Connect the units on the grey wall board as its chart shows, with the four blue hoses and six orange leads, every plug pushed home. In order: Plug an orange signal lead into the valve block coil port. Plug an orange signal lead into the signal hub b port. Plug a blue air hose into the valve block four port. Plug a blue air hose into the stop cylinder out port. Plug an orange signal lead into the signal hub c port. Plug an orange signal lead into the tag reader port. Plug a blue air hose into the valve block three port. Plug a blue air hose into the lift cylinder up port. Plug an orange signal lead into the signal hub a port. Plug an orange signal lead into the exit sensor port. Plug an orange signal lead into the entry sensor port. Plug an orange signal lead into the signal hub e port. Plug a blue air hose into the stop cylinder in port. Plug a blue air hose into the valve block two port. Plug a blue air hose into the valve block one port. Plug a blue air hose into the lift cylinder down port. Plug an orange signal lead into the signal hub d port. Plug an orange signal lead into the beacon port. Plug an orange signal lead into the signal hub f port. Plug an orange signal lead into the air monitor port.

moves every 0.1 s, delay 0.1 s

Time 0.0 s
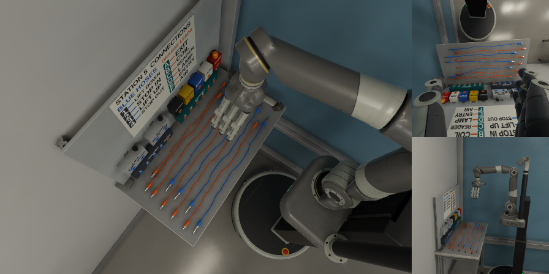C571 R529684335500600500433500425152t500408676i530590678m500590678r470590678e611613281

hold
Ri500503499r500503499
Ri500513494r500513494
Ri500520490r500520490
Ri500528482r500528482
Ri500522485r500522485
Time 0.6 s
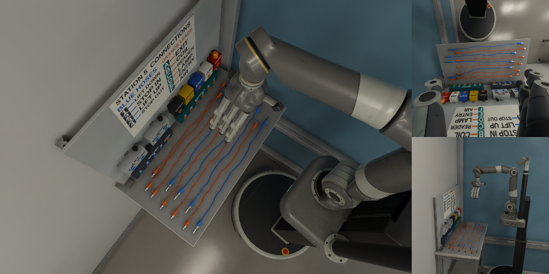C571 R529684335500600500433500425152t500408676i530605672m500590678r470605672e611613281

Ri500515489r500515489
Ri500508494r500508494
hold
Rt500501500m500499500
R500499500t500509500m500491500
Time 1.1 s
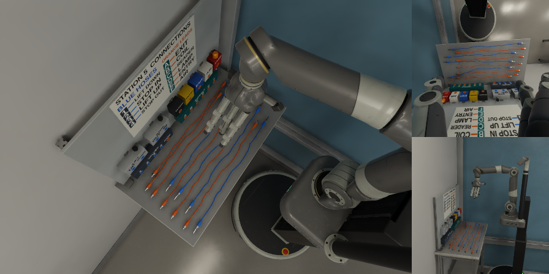C571 R529684335500600500433500425152t500407676i530624657m500590678r470624657e611613281

R500498500t500512500m500488500
Rt500511500m500489500
Rt500509499m500490499
Rt500508499m500489499
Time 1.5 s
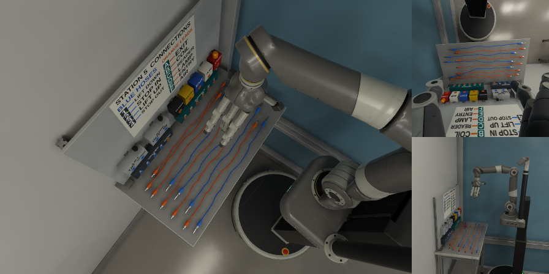C571 R529683335500600500433500425132t500420676i530625657m500576679r470625657e611613281

Rt500507500m500489500
Rt500507500m500488500
Rt500507500m500488500
R500503500t500508500m500488500
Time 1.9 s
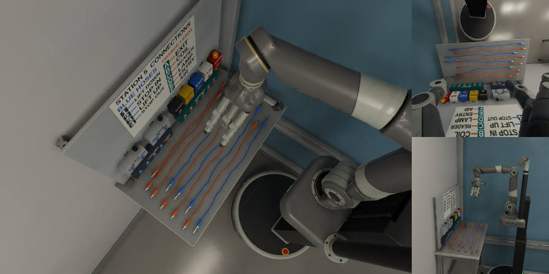C571 R529683335500600500433500425113t500427676i530625657m500564678r470625657e611613281

R500508500t500508500m500488500e500508500
R500512500t500508500m500488499e500514500
R500509500t500509499m500488494e500512500
R500503500t500509500m500488489
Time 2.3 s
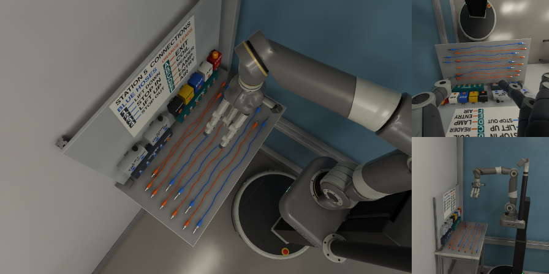C571 R529687335500600500433500425090t500436676i530625657m500549677r470625657e611616281

Rt500510500m500487484
Rt500510500m500489487
Rt500510499m500489492
Rt500511493m500490498
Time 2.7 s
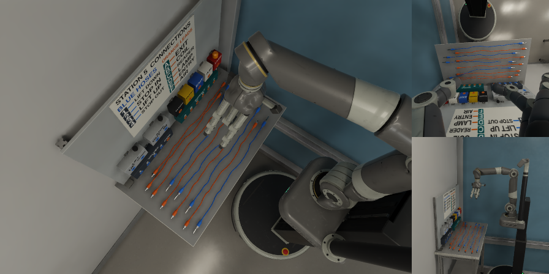C571 R528688335500600500433500425063t500446676i530625657m500533661r470625657e611617281

Rt500512488m500488500
Rt500512484m500495500 B496500500
Rt500512487m500495500 B483500500
Rt500510492m500497500 B468500500
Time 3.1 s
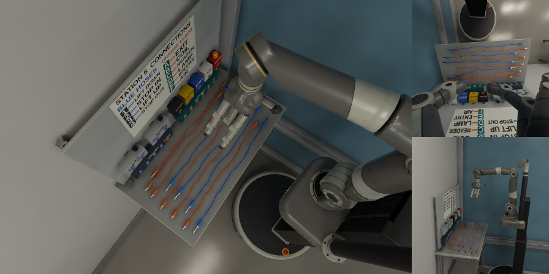C571 R530688334500600500433500425036t500463661i530625657m500522660r470625657e614617280

Rt500507497 B459500500
Rt500506500 B459500500
Rt500505501 B469500499
Rt500507501 B485500500
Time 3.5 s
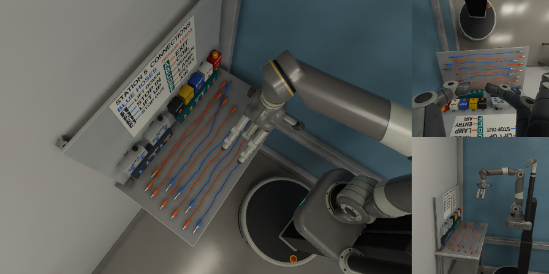C571 R543687323500600500433500425026t500470657i530625657m500520660r470625657e624617271

B497500510
Rt500505500 B501500527
Rt500501499i500499501m500496498r500499501 B500500541
R501499497t500501500i500499500m500500499r500499500 B500500544
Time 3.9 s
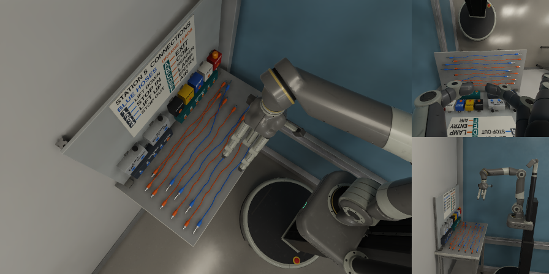C571 R540688318500600500437500422020t500476658i530625657m500519660r470625657e626617268

Rt500502498i500499501m500496498r500499501 B500500536
Rt500502500i500501499m500502501r500501499 B500500519
Ri500501499r500501499
R501500501
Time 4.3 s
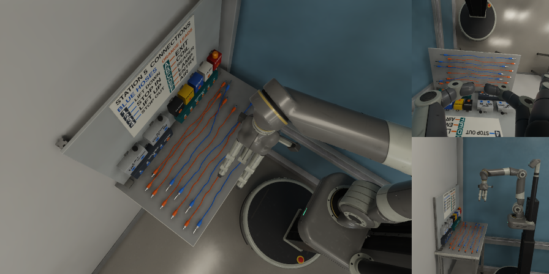C571 R536688308500600500444500417017t500478657i530625657m500518659r470625657e625617266

hold
hold
hold
hold
R500501501500501500500
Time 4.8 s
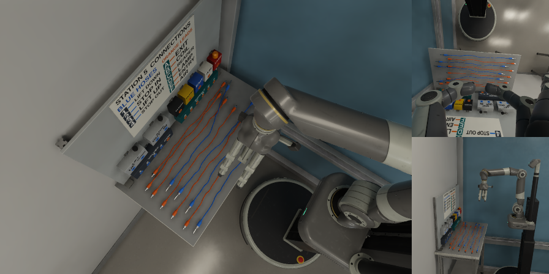C571 R536688308500600500444500417018t500478658i530624657m500519660r470624657e625617266

R498503502
R497504503501502501500
R496505504501504501500
R496507504501505501500
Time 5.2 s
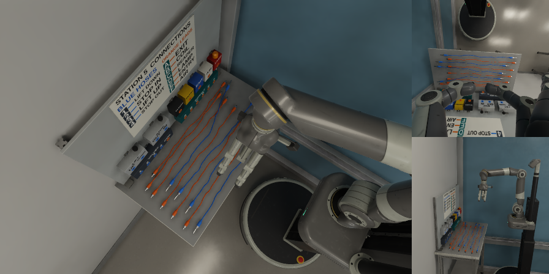C571 R535689309500600501442500418018t500478658i530624657m500519660r470624657e625617266

R495509505501505502500
R493510506501505502500
R493511506501507503500
R492513507501508503500
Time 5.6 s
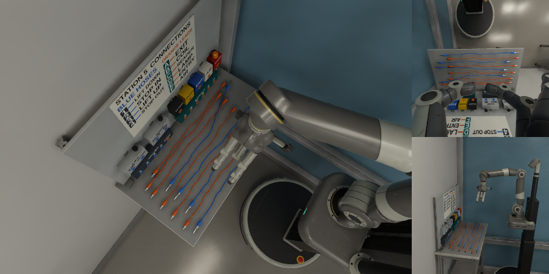C571 R533693311498600502436500423018t500478658i530624657m500519660r470624657e623617268

R492514508501509503500
R490515509501510504500
R490516509502510504500
R489517509501511505500
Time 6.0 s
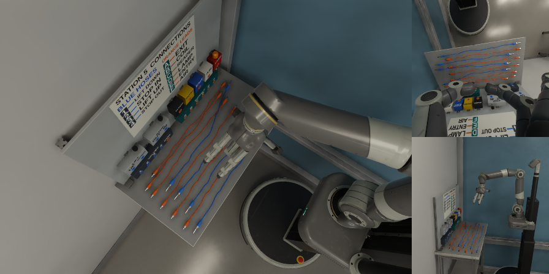C571 R529699315494600504426498433018t500478658i530624657m500519660r470624657e621617270

R488518509501512506500
R488519510501513506500
R488520509500514506500
R487521509500515507500
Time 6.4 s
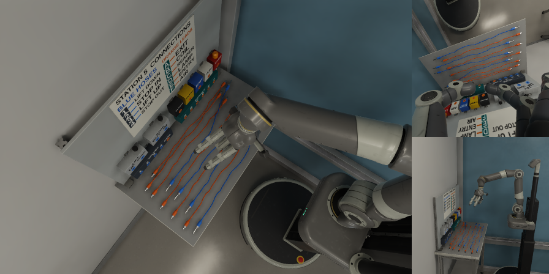C571 R523708319487599507414492450018t500478658i530624657m500519660r470624657e618618273

R487522510500516508500
R487522510499516508500
R487522509499517508500
R486522509499518509500
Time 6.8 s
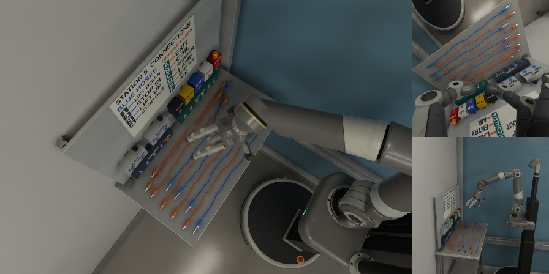C571 R517717323480597510406484469018t500478658i530624657m500519660r470624657e616618275

R486522508498518510500
R487522508497519511500
R488522508496519511500
R488521507496519511500
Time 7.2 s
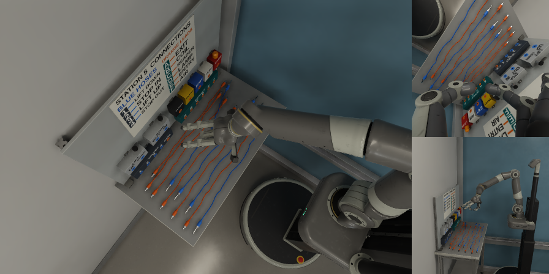C571 R510728327469594514405468501018t500478658i530624657m500519660r470624657e611619279

R489521507496520511500
R490520507495520511500
R491519507495520512500
R492519507494520512500
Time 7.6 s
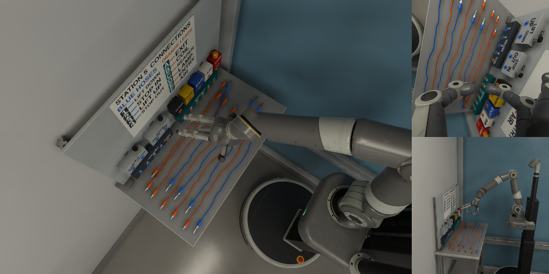C571 R505736330460590517414457528018t500478658i530624657m500519660r470624657e608620281

R493518506494520512500
R494518507493520513500
R495516506493520513500
R497515507493520513500
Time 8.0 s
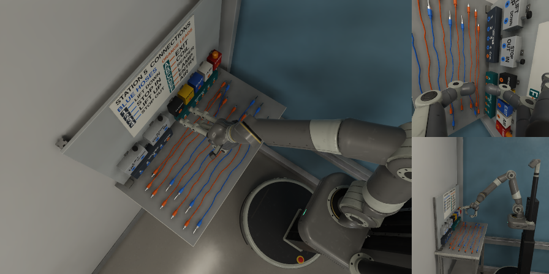C571 R502744334449583523440447560018t500478658i530624657m500519660r470624657e602622284

R497514506493519513500
R499513506492518513500e492504509
R500512506492517513500e492504508
R501512505492518513500
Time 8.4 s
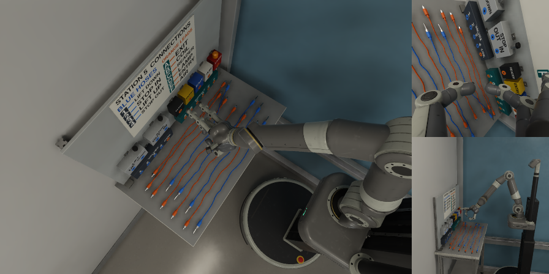C571 R500750336443577529466446577018t500478658i530624657m500519660r470624657e600623287

R502511505492517513500
R503508504492515513500e493504506
R505508505492515512500
R504507504493514512500
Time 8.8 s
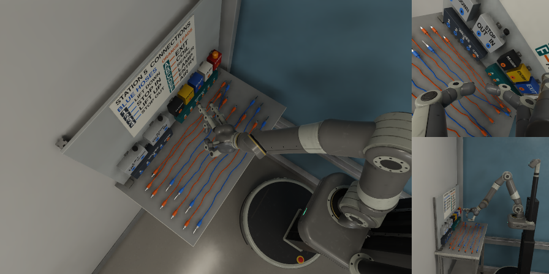C571 R501754339437569535497454589018t500478658i530624657m500519660r470624657e596625290

R505506504493513511500e492504505
R505505503493512511500e492504503
R506504502494511511500e492505504
R506504503494510511500e493505504
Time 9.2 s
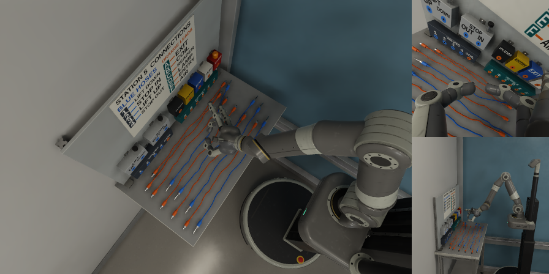C571 R503757341433561541526467591018t500478658i530624657m500519660r470624657e592627292

R506504503494509510500e493504504
R506503502495509509500e494504504
R506502501495508508500e494503504
R505502501495507508500e494503503
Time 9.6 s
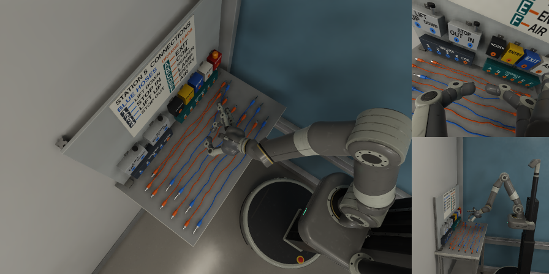C571 R506758342430556545541479589018t500478658i530624657m500519660r470624657e590629294

R505501501496506508500e495504503
R505501501497505507500e496503502
R505500501497505506500e496503502
R504501500497504505500e496502502
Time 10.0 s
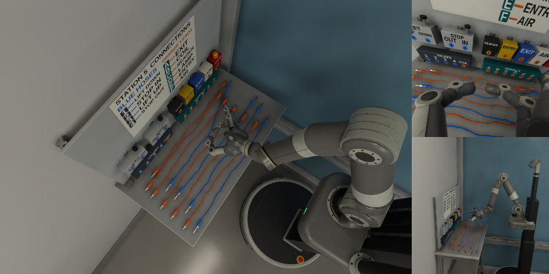C571 R508758342428550548551491585018t500478658i530624657m500519660r470624657e587630295

R504501500497504505500e496502502
R503500500498503504500
R502500500499502503500
R502500501499502502500
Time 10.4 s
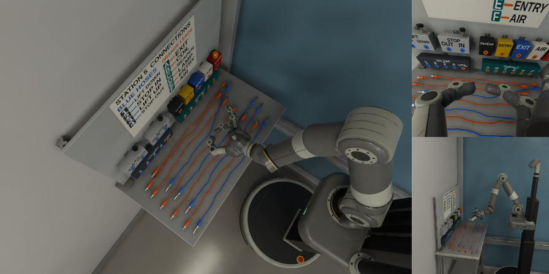C571 R509758342428548550556498583018t500478658i530624657m500519660r470624657e586631295

R501500501499501501500
hold
hold
R501499503500504500500
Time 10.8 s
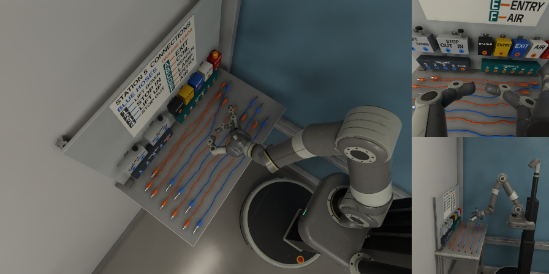C571 R510758342428547551557500582018t500478658i530624657m500519660r470624657e586631296

R502499506500508499500
R502499509500511499500
R502498511500513498500
R503499512500515498500
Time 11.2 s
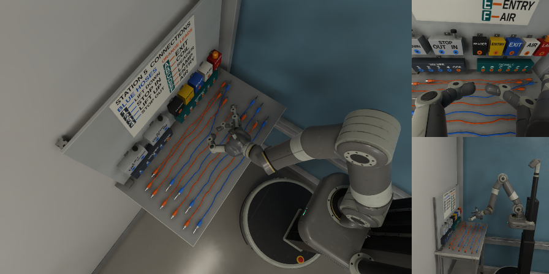C571 R511758345434548558565500576018t500478658i530624657m500519660r470624657e585631294

R503498512500515498500
R503498511500514498500
R503498511500515498500
R503499512500515498500
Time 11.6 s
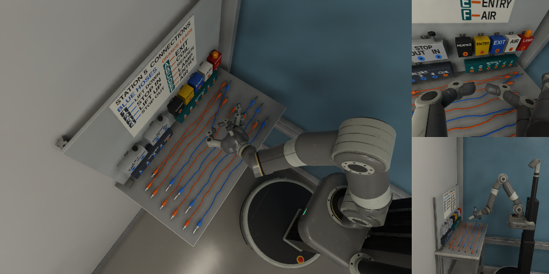C571 R512757351449550570580498560018t500478658i530624657m500519660r470624657e582631289

R502499512500515498500
R502499512500515498500
R502499512501515498500
R503498512502515499500
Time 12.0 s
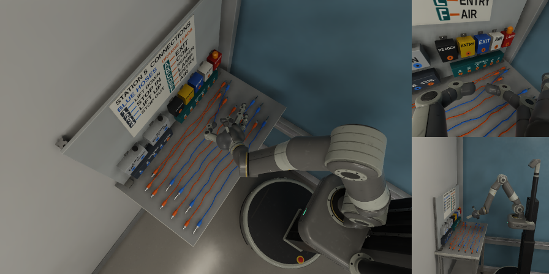C571 R514757357469551580592496538018t500478658i530625657m500519660r470625657e577634286

R503498513502516499500
R503498515503517499500
R503499515505518499500
R503499515506518498500
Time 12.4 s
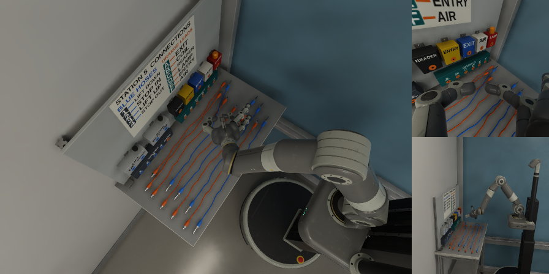C571 R516756362488549586598494517018t500478658i530625657m500519660r470625657e572637285

R503498516506519498500
R503498517507520498500
R504499518508521497500
R504500519508521496500
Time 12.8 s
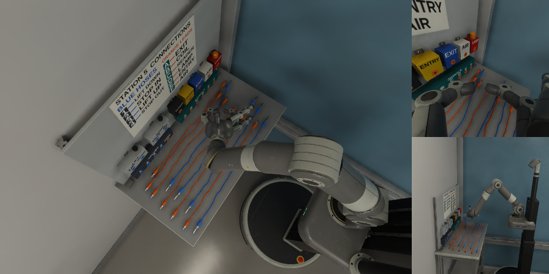C571 R518755369515541590599491488018t500478658i530625657m500519660r470625657e561646285

R504502519507521495500
R506505520506521496500
R506510520503521497500
R507518520495521502500
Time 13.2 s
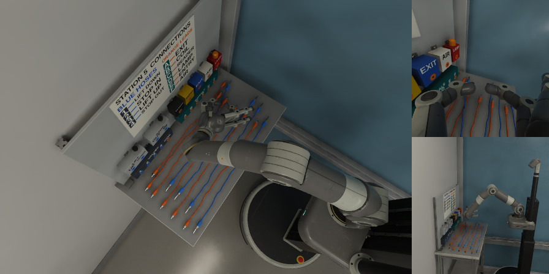C571 R521756378545530584589488456018t500478658i530625657m500519660r470625657e549662288

R508527519487520507500
R509536517482515512500
R509544513482510515500e515506541
R509549509488506512500e515511540
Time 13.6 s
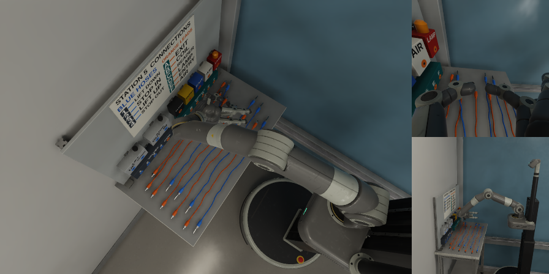C571 R524768385564547562574485435018t500478658i530625657m500519660r470625657e546674302

R508551507494502506500e511520536
R505543505e505521524
R504531504499499502500e500516511
R503518502e499509504
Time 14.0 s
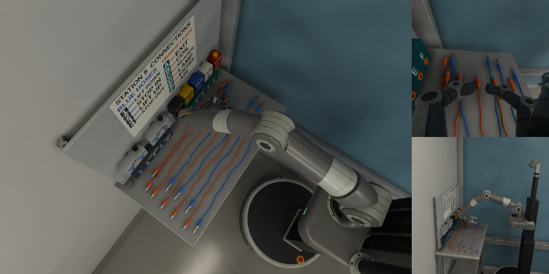C571 R528790388561560551572485432018t500478658i530625657m500519660r470625657e550684317

R503509501
R501504501
hold
hold
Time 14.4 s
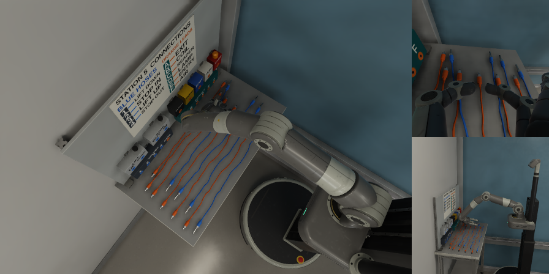C571 R528794389560561552572485433018t500478658i530625657m500519660r470625657e550685318

hold
R500500499
hold
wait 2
R508506504
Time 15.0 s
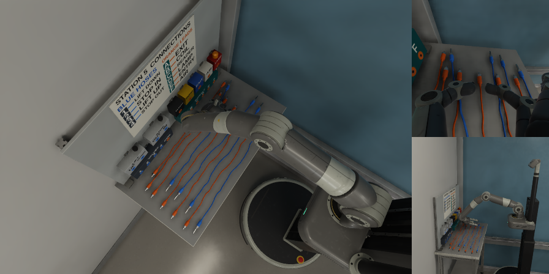C571 R528794389560561552573486433018t500478658i530625657m500519660r470625657e550685318

R517514509500499500500
R522522511
R519526510500499500500
R512527506
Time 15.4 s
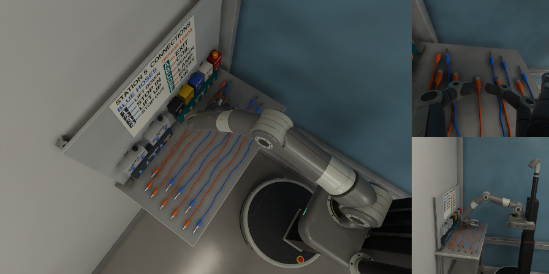C571 R535802393560561552573485433018t500478658i530625657m500519660r470625657e551688321

R505524503
R501517501
R500511500
R500506500
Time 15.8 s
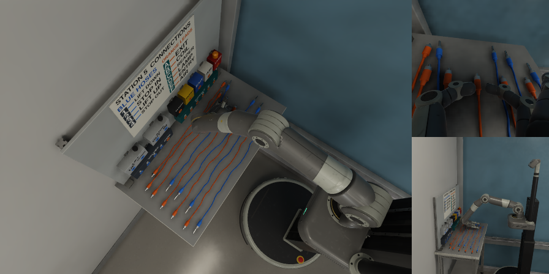C571 R537811394560561552573485433018t500478658i530625657m500519660r470625657e550694322

hold
R501501500
hold
Rt500499500
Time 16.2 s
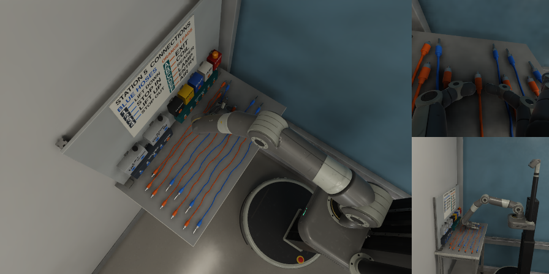C571 R537812394559561553573486434017t500479658i530625657m500519660r470625657e550695322

Rt500504500m500496500
Rm500495500
Rt500505500m500495500
Rt500504500m500495500
Rt500504500m500495500
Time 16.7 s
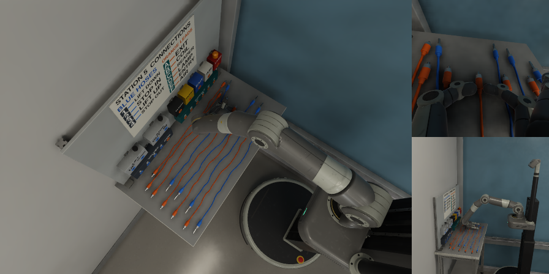C571 R537812394559561553573486434011t500482658i530625657m500515660r470625657e550694322

Rt500501499m500496498
Rt500507495i500495505m500487492r500495505
Rt500513491i500493506m500479485r500493506
R499501500t500516490i500493506m500475483r500493506
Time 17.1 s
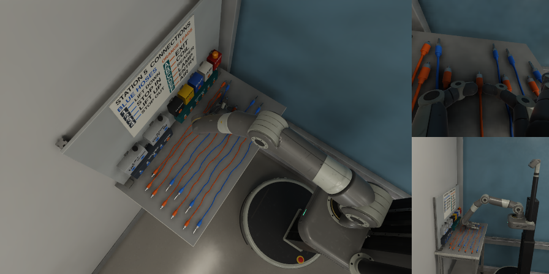C571 R538812394559561553573486434008t500482658i530624657m500513660r470624657e550694322

Ri500492506r500492506
Rt500517490i500492506r500492506
Ri500492506m500475484
Ri500492505r500492506
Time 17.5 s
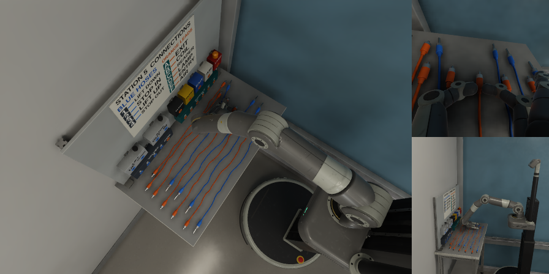C571 R538812394560561552573485434007t500483658i530613666m500513660r470620661e550695322

Ri500492505m500474483
R500501500t500517489i500492505
R501495501502499500500i500492505r500492506
R502486503503497498500
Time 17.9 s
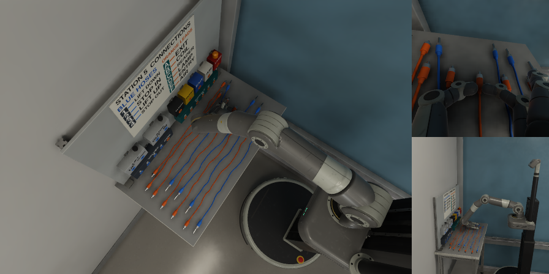C571 R537812394560561552573484434007t500483659i530605671m500513660r470619662e550695322

R504474507508493495500i500497501r500492505
R508464510513489490500t500514491i500498501m500478487r500492505
R510461512518485487500t500511493i500498501m500483490r500492505
R512463514522484487500t500513492i500497501m500480488r500492505e485496472
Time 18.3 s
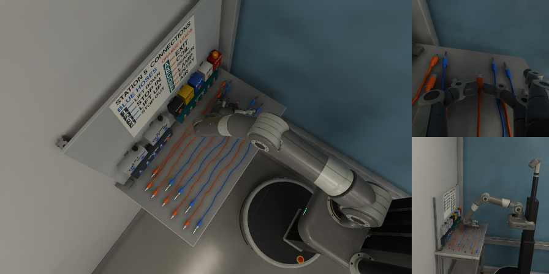C571 R540801397559550564578485440007t500483659i530599675m500513660r470609669e548689317

R513462516525484487500t500515491i500498501m500478486r500492505e484504472
R514458518527485487500t500516490m500476484r500493504e483511472
R514453519529488488500t500518489i500498500m500474482e484517475
R514449519529490490500i500499500r500498501e486521480
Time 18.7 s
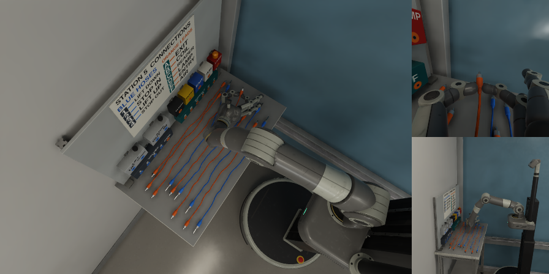C571 R545783404546512588589488455007t500483659i530597676m500513660r470600675e542688305

R514447519528492491500i500499500r500499500e489523486
R514446518526495491500i500499500
R512445517523496493500
R511443516520497495500r500498501
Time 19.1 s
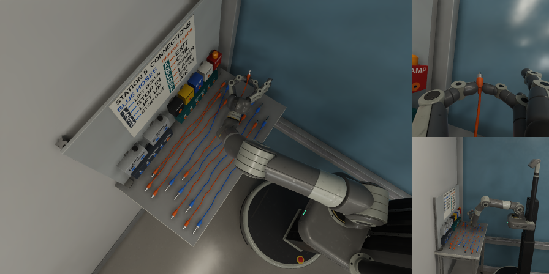C571 R551759413534471589592492462007t500483659i530595676m500513660r470597676e538696299

R510442513516498496500e501496501
R509441512513499497500e504486503
R509440511510499499500t500516490m500476485r500498500e506477502
R508440509507500500500t500517489m500474483e507472499
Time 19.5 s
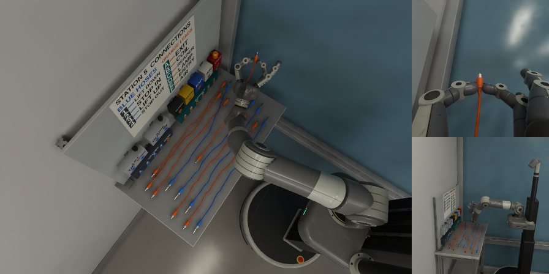C571 R555733419528448581593496464007t500483659i530594676m500513660r470595676e538694299

R507440508506500499500t500516490m500476484r500499500e509469498
R506440508506500499500t500512492i500497501m500481488r500498501e512467500
R506443507505500500500t500510494i500497502m500485492r500497501
R504446505503500500500t500509495i500499501m500486493r500499501
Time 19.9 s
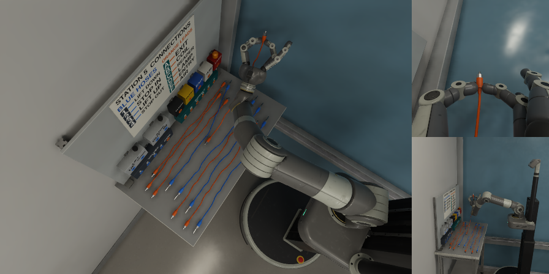C571 R558707422528441575593499464007t500483659i530594676m500513661r470593677e542680298

R501451502502500500500i500501500r500501500
R500455500m500486492
R498462497i500502499r500501499
R495469492e513475490
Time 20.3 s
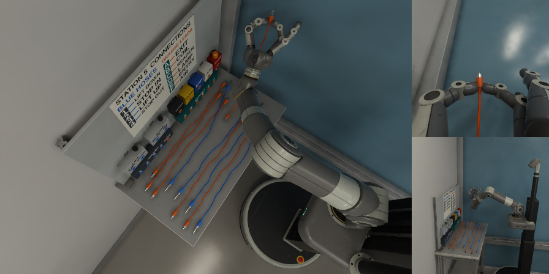C571 R559682424528438573593500464007t500483659i530593677m500513661r470593677e549664294

R491475488
R491479487t500510494m500485491r500501500
R490481487t500509494m500486492
R490482487
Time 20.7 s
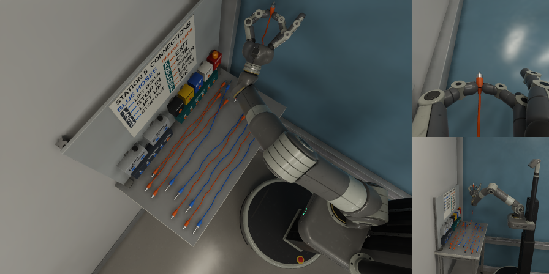C571 R556673419528438574593500464007t500483659i530594677m500513661r470594676e553657290

R491484489
R493487491
R495492494
hold
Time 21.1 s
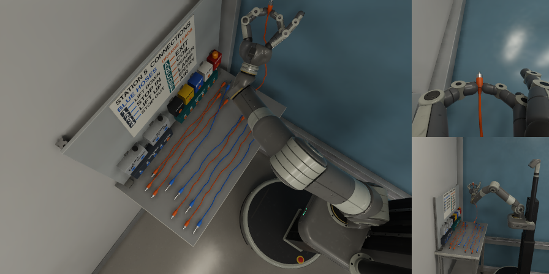C571 R552666414528438574593500464007t500483659i530594677m500513661r470594677e555652285

hold
R501500501
hold
hold
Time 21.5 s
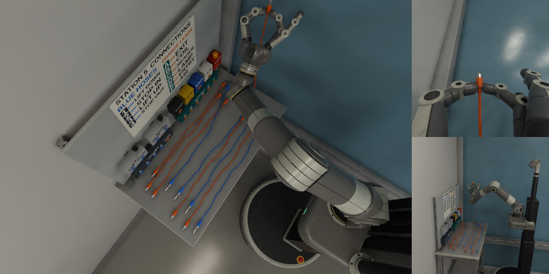C571 R551665414528438573593500464007t500483659i530594677m500513661r470594677e556652285

hold
hold
R501499500
hold
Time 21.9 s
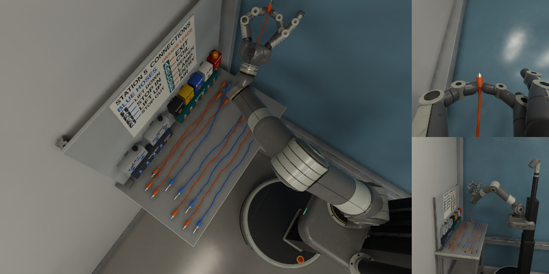C571 R552665414528438573593500464007t500483659i530594677m500513661r470594677e556652285

hold
hold
R500500501
R499500498
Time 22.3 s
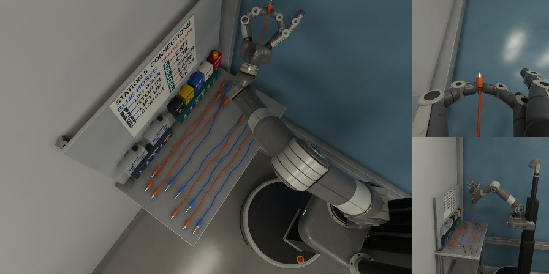C571 R552665414528438573593500464007t500483659i530594677m500513661r470594677e556652285

R494501489499499500500
R487501477498498501500
R479501466497496501500
R475503460496495501500t500510494m500485491e511484473
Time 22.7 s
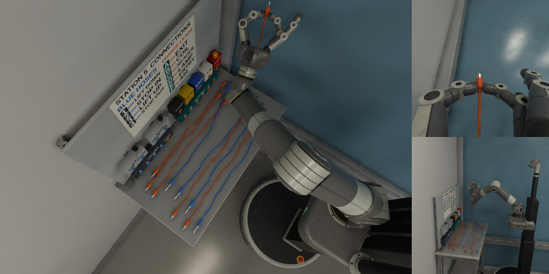C571 R549665409527439575594500466007t500483659i530594677m500513661r470594677e557650281

R475510458495495502500t500511493m500482489e511486474
R474520457494494503500t500513492m500480487e508491474
R472531458493493502500t500514491m500478485e503497475
R472539459492492502500t500516490m500475483e499500477
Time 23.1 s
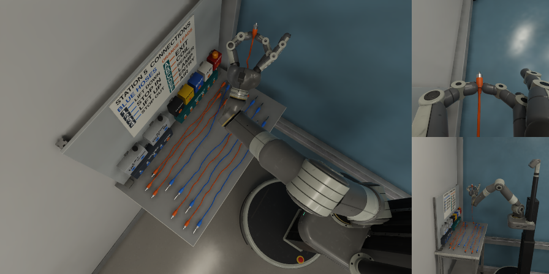C571 R538670391522446582597500474007t500483659i530594677m500513661r470594677e561644269

R473542460491492502500t500517488m500473481
R473543460491491502500
R473543459491491502500
R473542460491492501500
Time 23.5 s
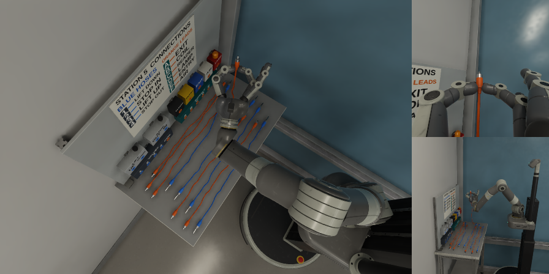C571 R526688373511458590599500488007t500483659i530594676m500513661r470594677e561645259

R473542461490492500500e498505485
R474542461489491500500e499504487
R474542461488489500500e501502488
R474543463485488499500e505497493
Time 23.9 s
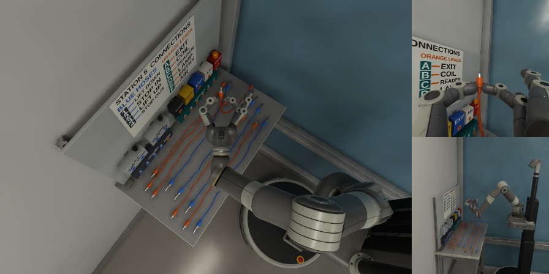C571 R513708355499472596600500501007t500483659i530594676m500513661r470594677e559647251

R475544466481485497500e512488501
R478543471478483496500
R481538476478482494500
R483533481479483492500
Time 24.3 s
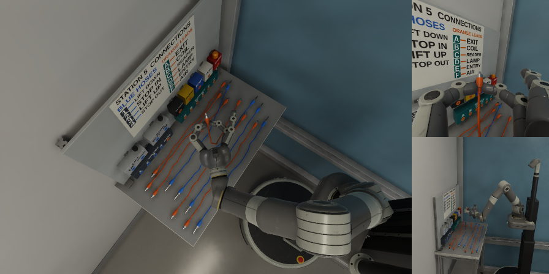C571 R502728340478498597598499522007t500483659i530594676m500513661r470594677e563644251

R486529485480484491500
R488527487481484491500
R489525489482485491500
R489524490484486490500
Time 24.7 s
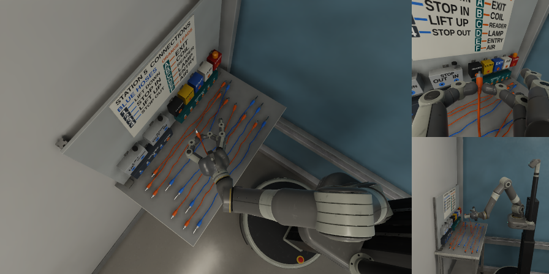C571 R495742332457528586589498545007t500483659i530594676m500513661r470594677e571636258

R489526491485487490500
R488530494486488489500
R485536498487488489500
R484542502488489490500
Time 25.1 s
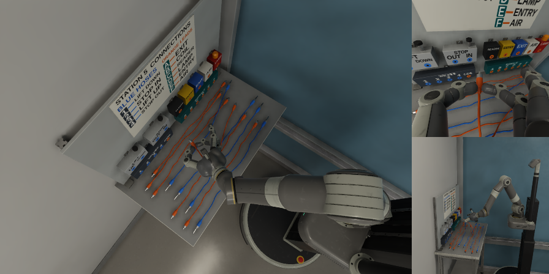C571 R489755327449552568579497561007t500483659i530594676m500513661r470594677e573634265

R484545507492492492500
R485545512496495495500
R485544515
R486543517
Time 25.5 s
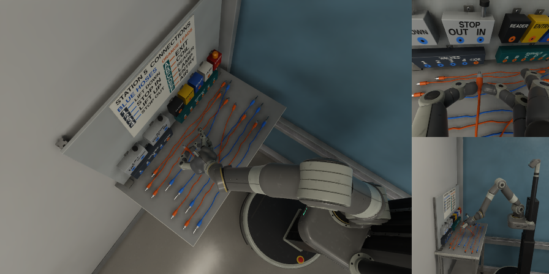C571 R482774329449565556571495571007t500483659i530594676m500513661r470594677e562643273

R487542518
R485539518
R481531520
R479522521
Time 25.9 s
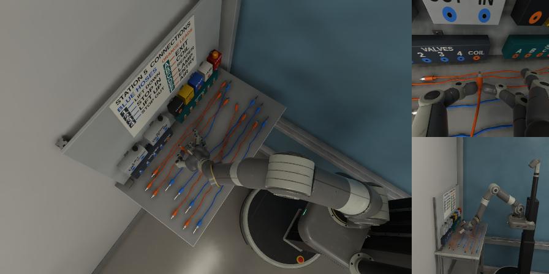C571 R475793335449566555570495571007t500483659i530594676m500513661r470594677e550658280

R482512517
R487505512
R492501508
R496501505t500516490m500476484
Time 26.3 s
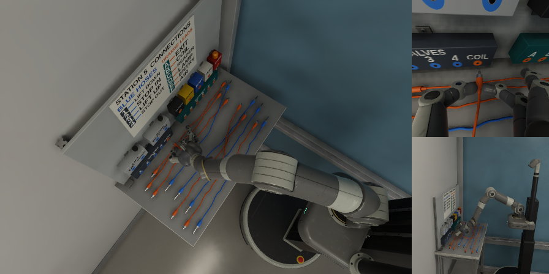C571 R467800342449566555570496571007t500483659i530594676m500513661r470594677e544667284

Rt500513492i500497501m500481487r500497501
Rt500509495i500496502m500486492r500496501
Ri500498501r500498501
Ri500501500r500501500
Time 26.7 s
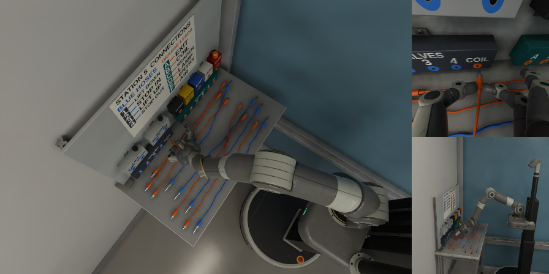C571 R466800343449566555570496571007t500483659i530592677m500513661r470592677e544668284

Ri500502499r500503499
hold
hold
R497499502500499499500
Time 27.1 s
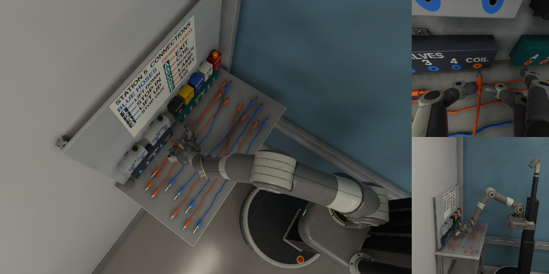C571 R466800343448566555570496571007t500483659i530593677m500513661r470594677e544668284

R494499505500498499500
R493499506500498500500
R494500505
R495500504
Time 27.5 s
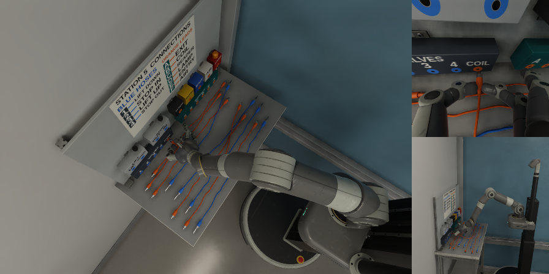C571 R464800345448566554569495573007t500483659i530593677m500513661r470594677e544668285

R496499504
R497498505t500511494i500501499m500484490r500501500
R499498507t500512493m500481488
R499499507t500514492m500479486
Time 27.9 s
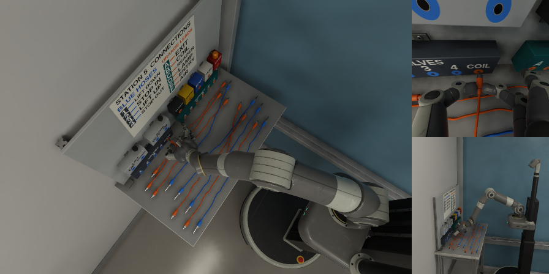C571 R463799346448566554568495573007t500483659i530593677m500513661r470594677e544669286

Rt500515491i500501500m500477484
R498499504t500517489m500474482
Rm500473481
hold
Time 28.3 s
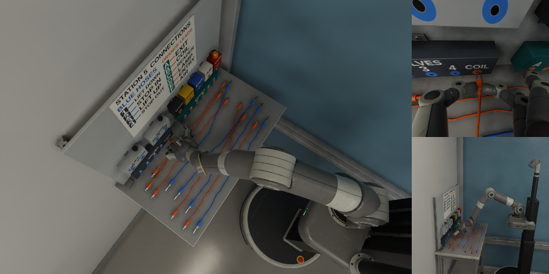C571 R463799346448566553568495573007t500483659i530595676m500513661r470595677e544668286

hold
hold
hold
hold
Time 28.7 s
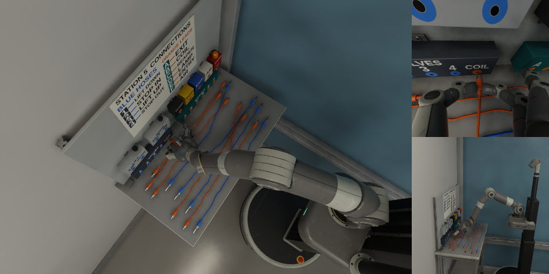C571 R463799346448566553568495573007t500483659i530595676m500513661r470595677e544668286

hold
hold
hold
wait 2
R498499504
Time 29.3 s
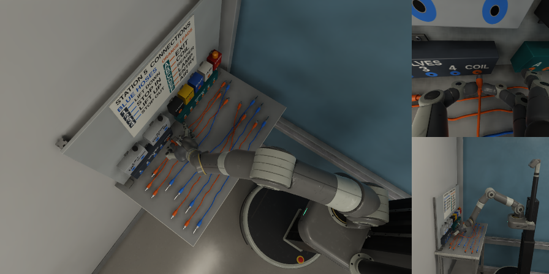C571 R463799346448566553568495573007t500483659i530595676m500513661r470595677e544668286

hold
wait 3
R501499501
R504499499
R506500497500500500500t500516490i500499500m500475483r500499500
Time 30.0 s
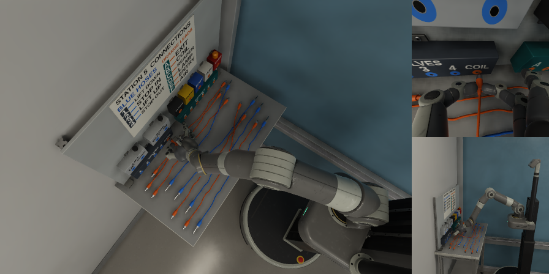C571 R464799346448566554568495573007t500483659i530595676m500513661r470595677e544668286

R506500497t500513492i500497501m500480487r500498501
R503500498t500509494i500496502m500485491r500497501
R501500499t500509495i500498501m500486492
Ri500501500r500499500
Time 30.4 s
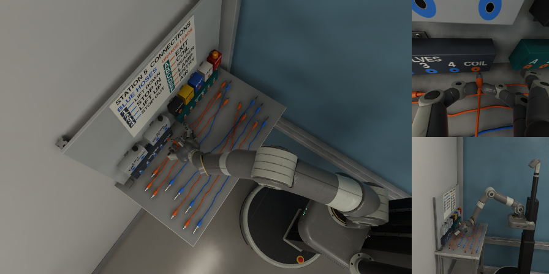C571 R466799345447566554568495573007t500483659i530592677m500512661r470593677e545667287

R501500499r500501499
hold
hold
hold
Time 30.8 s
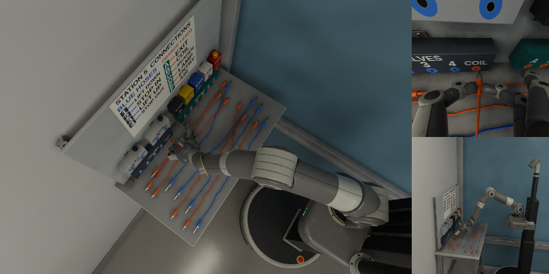C571 R466799345447566554568495573007t500483659i530593677m500512661r470593677e545667286

hold
R500500500
R497501500
R494501498500501500500
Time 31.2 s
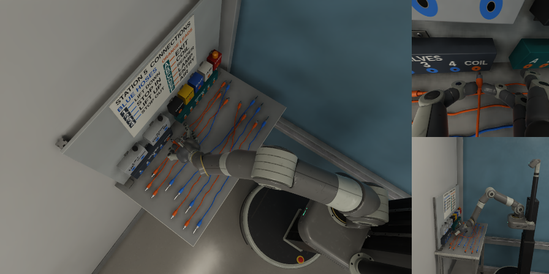C571 R466799345447566554568495573007t500483659i530593677m500512661r470593677e545667286

R493501499
R494500502
R495499504
R496499504
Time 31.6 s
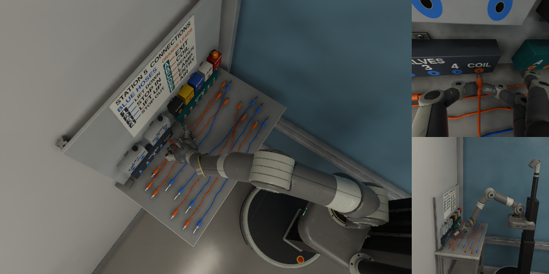C571 R463800345448566554569495572007t500483659i530593677m500512661r470593677e544669285

R499499504
R501498506t500511494i500501499m500484490r500502500
R501498505t500512493m500481488
Rt500514492m500479486
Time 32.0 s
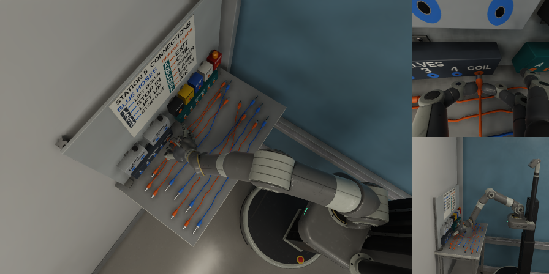C571 R462799346448566554569495573007t500483659i530593677m500513661r470595676e544669285

Rt500515491m500477484
Rt500517489i500501500m500474482
Rt500518489m500473481
hold
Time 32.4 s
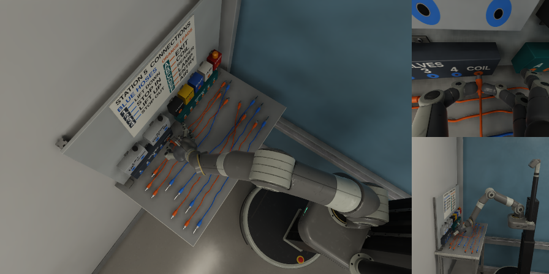C571 R462799346448566554568495573007t500483659i530595676m500513661r470595677e544669285

hold
hold
hold
R499500504t500519487m500471478
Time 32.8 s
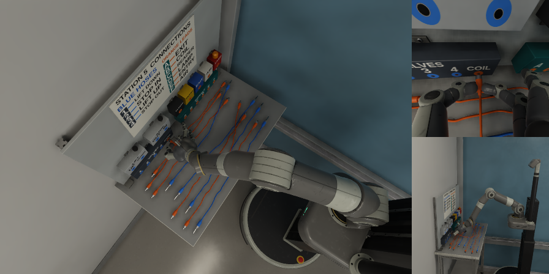C571 R462799346448566554568495573007t500483659i530595676m500513661r470595677e544669285

R498500505
R496500507t500520487
R494500508
R494500508
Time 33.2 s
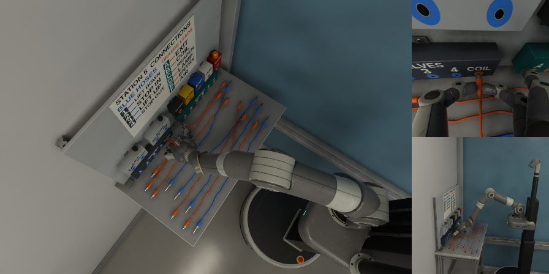C571 R462799346448566554568495573007t500483659i530595676m500513661r470595677e544669285

R494499509
hold
hold
hold
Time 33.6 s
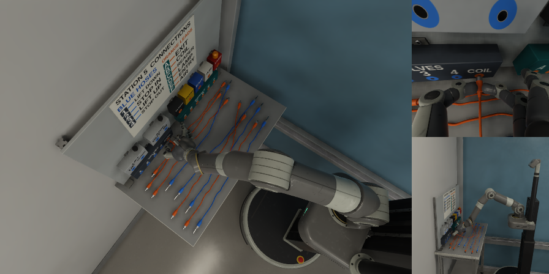C571 R461799347448567553568495573007t500483659i530595676m500513661r470595677e543670285

hold
hold
hold
hold
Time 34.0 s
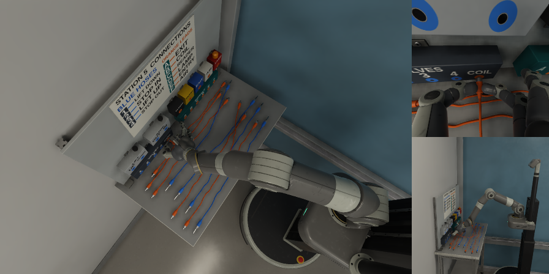C571 R460799347448566554568495573007t500483659i530595676m500513661r470595677e543670286

R500499503t500518489m500473480
R502500502t500508495m500487492
R502500501t500499500m500500501
R503500501t500498500m500502500
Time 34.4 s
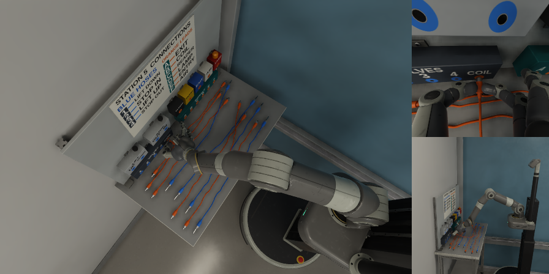C571 R460799347448566554569495573006t500483659i530595676m500512661r470595677e543670285

R505501500501499501500t500497500m500504500
R507502497502498502500t500496500m500505500
R509502495503497503500t500495499i500511494m500506499r500511494
R509503493503496503500t500497499i500519490m500504499r500517491
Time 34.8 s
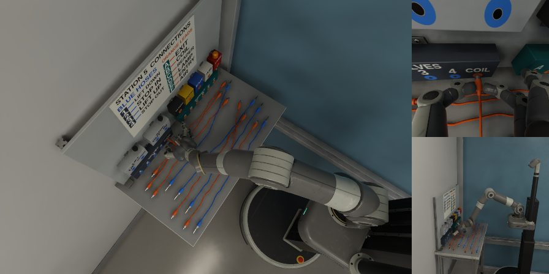C571 R463800347446564554567495574014t500479659i530595676m500516661r470595676e544669288

R507504494502497502500t500500499i500523486m500502499r500518489
R504505497501498502500i500516489r500515490
R501504498500499501500i500510491
R500501500t500501500i500509492r500508493
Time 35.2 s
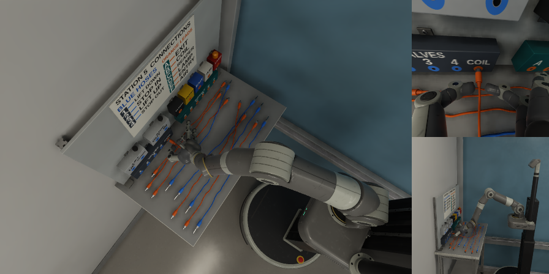C571 R465801345442561554565495576018t500478658i530616664m500519660r470612667e544670290

Rt500501500i500507494r500505496
Rt500504500i500507494m500496500r500507493
Rt500505500m500495500
Rm500495500
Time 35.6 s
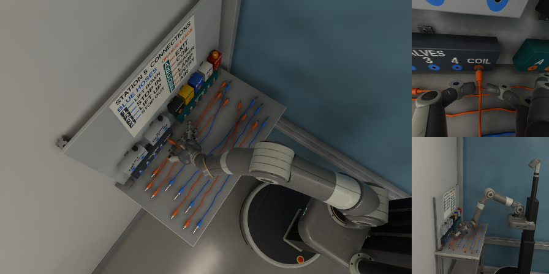C571 R465801345441561554564495576016t500479658i530621660m500518660r470618663e544670291

Rt500504500m500495500
R501500501t500504500m500495500
Rt500504500m500495500
Rt500499500m500495500
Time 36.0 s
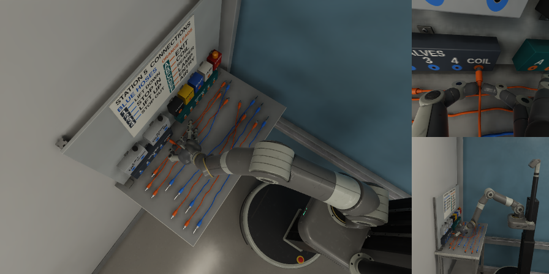C571 R465801345441561554564495576005t500484658i530625657m500512660r470619662e545670291

Rm500494499
Rm500494499
Rm500494499
Rt500505498m500494497r500505496
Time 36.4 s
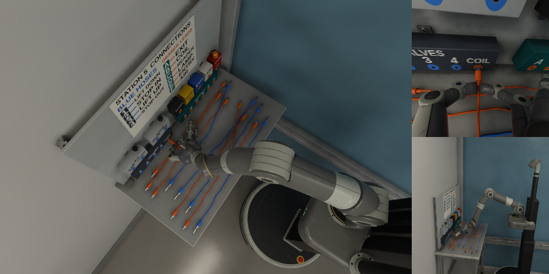C571 R465801345441561554564495576002t500483659i530625657m500508661r470619662e545670291

Rt500511494i500497503m500487491r500502498
Rt500509496i500495504m500490493r500499500
R499499501t500509495i500494505m500489492
R498498502t500510495m500488492r500499500
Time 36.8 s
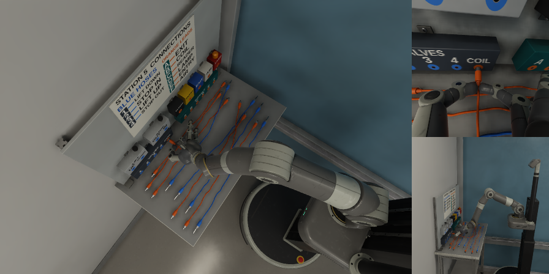C571 R465801345441561553564495576001t500483659i530621660m500508661r470617664e545670291

R496497504i500494505m500487492
R494496506i500494505m500486491r500503498
R493496507t500511494m500485490
R494498506i500499501m500484490
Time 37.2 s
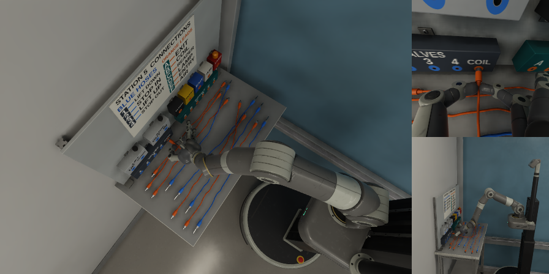C571 R464801345441561553564495576001t500484658i530616665m500508661r470612667e545670291

R493498506
Rt500512494m500482489r500499500
R494498506
hold
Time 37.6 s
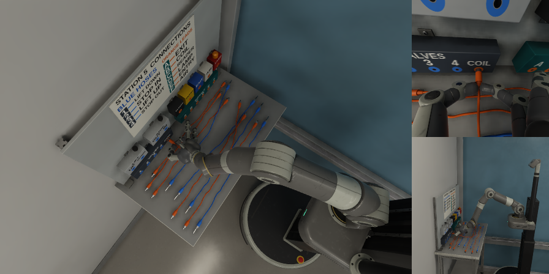C571 R464800345442561553564495576001t500484658i530614666m500509660r470616665e545670291

Rt500512493m500481488r500504497
R497498504t500508495i500502498m500488492r500509493
R500498502t500500498i500505495m500501497r500508494
R501498500t500495500i500509492m500510499r500513489
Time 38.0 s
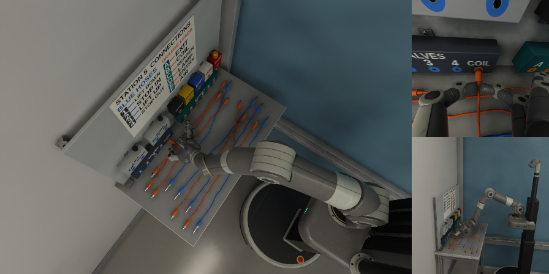C571 R464800345441561553564495577001t500484658i530615666m500508661r470612667e545669291

R502497498t500494500i500512490m500512500
R508494493t500494501
R514490487t500497500m500505501r500505496
R520484482t500499500i500503497m500501500r500505496
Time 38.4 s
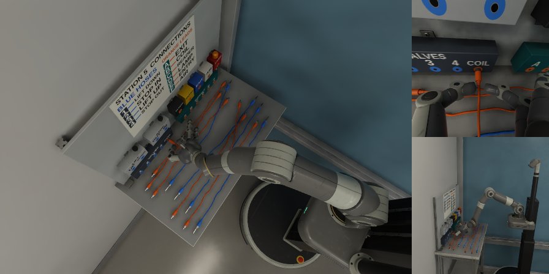C571 R466799344441561554565495576016t500479658i530622659m500519660r470621660e546667290

R524480479
R525473478499500499500r500501499
R525468478r500501499
R525464480499501499500
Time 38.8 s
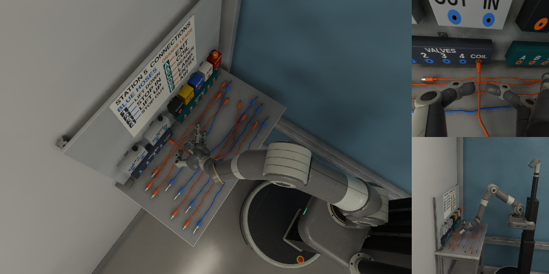C571 R476790335441561553564495576019t500478658i530625657m500520660r470624658e552656286

R524462480498501498500
R524461480498500498500
R524461479498500498500
R524462480
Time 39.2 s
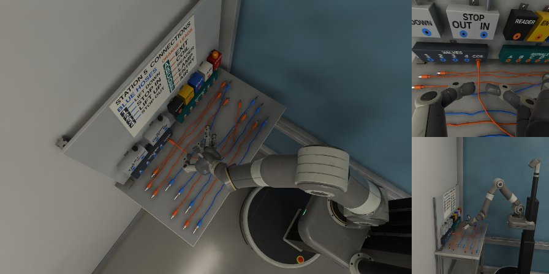C571 R487773326443563552564496576019t500478658i530625656m500520660r470623658e566640278

R522463481498500498500
R518469485
R513477489499501499500
R508487493499501499500
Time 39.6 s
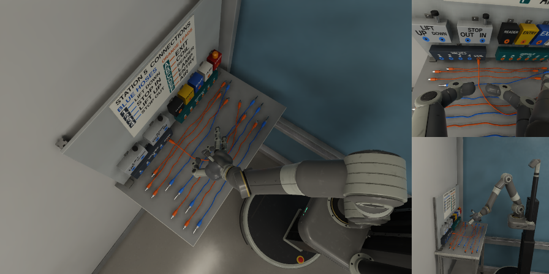C571 R496758318444566550564497577019t500478658i530625656m500520660r470623658e584627272

R504493496
R502497498
hold
hold
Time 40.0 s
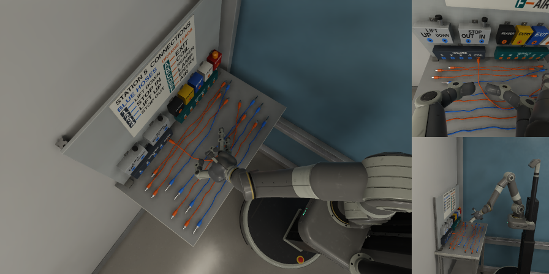C571 R499754316445567550565497576019t500478658i530625656m500520660r470623658e590625270

hold
hold
R506500511502505502500
R511500521505510504500
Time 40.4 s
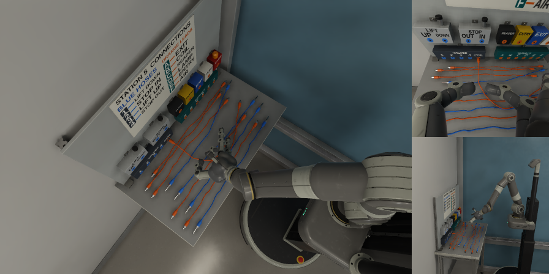C571 R499754316445566551566497575018t500478658i530625656m500520660r470623658e590625270

R512500524508512506500
R512500524511512507500
R512501522512511508500
R511500521513510508500
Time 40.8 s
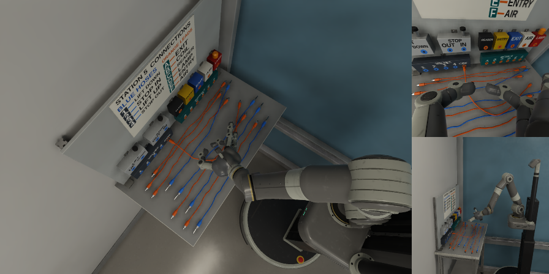C571 R505754327450554568578495562018t500478658i530625656m500520660r470623658e584627270

R511500521514511508500
R513500524515512507500
R517500532515516506500
R521501540513520504500
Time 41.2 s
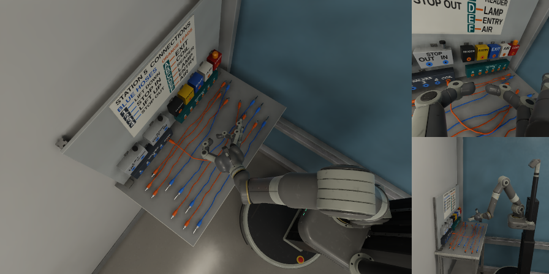C571 R511753340460531587590493544018t500478658i530625656m500520660r470623658e568638266

R524501548508525501500
R527500553504528498500
R528500554501528497500
R527502553500527498500
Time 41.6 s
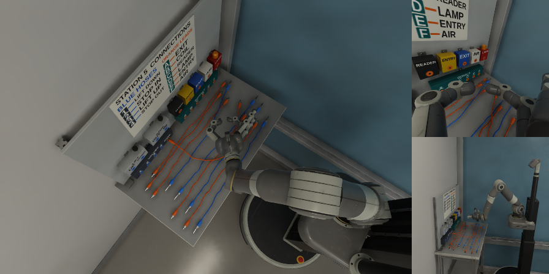C571 R522753360492524597599489511018t500478658i530625656m500520660r470623658e560645268

R526509552498526498500
R524517547495524498500
R520524538487520501500
R515529528480514505500
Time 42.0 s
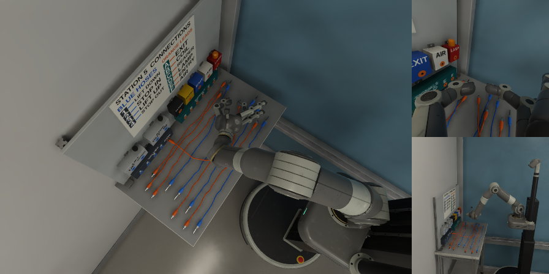C571 R534760382532533589595486472018t500478658i530625656m500520660r470623658e553655284

R511534519478509507500
R507541514479506508500e514502542
R504548511485503506500
R505550510492501503500
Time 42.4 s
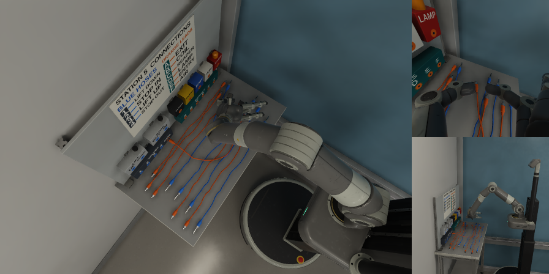C571 R538776389537557574593486465018t500478658i530625656m500520660r470623658e556656297

R504542506
R502530504
R502518502
R501509501
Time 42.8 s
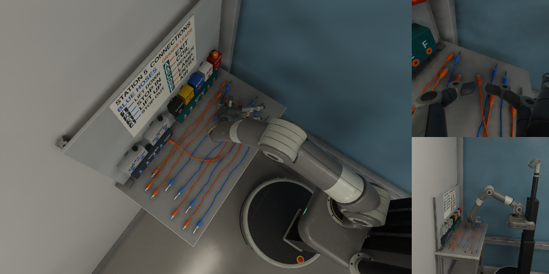C571 R539793391536560571593485465018t500478658i530625656m500520660r470623658e552666305

R500503500
R500501500
hold
hold
hold
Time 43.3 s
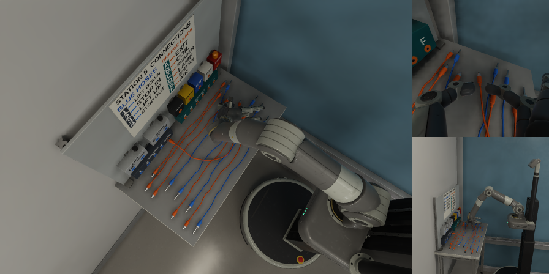C571 R539794392536561571593485466018t500478658i530625656m500520660r470623658e551668305

R505504506
R510510512
R514515517500499500500
R514518518
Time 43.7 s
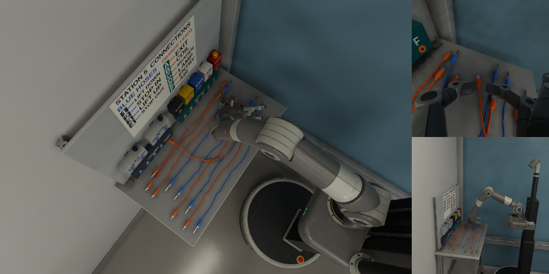C571 R543798396536561571593485466018t500478658i530625656m500520660r470623658e551671308

R510521514
R506523509
R502521504
R501517501
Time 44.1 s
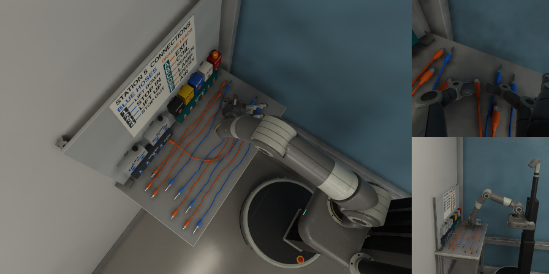C571 R546806401535561571593485466018t500478658i530625656m500520660r470623658e549677311

R500512500
R501508500
R501505500
hold
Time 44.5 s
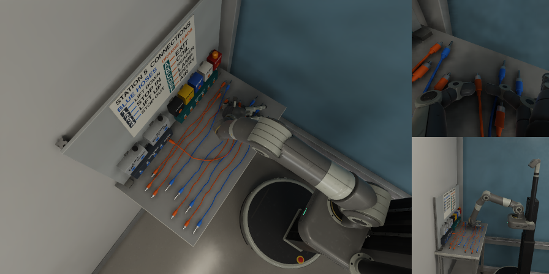C571 R546812401535560571593485467018t500478658i530625656m500520660r470623658e547683312

hold
hold
Rt500505500m500495500
R499501499
hold
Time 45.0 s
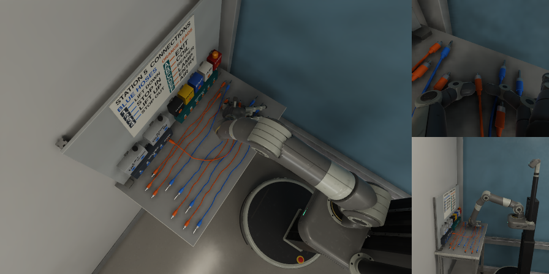C571 R546812401535561571593485467017t500479658i530625656m500519660r470623658e547683312

R500500500t500504500m500495500
Rm500495500
Rt500499500m500499500
Rt500504496i500496504m500491494r500499500
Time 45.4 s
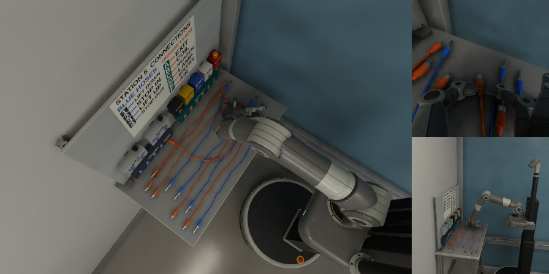C571 R546812401535561571593485467008t500483658i530625656m500514660r470623658e547683312

R501501501t500511492i500493506m500483488r500496503
Ri500493506m500482489r500492507
Rt500512493i500492506m500482489r500491507
Rt500514491i500492506m500480487r500490507
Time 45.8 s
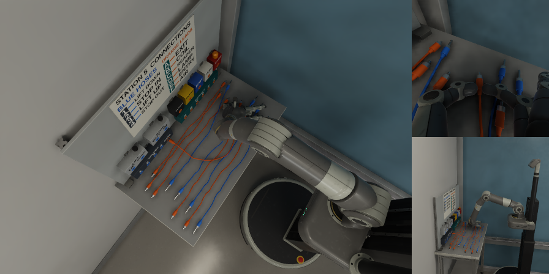C571 R547812401536561571593485466008t500482658i530620661m500513659r470620661e548683312

Rt500515490i500492506m500478485r500490507
R498500501i500492505r500492506
Rt500517490i500492505m500476485r500492506
Ri500492505
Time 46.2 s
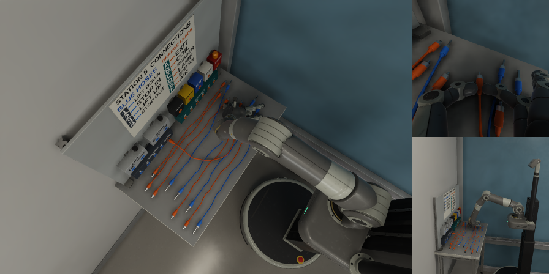C571 R547812401536561571593484466007t500482658i530611668m500513659r470617663e548683312

R499496500i500492505
R499487501i500492504
R499476501r500492505
R500466499t500515490i500496502m500477486r500492505
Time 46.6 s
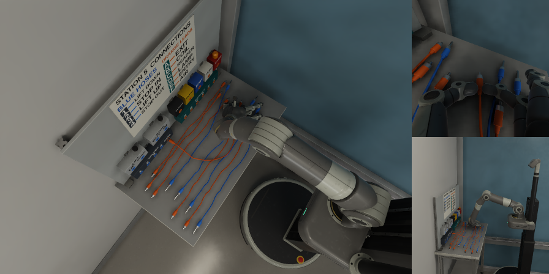C571 R546808401535561571593485467007t500483658i530600674m500513660r470611668e549678311

R497457496500497501500t500512492i500494502m500482490r500492505
R494450492500493501500t500508495i500493503m500487494r500492505
R491445487501489501500i500495502m500488494
R489442484501487501500i500499500m500487493r500497501e530449477
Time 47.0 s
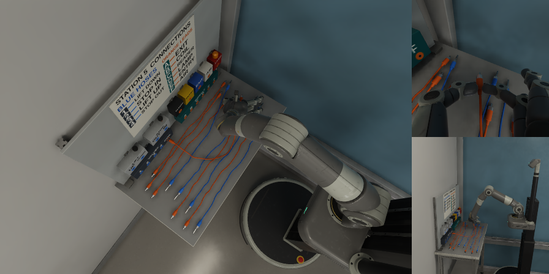C571 R545791399530561573595486472007t500483658i530594677m500513660r470603673e554664307

R487445482500485501500i500501499r500500499e535451478
R486450480500482501500t500510493i500502499m500485491r500500499e536455477
R484461478500481502500t500512492m500482489r500498501
R484473478500482502500t500514491m500480487r500495502
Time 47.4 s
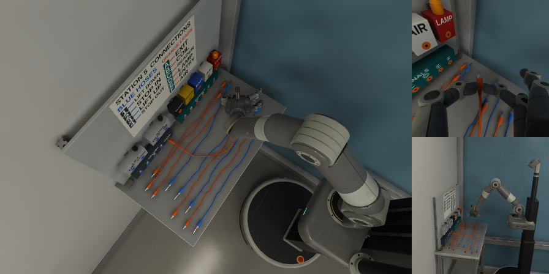C571 R539767391511561578599488495007t500483658i530593677m500513660r470600674e569643296

R486484481500484501500t500515490i500501500m500478485
R486490483500485501500t500516489m500475483
R487494483500485502500
R488496483500485502500t500518489m500474483
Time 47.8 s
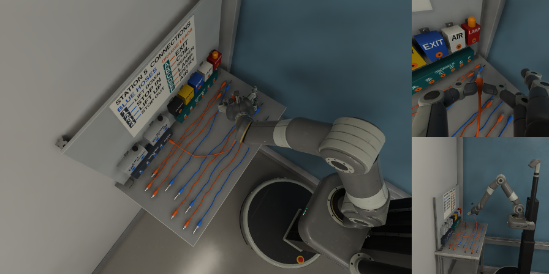C571 R532758382489561578597490521007t500483658i530595676m500513660r470595676e579634291

R489499484499486502500
R490500486499488501500
R489502486499487501500
R487503486499486502500t500516489i500499500m500476485
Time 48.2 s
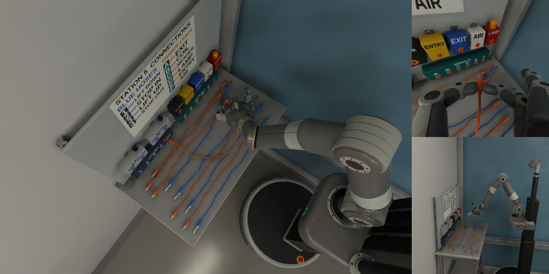C571 R526758374470561573590492543007t500483659i530595676m500513660r470594676e585630291

R487506486499486502500t500517488m500474483
R486508487499487501500
R484512488499486501500i500501500
R482519490499486501500
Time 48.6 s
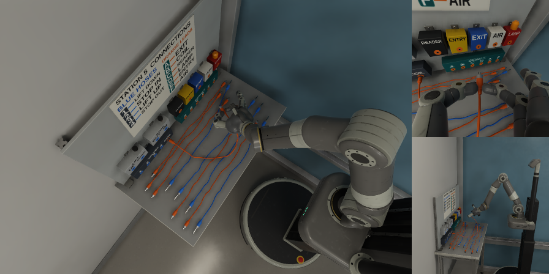C571 R520760368457561566581494558007t500483659i530594676m500513661r470594676e587630294

R481528497499488501500
R480537504499491501500
R482541511500495501500
R484542515
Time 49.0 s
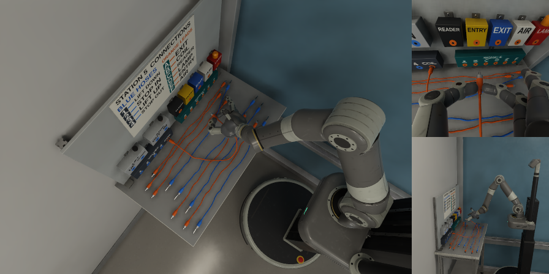C571 R511772366445561557570496572007t500483659i530595676m500513661r470594676e581638305

R485541516
R485541517
R483537518
R480528519501500499500
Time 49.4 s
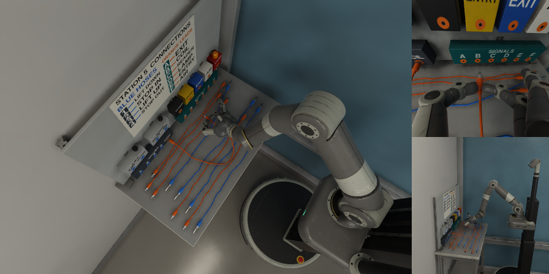C571 R504790373444561556568496573007t500483659i530595676m500513661r470594676e570654317

R480517516
R483509512500500500500
R489504509
R494502505
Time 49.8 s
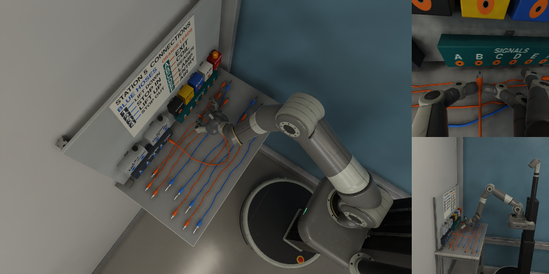C571 R495799380444561556568495573007t500483659i530595676m500513661r470594676e564665322

R497500502t500516489i500499500m500476485r500499500
R499500501t500513491i500497501m500481489r500497501
Rt500509494i500495502m500486493r500496502
Ri500498501m500487493r500499501
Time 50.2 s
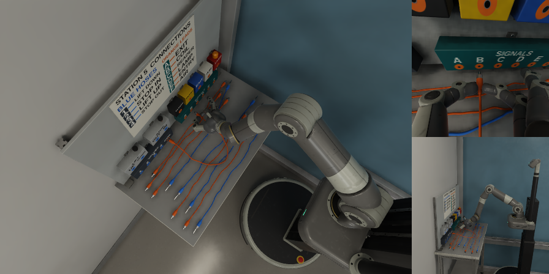C571 R494799381444561556568495573007t500483659i530594677m500513661r470593676e564665322

Ri500501500r500501500
hold
hold
R497499503499500498500
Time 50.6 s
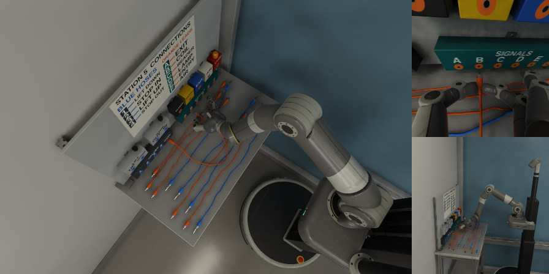C571 R494799381444561556568495573007t500483659i530593677m500513661r470593677e564666322

R494498506497499497500
R492498507t500510494i500501499m500486492r500502499
R494499506499500499500
R494499504499500499500t500509494m500487493
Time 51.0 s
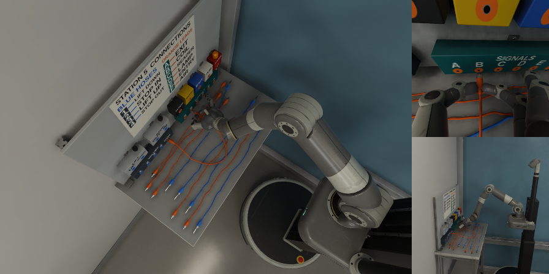C571 R491799383446564554568495574007t500483659i530594677m500513661r470593677e564665322

R495499503
R498500503
R499500503m500486492
R499500503t500511493m500483490
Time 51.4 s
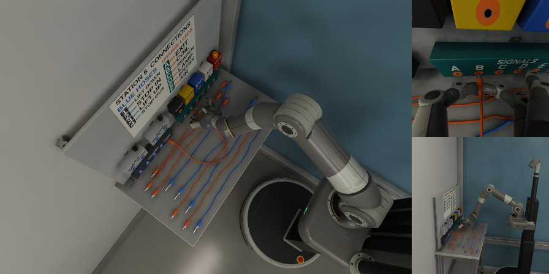C571 R490799384446565553567495574007t500484658i530594676m500514661r470594676e563666322

R500499503t500512493m500480488
Rt500514491m500478486
Rt500515490m500476484
Rt500517489m500474482
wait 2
R498500502m500472480
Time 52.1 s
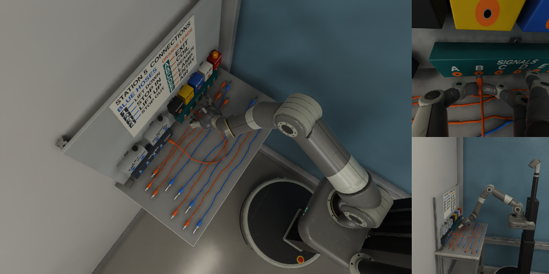C571 R490799385446565553567495574006t500484658i530594676m500514661r470594676e564666322

R497500502t500518488m500471479
R495500504
R493500506
R492500506
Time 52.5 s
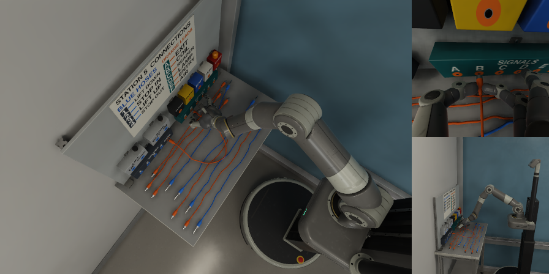C571 R489799385446565553567495574007t500484658i530594676m500514661r470594676e563666322

R492499506
hold
hold
hold
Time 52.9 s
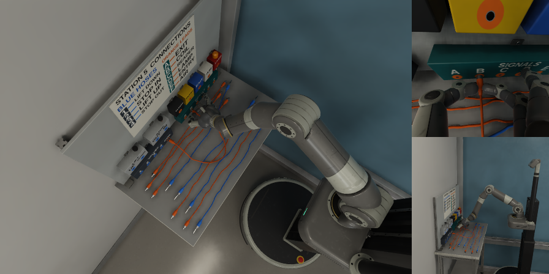C571 R488799385446565553568495574007t500484658i530594676m500514661r470594676e563667322

hold
R498499502t500517490m500472481
R500499500t500508496m500486493
R501498500t500499500m500499500
R502497498t500498500m500502500
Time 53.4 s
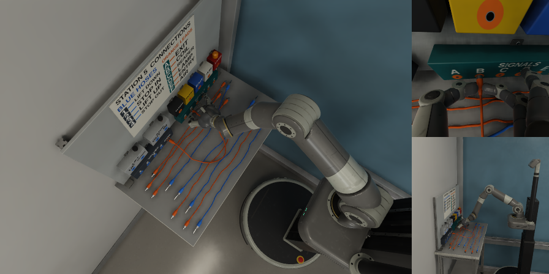C571 R488799385446565553567495574007t500484658i530594676m500514661r470594676e563666322

R508494493t500497500m500503500
R515492487t500495500m500505500
R521488482i500511494m500506499r500511494e508481490
R526484478i500520489m500504499r500519489
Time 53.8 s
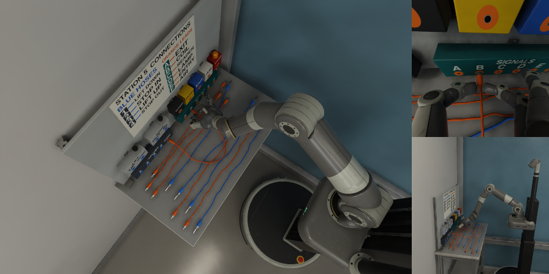C571 R492797383446565554567495574012t500481658i530594676m500516662r470594676e565663321

R527474476i500520489r500520488
R528463476i500515490r500518488
R526452476500500501500i500512491r500513491
R524446477502500503500i500509493
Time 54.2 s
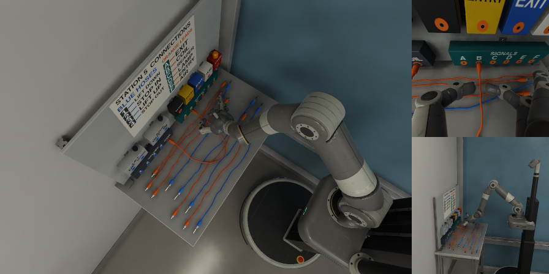C571 R503785372446565554568495574018t500479658i530615665m500520661r470615664e573649314

R521449480505500506500i500507495r500505496
R518456485508501509500
R516463496510505510500i500501499
R515469508510509508500
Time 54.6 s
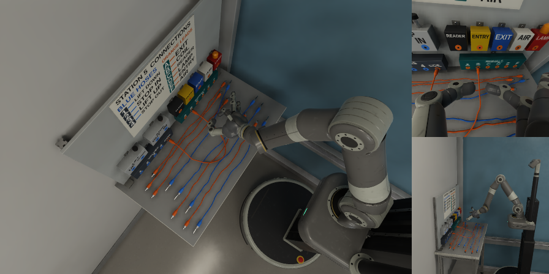C571 R513763364441556558568496573019t500478658i530624658m500520661r470624658e586634302

R512480520508513505500
R509490529505517502500i500502498
R506497534503518499500
R505500535502518498500
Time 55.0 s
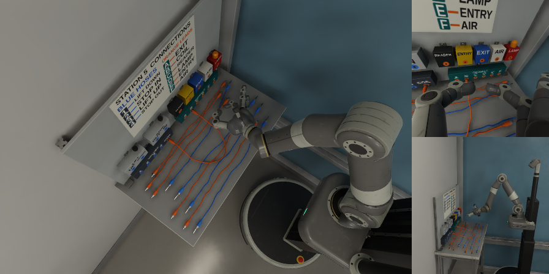C571 R519753373452544576583494556019t500478658i530623658m500520661r470624657e585633299

R506500535502518498500
R505500534501518498500
R505501534501518497500
R505503534501518497500
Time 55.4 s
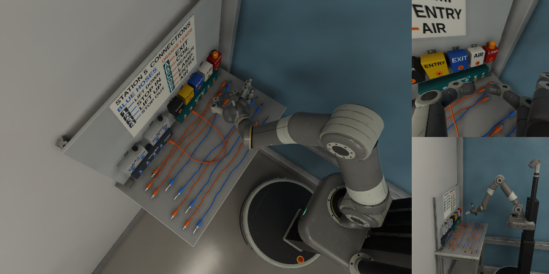C571 R522753387471543585593491536019t500478658i530623659m500520661r470624657e579636299

R505507535500518498500
R506512536499518498500
R505520533496516498500
R505527529492514498500
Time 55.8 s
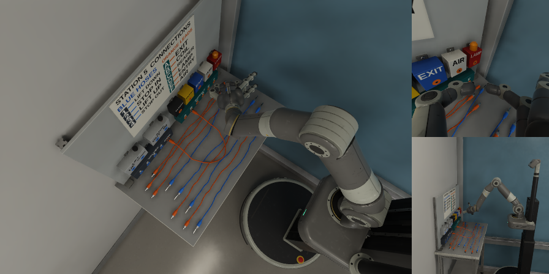C571 R525756402496544590599488510019t500478658i530623659m500520661r470624657e570645303

R504537524488510498500
R503546520487507499500
R503551516491504500500
R502552511496501501500
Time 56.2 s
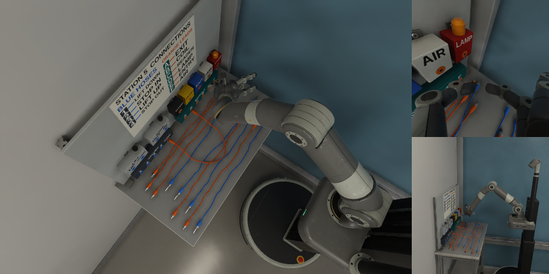C571 R527772413512557581599485495019t500478658i530623659m500520661r470624657e565657314

R502543507
R502531505
R501518503
R500510502
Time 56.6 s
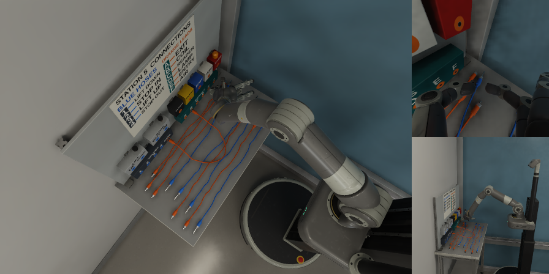C571 R528791417513560579599485495019t500478658i530623659m500520661r470624657e559670320

R500504501
hold
hold
R500500500499500500500
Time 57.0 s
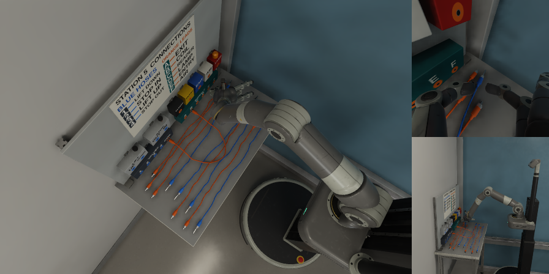C571 R528794417513560579599486495019t500478658i530623659m500520661r470624657e558672321

hold
hold
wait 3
R499500499
hold
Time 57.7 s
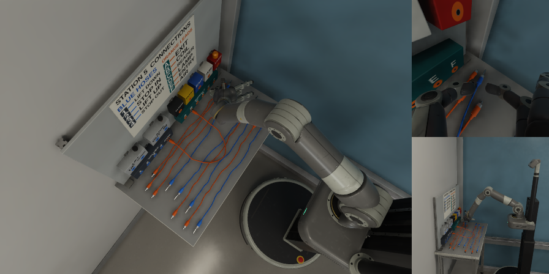C571 R528794417513561578599486495019t500478658i530623659m500520661r470624657e559672321

hold
hold
R503507509
R506514518500501500500e502516515
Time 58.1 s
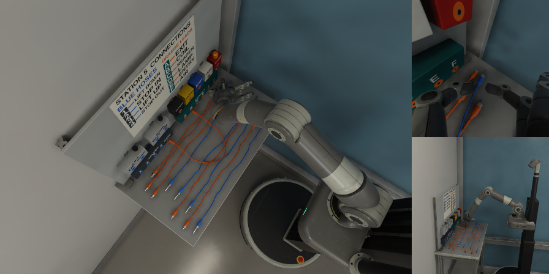C571 R527794417513561578599486495019t500478658i530623659m500520661r470624657e558672321

R508522522500502500500
R507526521
R504527512
R501523505
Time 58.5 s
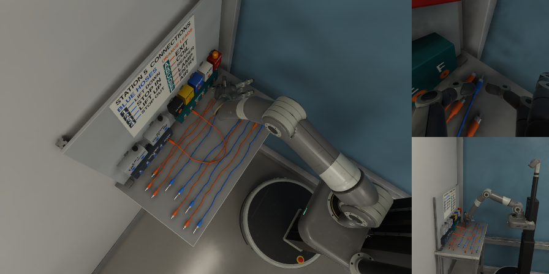C571 R530803426515561578599485493019t500478658i530623659m500520661r470624657e559681327

R500517501
R500511500
R501506500500501500500
R501503500500501500500
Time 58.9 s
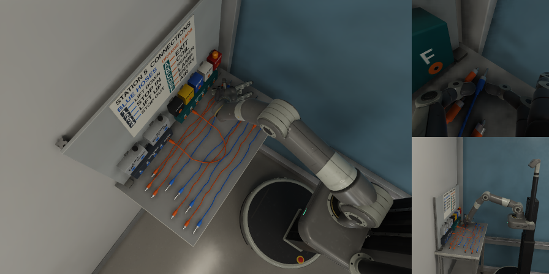C571 R531811427514561578599486493018t500479658i530623659m500520661r470624657e557688329

hold
R501503500
hold
Rt500504500i500502498m500495499
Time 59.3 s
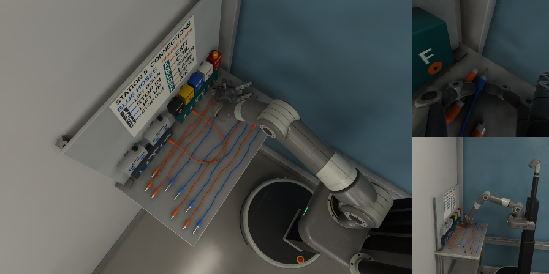C571 R531811427514561578599486493018t500479658i530623659m500520661r470624657e557688329

Rt500505500m500494499
hold
Rt500504500m500495500
Rt500499500m500495501
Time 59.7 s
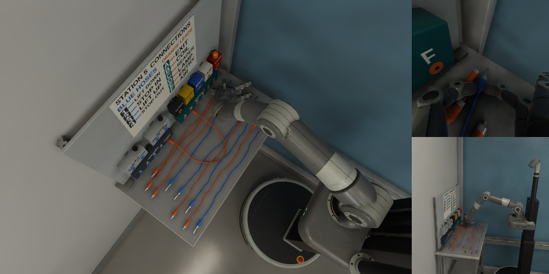C571 R530811427514561578599487493010t500481658i530622660m500515660r470624657e557689329

Rm500495500
Rt500503498m500496498
Rt500511495i500499500m500487492r500497502
Rt500517491i500496503m500479485r500493506
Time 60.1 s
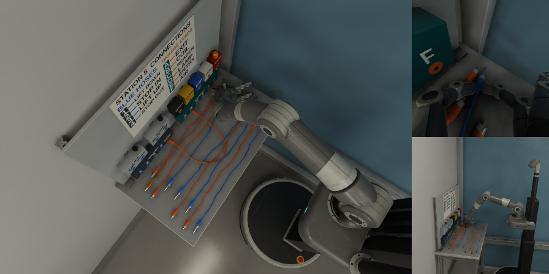C571 R530811427514561578599486492008t500480658i530622660m500511660r470624657e557689329

Rt500519489i500493506m500476483r500490508
Ri500494505r500491507
Ri500495503m500476484r500492506
Rt500520488i500496503m500476484r500492506
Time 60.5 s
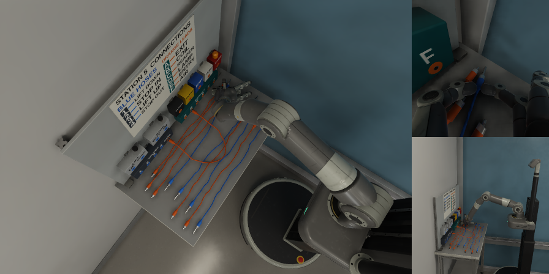C571 R531811427515561578599485492007t500480659i530613667m500511659r470616664e557689329

R500504500i500497502
hold
hold
R501502500
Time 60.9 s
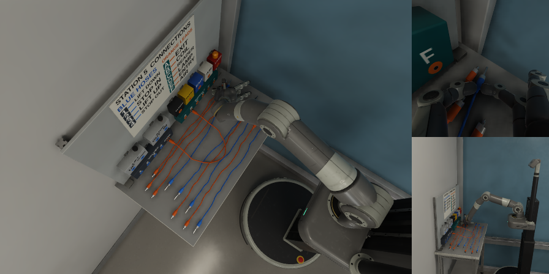C571 R531811427516561578598485492006t500481660i530608670m500510659r470614666e557689329

R503495499502500501500t500520487i500499501m500475484r500494504
R505485498505501500500
R509474497510502499500
R513468495514503499500
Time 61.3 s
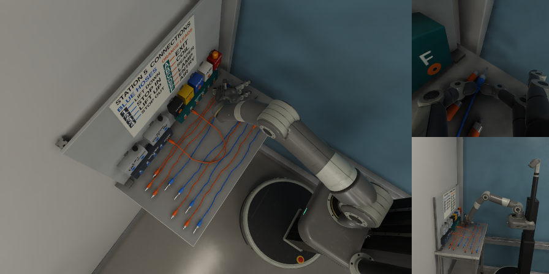C571 R532808427516558580598485491006t500481661i530608670m500510659r470607671e556687327

R517470493517505498500
R518472493520506498500t500522486i500502499
R520471493523506497500
R520467494525505496500
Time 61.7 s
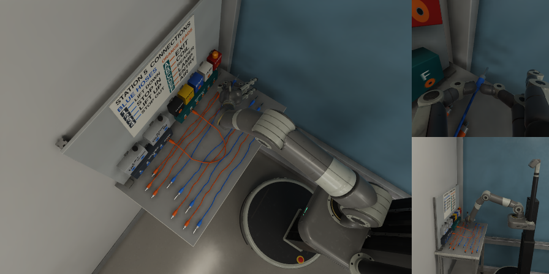C571 R539794424522537590597486482005t500480661i530606672m500509658r470604673e550684317

R519460496527505495500e481522478
R517454498529504494500e483525480
R515449500530503493500
R512445502530502493500t500517488m500481489r500504497
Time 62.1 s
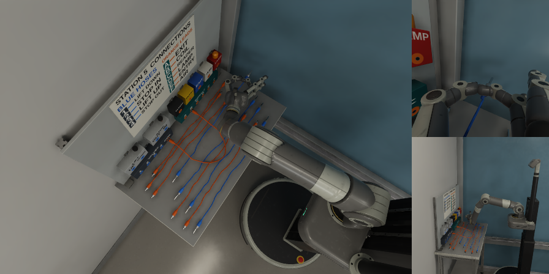C571 R547776423528500596595490472000t500486659i530608671m500503655r470604673e542692308

R509445503527501494500
R505465502516501496500
R502488500506501499500r500505497
Rt500518488m500480488
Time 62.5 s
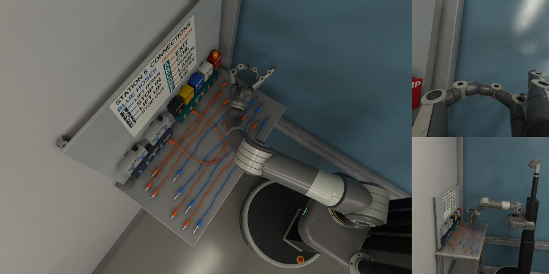C571 R551755424528465589594493467000t500486659i530608671m500503656r470602674e538700302

Rt500517488m500481488r500505497
R500500500500500500500t500513491i500495503m500486492r500498501
R499505499495502501500t500509493i500493504m500491496r500494504
R496512496489504503500t500506495i500492505m500496499r500493504
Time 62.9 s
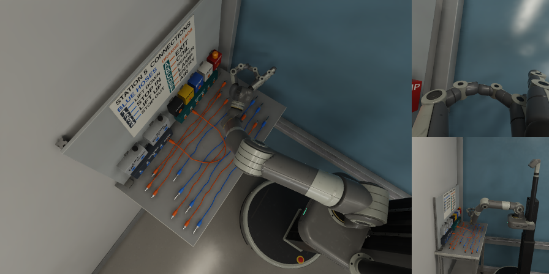C571 R551755423528465589594493467000t500486659i530607671m500503656r470606671e538701302

R494518493483506505500t500504495i500499501m500499499r500499500
R492523492478508506500t500502497i500511493m500504502r500510494
R491524492477509507500t500495498i500514490m500513503r500519487
R491525492477509508500t500497499i500520485m500511504
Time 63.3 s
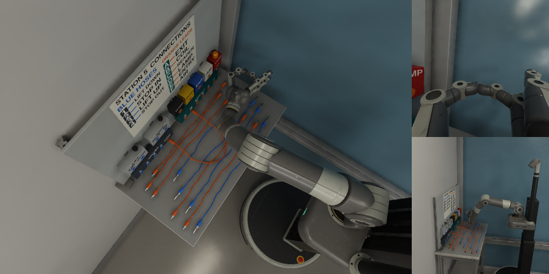C571 R548764420540493591591490460000t500485658i530606671m500505656r470606671e543687305

R491525492476509509500t500493500i500515488m500513503
R491525492476510510500t500496500i500513489m500506501r500507494
R490526492476510511500t500495500i500505496m500505500r500506494
R490527492476510512500i500505496m500502500r500506495
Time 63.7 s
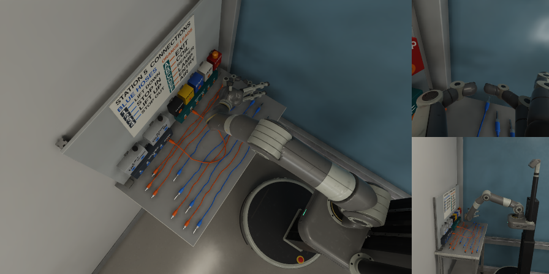C571 R545775417550525583587487452015t500480658i530620661m500518660r470619662e548680311

R491523493479509511500m500502500
R494517495483508509500i500502498
R496512497489505506500i500502498
R498507498494503503500m500499500
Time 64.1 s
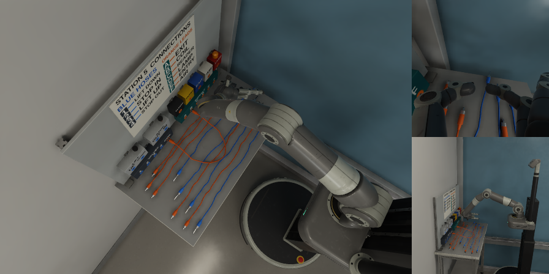C571 R541786413554555563582484444019t500478657i530623658m500520660r470625657e555678321

R500504499497502502500t500500501m500499500
Rt500501500
Rt500501500
hold
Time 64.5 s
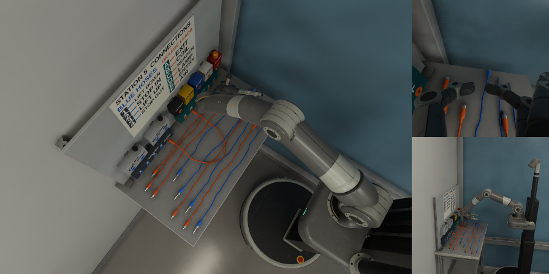C571 R541788413554561558580483443019t500478658i530623659m500520660r470625657e557679324

hold
R509505503500502500500
R518510507500505500500
R526515511500508501500
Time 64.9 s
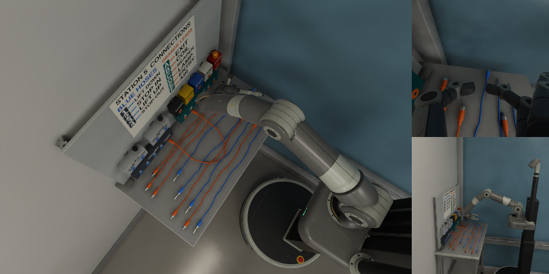C571 R543789413556561557579483441019t500478658i530623659m500520660r470625657e557679324

R531518513500509501500
R534519514501509501500
R532520514501509501500
R526523512501507501500
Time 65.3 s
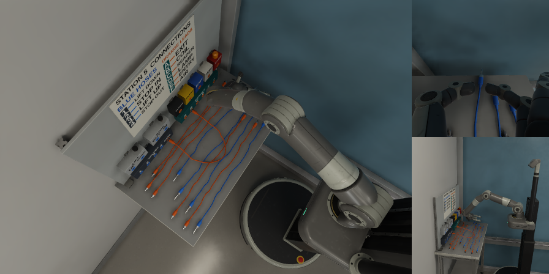C571 R557797419562561550571485431019t500478658i530623659m500520660r470625657e560685330

R518525509500504500500
R510524504500502500500
R503521501
R500516500
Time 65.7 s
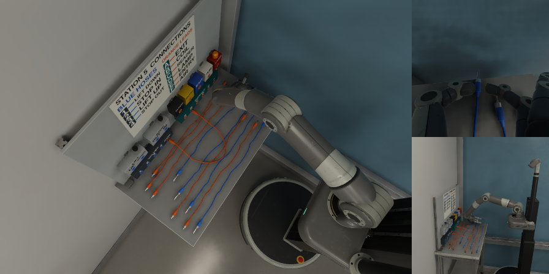C571 R564808422565561546566485426019t500478658i530623659m500520660r470625657e562694336

R500510500
R500505501
R500503500
hold
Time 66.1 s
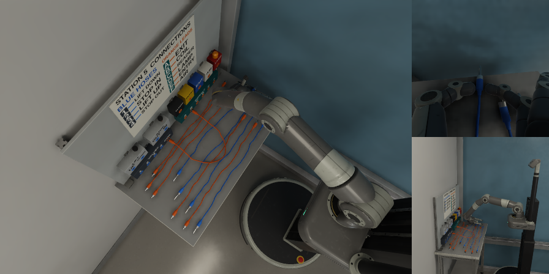C571 R564812422565561546566485427018t500478658i530623659m500520660r470626656e561698336

Rt500504500i500502498m500496500
Rm500495500
Rt500504500
Rt500504500m500495500
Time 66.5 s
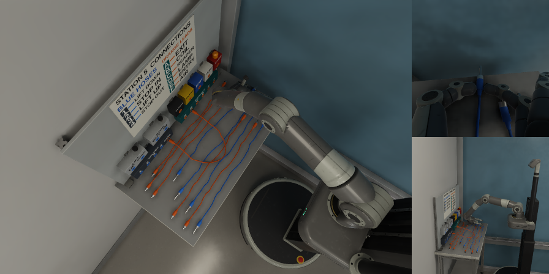C571 R564812422564561546566485427013t500480658i530622660m500516660r470626656e561698336

Rt500504500m500495500
Rm500495500
Rt500504497i500501499m500492495r500497502
Rt500509494i500498502m500483489r500494505
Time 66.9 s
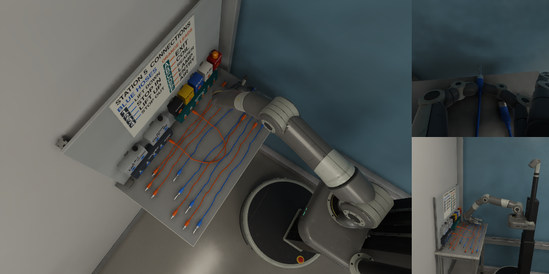C571 R564812422564561546566485427008t500483658i530622660m500514661r470626656e561698336

Rt500514490i500494505m500476483r500493506
Ri500492506r500492506
Rt500516490i500491506m500474483r500492506
Ri500493505r500492506
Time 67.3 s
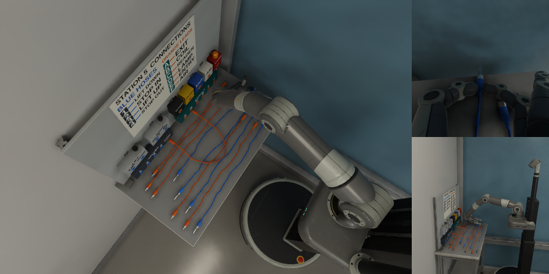C571 R564812422565561546566485427007t500483658i530613667m500513660r470620661e561698336

Ri500492505r500492506
Ri500492505
hold
R500497501502499500500i500494503r500492506
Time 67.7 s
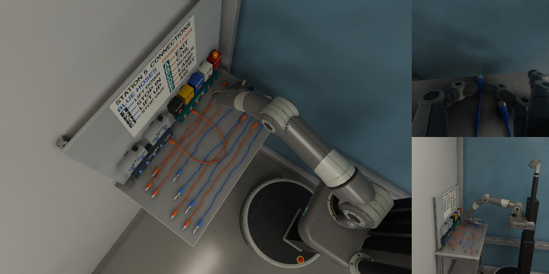C571 R564812422565561545566484427007t500483658i530605671m500513661r470618662e561699336

R499489501503497498500i500495503
R497478502506493495500i500495502r500492505
R494467503511488491500t500514492i500495502m500478486r500492505
R492463503515484488500t500510494i500496502m500483489r500492505e480484472
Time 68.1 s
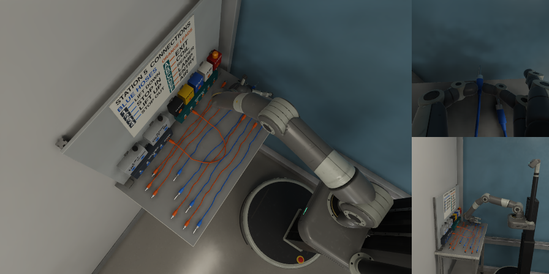C571 R563805423564555554571485431007t500483658i530599675m500513661r470610668e559695334

R492467504518483487500t500512493i500495502m500481488r500492505
R493470505519483488500t500513492i500497501m500479486r500492504
R493469504521484488500t500515491m500476484r500491504
R493464503523485489500t500516490m500474482r500493503
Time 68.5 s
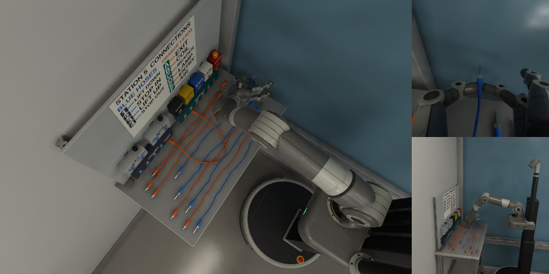C571 R559787426552521583585487449007t500483658i530594677m500513661r470599674e547692317

R494460502524487489500
R495454502526489490500
R496449501527491491500
R497444501527493491500
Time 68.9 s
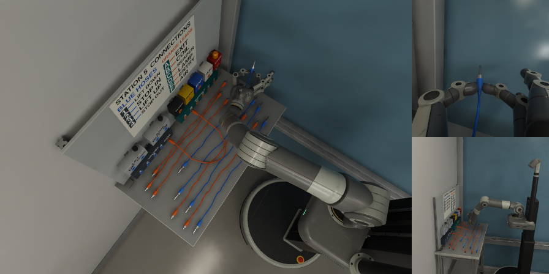C571 R556767427537483591592492461007t500483658i530594676m500513661r470595676e539700305

R498443501525495493500e493518488
R498442500521496495500e496509493
R499442500517498496500e498498494
R499441499513499497500
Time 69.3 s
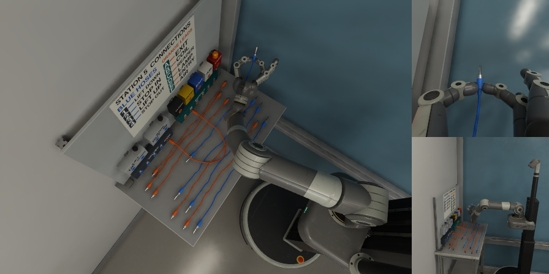C571 R555741427528453584594495465007t500483658i530594676m500513661r470595676e537703300

R500441500510500498500
R500440500507500499500t500515491m500476484r500499501
R500441500506500500500t500512493i500499501m500480487r500498501
R500441499505500500500t500509495i500497501m500485491r500496502e507466494
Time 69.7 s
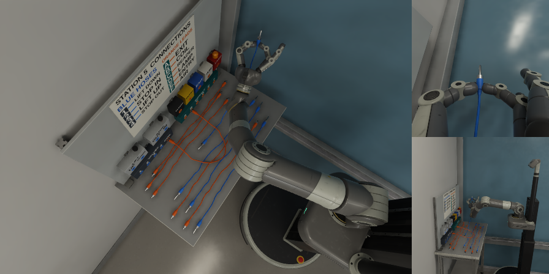C571 R554717427527444579594497466007t500483658i530594676m500513661r470595676e538694297

R500441499505500500500t500508496i500498501m500487492r500498501e509465495
R501442500505500500500i500499500e510467494
R500448500503500500500i500502499r500501499
R499452499
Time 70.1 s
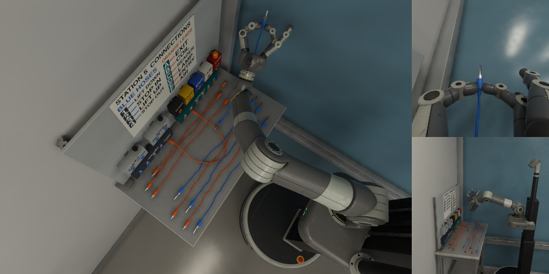C571 R555692427527439575594500465007t500483658i530592677m500513661r470592677e541679294

R499456498501500500500
R499462497
R495470493
R492476489i500501500r500502500
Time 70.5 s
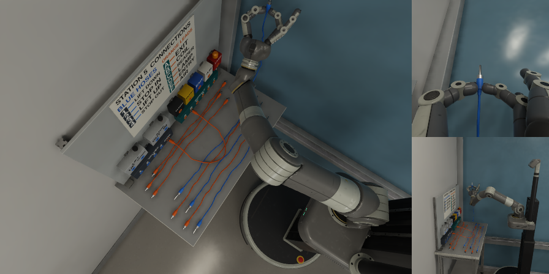C571 R553672425527439574594500465007t500483658i530593677m500513661r470593676e547665289

R491480487
R491482487
R491482488
R491483489e508487491
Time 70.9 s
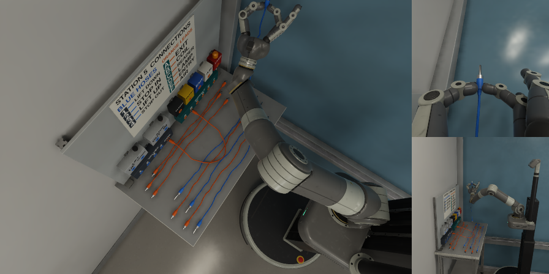C571 R550665420527439574594500465007t500483658i530594676m500513661r470595676e549660285

R493486490
R496491494
R498496498
hold
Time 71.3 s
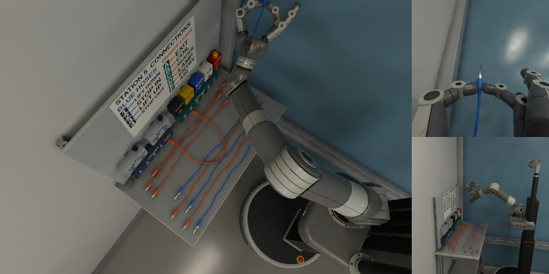C571 R547660416527439574594500465007t500483658i530594677m500513661r470595676e552655281

hold
hold
hold
hold
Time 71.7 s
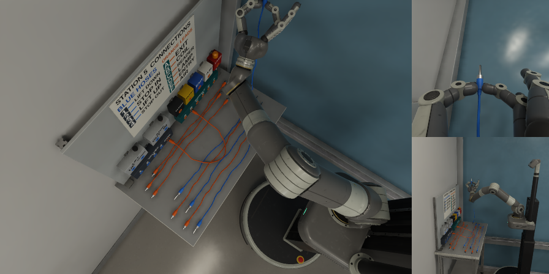C571 R547660416527439574594500465007t500483658i530594677m500513661r470595676e552656281

hold
hold
hold
R494500488499500500500
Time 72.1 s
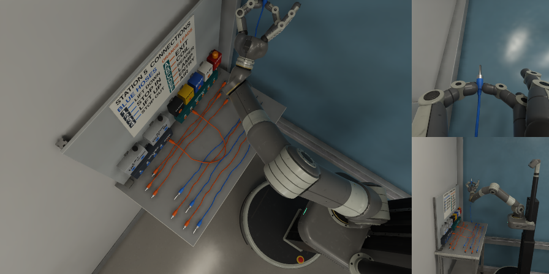C571 R547660416527439574594500465007t500483658i530594677m500513661r470595676e552656281

R488501476498499501500
R482501464497499502500m500486491
R479503457496499502500
R476512454495498502500t500510494m500483489e509487469
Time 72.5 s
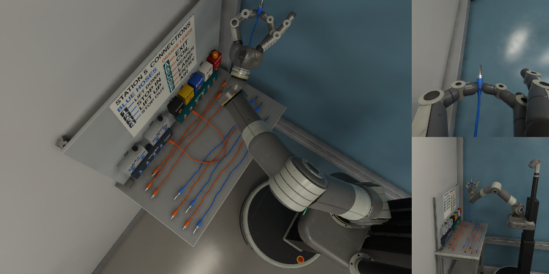C571 R541661405527442577594500467007t500483658i530594677m500513661r470595676e554652274

R475521453494497502500t500512493m500481487
R475531454493495502500t500513492m500478485
R475540455492494503500t500515491m500476483
R475544456491493503500t500516490m500474481
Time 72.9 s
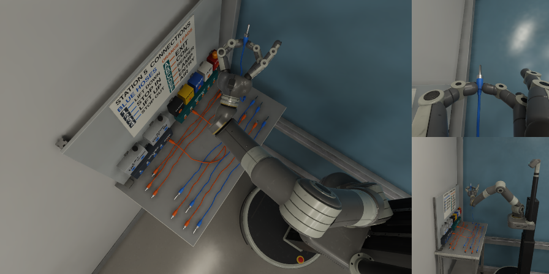C571 R531672385523451584596500473007t500483658i530594677m500513661r470595676e557648260

R476545456490493503500e504501477
R477545456490493502500e504501479
R476544456490493502500e502504479
R476544456490492502500e501505479
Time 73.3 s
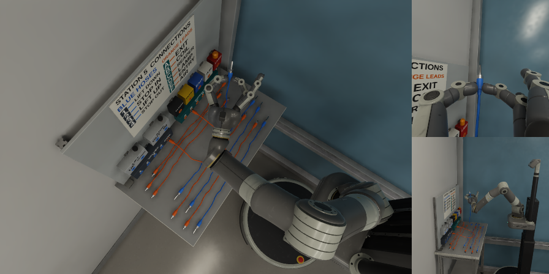C571 R520692365514464592599500484007t500483658i530594677m500513661r470595676e559648249

R475544456490492501500e502505481
R476544457488490499500e505501485
R475544459486488496500e509495490
R474543460484484493500e514486497
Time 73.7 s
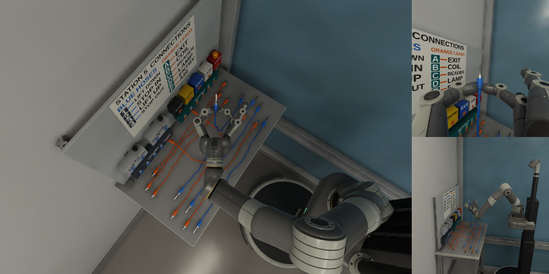C571 R509712346500480598600498499007t500483658i530594677m500513661r470595676e560650241

R473542462481481490500
R474540465480479485500
R474539468481478482500
R475537470484479481500
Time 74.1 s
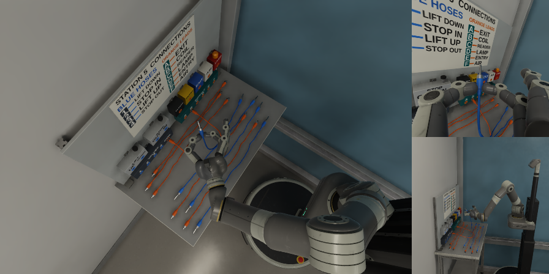C571 R496731329472509596594483529007t500483658i530594677m500513661r470595676e566644242

R476534472486480480500
R477532474488482479500
R479530478491485480500
R479534482493486481500
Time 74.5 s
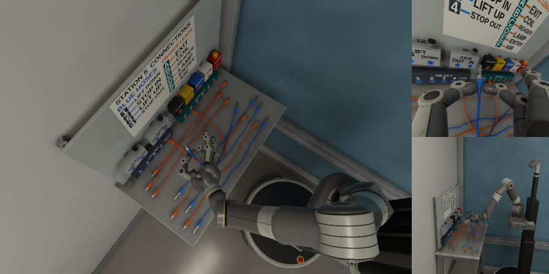C571 R486747317455537581575466557007t500483658i530594677m500513661r470595676e570639248

R478539486496488482500
R479544495499491484500
R480547505501493486500
R484547514503496490500
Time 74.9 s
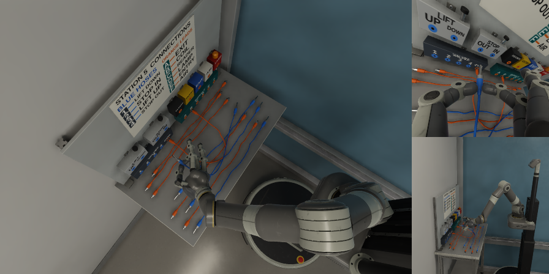C571 R475768312455552573552449568007t500483658i530594677m500513661r470595676e558648251

R487545520504498494500
R489543523505499496500
R489542523505499497500
R488540524505500497500
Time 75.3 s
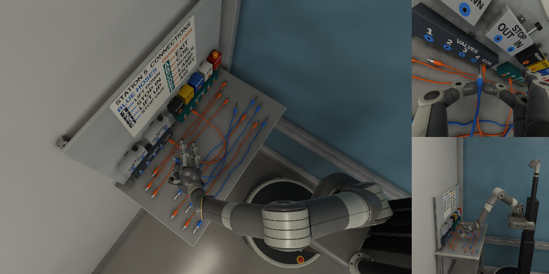C571 R470787321458550576547440565007t500483658i530594677m500513661r470595676e545667252

R486536523505500497500
R487525518
R489514513
R493505508
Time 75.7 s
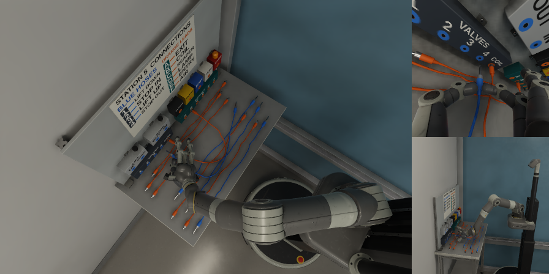C571 R465799328460548578545436562007t500483658i530594677m500513661r470595676e538679254

R496502505t500515491m500476483r500499500
Rt500513492i500499500m500478485
R499500501t500510494i500497501m500483489r500496501
Rt500507496m500487492r500497501
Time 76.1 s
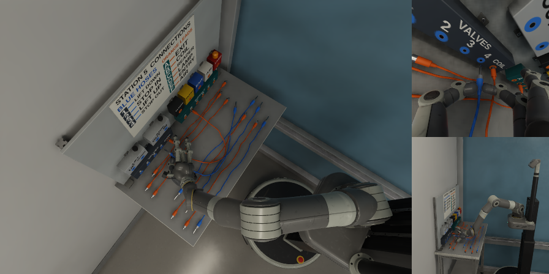C571 R463800330460548578545436562007t500483658i530593677m500513661r470592677e537682255

Ri500499500r500499500
Ri500501500r500502500
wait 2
R499499501
R497499502500500499500i500501499r500500499
R496499504499501498500
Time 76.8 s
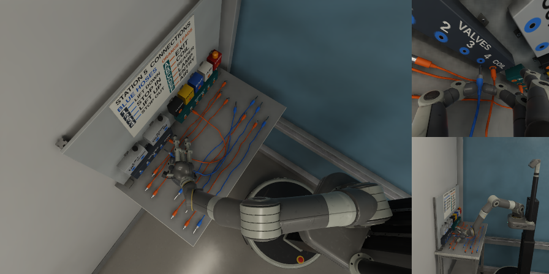C571 R462800330460548578545436562007t500483658i530593677m500513661r470594677e537682255

R496500504
R495499503499500499500
R496500503499500499500
R496499504
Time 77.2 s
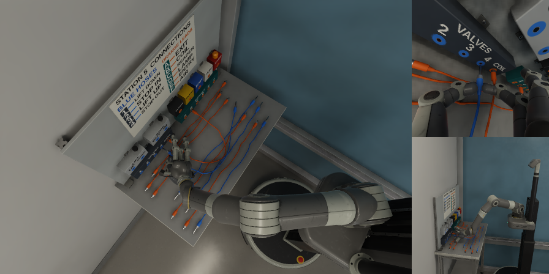C571 R460799331461550578544436563007t500483658i530594676m500513661r470594676e537682258

R496500504
R495500503
R495500503
R496500503
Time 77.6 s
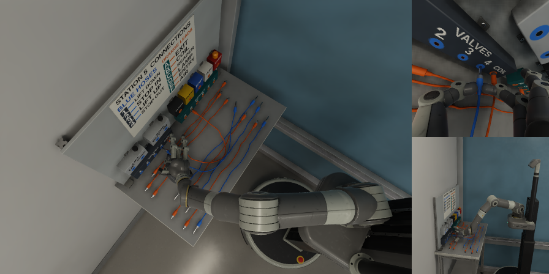C571 R458799333462550578544436563007t500483658i530594676m500513661r470594676e536683259

R496500504
R496499504
R495499504t500509495m500485490r500501500
R495500504t500511494m500482489
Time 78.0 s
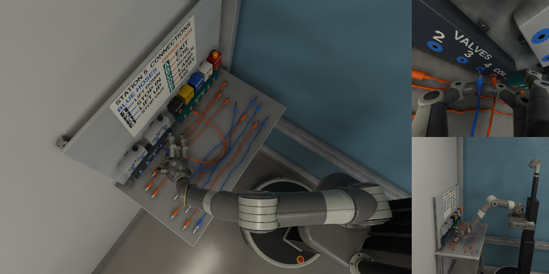C571 R457799334462550578544436563007t500482658i530594676m500513660r470594676e536683260

R496500504t500513493m500480487
Rt500514492m500478485
Rt500516491m500476483
Rt500516490m500475482
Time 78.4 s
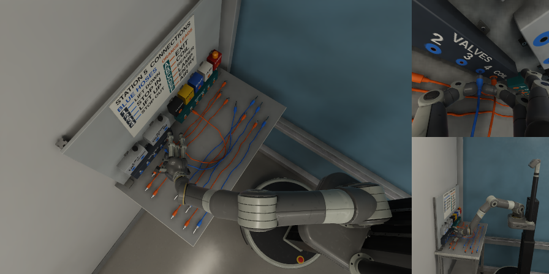C571 R456799335462550578544436563007t500482658i530594676m500513660r470595676e536684261

Rt500514492m500478485
R500500500t500506497m500490495
R501500500t500499500m500501500
Rt500498500m500502500
Rt500496500m500504500
R502500499t500495500m500504500
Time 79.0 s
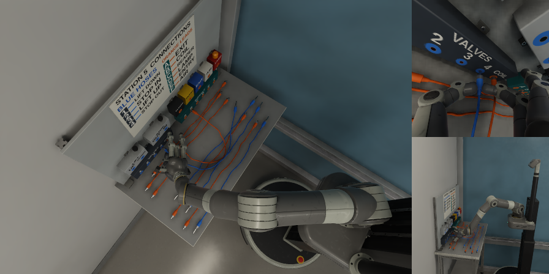C571 R456799335461550578544436563008t500482658i530594676m500513660r470595676e536684261

R504501498
R506502498501499501500t500499500i500507497m500503500r500507497
R507503498502499502500i500516492r500518490
R506503498501499502500t500501500i500517491r500520488
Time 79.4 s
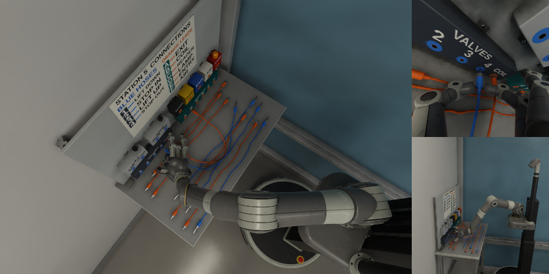C571 R458800334461549578544436563016t500478658i530595676m500517660r470596676e536684260

R505502498501499501500i500516490r500518488
R503501499i500515489r500513490
Ri500513490r500510493
hold
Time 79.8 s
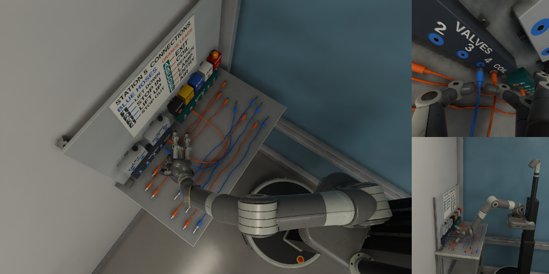C571 R460801333459547578544436562017t500478658i530615664m500519660r470618662e536684257

Rt500505500i500505496m500495500r500504497
hold
Rt500505500m500495500
Rt500504500m500494500
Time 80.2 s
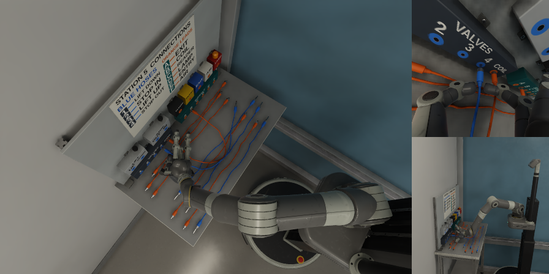C571 R460801333459547578544436562010t500482658i530625657m500515660r470625657e536684258

Rt500504500m500495500
Rt500504500m500494500
Rt500500499m500499499
Rt500506496i500498502m500490494r500498501
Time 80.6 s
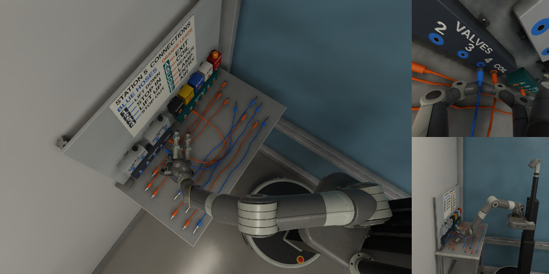C571 R460801333459547578544436562003t500485659i530625657m500511661r470625657e536684257

Rt500513491i500495505m500479486r500495504
Rt500519487i500491507m500471478r500493506
Ri500491507r500492506
R499499501i500492506r500492506
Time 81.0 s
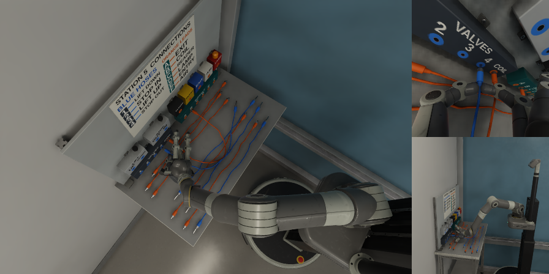C571 R460801333459547578544436562002t500485658i530620661m500510660r470621660e536684258

R497498503i500492506r500492506
R493498505i500492505r500492505
R490498508i500492505r500492505
R488498510i500492505r500492505
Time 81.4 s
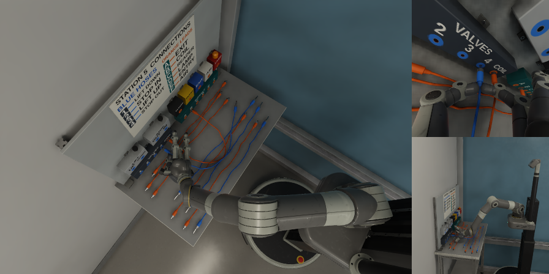C571 R459801333459548578544436563002t500486658i530610668m500511660r470611667e536685258

R486498511i500492505r500492505
R489499509i500492504r500492505
R491498508
R490498508
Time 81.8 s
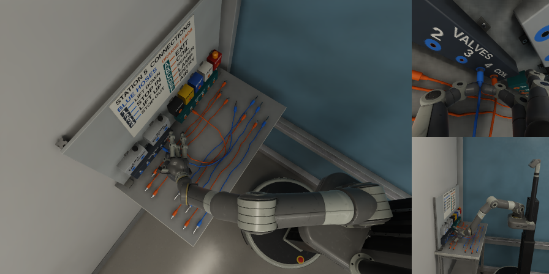C571 R457801335459548578544436563002t500486658i530601674m500511660r470601673e535686260

Rt500518488i500497501m500470479r500498501
hold
hold
R494498505t500517489i500501500m500472480r500501499
R497498503t500509494i500511495m500483489r500510494
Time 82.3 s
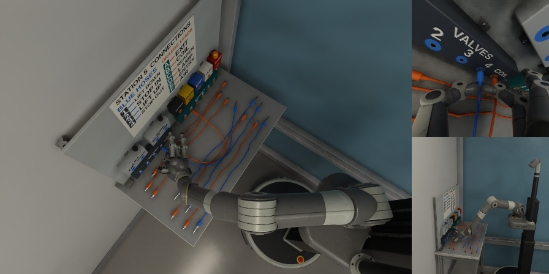C571 R457801335459548578544436563002t500486658i530596676m500511660r470598675e535686260

R498497502t500498499i500520488m500500497r500517490
R499496500t500493501i500520487m500509500r500516490
R504494493t500492501i500516489m500510500r500516489
R511491485t500492501i500513490m500510502r500512490
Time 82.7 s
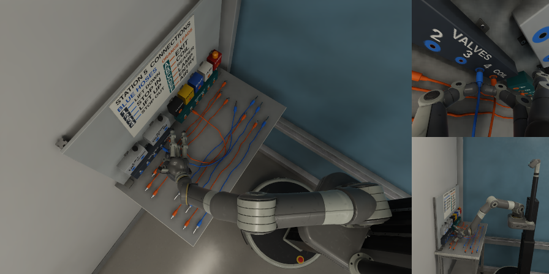C571 R457800335459547578544436562008t500482658i530615665m500514659r470613666e535685259

R518487476t500496500m500504501r500509492
R522481470499500501500t500499500m500501500
R521466467497500502500t500501500
R520453468495500504500t500501500m500499500
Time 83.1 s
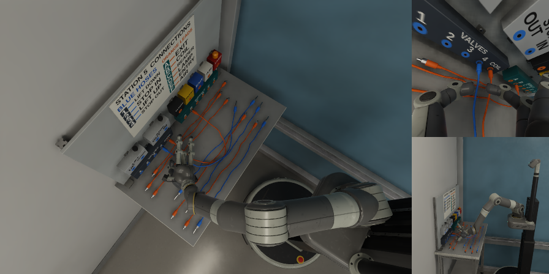C571 R465793323458548577544437564020t500477658i530625657m500520660r470624657e540676253

R517450472496499506500
R514454476498497508500
R510465482501495509500
R507477488503494510500
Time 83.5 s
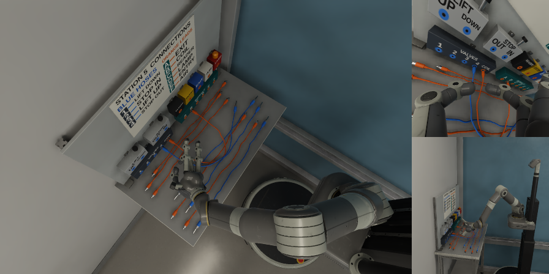C571 R471772311450547573548445569018t500478658i530625657m500520660r470624657e553656248

R505484492505494511500
R503486493506493511500
R504486494506492512500
R505486495507492513500
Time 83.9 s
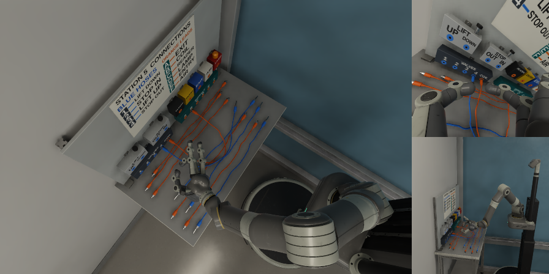C571 R473764308436533569549448570018t500478658i530625657m500519660r470624657e557652244

R506486495507493514500
R509485497507494515500
R518482508506500515500
R527482521503506514500
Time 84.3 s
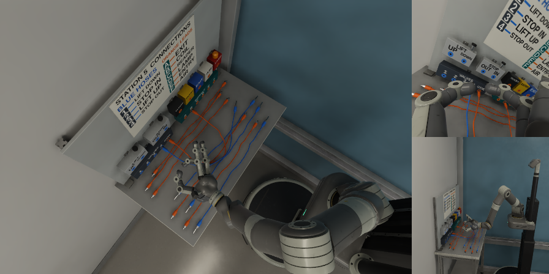C571 R477757306425512565553452570018t500478658i530625657m500519660r470624657e556655239

R534489537500514510500
R538496549498520507500e493504509
R540500555497523506500e492504514
R541501556496524507500e492505515
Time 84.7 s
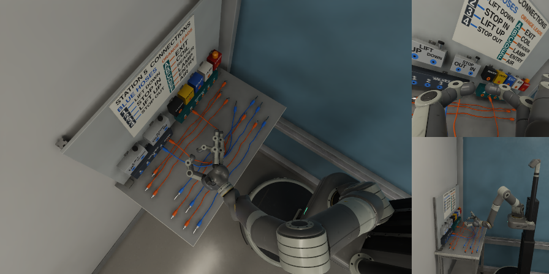C571 R494753327444504583576463553018t500478658i530625657m500519660r470624657e553657241

R541500555497525507500e491505517
R541500555498525506500
R541501556498524506500
R541501556498524507500
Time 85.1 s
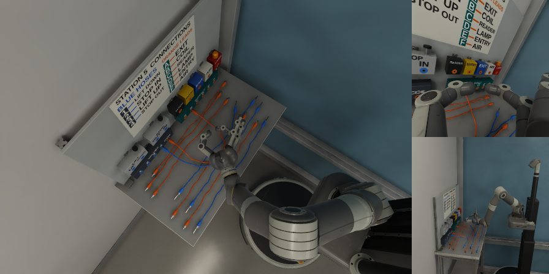C571 R511753348471503596592472528018t500478658i530625657m500519660r470624657e551659247

R540504555498523507500
R538509552497522506500e489510535
R530517543489520505500e499496543
R523524534480516505500
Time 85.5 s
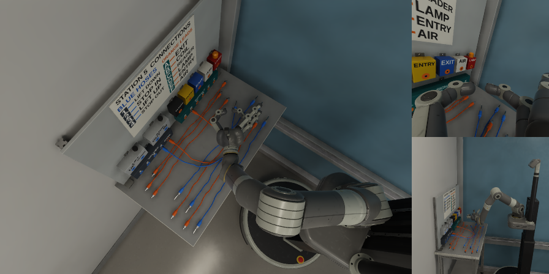C571 R528756371504507600598482497018t500478658i530625657m500519660r470624657e545663259

R515524522475512504500
R509524514474508504500
R504526510474506504500
R503531509476504504500
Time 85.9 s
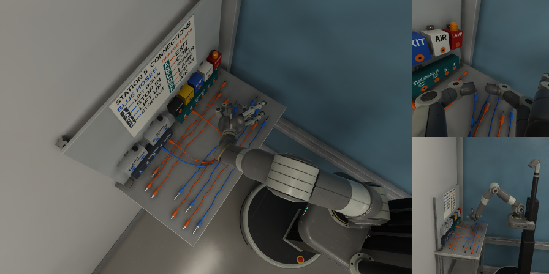C571 R534768380519541589598485486018t500478658i530625657m500519660r470624657e552655278

R502541509482502503500
R503548509489501502500
R502543508
R501531506
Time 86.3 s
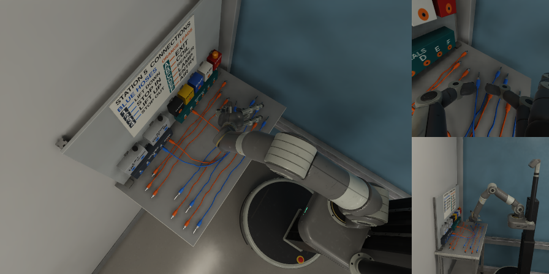C571 R535787384521560577598485485018t500478658i530625657m500519660r470624657e553657292

R502519503
R501510501
R500504500
R500501500
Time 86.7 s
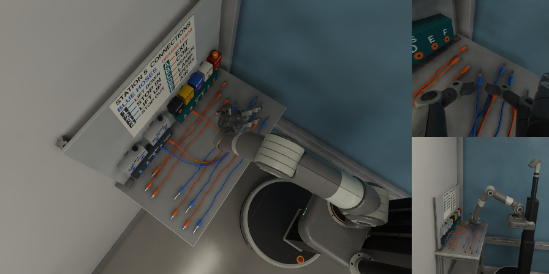C571 R535794385520561577598485486018t500478658i530625657m500519660r470624657e548665294

hold
hold
hold
R505506509500498500500
R510514517500496500500
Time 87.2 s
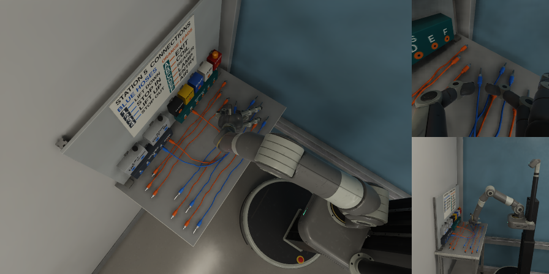C571 R536795386519561577598485487018t500478658i530625657m500519660r470624657e548666295

R512522521500495500500
R510526521500496500500e494522516
R506527513
R502524505500499501500
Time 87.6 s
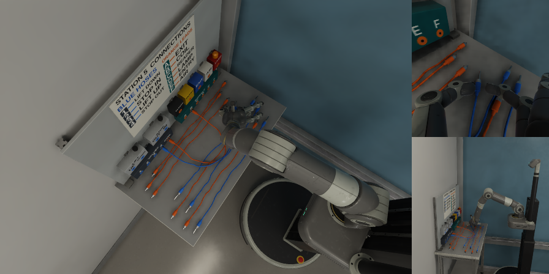C571 R540805394516561578598485492018t500478658i530625657m500519660r470624657e546673299

R500518500
R500511499
R500506500
hold
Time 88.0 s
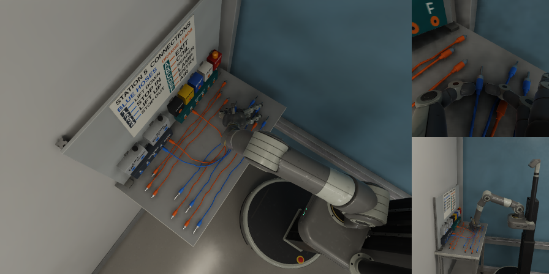C571 R540812395515561578599486493018t500478658i530625657m500519660r470624657e543680301

R500501500
hold
Rt500504500m500496500
Rm500495500
Rt500504500m500495500
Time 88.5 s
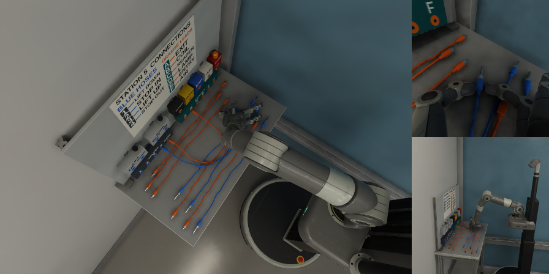C571 R540812395514561578599486493013t500480658i530625657m500517660r470624657e543680301

Rt500504500m500495500
Rt500504500m500495500
Rt500501499m500496498r500500501
Rt500507495i500497503m500487491r500497503
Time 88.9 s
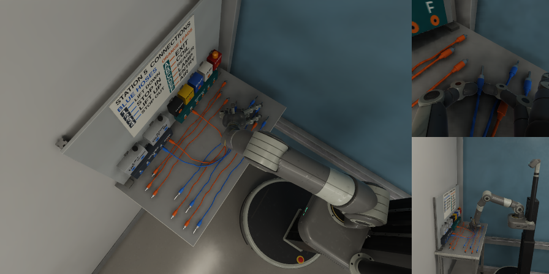C571 R540812395515561578599486493008t500483658i530625657m500514661r470624657e543680301

Rt500512492i500493506m500478485r500493506
Rt500514491i500491508m500476483r500493506
Rt500516491i500492507m500474483r500492506
Ri500492506r500492506
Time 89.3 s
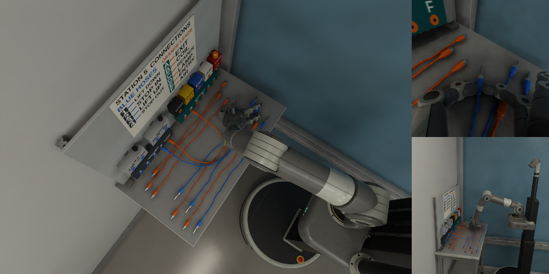C571 R540812395515561578599485493007t500483657i530618663m500513660r470622659e543680301

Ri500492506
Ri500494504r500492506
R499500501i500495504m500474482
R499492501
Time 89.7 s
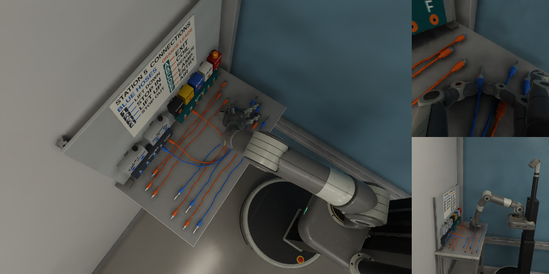C571 R540812395515561578599485493007t500483658i530609669m500513661r470619661e543680301

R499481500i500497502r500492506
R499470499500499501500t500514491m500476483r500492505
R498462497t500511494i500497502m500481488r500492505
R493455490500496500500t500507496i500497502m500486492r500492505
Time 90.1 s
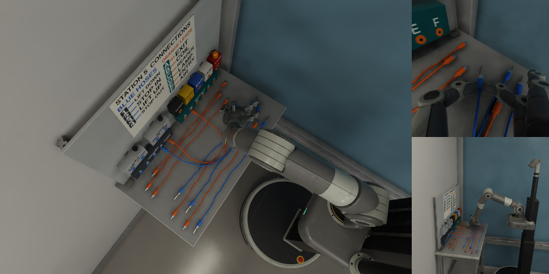C571 R540802394514561578599486494007t500483658i530606671m500513661r470610668e546673300

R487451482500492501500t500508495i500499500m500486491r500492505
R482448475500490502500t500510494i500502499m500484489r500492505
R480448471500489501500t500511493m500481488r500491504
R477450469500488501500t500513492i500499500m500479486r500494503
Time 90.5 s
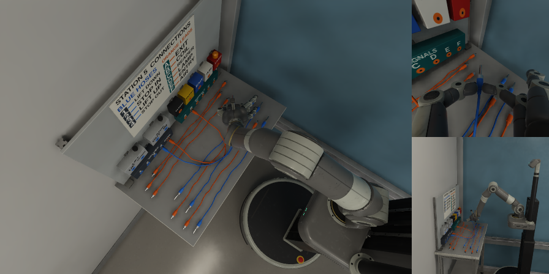C571 R532777384501561579599487508007t500483658i530606671m500513661r470599675e559649289

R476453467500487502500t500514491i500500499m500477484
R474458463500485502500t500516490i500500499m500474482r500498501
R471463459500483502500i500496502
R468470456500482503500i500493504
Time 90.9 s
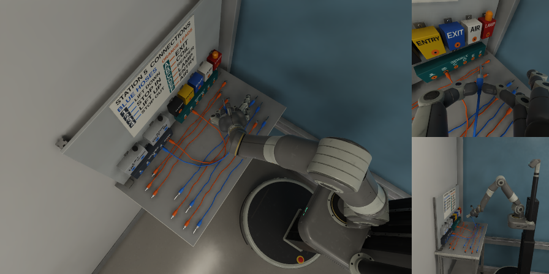C571 R522760370484561577596490528007t500483658i530605671m500513661r470595676e571637281

R466477453499481503500i500492504
R465483452499481502500
R465487451499480502500
R465488451498480503500i500497501
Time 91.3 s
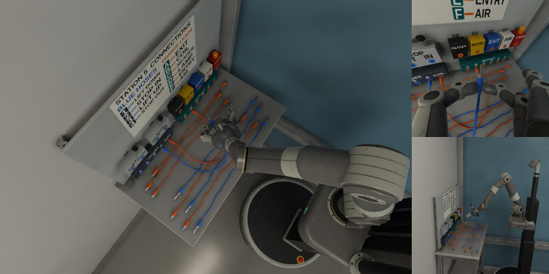C571 R507751349461561569584493554007t500483658i530597675m500513661r470595676e583628275

R465488451498480503500
R464491453498480502500
R462497458498481502500
R460509472498485502500
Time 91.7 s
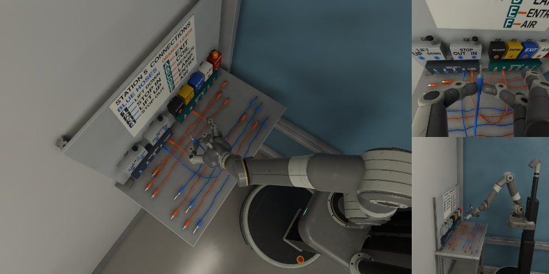C571 R491746327441561553565497576007t500483658i530595676m500513661r470595676e589625273

R460522487498489502500
R464531503498494501500
R470535513
R474534517
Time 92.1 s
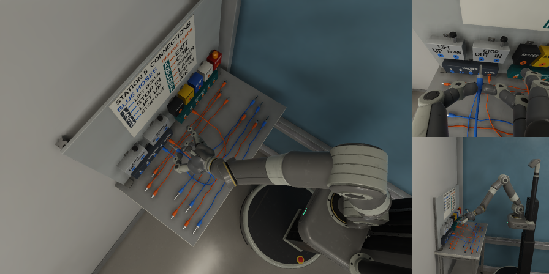C571 R474756323433561543554499584007t500483658i530595676m500513661r470595676e577632277

R476531517
R481524515
R487516510
R493508506
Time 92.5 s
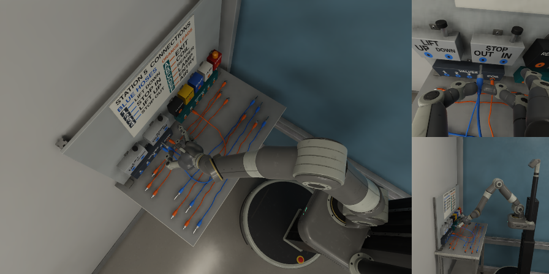C571 R464769329433561543554500584007t500483658i530595676m500513661r470595676e563644284

R497504503t500515491m500476484
R499502502500499500500t500511493i500497501m500481488r500497501
Rt500508495i500495502m500487492r500495502
Rt500507496i500498501r500498501
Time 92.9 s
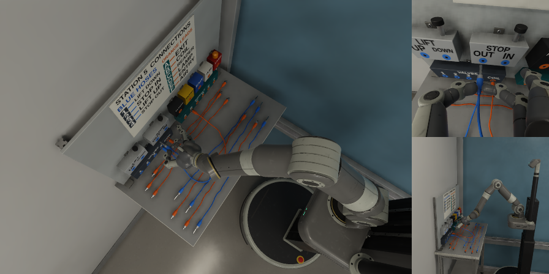C571 R463770330433561542553500585007t500483658i530592677m500513661r470592677e562645285

hold
Ri500502499r500502499
hold
hold
R499500501499501499500
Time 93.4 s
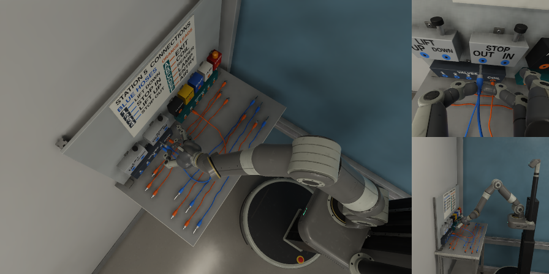C571 R463770330433561542553500585007t500483658i530593677m500513661r470593677e562645285

R497500503499501498500
R496499504498501497500
R496499504498501497500
R496499504499501498500t500508495i500501500m500486492r500501499
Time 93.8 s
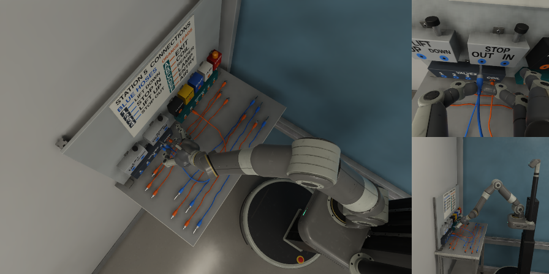C571 R462770331435564542554500584007t500483658i530593677m500513661r470593677e562645284

R496500503499501499500m500488492
R495500504499501499500
R495500504r500501500
R495499503t500507496
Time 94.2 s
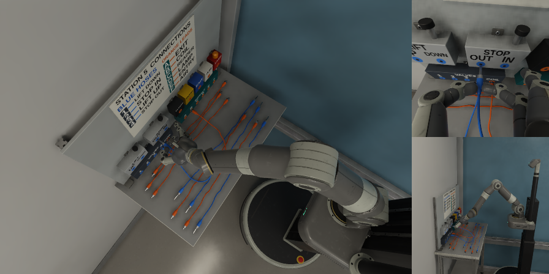C571 R460770333437566542555500583007t500483658i530594676m500513661r470594676e560646283

R496500503
R496500503
R496500504
R496499504
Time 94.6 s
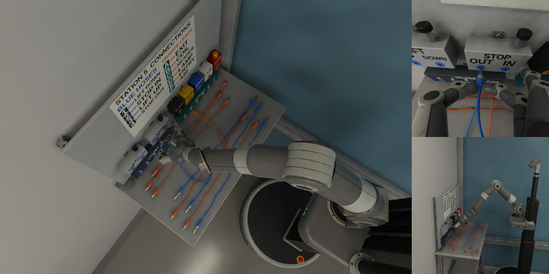C571 R458770334437566542555500583007t500483658i530594677m500513660r470595676e559647283

R495499504t500509495m500485492
R494500504t500511494m500483490
R495500504t500512492m500480488
R496499504t500514491m500478486
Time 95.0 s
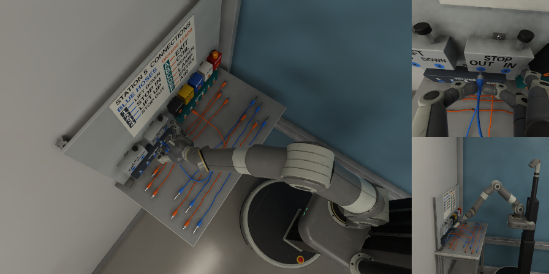C571 R457770335437566542555500583007t500483658i530594677m500513660r470595676e559648283

Rt500515490m500476484
Rt500516490m500475484
hold
hold
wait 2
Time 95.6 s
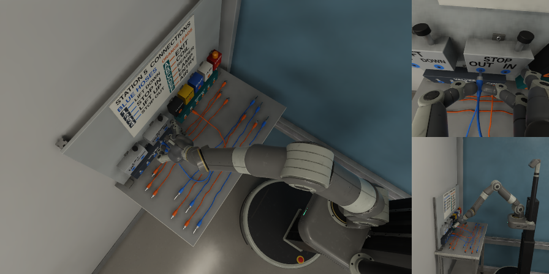C571 R457770335437566542555500583007t500483658i530594677m500513660r470595676e558648283

R499500501t500513492m500480488
R501500500t500505497m500492496
Rt500499500m500501500
Rt500498500m500502500
R502501498500501500500t500496500m500504500
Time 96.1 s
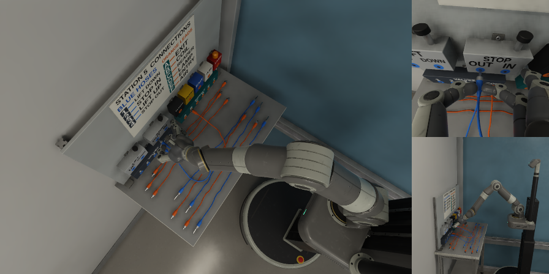C571 R457770335437566542556500583007t500482658i530594677m500513660r470595676e559648283

R504504497501503501500t500495500m500505500
R506505495502506502500
R507506494502507503500t500499500i500507497r500507497
R506505495502506502500i500517491r500518490
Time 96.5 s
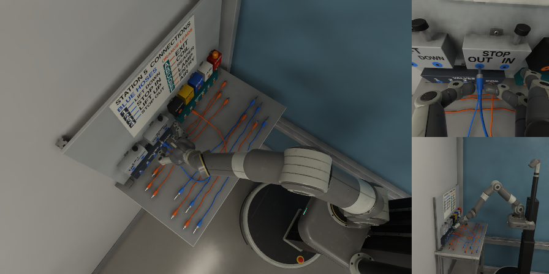C571 R459772333439563547561500579016t500478658i530595676m500518660r470596676e557649279

R505504497502504501500t500501500i500520488m500501500r500520489
R503503498501503501500i500520487r500518488
Rt500501500i500515489r500514490
R500500500500500500500i500510492r500509492
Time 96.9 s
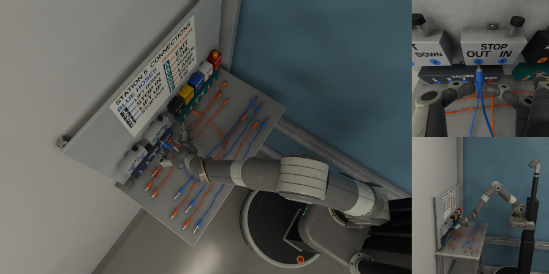C571 R461773332440562551565500576016t500479658i530617664m500518660r470616664e556650276

Rt500505500i500505495m500496500r500507494
Rt500505500m500495500
Rt500505500m500495500
Rt500504500m500495500
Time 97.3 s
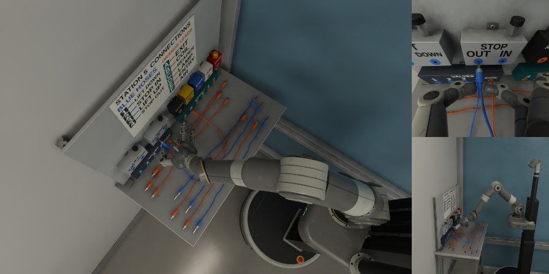C571 R461773332440562551565500576009t500482658i530620661m500515660r470624657e556650276

Rt500504500m500495500
Rt500505496i500503497m500490494r500497503
R500500501t500511492i500499500m500479486r500493506
Rt500517487i500496503m500471478
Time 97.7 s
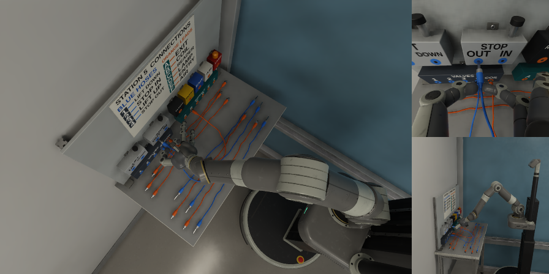C571 R461773332440562551565500576007t500484659i530619662m500514661r470624658e556650276

Rt500517488i500495504m500472479r500492506
R500497500t500519488i500496503m500470478r500492506
R500495500i500497502r500492506
R500495501r500492505
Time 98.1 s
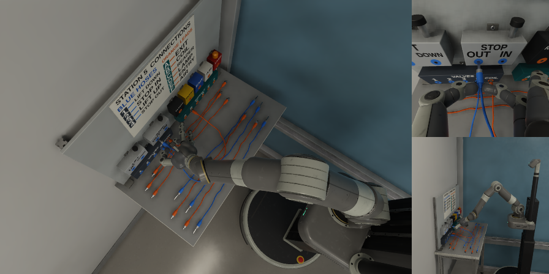C571 R461772332440562551565500576007t500484658i530610669m500514661r470614666e556649276

R500497501i500499501r500492505
Rr500492505
Rr500492505
Rr500492504
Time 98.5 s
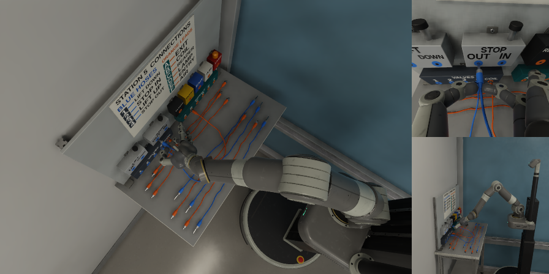C571 R461771332440562551564500576007t500484658i530608670m500514661r470603672e557649276

hold
hold
R500498499r500496501
R500497499
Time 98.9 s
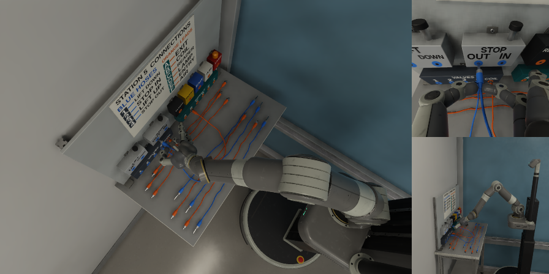C571 R461771332440562551564500576007t500484659i530608670m500514661r470598675e557649276

R498498500
R496499502
R495499503
R494499505
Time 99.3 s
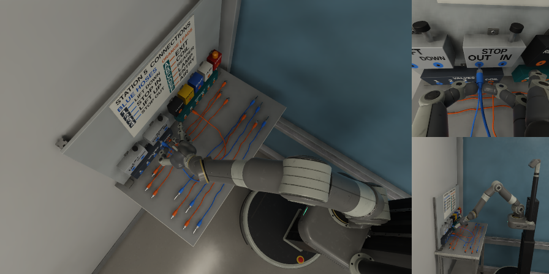C571 R460770332440562551565500576007t500484659i530608670m500513661r470594676e557649275

R494499505
R500500501500500500500
hold
hold
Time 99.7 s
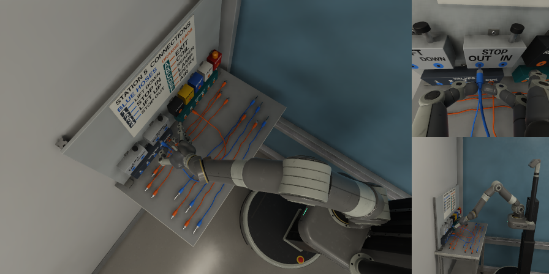C571 R460770332440562551564500576007t500484659i530608670m500513661r470594676e557649275

hold
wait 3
R500498501
R501496501501501501500
R499496503
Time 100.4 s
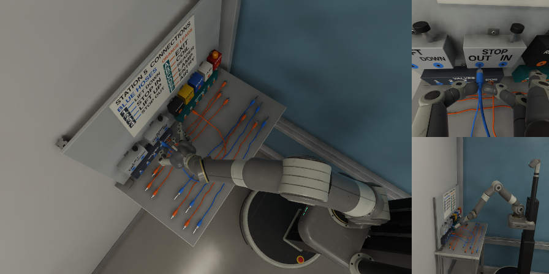C571 R460770332440562550564500577007t500484659i530608670m500513661r470594676e557648275

R497498504
R495498505
R494498506
R500500501500500500500
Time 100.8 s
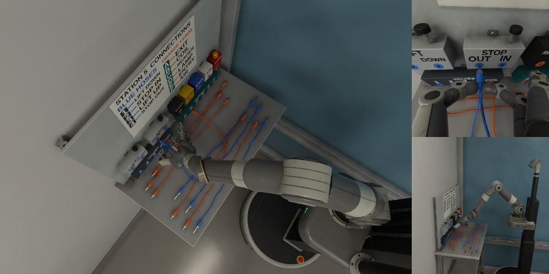C571 R460770332440561551565500576007t500484659i530608670m500513661r470594676e557649275

R500499501
hold
hold
hold
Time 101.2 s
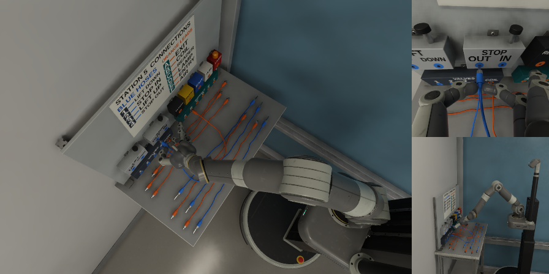C571 R460770332440562551565500576007t500483659i530608670m500513661r470594676e557648275

hold
R500499502
R500500502
R500502502
R498502504
R496501505
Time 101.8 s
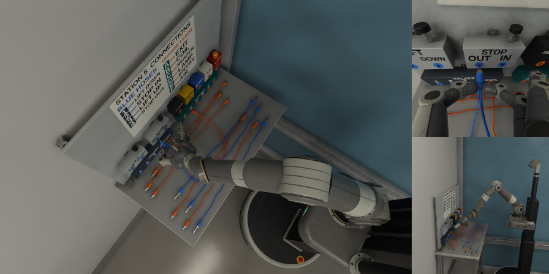C571 R460770332440562551564500576007t500484659i530608670m500513661r470594676e556649275

R495500505
R494500506
R500501501
hold
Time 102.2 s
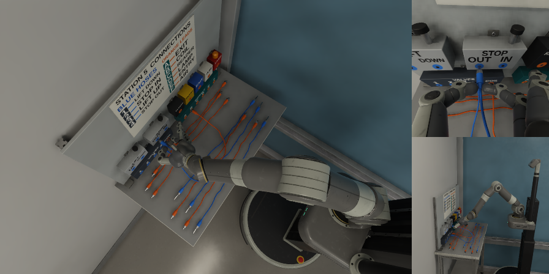C571 R459770333440561551565500576007t500484659i530608670m500513661r470594676e556649275

hold
R502500499
hold
hold
R501500501
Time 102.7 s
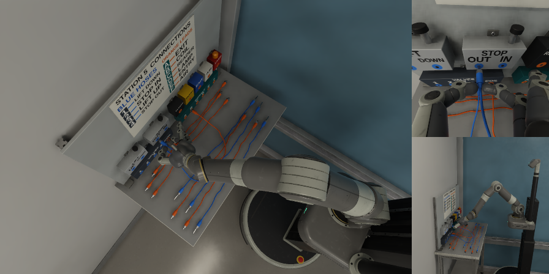C571 R459770333440561551565500576006t500483659i530608670m500513661r470594676e556649276

R498500503
R495500505
R493500507
R491500508
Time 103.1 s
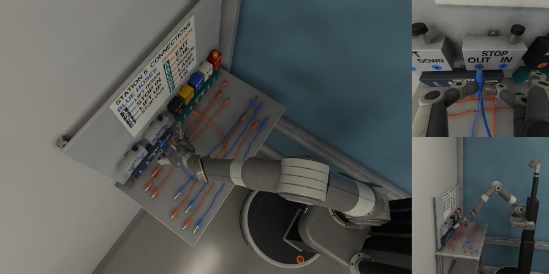C571 R458771334440562551565500576007t500484659i530608670m500513661r470594676e556650276

R490500509
R489499510
R490499510
hold
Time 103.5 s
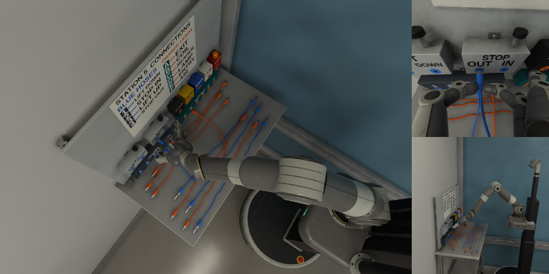C571 R456771335440562551565500576007t500484658i530608670m500514661r470594676e554651276

hold
R497499505
hold
Rt500514491m500477485
R499499503t500505497m500491495
R501499502t500499500m500501500
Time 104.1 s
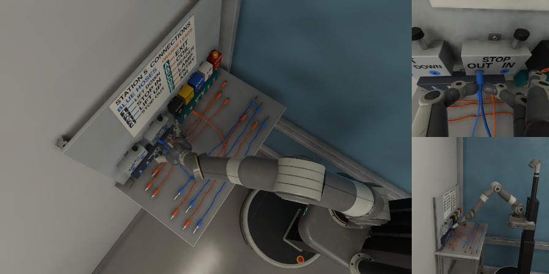C571 R455771335440562551565500576007t500483658i530608670m500513661r470594676e554651276

R502499501t500498500m500502500
R504497499t500496500m500504500
R508492494t500496499m500505500
R513486489t500495499i500508494m500506499r500514493
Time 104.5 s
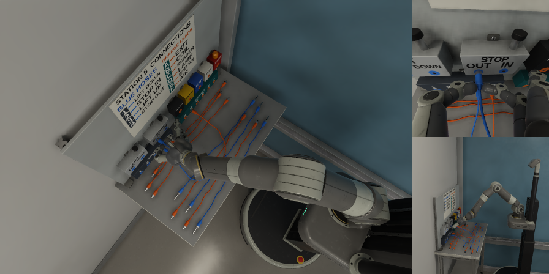C571 R457770335440561551565500576012t500481659i530608670m500515661r470594676e556649276

R520478483501500501500t500498499m500504499r500520489
R525472479502500502500t500499500i500509493
R524472480505501505500i500510492r500518488
R520476484508501509500i500509493
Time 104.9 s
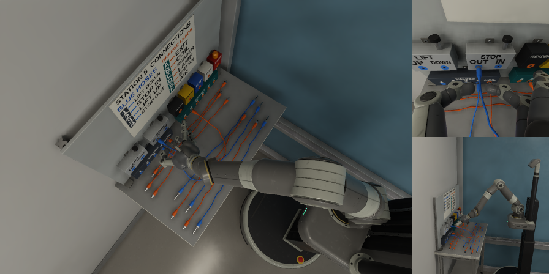C571 R464761329439560552565500576019t500478658i530615665m500520660r470611667e563641272

R515480486509500510500r500509493
R513482488509500510500i500503497
R515482490509502511500m500499500r500502498
R519482494510504511500i500503497
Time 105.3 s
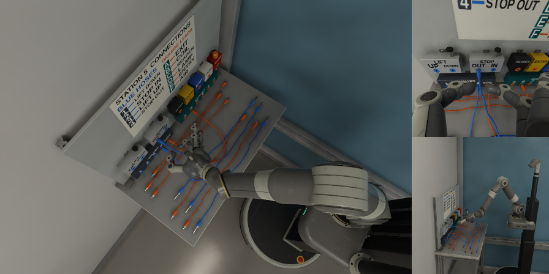C571 R472751323432544558565500576019t500478658i530622659m500520660r470623659e569636268

R524484505510508509500
R530487519509513506500i500504496r500503497
R532495535507518502500
R532503549505523499500
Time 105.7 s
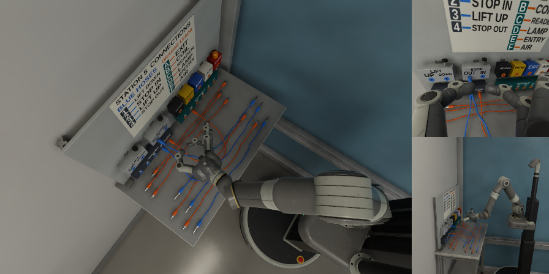C571 R482743325434527571573499568018t500478658i530622660m500519660r470622659e570636264

R530509555503525498500
R529511557502525497500
R530511557502525497500i500505496
R531510558501526497500
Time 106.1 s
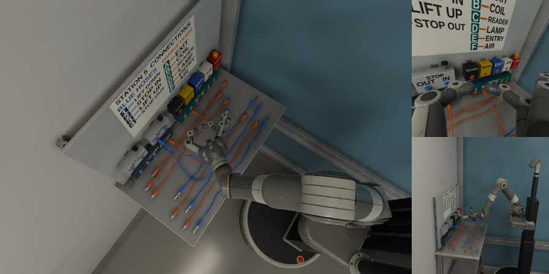C571 R496746348463524590592494540018t500478658i530622660m500519660r470622659e563642265

R530511557500525497500i500503497
R529513556500524496500
R528519553498523497500
R524526548495520498500e484527535
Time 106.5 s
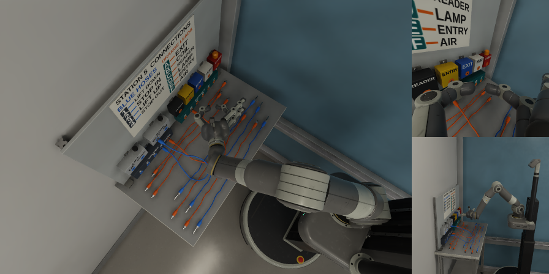C571 R510751373499524597599489504018t500478658i530625656m500519660r470622659e554651273

R519530537488516499500e496515540
R513532526480511501500
R508535517477507504500
R506541513478505505500
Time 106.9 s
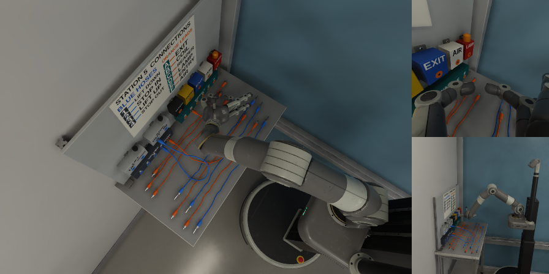C571 R520766390524544586597485480018t500478658i530625656m500519660r470622659e552659294

R504548512485503503500
R503550511492501502500
R502543507
R502530504
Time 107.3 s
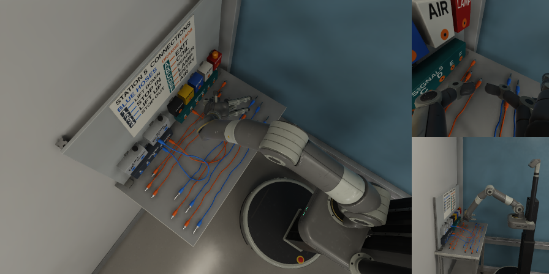C571 R521785395526560576596485478018t500478658i530625656m500519660r470622659e551666303

R502518503
R501510502
R500504501
R500501500
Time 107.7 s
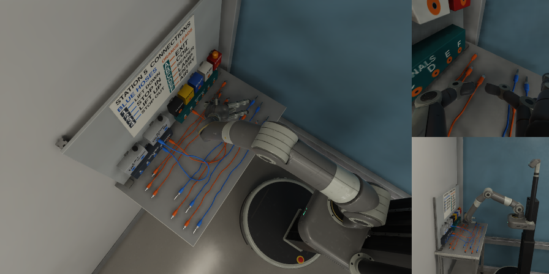C571 R522794396526560575597485479018t500478658i530625656m500519660r470622659e548673305

hold
hold
hold
R505506508499500499500
R510513517499500498500
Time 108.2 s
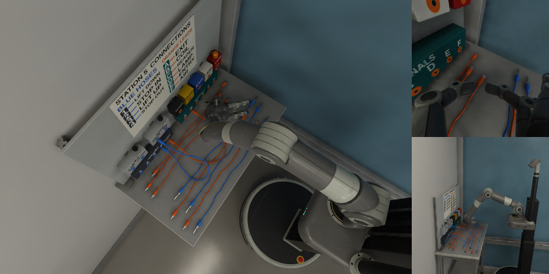C571 R522794396525560576597485479018t500478658i530625656m500519660r470622659e548673305

R513521522499500498500
R512526520499500498500
R508526513
R503523505500499500500
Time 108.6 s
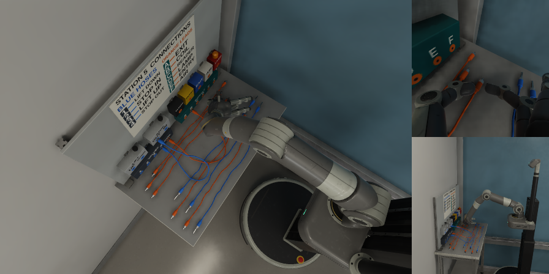C571 R527803405528561574596482479018t500478658i530625656m500519660r470622659e548681311

R500517501
R499511500
R500506500
R501502500
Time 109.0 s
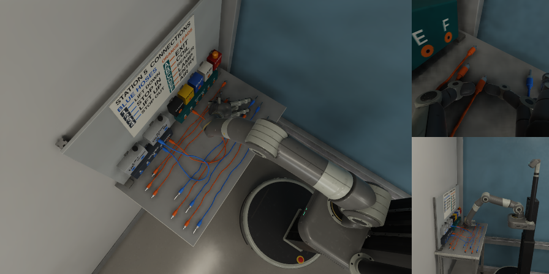C571 R527811406527561575596482480018t500478658i530625656m500519660r470622659e546687313

R501501500
hold
Rt500504500m500496500r500502498
Rt500505500m500495500
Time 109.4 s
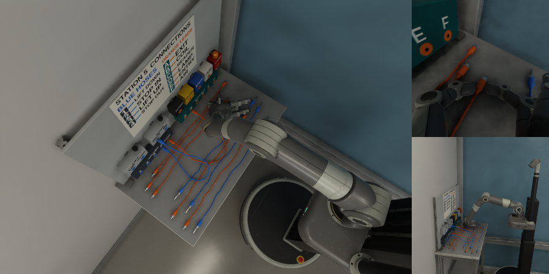C571 R527811406527561575596482480018t500478658i530625656m500519660r470622659e546688313

Rt500505500m500495500
Rt500504500m500495500r500503497
Rt500499500m500499500
Rt500502498i500497503m500494497r500502498
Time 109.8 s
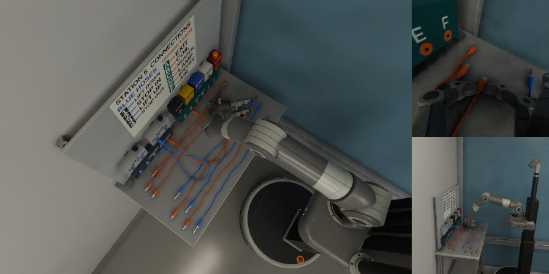C571 R527811406527561575596482480010t500482658i530625656m500515661r470621660e546688313

R500501500t500503498i500495505r500501499
Ri500494505r500500499
Ri500497502m500494497r500500499
Rt500504498i500499501m500494497r500500499
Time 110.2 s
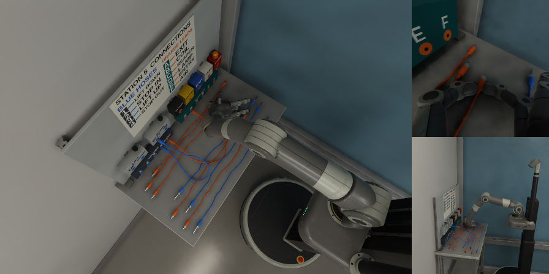C571 R527811406527561575596482480009t500482658i530621660m500514660r470619662e546688313

Ri500502498m500493497r500501499
hold
Rt500506498i500500499m500491496r500502499
Rt500506497i500496503m500491495
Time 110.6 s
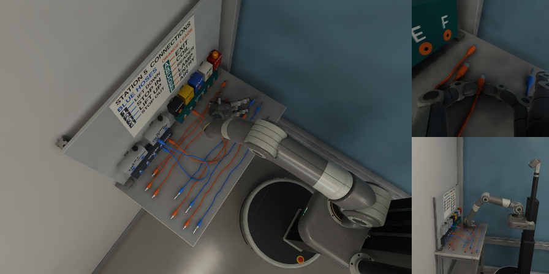C571 R527811406527561574596482480008t500482658i530618663m500513660r470616664e546688313

Rt500507497i500494505m500490495r500501499
Rt500507496i500494505m500489494
Rt500508496m500488494r500498502
Ri500499500m500487493r500496503
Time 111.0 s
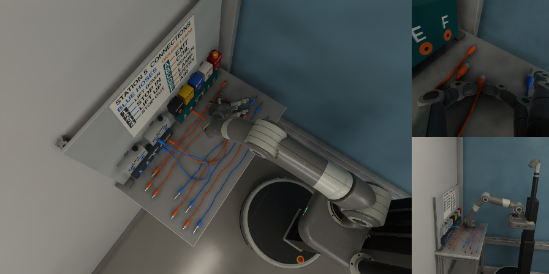C571 R527811406527561575596482480008t500482658i530613667m500513660r470617663e546688313

hold
Rt500509495i500499500m500486492
Rt500510495i500496503m500485492r500497502
R502495501501500500500
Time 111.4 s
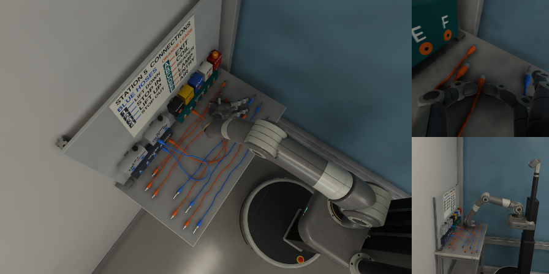C571 R527811406527561575596482480008t500482658i530612667m500513660r470615665e546688313

R504486501504500501500t500511494i500495503m500483490r500496503
R509475501509501500500m500482490r500495503
R514468501514501499500t500510494i500496502m500484491r500494504
R518466502519501498500t500512493i500493504m500482489r500494504
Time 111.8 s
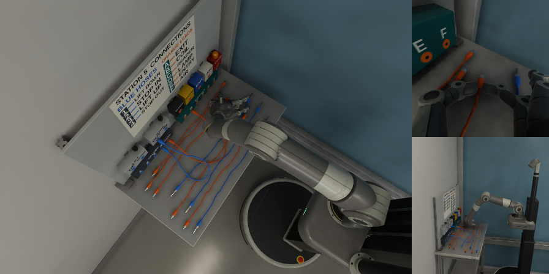C571 R530806406527556578596483478007t500483658i530606671m500513660r470611668e545685309

R520467503523502496500i500492504m500480488r500493504
R523465504526502494500t500513492m500479487r500495503
R524459507529501493500t500514492r500498501
R523453510531501493500i500501500m500478486r500498501
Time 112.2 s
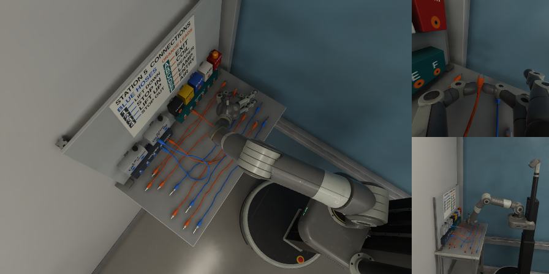C571 R540787408531522592595487471007t500482658i530598675m500513660r470603673e537691292

R521449512531500493500t500515491i500501500
R518447514530500492500m500477485e492536490
R516445515528500493500
R515444515525500494500t500516490i500498500m500476484r500498501
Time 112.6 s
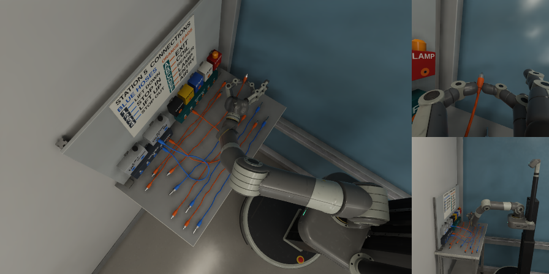C571 R548767413531483594594491467007t500483659i530599674m500513661r470602673e533702287

R513443513521500495500
R510442511517500496500t500517489i500498501m500474483r500497501
R509441510514500497500t500515490i500498501m500476484r500497501
R508440509510500499500t500516489m500475483r500497501e502483502
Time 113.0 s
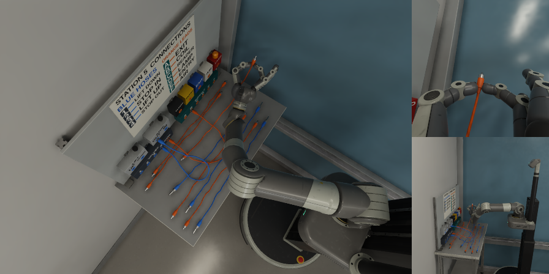C571 R553741419528453584594495466007t500483659i530597675m500513661r470600674e533708287

R507439508507500500500t500516490i500497501m500476484r500496502e504471503
R506439507506500500500t500514491m500478486r500496502e505469502
R506439507506500500500t500511493i500495502m500484490r500494502
R505442506505500500500t500509494i500497501m500485491r500496501
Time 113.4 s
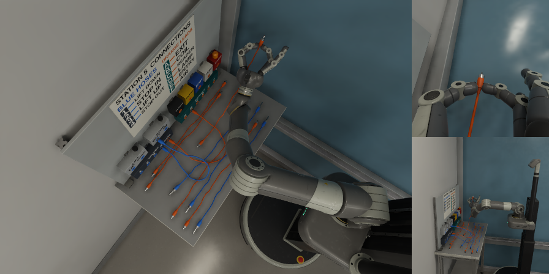C571 R556714422528443578594498465007t500483659i530594676m500513661r470595676e534697287

R503446505504500499500t500509495i500499501m500487492r500499500
R502450502t500509494i500502500m500485491r500502499
R501454500e510467495
R498461496t500509495m500487492
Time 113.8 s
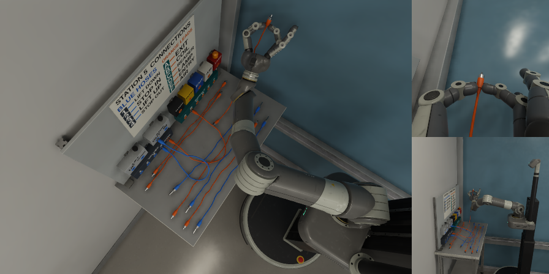C571 R558690424527439574594500465007t500483659i530593677m500513661r470592677e537685286

R494467492m500485491r500502500
R491475489m500487492
R491479488
R491481487
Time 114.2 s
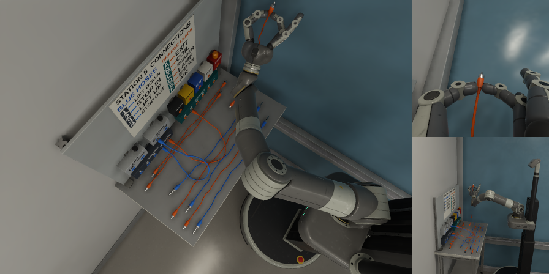C571 R555675421527439574594500465007t500483659i530594677m500513661r470595676e541673281

R491482487
R491484488
R493487491
R496492494
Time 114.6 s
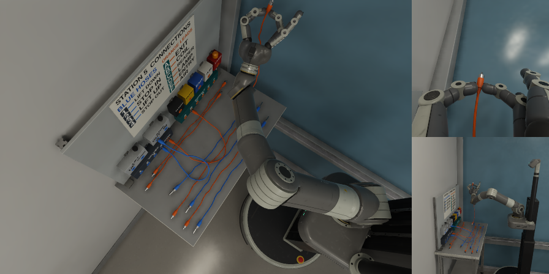C571 R551666415527439574594500465007t500483659i530594677m500513661r470595677e544666274

hold
R500499500
hold
hold
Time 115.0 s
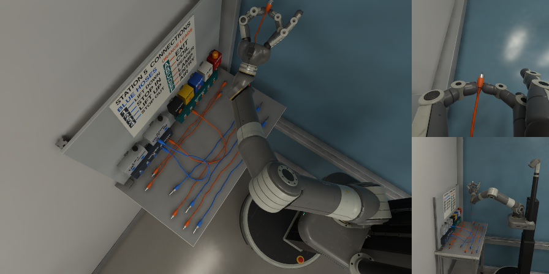C571 R550665414527439574594500465007t500483659i530594677m500513661r470595677e544666274

hold
hold
hold
hold
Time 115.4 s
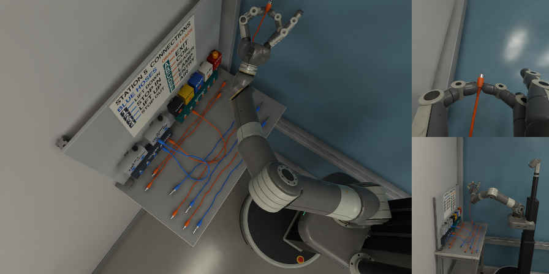C571 R550665414527439574594500465007t500483659i530594677m500513661r470595677e544666274

hold
R493501487499499501500
R485501473498497501500e507487476
R477502460496496501500t500510494i500500499m500486491e511482466
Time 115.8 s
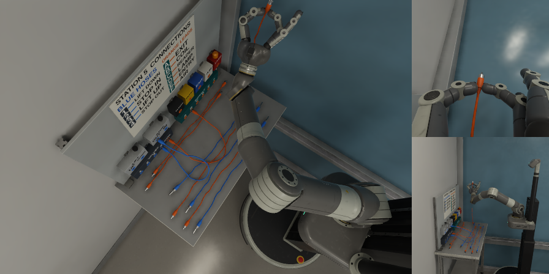C571 R549665412527439575594500466007t500483659i530594677m500513661r470595677e544665272

R473506453495495502500e514481460
R470519450494493502500t500511493i500501499m500483490e514486458
R468532449492491503500t500513492m500481488e513491460
R468541450491491503500t500514491m500478486e511496463
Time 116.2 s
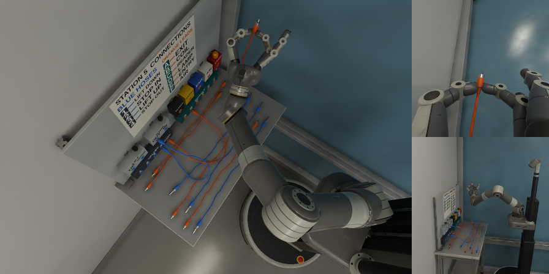C571 R538670393521446582597500474007t500483659i530594676m500513661r470595677e550657255

R469547452490491502500t500516490m500476484e509499467
R469550453489490501500t500517489m500474482e508501470
R469551453489490501500e508502473
R470551452489490501500e507503476
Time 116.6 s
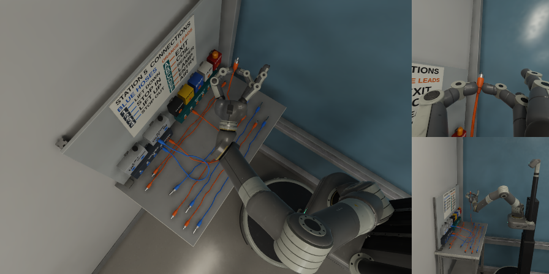C571 R524690371509460591599500490007t500483659i530595676m500513661r470595677e555656240

R470551454488489501500
R475553461485487500500
R482554471482485500500
R492545488482484500500
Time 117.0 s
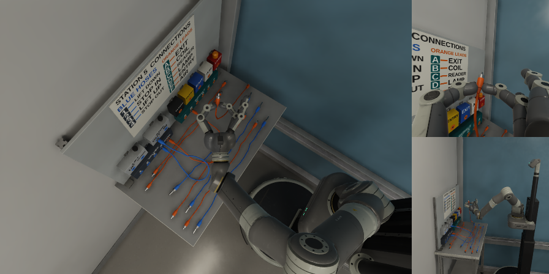C571 R511713352493478597600500507007t500483659i530595676m500513661r470595677e558657231

R501535502483485499500
R506527510484487498500e513474525
R509522512486489498500
R510518513488489497500
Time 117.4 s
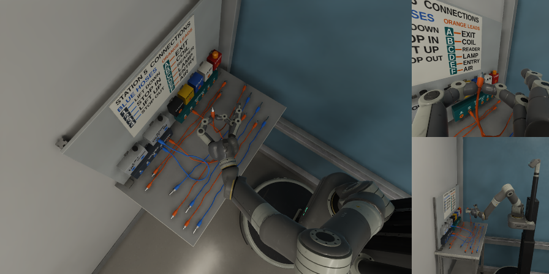C571 R509731350472502596596503528007t500483659i530595676m500513661r470595677e562650236

R510516514489489497500
R510514514489490497500
R509514514489491497500
R509513513490492497500
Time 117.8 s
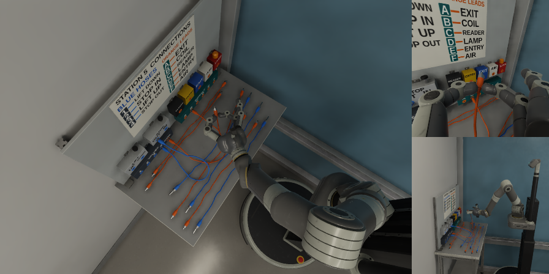C571 R513739356457520588590506543007t500483659i530595676m500512661r470595677e567640251

R509513513491492497500
R509512513491491497500
R509512512491491496500
R509512513491491496500
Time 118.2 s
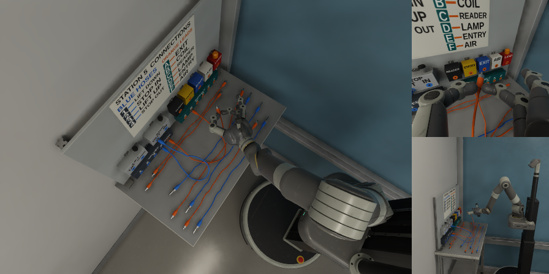C571 R516745360449532580585508552007t500483659i530595676m500512661r470595677e570637261

R508513513491491496500
R507515513492491496500
R506517514492491496500
R505519514492492495500
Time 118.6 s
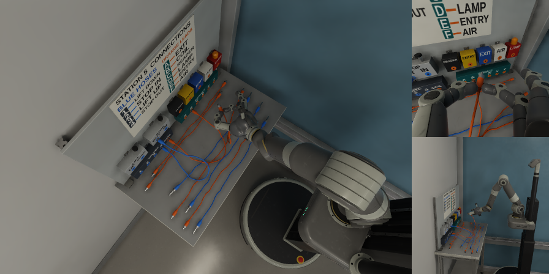C571 R519751366441544568578510561007t500483659i530595676m500512661r470595677e574634274

R504522516492492495500
R500531518491491496500e490515535
R495540520492491496500
R488547520494494497500
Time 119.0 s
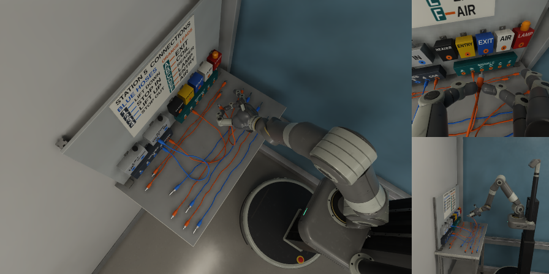C571 R520765373436557552570514570007t500483659i530595676m500512661r470595677e570641292

R482549518496497500500
R479550516497499501500e469546527
R478548516498500501500e470547521
R475541517
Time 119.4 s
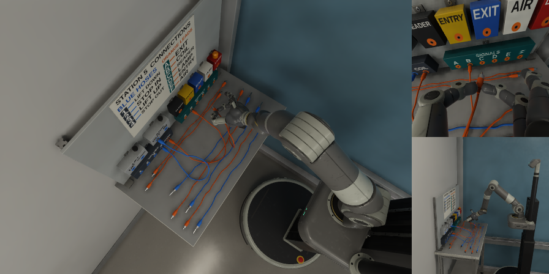C571 R513784380435560546567517572007t500483659i530595676m500512661r470595677e560654303

R474531518500500501500
R477518516
R483508512
R489503507e495508499
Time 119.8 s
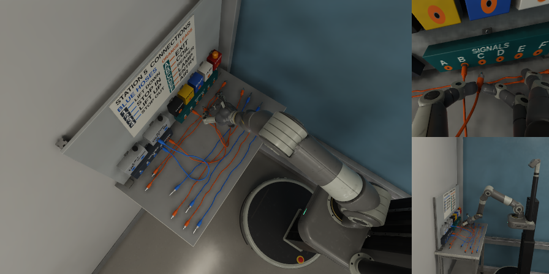C571 R503798388434560545566519572007t500483659i530595676m500512661r470595677e553669310

R494501504
R496500502t500515490i500498501m500479487r500498500
Rt500512492i500495502m500484491r500497501
Rt500509494i500496502m500488493r500497501
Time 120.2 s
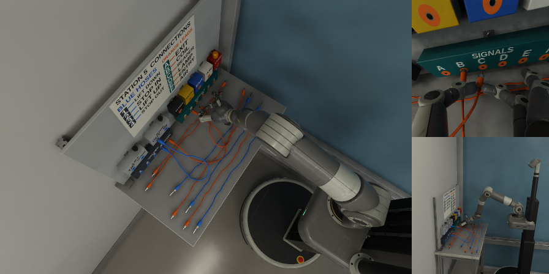C571 R499799390434560545567519572007t500483659i530595676m500512661r470594677e552671310

Ri500499501r500499500
Ri500502499r500501499
hold
hold
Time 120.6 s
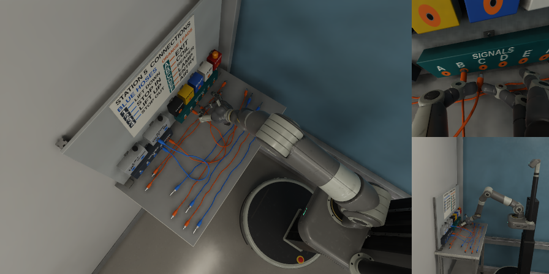C571 R499799390434560546567519572007t500483659i530592677m500513661r470592677e552672310

hold
R499500504499499499500
R497499507498498498500
R495499508t500510493i500501500m500486492r500501500
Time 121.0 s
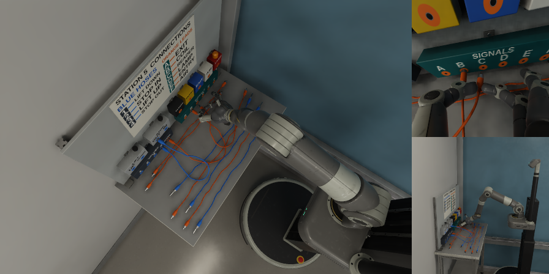C571 R499799390434560545566519572007t500483659i530593676m500513661r470593676e552672311

R495499507499499499500t500509494m500488493e506499509
R496500505t500509495m500486492e507499511
R497499505t500510494m500485491r500501500e506499509
R500500507
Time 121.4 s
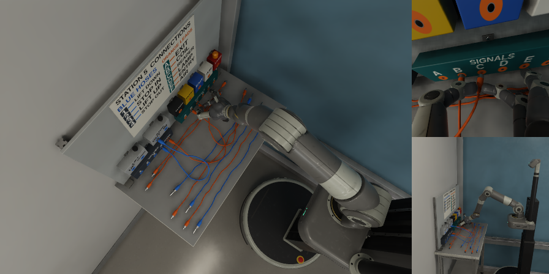C571 R497799393434562543565519573007t500483659i530594676m500513661r470594676e554671314

R502501508t500512493m500482489
R502501507t500513492m500480487
Rt500515491m500478485
Rt500516490m500475483
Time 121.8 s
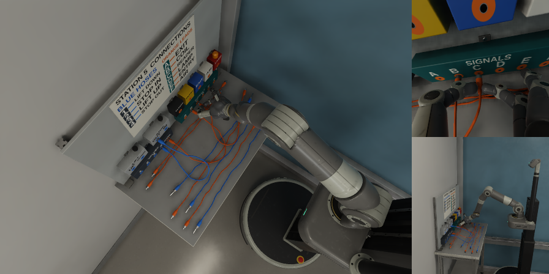C571 R498799395434562542565519574007t500483659i530594676m500513661r470594676e556671317

Rt500518489m500473481
hold
hold
R498500503t500519488m500471480
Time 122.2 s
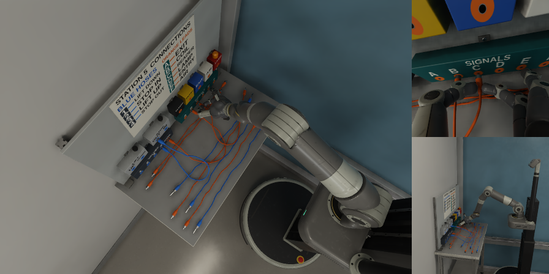C571 R498799395434562542565519574007t500483659i530594676m500513661r470595676e556671317

R497500503t500520487m500470478
R495500505
R493501506
R493500506
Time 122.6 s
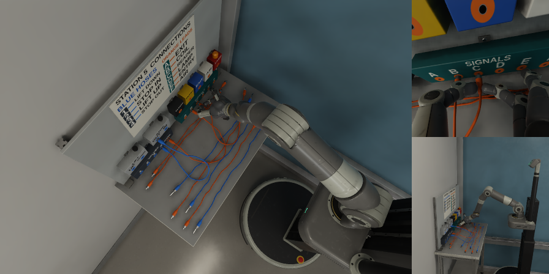C571 R497799395434562542565519574007t500483658i530594676m500513661r470595676e556672317

R492500507
hold
hold
hold
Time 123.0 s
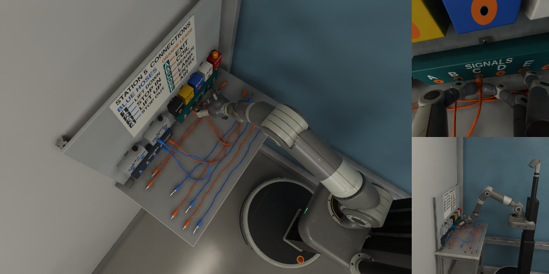C571 R496799396434562542565519574007t500483658i530594676m500513661r470595676e556672317

hold
hold
hold
hold
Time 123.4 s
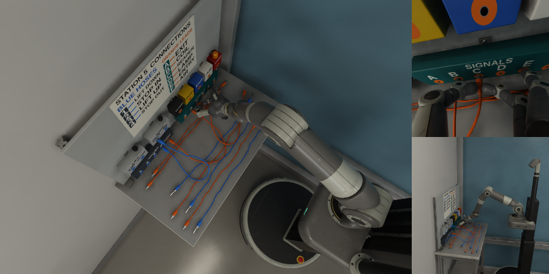C571 R496799396434562542565519573007t500483658i530594676m500513661r470595676e556672317

R499500503
R501500501t500516490i500505498m500474482r500504498
R502499500t500507495i500506497m500488491r500517491
R504498499t500498499i500522487m500503498
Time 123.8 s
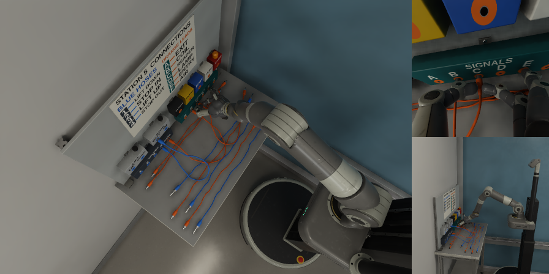C571 R496799396434562542565519573007t500483658i530597676m500513661r470596676e556672317

R511494494t500495500i500522486m500507499r500521487
R519490488t500495500i500519487m500508499r500515489e505486494
R526485483i500513490r500511491e507480491
R530481479t500498500m500502500r500506495e512474489
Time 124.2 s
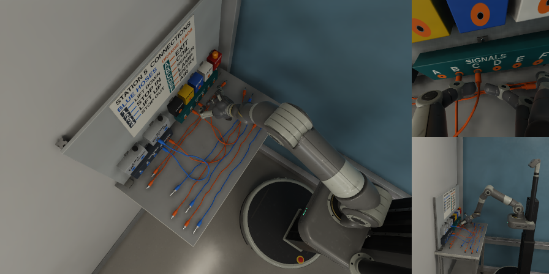C571 R502796393434562543566519573017t500479658i530619662m500519660r470619662e557668316

R532468478501500500500r500505496e519463485
R533455479502500500500e526455479
R529449480504500502500e527456476
R524452483507501505500e524465478
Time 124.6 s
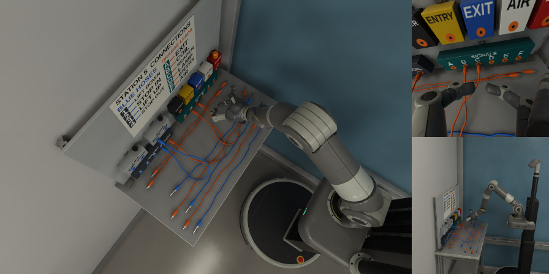C571 R516780383434561545566517573019t500478658i530625657m500520660r470624658e565653309

R516463488509502509500e514480487
R511476493511502511500e504496498
R508484496512502512500e497505506
R507486497511503512500
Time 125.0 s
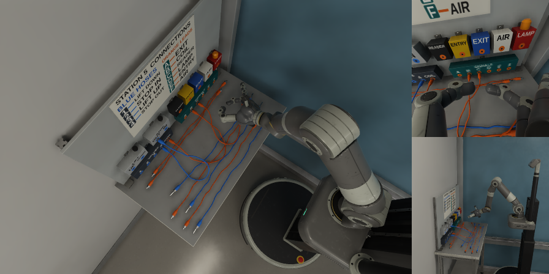C571 R523765379428542555566515574019t500478658i530625657m500520660r470624657e571644303

R506486497511504511500
R507487498512505511500
R507487500512506511500
R508488502512508509500
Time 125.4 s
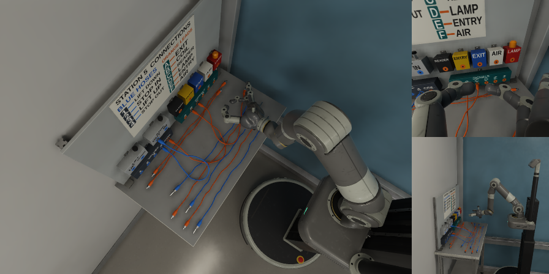C571 R526759378427524565568513572019t500478658i530625657m500520660r470624657e570647306

R509489505511511507500
R509491506510513504500
R508493510508516502500e487508494
R507495513507519500500
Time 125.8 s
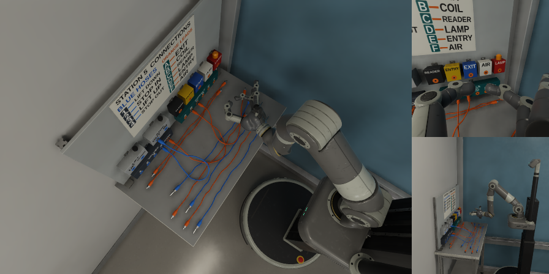C571 R531753381441507580581508558019t500478658i530625657m500520660r470624657e566652308

R507498516505522497500
R507500518503524496500
R507500518502524496500
R507501517502524495500
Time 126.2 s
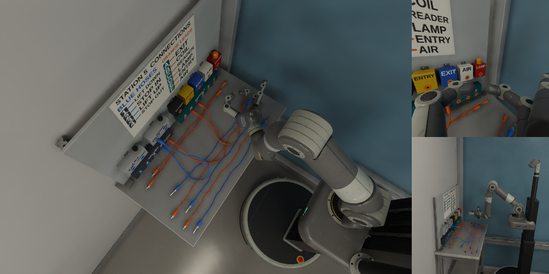C571 R534753388467504594594501533019t500478658i530625657m500520660r470625657e562653304

R507502518501524495500
R507504519500525495500
R507507520498525495500
R507512519494524495500e495515511
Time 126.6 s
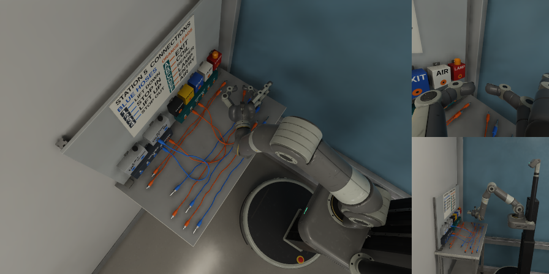C571 R539754397507504600599492493019t500478658i530625657m500520660r470625657e556658302

R507515518489521498500e503508517
R506517515484517501500e511500520
R506519512480514503500
R505521510477511505500
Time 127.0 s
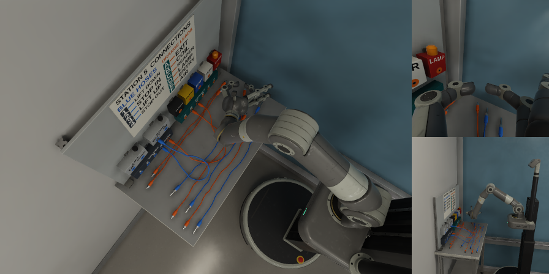C571 R542761403532521592595487470019t500478658i530625657m500520660r470625657e558660308

R504525510475509508500
R504531510475507509500
R504542510481504507500
R504551509488502505500
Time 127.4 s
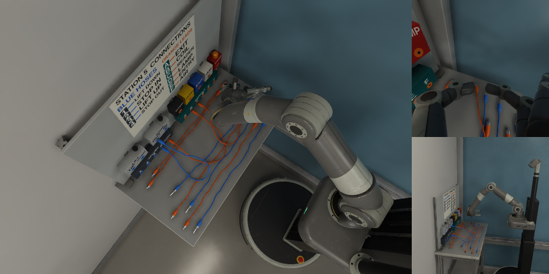C571 R545777408539557573592485463019t500478658i530625657m500520660r470625657e567661322

R503546507494500503500e499525521
R503534505
R504520503
R502511501
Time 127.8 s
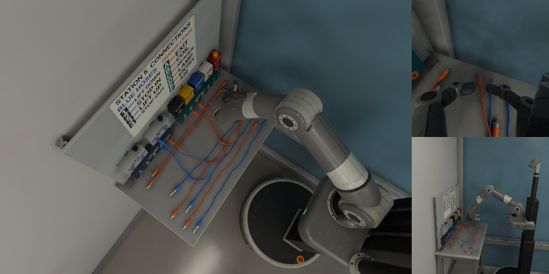C571 R546793410538561569592485463019t500478658i530625657m500520660r470625657e566670328

R500505500
hold
hold
hold
hold
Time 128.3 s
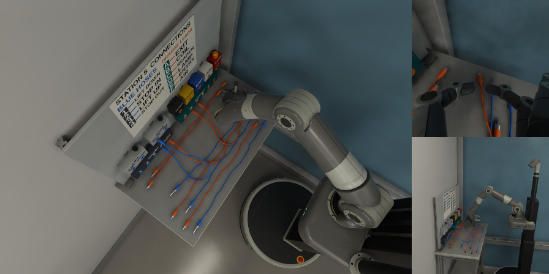C571 R546794410537561570592485463019t500478658i530625657m500520660r470625657e565671328

R505504506
R511510512500499500500
R515515517500498500500
R515518518500498500500
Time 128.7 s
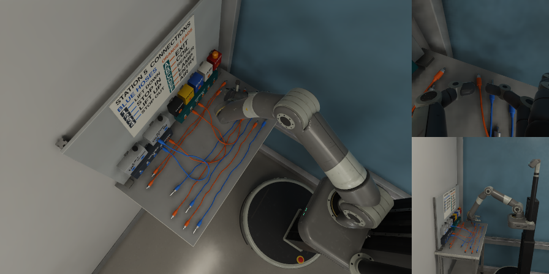C571 R549797414537561570592485464019t500478658i530625657m500520660r470625657e566672330

R512521514500498500500
R507523508
R502521503
R500517501
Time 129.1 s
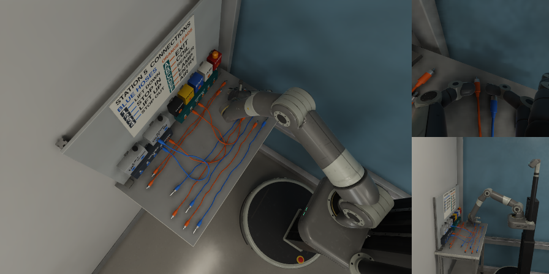C571 R553807419536561571593485466019t500478658i530625657m500520660r470624657e566679334

R500512500
R500508500e501507504
R500505499
hold
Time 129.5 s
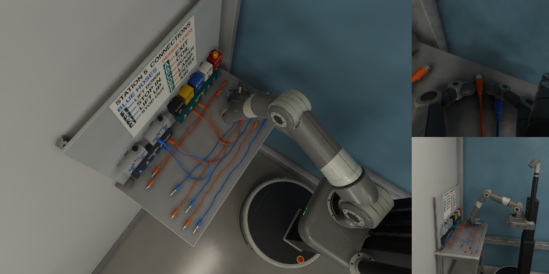C571 R553812419536561571593485466019t500478658i530625657m500520660r470625657e565684335

R500502500
Rt500505500m500495500
Rt500505500
Rt500505500
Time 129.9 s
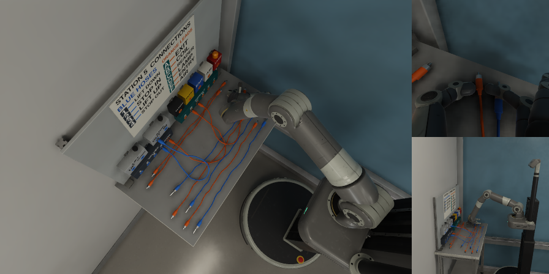C571 R553812419535561571593485466015t500479658i530625657m500518660r470625656e566684336

Rt500504500m500495500
Rt500504500m500495500
Rt500501500m500499500
Rt500504497i500498502m500492495r500497503
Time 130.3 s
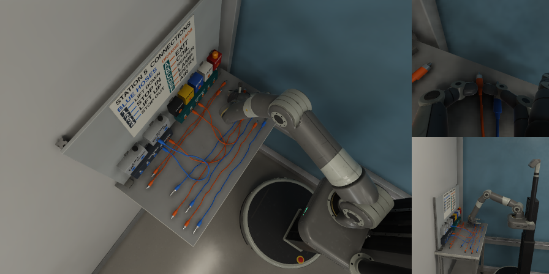C571 R553812419535561571593485467008t500483659i530625657m500514661r470625656e566684336

Rt500510493i500494505m500483489r500493506
Rt500515490i500491508m500476484
Ri500492507r500492507
Rt500516489i500492506m500475484r500492506
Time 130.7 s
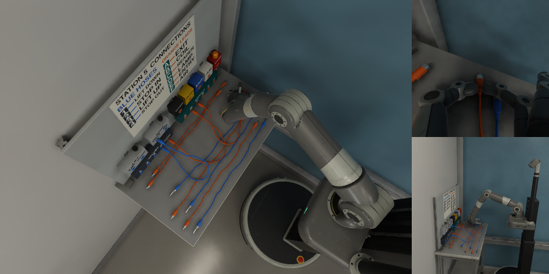C571 R553812419536561570593484467007t500483658i530619662m500513659r470622659e566684336

Ri500492506
Ri500493505r500492506
Rr500492506
hold
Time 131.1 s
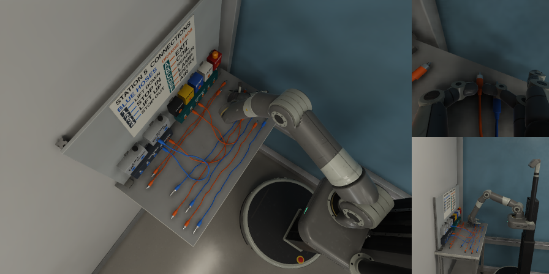C571 R553812419536561570593483467007t500483658i530608670m500513660r470618662e566684336

hold
R500502500r500492506
hold
R500499500
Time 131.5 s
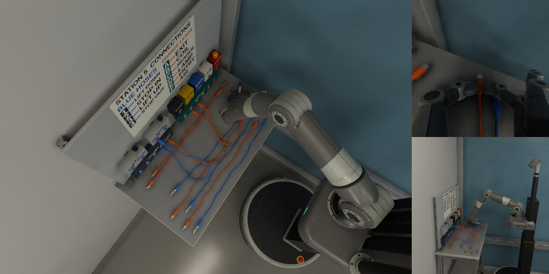C571 R554812419536562570593483467007t500483658i530606671m500513660r470617664e566684336

R499491500
R499480500t500517489r500492505
R499468499t500516489m500476484r500492505
R497459495501498501500t500513492i500501500m500481489r500492505
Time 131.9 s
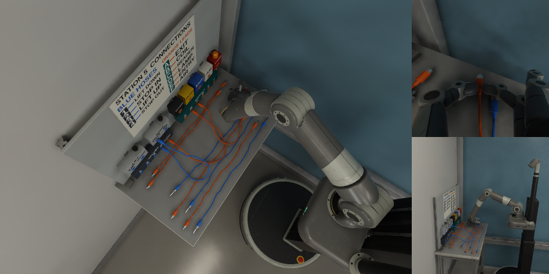C571 R553805419536561571593485467007t500483658i530606671m500513660r470608669e566681335

R491452488501494501500t500510494i500499500m500486493r500492505
R486449481502491501500t500508495i500500499m500488494r500493504e512454477
R484451477507489499500t500510494i500498501m500485492r500496502e506462473
R485457478513488498500t500512493i500495502m500483490e497473470
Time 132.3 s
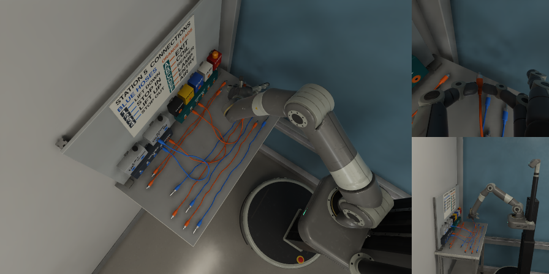C571 R548782412525558578597487478007t500483658i530605671m500513660r470599675e572659324

R485464479517489498500t500513491i500494503m500480488e490483471
R485466479518489498500t500515490m500478486r500499500
R481465476518486500500t500516489i500495502m500475484
R477465470516484501500i500495502r500499500
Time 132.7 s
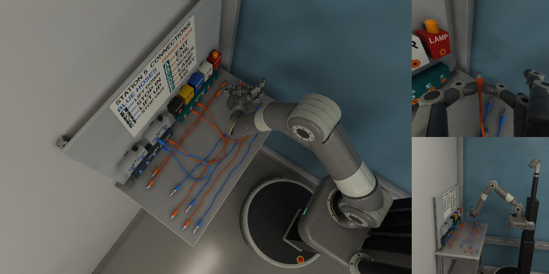C571 R542767404512539591599489492007t500483658i530600674m500513660r470598675e569653315

R472466462512482502500r500498501
R468469457507479503500r500497501
R466475454503477503500e515478481
R464481452501477503500e516481485
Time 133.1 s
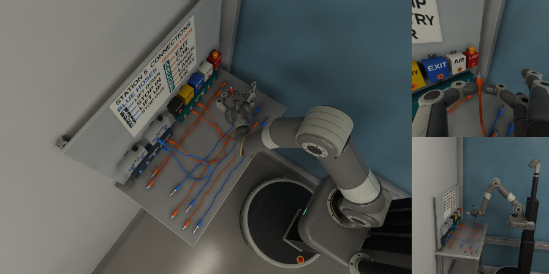C571 R528753386483526595598492520007t500483659i530595676m500513660r470595676e570644303

R462485452500476503500
R462487452498476503500
R464489455496477502500
R467492462495480500500
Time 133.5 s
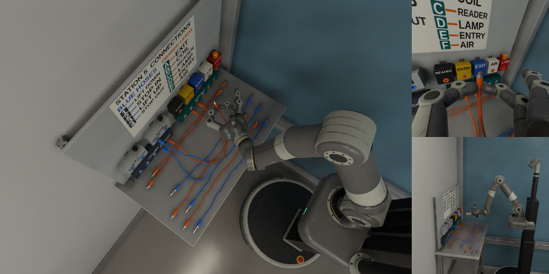C571 R512746365450526583585497552007t500483659i530595676m500513660r470594676e577636296

R471499474493484497500
R475505485491489494500
R479509493490492492500
R483512499490494492500
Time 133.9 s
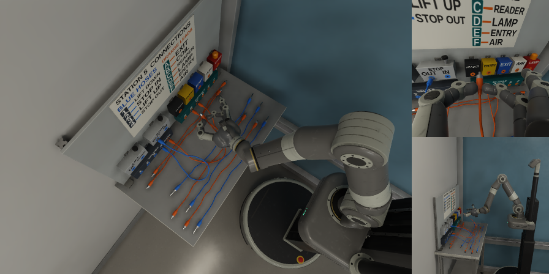C571 R499747354436537568573499569007t500483659i530595676m500513660r470594676e583632293

R485515504490496491500
R485518508490497490500
R484521512490498490500
R484525515491500491500
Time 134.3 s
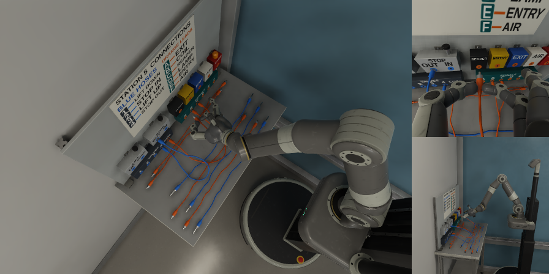C571 R493754356440555558569500573007t500483659i530595676m500513660r470594676e583632295

R482529518494500494500
R480529518
R485522515
R490513509
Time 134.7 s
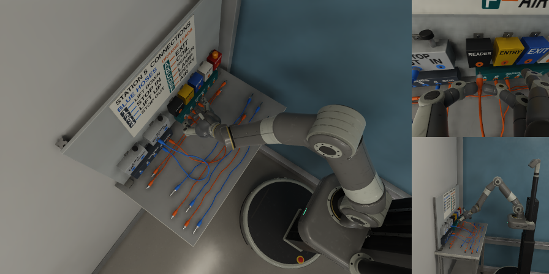C571 R485767364444563553569500573007t500483659i530595676m500513660r470594676e575640301

R495505505
R497502503t500515490i500498501m500478486r500499500
R499501501t500511492i500496502m500483490r500497501
R500501500t500508495i500495502m500488494r500497501
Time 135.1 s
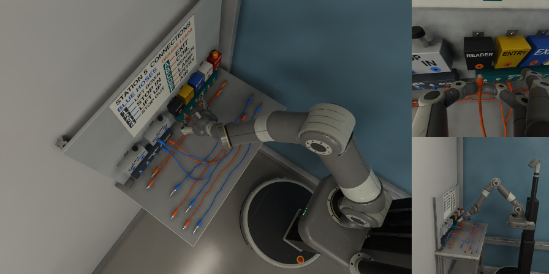C571 R482770366444563553569500573007t500483659i530594677m500513660r470593677e571644304

Ri500498501r500499501
Ri500501500r500501500
Ri500502499
hold
hold
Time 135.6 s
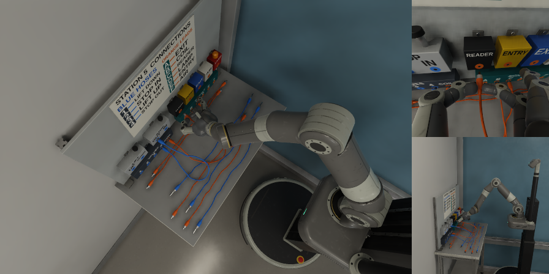C571 R482770366444563553569500573007t500483659i530593677m500513661r470593677e571644304

R497500504498500499500i500501499r500502499
R494499507497500497500
R493499507t500509494i500501500m500487493
R493499505499499499500i500501500
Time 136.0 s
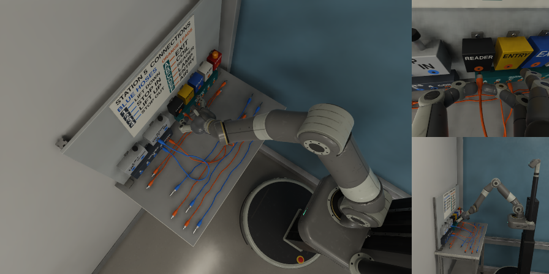C571 R481769368445566552569500573007t500483659i530593676m500513661r470594677e571645304

R494500504t500508495m500488494
R496500505
R497499504t500509494m500487492
R499499504t500510494m500484491
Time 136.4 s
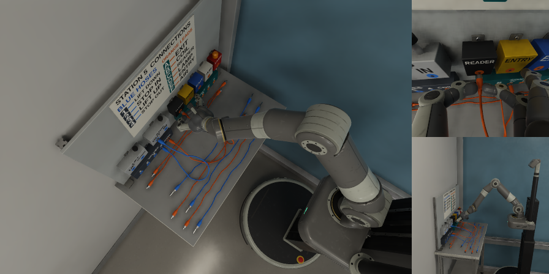C571 R479770369445567551568500573007t500483658i530594676m500513661r470594676e570646304

Rt500512493m500482489
Rt500513492m500479487
Rt500515491m500477485
R499499503t500516490m500475483
R499499503500501500500t500517489m500473481
R498499504t500518488m500472480
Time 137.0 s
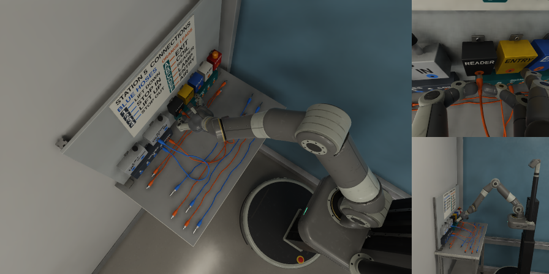C571 R479770369445567551568500573007t500483658i530594676m500513661r470594676e570646304

R496499504
R495499506
R493499507
R493499508
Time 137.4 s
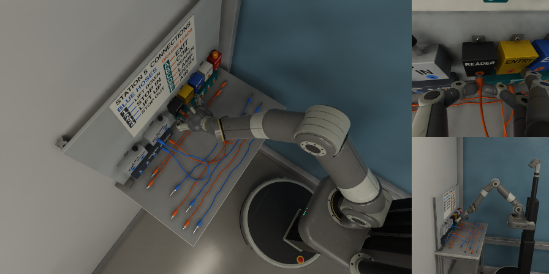C571 R478770369446567551568500573007t500483658i530594676m500514661r470594676e569646304

R493499508
R494499507
hold
hold
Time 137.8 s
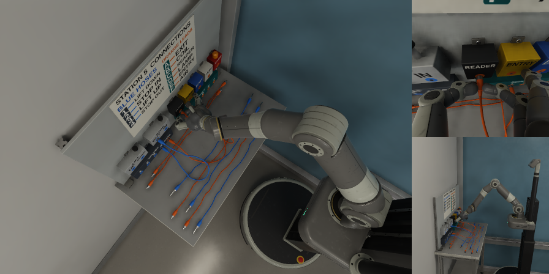C571 R477770370446567551568500573007t500484658i530594676m500514661r470594676e568647304

R499499504t500514492m500477485
R501499502t500505498m500491496
R502498501t500499500m500501500
R503497500t500498500m500502500
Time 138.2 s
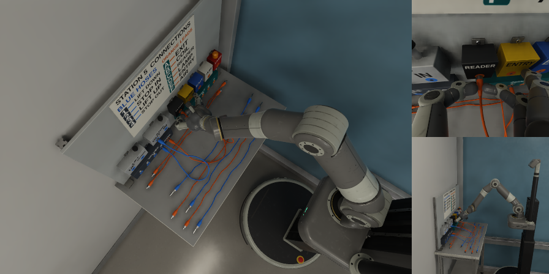C571 R477770370445567551568500573007t500483658i530594676m500513661r470594676e569646304

R507492495t500496500m500504500
R512485489t500495500m500505500
R518476482501500501500i500515492m500505500r500515492
R523468478502500502500i500517491m500503499r500520489
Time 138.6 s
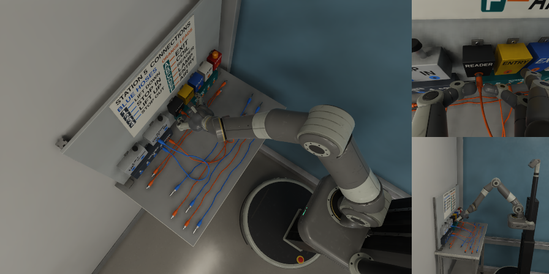C571 R481765367445566551569500573015t500479658i530595676m500517661r470595676e574640300

R525465477505500505500i500520488r500522486
R525466478508500508500i500516489r500517488
R525469482509502509500i500513490r500511491
R525472486509505509500i500509493r500507494
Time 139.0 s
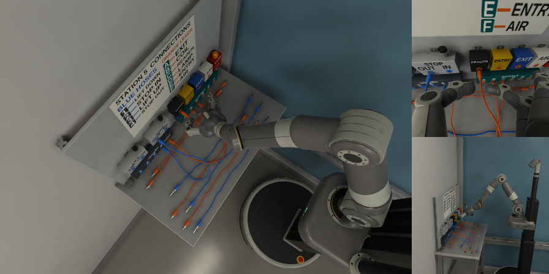C571 R491751359441558556568500573018t500478658i530615665m500519660r470617663e585632294

R528480493508509506500r500504497
R530487500507513503500i500502498
R530495507504515501500i500501499
R528500511502516499500
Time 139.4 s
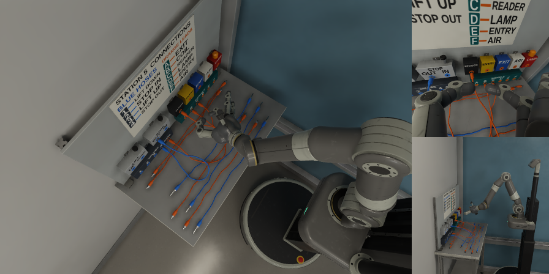C571 R503741355443545569577499564019t500478658i530624657m500520660r470625657e591627287

R527504515502518498500i500503497
R527507517502519498500
R527508518501519498500
R528509519501520497500
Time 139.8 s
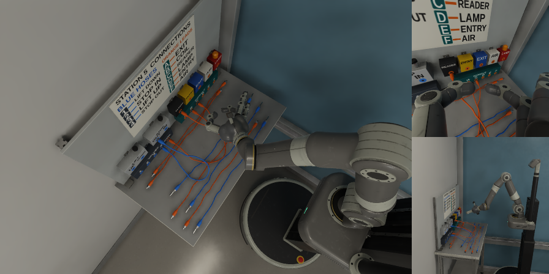C571 R516742362463544582590496543019t500478658i530622659m500520660r470625657e588627285

R531510520501521497500i500504496
R531510520501522497500
R532510521500523497500
R533511522500524497500
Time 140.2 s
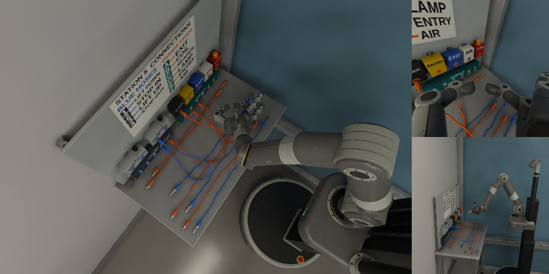C571 R531747371495544589599492510019t500478658i530622659m500520660r470625657e580632287

R537514525500526497500
R538520527500526497500
R537529526498524497500
R532536524495521498500
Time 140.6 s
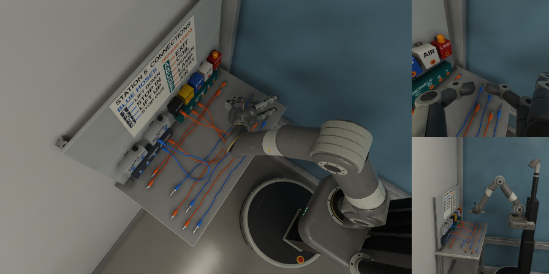C571 R546752381525544586597489478019t500478658i530622659m500520660r470625657e572638292

R524541519491515501500e488524532
R516544515488510504500e498519533
R511545511489505505500e499518529
R506546510492502505500
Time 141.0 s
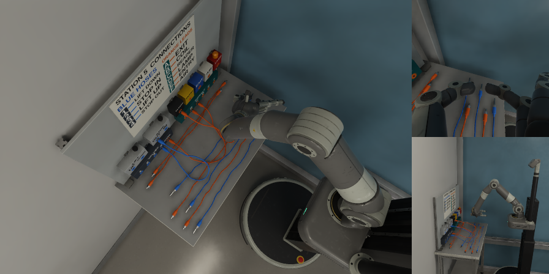C571 R557770389545554571589485456019t500478658i530622659m500520660r470625657e566649305

R497545512
R489541516498499501500
R484528516
R483515514
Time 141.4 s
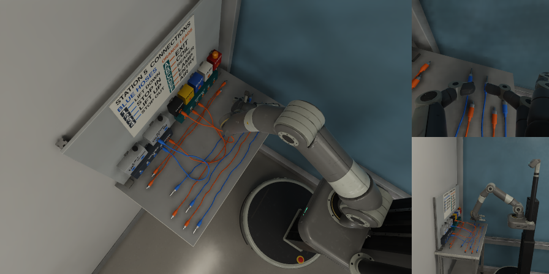C571 R556792396544561566588484456019t500478658i530622659m500520660r470625657e560665316

R487506509
R492503505
R497501503
hold
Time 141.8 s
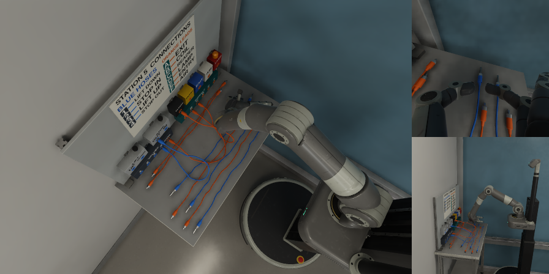C571 R551795399544561566588485456019t500478658i530622659m500520660r470625657e558668318

R500499500
hold
R499500500
hold
hold
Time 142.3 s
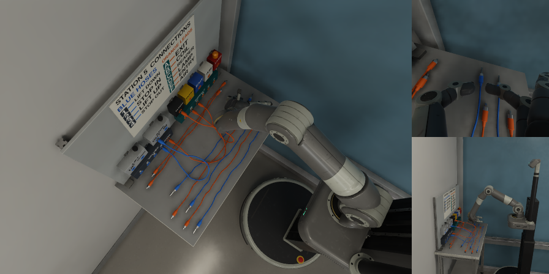C571 R550795399543561566589485456019t500478658i530622659m500520660r470625657e558668318

hold
R506504505500498500500
R513509510500497500500
R517515514500496500500
R517519515500495500500
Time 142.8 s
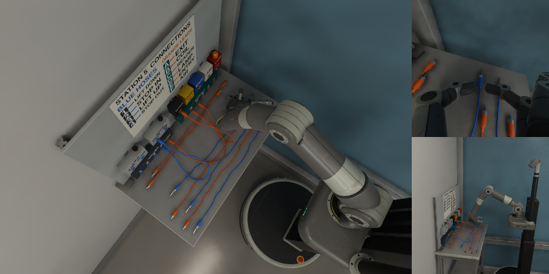C571 R553796402542561567590485458019t500478658i530622659m500520660r470625657e559669319

R513522511500496500500
R507522507e499516510
R502520503
R501517501
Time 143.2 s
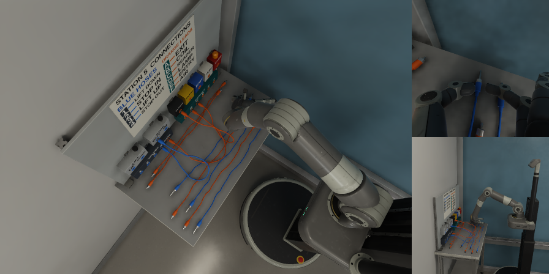C571 R558806407538561569592485463019t500478658i530622659m500520660r470625657e558675323

R500512500
R500509499
R500505500
R500502500
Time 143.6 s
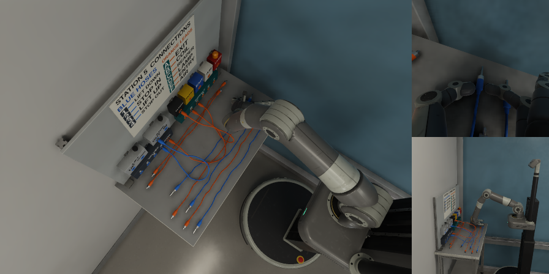C571 R559812407538561569592485463019t500478658i530622659m500520660r470625657e557680324

hold
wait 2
Rt500505500i500503497m500495500
hold
Rm500495500
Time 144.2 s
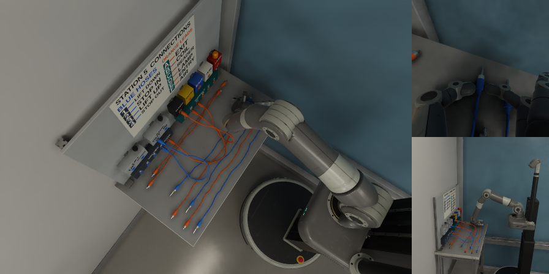C571 R558812407538561569592485463017t500479658i530622659m500519660r470625657e557680324

Rt500504500i500503497m500495500
Rt500504500m500495500
Rt500499500m500499500
Rt500504496i500502498m500490494r500498502
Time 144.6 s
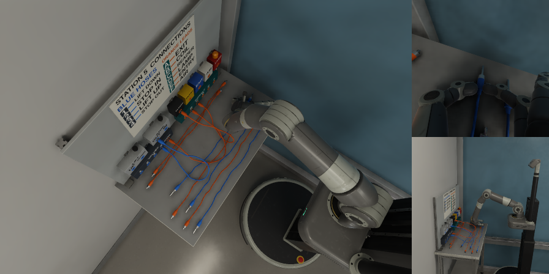C571 R558812407538561569592485463008t500483658i530621660m500514661r470625657e557680324

Rt500510493i500498501m500481488r500495505
R500501500500500500500t500515491i500495504m500476483r500491508
Ri500493505r500491507
Rt500516491i500495504m500474483
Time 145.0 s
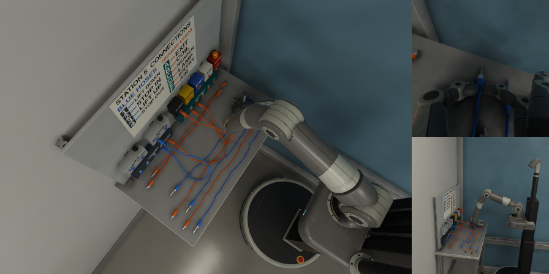C571 R558812407538561569592485463008t500483657i530616665m500513660r470622660e557680324

Ri500497502r500492506
Ri500499500r500492506
Rm500474482
hold
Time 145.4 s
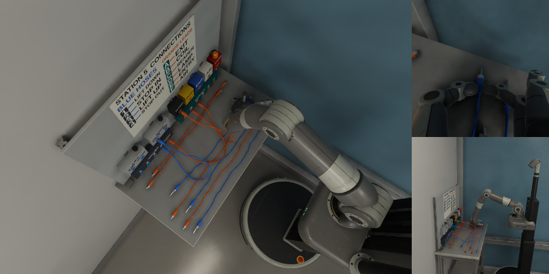C571 R559812407538561569592484463007t500483658i530607671m500513661r470619662e557680325

R499497501501500500500
R498488503503499500500
R496475507508498498500i500505497r500492506
R494464510515497495500t500514491m500476483r500492505
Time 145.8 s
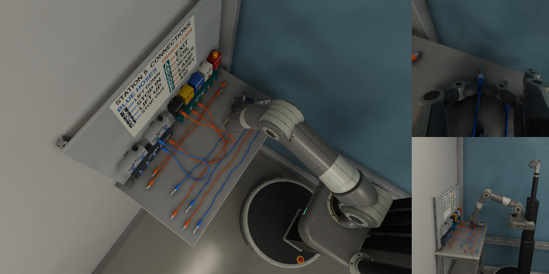C571 R558810408538560570592484463007t500483658i530603674m500513661r470614666e557679324

R491459514522496492500t500512493i500504497m500479486r500492505
R489460517527495491500t500513492m500477484r500493504
R489457518530495491500t500515491i500502499m500475482r500493504e472532474
R492452517532495491500m500474481r500494503e475535476
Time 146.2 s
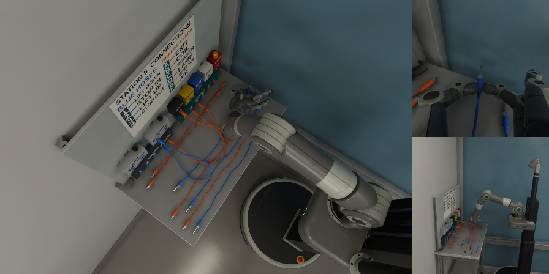C571 R555792414538533586592486464007t500483658i530604673m500513661r470605672e548682313

R495448515533496491500r500495502e479536478
R498445512532497491500r500497501
R500443511529497492500r500496501
R502442509526497493500
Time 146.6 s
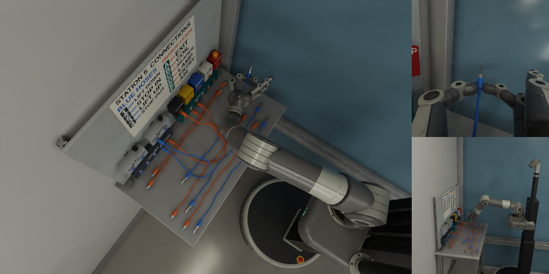C571 R552769421534486593593491465007t500483658i530606672m500513661r470598675e540695304

R503441508523498494500e496513495
R502441507519499496500e499502498
R503440506514500497500e501489498
R503439504511500498500e502480495
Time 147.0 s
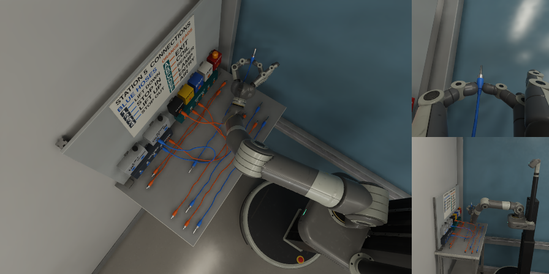C571 R552743424528455584594495466007t500483658i530606672m500513661r470595676e538699301

R503439503508500499500t500514492m500476483r500499501e504474495
R502440503506500500500t500511494i500500499m500480487r500496502e506470495
R503439503505500500500t500508496m500485490e509466496
R503440503505500500500t500507496m500486491r500498501e511465496
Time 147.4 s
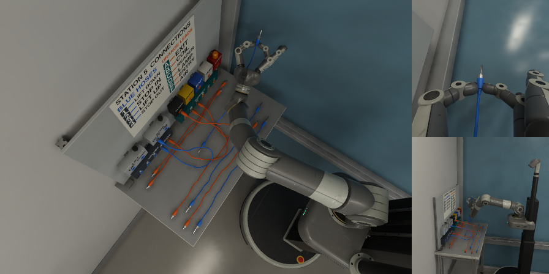C571 R553716426527444578594498466007t500483658i530606672m500513661r470594676e540688298

R502442503505500500500i500504497r500501500
R501446502i500506496
R501451500502500500500
R500455499
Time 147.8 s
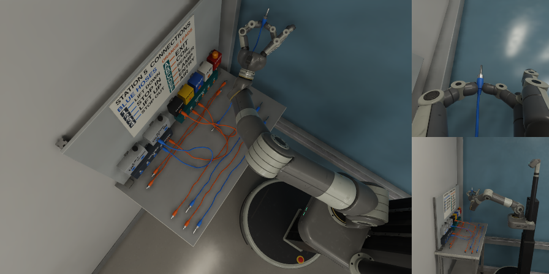C571 R554690427527440575594500465007t500483658i530601675m500513661r470593677e545673296

R498461497
R494468493e512476491
R492474489
R491479487i500506496m500485490r500501499
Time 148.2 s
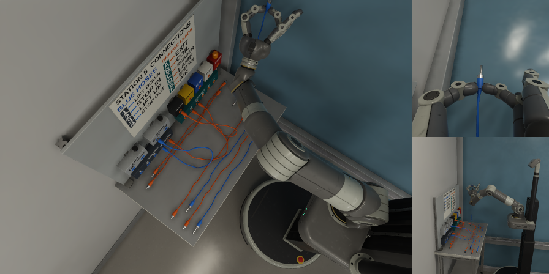C571 R553673425528439574594500465007t500483658i530601674m500513661r470594677e550661292

R491482487m500486491
R491483487t500507497
R492484488
R493486490
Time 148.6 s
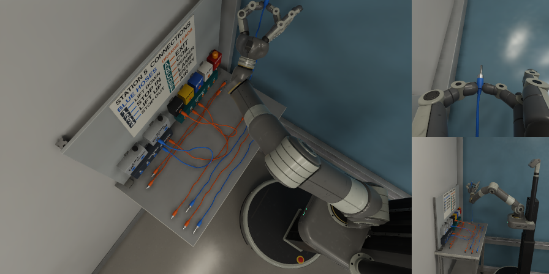C571 R549664419527439574594500465007t500483658i530602674m500513661r470594676e553655287

R495491494
hold
R500499500
hold
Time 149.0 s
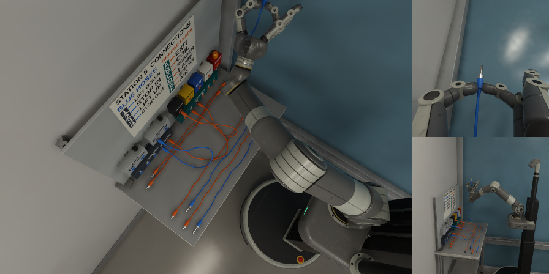C571 R547660416528439574594500465007t500483658i530602674m500513661r470594676e555652284

hold
hold
hold
hold
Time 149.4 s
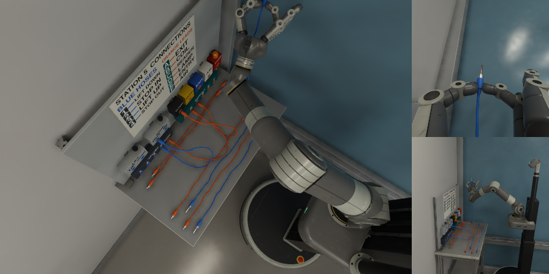C571 R547660416527439574594500465007t500483658i530602674m500513661r470594676e555652284

R500500500
hold
R499500499
R495500491499499500500
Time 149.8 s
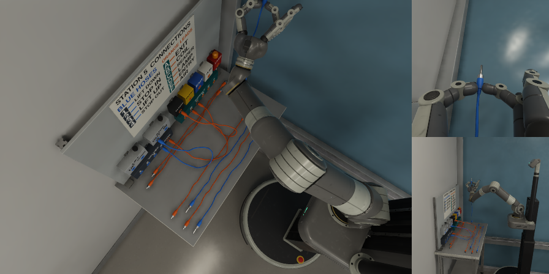C571 R547660416527439574594500465007t500483658i530602674m500513661r470594676e555652284

R490501480498498500500
R484501467497497501500
R479502459497496502500
R477509455495495502500t500509495i500506496m500485490e513484471
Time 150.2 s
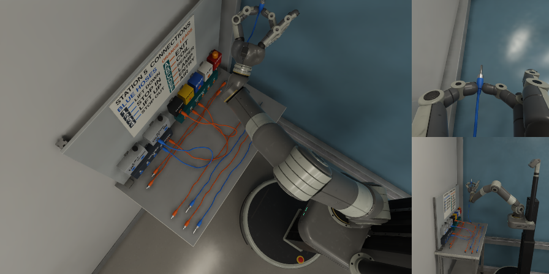C571 R543661408525441577595500468007t500483658i530602674m500513661r470594676e557649278

R476518454494494502500t500510494m500482488e513486472
R477528454493493502500t500512493m500480486e509492473
R476538455492492502500t500514492m500477484e505497474
R476543456491491502500t500515491m500475483e502500476
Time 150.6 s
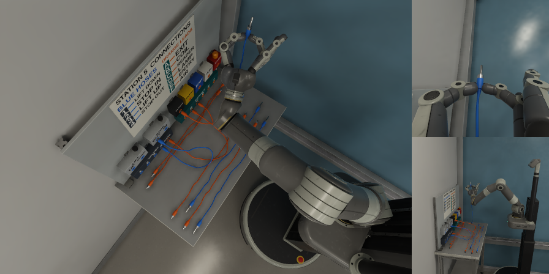C571 R533668388519449584597500478007t500483658i530603673m500513660r470594676e562643265

R477544457491491502500t500516490m500474481e501501478
R477544456491492502500
R476543457490492501500
R476543457490491500500
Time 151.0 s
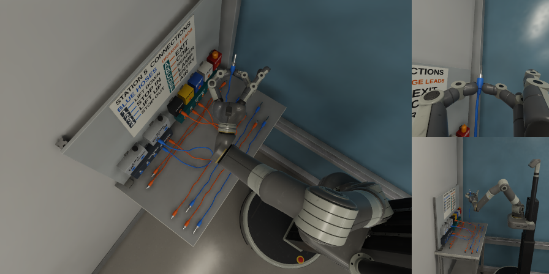C571 R521690367507463593600500493007t500483658i530603673m500513660r470595676e563644252

R477544456490491500500
R477543457489490499500
R475542458487489497500e505498491
R474541459486486493500e510491498
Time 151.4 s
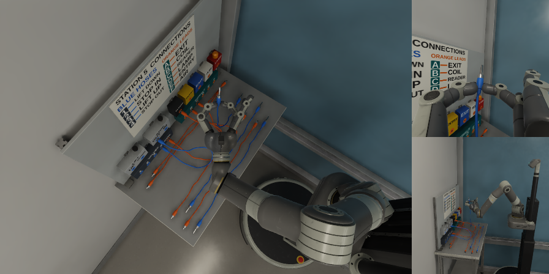C571 R511707350494476597600499506007t500483658i530603673m500513660r470595676e563645246

R473540459484483490500
R471538460483481486500
R470537461482480483500
R471534465484481481500
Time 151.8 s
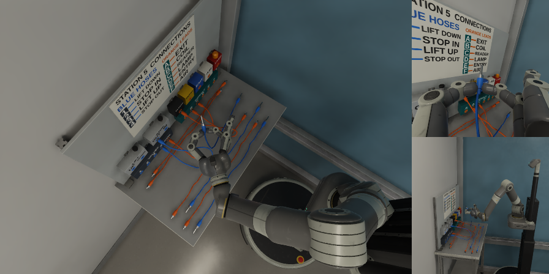C571 R498726331469501595595489530007t500483659i530603673m500513660r470595676e567641246

R474530468487483480500
R475528470489484481500
R476526472491485482500
R476529472496484484500
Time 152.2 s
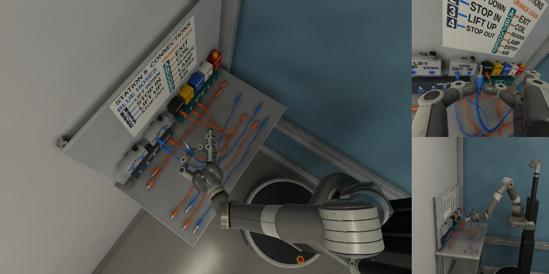C571 R486741316451530582578472556007t500483659i530603673m500513660r470595676e572637251

R473533471502482487500
R472540477505482488500
R473545485505485489500
R479543497503492488500
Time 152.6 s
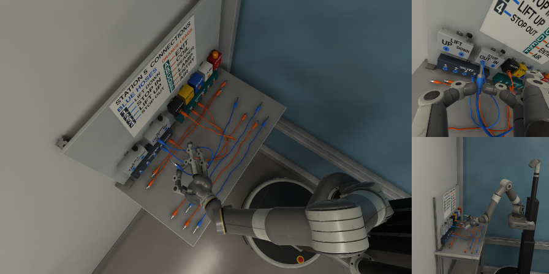C571 R475756303441540570555457572007t500483659i530603673m500513660r470595676e565642250

R484537506500499487500
R488533512499503488500
R489534516499505489500
R489538519501504490500
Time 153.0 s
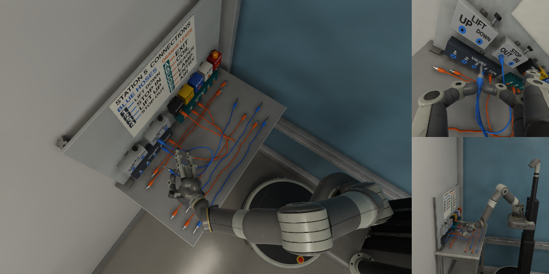C571 R467773305446549568543446572007t500483659i530603673m500513660r470595676e554654250

R488541520503503493500
R487540521504501496500
R486537520504500497500t500518489m500474482
R487527517503500498500
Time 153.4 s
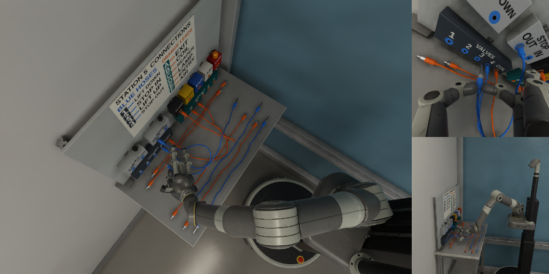C571 R462791313455552573540439568007t500483659i530603673m500513660r470595676e543670252

R488517513t500516490i500503498m500476484r500499501
R490508508t500515491m500478486
R494503505t500516490m500475484
Rt500518489m500473482
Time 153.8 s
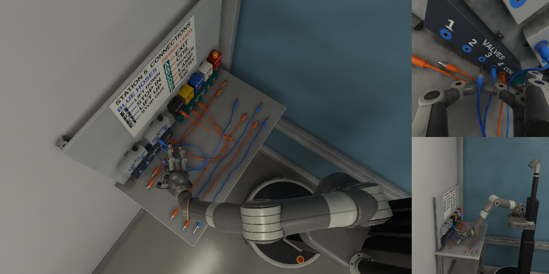C571 R457799319457550575540436566007t500483659i530606671m500513661r470594676e538681254

R498500501
Rr500501500
Rt500518488m500472481
hold
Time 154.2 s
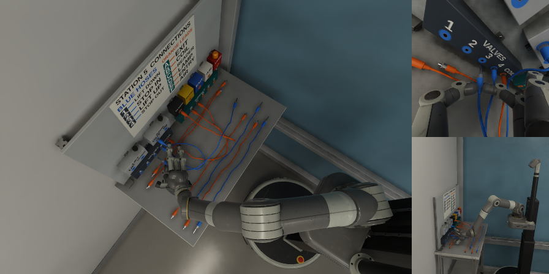C571 R456800319456550575540436566006t500483659i530606671m500513661r470594677e537681255

hold
R499500501
R497500502500501500500
R495500503500502500500
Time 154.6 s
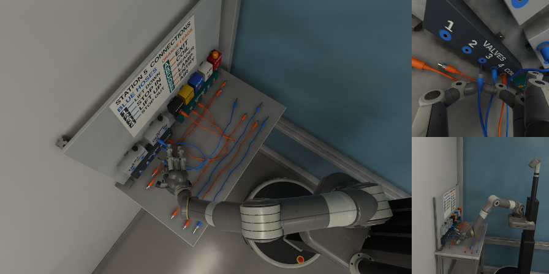C571 R456799319457550575540436566006t500483659i530606672m500513662r470595677e537682255

R495500503500503500500
R495500504
R495500504
R495500504500501499500
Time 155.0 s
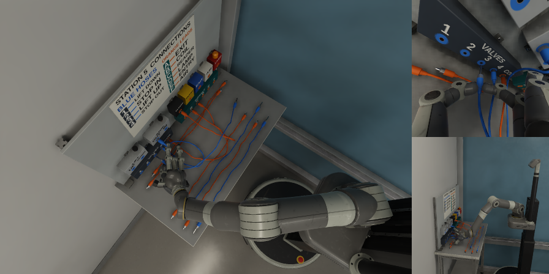C571 R454799320459549577543436564006t500483659i530606672m500513662r470595677e536683255

R495500504
R495500504
R495499505
R495500505
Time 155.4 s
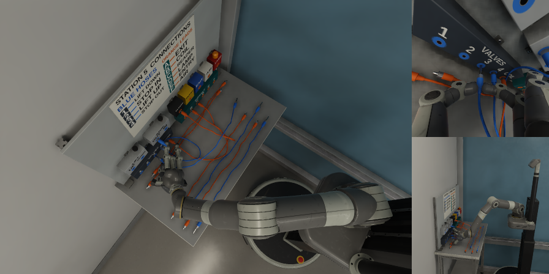C571 R452799322460549577543436563006t500483659i530606672m500513662r470595677e536685257

R495500504
R494500504
R494499505
R494500505
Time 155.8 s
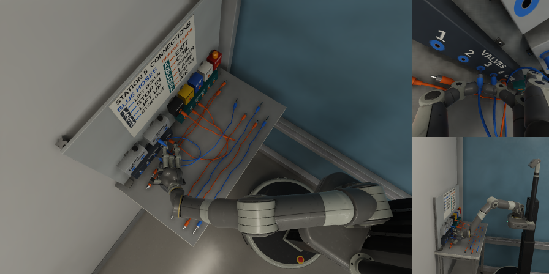C571 R450799323460549577543436563006t500483659i530606672m500513662r470595677e535686258

R496500504
hold
hold
R498500502
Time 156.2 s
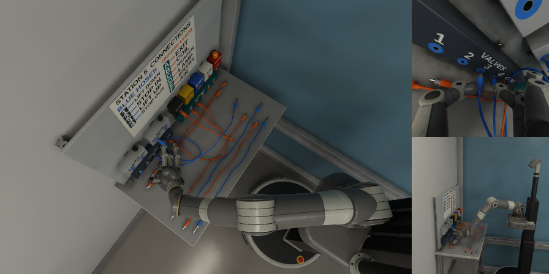C571 R449799324460549577543436563006t500483659i530605672m500513662r470595677e535686258

Ri500504497r500500499
R499500501t500515490i500505496m500476484r500505497
R501500500t500506495i500510493m500489492r500516491
Rt500498498i500517487m500502497r500522487
Rt500496499i500515488m500506498
R504501499500500500500t500495499i500513489m500507499r500516489
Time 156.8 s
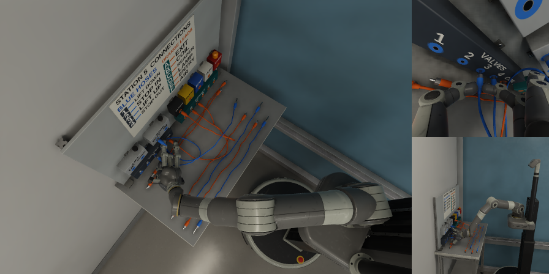C571 R449799324460549577543436563007t500483658i530611668m500513661r470608670e535686258

R507502498501500501500t500496500i500511490r500511491
R508503498t500498500i500512490m500502501
R507502498501500501500i500513488
R505501499i500512489m500499500
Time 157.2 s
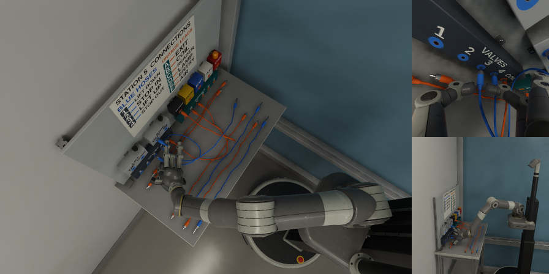C571 R451801323459549577543436563017t500479658i530617664m500520660r470623658e535686257

Rt500501500i500513486
Ri500512487
Rt500502500i500510489m500498500
Rt500505500i500503497m500495500
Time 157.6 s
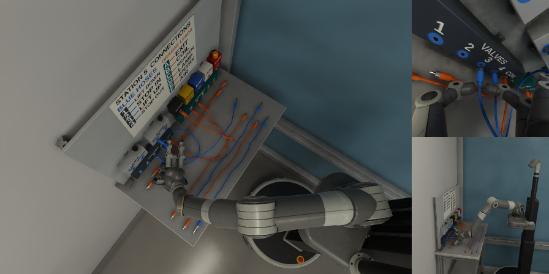C571 R452801323459549577544436564017t500479658i530624658m500519660r470625657e535686257

Ri500501499
Rm500495500
Rt500503500m500495500
R501499499t500503500m500495500
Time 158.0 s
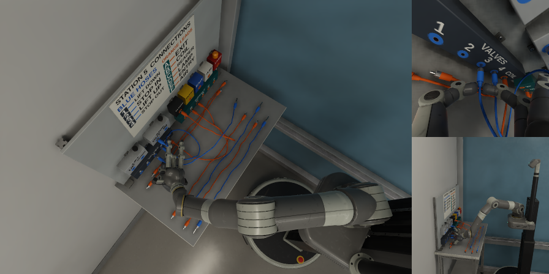C571 R452801323459549577544436563008t500483658i530621660m500514660r470625657e535686257

Rt500504500i500504496m500495500
Rt500504500m500500499
Rt500501499m500497498
Rt500508495i500503497m500486492r500496504
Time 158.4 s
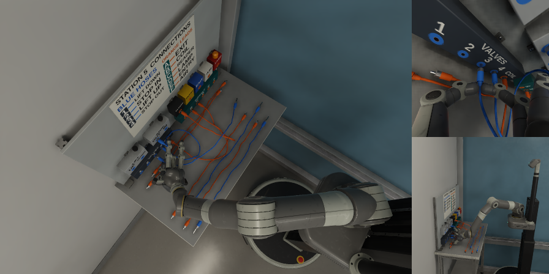C571 R452801323459548577544436563003t500486659i530619662m500512661r470625657e536686256

R500500500501500501500t500514491i500499500m500475484r500493506
Rt500517488i500496503m500471479
Rt500518488i500495504m500471479r500492506
R499499501t500516489i500496503m500473481r500492506
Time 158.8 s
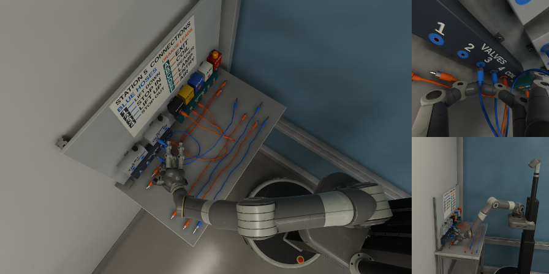C571 R452801323459547578545436563002t500486658i530613667m500511661r470618662e535687256

R498498502t500513491i500495503m500477485r500492506
R495498504t500511493i500495503m500481488r500492505
R491498507t500512492m500479487r500492505
R489498509t500514491i500495503m500477485r500492505
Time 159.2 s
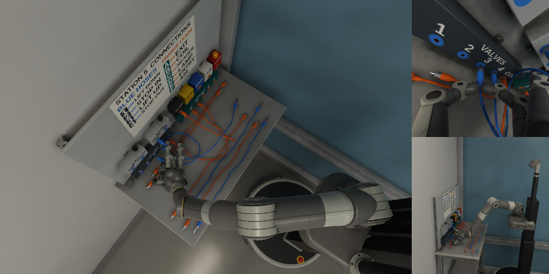C571 R452801323459547578544436563002t500486658i530608670m500511661r470610668e535687256

R487498511t500516490m500474482r500492505
R486499512t500517489m500472480r500492504
R488499509t500518488m500470478r500495502
R490498508r500497501
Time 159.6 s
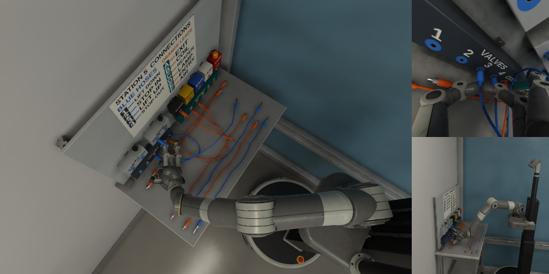C571 R450801325459547578544436563002t500486658i530605672m500511660r470601674e535688258

Rr500496501
hold
hold
R494498506m500471480r500501500
R497498503t500510493i500505496m500481487r500510495
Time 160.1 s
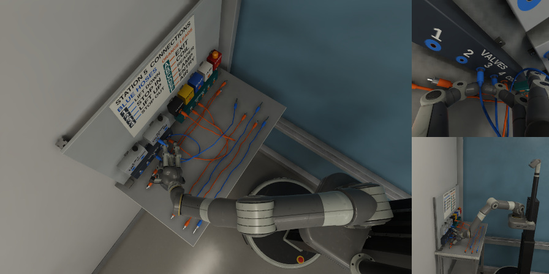C571 R450801325459547578545436563002t500486658i530605672m500511660r470594676e535689258

R498497502t500499498i500515489m500498496r500522487
R499496500t500493500i500518487m500508499r500522487
R504494494t500492501i500517487m500510500r500517489
R511490485t500492501i500515487m500511501r500511492
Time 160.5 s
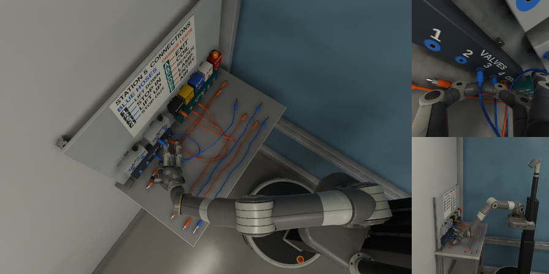C571 R449800325459547578545436563004t500484657i530614666m500511659r470612666e535688258

R517485474t500496501i500512488m500504501r500507494
R521478468500501500500t500499500i500512489
R522464464499501502500i500512488
R520452464498500503500i500512488
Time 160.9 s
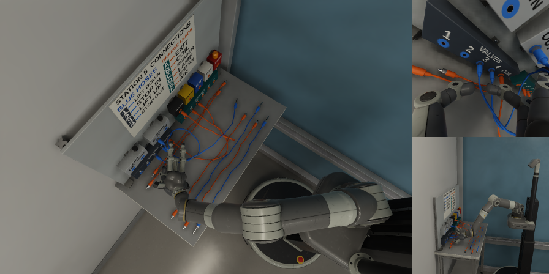C571 R456795316458549576545438564020t500478658i530623659m500520660r470623658e539678253

R518447468498499505500i500508491
R517448474498498508500i500500499
R513459480501496510500i500495505
R509471485504494510500i500495505
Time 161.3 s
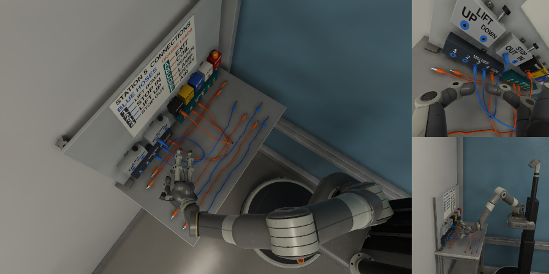C571 R464771301450547572549446569019t500478658i530628654m500520660r470624657e554654245

R507479489505493511500
R507480492505494512500i500502498
R511479494505495513500i500502498
R517478499505497514500
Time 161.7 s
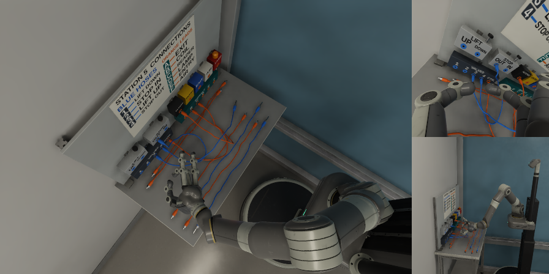C571 R467762296438535570550449570019t500478658i530623659m500520660r470624657e558651242

R529482515502506512500
R541487533499515509500i500503497e506492503
R547494543497519506500
R548498548497521505500
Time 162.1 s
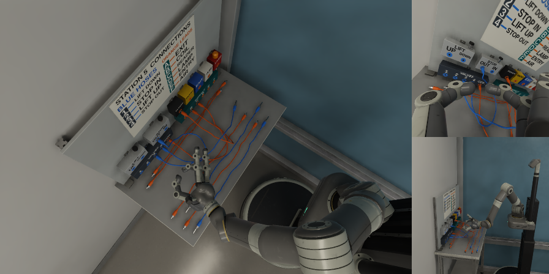C571 R479753302438523575563457565019t500478658i530622659m500520660r470624657e562648240

R547500549497522505500
R547501550497522505500
R547501550498522505500
R547501550498523505500
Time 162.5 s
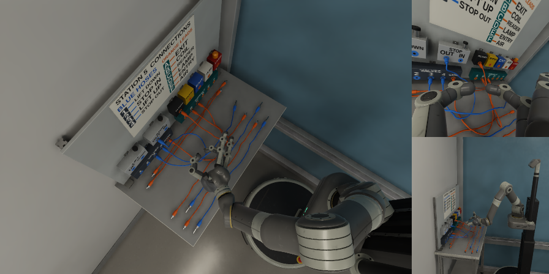C571 R500753324462523589583466544019t500478658i530622659m500520660r470624657e562647244

R548501550498523505500
R548500549499522505500
R548500549499522505500
R547501549499522506500e490505526
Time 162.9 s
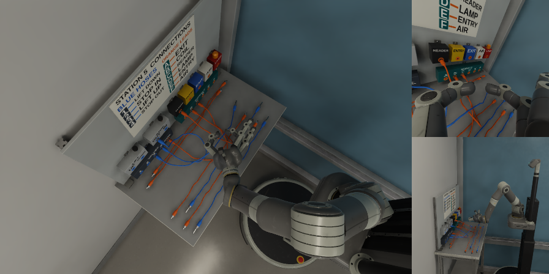C571 R521753346490524597595474516019t500478658i530622659m500520660r470624657e559648250

R544506547500521506500e487510528
R541514545499519505500
R533526538494515504500
R525536530489512504500
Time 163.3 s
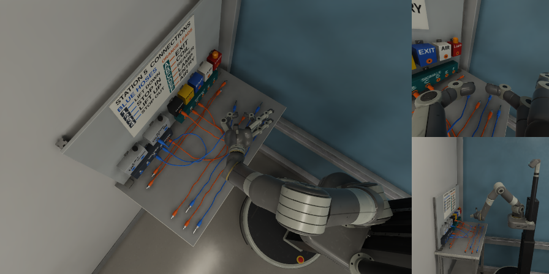C571 R541756366518525595598483486019t500478658i530622659m500520660r470624657e554652262

R517542521481509506500
R508544514476506507500
R503545512479503506500
R498545513485501504500
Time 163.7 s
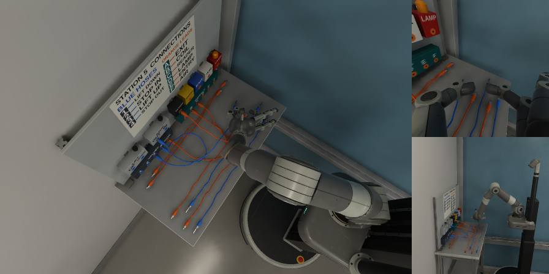C571 R549775376529549582596485475019t500478658i530622659m500520660r470624657e553654279

R485539519491500502500
R473529524
R472517523
R476508517
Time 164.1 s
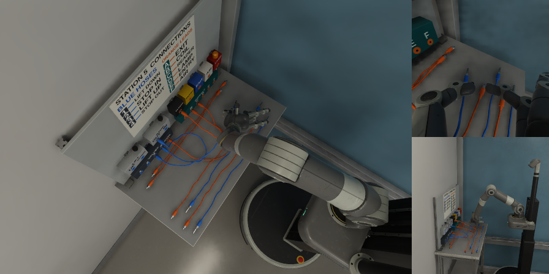C571 R543792384528561574596485476019t500478658i530622659m500520660r470624657e549664292

R484503511
R491502506
R496500503
hold
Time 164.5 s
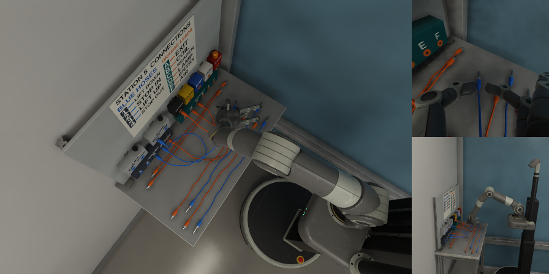C571 R535795390528561574596485476019t500478658i530622659m500520660r470624657e547669296

hold
R500500500
hold
hold
hold
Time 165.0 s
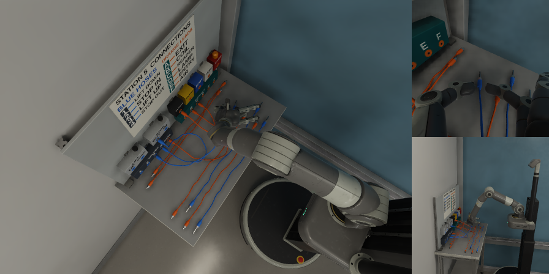C571 R535795390528561574596485476019t500478658i530622659m500520660r470624657e547669296

R505507506
R509516511
R509524514
R507527512
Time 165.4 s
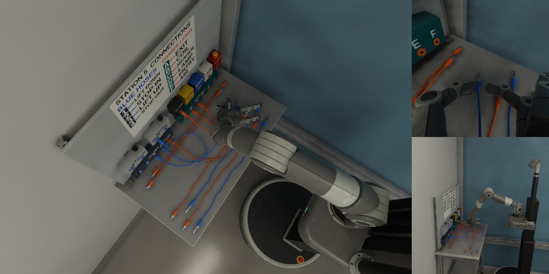C571 R537799393528561574596485476019t500478658i530622659m500520660r470624657e546671298

R505526507
R502522503
R500515501
R500510500
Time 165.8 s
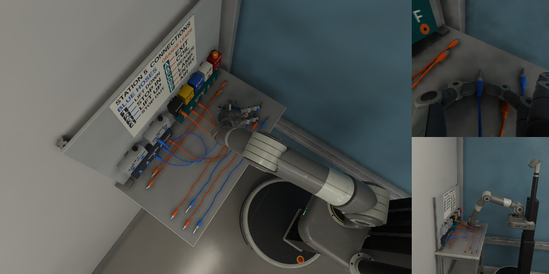C571 R539810396528561574596485476019t500478658i530622659m500520660r470624657e543681301

R500505499
R500502499
hold
hold
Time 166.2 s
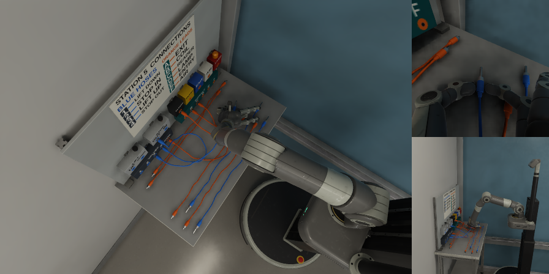C571 R539812396527561574596486476018t500478658i530622659m500520660r470624657e542683301

Rt500505500i500502498m500495500
hold
Rm500495500
R501501500t500504500m500495500
Rm500495500
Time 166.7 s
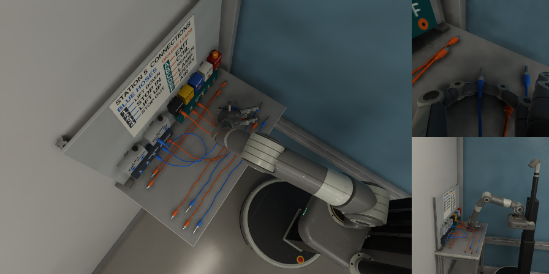C571 R538812396527562574596486476011t500482658i530621660m500516660r470624657e542683301

Rt500501499m500496498
Rt500507495i500500499m500487492r500495505
Rt500512491i500496503m500479485r500493506
Rt500514491i500493505m500476484r500493506
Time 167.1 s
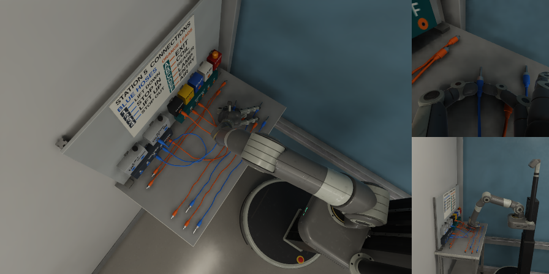C571 R538812396527562574596486476008t500483658i530621661m500514660r470624658e542683301

Rt500516491i500494505m500475484r500492506
Ri500496503m500474483r500492506
Ri500498501
Rr500492506
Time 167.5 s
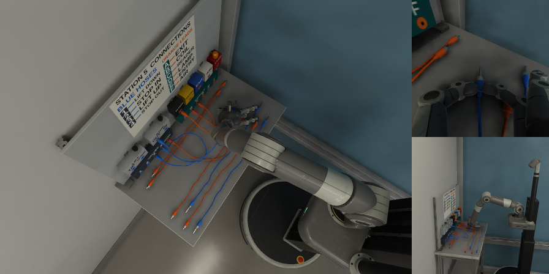C571 R539812396528562574596485476007t500483658i530610669m500513660r470620661e542683301

R499497497
R499490491t500516490i500495503
R498481484i500494503r500492506
R499474479t500515491i500494504m500476484r500492505
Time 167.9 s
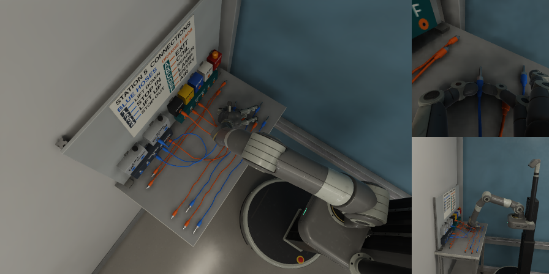C571 R539810394528562574596485477007t500483658i530608670m500513661r470614666e542681300

R501470476t500512493i500495503m500480487r500492505
R505468475t500514492i500495502m500478485r500492505
R512466474t500515491i500499500m500475483r500492505
R522464474500500499500t500516490i500499500m500474482r500493504
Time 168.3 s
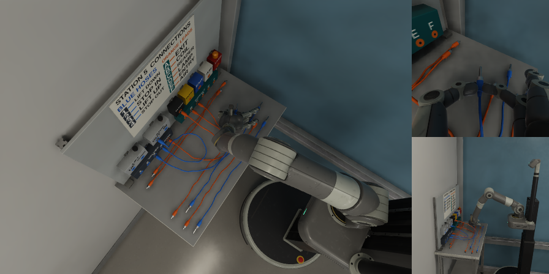C571 R539797384527562574596486477007t500483658i530600674m500513661r470605671e546668292

R521460471500497500500i500497501r500496502
R509456466500492501500
R493454461501488501500i500496502r500499500
R480454460501485501500e540458475
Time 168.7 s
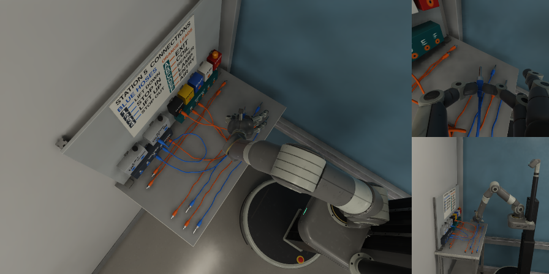C571 R546780371521562576598487484007t500483658i530597675m500513661r470599675e557649281

R470458459500483501500i500498501r500498501
R465463459500483502500r500497501
R460470457500483502500
R457476456500483502500
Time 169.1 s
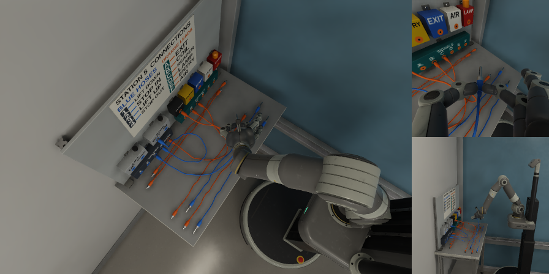C571 R532760350497562578599490511007t500483658i530595677m500513661r470596676e578631269

R454482456500483502500
R452487456500483502500
R451489456499483502500
R451490456499483502500t500514491m500476483r500499500
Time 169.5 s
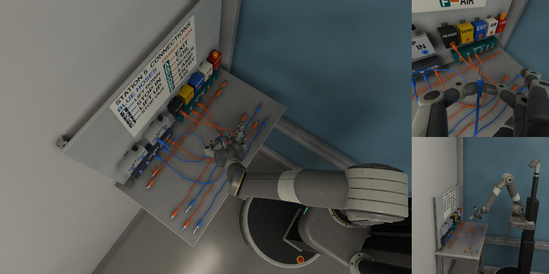C571 R514753333478562576594492534007t500483658i530594677m500513661r470595676e582628265

R451491457499483502500t500515491m500475483
R452491457498483502500t500516490m500474482
R451491457498483502500
R451490456498483502500r500501500
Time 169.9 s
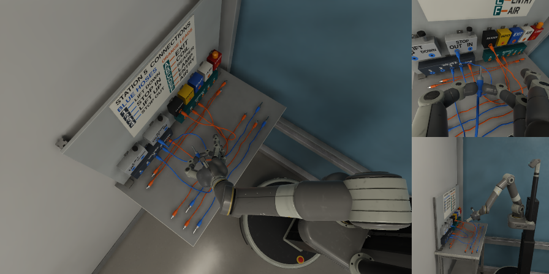C571 R489748311456562565581495559007t500483658i530594677m500513661r470594676e581629261

R451491458498483502500
R451494460498484502500
R451503468499486502500
R451514481499488502500
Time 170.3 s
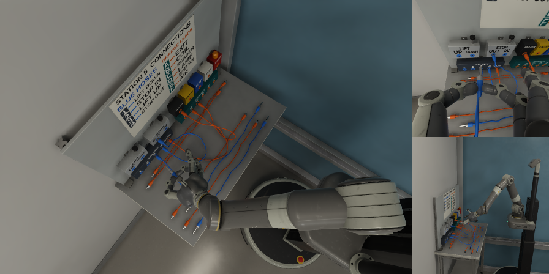C571 R467745292441563551565498576007t500483658i530594677m500513661r470595676e575633259

R456526496498491501500
R465534509
R472536517
R474535519500499501500
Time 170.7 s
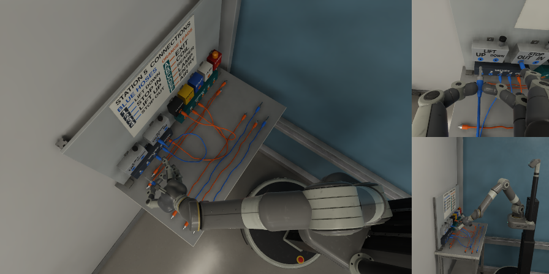C571 R451756290436563545557499582007t500483658i530594677m500513661r470595676e564641260

R478529517
R484520515
R491511510
R496506506
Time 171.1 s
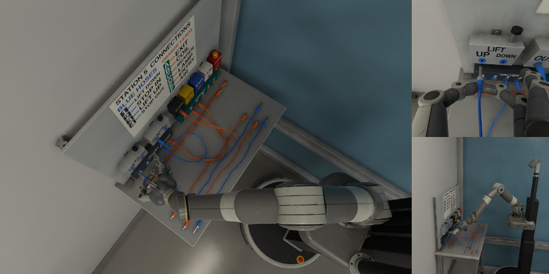C571 R441768296436563544556499583007t500483658i530594677m500513661r470595676e553652262

R498503504t500514491m500476483r500499500
Rt500511494i500497501m500481488r500497501
Rt500507496i500496501m500486491r500496502
Ri500498501m500487492r500498501
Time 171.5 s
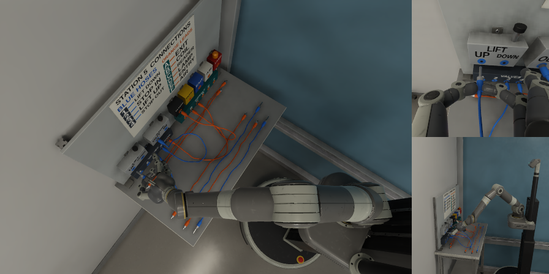C571 R439770298435562544556500583007t500483658i530594677m500513661r470593677e551654263

Ri500501500r500501500
Ri500502499
hold
R500500500
hold
R499500501
R497500503499501499500
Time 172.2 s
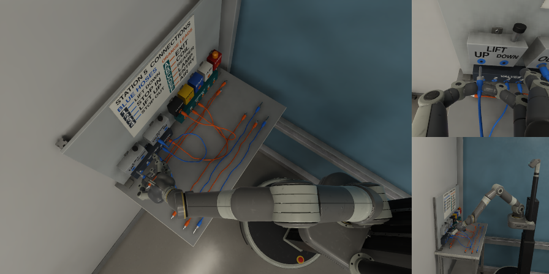C571 R439770298435562544556500583007t500483658i530593677m500513661r470593677e551654263

R496500504498501498500
R495500504498501498500
R495499503499501498500i500501500r500501499
R495499503
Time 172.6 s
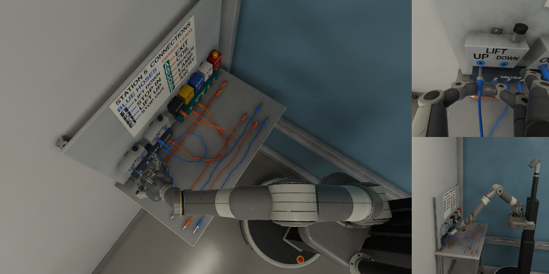C571 R438770299437565544558500582007t500483658i530593677m500513661r470593677e551655264

R496500503
R496500503499500500500
R496500504
R496500504
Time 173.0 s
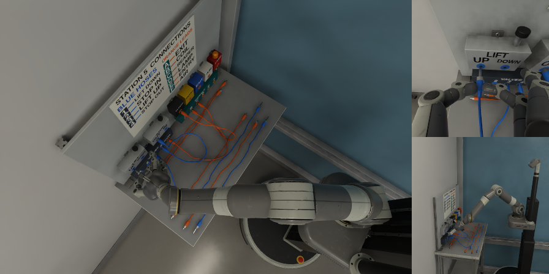C571 R435770301438566543558500581007t500483658i530594677m500513661r470594676e549657265

R495500503
R495500503
R496499503m500486491
R495499504t500509496m500484490r500501500
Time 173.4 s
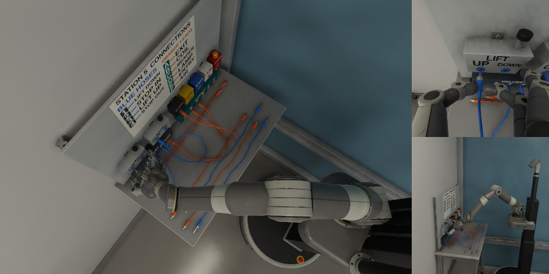C571 R434770302439566543558500582007t500483658i530594677m500513660r470594676e549658266

R494500505t500511494m500481488
Rt500512493m500479487
Rt500514492m500477485
Rt500516491m500475483
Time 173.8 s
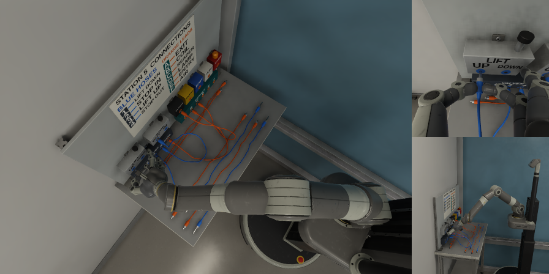C571 R433770303439566543558501582007t500483658i530594677m500513660r470595676e548658266

Rt500516490
Rt500515492m500477485
R499500502t500507496m500489494
R500500501t500499500m500499500
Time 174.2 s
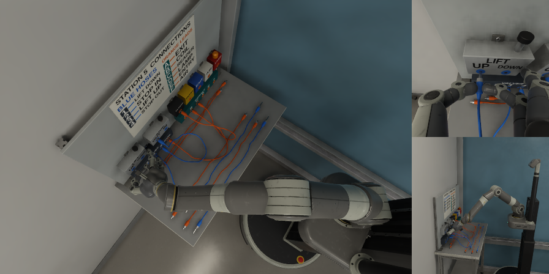C571 R433770303439566543558501581007t500483658i530594677m500513660r470595676e548658266

R501500500t500498500m500502500
Rt500496500m500503500
R502501499501501500500t500496500m500505500
R505502497501502501500
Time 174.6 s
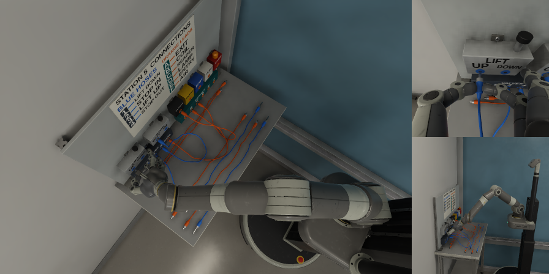C571 R433770303438566543558501581010t500481658i530594677m500514660r470595676e549658266

R508503494502504502500t500498500m500502500
R510504493502505502500t500499500i500513494m500501500r500512494
R509506494502505502500t500501500i500519489m500501500r500519489
R506506497t500501500i500523486r500519489
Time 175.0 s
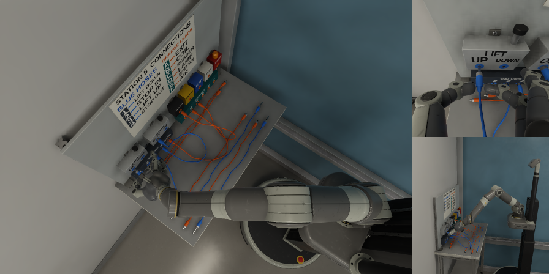C571 R436771301439563548562500578016t500478658i530597676m500518660r470597675e549658262

R503505498i500518487r500516489
R501502500500501500500i500512490r500512490
Ri500506495r500509493
Rt500502500i500505496m500498500r500506495
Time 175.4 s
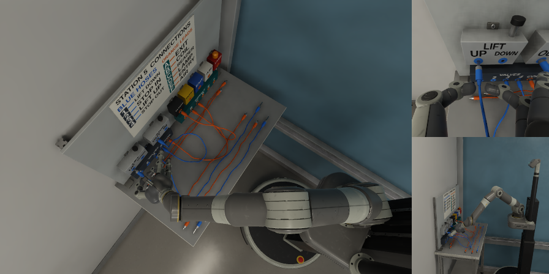C571 R438773300440562551565500576016t500479658i530620661m500519660r470619662e548659260

Rt500505500m500495500
Rm500495500
Rt500504500m500495500
Rt500504500m500495500
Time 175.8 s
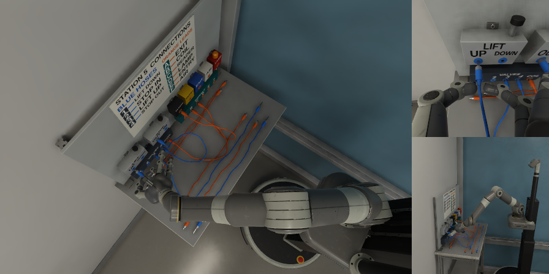C571 R438773300440562551565500576009t500482658i530624658m500515660r470625657e548659260

Rt500504500m500495500
Rt500504500m500495500
Rt500499500m500495500
Rm500497499
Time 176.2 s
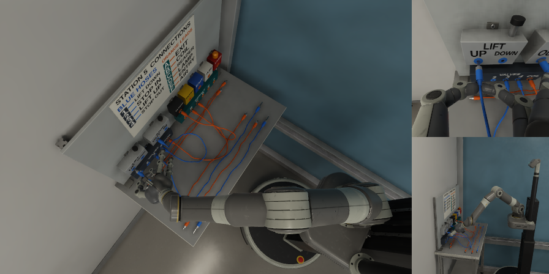C571 R438773300440562551565500576002t500486659i530625657m500511661r470625657e548659260

Rt500505497i500498501m500492496r500498502
Rt500510494i500494505m500486491r500494505
Rt500511494i500493506r500493506
Ri500492506r500492506
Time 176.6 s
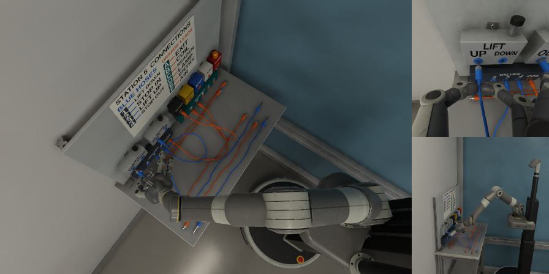C571 R438773300440562551565500576000t500486658i530622659m500509660r470623659e548659260

R501498500i500492506r500492506
R501495500i500492506m500486491r500492506
R500494500i500492505m500485491r500492505
R500496500t500510494i500492505r500492505
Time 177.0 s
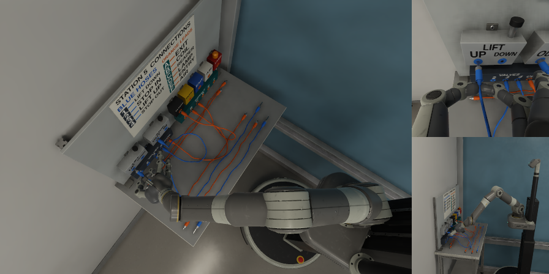C571 R438772300440562551565500576000t500486658i530612667m500509660r470612667e549658260

R500497500t500511493i500492505m500483489r500492505
Rt500513492i500492505m500480487r500492505
Rt500515491i500492505m500477485r500492504
Rt500517489i500494503m500475482
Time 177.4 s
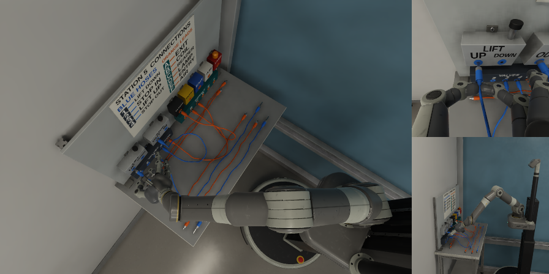C571 R438771300440562551565500576000t500486658i530604672m500508660r470604672e549658260

Rt500518488m500473480
R501497500r500496502
R501496500i500498501
R500495500i500498501
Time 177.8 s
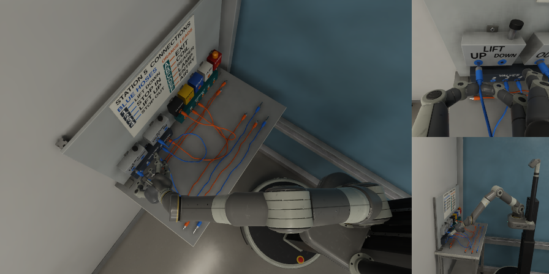C571 R438771300440562550565500576000t500487657i530597675m500509660r470597675e549658260

R498495501
R497495502
R496495503i500499500
R500500500500500500500
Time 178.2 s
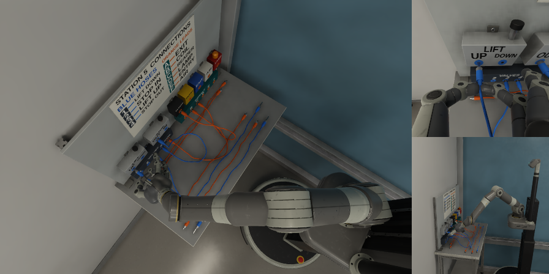C571 R437771299441563550565500576000t500487657i530596676m500509659r470595676e549658260

Ri500499500
hold
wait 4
R501498501
R501496501
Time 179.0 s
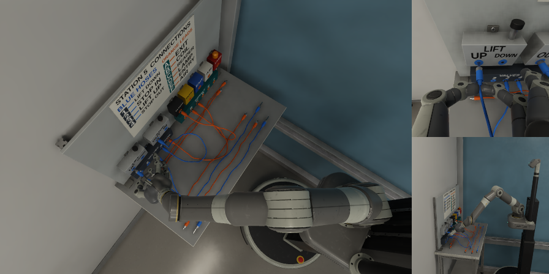C571 R437772299441563550565500576000t500487657i530594676m500509659r470595676e548658260

R501494501501500501500
R501492500
R500491501
R501499500500500500500
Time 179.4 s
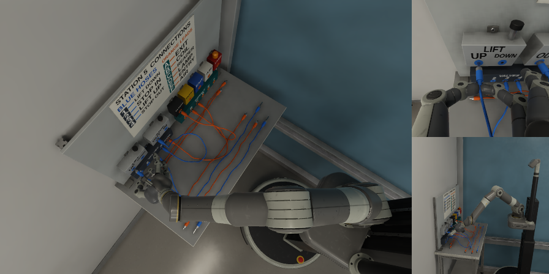C571 R437771299440562551564500576000t500487657i530594676m500509659r470595676e549658260

hold
hold
hold
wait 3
R502497500500500501500
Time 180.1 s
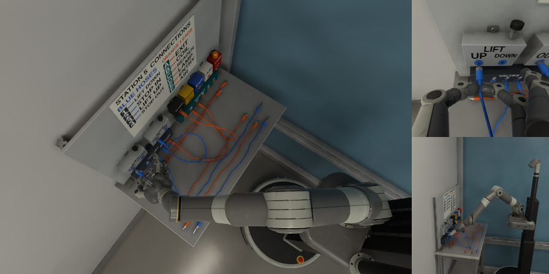C571 R437771300440562551564500577000t500487657i530594676m500509659r470595676e549658260

R501496501
R499496502500501501500
R498496503
R497496504
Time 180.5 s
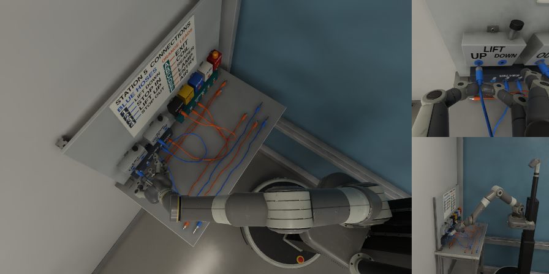C571 R437771300440562551565500576000t500487657i530594676m500509659r470595676e549658260

R496496504
hold
R501500501500500500500
hold
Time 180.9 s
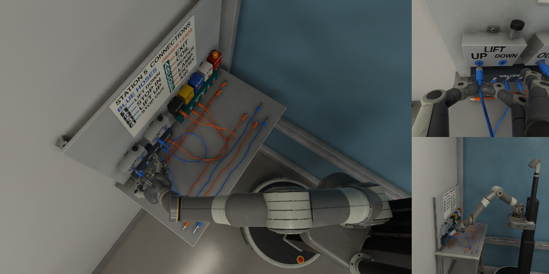C571 R437772299440562551565500576000t500487657i530594676m500509659r470595676e548659260

hold
R500499501
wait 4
R499499502
R498499504
R496499505
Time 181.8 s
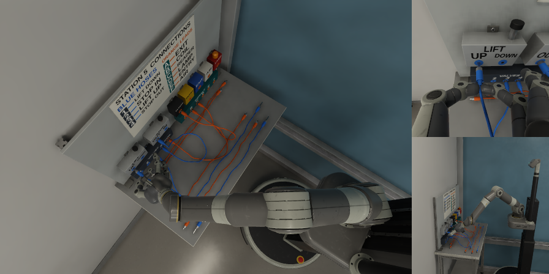C571 R437772300440562551565500576000t500487657i530594676m500509659r470595676e548659260

R495499505
Rt500517490
R500499501
Rm500473482
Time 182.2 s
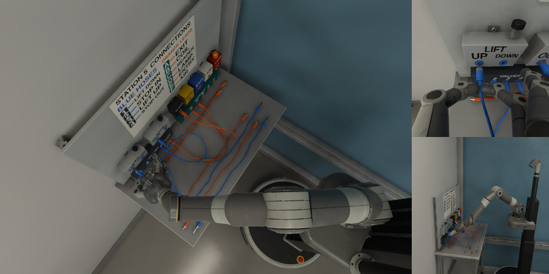C571 R437772300440562550564500577000t500488656i530594676m500509658r470595676e548659260

hold
hold
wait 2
R501499501
R503499501
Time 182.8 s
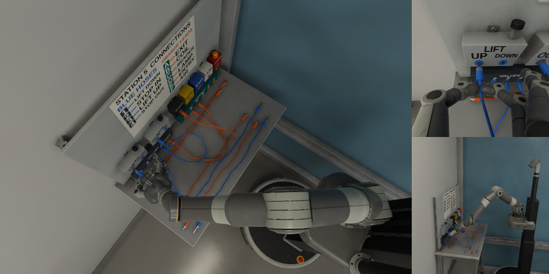C571 R437772300440562551565500576000t500488657i530594676m500509659r470595676e548659260

hold
R502499500
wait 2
R501499500
hold
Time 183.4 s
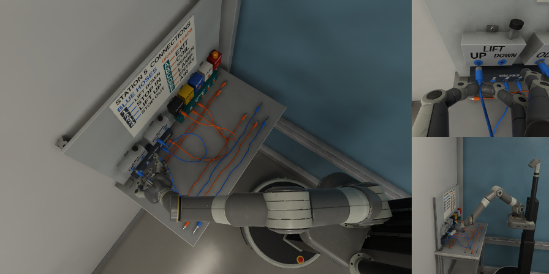C571 R437772300440562551565500576000t500487657i530594676m500509659r470595676e548658260

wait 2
Rt500516490i500502499m500474482r500501499
Rt500509494i500512494m500485490r500511494
Rt500498499i500523486m500501498r500521487
Rt500492501i500522486m500510501r500522486
Rt500492501i500516489m500511501r500516489
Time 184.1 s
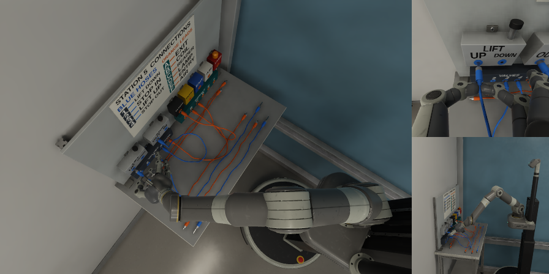C571 R437772300440562551565500576000t500486657i530609668m500510659r470608669e548658260

Rt500492501i500510492m500511501r500510492
R500501500t500496501i500507494m500504501r500507495
Rt500499500i500505496r500505496
Rm500498500r500504497
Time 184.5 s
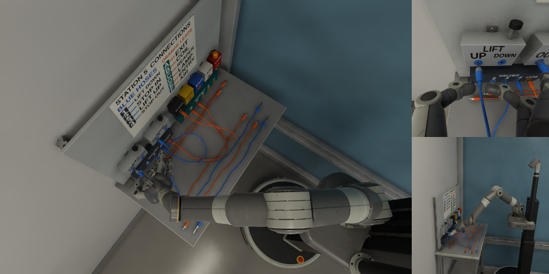C571 R437772300440562551565500576019t500478658i530623658m500520660r470623658e548658260

Rt500501500
R500499501r500501499
R499498502
R498497503501501500500t500505500m500495500
hold
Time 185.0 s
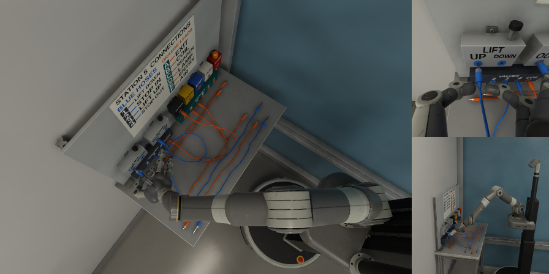C571 R437771300440562551565500576016t500479658i530625657m500518660r470625657e548658260

R500499500500500500500m500495500
Rt500499500m500495500
Rm500495500
Rm500495500
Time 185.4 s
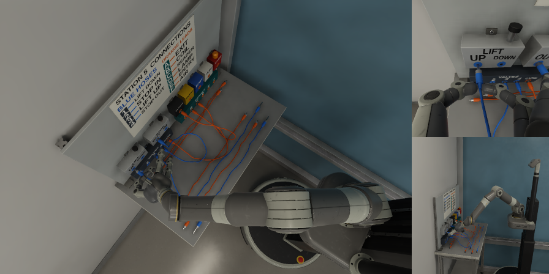C571 R437771300440562551565500576008t500482658i530625657m500512660r470625657e548659260

Rt500502498m500497498
Rt500510495i500495504m500488492r500495504
Rt500517490i500493506m500479484r500493506
Rt500520488i500493506m500474481r500493506
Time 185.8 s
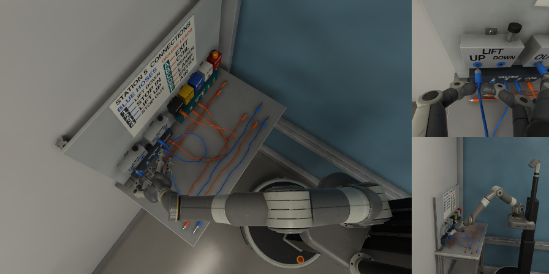C571 R437771301440562551565500576005t500481658i530623659m500510659r470623658e548659260

R500500501t500520488i500492506m500474481r500492506
Ri500492506r500492506
Rt500520487i500492506m500473481r500492506
Rt500520487i500492505r500492505
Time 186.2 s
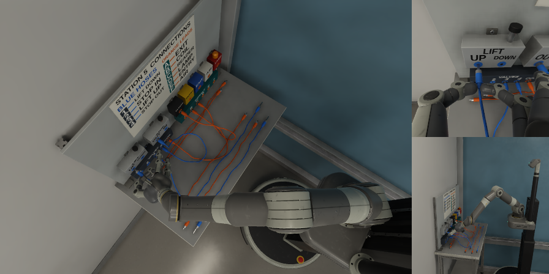C571 R437771300440562551565500576004t500482659i530613666m500510659r470613666e548658260

Ri500492505m500472480r500492505
Rt500521487i500492505r500492505
Ri500492505r500492505
R498500503t500521486i500492504r500492504
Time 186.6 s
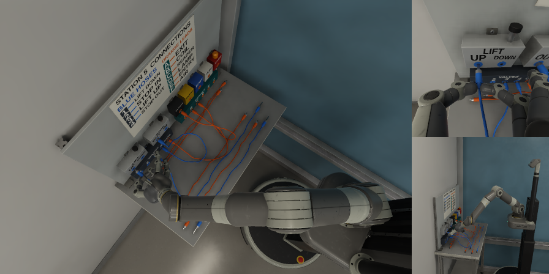C571 R437771300440562551565500576004t500482659i530603673m500510660r470603673e548658260

R497500505i500495502m500471479
R495500506
R495501506i500497501r500497501
hold
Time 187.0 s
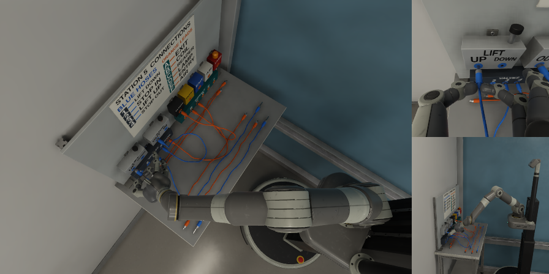C571 R436771301440562551565500576004t500483659i530598675m500510660r470597675e548659261

R500500501
hold
R500501502
hold
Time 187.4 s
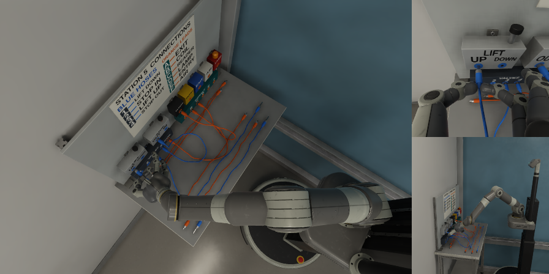C571 R436771301440562551565500576004t500482659i530596676m500510660r470595676e548659260

R500501502
hold
R500501503
R498501505
R496501507
R493501509
R490501512
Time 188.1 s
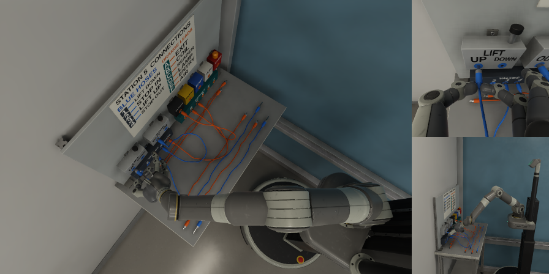C571 R436771301440562551565500576004t500482659i530596676m500510660r470595676e548659261

R488501514
R486501515
R486501515
R491503512
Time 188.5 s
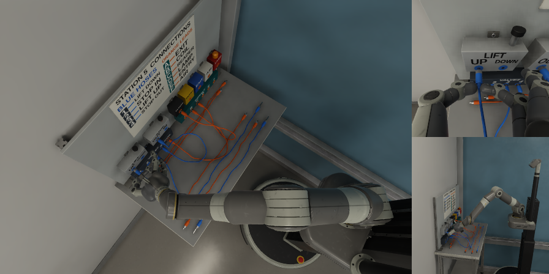C571 R434770302440562551564500577004t500482660i530595676m500509659r470595676e547661262

hold
hold
R494501510t500522486m500471482
R497501508t500519488i500503499m500475485r500503499
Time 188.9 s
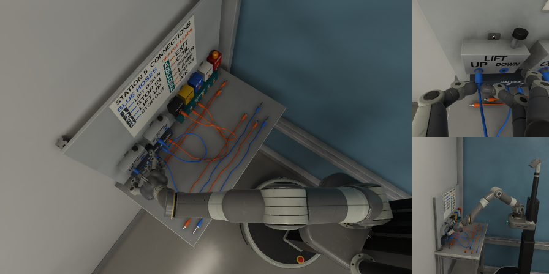C571 R433771303440562551564500577005t500482659i530595676m500510658r470595676e546661262

R500501506t500510494i500514492m500489494r500514493
R501501505t500499498i500523486m500505500r500522487
R502499503t500496499i500521486m500510501
R507494499t500496499i500515490m500512502r500516489
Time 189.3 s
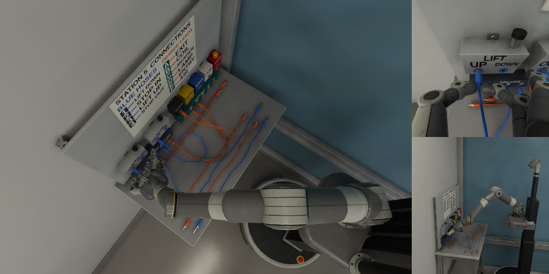C571 R433771303440561551564500576005t500481659i530607670m500509659r470607670e547660262

R514486492t500497499i500510492r500511491
R522475481t500499498m500503501
R528467473t500500499i500502498
R533460471500500500500i500503497
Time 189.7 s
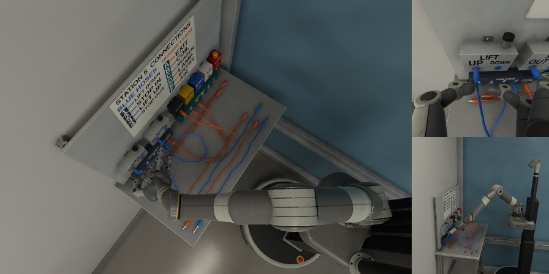C571 R439765300440561551565500576020t500478658i530623659m500520660r470623658e552654260

R537456475
R544461494500501499500
R549471516501502498500
R547486539501503498500
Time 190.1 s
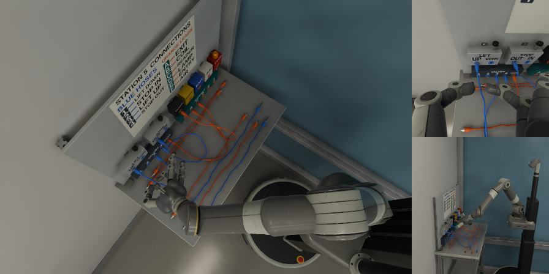C571 R455747290440561551565500576019t500478658i530622659m500520660r470625657e569637258

R541499552501503497500
R538506556501503497500
R537506557502503498500
R538506557502503498500
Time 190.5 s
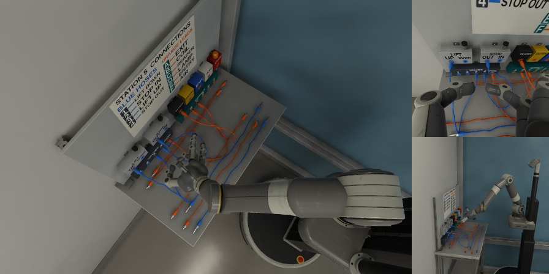C571 R474745311443562554567497574019t500478658i530622659m500520660r470625657e580629265

R538506556501502498500
R536506555501502498500
R535506553501503498500
R535506552501503498500
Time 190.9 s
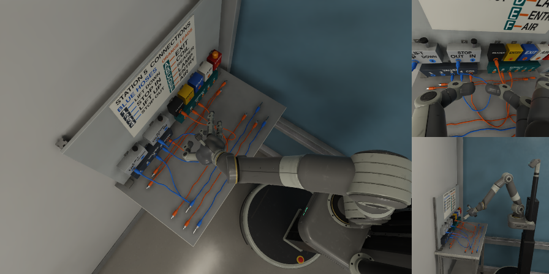C571 R490747335447562557569493572019t500478658i530622659m500520660r470625657e585627273

R534505552501502498500
R534506552501502498500
R535505552501502498500
R536506553501502498500
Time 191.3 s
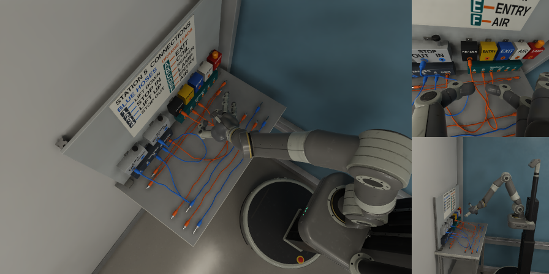C571 R505750358451563560572490569019t500478658i530622659m500520660r470625657e588627283

R536506555502503498500
R536506556502503498500
R535509555501502498500
R532519552501502498500
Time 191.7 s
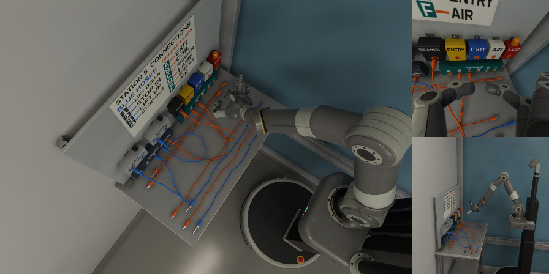C571 R521752383455563563574486566019t500478658i530622659m500520660r470625657e591629296

R525530546501502499500
R514542535
R505550524
R499554515
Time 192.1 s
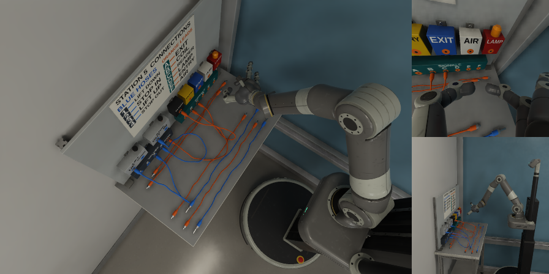C571 R532765403458563565575484564019t500478658i530622659m500520660r470625657e591637314

R496554510
R495544506
R495532503e482525512
R497519501e487516505
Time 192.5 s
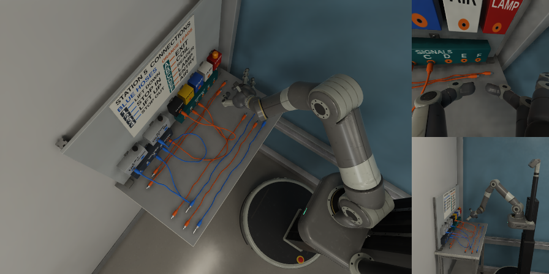C571 R531787409458563565575484564019t500478658i530622659m500520660r470625657e583654329

R498510500501500499500e494509503
R500504501
hold
hold
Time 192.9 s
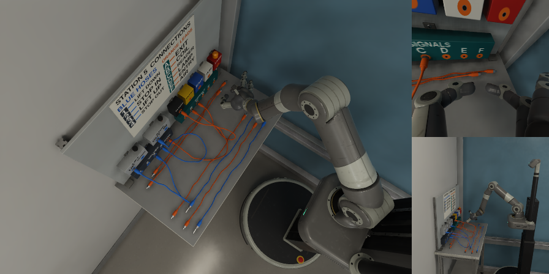C571 R530793409458563565575483564019t500478658i530622659m500520660r470625657e580658331

hold
hold
R496508509
R491516518
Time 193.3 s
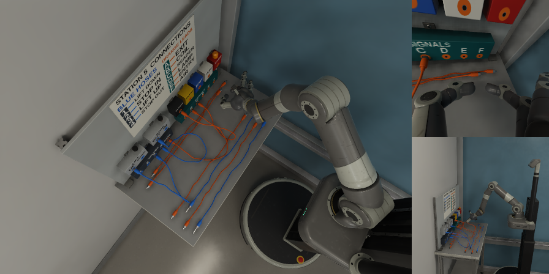C571 R530793410458563565575483564019t500478658i530622659m500520660r470625657e579660332

R487523526499500500500
R484525530
R484522526
R483517520
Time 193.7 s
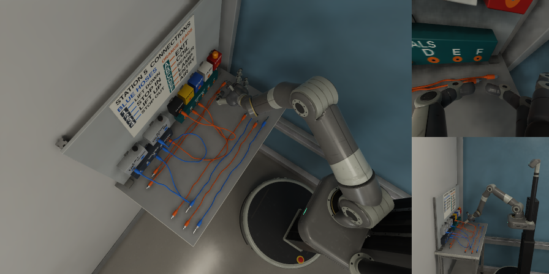C571 R525802420458564565575484564019t500478658i530622659m500520660r470625657e577670337

R484511514
R486509510
R492507506
R497506502
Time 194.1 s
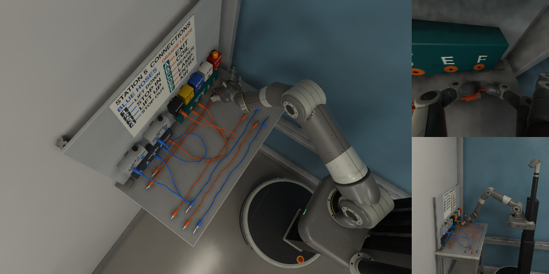C571 R517809427458564565575484564019t500478658i530622659m500520660r470625657e573680340

R503502498
R507501495
R511501493
R514503490
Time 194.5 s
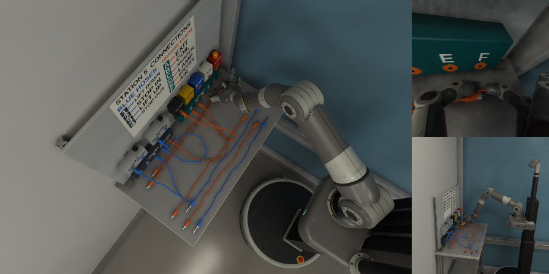C571 R518810426458564565575484564019t500478658i530622659m500520660r470625657e574680341

R518506487
R522509484t500500501e504496501
R526511482
R528511480
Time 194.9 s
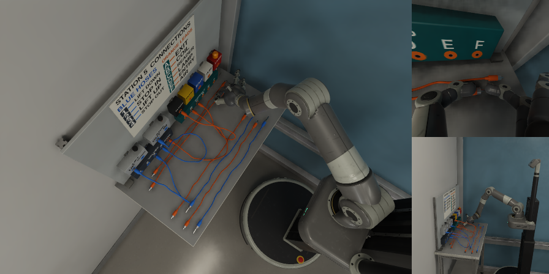C571 R526809421457563565575484564016t500480656i530622659m500520660r470625657e577675341

R529510479t500497504
R529510480
R525510484t500496505
R518510488t500495505
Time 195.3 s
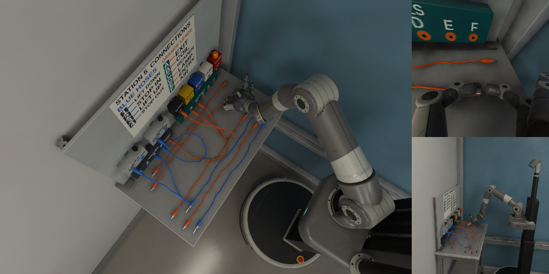C571 R536809414457563565575485564016t500481656i530622659m500520660r470625657e581672342

R513512493
Rt500498502
Rt500500499
hold
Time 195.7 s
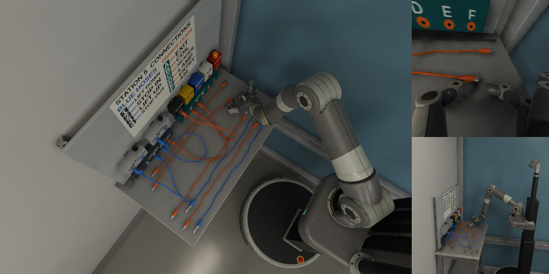C571 R541811411458564565575484564019t500478659i530622659m500520660r470625657e583672343

hold
Rt500500499
R504497498500502500500
R508490494500506500500
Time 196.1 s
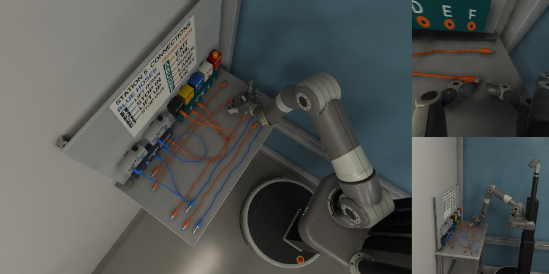C571 R541812410458564565575484564019t500478658i530622659m500520660r470625657e583672343

R512482491501511501500
R515475489501515501500
R517473487501516501500
R517473487501516501500
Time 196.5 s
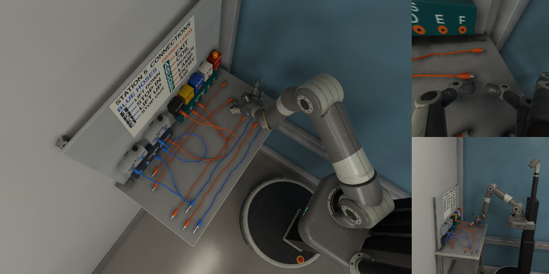C571 R546805407467563571584485552019t500478658i530622659m500520660r470625657e581665337

R515476487501517500500
R511481488501516500500
R507486489501515500500e481490474
R505490491501515500500e480494475
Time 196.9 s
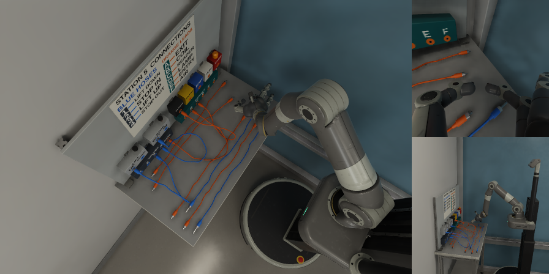C571 R553794401484562577594486531019t500478658i530622659m500520660r470625657e577656326

R502493491501515500500e482497478
R500495491500514499500
R498497491500513499500
R497499492500513500500
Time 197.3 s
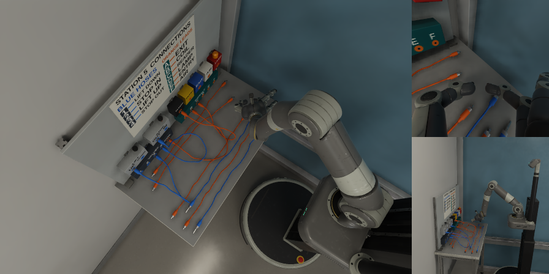C571 R555791397502561579599486508019t500478658i530622659m500520660r470625657e568654315

R497500492500513500500
R497500492500513499500
R497500491500513499500
R496500491500513500500
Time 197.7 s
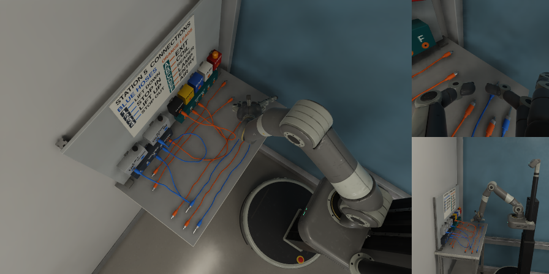C571 R555791394516561577599486491019t500478658i530622659m500520660r470625657e564656311

R496500492500513500500
R497501492500513499500
R497501491500514499500
R496500490500515500500
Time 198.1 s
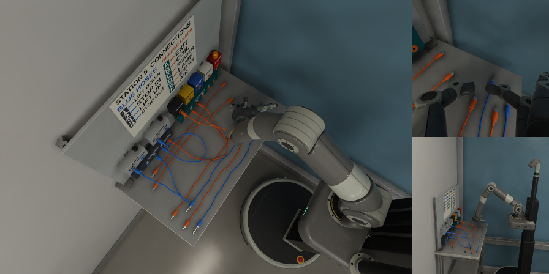C571 R554791390531561573595486472019t500478658i530622659m500520660r470625657e560658309

R496500490500516500500
R496500490500516500500
R495501490500517500500
R492502492500518500500
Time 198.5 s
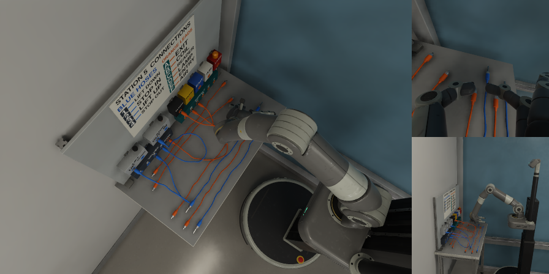C571 R552791384549561562584486448019t500478658i530622659m500520660r470625657e556664309

R486503498500516499500
R477504507500513499500
R469506515500508500500
R465507522500503500500e495534520
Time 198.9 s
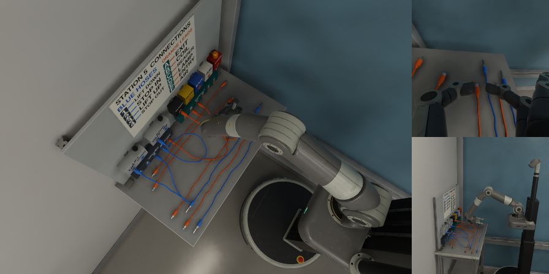C571 R546792384561561551572486432019t500478658i530622659m500520660r470625657e552672311

R468506523e501532524
R477504519e503525521
R486502512e503516514
R491501507e500509505
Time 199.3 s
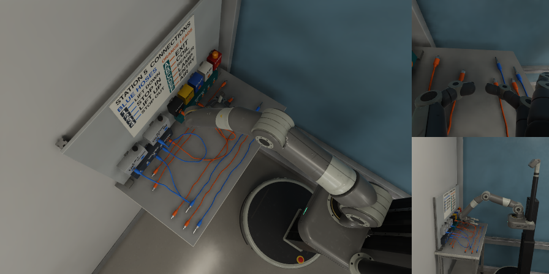C571 R533794392563561548569485429019t500478658i530622659m500520660r470625657e551685320

hold
R498500501
hold
hold
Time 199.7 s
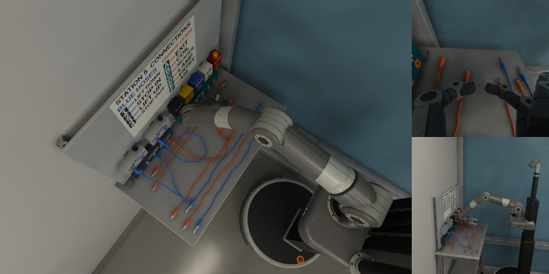C571 R530795394562561549570485430019t500478658i530622659m500520660r470625657e551688322

hold
hold
R501502505500496500500
R502505511500492500500
R504507515500489500500
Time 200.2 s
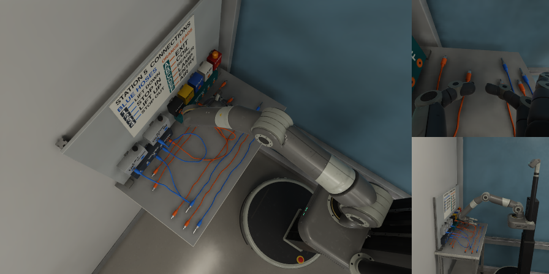C571 R530795396560561552573485433019t500478658i530622659m500520660r470625657e552688322

R505508518500486500500
R505510519499484500500
R505512519499485500500
R505517515500489500500
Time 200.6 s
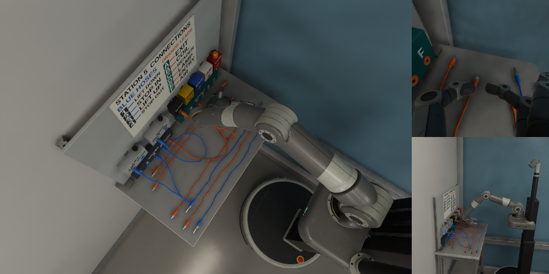C571 R532799404549561562585484449019t500478658i530622659m500520660r470625657e554685324

R504522511500493500500
R503523506
R502519502
R501513500
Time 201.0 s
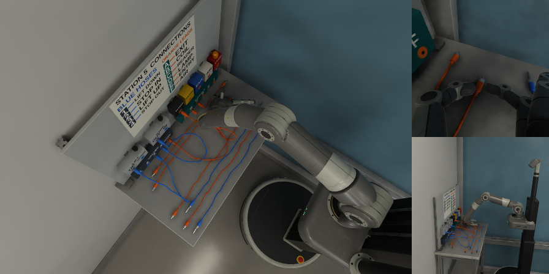C571 R533809408544561566589484457019t500478658i530622659m500520660r470625657e555689326

R500509500
R500505500
R500503500r500499501
Rt500504500i500502498m500495500r500499501
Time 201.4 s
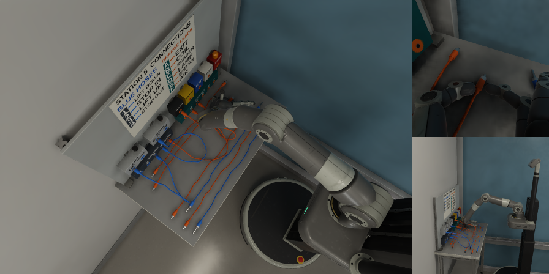C571 R533811408543561566589484457018t500478658i530622659m500520660r470626656e554692327

Rt500505500
Rm500495499
Rt500504500m500494499
Rt500499500m500499499
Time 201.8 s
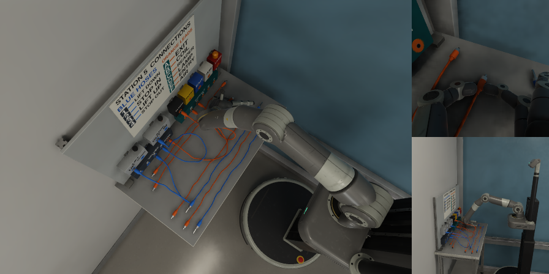C571 R533812408543561566589484457011t500482658i530621660m500515660r470626655e554692327

Rt500501498i500502498m500495497r500496504
Ri500501499r500495505
Rt500503499i500500499m500495498r500494506
Ri500500499
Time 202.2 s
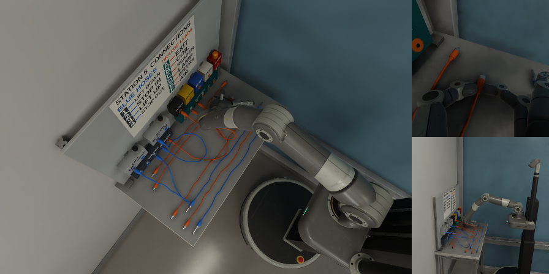C571 R533812408544561566589483457009t500482657i530619662m500513659r470626656e554692327

Rt500503499i500501499m500496499
Rt500504498i500502498m500494498r500494505
Ri500503498m500493497
Rt500505498i500502498r500494505
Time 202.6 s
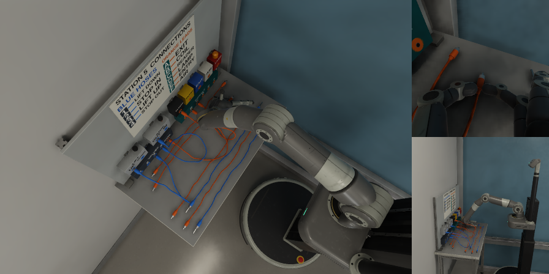C571 R533811408544561565588482457008t500482657i530616665m500513660r470623658e554692327

Rt500506497m500492496
Ri500502499m500491495r500495504
Rt500507497m500490495r500495504
Rt500507496i500503498m500489494
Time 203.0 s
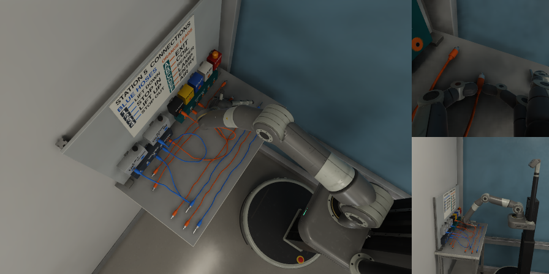C571 R533811408545562565588481457008t500482658i530616665m500513660r470622660e554693327

Rt500508496i500500499m500488494r500495504
Ri500497502m500487493r500495504
hold
Rt500509495i500493505m500485492r500495504
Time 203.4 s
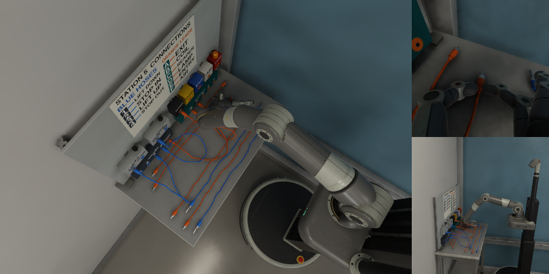C571 R533811408545562565588481457008t500483658i530615665m500513660r470621661e554693327

R502496501504499502500
R504486501507498501500t500511494m500484490r500494505
R510474502512496499500i500497502m500483490r500496503
R515464501517494495500t500512494i500497502m500482489r500499501
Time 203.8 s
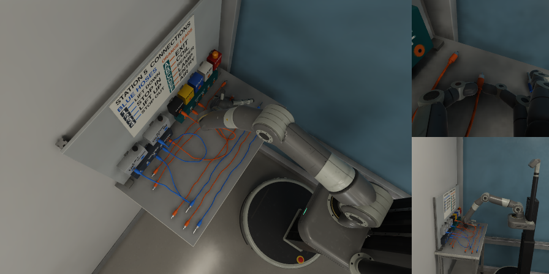C571 R535807408544557569589483457007t500483658i530609669m500513661r470614666e554690326

R518464501521494493500t500512493i500497502m500481488e486489474
R518467502523494492500
R519466504524494492500t500513492i500498501m500480487r500499500
R519462504526495491500m500479487
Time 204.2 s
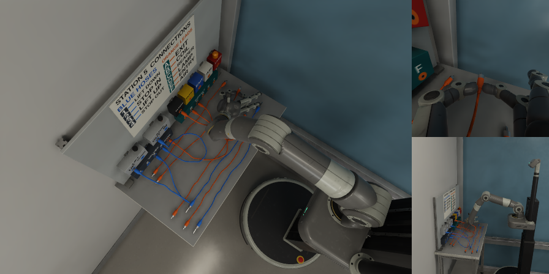C571 R542791410540529587592487462007t500483658i530606671m500513661r470613667e548685315

R519456506528495491500
R517450510530495491500t500514492i500497501m500478486r500494504e484524480
R516445512529497492500t500514491m500477485r500492505
R515444513528498492500t500515491i500496502r500492505
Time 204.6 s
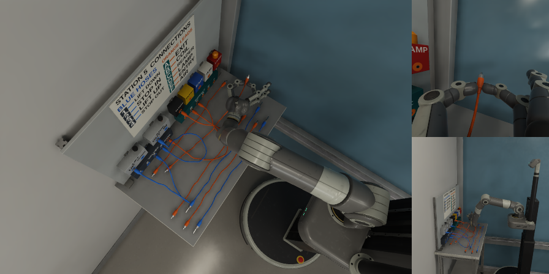C571 R551767414533483593593492465007t500483658i530602673m500513661r470607670e540692303

R512442512525498493500t500515490i500496502m500476484
R510442510521499495500t500516490i500496502m500475483r500496502e497509497
R509440509517499497500e500496498
R508440509514500497500i500497501m500474482r500496502e502487498
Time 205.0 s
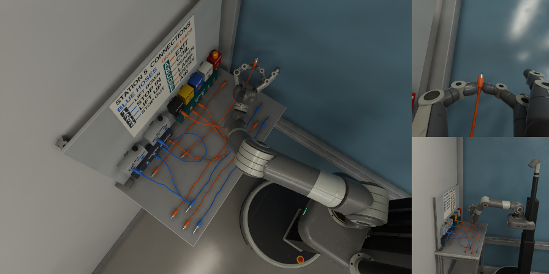C571 R555744418529455585594495466007t500483658i530599674m500513661r470602673e538696300

R506439507511500498500t500514491i500496502m500477485r500495502e505478499
R505439506508500499500m500478486r500495502e508471499
R505439506506500500500i500497501r500496502
R505439506506500500500t500510494i500496502m500483490r500495502
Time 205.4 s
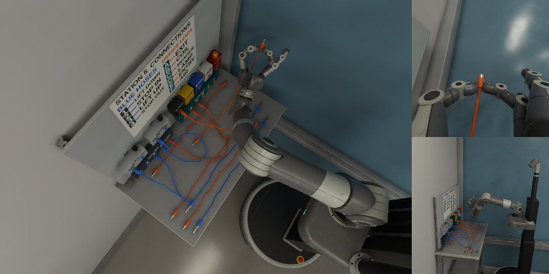C571 R558713421527443577594498466007t500483658i530595676m500513661r470596676e542682299

R504442505505500500500t500508495i500497501m500486492
R503446504t500509495i500499500r500498501e515465496
R502450502502500500500t500508495i500501500e517465496
R501454500
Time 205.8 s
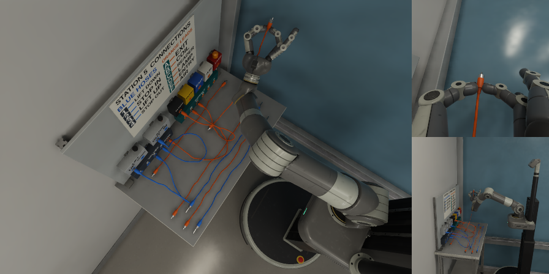C571 R559692423527439575594500466007t500483658i530592677m500513661r470593677e546671297

R497462496r500501500
R493470491i500501500
R491475488
R491479487
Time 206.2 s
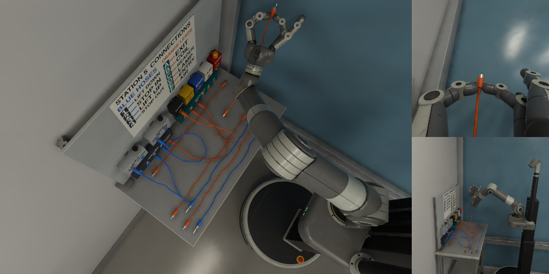C571 R557676421527439574594500466007t500483658i530594677m500513661r470594677e552659293

R491482487
R491483487r500500499
R492484489
R494487491
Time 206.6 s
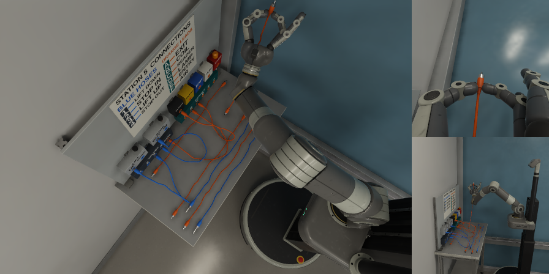C571 R553668415527439574594500466007t500483658i530595677m500513661r470594677e555652287

R496493495
hold
R500499500
hold
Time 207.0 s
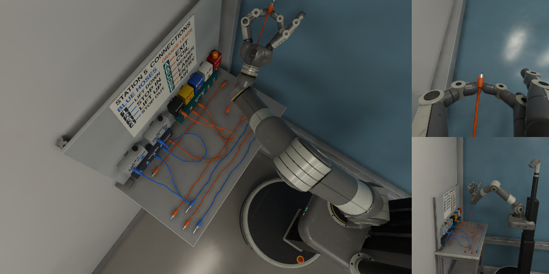C571 R552665413527439574594500466007t500483658i530595677m500513661r470594676e557650285

hold
hold
hold
hold
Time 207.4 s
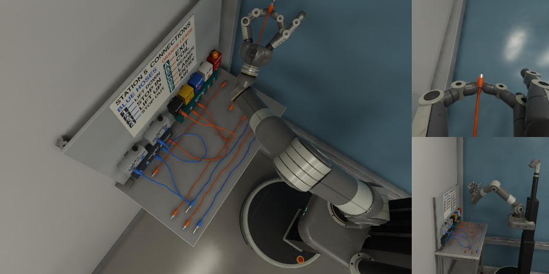C571 R552665413527439574594500466007t500483658i530595677m500513661r470594676e557650285

hold
R493500489499499500500e505493494
R486501477498498501500
R480502466497497502500
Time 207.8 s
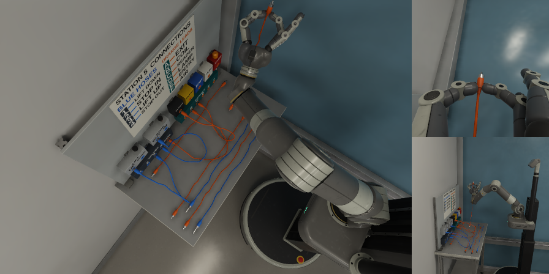C571 R550665410526439575594500467007t500483658i530595677m500513661r470594676e558649284

R476503460496495501500
R473512457495494501500t500510494m500484490
R473521455494494502500t500511493m500482488
R471532456492493502500t500513492m500479487e504495477
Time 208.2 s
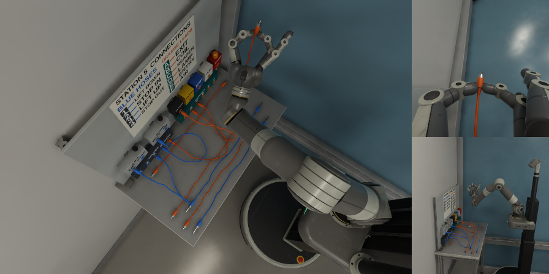C571 R538671390520447582597500476007t500483658i530595677m500513661r470594676e562643269

R471540458491492502500t500514491m500477485
R472543460491491502500t500516490m500475483
R472545459491491502500t500517489m500474481
R472544458490491501500
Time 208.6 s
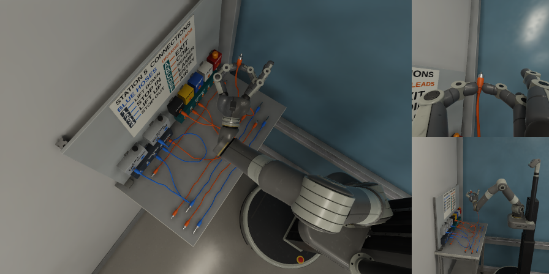C571 R527687374511458590599500488007t500483658i530595677m500513661r470594676e562643262

R472544459490491501500e497506484
R473544460490491501500
R472545461489491499500
R475546465487488496500
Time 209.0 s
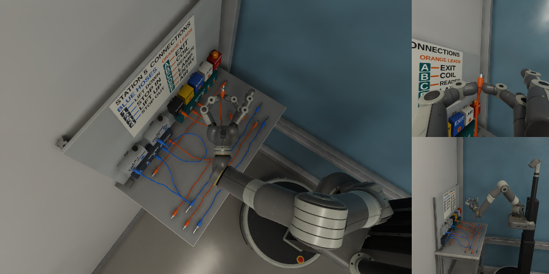C571 R514707356499471596600500501007t500483658i530595677m500513661r470594676e560646254

R479546470484484494500
R487540481483483491500
R492534490484483488500
R496528496485484487500
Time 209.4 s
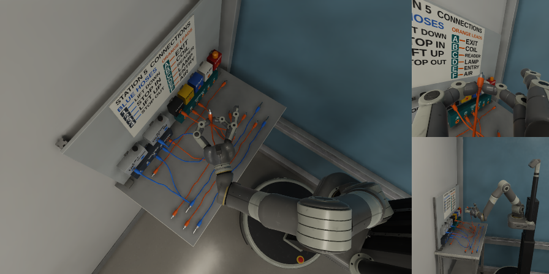C571 R505728344472498596596490528007t500483658i530595677m500513661r470594676e564642254

R498525499487485487500
R500522501488485486500
R502521503489486485500
R503521504490486484500
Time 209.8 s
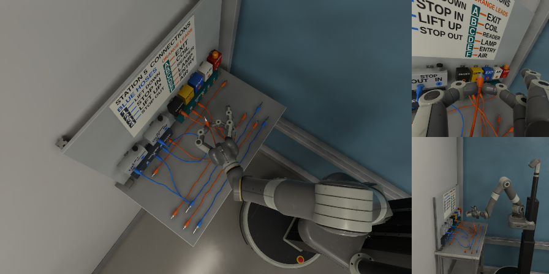C571 R504738343456518588586480547007t500483658i530595677m500513661r470594676e570637260

R503523505491486482500
R502527507493486480500
R500532508494486478500
R497540512497487478500
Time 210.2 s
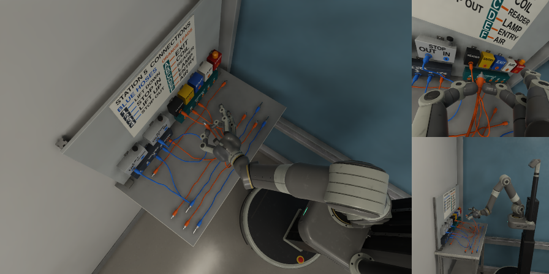C571 R504752346448544573563462568007t500483658i530595677m500513661r470594676e575633270

R495547516499488479500
R492550519502492484500
R490547520504496490500
R489544520505499494500
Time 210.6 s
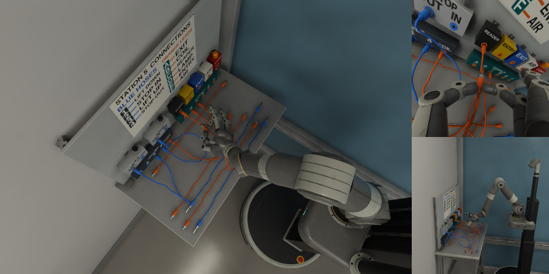C571 R502771352451554568544448573007t500483658i530595677m500513661r470594676e564641275

R488542520505500496500
R488542521506500497500
R487541521506500497500m500473481
R483535521504500498500
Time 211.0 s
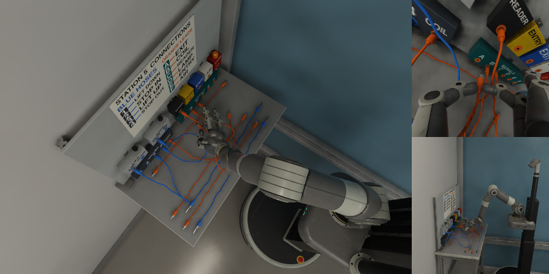C571 R495792362454551573539438568007t500483659i530595677m500513661r470594676e545665279

R480525521503500499500
R482514517
R486506512
R491502507
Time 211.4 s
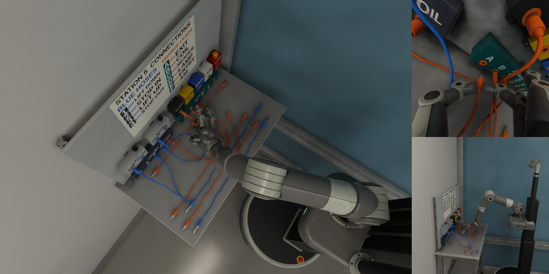C571 R488800369455550574539436566007t500483659i530595677m500513661r470594676e540675281

R495501504t500515491i500499500m500477485r500498501
Rt500511494i500497501m500482490r500496502
Rt500509495m500485492
R500500500i500499500r500499501
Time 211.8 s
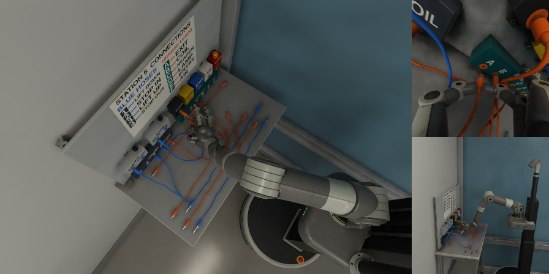C571 R486800370455550574539436566007t500483659i530593677m500513661r470592677e539677282

Ri500501499r500502499
hold
hold
hold
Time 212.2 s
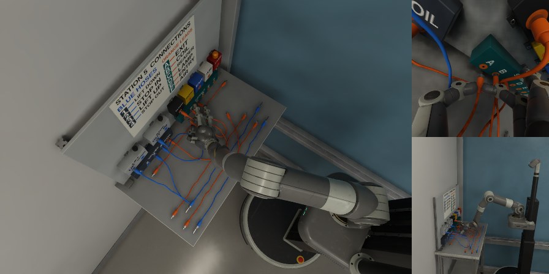C571 R486800370455550574539436566007t500483659i530593677m500513661r470593677e539677282

R497499503
R494498505499501499500
R493498505
R492499504
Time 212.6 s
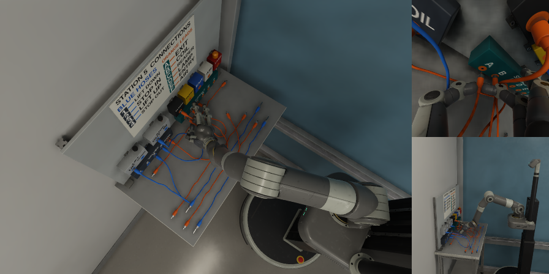C571 R485800372456551574539436566007t500483659i530593676m500513661r470593676e539677282

R494500504
R496500504
R498499504
R498498504t500511493i500501500m500483490r500501500
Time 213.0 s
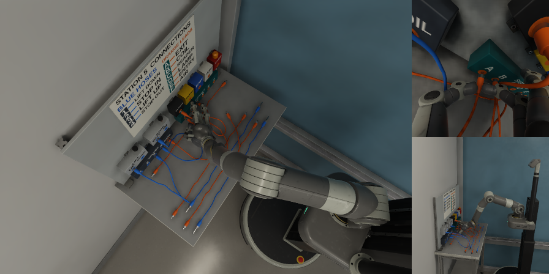C571 R483800373456551574539436567007t500483659i530593676m500513661r470594676e539678282

Rt500513492m500481488
Rt500514491m500478486
Rt500516490m500476484
Rt500517489m500474483
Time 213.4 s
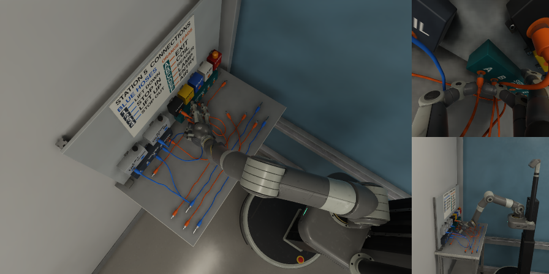C571 R483799373456551574539436567007t500483659i530595676m500513661r470595676e539677283

Rt500518488m500473481
hold
hold
hold
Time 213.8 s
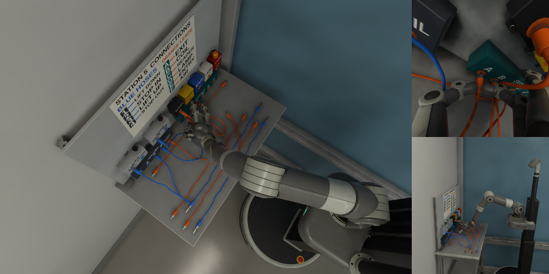C571 R483799374456551574539436567006t500483659i530595676m500513661r470595676e539677283

hold
hold
R498500503t500519488m500472480
R497499504t500520487m500471479
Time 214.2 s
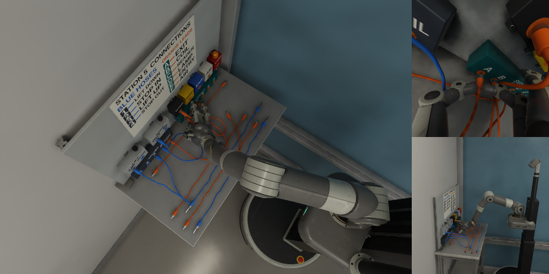C571 R483799374456551574539436567006t500483659i530595676m500512661r470595676e539677283

R495499505m500470479
R493499506
R492499506
R492499506
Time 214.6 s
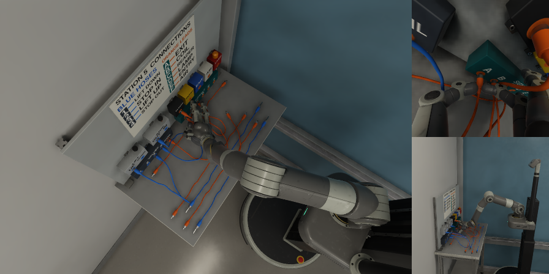C571 R482799374456551574539436567006t500483659i530595676m500513661r470595676e539678283

R492499506
hold
hold
hold
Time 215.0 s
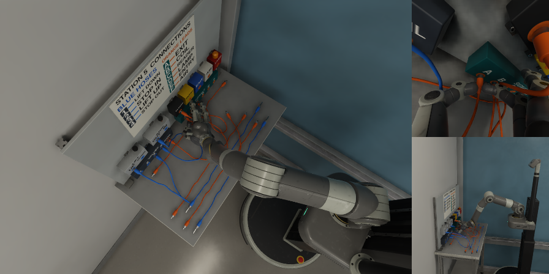C571 R481799375456551574539436567006t500483659i530595676m500513661r470595676e539678283

R498500503t500519487i500501500m500471479r500501500
R500499501t500513491i500509495m500479486r500509495
R501499500t500502497i500517491m500495495r500517491
R502498498t500495499i500521487m500506499r500521487
R507496492t500494499i500520487m500508499r500520487
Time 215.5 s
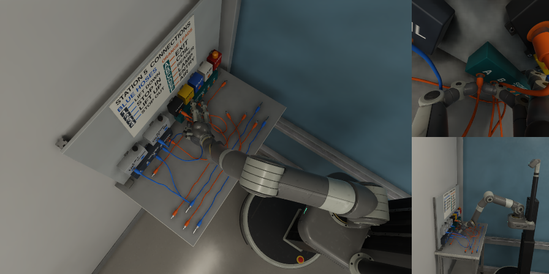C571 R482799374456551574539436567007t500482658i530609669m500512659r470610669e539677283

R512493486i500509494m500509501r500515489
R516489480t500497500i500513489r500509492
R520488476t500499500i500506495m500503500
R521484475m500502500r500503497
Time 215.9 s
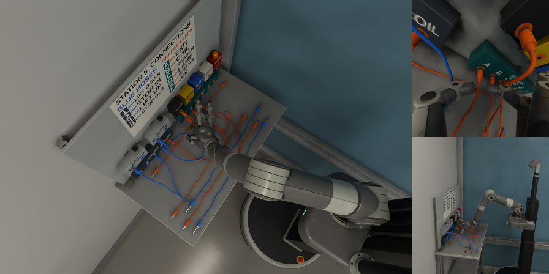C571 R487795368456551574539437567020t500478658i530621660m500521660r470622659e541673280

R521479475498500500500i500505496m500499500
R520473476497501501500t500501500i500502498r500505496
R519468477496501502500r500505496
R518465477495501503500m500499500r500503497
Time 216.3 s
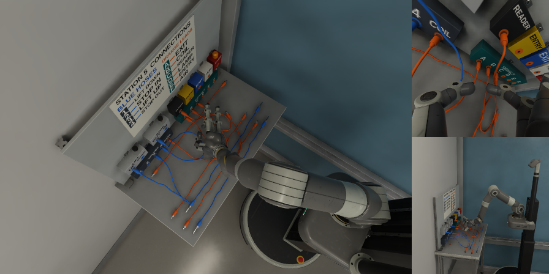C571 R496785357455552572540439569019t500478658i530625657m500520660r470623658e547660275

R518465477495500502500r500501499
R518465477495500502500
R518465478495501502500r500502498
R518465478495501502500
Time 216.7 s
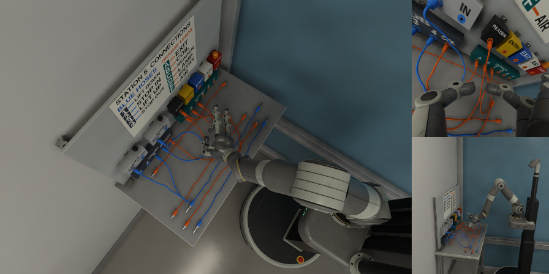C571 R504770346453556568542446573018t500478658i530624657m500520660r470623658e562642271

R517466478495500502500
R514472482496500502500
R510480488497501501500
R505488493
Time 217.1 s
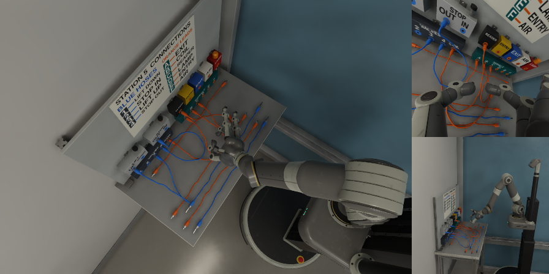C571 R511757337452559565544452576018t500478658i530624657m500520660r470623659e581629268

R503494496499500500500
hold
R500498500
hold
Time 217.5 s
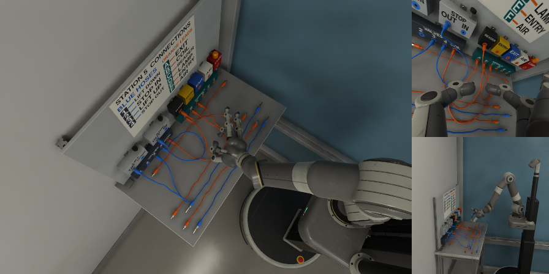C571 R512754336452560564544453577018t500478658i530624657m500520660r470623659e587626268

hold
hold
R509500513497508503500
R519500526494516506500
R528501538493521509500
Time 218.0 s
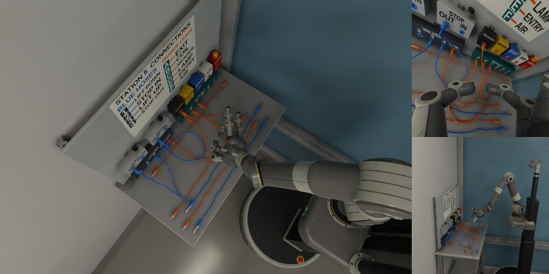C571 R514754338454560565549456575018t500478658i530624657m500520660r470623659e587626268

R533502546492525512500
R532507546493526512500
R528514542495523511500
R521523535497518509500
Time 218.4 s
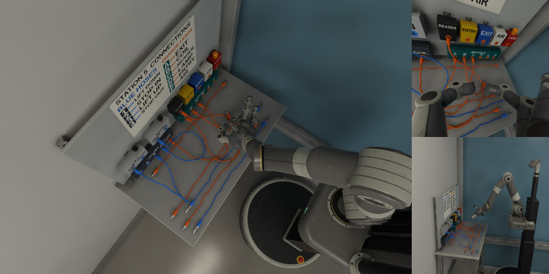C571 R527755356468561572578474557018t500478658i530624657m500520660r470623659e585627273

R514530528498513506500
R508539520499508504500
R503546515500504502500
R499550512
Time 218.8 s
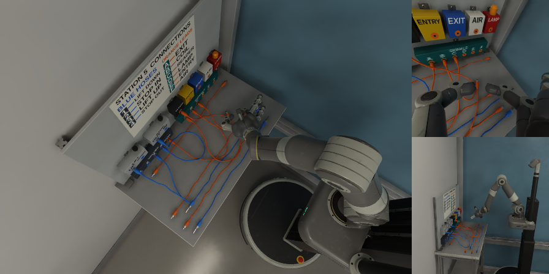C571 R534771370478561576591485539018t500478658i530624657m500520660r470623659e568640285

R498550510
R498541507500500500500
R499530504
R500518502
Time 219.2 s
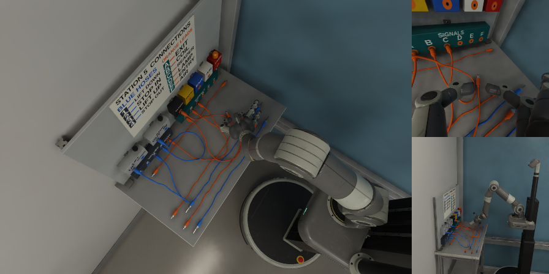C571 R533789374479561576592485538018t500478658i530624657m500520660r470623659e557653292

R499510501
R499504500
R500501500
hold
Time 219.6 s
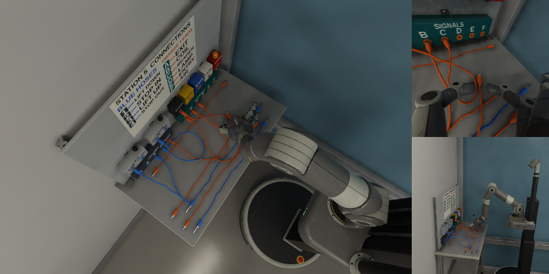C571 R533795375479561576591485538018t500478658i530624657m500520660r470623659e554658295

hold
hold
R498505508500498500500
R497512516500496500500
R496519524500495500500
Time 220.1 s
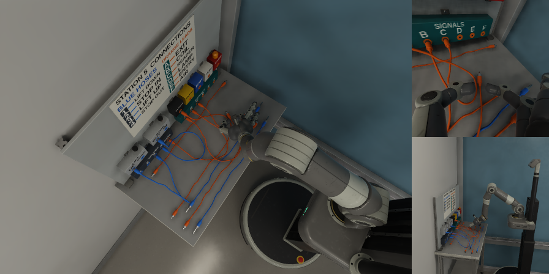C571 R533795376477561576591485539018t500478658i530624657m500520660r470623659e554658296

R495521526500494500500
R496523520500495501500
R498522512500496501500
R499518505
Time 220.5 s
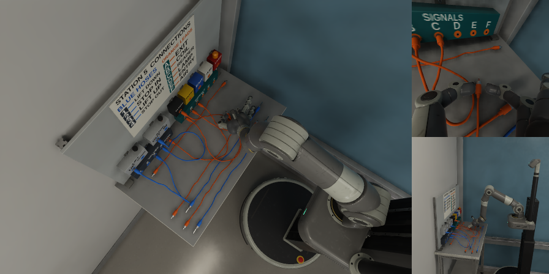C571 R531805386472561574588485545018t500478658i530624657m500520660r470623659e553667307

R500511502
R504505503500502500500
R507502506500504500500
R508500510500505500500
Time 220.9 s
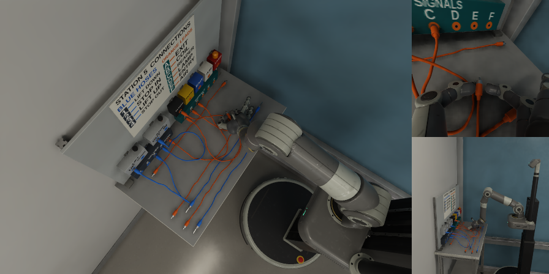C571 R531810388471561574588485546018t500478658i530624657m500520660r470623659e551673311

R510500512500506500500
R511500513500506500500e498502499
R512500513500506500500
R510500510500506499500
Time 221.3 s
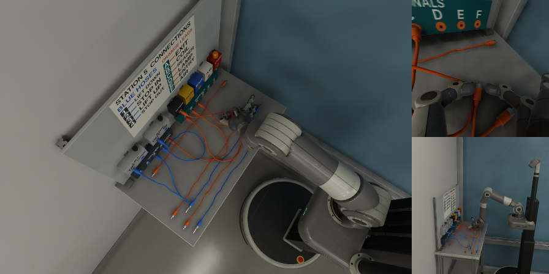C571 R535810393477561576591486539019t500478658i530624657m500520660r470623659e551673311

R508500508500505499500t500501500
R503493504
R501486499500502500500
R499482489500506500500
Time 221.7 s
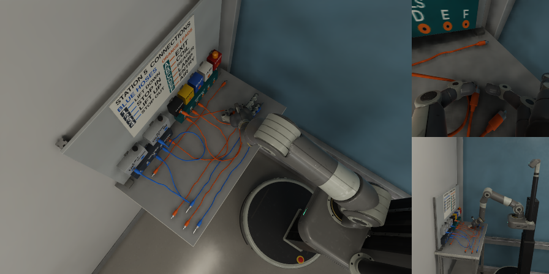C571 R538809396482561577593485533019t500478658i530624657m500520660r470623659e551673311

R499483480500511500500
R498488479500511500500
R498493483500509499500
R500496491500507499500
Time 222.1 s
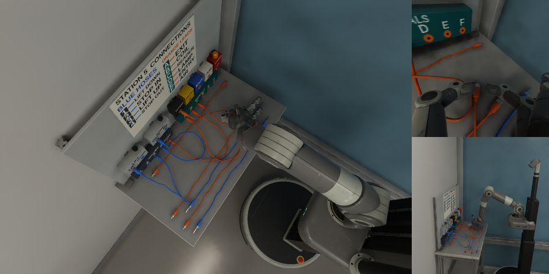C571 R538802390491561579597486521018t500478658i530624657m500520660r470623659e549668300

R500498495
R500499498
R500500499500501500500
hold
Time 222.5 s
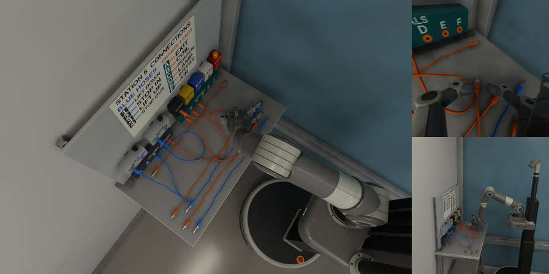C571 R538801387497561579598485515018t500478658i530624657m500520660r470623659e547667294

hold
hold
hold
hold
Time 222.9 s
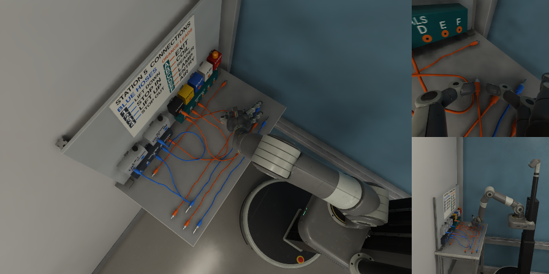C571 R538801387497561579598486515018t500478658i530624657m500520660r470623659e547668294

R500506503500501500500
R500514505500503500500
R500520505
R499521502
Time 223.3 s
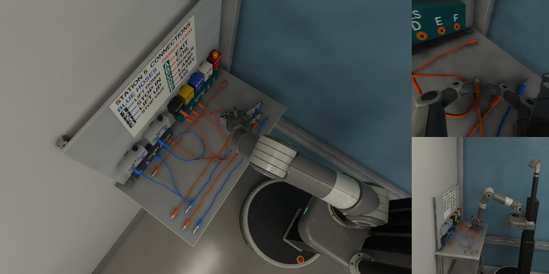C571 R538806388500561579598485512018t500478658i530624657m500520660r470623659e544673295

R500517500
R500511500
R500506500
R501504500
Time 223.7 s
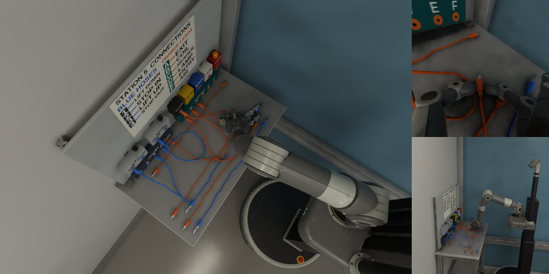C571 R538811389499561579598486512018t500479657i530624657m500520660r470623659e543677296

hold
Rt500499501
Rt500503501m500495500r500502498
hold
Rt500503501m500495500
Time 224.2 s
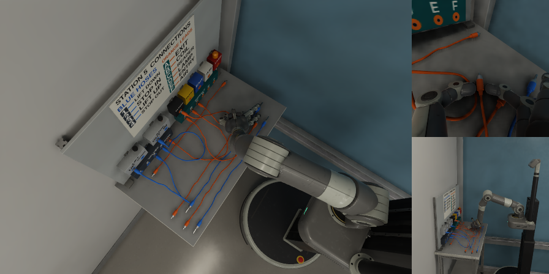C571 R538811389499561579598486512015t500480657i530624657m500518660r470623659e543678297

Rt500498501m500495500
Rt500499500m500499500
Rt500503499i500498502m500494497r500501499
Rt500510496i500494505m500486492r500498501
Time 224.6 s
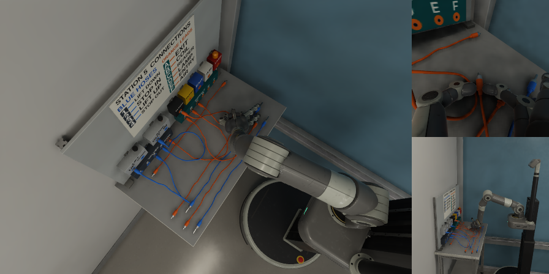C571 R538811389499561579598486512011t500480657i530624657m500514660r470622659e543678297

Rt500515493i500493506m500478486r500495504
Rt500517491i500493506m500477485r500492506
Ri500492506r500492506
Rt500518490i500492506m500477485r500492506
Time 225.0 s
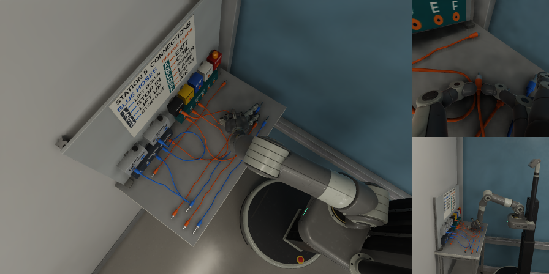C571 R538811389499561579598485512008t500481658i530618662m500511659r470618663e543678297

Ri500492506r500493506
Ri500492505m500477485r500493505
Rm500476485
Ri500497502
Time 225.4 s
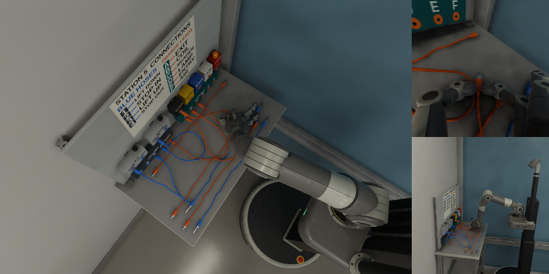C571 R538811389500561579598484512007t500481658i530609669m500511659r470615665e542678296

R502500497t500518489i500496502m500476484r500492506
R503494491
R504485484
R506475479t500519489i500497502m500475483r500497502
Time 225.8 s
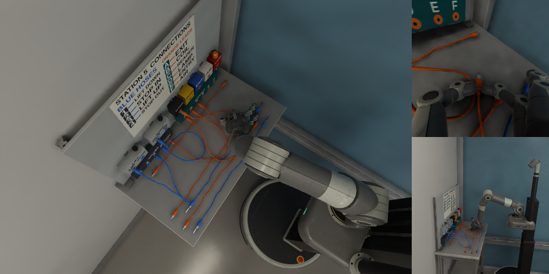C571 R539810387500562579598485512007t500481659i530603673m500511660r470611668e543676295

R508470477t500517490i500496502m500477485
R508469477t500519489m500475483
R511465479i500499500
R514459482501500500500i500499500r500499500
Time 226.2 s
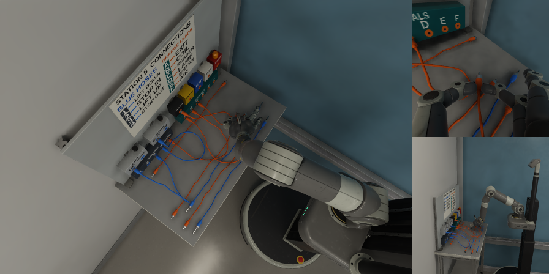C571 R542798377499562579598486512007t500482659i530599675m500512660r470608671e548663288

R515453489500497500500i500498500
R513448497500494501500i500497501r500498501e541453489
R509447504500491502500i500497501r500495503e549454494
R503449507499488502500
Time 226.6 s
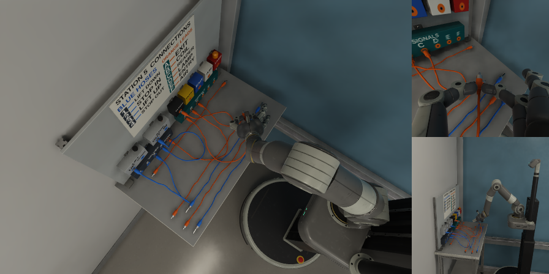C571 R547778372494561579598487517006t500482660i530596675m500512660r470606671e562644281

R497454508499487503500
R489463508499487503500
R484473507499487503500
R480479507499487503500
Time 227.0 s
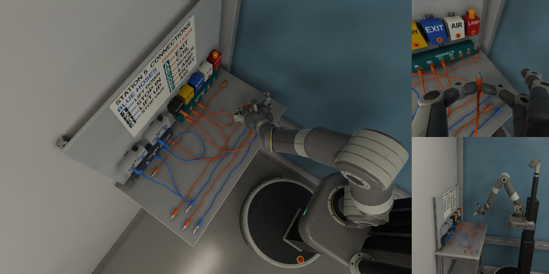C571 R545756375475562574592491538006t500482660i530595676m500512660r470602674e588627283

R480483506499488502500
R480485505498488502500
R479488505498489502500
R480491506498490502500
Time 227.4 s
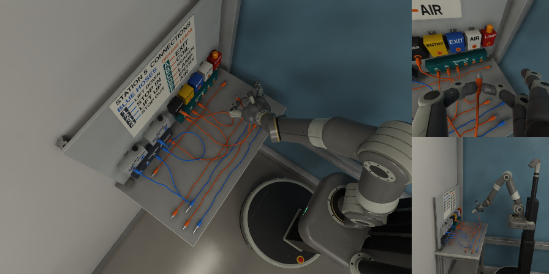C571 R537750377462562568585494553006t500482660i530595676m500512660r470602674e595625285

R479493507499490502500
R479496508499490502500
R477502509498491502500t500517489m500477485r500499500
R472510514498491502500t500518487m500474482
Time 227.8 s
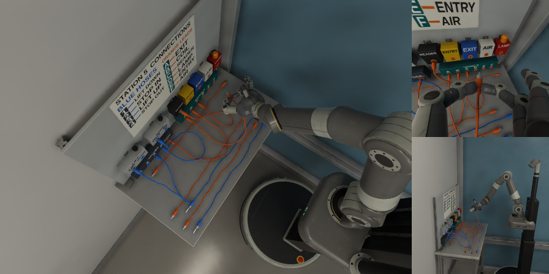C571 R526747380450562560575497566006t500482660i530595676m500512660r470601674e597626293

R469519519498492502500t500517489i500499501m500477485r500498501
R472528521t500518487m500474482r500497501
R476534521500498501500
R477535520e469529527
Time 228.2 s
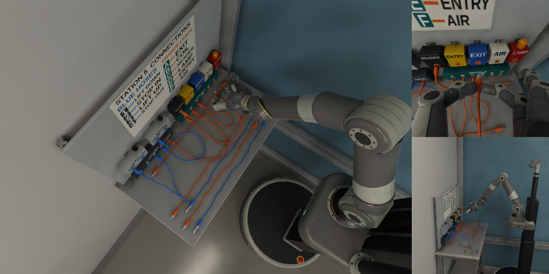C571 R515755387444563554569500572006t500482660i530594677m500512660r470599675e591632304

R480530519r500497501
R485521515
R491513509
R495507505
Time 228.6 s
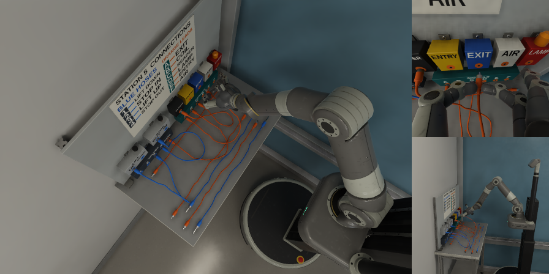C571 R506767395443563553568500573006t500482660i530594677m500512660r470596676e581643314

R497503502t500518488m500475483
Rt500514491i500498500m500480488r500497501
R500501500t500511493i500497501m500485492r500495502
Rt500510494m500487493r500497501
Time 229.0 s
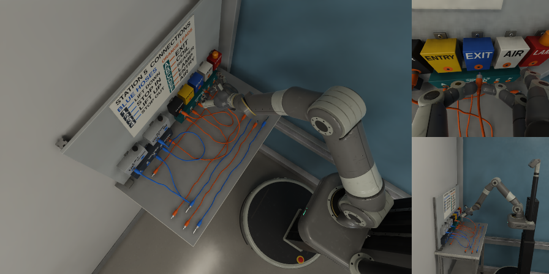C571 R504769397443562554569500573006t500482660i530593677m500512660r470595676e579645315

Ri500501500r500500501
Ri500502499m500487492r500502499
hold
hold
hold
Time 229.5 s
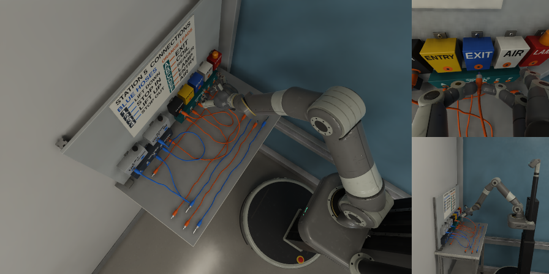C571 R504769397443562554569500573007t500482659i530593677m500512661r470593677e579645315

R497500503498500498500
R493501505496500496500
R492501506t500510494i500501500m500485491r500501500
R494500506498500498500t500509494m500487492
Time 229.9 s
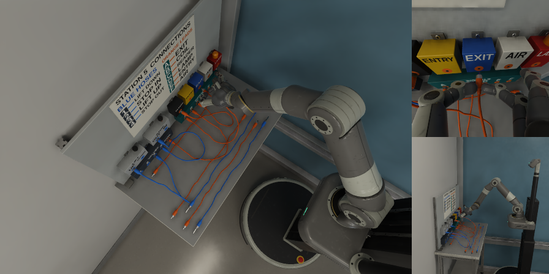C571 R502770398445566551569500573007t500482659i530593677m500512661r470593676e579645316

R495499504
R496498504
R498498504
R500497505t500511494m500484490
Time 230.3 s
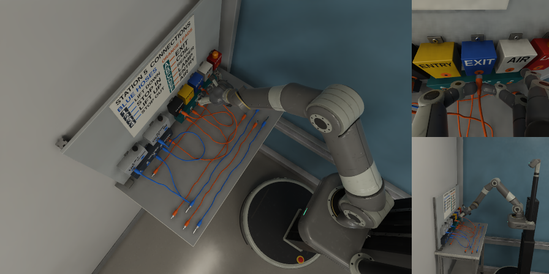C571 R501770400446567550569500573007t500482659i530594677m500512661r470595676e579646318

R500497504t500512493m500481488
Rt500514492m500479486
Rt500515491m500476483
Rt500517490m500474481
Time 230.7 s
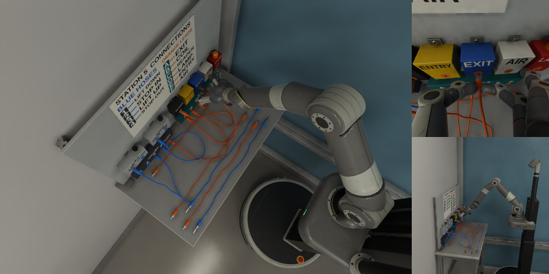C571 R501769400446567550568500573007t500482659i530594677m500512661r470595676e580646318

Rt500518489m500472479
R498499503t500519488m500470478
R497500504m500470477
R495500505
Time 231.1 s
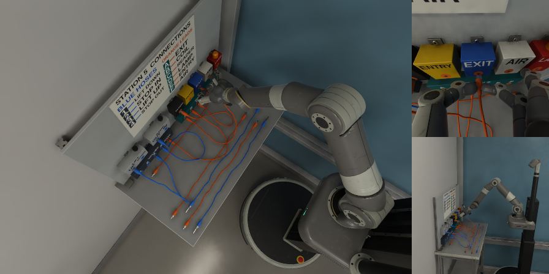C571 R501769400446568550568500573007t500482659i530594677m500512661r470595676e580646318

R493500506
R493499507
R493499507
hold
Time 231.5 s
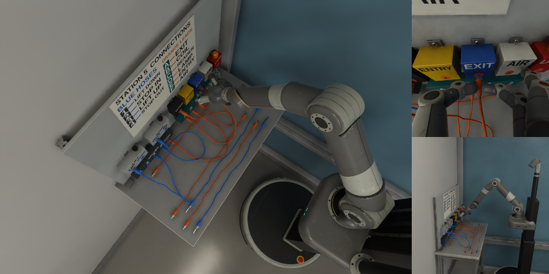C571 R499769401446568550568500573007t500482659i530594677m500512661r470595676e579647319

R496500505
hold
hold
hold
R499499502t500517490m500473481
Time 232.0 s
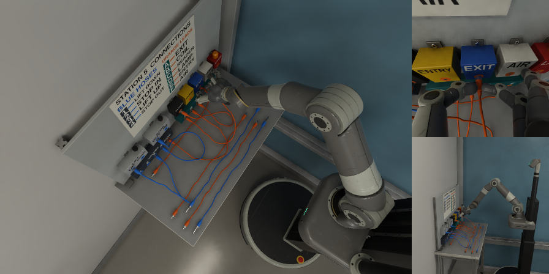C571 R499769401446568550568500573007t500482659i530595677m500512661r470595676e579647319

R501499501t500507496m500488493
R502499500t500499500m500501500
R504497498t500498500m500502500
R508492494t500496500m500504500
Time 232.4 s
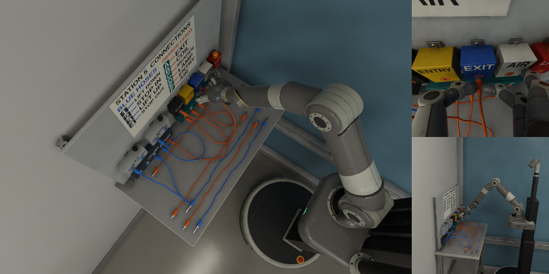C571 R499769401446567551568500573007t500482659i530595677m500512661r470595676e579647318

R512486489t500495500i500502499m500506500r500502499
R517476484501500501500i500516491m500507499r500515492
R521470480502500502500t500498499i500520488m500505499r500520489
R520472481505500505500t500500499i500520487m500502499r500522486e514478474
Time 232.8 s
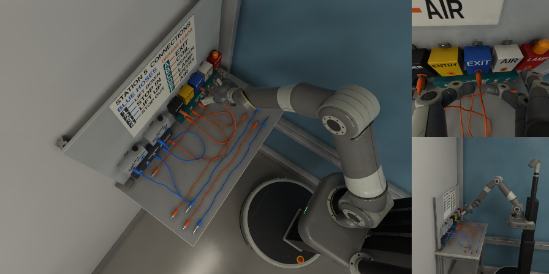C571 R506761396445566552569500573018t500478659i530602673m500519661r470602673e584641314

R515477485507500508500i500515490r500516489
R510482488508500509500i500510493r500511491
R510485491509500509500i500507494
R511486491509501509500i500503497r500502498
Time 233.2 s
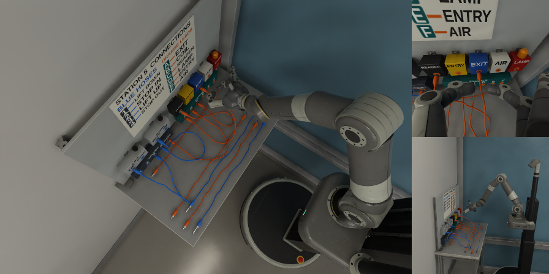C571 R512750389438554558569500573019t500478658i530622660m500520660r470622659e589633305

R511485492509501510500i500504497r500505496
R512485494510502509500r500505496
R515488498510504508500r500504496
R517492504510507506500i500502498r500501499
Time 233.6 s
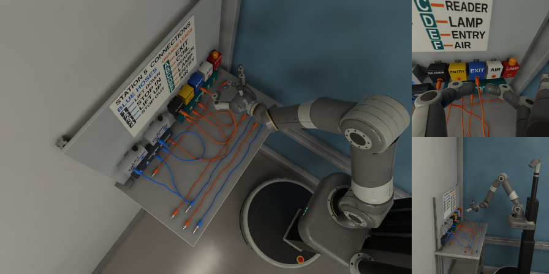C571 R517743386434537566570499571019t500478658i530624658m500520660r470624657e591631303

R518498511510511504500r500501499
R517506520508514501500r500503497
R516513527506516498500
R515520532504517496500
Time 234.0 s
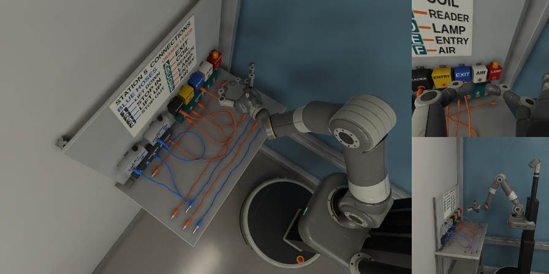C571 R525743393445525580581494558019t500478658i530625656m500520660r470623659e586634304

R513525532502517496500
R510529530498516494500
R508532526494514493500
R506528519490511493500
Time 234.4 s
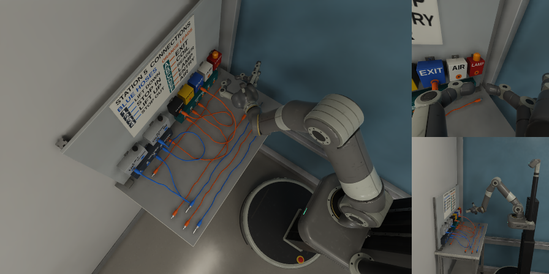C571 R531756408470531590592486536019t500478658i530625656m500520660r470622659e574645310

R504523513487508493500
R502519508486506494500
R501520507486505495500
R500525507485504495500
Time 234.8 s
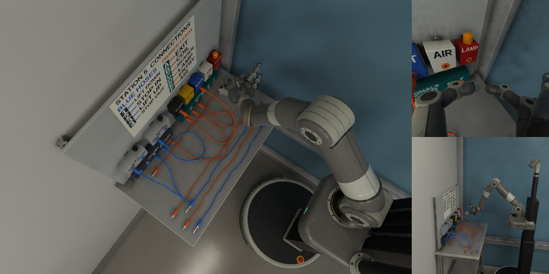C571 R533765412481547586594484530019t500478658i530625656m500520660r470622659e572647310

R499530508486503495500
R498539509490502497500
R499546509494501498500
R499541508
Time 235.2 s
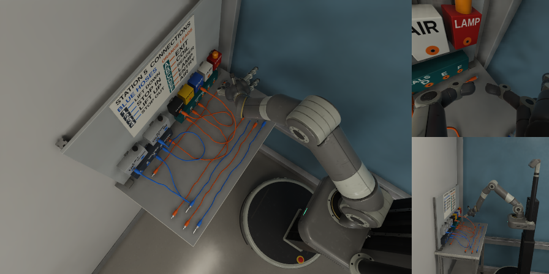C571 R532781416488562577595484528019t500478658i530625656m500520660r470622659e568653314

R500529505499500500500
R501517503
R500509501
R499504501
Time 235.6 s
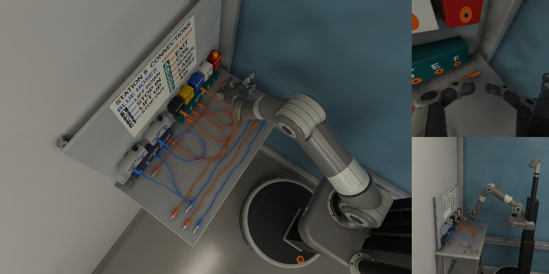C571 R532792418488564576595484528019t500478658i530625656m500520660r470622659e564663320

R500502500
hold
hold
hold
R500508510
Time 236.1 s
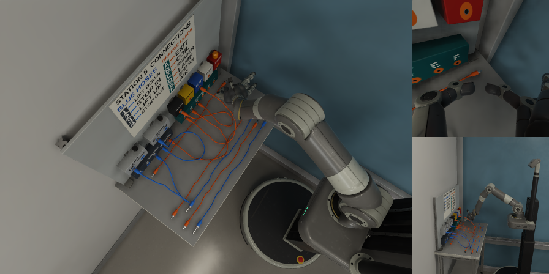C571 R532793418488564576595484528019t500478658i530625656m500520660r470622659e564664321

R500518520
R500526529
R497528531
R493523526
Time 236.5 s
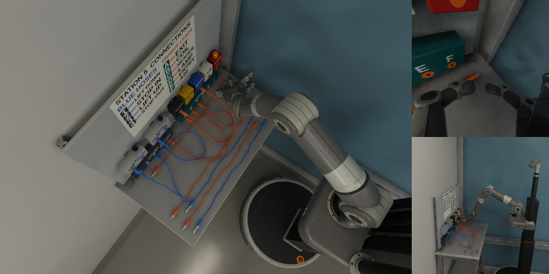C571 R532800426488564576595484528019t500478658i530625656m500520660r470622659e563672326

R487517518
R487513511
R489512507
R494510504
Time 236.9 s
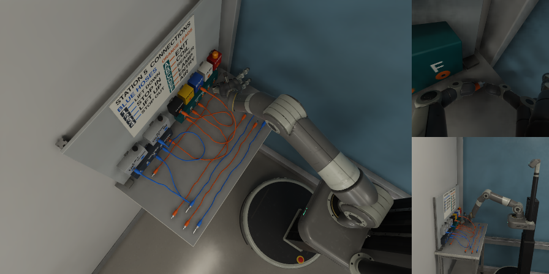C571 R527808435488564576595484528018t500478657i530625656m500520660r470622659e560684330

R500511499
R510510493
R519509486t500498502
R526504483t500499502
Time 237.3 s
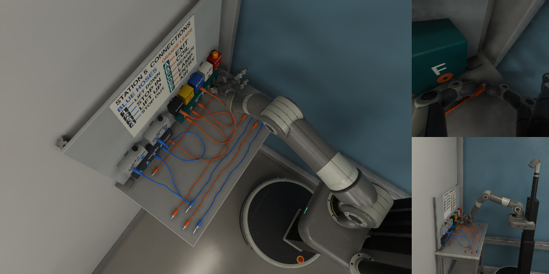C571 R527811435488564576595484528018t500478657i530625656m500520660r470622659e560686331

R529500480
R531500477t500500501
R531501477
R531501478t500501500
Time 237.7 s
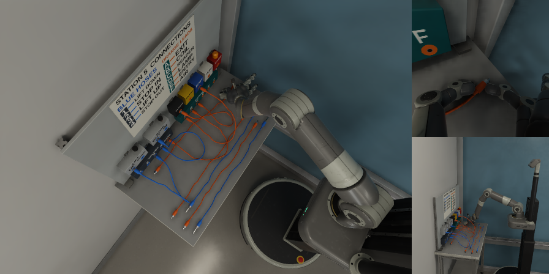C571 R539811427488563576595484528019t500477659i530625656m500520660r470622659e566679334

R532501478
R532501477
R530501478t500501499
R524501482
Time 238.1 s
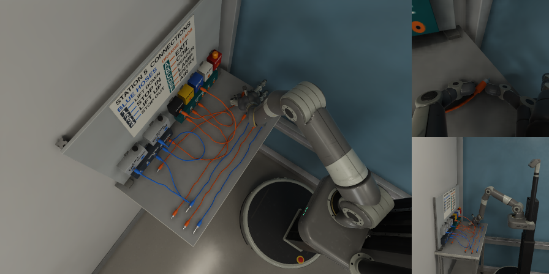C571 R552811417488563576595484528019t500478659i530625656m500520660r470622659e572673336

R518501487
R510500493
hold
hold
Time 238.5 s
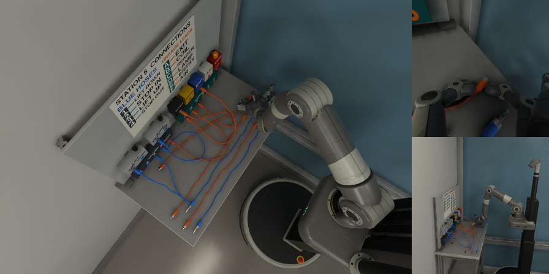C571 R560812411488564576595484528018t500478658i530625656m500520660r470622659e576671337

hold
hold
R505491496500504500500
R510480493501508500500
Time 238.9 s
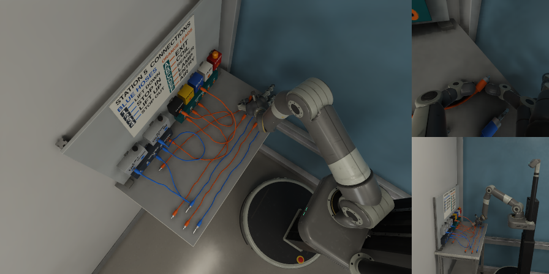C571 R560812411488564576595484528018t500478658i530625656m500520660r470622659e576671337

R513470490502512501500
R515466488502514501500
R513470489501515500500
R509476490501515500500
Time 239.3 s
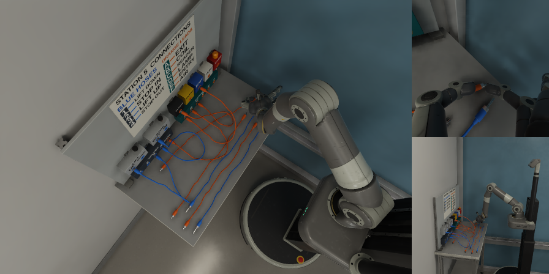C571 R566800407499562578598485513018t500478658i530625656m500520660r470622659e574661329

R503483491501514500500
R500489492501513500500
R497493492500513500500
R496495493500512499500
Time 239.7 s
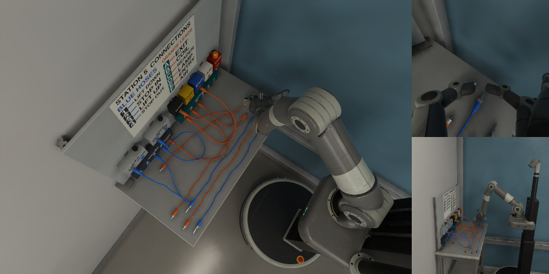C571 R569792403515561577599486492018t500478658i530625656m500520660r470622659e570656320

R494497493501512499500
R494499494501512500500
R493500494500512500500
R492500493500512499500
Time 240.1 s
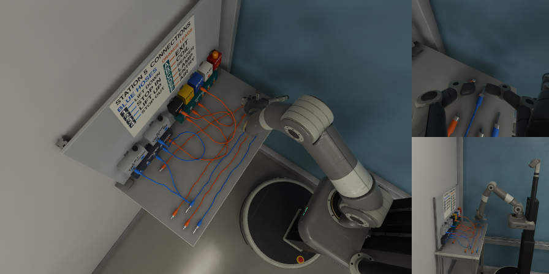C571 R567790400529561574596486474018t500478658i530625656m500520660r470622659e565657315

R491500493500513499500
R492501493500513500500
R491501493500514500500
R489501493500515500500
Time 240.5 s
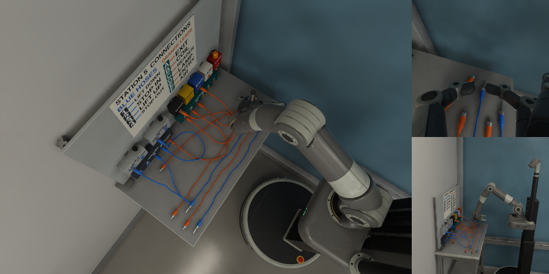C571 R564791397542561567589486457018t500478658i530625656m500520660r470622659e562660314

R484502496500515500500
R480503500499514500500
R473506509499510500500
R468508518500506500500
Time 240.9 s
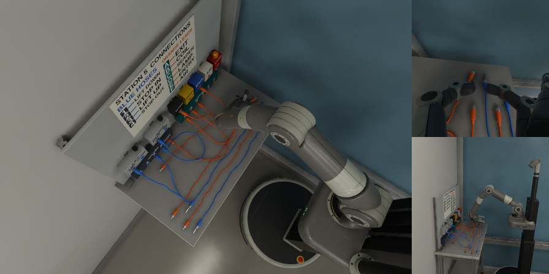C571 R558791394556561556577486438018t500478658i530625656m500520660r470622659e558667316

R471507519500503500500
R479505515
R488502509
R493501505
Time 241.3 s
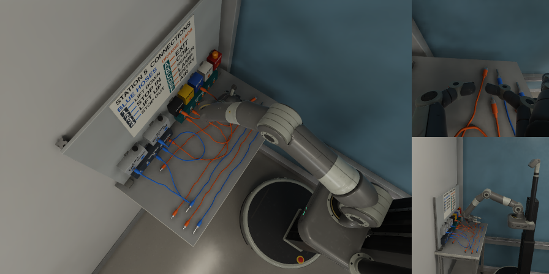C571 R546794401560561552573485433018t500478658i530625656m500520660r470622659e555679321

hold
R498500501
hold
hold
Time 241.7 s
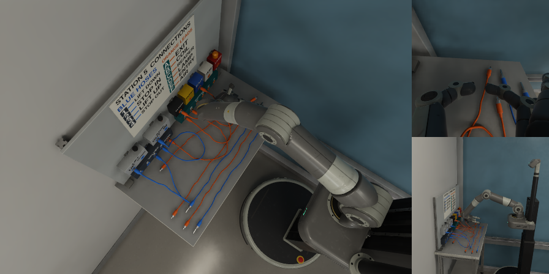C571 R544795403559561552574486434018t500478658i530625656m500520660r470622659e554681321

hold
R511503503500497500500
R523507506500494500500
R533510508500491500500
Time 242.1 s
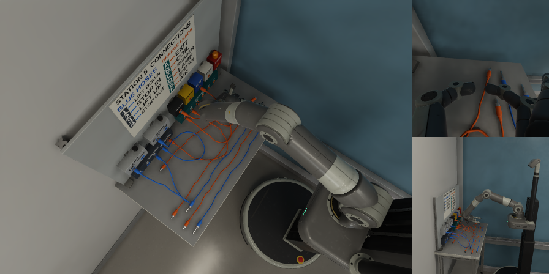C571 R547796404557561555576485436018t500478658i530625656m500520660r470622659e554680321

R537512509500489500500
R535517509500490500500
R526522508500493500500
R515524505499496500500
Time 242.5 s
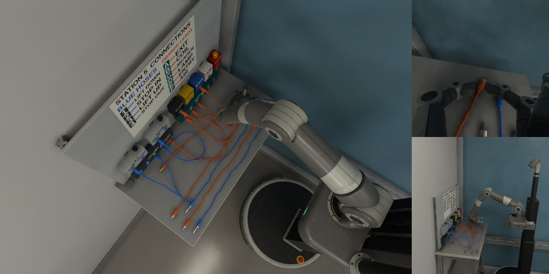C571 R561802408549561562584485448018t500478658i530625656m500520660r470622659e558676322

R505523502
R501517501
R500511500
R499505500
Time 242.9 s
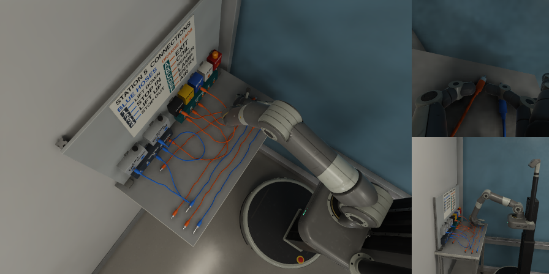C571 R564811409548561563585485450018t500478658i530625656m500520660r470622659e556682325

R499502500
hold
Rt500503500m500496500r500503498
Rt500504500m500495500
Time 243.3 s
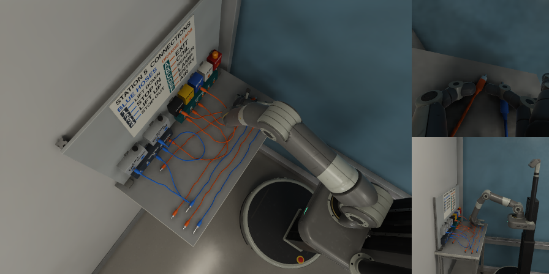C571 R563812409547561563585485450017t500479658i530625656m500520660r470622659e556683325

Rt500504500
Rt500504500m500495500
Rt500499500m500499500
Rt500501498i500497503m500495497r500498502
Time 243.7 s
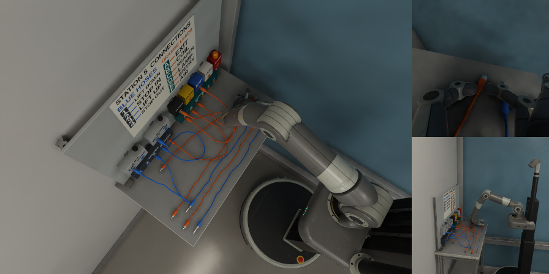C571 R563812409547562563585485450011t500482658i530625656m500516661r470624657e556683325

Rt500502498i500495505m500494497r500496504
Rt500503499i500494505r500494505
Ri500497502
Rr500498502
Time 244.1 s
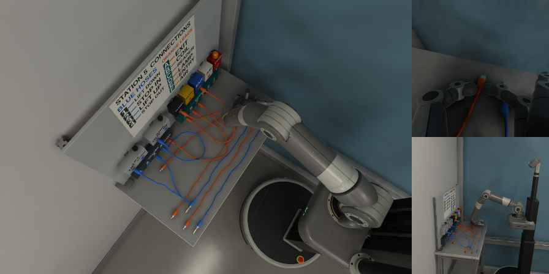C571 R563812409548561563585485450009t500482657i530619662m500514660r470621660e556683325

Ri500503497r500496503
hold
Ri500505496r500498501
Rr500497502
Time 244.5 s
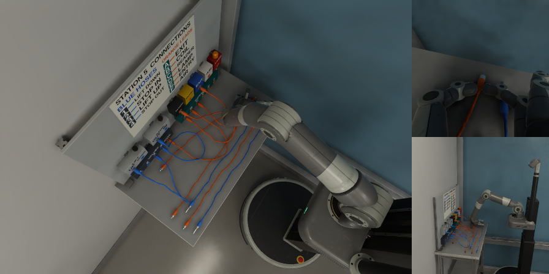C571 R563812409548561563585485450009t500482657i530615665m500514660r470620661e556683325

R500502500501500500500
hold
hold
R500492501502499499500
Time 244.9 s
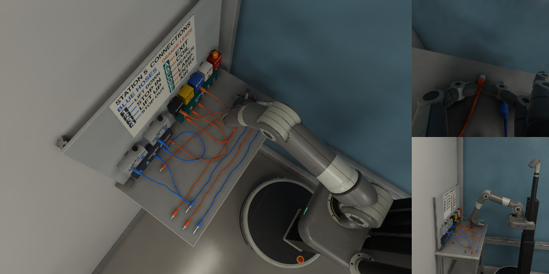C571 R563812409548561563585485450009t500482657i530618663m500514660r470620661e556683325

R499482503505498498500
R497470505511495495500t500503499m500495498r500498502e491492483
R496462507516493492500t500504498i500501499r500497503
R495462509521491490500t500505498i500499501m500494497r500494504
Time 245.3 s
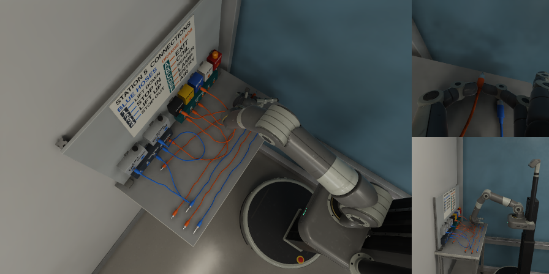C571 R563802411547551572587486453008t500482658i530618663m500513659r470617663e554681321

R494465510524491490500m500493497r500494504
R495462509526491490500t500506497i500499501m500492496
R496456509529491490500m500491496r500497502
R498450509531492490500t500507496m500490495
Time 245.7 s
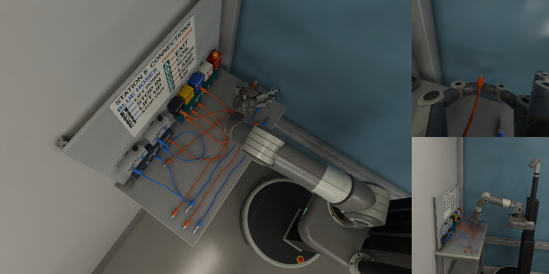C571 R560784416541515590591488461007t500483658i530616664m500513660r470611667e544686307

R499445508531494490500m500489495e483536477
R500443507529496492500t500508496m500488494e489530485
R501443507526497493500
R502441506523498494500t500509495m500487493
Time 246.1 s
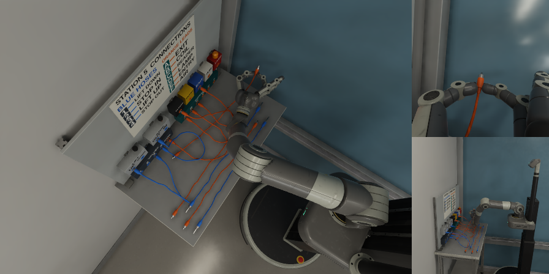C571 R560756419531468589593493465007t500483658i530616664m500513660r470610668e536701296

R501441504519498496500t500510495m500486492r500498501
R502440503515499497500
R502440503512500498500t500511494i500498501m500484491r500498501e502483498
R502439503509500499500r500498502
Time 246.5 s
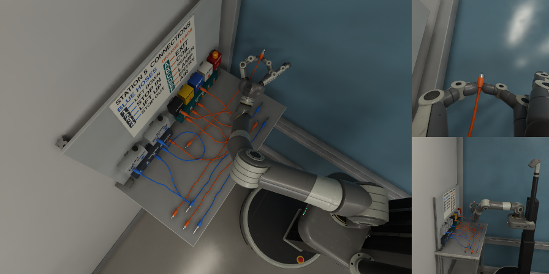C571 R560733421528449581594496466007t500483658i530616665m500513660r470608669e535701293

R503440503507500499500t500511493i500498501m500483490r500497502
R502440502506500500500t500512493i500494504m500482489r500494503
R501441501505500500500t500510494i500492505m500484491r500494503e508467495
R501444501504500500500t500508495i500492505m500487493r500493504e510465495
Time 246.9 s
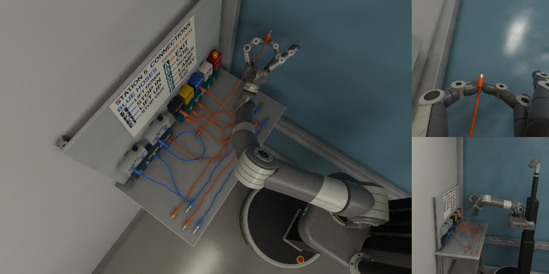C571 R561703422527441576594500466007t500483658i530610669m500513661r470602672e538684291

R502449501i500492505r500493503e511467495
R500454500i500492504r500494503e512469493
R499458498501500500500i500493504e512471492
R496466494t500509495m500486492e510476490
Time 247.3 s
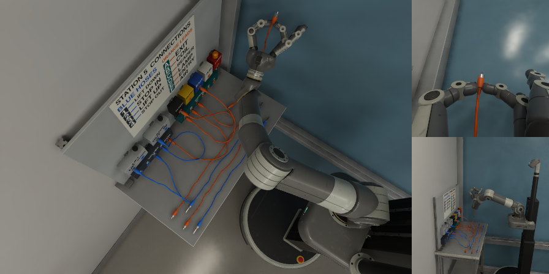C571 R561685422528439574594500465007t500483658i530601674m500513661r470596676e542673289

R494473491i500496502e509479488
R491478488t500508495m500487493
R490480487
R491482487i500498500
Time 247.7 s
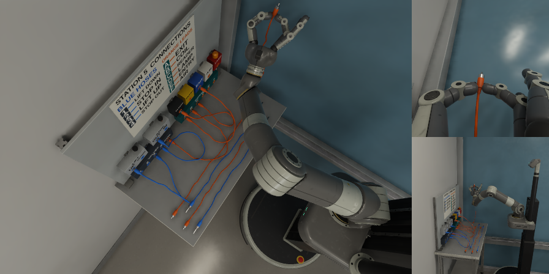C571 R558673417528439574594500465007t500483658i530597676m500513661r470595676e547663283

R492483488
R493486489
R494489492
R496494496
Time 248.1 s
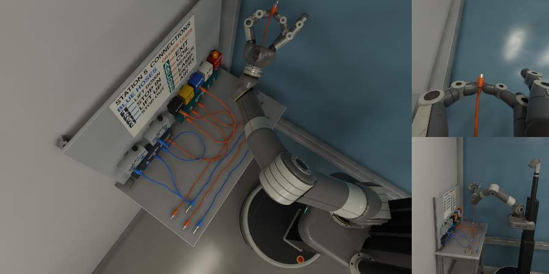C571 R554666412528439574594500465007t500483658i530595676m500513661r470595676e550657277

hold
hold
hold
hold
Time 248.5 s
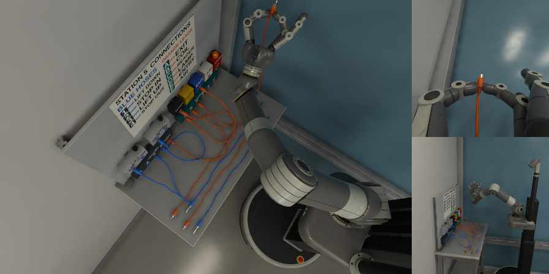C571 R554665412528439574594500465007t500483658i530595676m500513661r470595676e550657277

hold
hold
hold
hold
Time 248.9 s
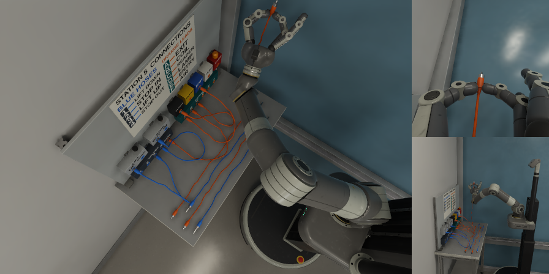C571 R554665412528439574594501465007t500483658i530595676m500513661r470595676e550657277

hold
R494500489499499500500
R487501478498497500500
R481501466497496501500
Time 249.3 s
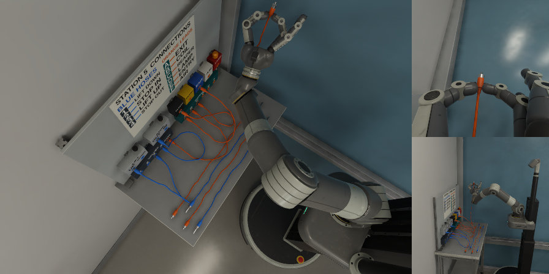C571 R552665409527440575594500467007t500483658i530595676m500513661r470595676e550656275

R477503460496496502500e513483470
R474509458495495502500t500509495m500486492e514484470
R473518458494494502500t500511494m500483490e511490470
R472529459493493502500t500512493m500481488e507496472
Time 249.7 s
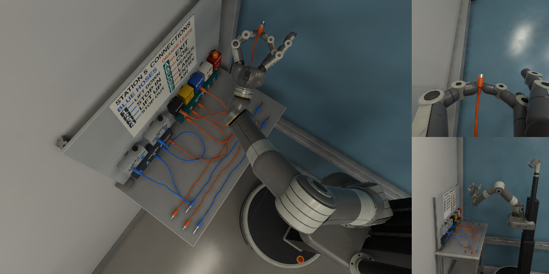C571 R540670389521447582597500475007t500483658i530595676m500513661r470595676e557648259

R471537460492492502500t500514491m500478486e504500475
R472541461492491502500t500515490m500476484e502502477
R472543461491491502500t500517489m500474482
R472543461491492501500
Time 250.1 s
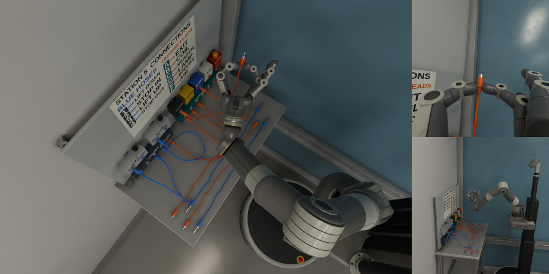C571 R529685374512457589599501487007t500483658i530595676m500513661r470595676e558648251

R472542461491492500500
R472542462490491500500
R473542463490491501500e503503487
R475544466487489500500
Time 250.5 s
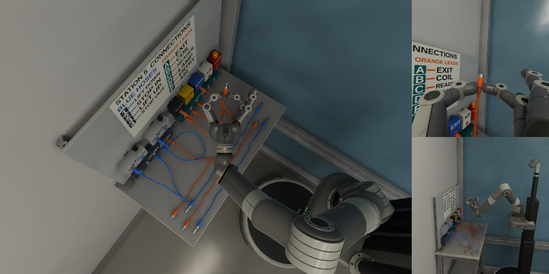C571 R517705357500470595600500500007t500483659i530595676m500513661r470595676e558651241

R476544472484486499500
R484537484483485498500
R493528496483485497500
R498521504484486496500
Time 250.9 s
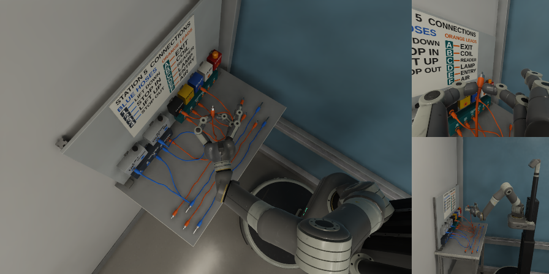C571 R507723347480492598598500520007t500483659i530595676m500513661r470595676e562648240

R500516507486487496500
R501513508488489496500
R502511509488489495500
R503510510489489495500
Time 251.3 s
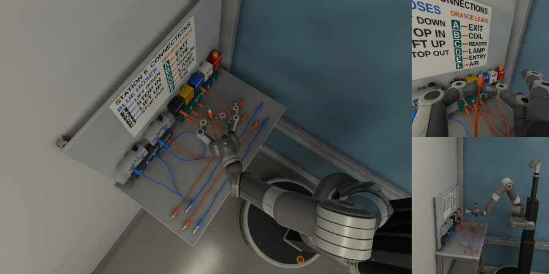C571 R507731350461514591592500539007t500483659i530595676m500513661r470595676e571637252

R505509511489490495500
R504509511490491495500
R503508510491491495500
R503509510491491495500
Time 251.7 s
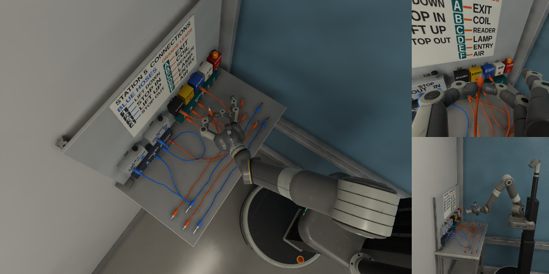C571 R508736354451530582586500552007t500483659i530595676m500513661r470595676e579631262

R502509510491491495500
R502509511492492494500
R501509511493492494500
R500510510493492495500
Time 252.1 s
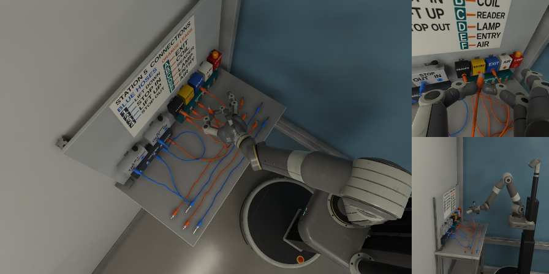C571 R508740358445541573580500560007t500483659i530595676m500513661r470595676e583628268

R499511511493493495500
R498512512494493495500
R497515512494493495500
R494519515494494495500
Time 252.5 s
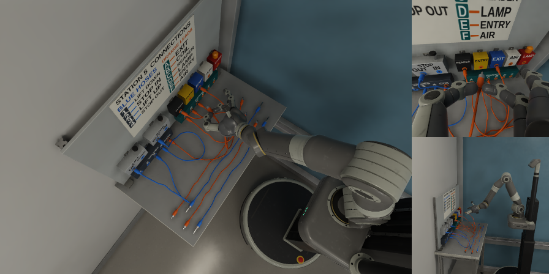C571 R507745362441552562573500569007t500483659i530595676m500513661r470595676e584628276

R490523518495495496500
R484529520497496497500
R480533521
R477533521
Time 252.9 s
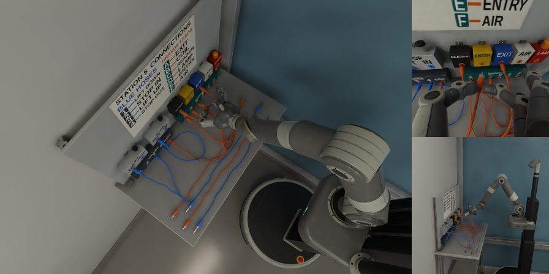C571 R502757370441558555568500573007t500483659i530595676m500513661r470595676e578633286

R478530520
R483522516
R489513511e486515507
R493506506e491508503
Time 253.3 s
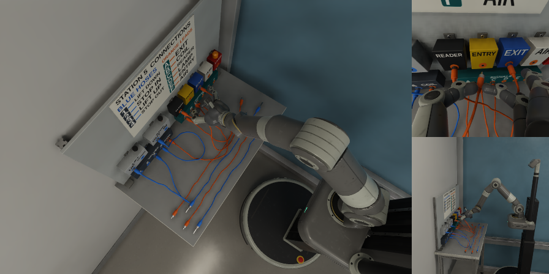C571 R493768378441559555568500573007t500483659i530595676m500513661r470596676e566644295

R495503502e496504502
R498501502e499502501
hold
hold
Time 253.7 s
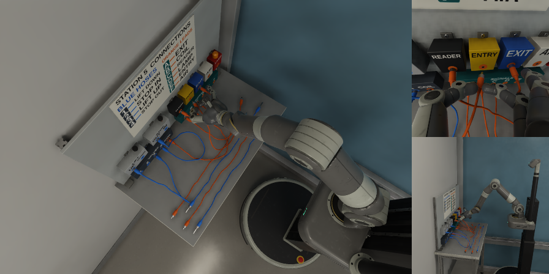C571 R492770379441559555568500573007t500483659i530595676m500513661r470596676e564647296

hold
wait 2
R498500504498498498500
R496499507497497497500
R495498508
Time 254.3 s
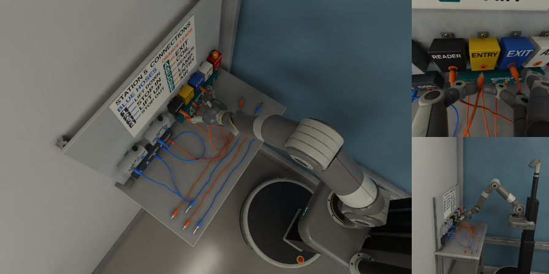C571 R491770380441560554568500574007t500483659i530595676m500513661r470596676e564647297

R495499507499499499500
R494499505
R496499505
R500500507
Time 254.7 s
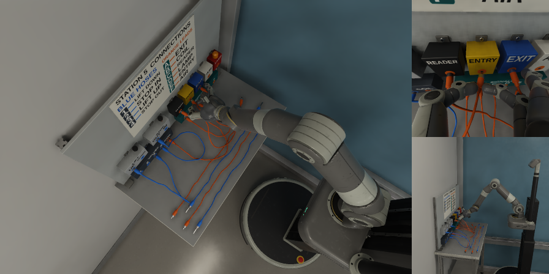C571 R489769383442562552567501574007t500483659i530595676m500513661r470597675e566647300

R503499510
hold
R501500506
hold
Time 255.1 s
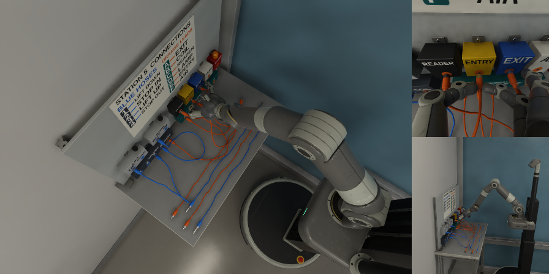C571 R490769384441562552566501575007t500483659i530595676m500513661r470596676e566647301

hold
hold
hold
hold
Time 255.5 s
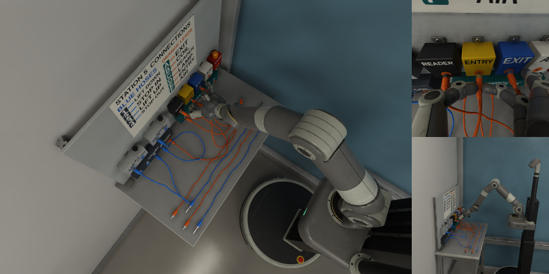C571 R490769384441562552566500575007t500483658i530595676m500514661r470596676e567647302

hold
hold
hold
R498500504t500519488m500470479
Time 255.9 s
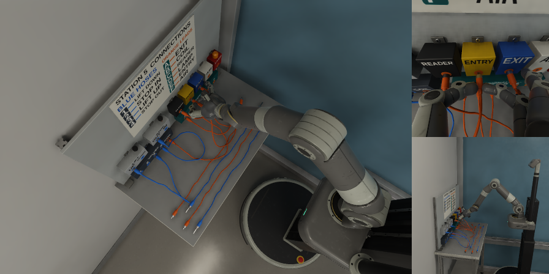C571 R490769384441562552566500575007t500484658i530595676m500514661r470596676e567647302

R497500505i500500501m500470478
R495500506
R493500507
R493500508
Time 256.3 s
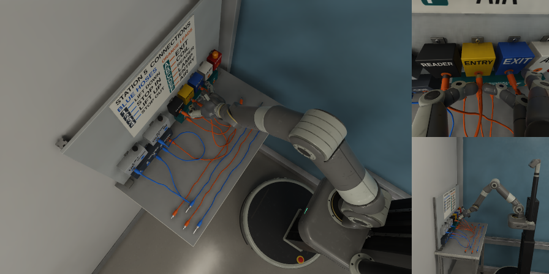C571 R490769385441562552566500575007t500484658i530596676m500514661r470596676e566647302

R493500508
hold
hold
hold
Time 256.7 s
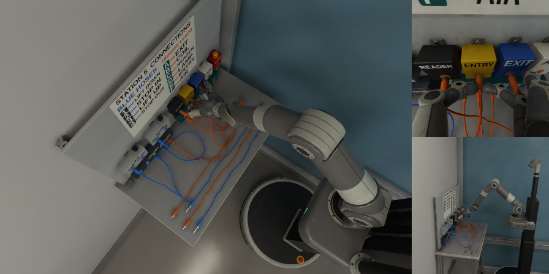C571 R489769385442563552567501575007t500484658i530595677m500514661r470596676e566648302

R496500506
hold
R498500504t500516490i500504497m500474482r500503499
R500500503t500506495i500515492m500488491r500515491
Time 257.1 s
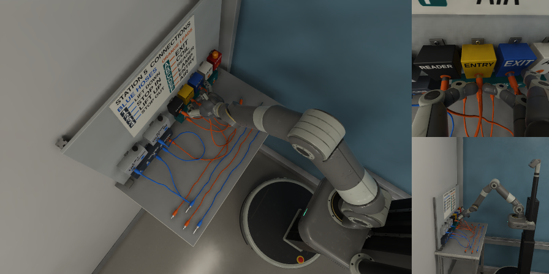C571 R489769385442563552567501575007t500484658i530595677m500514661r470596676e566648302

R502499502t500497499i500522487m500502497r500520488
R503498501t500495500i500517490m500506499r500520487
R507494496t500494500i500514489m500508500r500521484
R512489490i500511491m500506501r500513489
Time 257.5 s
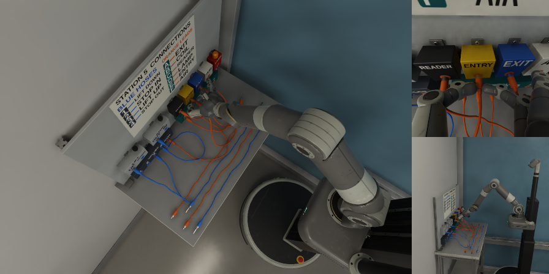C571 R489769386441562552566501575010t500481658i530614666m500514659r470615665e567647302

R518481484501500501500t500498500r500505495
R523473479502500502500e518475477
R521473480505500505500m500499500r500500499
R516480485507500508500t500501500r500502498
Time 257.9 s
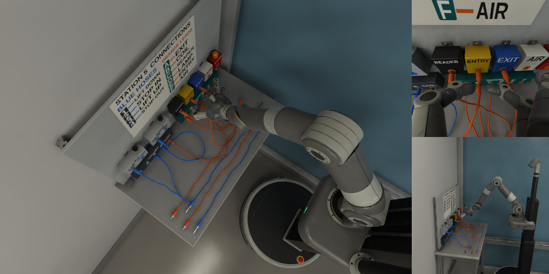C571 R497761380440560553566500575019t500477658i530625657m500520660r470622659e573639296

R511486490508500509500r500503497
R510488493509500510500r500503497
R509488492509500511500r500503497
R508489493509500510500r500503497
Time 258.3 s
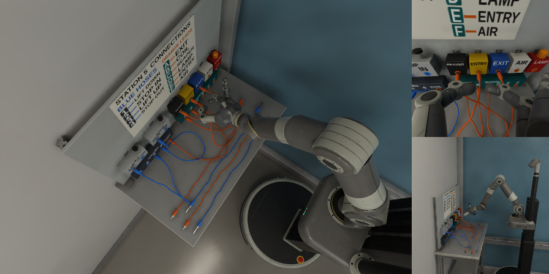C571 R503753374433546559566500575018t500478658i530625657m500519660r470620661e575636291

R508490494509501510500r500503497
R509491494509501510500r500503497
R511491494510502510500r500503497
R513491495510504510500r500503497
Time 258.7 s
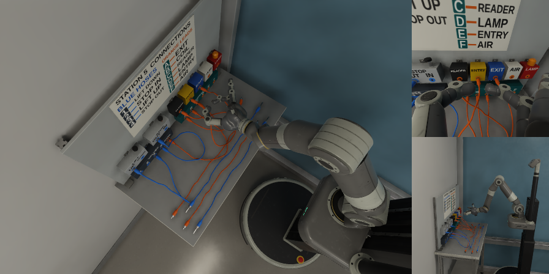C571 R507747371428525565567500574018t500478658i530625657m500519660r470617663e572638292

R514493495509505509500
R517494496509507508500r500505496
R521496498508511505500r500506495e485511496
R523497500506514503500
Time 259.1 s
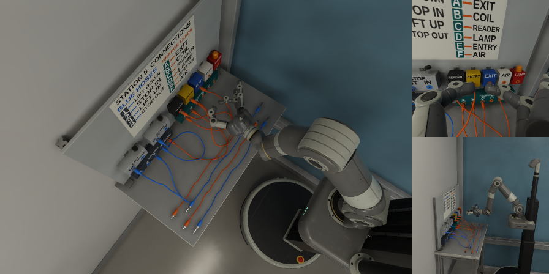C571 R513743369431510572572499569018t500478658i530625657m500519660r470616665e569641294

R524501502504516501500r500505496
R525504505503518499500r500505496
R526507508502520498500r500505496
R525508509502521498500r500503497
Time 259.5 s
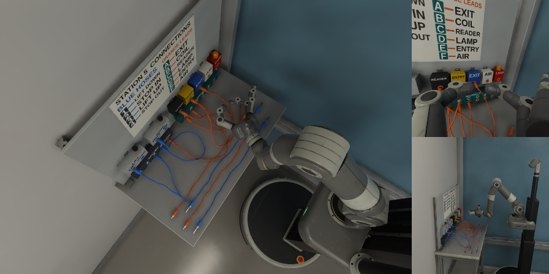C571 R524743370449504586586496551018t500478658i530625657m500519660r470621660e564644290

R526510509501521497500
R527512510501522497500
R528516511501523497500
R528520511500524497500
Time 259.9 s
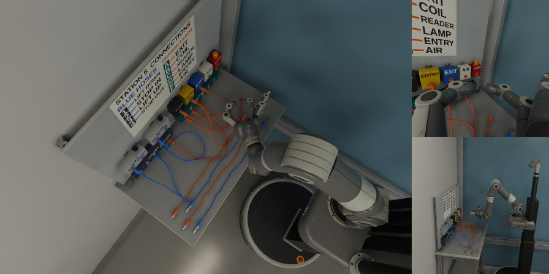C571 R537747375478504597597491522018t500478658i530625657m500519660r470624658e559648287

R528528513496524497500
R528536514491523498500
R523537513484519499500e505504526
R513532510478513502500e522487531
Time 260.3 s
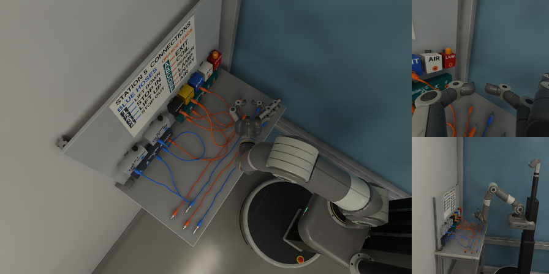C571 R551761381516512598598487486018t500478658i530625657m500519660r470624657e554657293

R507527508475508504500
R504526506474505505500
R502530506476503506500
R501537508479503505500
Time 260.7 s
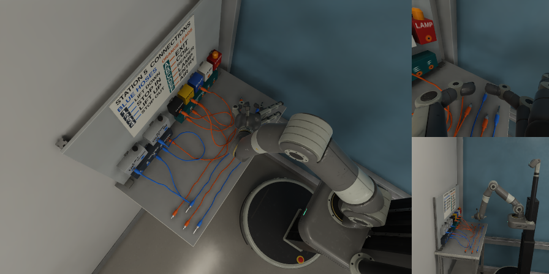C571 R554773384525542587597485479018t500478658i530625657m500519660r470624657e563651303

R494540514486502503500
R483539521493500502500
R477529521e490528520
R478515517e494520514
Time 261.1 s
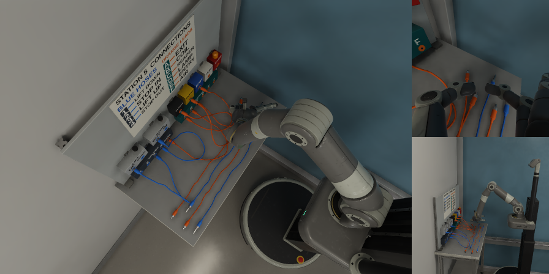C571 R551790390526561575597485479018t500478658i530625657m500519660r470624657e564657313

R484505512
R490502507
R494501504
hold
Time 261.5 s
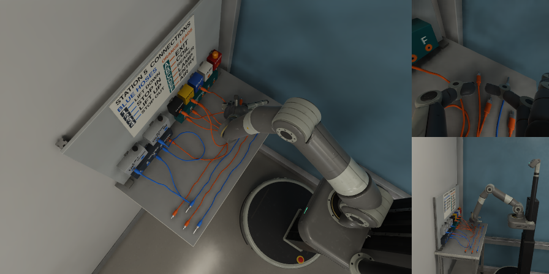C571 R543794395525561575597485479018t500478658i530625657m500519660r470624657e561664317

hold
R500500500500500500500
R500500500
hold
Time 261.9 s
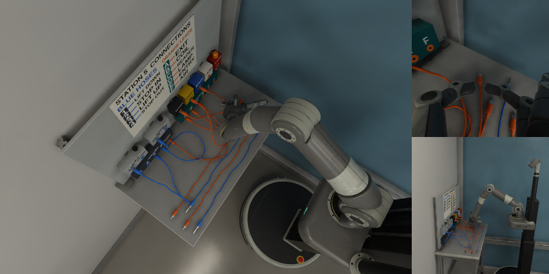C571 R543795396525561575597486479018t500478658i530625657m500519660r470624657e561664318

hold
R505506508500502500500
R509513517500504500500
R511521522500505500500
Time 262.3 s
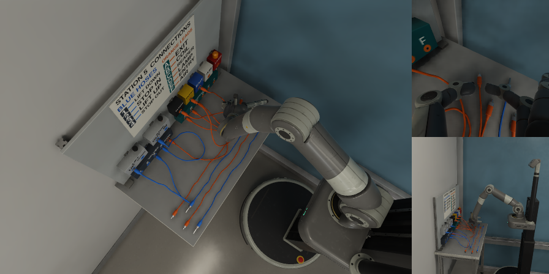C571 R544796398527561575596485477018t500478658i530625657m500519660r470624657e561665319

R511526520500504500500
R508527513500502500500
R502524505
R500517500
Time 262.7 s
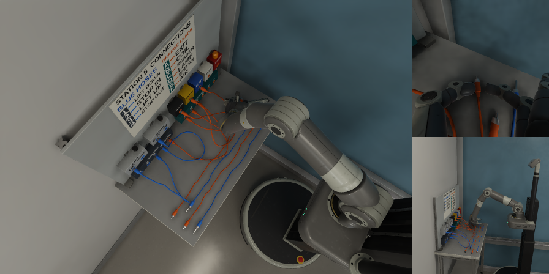C571 R548808405531561573595485472018t500478658i530625657m500519660r470624657e559675325

R500511499
R500506500
R500503500
hold
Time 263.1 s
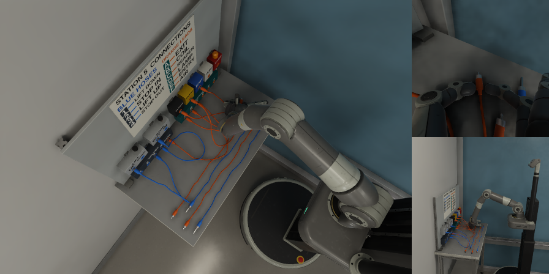C571 R548812405530561573595486473017t500479657i530625657m500519660r470624657e557680325

hold
Rt500499501
Rt500504500m500495500
hold
Rt500505500
Rt500504500m500495500
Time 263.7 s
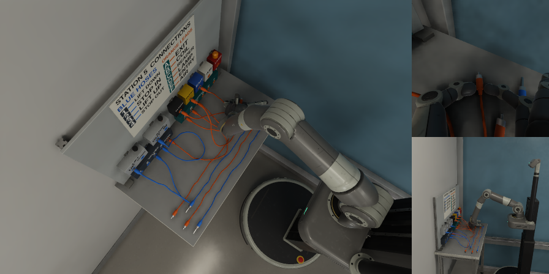C571 R548812405530561573595486473013t500480658i530625657m500516660r470624657e558680325

Rt500504500m500495500
Rt500502499i500499500m500495498
Rt500509495i500496503m500486492r500494505
Rt500515491i500493506m500477485r500493506
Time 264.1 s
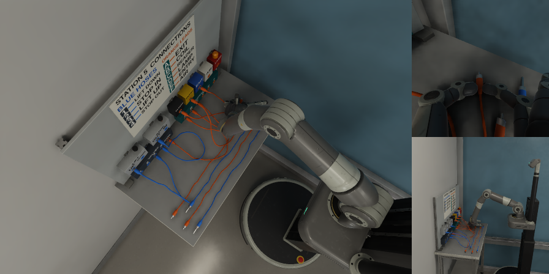C571 R548812405530561573595486473008t500482658i530624658m500513660r470624657e557680325

Rt500517490i500492506m500475483r500493506
Ri500492506r500492506
Rt500517489i500492506m500474483r500492506
Ri500492505
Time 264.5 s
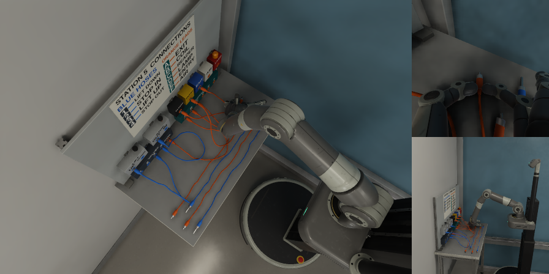C571 R548812405530561573595485473007t500483659i530615664m500513660r470621660e558680325

Ri500492505r500492506
R500498497t500518489i500492505
R499491491i500492505
R498481485i500492505r500492506e503481492
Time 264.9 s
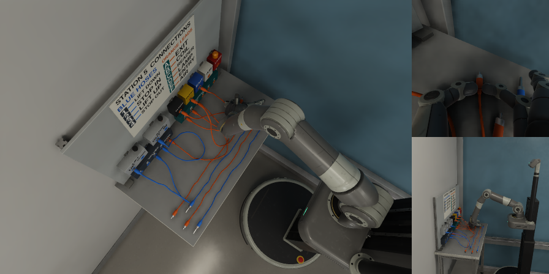C571 R548811405531561573595485473007t500483659i530607670m500513660r470617663e558680325

R498474480t500517490i500491504m500475484r500492505
R500470477t500514491i500493503m500479487r500492505
R503468475t500516490m500476485r500492505
R510466475t500517489i500498501m500474483r500492505
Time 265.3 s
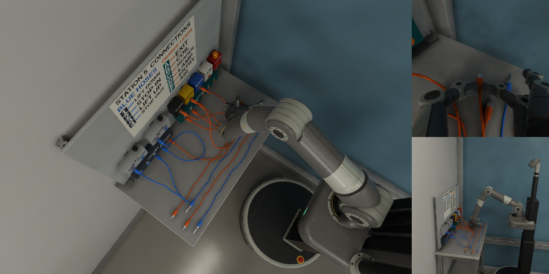C571 R548801396530561573595486473007t500483659i530596675m500513661r470607670e559669320

R520463477t500518488m500473481r500492504
R525458483503497499500r500495502e523460481
R523454491507492499500r500497501e525462480
R517455499509488499500r500497501
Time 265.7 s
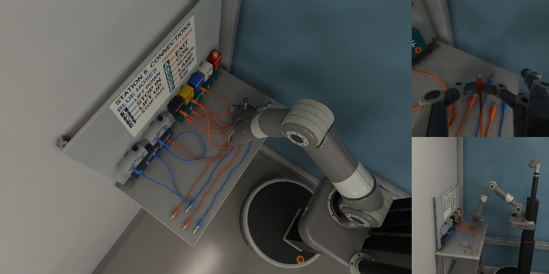C571 R554785387528560575596486475007t500483659i530595676m500513661r470598675e567652311

R511459504509487499500
R506467507508486500500
R501473507507486501500t500516489m500475483r500498501
R498479506505486501500t500517489m500474483
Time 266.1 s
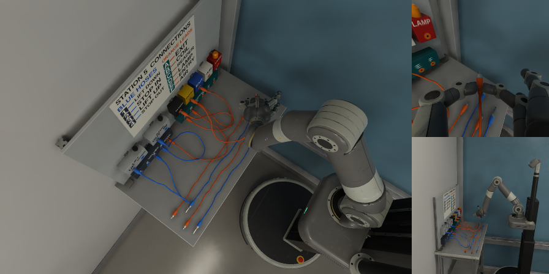C571 R559767388512550586599488493007t500483659i530594676m500513661r470595676e577640304

R495484505504486501500i500499500m500475483
R493489504502486502500m500474483
R491492504501486502500t500515490m500476485
R489494503501486502500t500517489m500474483
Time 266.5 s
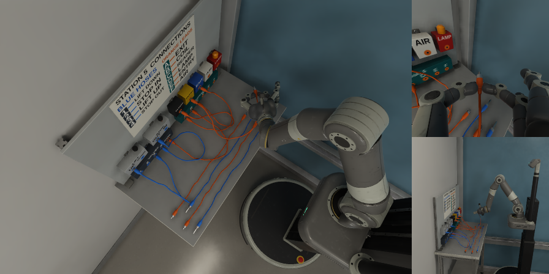C571 R557759390492545589599490514007t500483659i530593676m500513661r470594677e584635303

R488497502500486501500t500518488i500501500m500473481
R488498502500486501500
R488499502499486502500
R487501503499486502500
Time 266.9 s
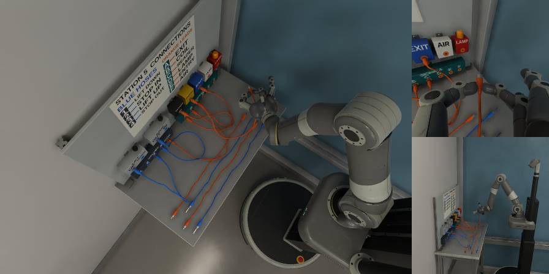C571 R551757391473544586594491534007t500483659i530594676m500513661r470594677e589633306

R486503503499485501500
R484506503499485501500
R483507504498485501500
R482511506497485500500
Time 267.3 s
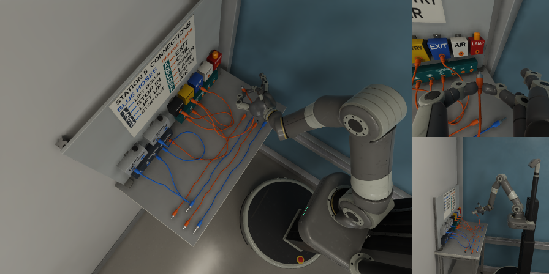C571 R545759392455545577584493553007t500483659i530594676m500513661r470594677e593634311

R481518508496486499500
R480526511495488497500
R479535514492491494500
R480540516492495493500
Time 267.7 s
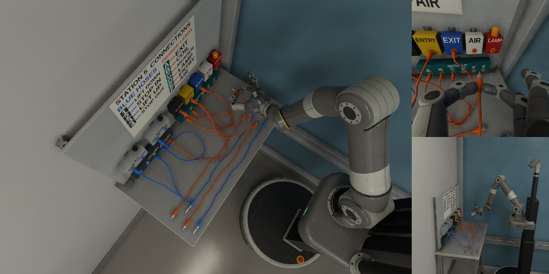C571 R536766395441549564572495569007t500483659i530594676m500513661r470594677e594640320

R482542516493498493500
R484543515495500494500
R485542515
R483538517e479535517
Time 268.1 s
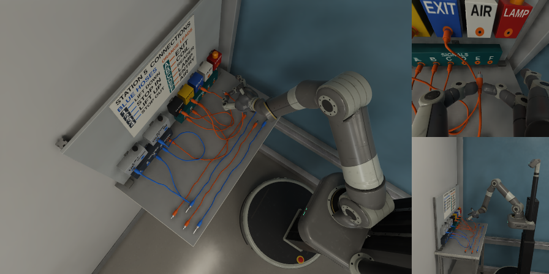C571 R528785402444561556568496573007t500483659i530594676m500513661r470594677e587652330

R479529519
R478519516
R482510512
R489504508
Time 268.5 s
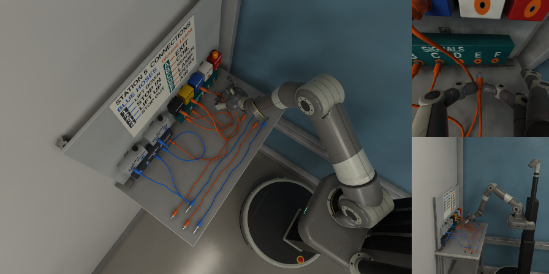C571 R519798409444562555568496573007t500483659i530594676m500513661r470594677e580665336

R494501505t500517489m500474483
R497501502t500514491i500497501m500479487r500498501
R498500501t500510494i500496502m500484491r500496502
Ri500498501m500485492r500498501
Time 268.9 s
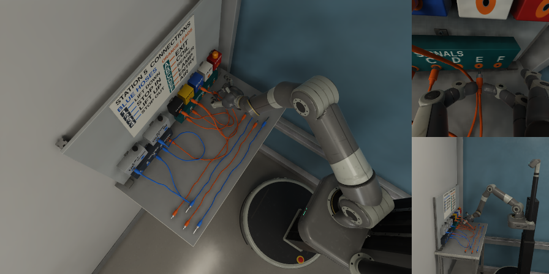C571 R515800412445562556568495573007t500483659i530593677m500513661r470593677e578668337

Rr500501500
Ri500502499r500502499
hold
hold
R497499503500499499500
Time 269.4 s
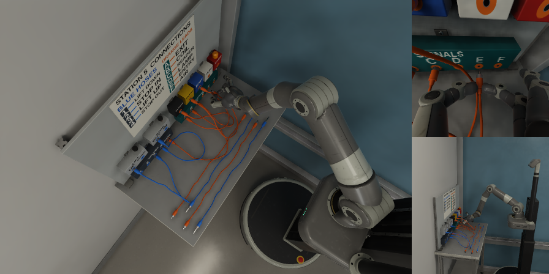C571 R515800412445562556568495573007t500483659i530593677m500513661r470593677e578668337

R494499506499499498500
R493500507
R493500506
R495500504i500501500r500501499
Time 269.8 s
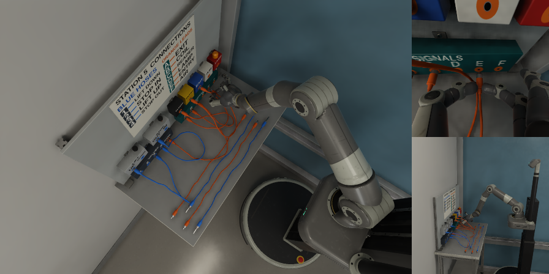C571 R513799414445563555568495574007t500483659i530593677m500513661r470593677e578669337

R496500503
R497499503m500484491
R498499504t500512493m500482489r500501500
Rt500514492m500479487
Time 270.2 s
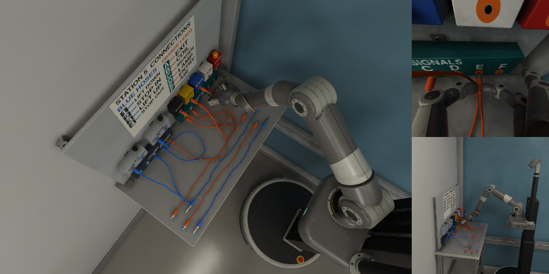C571 R512800415445563555568495574007t500483659i530595677m500513661r470594676e577670338

Rt500515491m500477485
Rt500517490m500474483
Rt500518489m500472481
Rt500519487m500471479
R497499503t500520487m500470478
R496499504
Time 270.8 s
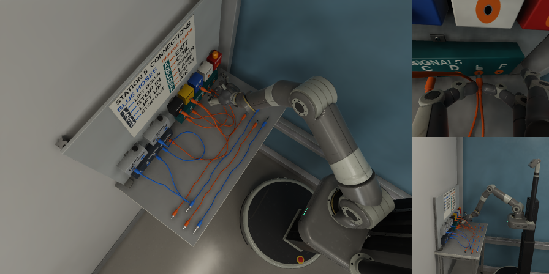C571 R512799415445564554567495574007t500483659i530595677m500513661r470595676e578670338

R494499505
R493499506
R492499507
R491499507
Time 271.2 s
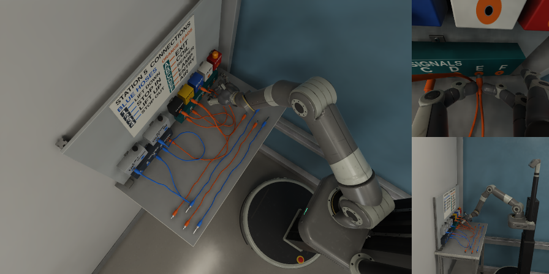C571 R511800416445564554567495574007t500483659i530595677m500513661r470595676e577670338

R493499506
hold
hold
R497499503t500518488i500503498m500472480r500503499
R499498501t500509493i500514492m500484489r500514492
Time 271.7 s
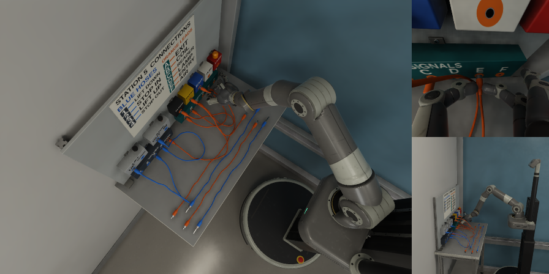C571 R510800416445564554567495574007t500483659i530595677m500513661r470595676e577670338

R500498501t500499498i500517491m500500496r500517491
R502497499t500495500i500522486m500506499r500521487
R508494494t500495500i500518487m500508499r500518487e501492496
R514492488t500495500i500513490r500512490e504486494
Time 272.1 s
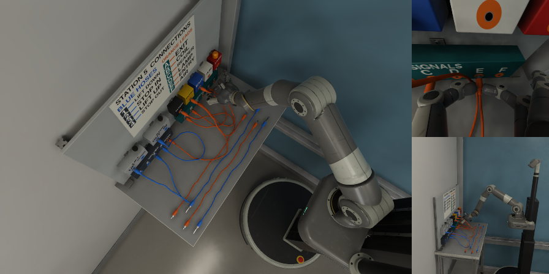C571 R511799416445563555567495574011t500481658i530614665m500515659r470615665e577670338

R520489482t500498500i500508494m500503501r500508493e509481493
R524485479e512476491
R527476477e516470487
R527467476i500501499m500499500e521463482
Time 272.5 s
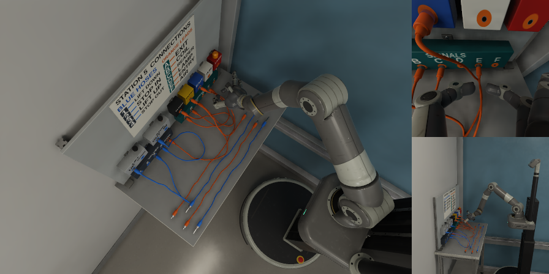C571 R520793408445563555568495574019t500478658i530624658m500520660r470625657e581662334

R525456477499499501500e526458476
R522449478500499502500e530456470
R521448479504499505500e530462471
R519452479507499509500
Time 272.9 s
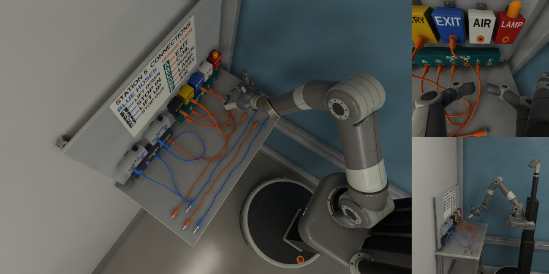C571 R532770396442559556567495574018t500478658i530623658m500520660r470625657e594640321

R513459476508496510500
R507467471508493510500
R497478458506487507500
R488488447503481503500
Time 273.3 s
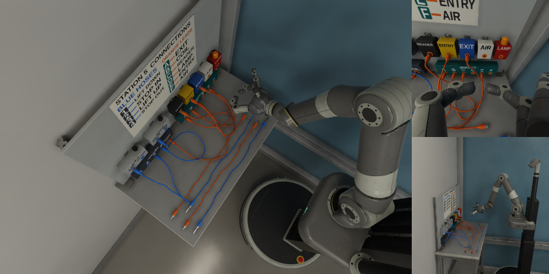C571 R536756386432546557562496578018t500478658i530623658m500520660r470625657e602633315

R481494442502477501500
R479498441502476500500
R478500441501476500500
R479501440501476500500e495499496
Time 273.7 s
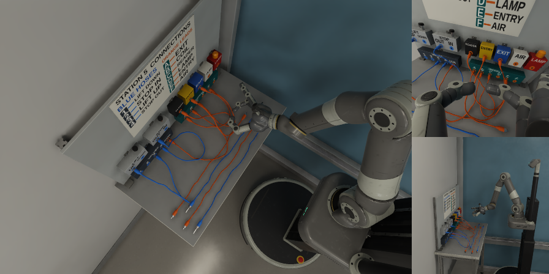C571 R526754357415544530530493595018t500478658i530623658m500520660r470625657e605630310

R479501440501476500500
R478500441501476500500
R478500441502476500500
R479500440502476500500
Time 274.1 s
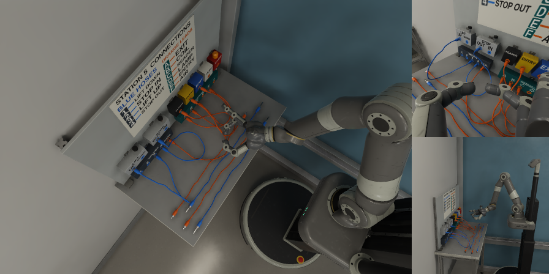C571 R517754330410544501496490599018t500478658i530623658m500520660r470625657e602629308

R479500440501476500500
R478501441501476500500
R478504442501476501500
R479510444502478500500
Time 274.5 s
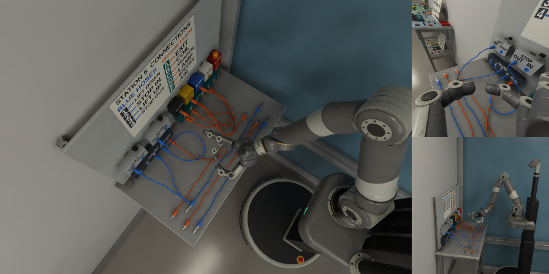C571 R510754307414544475466487593018t500478658i530623658m500520660r470625657e599630307

R480521451504482496500e471511499
R481533459505487492500e466513496
R484542472507493490500e466517497
R487548484507497490500e466520498
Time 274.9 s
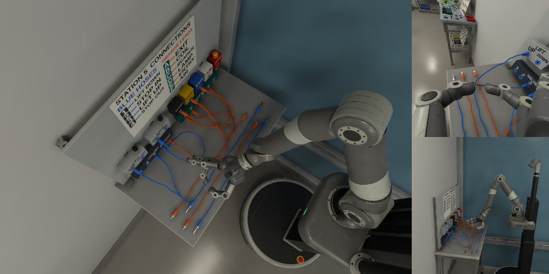C571 R501765286426552458444486582018t500478658i530623658m500520660r470625657e587635307

R491551492505500493500e463528505
R492550495503500496500
R493541497
R496530498
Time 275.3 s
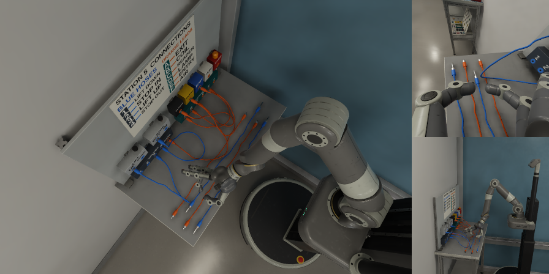C571 R497787283431561460441486580018t500478658i530623658m500520660r470625657e571648310

R498517498
R499509499
R499504500
hold
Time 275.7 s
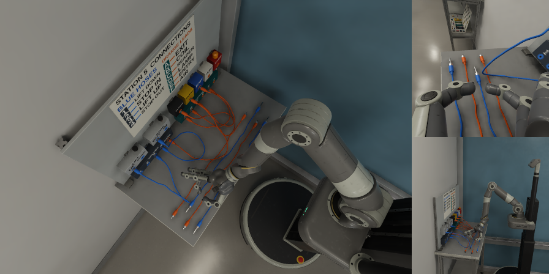C571 R496795282431561461441486580018t500478658i530623658m500520660r470625657e565656313

hold
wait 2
R493505497
R486509493
R480514490500499500500
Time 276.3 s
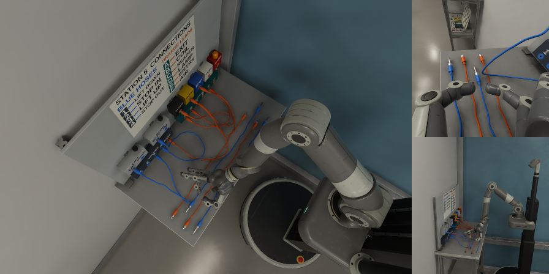C571 R494796281431561461441486580018t500478658i530623658m500520660r470625657e562658312

R478517489e481519494
R484521491e481521495
R491523494e485522500
R497521498e489520502
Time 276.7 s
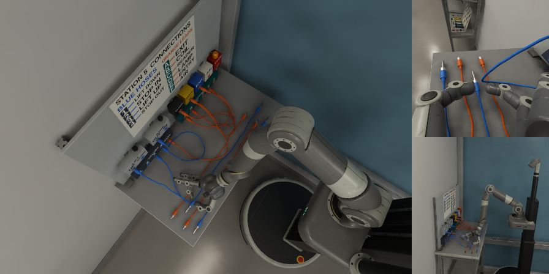C571 R486803277432561460440486579018t500478658i530623658m500520660r470625657e556665311

R499517500e491516501
R500512500
R500508500
R501505500
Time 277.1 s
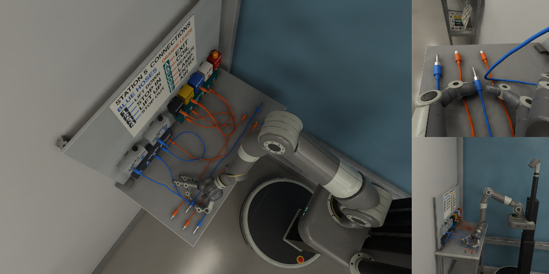C571 R485811277432561460441486579018t500478658i530623658m500520660r470625657e552672312

hold
hold
R501502501t500503501m500495500
Rt500504501
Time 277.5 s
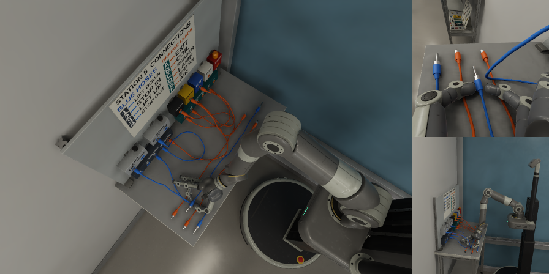C571 R485812276432561460441486579017t500479657i530623658m500519660r470625657e552673312

R500502501t500504500m500495500
Rt500504500m500495500
Rt500499500m500498500
Rt500506497i500499500m500491495r500497503
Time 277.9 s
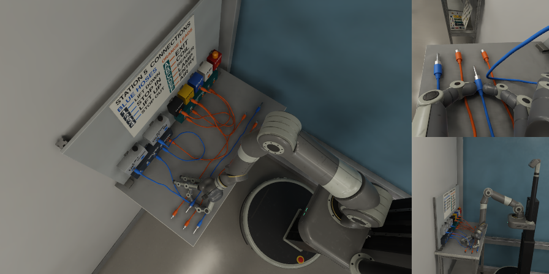C571 R486812276432561460441486579010t500481659i530623658m500514661r470625657e552673312

Rt500512493i500496503m500481489r500493506
Rt500518489i500493506m500475483
Ri500493505r500493506
Ri500495504r500492506
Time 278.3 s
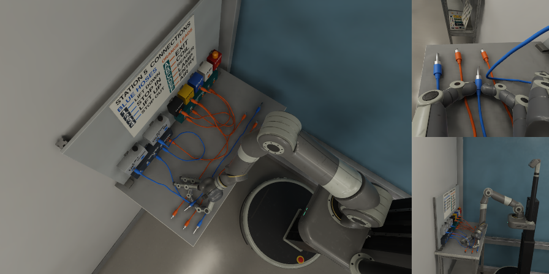C571 R486812276432561460441486579007t500481659i530615665m500511659r470621660e552673312

Rt500519489i500495503
Ri500493504r500492506
Ri500495503m500476485r500492506
Ri500493504
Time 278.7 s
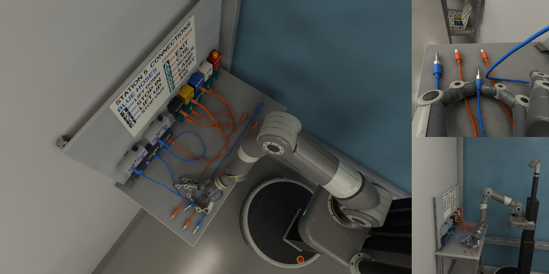C571 R486811276432561460441485579007t500481659i530607670m500511659r470618663e552673312

R500500501t500519488i500493504m500476484r500492506
R500492501
R500481501t500520488i500495502m500475483r500492506
R502468502499501500500t500519488i500496502m500475484r500492505
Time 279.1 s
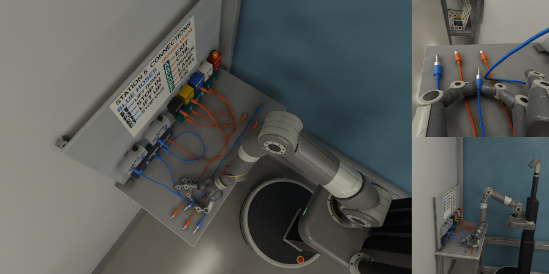C571 R485808277432561461441485580007t500481659i530600674m500511660r470611668e554669311

R505459505499505500500t500516491i500496502m500480488r500492505
R509453512498512499500t500512493i500494503m500485492e527456486
R512450517498517499500i500496502m500484491r500494503
R514448520498520499500t500514491i500498500m500481488r500496502
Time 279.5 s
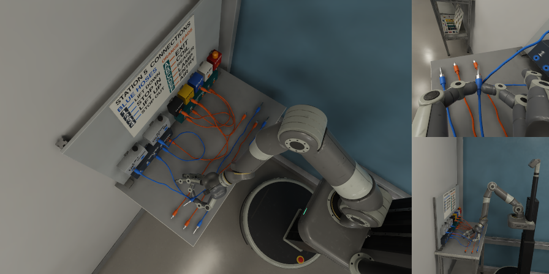C571 R489788282427561471455488588007t500482660i530594677m500512661r470603673e566650306

R515450523497522499500t500515490m500479486
R512453526497523499500t500517489m500477484r500497501
R508457528498523500500t500519488m500474482
R504463527499522500500
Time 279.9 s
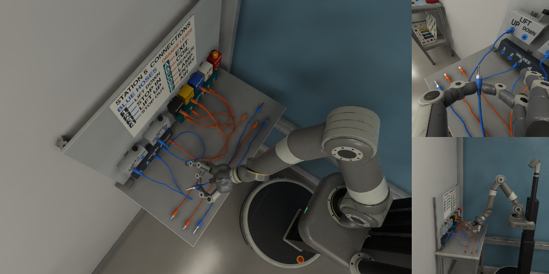C571 R494767294421562495487492599007t500482660i530594676m500512661r470598675e584632295

R501471527500521500500r500497501
R498477525500519500500r500497501
R497481524500518500500
R496484522501516499500
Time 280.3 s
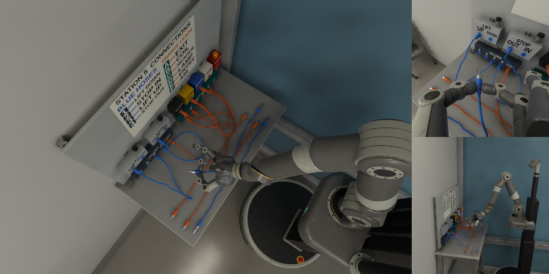C571 R494757304423562514513493599006t500482660i530594676m500512661r470595676e591626287

R496486521501515499500
R495487520501514500500
R495489520501513500500
R494491520501513500500
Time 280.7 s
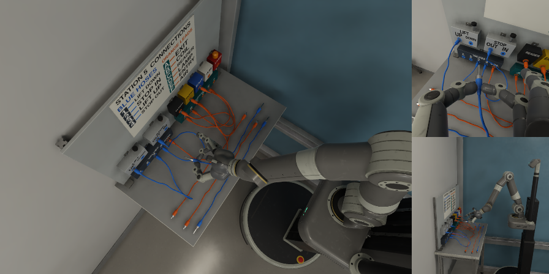C571 R493751313428562531534492594006t500482660i530594676m500512661r470595676e594624280

R493493519500512500500
R492495519500512499500
R490500523501512499500
R485509527502512499500t500518488m500475483r500499500e471512495
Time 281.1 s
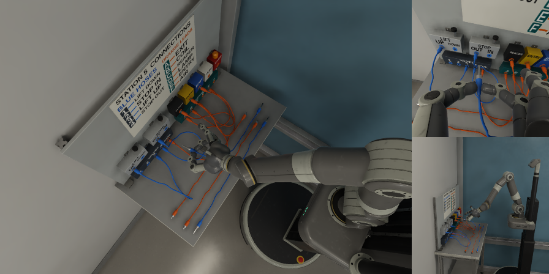C571 R490748322435562543550492586006t500482660i530594676m500512661r470595676e591624277

R480518530502510499500t500519487m500474481e463518499
R477527527502506499500
R478532523r500501500
R479533521
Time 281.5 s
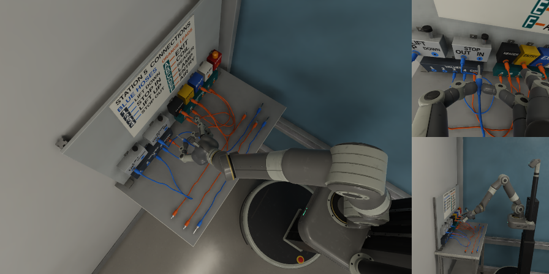C571 R481757334442562552560489579006t500482660i530594676m500512661r470594676e577632277

R481529518501500500500
R485521513
R490513509501499500500
R494506506
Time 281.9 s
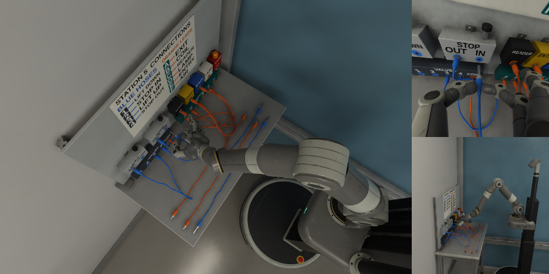C571 R473768341442562553560488579006t500482660i530594676m500512661r470595676e564642283

R497503503t500517489i500499501m500477484r500499500
Rt500513491i500497502m500481488r500496502
R500500500t500510493i500496502m500487492
Ri500498501r500498501
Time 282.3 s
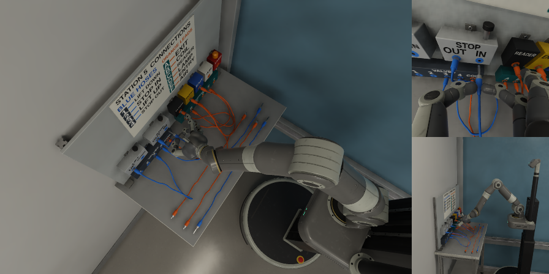C571 R472769343442562553560488579007t500482660i530593677m500512661r470593677e562644284

Rt500510494i500501499r500501499
Rm500486492r500502499
hold
hold
R500501501
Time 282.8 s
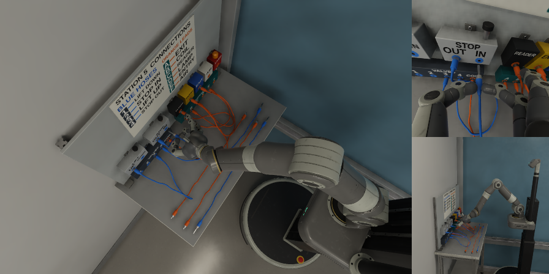C571 R472769343442562553560488579007t500482660i530593677m500512661r470593677e563644284

R498501502499502499500
R496501503498503498500
R495501503498502497500i500501500m500485491r500501500
R495501503499502498500m500486492
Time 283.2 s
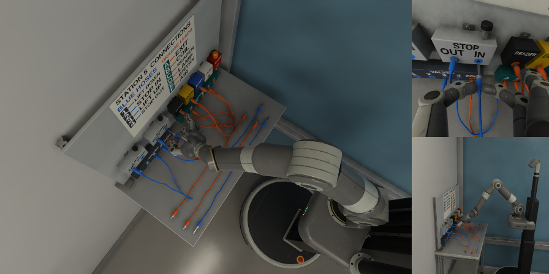C571 R471770344445564553561488578007t500482660i530593677m500512661r470594677e561645283

R496501504499502499500
R495500503499501499500
R496500503
R496499503
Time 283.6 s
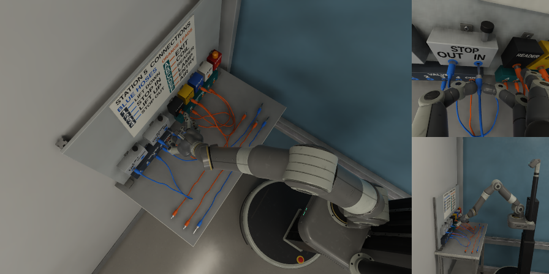C571 R469770345447566553563488577007t500482660i530594676m500512661r470595677e559646281

R495498503m500486491
R495496504t500511493m500483489
R495496504t500513492m500480487
R494497505t500515491m500478485
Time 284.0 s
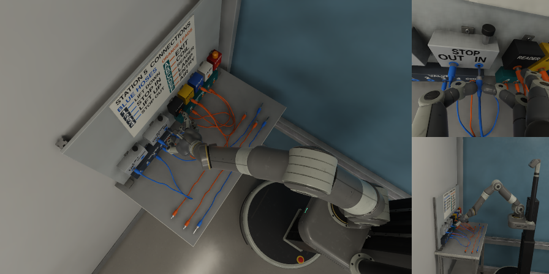C571 R468769345447566553563488577007t500482659i530594676m500512661r470595677e559647280

R493499506t500516490m500475483
R500501501500500500500t500518489m500473481
hold
hold
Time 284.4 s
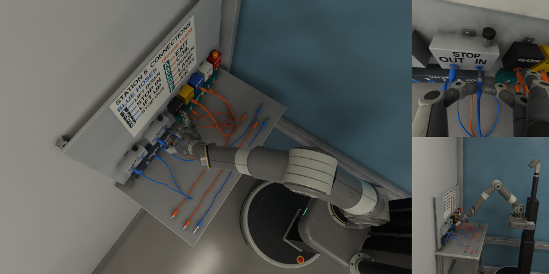C571 R467769346447566553563488577006t500482660i530594677m500512661r470595677e559647280

R500499500
hold
hold
R503500499t500517489m500474482
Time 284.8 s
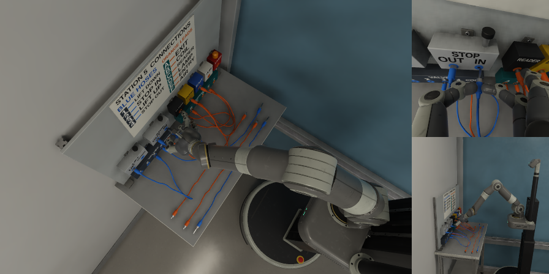C571 R467769346447566553563488577006t500482660i530594677m500512661r470595677e559647280

R505499497t500514491i500497501m500479486r500497501
R505499497t500511493i500494502m500484490r500496501
R503500498t500509494i500497501m500486491r500497501
R502500499i500501500r500499500
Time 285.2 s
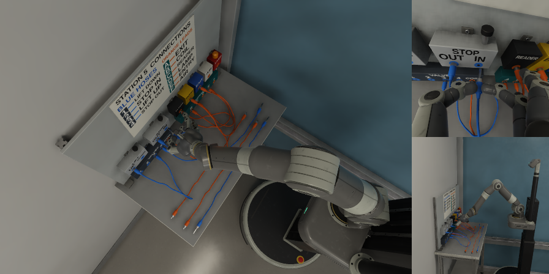C571 R469769345447566553563488577006t500482660i530591678m500512661r470592678e560646280

R501500499i500503499r500502499
hold
hold
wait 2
Ri500501499r500502499
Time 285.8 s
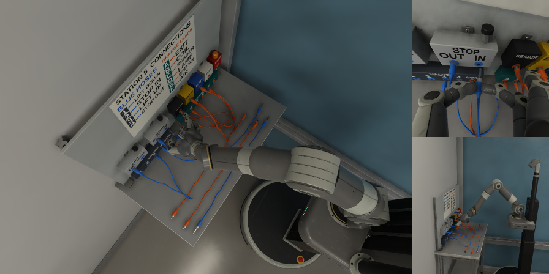C571 R469769344447566553563488577006t500482660i530593676m500512661r470594676e560645280

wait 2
R500500501501499501500
R500500502503496503500
R499500503504495504500
R498500503503495504500t500510494i500501500m500485490
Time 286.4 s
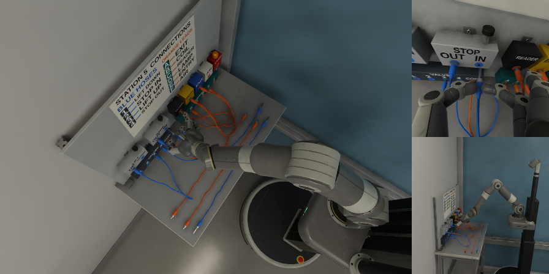C571 R469769345444563553560487579006t500482660i530594676m500512661r470594676e561645283

R496501502502496503500m500486492
R495500503501497502500t500511493m500485491
R495500504t500510494m500486493
R496500504
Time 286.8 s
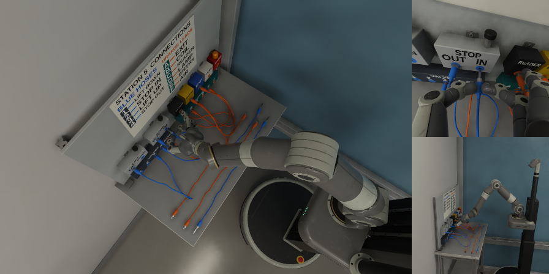C571 R467769346439559552557487581006t500482660i530595676m500512661r470594676e561646288

R496500504t500513492m500483489
R495500504t500515491m500480487
R495500504t500516490m500477485
R495499504t500518489m500475483
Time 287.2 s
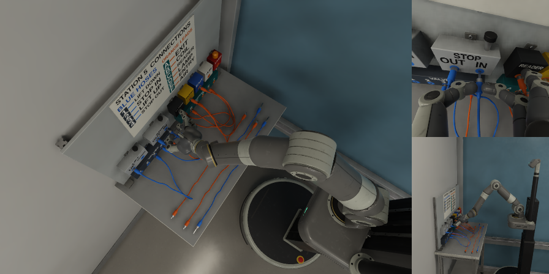C571 R465769347439560552557488582006t500482659i530595676m500512661r470594676e561647289

R495499505t500519488m500473481
R494499505
hold
R500500501500500500500
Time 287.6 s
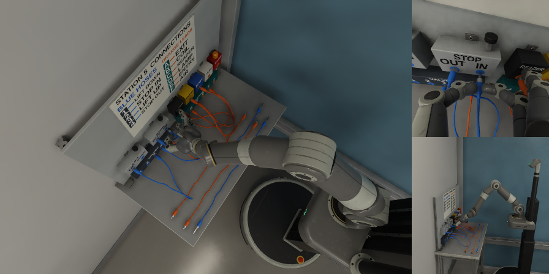C571 R465769348439560551556488582006t500482659i530595676m500512661r470594676e560648289

hold
hold
hold
hold
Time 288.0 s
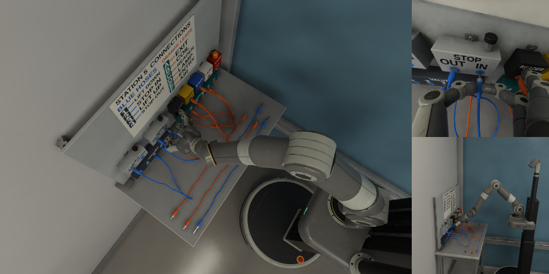C571 R465769348439560551556488582006t500483660i530595676m500512661r470594676e560648289

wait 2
R498500503
R496500504
R495500505501500501500
R499501501500500500500
R500500501
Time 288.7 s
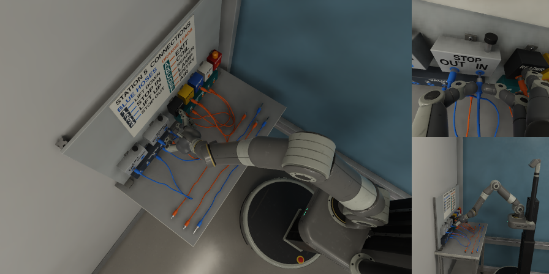C571 R465769348439559552557488581006t500483660i530596676m500512661r470594676e560648289

R500500501500499500500
hold
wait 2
R500500501t500518488m500474482
R501500501t500509495m500486493
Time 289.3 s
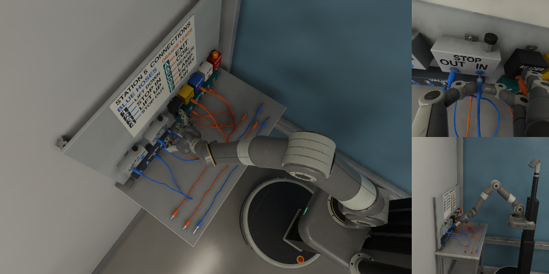C571 R465769348438559552557488581006t500483660i530596676m500512661r470594676e560648289

R502500500t500499500m500499500
R502500500t500498500m500502500
Rt500497500m500504500
R504501498500501500500t500496500m500505500
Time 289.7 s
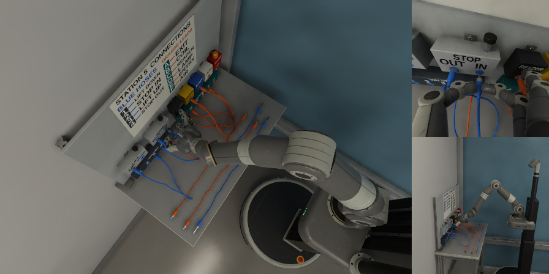C571 R465769348438559552557488582008t500481660i530595676m500512661r470594676e560647289

R506503496500504500500t500495499i500510495m500507499r500511495
R508504494500506499500t500496498i500519489m500504499r500524486
R509505493500506499500t500498498i500520488r500524486
R508506495500505499500t500501499i500519487r500526482
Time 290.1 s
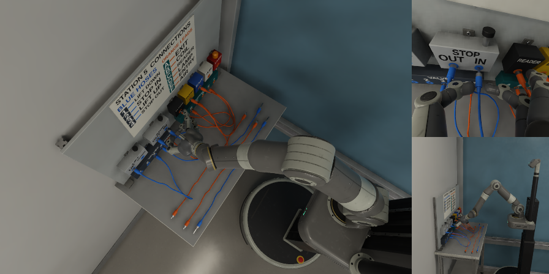C571 R468770346442560555561488578019t500477659i530607670m500519661r470606670e560647286

R505506499t500502500r500520483
R501504500500501500500i500508493r500507493
Rt500502500i500505496r500501499
Rr500497503
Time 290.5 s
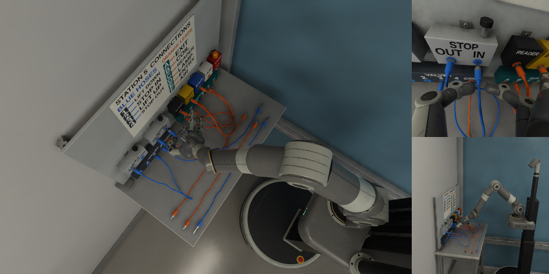C571 R470773345444560557564488576017t500478658i530622659m500519661r470627655e558648284

Rt500504500m500495500
Rt500505500m500494500
hold
Rt500504500m500494500
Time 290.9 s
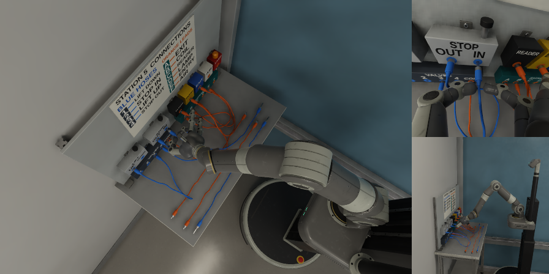C571 R469772345444560557564488576009t500482658i530625657m500515661r470625657e558648284

Rt500504500m500494500
Rt500504500m500494500
Rt500499499m500494499
Rt500502498m500495497
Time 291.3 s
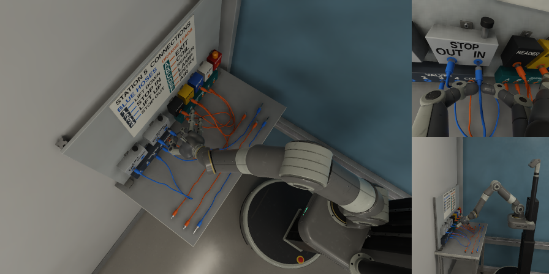C571 R470772345444560557564488576002t500484659i530625657m500510661r470625657e558648284

Rt500509494i500497503m500485490r500495504
Rt500516491i500493506m500478484r500493506
Rt500518489i500492506m500474481r500493506
R500497500t500516491i500492506m500476484r500492506
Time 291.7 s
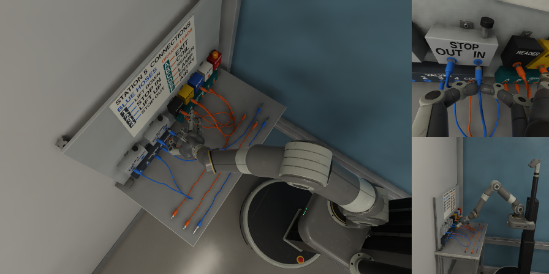C571 R469773345444560557564488576000t500485657i530621661m500508660r470620661e558648284

R500495500t500512493i500492506m500481488r500492506
R500495500t500509496i500492505m500486492r500492506
R500496500t500510495i500492505m500485491r500492505
Rt500512493i500492505m500482488r500492505
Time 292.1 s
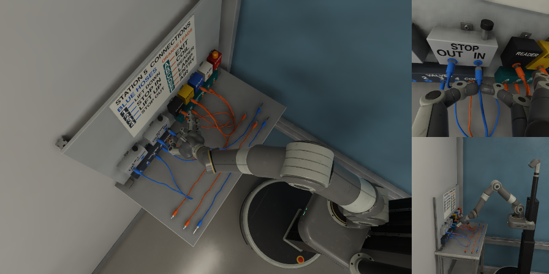C571 R469771345444561557564488576000t500485658i530610668m500508660r470611668e559648283

Rt500514492i500492505m500479486r500492505
Rt500515490i500492505m500476483r500492505
Rt500517489i500491504m500474481
Rt500519488i500494503m500472479r500497501
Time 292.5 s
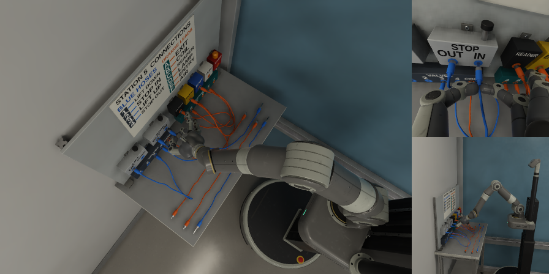C571 R469771345444560557564487576000t500485658i530600674m500508660r470600674e559648283

R500496501i500495502r500499500
R500495500i500497501r500499500
R499495501r500497501
R497495503
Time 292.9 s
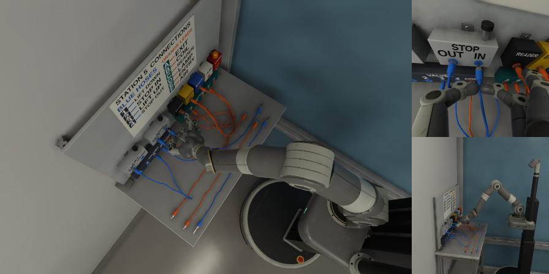C571 R469771345444561557564487576000t500486658i530595676m500508660r470599675e559647283

R496495504r500496501
R500500500500500500500
hold
hold
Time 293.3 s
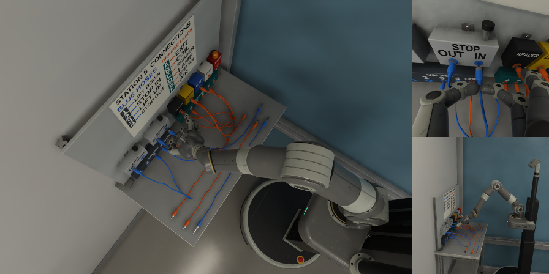C571 R469771345444561556563487576000t500486658i530594676m500508660r470594676e559648283

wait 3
R500499501
R498499502
R496498504
R493497507500501501500
R490496509
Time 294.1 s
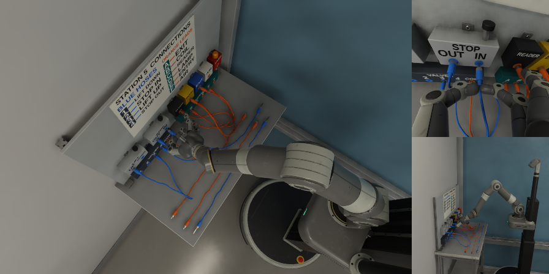C571 R469771345444561556563487576000t500486657i530594676m500508660r470594676e558648283

R487494512
R484493514501501501500
R483492516
R482491517t500517491m500471482
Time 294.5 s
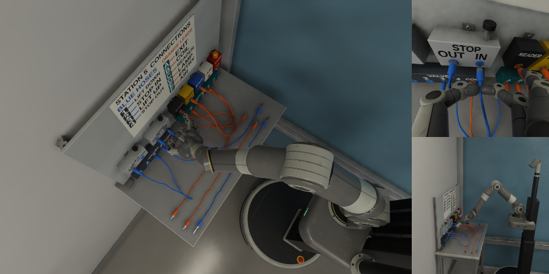C571 R468772345444562556563488576000t500487655i530594676m500509658r470594676e558649283

hold
R483490517
hold
hold
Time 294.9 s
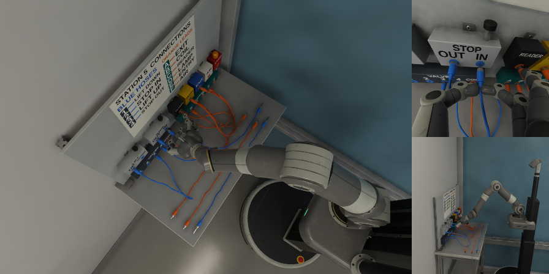C571 R468772345444561556563488577000t500487655i530594676m500509658r470594676e558649284

hold
R486490516
R489490514
R493490510
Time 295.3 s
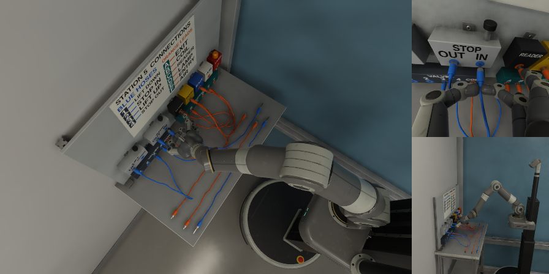C571 R468772345444561556563488577000t500487655i530594676m500509658r470594676e558649284

R496491507
R497493506m500471481
R497495505
R494496507
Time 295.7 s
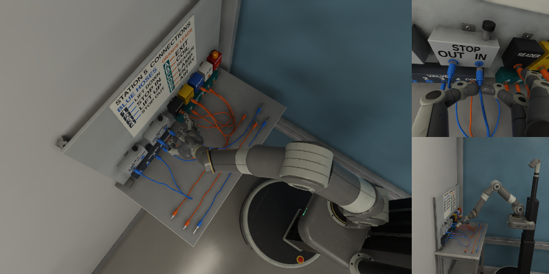C571 R469772345444561556564488576000t500486657i530594676m500509659r470594676e558648283

R490497509500501501500
R487497512
R484496514
R483496515
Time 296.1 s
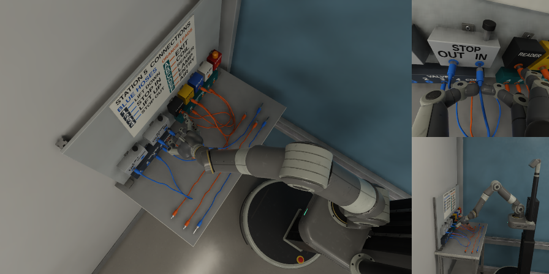C571 R468772345444561556564488576000t500487655i530594676m500509658r470594676e558649284

R482496516m500471482
hold
hold
hold
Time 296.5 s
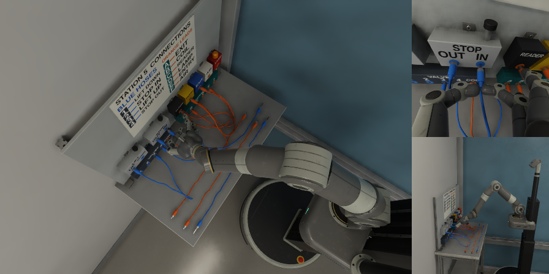C571 R467772345443561556563489576000t500488654i530594676m500510657r470594676e557650284

R486494513
R490494511
R494495507
R498496504
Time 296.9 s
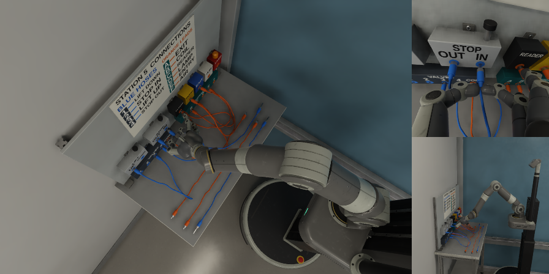C571 R468772345443560556563489576000t500488654i530594676m500509657r470594676e558649284

R498499503
R496503503
R494504504
R492504506
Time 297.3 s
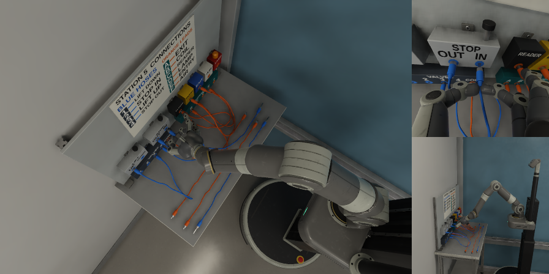C571 R468772345444560557564488576000t500487656i530594676m500509659r470594676e557649284

R490501507
R487498509
R486498510
R486498511
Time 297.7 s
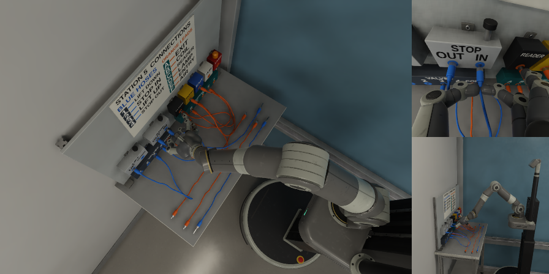C571 R467773346444560557564488576000t500488655i530594676m500509657r470594676e556650284

R486498511
Rt500515493
Rm500471484
hold
hold
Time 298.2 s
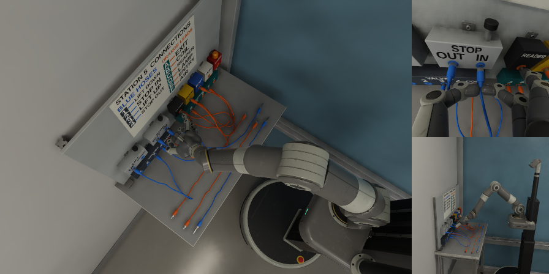C571 R466773346443560556564489576000t500488654i530594676m500509657r470594676e556651284

R489497509
R491497508
R494498505
R497498503
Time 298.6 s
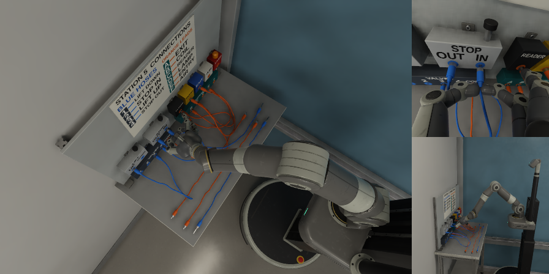C571 R467773346443560557564489576000t500488654i530594676m500509657r470594676e556650284

R498498502t500516492
R498499501m500471482
R498499501
hold
hold
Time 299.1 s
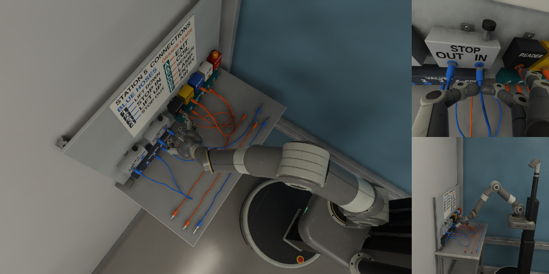C571 R467773346444560557564488576000t500487656i530594676m500509658r470594676e557650284

R500500500
hold
hold
Rt500517490
R500500500
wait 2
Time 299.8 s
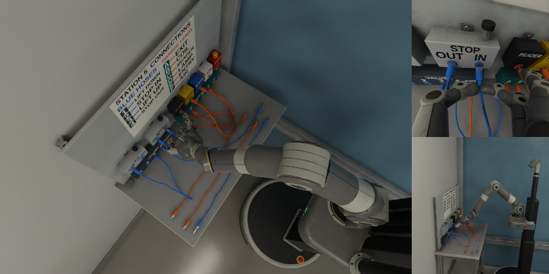C571 R467772346444560557564488576000t500487657i530594676m500509659r470594676e557649284

hold
Ri500501500m500472481r500501500
Rt500511494i500509496m500481488r500509496
Rt500500499i500517491m500498497r500522488
Rt500493501i500522486m500509501r500522487
Rt500492501i500516490m500510501r500516489
Rt500492501i500514490m500511501r500513490
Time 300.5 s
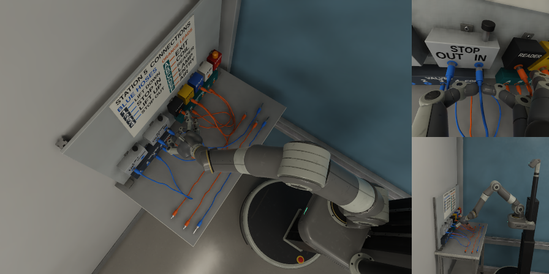C571 R467772346444560557564488576005t500484656i530612666m500512659r470615665e557649284

Rt500493502i500509493m500505501
Rt500496502i500506495m500501500
Rt500499501
hold
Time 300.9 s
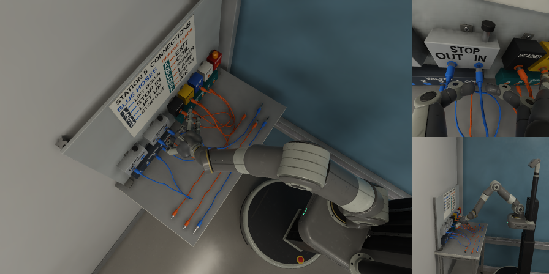C571 R467772346444560557564488576018t500478658i530625657m500519660r470625657e557649284

hold
R500499500
R500497501
R500496501t500500501
R501496500t500501500
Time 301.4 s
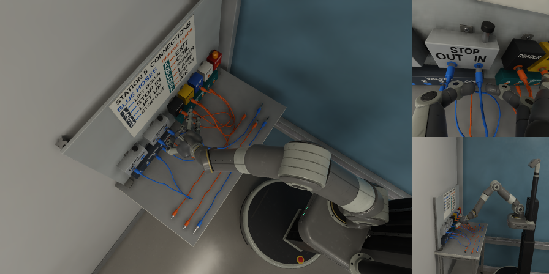C571 R467772346444560557564488576018t500478658i530625657m500519660r470625657e558649284

R501498500
hold
Rt500505500m500495500
hold
Rt500505500m500495500
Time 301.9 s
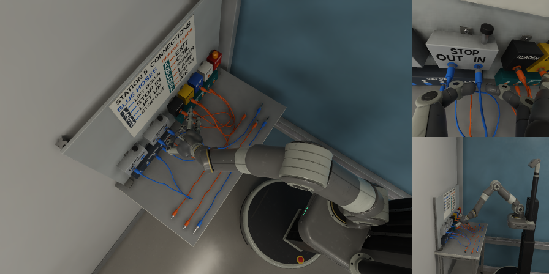C571 R468771346444560557564488576016t500479658i530625657m500518660r470625657e558648283

Rt500499500m500495500
Rm500495500
Rt500498499m500495500
Rm500495500
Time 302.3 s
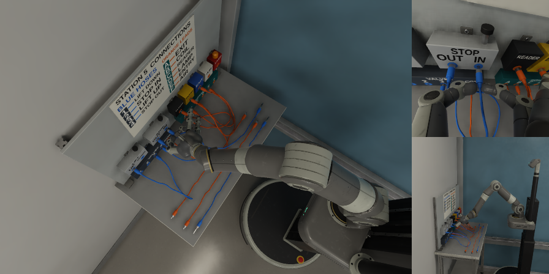C571 R468771346444560557564488576007t500481659i530625657m500511660r470625657e558648283

Rt500505498i500499501m500495497r500499500
Rt500513493i500496503m500485490r500496503
Rt500519489i500492507m500476482r500493506
Rt500520488m500473480r500493506
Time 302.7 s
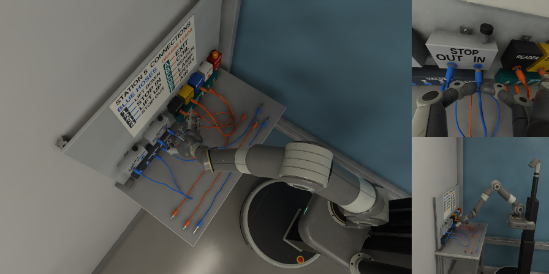C571 R468771346444560557564488576005t500481658i530624658m500509660r470621661e558648283

Rt500520488i500492506r500494504
Ri500492506r500495504
Rt500521487i500492506m500472479r500495503
Ri500492505r500493505
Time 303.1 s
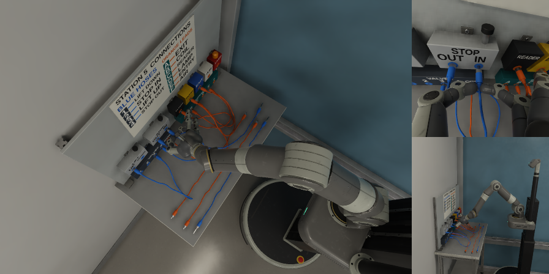C571 R468771346444560557564488576004t500482659i530614666m500510660r470612667e558648283

hold
hold
Ri500495503m500471479r500499500
Ri500494503
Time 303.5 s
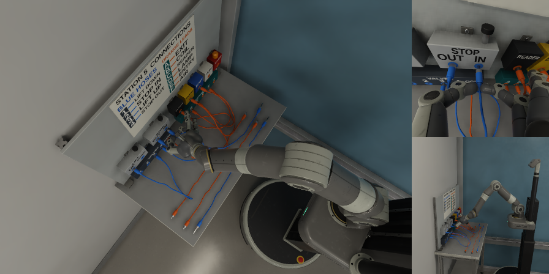C571 R468771346444560557564488576004t500483659i530606671m500510660r470608671e558648283

R498500503
R496500505
R493499507t500521486i500496502m500470478
R491499510
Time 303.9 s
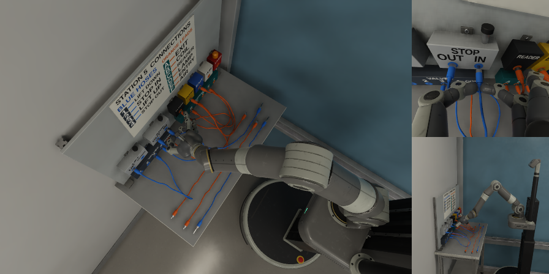C571 R468771346444560557564488576004t500483659i530600674m500510661r470604673e558648283

R488499512
R487499513
R489500511
R492498510
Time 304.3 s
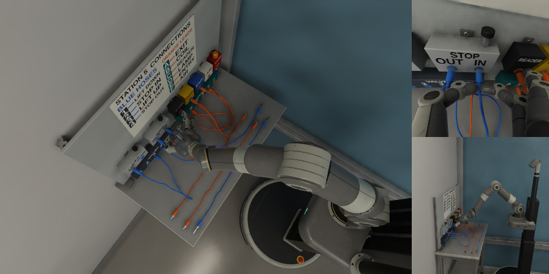C571 R465771347444561557565489576004t500483659i530597676m500510660r470604673e557650284

R492499510
hold
hold
hold
R495499507t500520488m500472480r500503498
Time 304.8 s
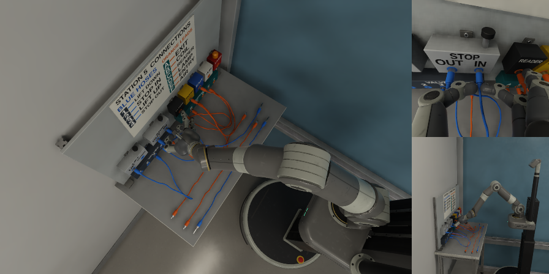C571 R465771347444561557565489575004t500483659i530597676m500510660r470604673e557650284

R499499505t500512492i500510494m500483488r500508494
R500498504t500501498i500521487m500500497r500517488
R501497502t500496499i500521487m500509500r500514490
R506492497t500495500i500518487m500511500r500512491
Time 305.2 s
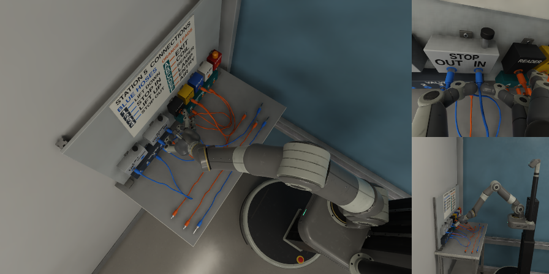C571 R465770348444560557565489575007t500481658i530614666m500511659r470615666e557649284

R512487490t500496499i500511491m500511501r500508493
R518481482m500504500r500508493
R523477477499500499500t500500499
R528476474
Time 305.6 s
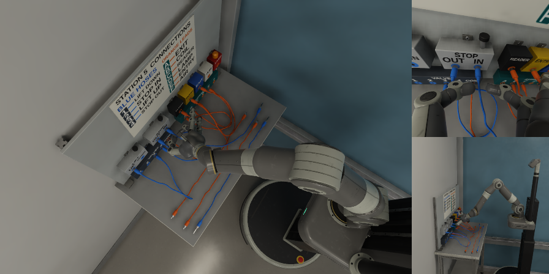C571 R471764342444560557564488576020t500478658i530624658m500521660r470621661e562644281

R531476472498500499500
R531476472497500498500
R531475472497501498500
R532475472497501498500
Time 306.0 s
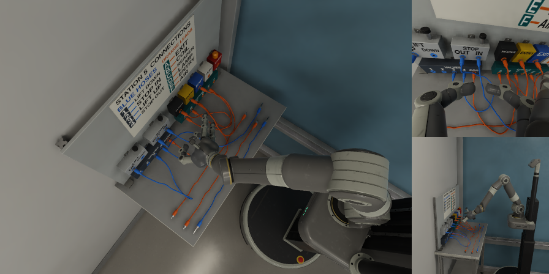C571 R485753330445563555564490576018t500478657i530625657m500520660r470624658e577632274

R531477472497500498500
R526481477
R518487484499501499500
R510493491499501499500
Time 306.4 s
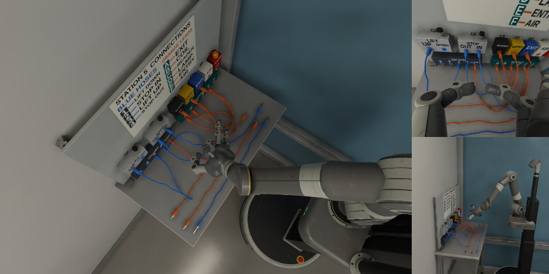C571 R497743319446565553564492576018t500478657i530625657m500520660r470624658e595623269

R505496495499500499500
R503498497499500499500
hold
hold
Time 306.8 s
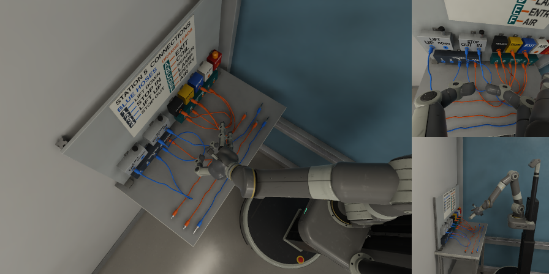C571 R499742317447566552565492576018t500478657i530625657m500520660r470624658e600621268

hold
hold
R506501506501503501500
R511502511503507503500
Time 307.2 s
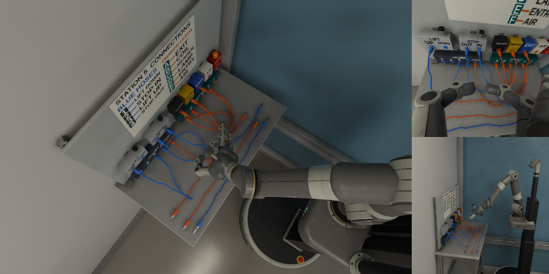C571 R500742317447566553565492575018t500478657i530625657m500520660r470624658e599621268

R512502513505508504500
R511502511506507505500
R510503510507506506500
R509502510508505507500
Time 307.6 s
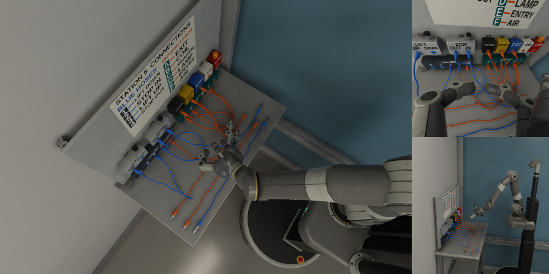C571 R505743323449559563573491567018t500478657i530625657m500520660r470624658e597622268

R510502510509505507500
R510502510510506508500
R510503510511506508500
R510503511512506508500
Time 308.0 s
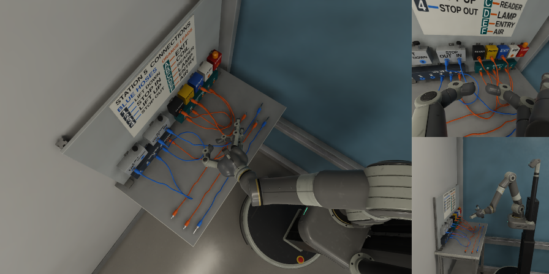C571 R509743328449544574580492560018t500478657i530625657m500520660r470624658e590625266

R511503511513506508500
R512503512513507508500
R514503514514508508500
R516504517515510508500
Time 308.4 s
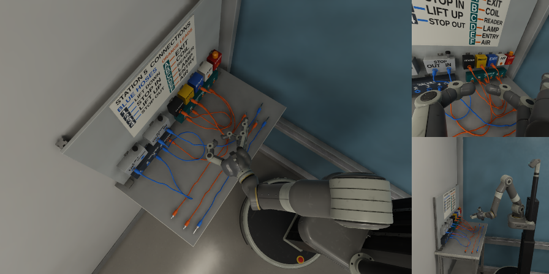C571 R514744333452523585586491551018t500478657i530625657m500520660r470624658e576632262

R523505524514515506500
R531506532511520504500
R538508539507525502500
R541509544503528500500
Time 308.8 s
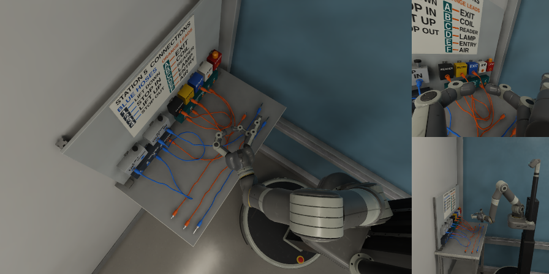C571 R526746345473504596596491528018t500478657i530625657m500520660r470624658e560646257

R542509545500529499500e485515522
R543510545499530499500e486515529
R543513544500529500500e484520532
R540518541498527500500e485521535
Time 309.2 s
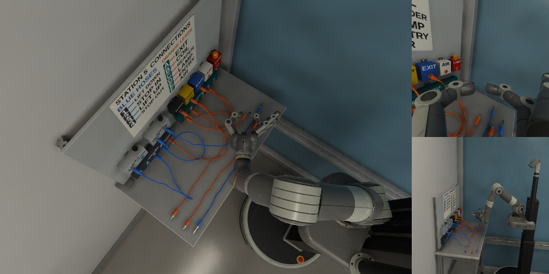C571 R545750364515503599598490485018t500478657i530625657m500520660r470624658e552654265

R532524534490522503500e498507540
R524528527482517507500
R518527519477512510500
R512526513474508512500
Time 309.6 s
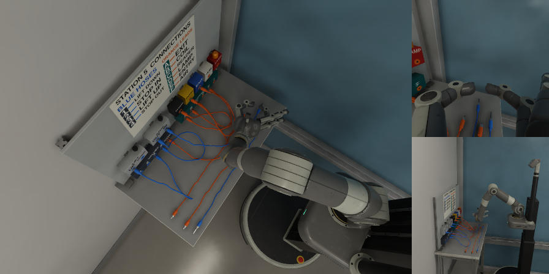C571 R559763379545526585589490456018t500478657i530625657m500520660r470624658e553655286

R507530509474505513500
R505536509476504513500
R505543509484502509500
R505546508492500504500
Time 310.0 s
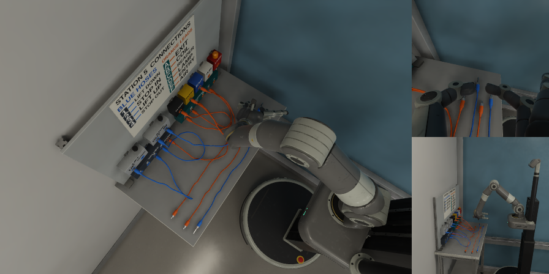C571 R562779383543558569588490453018t500478657i530625657m500520660r470624658e561651301

R504541505496500502500
R503530504e491520513
R503518503e495512508
R502509501500499500500e497507504
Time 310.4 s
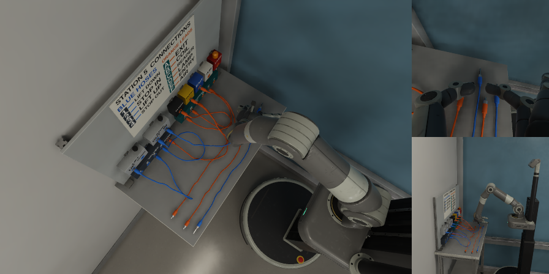C571 R563793385543561567588490453018t500478657i530625657m500520660r470624658e557659306

R500503500
R500502500
hold
hold
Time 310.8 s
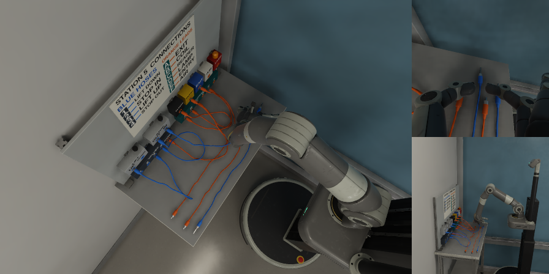C571 R564795385542561567588490454018t500478657i530625657m500520660r470624658e556661307

hold
R505504505
R511509511
R515515516
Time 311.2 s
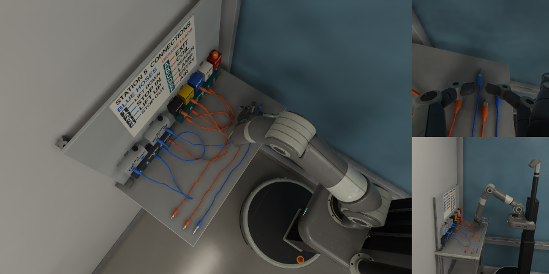C571 R565796386542561567588489454018t500478657i530625657m500520660r470624658e556662307

R515518517
R511521512
R506522507
R502521503
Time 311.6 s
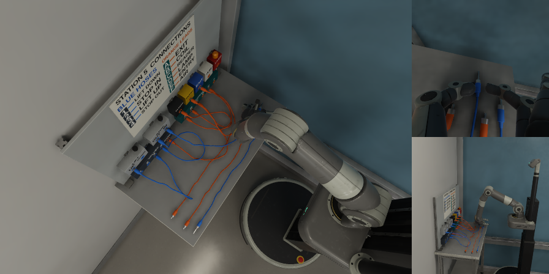C571 R571804392543561567588489454018t500478657i530625657m500520660r470624658e554669312

R500517501
R500512500
R500508500
R500504500
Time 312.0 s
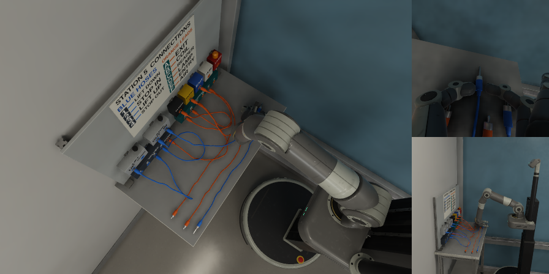C571 R571812393542561567588489454018t500478657i530625657m500520660r470624658e551677314

R500502499
hold
Rt500500501
Rt500504501m500496500
Rm500495500
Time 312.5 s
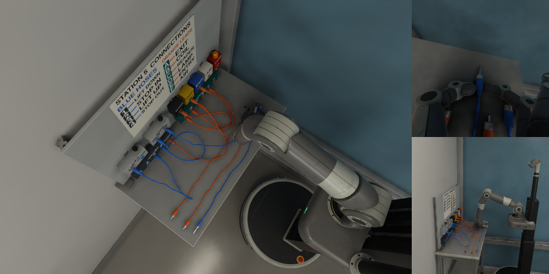C571 R571812393542561567588490454018t500478657i530625657m500520660r470624658e551677314

R500501500500501500500t500505500
Rt500504500m500495500
Rt500504500m500495500
Rt500501499i500499501m500496498
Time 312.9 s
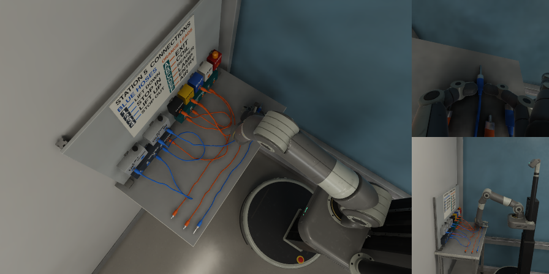C571 R570812393543561567588490453009t500482658i530625657m500515660r470624658e551677314

Rt500507495i500495505m500487492r500497502
Rt500512491i500493506m500479485r500493506
Rt500514490i500493506m500477484r500490508
Rt500516490i500491507m500475484r500491507
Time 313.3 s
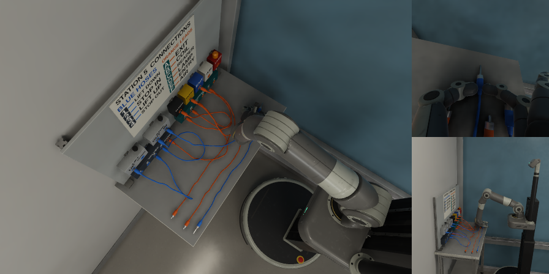C571 R571812393543561567588490453008t500483657i530618662m500514659r470620661e551677314

Rt500516491i500493505r500491507
Ri500494504r500492506
Rr500492506
R499499502
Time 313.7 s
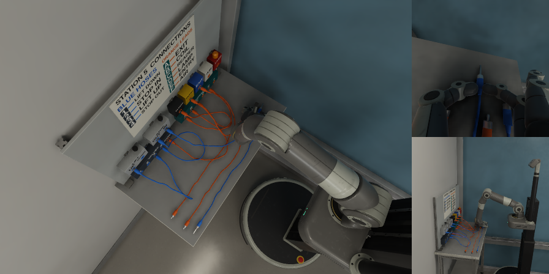C571 R571812392543561566588489453007t500483658i530605672m500514660r470616665e551677315

R499491502
R498480502
R498469500501499501500
R497461495500498500500t500512492i500503498m500479487r500497502
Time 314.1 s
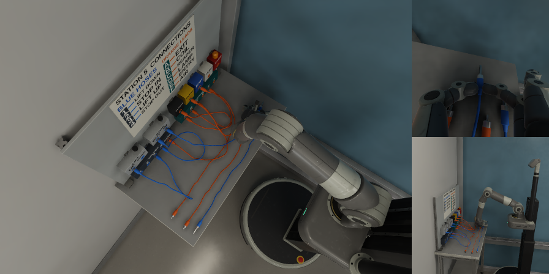C571 R571806393543561567588490453007t500483658i530604673m500514660r470610669e553673314

R489456485499495498500t500509494i500502499m500484491r500496502e517460482
R480453474500491497500t500508495m500485492r500498501e517458474
R475453465502488496500t500510494i500503498m500483490
R472455460504486494500t500512493i500503498m500480488r500497502
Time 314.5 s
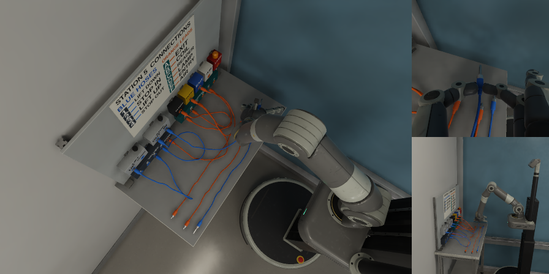C571 R564787385537560571592487463007t500483658i530605672m500514660r470606671e560656305

R471456459507485493500t500513492m500478486
R470457459510485493500t500515491m500476484r500497502
R467461458510484494500t500515490m500475483r500500499
R463466457508483495500t500516490m500474483
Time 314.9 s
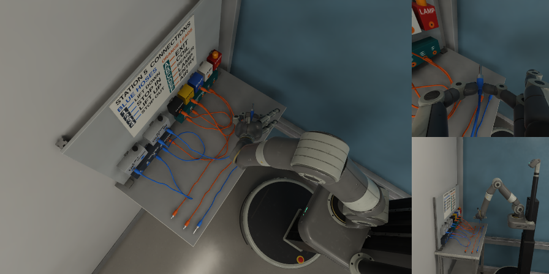C571 R551767367523549584597482484007t500483658i530605672m500514660r470603673e564643287

R460474456505483495500r500500499
R456482455503483495500r500495502e506493477
R452491455502483495500r500493503e500498482
R450497456502482495500r500493503e496503483
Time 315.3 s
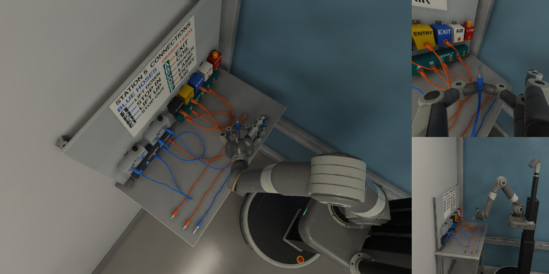C571 R533757347503543590597475508007t500483658i530605672m500514660r470601673e569637274

R451500457502482495500
R450501457501482495500
R450501457501482496500
R451502457502482496500
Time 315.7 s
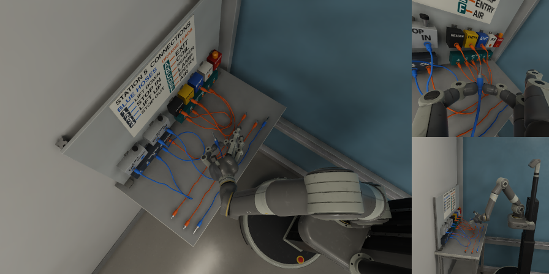C571 R508757326480541589587467536007t500483658i530605672m500514660r470596675e566640265

R451502457502482496500
R451502457502482496500
R451502457502481497500
R451502458502481497500e490510495
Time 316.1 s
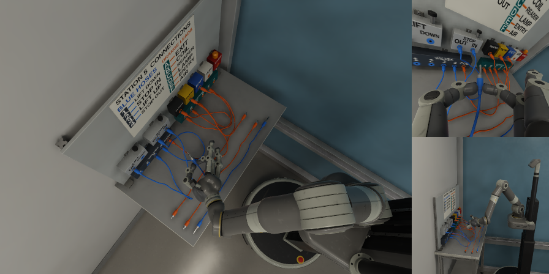C571 R488757308462540583575460553007t500483658i530605672m500514660r470596676e562643260

R451506461503482496500e486513497
R452512468503484495500
R458525482502489492500
R467537498500495489500
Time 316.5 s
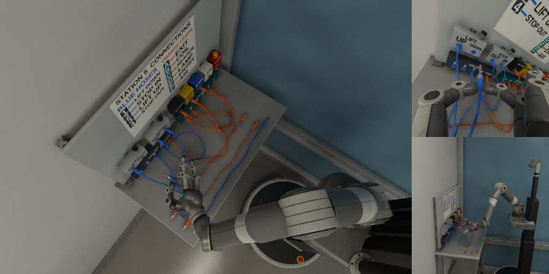C571 R467762292446540574557452567007t500483658i530605672m500514660r470596676e556649257

R477542511499500489500
R484543519499503489500
R488543523501503491500
R489543523503502494500
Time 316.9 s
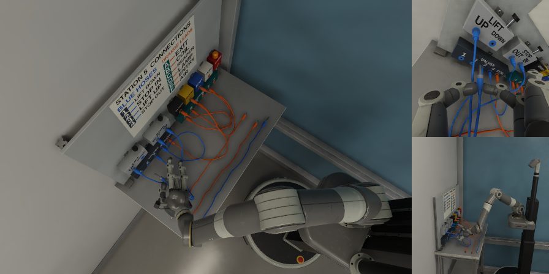C571 R457782298456549576548442565007t500483658i530605672m500514660r470595676e542668260

R489542523504500496500
R487537522504499497500e484539510
R488526518
R490515513
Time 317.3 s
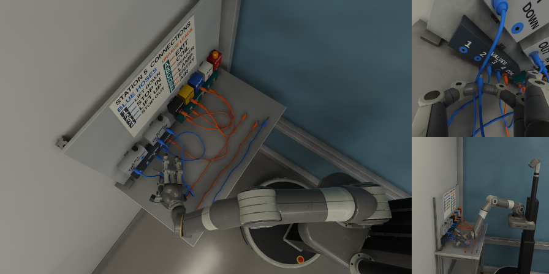C571 R452797306459547578545436562007t500483658i530605672m500514660r470595676e536682263

R493507508500500500500m500475484r500498501
R496504505
Rt500517489m500473482r500499501
R500501502
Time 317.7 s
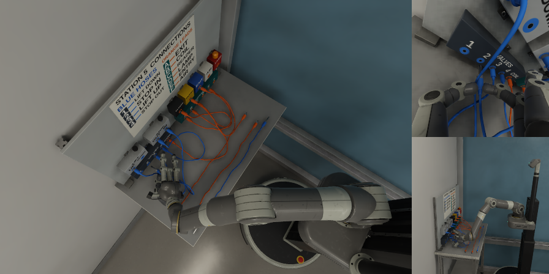C571 R448800309459547578545436562007t500484658i530605672m500514661r470594676e534688265

hold
hold
hold
R499500502
R498500503
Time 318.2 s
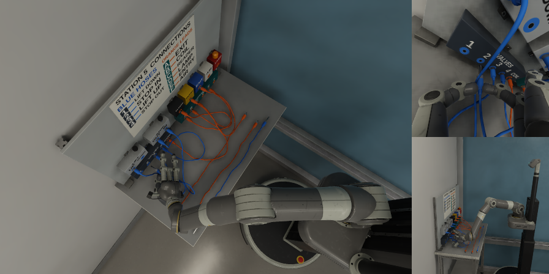C571 R448800309459547578545436562007t500484658i530605672m500514661r470594677e534688265

R497501504
R496501505
R495500505
R495500504
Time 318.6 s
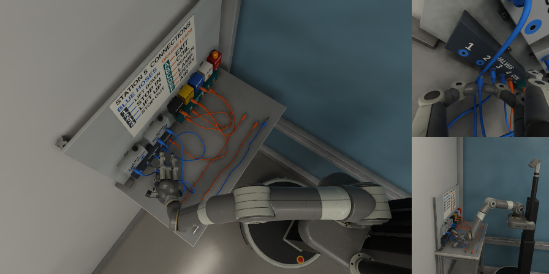C571 R447800311459547578545436562007t500484658i530605672m500514661r470594677e534688265

R496501504
R496501504
R495500504
R495500503
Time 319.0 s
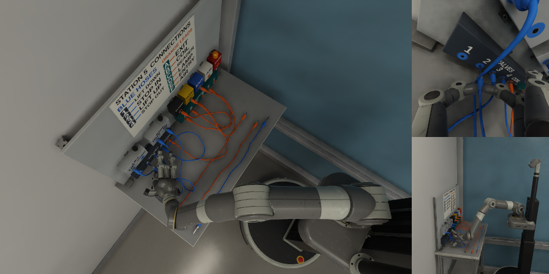C571 R445800312459547578545436562007t500484658i530605672m500514661r470594677e534690266

R495500503
R495500504
R495500504t500517490m500474483
R495500505t500516490
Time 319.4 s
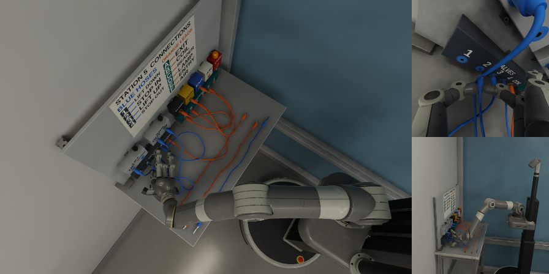C571 R443800313459547578545436562007t500484658i530605672m500514660r470594677e533691267

R494500505m500473482
R495501505t500517490
hold
hold
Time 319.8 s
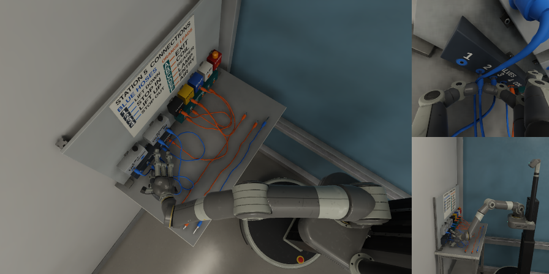C571 R442800314459547578545436562007t500484658i530605672m500514661r470594677e533692268

R499500502t500516490i500505497m500474483r500502499
R501500501t500509494i500510493m500484490r500512494
Rt500500498i500516488m500497497r500521487
Rt500496500i500512491m500504499r500522486
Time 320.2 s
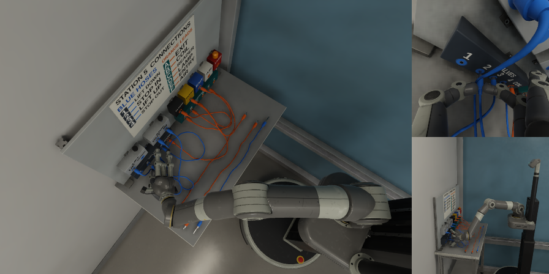C571 R442800314459547578545436562007t500484658i530611668m500514661r470600674e533692268

R503501500t500495500m500505500r500518487
R505502498i500506494m500506500r500511492
R506502497t500496501m500503501r500508494
R507502497500499500500i500505496m500501500
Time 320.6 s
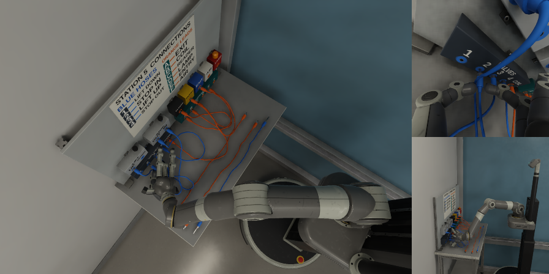C571 R443800314459547578545436562016t500480657i530621661m500519660r470622659e533691267

R506501498t500497501
R505501499t500499501m500499500
Rt500501500
hold
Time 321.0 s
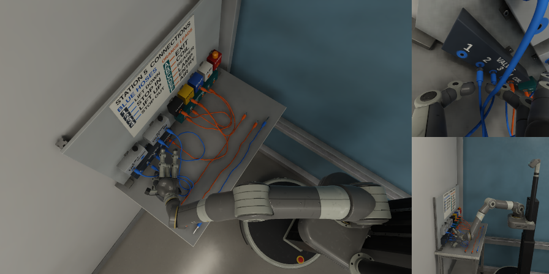C571 R446801313458547578545436562018t500478658i530623658m500519660r470625657e534690267

R500500499t500505500m500496500
Rt500505500i500501499m500495500
Rt500505500m500495500
Rt500504500m500495500
Rt500504500m500495500
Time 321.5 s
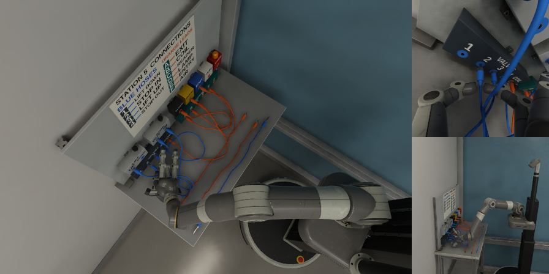C571 R446801313458547578545436562009t500482658i530623659m500514660r470625657e534690266

Rt500504500i500502498m500495500
Rt500504500m500495500
Rt500505499m500494499
Rt500500499m500498499
Rt500504497i500501499m500493496r500498502
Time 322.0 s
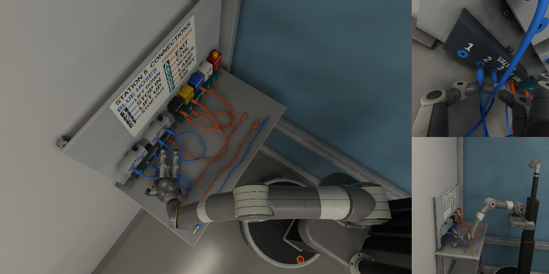C571 R446801312458547578545436562002t500485659i530622660m500510661r470625657e534690266

Ri500499500r500496503
R498499502i500499501r500496504
R497498503t500505497m500492496r500497503
R494498505i500501499r500495504
R490498508t500506497m500491495r500497503
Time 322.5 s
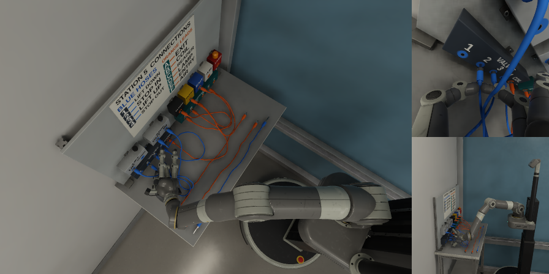C571 R445801313458547578545436562001t500486658i530619662m500510661r470621660e534690267

R488498510500500500500i500499501m500490495
R487498512t500507497i500497502m500489494
R486497512m500487494
R488498510
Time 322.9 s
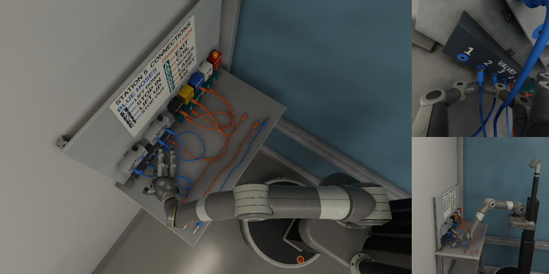C571 R442801314458547578544436563002t500486657i530617663m500512661r470616664e533692268

Rt500508497i500497502m500485493r500501499
Ri500495503
Rt500509496m500484492
hold
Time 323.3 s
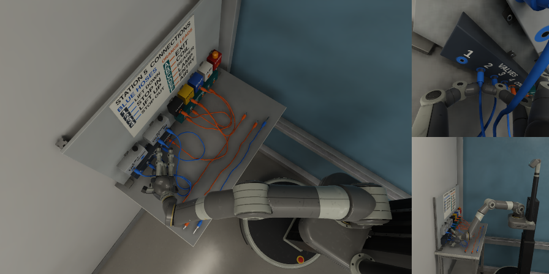C571 R442801315458547578544436563003t500486657i530614665m500512660r470615665e533692268

R492497508i500498501m500483492
R495497506t500505497i500503499m500489494r500505496
R498497504t500498500i500509494m500499498
R499497502t500493500i500512491m500507499
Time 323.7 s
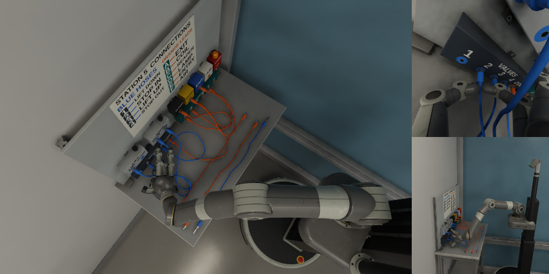C571 R442801315458547578544436563003t500486657i530613666m500511660r470615665e533692268

R500496500t500492501i500507494m500509500r500505496
R505494494t500492501i500508493m500509501r500505496
R510493487t500495501i500505496m500504501r500505496
R515489480t500499500i500505496m500501500r500505495
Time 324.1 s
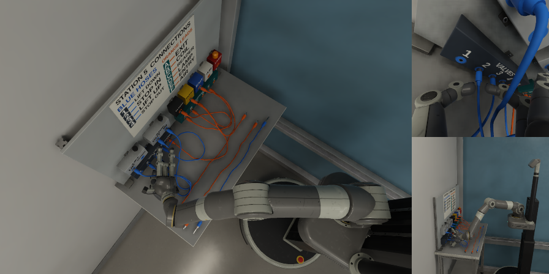C571 R444799313458547578545436563018t500478658i530621660m500520660r470620662e534690267

R519487475r500505496
R519481474498501500500r500504496
R519475474497501501500i500502498r500503497
R518470476496502501500r500505496
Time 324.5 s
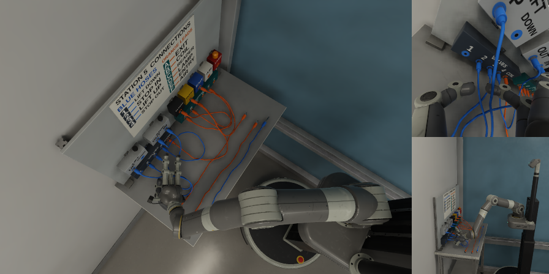C571 R452790301458548577545438564019t500478657i530623659m500520660r470621660e538677261

R517467476496502501500r500503497
R516465476495502501500
R516464477495502502500r500504496e521465500
R517464478495502502500r500503497
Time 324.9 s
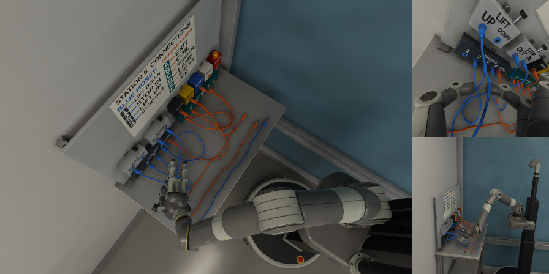C571 R459777292458552574548443567019t500478657i530623659m500520660r470621661e544665259

R517464478495502501500
R516464477495501501500
R515465478495501501500r500503497
R513472482496501501500
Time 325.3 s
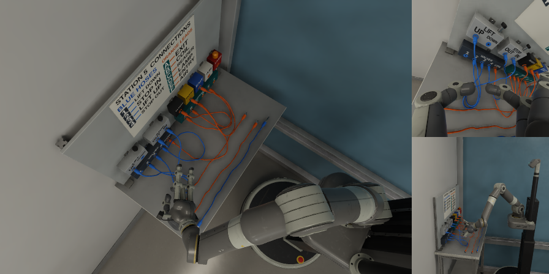C571 R467760280457557570550451571019t500478657i530623659m500520660r470620661e558647259

R509480487497501501500r500503497
R505488491r500503497
R502493495r500503497
Rr500506494
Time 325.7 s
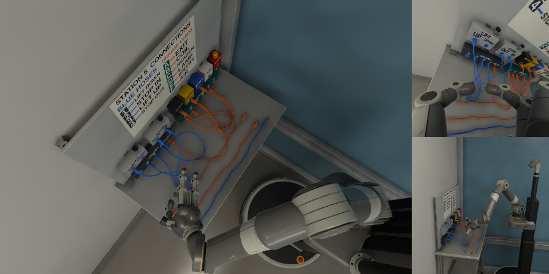C571 R470754276457559568551453572019t500478657i530623659m500520660r470618663e562643259

R500499500
hold
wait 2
R504499500499497501500
R508499499498492502500
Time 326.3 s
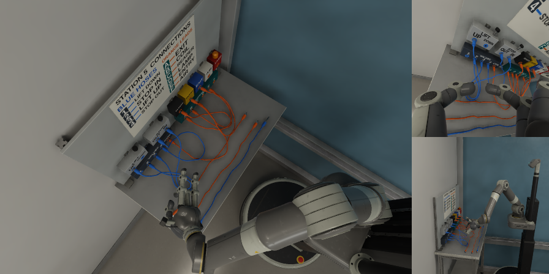C571 R470754276457559569551453572019t500478657i530623659m500520660r470619662e563643258

R512499499498489503500
R512500499499487504500
R511500499499487505500
R511500499499488505500
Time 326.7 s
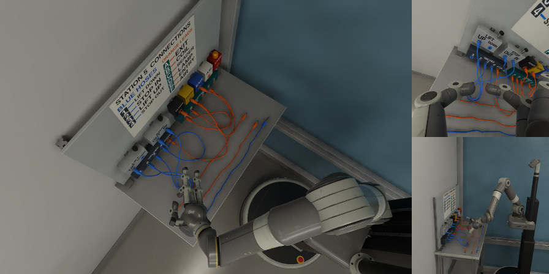C571 R474753275445558560541457580018t500478657i530623659m500520660r470619662e569637261

R511500499499488505500
R509500499498489505500
R508500500498489505500
R508501500499489505500
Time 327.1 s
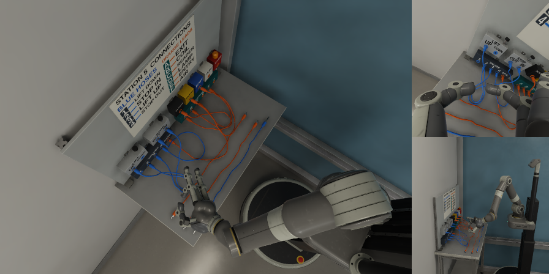C571 R478753274431554548529461587018t500478657i530623659m500520660r470619662e575633263

R507500501499490505500
R506500500498490505500
R506500501498490505500
R507500501498490506500
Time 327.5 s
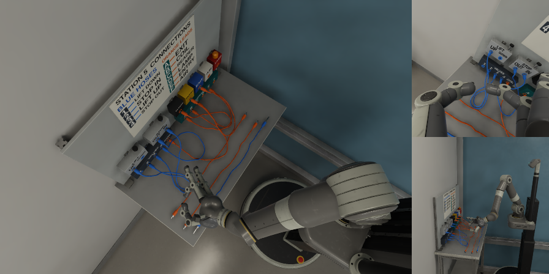C571 R481754274419549533516465592018t500478657i530623659m500520660r470619662e577631269

R507500500498489506500
R506500500498488506500
R506500501498489506500
R506500501498489506500
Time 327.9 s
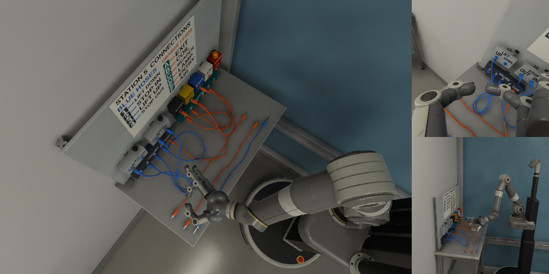C571 R483753274412543520506468595018t500478657i530623659m500520660r470619662e577631273

R507500500497488506500
R509501500496487506500
R510501500496486506500
R511501500495486506500
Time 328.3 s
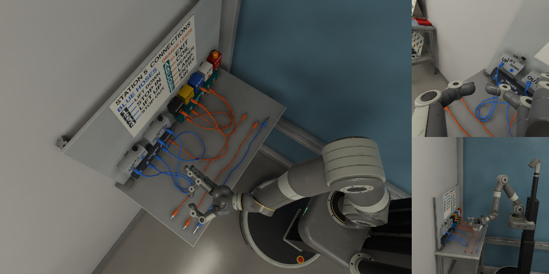C571 R487753273407536502491472596018t500478657i530623659m500520660r470619662e576633282

R510500500495487505500
R511501499495487504500
R512502498496486504500
R513503498496486503500
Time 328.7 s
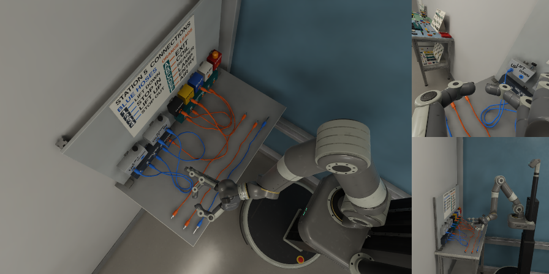C571 R491753272406528481474478594018t500478657i530623659m500520660r470619662e575637292

R514504497495486501500
R516506495496486499500
R516513493500489494500
R514520492503492490500
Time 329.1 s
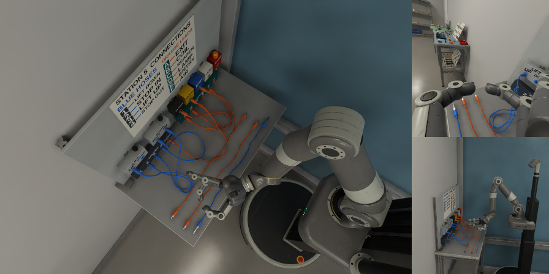C571 R498755270412525460455483588018t500478657i530623659m500520660r470619662e574640301

R509524491506497486500
R504527492509501484500
R502531491510502484500
R502537490510503485500e487501474
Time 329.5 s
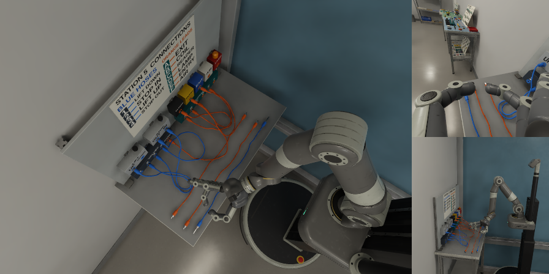C571 R503766266421544458448486584018t500478657i530623659m500520660r470619662e574638295

R503544489507502489500e473516483
R504548487504501494500e463530494
R504541490e466532500
R503530492e474526501
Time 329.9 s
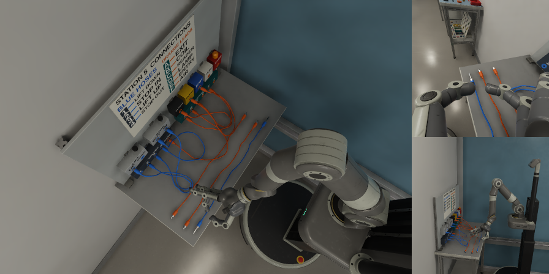C571 R504787261428560465447486584018t500478657i530623659m500520660r470619662e559649289

R502517495
R501509497
R501504499
R501502500
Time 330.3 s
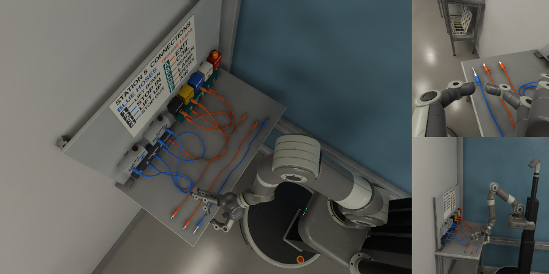C571 R505794259428560466448485584018t500478657i530623659m500520660r470619662e555654289

hold
hold
hold
R493504497500499500500
R485509494500498500500
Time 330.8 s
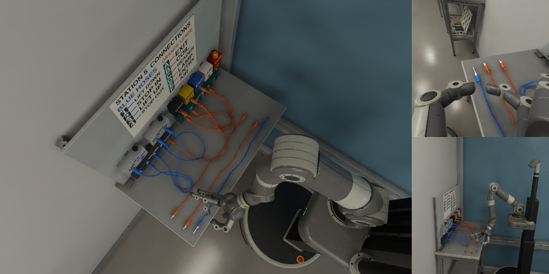C571 R505795259428560466448485584018t500478657i530623659m500520660r470619662e555654289

R479514492500497499500
R478518492500497499500
R484521493500498500500
R492522496e484523497
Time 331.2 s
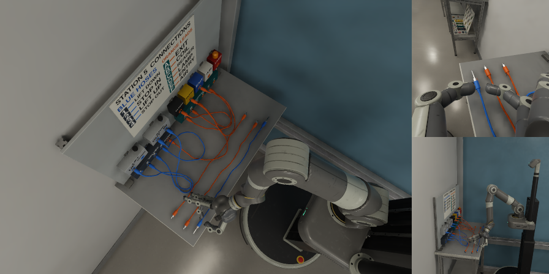C571 R497801256430561463444486582018t500478657i530623659m500520660r470619662e550660288

R497520499
R499517499
R500513500
R501508500
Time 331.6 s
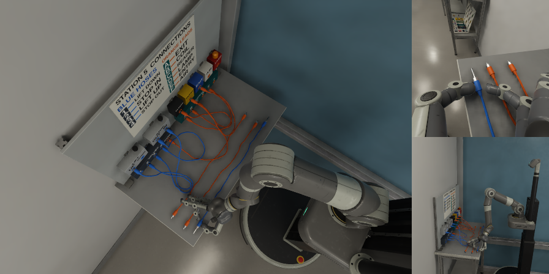C571 R494810254430561462444486581018t500478657i530623659m500520660r470619662e544669288

R501504500r500503497
R500504501r500504496
Rr500504496
Rr500505495
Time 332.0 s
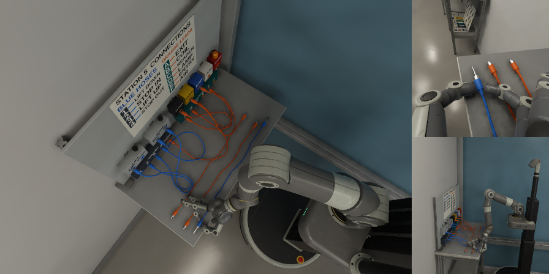C571 R495812254430560463444484581018t500478657i530623659m500520660r470620661e543671288

Rr500506494
Rt500504500i500502498m500496500r500507493
Rt500505500m500495500r500505495
Rm500495500
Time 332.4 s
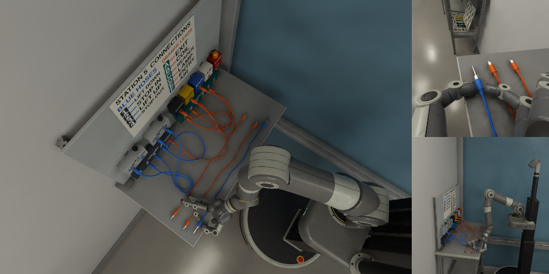C571 R495812254430561463444484581015t500480657i530623659m500518660r470620661e543671288

Rt500504500i500502498m500495500
Rt500499500m500499500
Rt500505497i500500499m500490495r500503498
Rt500511493i500497502m500481488r500499501
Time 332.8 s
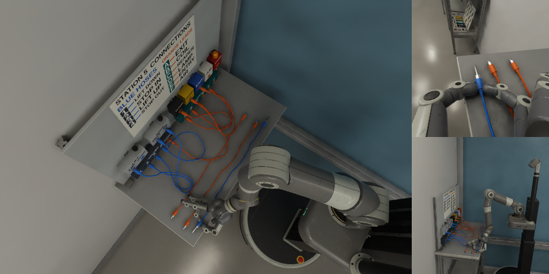C571 R495812254429561463444484581010t500482658i530622660m500515660r470620661e543671288

Rt500516490i500494505m500475483r500495504
Ri500494505r500492507
Ri500495504m500475484
Rt500517489i500496503r500491506
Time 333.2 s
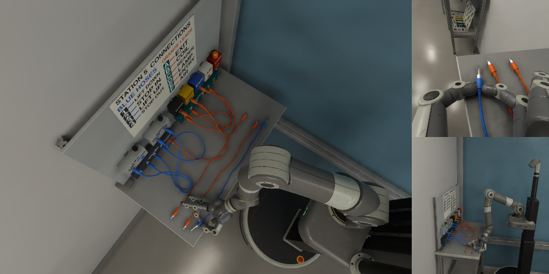C571 R495812254429561464444483581007t500482658i530613667m500513659r470619662e543671288

Ri500496503r500490507
Ri500497502m500475484r500491507
hold
hold
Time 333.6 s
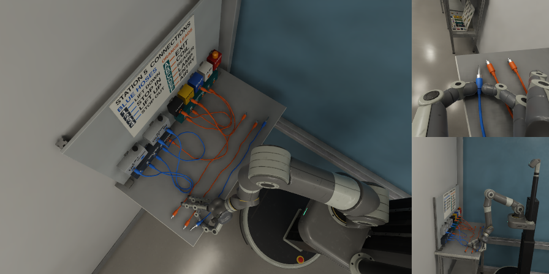C571 R494811255429561465444482581007t500482659i530609670m500513660r470615665e543671288

hold
R501492498t500518489i500499501r500493505
R500480497
R493467490498501499500e517468490
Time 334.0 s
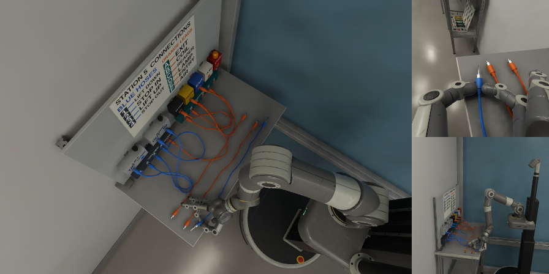C571 R495809254429561464444484581007t500482659i530608670m500513660r470609669e544670288

R486461481499503499500e519463477
R475466466499506500500e514470466
R467476456500509500500e507482457
R464481451500510500500e505489452
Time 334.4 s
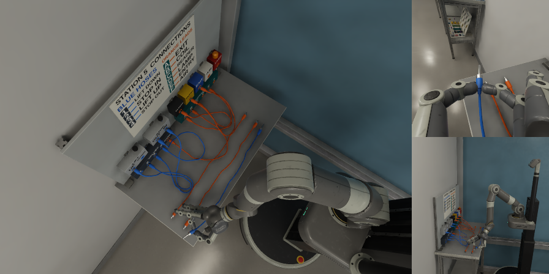C571 R487795244427561467450486585007t500483659i530606672m500513660r470606672e551656279

R464481453500511500500
R468481463501512502500
R471481475502513504500
R474482487502513506500
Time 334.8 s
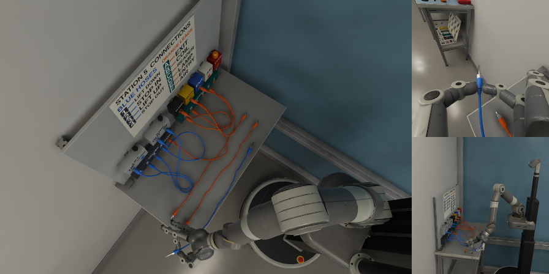C571 R471787226422560480465485592007t500483659i530606672m500513660r470606672e553652260

R477483497503514508500
R478483507504515510500
R479482513505516512500
R479482519506517513500e500512470
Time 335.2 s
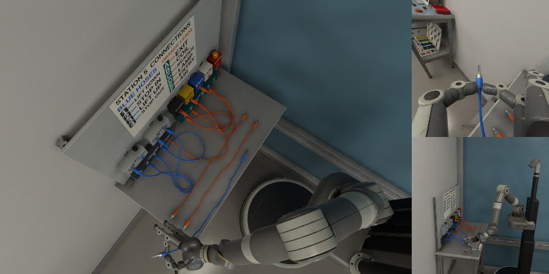C571 R461779226413550499487478597007t500483659i530606672m500513660r470606672e555653246

R479482524508518514500
R479480527510518515500
R478480529512519515500
R476480531513520513500
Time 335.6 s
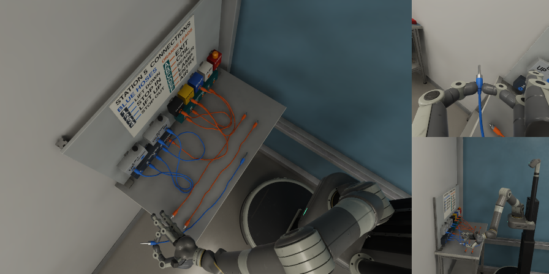C571 R451770237408530527517468593007t500483659i530606672m500513660r470606672e555659235

R475484531513520509500
R475492530511519502500
R476501528508518496500
R479509523504516491500
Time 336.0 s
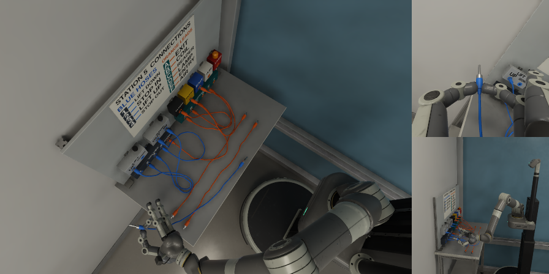C571 R440764250418516555544456578007t500483659i530606672m500513660r470606672e550670229

R483516517500514488500
R486519513497512486500
R487522511495511485500
R487523510494511485500
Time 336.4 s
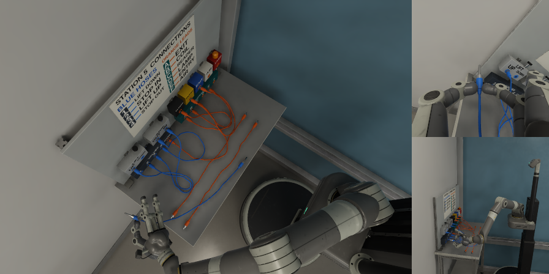C571 R433772258436530571550447568007t500483659i530606672m500513660r470606672e544679233

R488525510494510486500
R487526510495508487500
R487529510497507489500
R486532512500504492500
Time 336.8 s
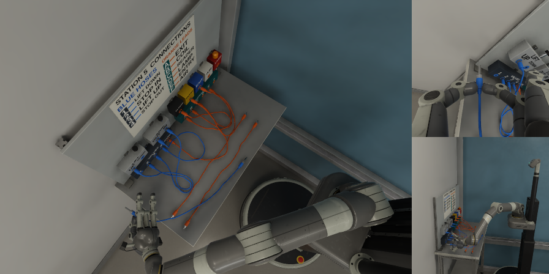C571 R428783262455547576549441565007t500483659i530606672m500513660r470606672e537694240

R487534515502501495500
R495527523503500498500
R505519529502499500500
R513509532
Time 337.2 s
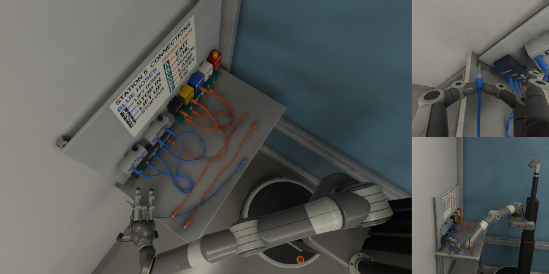C571 R425797270461548579546436562007t500483659i530606672m500513660r470606672e534715243

R518503532
R520500531500500500500
R520501532
R520501532
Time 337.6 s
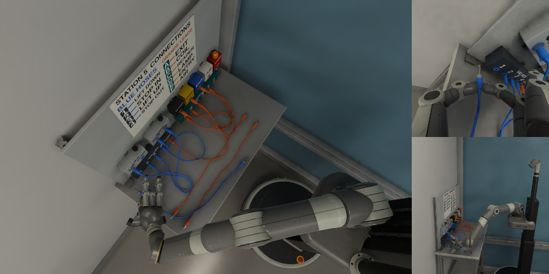C571 R433799284460547578546436562007t500483659i530606672m500513660r470606672e533703249

R519501531t500518488m500474482
R516500525
R512500518
R507500511
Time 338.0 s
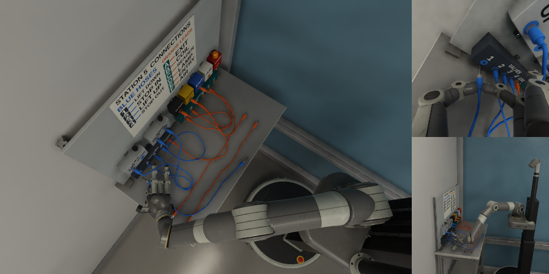C571 R440799296460547578545436562007t500483659i530605672m500513660r470606672e534694254

R504500507
R502500504
hold
hold
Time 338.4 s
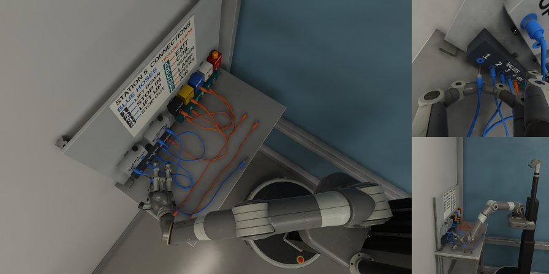C571 R441799299461547579545435561007t500483659i530605672m500513660r470606672e534693255

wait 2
R500500502
R498500503499501500500
R496500504
R496500504
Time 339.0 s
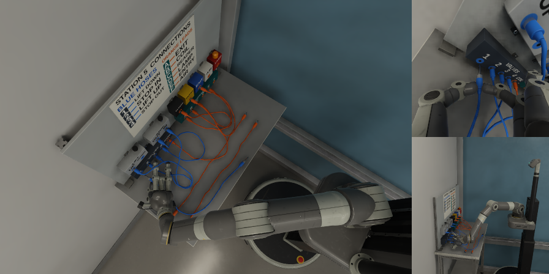C571 R441799299461548579545435561007t500483659i530605672m500513660r470606672e534693255

R496500504
R495499504
R495499504
R495500504499501500500
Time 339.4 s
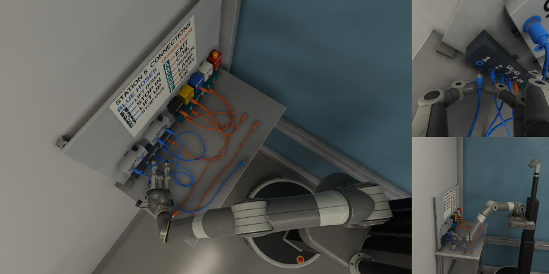C571 R439799301462548579546435561007t500483659i530605672m500513660r470606672e533695257

R496500504
R495500504
R495500504
R496500504
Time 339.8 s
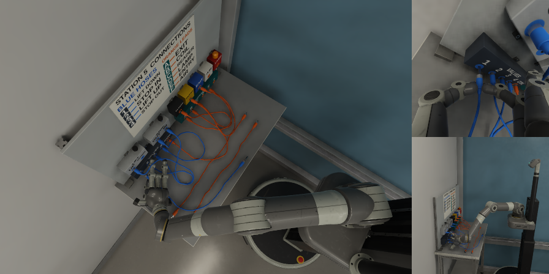C571 R437799302463548579546435561007t500483659i530605672m500513660r470606672e533697258

R496499503
R495499504
R495500504
R496500504
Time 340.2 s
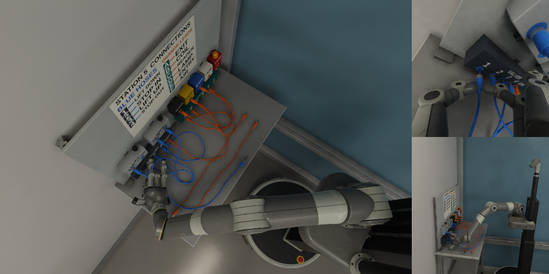C571 R436799303463548579546436561007t500483659i530605672m500513660r470606672e532698258

hold
hold
hold
R500499501i500503498m500474483r500503498
R501499500500499500500t500514491i500505496m500480487r500505496
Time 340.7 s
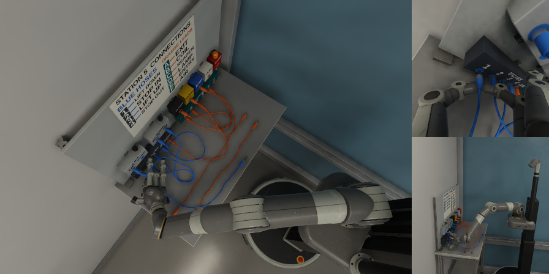C571 R435799304463548579546436561007t500483659i530605672m500513660r470606672e532698259

Rt500505496i500514490m500493495r500508494
Rt500498499m500504500r500516488
R502501499500499501500t500496499i500513490m500506500
R504502499t500496499m500507500r500514488
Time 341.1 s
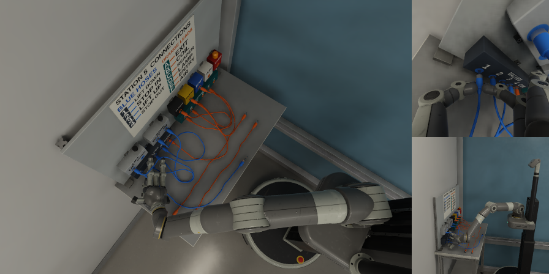C571 R435799304462548579546436561007t500482659i530613667m500513660r470610669e532698259

R506502498500498501500i500509492m500505500r500509492
R507503498t500499500i500511490m500502500r500510490
R507503499500498501500i500512489r500509491
R505502500i500512488m500499500r500510490
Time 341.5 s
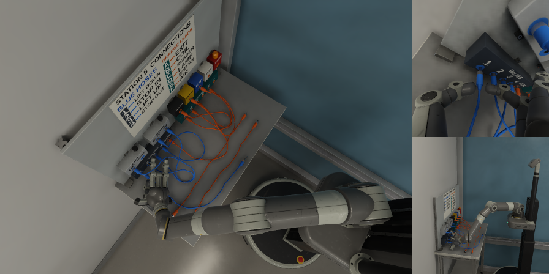C571 R437800303460547578545436562017t500479658i530619662m500519660r470622659e533696257

Ri500513486r500506492
Ri500511487r500505493
Ri500510488r500501499
Rt500504500i500502497m500496500r500498502
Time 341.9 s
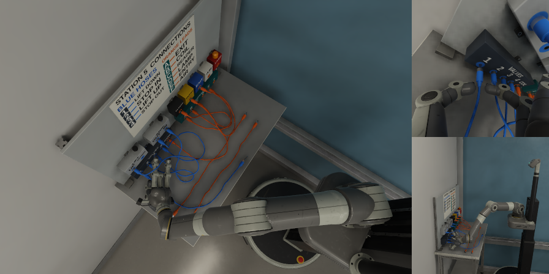C571 R438801303459547578545436562016t500479658i530627654m500518660r470628654e533695257

Rt500505500i500497503r500498502
Rt500505500i500496504m500495500
Rt500504500m500495500
Rt500504500m500495500
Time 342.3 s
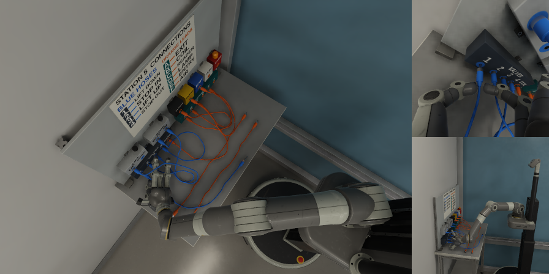C571 R438801303459547578545436562008t500483658i530623658m500514660r470624658e533695257

Rt500504500m500495500
Rt500504499m500495500
Rt500500499m500499499
Rt500503498i500500499m500494497r500499500
R499499501i500499501r500498501
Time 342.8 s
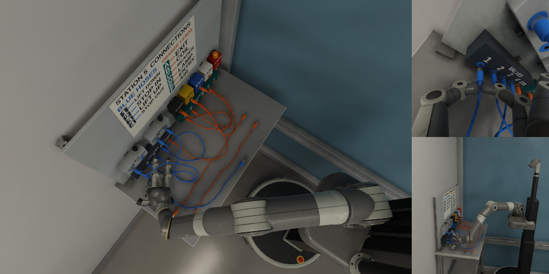C571 R438801302458547578545436562002t500485658i530623659m500511660r470624658e533695257

R497499502t500504498r500498501
R494498505i500501499m500494497r500501499
R491498507t500505498i500499500m500493497r500503498
R489498509t500505497m500492496r500503498
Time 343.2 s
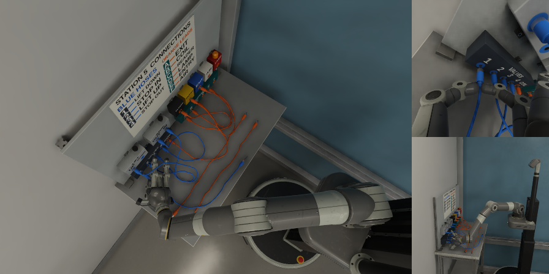C571 R437801303459547578545436563002t500485658i530621661m500511660r470617664e533696258

R488498511i500496503m500491496
R487498512t500505498i500495504m500489495
R490499510t500506498i500495504r500499500
hold
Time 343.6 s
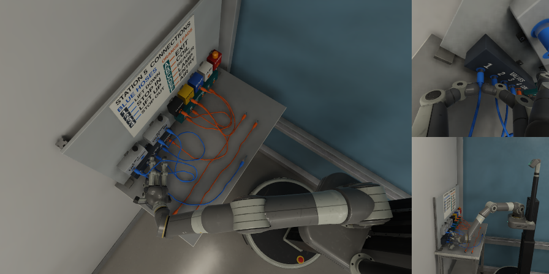C571 R435801304459547578545436563003t500486657i530617663m500512660r470618663e532698259

Ri500497502m500487494
Rt500507497i500497502r500502498
Rm500486493
hold
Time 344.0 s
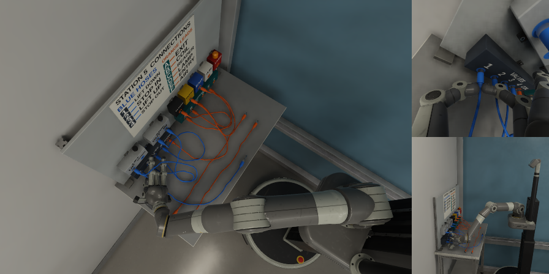C571 R435801304458547578544436563003t500486657i530613666m500512660r470613667e532698259

R494497507t500508497i500499501
R497497505t500503499i500503498m500492496r500509493
R500497503t500496500i500510493m500502499r500508494
R500497502t500492501i500513490m500508500r500508494
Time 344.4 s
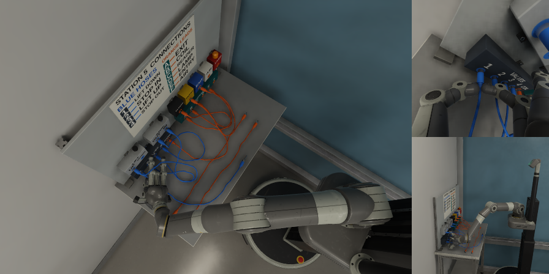C571 R435801304458547578544436563003t500486657i530612667m500512660r470612667e532698259

R501496498t500492501i500511490m500509500r500505496
R505493491t500493502i500507493m500507501r500505496
R509490482499500500500i500505495r500505496
R511486472497500502500t500499501i500508492r500505496
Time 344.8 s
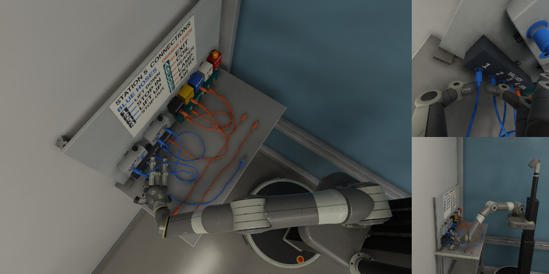C571 R436799303458547578545436562017t500479657i530622659m500519660r470620661e533695258

R507485465494500504500i500509491
R494485459487500509500t500501500
R483487457480501514500
R480487460477500516500i500504495r500502498
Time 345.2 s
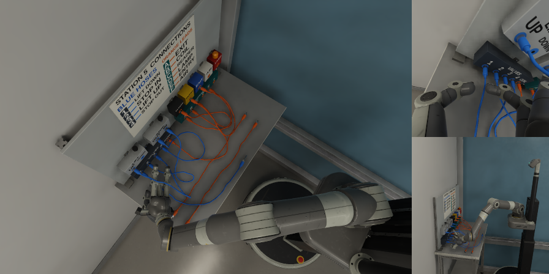C571 R437793288454552572549447569019t500478658i530626655m500520660r470623659e536686253

R484487466476499516500
R491488476478498514500i500501497
R497490486482497512500i500501497r500503497
R501492493485497510500i500500499
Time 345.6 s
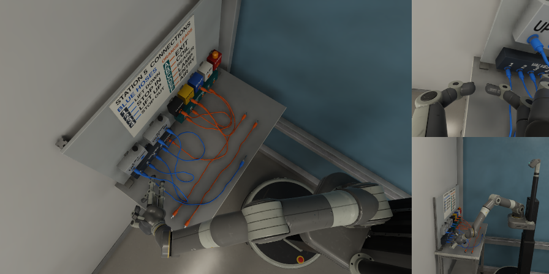C571 R430788273440561552557486581018t500478658i530626656m500520660r470622659e539676254

R503494495486497508500i500501499
R502494496488498507500
R502494497489498506500i500503497
R502495497489498506500i500504496
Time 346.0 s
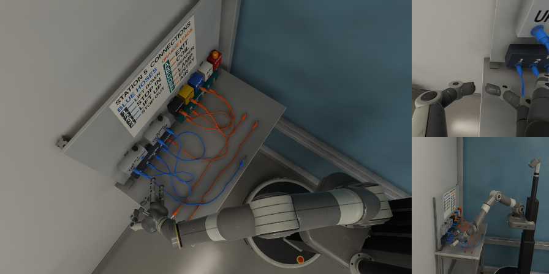C571 R431785269430562537554511584018t500478658i530622660m500520660r470622659e543668257

R502495497489498506500
R502495497489498506500
R502495496489498506500
R502494496488497507500
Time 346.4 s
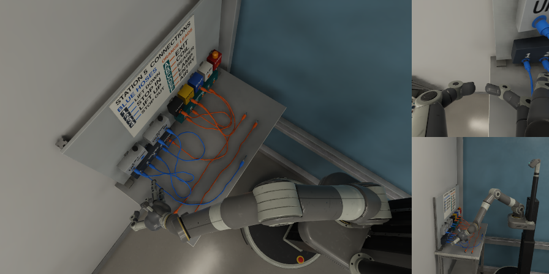C571 R431783267424560525550529581018t500478658i530622660m500520660r470622659e544664265

R502494496487497507500
R503493496486497508500
R506489494486497508500
R514479492488499507500
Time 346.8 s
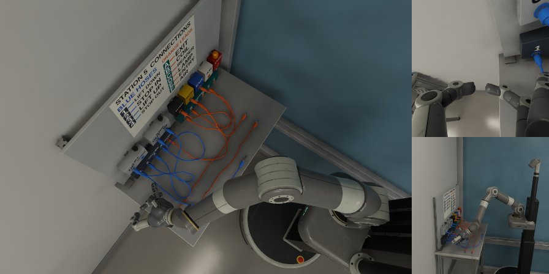C571 R432780265418555511543549575018t500478658i530622660m500520660r470622659e546663280

R521471492493500504500
R523473494502502500500
R521478497509503496500
R519481497511504494500
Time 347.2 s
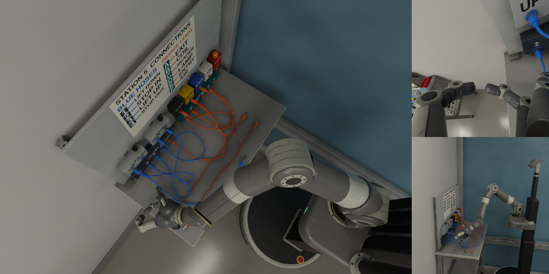C571 R440769262415552507541559570018t500478658i530622660m500520660r470622659e552655285

R518482499511504494500
R519483500511505494500
R516486501509505495500
R509493500505503497500
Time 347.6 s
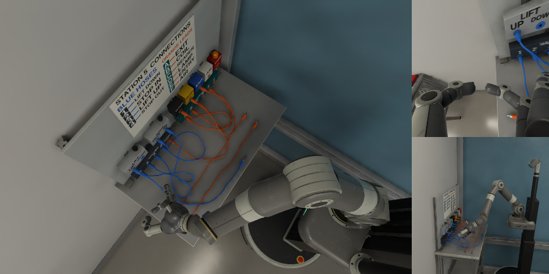C571 R449761261420556519549544576018t500478658i530622660m500520660r470622659e560645272

hold
hold
hold
R509495500503503498500
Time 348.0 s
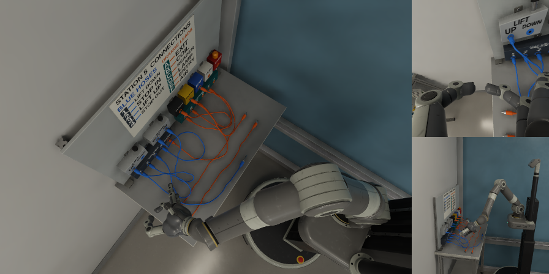C571 R451760262422557524552539576018t500478658i530622660m500520660r470622659e562643269

R517490503507506496500
R521488504508508495500
R522490506507509495500
R524493510506511495500
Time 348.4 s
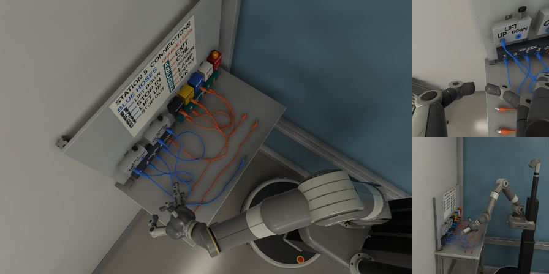C571 R457756263426559533558531575018t500478658i530622660m500520660r470622659e566639264

R527495513505513495500
R530496515505515495500
R533498518504517495500
R535500521504519495500
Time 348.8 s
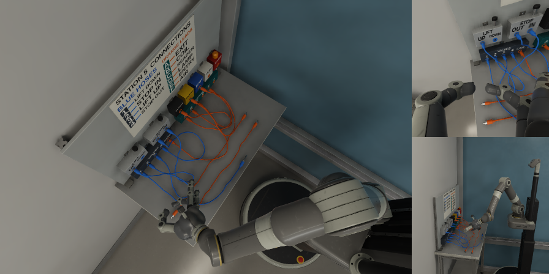C571 R470754269440560552575520563018t500478658i530622660m500520660r470622659e570636259

R537500523504521495500
R539500523503522495500
R541500524503523494500
R543500526502524494500
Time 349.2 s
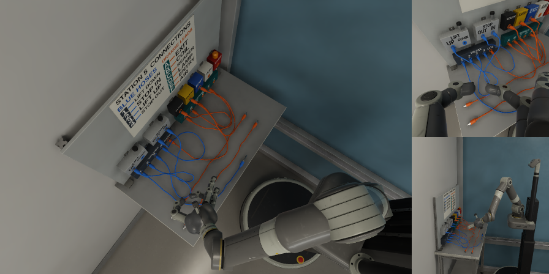C571 R485754278459561568590513542018t500478658i530622660m500520660r470622659e571636257

R545500527502525493500
R548499529502527492500
R549500529501528492500
R550503531500529492500
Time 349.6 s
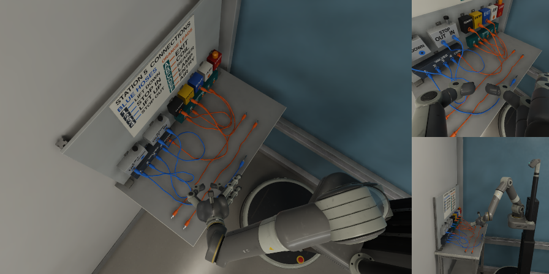C571 R505754290492562578600504508018t500478658i530622660m500520660r470622659e571636257

R551508532499528492500
R546519530499525493500
R540532527499521494500
R528544521499514496500e472524514
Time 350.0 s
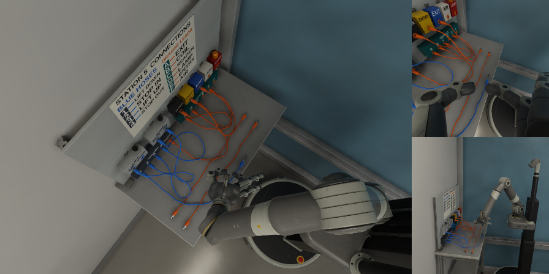C571 R527758303528562573595494469018t500478658i530622660m500520660r470622659e568638261

R517550516499507498500
R510553512
R506551509
R504542506
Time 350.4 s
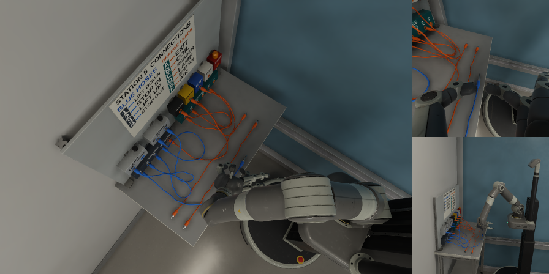C571 R536779310540561568589490456018t500478658i530622660m500520660r470622659e555650265

R503530505
R503518503
R502510502
hold
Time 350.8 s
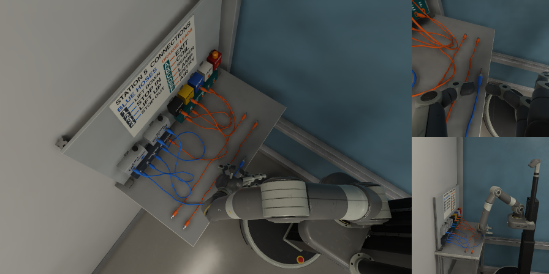C571 R538794313540561568589490457018t500478658i530622660m500520660r470622659e547660265

R500501500
hold
R500500500
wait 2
R505504506
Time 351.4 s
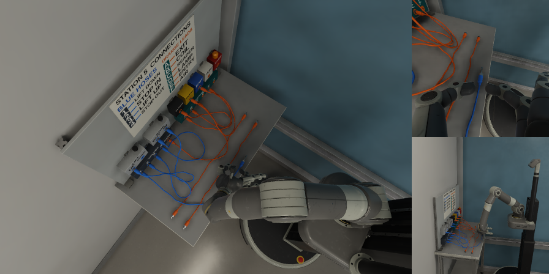C571 R538795313540561568590490457018t500478658i530622660m500520660r470622659e547660265

R510509512
R515515517
R515519518
R511521514
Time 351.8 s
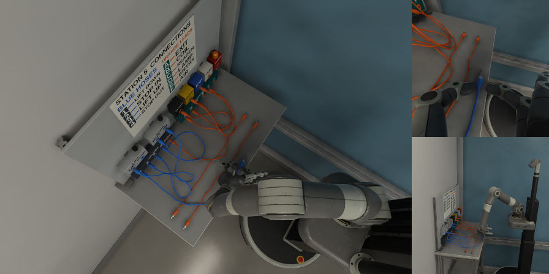C571 R542798317540561568590490457018t500478658i530622660m500520660r470622659e546662267

R506522508
R502521503
R500517501
R500512500
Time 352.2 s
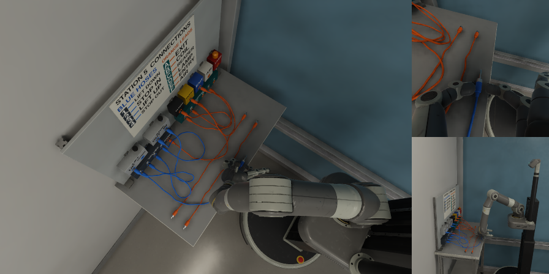C571 R545808322540561568590490457018t500478658i530622660m500520660r470622659e541670269

R500508500
R500505500
hold
hold
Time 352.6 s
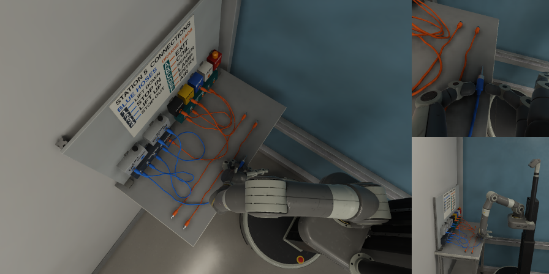C571 R545812322540561568590490457018t500478658i530622660m500520660r470622659e540673268

hold
hold
Rt500504500i500503497m500496500r500502498
Rt500505500
Rm500495500
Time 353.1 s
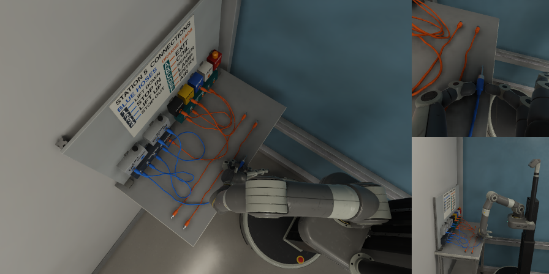C571 R545812322539561568590491457016t500479658i530621660m500518660r470622660e540673268

Rt500500499m500495500r500503497
R502502499t500499499m500495500
Rm500495500e499502504
Rt500502499m500498499
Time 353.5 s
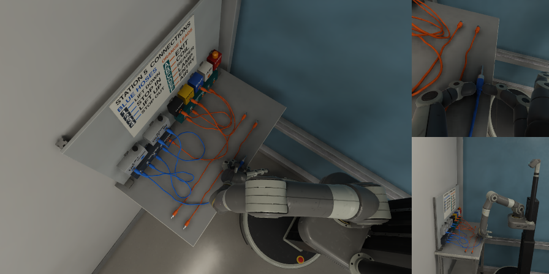C571 R545812322539561568590491457011t500479658i530621661m500513660r470621660e540673268

Rt500509496i500501499m500490494r500501499
Rt500515493i500498502m500481488r500497502
R501501499t500518491i500494505m500477485r500494505
Ri500493506m500477484r500493505
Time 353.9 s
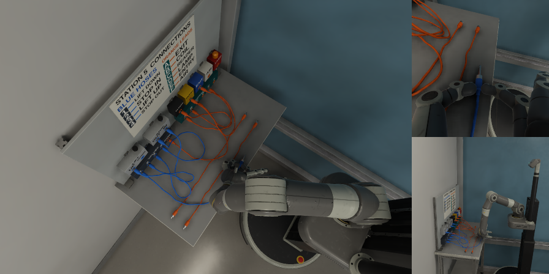C571 R544812322539561568590491457008t500481657i530618663m500511659r470617664e540673269

Rt500517491i500492506m500476484r500495504
Rt500518490i500494504m500475483r500496503
Ri500495504r500494504
Ri500496503r500497502
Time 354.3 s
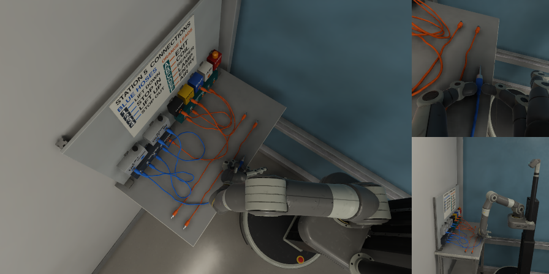C571 R544812322539561568590491457007t500481658i530610669m500512660r470611668e540673269

R502500499i500495503
R502492500i500498501r500498501
R501482500
R500471500500499500500t500515492i500497501m500478486r500497502
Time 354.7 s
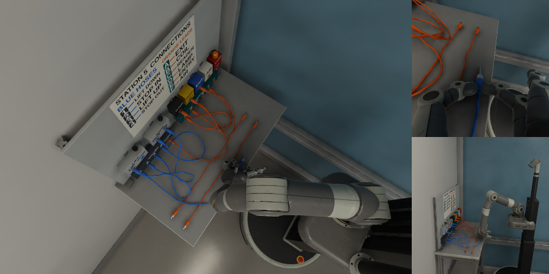C571 R545808321540561568590490457007t500482658i530606671m500512661r470606671e541670269

R498463498500498500500t500511494i500494503m500483490r500495503
R495455493500495499500t500509495i500494503m500486492
R491449487501490499500t500510494i500494503m500484490r500499500
R488445482501486500500t500512493m500481488r500500499
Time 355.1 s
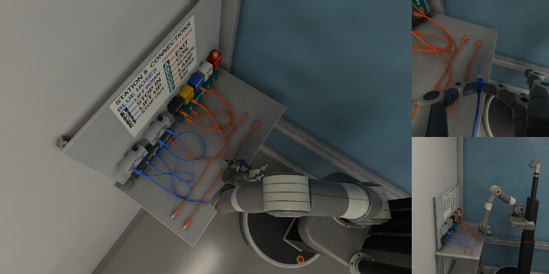C571 R543792319535562570592490463007t500482659i530601674m500512661r470602674e548658268

R485444479501484500500t500514492i500496501m500479486r500500499
R479446478501481500500t500515491i500497501m500477485r500497501
R473449479501479500500t500517490i500497501m500474483r500494503
R464455480501477500500t500517489m500473481r500494503
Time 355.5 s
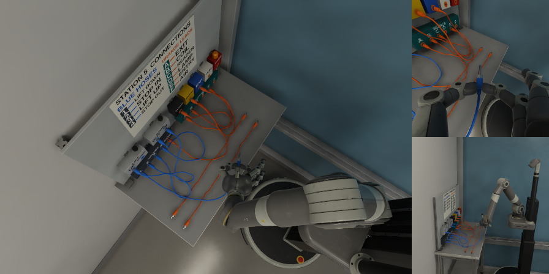C571 R535768310514562577599491489007t500482659i530596676m500512661r470601674e566639262

R456462482501475500500r500495502
R449471485500474500500
R445479488500473500500
R442484489500473501500
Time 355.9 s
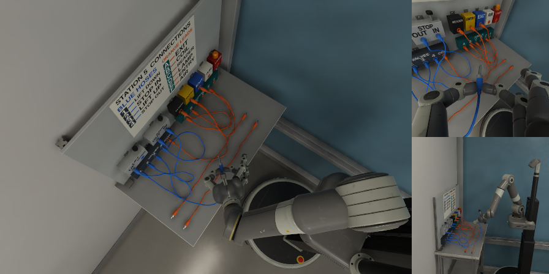C571 R514753303485562577596491526007t500482659i530594676m500512661r470595676e580630262

R442487490500473501500e503498511
R444488491500474501500
R446489492499475501500
R446494494499476501500
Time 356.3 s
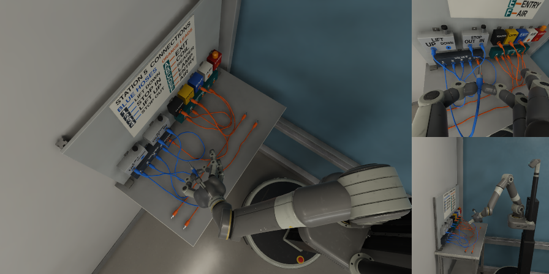C571 R489747298457561566579490561007t500482659i530594676m500512661r470595676e581629265

R448501498500478501500
R452512505500482500500
R457522511500487500500
R465530516500493500500
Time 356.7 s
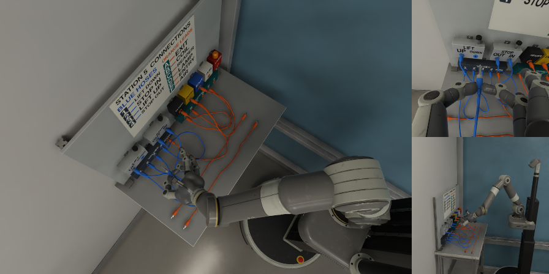C571 R467749298440562552559489580007t500482659i530594676m500512661r470595676e575632270

R472534518
R476534520501499500500
R478531519
R483524515
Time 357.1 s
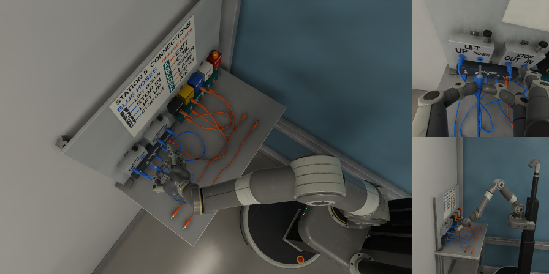C571 R453765307439561550555488582007t500482659i530594676m500512661r470595676e559646276

R489516510
R494508506
R497504504t500516490m500475483r500499500
R498502502t500512492i500497501m500480487r500497501
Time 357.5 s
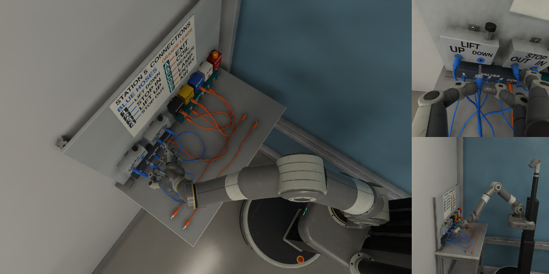C571 R449769310439561550555488583007t500482659i530594676m500512661r470595676e555650277

Rt500509495i500496502m500485491r500496502
Rt500508495i500498501m500486492r500498501
Ri500501500r500501500
Ri500502499
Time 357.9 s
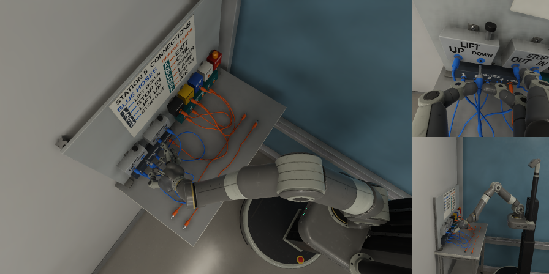C571 R449769310439561550555488583007t500482659i530592678m500512661r470592677e555651277

hold
hold
R499500501500501500500
R497500503499502499500
R495499503499502498500
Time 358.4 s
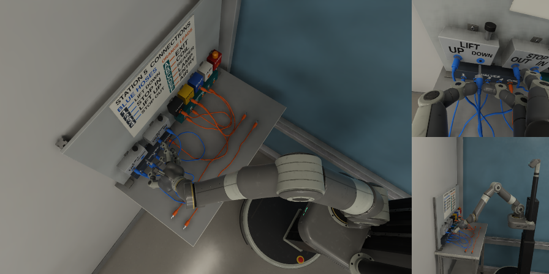C571 R449769310440562550556488582007t500482659i530593677m500512661r470593677e554651277

R495499503499502498500
R495500502
R495500503499501499500
R496500503
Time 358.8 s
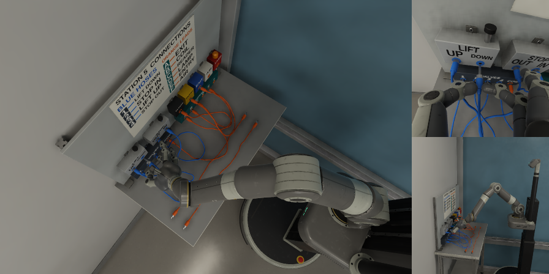C571 R447769311442564551558488581007t500482659i530593677m500512661r470593677e554652277

R496499503
R495499503
R495499504t500511493i500502499m500482489r500502499
R495499504t500513492m500480487
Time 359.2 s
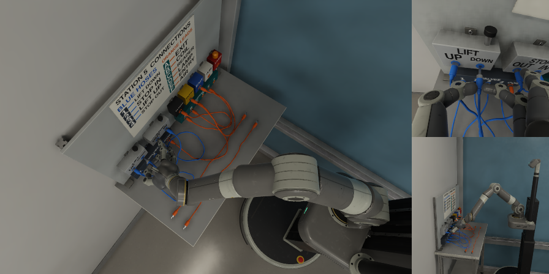C571 R445769313443564551558488581007t500482659i530593677m500512661r470593677e553653278

R495499504t500515491m500477485
R495499504t500516490m500475483
R495499504t500518489m500473481
R500500500500500500500
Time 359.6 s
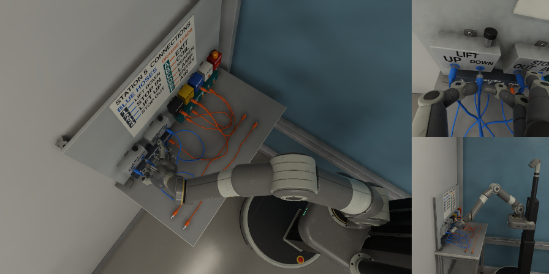C571 R443770314443565551559489580007t500482659i530595676m500513661r470595676e552654278

R501499500
R500499501
hold
hold
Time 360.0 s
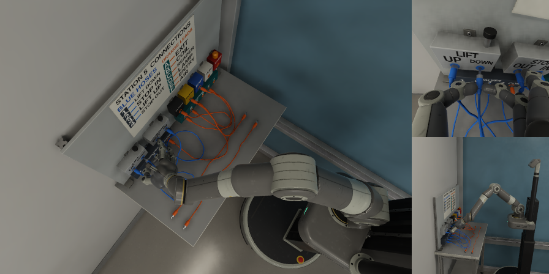C571 R444769313443565551559490580007t500483659i530595676m500513661r470595676e552654278

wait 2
R499499502501498499500
R499499503502498499500
R498499504
R496499505502498499500
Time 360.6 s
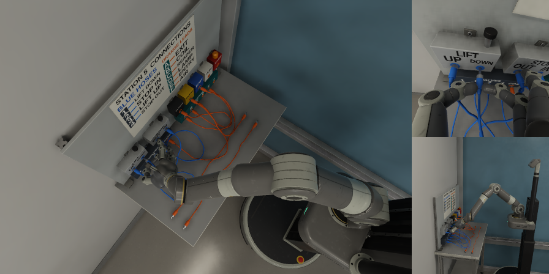C571 R444770313443565551558489580007t500483659i530595676m500513661r470595676e552654278

R494499506
R494498506
R500500501500500500500
R502501499
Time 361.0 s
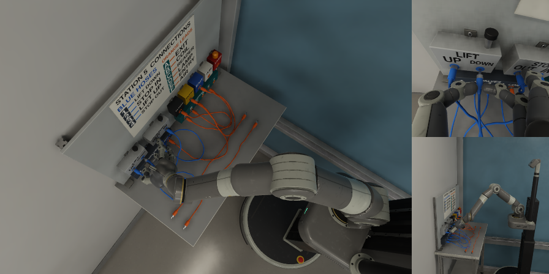C571 R443770314443565551558488581007t500483659i530595676m500513661r470595676e552655279

hold
hold
hold
hold
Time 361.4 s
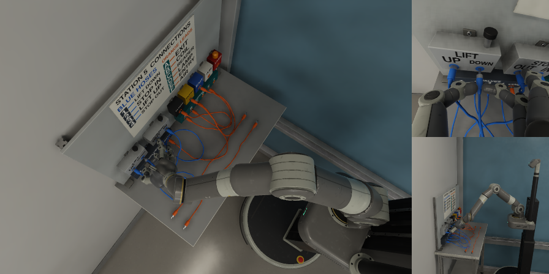C571 R443770314443565551559489580006t500483659i530595676m500513661r470595676e552655278

hold
Rm500472481
R500500500t500513492i500508496m500479486r500507497
Rt500504496i500520489m500494494r500520489
Rt500497499i500522487m500505498r500522486
Rt500496499i500520487m500506498r500525482
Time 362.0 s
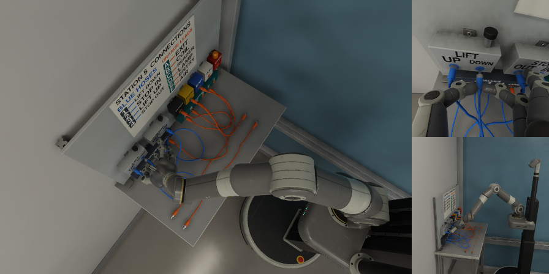C571 R443770314443565551559489580007t500483658i530607670m500513661r470605672e552655278

Ri500514489m500507500r500520484
Rt500497500i500508493r500512490
Rt500499500m500501500r500503497
Rr500499501
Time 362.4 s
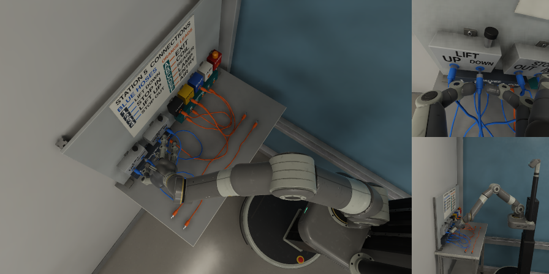C571 R443770314443565551558488581017t500479658i530623658m500519660r470626655e552655278

Rm500499500
hold
R501501499501501501500r500499501
R503502498501502501500
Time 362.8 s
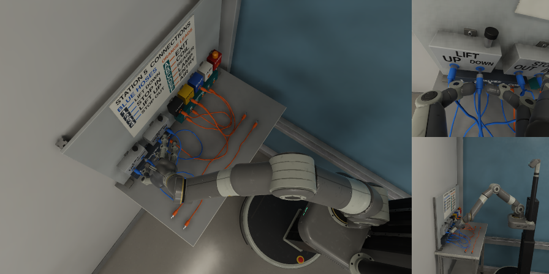C571 R443770314443565551558488581017t500479658i530624657m500519660r470625656e552655278

R505503496502503502500
R506503496502504502500
R506504496502503502500
R504503497502502502500
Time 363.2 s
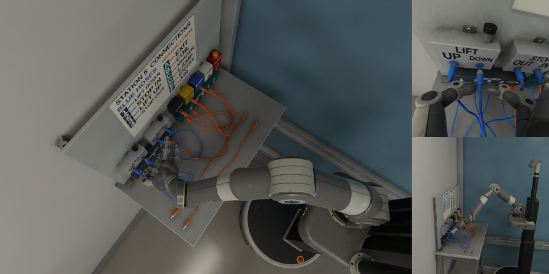C571 R445771313444562554562488578017t500479658i530624657m500519660r470625657e551655276

hold
hold
R501500500
Rt500505500m500495500
hold
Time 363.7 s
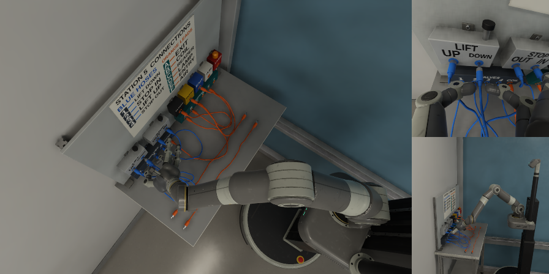C571 R446772312444560556563488577017t500479658i530624657m500519660r470625657e550656274

Rm500495500
Rt500504500m500495500
Rt500503500m500495500
Rt500503500m500495500
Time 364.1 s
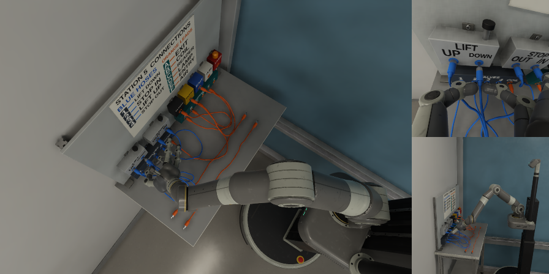C571 R446772312444560556563488577006t500484658i530624657m500513660r470625657e550656274

Rt500504500m500495500
Rt500499500m500495500
Rt500503498i500499501m500494497r500499501
Rt500511493i500495505m500482489r500494505
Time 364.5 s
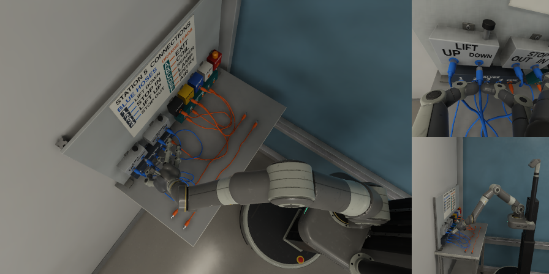C571 R446772312444560556563487577002t500485659i530624657m500510661r470625657e550656274

Rt500518488i500493506m500474480r500493506
Rt500520487i500493506m500472478r500492506
R499500501i500492506r500492506
R499499502i500492506m500471478r500492506
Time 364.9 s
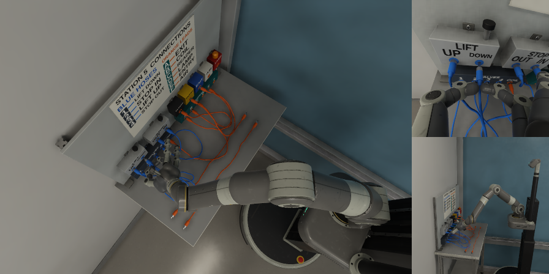C571 R446772312443560556563487577001t500485658i530618663m500510661r470617663e550656274

R497497503i500492506r500492505
R495497505i500492505r500492505
R493498507i500492505r500492505
R491498509i500493504r500492505
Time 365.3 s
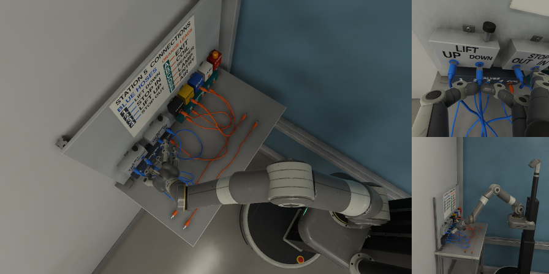C571 R445771312444561556563487577001t500486658i530608670m500510661r470608669e550656274

R489498511i500493504r500492505
R487498513i500494503r500491504
R486497514
R489497511i500496502r500495502
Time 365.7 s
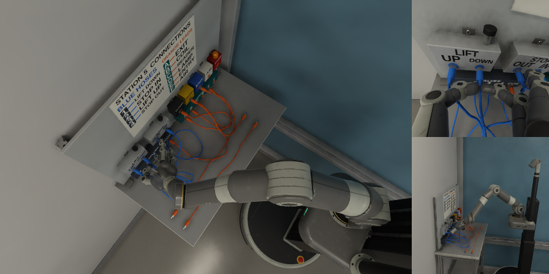C571 R443771314444561556563488577001t500486658i530600674m500510661r470598675e550657275

R491497510i500496502
R490497510
hold
hold
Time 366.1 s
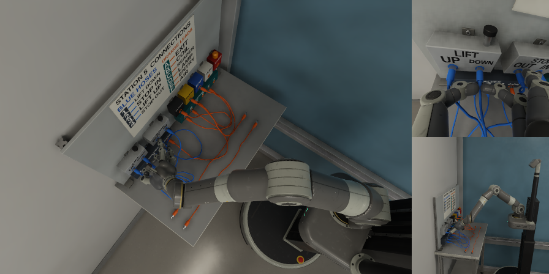C571 R443771314444561556563488577001t500486658i530596676m500510661r470597675e549658276

R494497507i500499500
R497497505t500515490i500504498m500476483r500504499
R498496504t500504496i500516491m500492493r500517491
R500495503t500494500i500521488m500506498r500518490
R504490498t500492500i500519488m500510499r500517489
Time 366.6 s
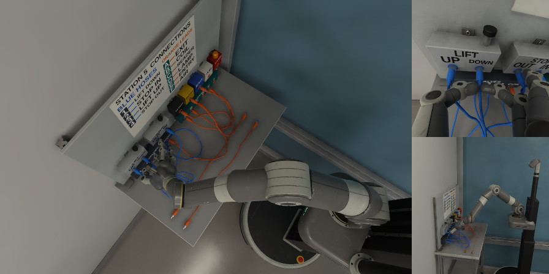C571 R443771314444561556563488577001t500485658i530600674m500510661r470602673e549657275

R511485491t500492501i500514490m500512501r500515489
R519481482t500495500m500507501
R523477476499501499500t500498500i500505495m500502501
R527475473i500505496r500504496
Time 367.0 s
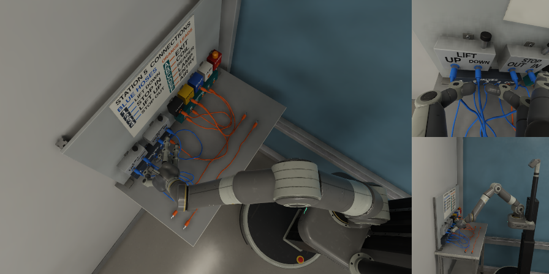C571 R447765311443560556563488577019t500478658i530620661m500520660r470621660e554651273

R530475473498501498500m500499500
R531476473497501498500t500501500
R531475473497500498500i500505496r500505496
R532475472498500498500
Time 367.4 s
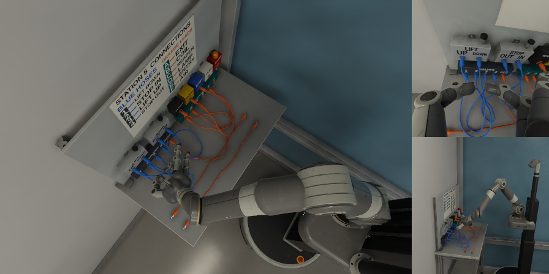C571 R460754298445563555564489576019t500478658i530622660m500520660r470621660e566639269

R531476472498501498500i500502498r500504497
R525481477498501498500r500501499
R518486484498501499500
R511492491r500499501
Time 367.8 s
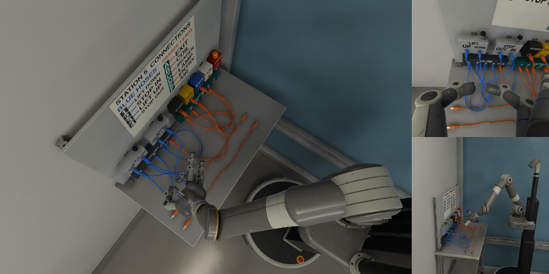C571 R473744287446565553563490577018t500478658i530625657m500520660r470626656e579630266

R506495495r500501499
hold
R500499499500500499500r500501499
hold
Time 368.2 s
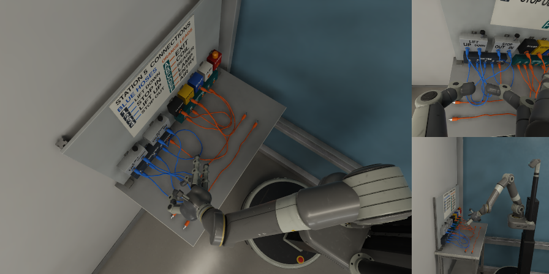C571 R476742284446566552564491577018t500478658i530625657m500520660r470624658e583628265

hold
Rr500502498
hold
hold
R510502513500507500500
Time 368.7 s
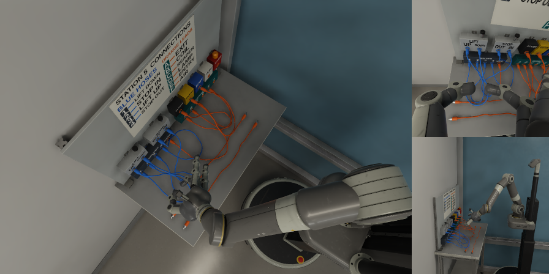C571 R476742284447567552564491577018t500478658i530625657m500520660r470623659e583628265

R521504527501514500500
R529506538501520500500
R534506545501525500500
R537507549502528500500
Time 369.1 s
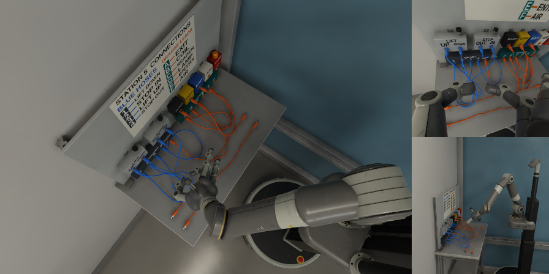C571 R486744297460566564580490560018t500478658i530625657m500520660r470623659e583628265

R537508551502528499500
R537508551502528498500
R537507551502528498500
R538507550502528499500
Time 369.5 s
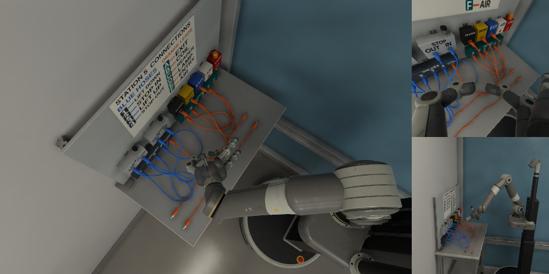C571 R505747322495565576598488517018t500478658i530625657m500520660r470623659e577631269

R538507551502528499500
R538508551501528498500
R537508552501528498500
R537508551501527498500e482517526
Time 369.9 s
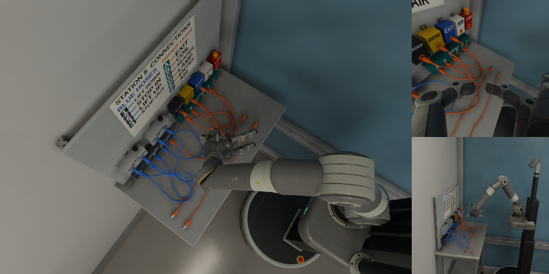C571 R522751345528563573596487475018t500478658i530625657m500520660r470623659e570636276

R537510550501526498500
R534518546501524498500
R530527539501520499500
R524536530500514499500
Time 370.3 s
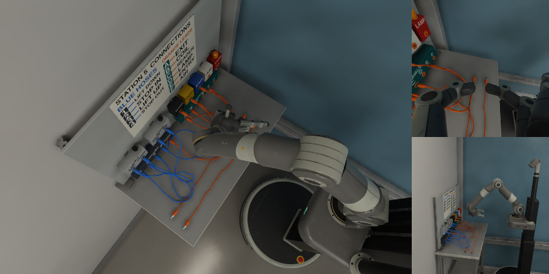C571 R536757362551561560582485445018t500478658i530625657m500520660r470623659e564643285

R518541522500508500500
R513545514500504500500
R509546509
R504546508
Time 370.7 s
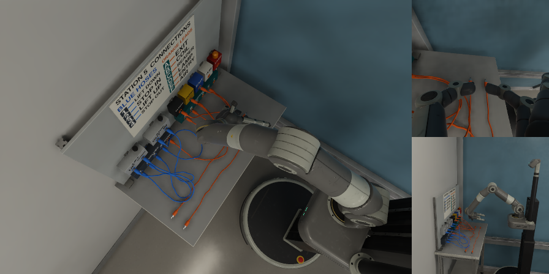C571 R544775371559561553575484436018t500478658i530625657m500520660r470623659e555656295

R501544510
R495534511
R489522511
R490511507e497512508
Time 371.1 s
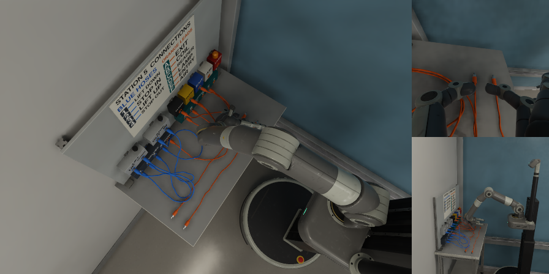C571 R543792376559561553575484436018t500478658i530625657m500520660r470623659e548670300

R494505504e501505509
R497501503e503501508
R499500501e503499506
R499500500e502499504
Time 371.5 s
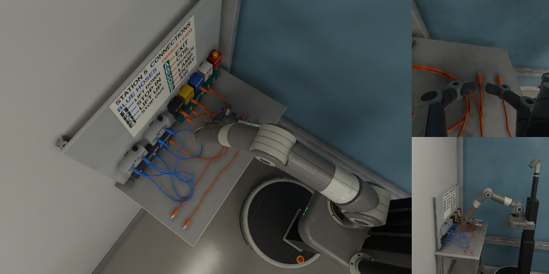C571 R541795378558561554575484436018t500478658i530625657m500520660r470623659e547674304

Re501499501
hold
hold
hold
R507504504
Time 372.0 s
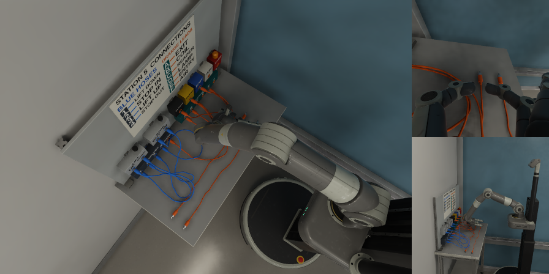C571 R540795377558561554575484436018t500478658i530625657m500520660r470623659e548673304

R514509508
R520514512
R521518513500499500500
R515522509
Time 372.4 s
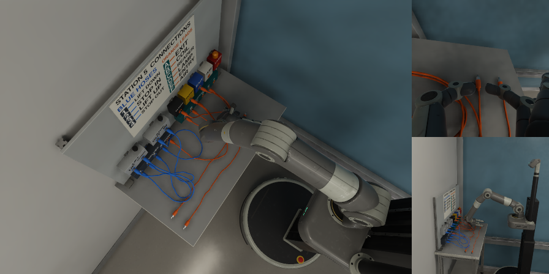C571 R547799381558561554575484436018t500478658i530625657m500520660r470623659e548675307

R509523505
R504520503
R501517501
R500513500
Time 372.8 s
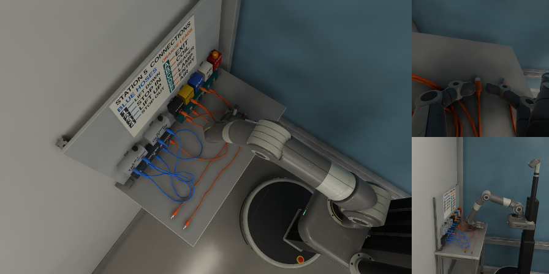C571 R550809384558561554576484437018t500478658i530625657m500520660r470623659e546683310

R500508500
R500504500
R500503500
R500502500500500500500
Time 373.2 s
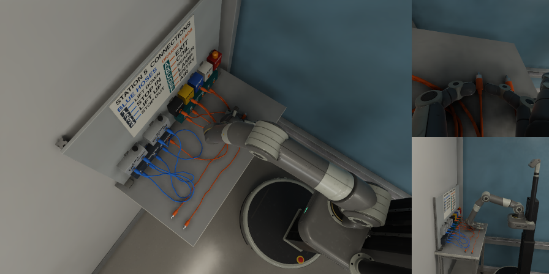C571 R550812384558561554576485437018t500478658i530625657m500520660r470623659e546684310

hold
hold
Rt500503501m500496500r500502498
Rt500504500m500495500
Rt500504500m500495500
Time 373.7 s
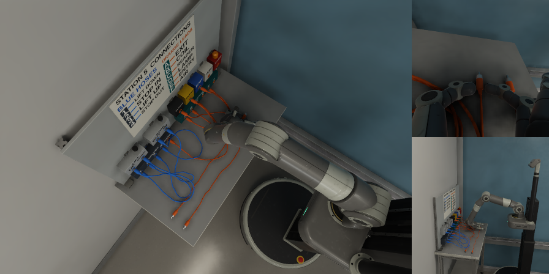C571 R550812384557561555576485437015t500479658i530625657m500518660r470623659e546684310

Rt500505500m500495500
Rm500495500
Rt500504500m500501500
Rt500502498i500499501m500495497r500502498
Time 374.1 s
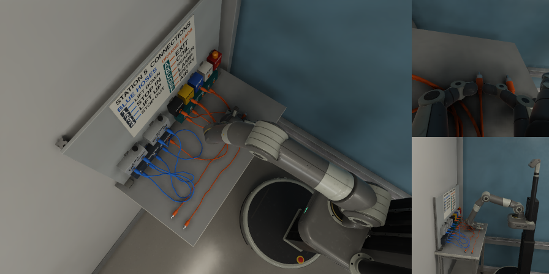C571 R550812384557561554576485437008t500482659i530625657m500514661r470622659e546684310

Rt500509494i500495505m500485491r500499501
Rt500514490i500493506m500476485r500495504
Rt500516490i500493506m500474484r500492506
Ri500490507r500491507
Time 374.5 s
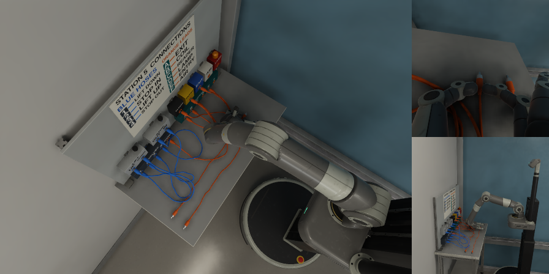C571 R550812384558561554576485437007t500483658i530619662m500513660r470620661e546685310

Rt500517489i500493505m500474483
R501502500i500495504r500492506
Rt500518489
hold
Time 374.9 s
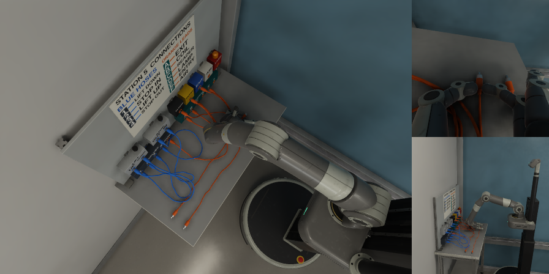C571 R550812384558561554576484437007t500482659i530607671m500513660r470618663e546685310

R501500500i500500499r500492506
R502493501502498499500
R503482504505496497500i500497501m500473482r500492506
R507470507510491493500t500517489i500492504m500475484r500492505
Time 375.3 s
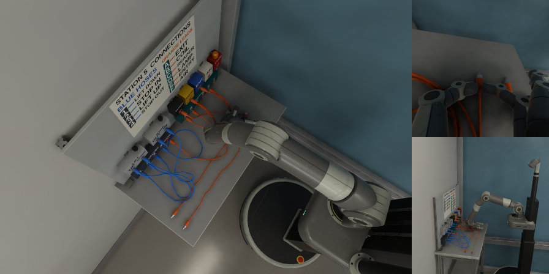C571 R551809384558559556577484438007t500483659i530607670m500513660r470611668e546684310

R510462510516487489500t500514491i500492505m500479487r500495503
R512462512520485488500t500513492i500491504m500481489
R513464513523485487500t500514491i500494503m500479487r500496502
R515463515525486488500t500516490m500476485e481525463
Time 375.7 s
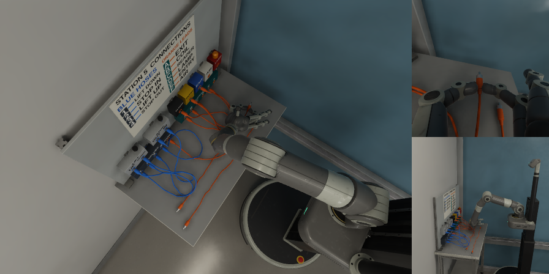C571 R555793389552535578585485450007t500483659i530598675m500513661r470605672e541681297

R515459517527487489500t500517489i500497501m500474483r500496502e483530466
R515453518528489489500t500518488i500498501m500473482r500496502e485535471
R515448519528491490500r500496502
R515446520528493491500
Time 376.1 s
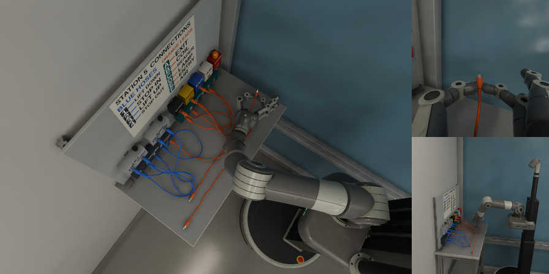C571 R561773397539494592591489461007t500483659i530594676m500513661r470601674e535692283

R514445519526495492500
R513444517523496494500r500498501
R512443515519497495500e499516503
R510441513515498497500e501502506
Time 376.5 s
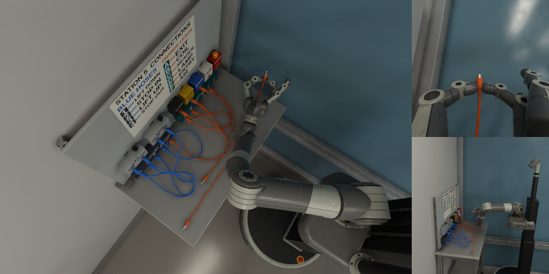C571 R567748405530459586593493465007t500483659i530594677m500513661r470598675e532706278

R509440512512499498500e501492503
R508440510509499499500t500517489m500475483r500498500e502483502
R507440509507500499500m500474483e504474503
R507440509506500499500t500518488m500473481r500498500e506469504
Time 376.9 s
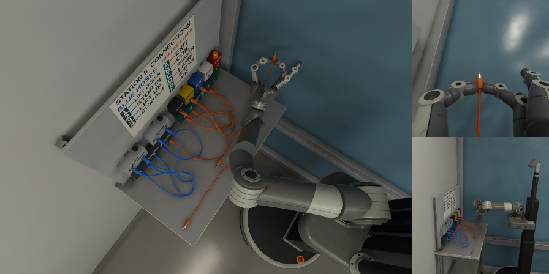C571 R570722410527445579594496465007t500483659i530594677m500513661r470596676e532702279

R507440508506500500500t500515490i500499500m500477485r500497501
R505443506505500500500t500513492i500498500m500481488
R503447504503500500500i500499500m500480488r500499501
R501452501m500481488e511465495
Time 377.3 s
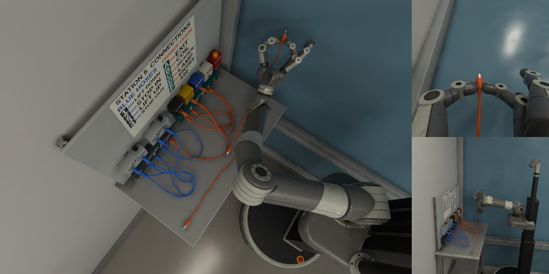C571 R573696413527439575594498465007t500483659i530593677m500513661r470593677e535688279

R500456499t500509494i500499501m500486492r500499501e512466492
R497463495t500510494i500501500m500485491r500499500e511471489
R493471491t500509494m500486492e510476486
R491477488r500501499e508481485
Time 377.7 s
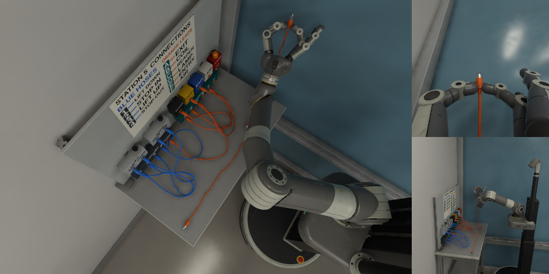C571 R572678412527439574594499465007t500483659i530593677m500513661r470592677e540673276

R491480487e507484484
R491482487e507486483
R491483487r500501500e508487485
R492485489e507488488
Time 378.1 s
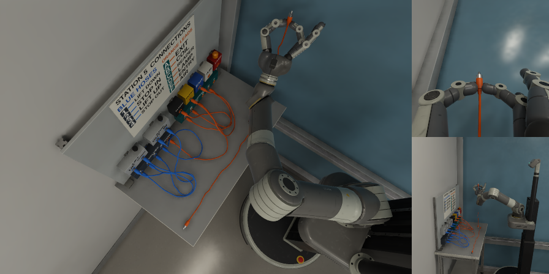C571 R568669406527439574594499465007t500483659i530593677m500513661r470594676e544665269

R494488492e506491491
R497493496
hold
hold
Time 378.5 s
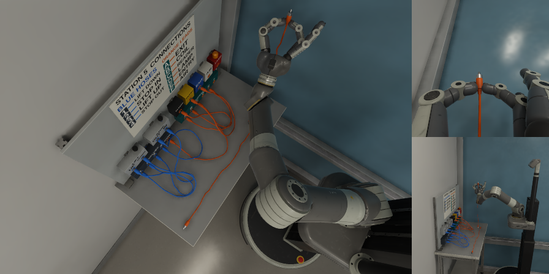C571 R566665403527439574594499465007t500483659i530593677m500513661r470594676e547661264

hold
hold
hold
R500500500
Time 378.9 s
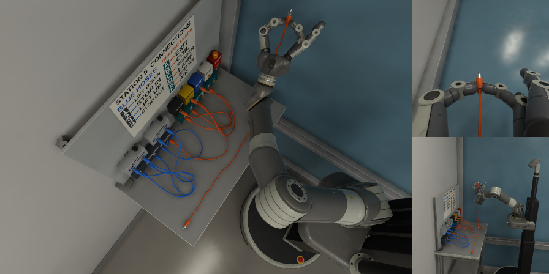C571 R566665403527439574594499465007t500483659i530593677m500513661r470594676e547661265

hold
R499500499
R494500489499500500500
R486501475498499501500
R478503460497499502500e513486464
R471507451495499502500t500510494i500501499m500485491e519484458
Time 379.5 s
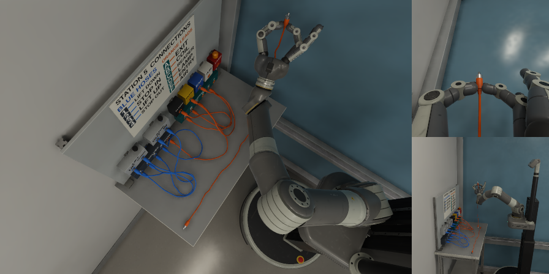C571 R563665398527440575594499466007t500483659i530593677m500513661r470594676e548659259

R465520449493497502500t500512493m500482489e519488457
R461535451491494503500t500513492m500480487e515495461
R458546453489492503500t500515491m500477485e511501466
R456551455489491503500t500516490m500475483e509504470
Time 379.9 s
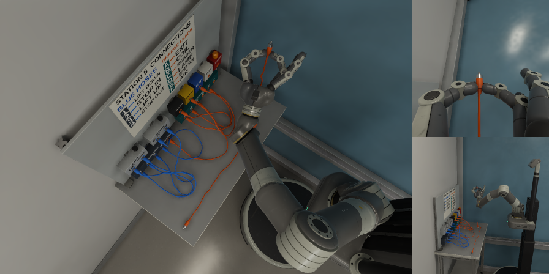C571 R548674376524450583596498471007t500483659i530594676m500513661r470594676e556654241

R457554456488491503500t500518489m500473481e507507475
R457555457488490503500e505507479
R458556458487489502500
R461556462485488502500t500518488
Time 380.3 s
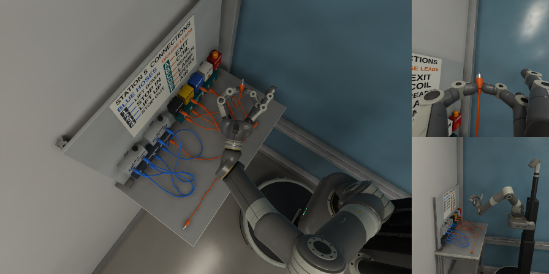C571 R529698357513466593599499486007t500483659i530594676m500513661r470594676e559657229

R471554477482486501500
R485549496480483501500
R498538511481483500500
R505528517484485499500e511473526
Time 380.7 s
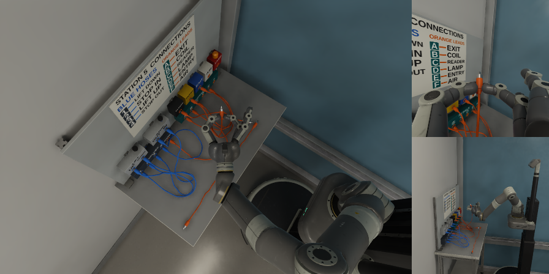C571 R516722347493489599600500507007t500483659i530594676m500513661r470594676e562655227

R508521519486487498500
R509517520487489498500
R511515520489490498500
R511514519490490498500
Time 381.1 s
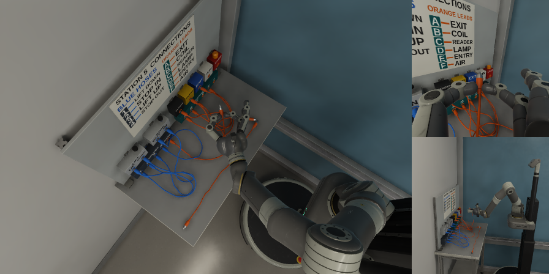C571 R518734355472512595596502528007t500483659i530594676m500513661r470594676e566644241

R510513518490490498500
R509513517490491497500
R509512518490491497500
R509512517491491497500
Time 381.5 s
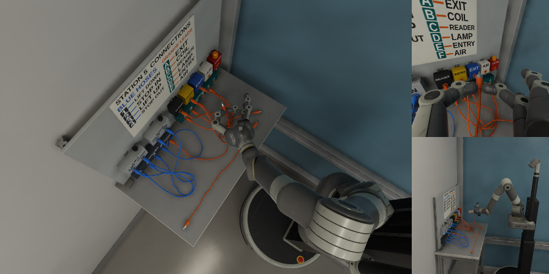C571 R521740361461524589592503539007t500483659i530594676m500513661r470594676e568639251

R509513517491491497500
R509513517491491497500
R509512517491490496500
R509512516492490496500
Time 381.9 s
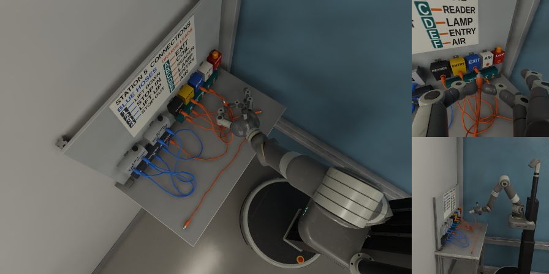C571 R524746369452537579586505550007t500483659i530594676m500513661r470594676e572634267

R509512516492491496500
R507513517492491495500
R506515518492491495500
R506519519492491495500
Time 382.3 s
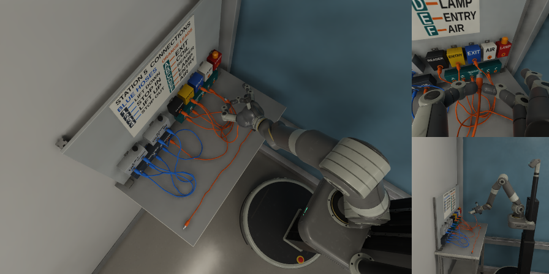C571 R527752375444549567579506561007t500483659i530594676m500513661r470594676e577632281

R504526521492491495500e496512534
R500533524492491495500e490520538
R493543524493492496500e481530541
R487551523495495498500e473539540
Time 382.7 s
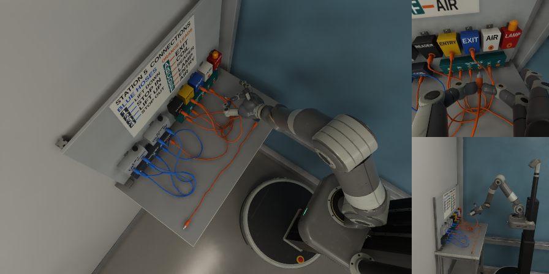C571 R528763384440560553571508570007t500483659i530594676m500513661r470594676e575638296

R482555519e469546535
R479554517499499500500e471548528
R476548518499500501500e475547522
R474540520e480542518
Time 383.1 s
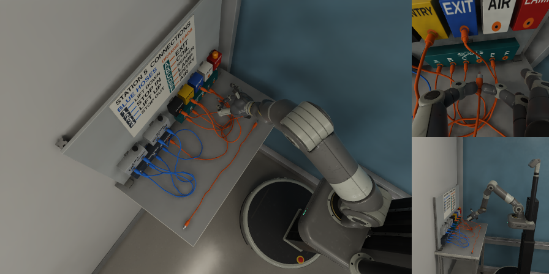C571 R520787393439564547567510573007t500483659i530594676m500513661r470594676e563657311

R476526518e486530511
R481512513e492518505
R487503508e495509501
R492500504m500474482e497505500
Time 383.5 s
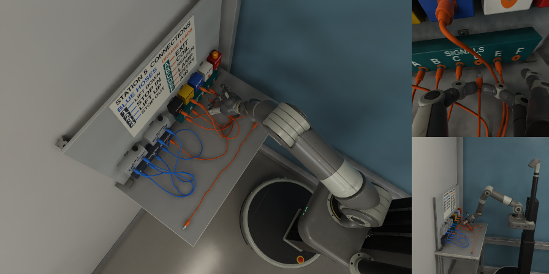C571 R510799400438564546567512573007t500483659i530594676m500513661r470594676e557671317

R497501502t500515491i500498501m500479487r500498501e498503500
R499501501t500511493i500496502m500484491r500496502e499502500
Rt500510494i500497501m500486492r500497501e500501500
Ri500500501r500500499
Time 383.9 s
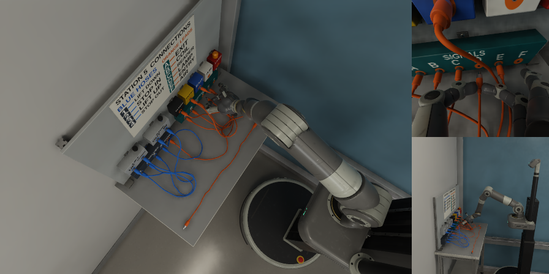C571 R508800402438563547567511573007t500483659i530593677m500513661r470593677e556672317

Ri500502500r500502499
hold
hold
hold
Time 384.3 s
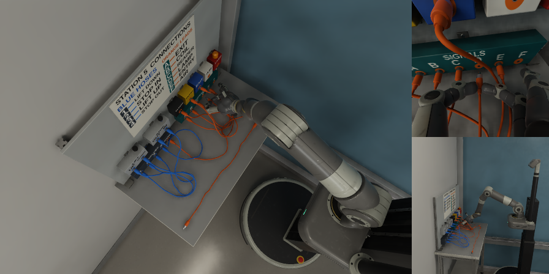C571 R508800402438563547567511573007t500483659i530594677m500513661r470593677e556672317

R497499503499499500500
R494499506499498499500
R493500507
R493500505
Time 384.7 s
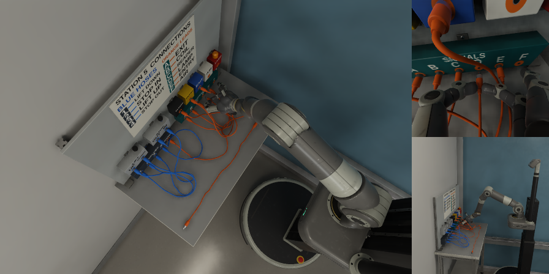C571 R507799403438564546566511574007t500483659i530594677m500513661r470594677e557672318

R495500504
R496499504
R498500504
R499500504t500511493i500501499m500483490r500501499
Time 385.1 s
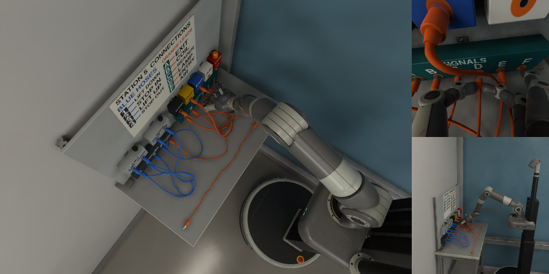C571 R505799405438564545566511574007t500483659i530594677m500513661r470594677e557673319

Rt500513492m500480488
Rt500515491m500478486
Rt500516490m500476484r500501500
Rt500518489m500474482
R499500503t500519487m500471479
R498500504t500520487m500470478
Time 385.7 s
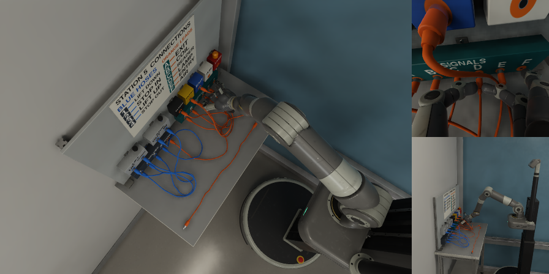C571 R505799405438564545566511574007t500483659i530595676m500513661r470595676e557673319

R498500505
R496499506e498503500
R494500507e497504500
R493500508e498504501
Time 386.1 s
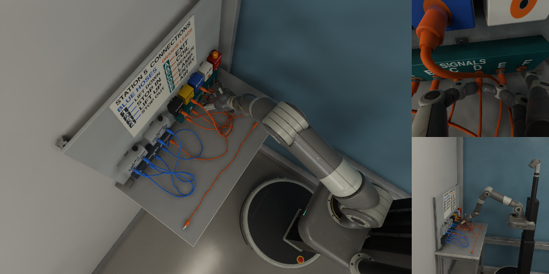C571 R504800405438564545566511574007t500483659i530595676m500513661r470595676e557673319

R493499508
hold
R496500506
hold
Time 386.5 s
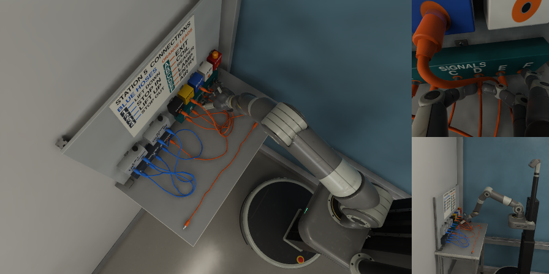C571 R503799406438565545566511574007t500483659i530595676m500513661r470595676e556674319

hold
R499500503t500518488i500503499m500472480r500502499
R501500502t500509493i500514492m500485489r500514493
R503500501t500499498i500524486m500501497r500524486
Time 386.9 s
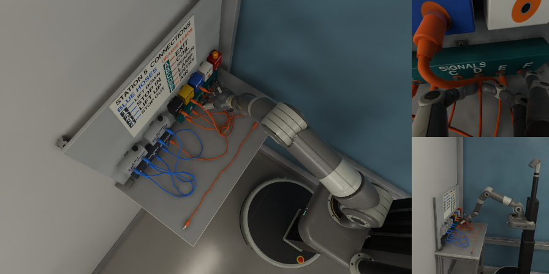C571 R503799406438564545566511574007t500483659i530596676m500513661r470596676e556674319

R504498499t500495499i500522486m500507499r500522486
R509495495t500495499i500516489m500508499r500518487
R515492490i500507493m500508501r500506494
R520489485t500498500i500505496m500504501r500505496e505484493
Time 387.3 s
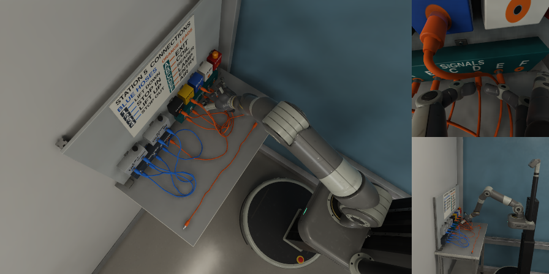C571 R506798405438564546566511574016t500479658i530619662m500518660r470620662e557672319

R523486482i500505496m500501500r500505496e507480491
R525482482i500503497m500499500r500503497e510476490
R526479482i500504496r500504496e512474489
R524474482t500501500e516470487
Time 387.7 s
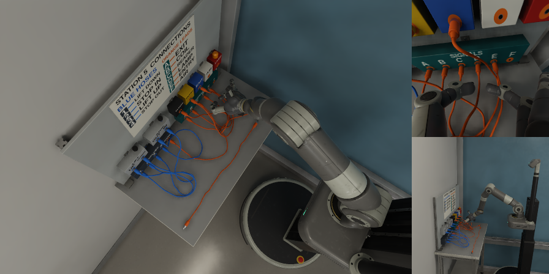C571 R517791397438564546566511574019t500478658i530622659m500520660r470622659e560663315

R523469482499499499500i500502498e520466484
R523466483500499498500
R523465483
R523466483500500499500
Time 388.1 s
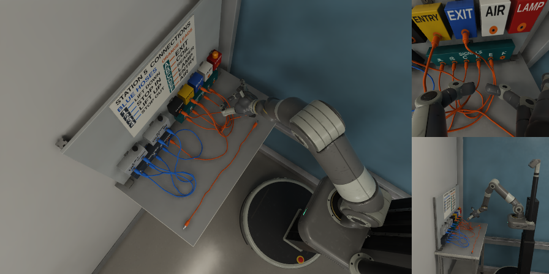C571 R527777389439565546566510574018t500478658i530624657m500520660r470625657e568649308

R523466483499500498500e529467478
R523466484e532468476
R521467484500499499500e535471477
R518473487e532477481
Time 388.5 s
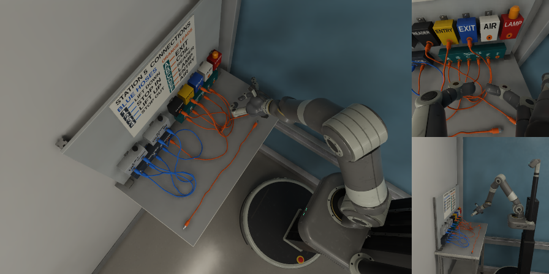C571 R537762382440566546567509574018t500478658i530625657m500520660r470625657e581635299

R514480491500500499500e525483486
R507488495
R503493497
hold
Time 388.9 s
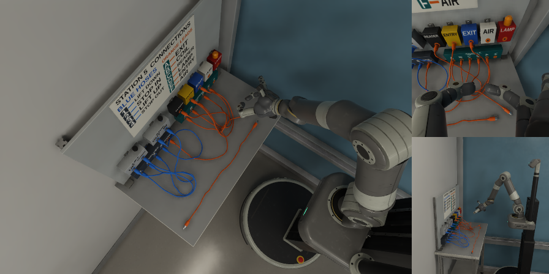C571 R542755378441566546566508574018t500478658i530625657m500520660r470625657e593627292

R501499500
hold
hold
hold
R498499499501501499500
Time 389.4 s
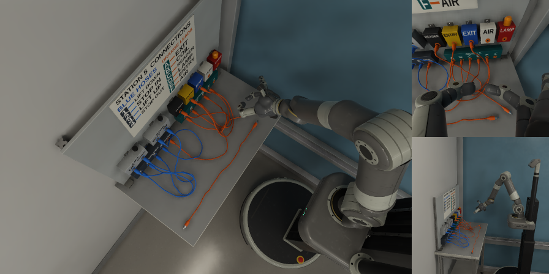C571 R543754378441566546566508574018t500478658i530625657m500520660r470625657e593627292

R496499498503503499500
R494500496504504499500
R494502496505505498500
R494502496505506499500
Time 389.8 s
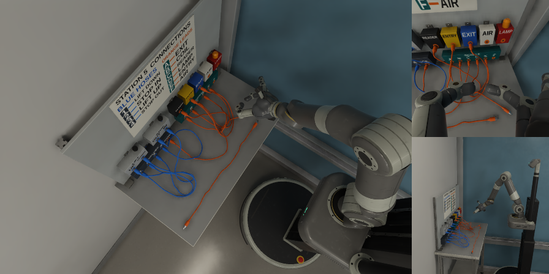C571 R541754377444565551570504572018t500478658i530625657m500520660r470625657e592626289

R494502497505506499500
R494503497506505499500
R495504497507505500500
R494505497507505500500
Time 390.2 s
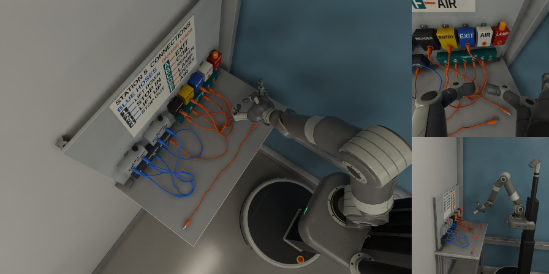C571 R538755376449562560575497566018t500478658i530625657m500520660r470625657e585628284

R494506498507504500500
R494509498508504501500
R494512499509505501500
R492520500508505500500
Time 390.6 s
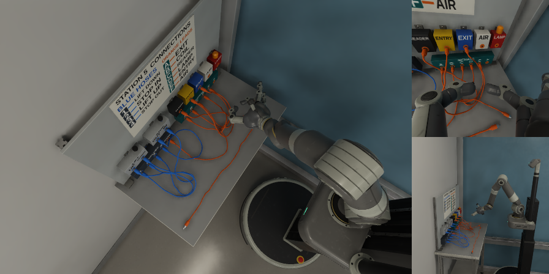C571 R536758375453554570579491560018t500478658i530625657m500520660r470625657e574634278

R491528501505505498500
R493536504498505495500e467532495
R494542506492504493500
R495546507492502494500
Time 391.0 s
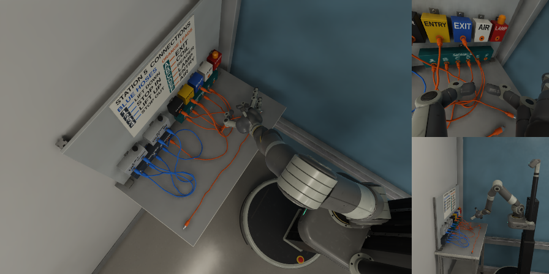C571 R533772377461555574583485554018t500478658i530625657m500520660r470625657e557648275

R497547508495501496500
R497541507e478533515
R498529504e483527509
R499517502
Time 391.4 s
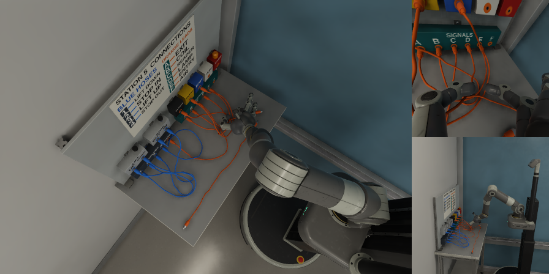C571 R531791380465561571583484554018t500478658i530625657m500520660r470625657e548661282

R500509502
hold
R500501500
hold
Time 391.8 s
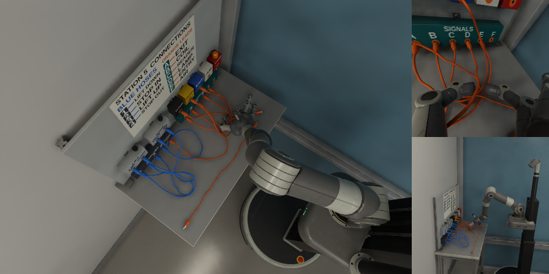C571 R531795380465561571583485554018t500478658i530625657m500520660r470625657e545666284

hold
hold
R501499500503502502500
R504497500506504503500
R506495499509506504500
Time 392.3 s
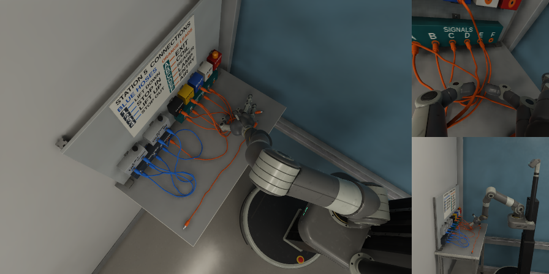C571 R531794381465559573584485553018t500478658i530625657m500520660r470625657e544667283

R507494499511507506500
R508494500512508506500
R508494501512508505500
R508494501513509505500
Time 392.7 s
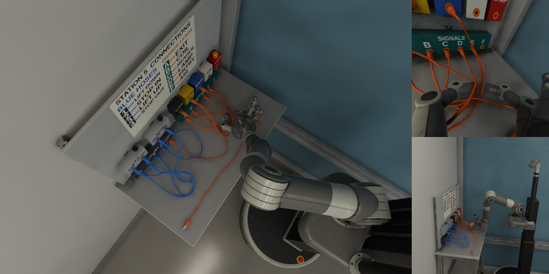C571 R534792380469546583589484542018t500478658i530625657m500520660r470625657e539676274

R508494501513510504500
R508495500511510503500
R509495500510511502500
R509496501508512502500
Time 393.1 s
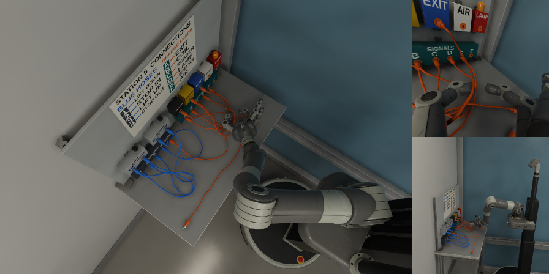C571 R538789381479529593595484527018t500478658i530625657m500520660r470625657e534688263

R508498501507513501500
R508498502505513500500
R508499502502514500500
R508500503500515500500
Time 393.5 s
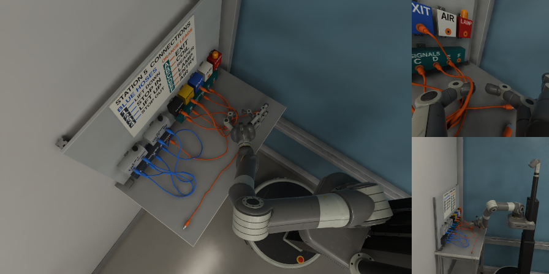C571 R542787382496519598598484507018t500478658i530625657m500520660r470625657e533694256

R507501503499515500500
R507502503497516501500
R508503503495517501500
R508503504493518502500
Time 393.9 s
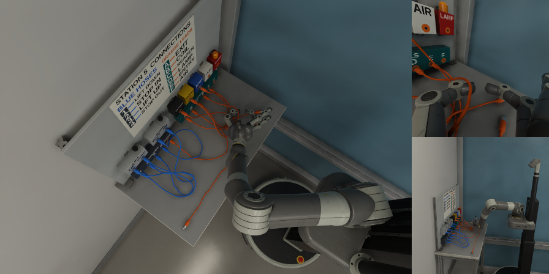C571 R546788383518521596598484485018t500478658i530625657m500520660r470625657e534691261

R508504505491518503500
R508504505490519504500
R509504506490521505500
R509505506490522506500
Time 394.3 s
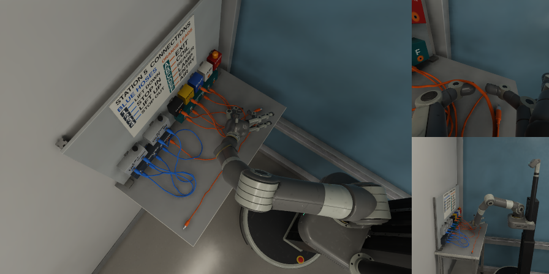C571 R550790384542533584591485461018t500478658i530625657m500520660r470625657e536682277

R509506506489522506500
R510506506490523508500
R510505507491524509500
R509504506492520508500e518497542
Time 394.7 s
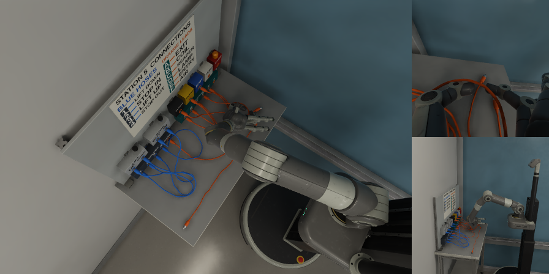C571 R554793386563550560574485435018t500478658i530625657m500520660r470625657e542678296

R507503504494515506500e518497536
R505502503497510504500e514498525
R503501502499505502500e509499515
hold
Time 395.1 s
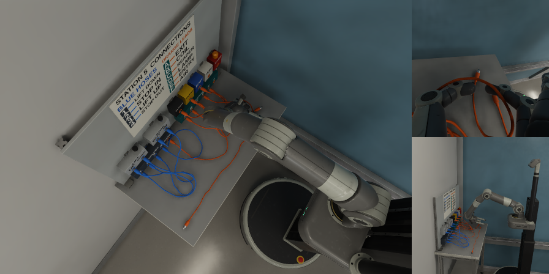C571 R557794387570561539558485420018t500478658i530625657m500520660r470625657e550677311

Re505498508
hold
Re505499507
hold
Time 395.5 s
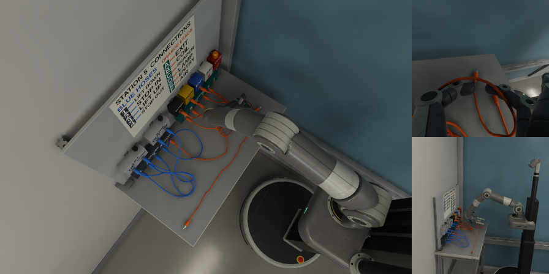C571 R558795387570561538558485420018t500478658i530625657m500520660r470625657e552676314

hold
hold
hold
R498497497495497501500t500499500m500501500e509491507
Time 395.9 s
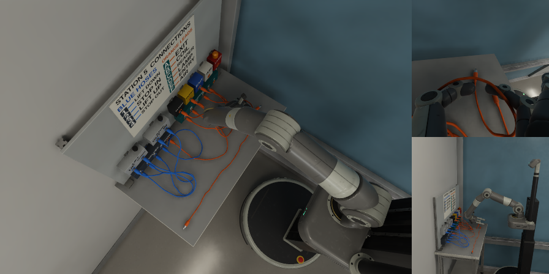C571 R558795387570561538557485420018t500478658i530625657m500520660r470625657e552676315

R495493493490493501500t500497500m500503500e518483514
R494489491486491501500e525480519
R492488489483489500500t500496500m500504500e525481517
R491487489481488499500t500496500m500503500
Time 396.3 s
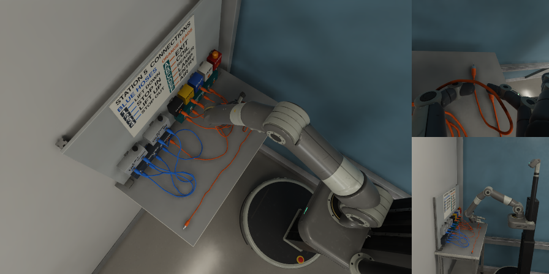C571 R556792384566566536565475428022t500477658i530625657m500522660r470625657e559670320

R489487487480488497500t500496500m500503500
R490487487481489495500t500496500m500504500e513496510
R490487488482491495500e514500514
R492490491486493496500t500497500m500503500e509503512
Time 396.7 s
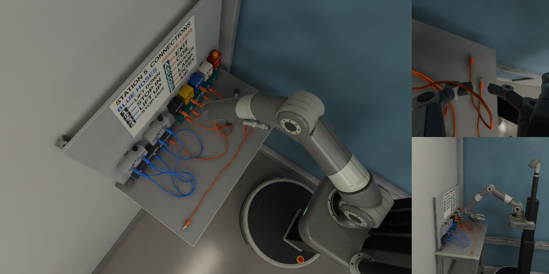C571 R551786379563572528574454451029t500473658i530625657m500525660r470625657e566665324

R495493494491495496500
R497497496495498497500
R498499497497499499500
hold
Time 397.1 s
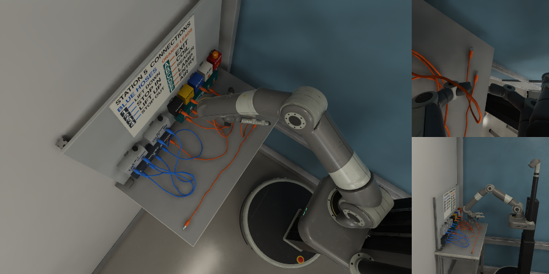C571 R548783375565573522575443465034t500470657i530625657m500528660r470625657e568666327

R500499500
hold
hold
hold
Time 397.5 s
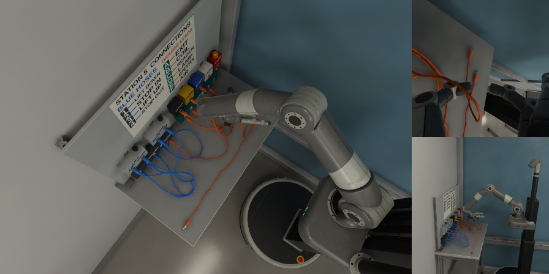C571 R548783375565573521575443467035t500470657i530625657m500528660r470625657e568666327

R500500500503500503500
R498500501505499508500
R497499501508499512500
R497499501510499514500
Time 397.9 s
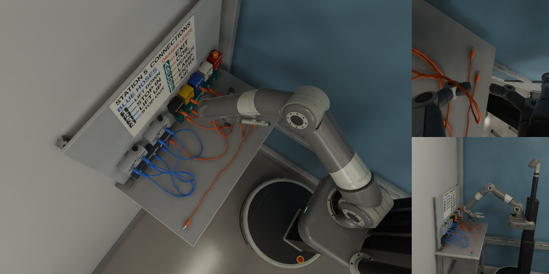C571 R547783376559576526579451464035t500470657i530625657m500528660r470625657e571660325

R496499501511499515500
R495498501511499516500
R495498502511499517500
R496499502511499516500
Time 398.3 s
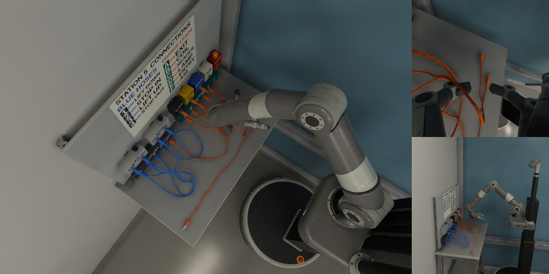C571 R545783377540583540588477459035t500470657i530625657m500528660r470625657e577650320

R496500501511499515500
R495500501510499515500
R496499501509500513500
R497498501509500511500e500492489
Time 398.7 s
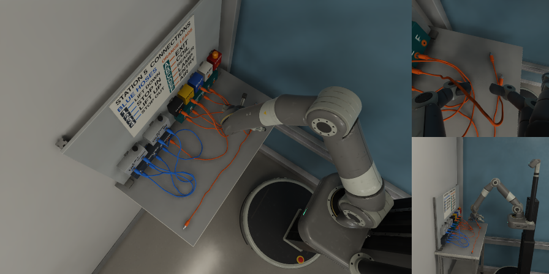C571 R543783377522583552591501458035t500470657i530625657m500528660r470625657e578645315

R497499501508500510500
R498500501507500510500
R498500500506500509500
R498499500505500508500
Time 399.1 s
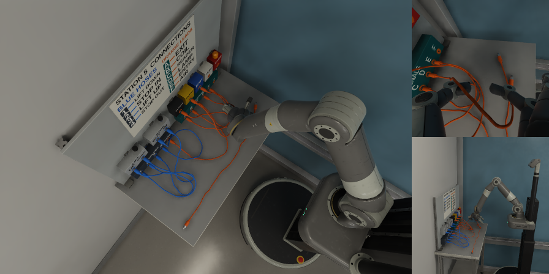C571 R541782378510578561589521459035t500470657i530625657m500528660r470625657e578643310

R498499501505500507500
R498500501506501507500
R498500501506501507500
R498500500505500508500
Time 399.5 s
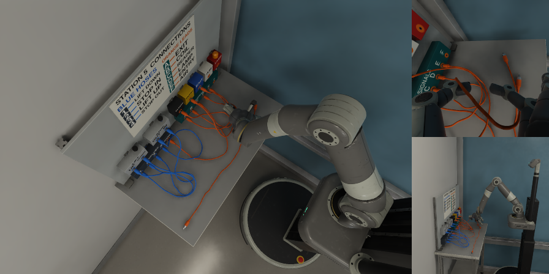C571 R540782379501574567585534461035t500470657i530625657m500528660r470625657e576642308

R498500501505500508500
R498500501505501507500
R498500501505501506500
R498499500504500505500
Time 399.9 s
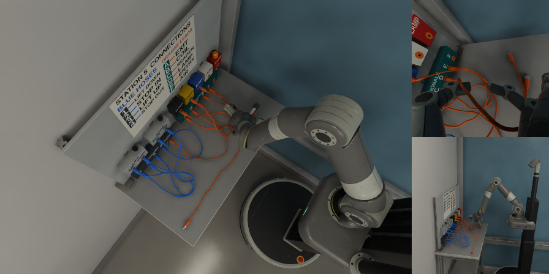C571 R539782379494568573580547463035t500470657i530625657m500528660r470625657e576643309

R500499500502500503500
hold
R499500500501500501500
hold
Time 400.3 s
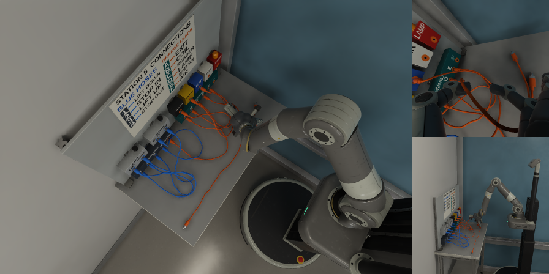C571 R539782379491565575578552465035t500470657i530625657m500528660r470625657e575644310

R500500500500500500500
hold
hold
hold
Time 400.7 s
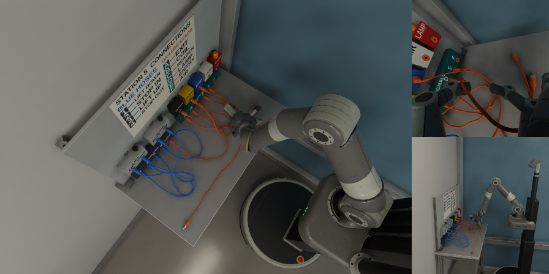C571 R538782379490565576577553465035t500470657i530625657m500528660r470625657e575644310

R498499499500500502500t500496500m500503500
R496499498501500504500t500491505m500512508
R495498498501499505500t500487512m500511512
R493498498501499506500t500488514m500510511
R493497497502499506500m500507508
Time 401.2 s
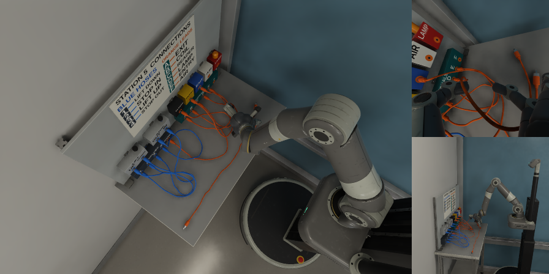C571 R537781379487564576575557466051t500463662i530625657m500537667r470625657e575644310

R493498497502499506500t500496505
R493498497502499506500t500497502
R493497498502498506500t500499501
R493497497502498507500t500501499
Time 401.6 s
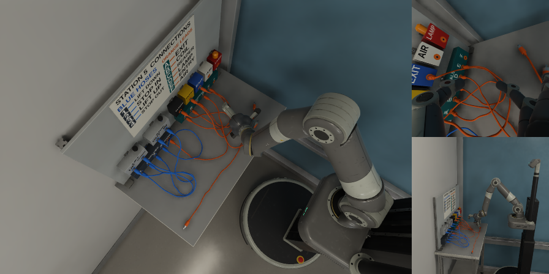C571 R533780377480560578570564468067t500454673i530625657m500544675r470625657e575645311

R494498497501499507500
R494499498501499505500t500500499
R495499499501499504500
R497498499
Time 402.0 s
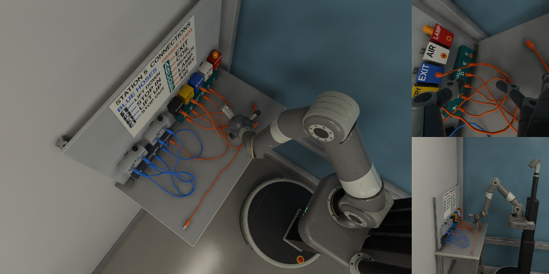C571 R530779376473556578564571471067t500454672i530625657m500545675r470625657e575646312

hold
hold
hold
hold
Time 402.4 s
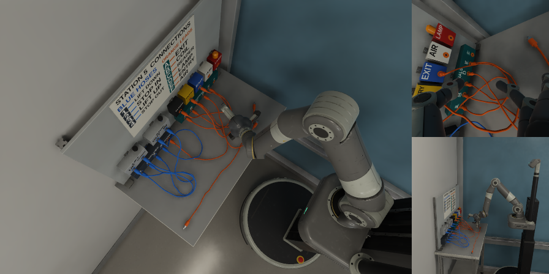C571 R529779376472555578563572471068t500454672i530625657m500545675r470625657e576646312

R500500500
hold
hold
R504501501499500497500t500506493m500491487
R509502503498499493500t500512486m500488485
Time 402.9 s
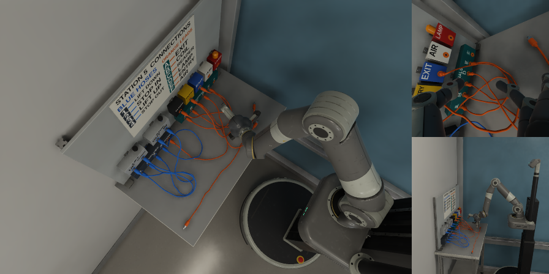C571 R529779376472555578563572471068t500454672i530625657m500545675r470625657e576646312

R512502505498499489500t500512486m500489487
R514503506498500487500t500508491m500490495
R514503506497499486500t500504496m500491499
R514504506497499485500m500489500
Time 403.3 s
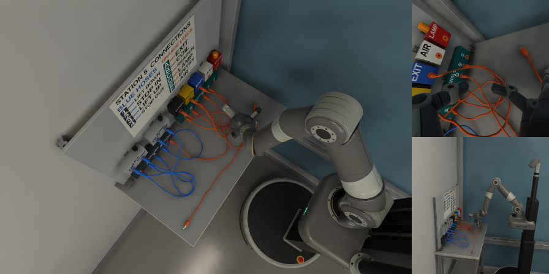C571 R534780378480561577573562470042t500466659i530625657m500531660r470625657e576644311

R515505506498499485500t500502500m500495500
R515506506498499485500t500505502m500495500
R515507506498499485500t500507501
R516507506499498485500
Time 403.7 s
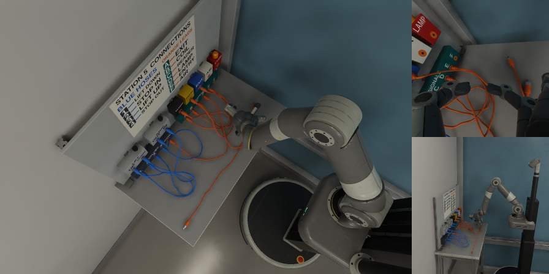C571 R541782381493567574586542470030t500469657i530625657m500522660r470625657e575644309

R517509506499498483500t500505500
R519511508500498482500t500504500
R520515509500497479500t500504500
R522517509500496478500t500502499i500498502m500495498r500498502
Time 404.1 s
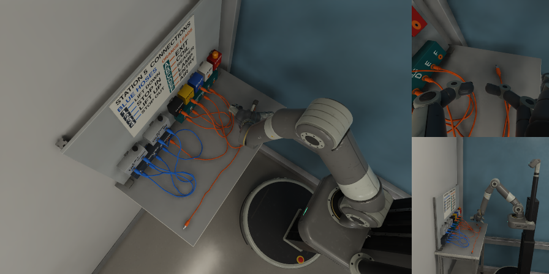C571 R550787384509567573595515474021t500476658i530625657m500520660r470625657e568649309

R520516508501496480500t500502500i500501500m500499500r500500501
R516514506501496484500e487519508
R511509504501498489500m500502501
R507505503500499494500
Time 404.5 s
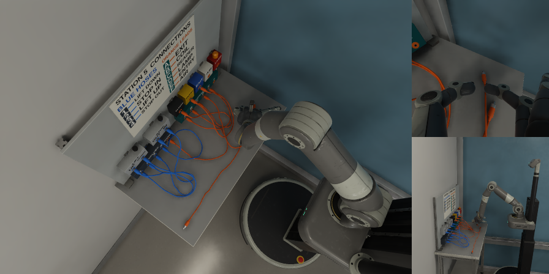C571 R558793387522563575597490480017t500478658i530625656m500518660r470625657e563656311

R503502501500499497500r500501499
hold
R500500500
hold
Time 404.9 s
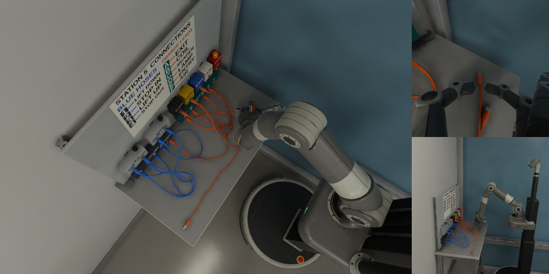C571 R560794388525561575597484481018t500478658i530623658m500519660r470623658e562658312

hold
R504505507
R508510514500501500500
R511515519
R511518520500501500500
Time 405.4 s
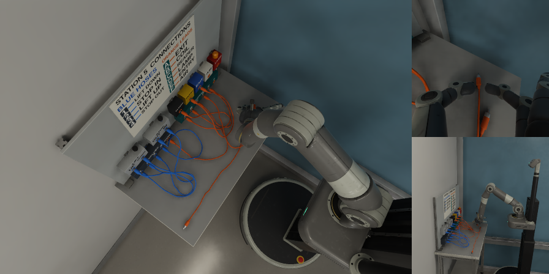C571 R563798393525561575597484480018t500478658i530623658m500519660r470623658e561662316

R509521515
R504522509
R501520504
R500517501
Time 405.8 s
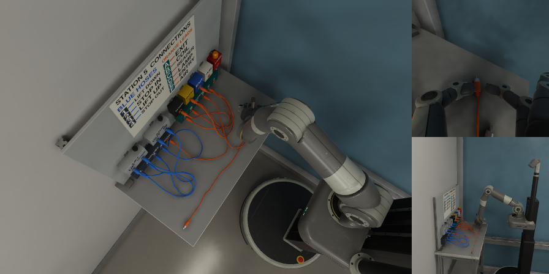C571 R565807398526561575596484479018t500478658i530623658m500519660r470623658e560669320

R500512500
R500508500
R500504500
R501502499e502501503
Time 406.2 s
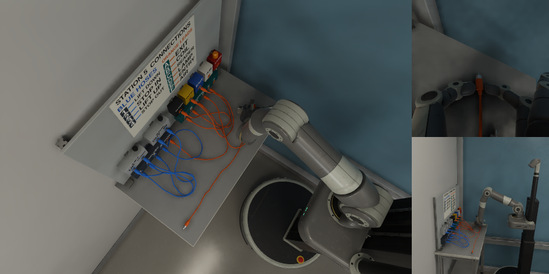C571 R565812398526561575597484479018t500478658i530623658m500519660r470623658e558674321

R501502499
Rt500500499
hold
Rt500504500m500496500
Rt500505500m500495500
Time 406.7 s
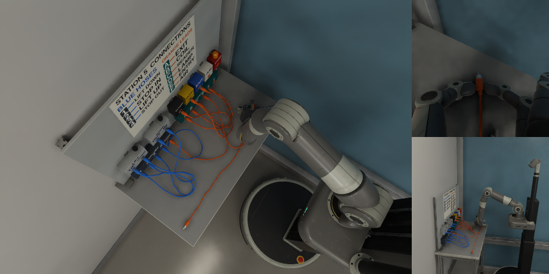C571 R565812398526561575597485479017t500479658i530623658m500519660r470623658e558674322

Rm500495500
Rt500504500m500495500
Rt500504500m500495500
Rt500501499i500501499m500496498r500501499
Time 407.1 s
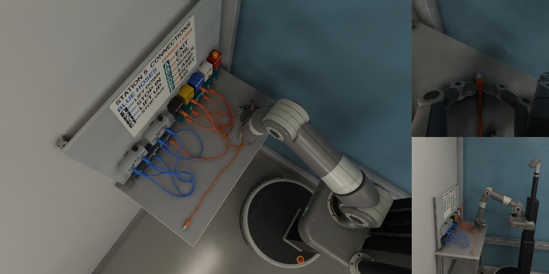C571 R565812398526561575597485479008t500482658i530623658m500514661r470623658e558674322

Rt500507495i500498502m500487492r500498501
Rt500513491i500494505m500478485r500495505
Rt500515490i500491507m500476484r500492507
Rt500517490i500491507m500475484r500491507
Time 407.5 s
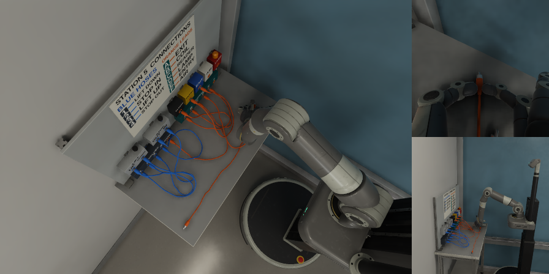C571 R565812398526561575597485479007t500482658i530620662m500513660r470620661e558674322

Ri500492506r500492506
Ri500492505r500492506
Rt500517489i500492505r500492506
hold
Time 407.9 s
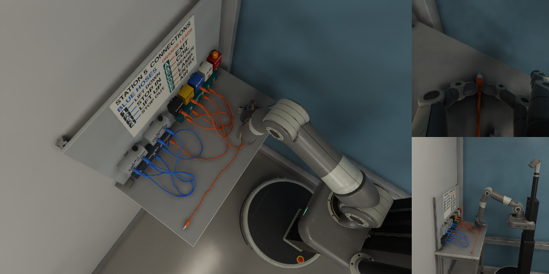C571 R565812398527561575596484479007t500483658i530609669m500513660r470617663e558674322

Ri500493504m500475483r500492506
R499497501
R499488501
R500477500i500496502r500493505
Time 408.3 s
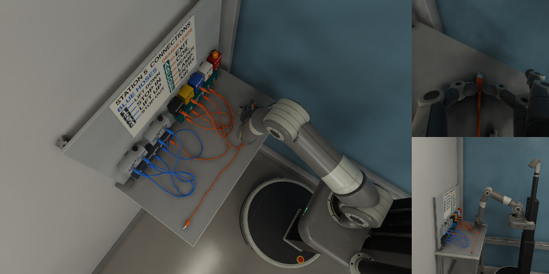C571 R565811398527561574596484479007t500483658i530602673m500513660r470613667e558674322

R501466500501499501500t500514491i500496502m500479487r500496503
R500456500501497501500t500511493i500494503m500484490r500495503
R500448500500493501500t500508495m500488494r500497502e528454485
R500443500502490501500t500509495i500497501m500487493r500499500e533452483
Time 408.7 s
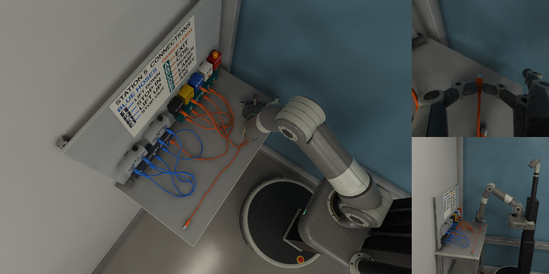C571 R565794398523561576597485483007t500483658i530597676m500513660r470606672e563661318

R501442500508487501500t500511493m500484491r500503498e530459481
R499446501511486501500t500512492m500482489e526467482
R496454503511486502500t500514491m500479487r500505497e524475486
R494462505510486502500t500515490m500477485e522481491
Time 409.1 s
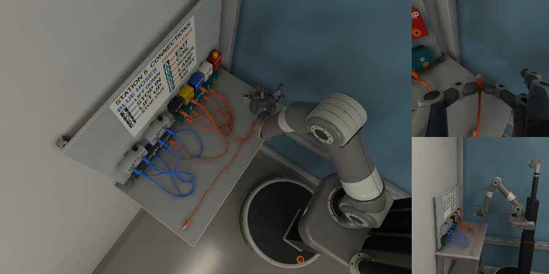C571 R564767399503551586599488503007t500483658i530595676m500513660r470604673e580640308

R493469505507486502500t500517489m500475483
R491475506504486503500
R491480506502486503500
R491483507501487502500
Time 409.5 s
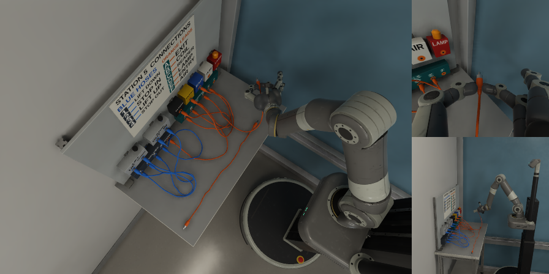C571 R560757401486545588597491521007t500483658i530595676m500513660r470607671e587635307

R490486507500487502500
R490488507499487502500
R490489507499488502500
R490491508499488502500
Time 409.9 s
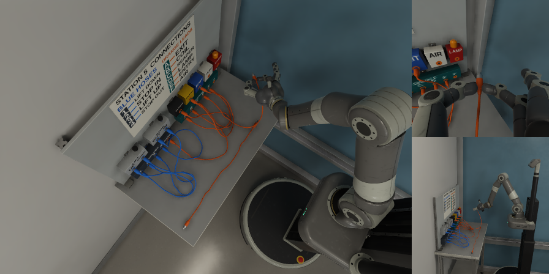C571 R556750403468544584592493539007t500483658i530595676m500513660r470608671e596631307

R489493508499488502500
R489494508499489501500
R490495508498489501500
R489496509498489501500
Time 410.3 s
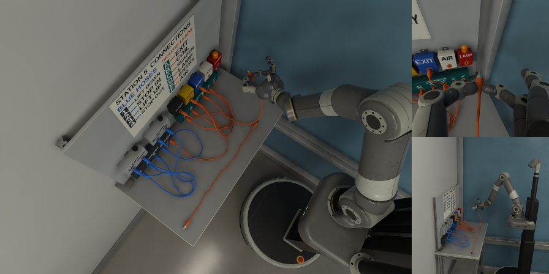C571 R550747407454544577584495554007t500483659i530595676m500513660r470608671e602630309

R489498510497490500500
R487500510496490499500
R486502511496490498500
R486506512495491498500
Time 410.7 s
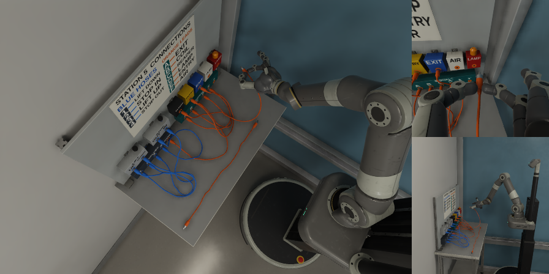C571 R545747411443548566575498566007t500483659i530595676m500513660r470608671e606631313

R485511514494493496500
R482518516494495495500
R479527518493497494500
R478533521494499494500
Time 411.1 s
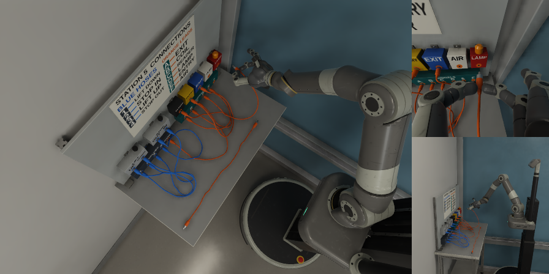C571 R537754417440557556568499573007t500483659i530595676m500513660r470608671e607636321

R478533521497500496500e481527525
R480528517e480525520
R486519512500500500500e485519513
R491511508
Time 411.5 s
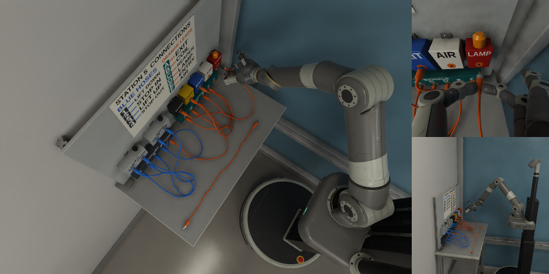C571 R528767425443563553568499574007t500483659i530595676m500513660r470608671e600647332

R496505505
R497502502t500514490i500498500m500479487r500499500
Rt500511492i500495502m500484491r500498501
R499500500t500509494i500497501m500488494
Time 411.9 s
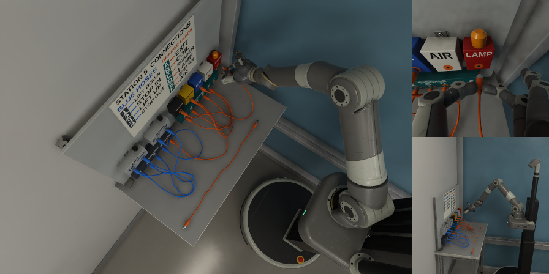C571 R526770427443562553568499574007t500483658i530593677m500513660r470606671e598651335

Ri500499500r500496502
Ri500502499
hold
Ri500502499r500497501
hold
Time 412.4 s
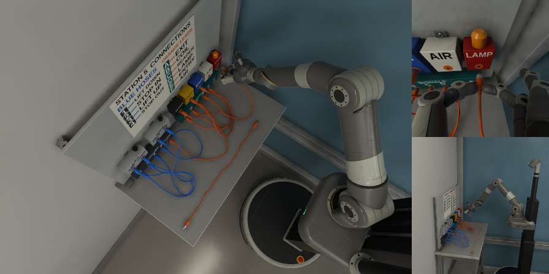C571 R526770427443562553568499574007t500483658i530593677m500513661r470601674e598651335

Ri500501500r500497501
R498501501499500499500i500501500r500496502
R495502503497500497500r500495502
R493503505497501496500
R493502506498501497500
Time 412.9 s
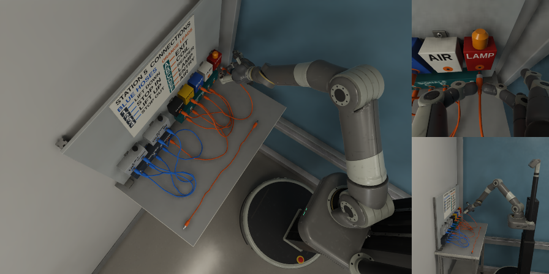C571 R524770429445566552568499573007t500483658i530594676m500513661r470595676e598652336

R493500505
R495498505
R497498504m500487492
R497496505t500511494m500484491
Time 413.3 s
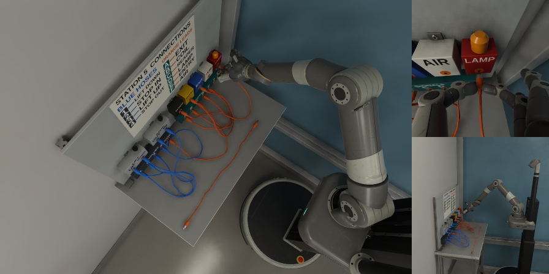C571 R523771430446567551568499573007t500483658i530594676m500513661r470594676e599654338

R498496505t500512493m500481489
Rt500513492m500479487
Rt500515491m500476485
Rt500516490m500474483
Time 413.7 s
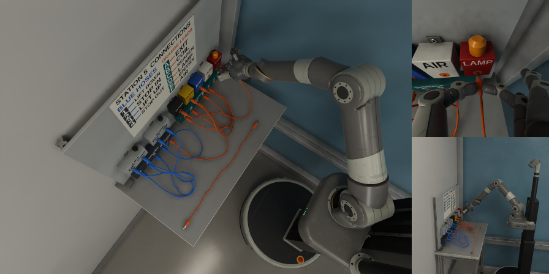C571 R523769431446567551568499573007t500483658i530594676m500514661r470594676e601654338

Rm500474482
R499500501
R502500499
R504500497
R505500496t500514491i500499500m500478486r500499501
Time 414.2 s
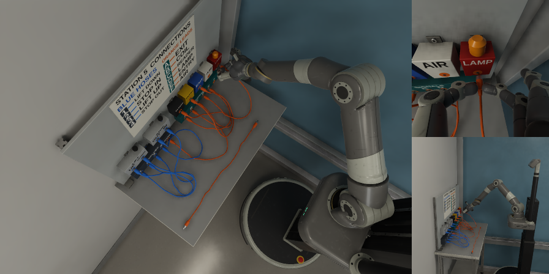C571 R523770431446567551568499573007t500483658i530594676m500513661r470594676e601653338

R504499497t500510493i500496502m500483490r500496502
R502500498t500508495i500497501m500487493
Ri500499501r500499500
R500500499i500501499r500501499
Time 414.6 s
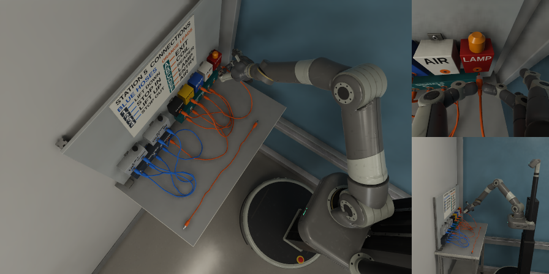C571 R525770429446567551568499573007t500483658i530591678m500513661r470591678e601652337

hold
hold
Ri500502499r500502499
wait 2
R498501499503500504500
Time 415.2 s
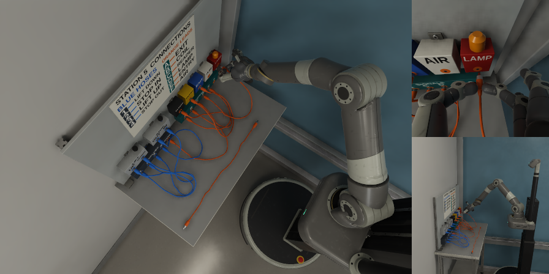C571 R525770429446567551568499573007t500483658i530593676m500513661r470594676e601652337

R497501499506500507500
R495501501506500506500i500501500m500486492
R495500504504501504500m500487492
R496500505502501502500
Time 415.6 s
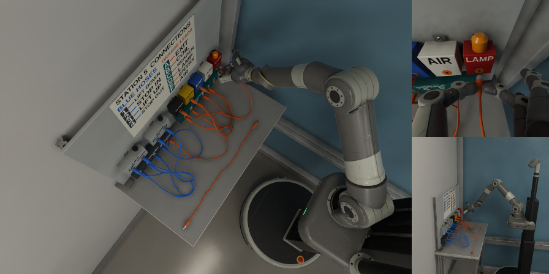C571 R523770429441560555568499573007t500483658i530594676m500513661r470594676e595653336

R495500503
R497500503
R499499504t500509495m500485491e497502501
Rt500511494m500482489
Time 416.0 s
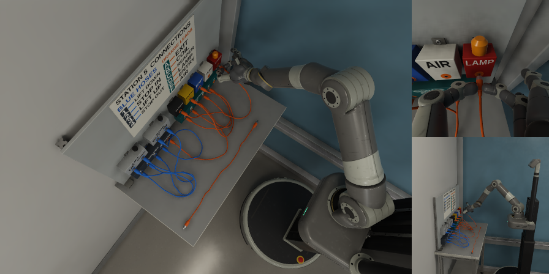C571 R522770431441558556568499573007t500483658i530595676m500513661r470594676e594654336

Rt500512493m500479487
R499500502t500514492m500477485
Rt500515491m500475483
Rt500517489m500472480
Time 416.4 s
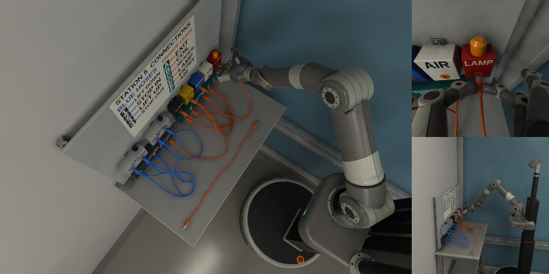C571 R522770431441558556568499573007t500483658i530595676m500513661r470594676e593654336

R498500502t500518489m500471479
R496500502
R494500504m500471478
R492500505
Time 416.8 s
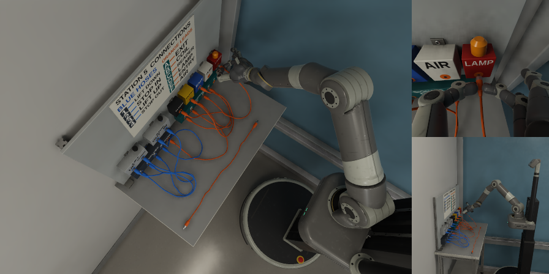C571 R522770431441558556568499573007t500483658i530595676m500513661r470594676e593655336

R492499506
R492499506
hold
hold
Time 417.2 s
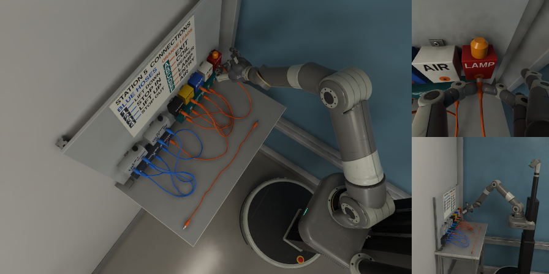C571 R520770432441558556568499573007t500483658i530595676m500514661r470594676e593655337

hold
R496499503
hold
hold
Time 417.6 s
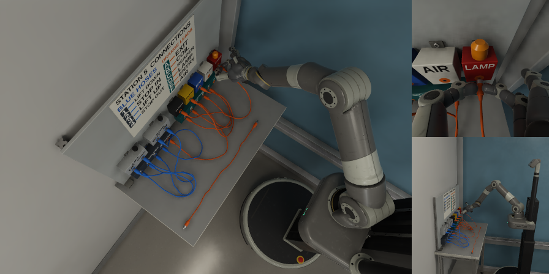C571 R520770432441558556568499573007t500483658i530595676m500513661r470594676e593656337

hold
hold
R500500501t500512493m500479487
R501500500t500503499m500495498
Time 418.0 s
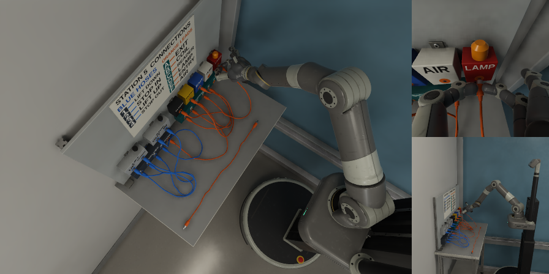C571 R520770432441558556568499573007t500483658i530595676m500513661r470594676e592656337

R502500499t500499500m500501500
Rt500497500m500503500
R504501498499499499500t500496500m500504500
R507502496499498499500t500495500m500505500
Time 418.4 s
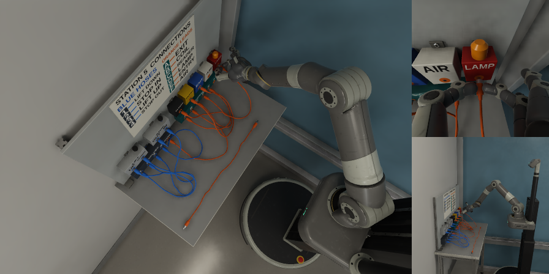C571 R520770432441558556568499573009t500482658i530595676m500515661r470594676e593655336

R509502495499497499500t500498500i500507497m500504500r500507497
R510502494498496498500i500518490m500503499r500519490
R509503495498497498500i500520488m500501499r500520489
R506504496498498499500i500518488r500519488
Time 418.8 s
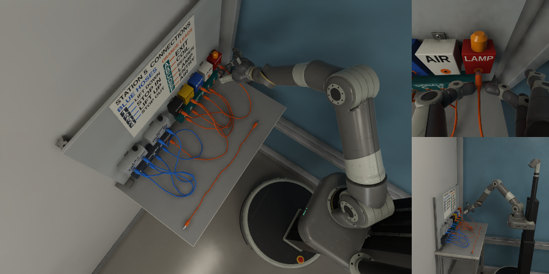C571 R524771430440560552565499576017t500479658i530605671m500519661r470605671e597654338

R503504498i500513490r500514490
Ri500510493r500510492
Ri500507495
Rt500504500i500504497m500496500r500503497
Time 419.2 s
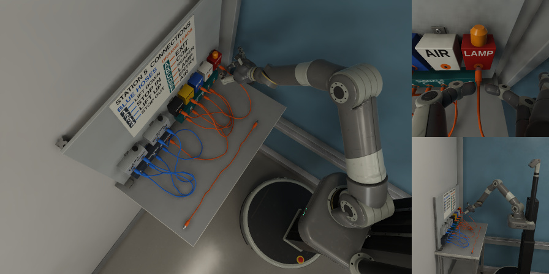C571 R525772429439561551564500577017t500479658i530622659m500519660r470622659e599654339

Rt500505500m500495500
Rm500495500
Rt500504500m500495500
Rt500504500m500495500
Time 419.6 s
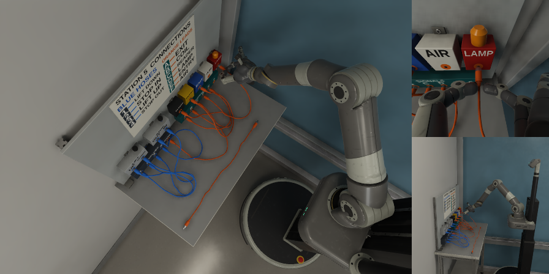C571 R525772429439561551564500577007t500483658i530623658m500514660r470624657e600654339

Rt500499500m500495500
Rm500495500
Rt500503498i500501499m500494497r500499501
Rt500509495i500498502m500488492r500494505
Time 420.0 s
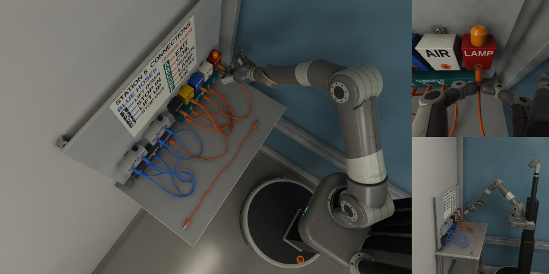C571 R525772429439561551564500577003t500483658i530623658m500509661r470624657e600654339

Rt500508496i500496503m500491494r500493506
Rt500508496i500496503r500492506
R499498501t500509496i500497502m500489493r500493506
R498497502r500494505
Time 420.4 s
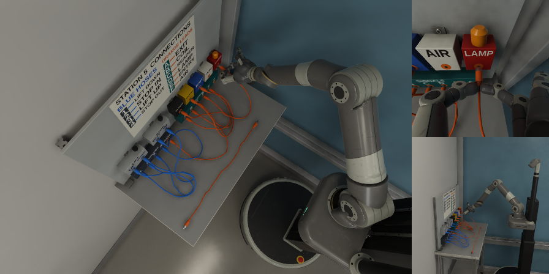C571 R525772429439561551564500577002t500484658i530616665m500509660r470617663e600654339

R495496504t500509495i500502498m500488492r500495504
R492496506t500510495m500487492r500499501
R491497506i500503497m500486491
R490498506
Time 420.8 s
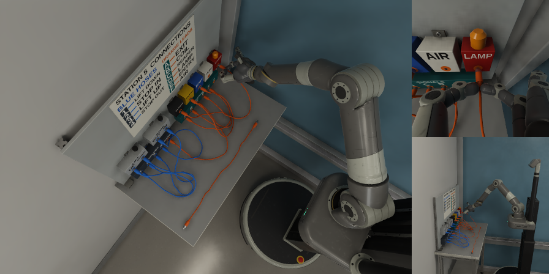C571 R525771430440562550564500577002t500485657i530611668m500510660r470614666e600654339

Rt500510495i500504497m500484491r500501499
hold
Rt500511494i500504497m500483490
Rt500512494m500482489r500502499
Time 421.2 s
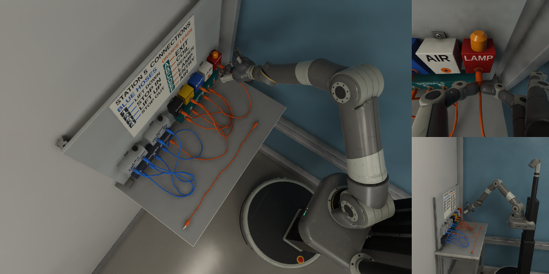C571 R524771430440562550564500577002t500485657i530611668m500510660r470612668e600654339

R494499504i500504497r500504497
R496499502t500508496i500505496m500488493r500505496
R499499501t500499499i500509493m500500498r500507494
R500498500t500494501i500507494m500508500r500508493
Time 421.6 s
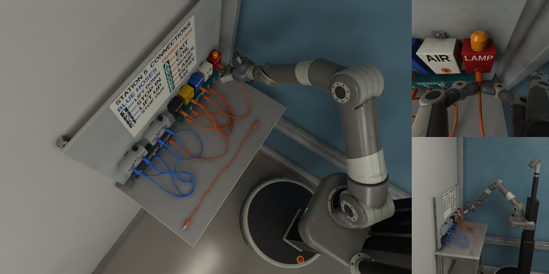C571 R524771430439561550564500577002t500485658i530612667m500510660r470615665e600654339

R502496498t500493501m500510501r500509493e498496496
R508491492t500492501i500505496m500510501
R516484486t500496500m500505501
R526470479502500501500t500499500m500501500
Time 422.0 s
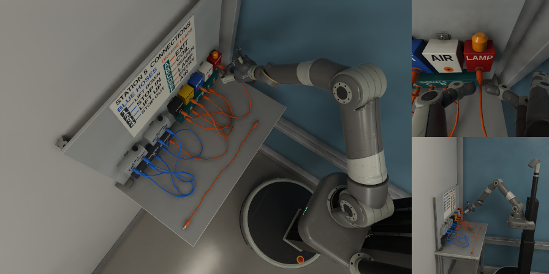C571 R526768428439561551564500577018t500478658i530616664m500519660r470624658e600652337

R533460472504500504500i500505496
R533458468506501507500i500505495
R529463470508502509500i500504496
R520474475507505508500i500504496
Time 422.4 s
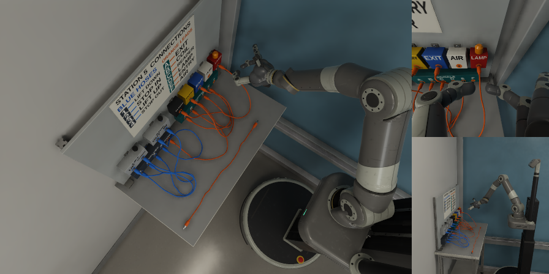C571 R540751416436553556565499576018t500478658i530621660m500520660r470624657e609637324

R514484479505509505500
R508492481503511502500
R505495481502511501500
R504498483501512500500
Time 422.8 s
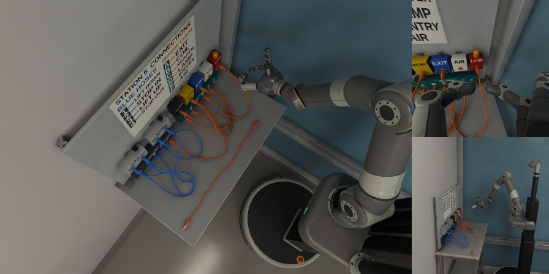C571 R546744407441545568575498566018t500478658i530621660m500520660r470624657e610630313

R503500485501512499500
R501501485501512499500i500505496
R500501486501512499500
R500502486501512499500
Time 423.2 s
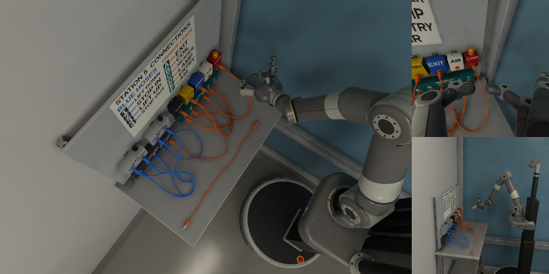C571 R548744400455544578586497552018t500478658i530623659m500520660r470624657e605628306

R500503486500513499500i500501499
R499504487500513499500
R498504487500512499500
R499504487500512499500
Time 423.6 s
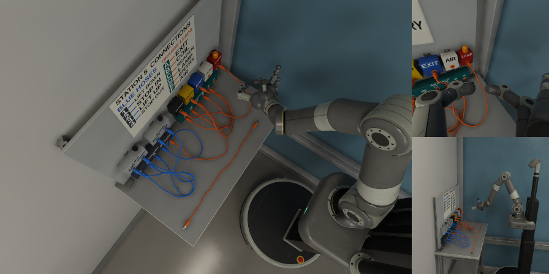C571 R548745395470544585594496535018t500478658i530625656m500520660r470624657e600627300

R499504486500513499500
R498504486501513499500
R498504486501514499500
R499504486500514499500
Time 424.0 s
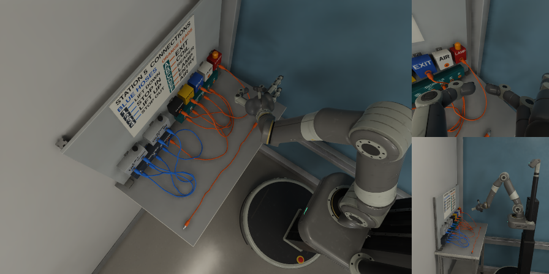C571 R549746388490544589599495514018t500478658i530625657m500520660r470624657e591629296

R499505485500515499500
R498504484500515499500
R498505483500516498500
R498505482500517498500
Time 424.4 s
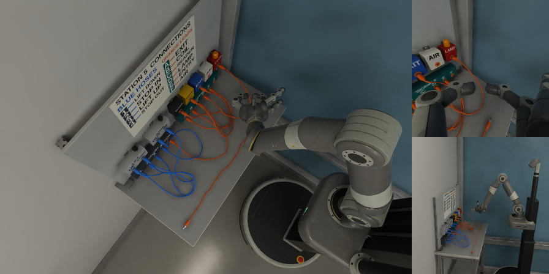C571 R549748382507544589600494495018t500478658i530625657m500520660r470624657e585631294

R498506481500518499500
R498508481500519499500
R498511480500520498500
R499516479499522498500
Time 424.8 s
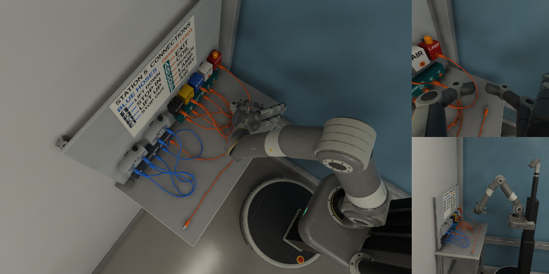C571 R550751373532544584594492468018t500478658i530625657m500520660r470624657e576636292

R500524478497523500500
R503539482491523504500
R505554488487520508500
R507563498489513508500
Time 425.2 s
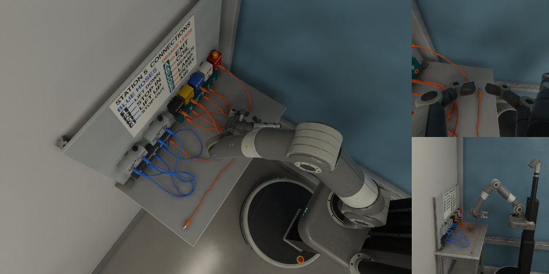C571 R551765364556552565579490440018t500478658i530625657m500520660r470624657e564646294

R508564505493505505500
R507553506
R505538505
R504523503499499502500
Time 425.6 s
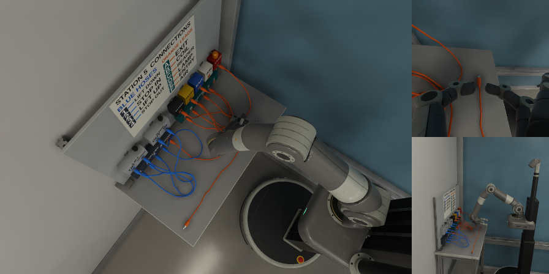C571 R554790365558560555575488434018t500478658i530625657m500520660r470624657e556660303

R503513502
R501505501
R500502501
hold
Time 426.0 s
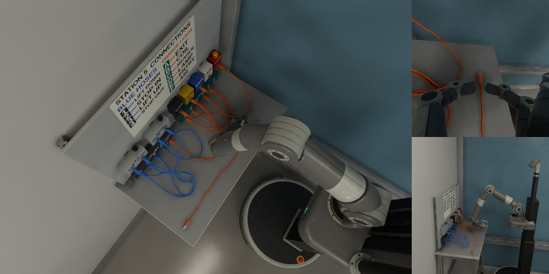C571 R555795366557561555575489435018t500478658i530625657m500520660r470624657e553664305

R500500500
hold
hold
R507504504
R514509509e502505510
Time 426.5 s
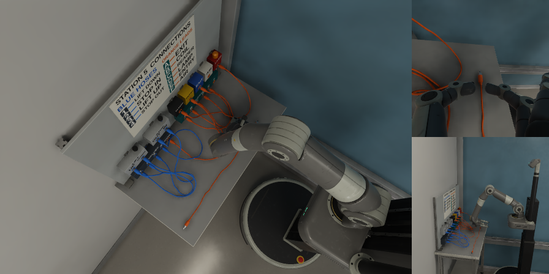C571 R556796367556561555575489435018t500478658i530625657m500520660r470624657e554664306

R519514512e502508513
R520518513
R515521510
R508523506500500500500
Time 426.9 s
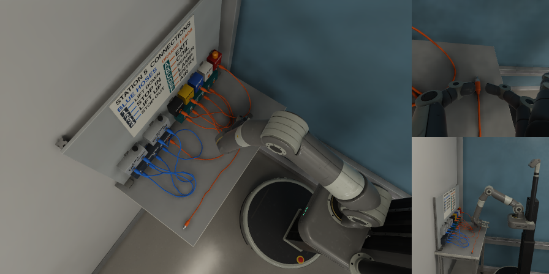C571 R563802371557561555575489435018t500478658i530625657m500520660r470624657e554667310

R502521503
R501517501
R501512499
R500508499
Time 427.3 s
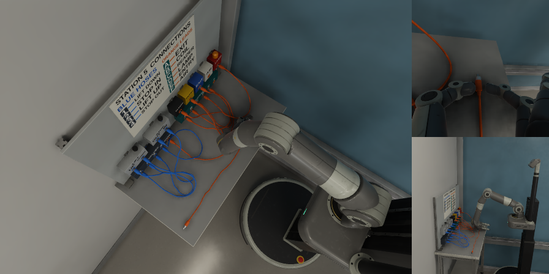C571 R565811372557561555575489435018t500478658i530625657m500520660r470624657e551675312

R499505500
hold
R500502500
hold
Rt500498501
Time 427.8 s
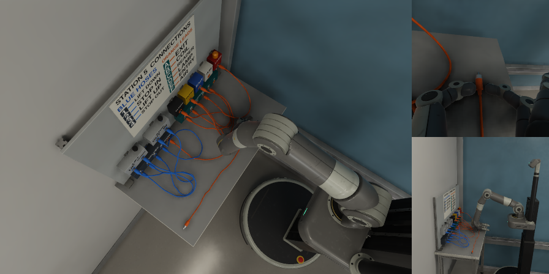C571 R564812373557561555575489435017t500479657i530625657m500520660r470624657e550677312

Rt500503501m500496500
Rt500504501m500495500
Rm500495500
Rt500504500m500495500
Rt500504500m500499500
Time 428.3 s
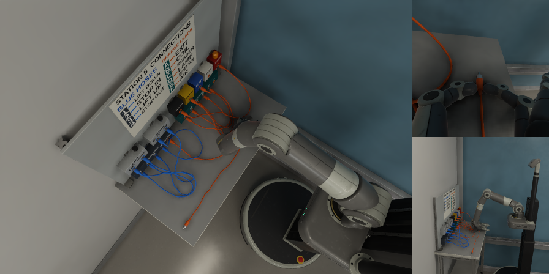C571 R564812373556561555575490435010t500482658i530625657m500515660r470624657e550677312

Rt500502498i500499501m500495497r500499501
Rt500507495i500495504m500486492r500494505
Rt500513491i500493506m500477485r500493506
Rt500515491i500493506m500477485r500492506
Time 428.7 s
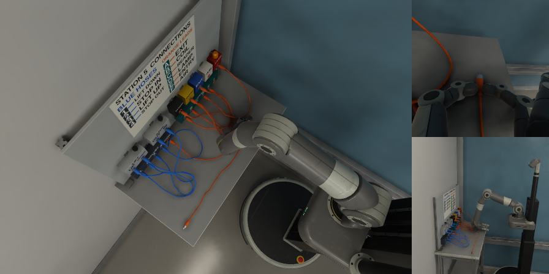C571 R564812373556561555575490435008t500482657i530622659m500513659r470622660e550677312

Rt500516491i500492506m500476485r500492506
Ri500492506r500492506
Rt500516490i500492506r500492505
Ri500492505r500492505
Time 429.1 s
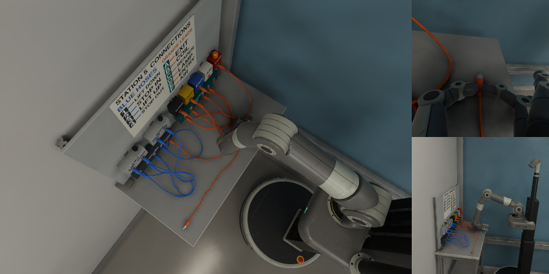C571 R564812373556561555575490435007t500483658i530613666m500513660r470612667e550677312

R502500499i500492505r500492505
R502492499i500493504r500492505
R502480500i500492504r500492505
R503467505501499499500t500513492i500492504m500480488r500492504
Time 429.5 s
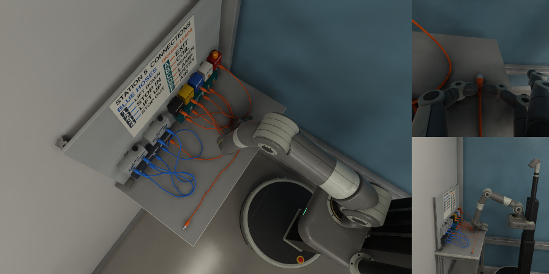C571 R565810372556561555575489435007t500483658i530604672m500513660r470603673e551675312

R508461512502498498500t500510494i500491504m500485492r500493503
R517461526503494497500t500508495i500492503m500489494e519473501
R525465537505491496500r500496501e519478504
R527469540506490496500t500509494i500498501m500486492r500498501
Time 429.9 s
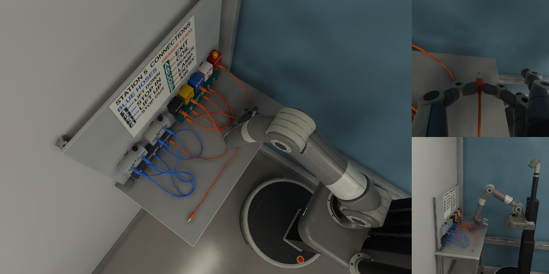C571 R570793381554557561579489440007t500483658i530594676m500513660r470595676e557663311

R523471537506489496500t500511494i500501500m500484491
R514475529506487498500t500512493m500481489r500501500
R507480522505486500500t500514491m500479487
R500484515503486501500t500515490m500477485
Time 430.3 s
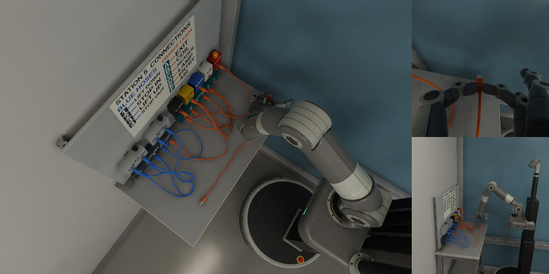C571 R578780397542550576589491456007t500483658i530594676m500513660r470594677e565654311

R496486511502486501500t500516490m500476484
R494488509502485502500t500517490m500475484
R492490507501485502500t500516491m500477486
R491491505501486502500t500516490m500476485
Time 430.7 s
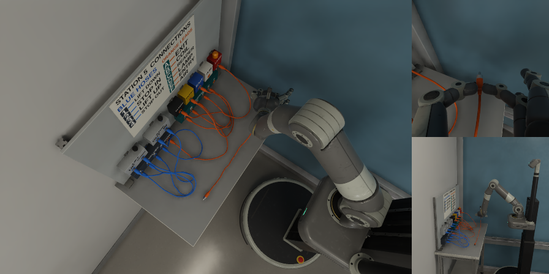C571 R576775401526549584596493474007t500483658i530594676m500513660r470594677e568650310

R489491504501486503500
R488491503500485503500
R488492502500484503500t500514491m500478486r500499500
R487493502500484503500t500516489m500475484
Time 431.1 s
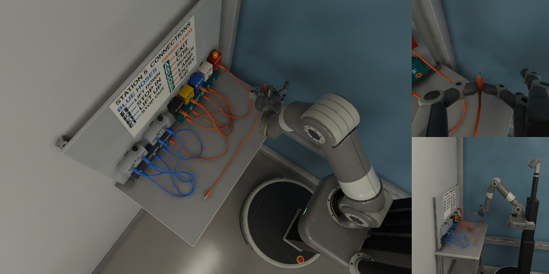C571 R570771403506548587600496496007t500483658i530594676m500513660r470594677e575645310

R486493502500485503500t500517489m500474483r500500499
R487492502500485503500
R487492502500485503500
R487492503500485504500r500501500
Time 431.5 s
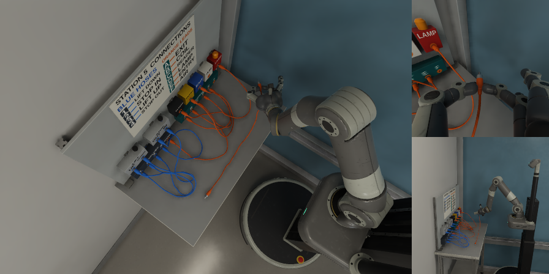C571 R564768404484548586598500518007t500483658i530594676m500513660r470593676e582642313

R487493503500485504500
R487493503500485503500
R486493502500485503500
R486494503499485503500
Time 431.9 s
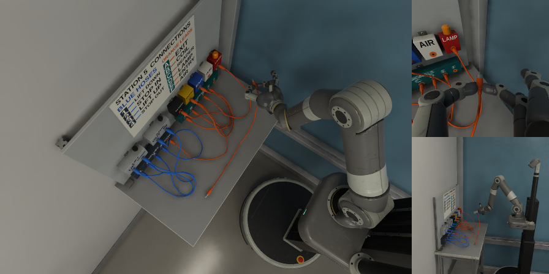C571 R557765404461547579591505541007t500483658i530594676m500513660r470594676e592639318

R486496504499485503500
R485499505498485503500
R484501505497485502500
R483506506497486501500
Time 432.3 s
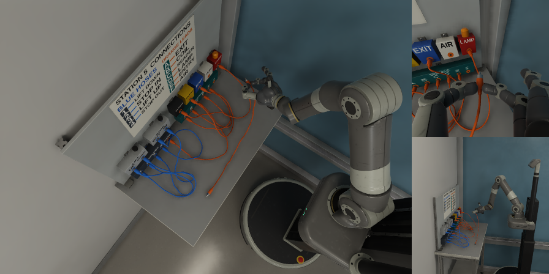C571 R551764406445547569581509558007t500483658i530594676m500513660r470594676e597640322

R482511508496486500500
R481520510493488498500
R480528511490491496500
R480536512490495494500
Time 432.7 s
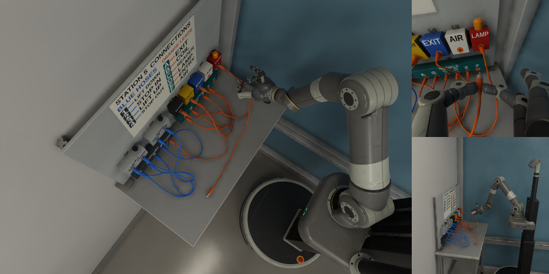C571 R541773409434555552568515572007t500483658i530594676m500513660r470594676e600647331

R481541513492497494500
R481543513494498496500e483533522
R482543514497500499500
R478535515
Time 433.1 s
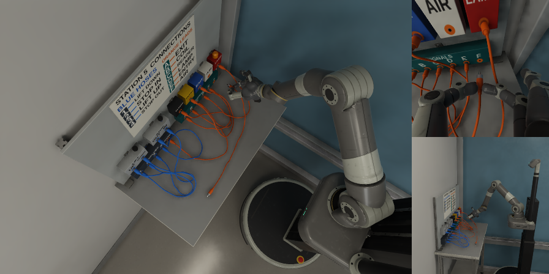C571 R534789414436563544567517572007t500483658i530594676m500513660r470594676e595657339

R476525516499501500500
R479514514
R484507511
R490502507t500516490m500475484
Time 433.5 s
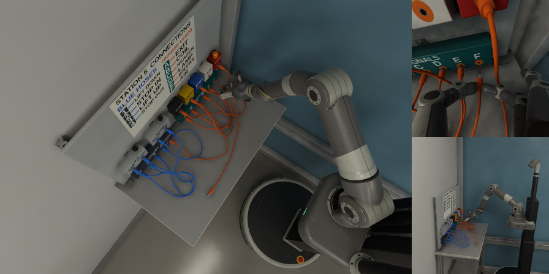C571 R524799421436563544567518572007t500483658i530594676m500513660r470594676e590669345

R495501503t500513492i500497501m500480488r500497501
R498500501t500509495i500496502m500485492r500496502
Ri500498501m500486493r500498501
Ri500501500
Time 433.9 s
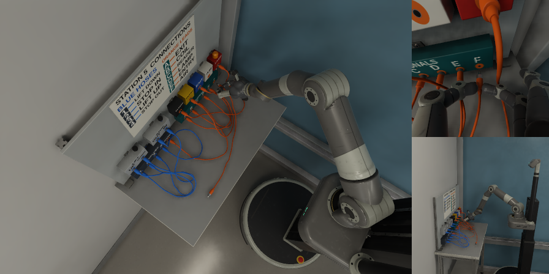C571 R522800422436563544567518572007t500483659i530592678m500513660r470592677e589671346

Ri500502499r500502499
hold
hold
hold
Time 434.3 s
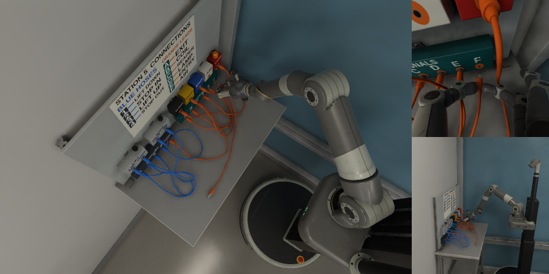C571 R522800422436563544568518572007t500483659i530593677m500513661r470593677e589671346

R497500503500499500500e498503501
R494500506499498499500e499504502
R493500506e500504502
R493500506e499504501
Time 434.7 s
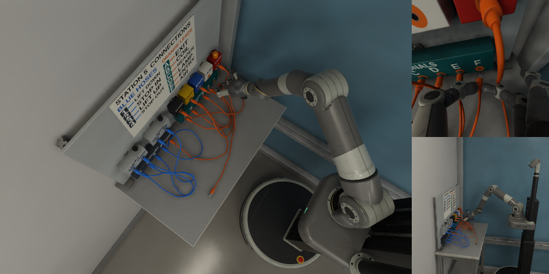C571 R520800424436564542566518573007t500483659i530593677m500513661r470593677e589672346

R494500504
R495500504
R498499504i500501499m500485492r500501500
R499500505t500511494m500482490
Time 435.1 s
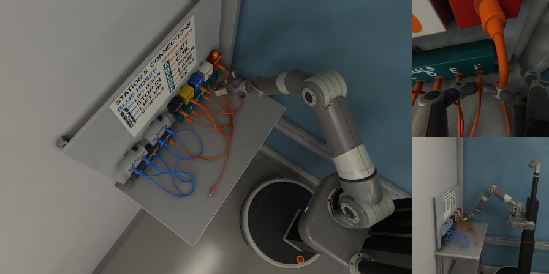C571 R519800425436564542566518573007t500483659i530593677m500513661r470593677e588674346

Rt500513492m500480488
R499500503t500515491m500478486
Rt500516490m500476484
Rt500518489m500473482
Rt500519488m500472480
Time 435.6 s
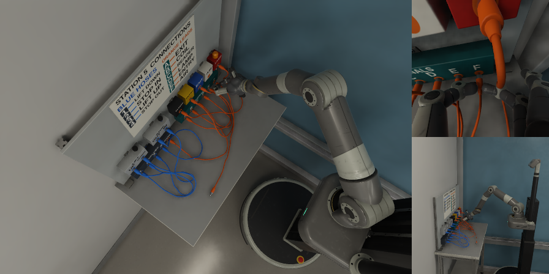C571 R519800425436564542566518573007t500483659i530594676m500513661r470595677e589674347

R498499504m500471479
R497499505t500520487
R495499506
R493500507
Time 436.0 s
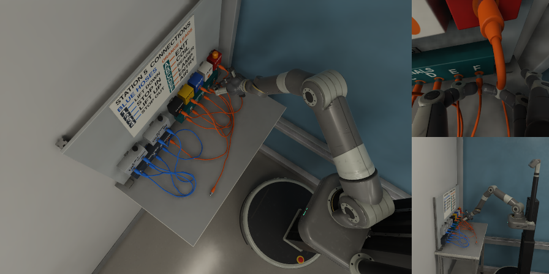C571 R518800426436565542566518573007t500483659i530594676m500513661r470595677e589674347

R493499507
R493499507
R495500506
hold
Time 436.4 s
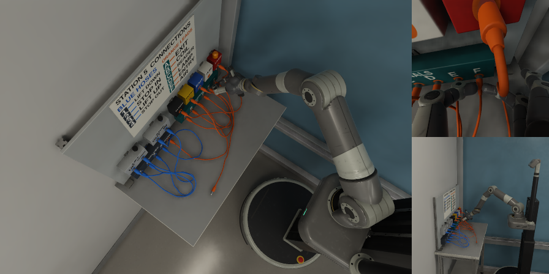C571 R517800427436565542566518573007t500483658i530594676m500513661r470595677e588675347

R496500505
hold
Rt500519488i500501500
R499500503t500514491i500508497m500478486r500508496
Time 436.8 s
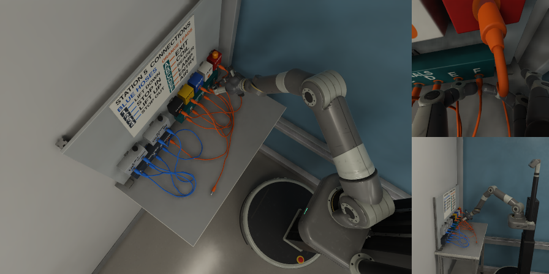C571 R517800427436565542566518573007t500483658i530594676m500513661r470595677e588675347

R501500501t500504496i500520489m500493494r500517491
R503499500t500496499i500522487m500505499r500528482
R504498498t500495500i500519487m500507500
R509495494t500495500i500514489m500508501r500513490
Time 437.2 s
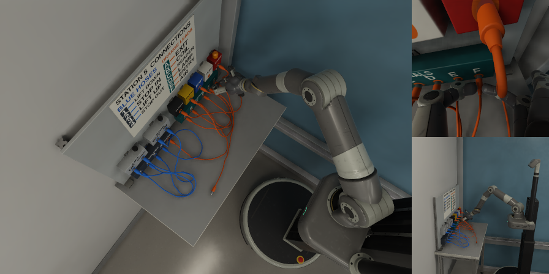C571 R518799426436564542566518573012t500481658i530616664m500516659r470619662e589674347

R514492491t500497500m500507501r500506495
R520489486m500502500e507481493
R524486482m500499500e509478491
R525482481e512475490
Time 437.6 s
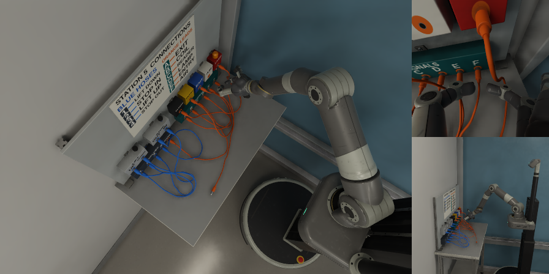C571 R525796422436564543567518572020t500478657i530624657m500521660r470624658e591669345

R526479482e514473488
R526473483500499499500
R525469483
R523466483500499499500
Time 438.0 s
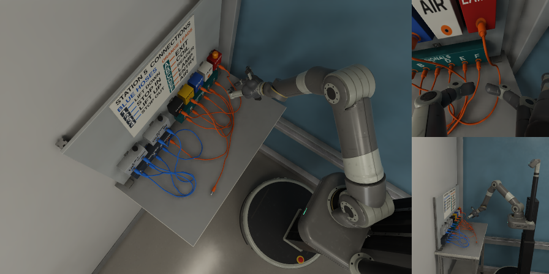C571 R537785414437564543567517573019t500478658i530624657m500520660r470624658e597656339

R523466483500499498500
R523465484500500498500
R523465484501500499500e516470471
R523465484501499499500e516472469
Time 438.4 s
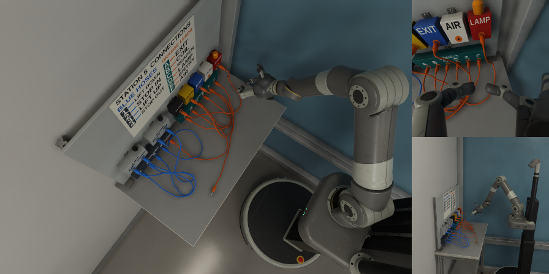C571 R547770407438565544567515573019t500478658i530624657m500520660r470624658e605642329

R522467484500499498500
R519473488
R513480491
R508488495
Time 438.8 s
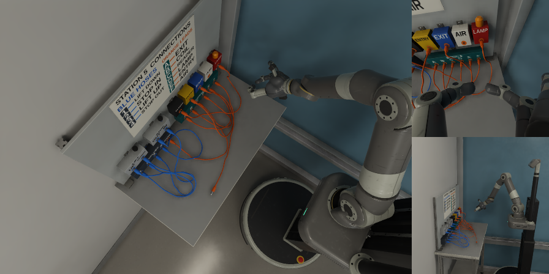C571 R556757401439566544567513573019t500478658i530624657m500520660r470624658e612631316

R504493498
hold
R500499499
hold
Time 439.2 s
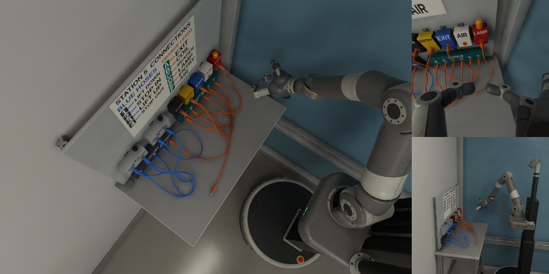C571 R558754400439566544567513573019t500478658i530624657m500520660r470624658e614629312

hold
hold
R496500488503493500500
R491500475505486502500
R488500468507483505500
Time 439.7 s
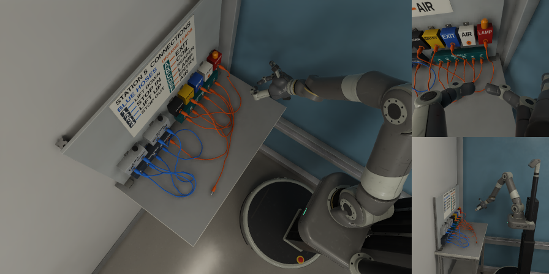C571 R556754396436565541561511578019t500478658i530624657m500520660r470624658e614629312

R487500467508482507500
R487500467508482509500
R487500466507481511500
R484501459506477510500
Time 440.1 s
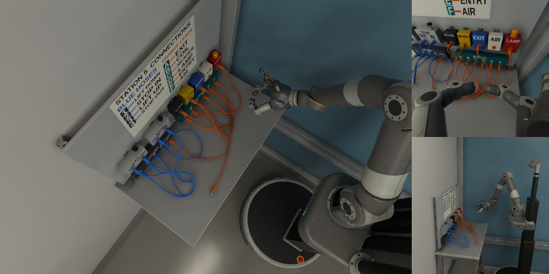C571 R550754379418551526534506594019t500478658i530624657m500519660r470624658e616631316

R482501453506473507500
R479500448505470504500
R478500445504468502500
R478500444504467501500
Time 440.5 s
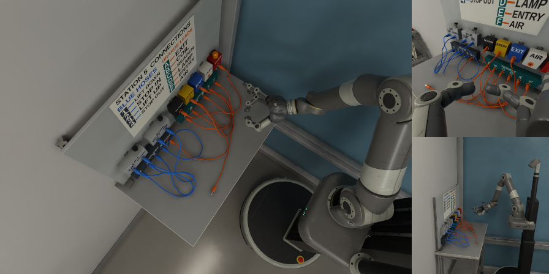C571 R542754359410544498497499600019t500478658i530624657m500519660r470624658e616633320

R478500444504467501500e481505503
R478500444504468502500
R477501444504468502500
R478505445504468503500
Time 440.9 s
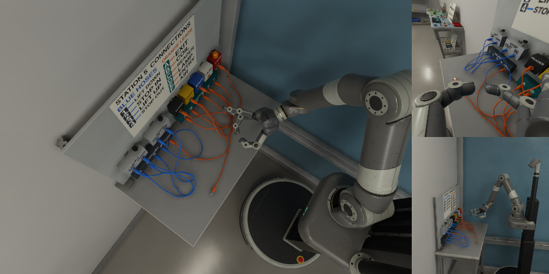C571 R533754333420544459451492587019t500478658i530624657m500519660r470624658e609635321

R478511447504470502500
R480522453506476499500
R482533461510482496500
R487542472512490494500
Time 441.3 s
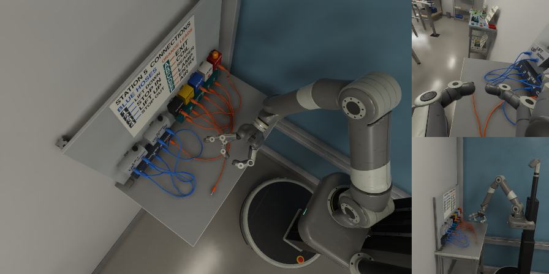C571 R525761311442548434421486560019t500478658i530624657m500519660r470624658e597640322

R490547483511496493500
R493550490507499495500
R494549493
R496540495502501499500
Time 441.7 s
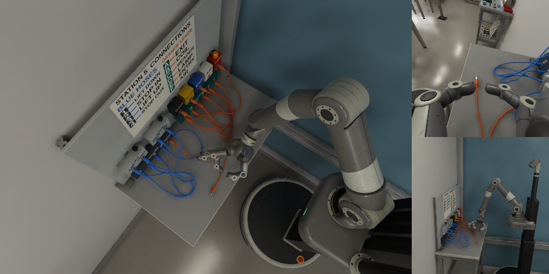C571 R520783304451560437416485552019t500478658i530624657m500519660r470624658e584647323

R497529496
R498517497
R499509498
R500504500
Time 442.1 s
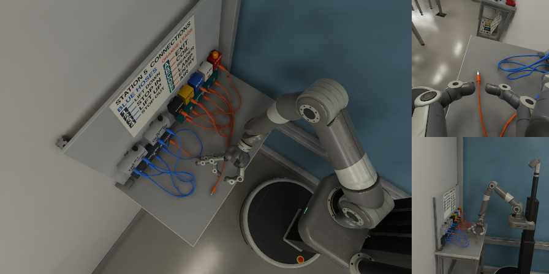C571 R519794302450561438416485552019t500478658i530624657m500519660r470624658e578657328

hold
hold
R500500500
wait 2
R495504494
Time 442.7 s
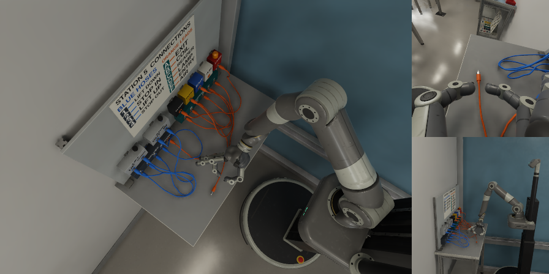C571 R519795302450561438416484552019t500478658i530624657m500519660r470624658e577658328

R489509488500501500500
R484514483
R483517481
R487521486
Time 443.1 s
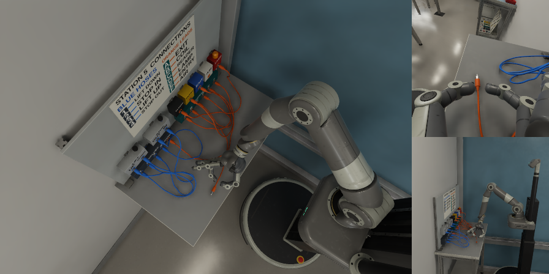C571 R514799296450561438416485553019t500478658i530624657m500519660r470624658e574661328

R493523491
R497521496
R499517499
R500512500
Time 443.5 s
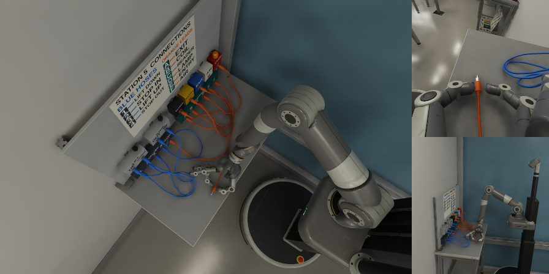C571 R511809293450561438416485553019t500478658i530624657m500519660r470624658e568670330

R500508500
R501505500
hold
R500502500
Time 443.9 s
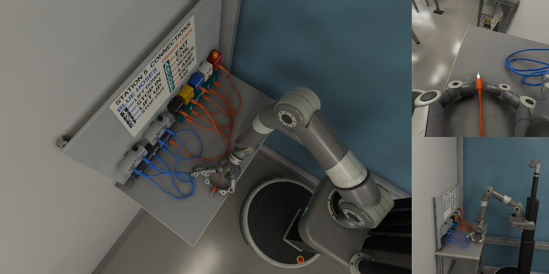C571 R511812293450561439417485553018t500478657i530624657m500519660r470624658e567673331

Rt500505500m500495500
hold
R500501501m500495500
Rt500504500m500495500
Rt500504500m500495500
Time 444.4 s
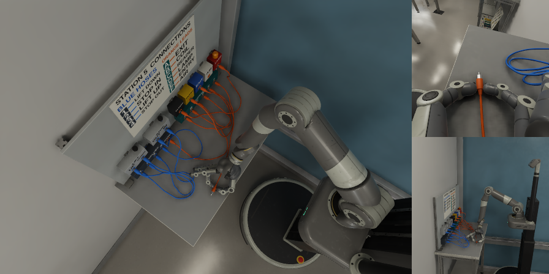C571 R511812293450561439416485553011t500481658i530624657m500515660r470624658e567673331

Rt500501500m500500499
Rt500505497i500497503m500490495r500499501
Rt500512493i500493506m500481488r500496504
Rt500516490m500474483r500492507
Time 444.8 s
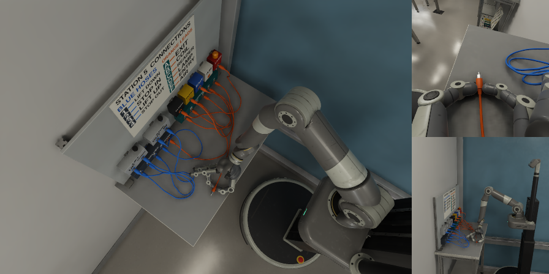C571 R511812293450561439417485553008t500482658i530624657m500513660r470624658e567673331

Ri500492506r500491507
Rt500517490i500492506r500492506
Ri500492506m500474483r500492506
Ri500492505r500492506
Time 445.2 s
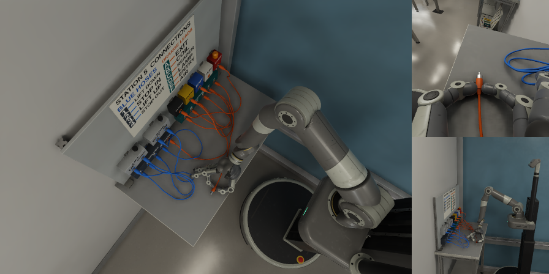C571 R511812293450561439417484553007t500482658i530614665m500512660r470618663e567673331

Ri500492505
Rt500518489i500492505m500474482r500492506
Ri500492505
Ri500492505
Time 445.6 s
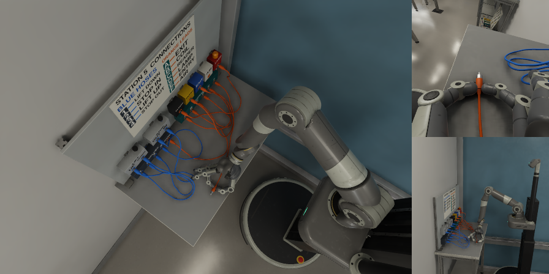C571 R511812293449561439417484553007t500482659i530606671m500512660r470617664e567673331

hold
hold
R500502499499500499500
R500498499
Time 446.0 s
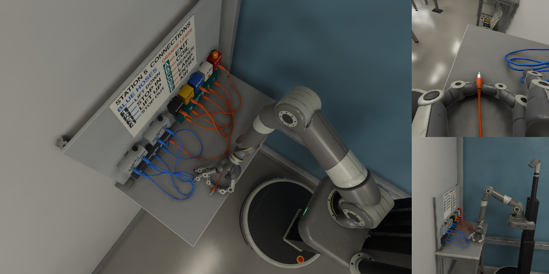C571 R511812293449561439417483553007t500482659i530598675m500512661r470616664e567673331

R500490499
R500479499r500492506
R501468501499501500500t500516491m500476485r500493504
R504459505499503500500t500512493i500498501m500481489r500494504
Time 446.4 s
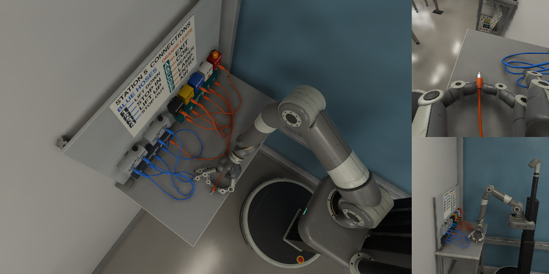C571 R511805293449561439417484553007t500482659i530598675m500512661r470609669e569669330

R510453513499508499500t500510494m500485491
R516450521499513499500i500499500m500485491r500496502
R520448527499517499500t500512493m500482489r500499500
R521449530498519499500t500513492m500480487r500501499
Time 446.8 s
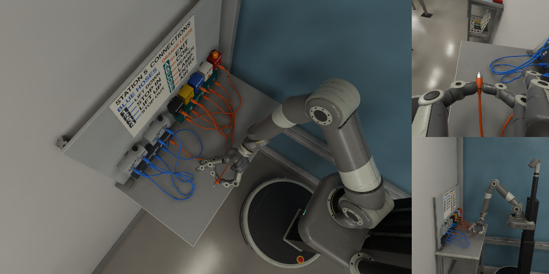C571 R516784300441561447426486566007t500483659i530596676m500513661r470603673e581650324

R520451533498521499500t500515491i500499500m500477485r500499500
R519454538498522499500t500516489m500475483r500497502
R517459544498524499500t500518488i500498500m500473481r500496502
R514465550498525499500i500499500r500496502
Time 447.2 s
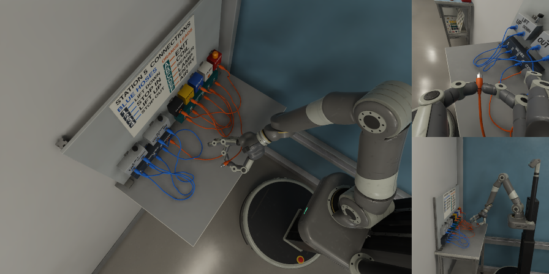C571 R524763316428562468451488587007t500483659i530595676m500513661r470602674e600632311

R511473554497526499500r500499500
R508480558497528500500r500498500
R506486561498528500500
R506488561498528500500r500497501
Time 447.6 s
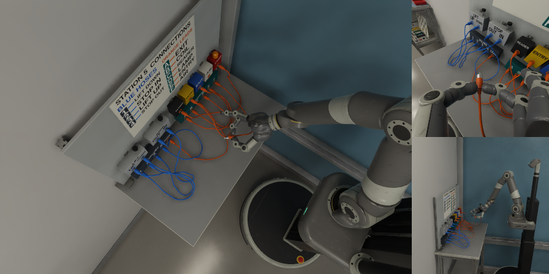C571 R529752341422562496490493599007t500483659i530594676m500513661r470598675e610625302

R505489561498528500500r500497501
R505489561499529500500
R504489561499529500500
R503491559499527500500
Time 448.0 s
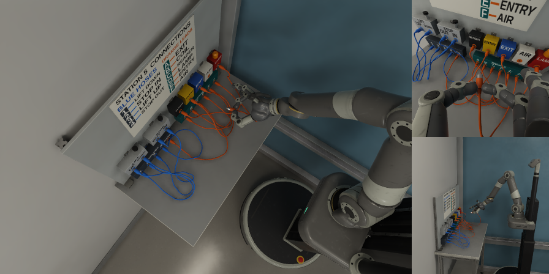C571 R531747369427562527532497595007t500483659i530594676m500513661r470595676e611624300

R501496555499524501500
R496504551499521501500
R489515545500516500500
R483525538500511500500
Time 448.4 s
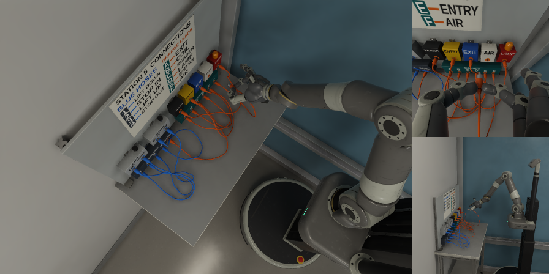C571 R531747393438563548562500579007t500483659i530594676m500513661r470595676e607627305

R480533530e463526525
R478535524501502499500e464529524
R477534520
R479530518
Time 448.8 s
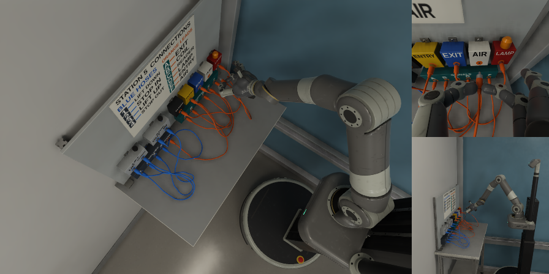C571 R522761406442563552567500574007t500483659i530594676m500513661r470595676e594637316

R484522513501500500500
R490514508
R494507504
R497503502t500517489m500474482
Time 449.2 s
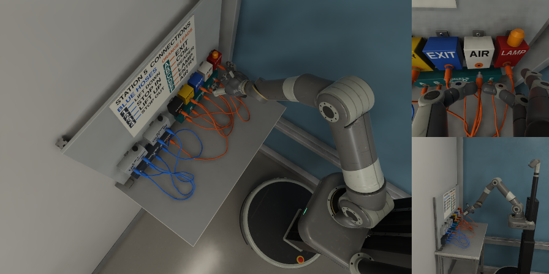C571 R516769411443563553567500574007t500483659i530594676m500513661r470595676e586646323

R499502500t500514491i500498501m500479486r500497501
R499501500t500511494i500495502m500484491r500495502
Rt500509494i500497501m500486492r500497502
Ri500500501r500500501
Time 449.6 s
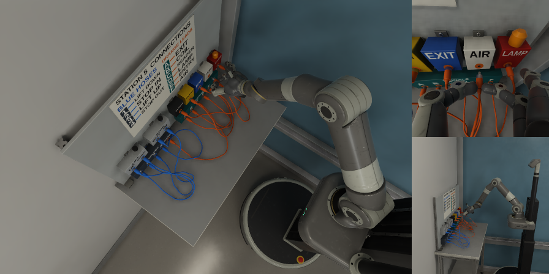C571 R515770412443563553567499574007t500483659i530592677m500512661r470592677e586647324

Ri500502499r500502499
hold
hold
hold
R497500502498500498500
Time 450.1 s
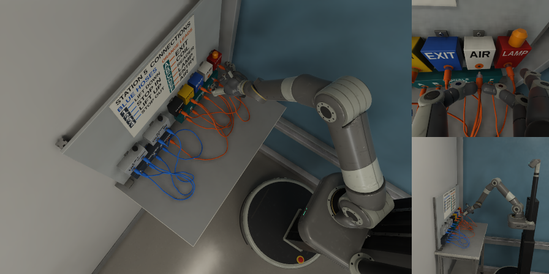C571 R515770412443563553567499574007t500482659i530593677m500513661r470593676e585647324

R494500505497499497500
R493499507498500497500t500510494i500501500m500484491r500501500
R493499507498500498500m500485492
R493499504i500501500
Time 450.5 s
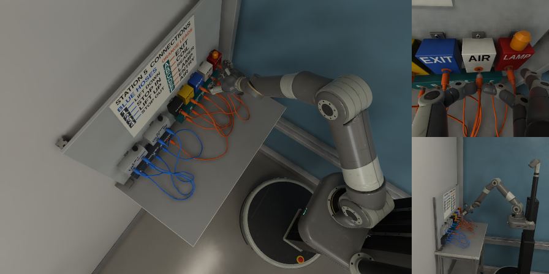C571 R513770414445566550567499574007t500482659i530594676m500513661r470594676e587648326

R497499504
R498500503m500484491
R499500504t500512493m500482489
Rt500513492m500479487
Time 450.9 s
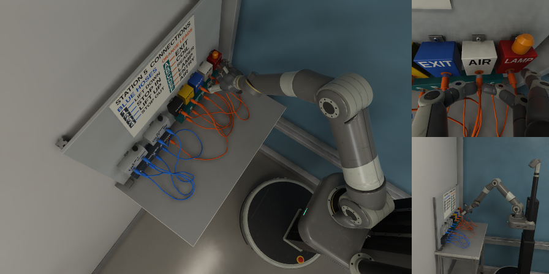C571 R512770415445567550567500574007t500483659i530594676m500513661r470594676e588649327

Rt500515491m500477485
Rt500516490m500475483
Rt500518489m500473481
Rt500519488m500471479
R498499503t500520487m500470478
R497499504
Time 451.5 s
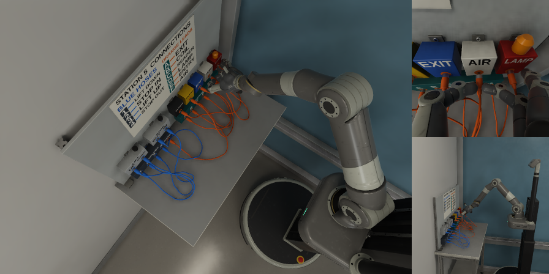C571 R512770415445567549567500575007t500483659i530594676m500513661r470594676e588649328

R495499505
R493500506
R493499507
R492499507
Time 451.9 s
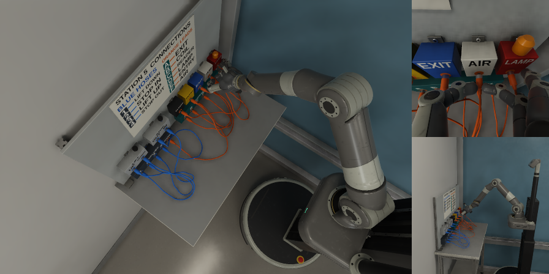C571 R511770416445567549567500574007t500483659i530594676m500513661r470594676e588650328

hold
hold
hold
R498500503t500518488i500503499m500472480r500503499
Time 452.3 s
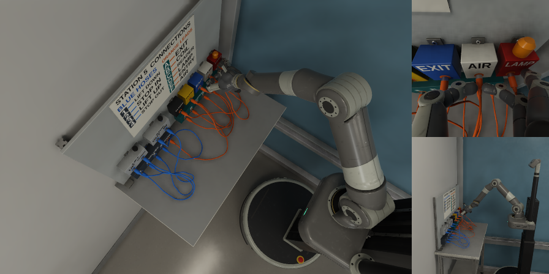C571 R510770416445567550567500574007t500483658i530595676m500513661r470595676e588650329

R501499501t500509494i500506497m500485490r500514493
R502499500t500499498i500518490m500501497r500517491
R503497498t500495500i500521487m500507499r500521487
R507493495t500495500i500520487m500508499r500516489e500492492
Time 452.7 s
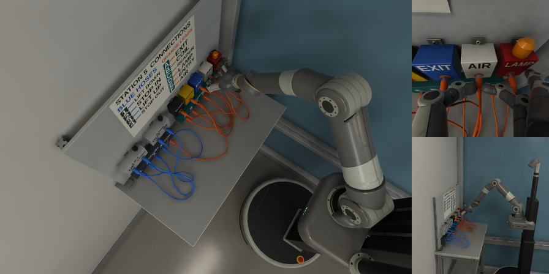C571 R510769416445567550567500575008t500482658i530605671m500513660r470608669e588650328

R510488490t500495500i500515489r500512490e503487488
R511484482501499500500t500498500m500503500r500507493e509482485
R510483473501497501500i500505496e512479482
R504486465500495501500e509481480
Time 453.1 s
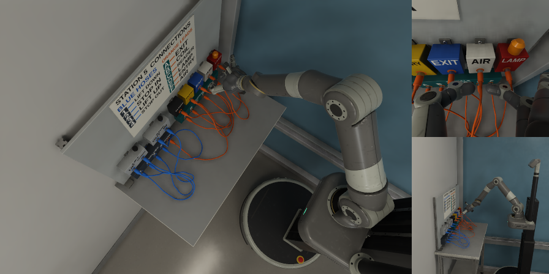C571 R515764410444566550566499575019t500478658i530623658m500520660r470620661e590644324

R498491460500493501500r500505496
R495496465501493501500
R495498474501495501500
R496499484500497501500r500504496
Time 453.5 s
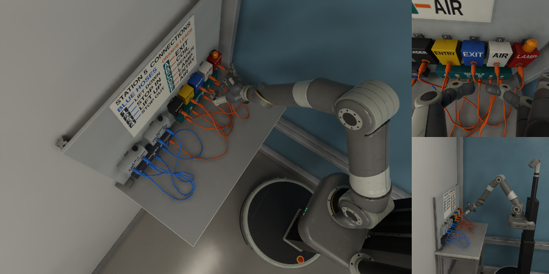C571 R514760395439565546559499581019t500478658i530623658m500520660r470622660e593637315

R498500492500498500500
R499500496
Rr500504496
hold
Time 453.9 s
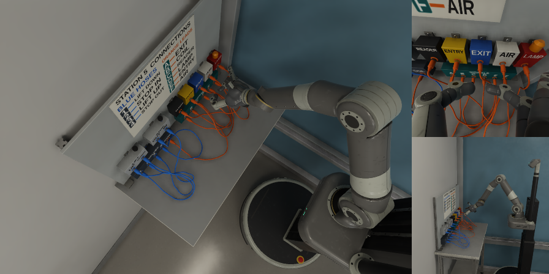C571 R513760391438564544557499582019t500478658i530623658m500520660r470621660e593636313

hold
hold
R492500488
R484500476
R478499469501500502500
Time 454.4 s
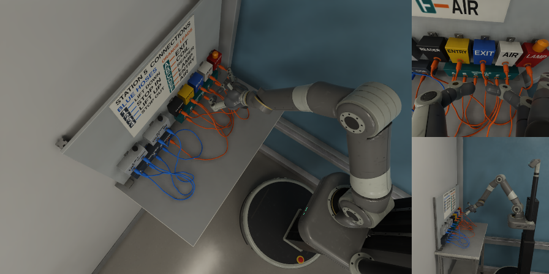C571 R511760388437564544557499582019t500478658i530623658m500520660r470622660e592636312

R477500468502500503500
R480501472504500505500
R483501476506500508500e479505486
R486500480507500510500e480507490
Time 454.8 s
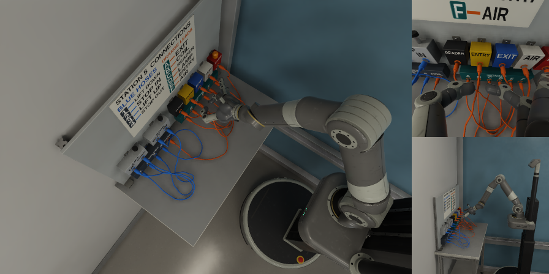C571 R502760375434558547557499582019t500478658i530623658m500520660r470622660e585635304

R487500482507500510500
R488501483507500510500
R488501483507500510500
R486500481507500510500
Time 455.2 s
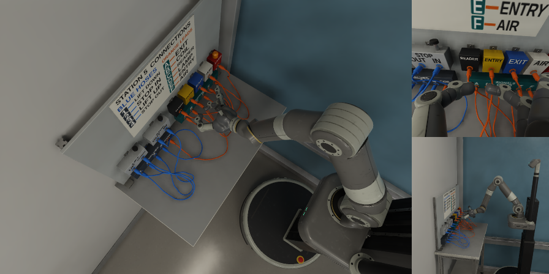C571 R496759367426543552557499582019t500478658i530623658m500520660r470622660e577639301

R484500478507500510500
R480501471505500507500
R475501465
R477499468498500498500
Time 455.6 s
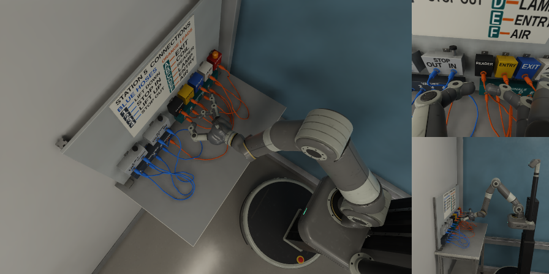C571 R487759354422530555557499582019t500478658i530623658m500520660r470622660e568644298

R482499475495500493500
R486499481494500491500e506487478
R488500482493500490500
R487500482493500490500
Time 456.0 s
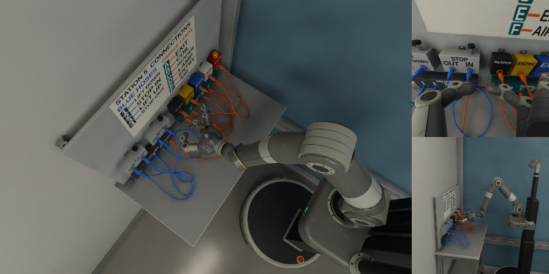C571 R481759346426542552557499582019t500478658i530623658m500520660r470622660e568641292

R488500483493500490500
R487499482493500490500
R485499479493500490500
R480499471494500492500
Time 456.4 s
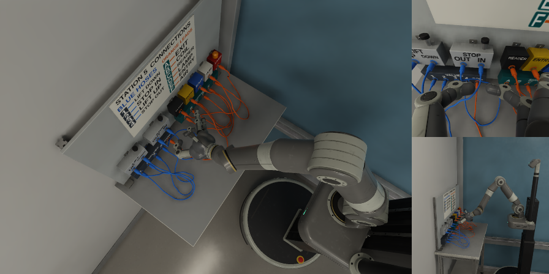C571 R475760337433557547557499582019t500478658i530623658m500520660r470622660e571637285

R476500466495500494500
R478500469
R483500476
R490499486
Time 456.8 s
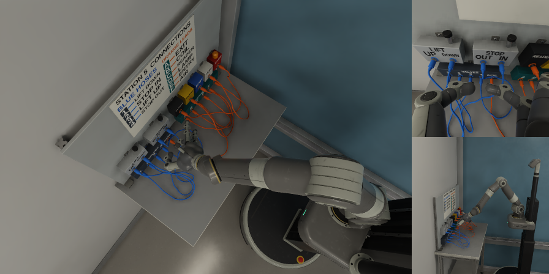C571 R465760323437564544557500582019t500478658i530623658m500520660r470622660e567638271

R495499493
R498500497
hold
R500500500
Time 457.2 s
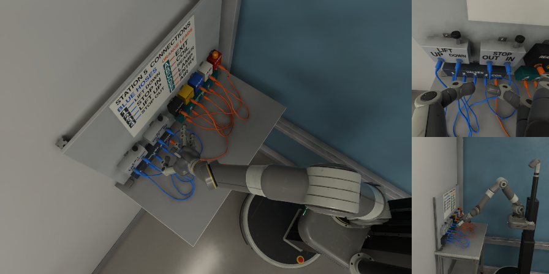C571 R464760321437564544557499582019t500478658i530623658m500520660r470622660e566639269

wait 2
R512497506501500501500t500499500m500501500
R525495514501500502500t500496500m500504500
R537492521502499503500
R543490525502499503500t500496500m500504500
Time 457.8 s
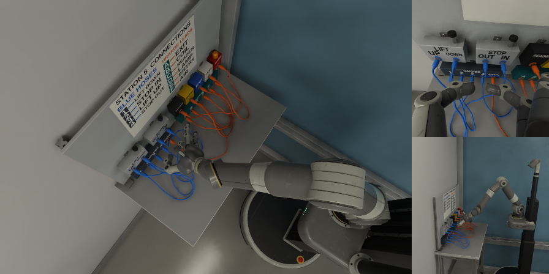C571 R469759324437563545557499582021t500477658i530623658m500521660r470622660e570637272

R545489525502500504500t500496500m500503500
R546490525502500504500m500503500
R547491525503500503500t500496500m500504500e526487512
R546490526503500503500e525489509
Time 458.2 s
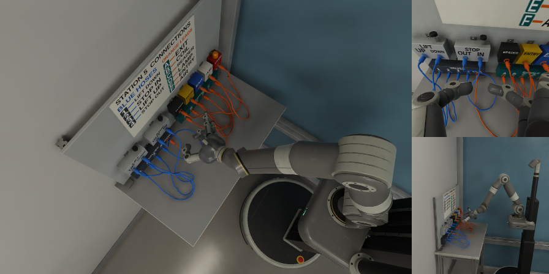C571 R491753336433557547557499582030t500472658i530623658m500526660r470622660e585628283

R545490526502500504500t500495500m500505500
R544491525502500504500t500497500m500503500
R536492521t500495500m500504500
R526495514501500502500
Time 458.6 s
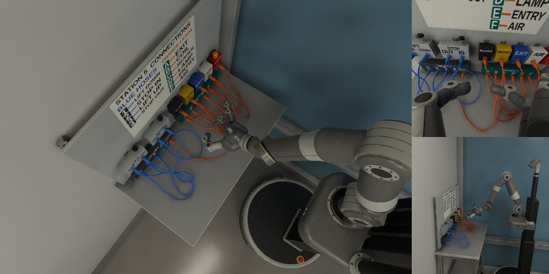C571 R508749346430552548557499582038t500469658i530623658m500530660r470622660e593625286

R515497508
R508498505501501500500
R504499504
hold
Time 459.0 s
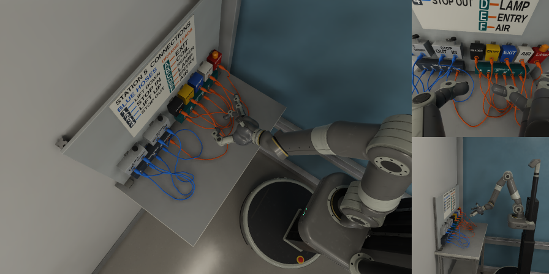C571 R516748350429550549557499582044t500465658i530623658m500532660r470622660e598624288

hold
hold
hold
hold
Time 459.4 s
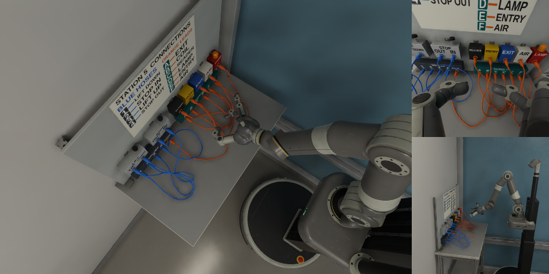C571 R517748351429550550557499582044t500465658i530623658m500532660r470622660e598624288

hold
hold
hold
hold
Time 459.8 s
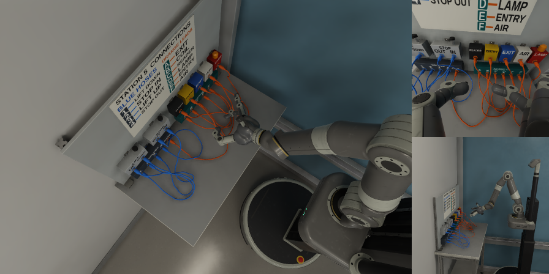C571 R517748351429550550557499582044t500465658i530623658m500532660r470622660e598624288

done
